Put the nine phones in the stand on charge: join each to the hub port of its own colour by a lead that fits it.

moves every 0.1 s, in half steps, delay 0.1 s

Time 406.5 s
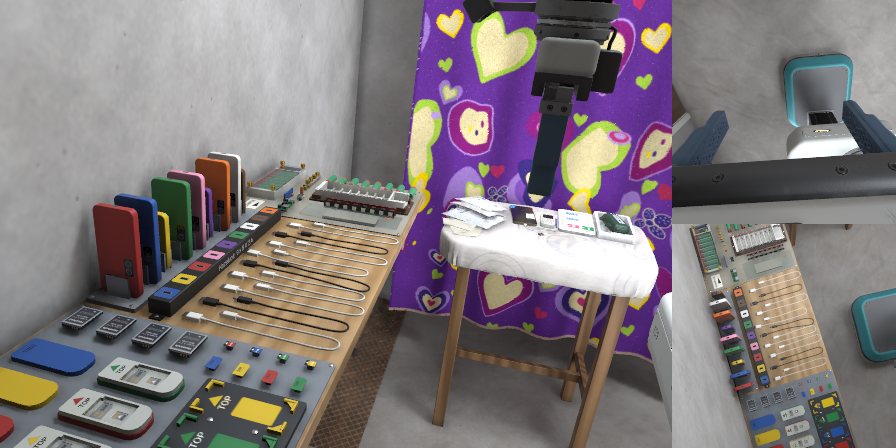C522 R554537380500600500535500594110e641453398

hold
R500494500
R500480500e500482500
R500464500e500464500
R500452500e500454500
R500450500e503456501
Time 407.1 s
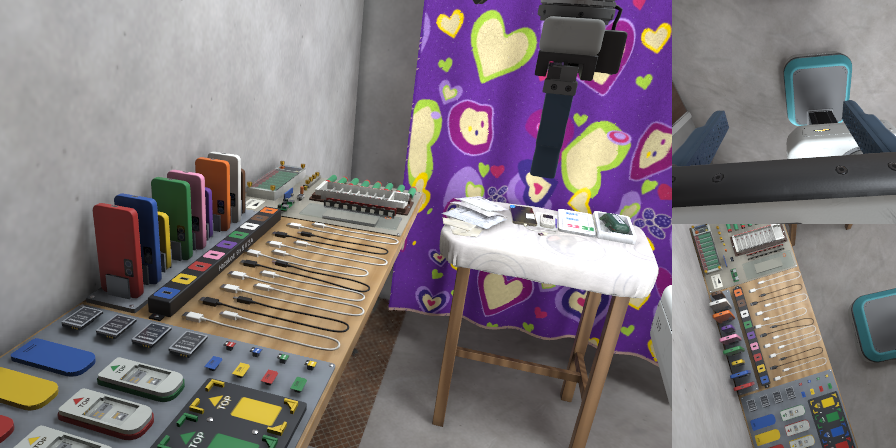C522 R554532379500600500535500594110e641449398

R500452500e503458501
R500458500e500458500
R500466500e497458499
R500478500e497466499
hold
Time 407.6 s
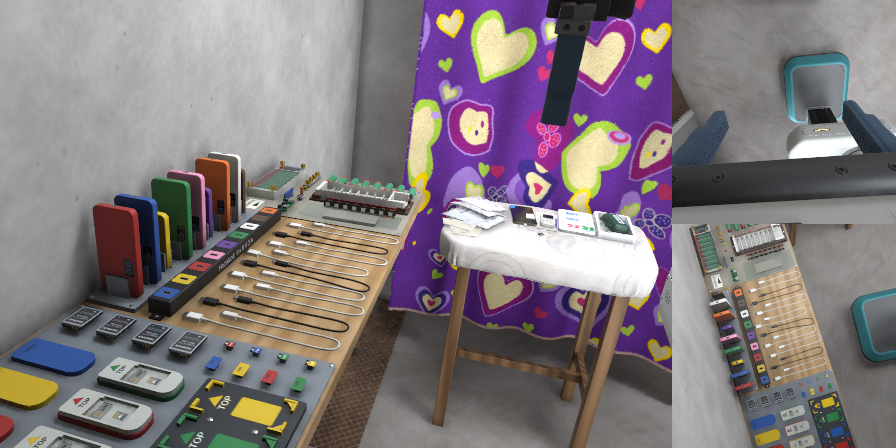C522 R554520379500600500535500594110e641438398

hold
R500500500
hold
hold
B502500503
B509500512
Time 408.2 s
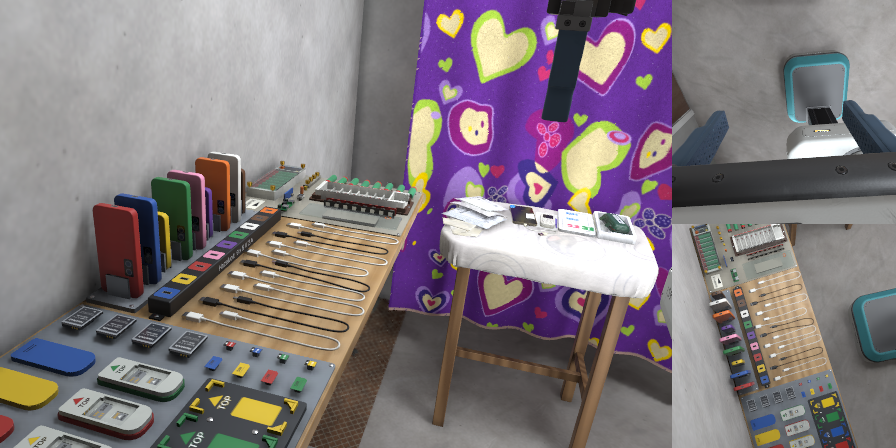C522 R554520379500600500535500594110e641436398

B518500526
R496502501 B527501543
B535501558
R501500497 B542502572
R499500498 B547503584
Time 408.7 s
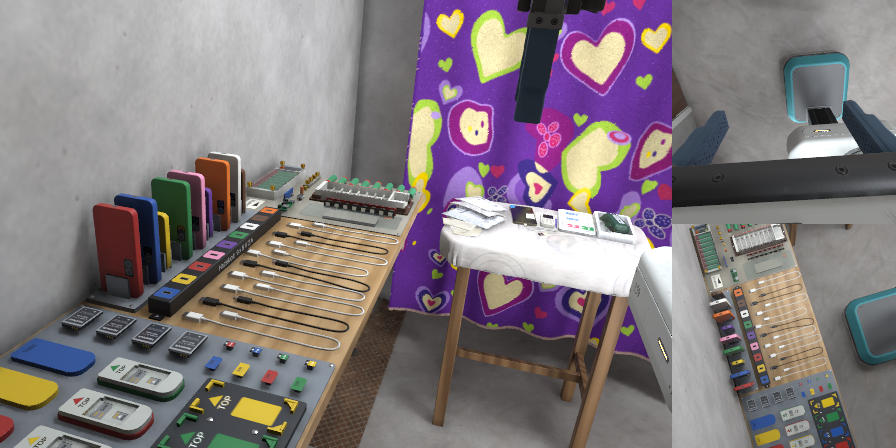C522 R544520374500600500528500596110e631436400

B550504592
B551505597
B551507598
B549509593
B543508584
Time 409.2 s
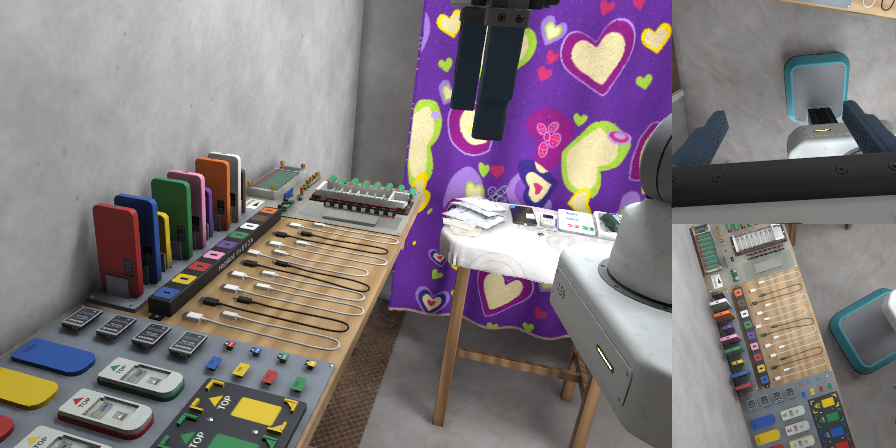C522 R527520354500600500504500600110e606436400

B538510570
B532512547
B521512528
B510512512
R506494508
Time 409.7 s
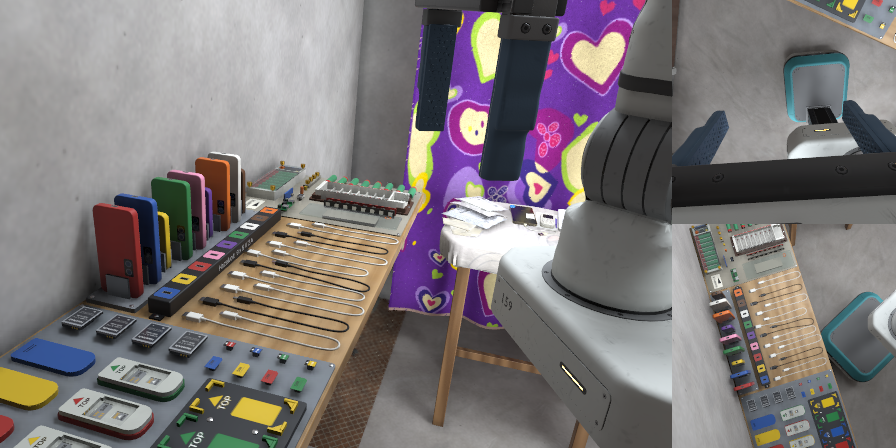C522 R521521336500600500483500599110e587436397

hold
hold
hold
hold
hold
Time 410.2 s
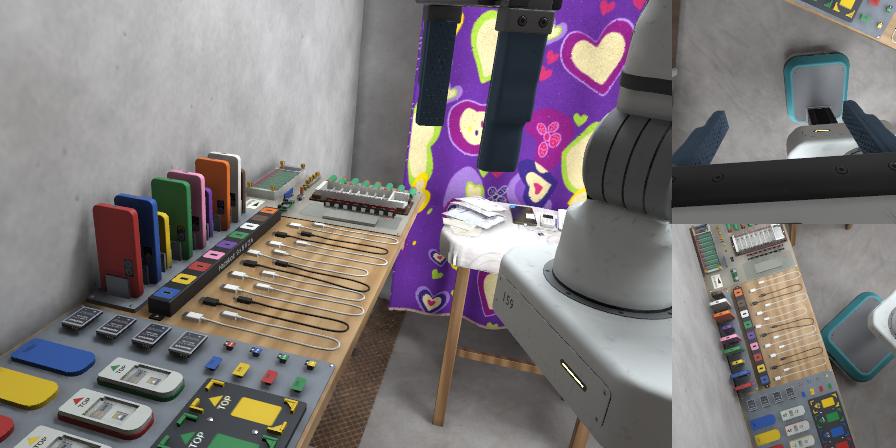C522 R522520338500600500484500599110e588436398

hold
R490498528496512498460 B500500500
R480496560489528495460
R472496594482546491460
R464500614475558488460
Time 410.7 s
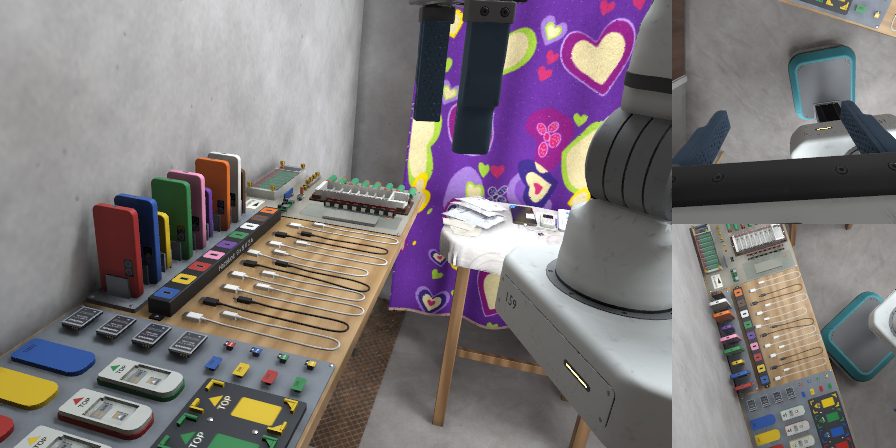C522 R520520346502600495497505600102e590436400

R458508623472568487460
R463512624469572487460
R468516621468574488460
R469522618466574489460
R471528614466574489460
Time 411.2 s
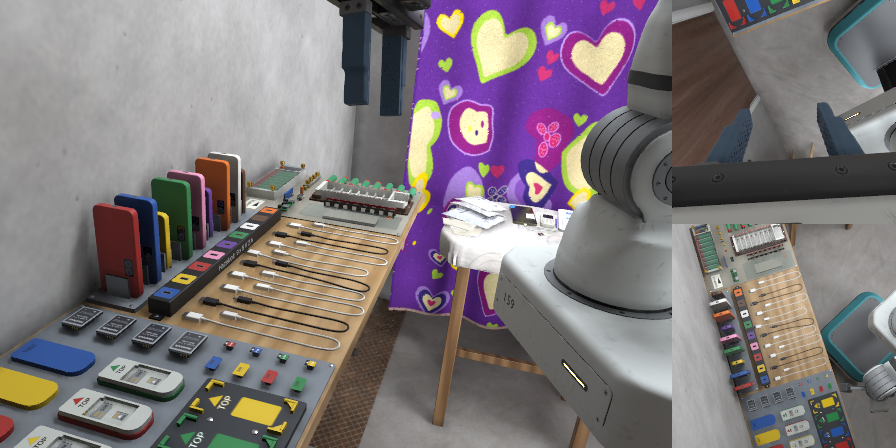C522 R509522376502594465556528578057e595436401

R474532612464574490461
R475536609461574493500
R476538608461574495500
R479542608462574497500
R480546610462572497500
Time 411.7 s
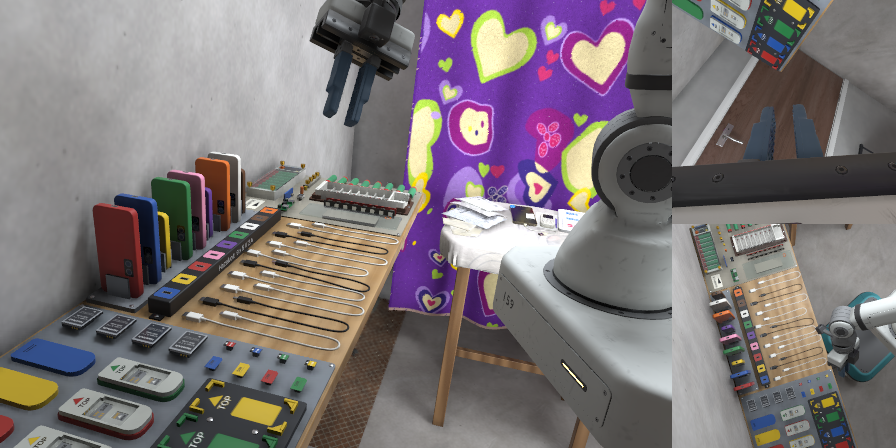C522 R502531405476577441591539514014e587436403

R480550610460572498500
R481554612461574500500
R484560615462574501500
R486564618462574501500
R486572623465574502500
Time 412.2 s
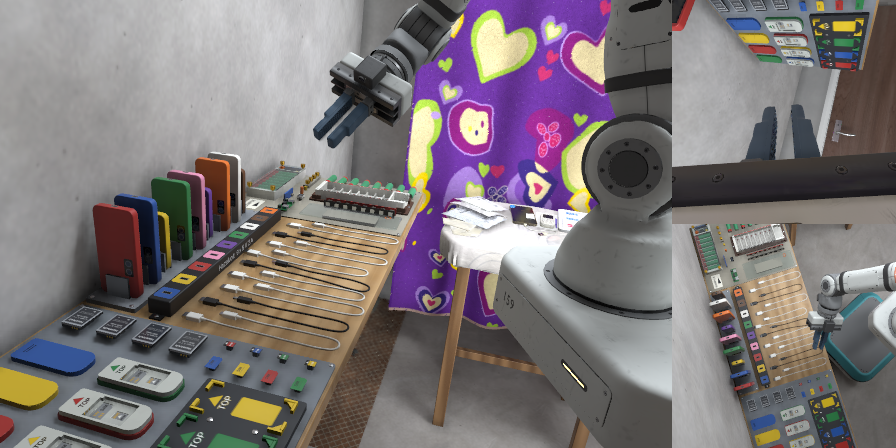C522 R497544434438556445577531444014e574439420

R489576623470572501500
R493580621474570501500
R495582622478566500500
R497588620482562498500
R500590618485558496500
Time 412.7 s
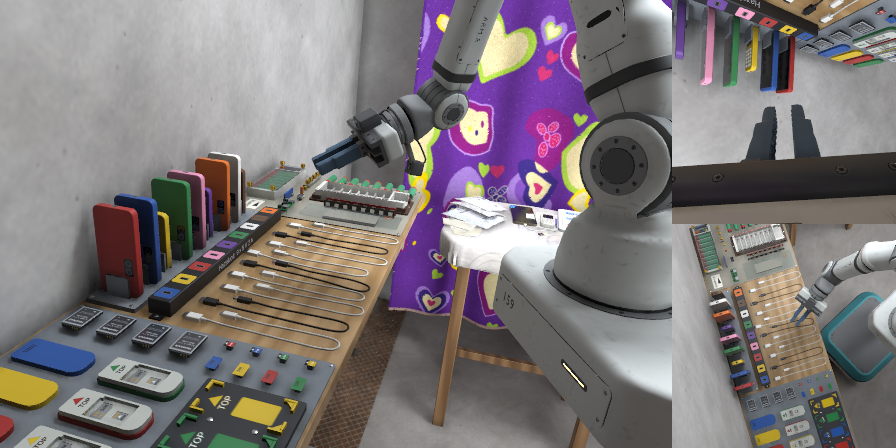C522 R494564466413545479528511405014e565450445

R504592613488554496500
R509596613492550496500
R514598609494546494500
R519598603494540494500
R522590586495528496500
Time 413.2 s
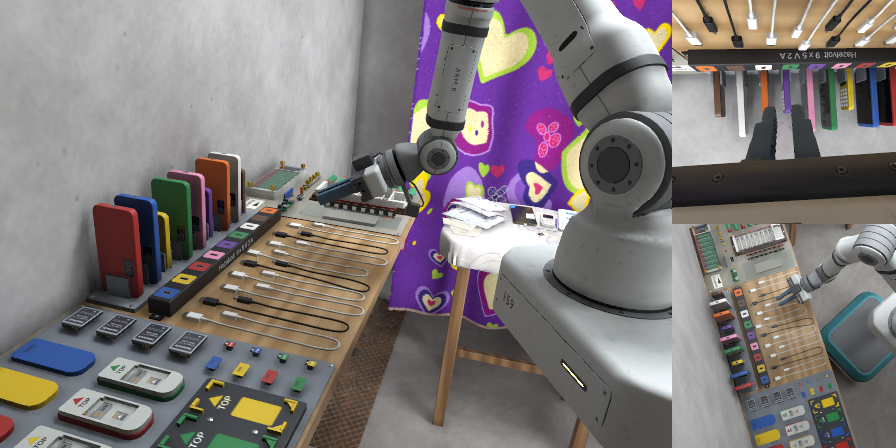C522 R496588495413548515484502401014e558468466

R522578572498518497500
R518558551498510497500
R514538532499506498500
R507520514
hold
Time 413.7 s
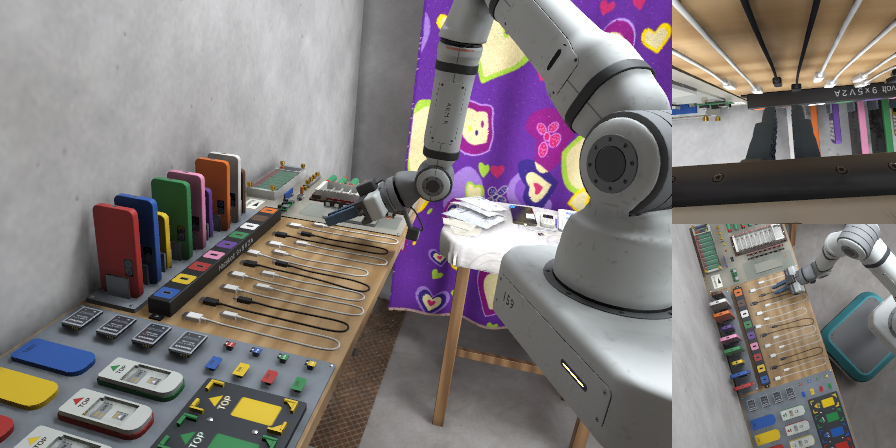C522 R501603510417550524472500404014e558483479

hold
hold
hold
hold
R478526510
R459550521
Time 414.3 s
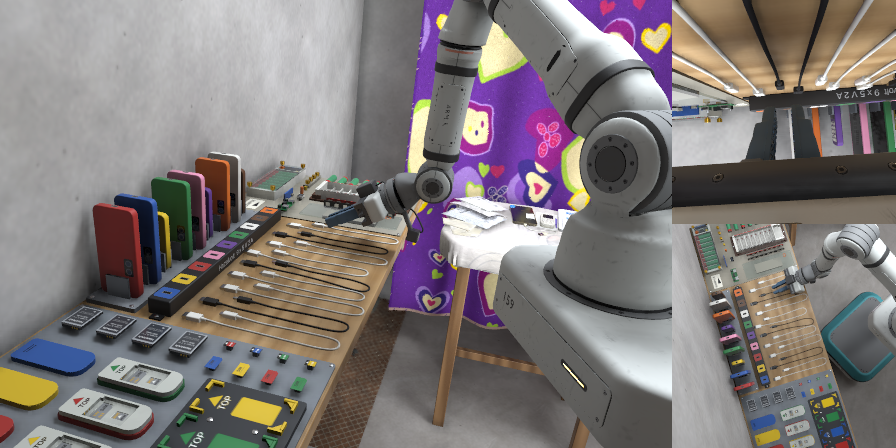C522 R501604510417550524472500404014e558484480

R457550519
R469528511
R483512504500502500500
R491508504
R492508503
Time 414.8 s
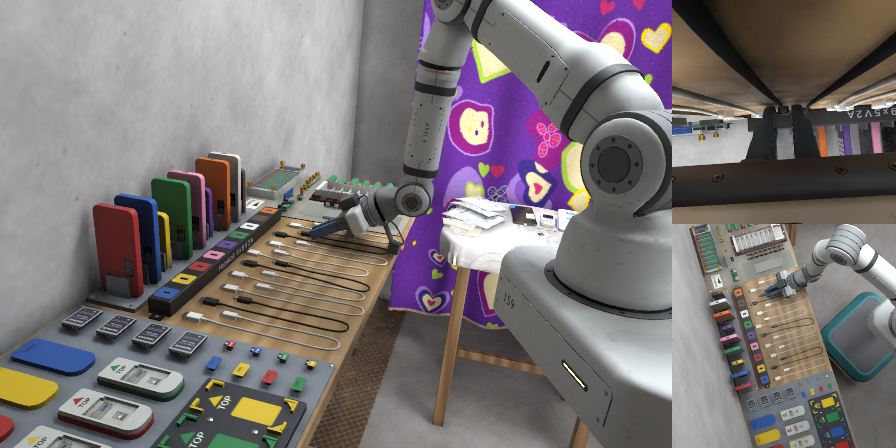C522 R493612513417550525472500404013e551493482

hold
hold
R492508503499500498487
hold
hold
R493508500500498500500
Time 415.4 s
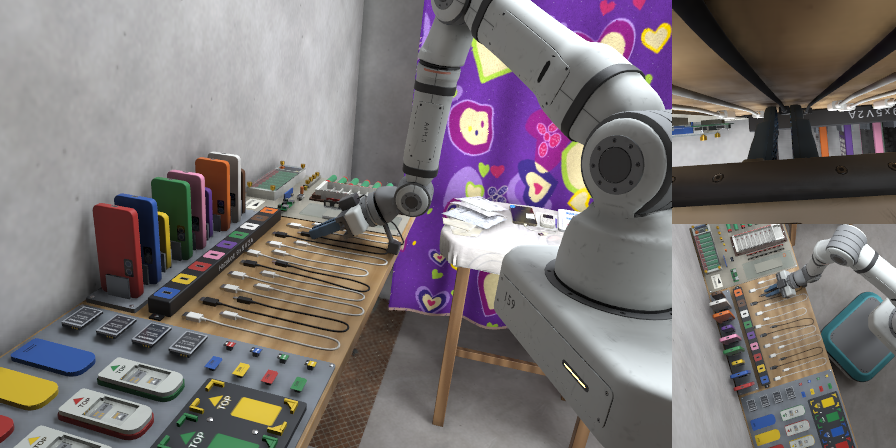C522 R493612514417550525471500404007e551493482

hold
hold
hold
hold
R494476502
R491442504503494493500
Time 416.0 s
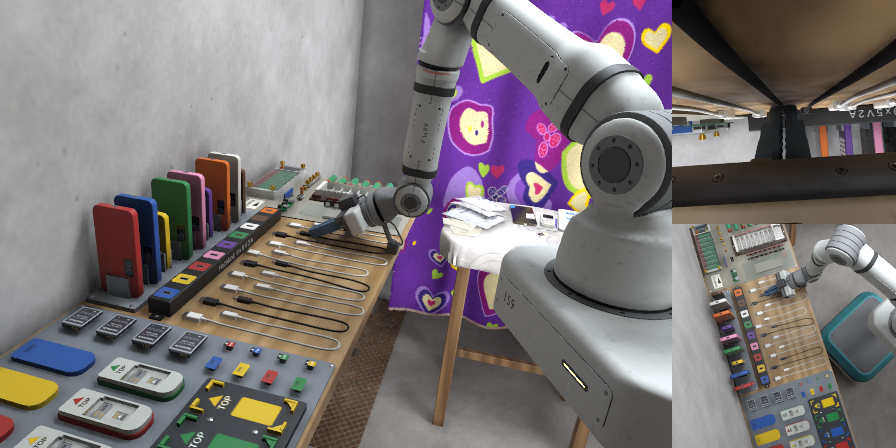C522 R492612514417549525472500404003e551493482

R480406516519476482500
R475394527536456468500
R465402538544446458500
R461418539547444456500
R456434535547442456500
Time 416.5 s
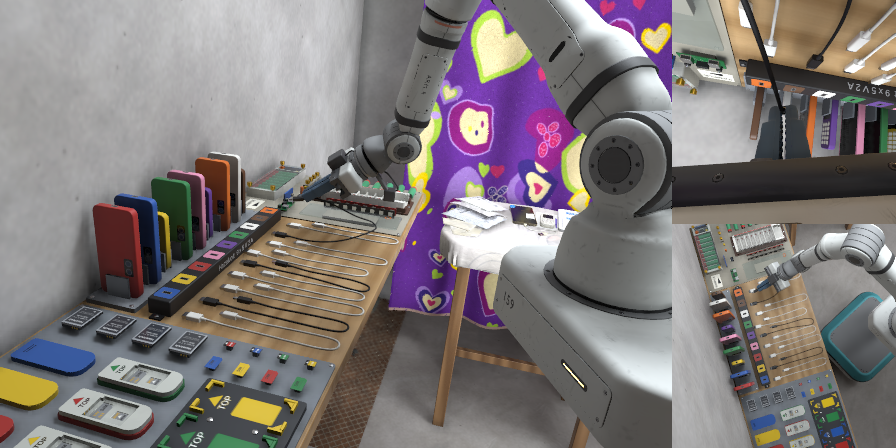C522 R487591519423561515500524403003e554474471

R453442534547442456500
R452452533549442457500
R451458531549444457500
R449466525547444456500
R446470524547442456500
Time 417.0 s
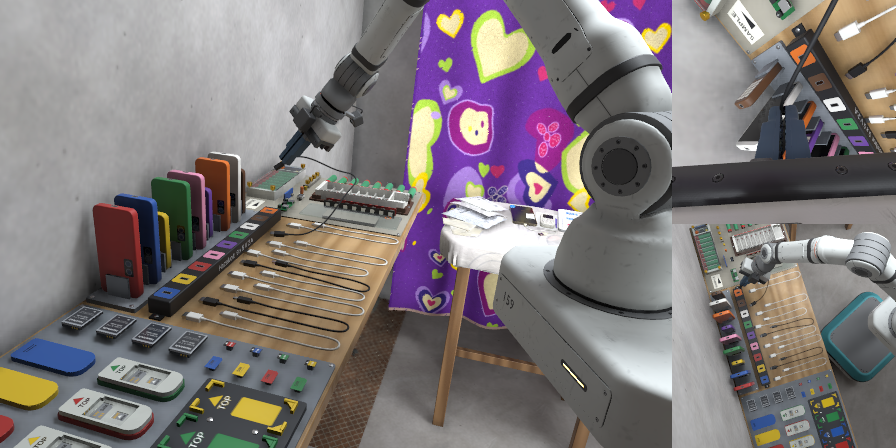C522 R474577527444582512558550436003e549469462

R445476523547442456500
R445482523547442456500
R445490518550442456500
R445496515549442457500
R450504512544448461500
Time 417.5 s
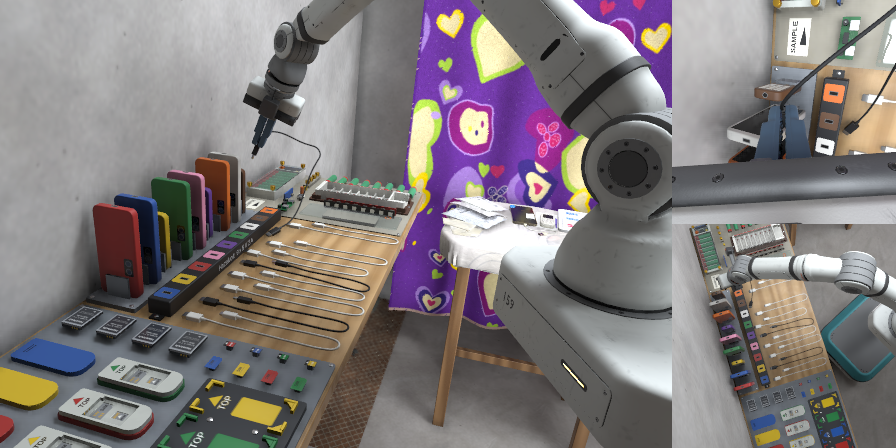C522 R460571533468591528594534496003e536475458

R456512510537458465500
R465520509526470478500
R476522507515482487500
R489514505
R496504501502498499500
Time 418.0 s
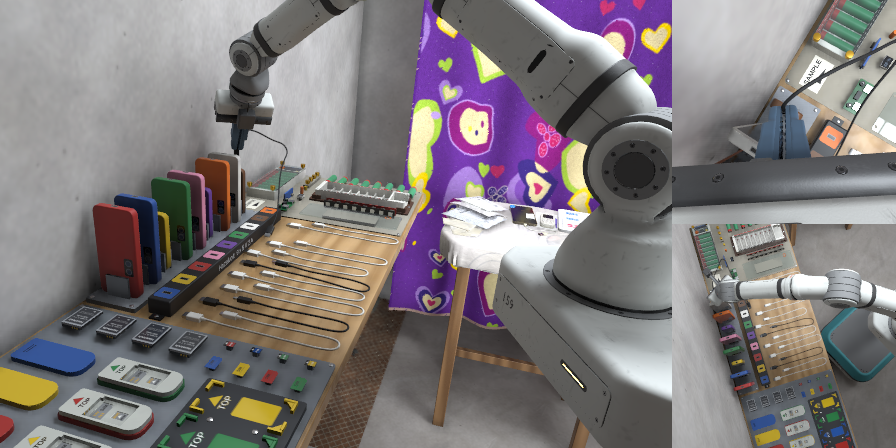C522 R449574535479587545594505534003e526483456

hold
R502500499
hold
hold
R502506499
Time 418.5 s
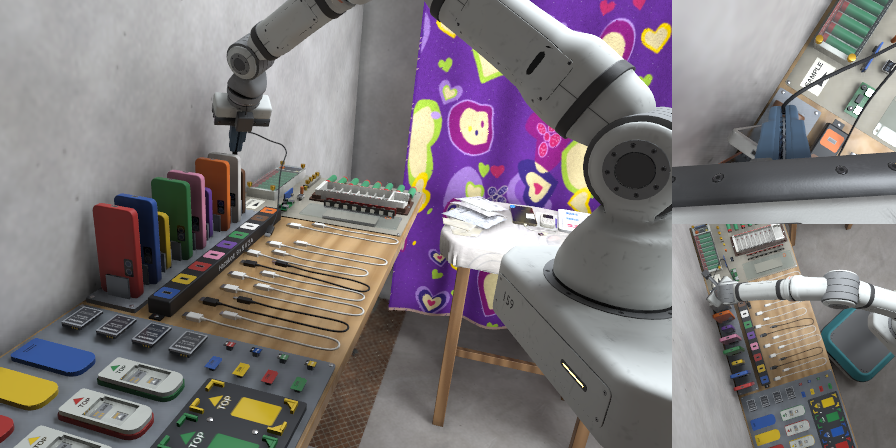C522 R449575535479587545593505535003e526484456

R502514499
R502514499
R499510503
R499506503
R499506503
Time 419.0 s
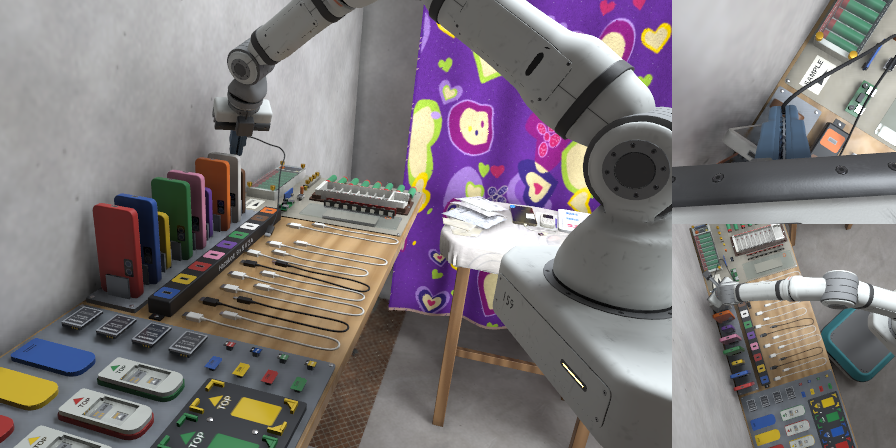C522 R449577535479587545593505535003e525485457

R499506503
R501510502
R500518500
R500526500
R499532498
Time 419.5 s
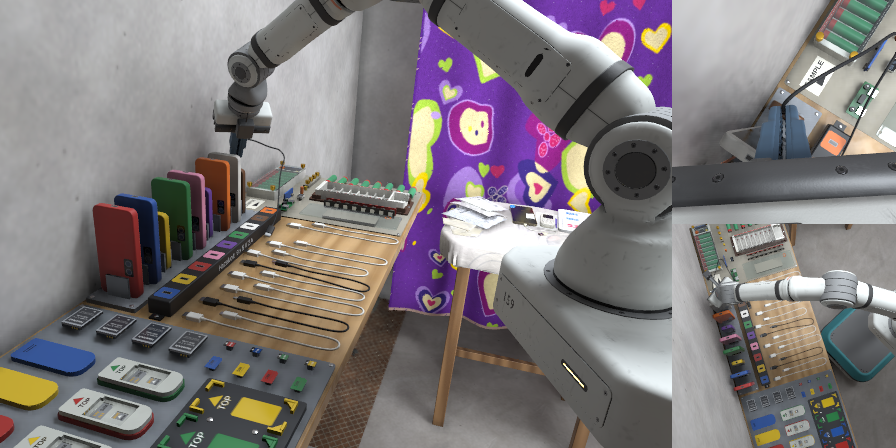C522 R449579536478586546593505535003e525486457

R501540497
R502538499
hold
hold
hold
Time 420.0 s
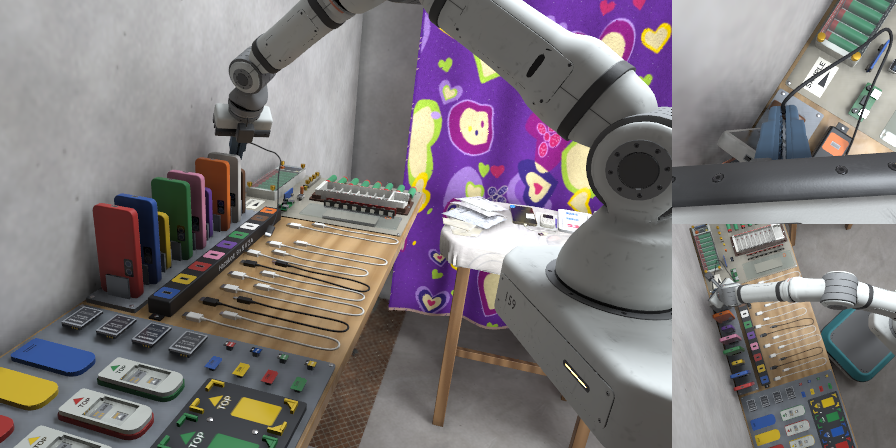C522 R448580536477585547593505536003e525486457

R503520501
R501506502
R501500502
R501496502
R501494502
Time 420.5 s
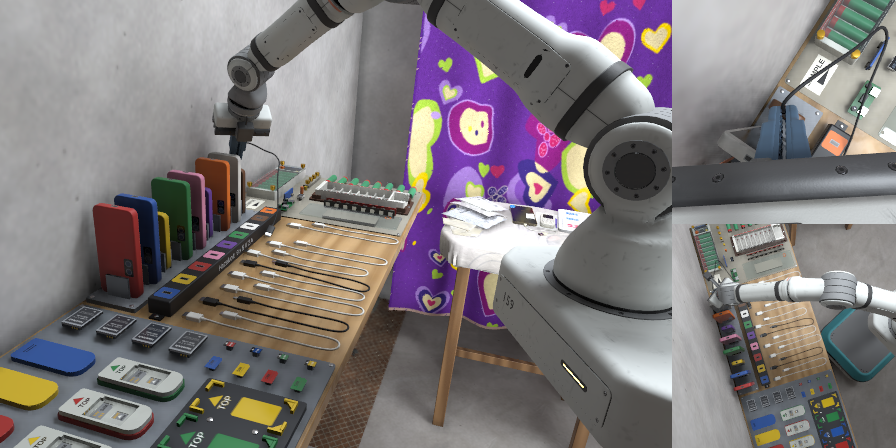C522 R449580536478586545593505535003e525486457

hold
hold
hold
hold
hold
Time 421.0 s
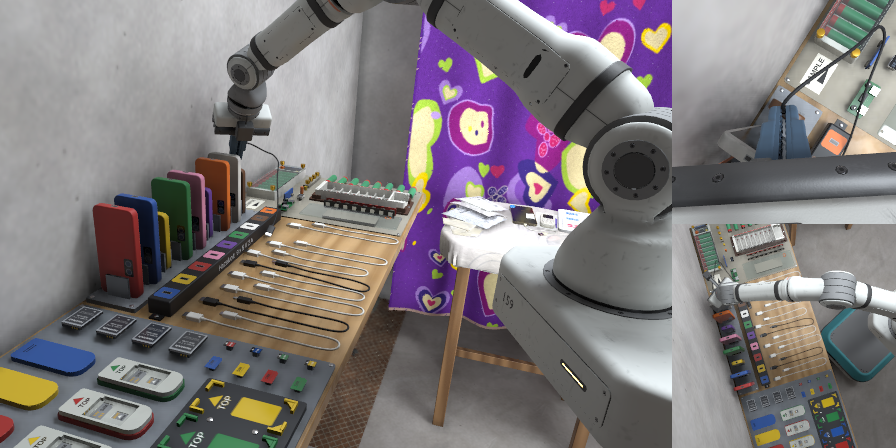C522 R449580536479587545593505535003e525486457

hold
hold
hold
hold
hold
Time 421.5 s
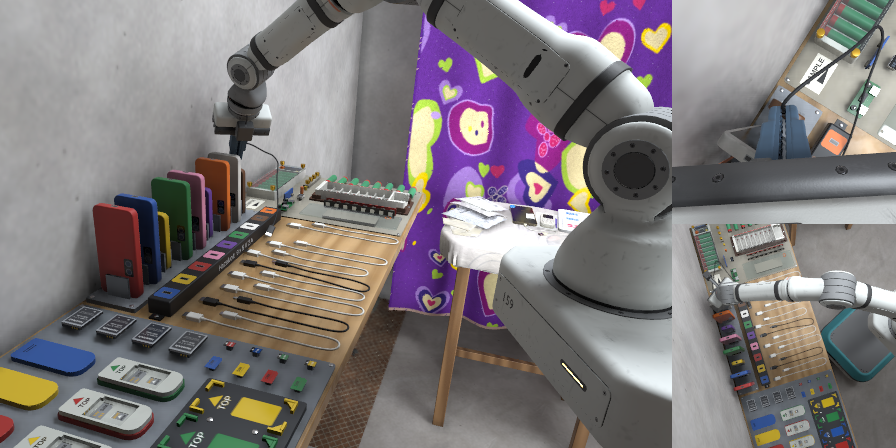C522 R449580536479587545593505535003e525486457

hold
hold
hold
R500498500500500500500
hold
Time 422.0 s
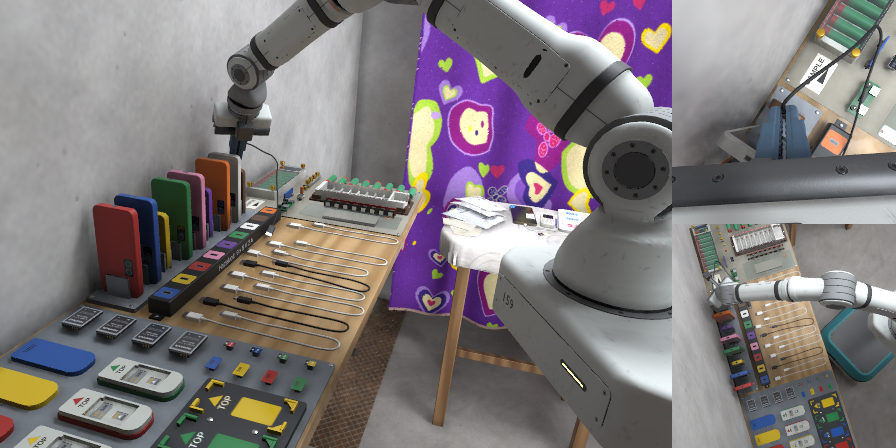C522 R449580536479587545593505535003e525486457

hold
hold
hold
hold
hold
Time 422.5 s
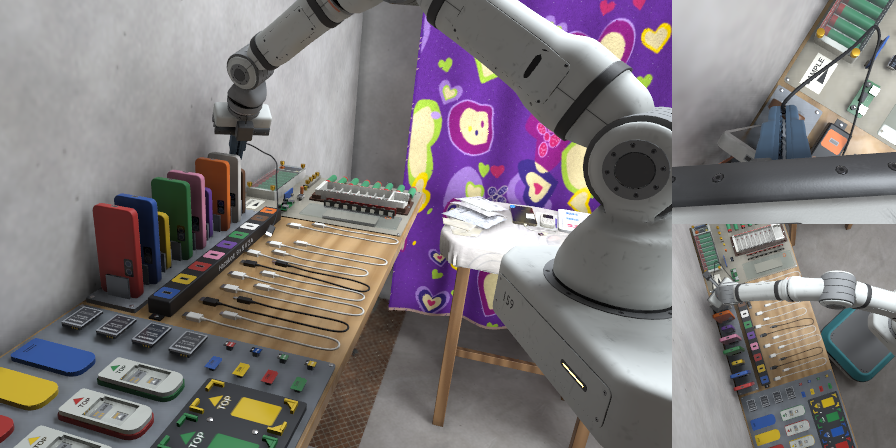C522 R449580536479587544593505535003e525487457

hold
hold
R500500500500500500511
hold
hold
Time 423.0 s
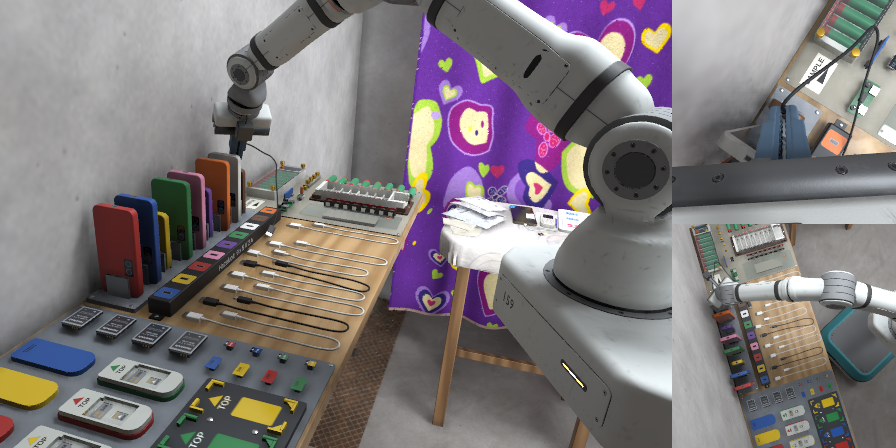C522 R449580536479587544593504535003e525487457

hold
hold
hold
R510490490499500498500
R528474476494502494500
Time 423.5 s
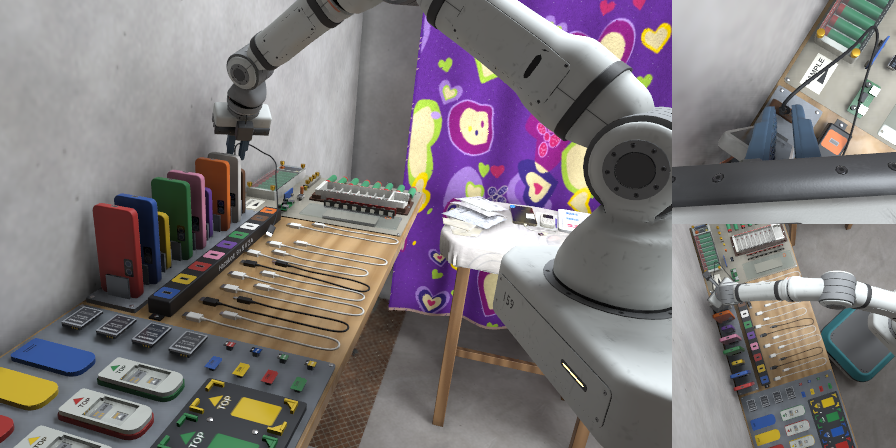C522 R449580536479587545593504535014e525487457

R554472476477508491500
R580488489455518487500
R590518512434520489500
R583548523426516497500
R565564528431508508504
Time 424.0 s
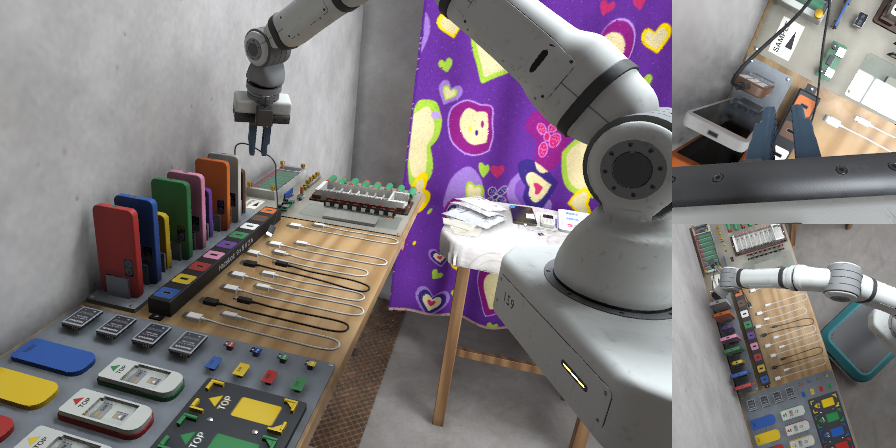C522 R463577533490597520597505525014e531484462

R547572524442502515500
R526566514460500512500
R512552504477500506500
R502532499
R501514497498500501500
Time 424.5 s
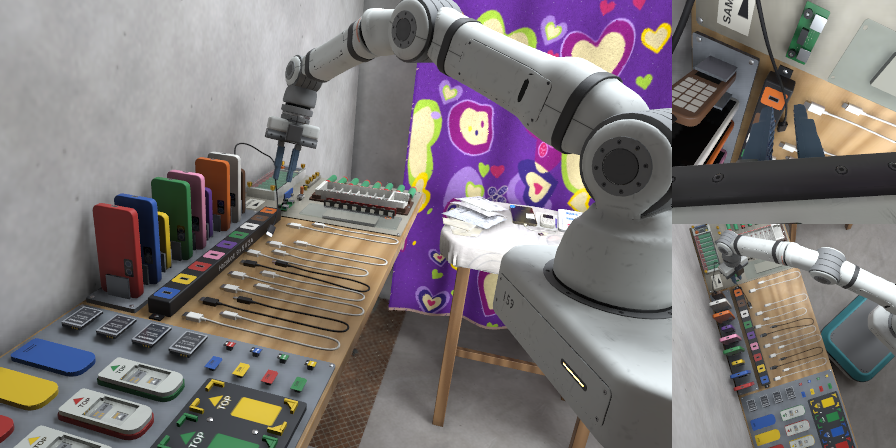C522 R474593538483596476596521516018e536509480

hold
R501498502500500500500
hold
hold
R500500500
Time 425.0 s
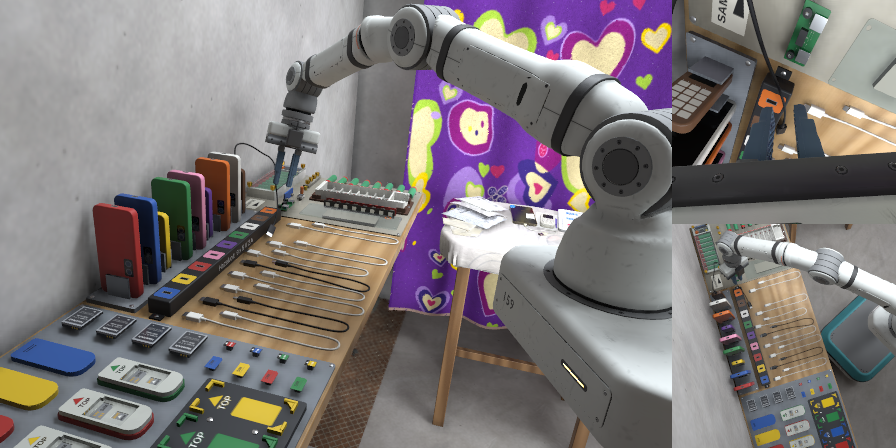C522 R474595538483595475596521516018e536511481

R498512497503496501500
R492536491507490500500
R488548489509490499500
R489544491
R492528496
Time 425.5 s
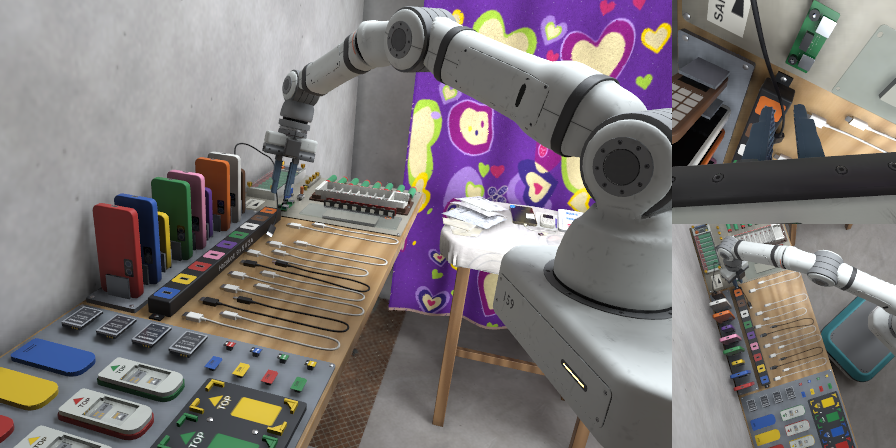C522 R473601536484596478596520521018e534512480

R499518498
R499510498
hold
hold
R500498500500500500482
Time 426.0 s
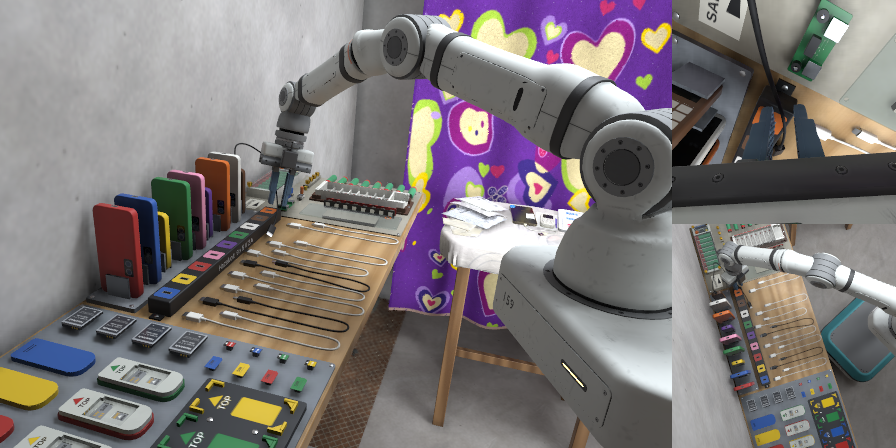C522 R472606535485596479595520522018e533514480

hold
hold
hold
hold
hold
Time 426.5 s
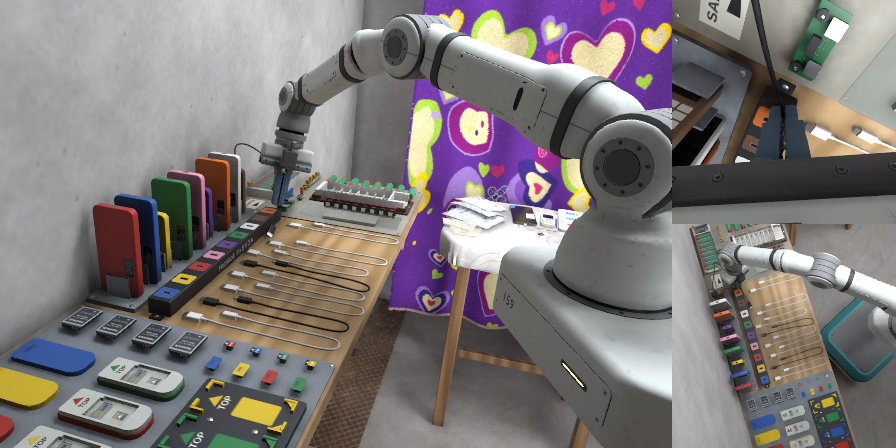C522 R472606535485596479596520522002e533514480

hold
hold
hold
R502480492
R501456480500498500500
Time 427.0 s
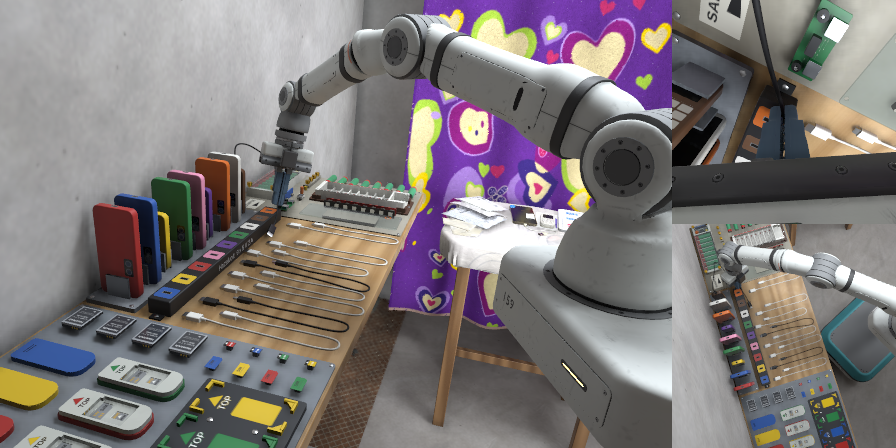C522 R472606535485596479596520522002e533514480

R498432465497494499500
R499422452496486498500
R518426444491468497500
R543436442484450494500
R572460446481438493500
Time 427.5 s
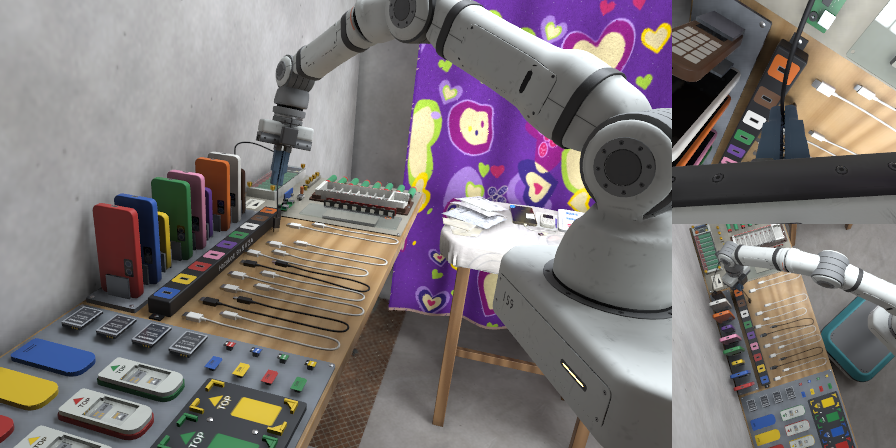C522 R473590526488596475593520532002e534499474

R592482447480434492500
R602498443480434492500
R598508445480436492500
R579526456483440492500
R553540471483444492500
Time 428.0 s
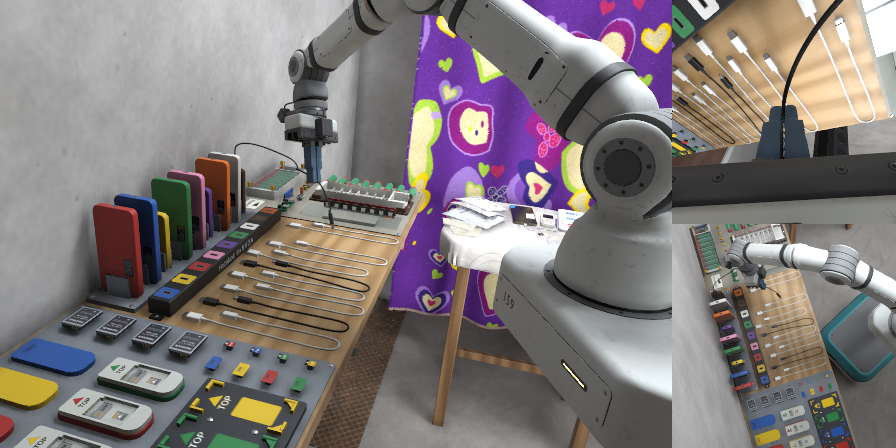C522 R495585512513590459563524574002e538489471

R515554494486454493500
R484562516492468496500
R471566525496482498500
R472562524
R481558518500498500500
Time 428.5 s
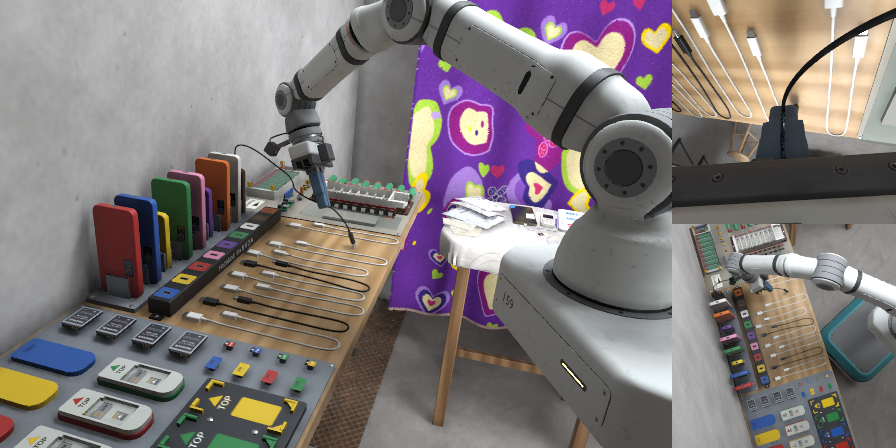C522 R498598511532585458535530589002e531503474

R486550512
R492540506
R496530505
R499518503
hold
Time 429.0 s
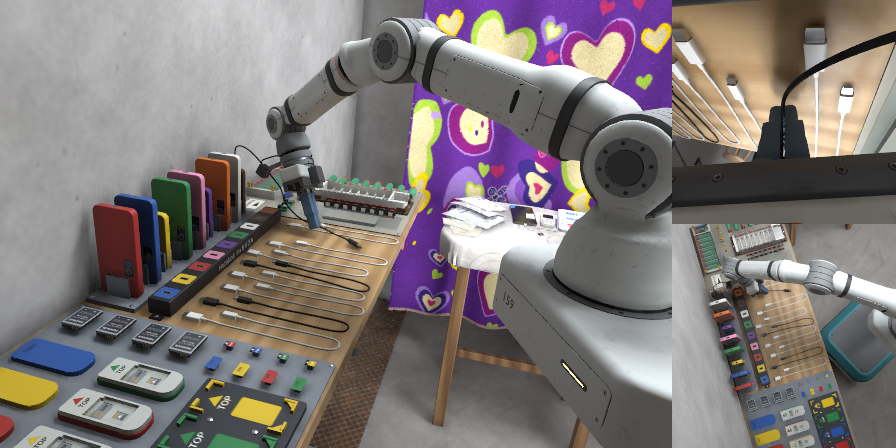C522 R495610514533585459535530589002e528517477

hold
hold
R500504500
R500508500500500500511
hold
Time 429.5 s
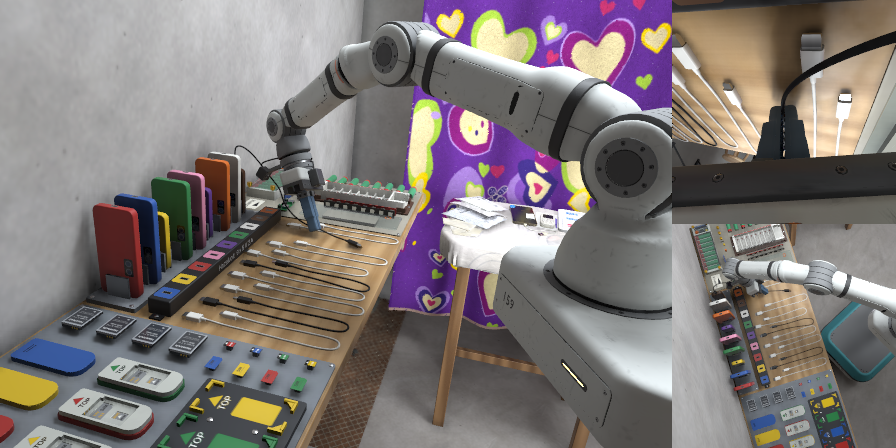C522 R495612514533585459535530589002e528517477

hold
hold
R503500501501500497500
R513500494501502487500
R526500485501506473500
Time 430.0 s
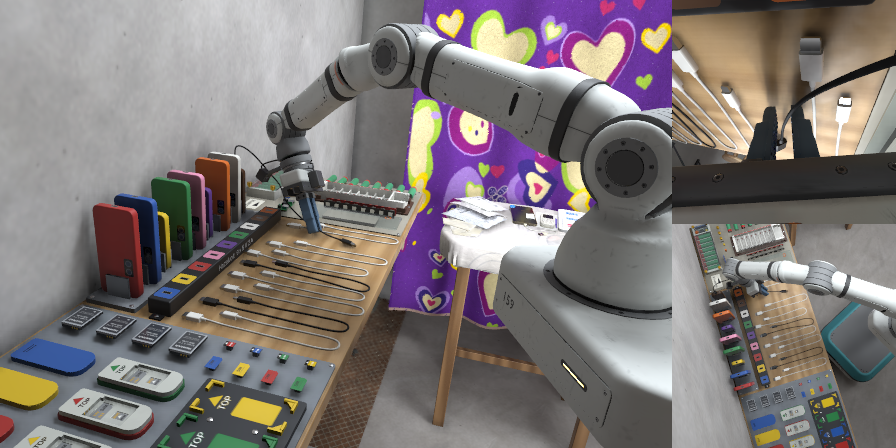C522 R495612515533585459535530589013e528518477

R539500479500508461500
R545500477500510454500
R548502475501510451500
R548502475502510453500
R543502478501510458500
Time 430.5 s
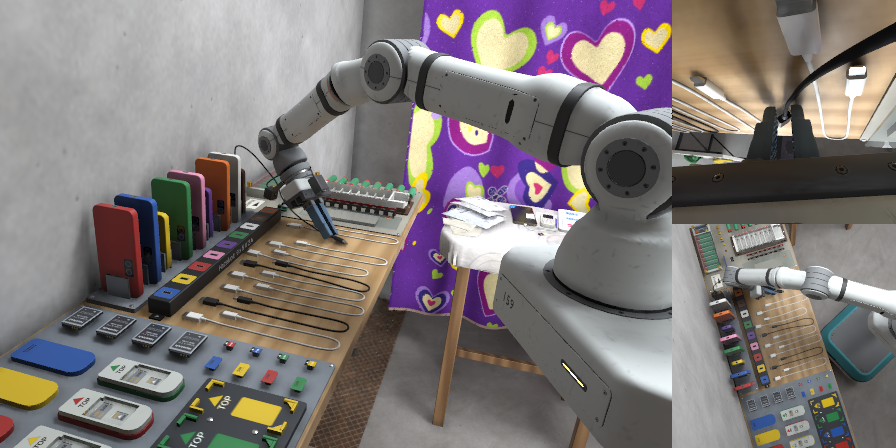C522 R504612510556570457549514586013e525525476

R535502481501508466500
R521502488500504478500
hold
hold
hold
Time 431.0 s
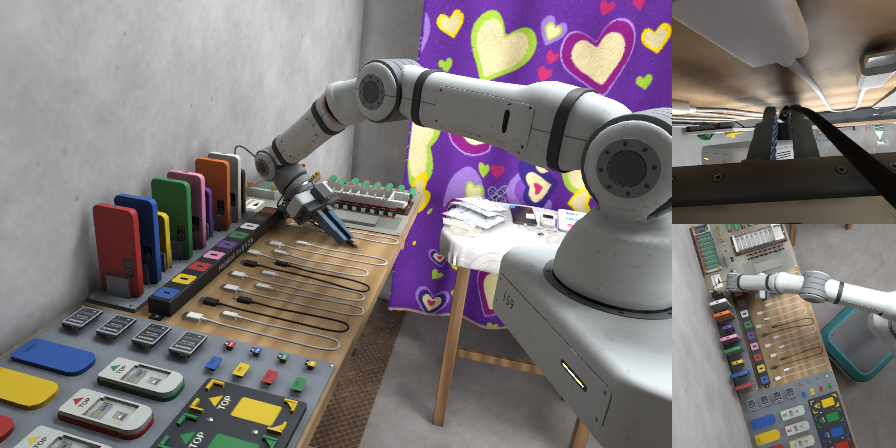C522 R511612506570555454555500583013e524532475

hold
R500500500500500500509
hold
hold
hold
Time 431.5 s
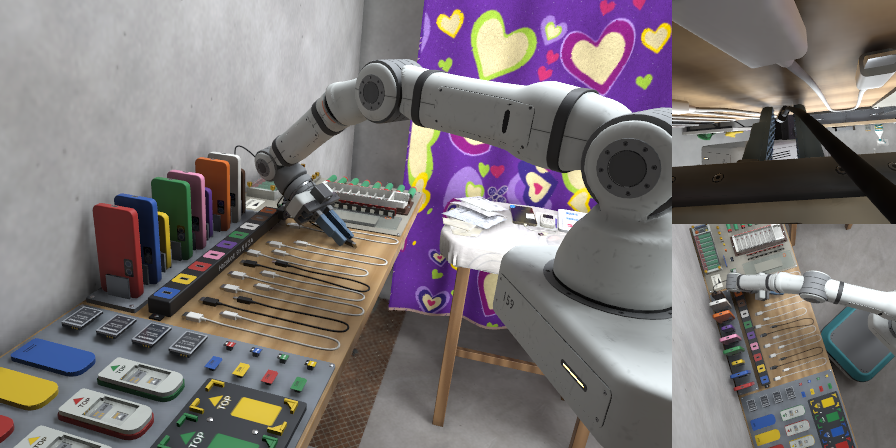C522 R511612506570555454555500583022e524532476

R498496501
R493490504
R488482508
R487480509
R488480508
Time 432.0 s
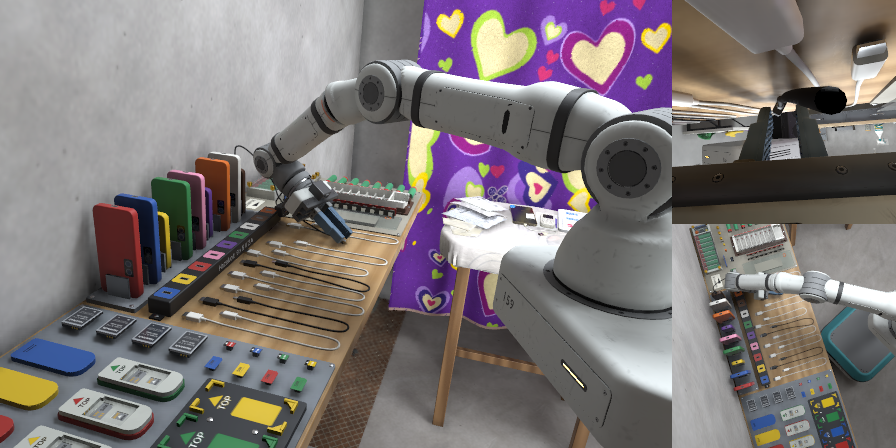C522 R510611507570555454555500583022e524532475

R492486506
R495492503
hold
hold
hold
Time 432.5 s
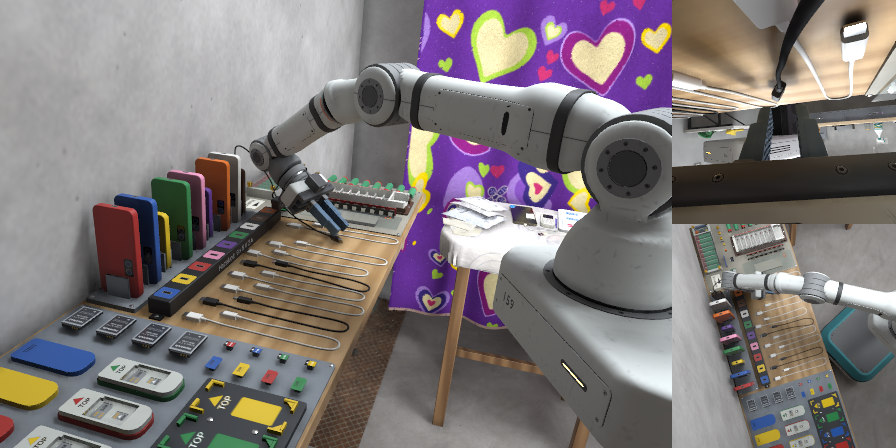C522 R508608508570555454555500583022e524533475

hold
R511506495502510513500
R523514487504518524500
R524514486503516519500
R515514487
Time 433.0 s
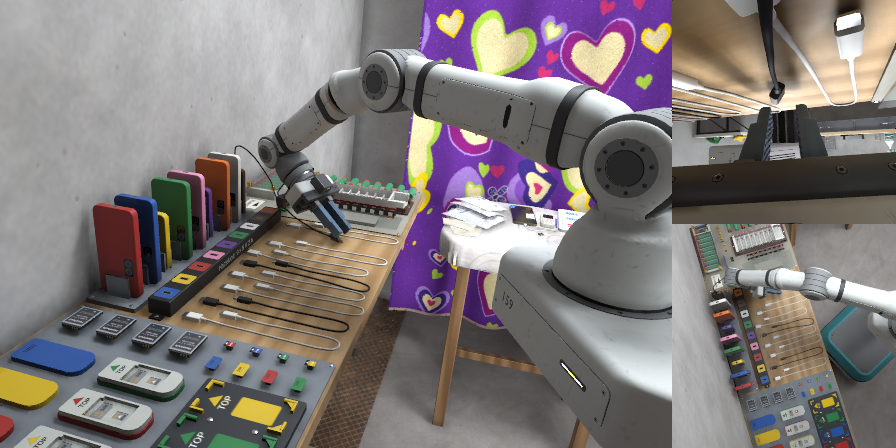C522 R510609507562561450560504580022e526525477

R506512491
R504508495
R503504498
hold
hold
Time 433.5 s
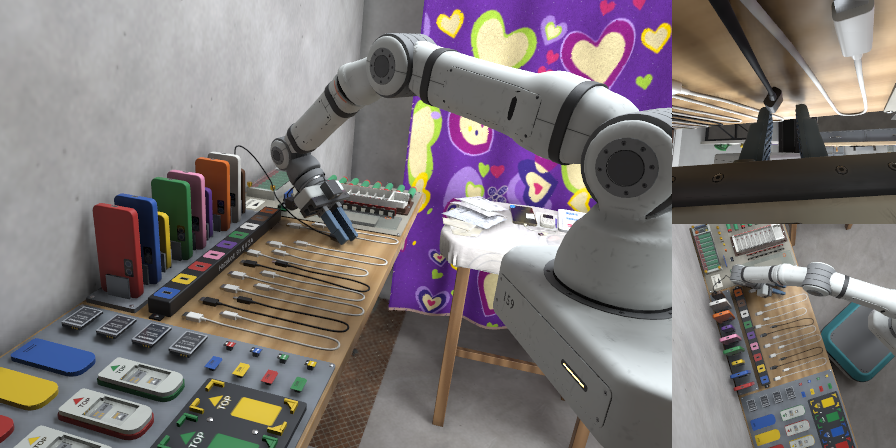C522 R513612505558563449562506578022e528522477

hold
R498492504
R493484507
R488478511
R488478511
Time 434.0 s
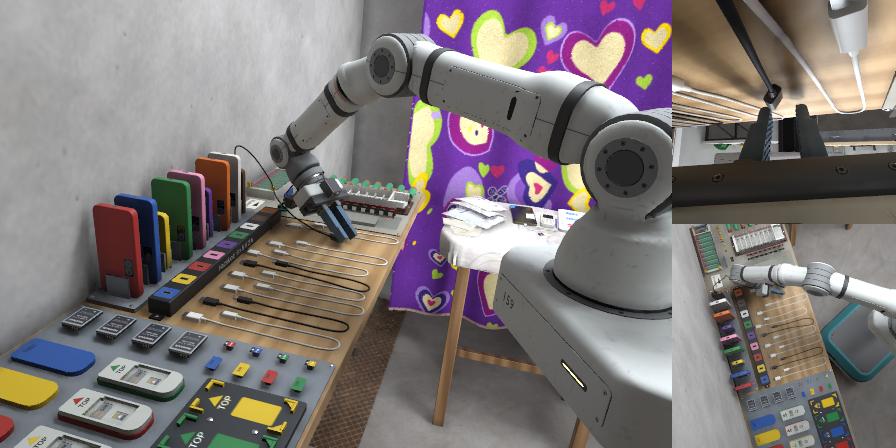C522 R512610506558563449562506578022e528522477

R491482508
R495488503
hold
hold
hold
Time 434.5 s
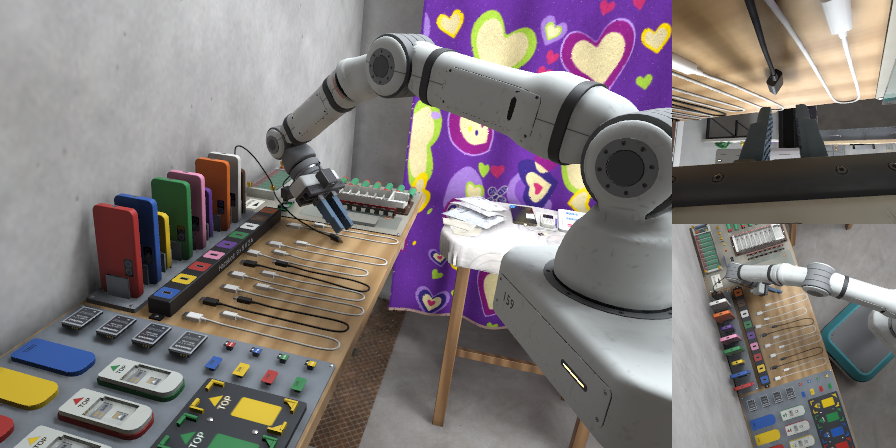C522 R510606507558563449562506578022e528522477

R487500506499500498500
R475500512501502497500
R473506514501502497500
R480510509501502497500
R489518502
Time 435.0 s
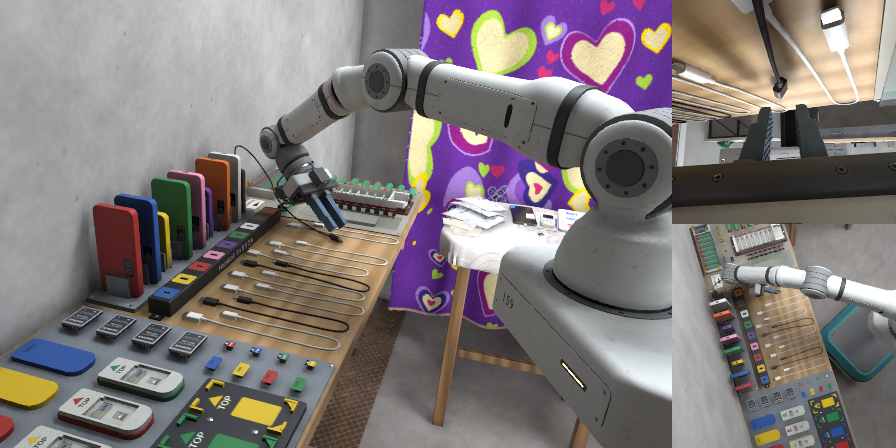C522 R506607509559562449563505578022e526529477

R497522499
R503520498
R503514498
hold
hold
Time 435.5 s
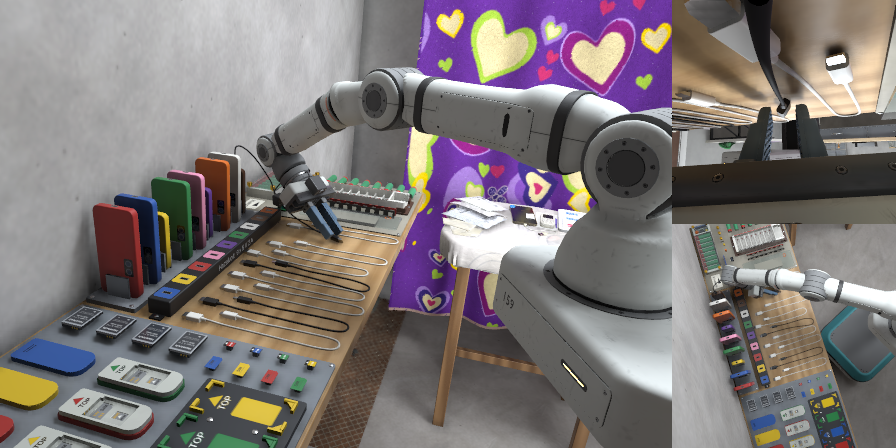C522 R505611509559562448563504577022e526535477

R500500500
hold
R500500500500500500478
hold
hold
hold
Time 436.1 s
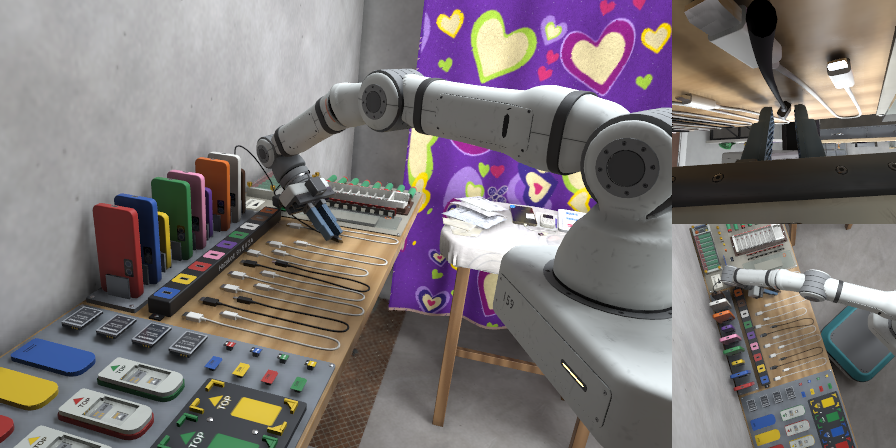C522 R505612509559562448563504577015e526535477

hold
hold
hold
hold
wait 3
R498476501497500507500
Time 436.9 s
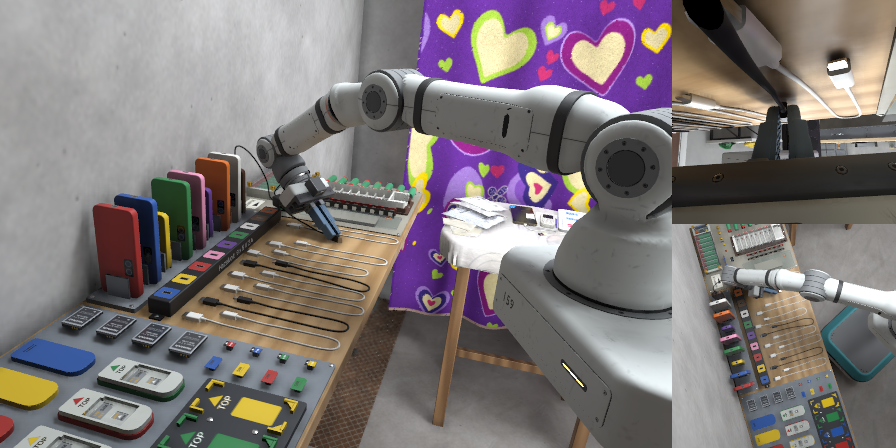C522 R505612509559562448563504577007e526535477

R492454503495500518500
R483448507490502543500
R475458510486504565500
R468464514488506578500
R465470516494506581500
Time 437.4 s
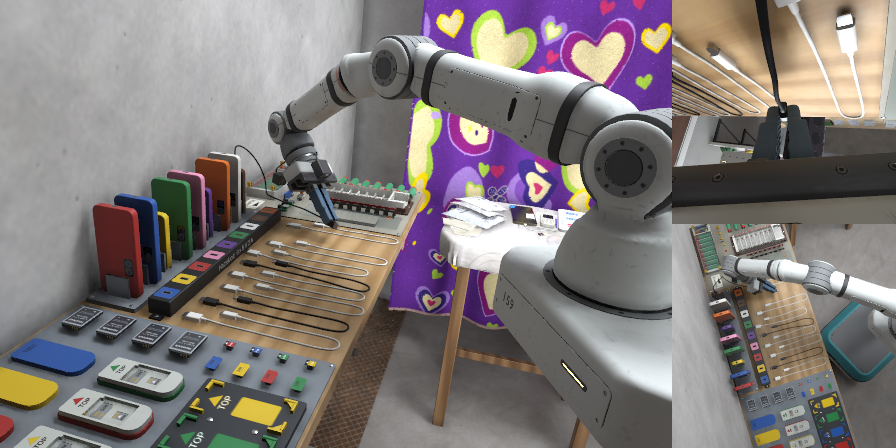C522 R502603510540572443560527576007e530520479

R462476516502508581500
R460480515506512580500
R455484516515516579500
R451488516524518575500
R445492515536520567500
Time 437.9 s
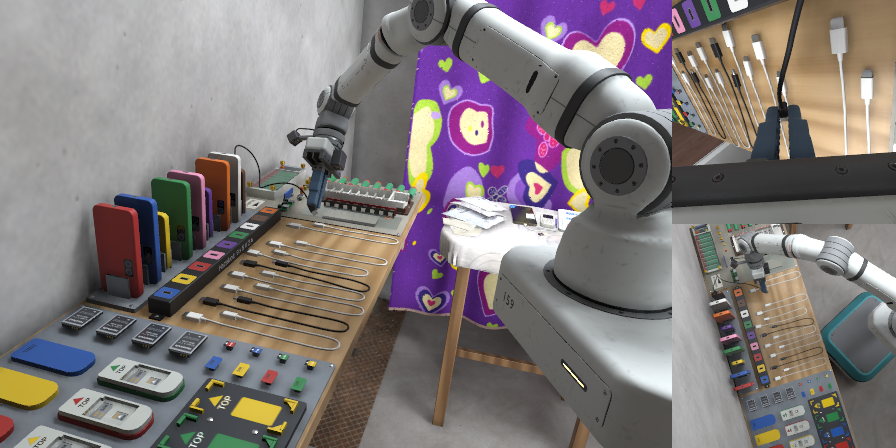C522 R491597514478580444532560573007e544499481

R438496515549522558500
R431502515562522542500
R427506511570522525500
R432512507568516504500
R443518505559510491500
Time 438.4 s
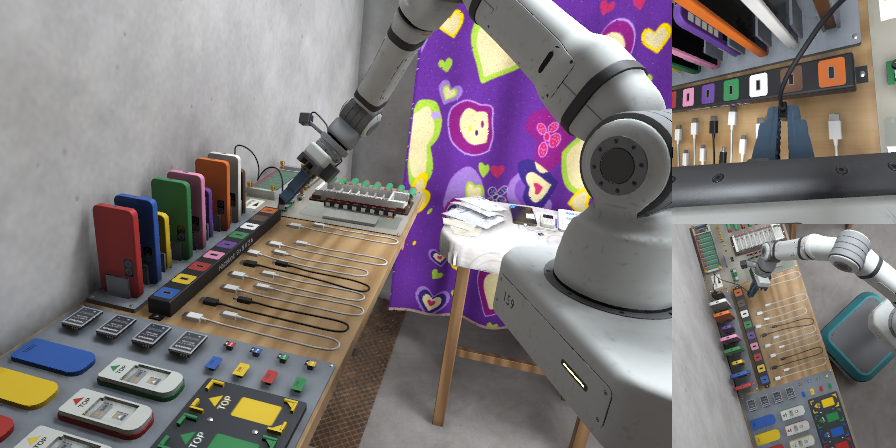C522 R475596518435575488522534591007e546483473

R461518503542506486500
R476518500525504488500
R487510499513500494500
hold
hold
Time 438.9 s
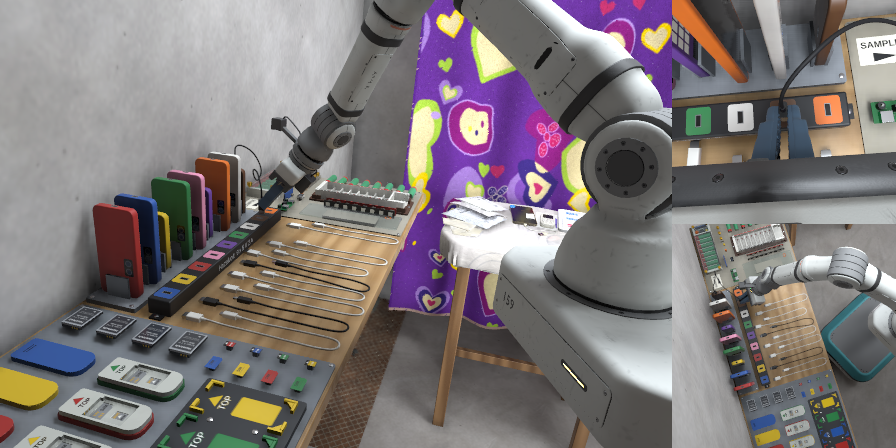C522 R466600518441579517528500596007e538481465

hold
R502504499
R501508497
R499508498
R496506501
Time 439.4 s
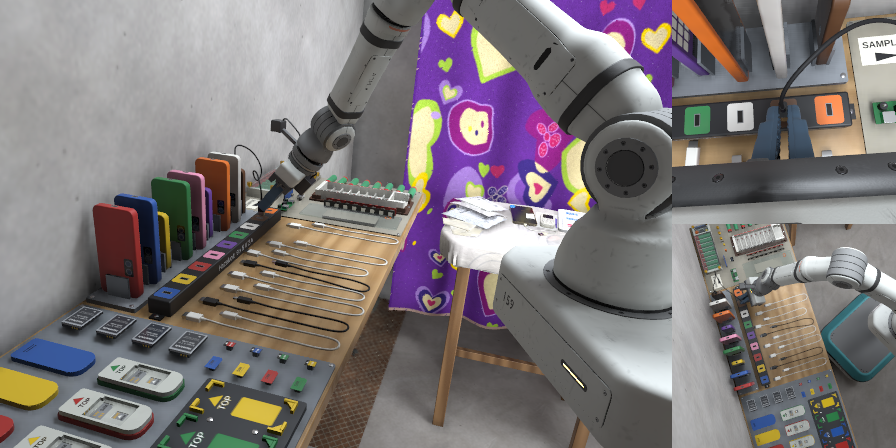C522 R466601518441579517528500596007e537482466

R494506502
R494506502
R497506502
R500508500
R500516500
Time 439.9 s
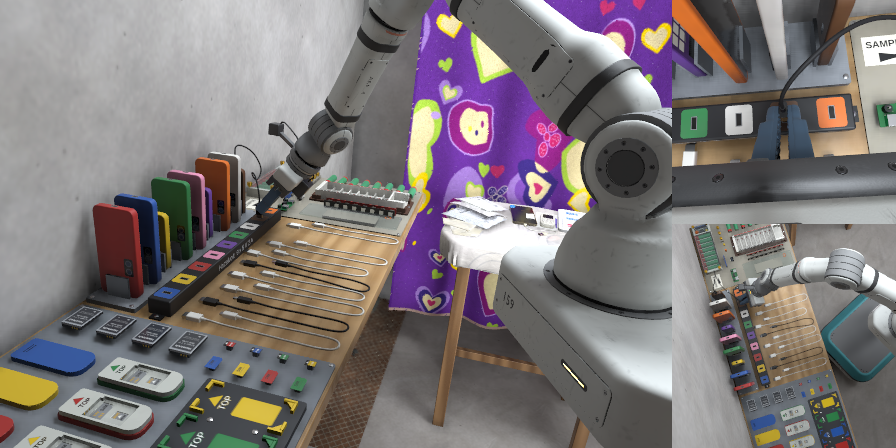C522 R465603518441579517528500596007e536483466

R502524499
R500532500
R500538500
R500534500
hold
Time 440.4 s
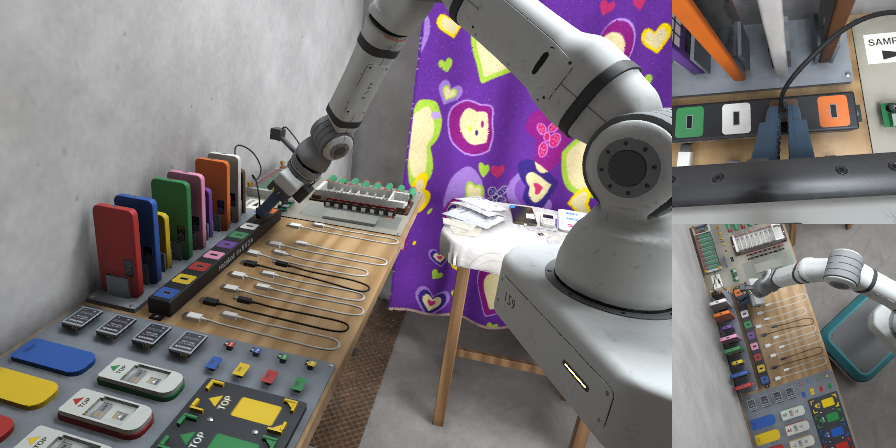C522 R465605518439577517527500596007e536485467

R500530500498502494500
hold
hold
R500518500
R500506500
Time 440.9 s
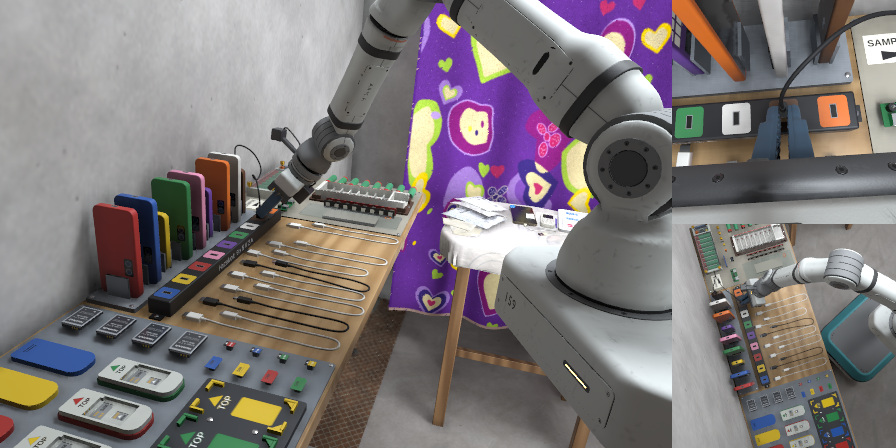C522 R465605518438576518528500596007e536485467

R500500500
R500496500
hold
hold
R500496500500500500513
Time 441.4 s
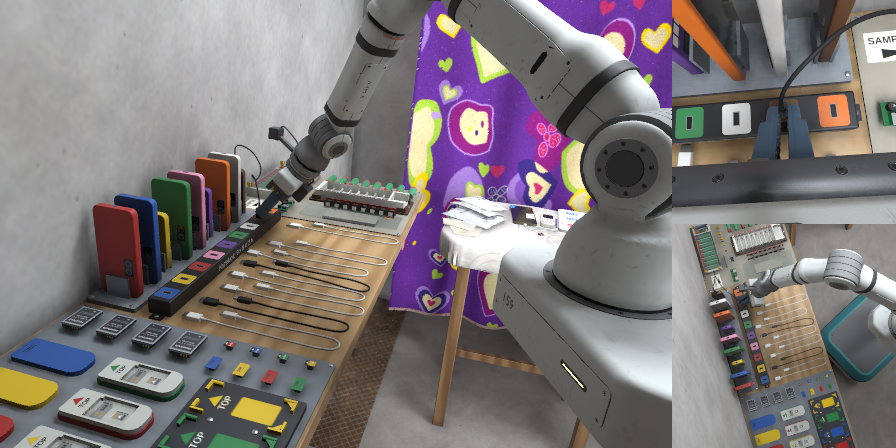C522 R465605518441579518528500596007e536484467

hold
hold
R502500499
R504496499
R512472497501502502500
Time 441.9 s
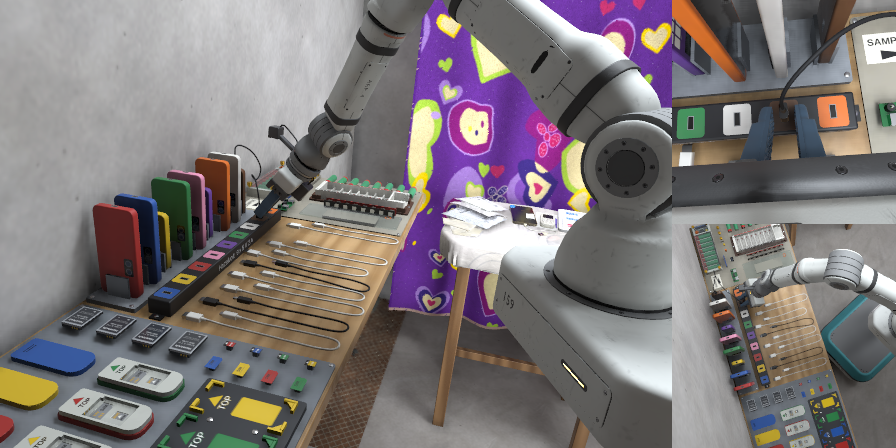C522 R465604518441579518528500596020e536484466

R524444493
R542410491504504502500
R554390490503508505500
R559384491491524516500
R559390494477538523494
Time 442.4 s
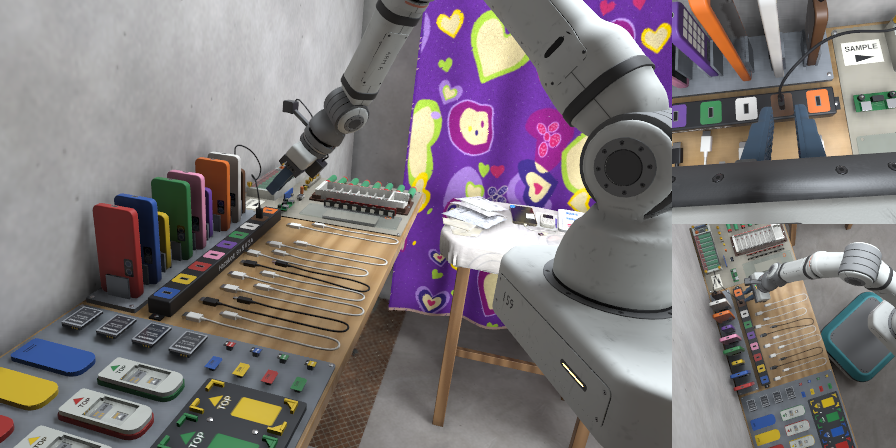C522 R473587517439577521532499595020e545470460

R553412500464548529500
R546432503458554534500
R538454506453556537500
R534466508450554536500
R530478509447550536500
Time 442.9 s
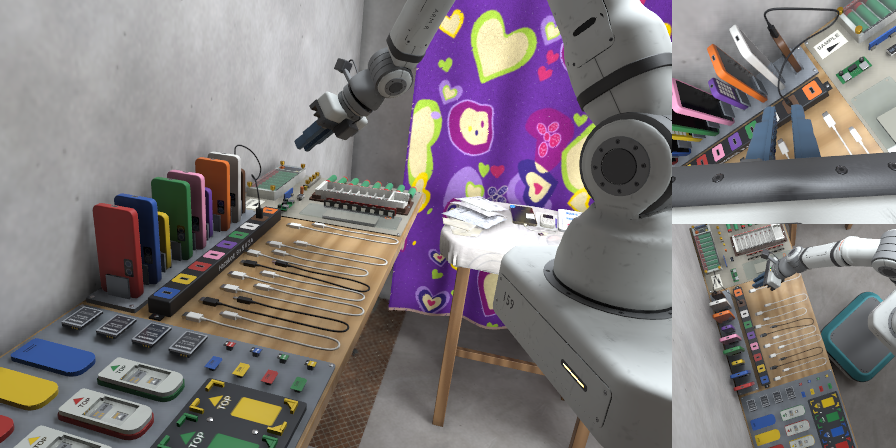C522 R486566517431567527563538568014e559456451

R527484508447550536500
R524494508446548534500
R523500509444548535500
R523510509444546535500
R521514510443546534500
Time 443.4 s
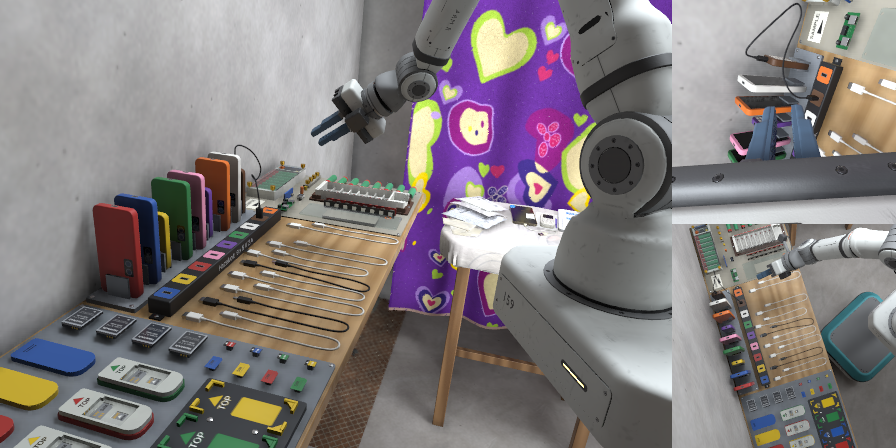C522 R493563519423558528562578508014e564455453

R520522508441544535500
R520528508441544535500
R521538510440544533500
R518544509439542534500
R519556507439542534500
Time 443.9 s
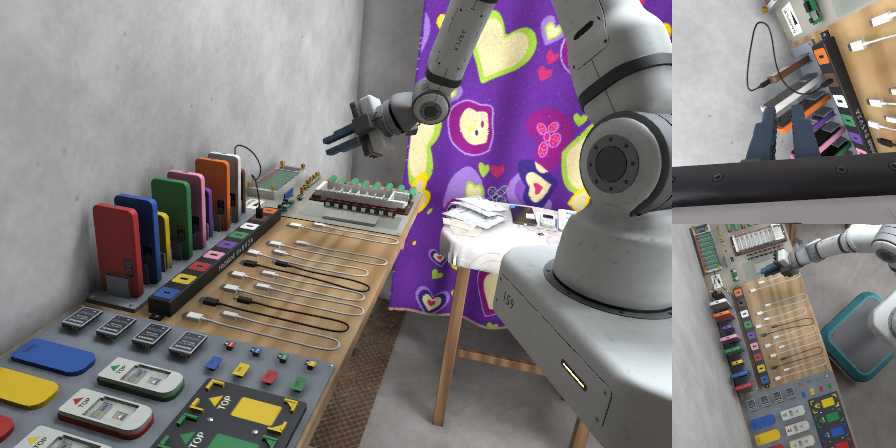C522 R498569522419550532527579445014e565460460

R519568507438542533500
R521584505438540530500
R521598505439538527500
R518604502450530519500
R514596500465522512500
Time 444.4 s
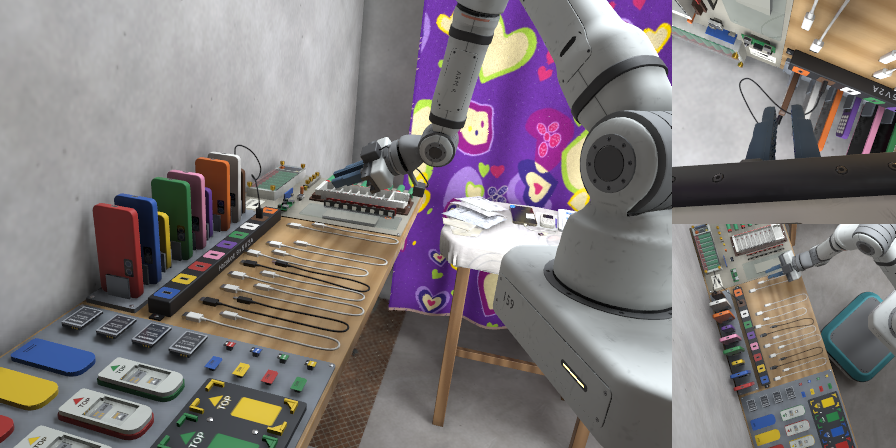C522 R503588523418546534483537409014e563474475

R511574498481512503500
R508550497490504500500
R504524499
hold
hold
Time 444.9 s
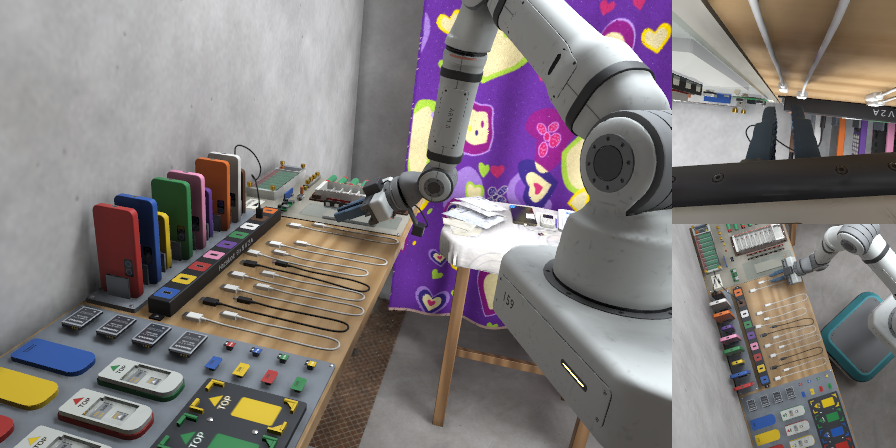C522 R506605523419549534472519406014e561487483

hold
R486516507
R471530515
R467532515
R473522511
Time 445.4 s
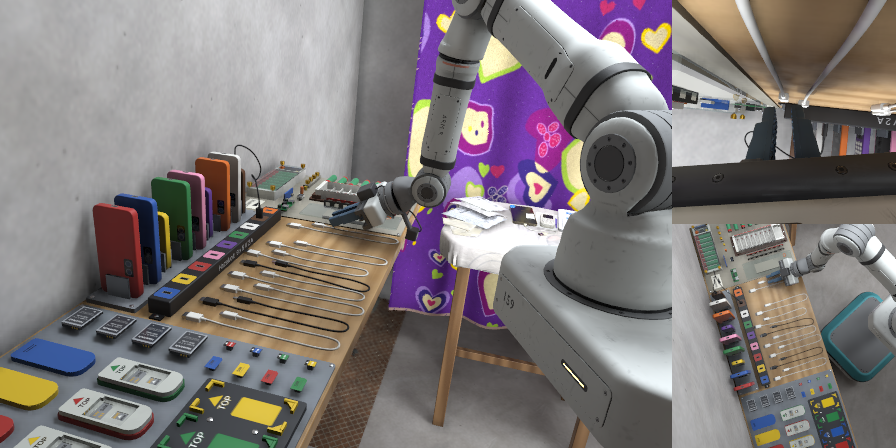C522 R502609525420549534472519406014e559490484

R483512507
R490508507
R495504503
hold
hold
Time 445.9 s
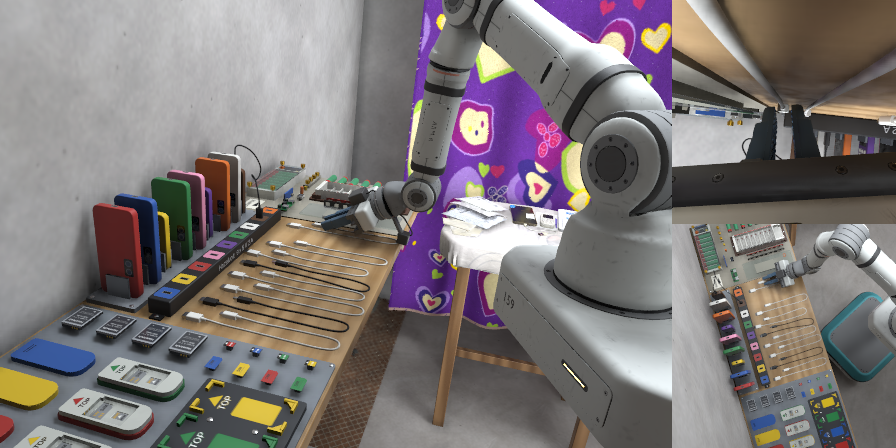C522 R499612527419549534472519406014e556494485

R497502502
R495502503500500500486
hold
hold
hold
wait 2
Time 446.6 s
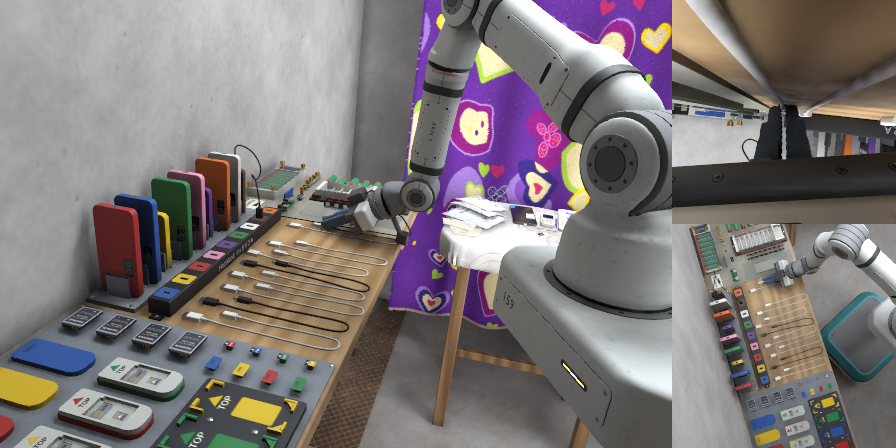C522 R498612527419549534472519406004e556494485

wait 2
R497470499503498501500
R490436500506494501500
R473402504508472504500
R458390506509448503500
R450396512512432492500
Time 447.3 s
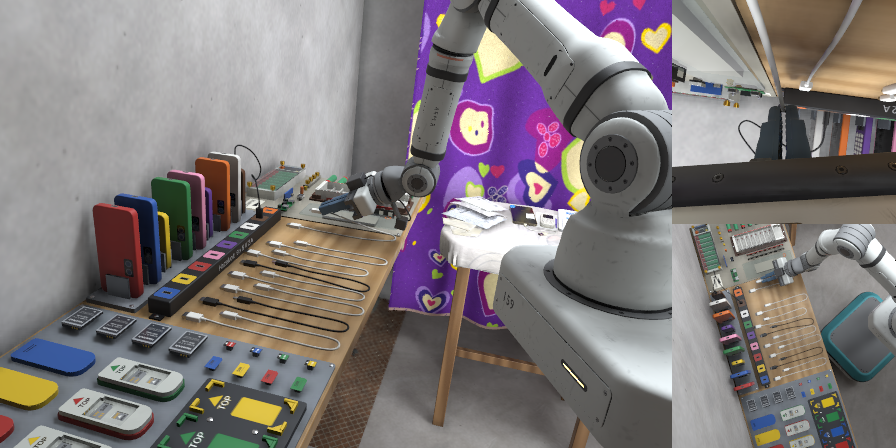C522 R496600527416546529479522405003e558486481

R447410511517426479500
R442426510524428467500
R441436509529434461500
R437442504535442455500
R437448499541448450500
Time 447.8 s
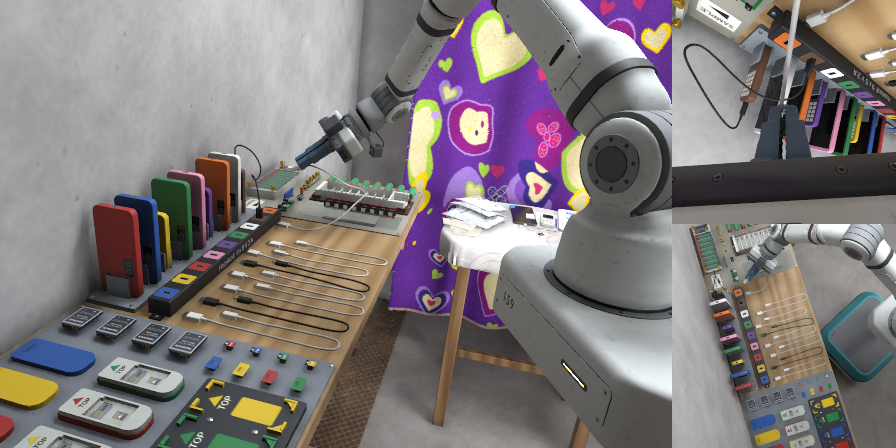C522 R481578529423563486543534416003e556479476

R436454495546454447500
R434458492550460445500
R433464490553466447500
R433470487556470447500
R434480484560472450500
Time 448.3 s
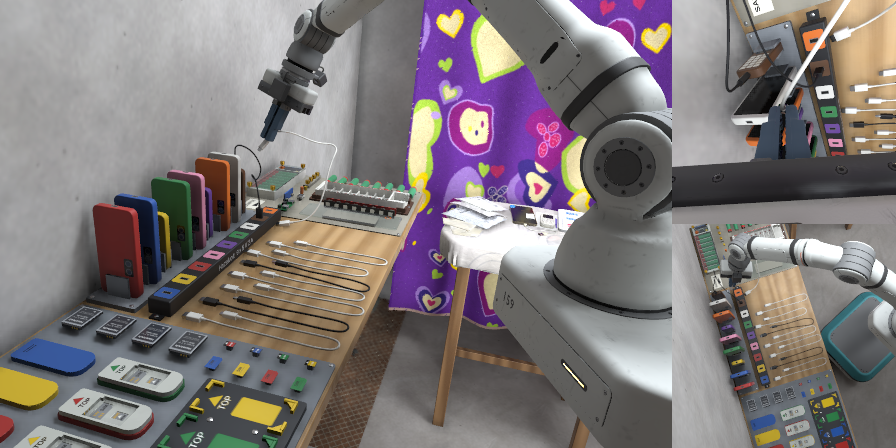C522 R464566528465594497585530456003e540477464

R434488484564474452500
R439498485560478460500
R449506486551482468500
R464516493536486478500
R474520498521490488500
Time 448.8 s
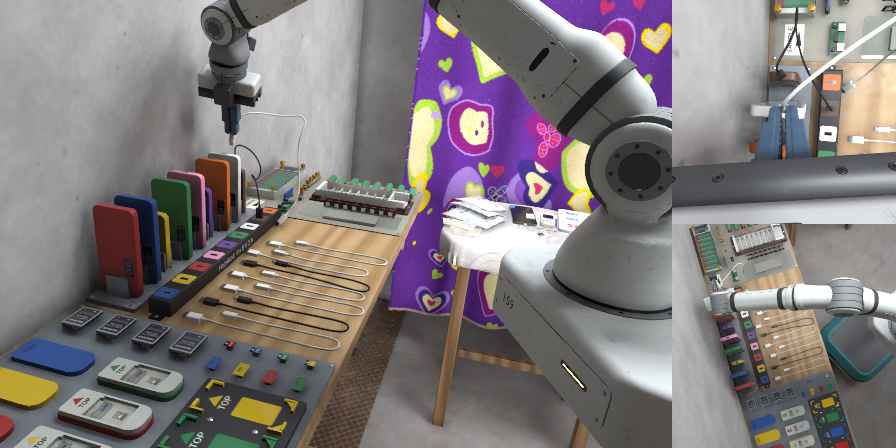C522 R448563523497590543599509487003e523481449

R488516501509496496500
hold
hold
hold
R501500502
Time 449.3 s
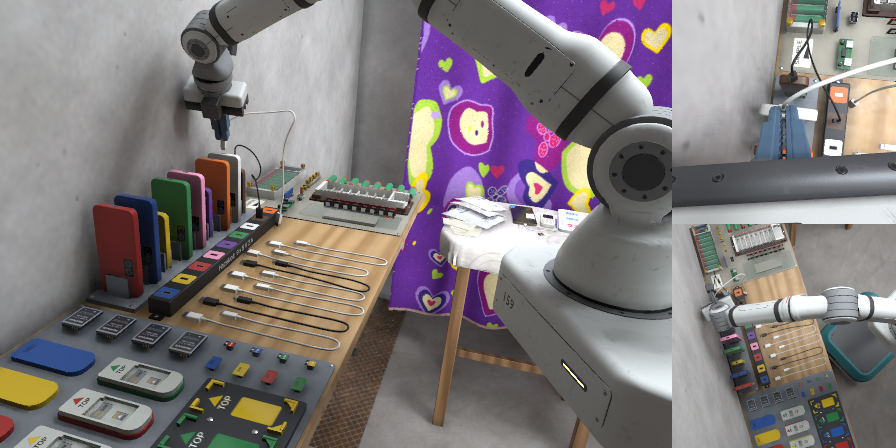C522 R445566523500586552599505491003e519484447

hold
hold
hold
hold
R501502494
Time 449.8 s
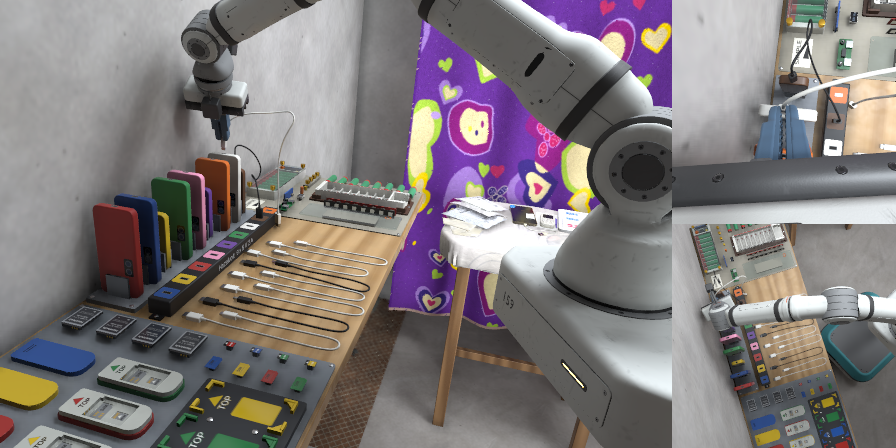C522 R445566523500586552599505491003e519484447

R502506492
R501506494
R503508501
R502508503
R501506504
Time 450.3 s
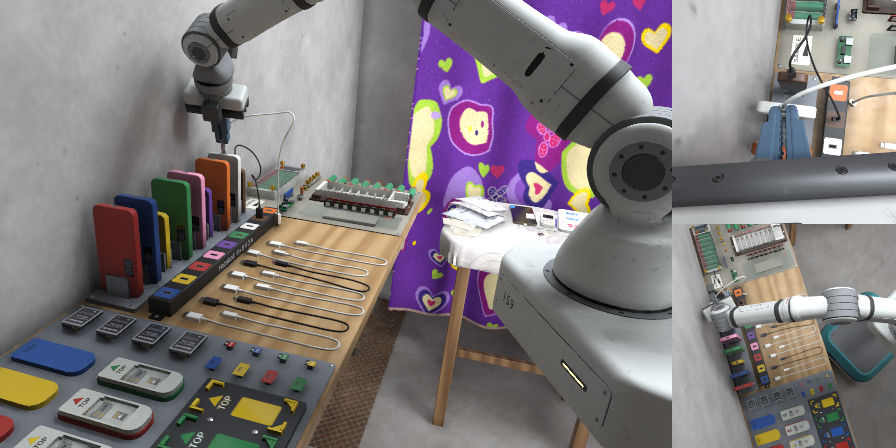C522 R445568522500586552599505491003e519484447

R501508504
R501512502
R500516500
R502524499499500498500
R502532499
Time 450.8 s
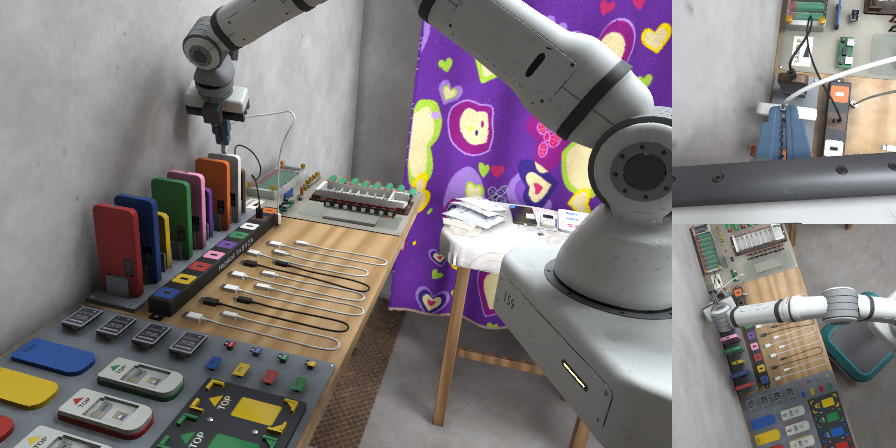C522 R445568523499585553599506491003e519485447

R500538500
R502532499
hold
hold
hold
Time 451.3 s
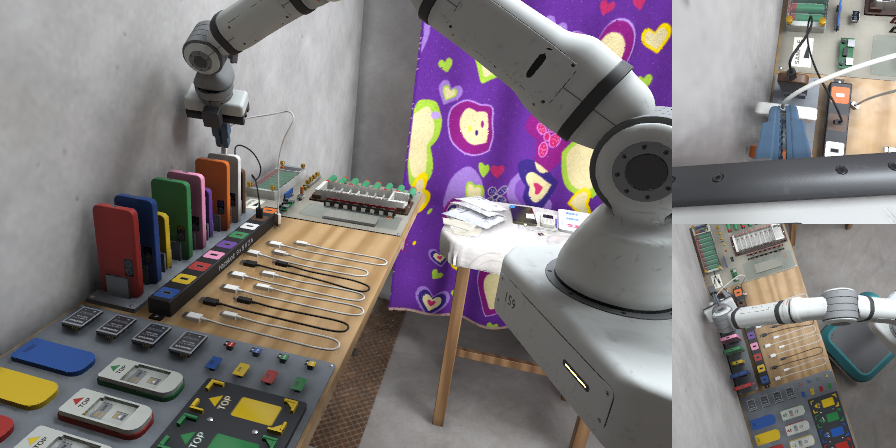C522 R445569523499584554599506492003e518485447

R500520500
R500506500
R500500500
R500496500
hold
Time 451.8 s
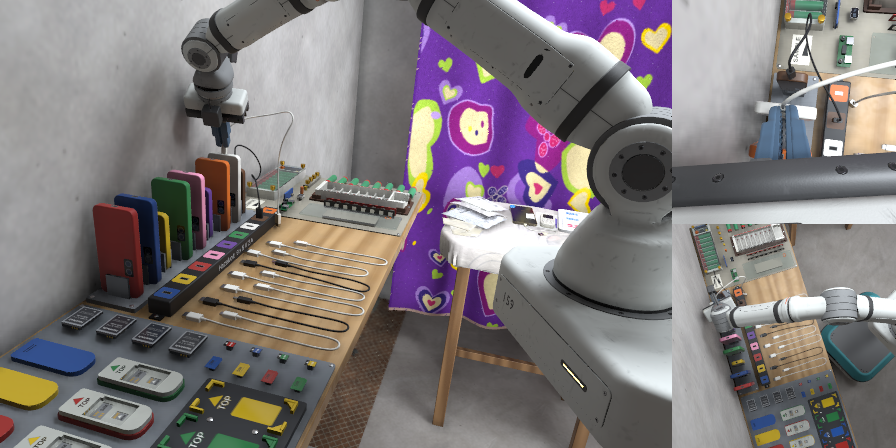C522 R445569523500585552600505491003e518485447

hold
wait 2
R500496500500500500511
hold
hold
R502496499
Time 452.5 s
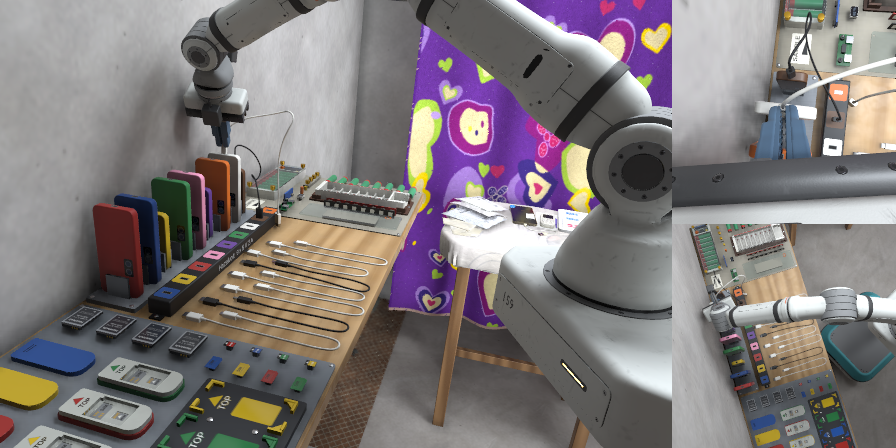C522 R445569523500586551600505491006e518485447

hold
hold
R504496492
R516486470502498499500
R537490455503498498500
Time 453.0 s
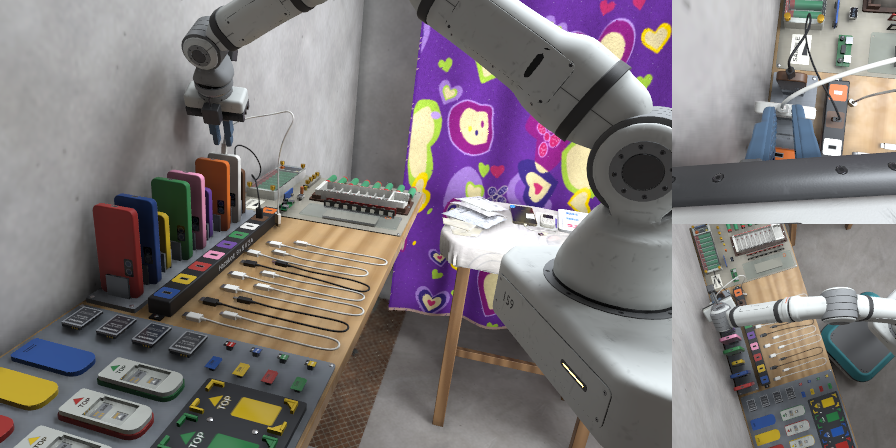C522 R445569522500586551600505491014e519484447

R571522455504498495500
R592560469506498494500
R593588490504498492500
R579596507504500495508
R560596517502500496500
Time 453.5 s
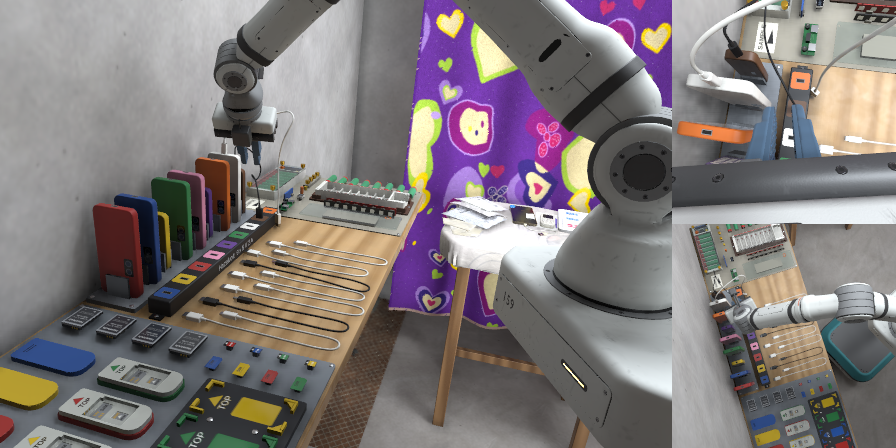C522 R463578514502583555600501494014e525474443

R541580518
R524560518501500497500
R511536512
R503518508
hold
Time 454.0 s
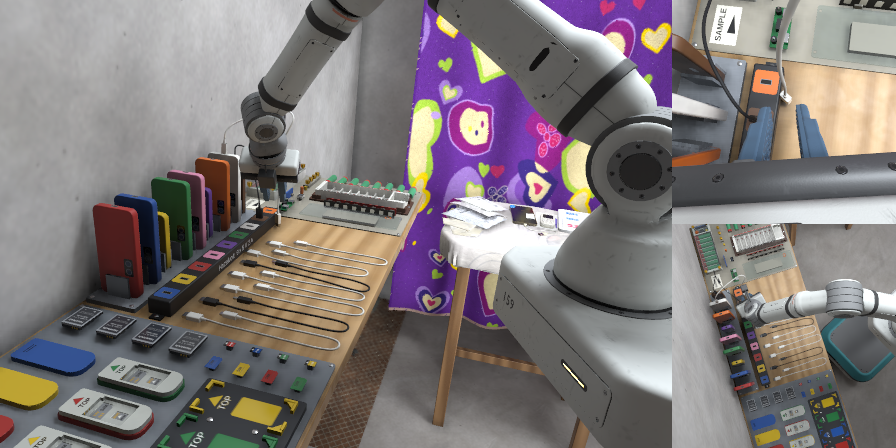C522 R473596518504583556600499494022e523481449

hold
hold
R504518517
R507534532
R506538534
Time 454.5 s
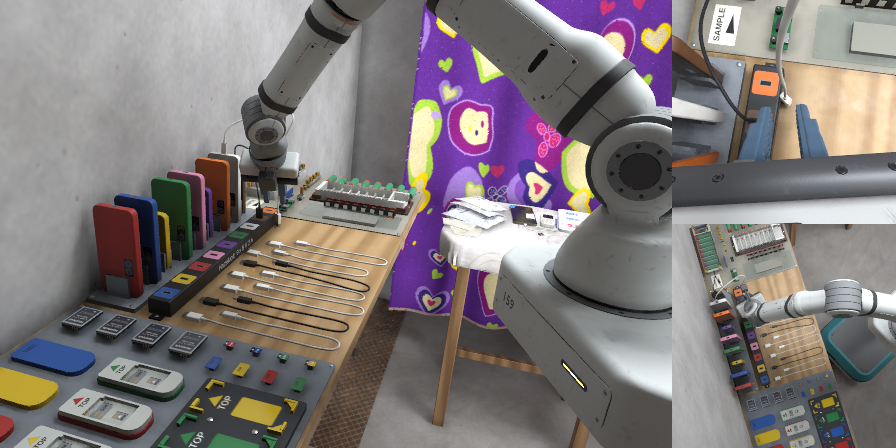C522 R473598520504583556600499494022e523483450

R502528525501500502500
R501516516
R502510511
hold
R500502500
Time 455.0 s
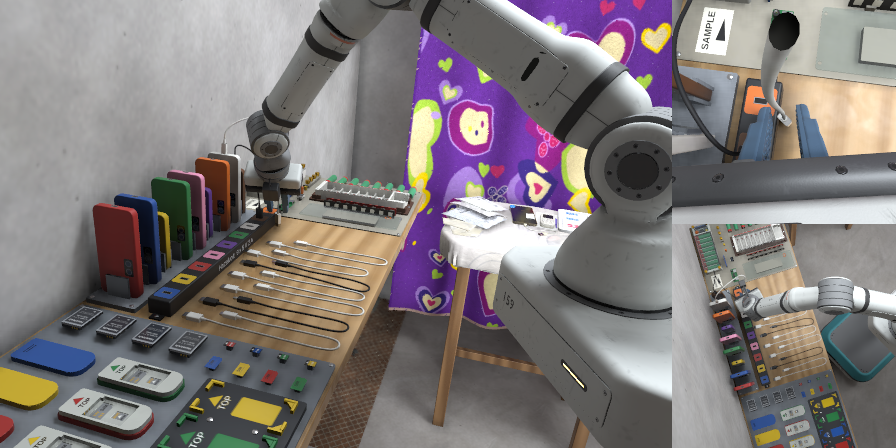C522 R474605526504582556600499494022e522489455

hold
R500500500
R500500500500500500478
hold
hold
hold
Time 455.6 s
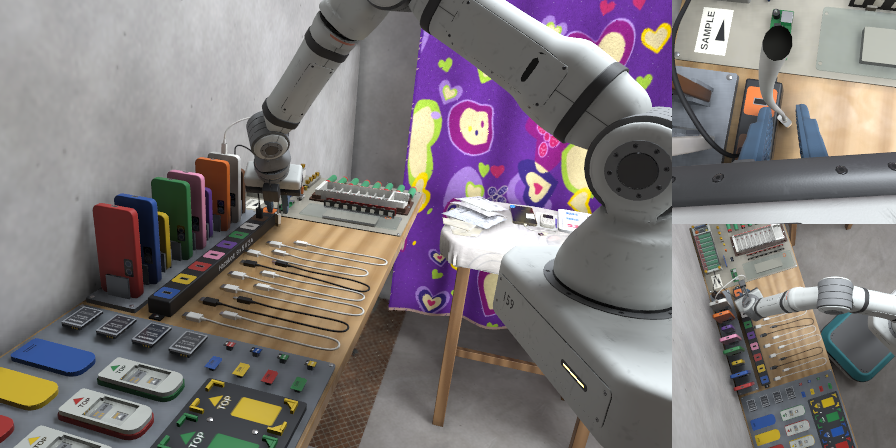C522 R474605526504582557600499494018e522489455

hold
hold
hold
hold
R507476496
R511450488500496500500
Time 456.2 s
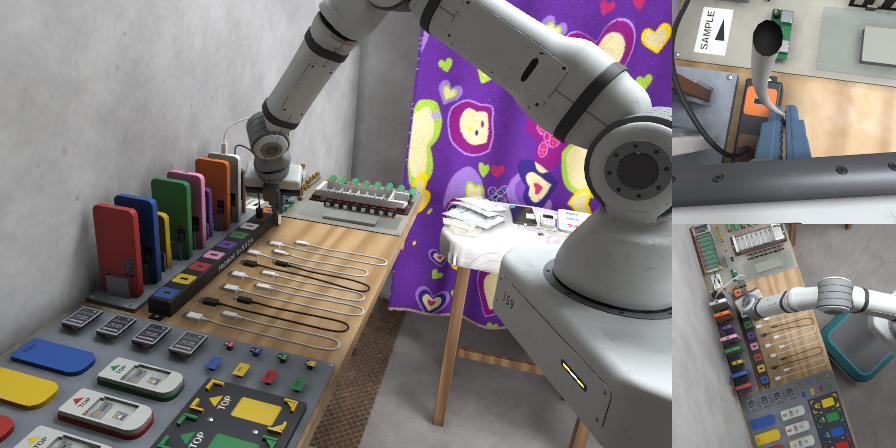C522 R474605526504582557600499494003e522489455

R505428468500482500500
R490428446500466500500
R469450436498450501500
R453478435498440501500
R447508447498442501500
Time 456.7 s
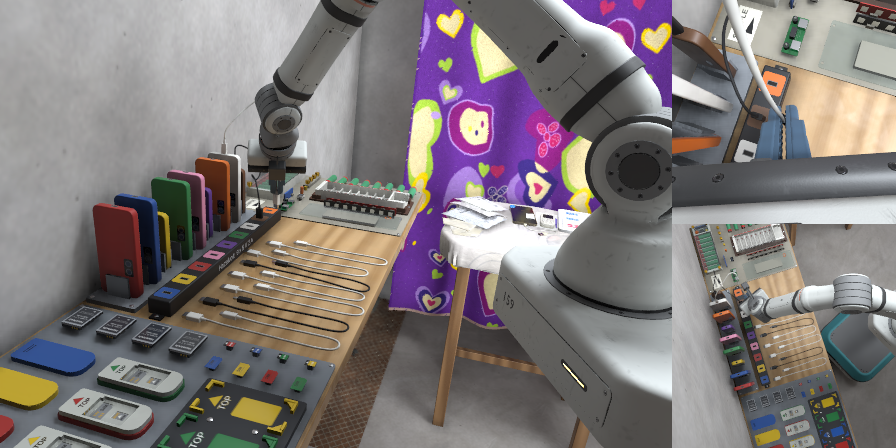C522 R472590516491582556599500516003e528474447

R449524460500450500500
R461530478500466500500
R473526492498482501500
R486516500498492501500
hold
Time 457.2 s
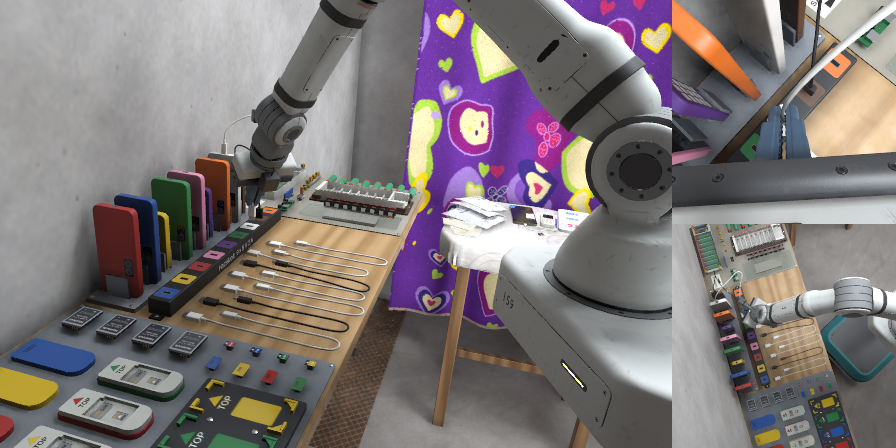C522 R461595507471583548586500551003e526475446

R500498500
hold
hold
hold
hold
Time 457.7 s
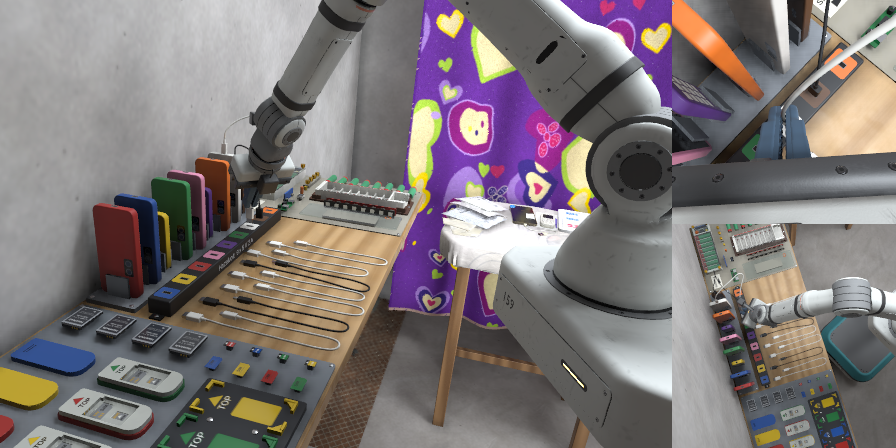C522 R460596507470583548585500552003e526475447

R502504499
R503508498
R502510499
R499508503
R498508504
R498506504
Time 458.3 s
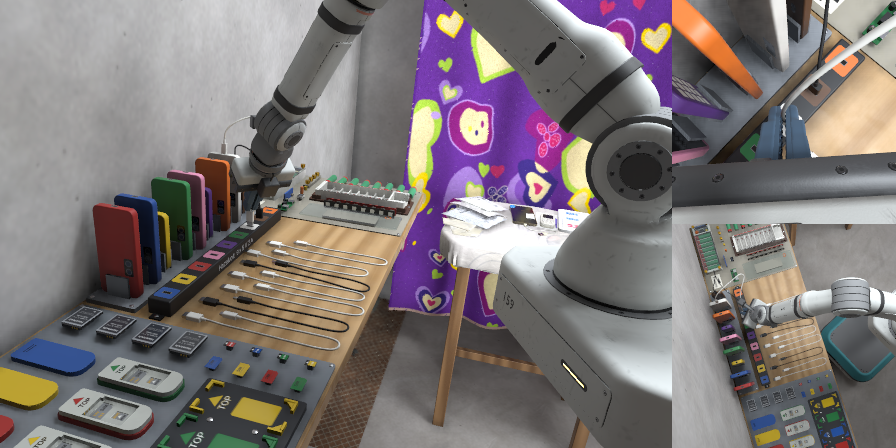C522 R461597507470583548585500552003e525476447

R499506503
R500508500
R500514500
R502522499
R502528499
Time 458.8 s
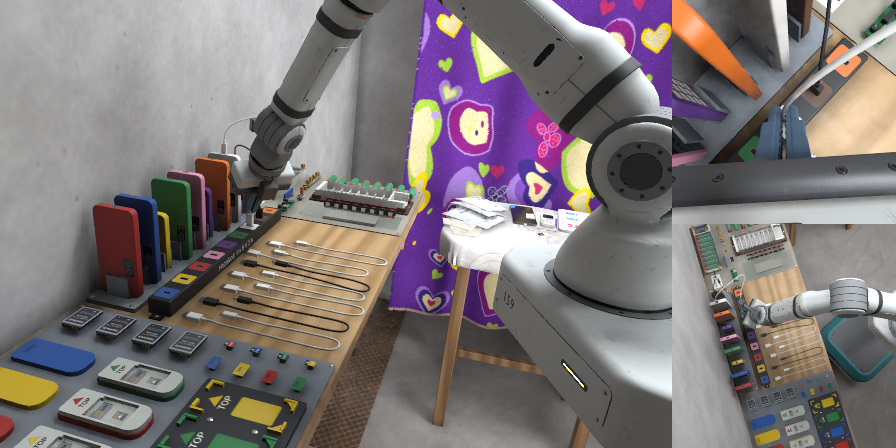C522 R460599508470582548585500552003e525478448

R502534499
R502530499
hold
hold
R502518499
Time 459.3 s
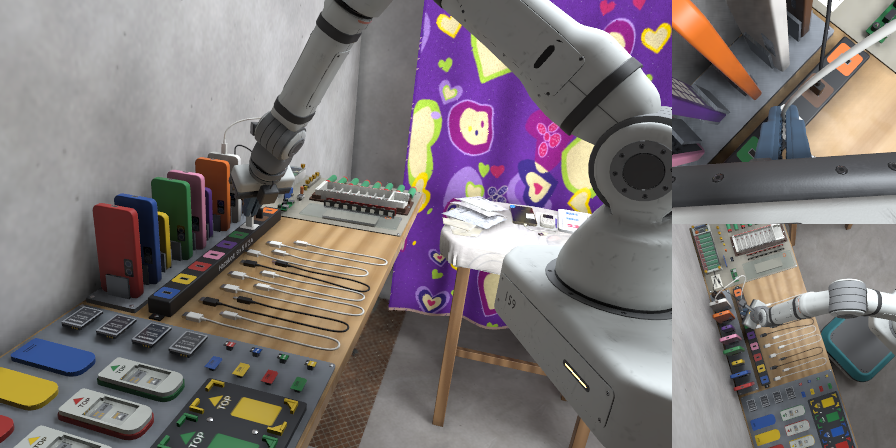C522 R460600508469581549585501552003e524479448

R502506499
R502500499
R502496499499500498500
hold
hold
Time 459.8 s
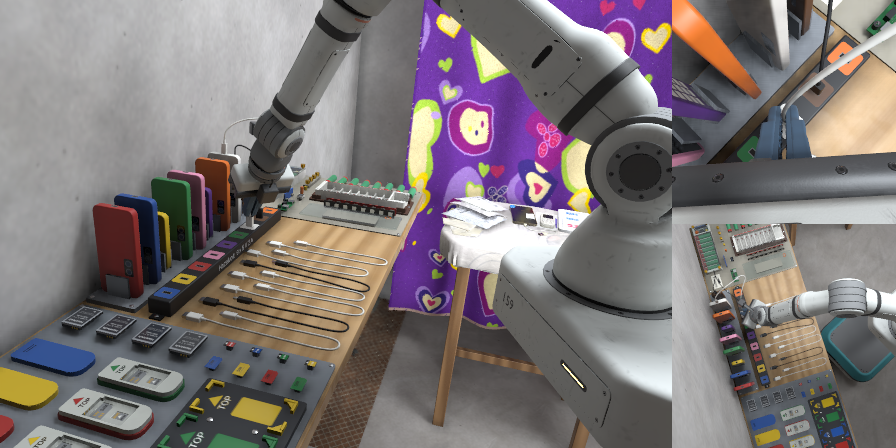C522 R460600508470582548585500552004e524478448

R502498499
hold
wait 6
R500500500500500500510
hold
hold
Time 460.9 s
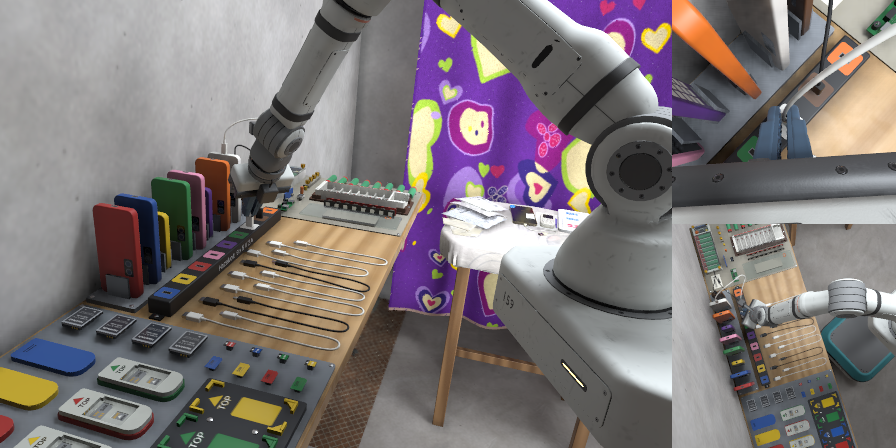C522 R460600508470582548585500552010e524478448

hold
R502498499
R510484490500502500500
R525464476500504500500
R540452466496520501500
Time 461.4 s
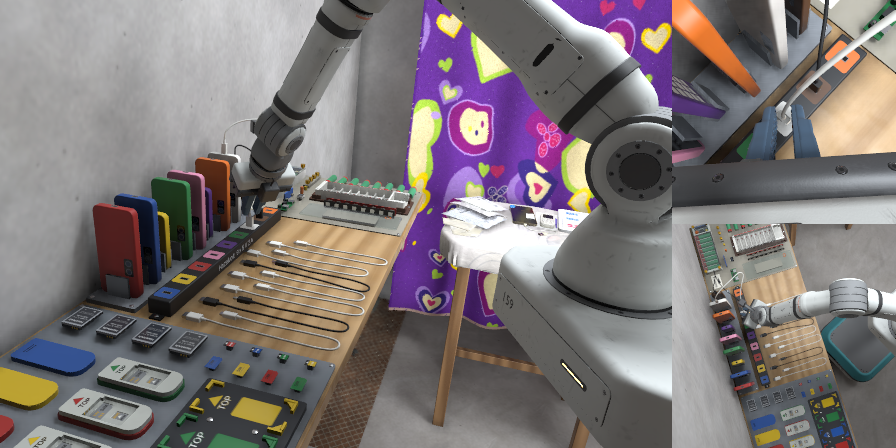C522 R462598507471583548586500551014e525477447

R554458466488546501500
R554472473482560498500
R547486480474558498500
R540494488467554501500
R538500491459552504500
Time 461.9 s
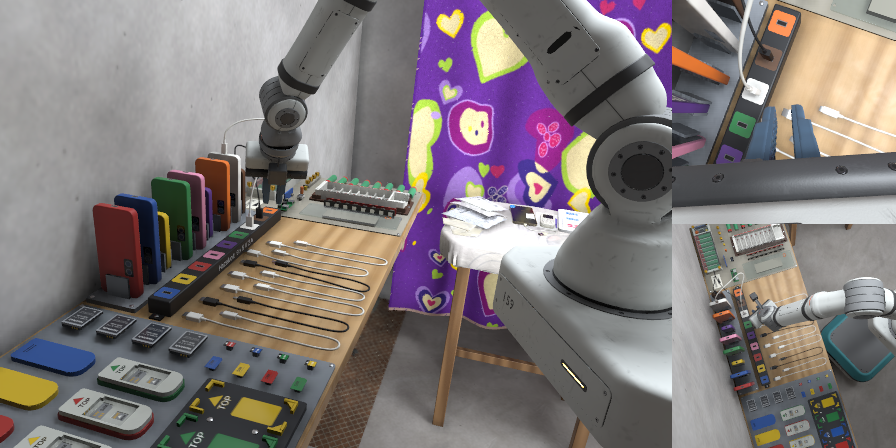C522 R474590499491590543599504512014e530468441

R534502494452552511500
R533504492446552517500
R533504495445550523500
R531506496443550526500
R528508495443548534500
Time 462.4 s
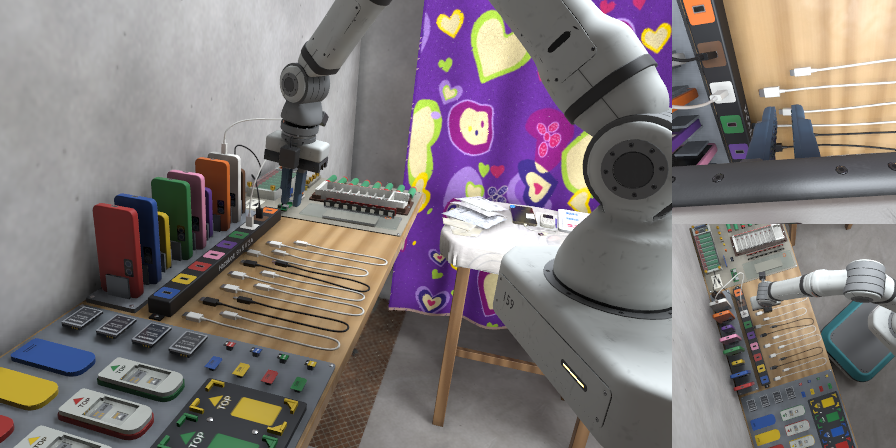C522 R483591498490599503593511464014e537468450

R525508498445548540500
R525508498449550542500
R525510498453550544500
R523512499458552545500
R523514499464556546500
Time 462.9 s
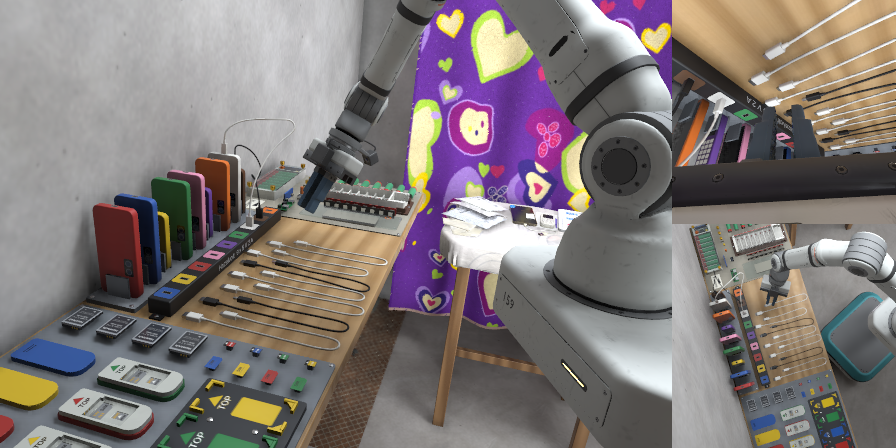C522 R490594497450582472563512423014e549472465

R521514498470562545500
R523516499475566541500
R523518501485568535500
R521524503496568527500
R517526503506562515500
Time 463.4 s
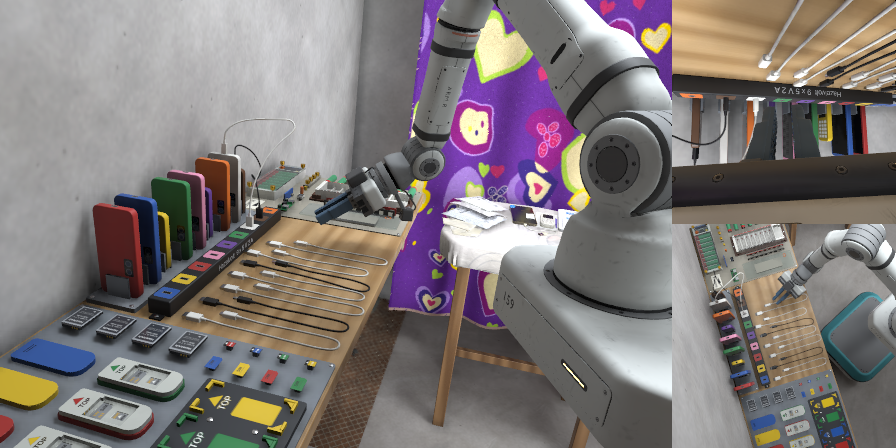C522 R496598497415553497508506400014e557478475

R514528503512552504500
R511526505512538497500
R507528503508524494500
R502520503505512497500
hold
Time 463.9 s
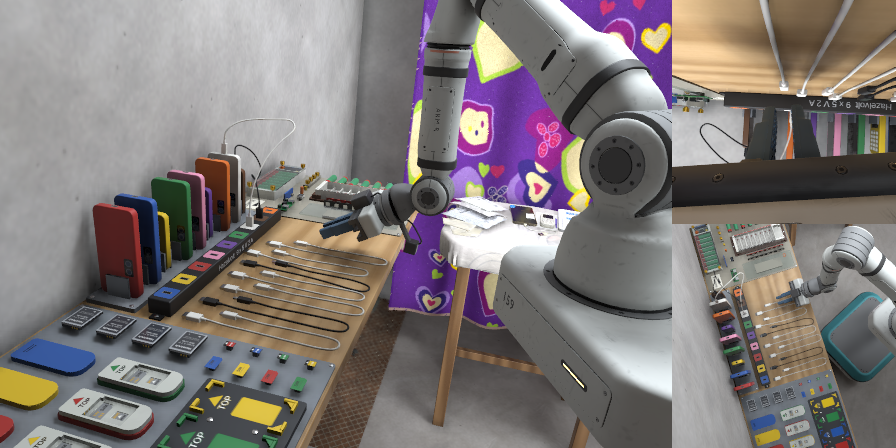C522 R499605498419549531472514405014e550483475

R500502500
R500500500
hold
R489508505
R472524509498500501500
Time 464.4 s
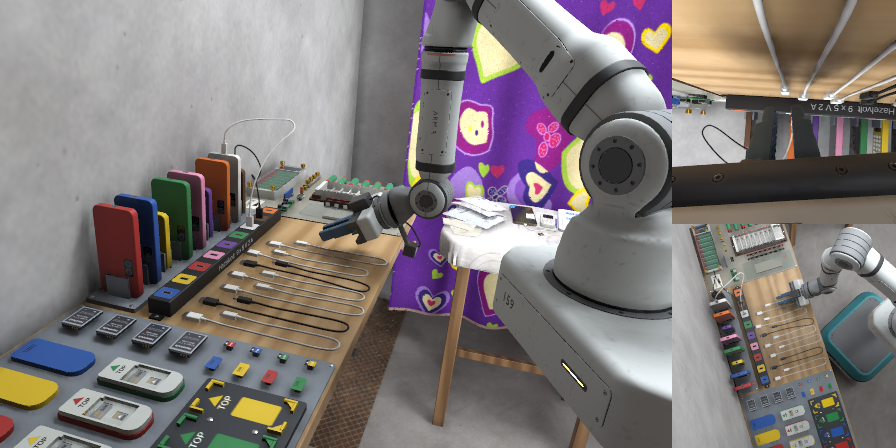C522 R499606498419549532472515405014e549484476

R463532513
R467528512
R480516509
R488510503
R494506502
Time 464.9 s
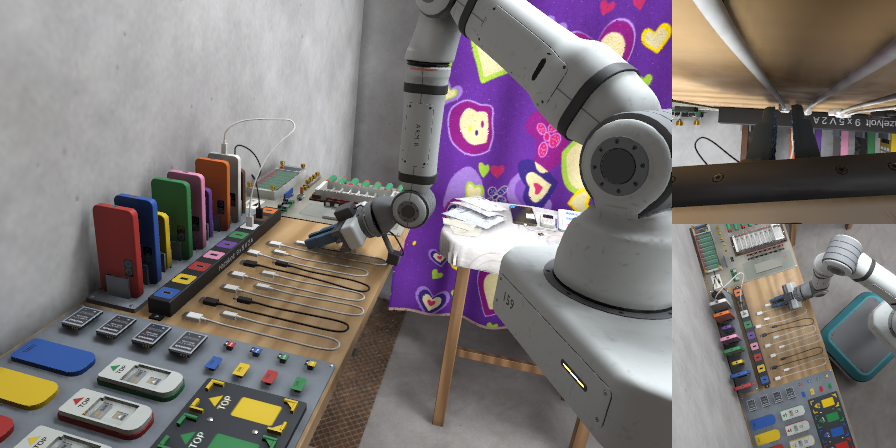C522 R491612501419549531472514405014e544491477

hold
R496502501500498500500
hold
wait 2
R495502503
R494502502500500500487
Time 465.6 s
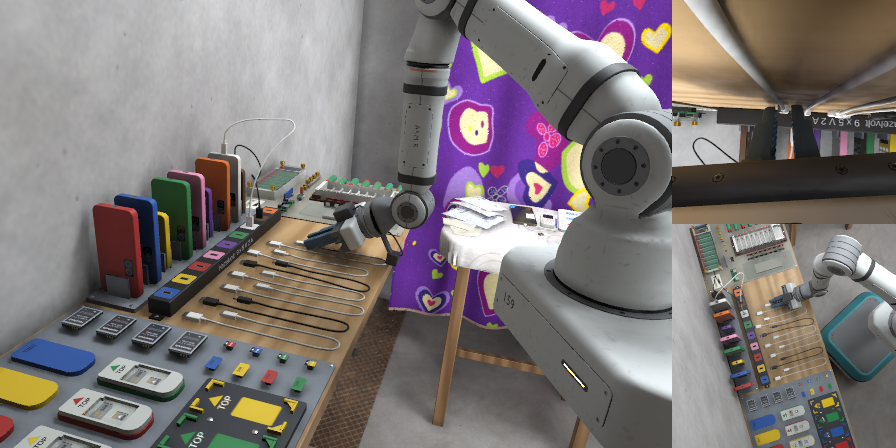C522 R491612501418549531472514405013e543491477

hold
hold
R497502502
hold
hold
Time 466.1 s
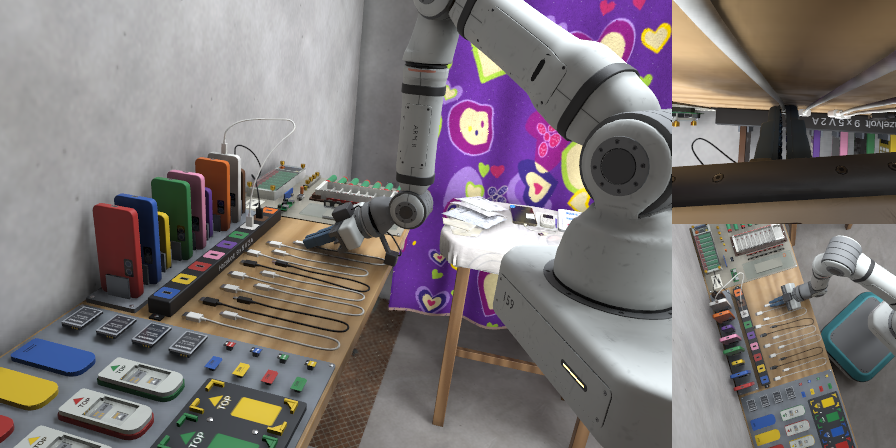C522 R490612501418549531472514405004e543491477

hold
hold
R497472502503500501500
R493440504509498499500
R481408508525486483500
R471396510540476466500
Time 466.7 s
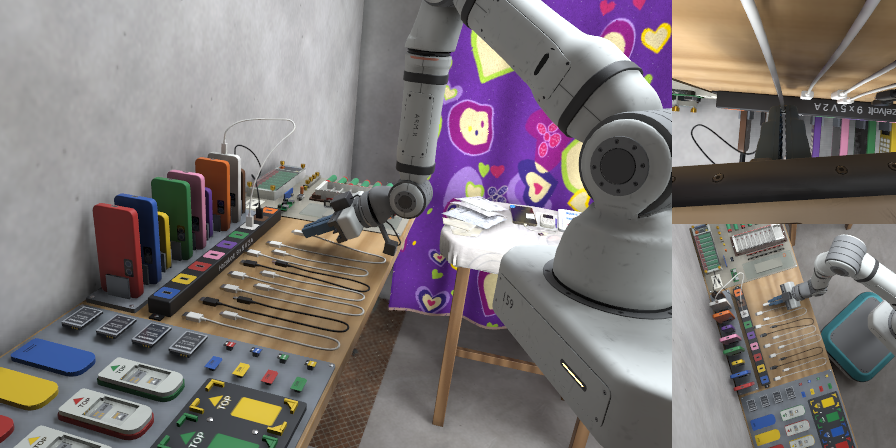C522 R489604501419549532474518405003e544486474

R460398512546468454500
R457410512547466449500
R452422515547464444500
R450430515544464444500
R446438513541464443500
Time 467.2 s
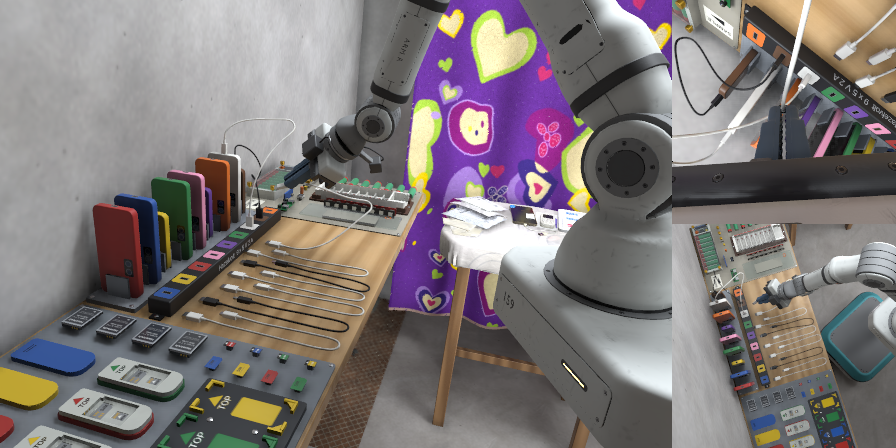C522 R478581505434567534518558421003e548462453

R447446511538466445500
R460462508527474458500
R474478508517486472500
R481486508511490481500
R482488502508490483500
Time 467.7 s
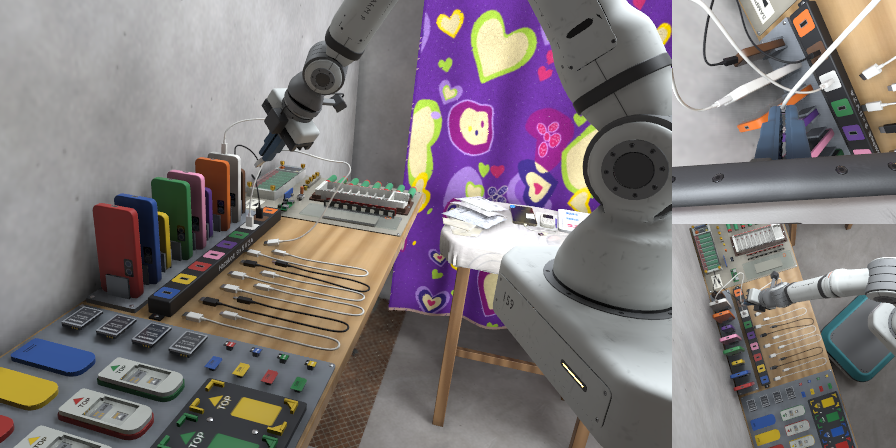C522 R468570507453579540557562446003e545457442

R482488502508490483500
R481488503507490481500
R482488505507490481500
R479486505510488479500
R457480508515478458500
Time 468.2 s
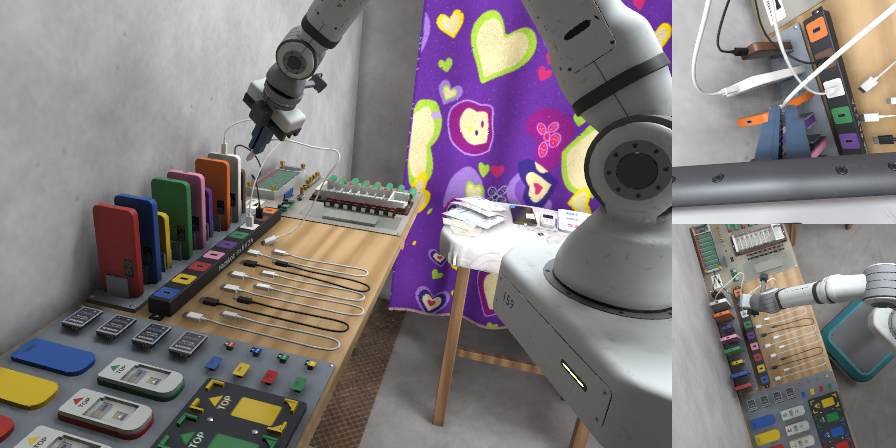C522 R463567508463583542571555456003e541459440

R430474514521468435500
R415482514520468426500
R422494514514474432500
R445506511508482451500
R462516509503490472500
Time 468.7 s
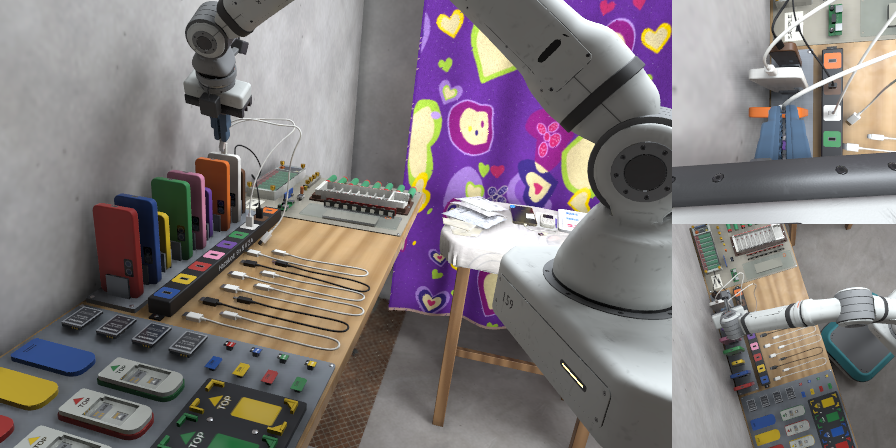C522 R445563510498587550598512483003e523474440

R481514503502496489500
R494504502501498497500
hold
R501498502
hold
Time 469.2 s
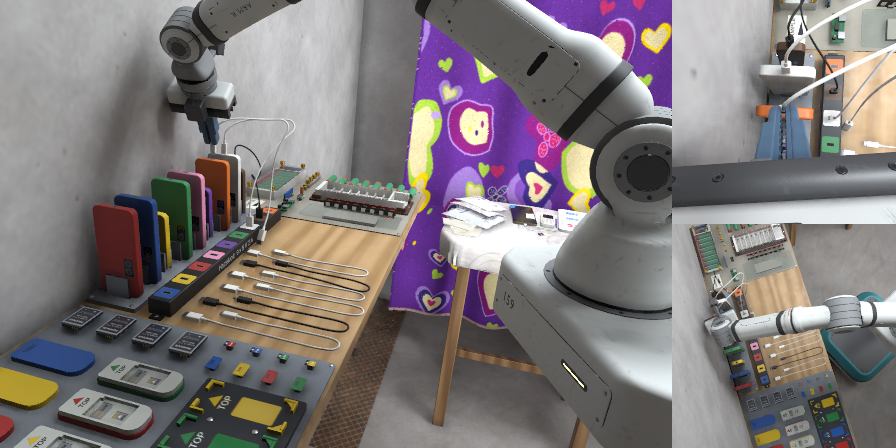C522 R442565511504586551599504486003e517483441

hold
hold
hold
hold
hold
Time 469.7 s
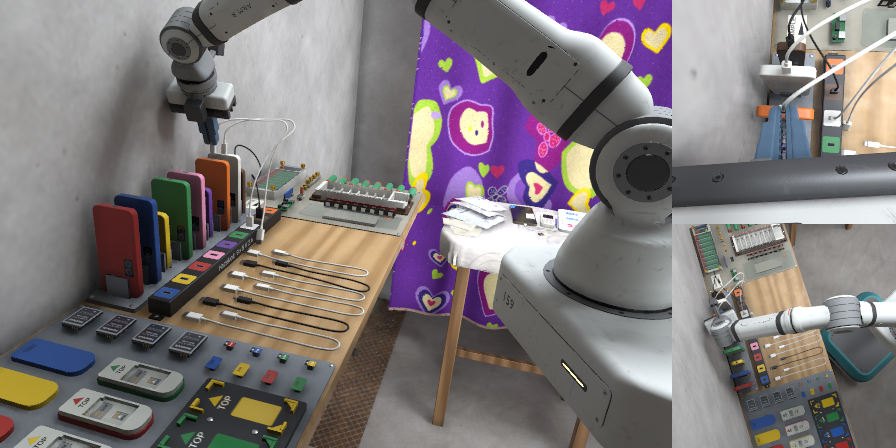C522 R441566511504586551599504486003e516483441

hold
hold
hold
hold
R499504498
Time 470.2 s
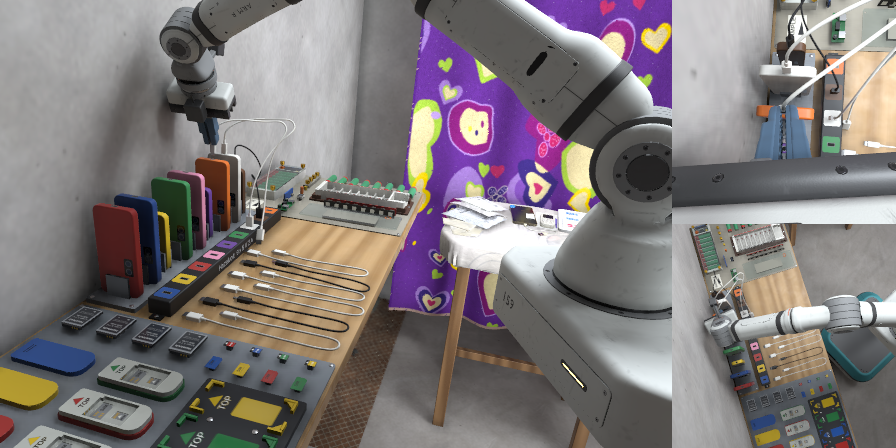C522 R441566511504586551599504486003e516483441

R498508497
R497510499
R499508503
R501506504
R502506503
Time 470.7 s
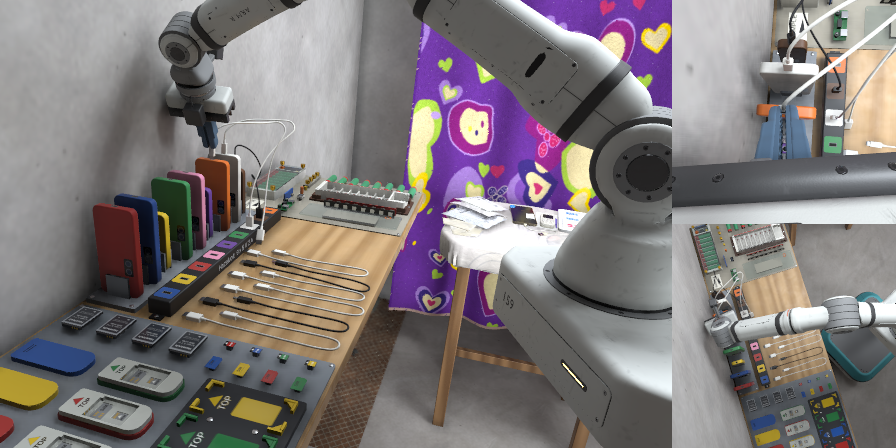C522 R441567511504586551599504486003e516484441

R502508503
R502510503
R501516502
R502522499
R500530500
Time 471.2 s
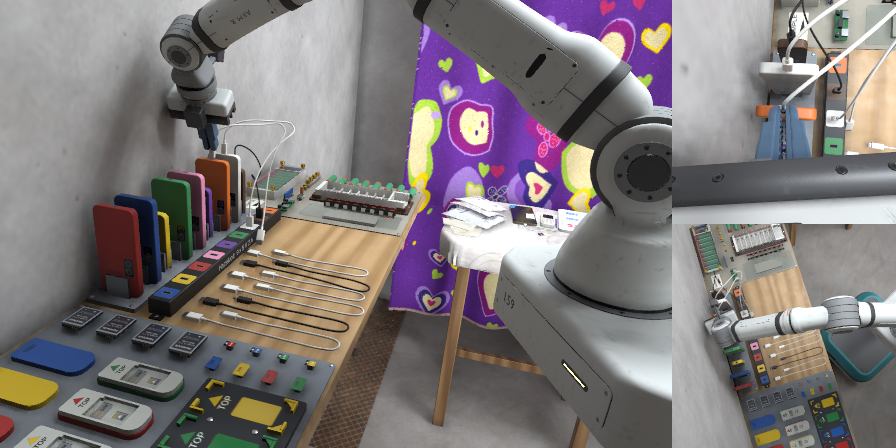C522 R441569511503586551599505486003e516485442

R500534500
hold
R500534500
hold
hold
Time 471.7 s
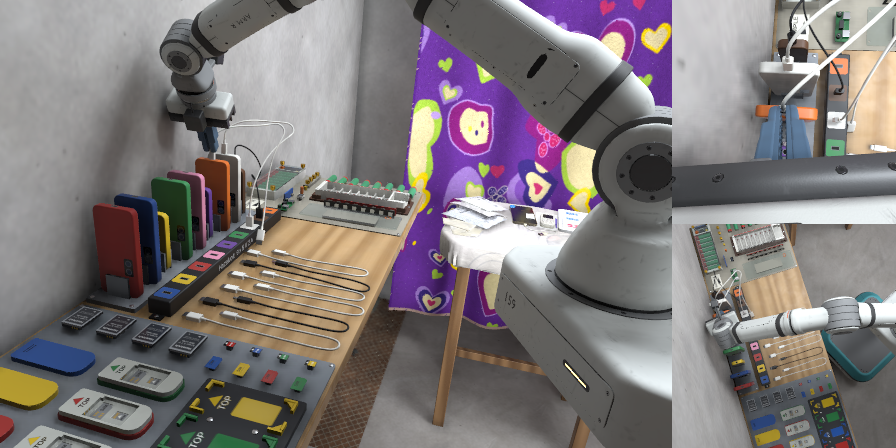C522 R441569511503585553599505486003e515485441

R503518501
R501506502
R501498502
R501494502
hold
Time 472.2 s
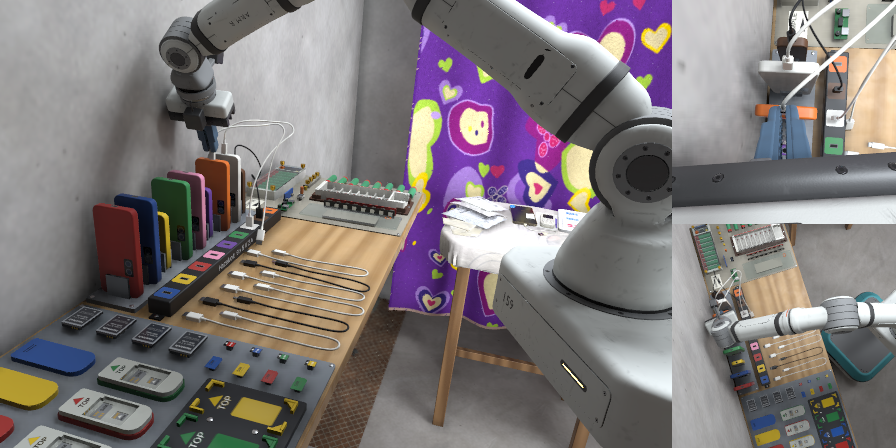C522 R441569511504586551599504486003e515485442

hold
R502498499
hold
hold
hold
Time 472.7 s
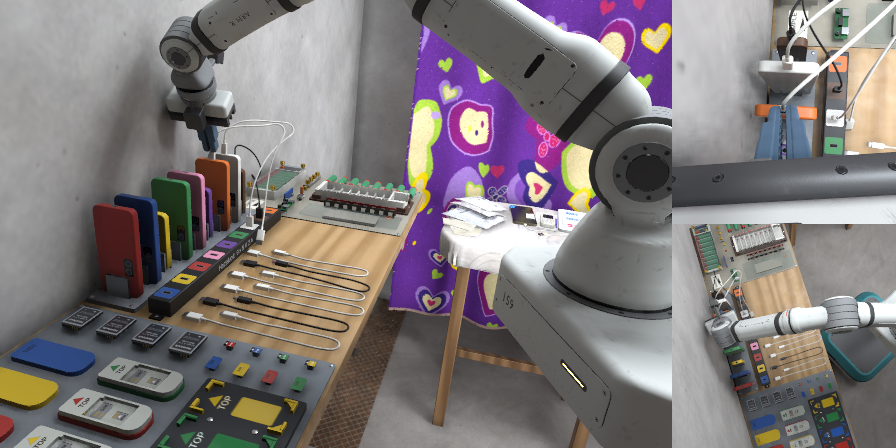C522 R441569511504586551599504486003e516485442

hold
hold
hold
hold
R500500500500500500510
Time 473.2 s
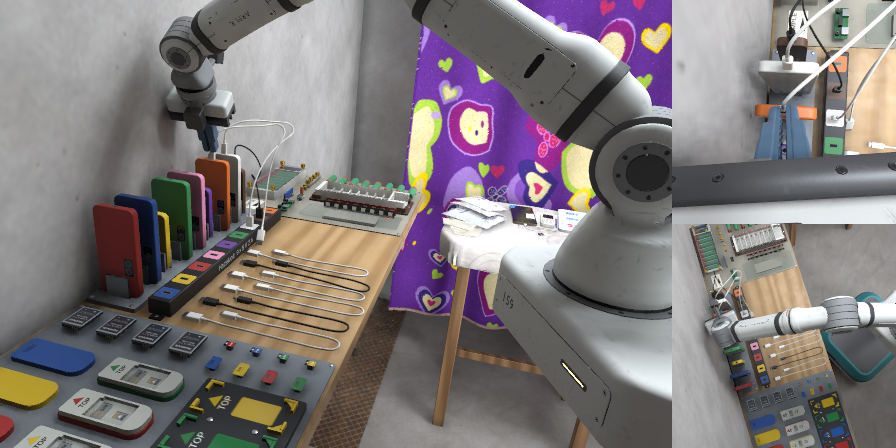C522 R441569511504586551599504486003e516485442

hold
hold
hold
R502496496502498499500
R512486482508488497500
R522478468515474497500
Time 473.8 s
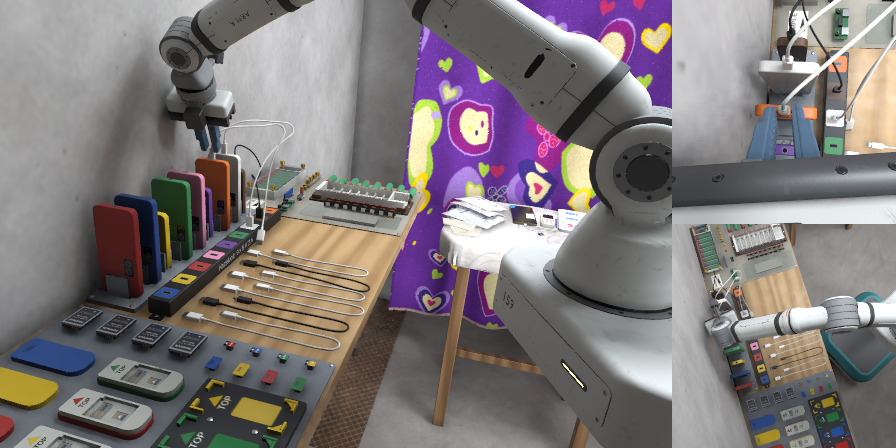C522 R441569511504586551599504487013e516485442

R540488466522454497500
R555508470522438497500
R566532480513428501500
R570546486499424503506
R575560490485424503500
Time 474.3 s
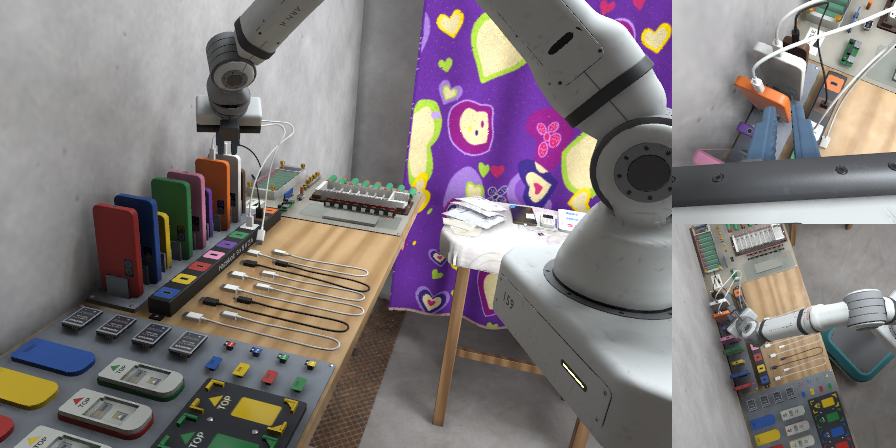C522 R452569504479577561595502530013e528466435

R578570493473428504500
R574578498468430510500
R567584503468432514500
R553584503468440514500
R537580501468448510500
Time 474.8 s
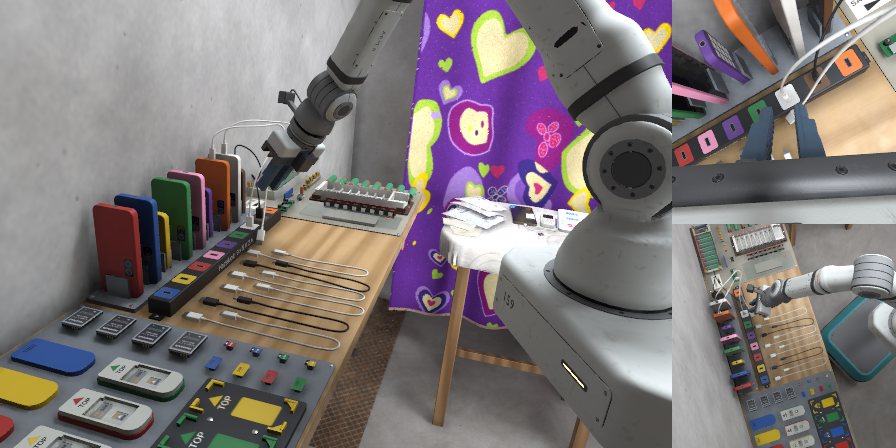C522 R471587503446582519558519579019e542466452

R519566499475464505500
R504548499487480502500
R499524498496492501500
R499508498
hold
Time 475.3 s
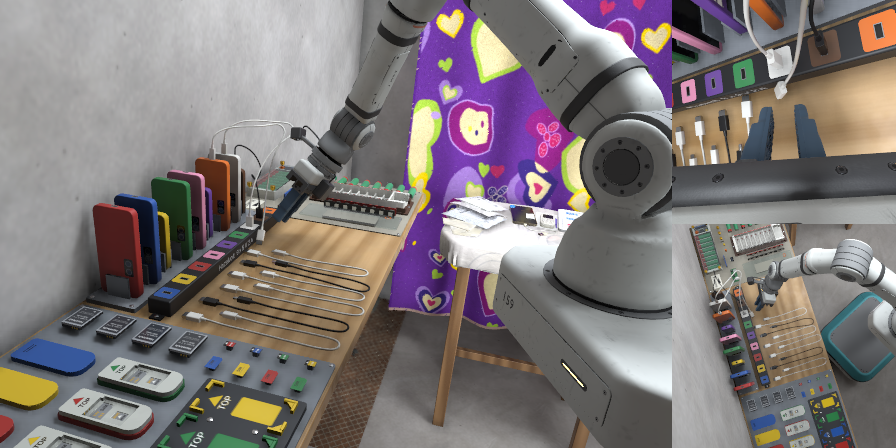C522 R476602503442580489533536587019e542479468

hold
hold
hold
R480518499496498501500
R463536496494496502500
R461540495496496501500
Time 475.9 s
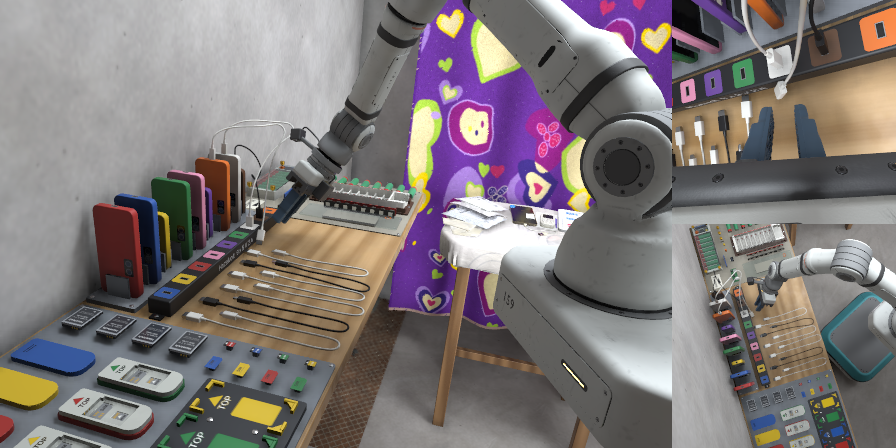C522 R475603503442580488532537587019e541481468

R472528497
R483516497
R492512498
R496504501
hold
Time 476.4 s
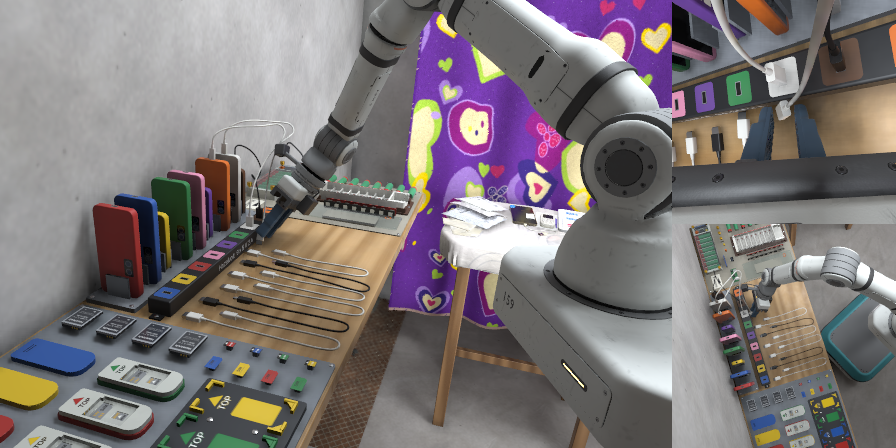C522 R468611502442580485530539587019e536488470

R500498500
hold
R500500500500500500480
hold
hold
hold
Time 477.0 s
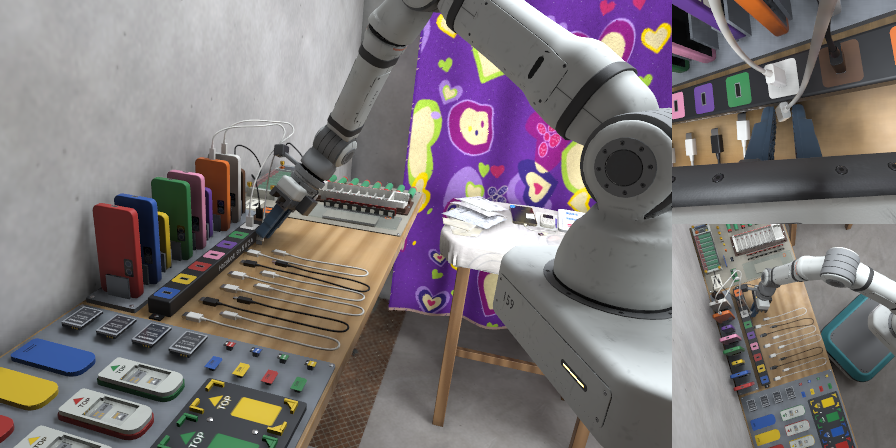C522 R468610502442580485530539587011e536488470

hold
hold
hold
hold
hold
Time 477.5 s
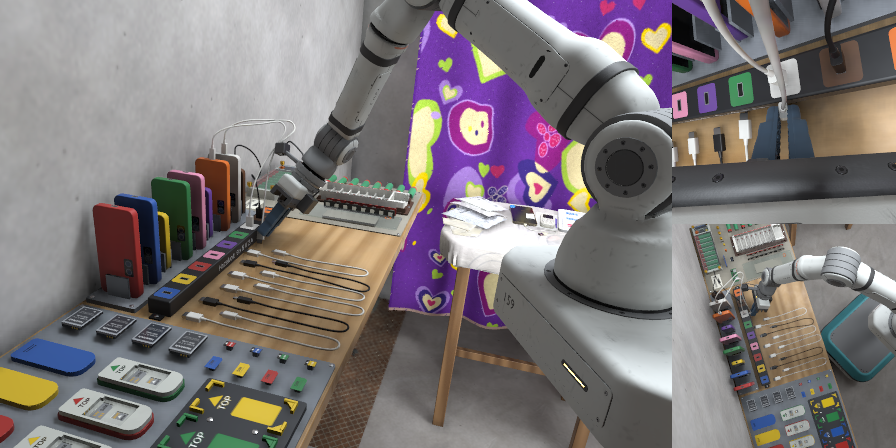C522 R468610502441579485530539587007e537488470

R507484503
R514460507502500499500
R522434529509498499500
R528428551519498499500
R518444584532498498500
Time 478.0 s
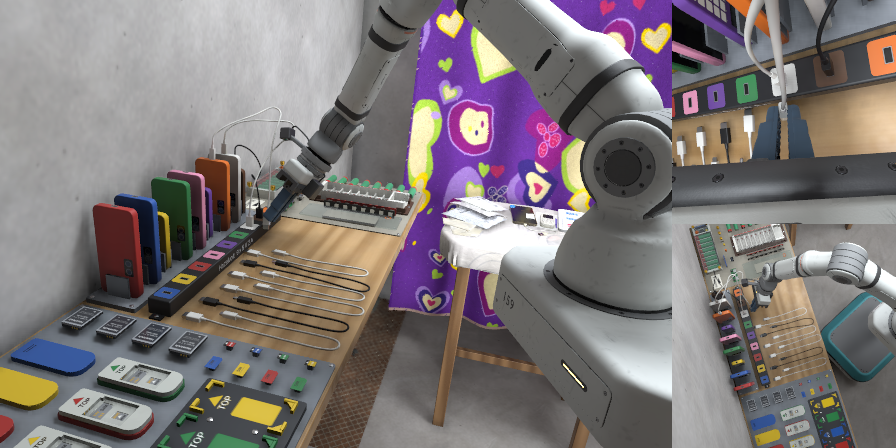C522 R471600506442580488530535589007e540482468

R508470601543498495500
R492500595543496495500
R482520577537498497500
R480530550525498498500
R484526526514500500500
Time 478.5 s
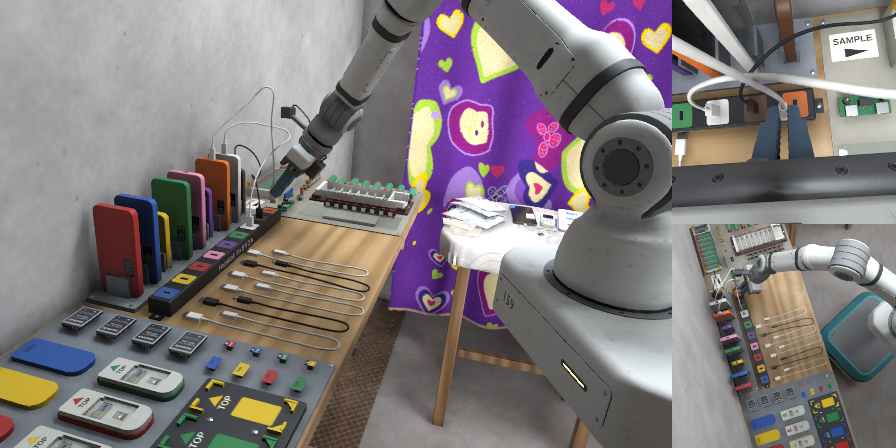C522 R470597528444582513528504596007e542481469

R488516508
hold
hold
hold
hold
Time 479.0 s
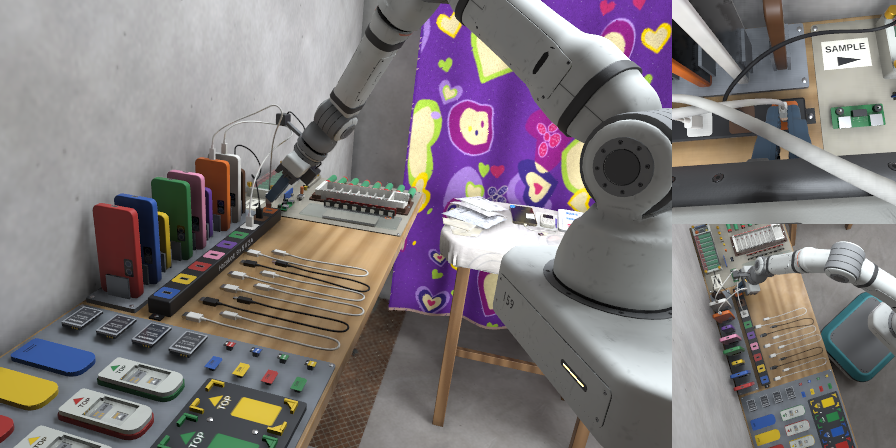C522 R468600530443581516528500596007e540485470

hold
R504502499
R509506499
R504508499
R498508501
R494508502
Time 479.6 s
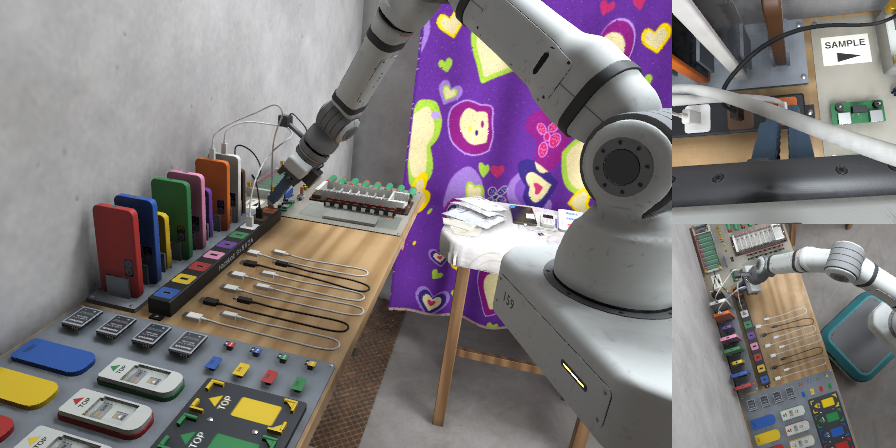C522 R469601530443581516528500596007e540485471

R494506502
R498506501
R500508500
R502516499
R502522499
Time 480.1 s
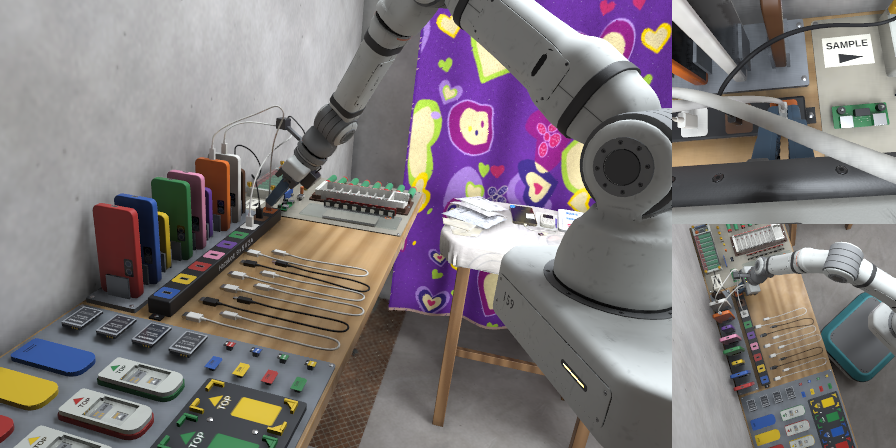C522 R468603530443581516528500596007e540487471

R502532499
R502538499
R502536499
hold
hold
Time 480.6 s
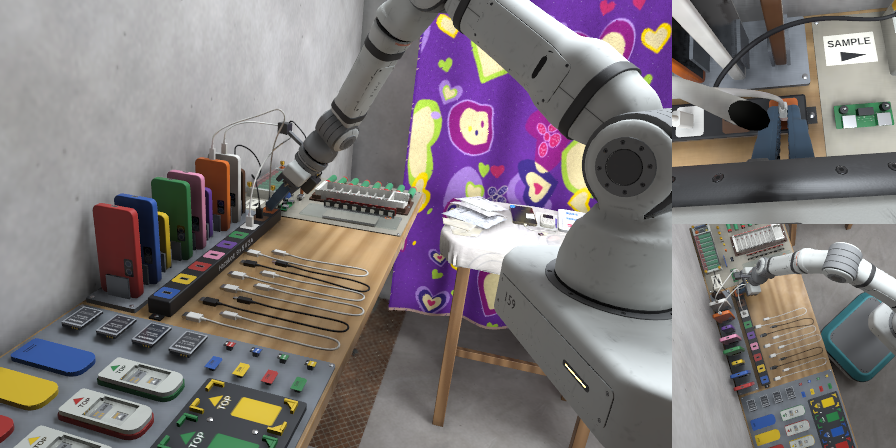C522 R468605530441579517528500596007e539489472

R502518499
R502506499
R502500499
R503496501
R503494501
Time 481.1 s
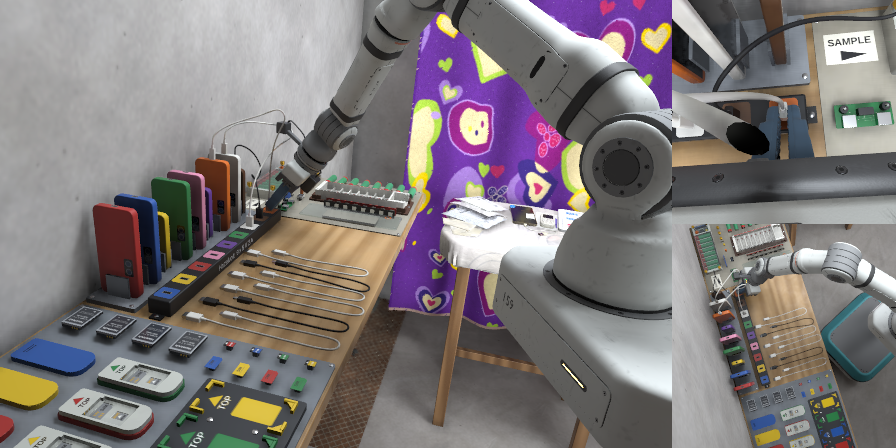C522 R468605530443580517528500596007e539488472

hold
hold
R502498499
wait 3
R500500500
hold
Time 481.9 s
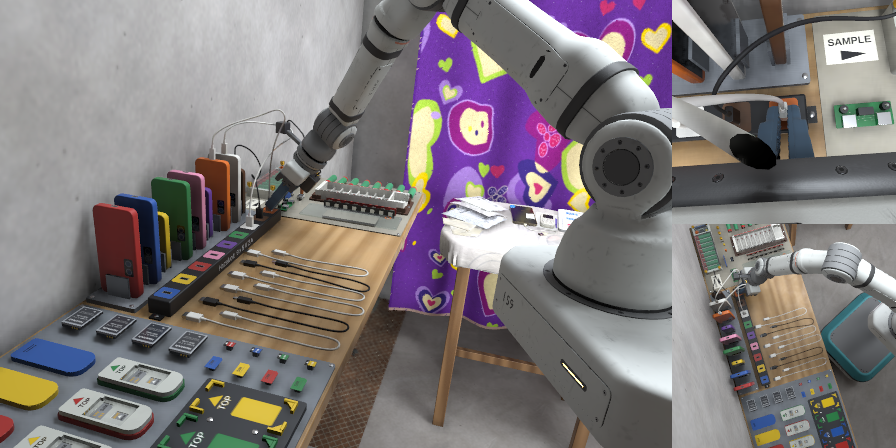C522 R468605530443581516528500596007e539488472

hold
hold
R500500500500500500513
hold
hold
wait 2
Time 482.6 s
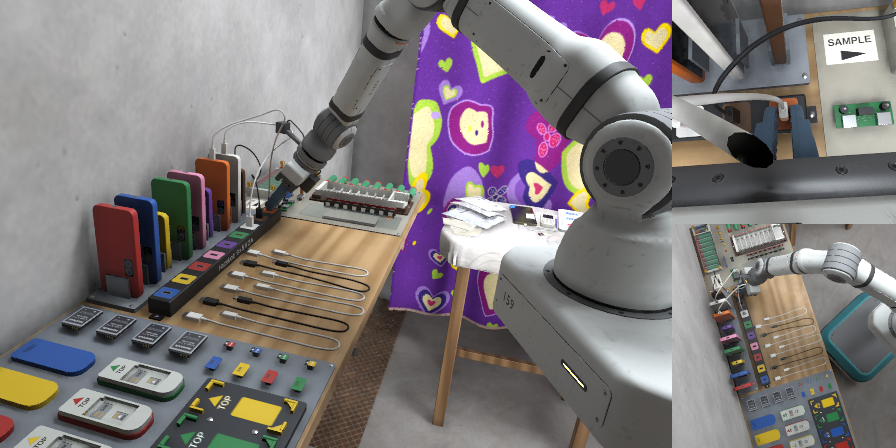C522 R468605530443581516528500596016e539488472

hold
R503492498
R515464494
R528432488501502502500
R542400476504504502500
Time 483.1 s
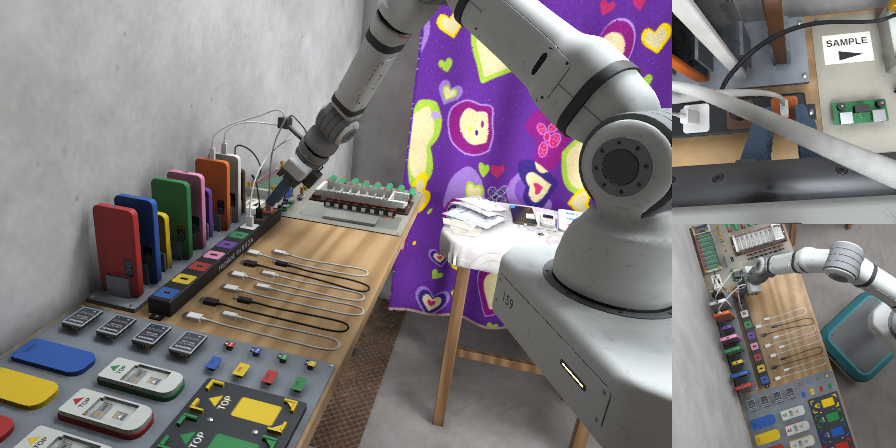C522 R470600530443581517528500596020e540486471

R549384465501508504500
R545382453484522516500
R541396443465540526494
R532418444452550533500
R523438445444552535500
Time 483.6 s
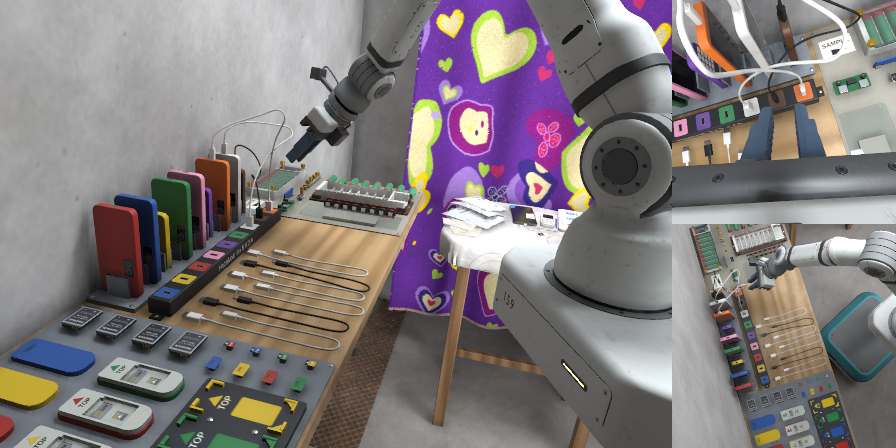C522 R482572519437575518547519586017e553463457

R517458447439552534500
R514470449438550533500
R510478450438550533500
R506486452438548533500
R506494455436546531500
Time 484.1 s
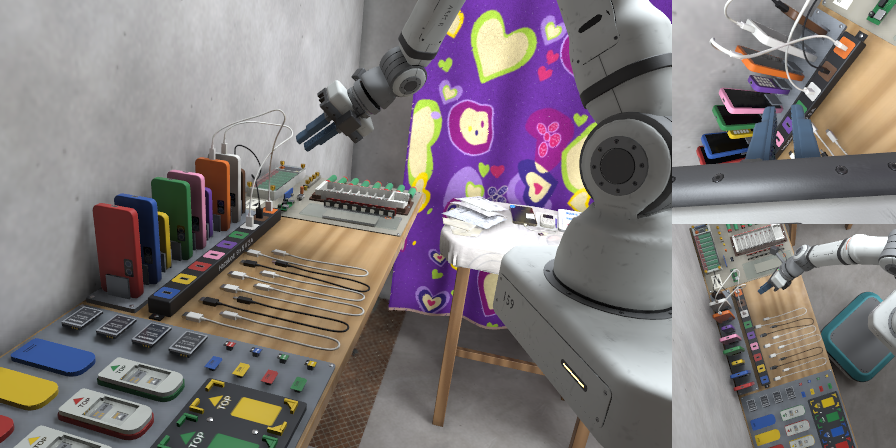C522 R486563505423562513563570534014e561454450

R504500456435546529500
R503506454434546528500
R503512454433544529500
R503520454433544529500
R503526454433544526500
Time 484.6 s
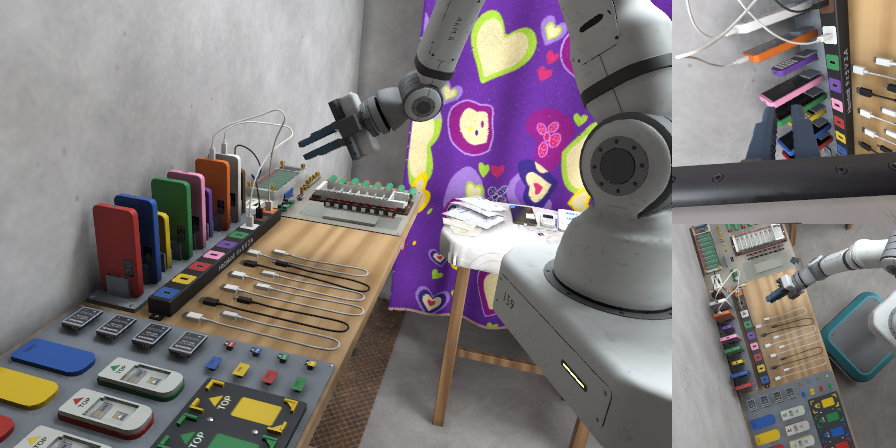C522 R487564494414549513541583462014e562453449

R503534454432544524500
R501544456431544523500
R502556457430544521500
R504568456430544518500
R507588457431546515500
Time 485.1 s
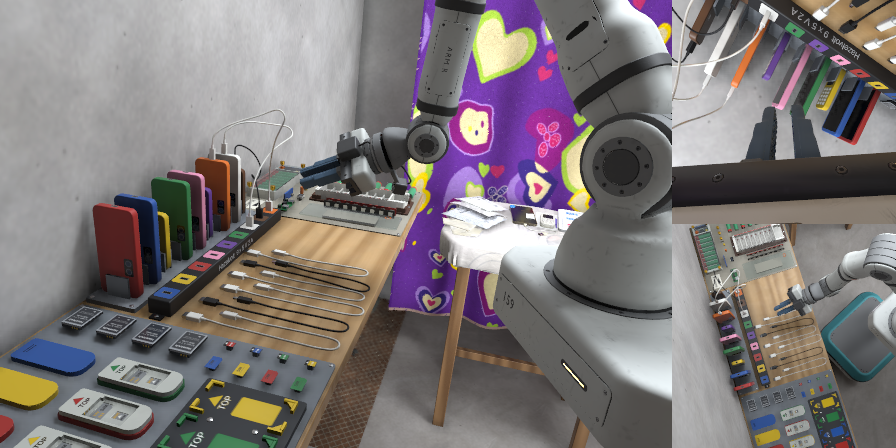C522 R488575482411542521501545411014e554459453

R507604461436544512500
R510610469450534505500
R510600479466522499500
R509576489481510496500
R507552496492502496500
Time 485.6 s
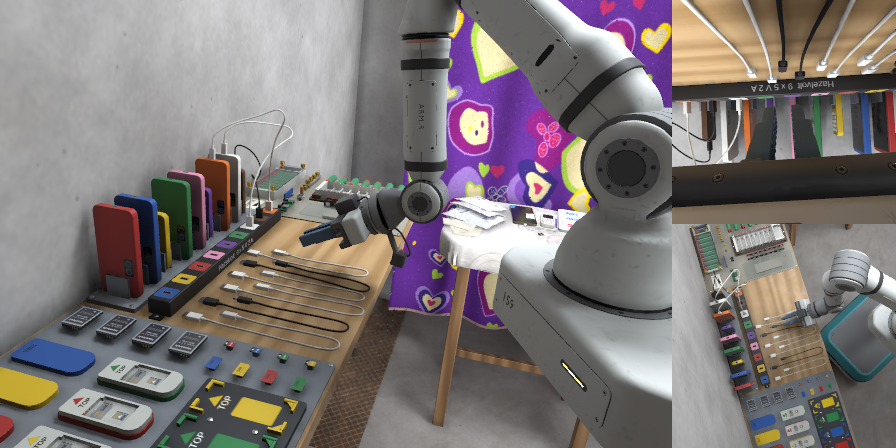C522 R490601474416548527470501404014e537479463

R503526498498500497500
R502506499
hold
hold
R480518506500500500497
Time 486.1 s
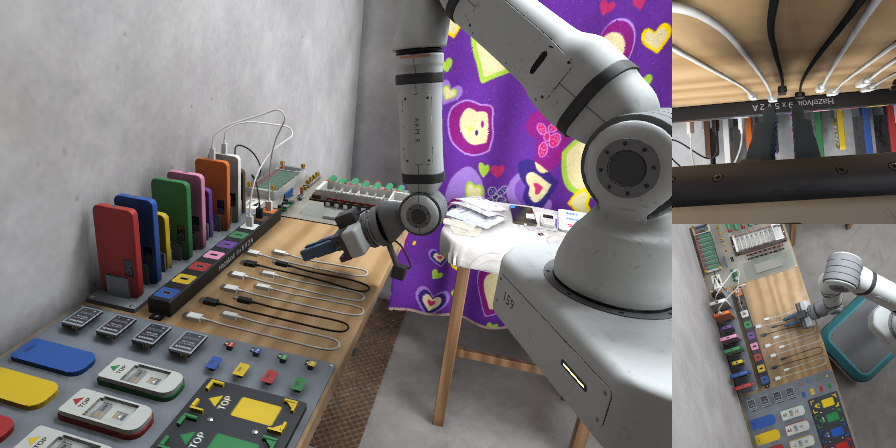C522 R491606474417550526470500405014e535484465

R463534510
R461536510
R471524507
R485514506
R491508504
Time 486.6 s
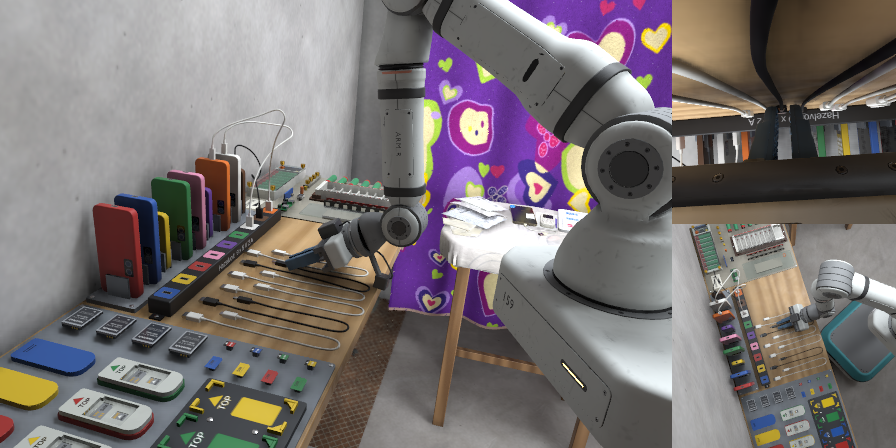C522 R484612476417550526470500405011e529490465

R492506503
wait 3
R491506504500500500489
hold
hold
R491506501499498498500
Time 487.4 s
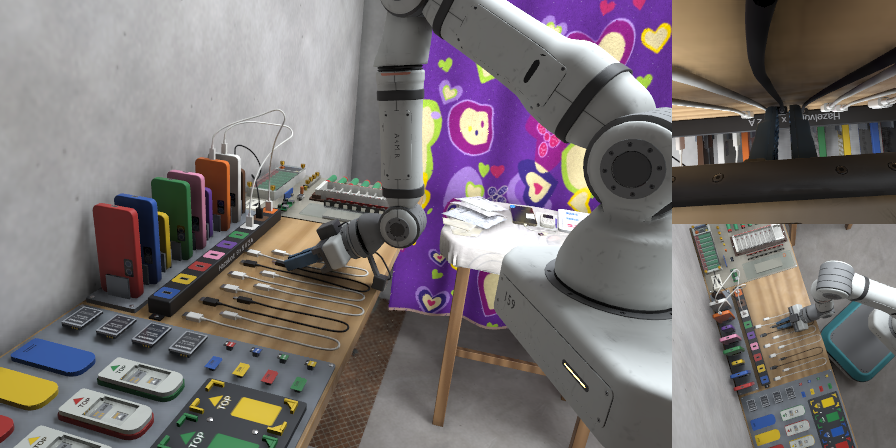C522 R483612476417550527470500405006e529491465

hold
hold
hold
hold
R494474502501498502500
R489442505503494505500
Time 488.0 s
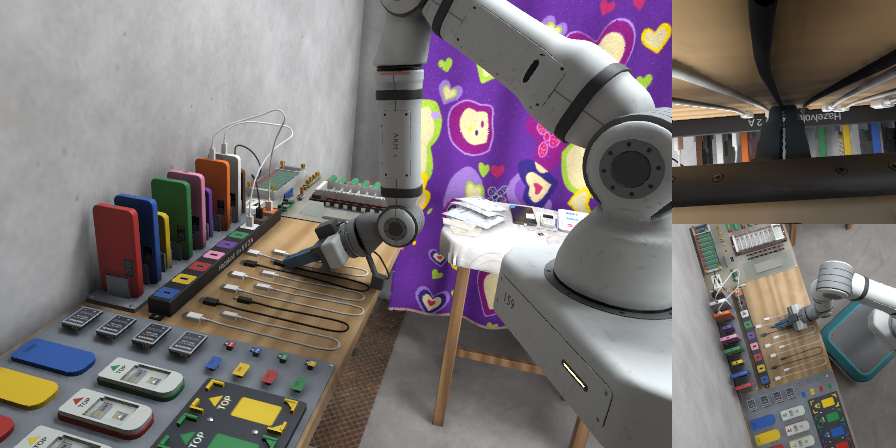C522 R483612476417550526470500405003e529491465

R482414520502474513500
R476408533500450514500
R471418546507434507500
R468434546519426499500
R466448542532426490500
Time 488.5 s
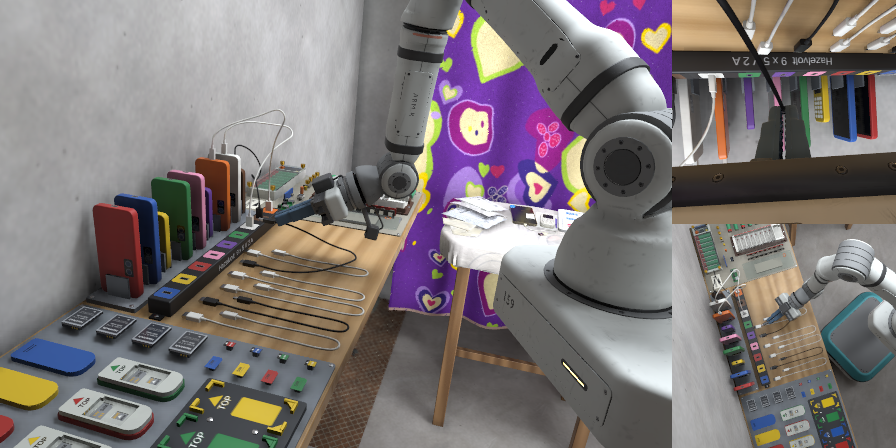C522 R476592483410543495507504400003e542478466

R466456542540430485500
R464460539546434479500
R462464533551438475500
R460466527556444472500
R460468522559446472500
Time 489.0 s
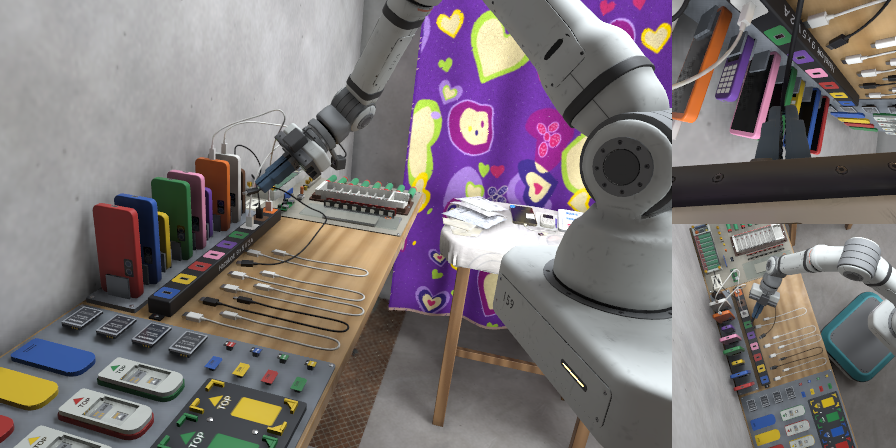C522 R466581493432565467564531430003e545474465

R460470520560448471500
R459472518560452471500
R457474515563454472500
R456478510565454471500
R457484508566454472500
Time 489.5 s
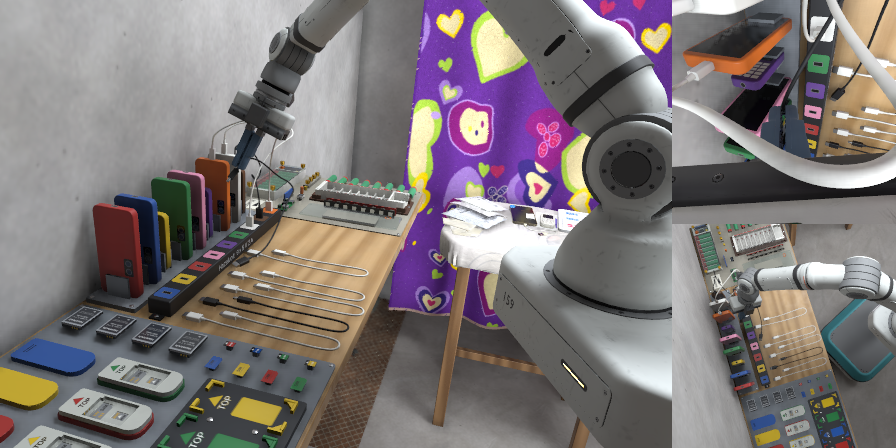C522 R455573498463592488592536485003e537471454

R457488508564454473500
R456494506564452476500
R456498506564452476500
R459508504556454479500
R466514504546460483500
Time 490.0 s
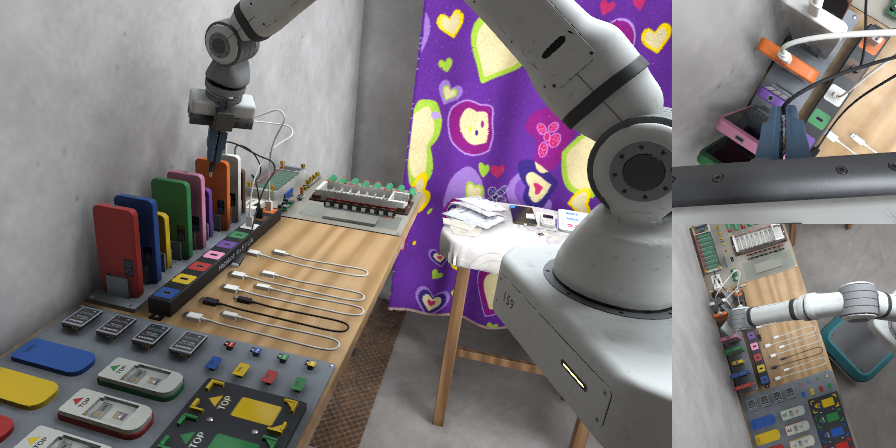C522 R444571499479593531592508539003e527471441

R475520505531470489500
R481520503520482494500
R489514505
hold
hold
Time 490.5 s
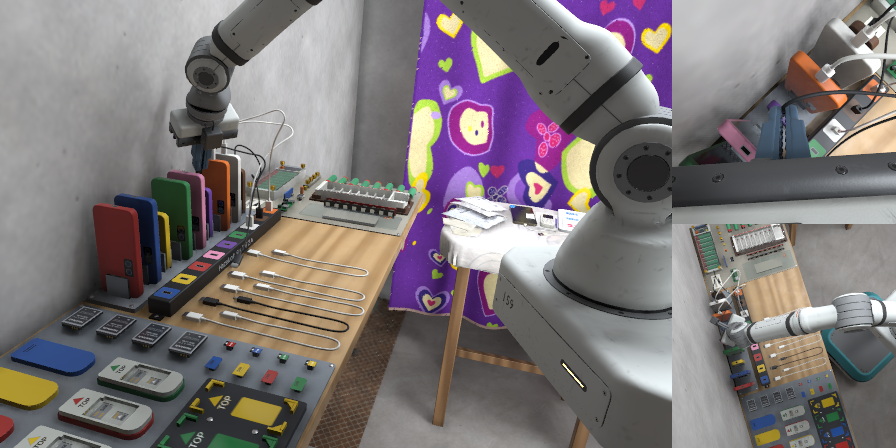C522 R438576500478586546583491555003e521475438

hold
R504504495
R506506491
R506506494
R500506500500498500500
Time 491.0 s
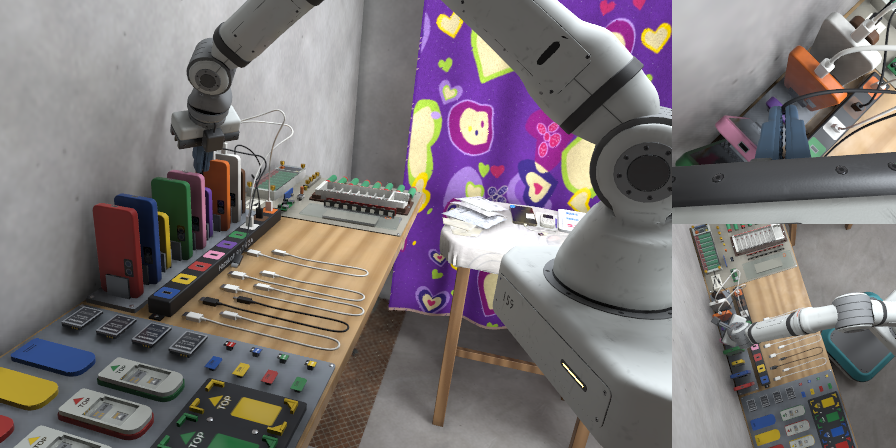C522 R439576499478586546583491555003e521475438

R498508504
R498506504
R499506503
R501510502
R502516499
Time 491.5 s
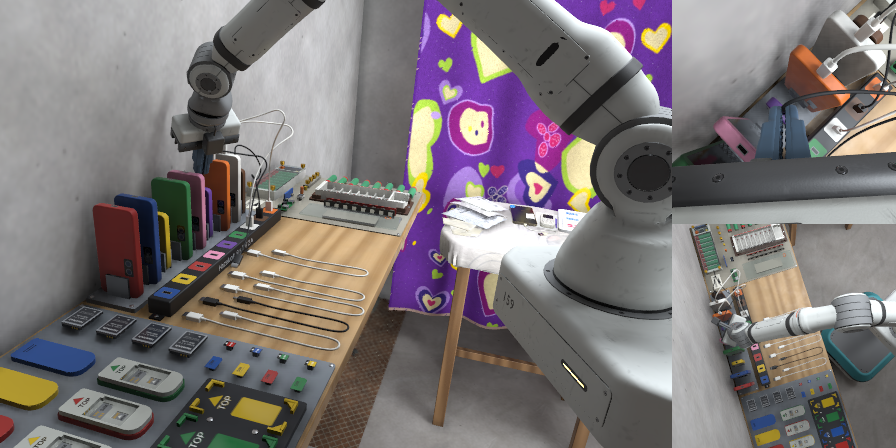C522 R438578500478586546583492556003e520476438

R502524499
R502530499
R502534499
R504532499
hold
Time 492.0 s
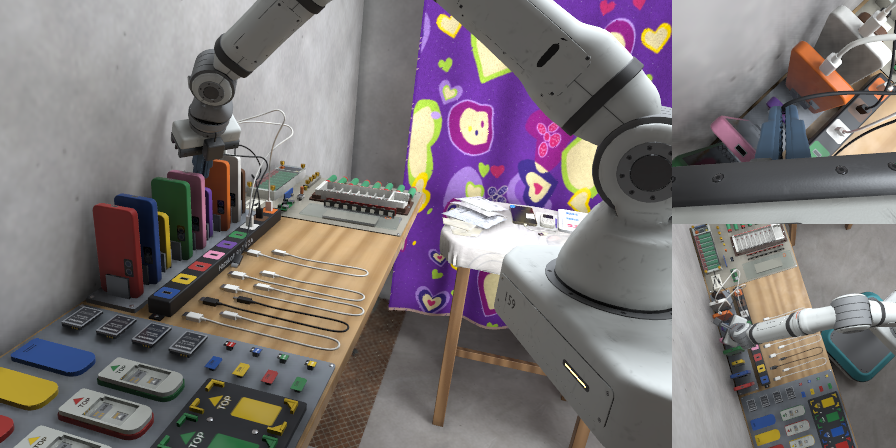C522 R438580500476585547583492556003e519477438

R503532501
hold
R503530501
R503518501
R503506501
R503500501
R503496501
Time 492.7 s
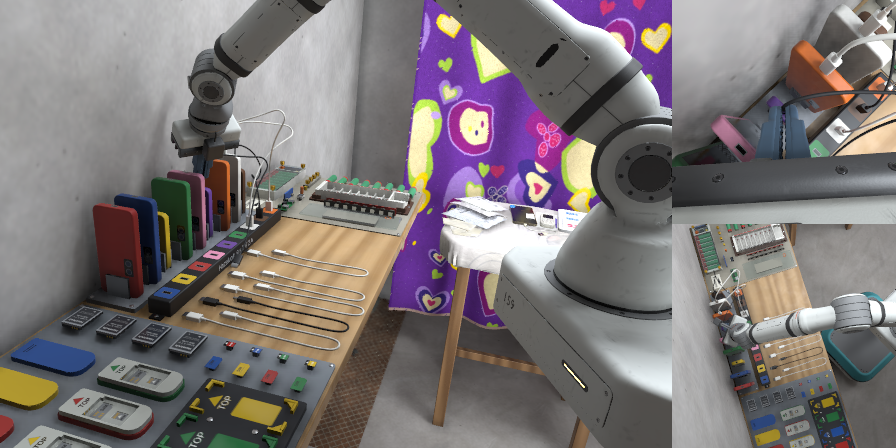C522 R438580499477586546583492556003e520477438

R501494502
hold
hold
R502498499
hold
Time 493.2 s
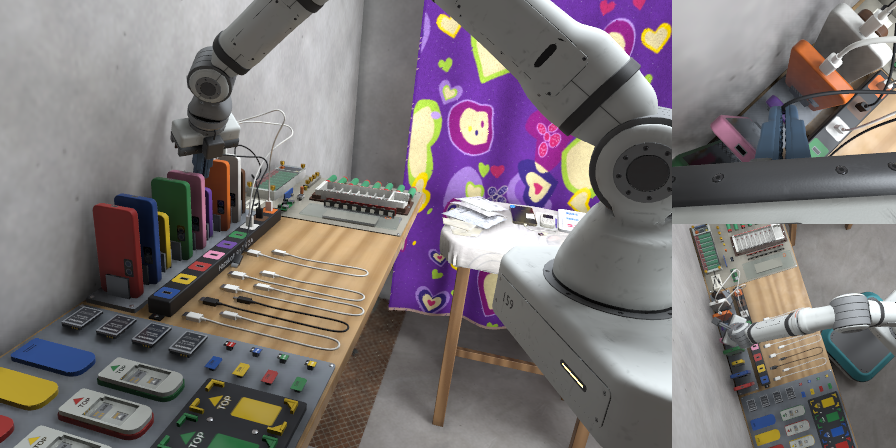C522 R438580499478587545582492556003e520477438

R502498499500500500500
hold
hold
hold
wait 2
R500500500501500502511
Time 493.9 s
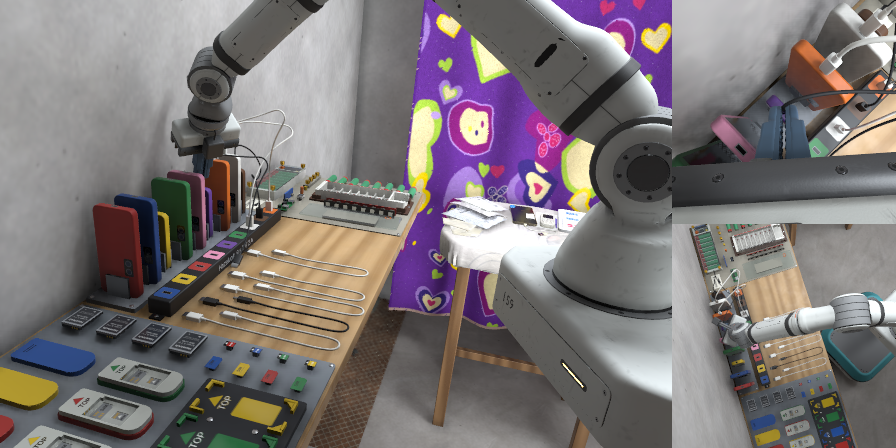C522 R439580499478586545582492556003e520477438

hold
hold
hold
R505496497499500498500
R521480481495502496500
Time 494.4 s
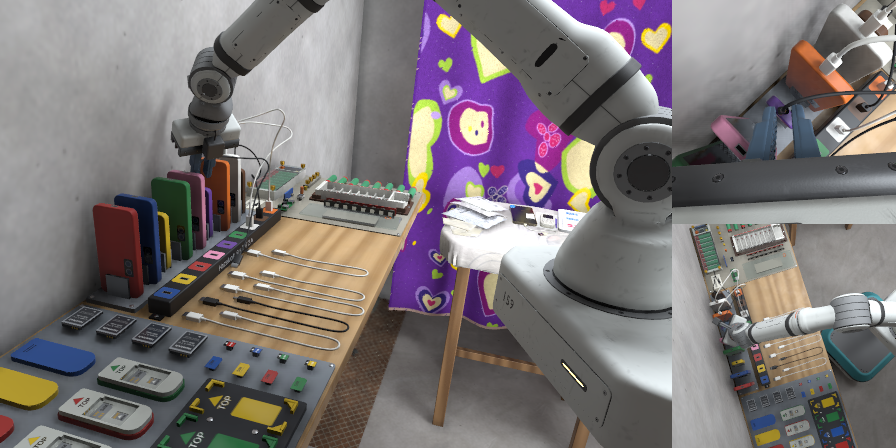C522 R439580499477586546583492556014e520477438

R542470469486508497500
R571478469468522502500
R589500478448534506500
R589528495439540510500
R577550506439540513503
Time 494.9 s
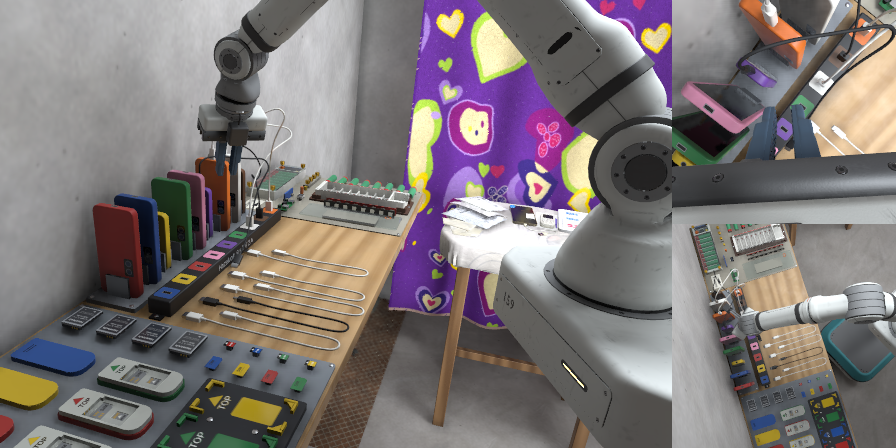C522 R454577493482595524591506541014e528468439

R557566512446536513500
R537570511458528509500
R516560506473516504500
R506542501487508502500
R500520500496502501500
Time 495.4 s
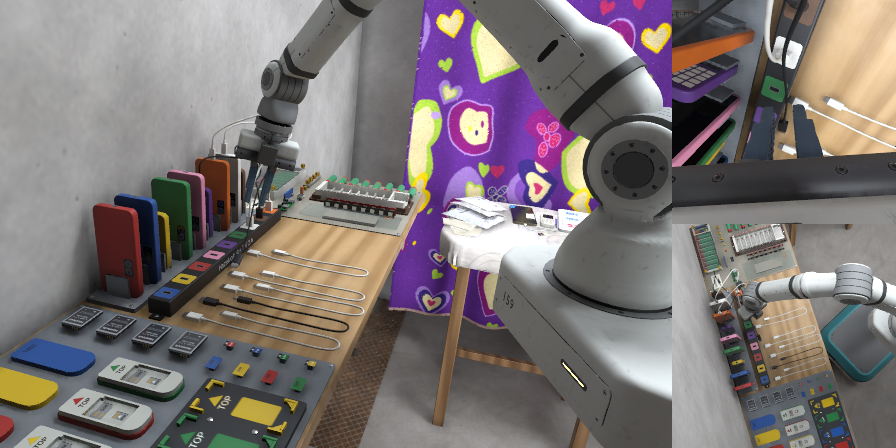C522 R464592496478597492597523512017e532475453

hold
R500500500
hold
R500506500497500499500
R493530500480502499500
R488550501468504500500
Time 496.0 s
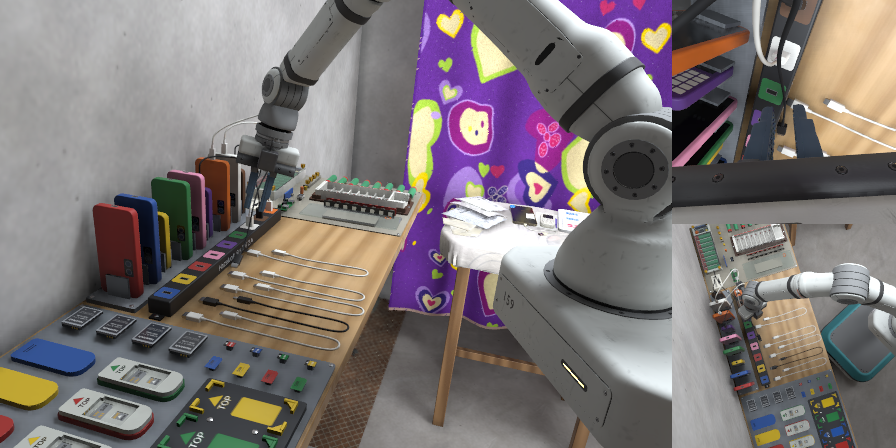C522 R464595496477597490597524511017e531477455

R488552503
R492536498493502500500
R494520494
R496514498500500500483
hold
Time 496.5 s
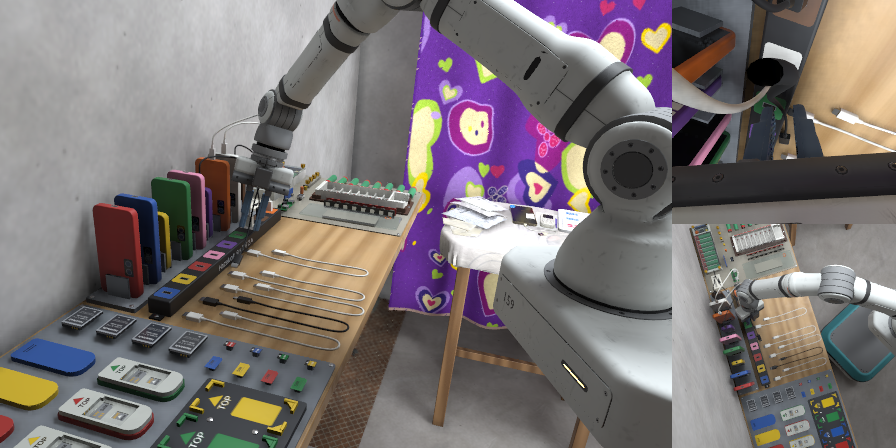C522 R462605495478595477597524506017e527488461

hold
hold
hold
hold
hold
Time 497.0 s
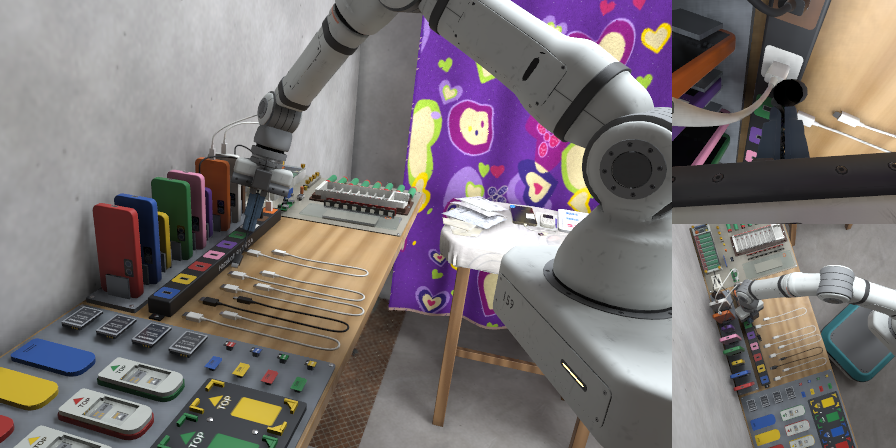C522 R462605495478595477597524506001e527489462

hold
R502480492
R503456479498498501500
R501430463497490499500
R506420452493478497500
R533432449487458495500
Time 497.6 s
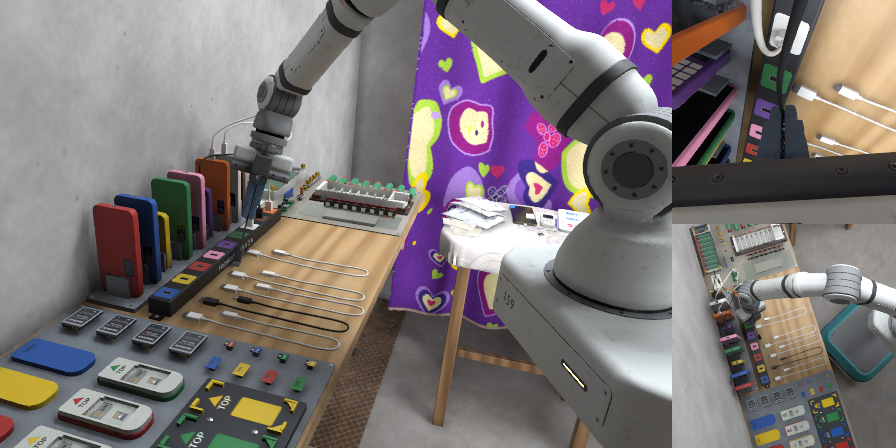C522 R462595490479595475596524510001e529483458

R567454450481444493500
R593478449478436493500
R604494447476434492500
R596512449477436491500
R578526459480442492500
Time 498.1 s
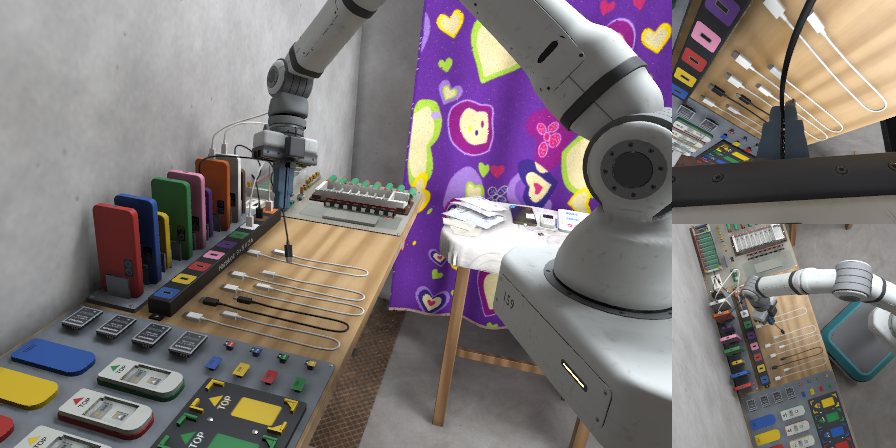C522 R482587477503589455581524553001e533475455

R541546479483450492500
R507560503487460495500
R485566520491474497500
R478564525494486499500
R482556520
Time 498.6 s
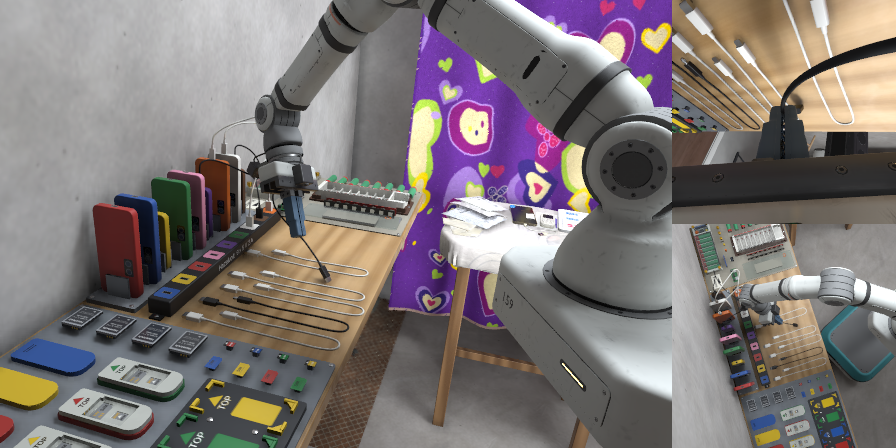C522 R487600476524583449559529575001e526487460

R486550512
R493540507
R498532504
R501518502
R500506500
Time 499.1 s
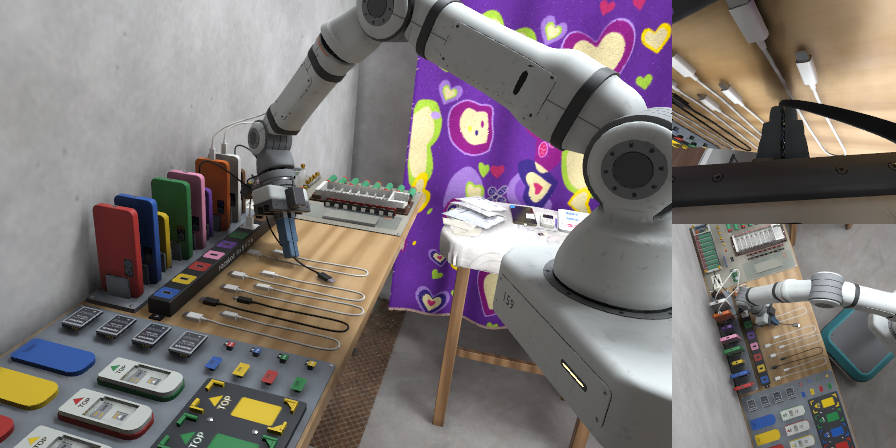C522 R485611478525582449558529576001e522500463

hold
hold
hold
hold
hold
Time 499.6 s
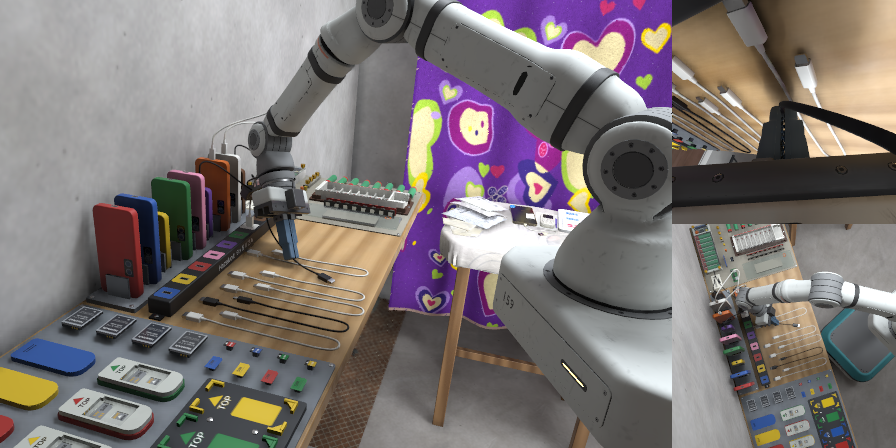C522 R485611478525583449558529576001e522500464

R500502500
R500504500500500500511
hold
hold
hold
R502500499501500497500
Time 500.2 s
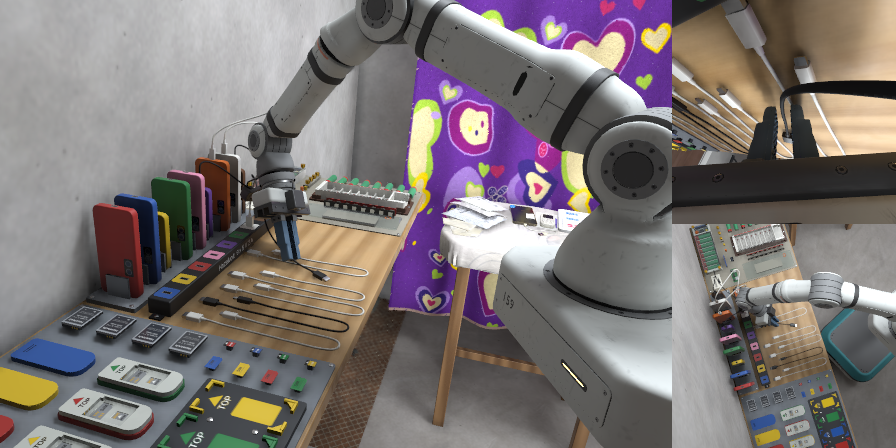C522 R485612478525583449558529576012e522500464

R510498490500502490500
R521498481498504479500
R531498474499504470500
R537500470498506465500
R539502469499506462500
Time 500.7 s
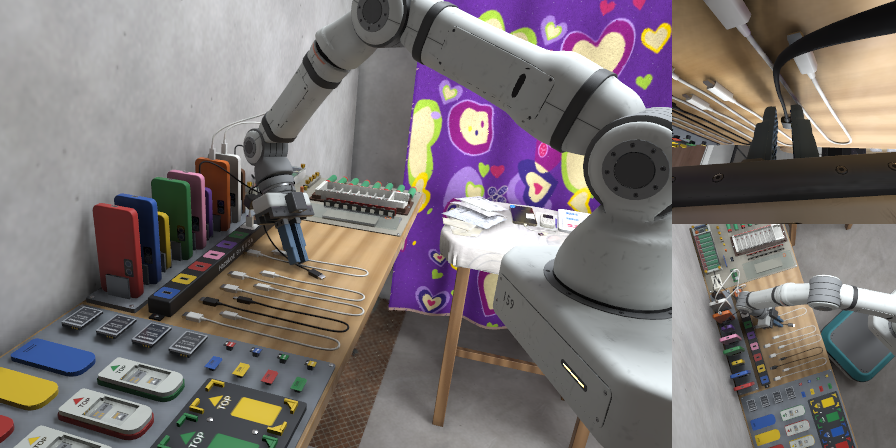C522 R490611474537577448564519574012e520502463

R539504469499506462500
R534504472498504465500
R528502476498504472500
R517504486499502484500
hold
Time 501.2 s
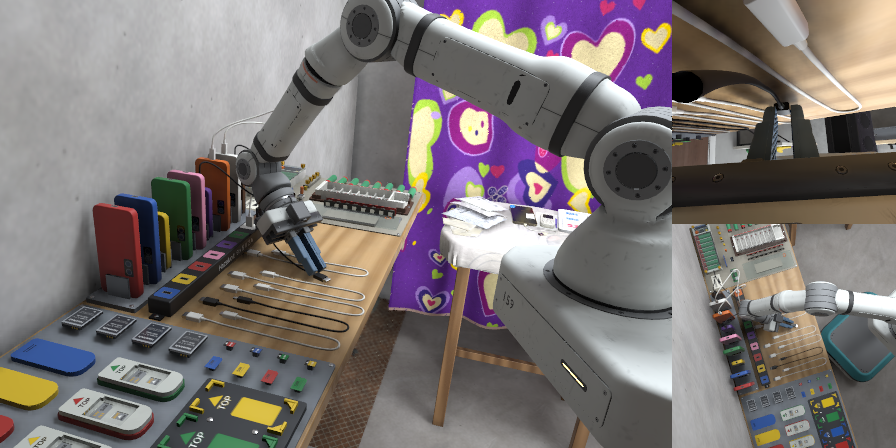C522 R498612468555564446571500571012e517507461

R503504498
R503504498
hold
hold
R500500500500500500500
hold
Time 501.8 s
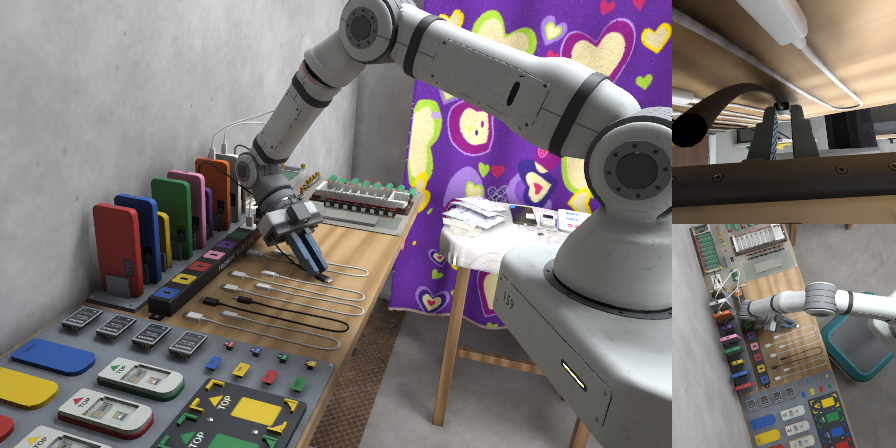C522 R498612467555563445571499571012e516507461

hold
hold
R500500500500500500510
hold
hold
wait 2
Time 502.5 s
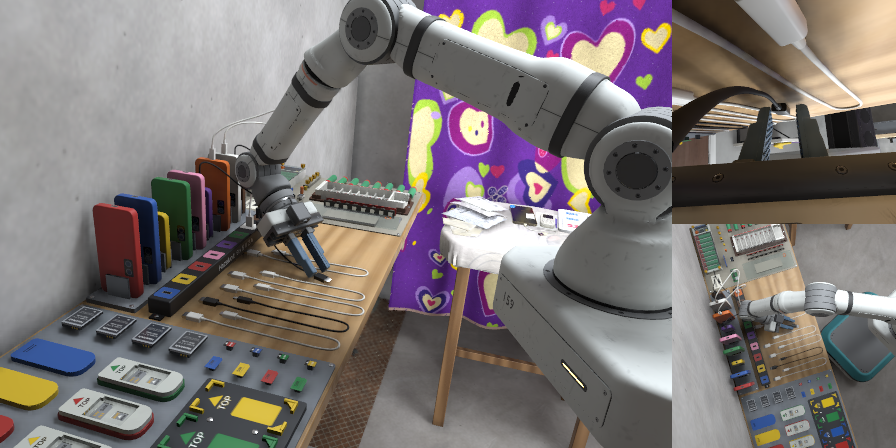C522 R498612467556563445571499571022e516508461

R498496501
R496490505
R492484510
R491480511
R491482508
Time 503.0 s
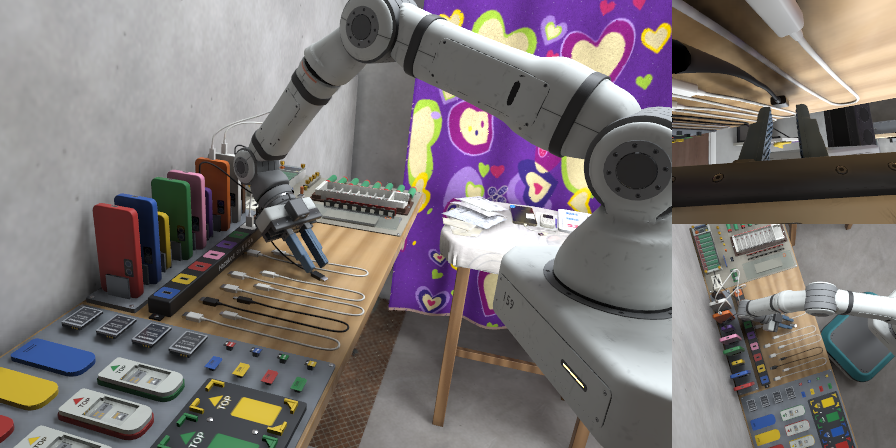C522 R497609469555563445571499571022e516507461

R494486506
R496492505
hold
hold
R500502500499500503490
R496506501504494507500
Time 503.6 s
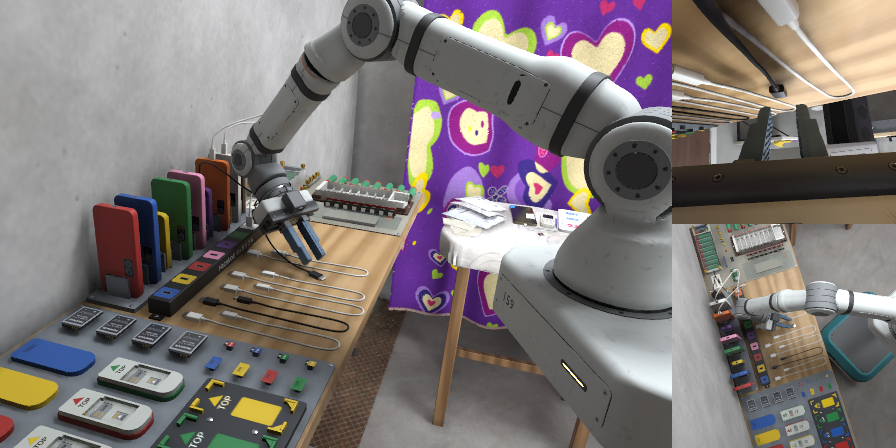C522 R496607470555563445571499571022e517506461

R489510502508486512500
R487514502511482512500
R487518502510486510500
R494520502504492507500
R501520497501496502497
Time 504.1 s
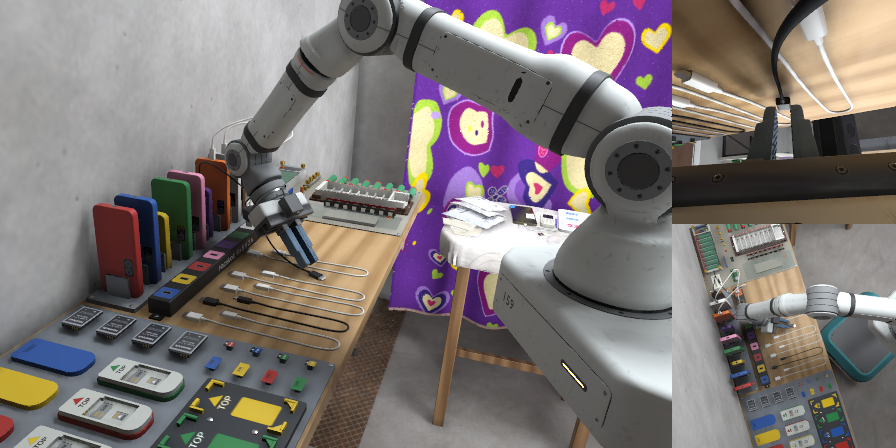C522 R494610470555570455563500578012e515504458

R510512490498500497500
R516504484496500493500
R518500483492500491500
R518502483492500491500
R511502488
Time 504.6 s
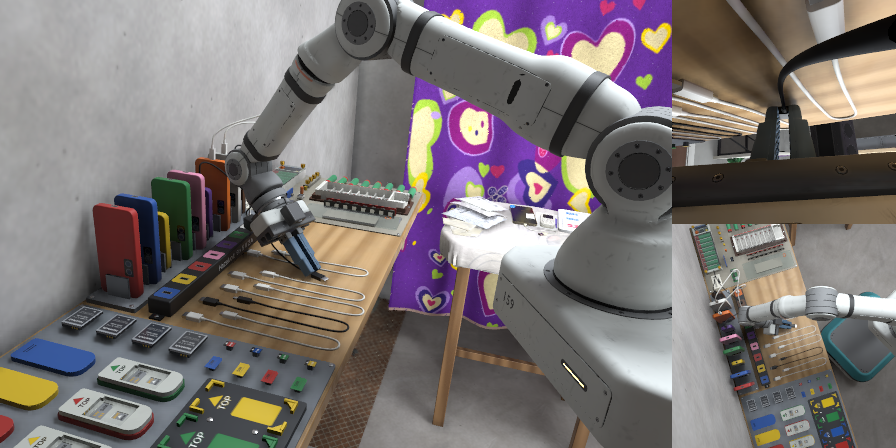C522 R496612468558567454562501579008e514506458

hold
hold
hold
R498504501
R495506503500500500491
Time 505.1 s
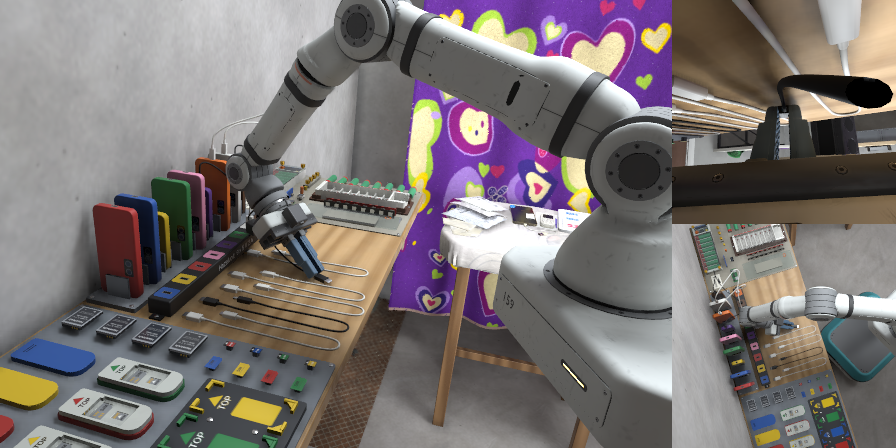C522 R497612467559565453562501578008e514507458

hold
hold
hold
hold
hold
R492478503499496506500
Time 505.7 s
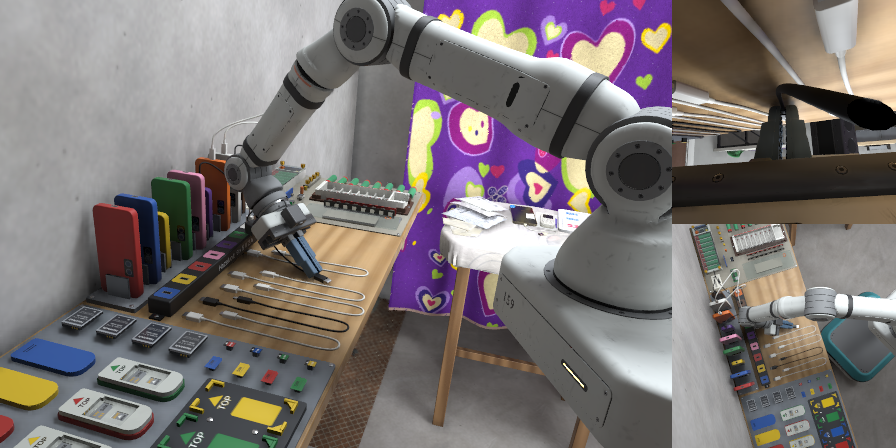C522 R497613467560565453562500579004e514508458

R483454504499490513500
R467442508495474532500
R452448511492458549500
R442458515490450557500
R442466515490450560500
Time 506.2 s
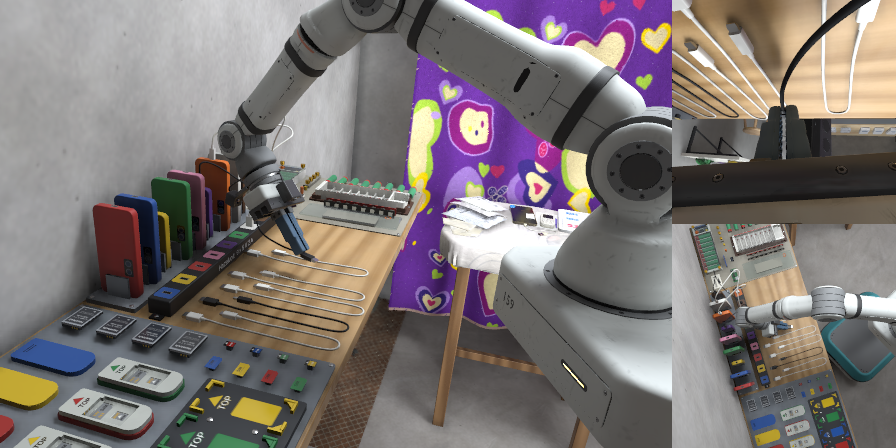C522 R489602469550577462540518590004e516496454

R442472515490450560500
R444476517490450560500
R445480518490450560500
R447484519490450560500
R450488519491450562500
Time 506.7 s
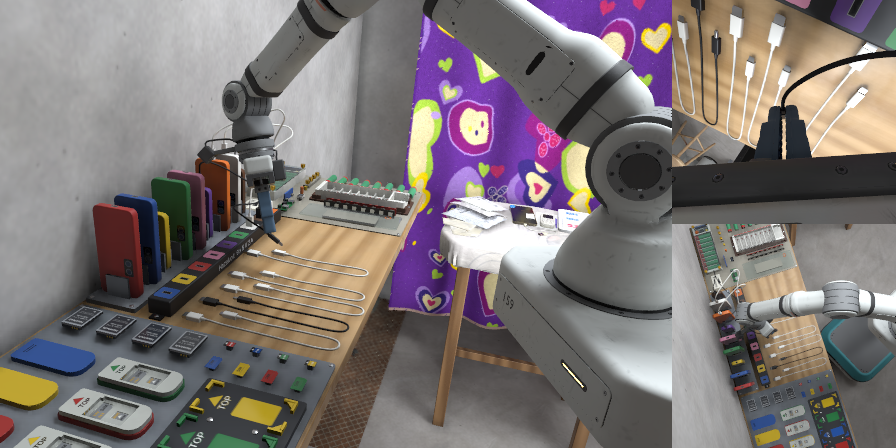C522 R474595473519593469483534592004e522484450

R453492520491450562500
R454496521490450560500
R455498523490450560500
R458504524490450560500
R462508523490450560500
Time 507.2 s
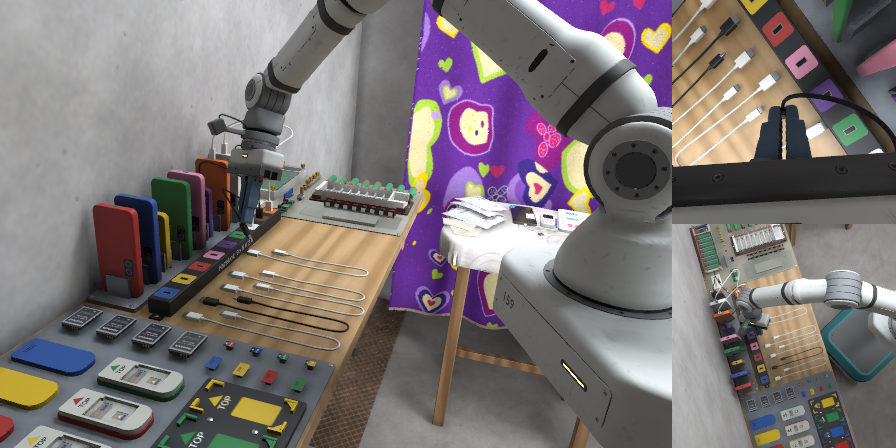C522 R462594478484590460430518569004e526482455

R470512520491454554500
R477514516493462546500
R485514510495472535500
R490512507497482521500
R496508505500492510500
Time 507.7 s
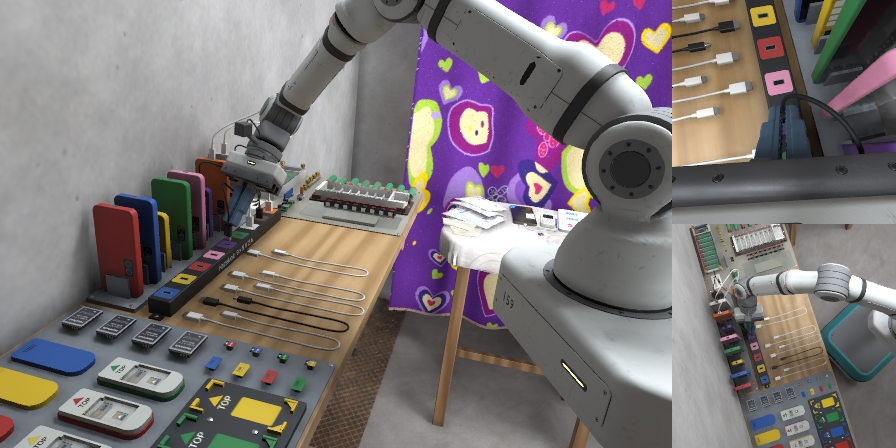C522 R455597482466576445409489541004e527493464

hold
R502500499
R502500499500500500500
hold
hold
R502502503
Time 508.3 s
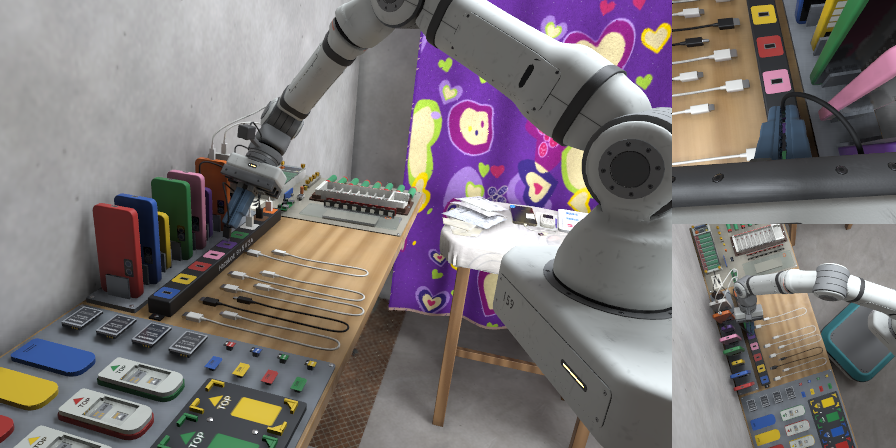C522 R455598482465575445409486539004e527495466

R505506504
R503510501
R498508497
R496506493
R497506495
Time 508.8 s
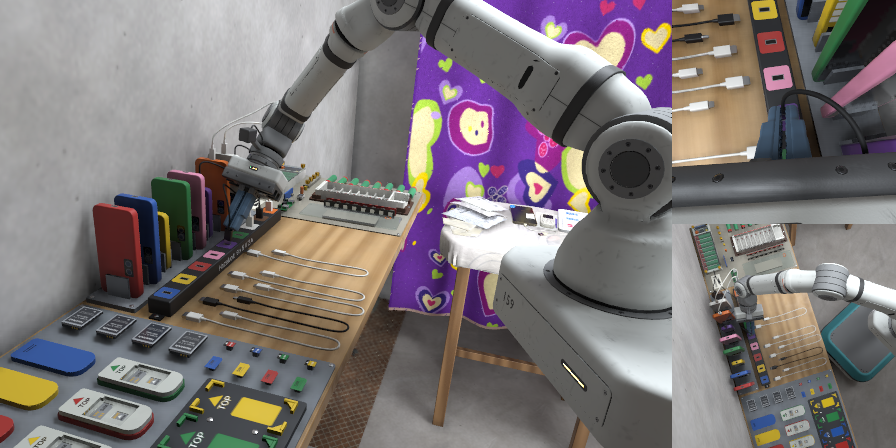C522 R455600483465575445409486539004e527496466

R501508497
R500510500
R498518501
R494528502
R492538503
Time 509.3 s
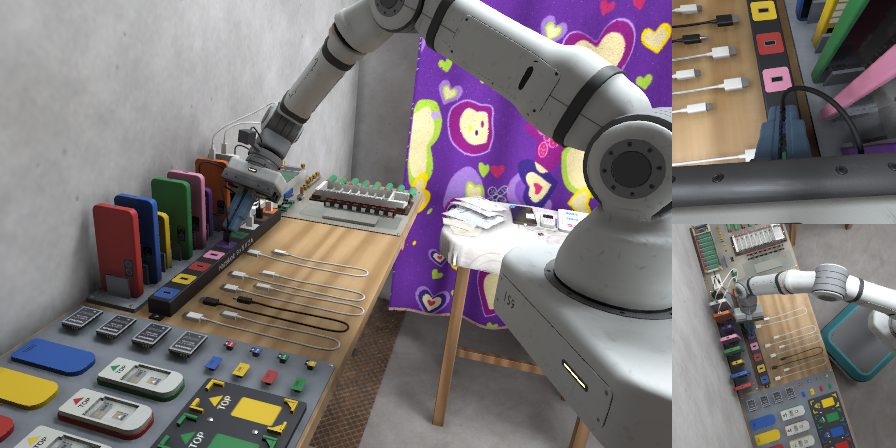C522 R455600482464575444409486539003e526497466

R489542502
R490540500
hold
hold
hold
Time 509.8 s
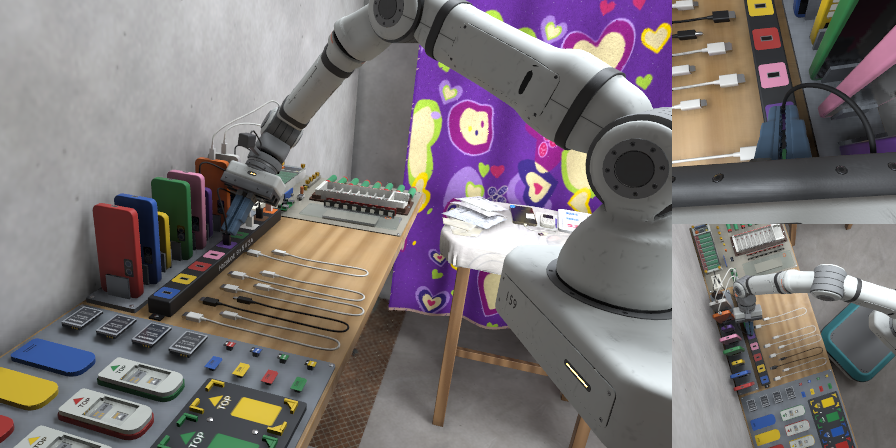C522 R454602483464574443409486539004e525500468

R492520496
R492508496
R492502496
R492498496
R492496496
R493496497
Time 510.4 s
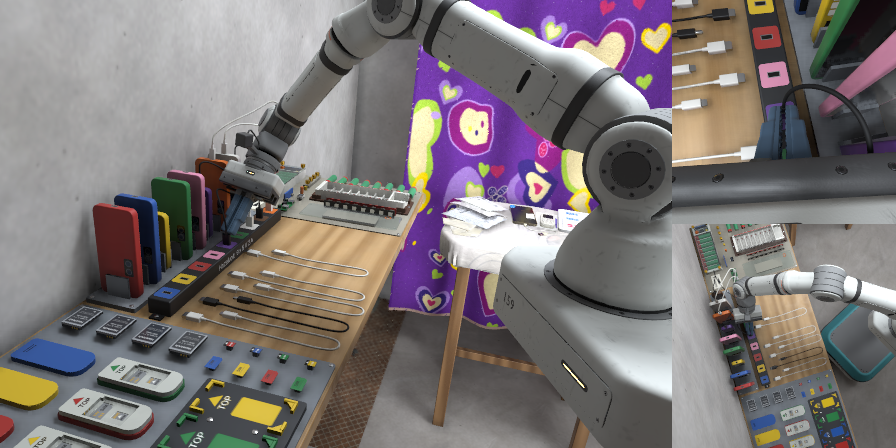C522 R454602483466576444409487539004e525498466

hold
hold
R500500500500500500500
hold
hold
hold
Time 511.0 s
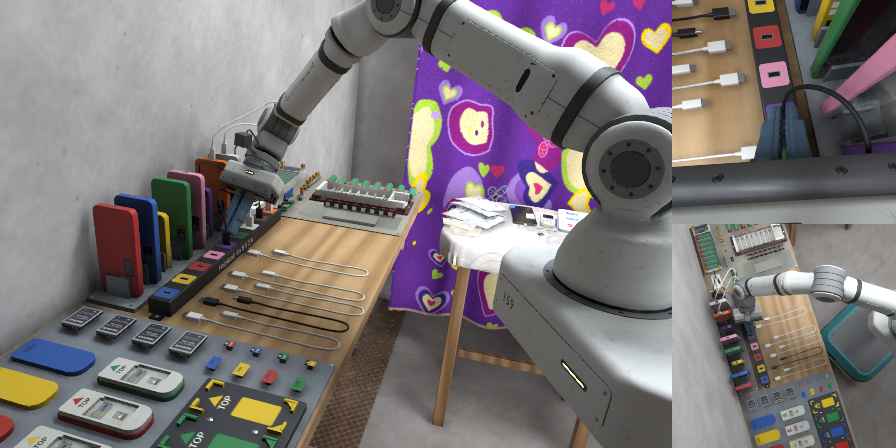C522 R454602483466576445409488539003e525498466

R499500498500500500510
hold
hold
hold
R505492504498502501500
R513474515497508502500
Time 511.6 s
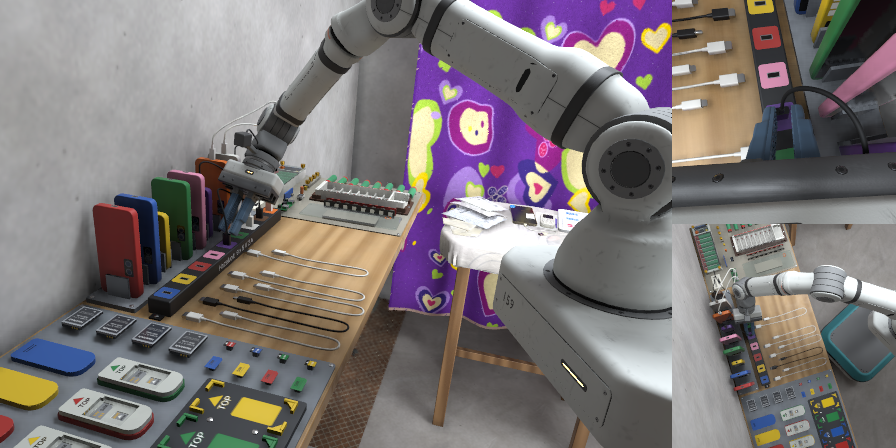C522 R454602483466576445409487539013e525498466

R524458525490522500500
R532460522474546494500
R533472516459562486500
R531482510451568485500
R529486507447568483500
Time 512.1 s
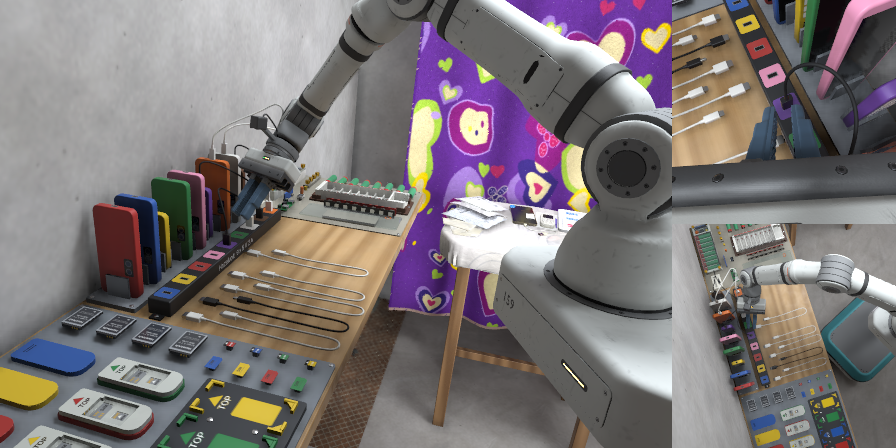C522 R460594488453569445424500565013e533491469

R529490504446566481500
R528494503444562482500
R524496500444560482500
R524496500443560483500
R525498498440560483500
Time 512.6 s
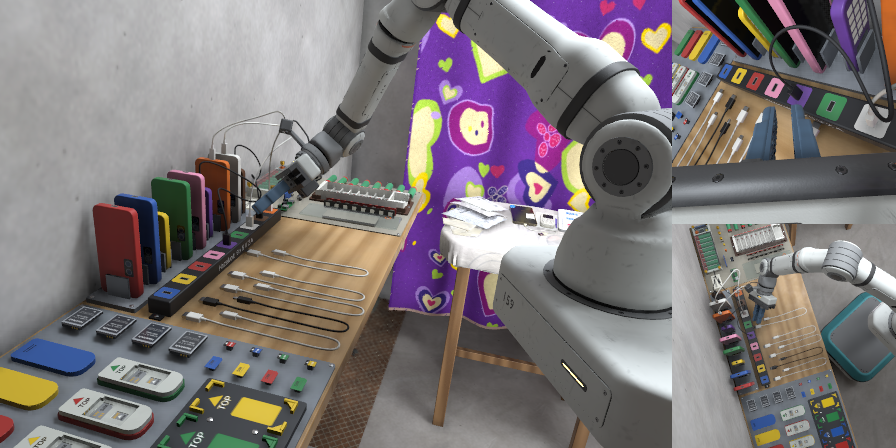C522 R467592489431552449474548584013e541488473

R525500498438558484500
R525502498438556484500
R525502498438556484500
R524504496437556485500
R523504494436556488500
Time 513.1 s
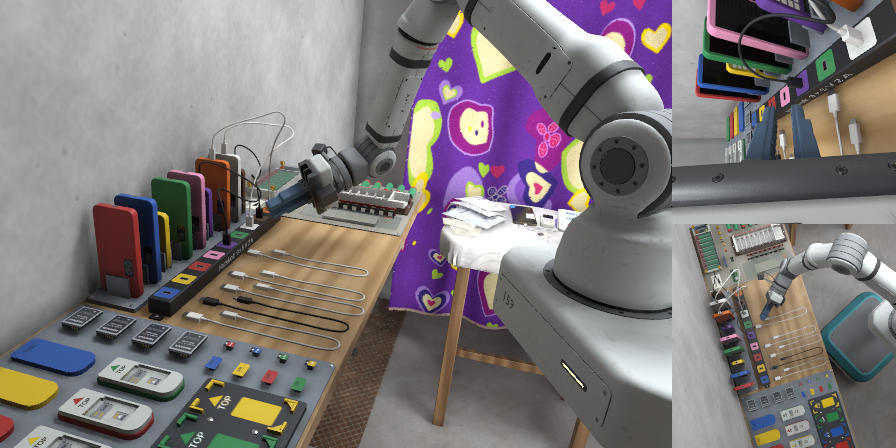C522 R473592489415541465522586546013e546485474

R521506495436556488500
R524506496436554488500
R523508494436554490500
R523510494437556492500
R523512494435556493500
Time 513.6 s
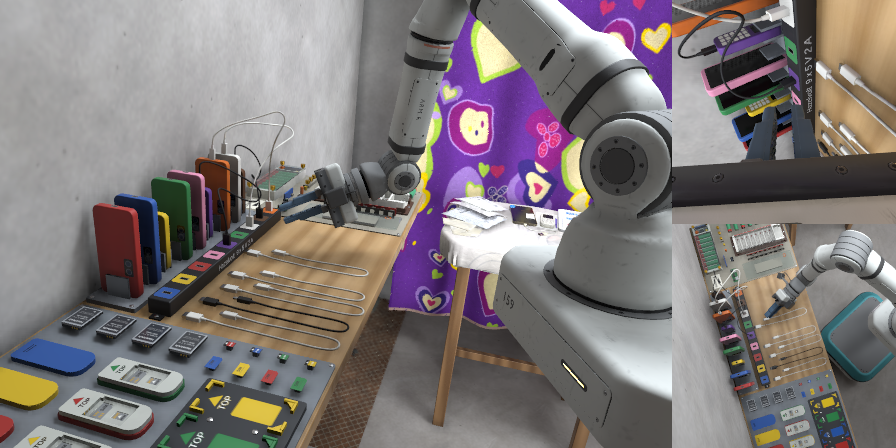C522 R479593488408537488539589476013e547482473

R522512493436556495500
R522514493437558497500
R522518493437558497500
R522522493438560501500
R519524492442558503500
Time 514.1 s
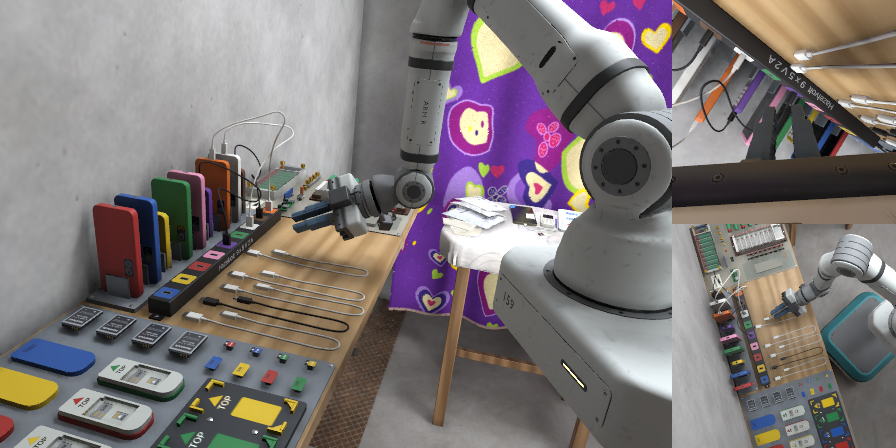C522 R485597486410542513514555418013e545480470

R514526493449552503500
R509526496459542504500
R506526498472530502500
R502524499486516500500
R500514500494506499500
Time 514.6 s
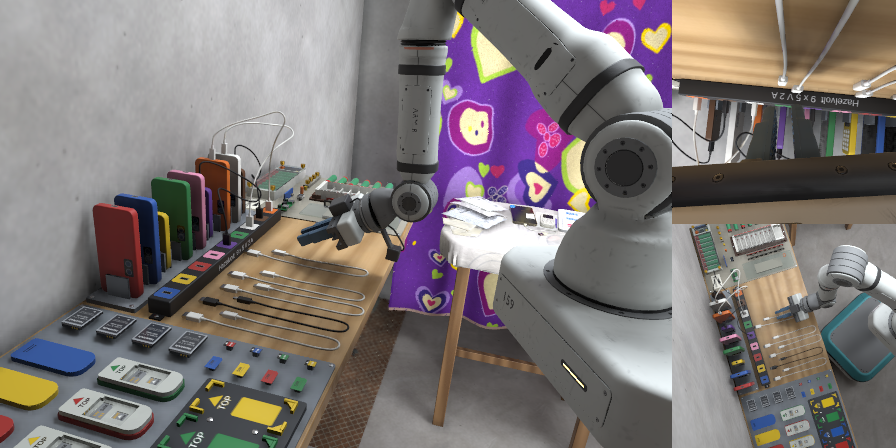C522 R489604485418549530475516405013e538482466

R500504500
hold
hold
R481514508501508502500
R465530516502514503500
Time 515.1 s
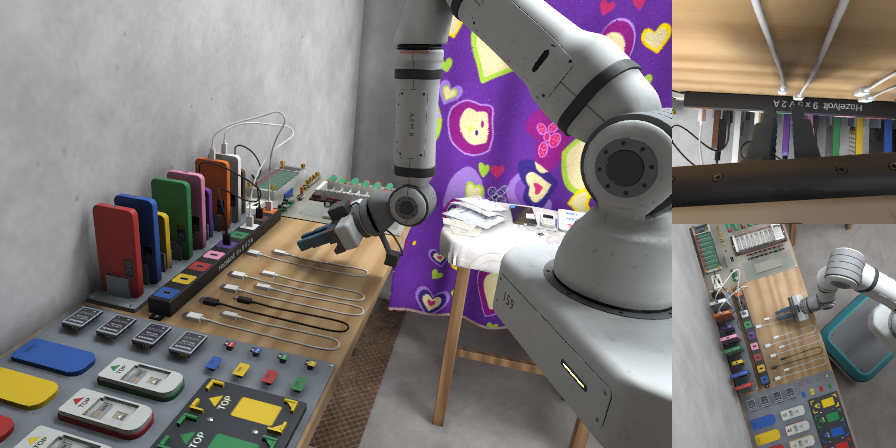C522 R489606485420551531472514405013e537483466

R462532516501512502500
R472524512
R484512508
R492508506
R495504503
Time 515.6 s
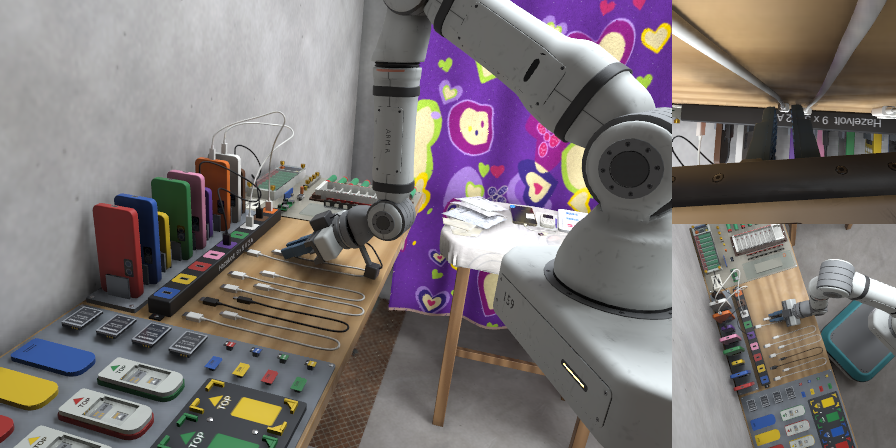C522 R481612488421549537465514407013e529490465

hold
hold
R500500500500500500486
hold
hold
hold
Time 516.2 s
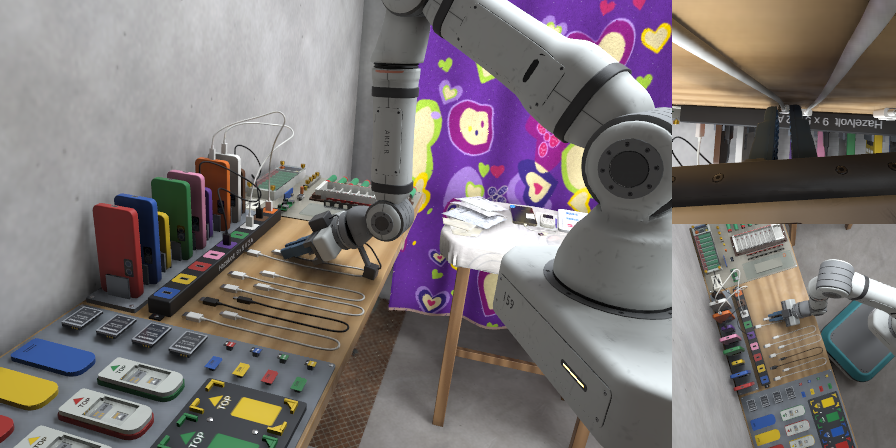C522 R481612488421549537465514407006e529491465

hold
hold
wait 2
R497470499504498502500
R493436500508496502500
R481402501519484485500
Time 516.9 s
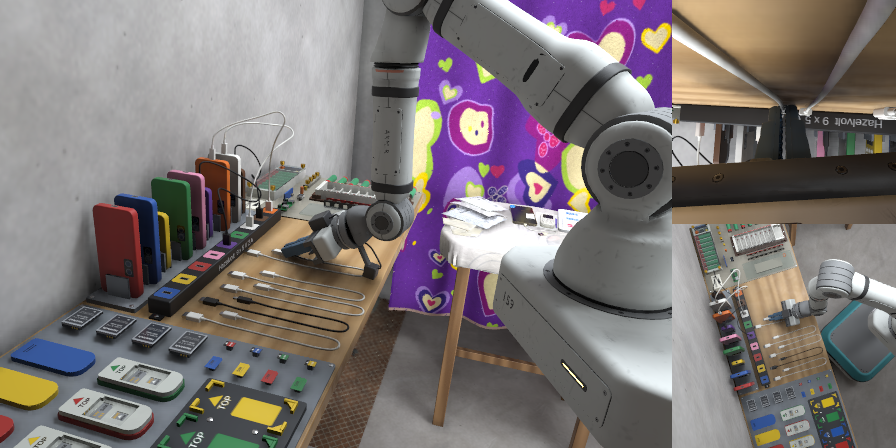C522 R481610488421549537465515407003e530489465

R470388501530470465500
R458390502538460453500
R453404503540456449500
R449418503541456446500
R446430503541456443500
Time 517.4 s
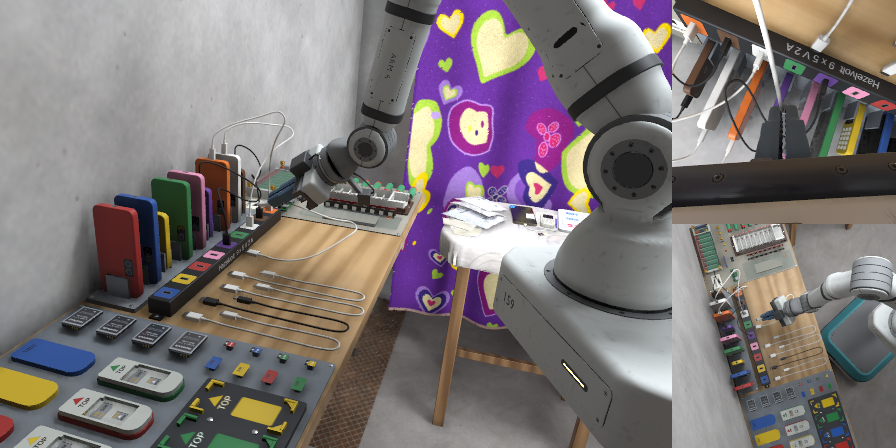C522 R472584488428561532499545411003e541463447

R444440499540456441500
R444446499539458440500
R442452500536458439500
R438458498534456436500
R432466496532456430500
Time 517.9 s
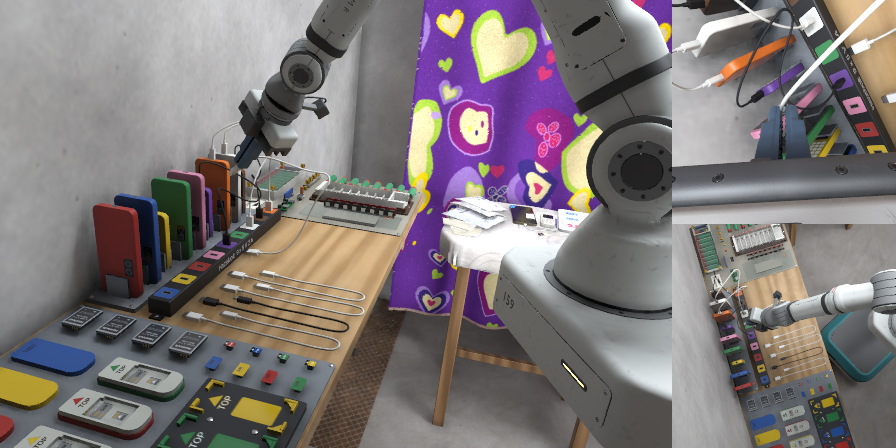C522 R458568488453581534558558442003e541456433

R427472496532458425500
R429484495527466429500
R436496498522474437500
R450510500517482454500
R465518502510490472500
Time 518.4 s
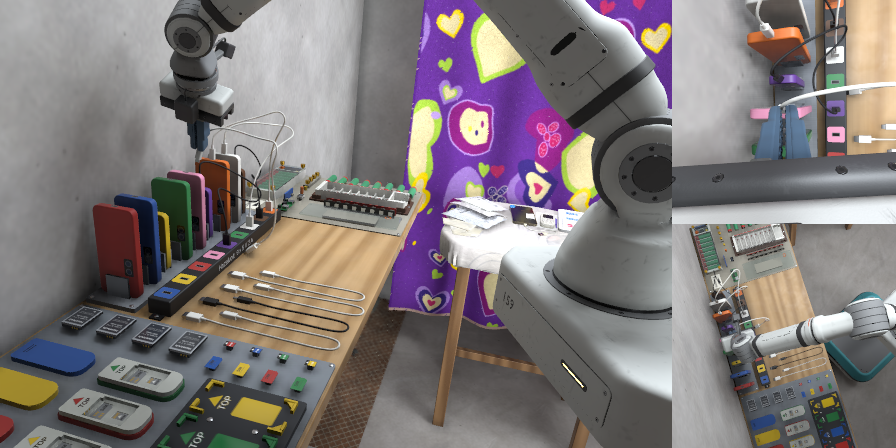C522 R440563487493588547596518480003e521470429

R482514502505496487500
hold
hold
hold
hold
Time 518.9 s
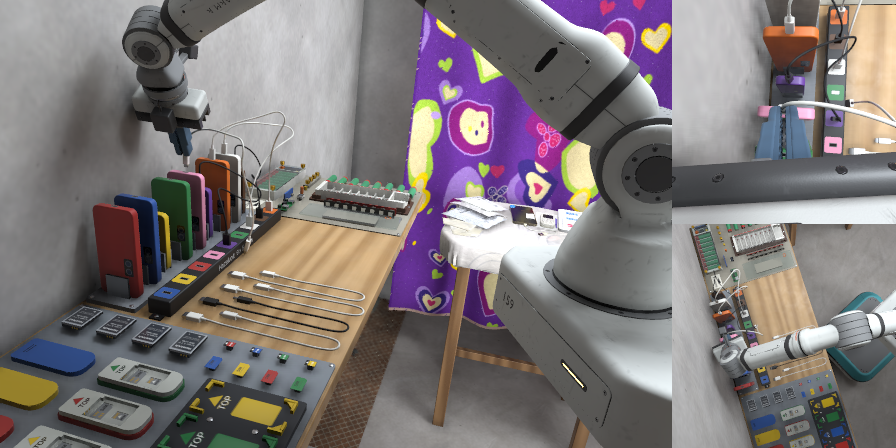C522 R434565487502586552599506486003e514479429

hold
hold
hold
hold
hold
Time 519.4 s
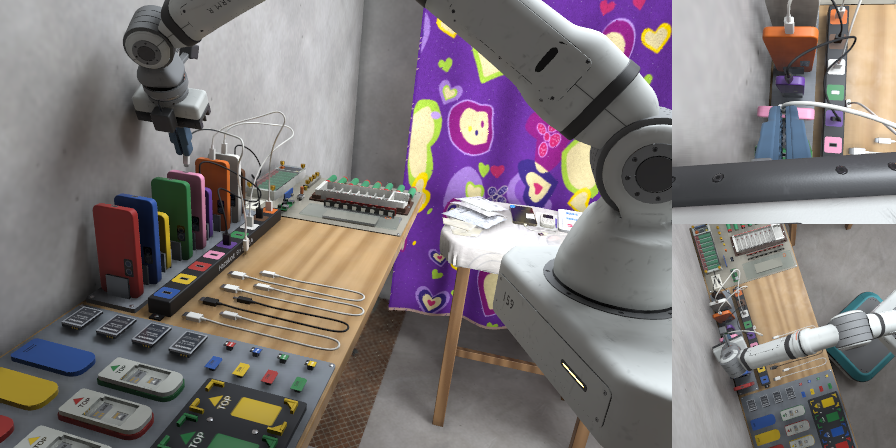C522 R435565487502586552599506486003e514479429

hold
R498504497
R496510493
R498512497
R501508502
R503506505
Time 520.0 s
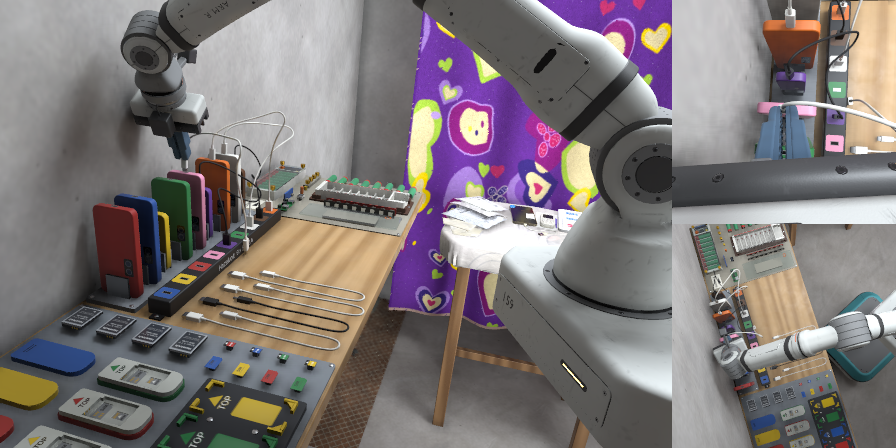C522 R434567486502586552599506486003e513480429

R501506504
R499506503
R498510501
R500518500
R500526500
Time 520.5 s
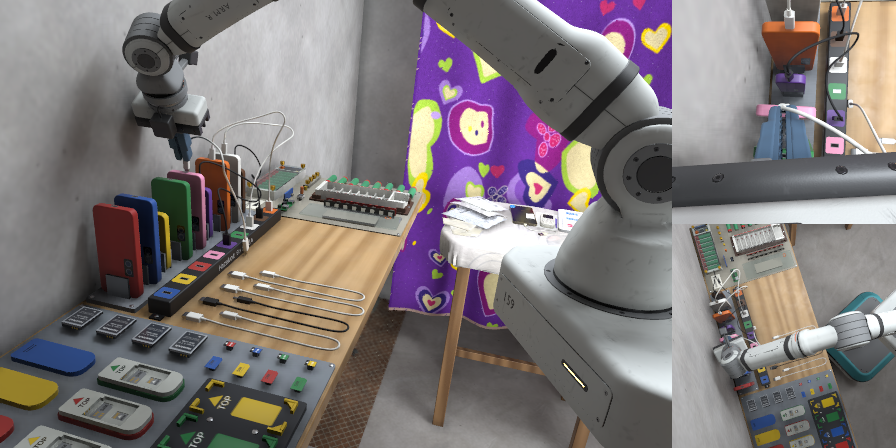C522 R434568487502585552599506486003e513480429

R500534500
R500542500
R501544502
R503544505493500497500
hold
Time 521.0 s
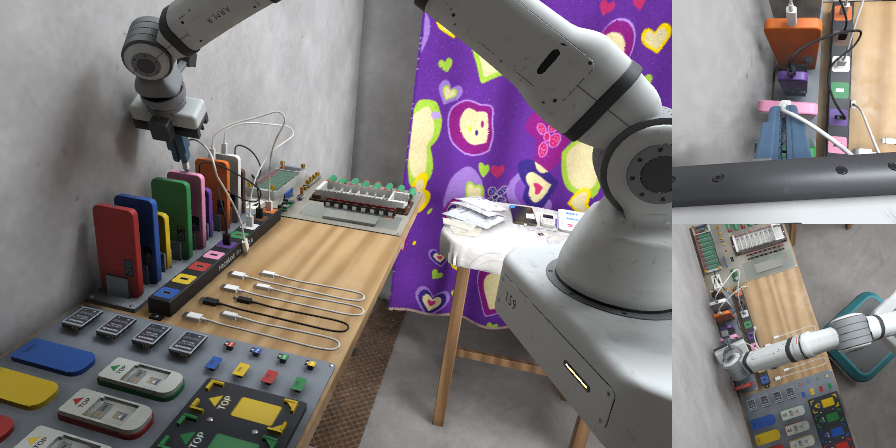C522 R433568485501584554599508486003e512481428

hold
hold
R508526512
R506512513
R505504511
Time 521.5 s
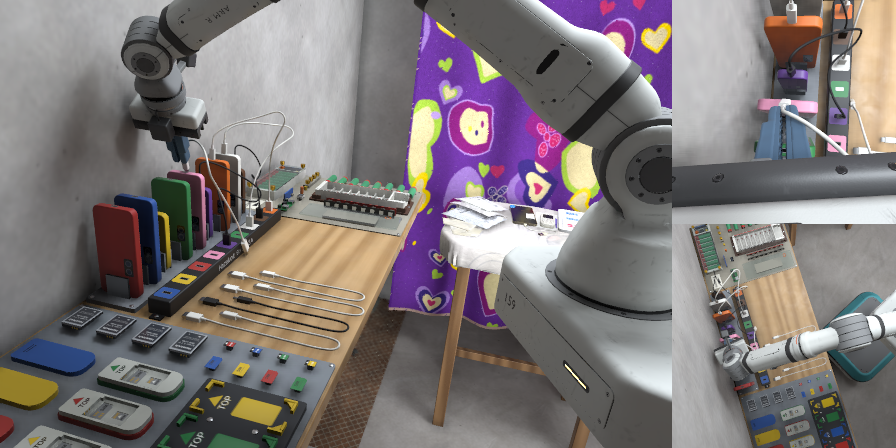C522 R434568485501585553599507486003e513480428

R503500508
hold
hold
hold
R500498500503502501500
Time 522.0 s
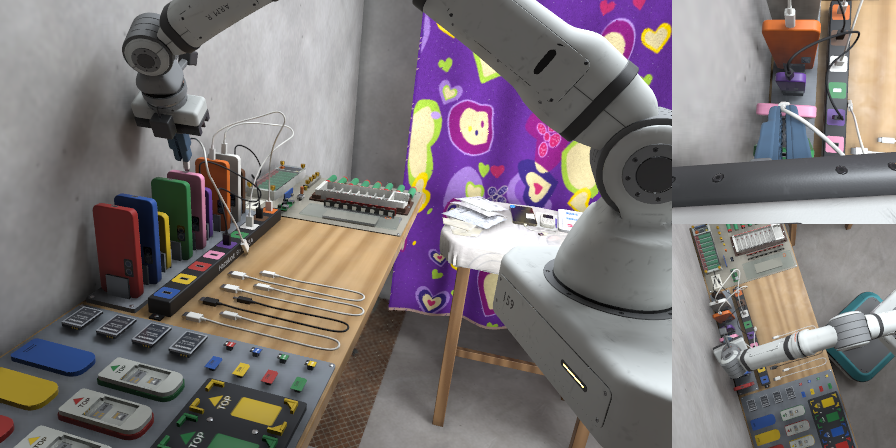C522 R434568487502586551599506486003e513480429

R498494497503504501500
R497492495503504501500
hold
R501502502
R502506503
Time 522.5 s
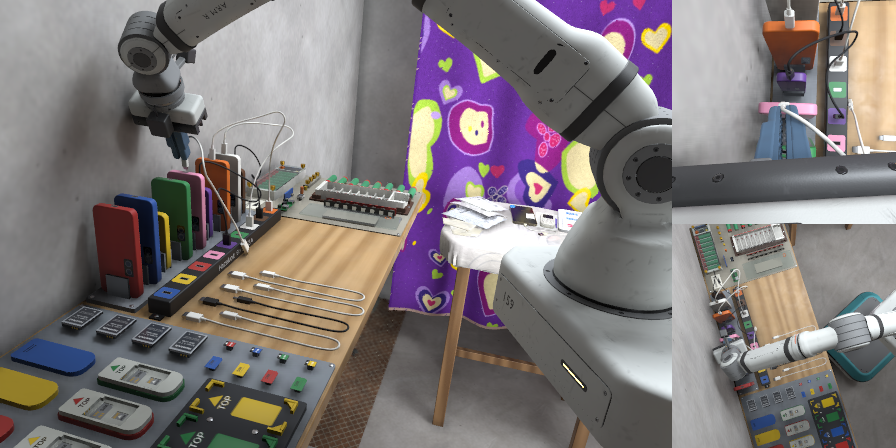C522 R434567486503585553598507484003e513480428

R503506505
R503506505
R502508503
R500510500
R499514498
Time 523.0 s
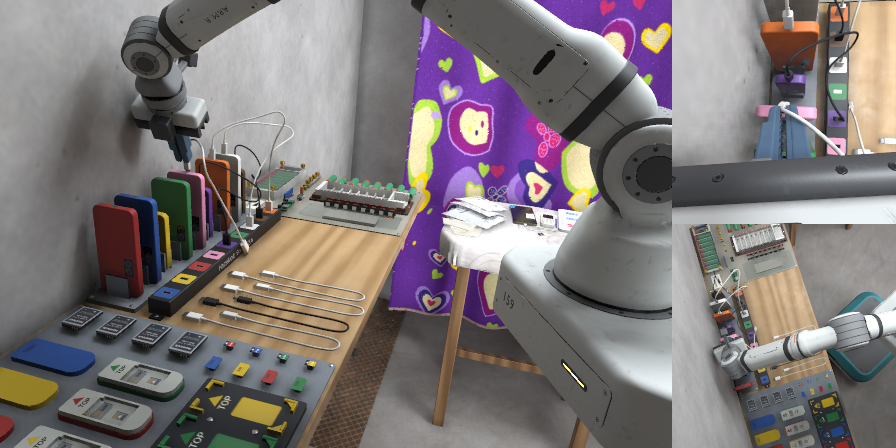C522 R434569487503585553598507484003e513481429

R499516498
R501522497
R499530498
R500532500
R501532502
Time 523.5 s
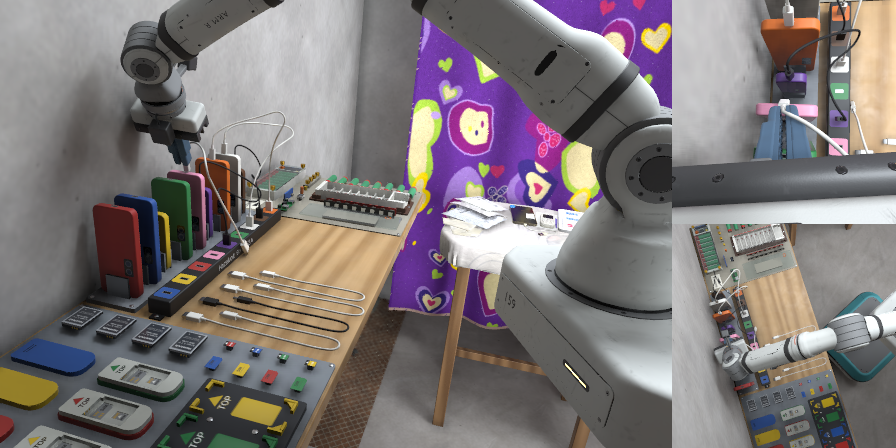C522 R434569486502584555598508484003e512482428

hold
hold
hold
R502530503
hold
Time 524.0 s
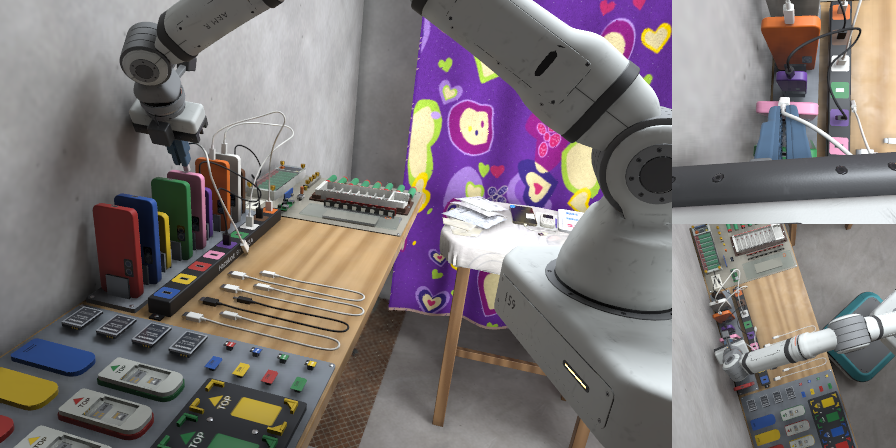C522 R434570486502584555598508484003e512482428

R502530503
hold
hold
hold
hold
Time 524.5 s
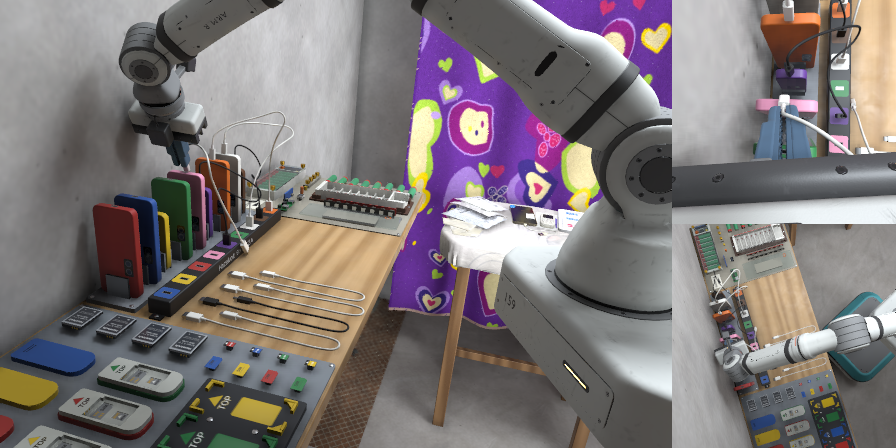C522 R434570485502584555598508484003e512482428

R502518506
R502508506
R503502508
R502500506
R501500504
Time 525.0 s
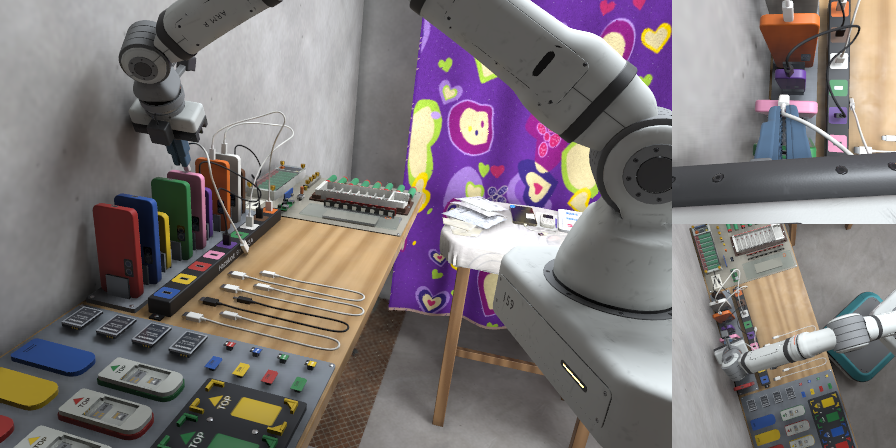C522 R434570486503585553598507484003e512481428

hold
hold
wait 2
R500510500
R502520499
R502522499
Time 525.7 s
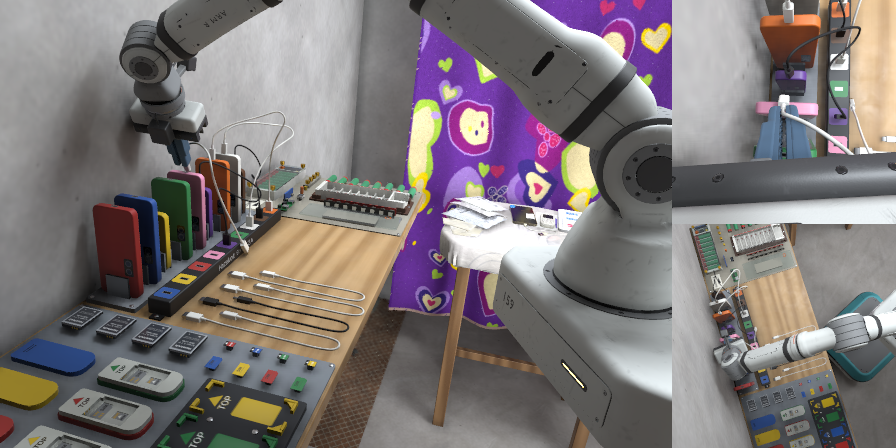C522 R434570486503585553598507484003e512482429

R499518498
R499512498
hold
hold
hold
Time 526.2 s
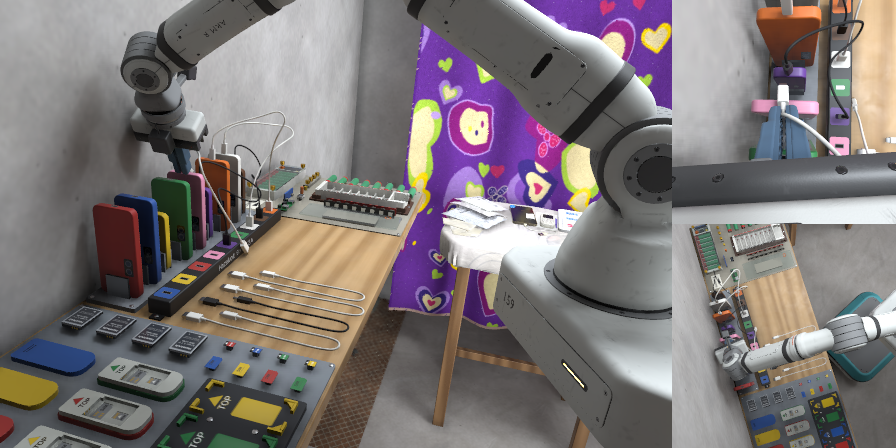C522 R434573486503584553598507484003e511483429

R500502500
R500500500
hold
R500498500
hold
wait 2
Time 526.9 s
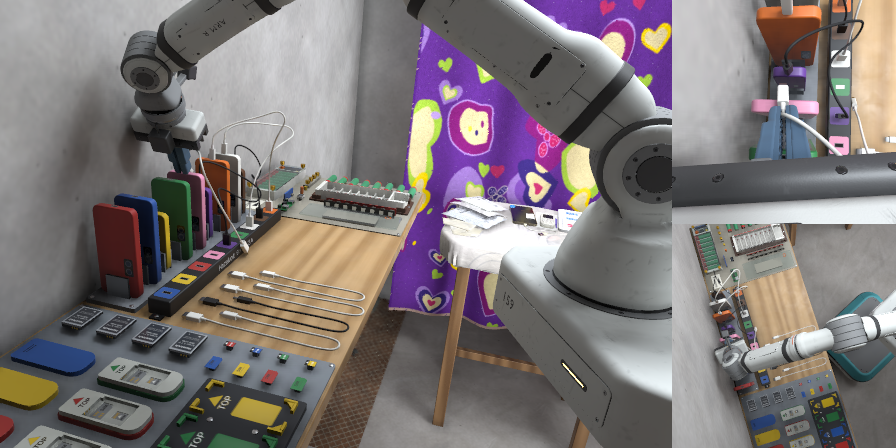C522 R434573486503585553598507484003e511483429

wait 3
R501510502
R500522500
R502528499
R502530499
R502526503
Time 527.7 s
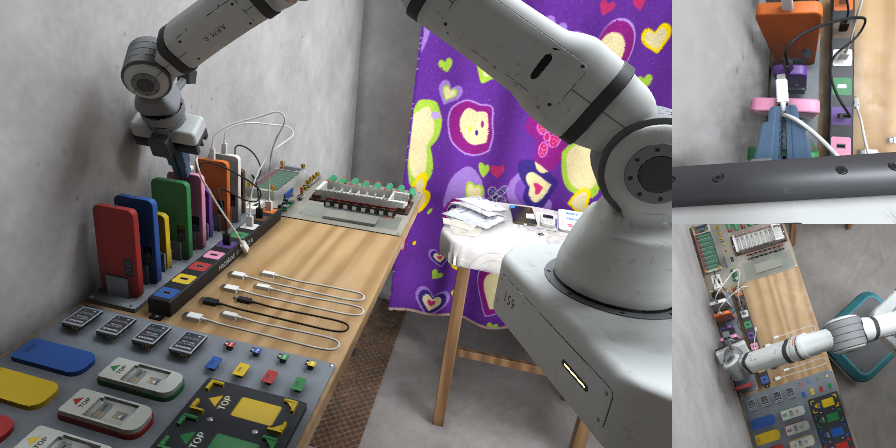C522 R434575486502584554598508484003e510484429

R502524503
hold
hold
hold
hold
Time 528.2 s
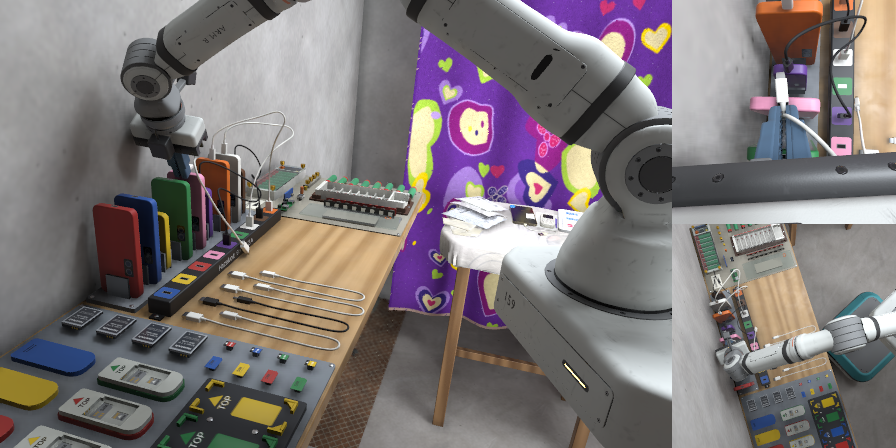C522 R434575486502584554598508484003e510484429

R503524501
hold
hold
hold
hold
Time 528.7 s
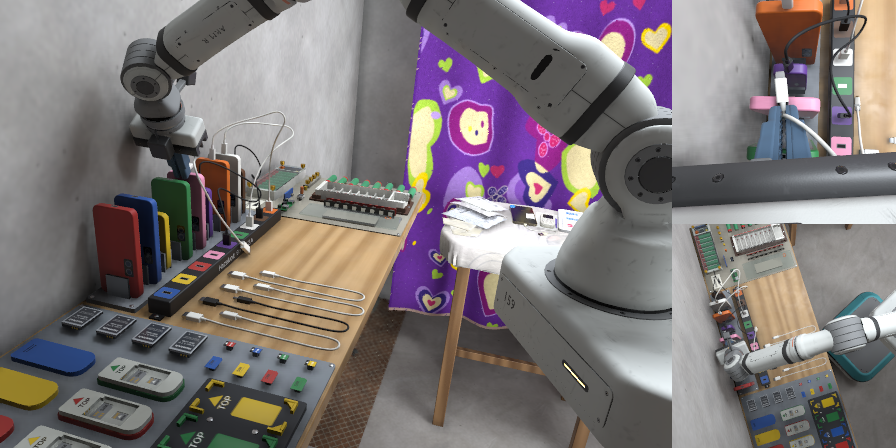C522 R433575486502584554598508484003e510484429

R503514501
R503504501
R503500501
R501498502
R501498502
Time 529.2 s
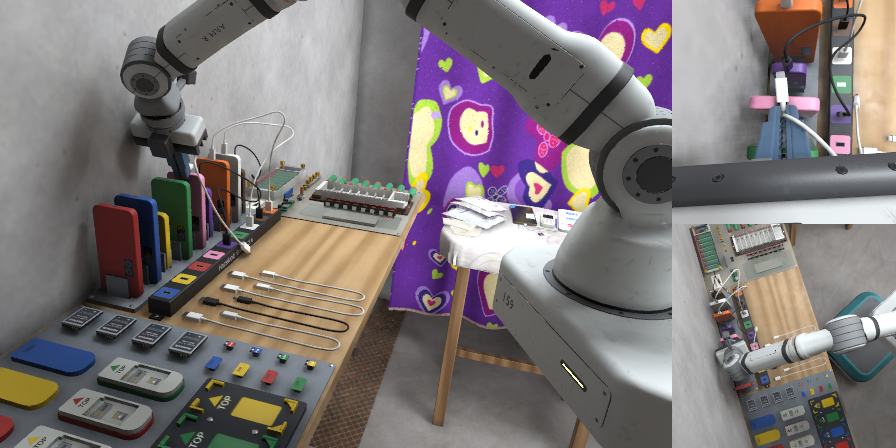C522 R434575485503585553598507484003e511484429

hold
hold
hold
hold
hold
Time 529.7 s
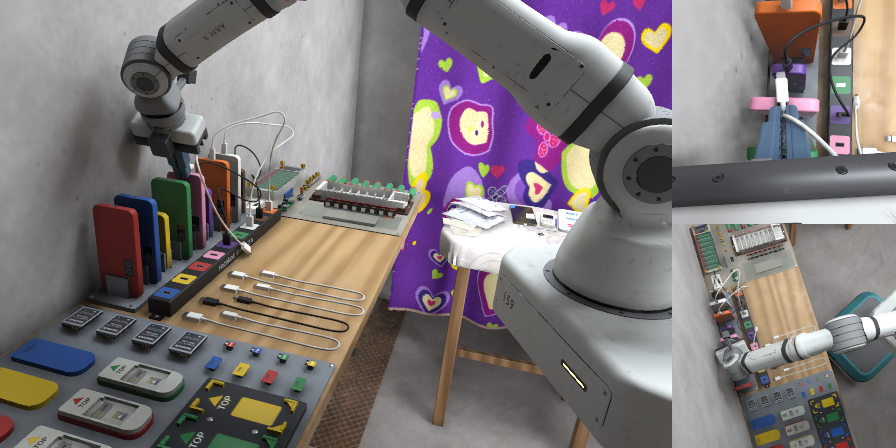C522 R434575486503585553598507484003e511484429

hold
hold
hold
hold
hold
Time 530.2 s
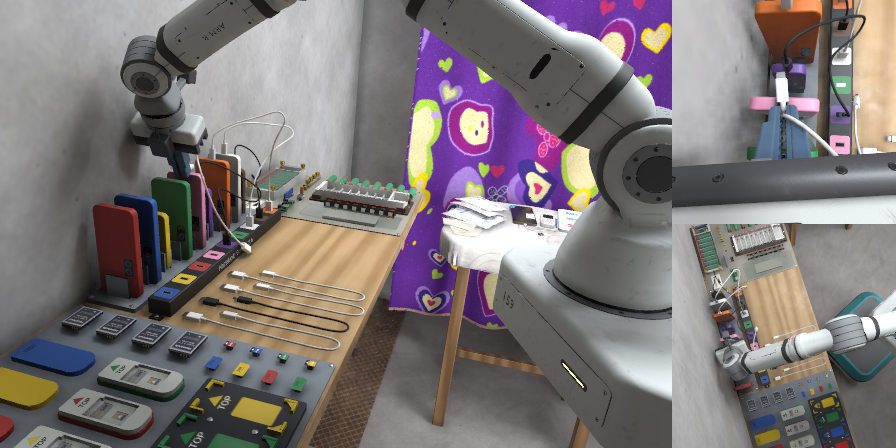C522 R434575486503585553598507484003e511484429

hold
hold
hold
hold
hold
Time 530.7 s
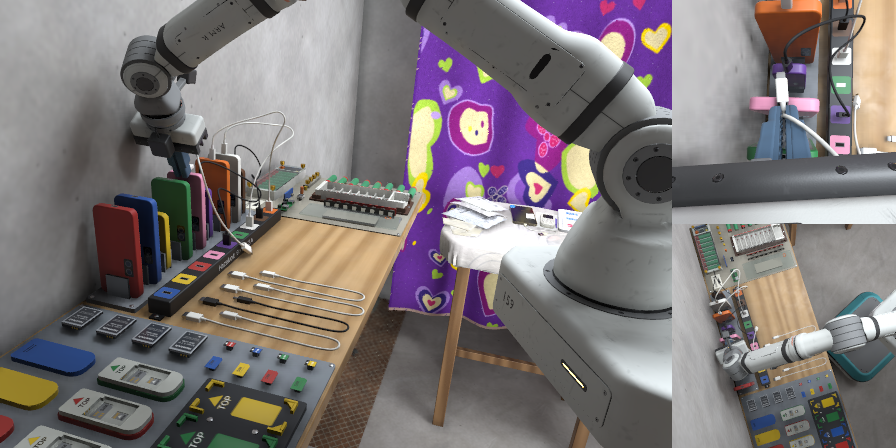C522 R434575486503585553598507484003e511484429

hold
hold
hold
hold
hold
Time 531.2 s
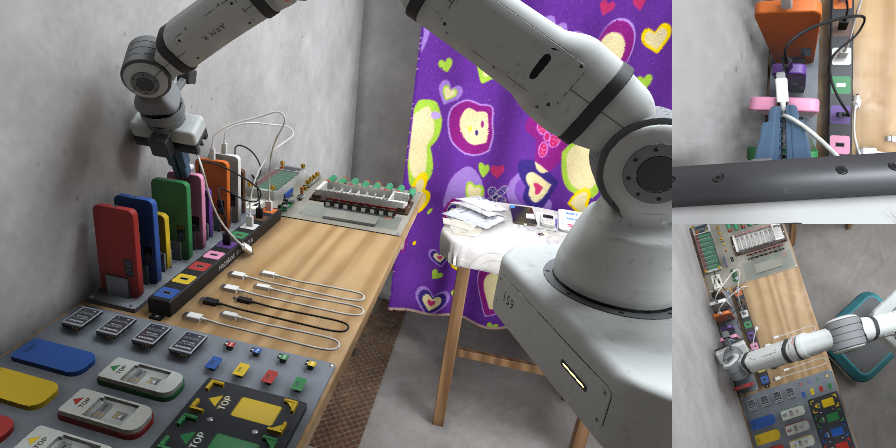C522 R434575486503585553598507484003e511484429

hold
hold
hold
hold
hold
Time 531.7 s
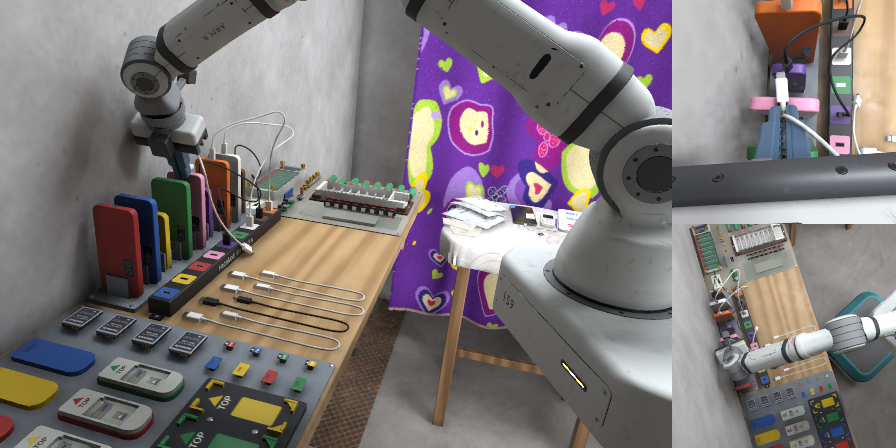C522 R434575486503585553598507484003e511484429

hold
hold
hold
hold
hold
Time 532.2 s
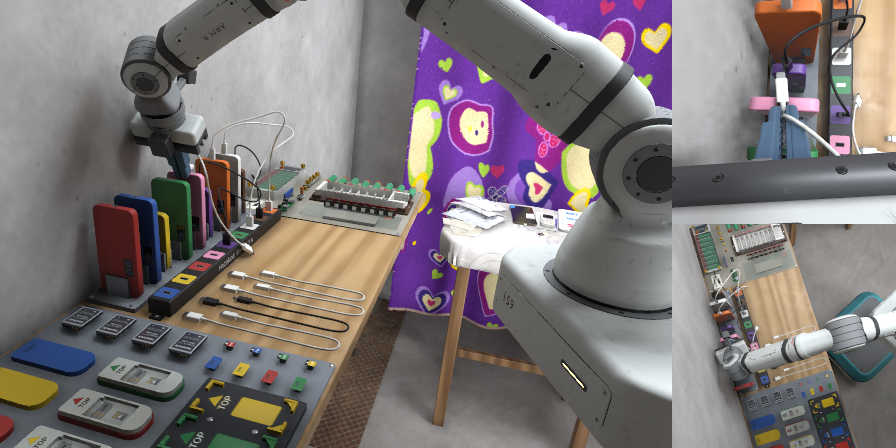C522 R434575486503585553598507484003e511484429

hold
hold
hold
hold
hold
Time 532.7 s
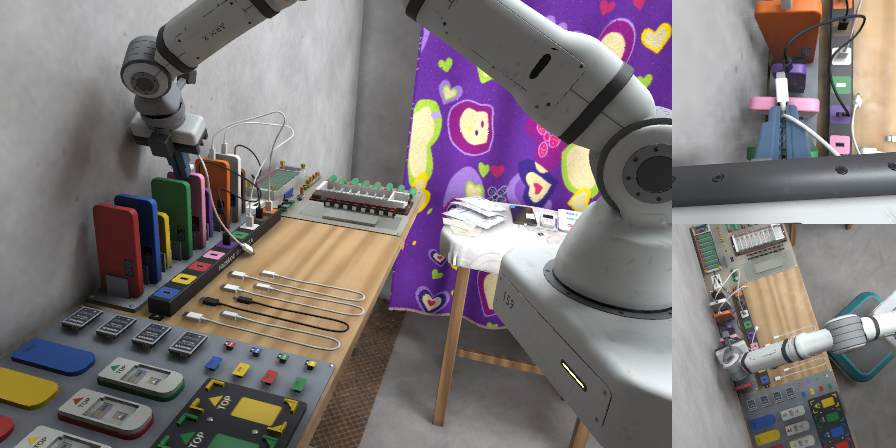C522 R434575486503585553598507484003e511484429

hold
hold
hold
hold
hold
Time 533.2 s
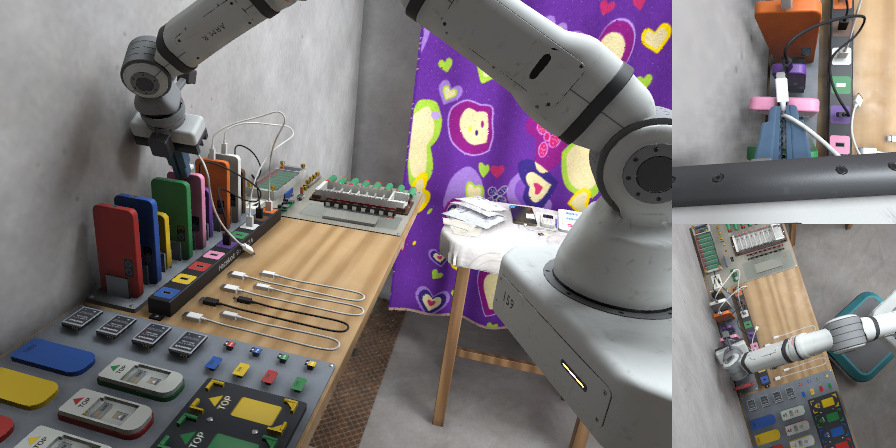C522 R434575486503585553598507484003e511484429

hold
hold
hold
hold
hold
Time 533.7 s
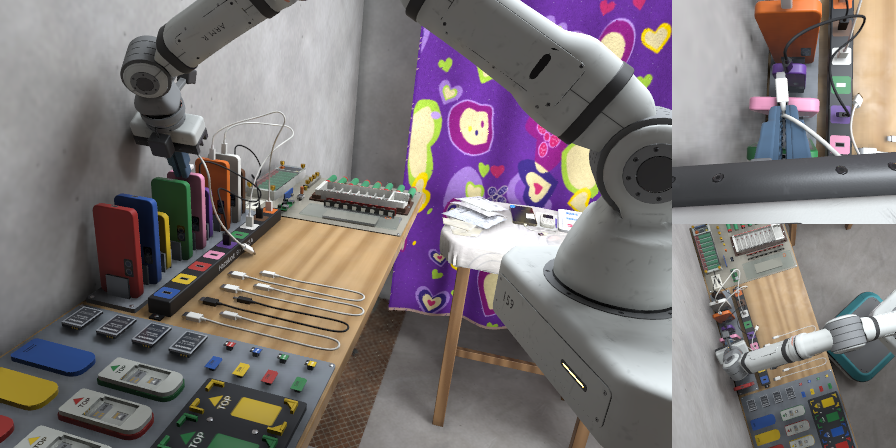C522 R434575486503585553598507484003e511484429

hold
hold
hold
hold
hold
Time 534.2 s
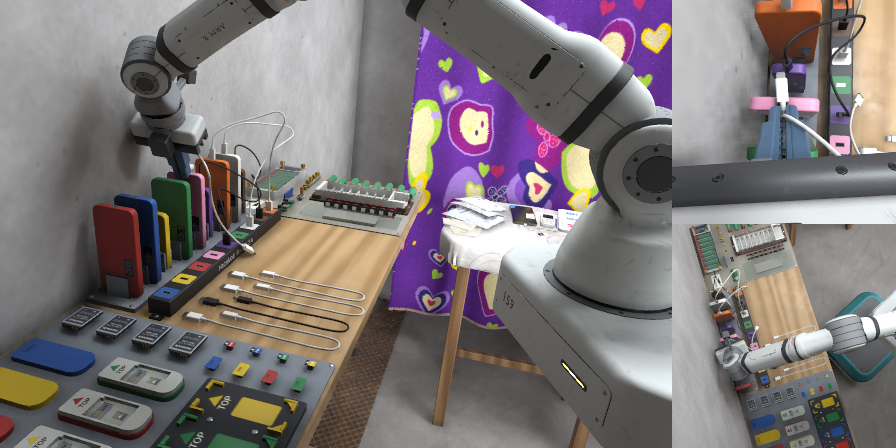C522 R434575486503585553598507484003e511484429

R516480499499500506500
R533464499496502515500
R548462504489508537500
R557478505482514556500
R557492505476518565500
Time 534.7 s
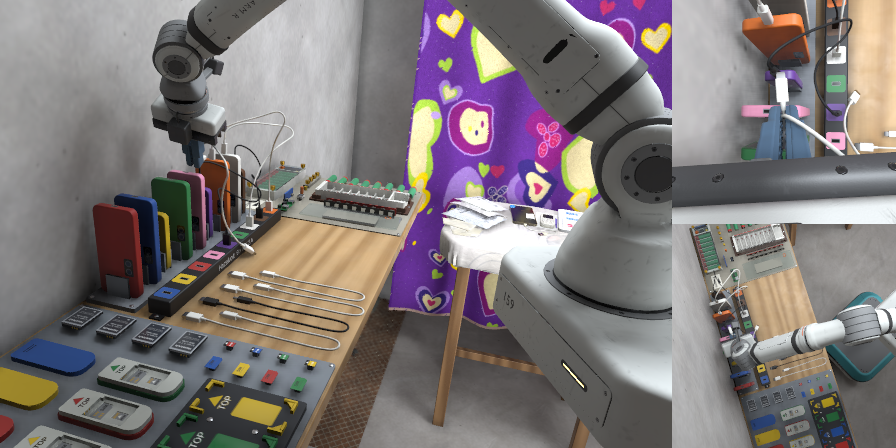C522 R441569486489587548595523479003e519473429

R555500503473522567500
R551508504470524566500
R549512508469526565500
R547516509465528562500
R549520508462528562500
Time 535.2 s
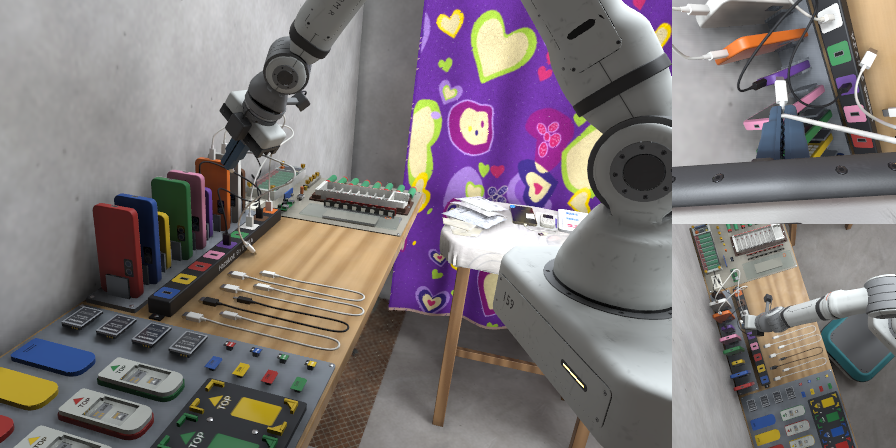C522 R455570488448579533561561450001e538458434

R549528505458530562500
R549530508456532564500
R547536509455532562500
R548542511455530562500
R548554511454530560500
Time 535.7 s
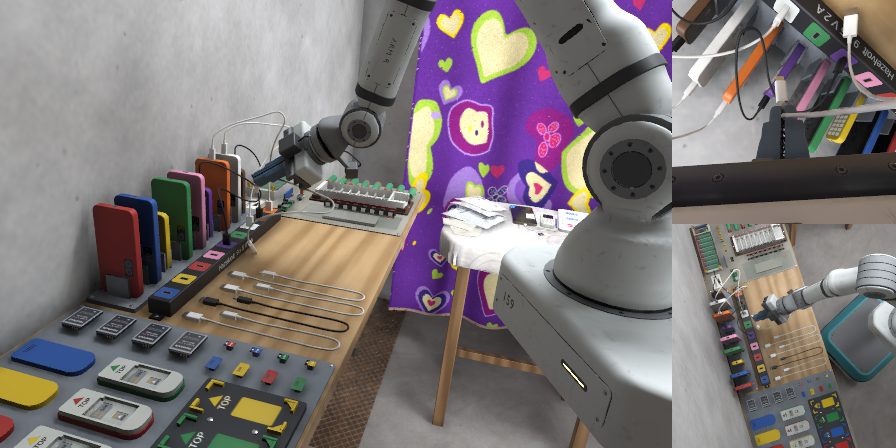C522 R468579490419553525508554416001e543462447

R547564509454530560500
R539574507459524550500
R531578506470518537500
R518568505482510520500
R510552500492504506500
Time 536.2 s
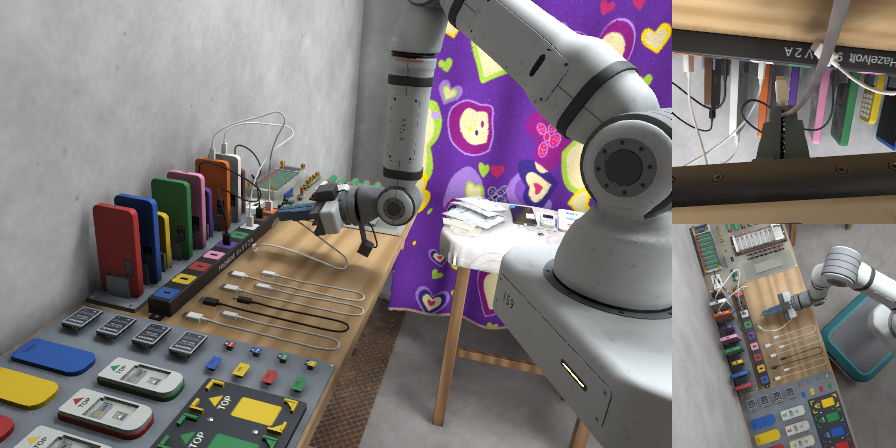C522 R478597493408525530473516405001e537487469

R503526501497500499500
hold
hold
hold
hold
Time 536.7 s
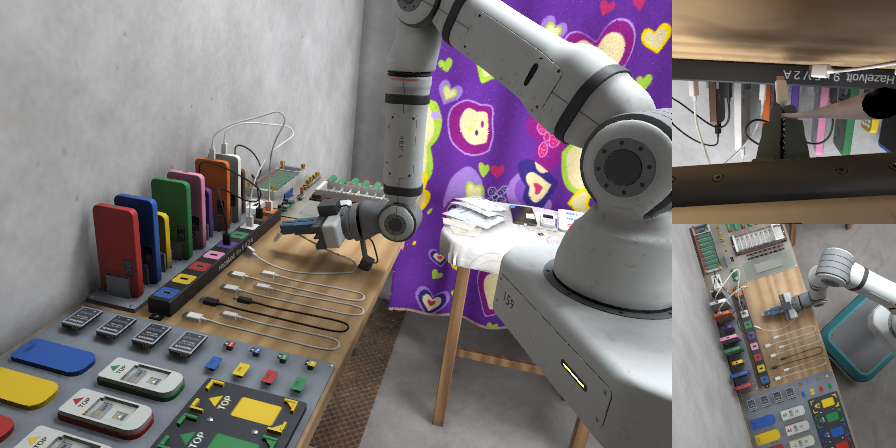C522 R479602493408525530473514405001e535494473

hold
hold
hold
R500500500
hold
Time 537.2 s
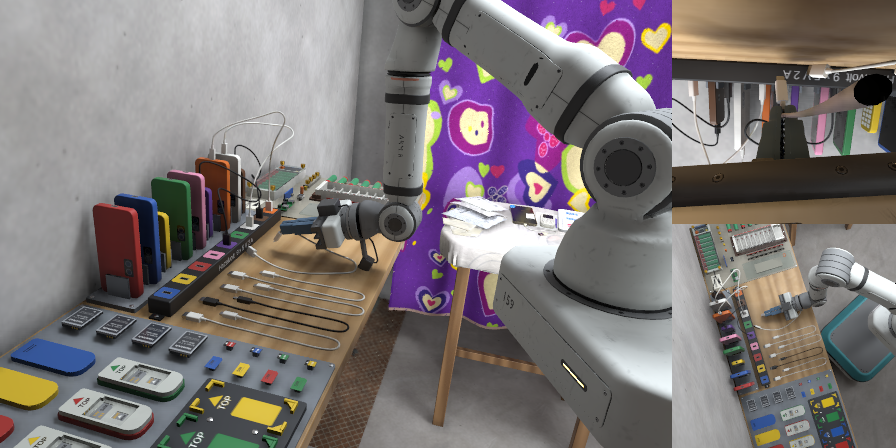C522 R479601493408526530473514405001e535494473

hold
hold
hold
hold
hold
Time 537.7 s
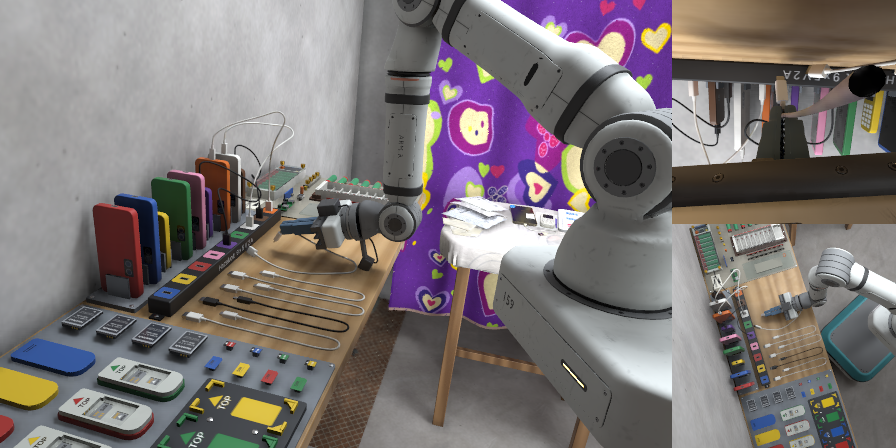C522 R479602493408526530473514405001e535494473

hold
hold
hold
hold
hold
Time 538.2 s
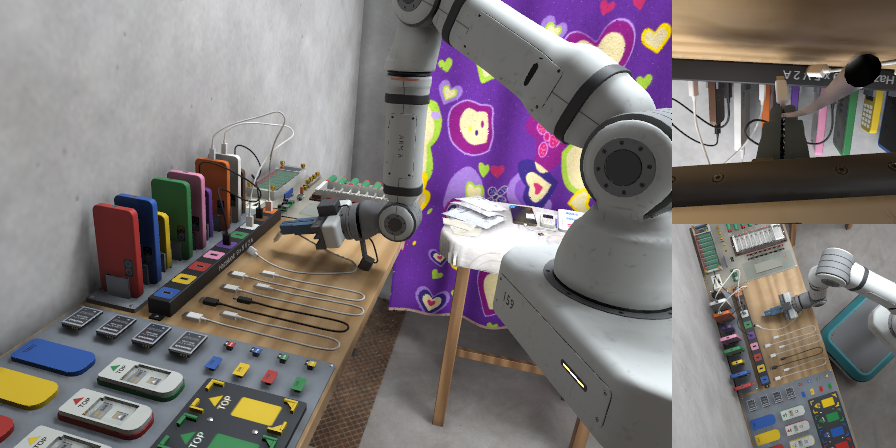C522 R479602493408526530473514405001e535494473

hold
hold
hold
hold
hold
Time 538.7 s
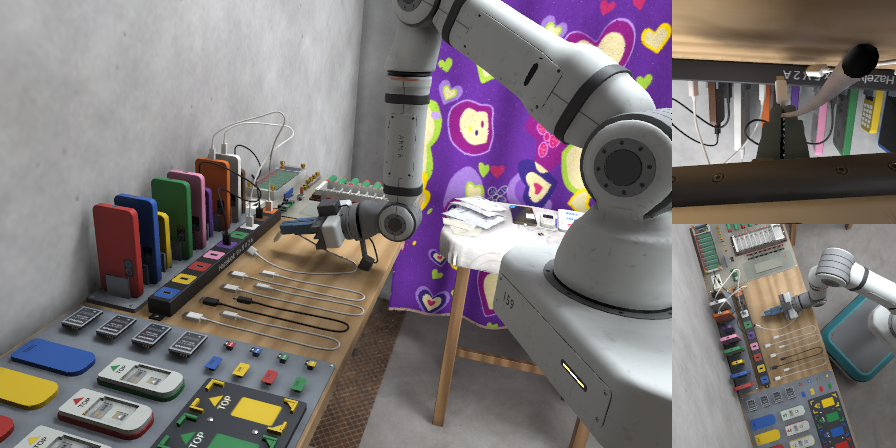C522 R479602493408526530473514405001e535494473

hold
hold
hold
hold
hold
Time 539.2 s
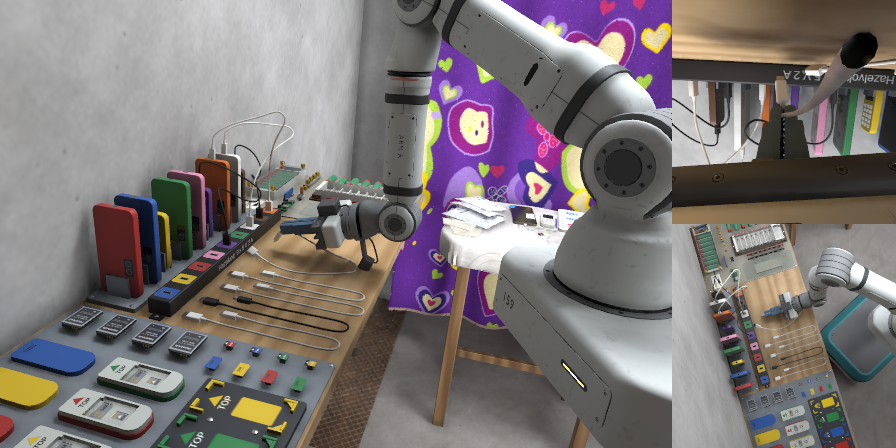C522 R479602493408526530473514405001e535494473

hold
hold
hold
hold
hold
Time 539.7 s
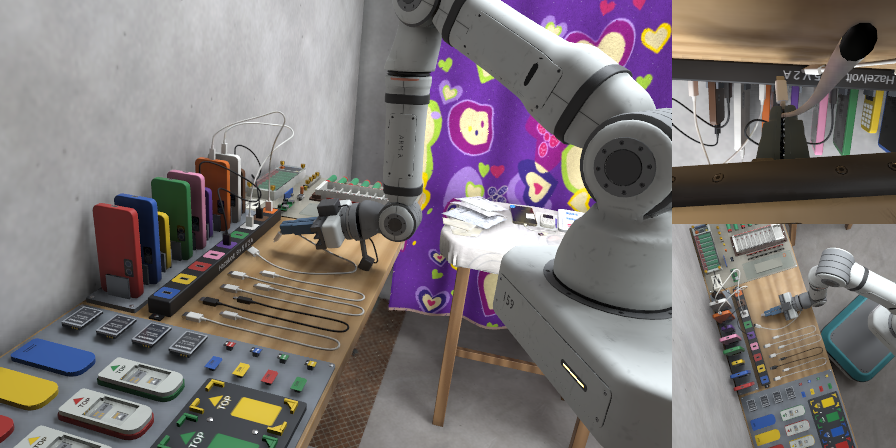C522 R479602493408526530473514405001e535494473

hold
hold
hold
R498516501500502500500
R497530502499502498500
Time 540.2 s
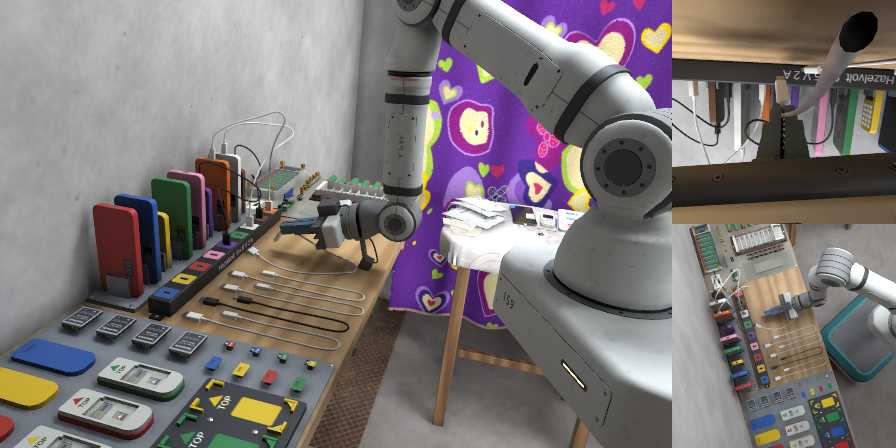C522 R479602493408525530473514405001e535494473

R503532501497502492500
R510522500497502488500
R516516499496502483500
R514516500495502482500
R510518500495504482500
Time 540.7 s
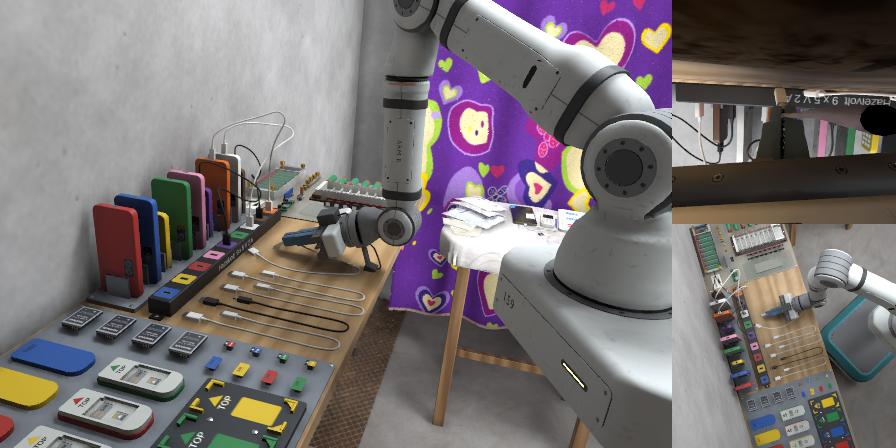C522 R480608493412535531472514405001e534496473

R509518499495504482500
R506514501495502482500
R504510502493502483513
R501506502495502489500
hold
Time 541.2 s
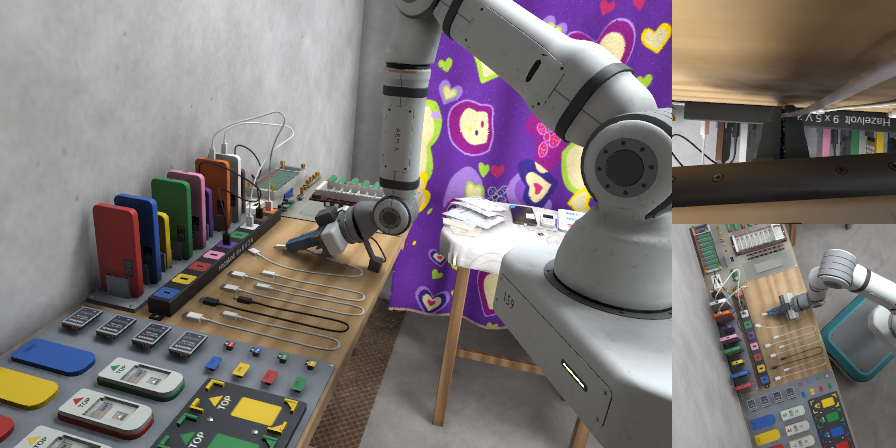C522 R482611493418549531472514405001e535491471

hold
hold
hold
hold
hold
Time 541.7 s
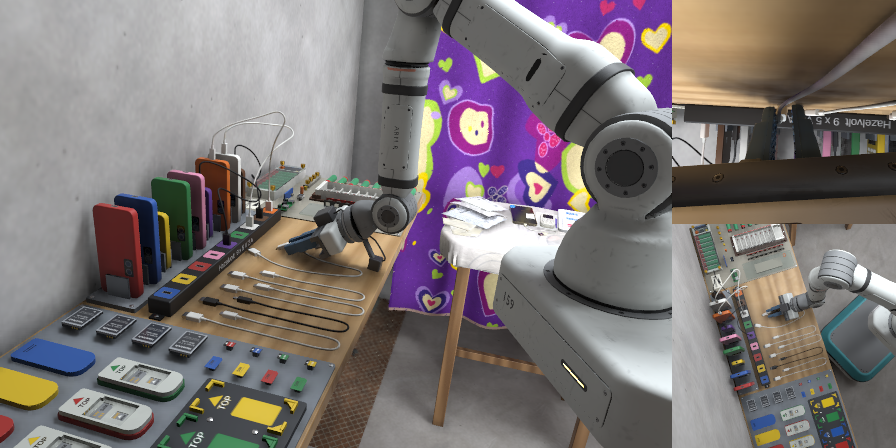C522 R482612493419550531472514405014e535490470

hold
R501498502497498488500
R501498502492498474500
R503496501491498465500
R502496499489496462500
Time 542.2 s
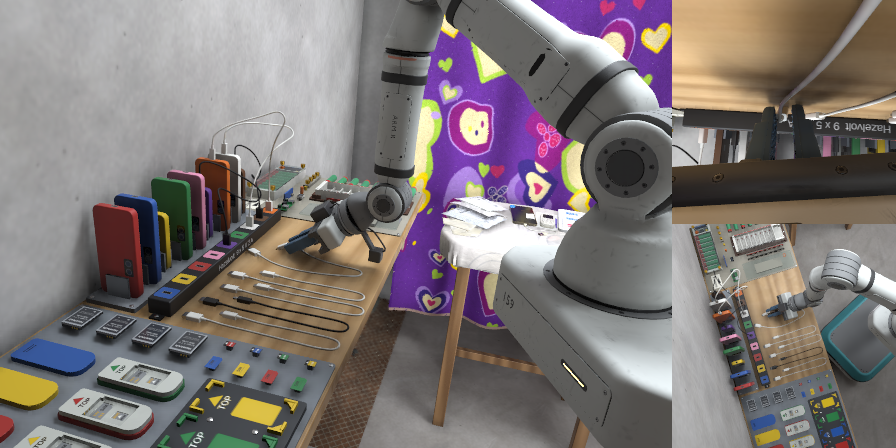C522 R482612493425560529474514404014e535486468

R500496500489496462500
R500496500490498463500
R500498500490498468500
R500498500493498476500
R501500502497500485500
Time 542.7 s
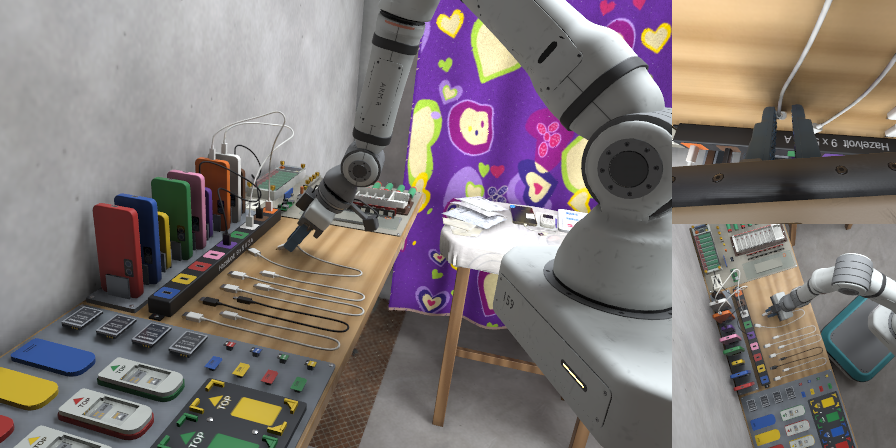C522 R482611493447582521481512403014e536476459

hold
hold
hold
R500500500500500500486
hold
hold
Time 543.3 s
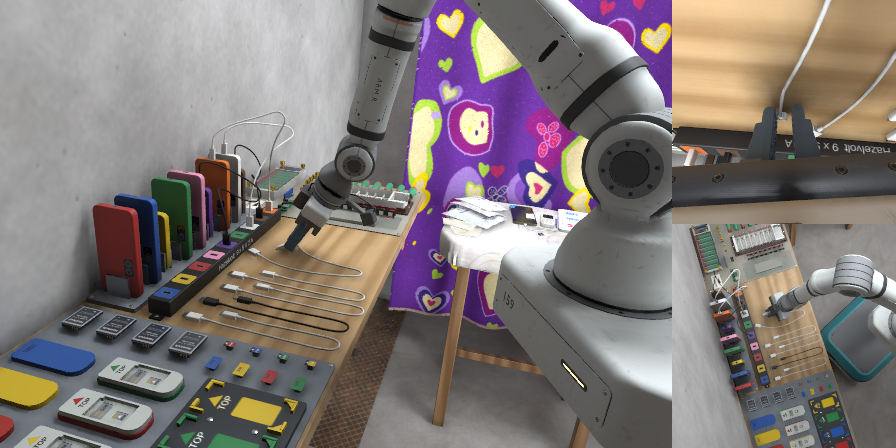C522 R482611493450584521481513403009e536475458

hold
hold
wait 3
R499468498502498503500
R493434500506494508500
R479404502507478514500
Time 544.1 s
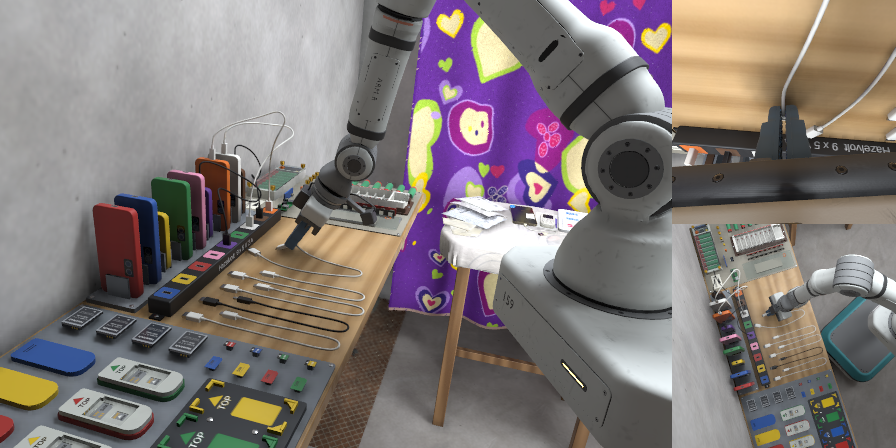C522 R482609493450584521482513403003e536474457

R469396504508460519500
R458404506507446517500
R455420504505440511500
R450432505508436502500
R446440505512434492500
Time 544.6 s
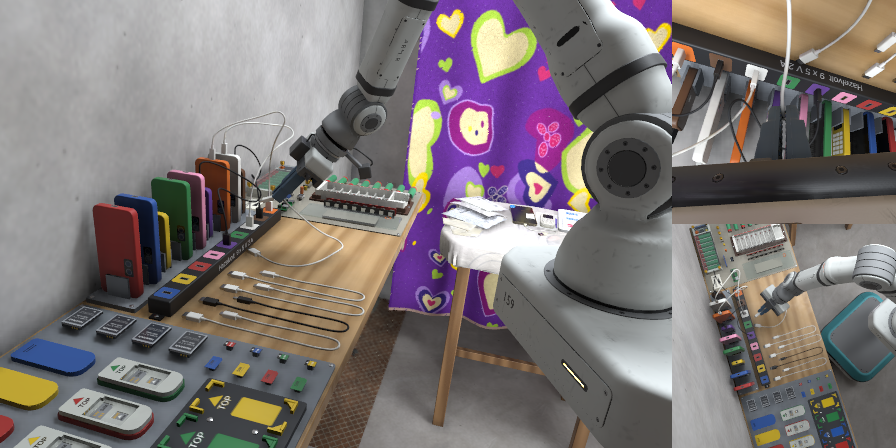C522 R474585494435575504515519403003e546464453

R445444504518434480500
R442450503524436472500
R440452500533438463500
R437456497541444458500
R437460492551450454500
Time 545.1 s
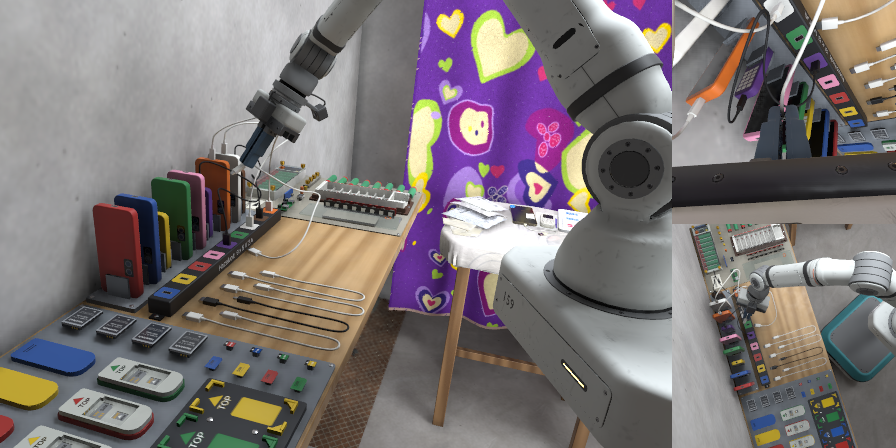C522 R459571495454588485569525432003e541466451

R438468487557458452500
R438476484561466451500
R440482483563472455500
R447492485562476463500
R457502486555482470500
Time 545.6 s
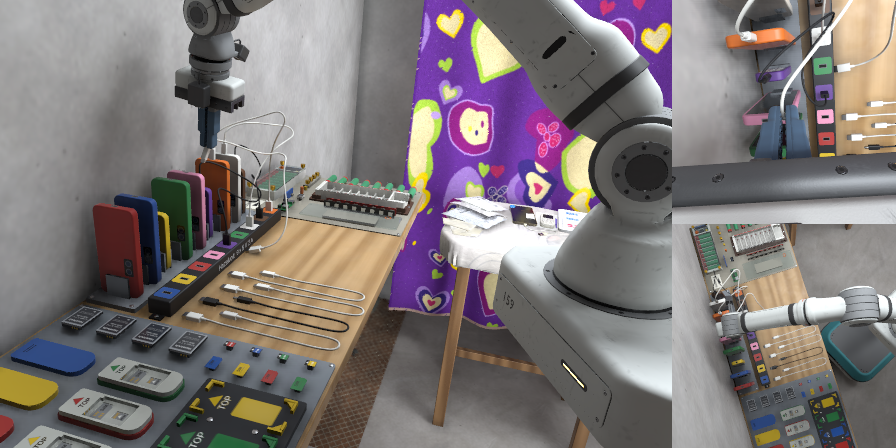C522 R443562491494597524595513472003e523472437

R468512492540488480500
R476516497524492489500
R488512501511496495500
hold
R500500500
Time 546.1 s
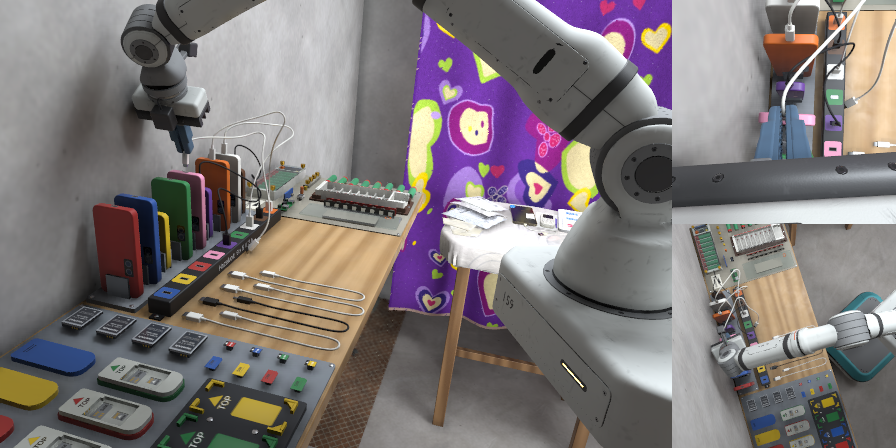C522 R435565489505585553599504485003e513480430

hold
hold
hold
hold
hold
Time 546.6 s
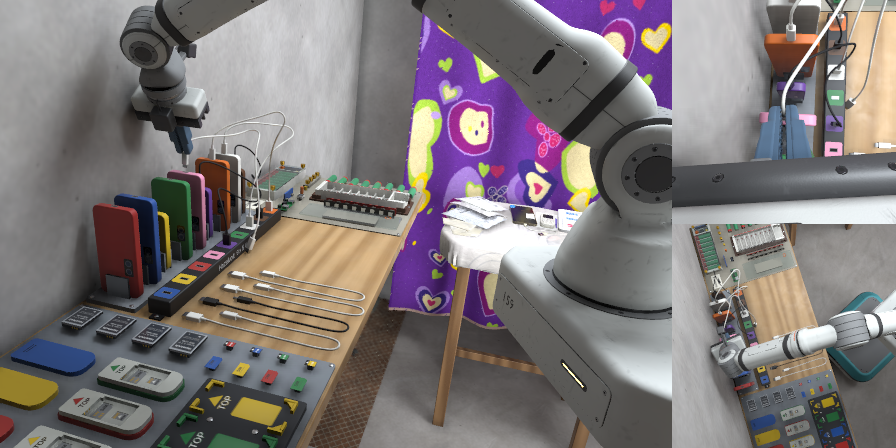C522 R435565489505585553599504485003e513481430

hold
hold
hold
hold
hold
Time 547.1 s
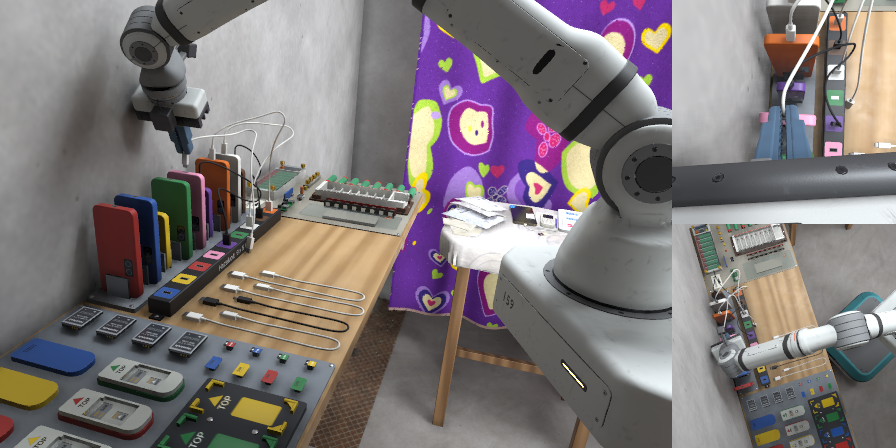C522 R435565489505585553599504485003e513480430

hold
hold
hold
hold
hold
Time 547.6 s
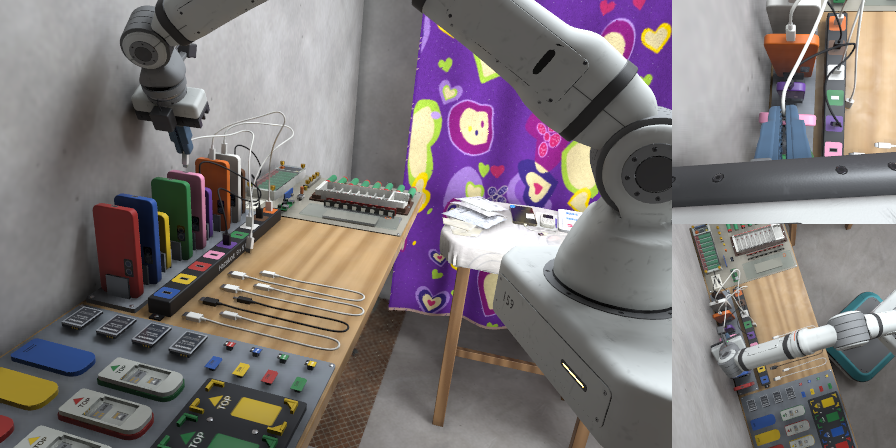C522 R435565489505585553599504485003e513480430

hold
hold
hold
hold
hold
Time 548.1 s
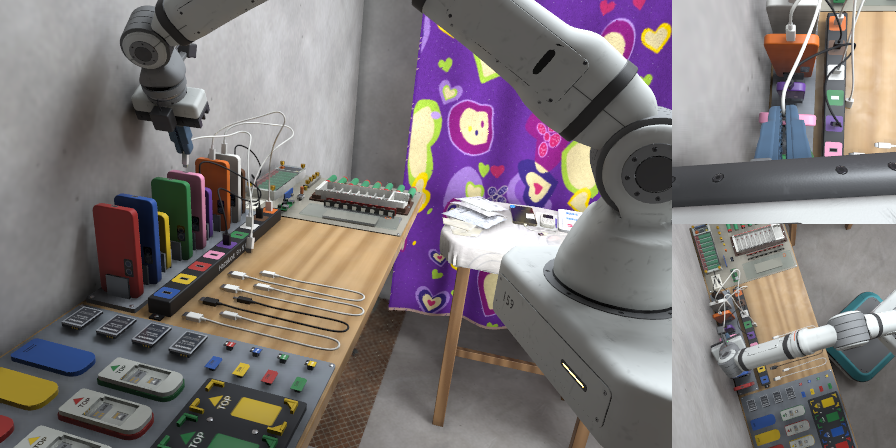C522 R435565489505585553599504485003e513480430

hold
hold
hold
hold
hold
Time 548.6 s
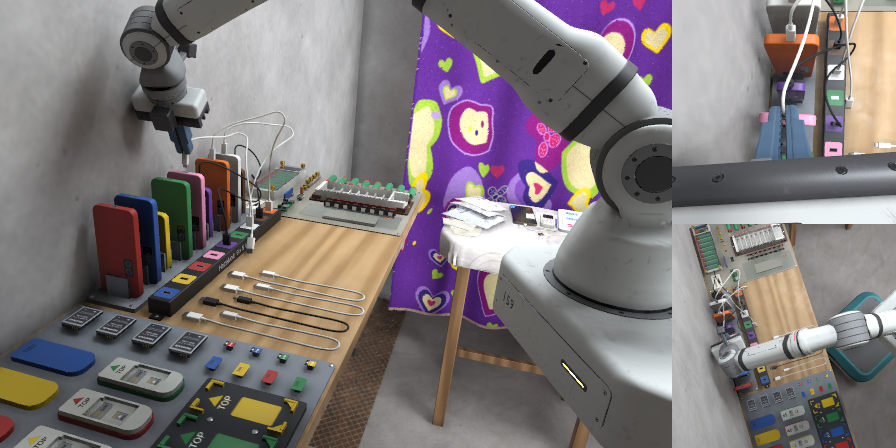C522 R435565489505585553599504485003e513480430

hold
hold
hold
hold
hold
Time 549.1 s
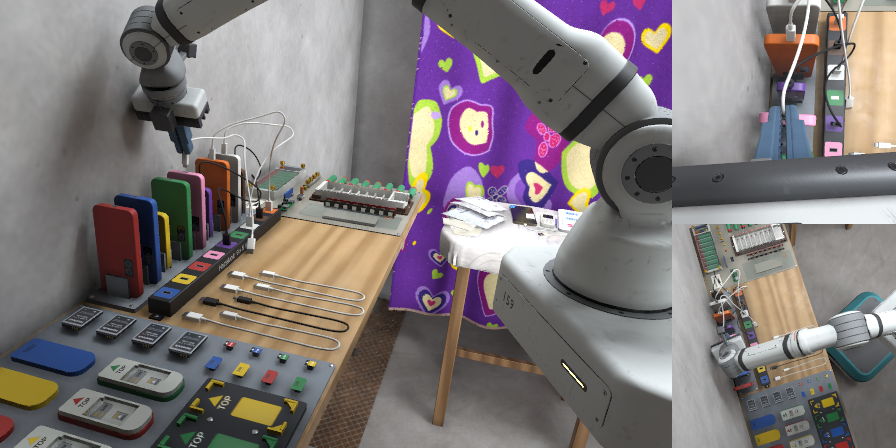C522 R435565489505585553599504485003e513480430

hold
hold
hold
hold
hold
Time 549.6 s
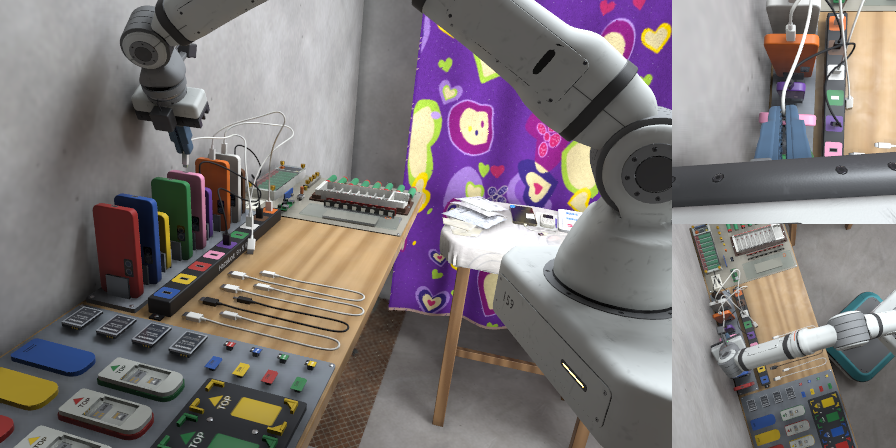C522 R435565489505585553599504485003e513480430

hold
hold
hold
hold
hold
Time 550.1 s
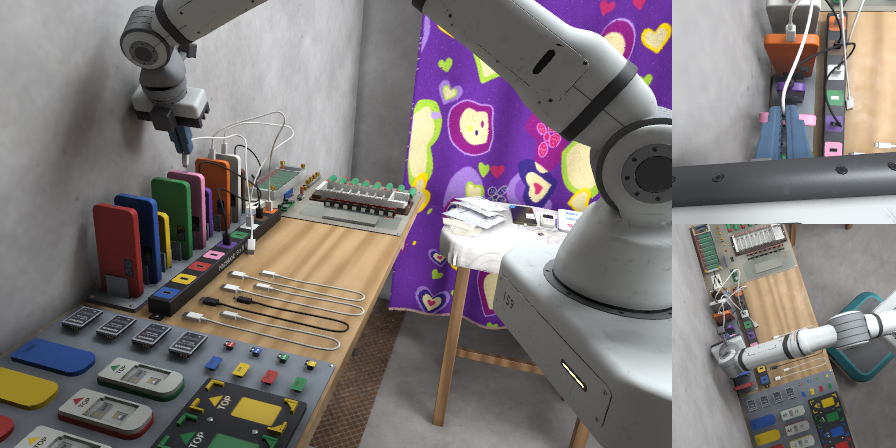C522 R435565489505585553599504485003e513480430

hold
R502504496
R502508492
R501508494
R501506502
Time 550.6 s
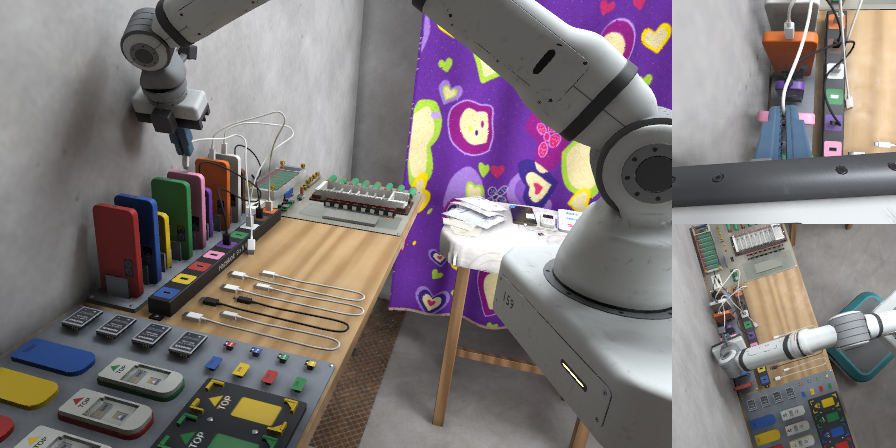C522 R435566488505585553599504485003e513480429

R502506506
R501508504
R501508502
R501510502
R501516502
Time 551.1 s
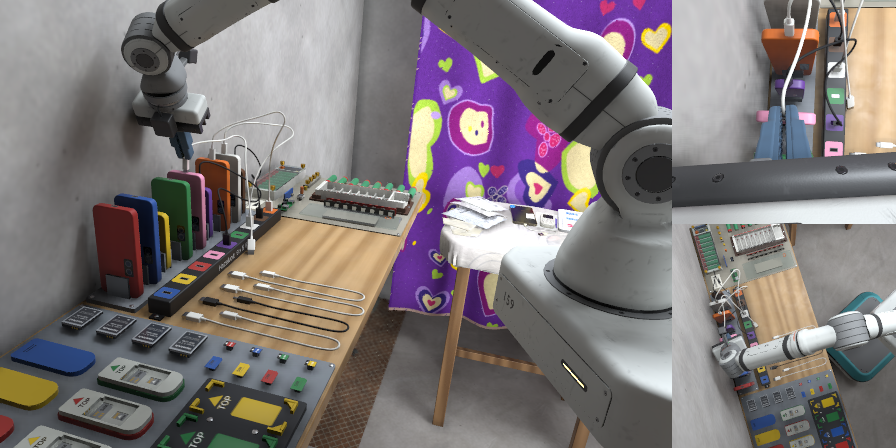C522 R435567488504585553599504485003e513481430

R500522500
R502530499
R502534499
R502532499
hold
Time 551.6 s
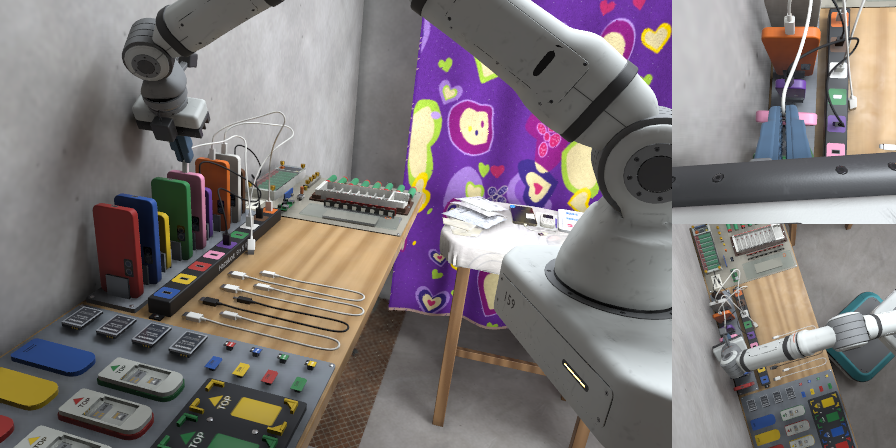C522 R435569488504584554599505485003e512482429

R503532501
hold
R503530501
R503518501
R503506501
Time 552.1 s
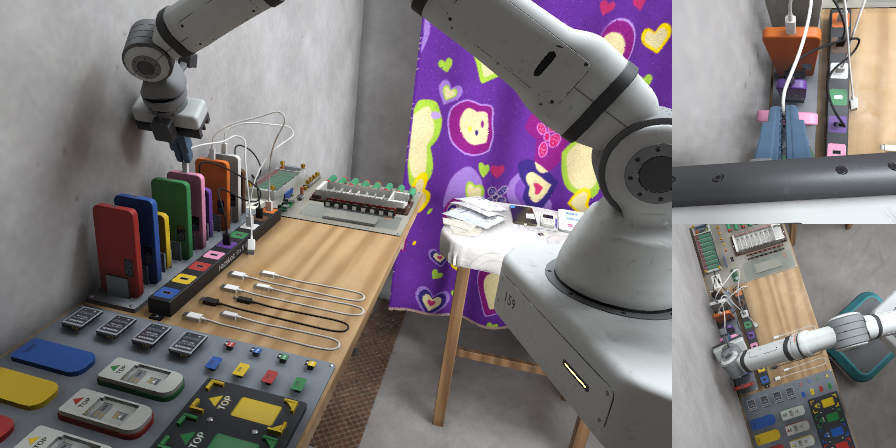C522 R435569488504584555599506485003e512482429

R503500501
R503496501
hold
hold
R503496501502500499511
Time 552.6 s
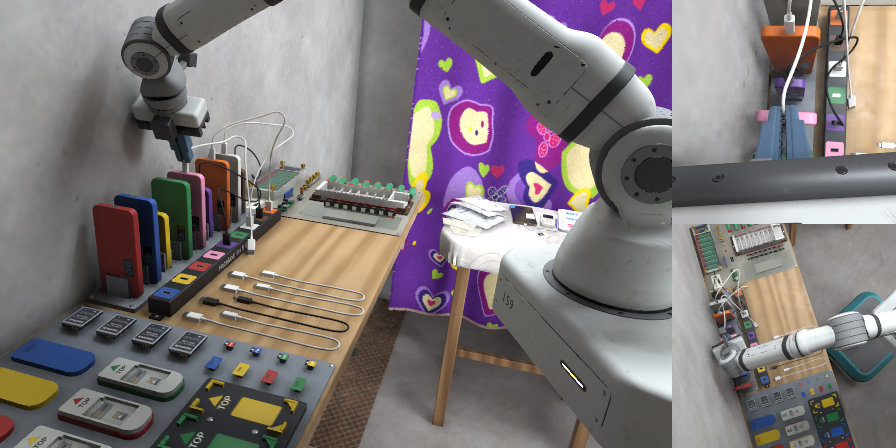C522 R435569488505585553599504485003e512482430

hold
R502496499
hold
R503496491503492501500
R513486477509480499500
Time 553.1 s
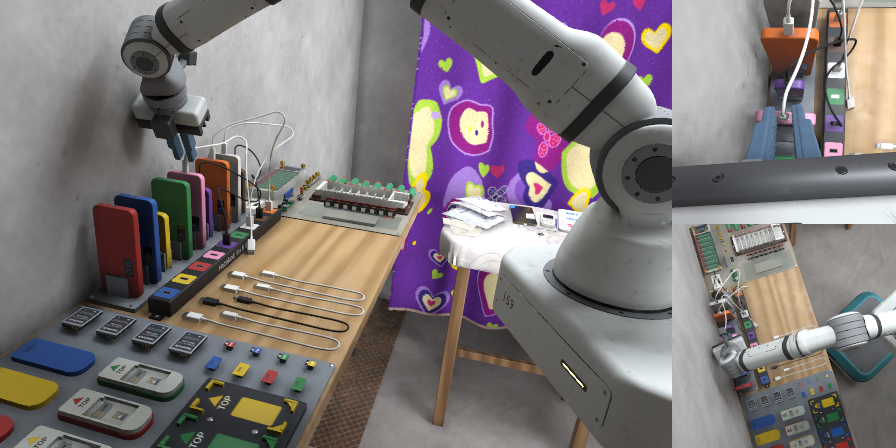C522 R435568488505584553599504485014e512481430

R533486470518460498500
R553500479522438497500
R567522491517422496500
R574538503505418497500
R580556511491418497509
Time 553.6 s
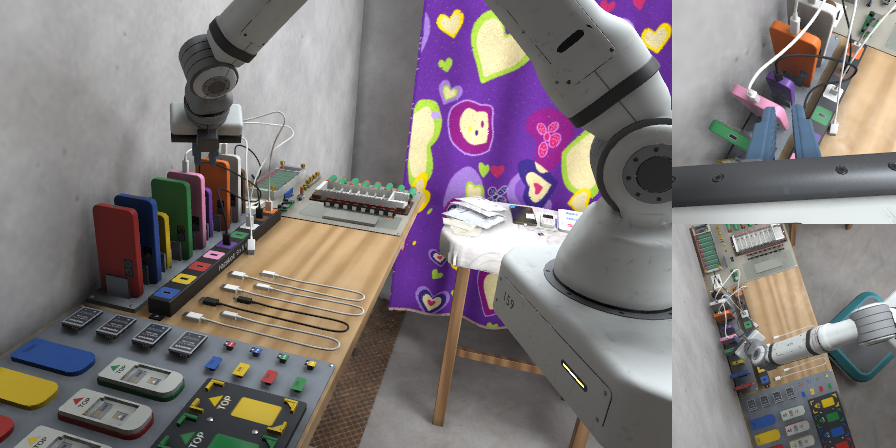C522 R446569484477576561594501534014e524466425

R585570515477418494500
R586580519468422495500
R573580523468430502500
R560578520471440507500
R543574517474448508500
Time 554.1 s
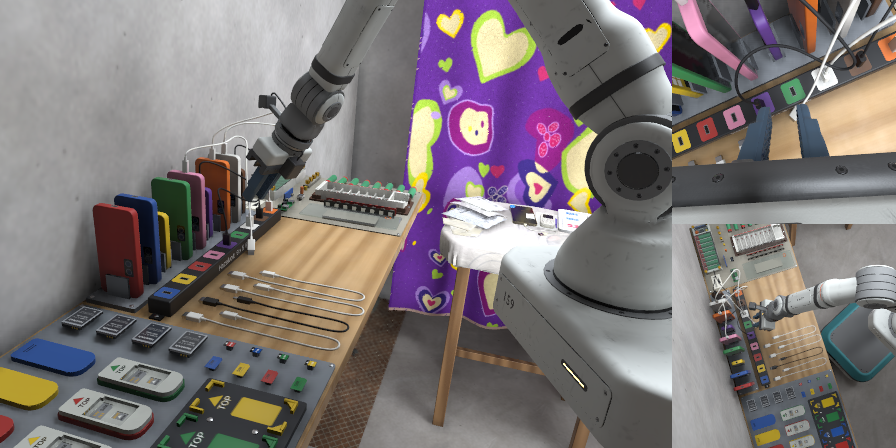C522 R467587489450585517552514584023e538462442

R529568511475458505500
R514556507482474502500
R501538502493488500500
R496516498
hold
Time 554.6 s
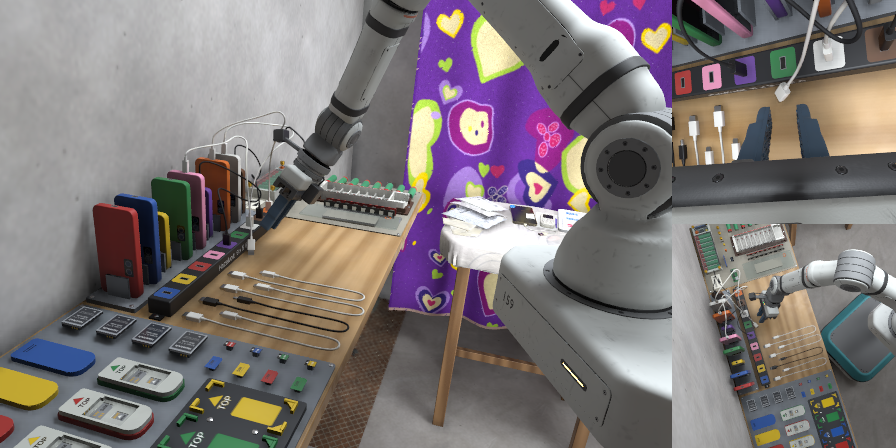C522 R471602492447584490527528592023e538475460

R501498502500500500500
hold
hold
R482522502482502502500
R470542501469502504500
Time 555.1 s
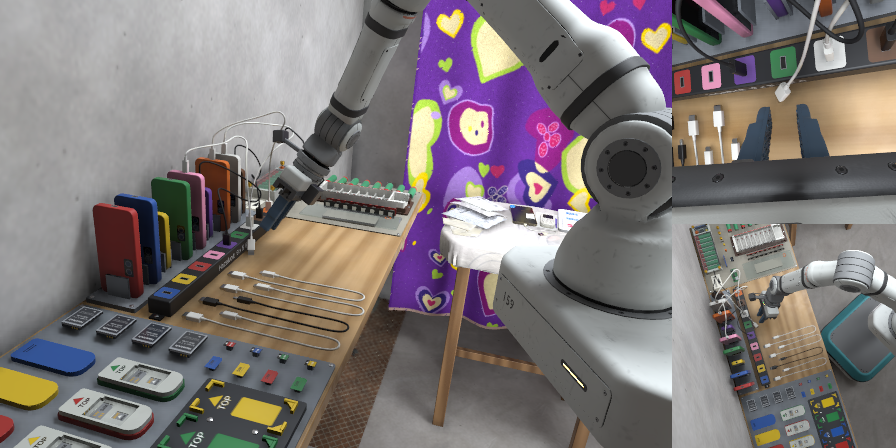C522 R471602492446584490527529592023e538475460

R468548500475502502500
R476530497
R484514494
R492510498501500502500
R496506501
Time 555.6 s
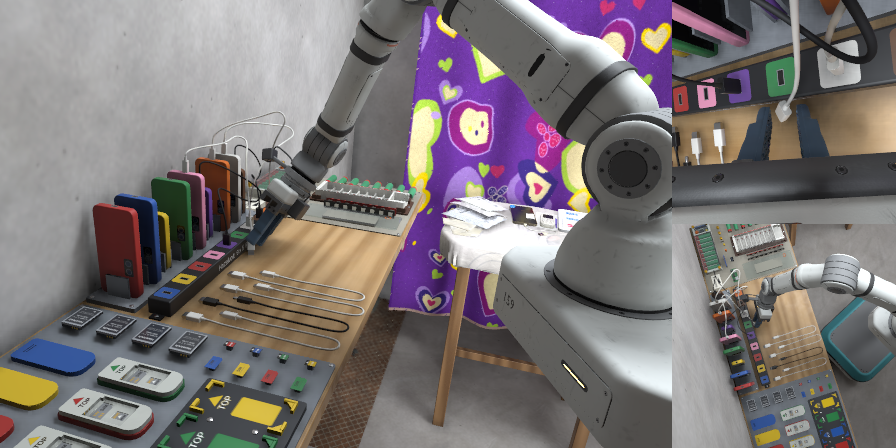C522 R465610491445581479528542586023e533486466

hold
hold
hold
R500500500500500500477
R500500500
hold
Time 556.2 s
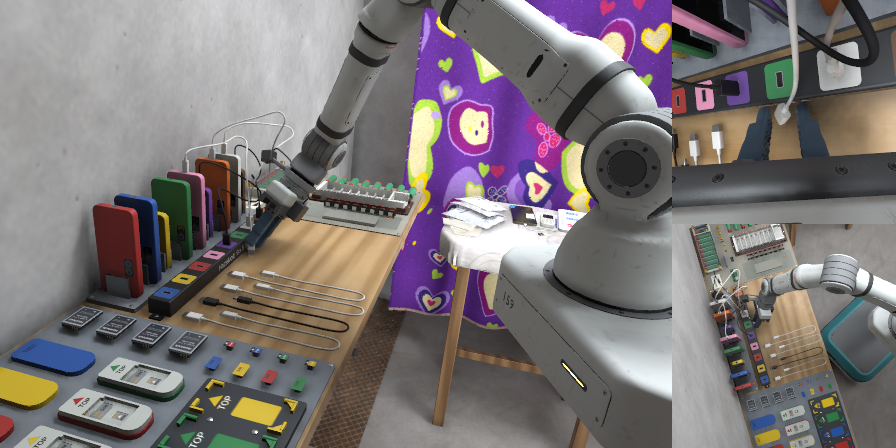C522 R464611491445580479528542587023e533487466

hold
hold
hold
hold
hold
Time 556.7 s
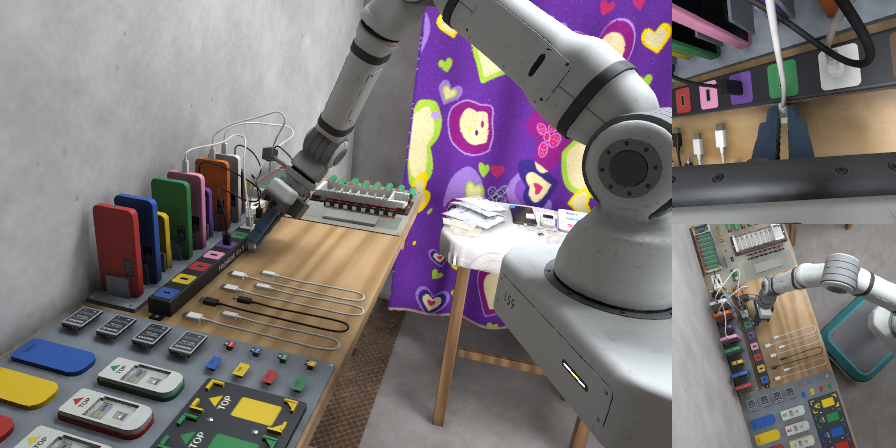C522 R465610491444580478527542586007e533486466

hold
hold
R506482494502500499500
R510454483504500502500
R504430466512504514500
R492428450518508524500
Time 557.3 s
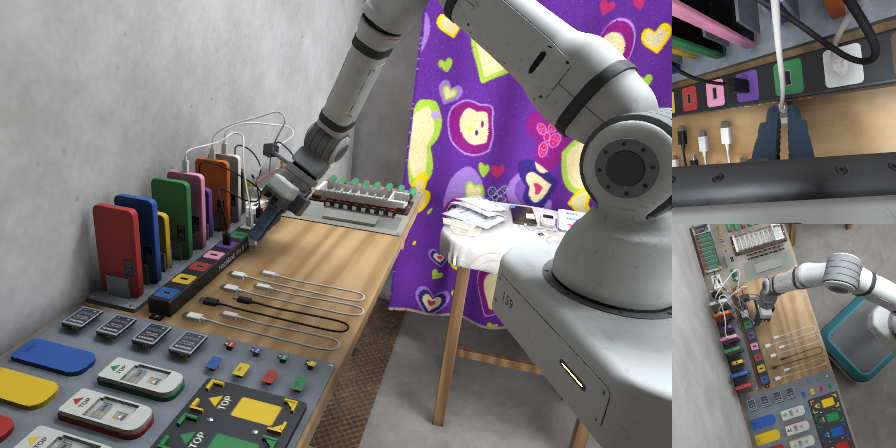C522 R465606490444580479527542587007e535482464

R479448444526508524500
R470472448532508519500
R461492454537506511500
R458502459538504503500
R458512466537502497500
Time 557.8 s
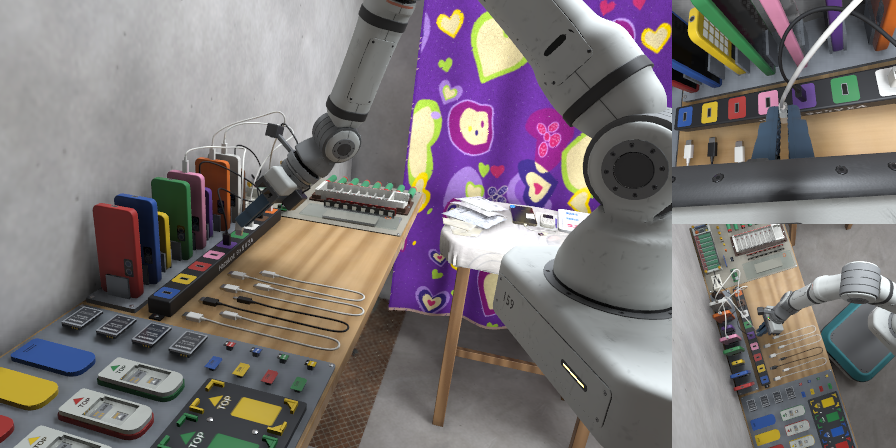C522 R460594477430571501527525593007e534470450

R462520475533502495500
R471524486523500494500
R477524494514500495500
R487514499
hold
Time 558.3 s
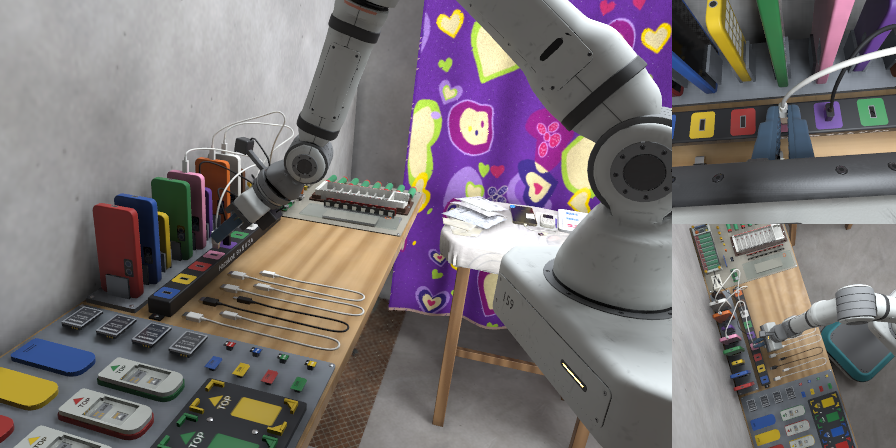C522 R451599470432571519528501596007e524473441

hold
hold
R506504501
R510508500
R507510500
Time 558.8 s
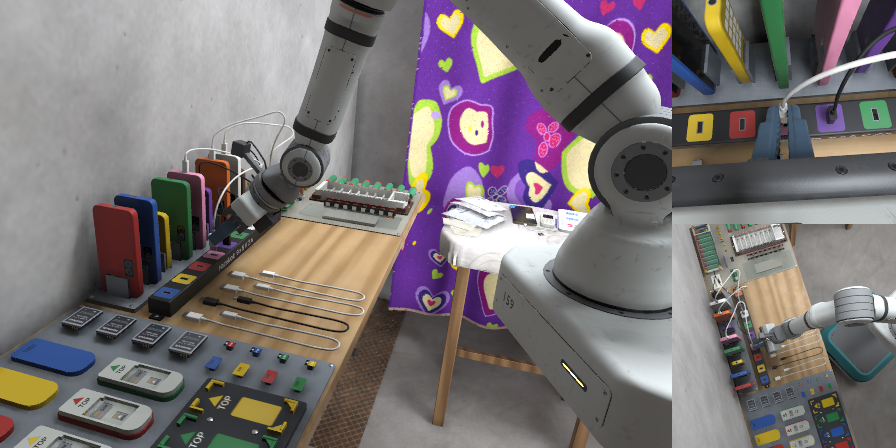C522 R451600470432571519528500596007e524474441

R498508501
R492506503
R492506503
R496506501
R501510502
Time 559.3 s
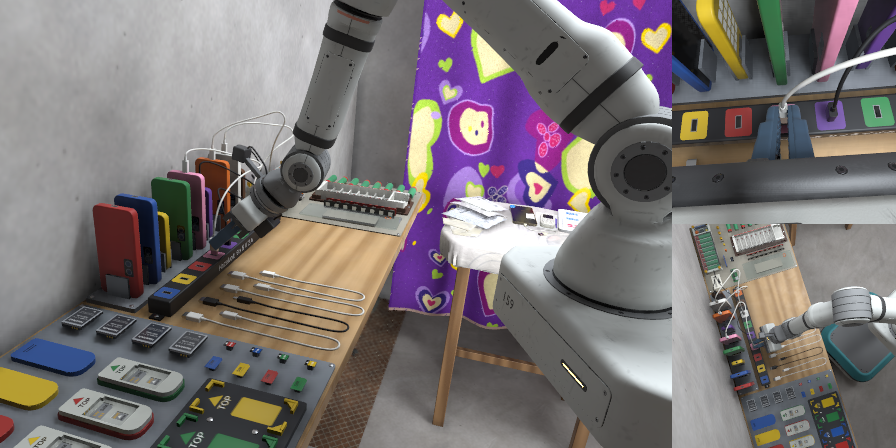C522 R451602471432571519528500596007e523476442

R503516501
R503524501
R501532502
R501536502
R501532502
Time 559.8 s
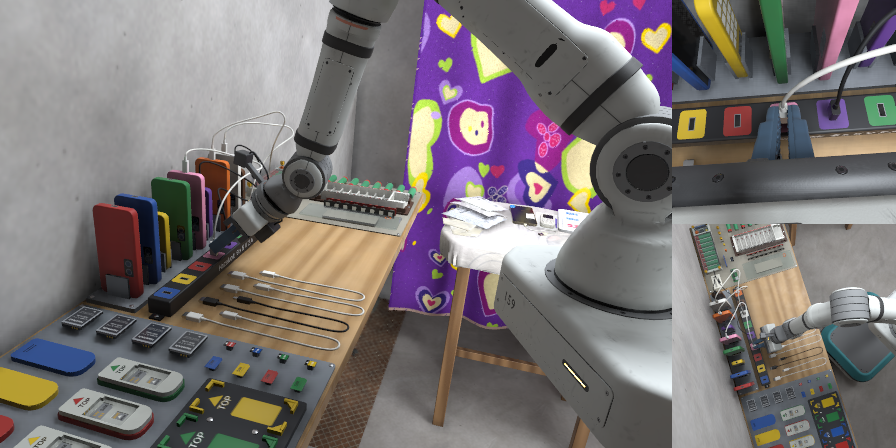C522 R451605471431570520527500596007e521478443

hold
hold
R504518502
R504506502
R504500502
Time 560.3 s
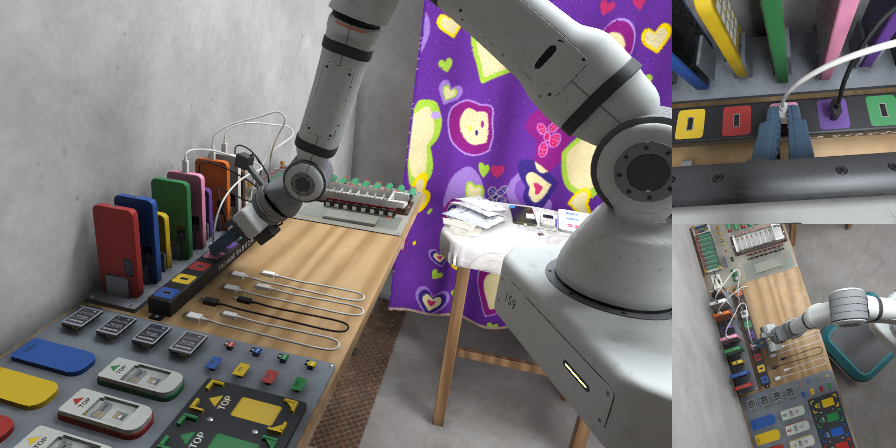C522 R451605471430569520527500596007e521478443

R504496502
hold
hold
R500498500500500500500
hold
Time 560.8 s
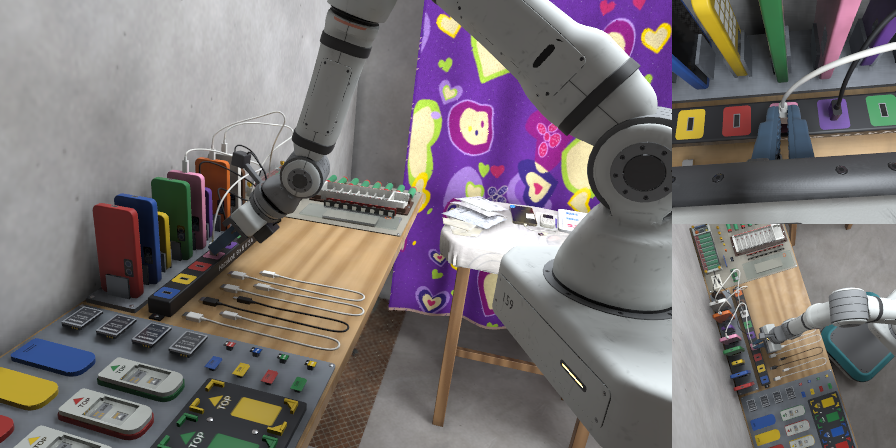C522 R451605471432571519527500596007e521477442

hold
hold
R500500500
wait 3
R500500500500500500513
hold
hold
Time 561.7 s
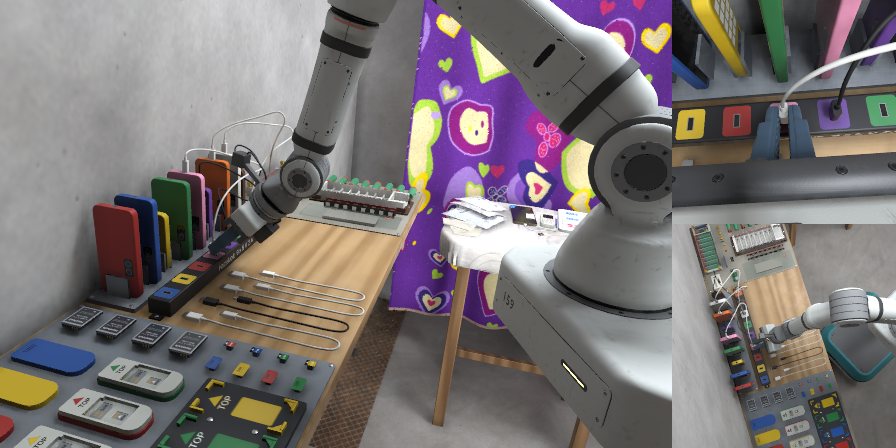C522 R451605471432571519527500596013e521477442

hold
R504492499
R515468497500502500500
R530436494502502503500
R545404489503502505500
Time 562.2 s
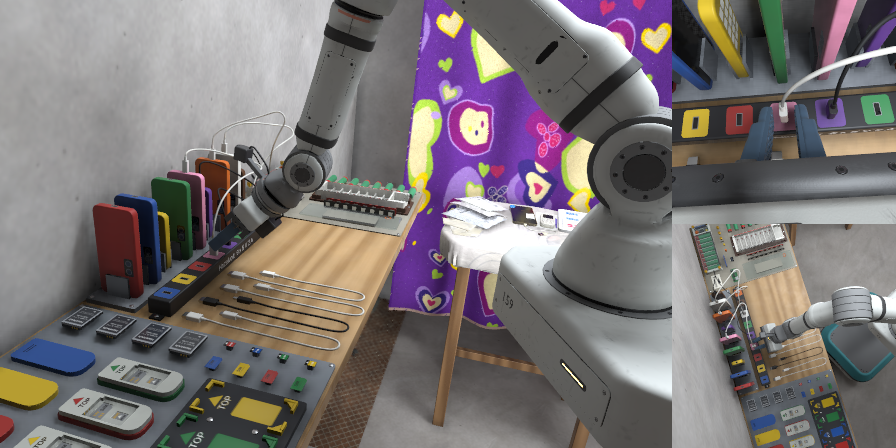C522 R452600470432571520528500596020e523475441

R553386486501506509500
R554384483486522519500
R552392484471536529494
R545414489459544535500
R538436491451548538500
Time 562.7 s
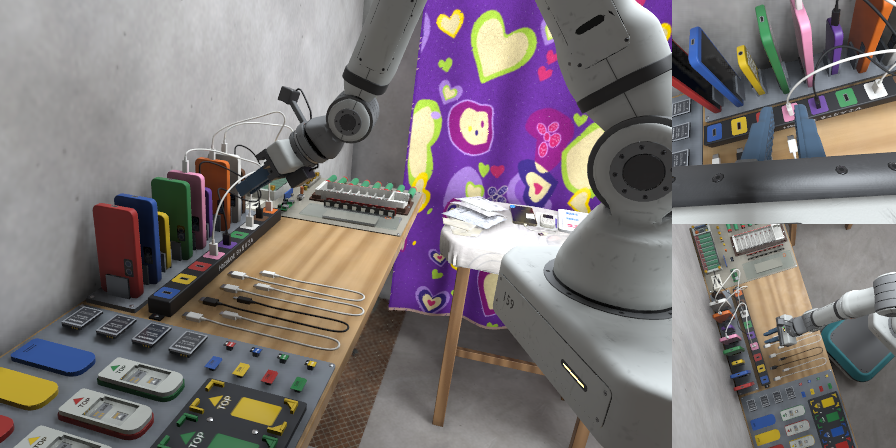C522 R466572467425562525544517588015e542454432

R529456493445548537500
R524466493444546538500
R523476494441544538500
R522486497440542536500
R518496498440540536500
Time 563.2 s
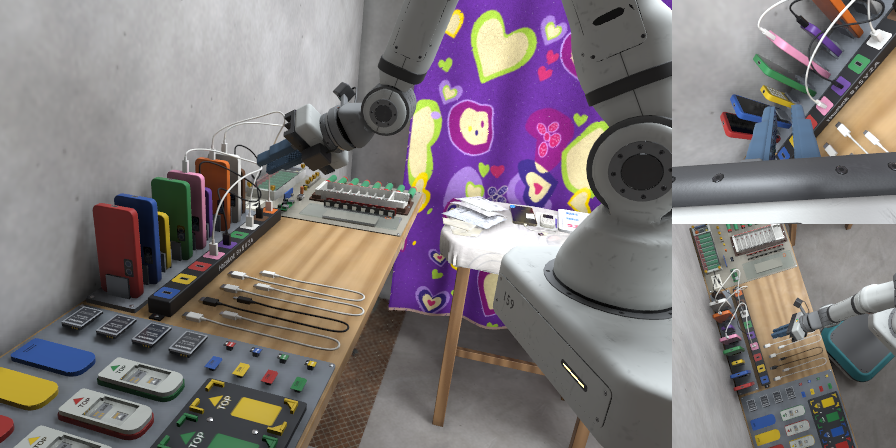C522 R474563465418550529558570542014e551448428

R517502496438540537500
R517508496437538535500
R515514497436536534500
R515522497435536532500
R513528498433536533500
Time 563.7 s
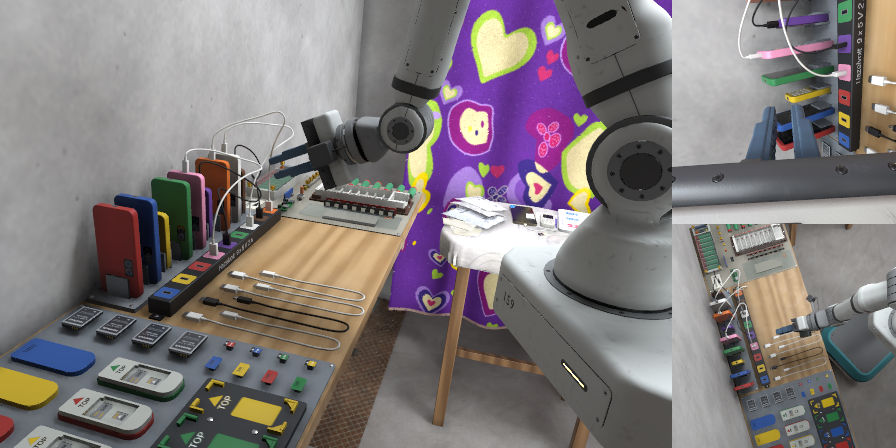C522 R478564464415542532536590477014e549450431

R515538497432536532500
R513546498434536530500
R513556498433536529500
R514568495431534527500
R517586496430534525500
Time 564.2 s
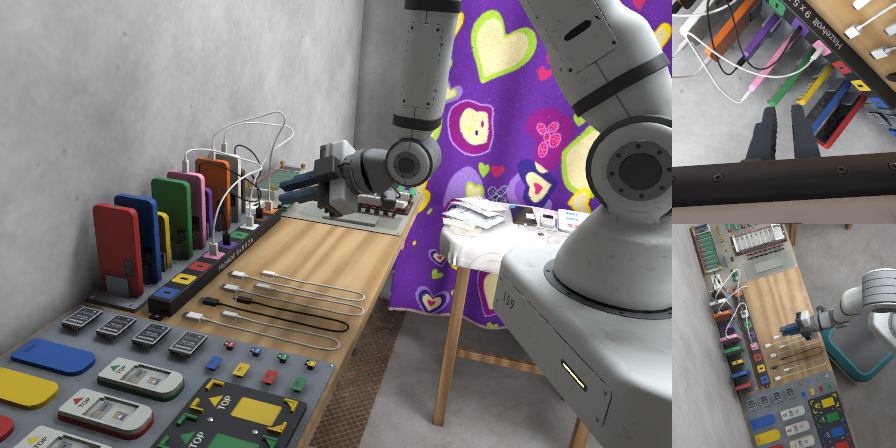C522 R481576463415540535498563422014e539459438

R517600496434534520500
R517604496447528511500
R515596494463518503500
R512574497480508499500
R508548497492504496500
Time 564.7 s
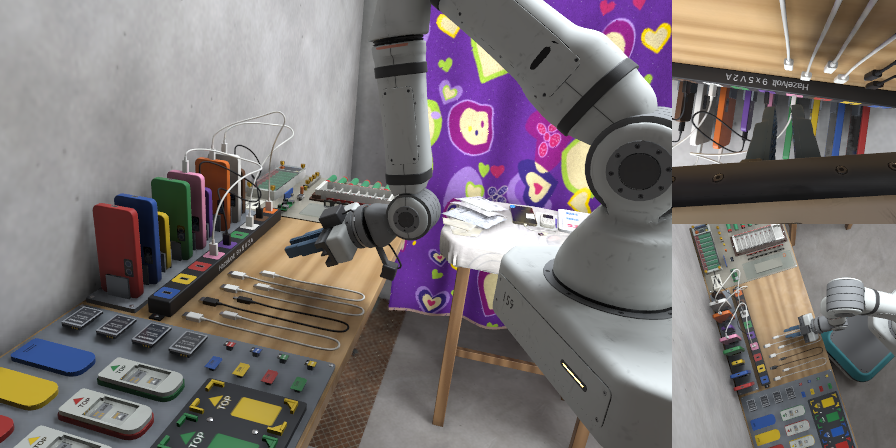C522 R485601462419547534472520406014e524480449

R503524498
hold
hold
R498500501
R486514507500498500500
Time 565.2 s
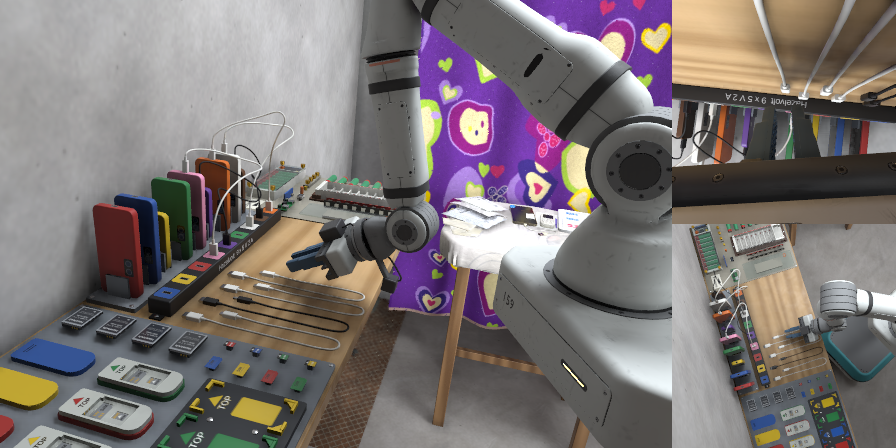C522 R486605462420549534471519406014e521485451

R470528513499498498500
R467532515499498498500
R473524511
R485514506
R491508504
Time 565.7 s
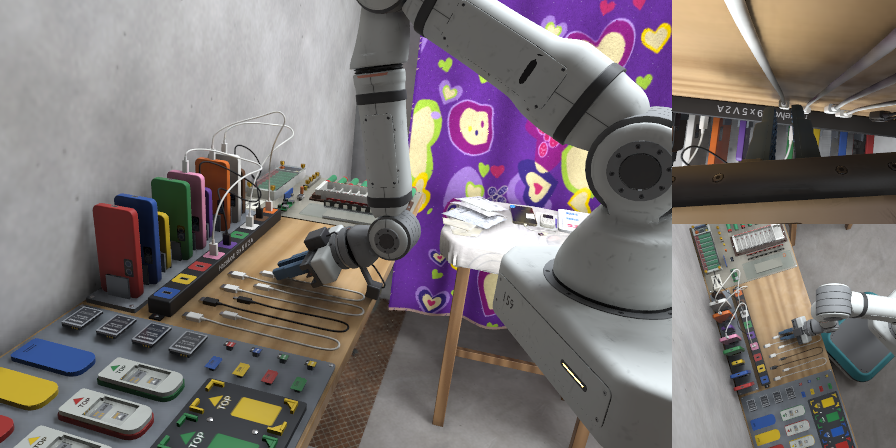C522 R479611465420550533473519406014e519490452

hold
R498500501
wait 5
R500502500
hold
hold
R500502500500500500486
hold
hold
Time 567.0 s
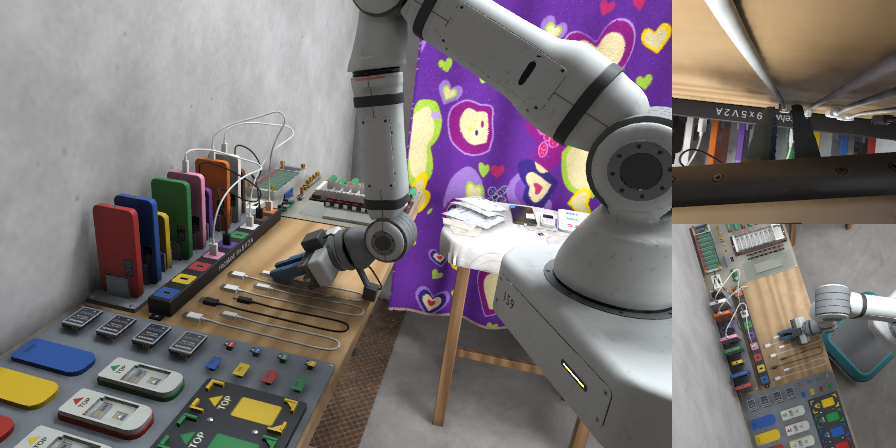C522 R479612465420549533473519406014e518491452

hold
hold
hold
hold
hold
R496470501503500501500
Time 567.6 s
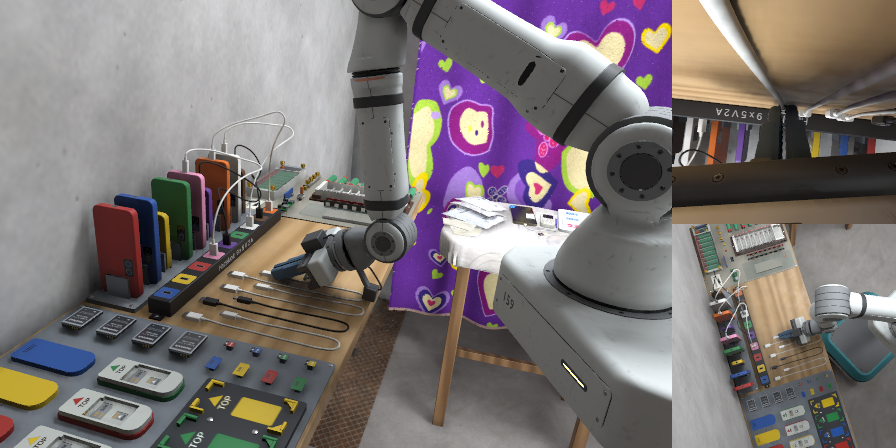C522 R479612465420549533473519406003e518491452

R492438503507498503500
R482406505514486493500
R472392512523472477500
R456390518532462461500
R450400519537456455500
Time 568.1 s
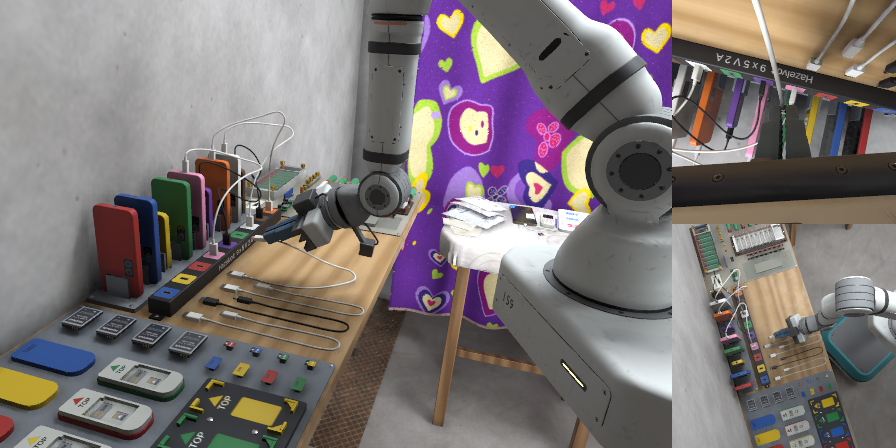C522 R474593467420553529488533406003e528473446

R446414517540454451500
R446430517541456450500
R447440514542456448500
R449450510538460450500
R462468509527472462500
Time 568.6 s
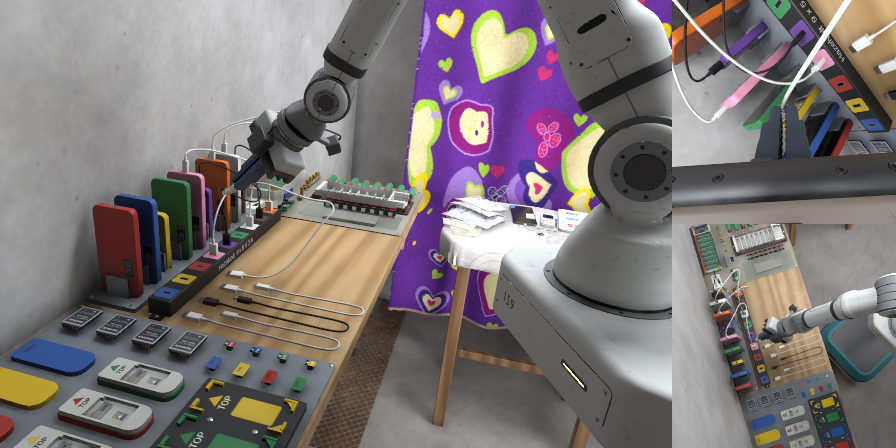C522 R460573471438575524543558431003e543454431

R478484507517484479500
R487490509513490487500
R487490506508492487500
R486490500507490486500
R486490500507490486500
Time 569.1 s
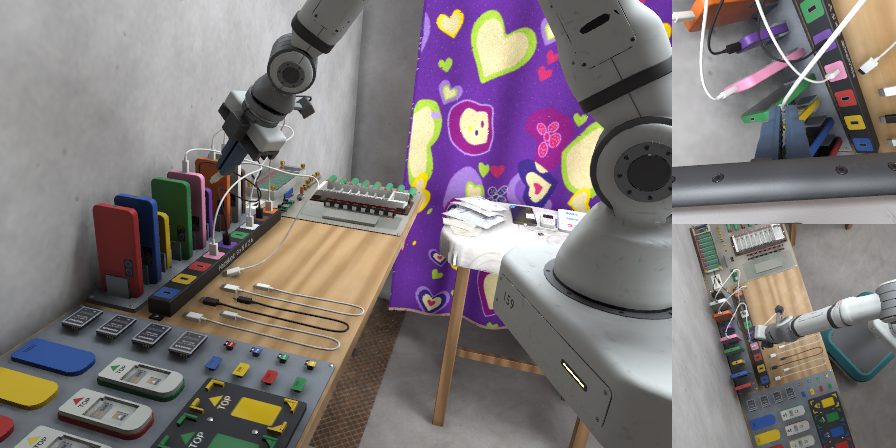C522 R454568472450582529562557446003e541454427

R487490502507490486500
R487492502508490487500
R485492503508490487500
R483490504510488483500
R460484505520478462500
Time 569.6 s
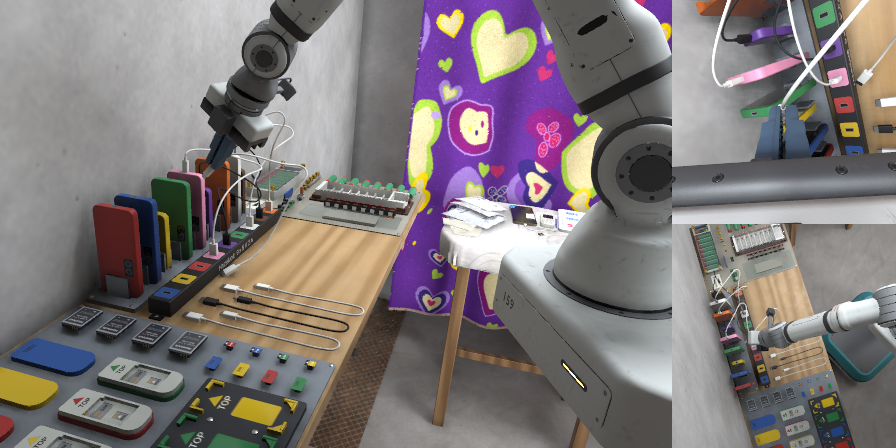C522 R450566473458585530574552457003e539455426

R435478508533466439500
R422484507537464429500
R430496507536472435500
R450510505526482453500
R466516506514490471500
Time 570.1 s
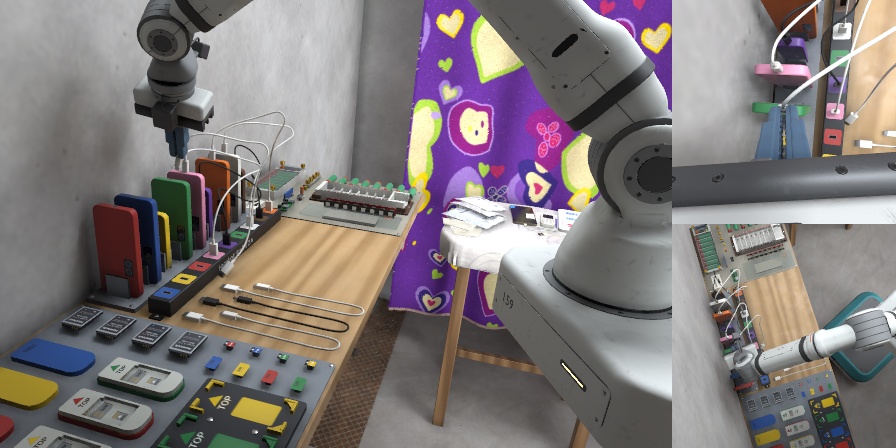C522 R434563474493587548598514489003e521469423

R482514505505496487500
hold
hold
hold
hold
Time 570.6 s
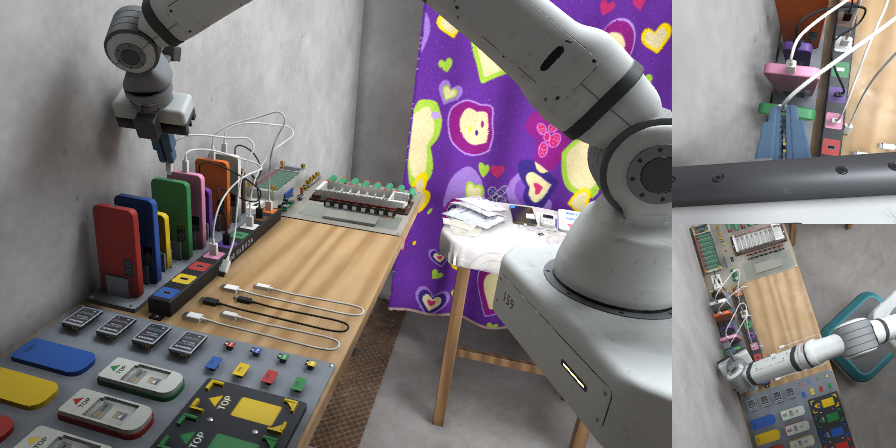C522 R431565475499586552600505493003e513477423

hold
hold
hold
hold
hold
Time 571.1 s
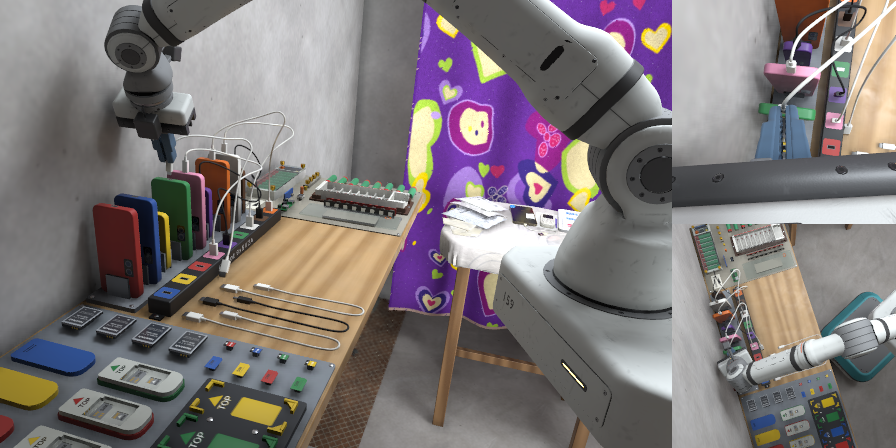C522 R431565475499586552600505493003e513477423

hold
hold
hold
hold
hold
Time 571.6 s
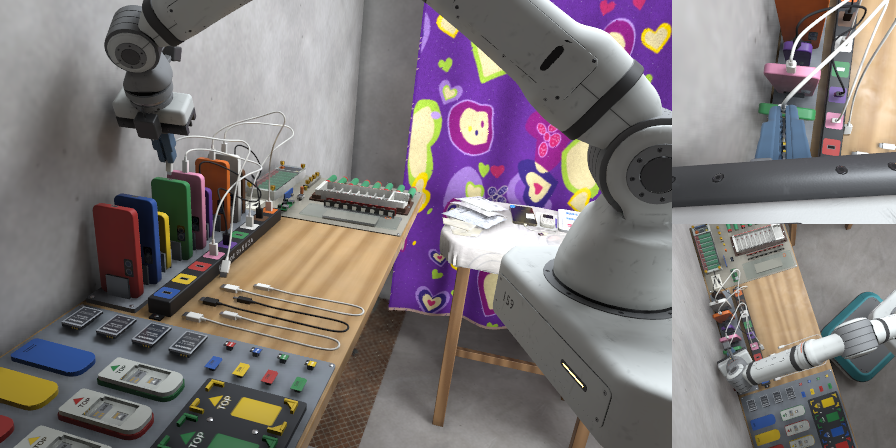C522 R431565475499586552600505493003e513477423

hold
hold
R502504496
R503508493
R502508496
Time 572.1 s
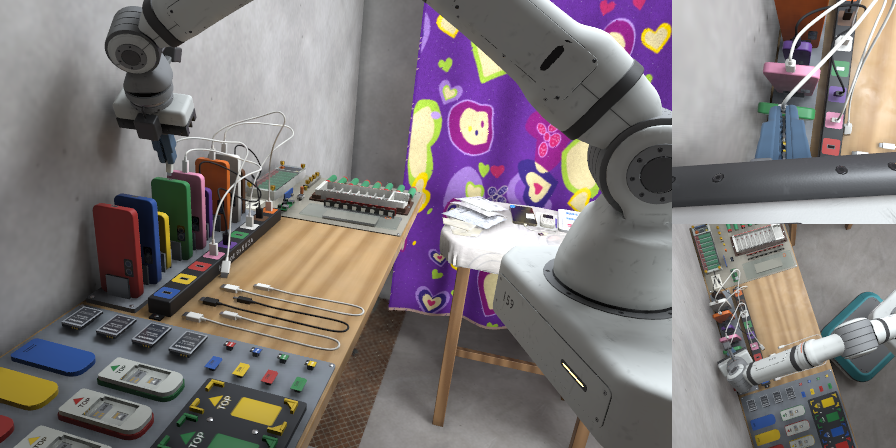C522 R431566474499586552600505493003e513477423

R501506502
R502506506
R502506506
R501508502
R501510502
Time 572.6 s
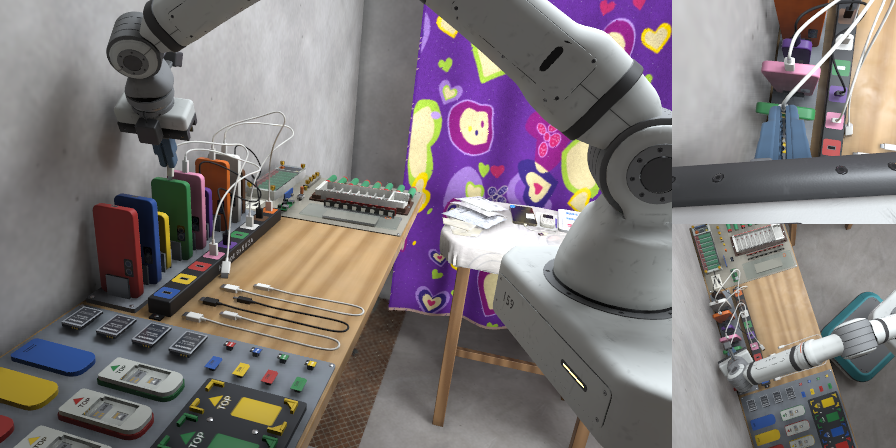C522 R431567475499586552600506493003e513478423

R500516500
R500522500
R500530500
R502538499
R502536499
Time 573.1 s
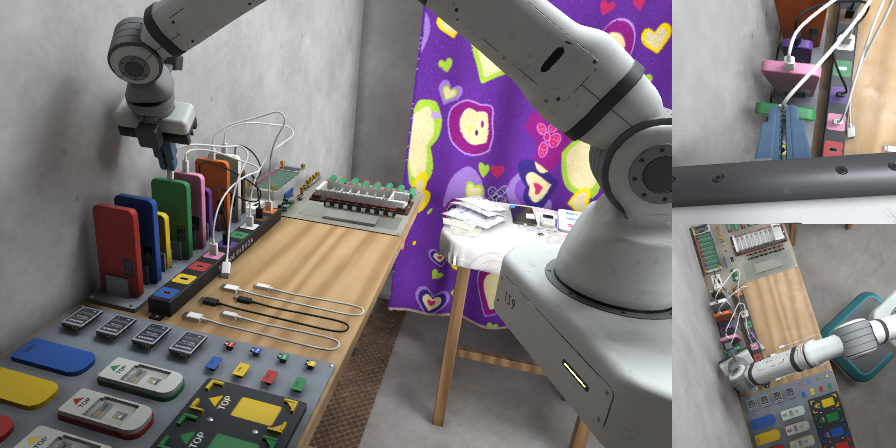C522 R431569475498585553600507493003e512478423

hold
hold
hold
hold
R503518501
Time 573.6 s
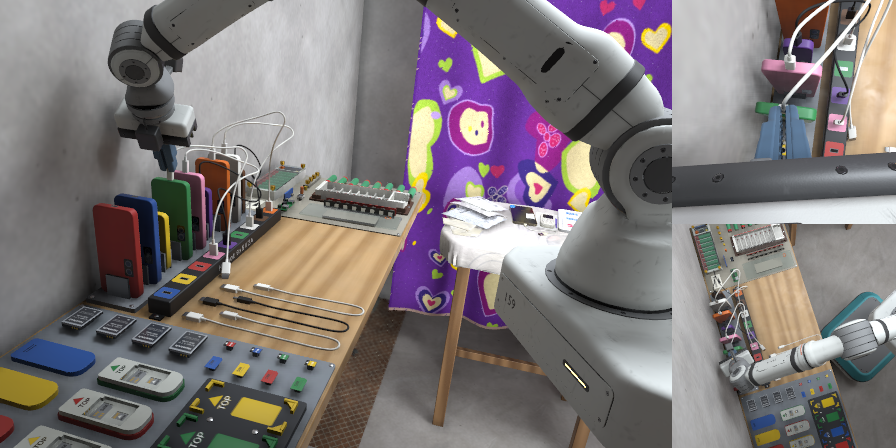C522 R431569475498584554600507493003e512479423

R503506501
R503498501
R503494501
hold
hold
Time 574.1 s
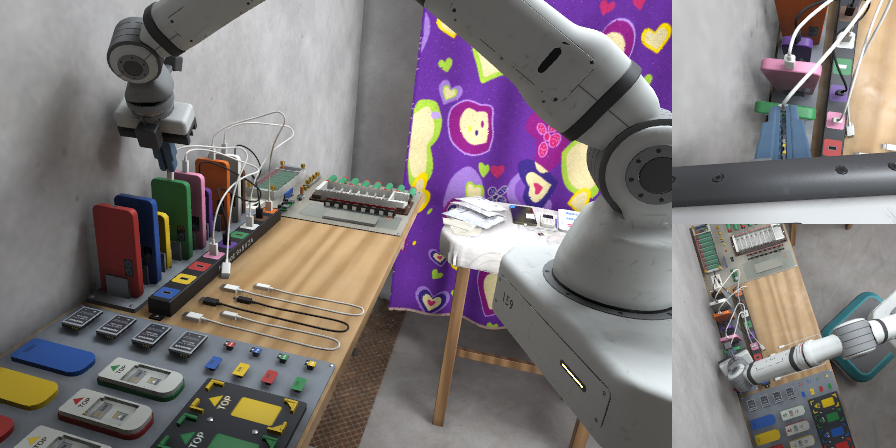C522 R431569475499586551600505493003e513478423

R502498499
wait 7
R500498500500500500511
hold
hold
R502500499
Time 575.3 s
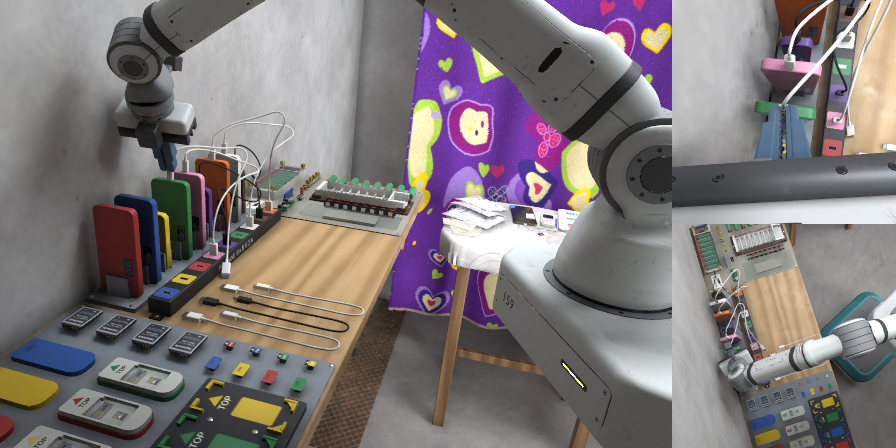C522 R431569475499586552600506493007e512478423

R504498495500498500500
R510486483502488499500
R520476469503476498500
R537480463505458497500
R550492466506442494500
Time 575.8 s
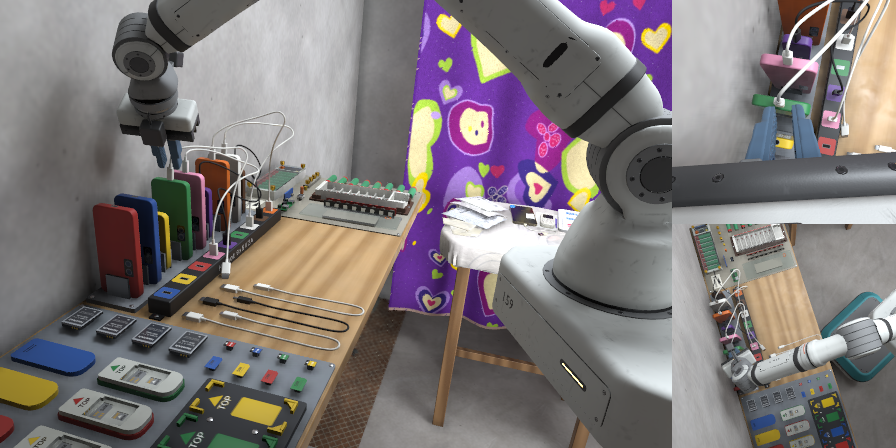C522 R433567472495585552600505501014e516474421

R558506475504434495500
R563518482501434494506
R566528487499434496500
R568536493496434498500
R567546496493434500500
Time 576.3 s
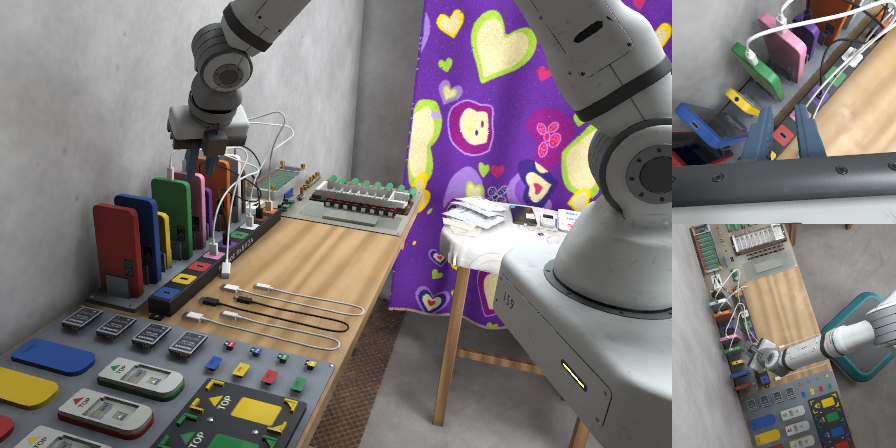C522 R448569465470584545584500555020e532458419

R565550497491438501500
R549544498492452503500
R530534501494468506500
R521534503496476505500
R521534503497478507500
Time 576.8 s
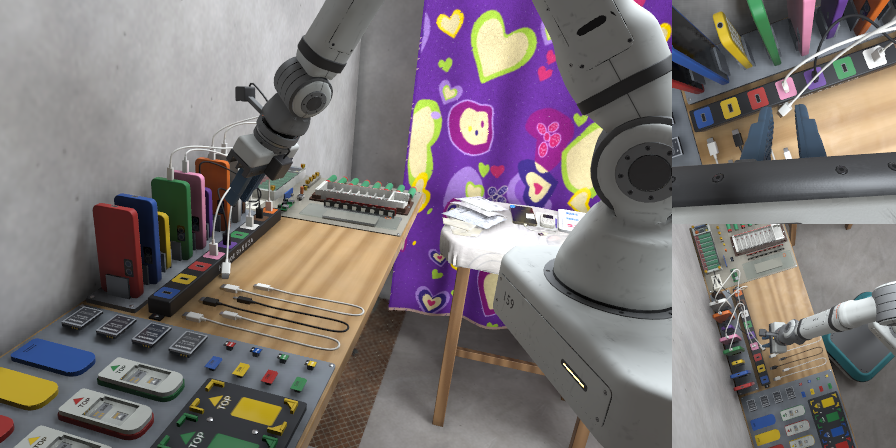C522 R462580465452585522549505587020e539455428

R523532501497478507500
R520534501496478505500
R511542502495482503500
R504544502497486502500
R499526503
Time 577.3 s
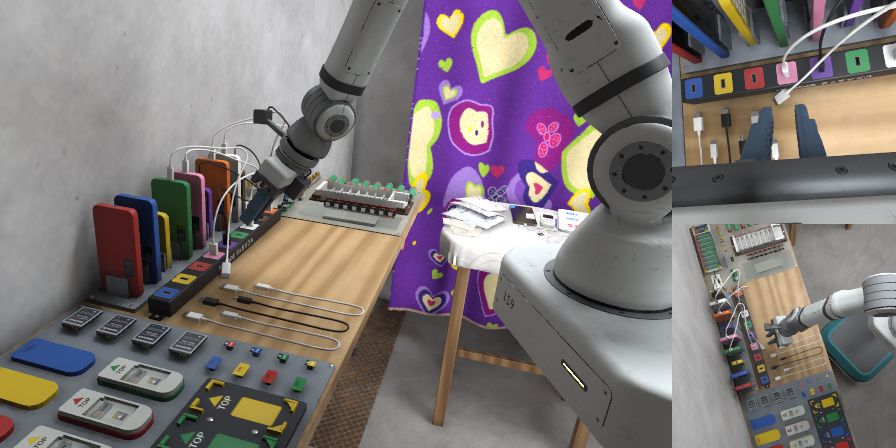C522 R467589466446583509531510595020e537460436

hold
hold
hold
R494516502490500500504
R487532502483500500500
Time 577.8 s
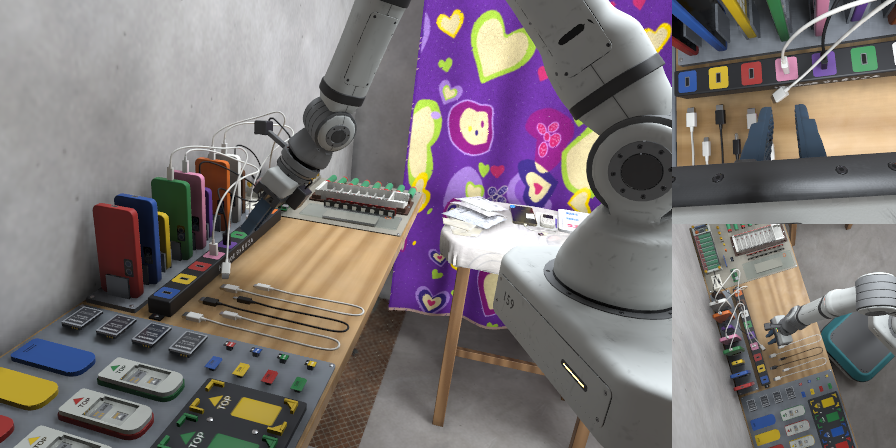C522 R467592466445583507528511595020e536462439

R482550505473498496500
R479556505468496492500
R479556502473496492500
R478550500481496493500
R479538497489498495500
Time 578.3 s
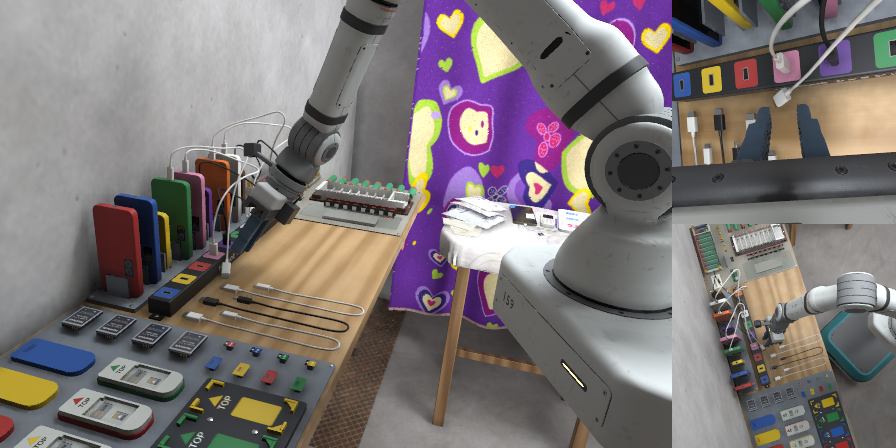C522 R462604467449585487527530592024e529474448

R481528496
R486518497500500500500
R493512497
R497504499
hold
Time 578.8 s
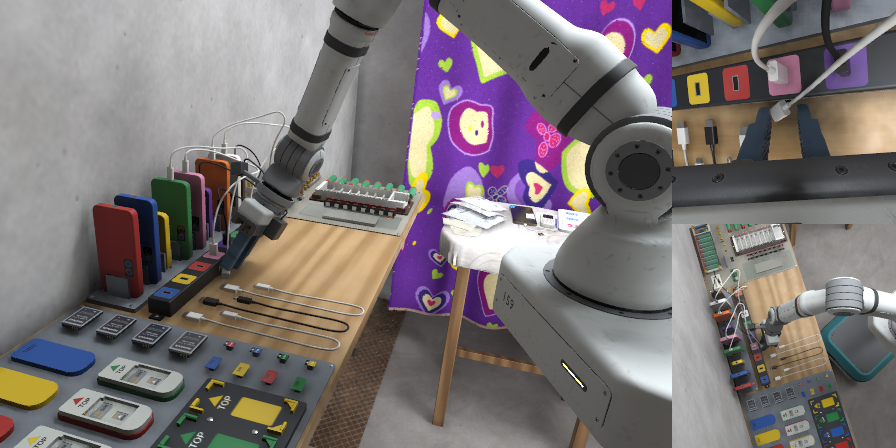C522 R458611466451585483527533590024e524481450

hold
R500500500500500500476
hold
hold
hold
hold
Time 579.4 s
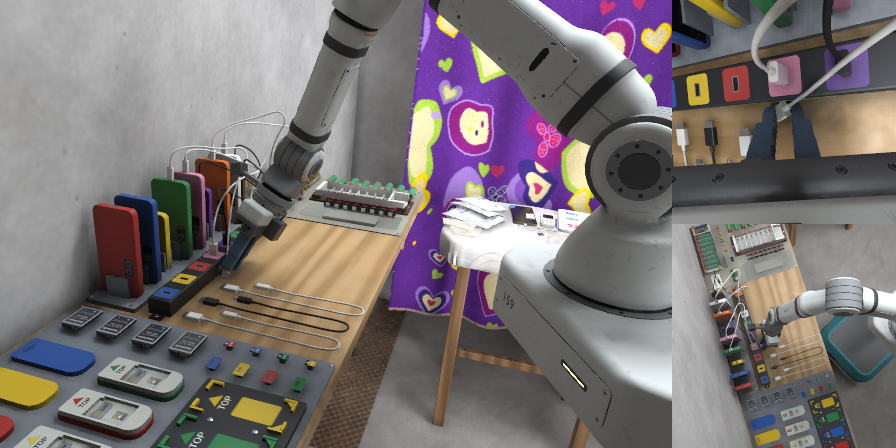C522 R458611466450585483526534590012e524481450

hold
hold
hold
R511478505503502501500
R521448513507504503500
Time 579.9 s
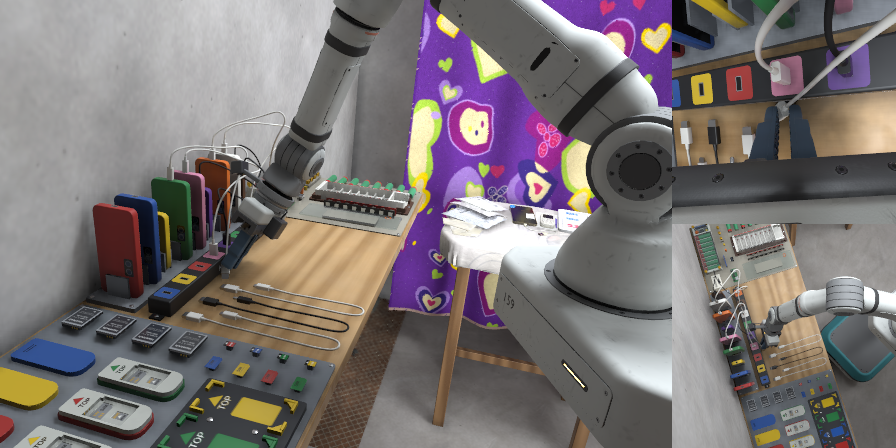C522 R458610466450585482526534590009e524481450

R528428541516508513500
R524424571527508523500
R516446591535508522500
R502474593538506520500
R488502583538504513500
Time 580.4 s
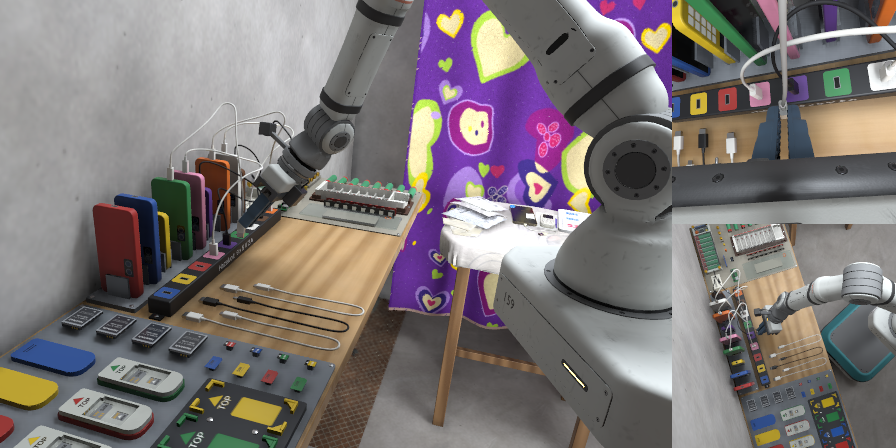C522 R463595481437578502528520594007e535469450

R481516568533502506500
R480524545524502500500
R481524525514500500500
R488516511507500500500
R495506503
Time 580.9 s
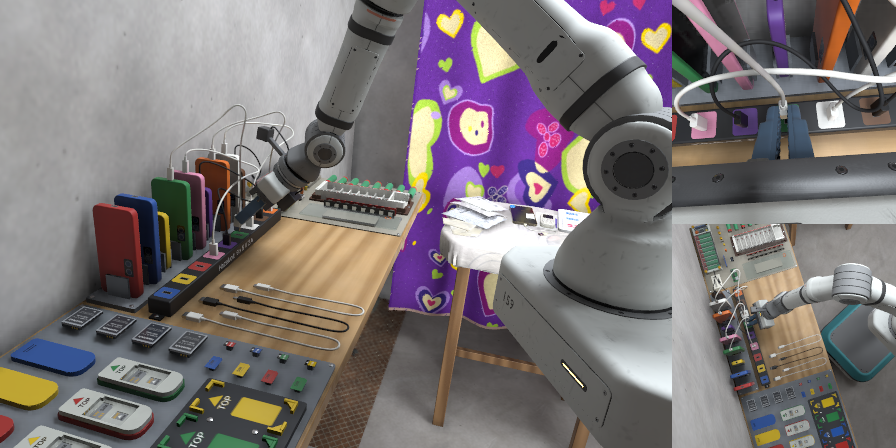C522 R458599494434573519528501596007e532475454

hold
hold
hold
hold
hold
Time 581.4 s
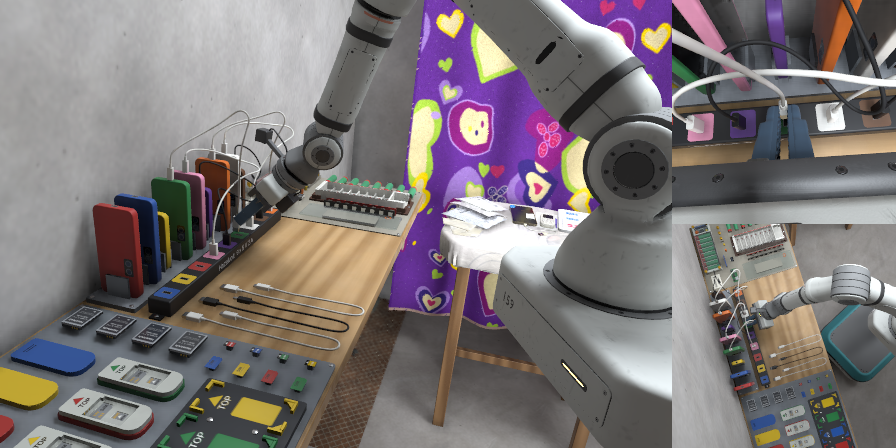C522 R458600494434572520528500596007e531476454

hold
hold
hold
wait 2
R506500498502500496500
R513502498502502492500
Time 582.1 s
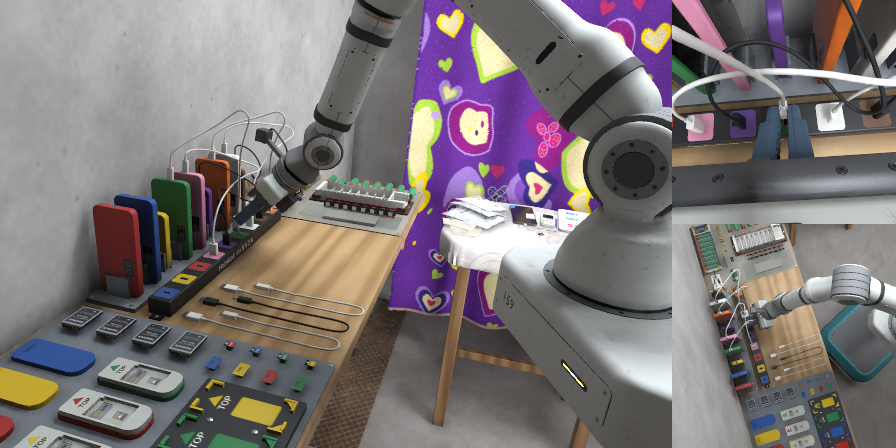C522 R458600494434572520528500596007e531476454

R512502497500502490500
R506504498500502493500
R498504501
R495506503
R495506503
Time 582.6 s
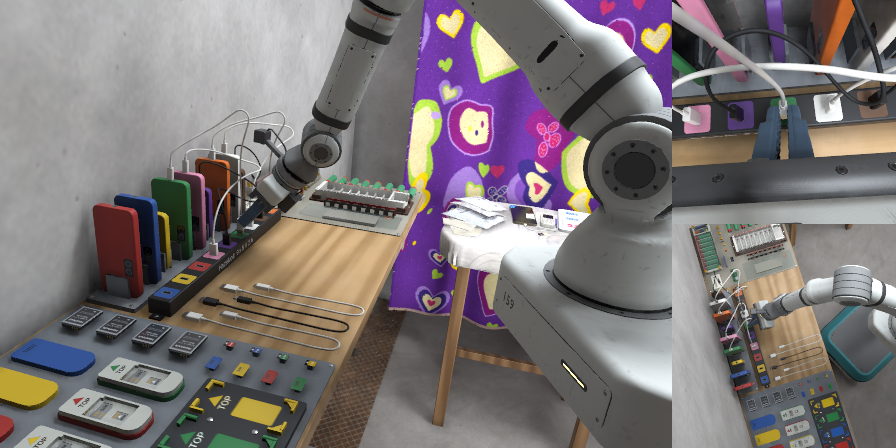C522 R460601494439576521529497596007e531475453

R494506502
R496508501
R500510500
R502518499
R502526499
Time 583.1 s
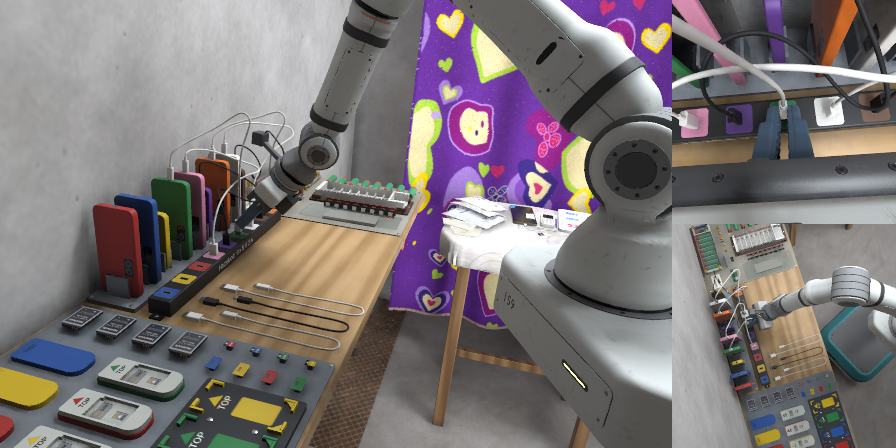C522 R459602494438575521529497596007e530477453

R500538500
R498542501
R501532502
hold
hold
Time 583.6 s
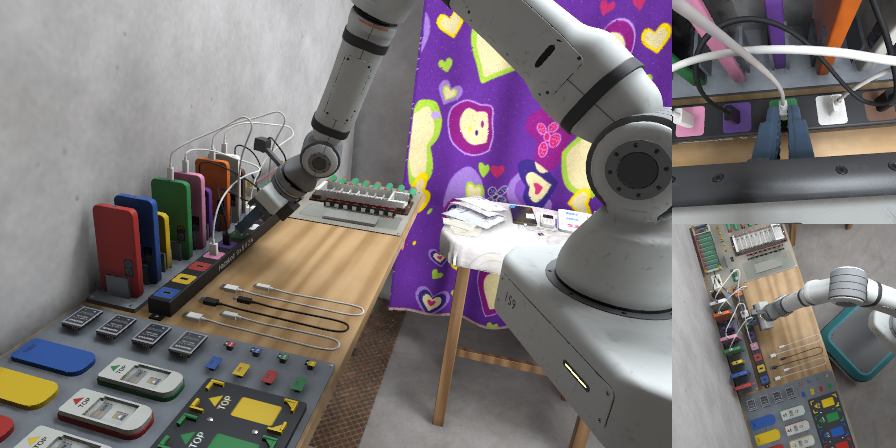C522 R459604494436574522529497596007e529479455

R503518501
R503506501
R503500501
R503496501
hold
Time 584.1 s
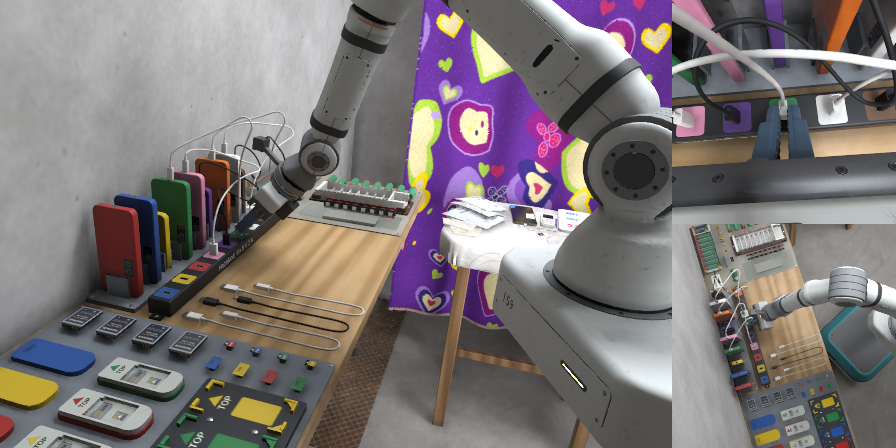C522 R459604494438575521529498596007e529478454

hold
R503496501502500499513
hold
hold
R500498500
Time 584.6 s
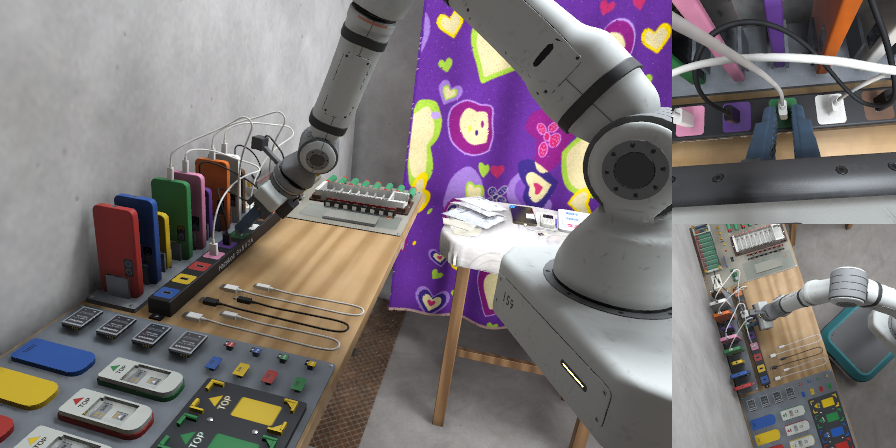C522 R459603494439576521529497596018e529478454

R502496499
R515480487498502501500
R533462473493506504500
R541456458475522512500
R541464446455540519500
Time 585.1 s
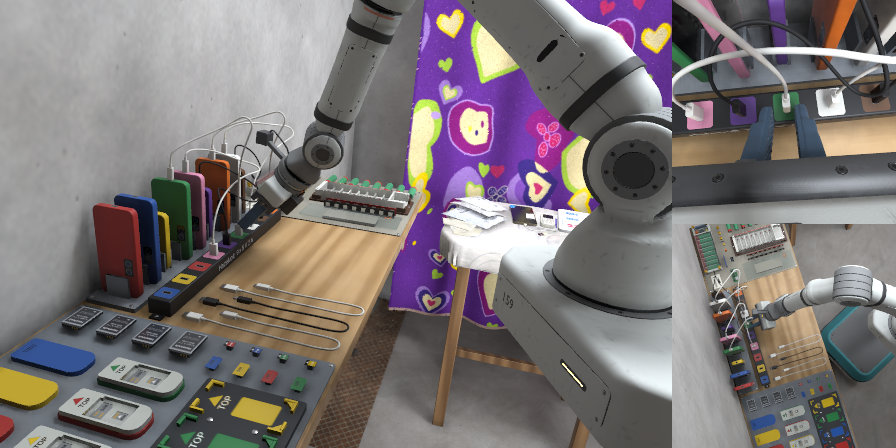C522 R462599492438576521531499595020e532473452

R535476440444550524500
R527484440440552526494
R524490443441552528500
R521494445443552526500
R518498444442552525500
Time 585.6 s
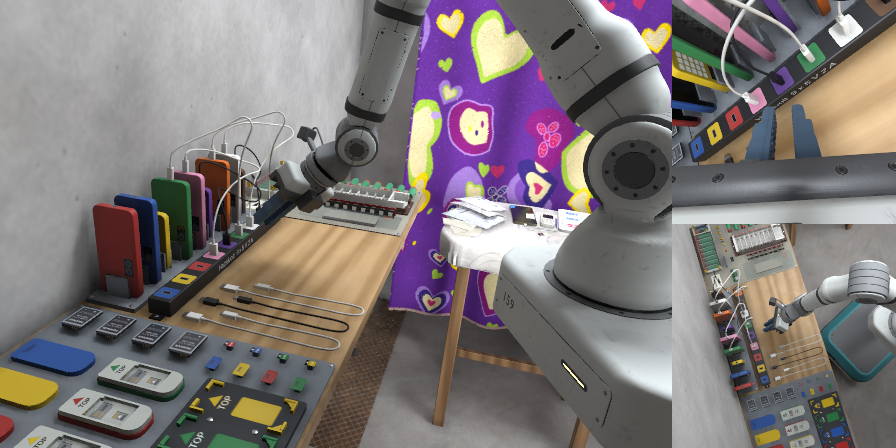C522 R471593477430570514561548563014e538466448

R515500444440552526500
R513502445441550528500
R512504446443550526500
R513506448442552525500
R512510446442552525500
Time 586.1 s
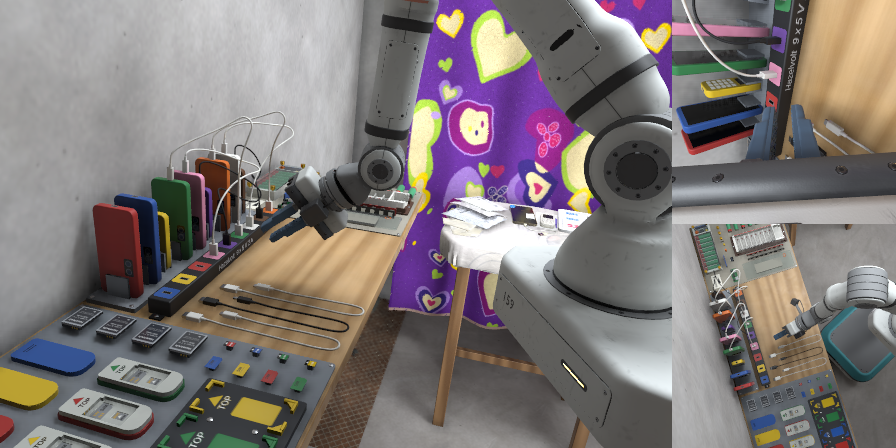C522 R475593463422560514561579498014e535467445

R511512449443552526500
R508512451443552526500
R508514451443552526500
R506518452443552526500
R505522453443552526500
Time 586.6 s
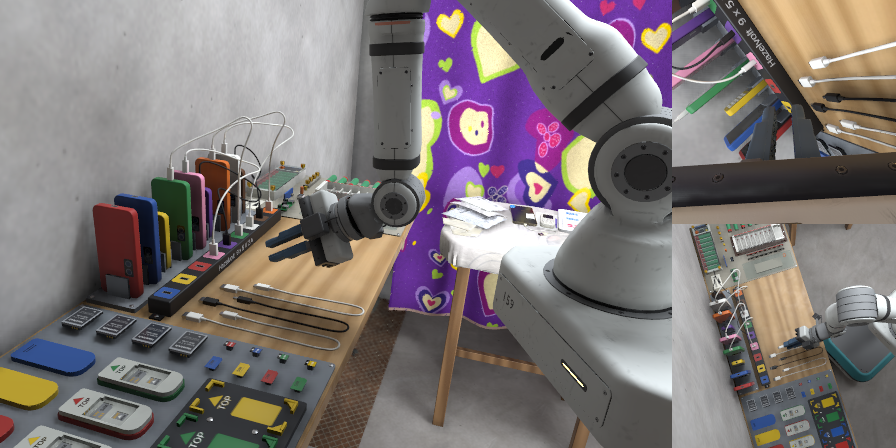C522 R478596450417552523527571435014e523473439

R504524456443550526500
R504524463448546523500
R501526473457538519500
R498526482470528513500
R498526489481516508500
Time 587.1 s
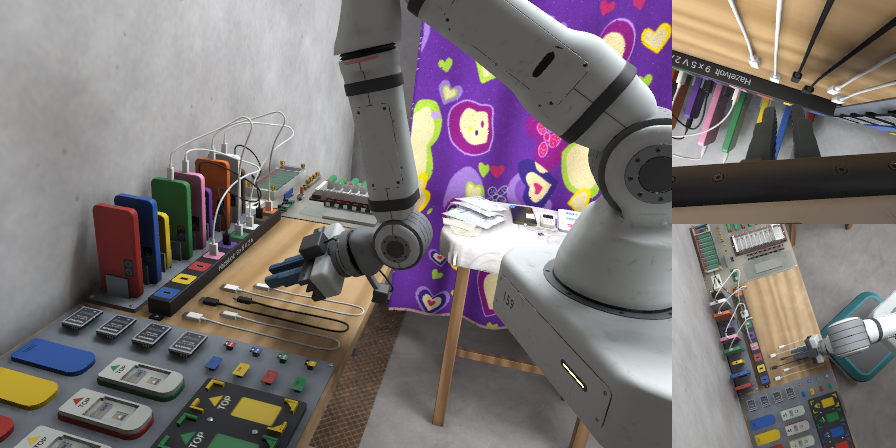C522 R479602439419548534481533408014e510483425

R498516494
R499506498498502501500
hold
hold
R484516508
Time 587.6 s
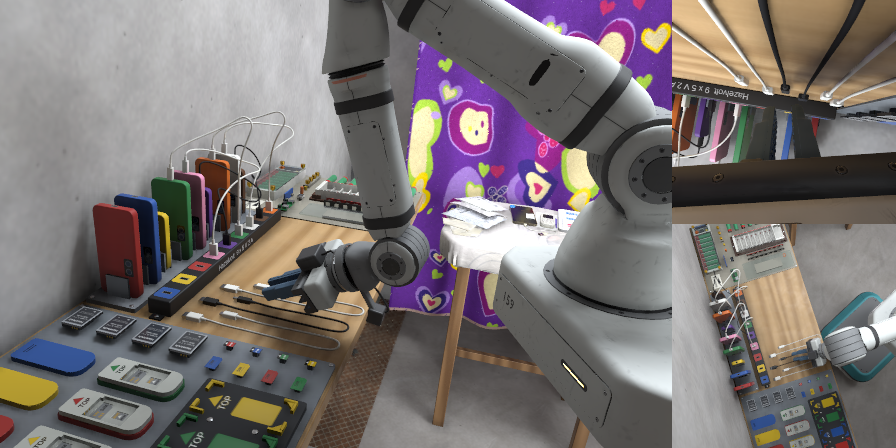C522 R479606438420548536473525407014e506487422

R468528514500502500500
R465530516
R473522511
R484514508
R491508504
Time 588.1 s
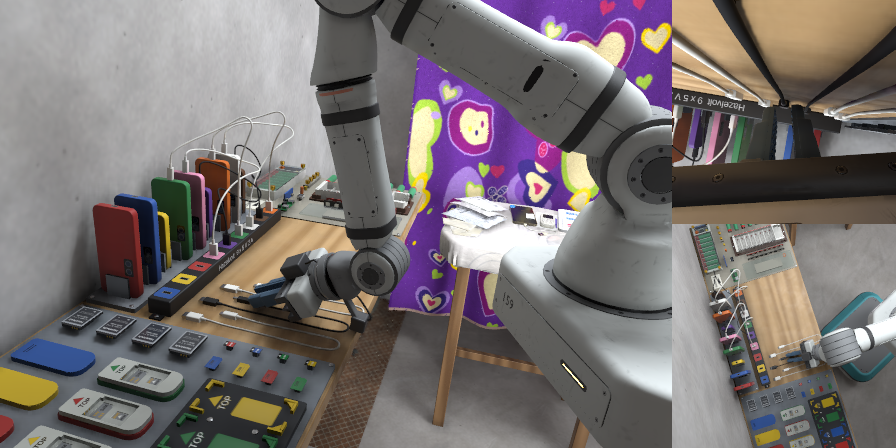C522 R472611441421548537472525407014e504492423

R497504502
hold
hold
R494504502499500498500
R492504503499500498486
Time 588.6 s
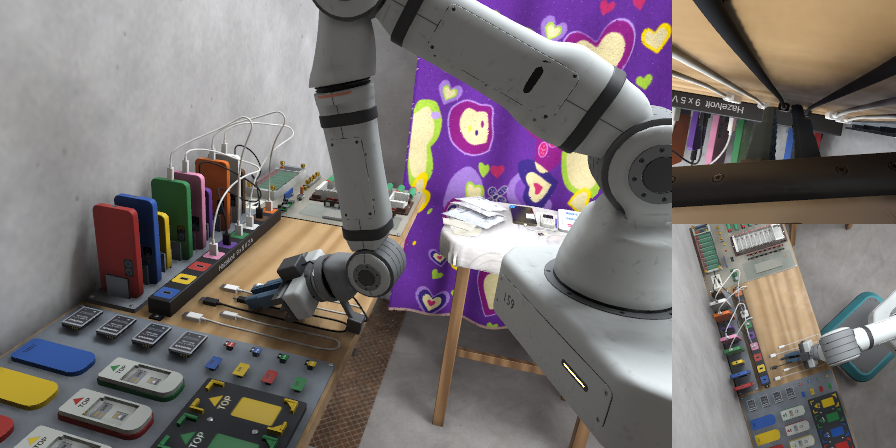C522 R472612441420548537472524407014e504492424

hold
hold
hold
hold
hold
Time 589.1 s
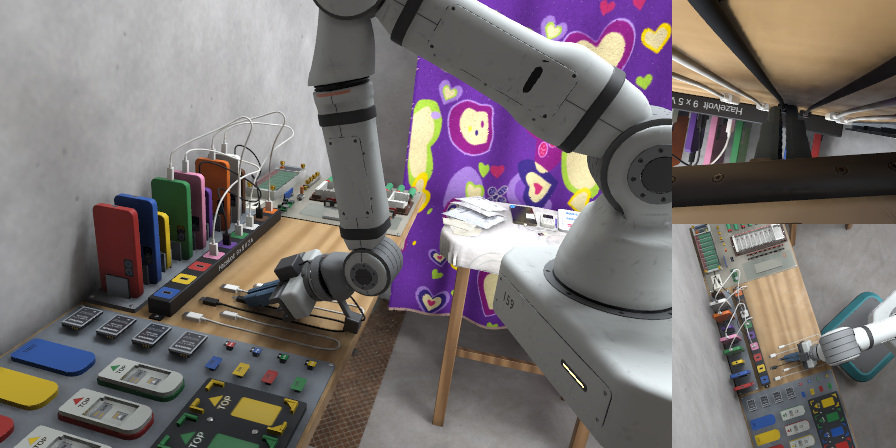C522 R471612441421549536472524407003e504492424

hold
hold
R497472502502500503500
R493438507504496502500
R481404518509482492500
R471390529519466478500
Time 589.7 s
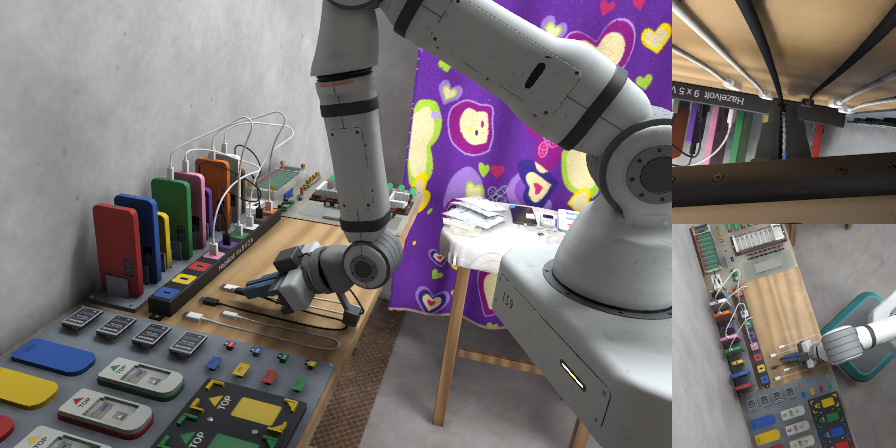C522 R470607442420547536473525407003e507487424

R460398537528452467500
R455416537536444461500
R455436537544442458500
R457450536548444460500
R458460531548446460500
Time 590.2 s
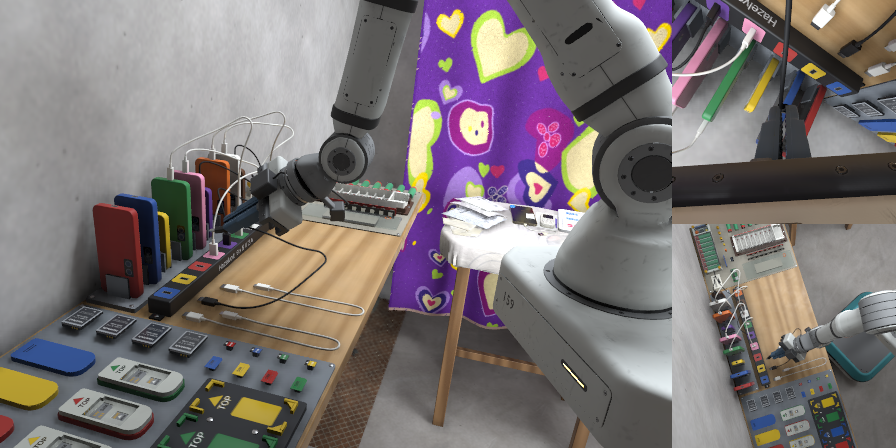C522 R460583450424562519522551417003e533459427

R457468526548448460500
R456472525550450459500
R457476522551452461500
R462482516544458465500
R467488512535464469500
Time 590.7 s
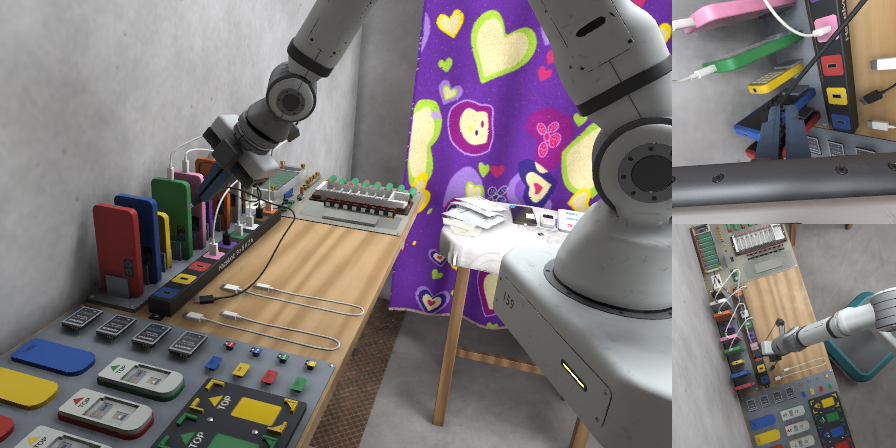C522 R448574458441578519571562467003e536456425

R470490513530466470500
R466490514532462466500
R460492515536458461500
R456498513540458456500
R456504510540460456500
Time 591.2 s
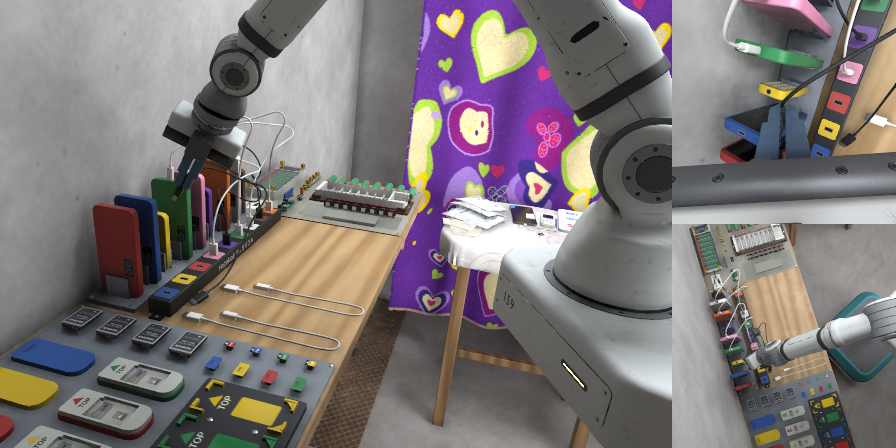C522 R439572461458586528591540512003e530460422

R461508507536466461500
R468512507531472467500
R473516506520482477500
R479518505512490485500
R489512502
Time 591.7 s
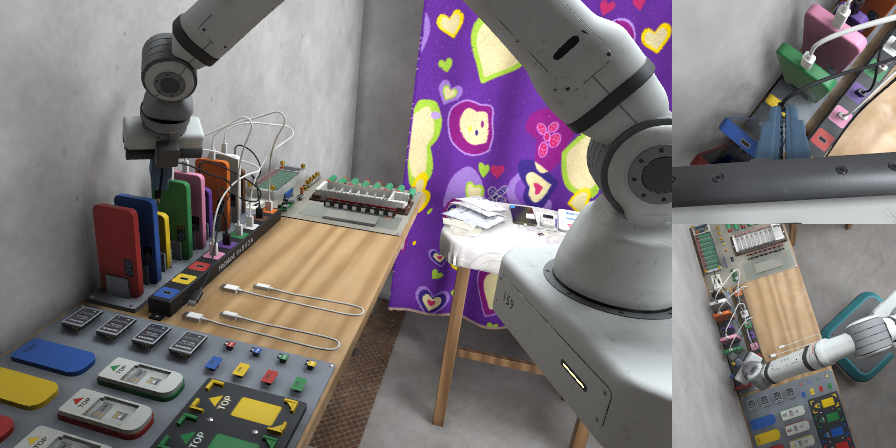C522 R430574463477587544590501544003e518471419

hold
hold
hold
hold
R502504499
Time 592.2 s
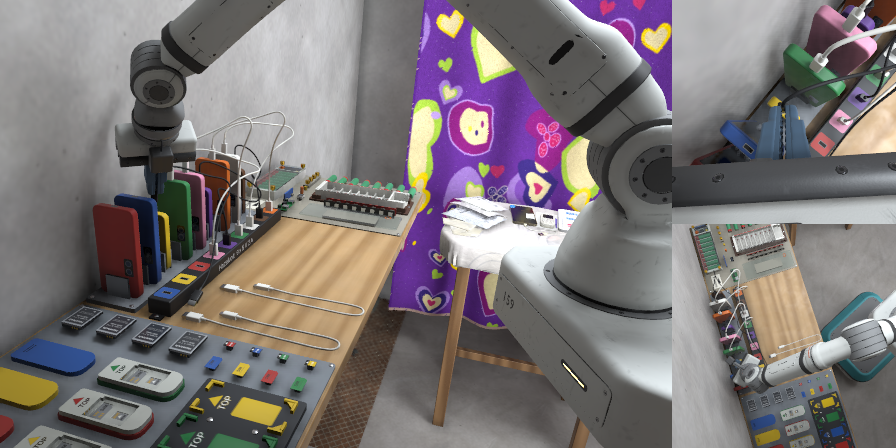C522 R428576463478586546589498546003e516473419

R504506495
R502508496
R500506500
R498506504
R499506506
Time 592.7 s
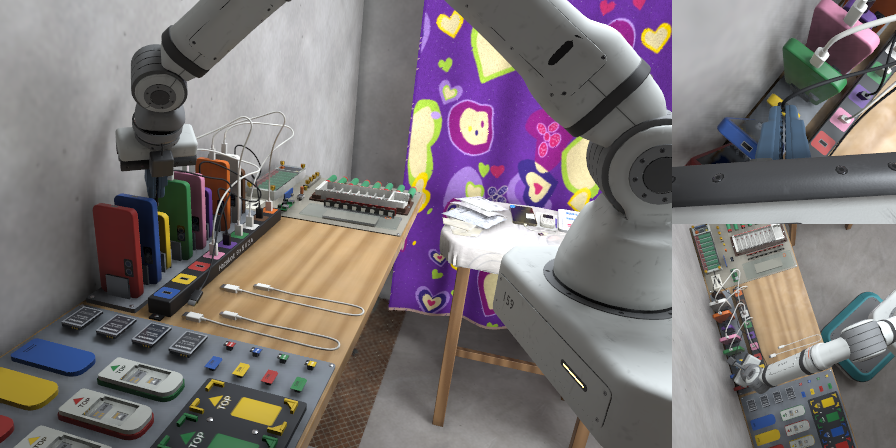C522 R429577462478586546589498546003e515473419

R499508503
R500508500
R502514499
R502524499
R502530499
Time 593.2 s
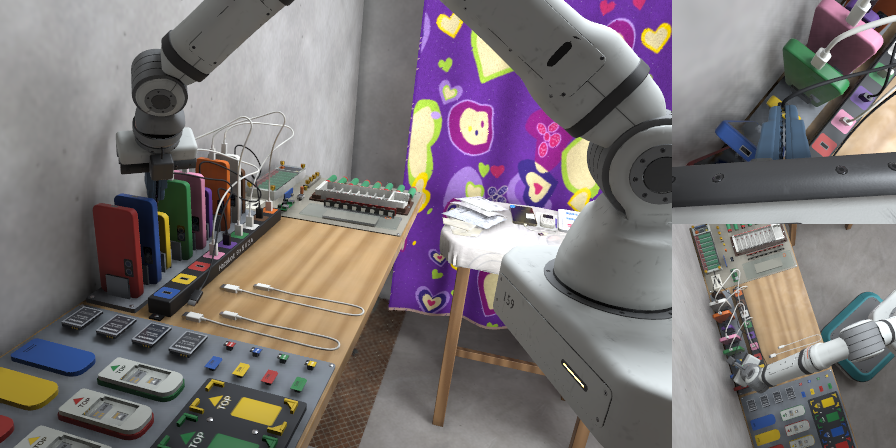C522 R428579463478586546589498546003e515474420

R502536499
R502530499
R503530501
hold
hold
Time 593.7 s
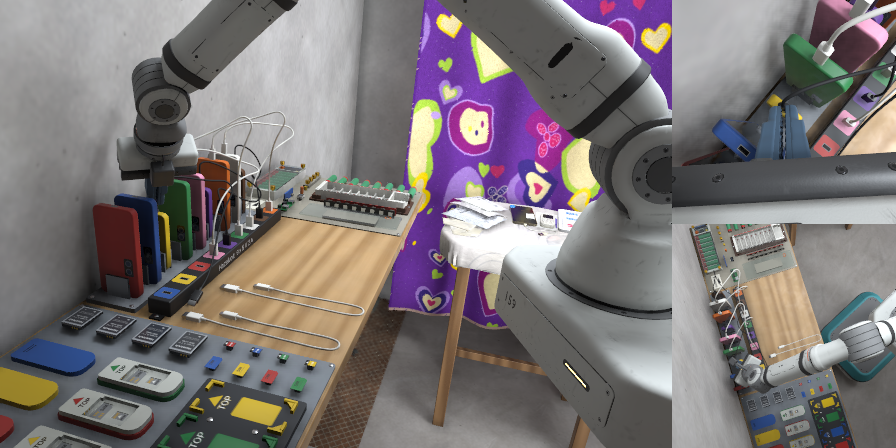C522 R428580463476585548589499546003e514475419

R503518501
R503506501
R502500503
R502496503
hold
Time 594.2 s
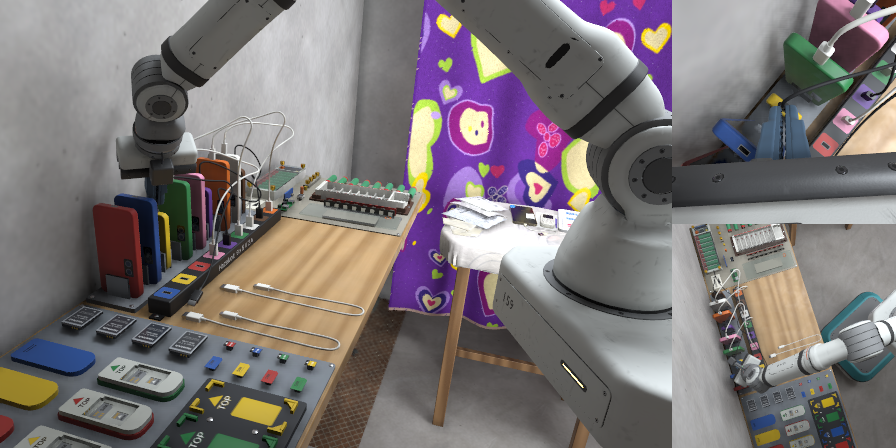C522 R428580463478586546589498546003e514475419

hold
R501496502502500499511
hold
hold
hold
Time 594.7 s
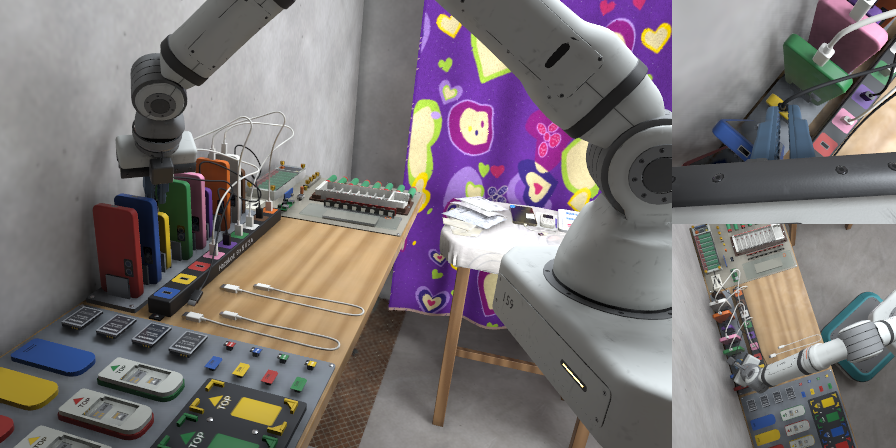C522 R428580463478586546589498546012e514475420

hold
hold
R509492492501496502500
R522480475501488502500
R546474461499474506500
R572480453497454509500
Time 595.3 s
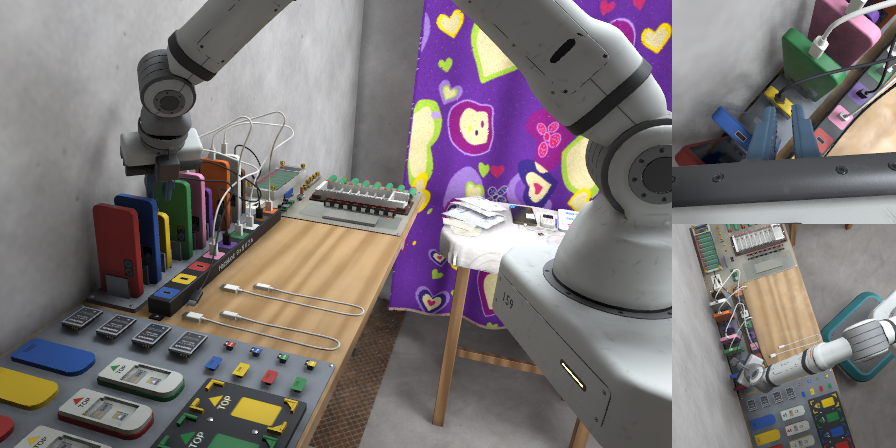C522 R431577460475586545586498551014e517472418

R592498454491440511500
R600518459483434514500
R596546467475436517506
R591572474470438523500
R570582482471450522500
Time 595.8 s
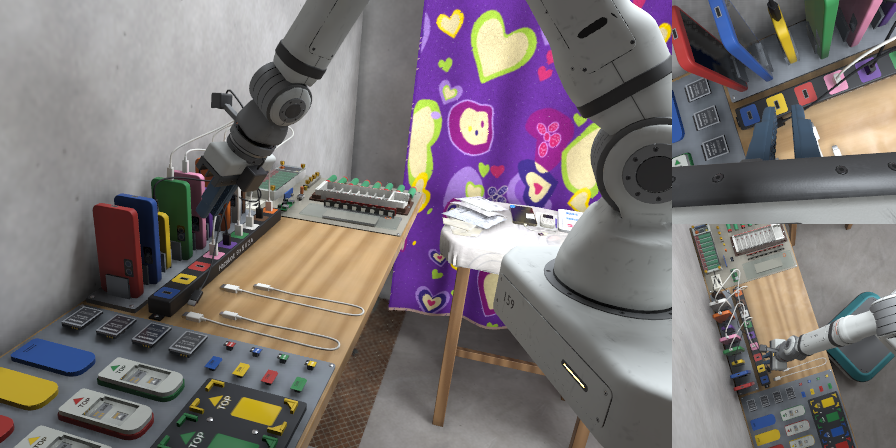C522 R455581450447584512547517587014e535456422

R534572489478468515500
R506548494487484506500
R496522498
hold
hold
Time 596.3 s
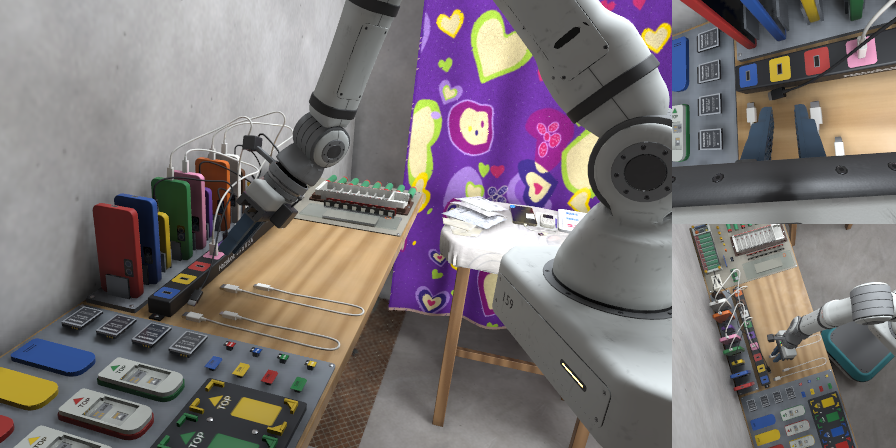C522 R461594447440579489526532591020e531464435

hold
R502496503503508498500
R504492507509516496500
R502490511513524491500
R497492517513532487500
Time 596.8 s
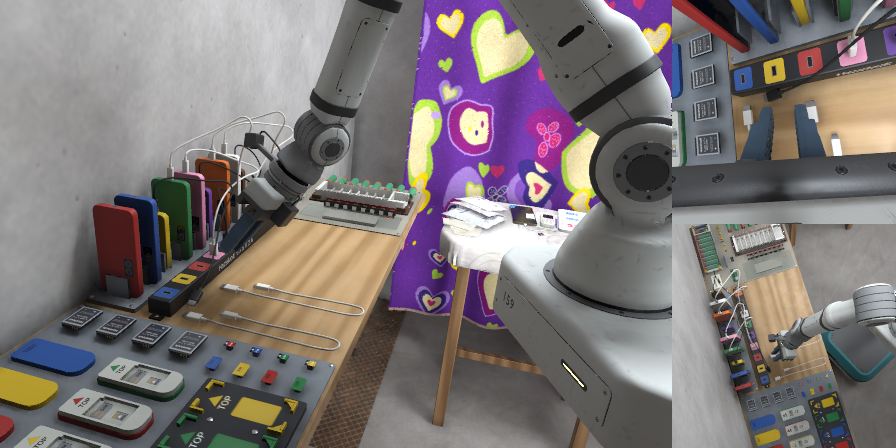C522 R462593448441581497533528590020e531463434

R493496522505544479500
R489498527496554476500
R485502532488564472500
R481506537484570472500
R481508532477564477500
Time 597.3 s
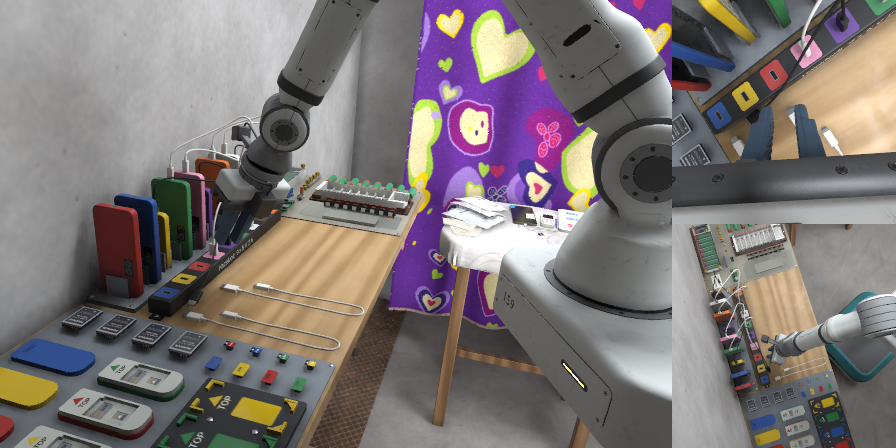C522 R459593455463591518574518564020e529462426

R484508526472554483500
R489510519465546488500
R490512517458538495500
R489514512458530502500
R491514508467520505500
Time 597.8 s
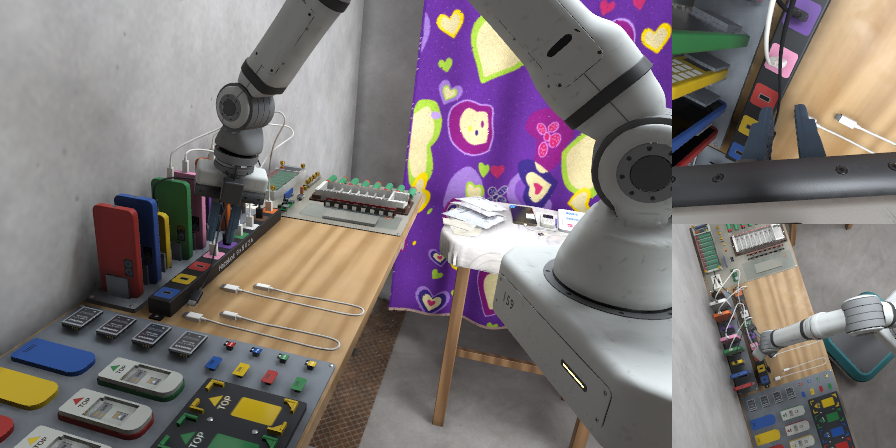C522 R455596461480598500596519521020e524469433

R493510504481512503500
R496506501491506501500
hold
R503500501
hold
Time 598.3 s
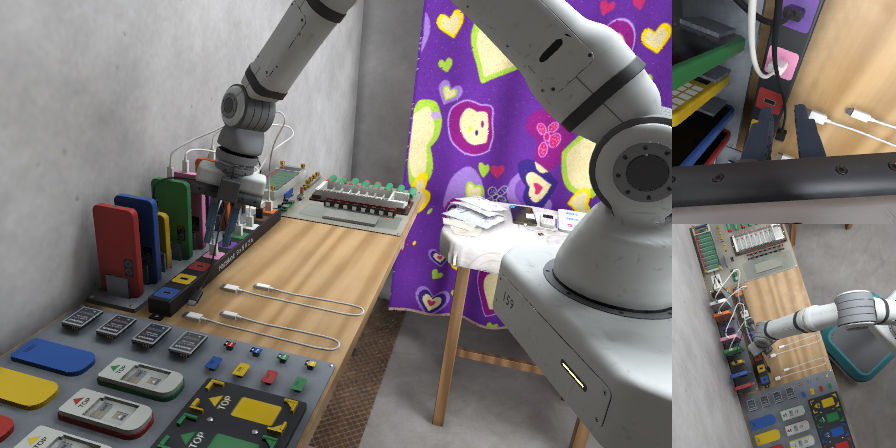C522 R454598461478597490597523511020e523473438

R500506500493498500500
R497524499476496500500
R494534499467496498500
R494532499478496500500
R495522496
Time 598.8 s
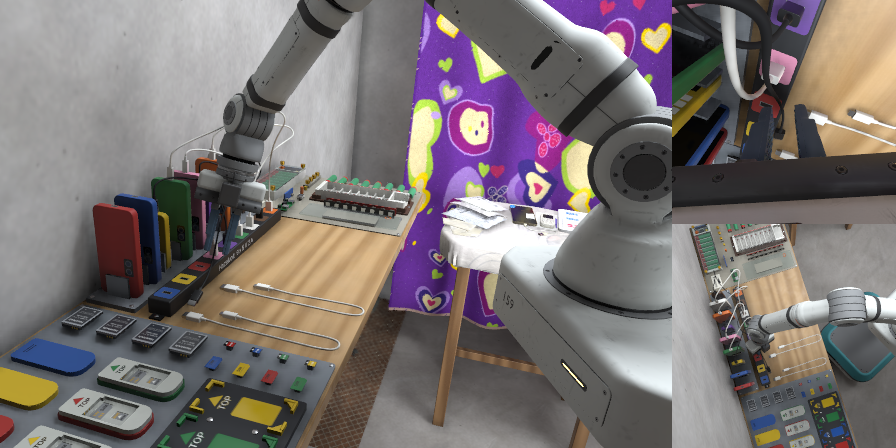C522 R453603461480594474597523509020e521479443

R498514494
R498510497500500500480
hold
hold
hold
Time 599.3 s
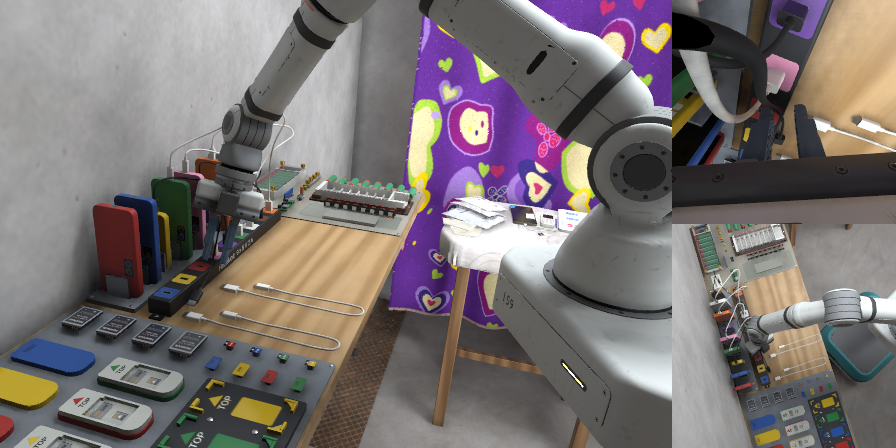C522 R452606460479594473597524510015e519483445

hold
hold
hold
hold
hold
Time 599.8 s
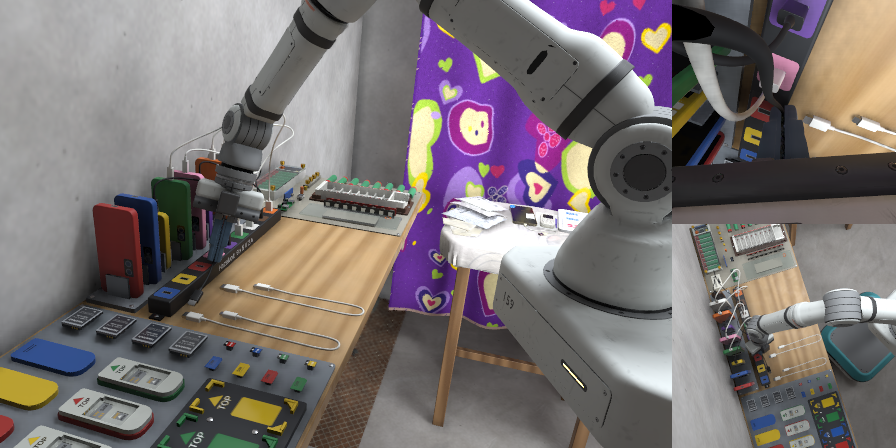C522 R452605460479594473597524510001e519482445

hold
R502478492
R501454480500498500500
R500428461496488498500
R507418449491474497500
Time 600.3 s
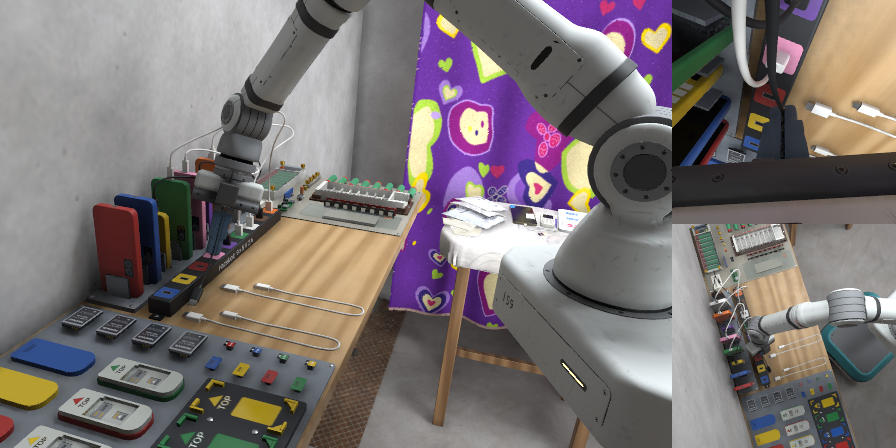C522 R453599458480594472596524511001e520479443

R535430448488454496500
R569454448484438494500
R594478446481430493500
R603496445478428493500
R598510445480430492500
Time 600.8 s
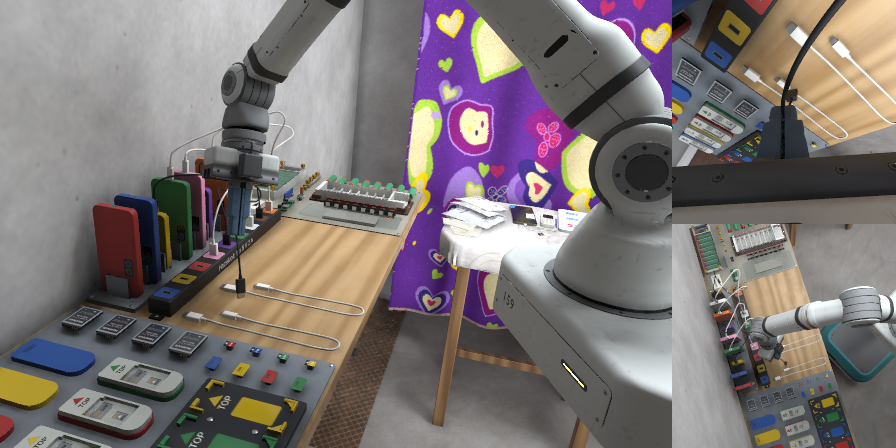C522 R468586444501590456582524552001e525470438

R584522453483434492500
R550542474484442494500
R517558496486452493500
R488568515489468495500
R476568521494482499500
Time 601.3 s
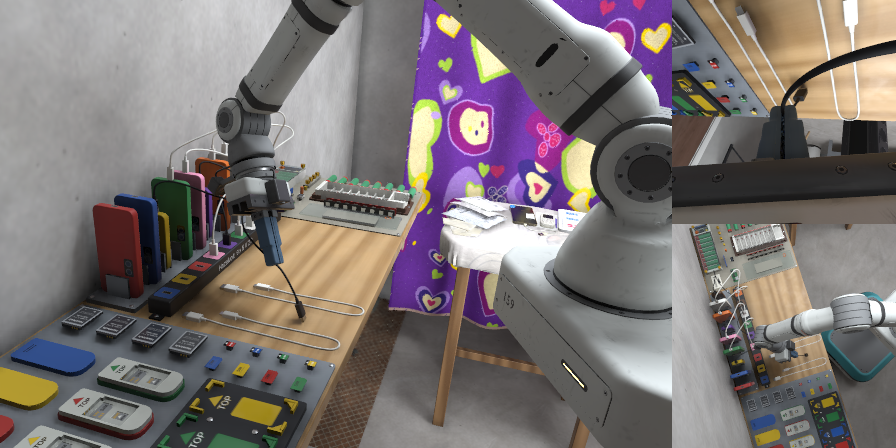C522 R481596437531582452548530582001e520477438

R479560519
R486552515
R491544508
R495534503
R498518501
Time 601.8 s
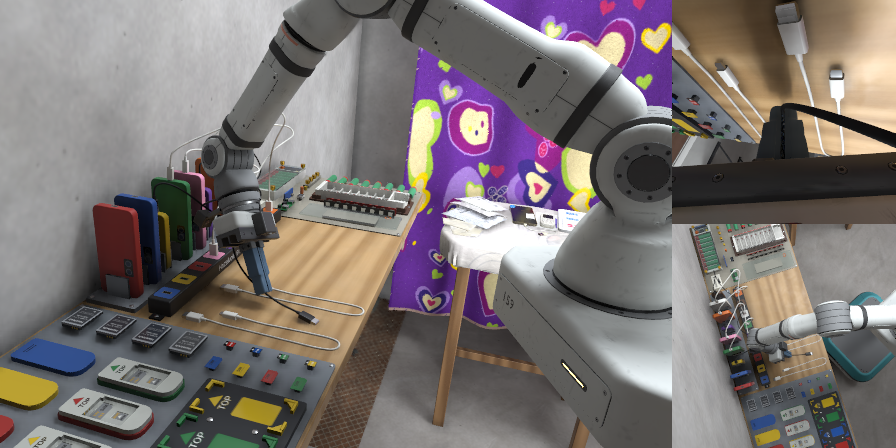C522 R477610441533581452544531584001e512492442

hold
hold
hold
R500502500
R500502500500500500512
R500502500
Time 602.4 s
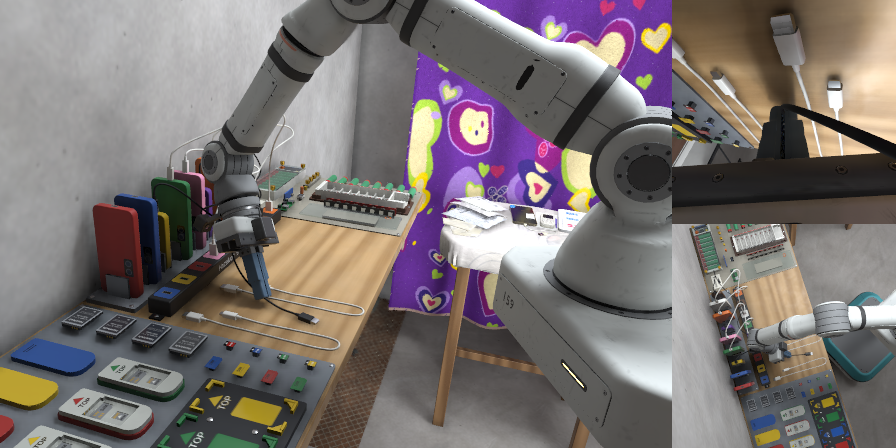C522 R477612441533581452544531584001e511493443

hold
hold
R502500499501500497500
R513500494503498491500
R524500486507496481500
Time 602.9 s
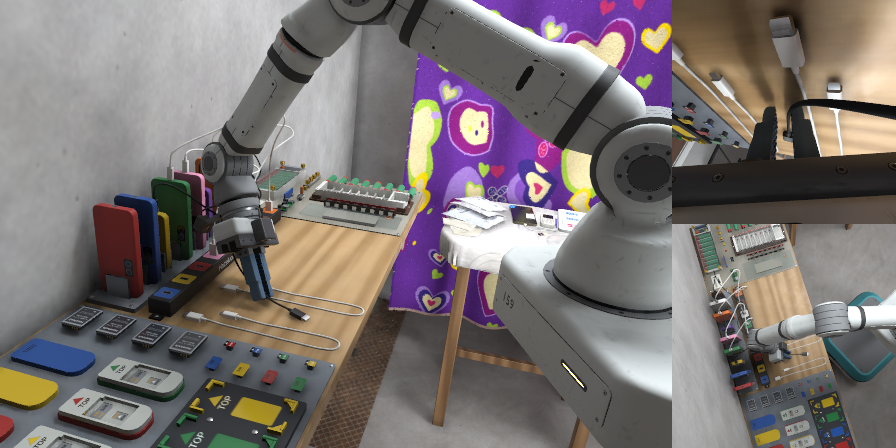C522 R477612441534581452545531584013e511494443

R534500479507496471500
R540500478508496466500
R543502478510496464500
R542502476511496466500
R539502479510496469500
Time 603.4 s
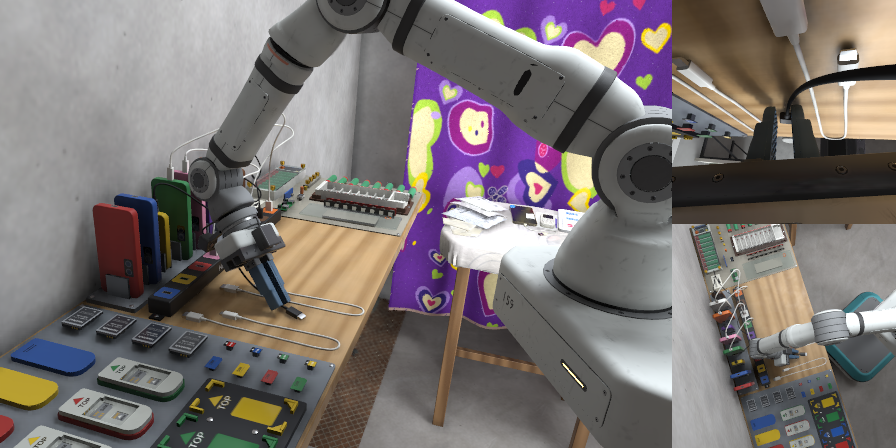C522 R485612437554574459547513587013e507497438

R532500483506496474500
R521502488503498483500
hold
hold
hold
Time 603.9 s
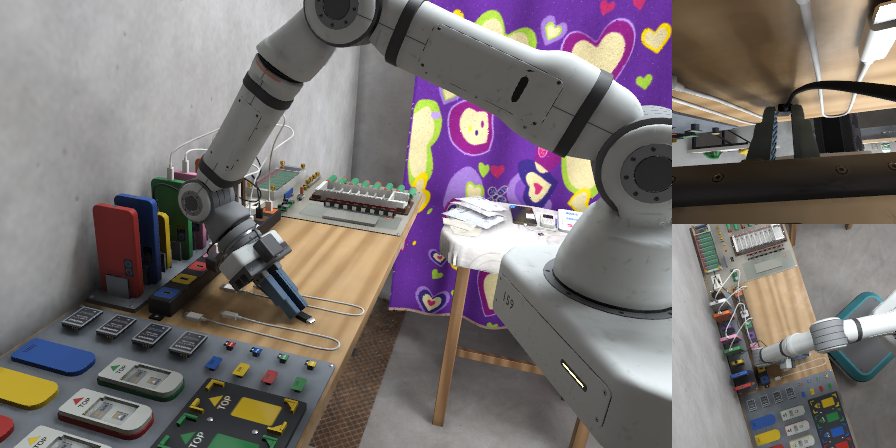C522 R492612433568564465546499589013e504500435

R495508503
R490512507498500501487
hold
hold
R496508505
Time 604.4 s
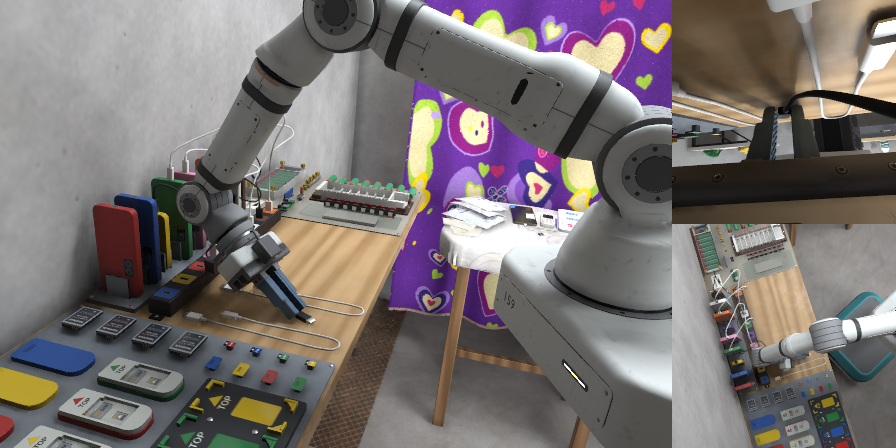C522 R491613433569563464546500589010e503502435

R498508508502500503500
hold
hold
R499508503
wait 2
R493482504509500503500
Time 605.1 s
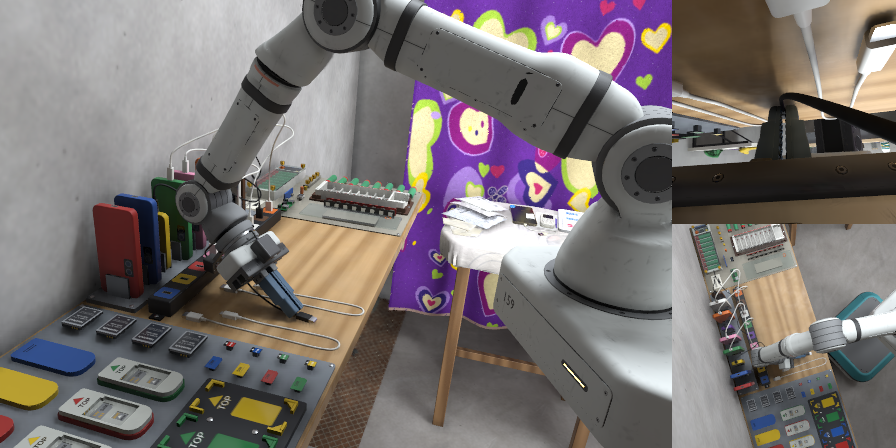C522 R491613434568564464546500589003e503502435

R486458507522502507500
R468442510544504509500
R453446513566508508500
R440456514578512512500
R438464515580518518500
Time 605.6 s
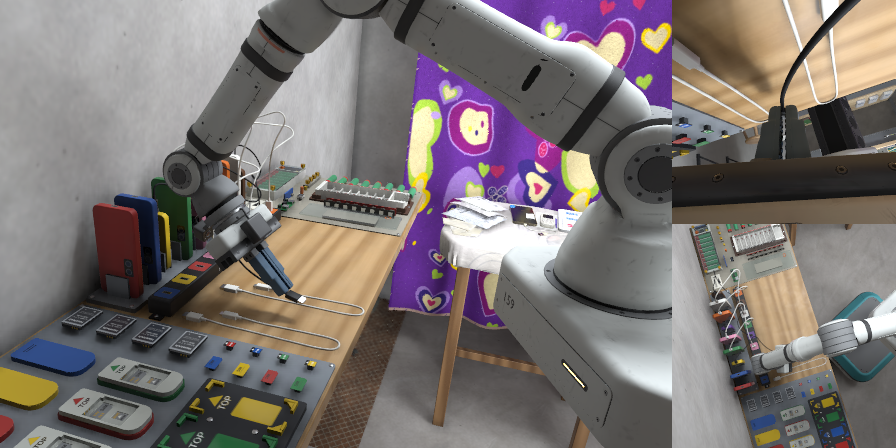C522 R485603436564575483550477584003e506490428

R438468515577522525500
R436472517573524530500
R435480515569526538500
R435484515566530544500
R438486515561532551500
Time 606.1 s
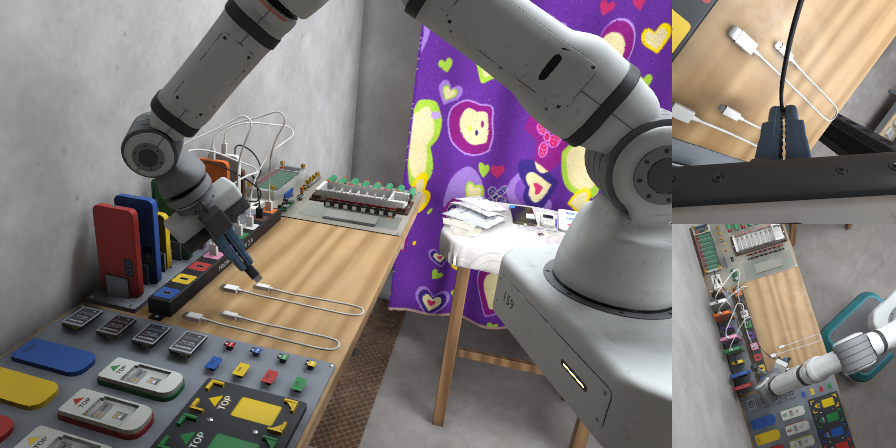C522 R468596439545585528573447543003e508482414

R436492517554532555500
R436498517548532560500
R440504514541532564500
R450510515532530561500
R460514512521526553500
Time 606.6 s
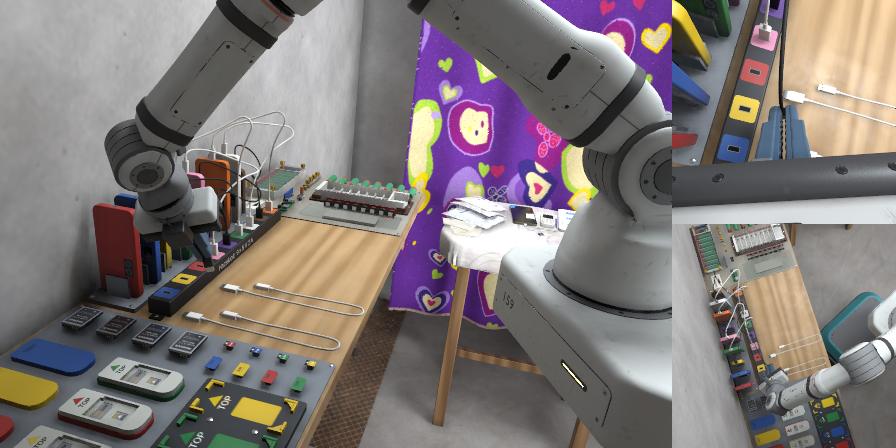C522 R451594443515580558598482499003e508481406

R473516511512518540500
R485516506507510524500
R494510502503506512500
R498504501501502504500
hold
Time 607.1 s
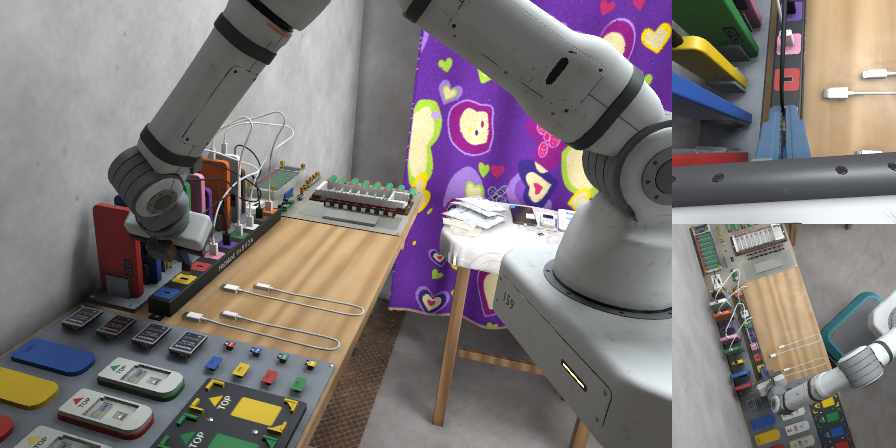C522 R445597445500575566598514484003e506484405

hold
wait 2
R498502497
R497504495
R496508498
R498508504
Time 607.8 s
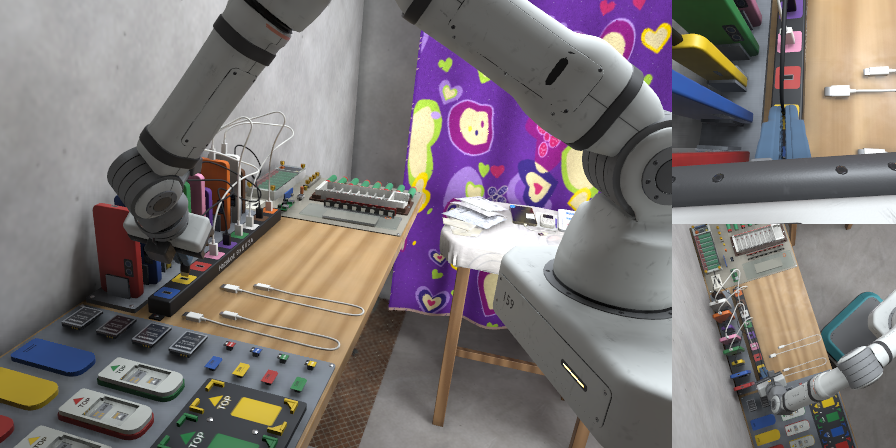C522 R444598445500575566598514484003e506484405

R500506507
R502504506
R501506502
R500508500
R497514499
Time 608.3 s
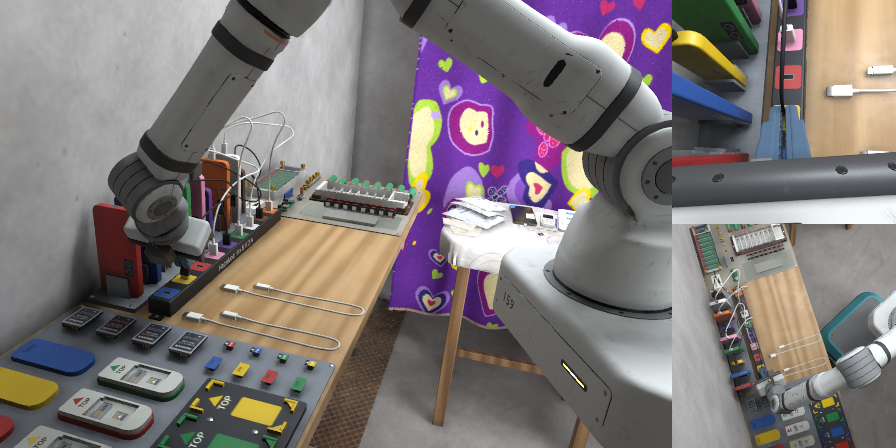C522 R444600446499576566598514484003e505485405

R496524501
R494534502
R494536502
R496532501
R498532501
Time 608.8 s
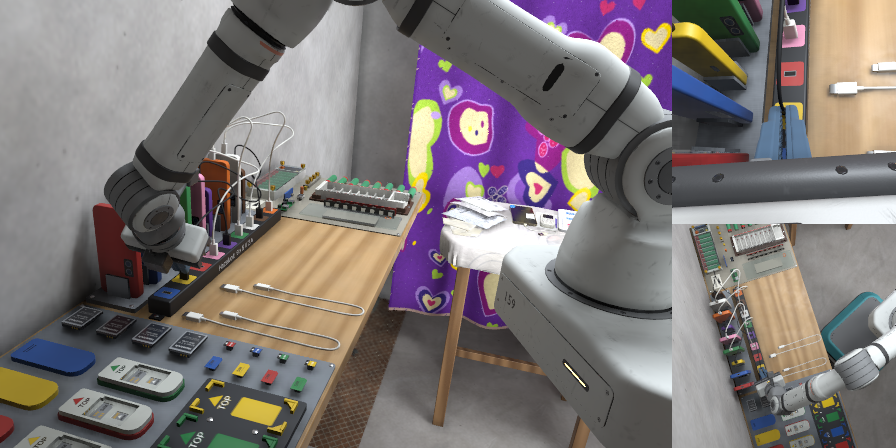C522 R443602446500574567598515484003e503488405

hold
hold
R498518501
R498506501
R498500501
R498496501
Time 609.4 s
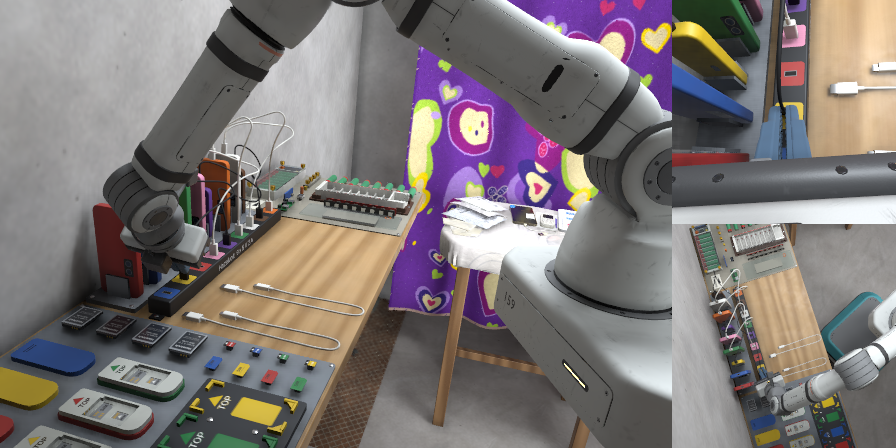C522 R443602446500574567598514484003e503488405

hold
hold
R500500500
hold
hold
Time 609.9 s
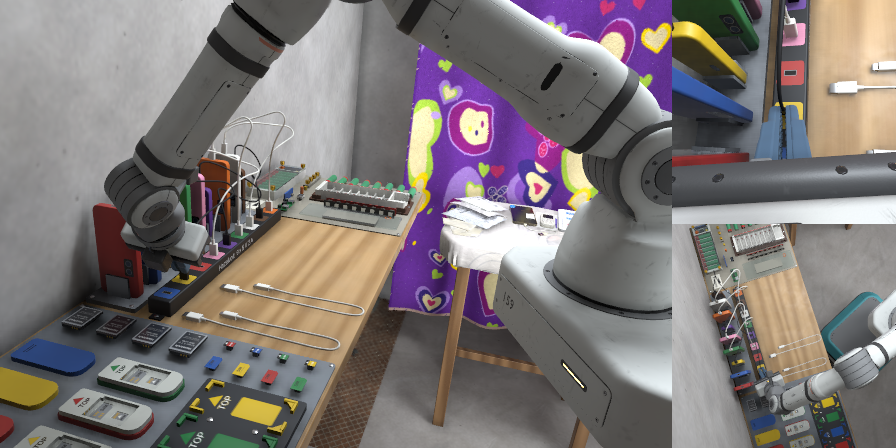C522 R443602446500576565598514484003e504487405

R500500500500500500500
R500500500500500500510
hold
hold
hold
R504490495
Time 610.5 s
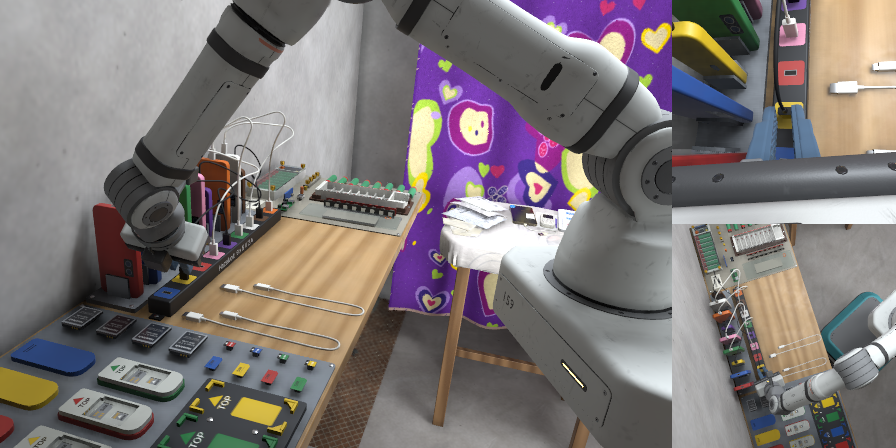C522 R443602446500576566598514484013e504487405

R507470481498498504500
R516456470486500512500
R531456471463508527500
R545466484445518540500
R550476495441524545500
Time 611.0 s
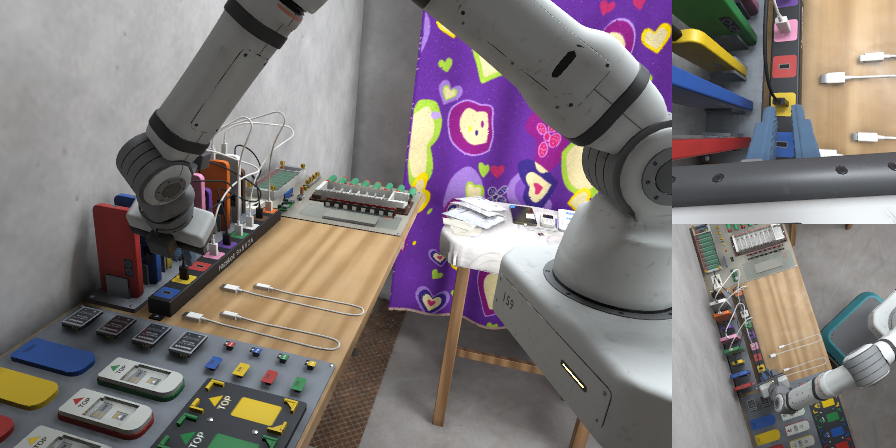C522 R446595441493582556596521481013e511476405

R550486500442530546500
R550494502446536549500
R551498507450540548500
R553504510454542546500
R550506510454542546500
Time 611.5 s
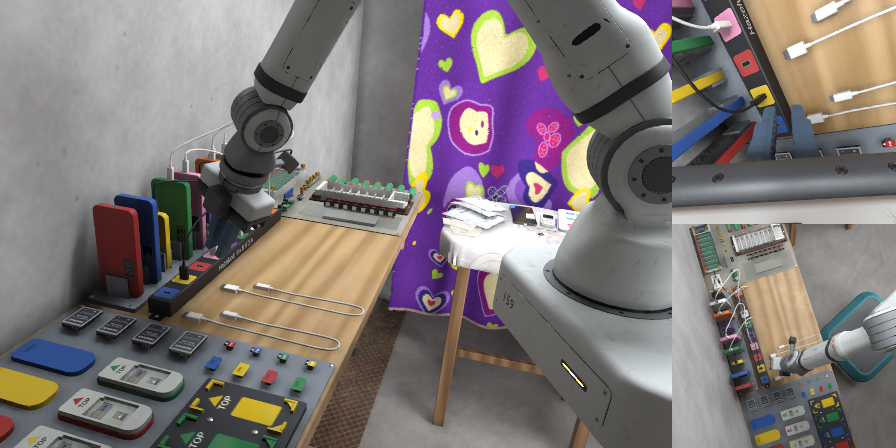C522 R459591441465592517572538441013e529460418

R548510511455544545500
R548512511459546542500
R548516514463548542500
R550520517470552545500
R552526520479554543500
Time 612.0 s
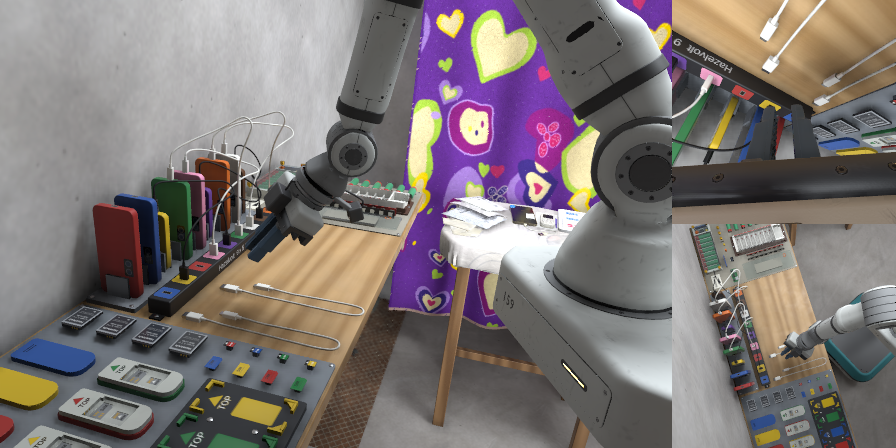C522 R472594444435576504526527407013e533460431

R553530522488552542500
R545534520497544536500
R533536516504534527500
R517534510506520515500
R506528506506510508500
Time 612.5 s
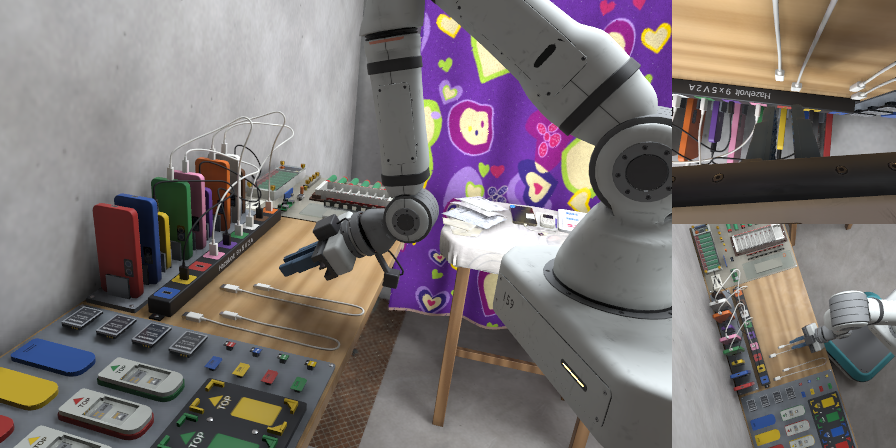C522 R485602449420553528478518404013e519480440

R502514503
hold
hold
hold
R480516506
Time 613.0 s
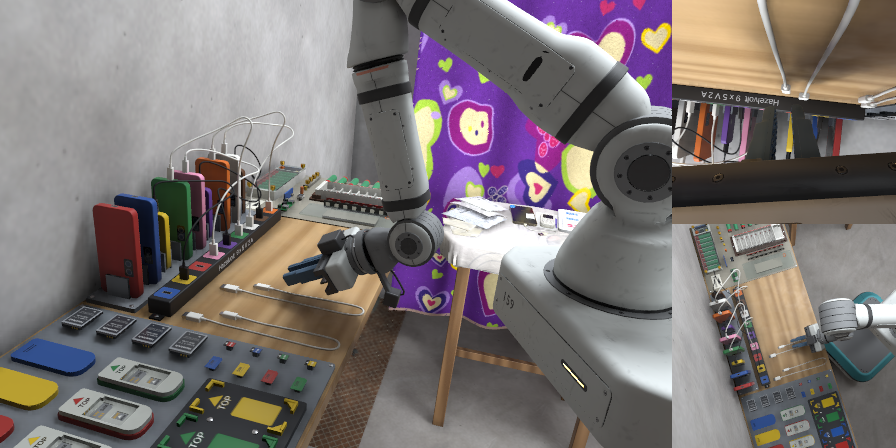C522 R486606450419549533473519406013e514487441

R462532511500498500500
R460534512
R473524511
R486514507
R491508504
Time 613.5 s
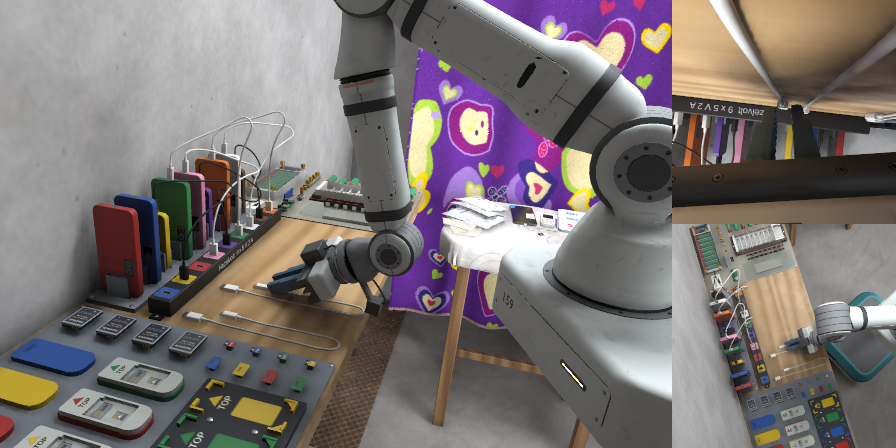C522 R479612452419549532474519405013e511492442

R492504503
hold
hold
R491504504
R489504505500500500487
R489504505
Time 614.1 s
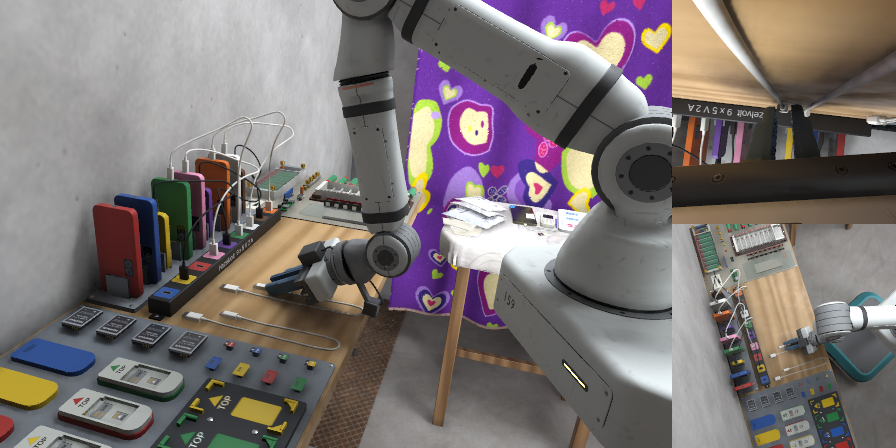C522 R478612453419549532474519405013e511492442

hold
hold
hold
hold
hold
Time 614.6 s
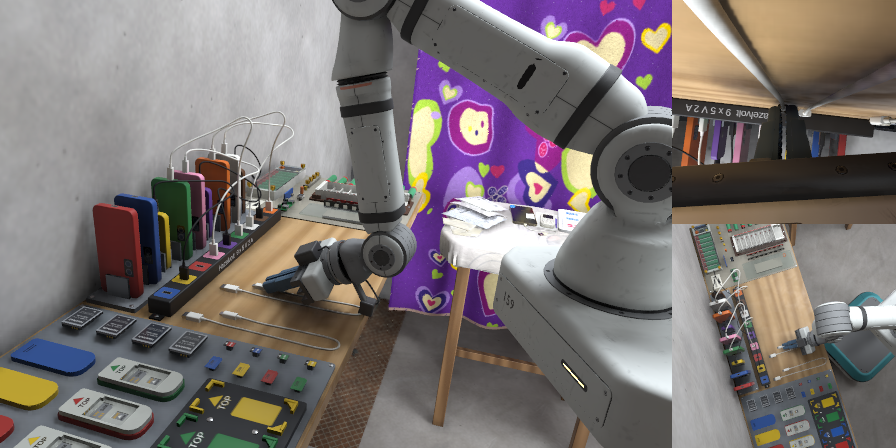C522 R476612453419549532474519405004e511492442

hold
R496474501501500502500
R490442500504498502500
R480408499510486493500
R467392501515474480500
R455392504524464467500
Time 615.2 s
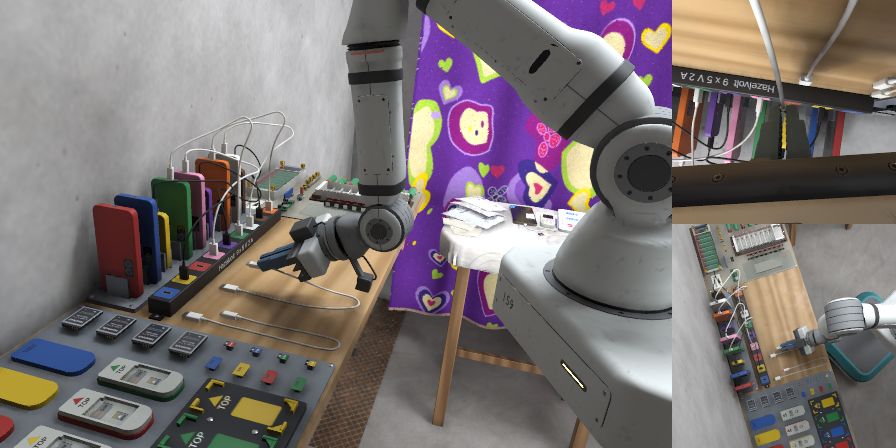C522 R473599453418550529481525405004e517481439

R446402503532456459500
R441418502536452454500
R440430500538452453500
R442442500538454453500
R446450498538458453500
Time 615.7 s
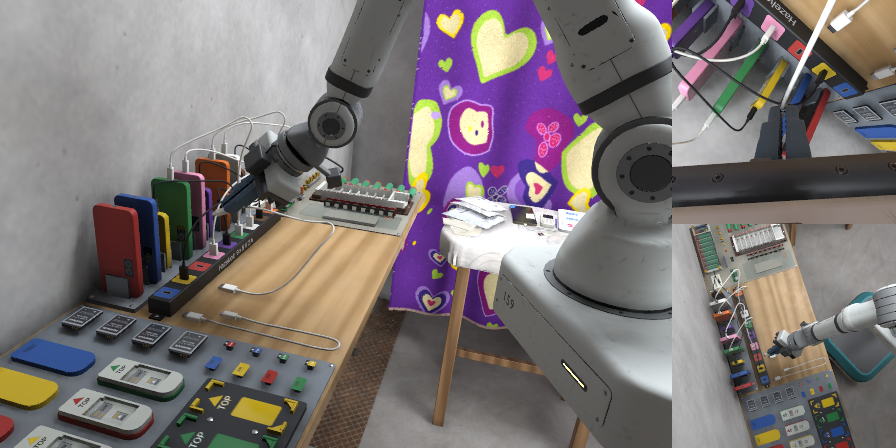C522 R459576453432571518532550420003e539455426

R458466499529470464500
R471480500519480475500
R481488501512486482500
R483488500510486483500
R482488498510486483500
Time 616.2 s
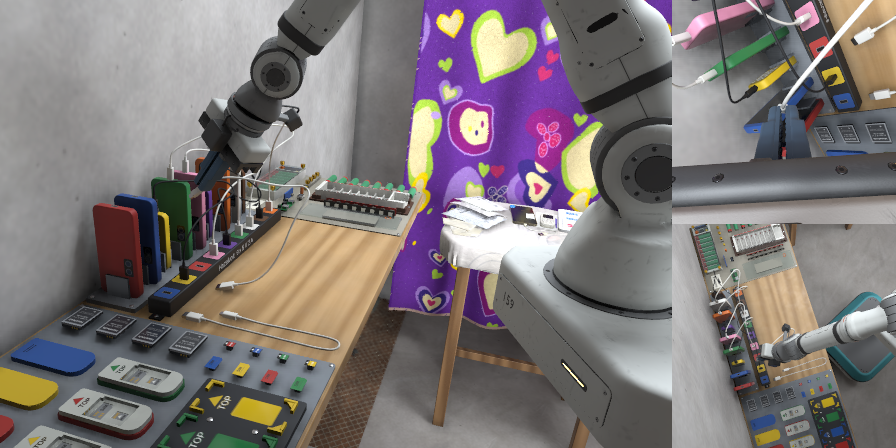C522 R450569453448583521561553442003e540453420

R480488499510486483500
R467484498518480473500
R449478496527470458500
R435478493533464446500
R431482494537464441500
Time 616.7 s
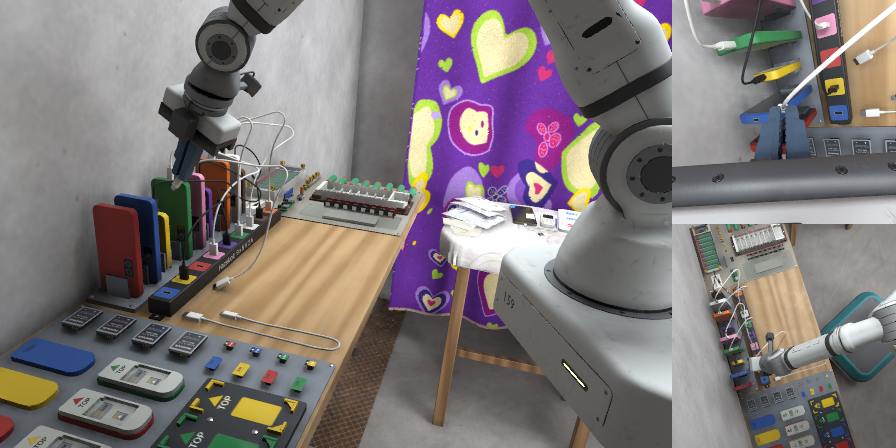C522 R441565452467590527584541465003e534456418

R435490493536470442500
R441500494532478447500
R453510495525486462500
R467516501516494477500
R482512502508498490500
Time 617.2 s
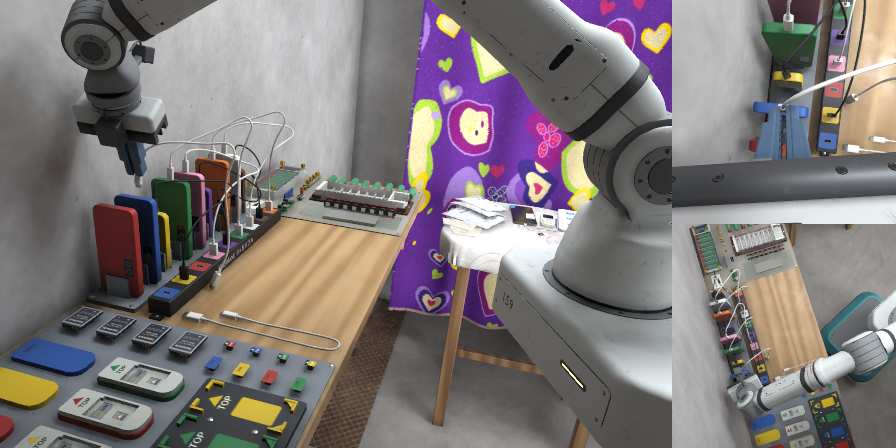C522 R425564450499588548599506491003e512476412

R494506502
hold
R502500499500500500500
hold
R500500500
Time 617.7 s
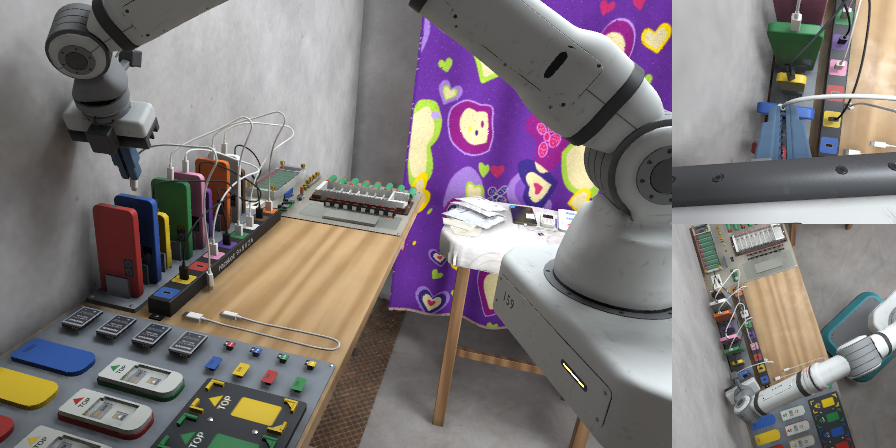C522 R424566451501587550600503492003e509481412

hold
hold
hold
hold
hold
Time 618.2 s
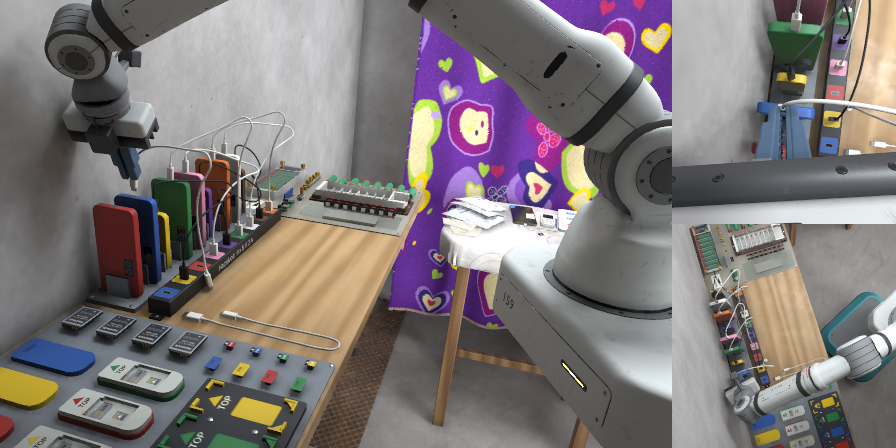C522 R424566451501587550600503492003e509481412

R501504497
R501508494
R501510497
R502508503
R502506506
R501506504
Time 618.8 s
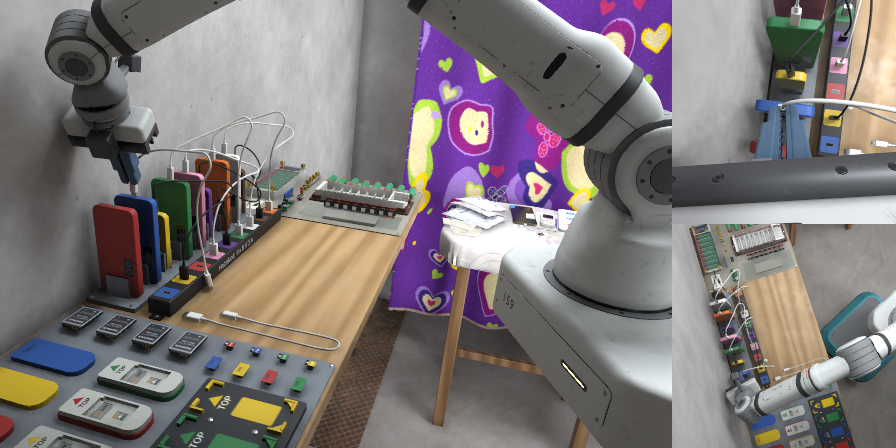C522 R424568450501587550600503492003e508481411

R501506502
R501510502
R501514502
R500522500
R502530499
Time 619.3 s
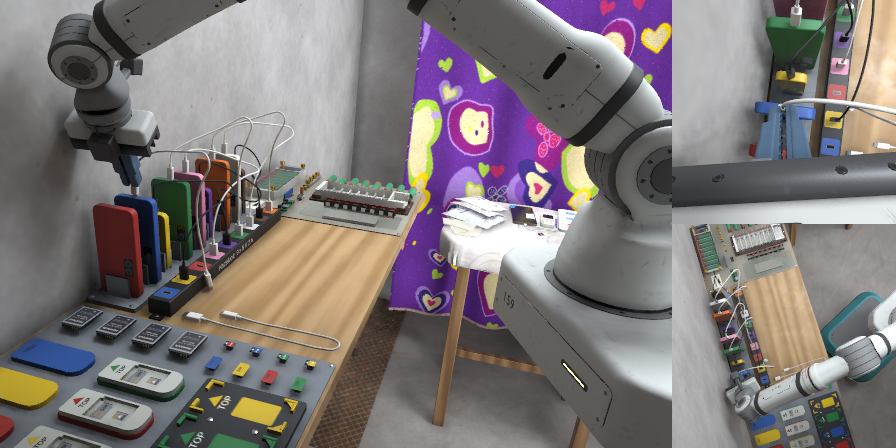C522 R424569451501586550600504492003e508482412

R502532499
R502532499
hold
hold
hold
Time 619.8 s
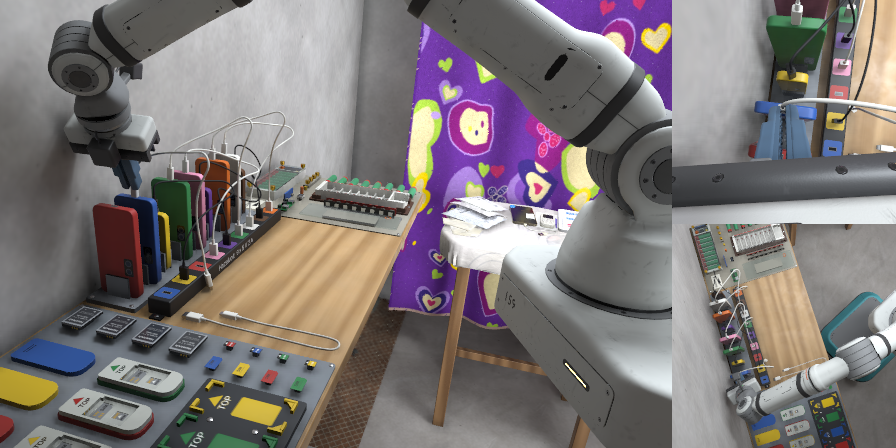C522 R424570451500585552600504492003e507482411

R503518501
R503506501
R503500501
R503496501
R503494501
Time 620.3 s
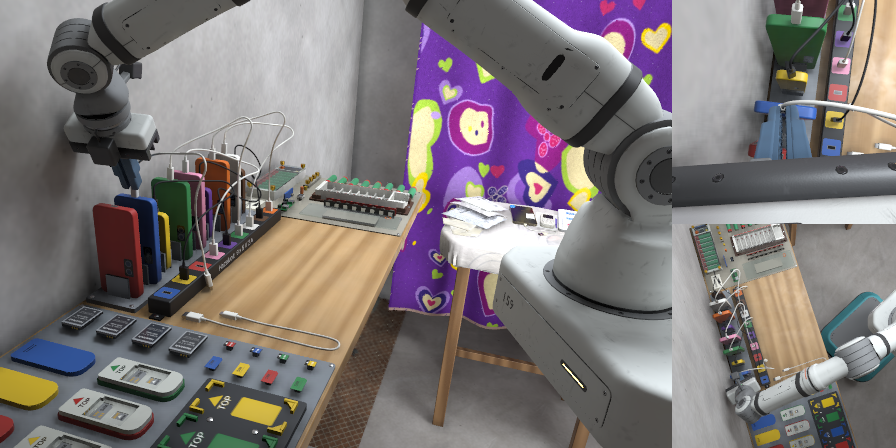C522 R424570451501586551600503492004e508482412

hold
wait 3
R502498499500500500500
hold
hold
hold
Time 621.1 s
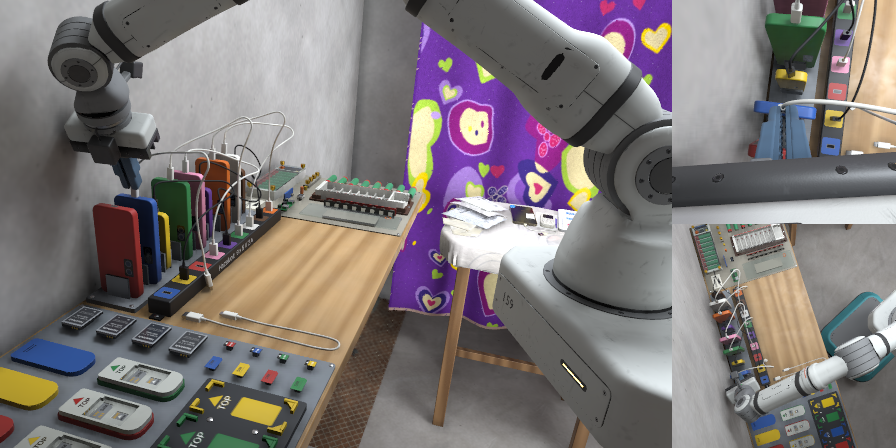C522 R424570451501587550600503492003e508482412

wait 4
R500498500500500500511
hold
hold
hold
R503500498
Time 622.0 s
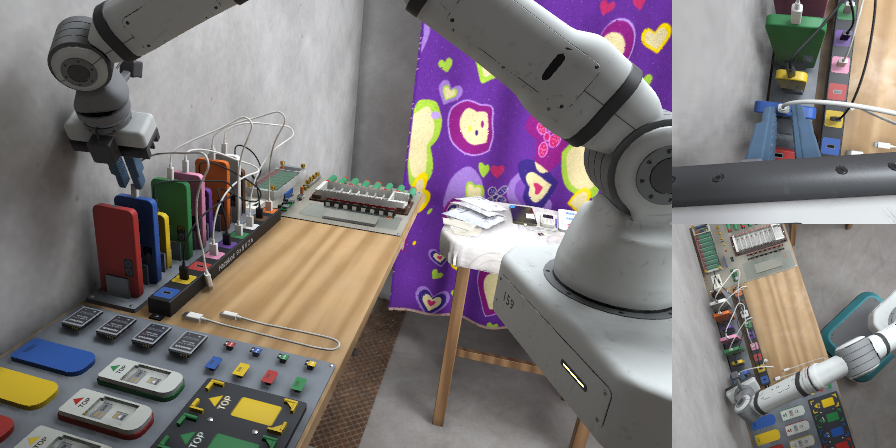C522 R424569451501587550600503492014e508482412

R512486482502500499500
R526472460502498499500
R552476441504490499500
R576492434508482497500
R589526449511478498500
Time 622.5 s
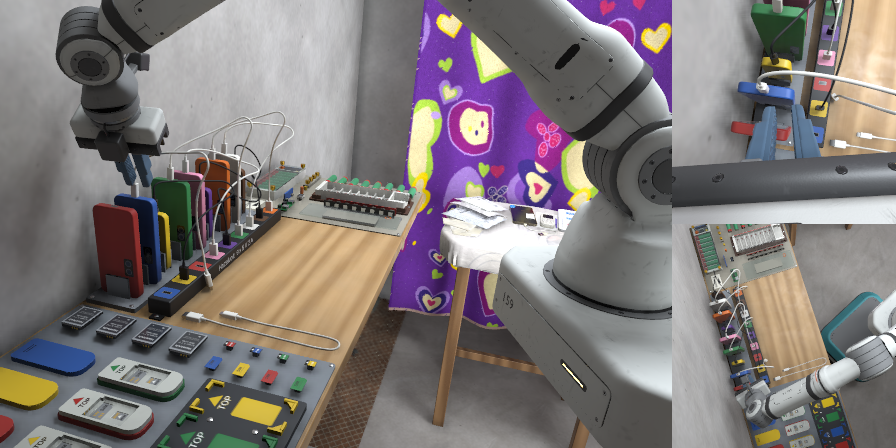C522 R432566442499585552600503497014e512475408

R587560475511476498500
R576588502509476496500
R562600516509478496500
R543596524506484498500
R525586526503490498500
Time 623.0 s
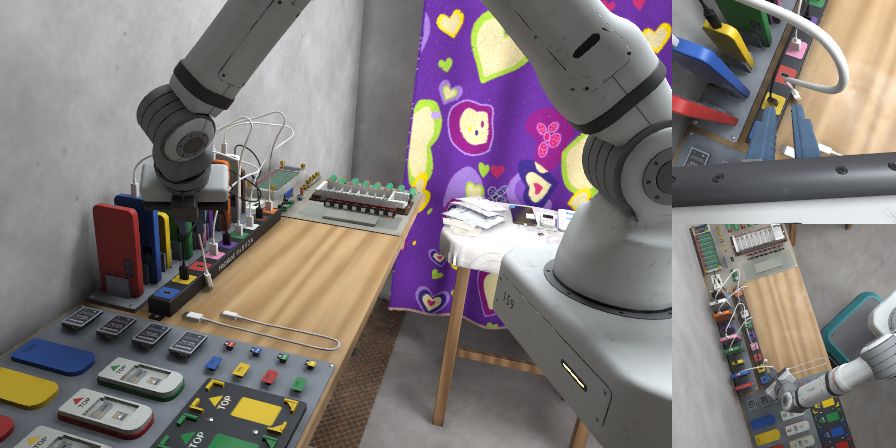C522 R451584440489580559598500518014e519467404

R511564524502494499500
R503544519
R500522510
hold
hold
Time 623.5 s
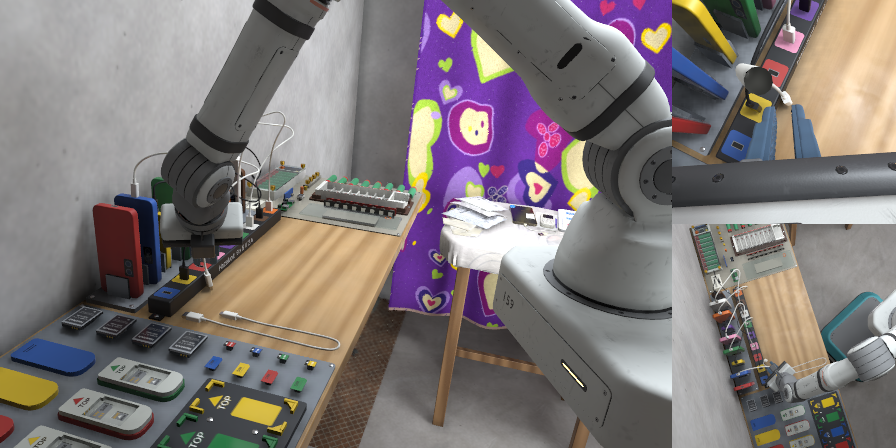C522 R453597444488580559598499521014e513474407

hold
hold
R498516518
R495534535501502502500
R494536538
R495526528
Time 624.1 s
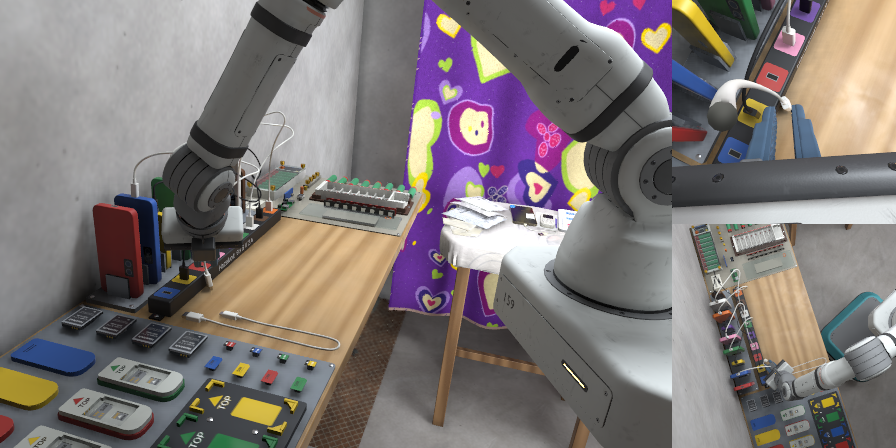C522 R452600448488579559598499521014e511477409

R497514517
R500510510
R499504506
hold
hold
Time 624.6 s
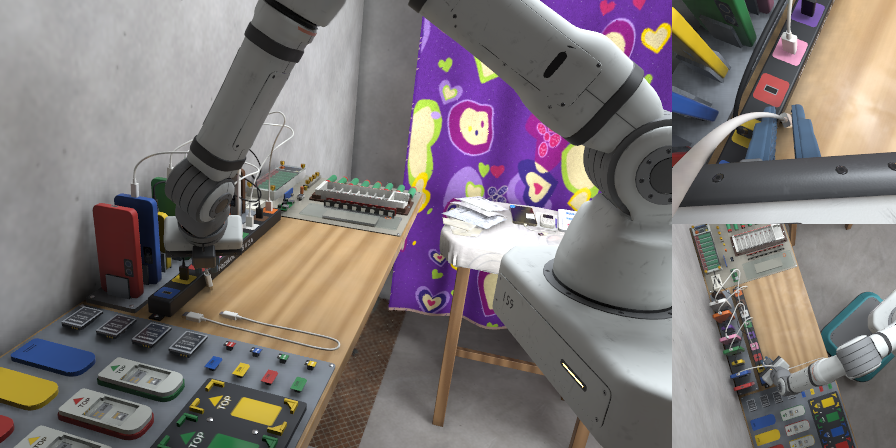C522 R451605452488579560598500521014e509480412

hold
hold
R500502500
R500504500500500500486
hold
hold
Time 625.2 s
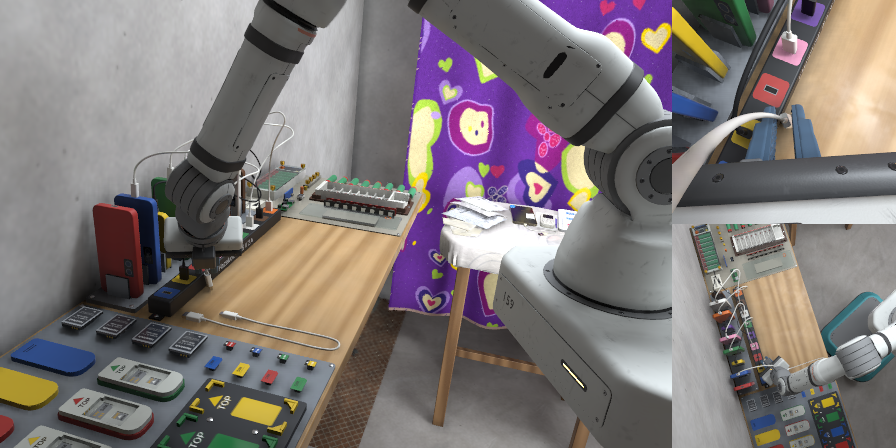C522 R451605452488579560598500521010e508481412

hold
hold
hold
hold
hold
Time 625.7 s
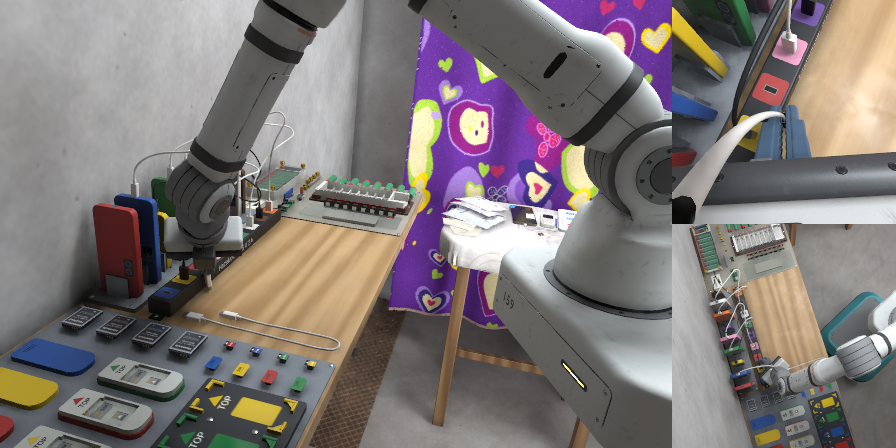C522 R451605452488579560598500521003e508481412

hold
R504476495501496502500
R504452488501490504500
R493436471501468504500
R477440455498446501500
R464460447497434499500
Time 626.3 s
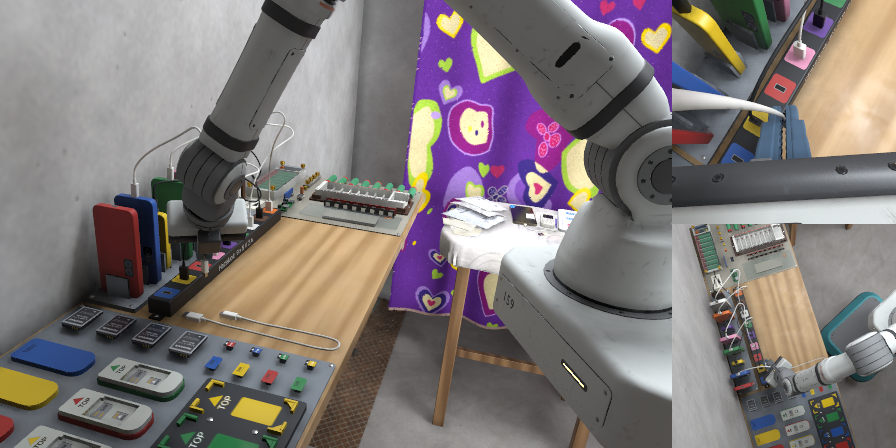C522 R450596448477579557593502536003e514474410

R458482449496432498500
R460502455497438495500
R463512463498448494500
R472520476498464494500
R482520488498476497500
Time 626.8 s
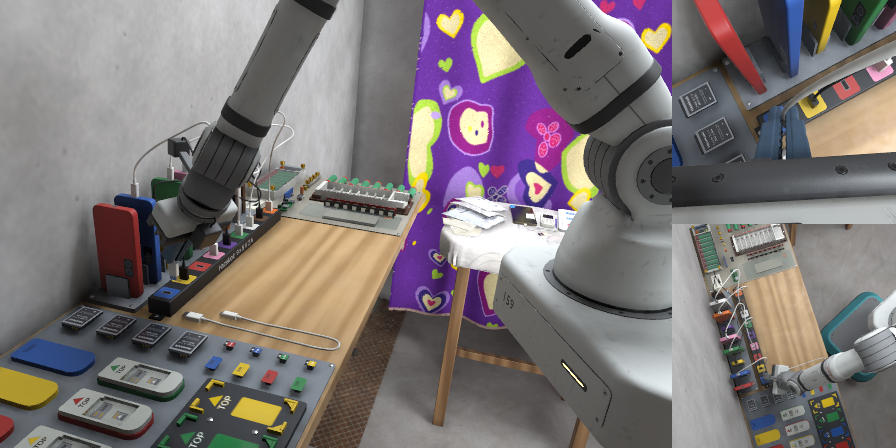C522 R441594436454581537562500578003e518468409

R492514496
hold
R500500500500500500500
hold
hold
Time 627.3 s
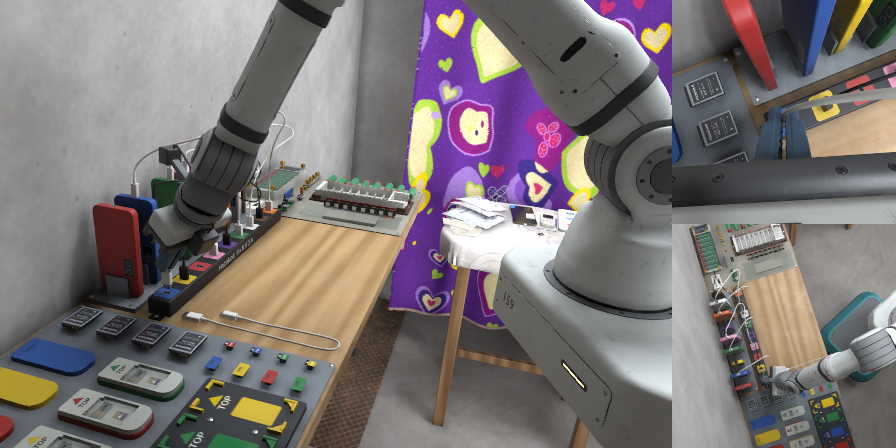C522 R439596435453582532556500583003e517470411

hold
hold
R501502497500502500500
R501506497
R499508498500502500500
R498506501
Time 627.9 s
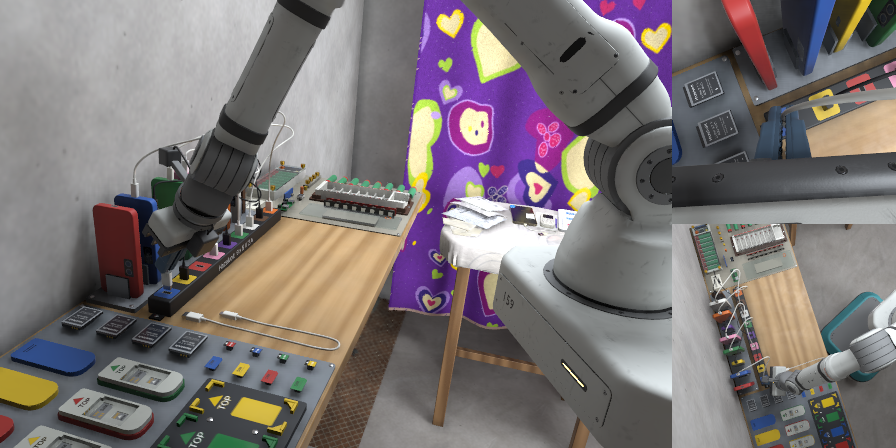C522 R439597435453582533557500582003e516471410

R497506502
R498506504
R499508503
R500508500
R502516499
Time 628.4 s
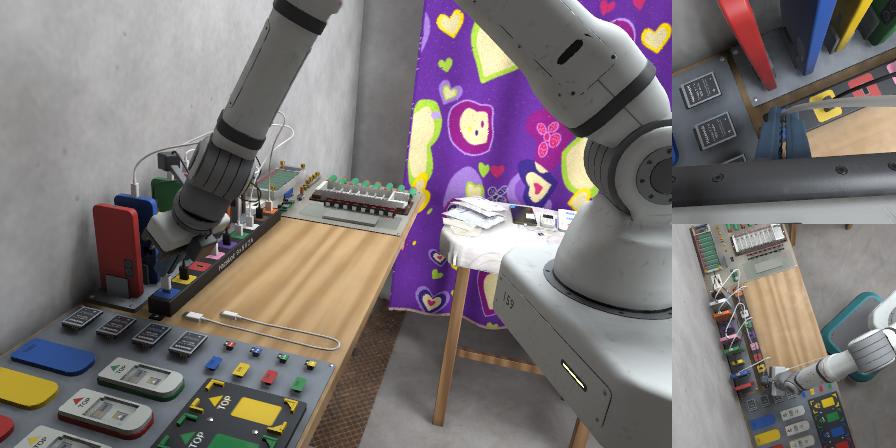C522 R439598435453582533557500582003e515472411

R502524499
R500536500
R500538500
R500536500
hold
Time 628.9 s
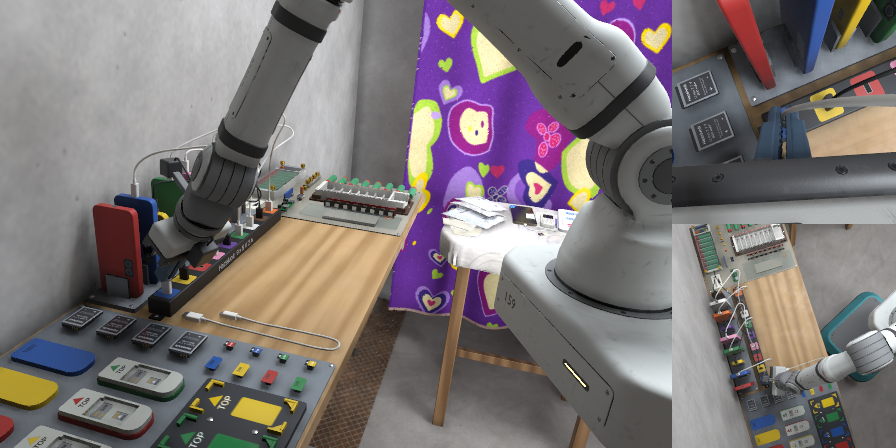C522 R439600435452581534558500582003e513474411

hold
R499518498
R499506498
R499500498
R499496498
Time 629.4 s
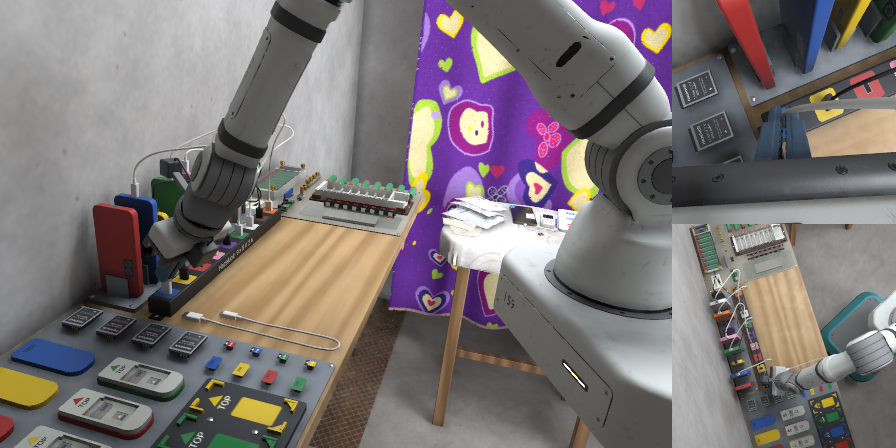C522 R439600435453581534558500582003e514473411

hold
R499494498
hold
hold
R500498500500500500500
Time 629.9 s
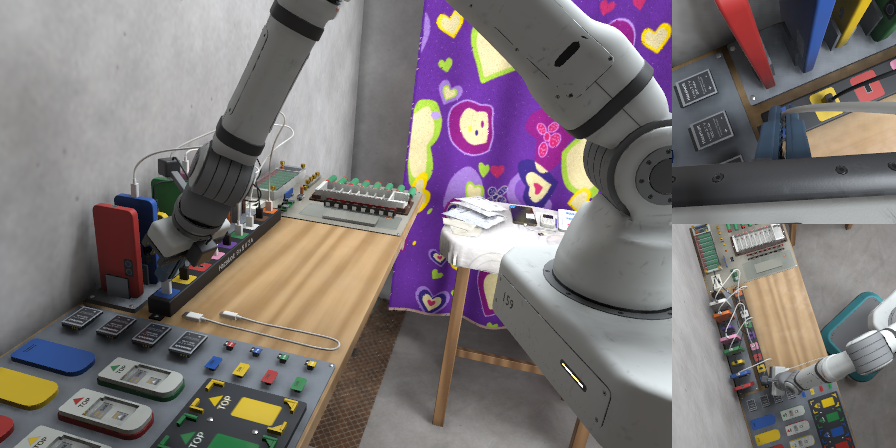C522 R439600435454582533557500582003e514473411

hold
hold
hold
R500500500
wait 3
R500500500500500500511
hold
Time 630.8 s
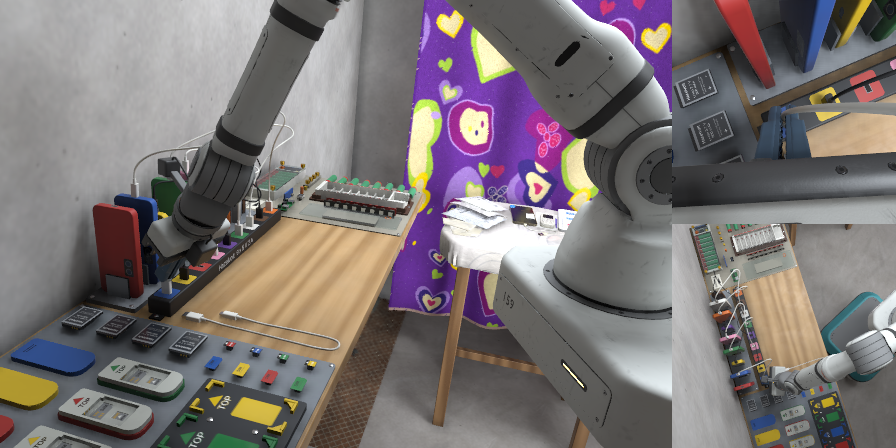C522 R439600435454582533557500582003e514473411

hold
hold
hold
R510486493498500501500
R528466484
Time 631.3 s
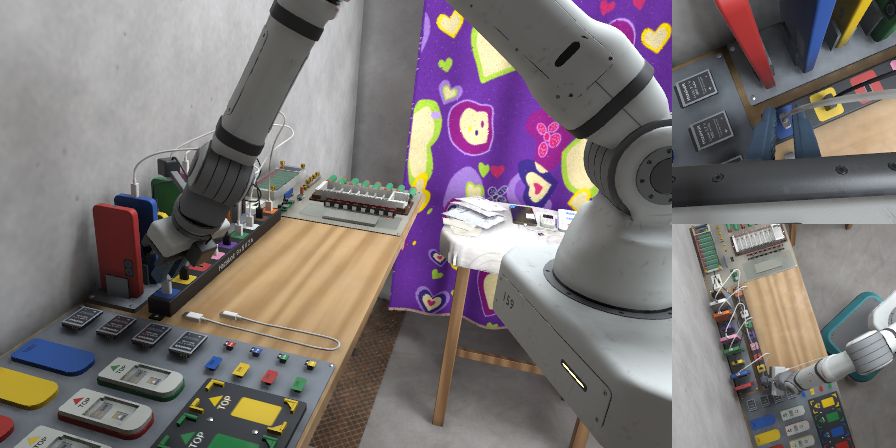C522 R439600435454582533557500582014e514473411

R540456478483512504500
R543462478463530506500
R540474485447544507500
R537484487442550508500
R535490488443552509500
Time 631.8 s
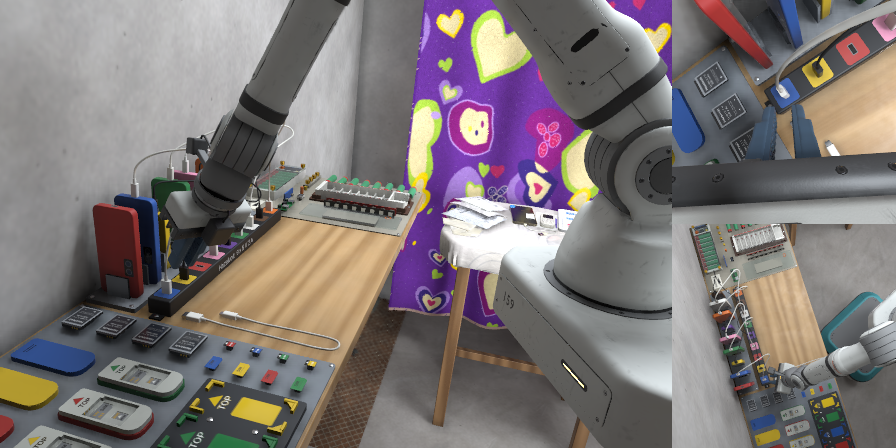C522 R448592431455587522571519568014e523463411

R531494489443552509500
R530496491442554510500
R532498493440556512500
R532500493441558513500
R527502494444558514500
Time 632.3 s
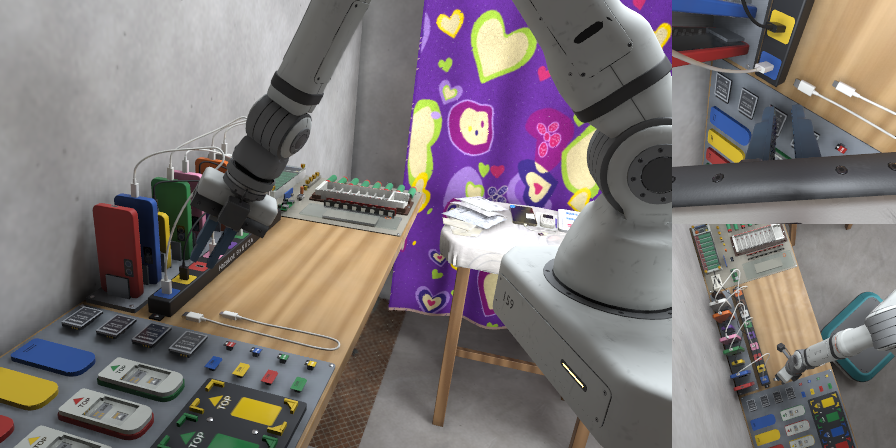C522 R456590428452588497587548509014e530459418

R527504494447560514500
R527506494447560514500
R528508495448562516500
R528510495451564516500
R528512495455566516500
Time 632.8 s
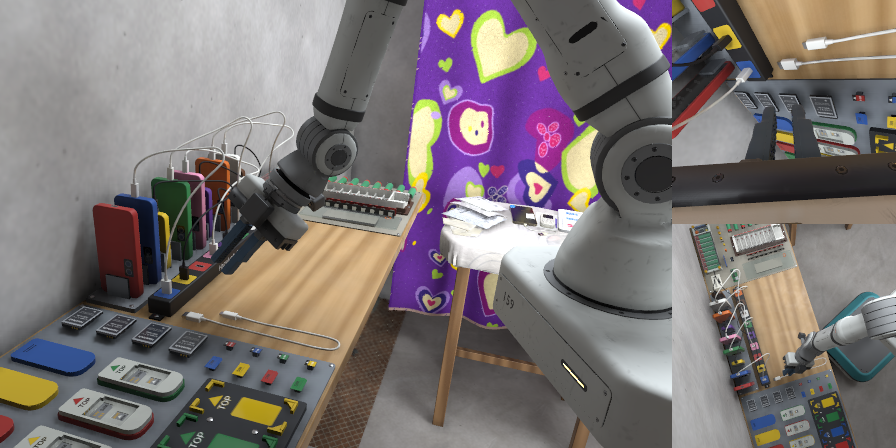C522 R463591427436576486567545441014e531460424

R528514495459568518500
R529520497466572521500
R532528498474574522500
R529536497488570525500
R526540499501560526500
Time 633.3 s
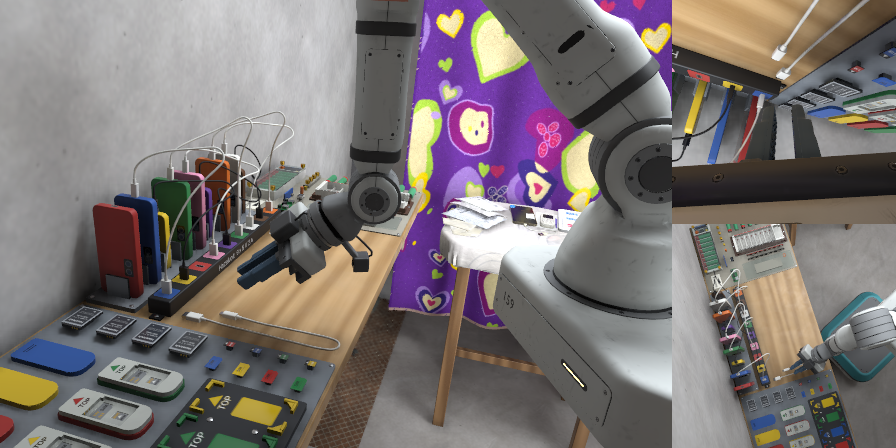C522 R471596426421561507509524403014e521468421

R520540501506544520500
R510536500508526512500
R503524501506512506500
hold
R500502500
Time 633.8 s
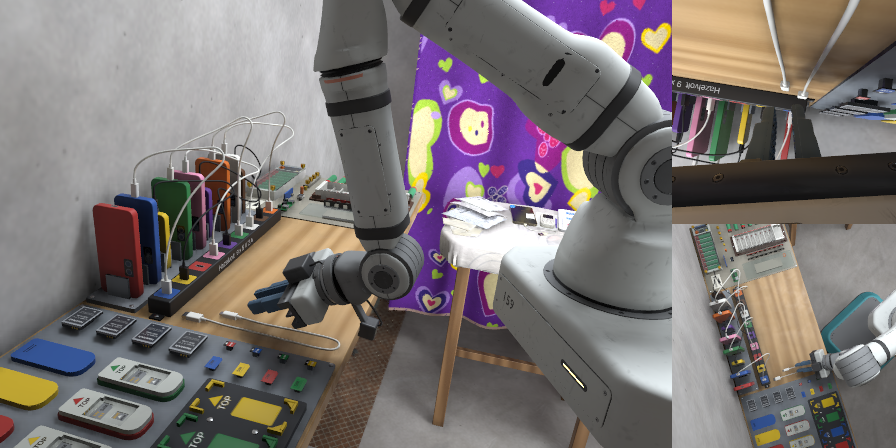C522 R475605426420549536473524407014e505486406

hold
hold
R489510505
R473526514
R468532517
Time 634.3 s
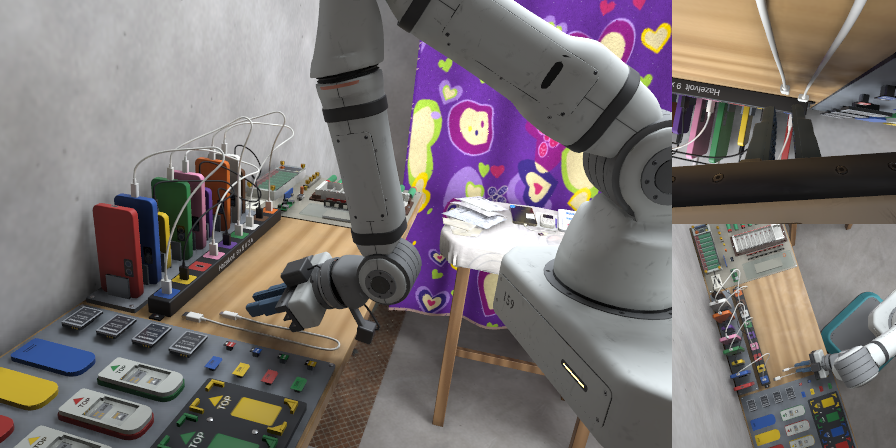C522 R474607427420549536473525407014e504487406

R471528515
R480518509
R487510506498500501500
R494504502
hold
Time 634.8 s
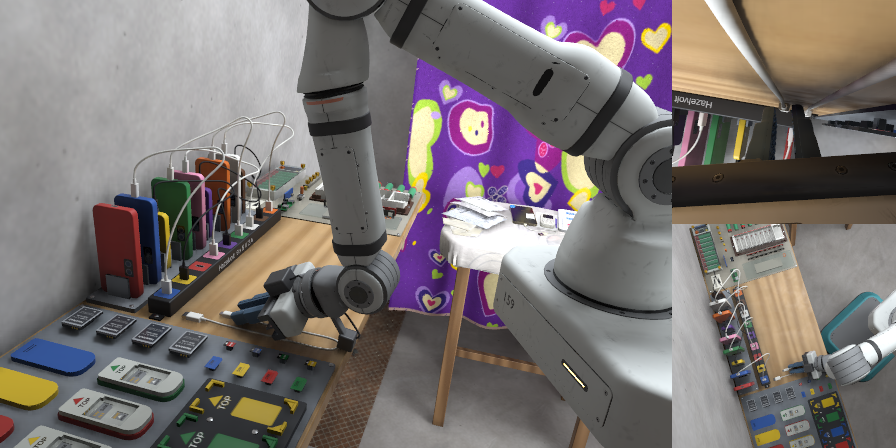C522 R468612429420548536473524407014e502492410

R494504502
hold
hold
hold
R491504504502500499486
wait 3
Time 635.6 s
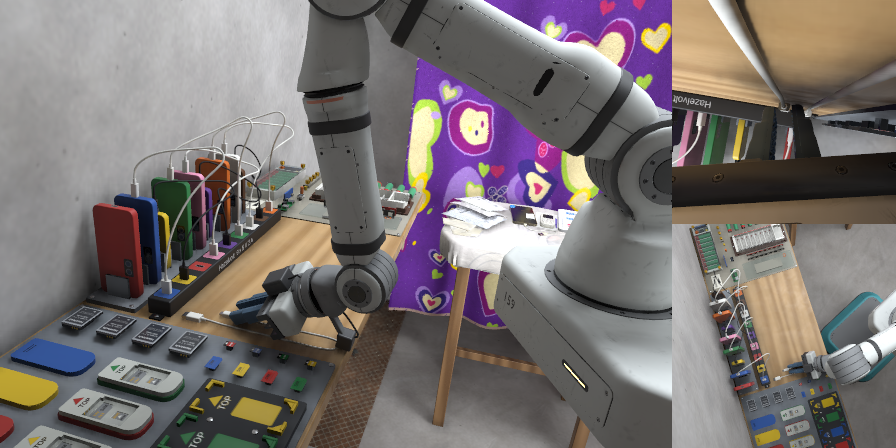C522 R468612429420549536473524407012e502492410

hold
hold
hold
hold
R498474501499500503500
R494444502501498504500
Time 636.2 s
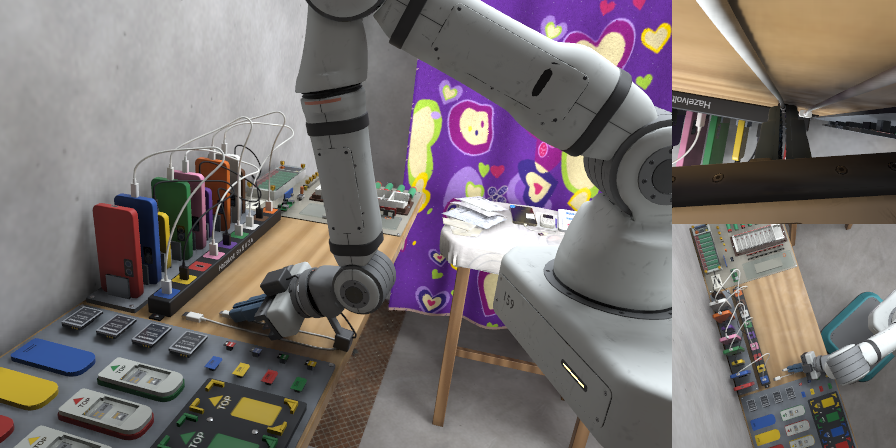C522 R467612429420548536473525407003e502492410

R485412506499490496500
R472396509499480484500
R460392515503468472500
R452400518511458463500
R449414520521452459500
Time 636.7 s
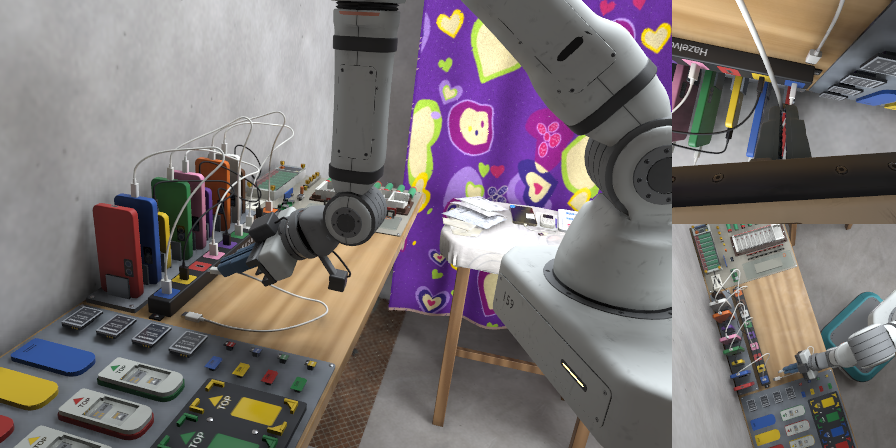C522 R461591431421555526488527404003e520467414

R449430520529450457500
R451442516536450456500
R453452513537452458500
R456462510534458460500
R459470511530462463500
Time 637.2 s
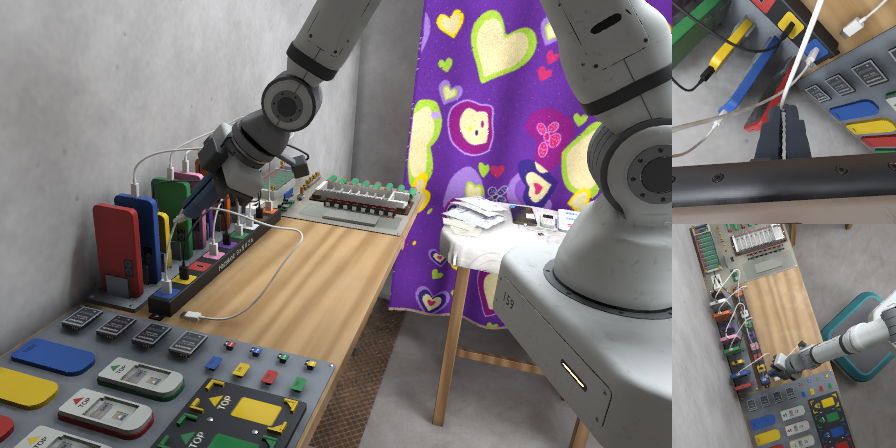C522 R448573436438577513541546421003e538453415

R460472508529460461500
R452472508533454456500
R443472509540450449500
R440480507546452443500
R440488504549458440500
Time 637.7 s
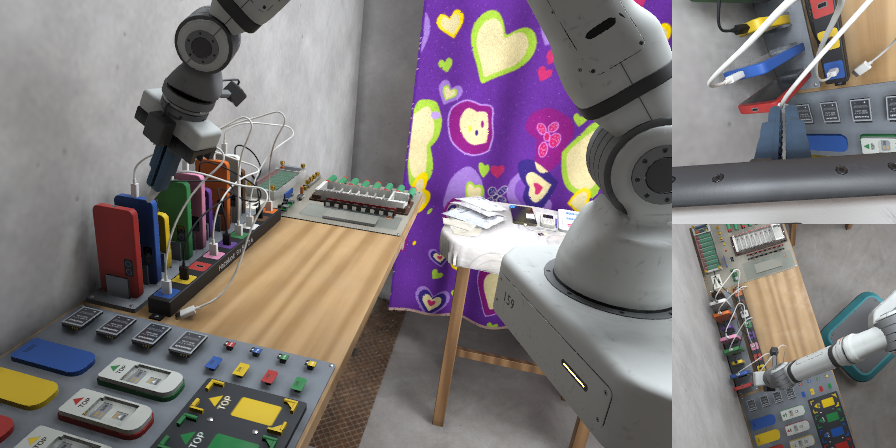C522 R436565438464591520583541461003e531457413

R445496501545468445500
R452504501539476454500
R463514503528486469500
R475518505517494482500
R488512503507498493500
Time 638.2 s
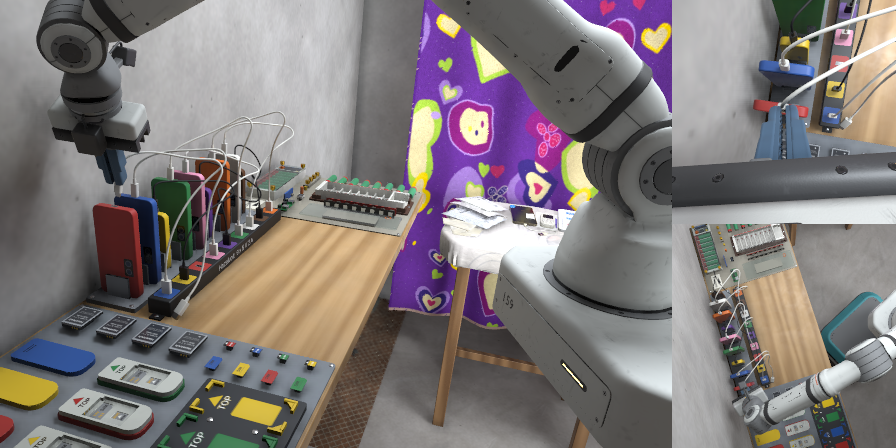C522 R422564438496588548600507495003e510477406

hold
hold
R502498499500500500500
hold
hold
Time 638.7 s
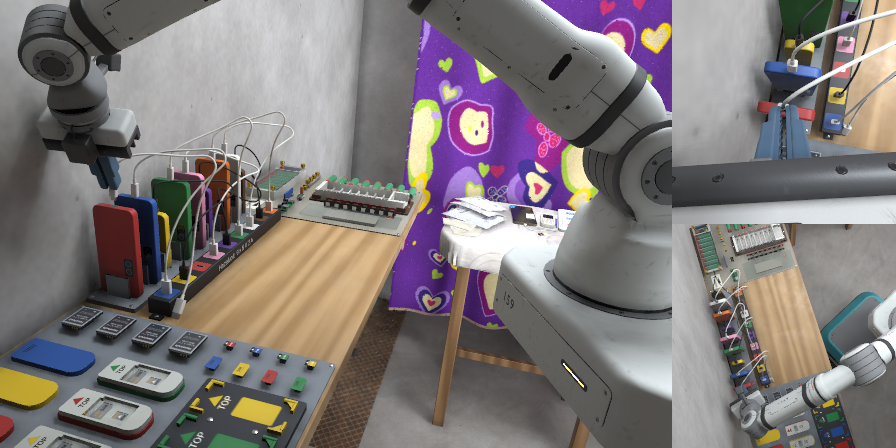C522 R421566439498586551600504496003e508481406

hold
hold
hold
hold
hold
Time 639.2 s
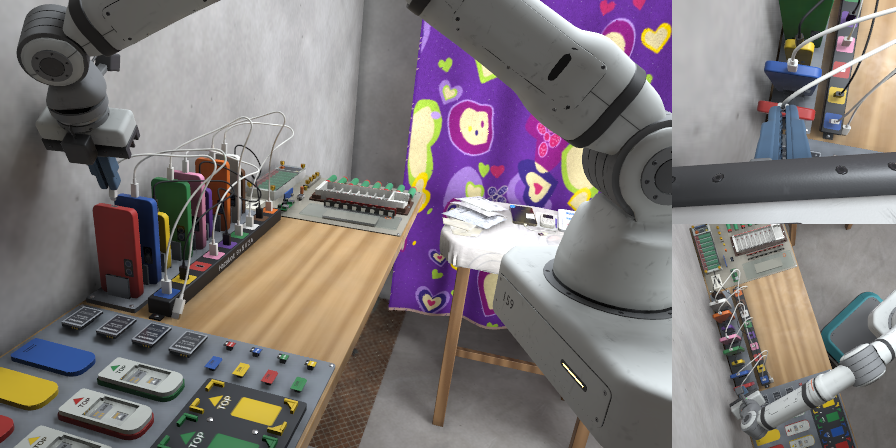C522 R421566439498586551600504497003e508481406

R502506499
R503510498
R502512499
R501508502
R501506504
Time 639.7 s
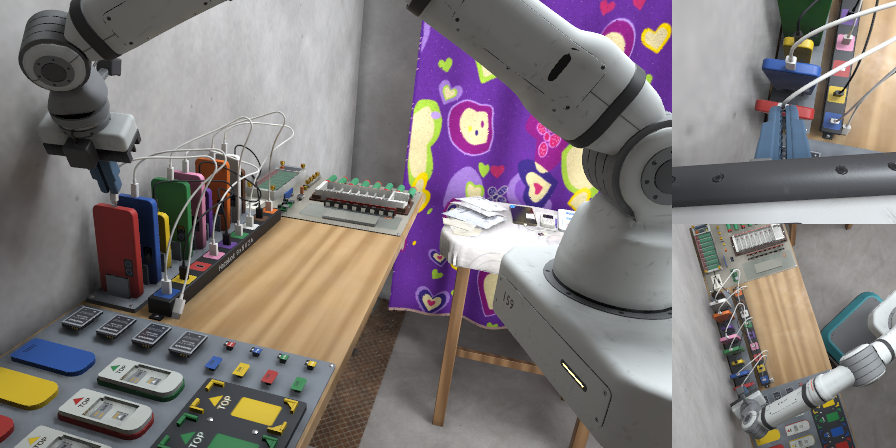C522 R421568438498586551600504496003e507482405

R502506506
R501510504
R501512502
R500516500
R500524500
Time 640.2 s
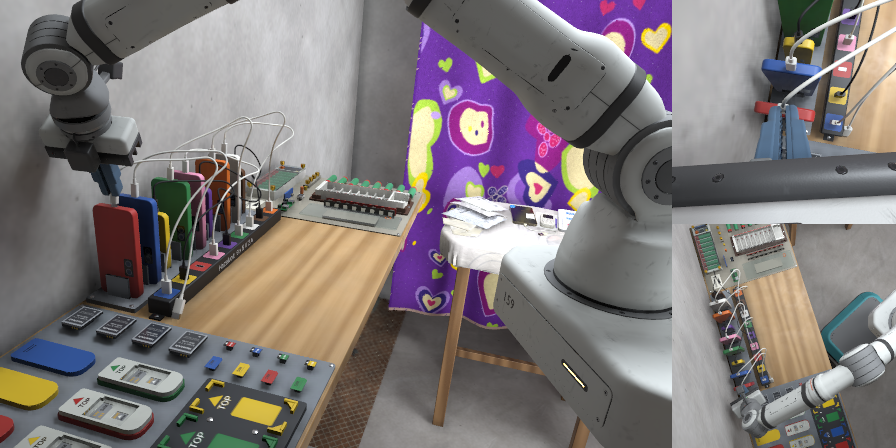C522 R421569439498586551600504496003e507482406

R500532500
R500538500
R501534502
R501534502
hold
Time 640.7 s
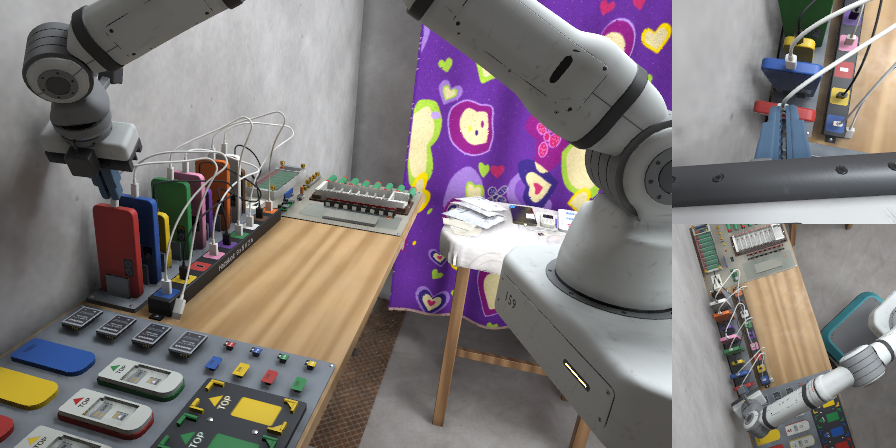C522 R421570439497585553600505497003e506483405

hold
R501520502
R501508502
R501500502
R501496502
hold
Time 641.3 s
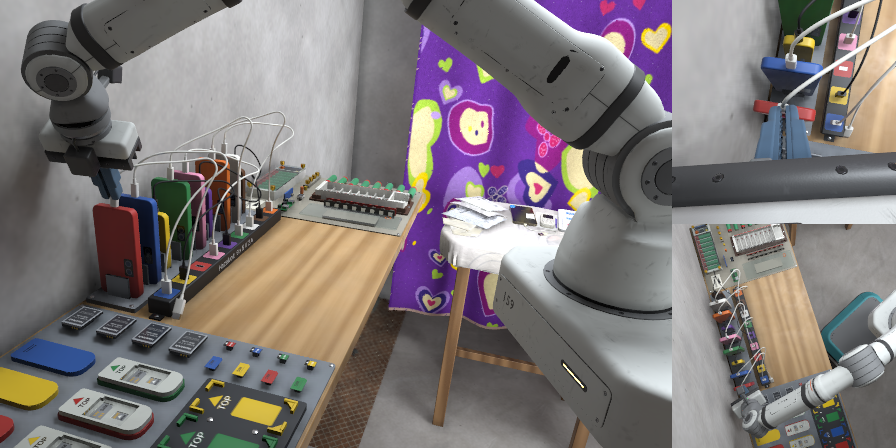C522 R421570439498586551600504497003e507483406

hold
R501496502500500500511
hold
hold
hold
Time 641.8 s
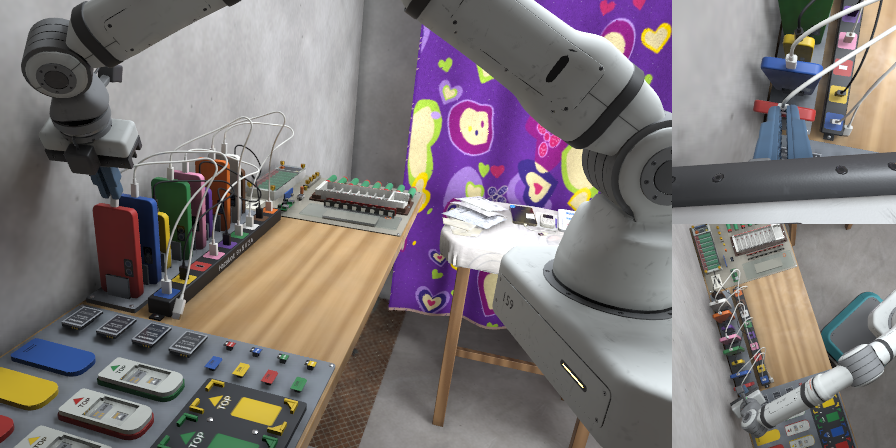C522 R421569439498587550600504497009e507482406

R505494489500492500500
R515486473498478501500
R533486463497458502500
R551502465492436503500
R565524475489422505500
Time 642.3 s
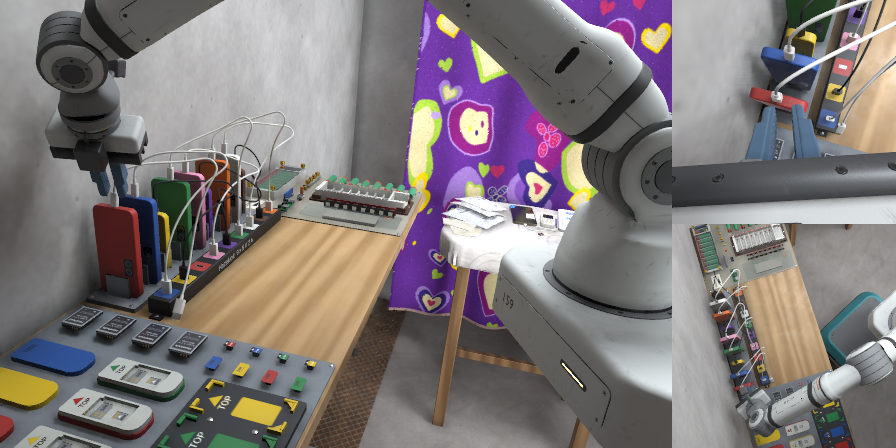C522 R424567435490587549599505512014e512474404

R574540484487418509500
R576554492487420513506
R579570495486422519500
R578582498484426523500
R570586501485434527500
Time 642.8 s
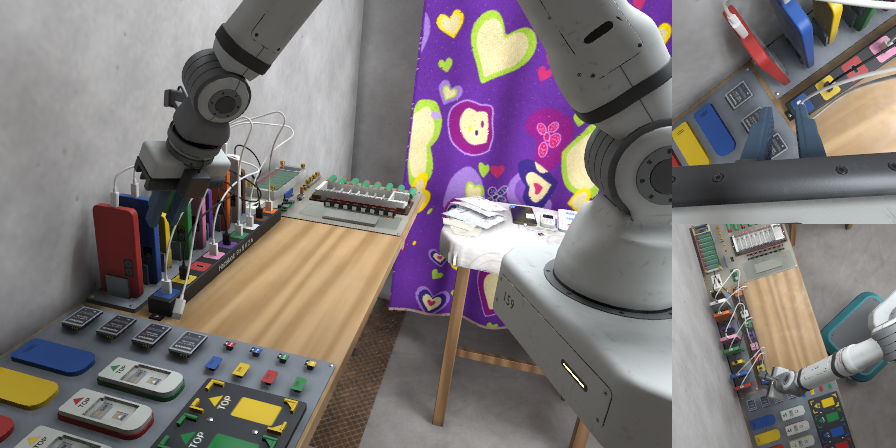C522 R442579431456587520566517573020e529458411

R557586502487448531500
R540580502490460531500
R519566499491474523500
R503548498496486512500
R496528498498494504500
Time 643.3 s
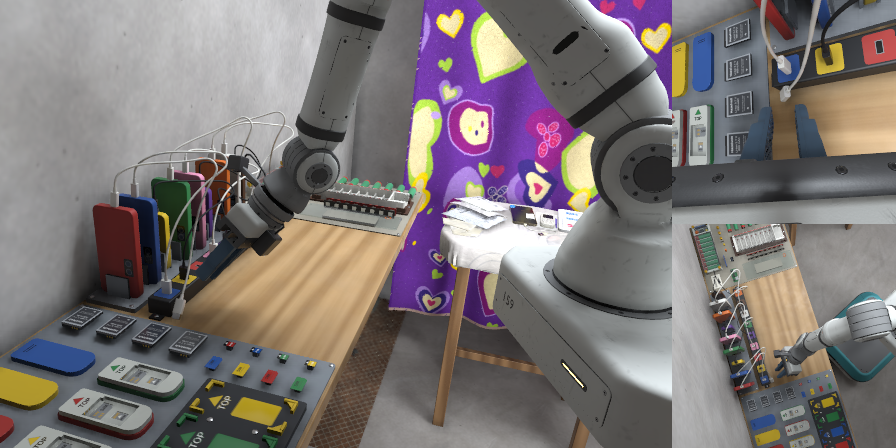C522 R456600432435574487523536590020e523469429

R497512499
hold
hold
hold
R479516495501500502500
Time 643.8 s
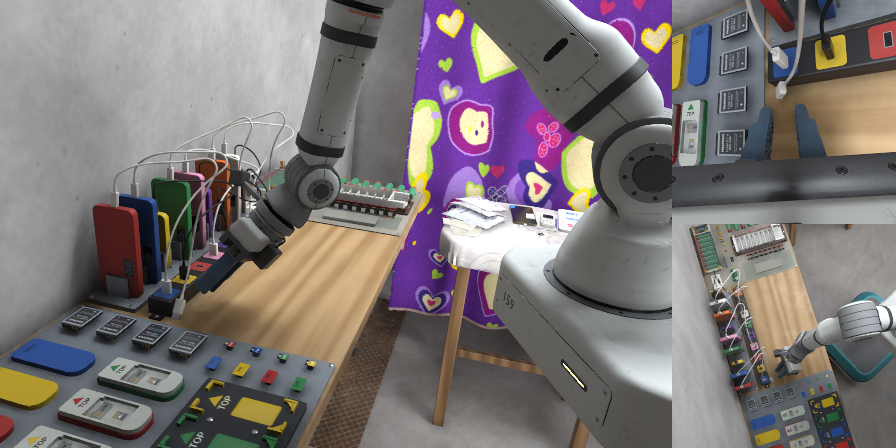C522 R455603432434573484520538590020e520472431

R461534493
R460536491501500502500
R469524494
R483512497
R490510500
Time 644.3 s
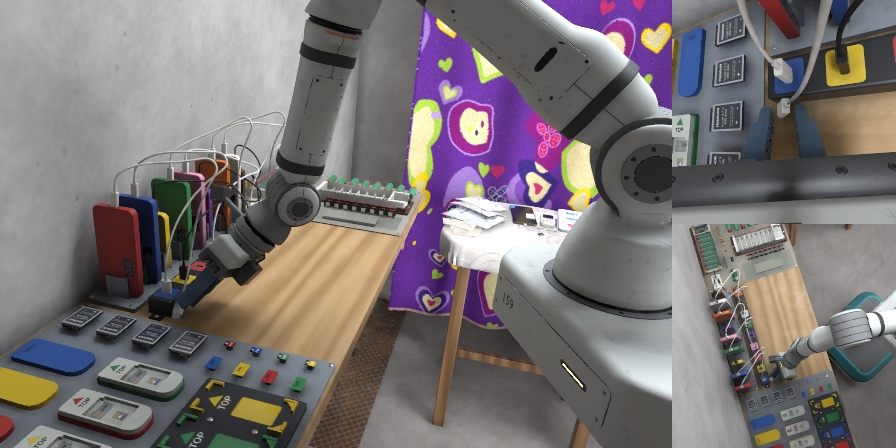C522 R447610430433572485520537591020e514479430

hold
hold
hold
hold
R500500500500500500480
hold
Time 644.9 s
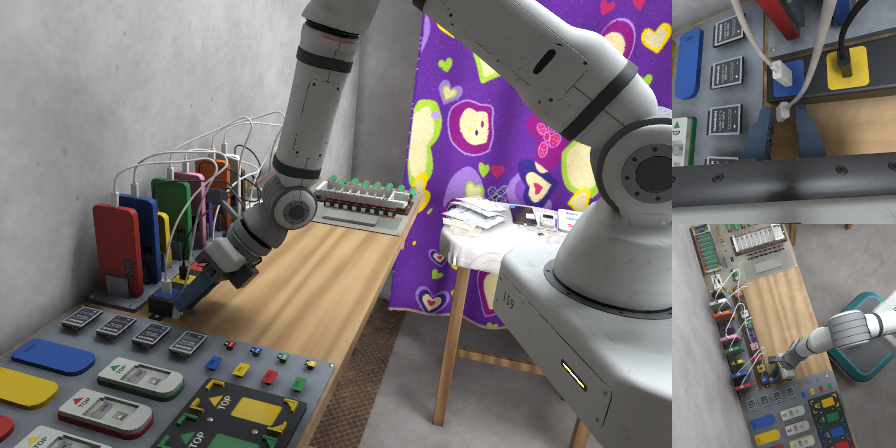C522 R446611430433572485520537591020e513480430

hold
hold
hold
hold
hold
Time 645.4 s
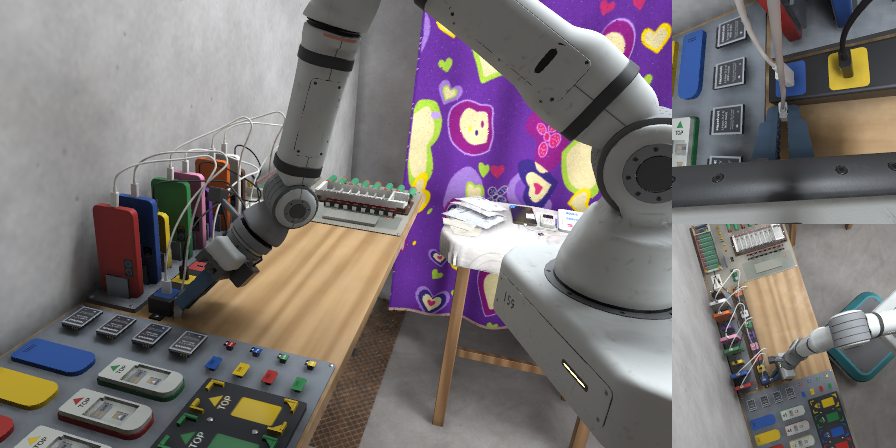C522 R446610430432572485520538590007e513480430

hold
R508484502500500500500
R517458508503502501500
R525432529514504503500
R528426556524508500500
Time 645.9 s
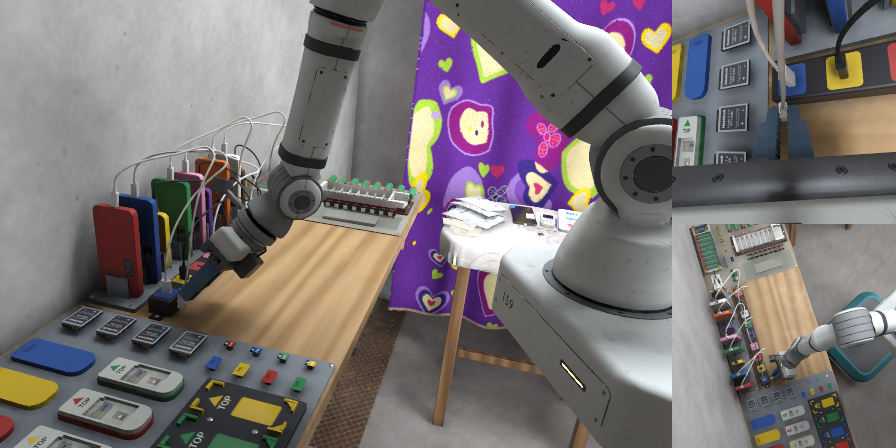C522 R449605431432572486520536591007e516476429

R518446587535510495500
R505472603541508489500
R491502598535506484500
R482520580526504485500
R479528551517502489500
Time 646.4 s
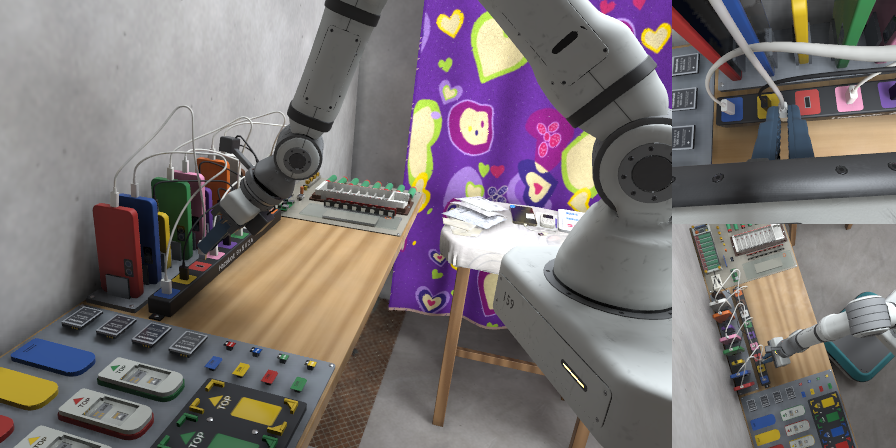C522 R450596453437577512527507596007e525467430

R482526527510502493500
R490514510
hold
hold
hold
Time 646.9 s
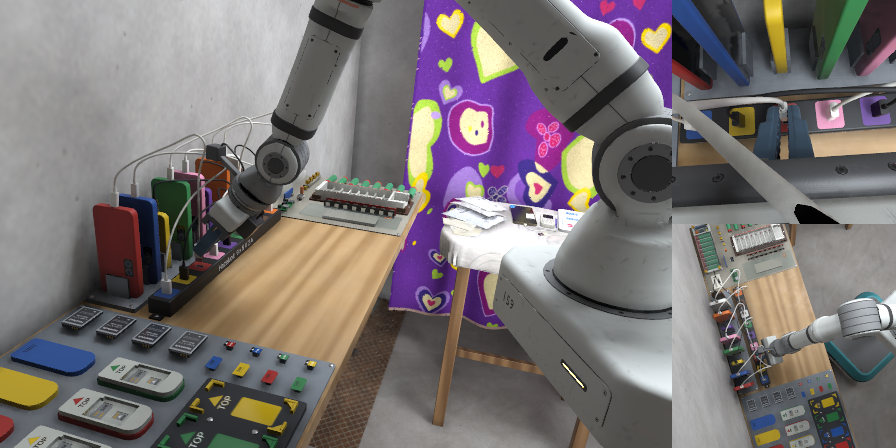C522 R447600458440578518528500596007e521472432

hold
R506504498
R509508496
R506510498
R498508501
R494508502
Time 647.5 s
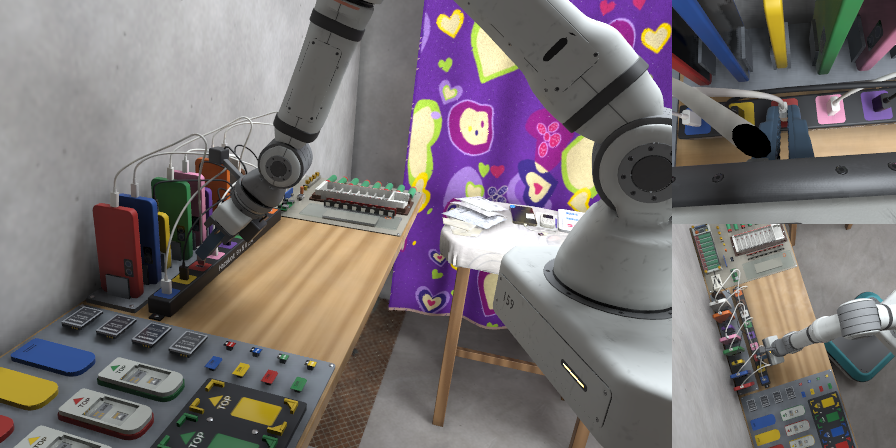C522 R448602458440578518528500596007e521472432

R494506502
R498506501
R500508500
R502516499
R502522499
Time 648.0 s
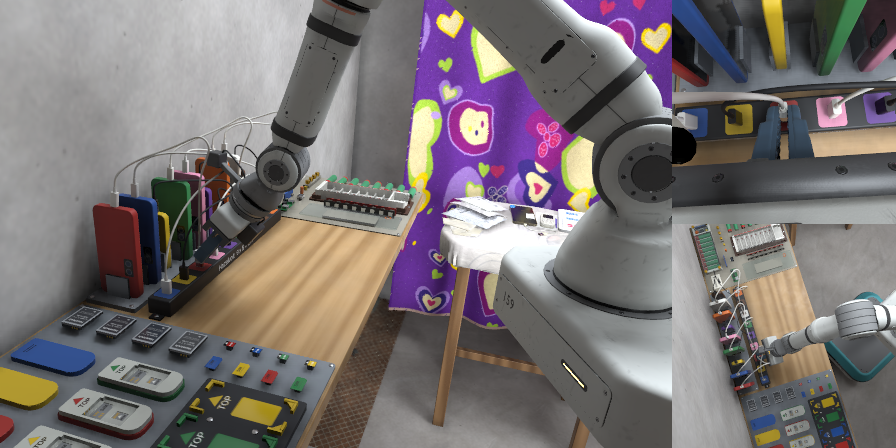C522 R447603458440578518528500596007e519474433

R502530499
R502536499498500497500
R502530499
hold
hold
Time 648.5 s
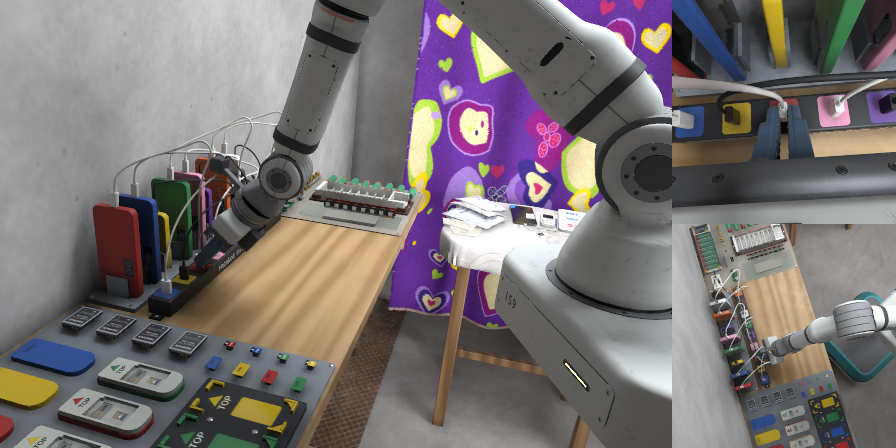C522 R447605458438576518528500596007e518476434

R502518499
R502506499
R502500499
R502498499
R502496499
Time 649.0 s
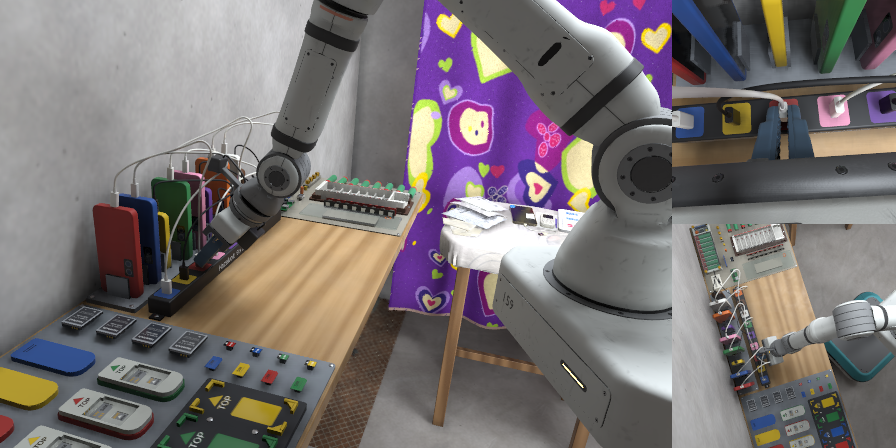C522 R447605458440578518528500596007e519475433

hold
hold
R500498500
hold
hold
hold
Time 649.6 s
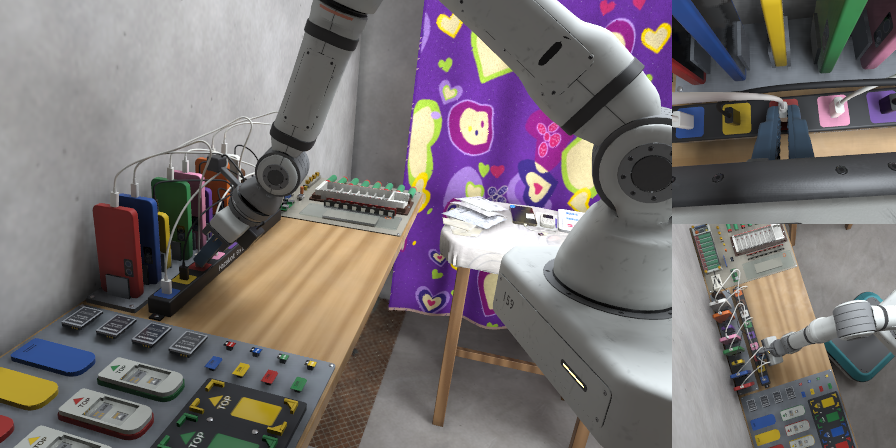C522 R447605458440578517528500596007e519475433

R500500500
hold
hold
hold
R500500500500500500513
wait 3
R506496498
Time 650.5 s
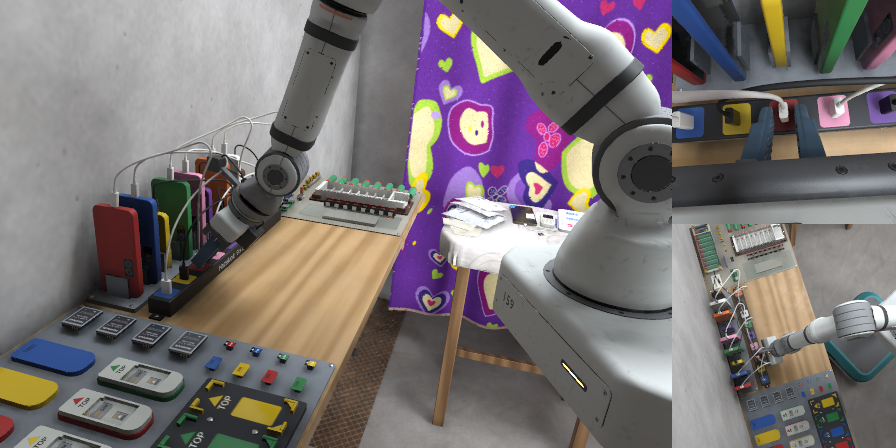C522 R447605458440578517528500596020e519475433

R522480493
R542462486
R564444481
R576434477
R581426477
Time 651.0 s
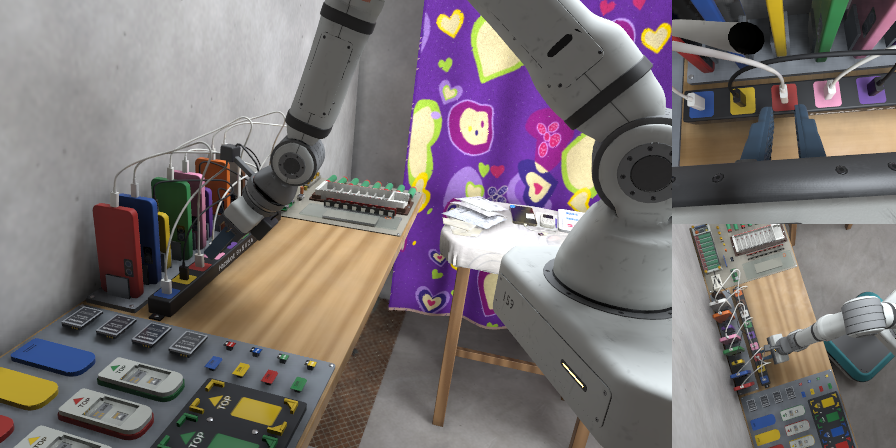C522 R455598456440578517528500596020e525467431

R578426476
R567430481
R550438485
R530452491
R514466495
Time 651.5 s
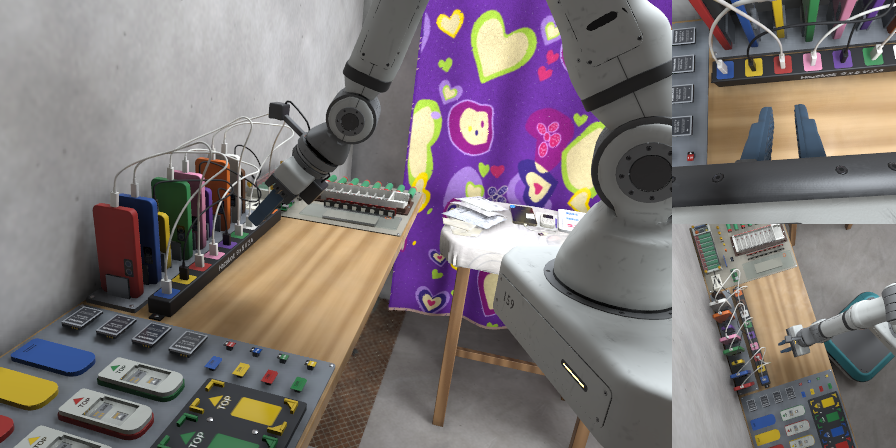C522 R474580451440578517528500596020e545450424

R504484499
R500494500
hold
hold
hold
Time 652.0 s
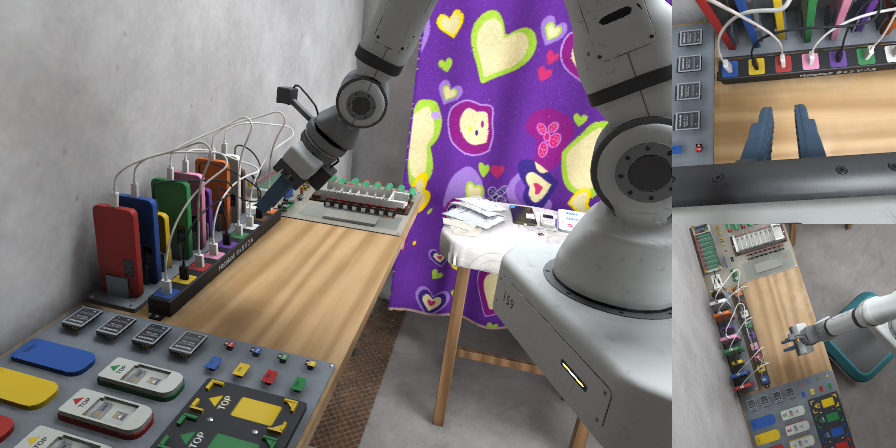C522 R475575450440578517528500596020e550447422

hold
hold
hold
hold
hold
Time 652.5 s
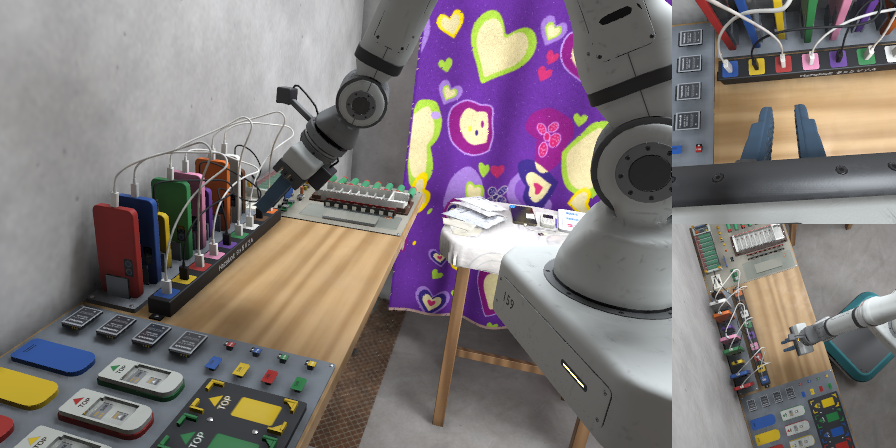C522 R475575450440578517528500596020e550447422

done
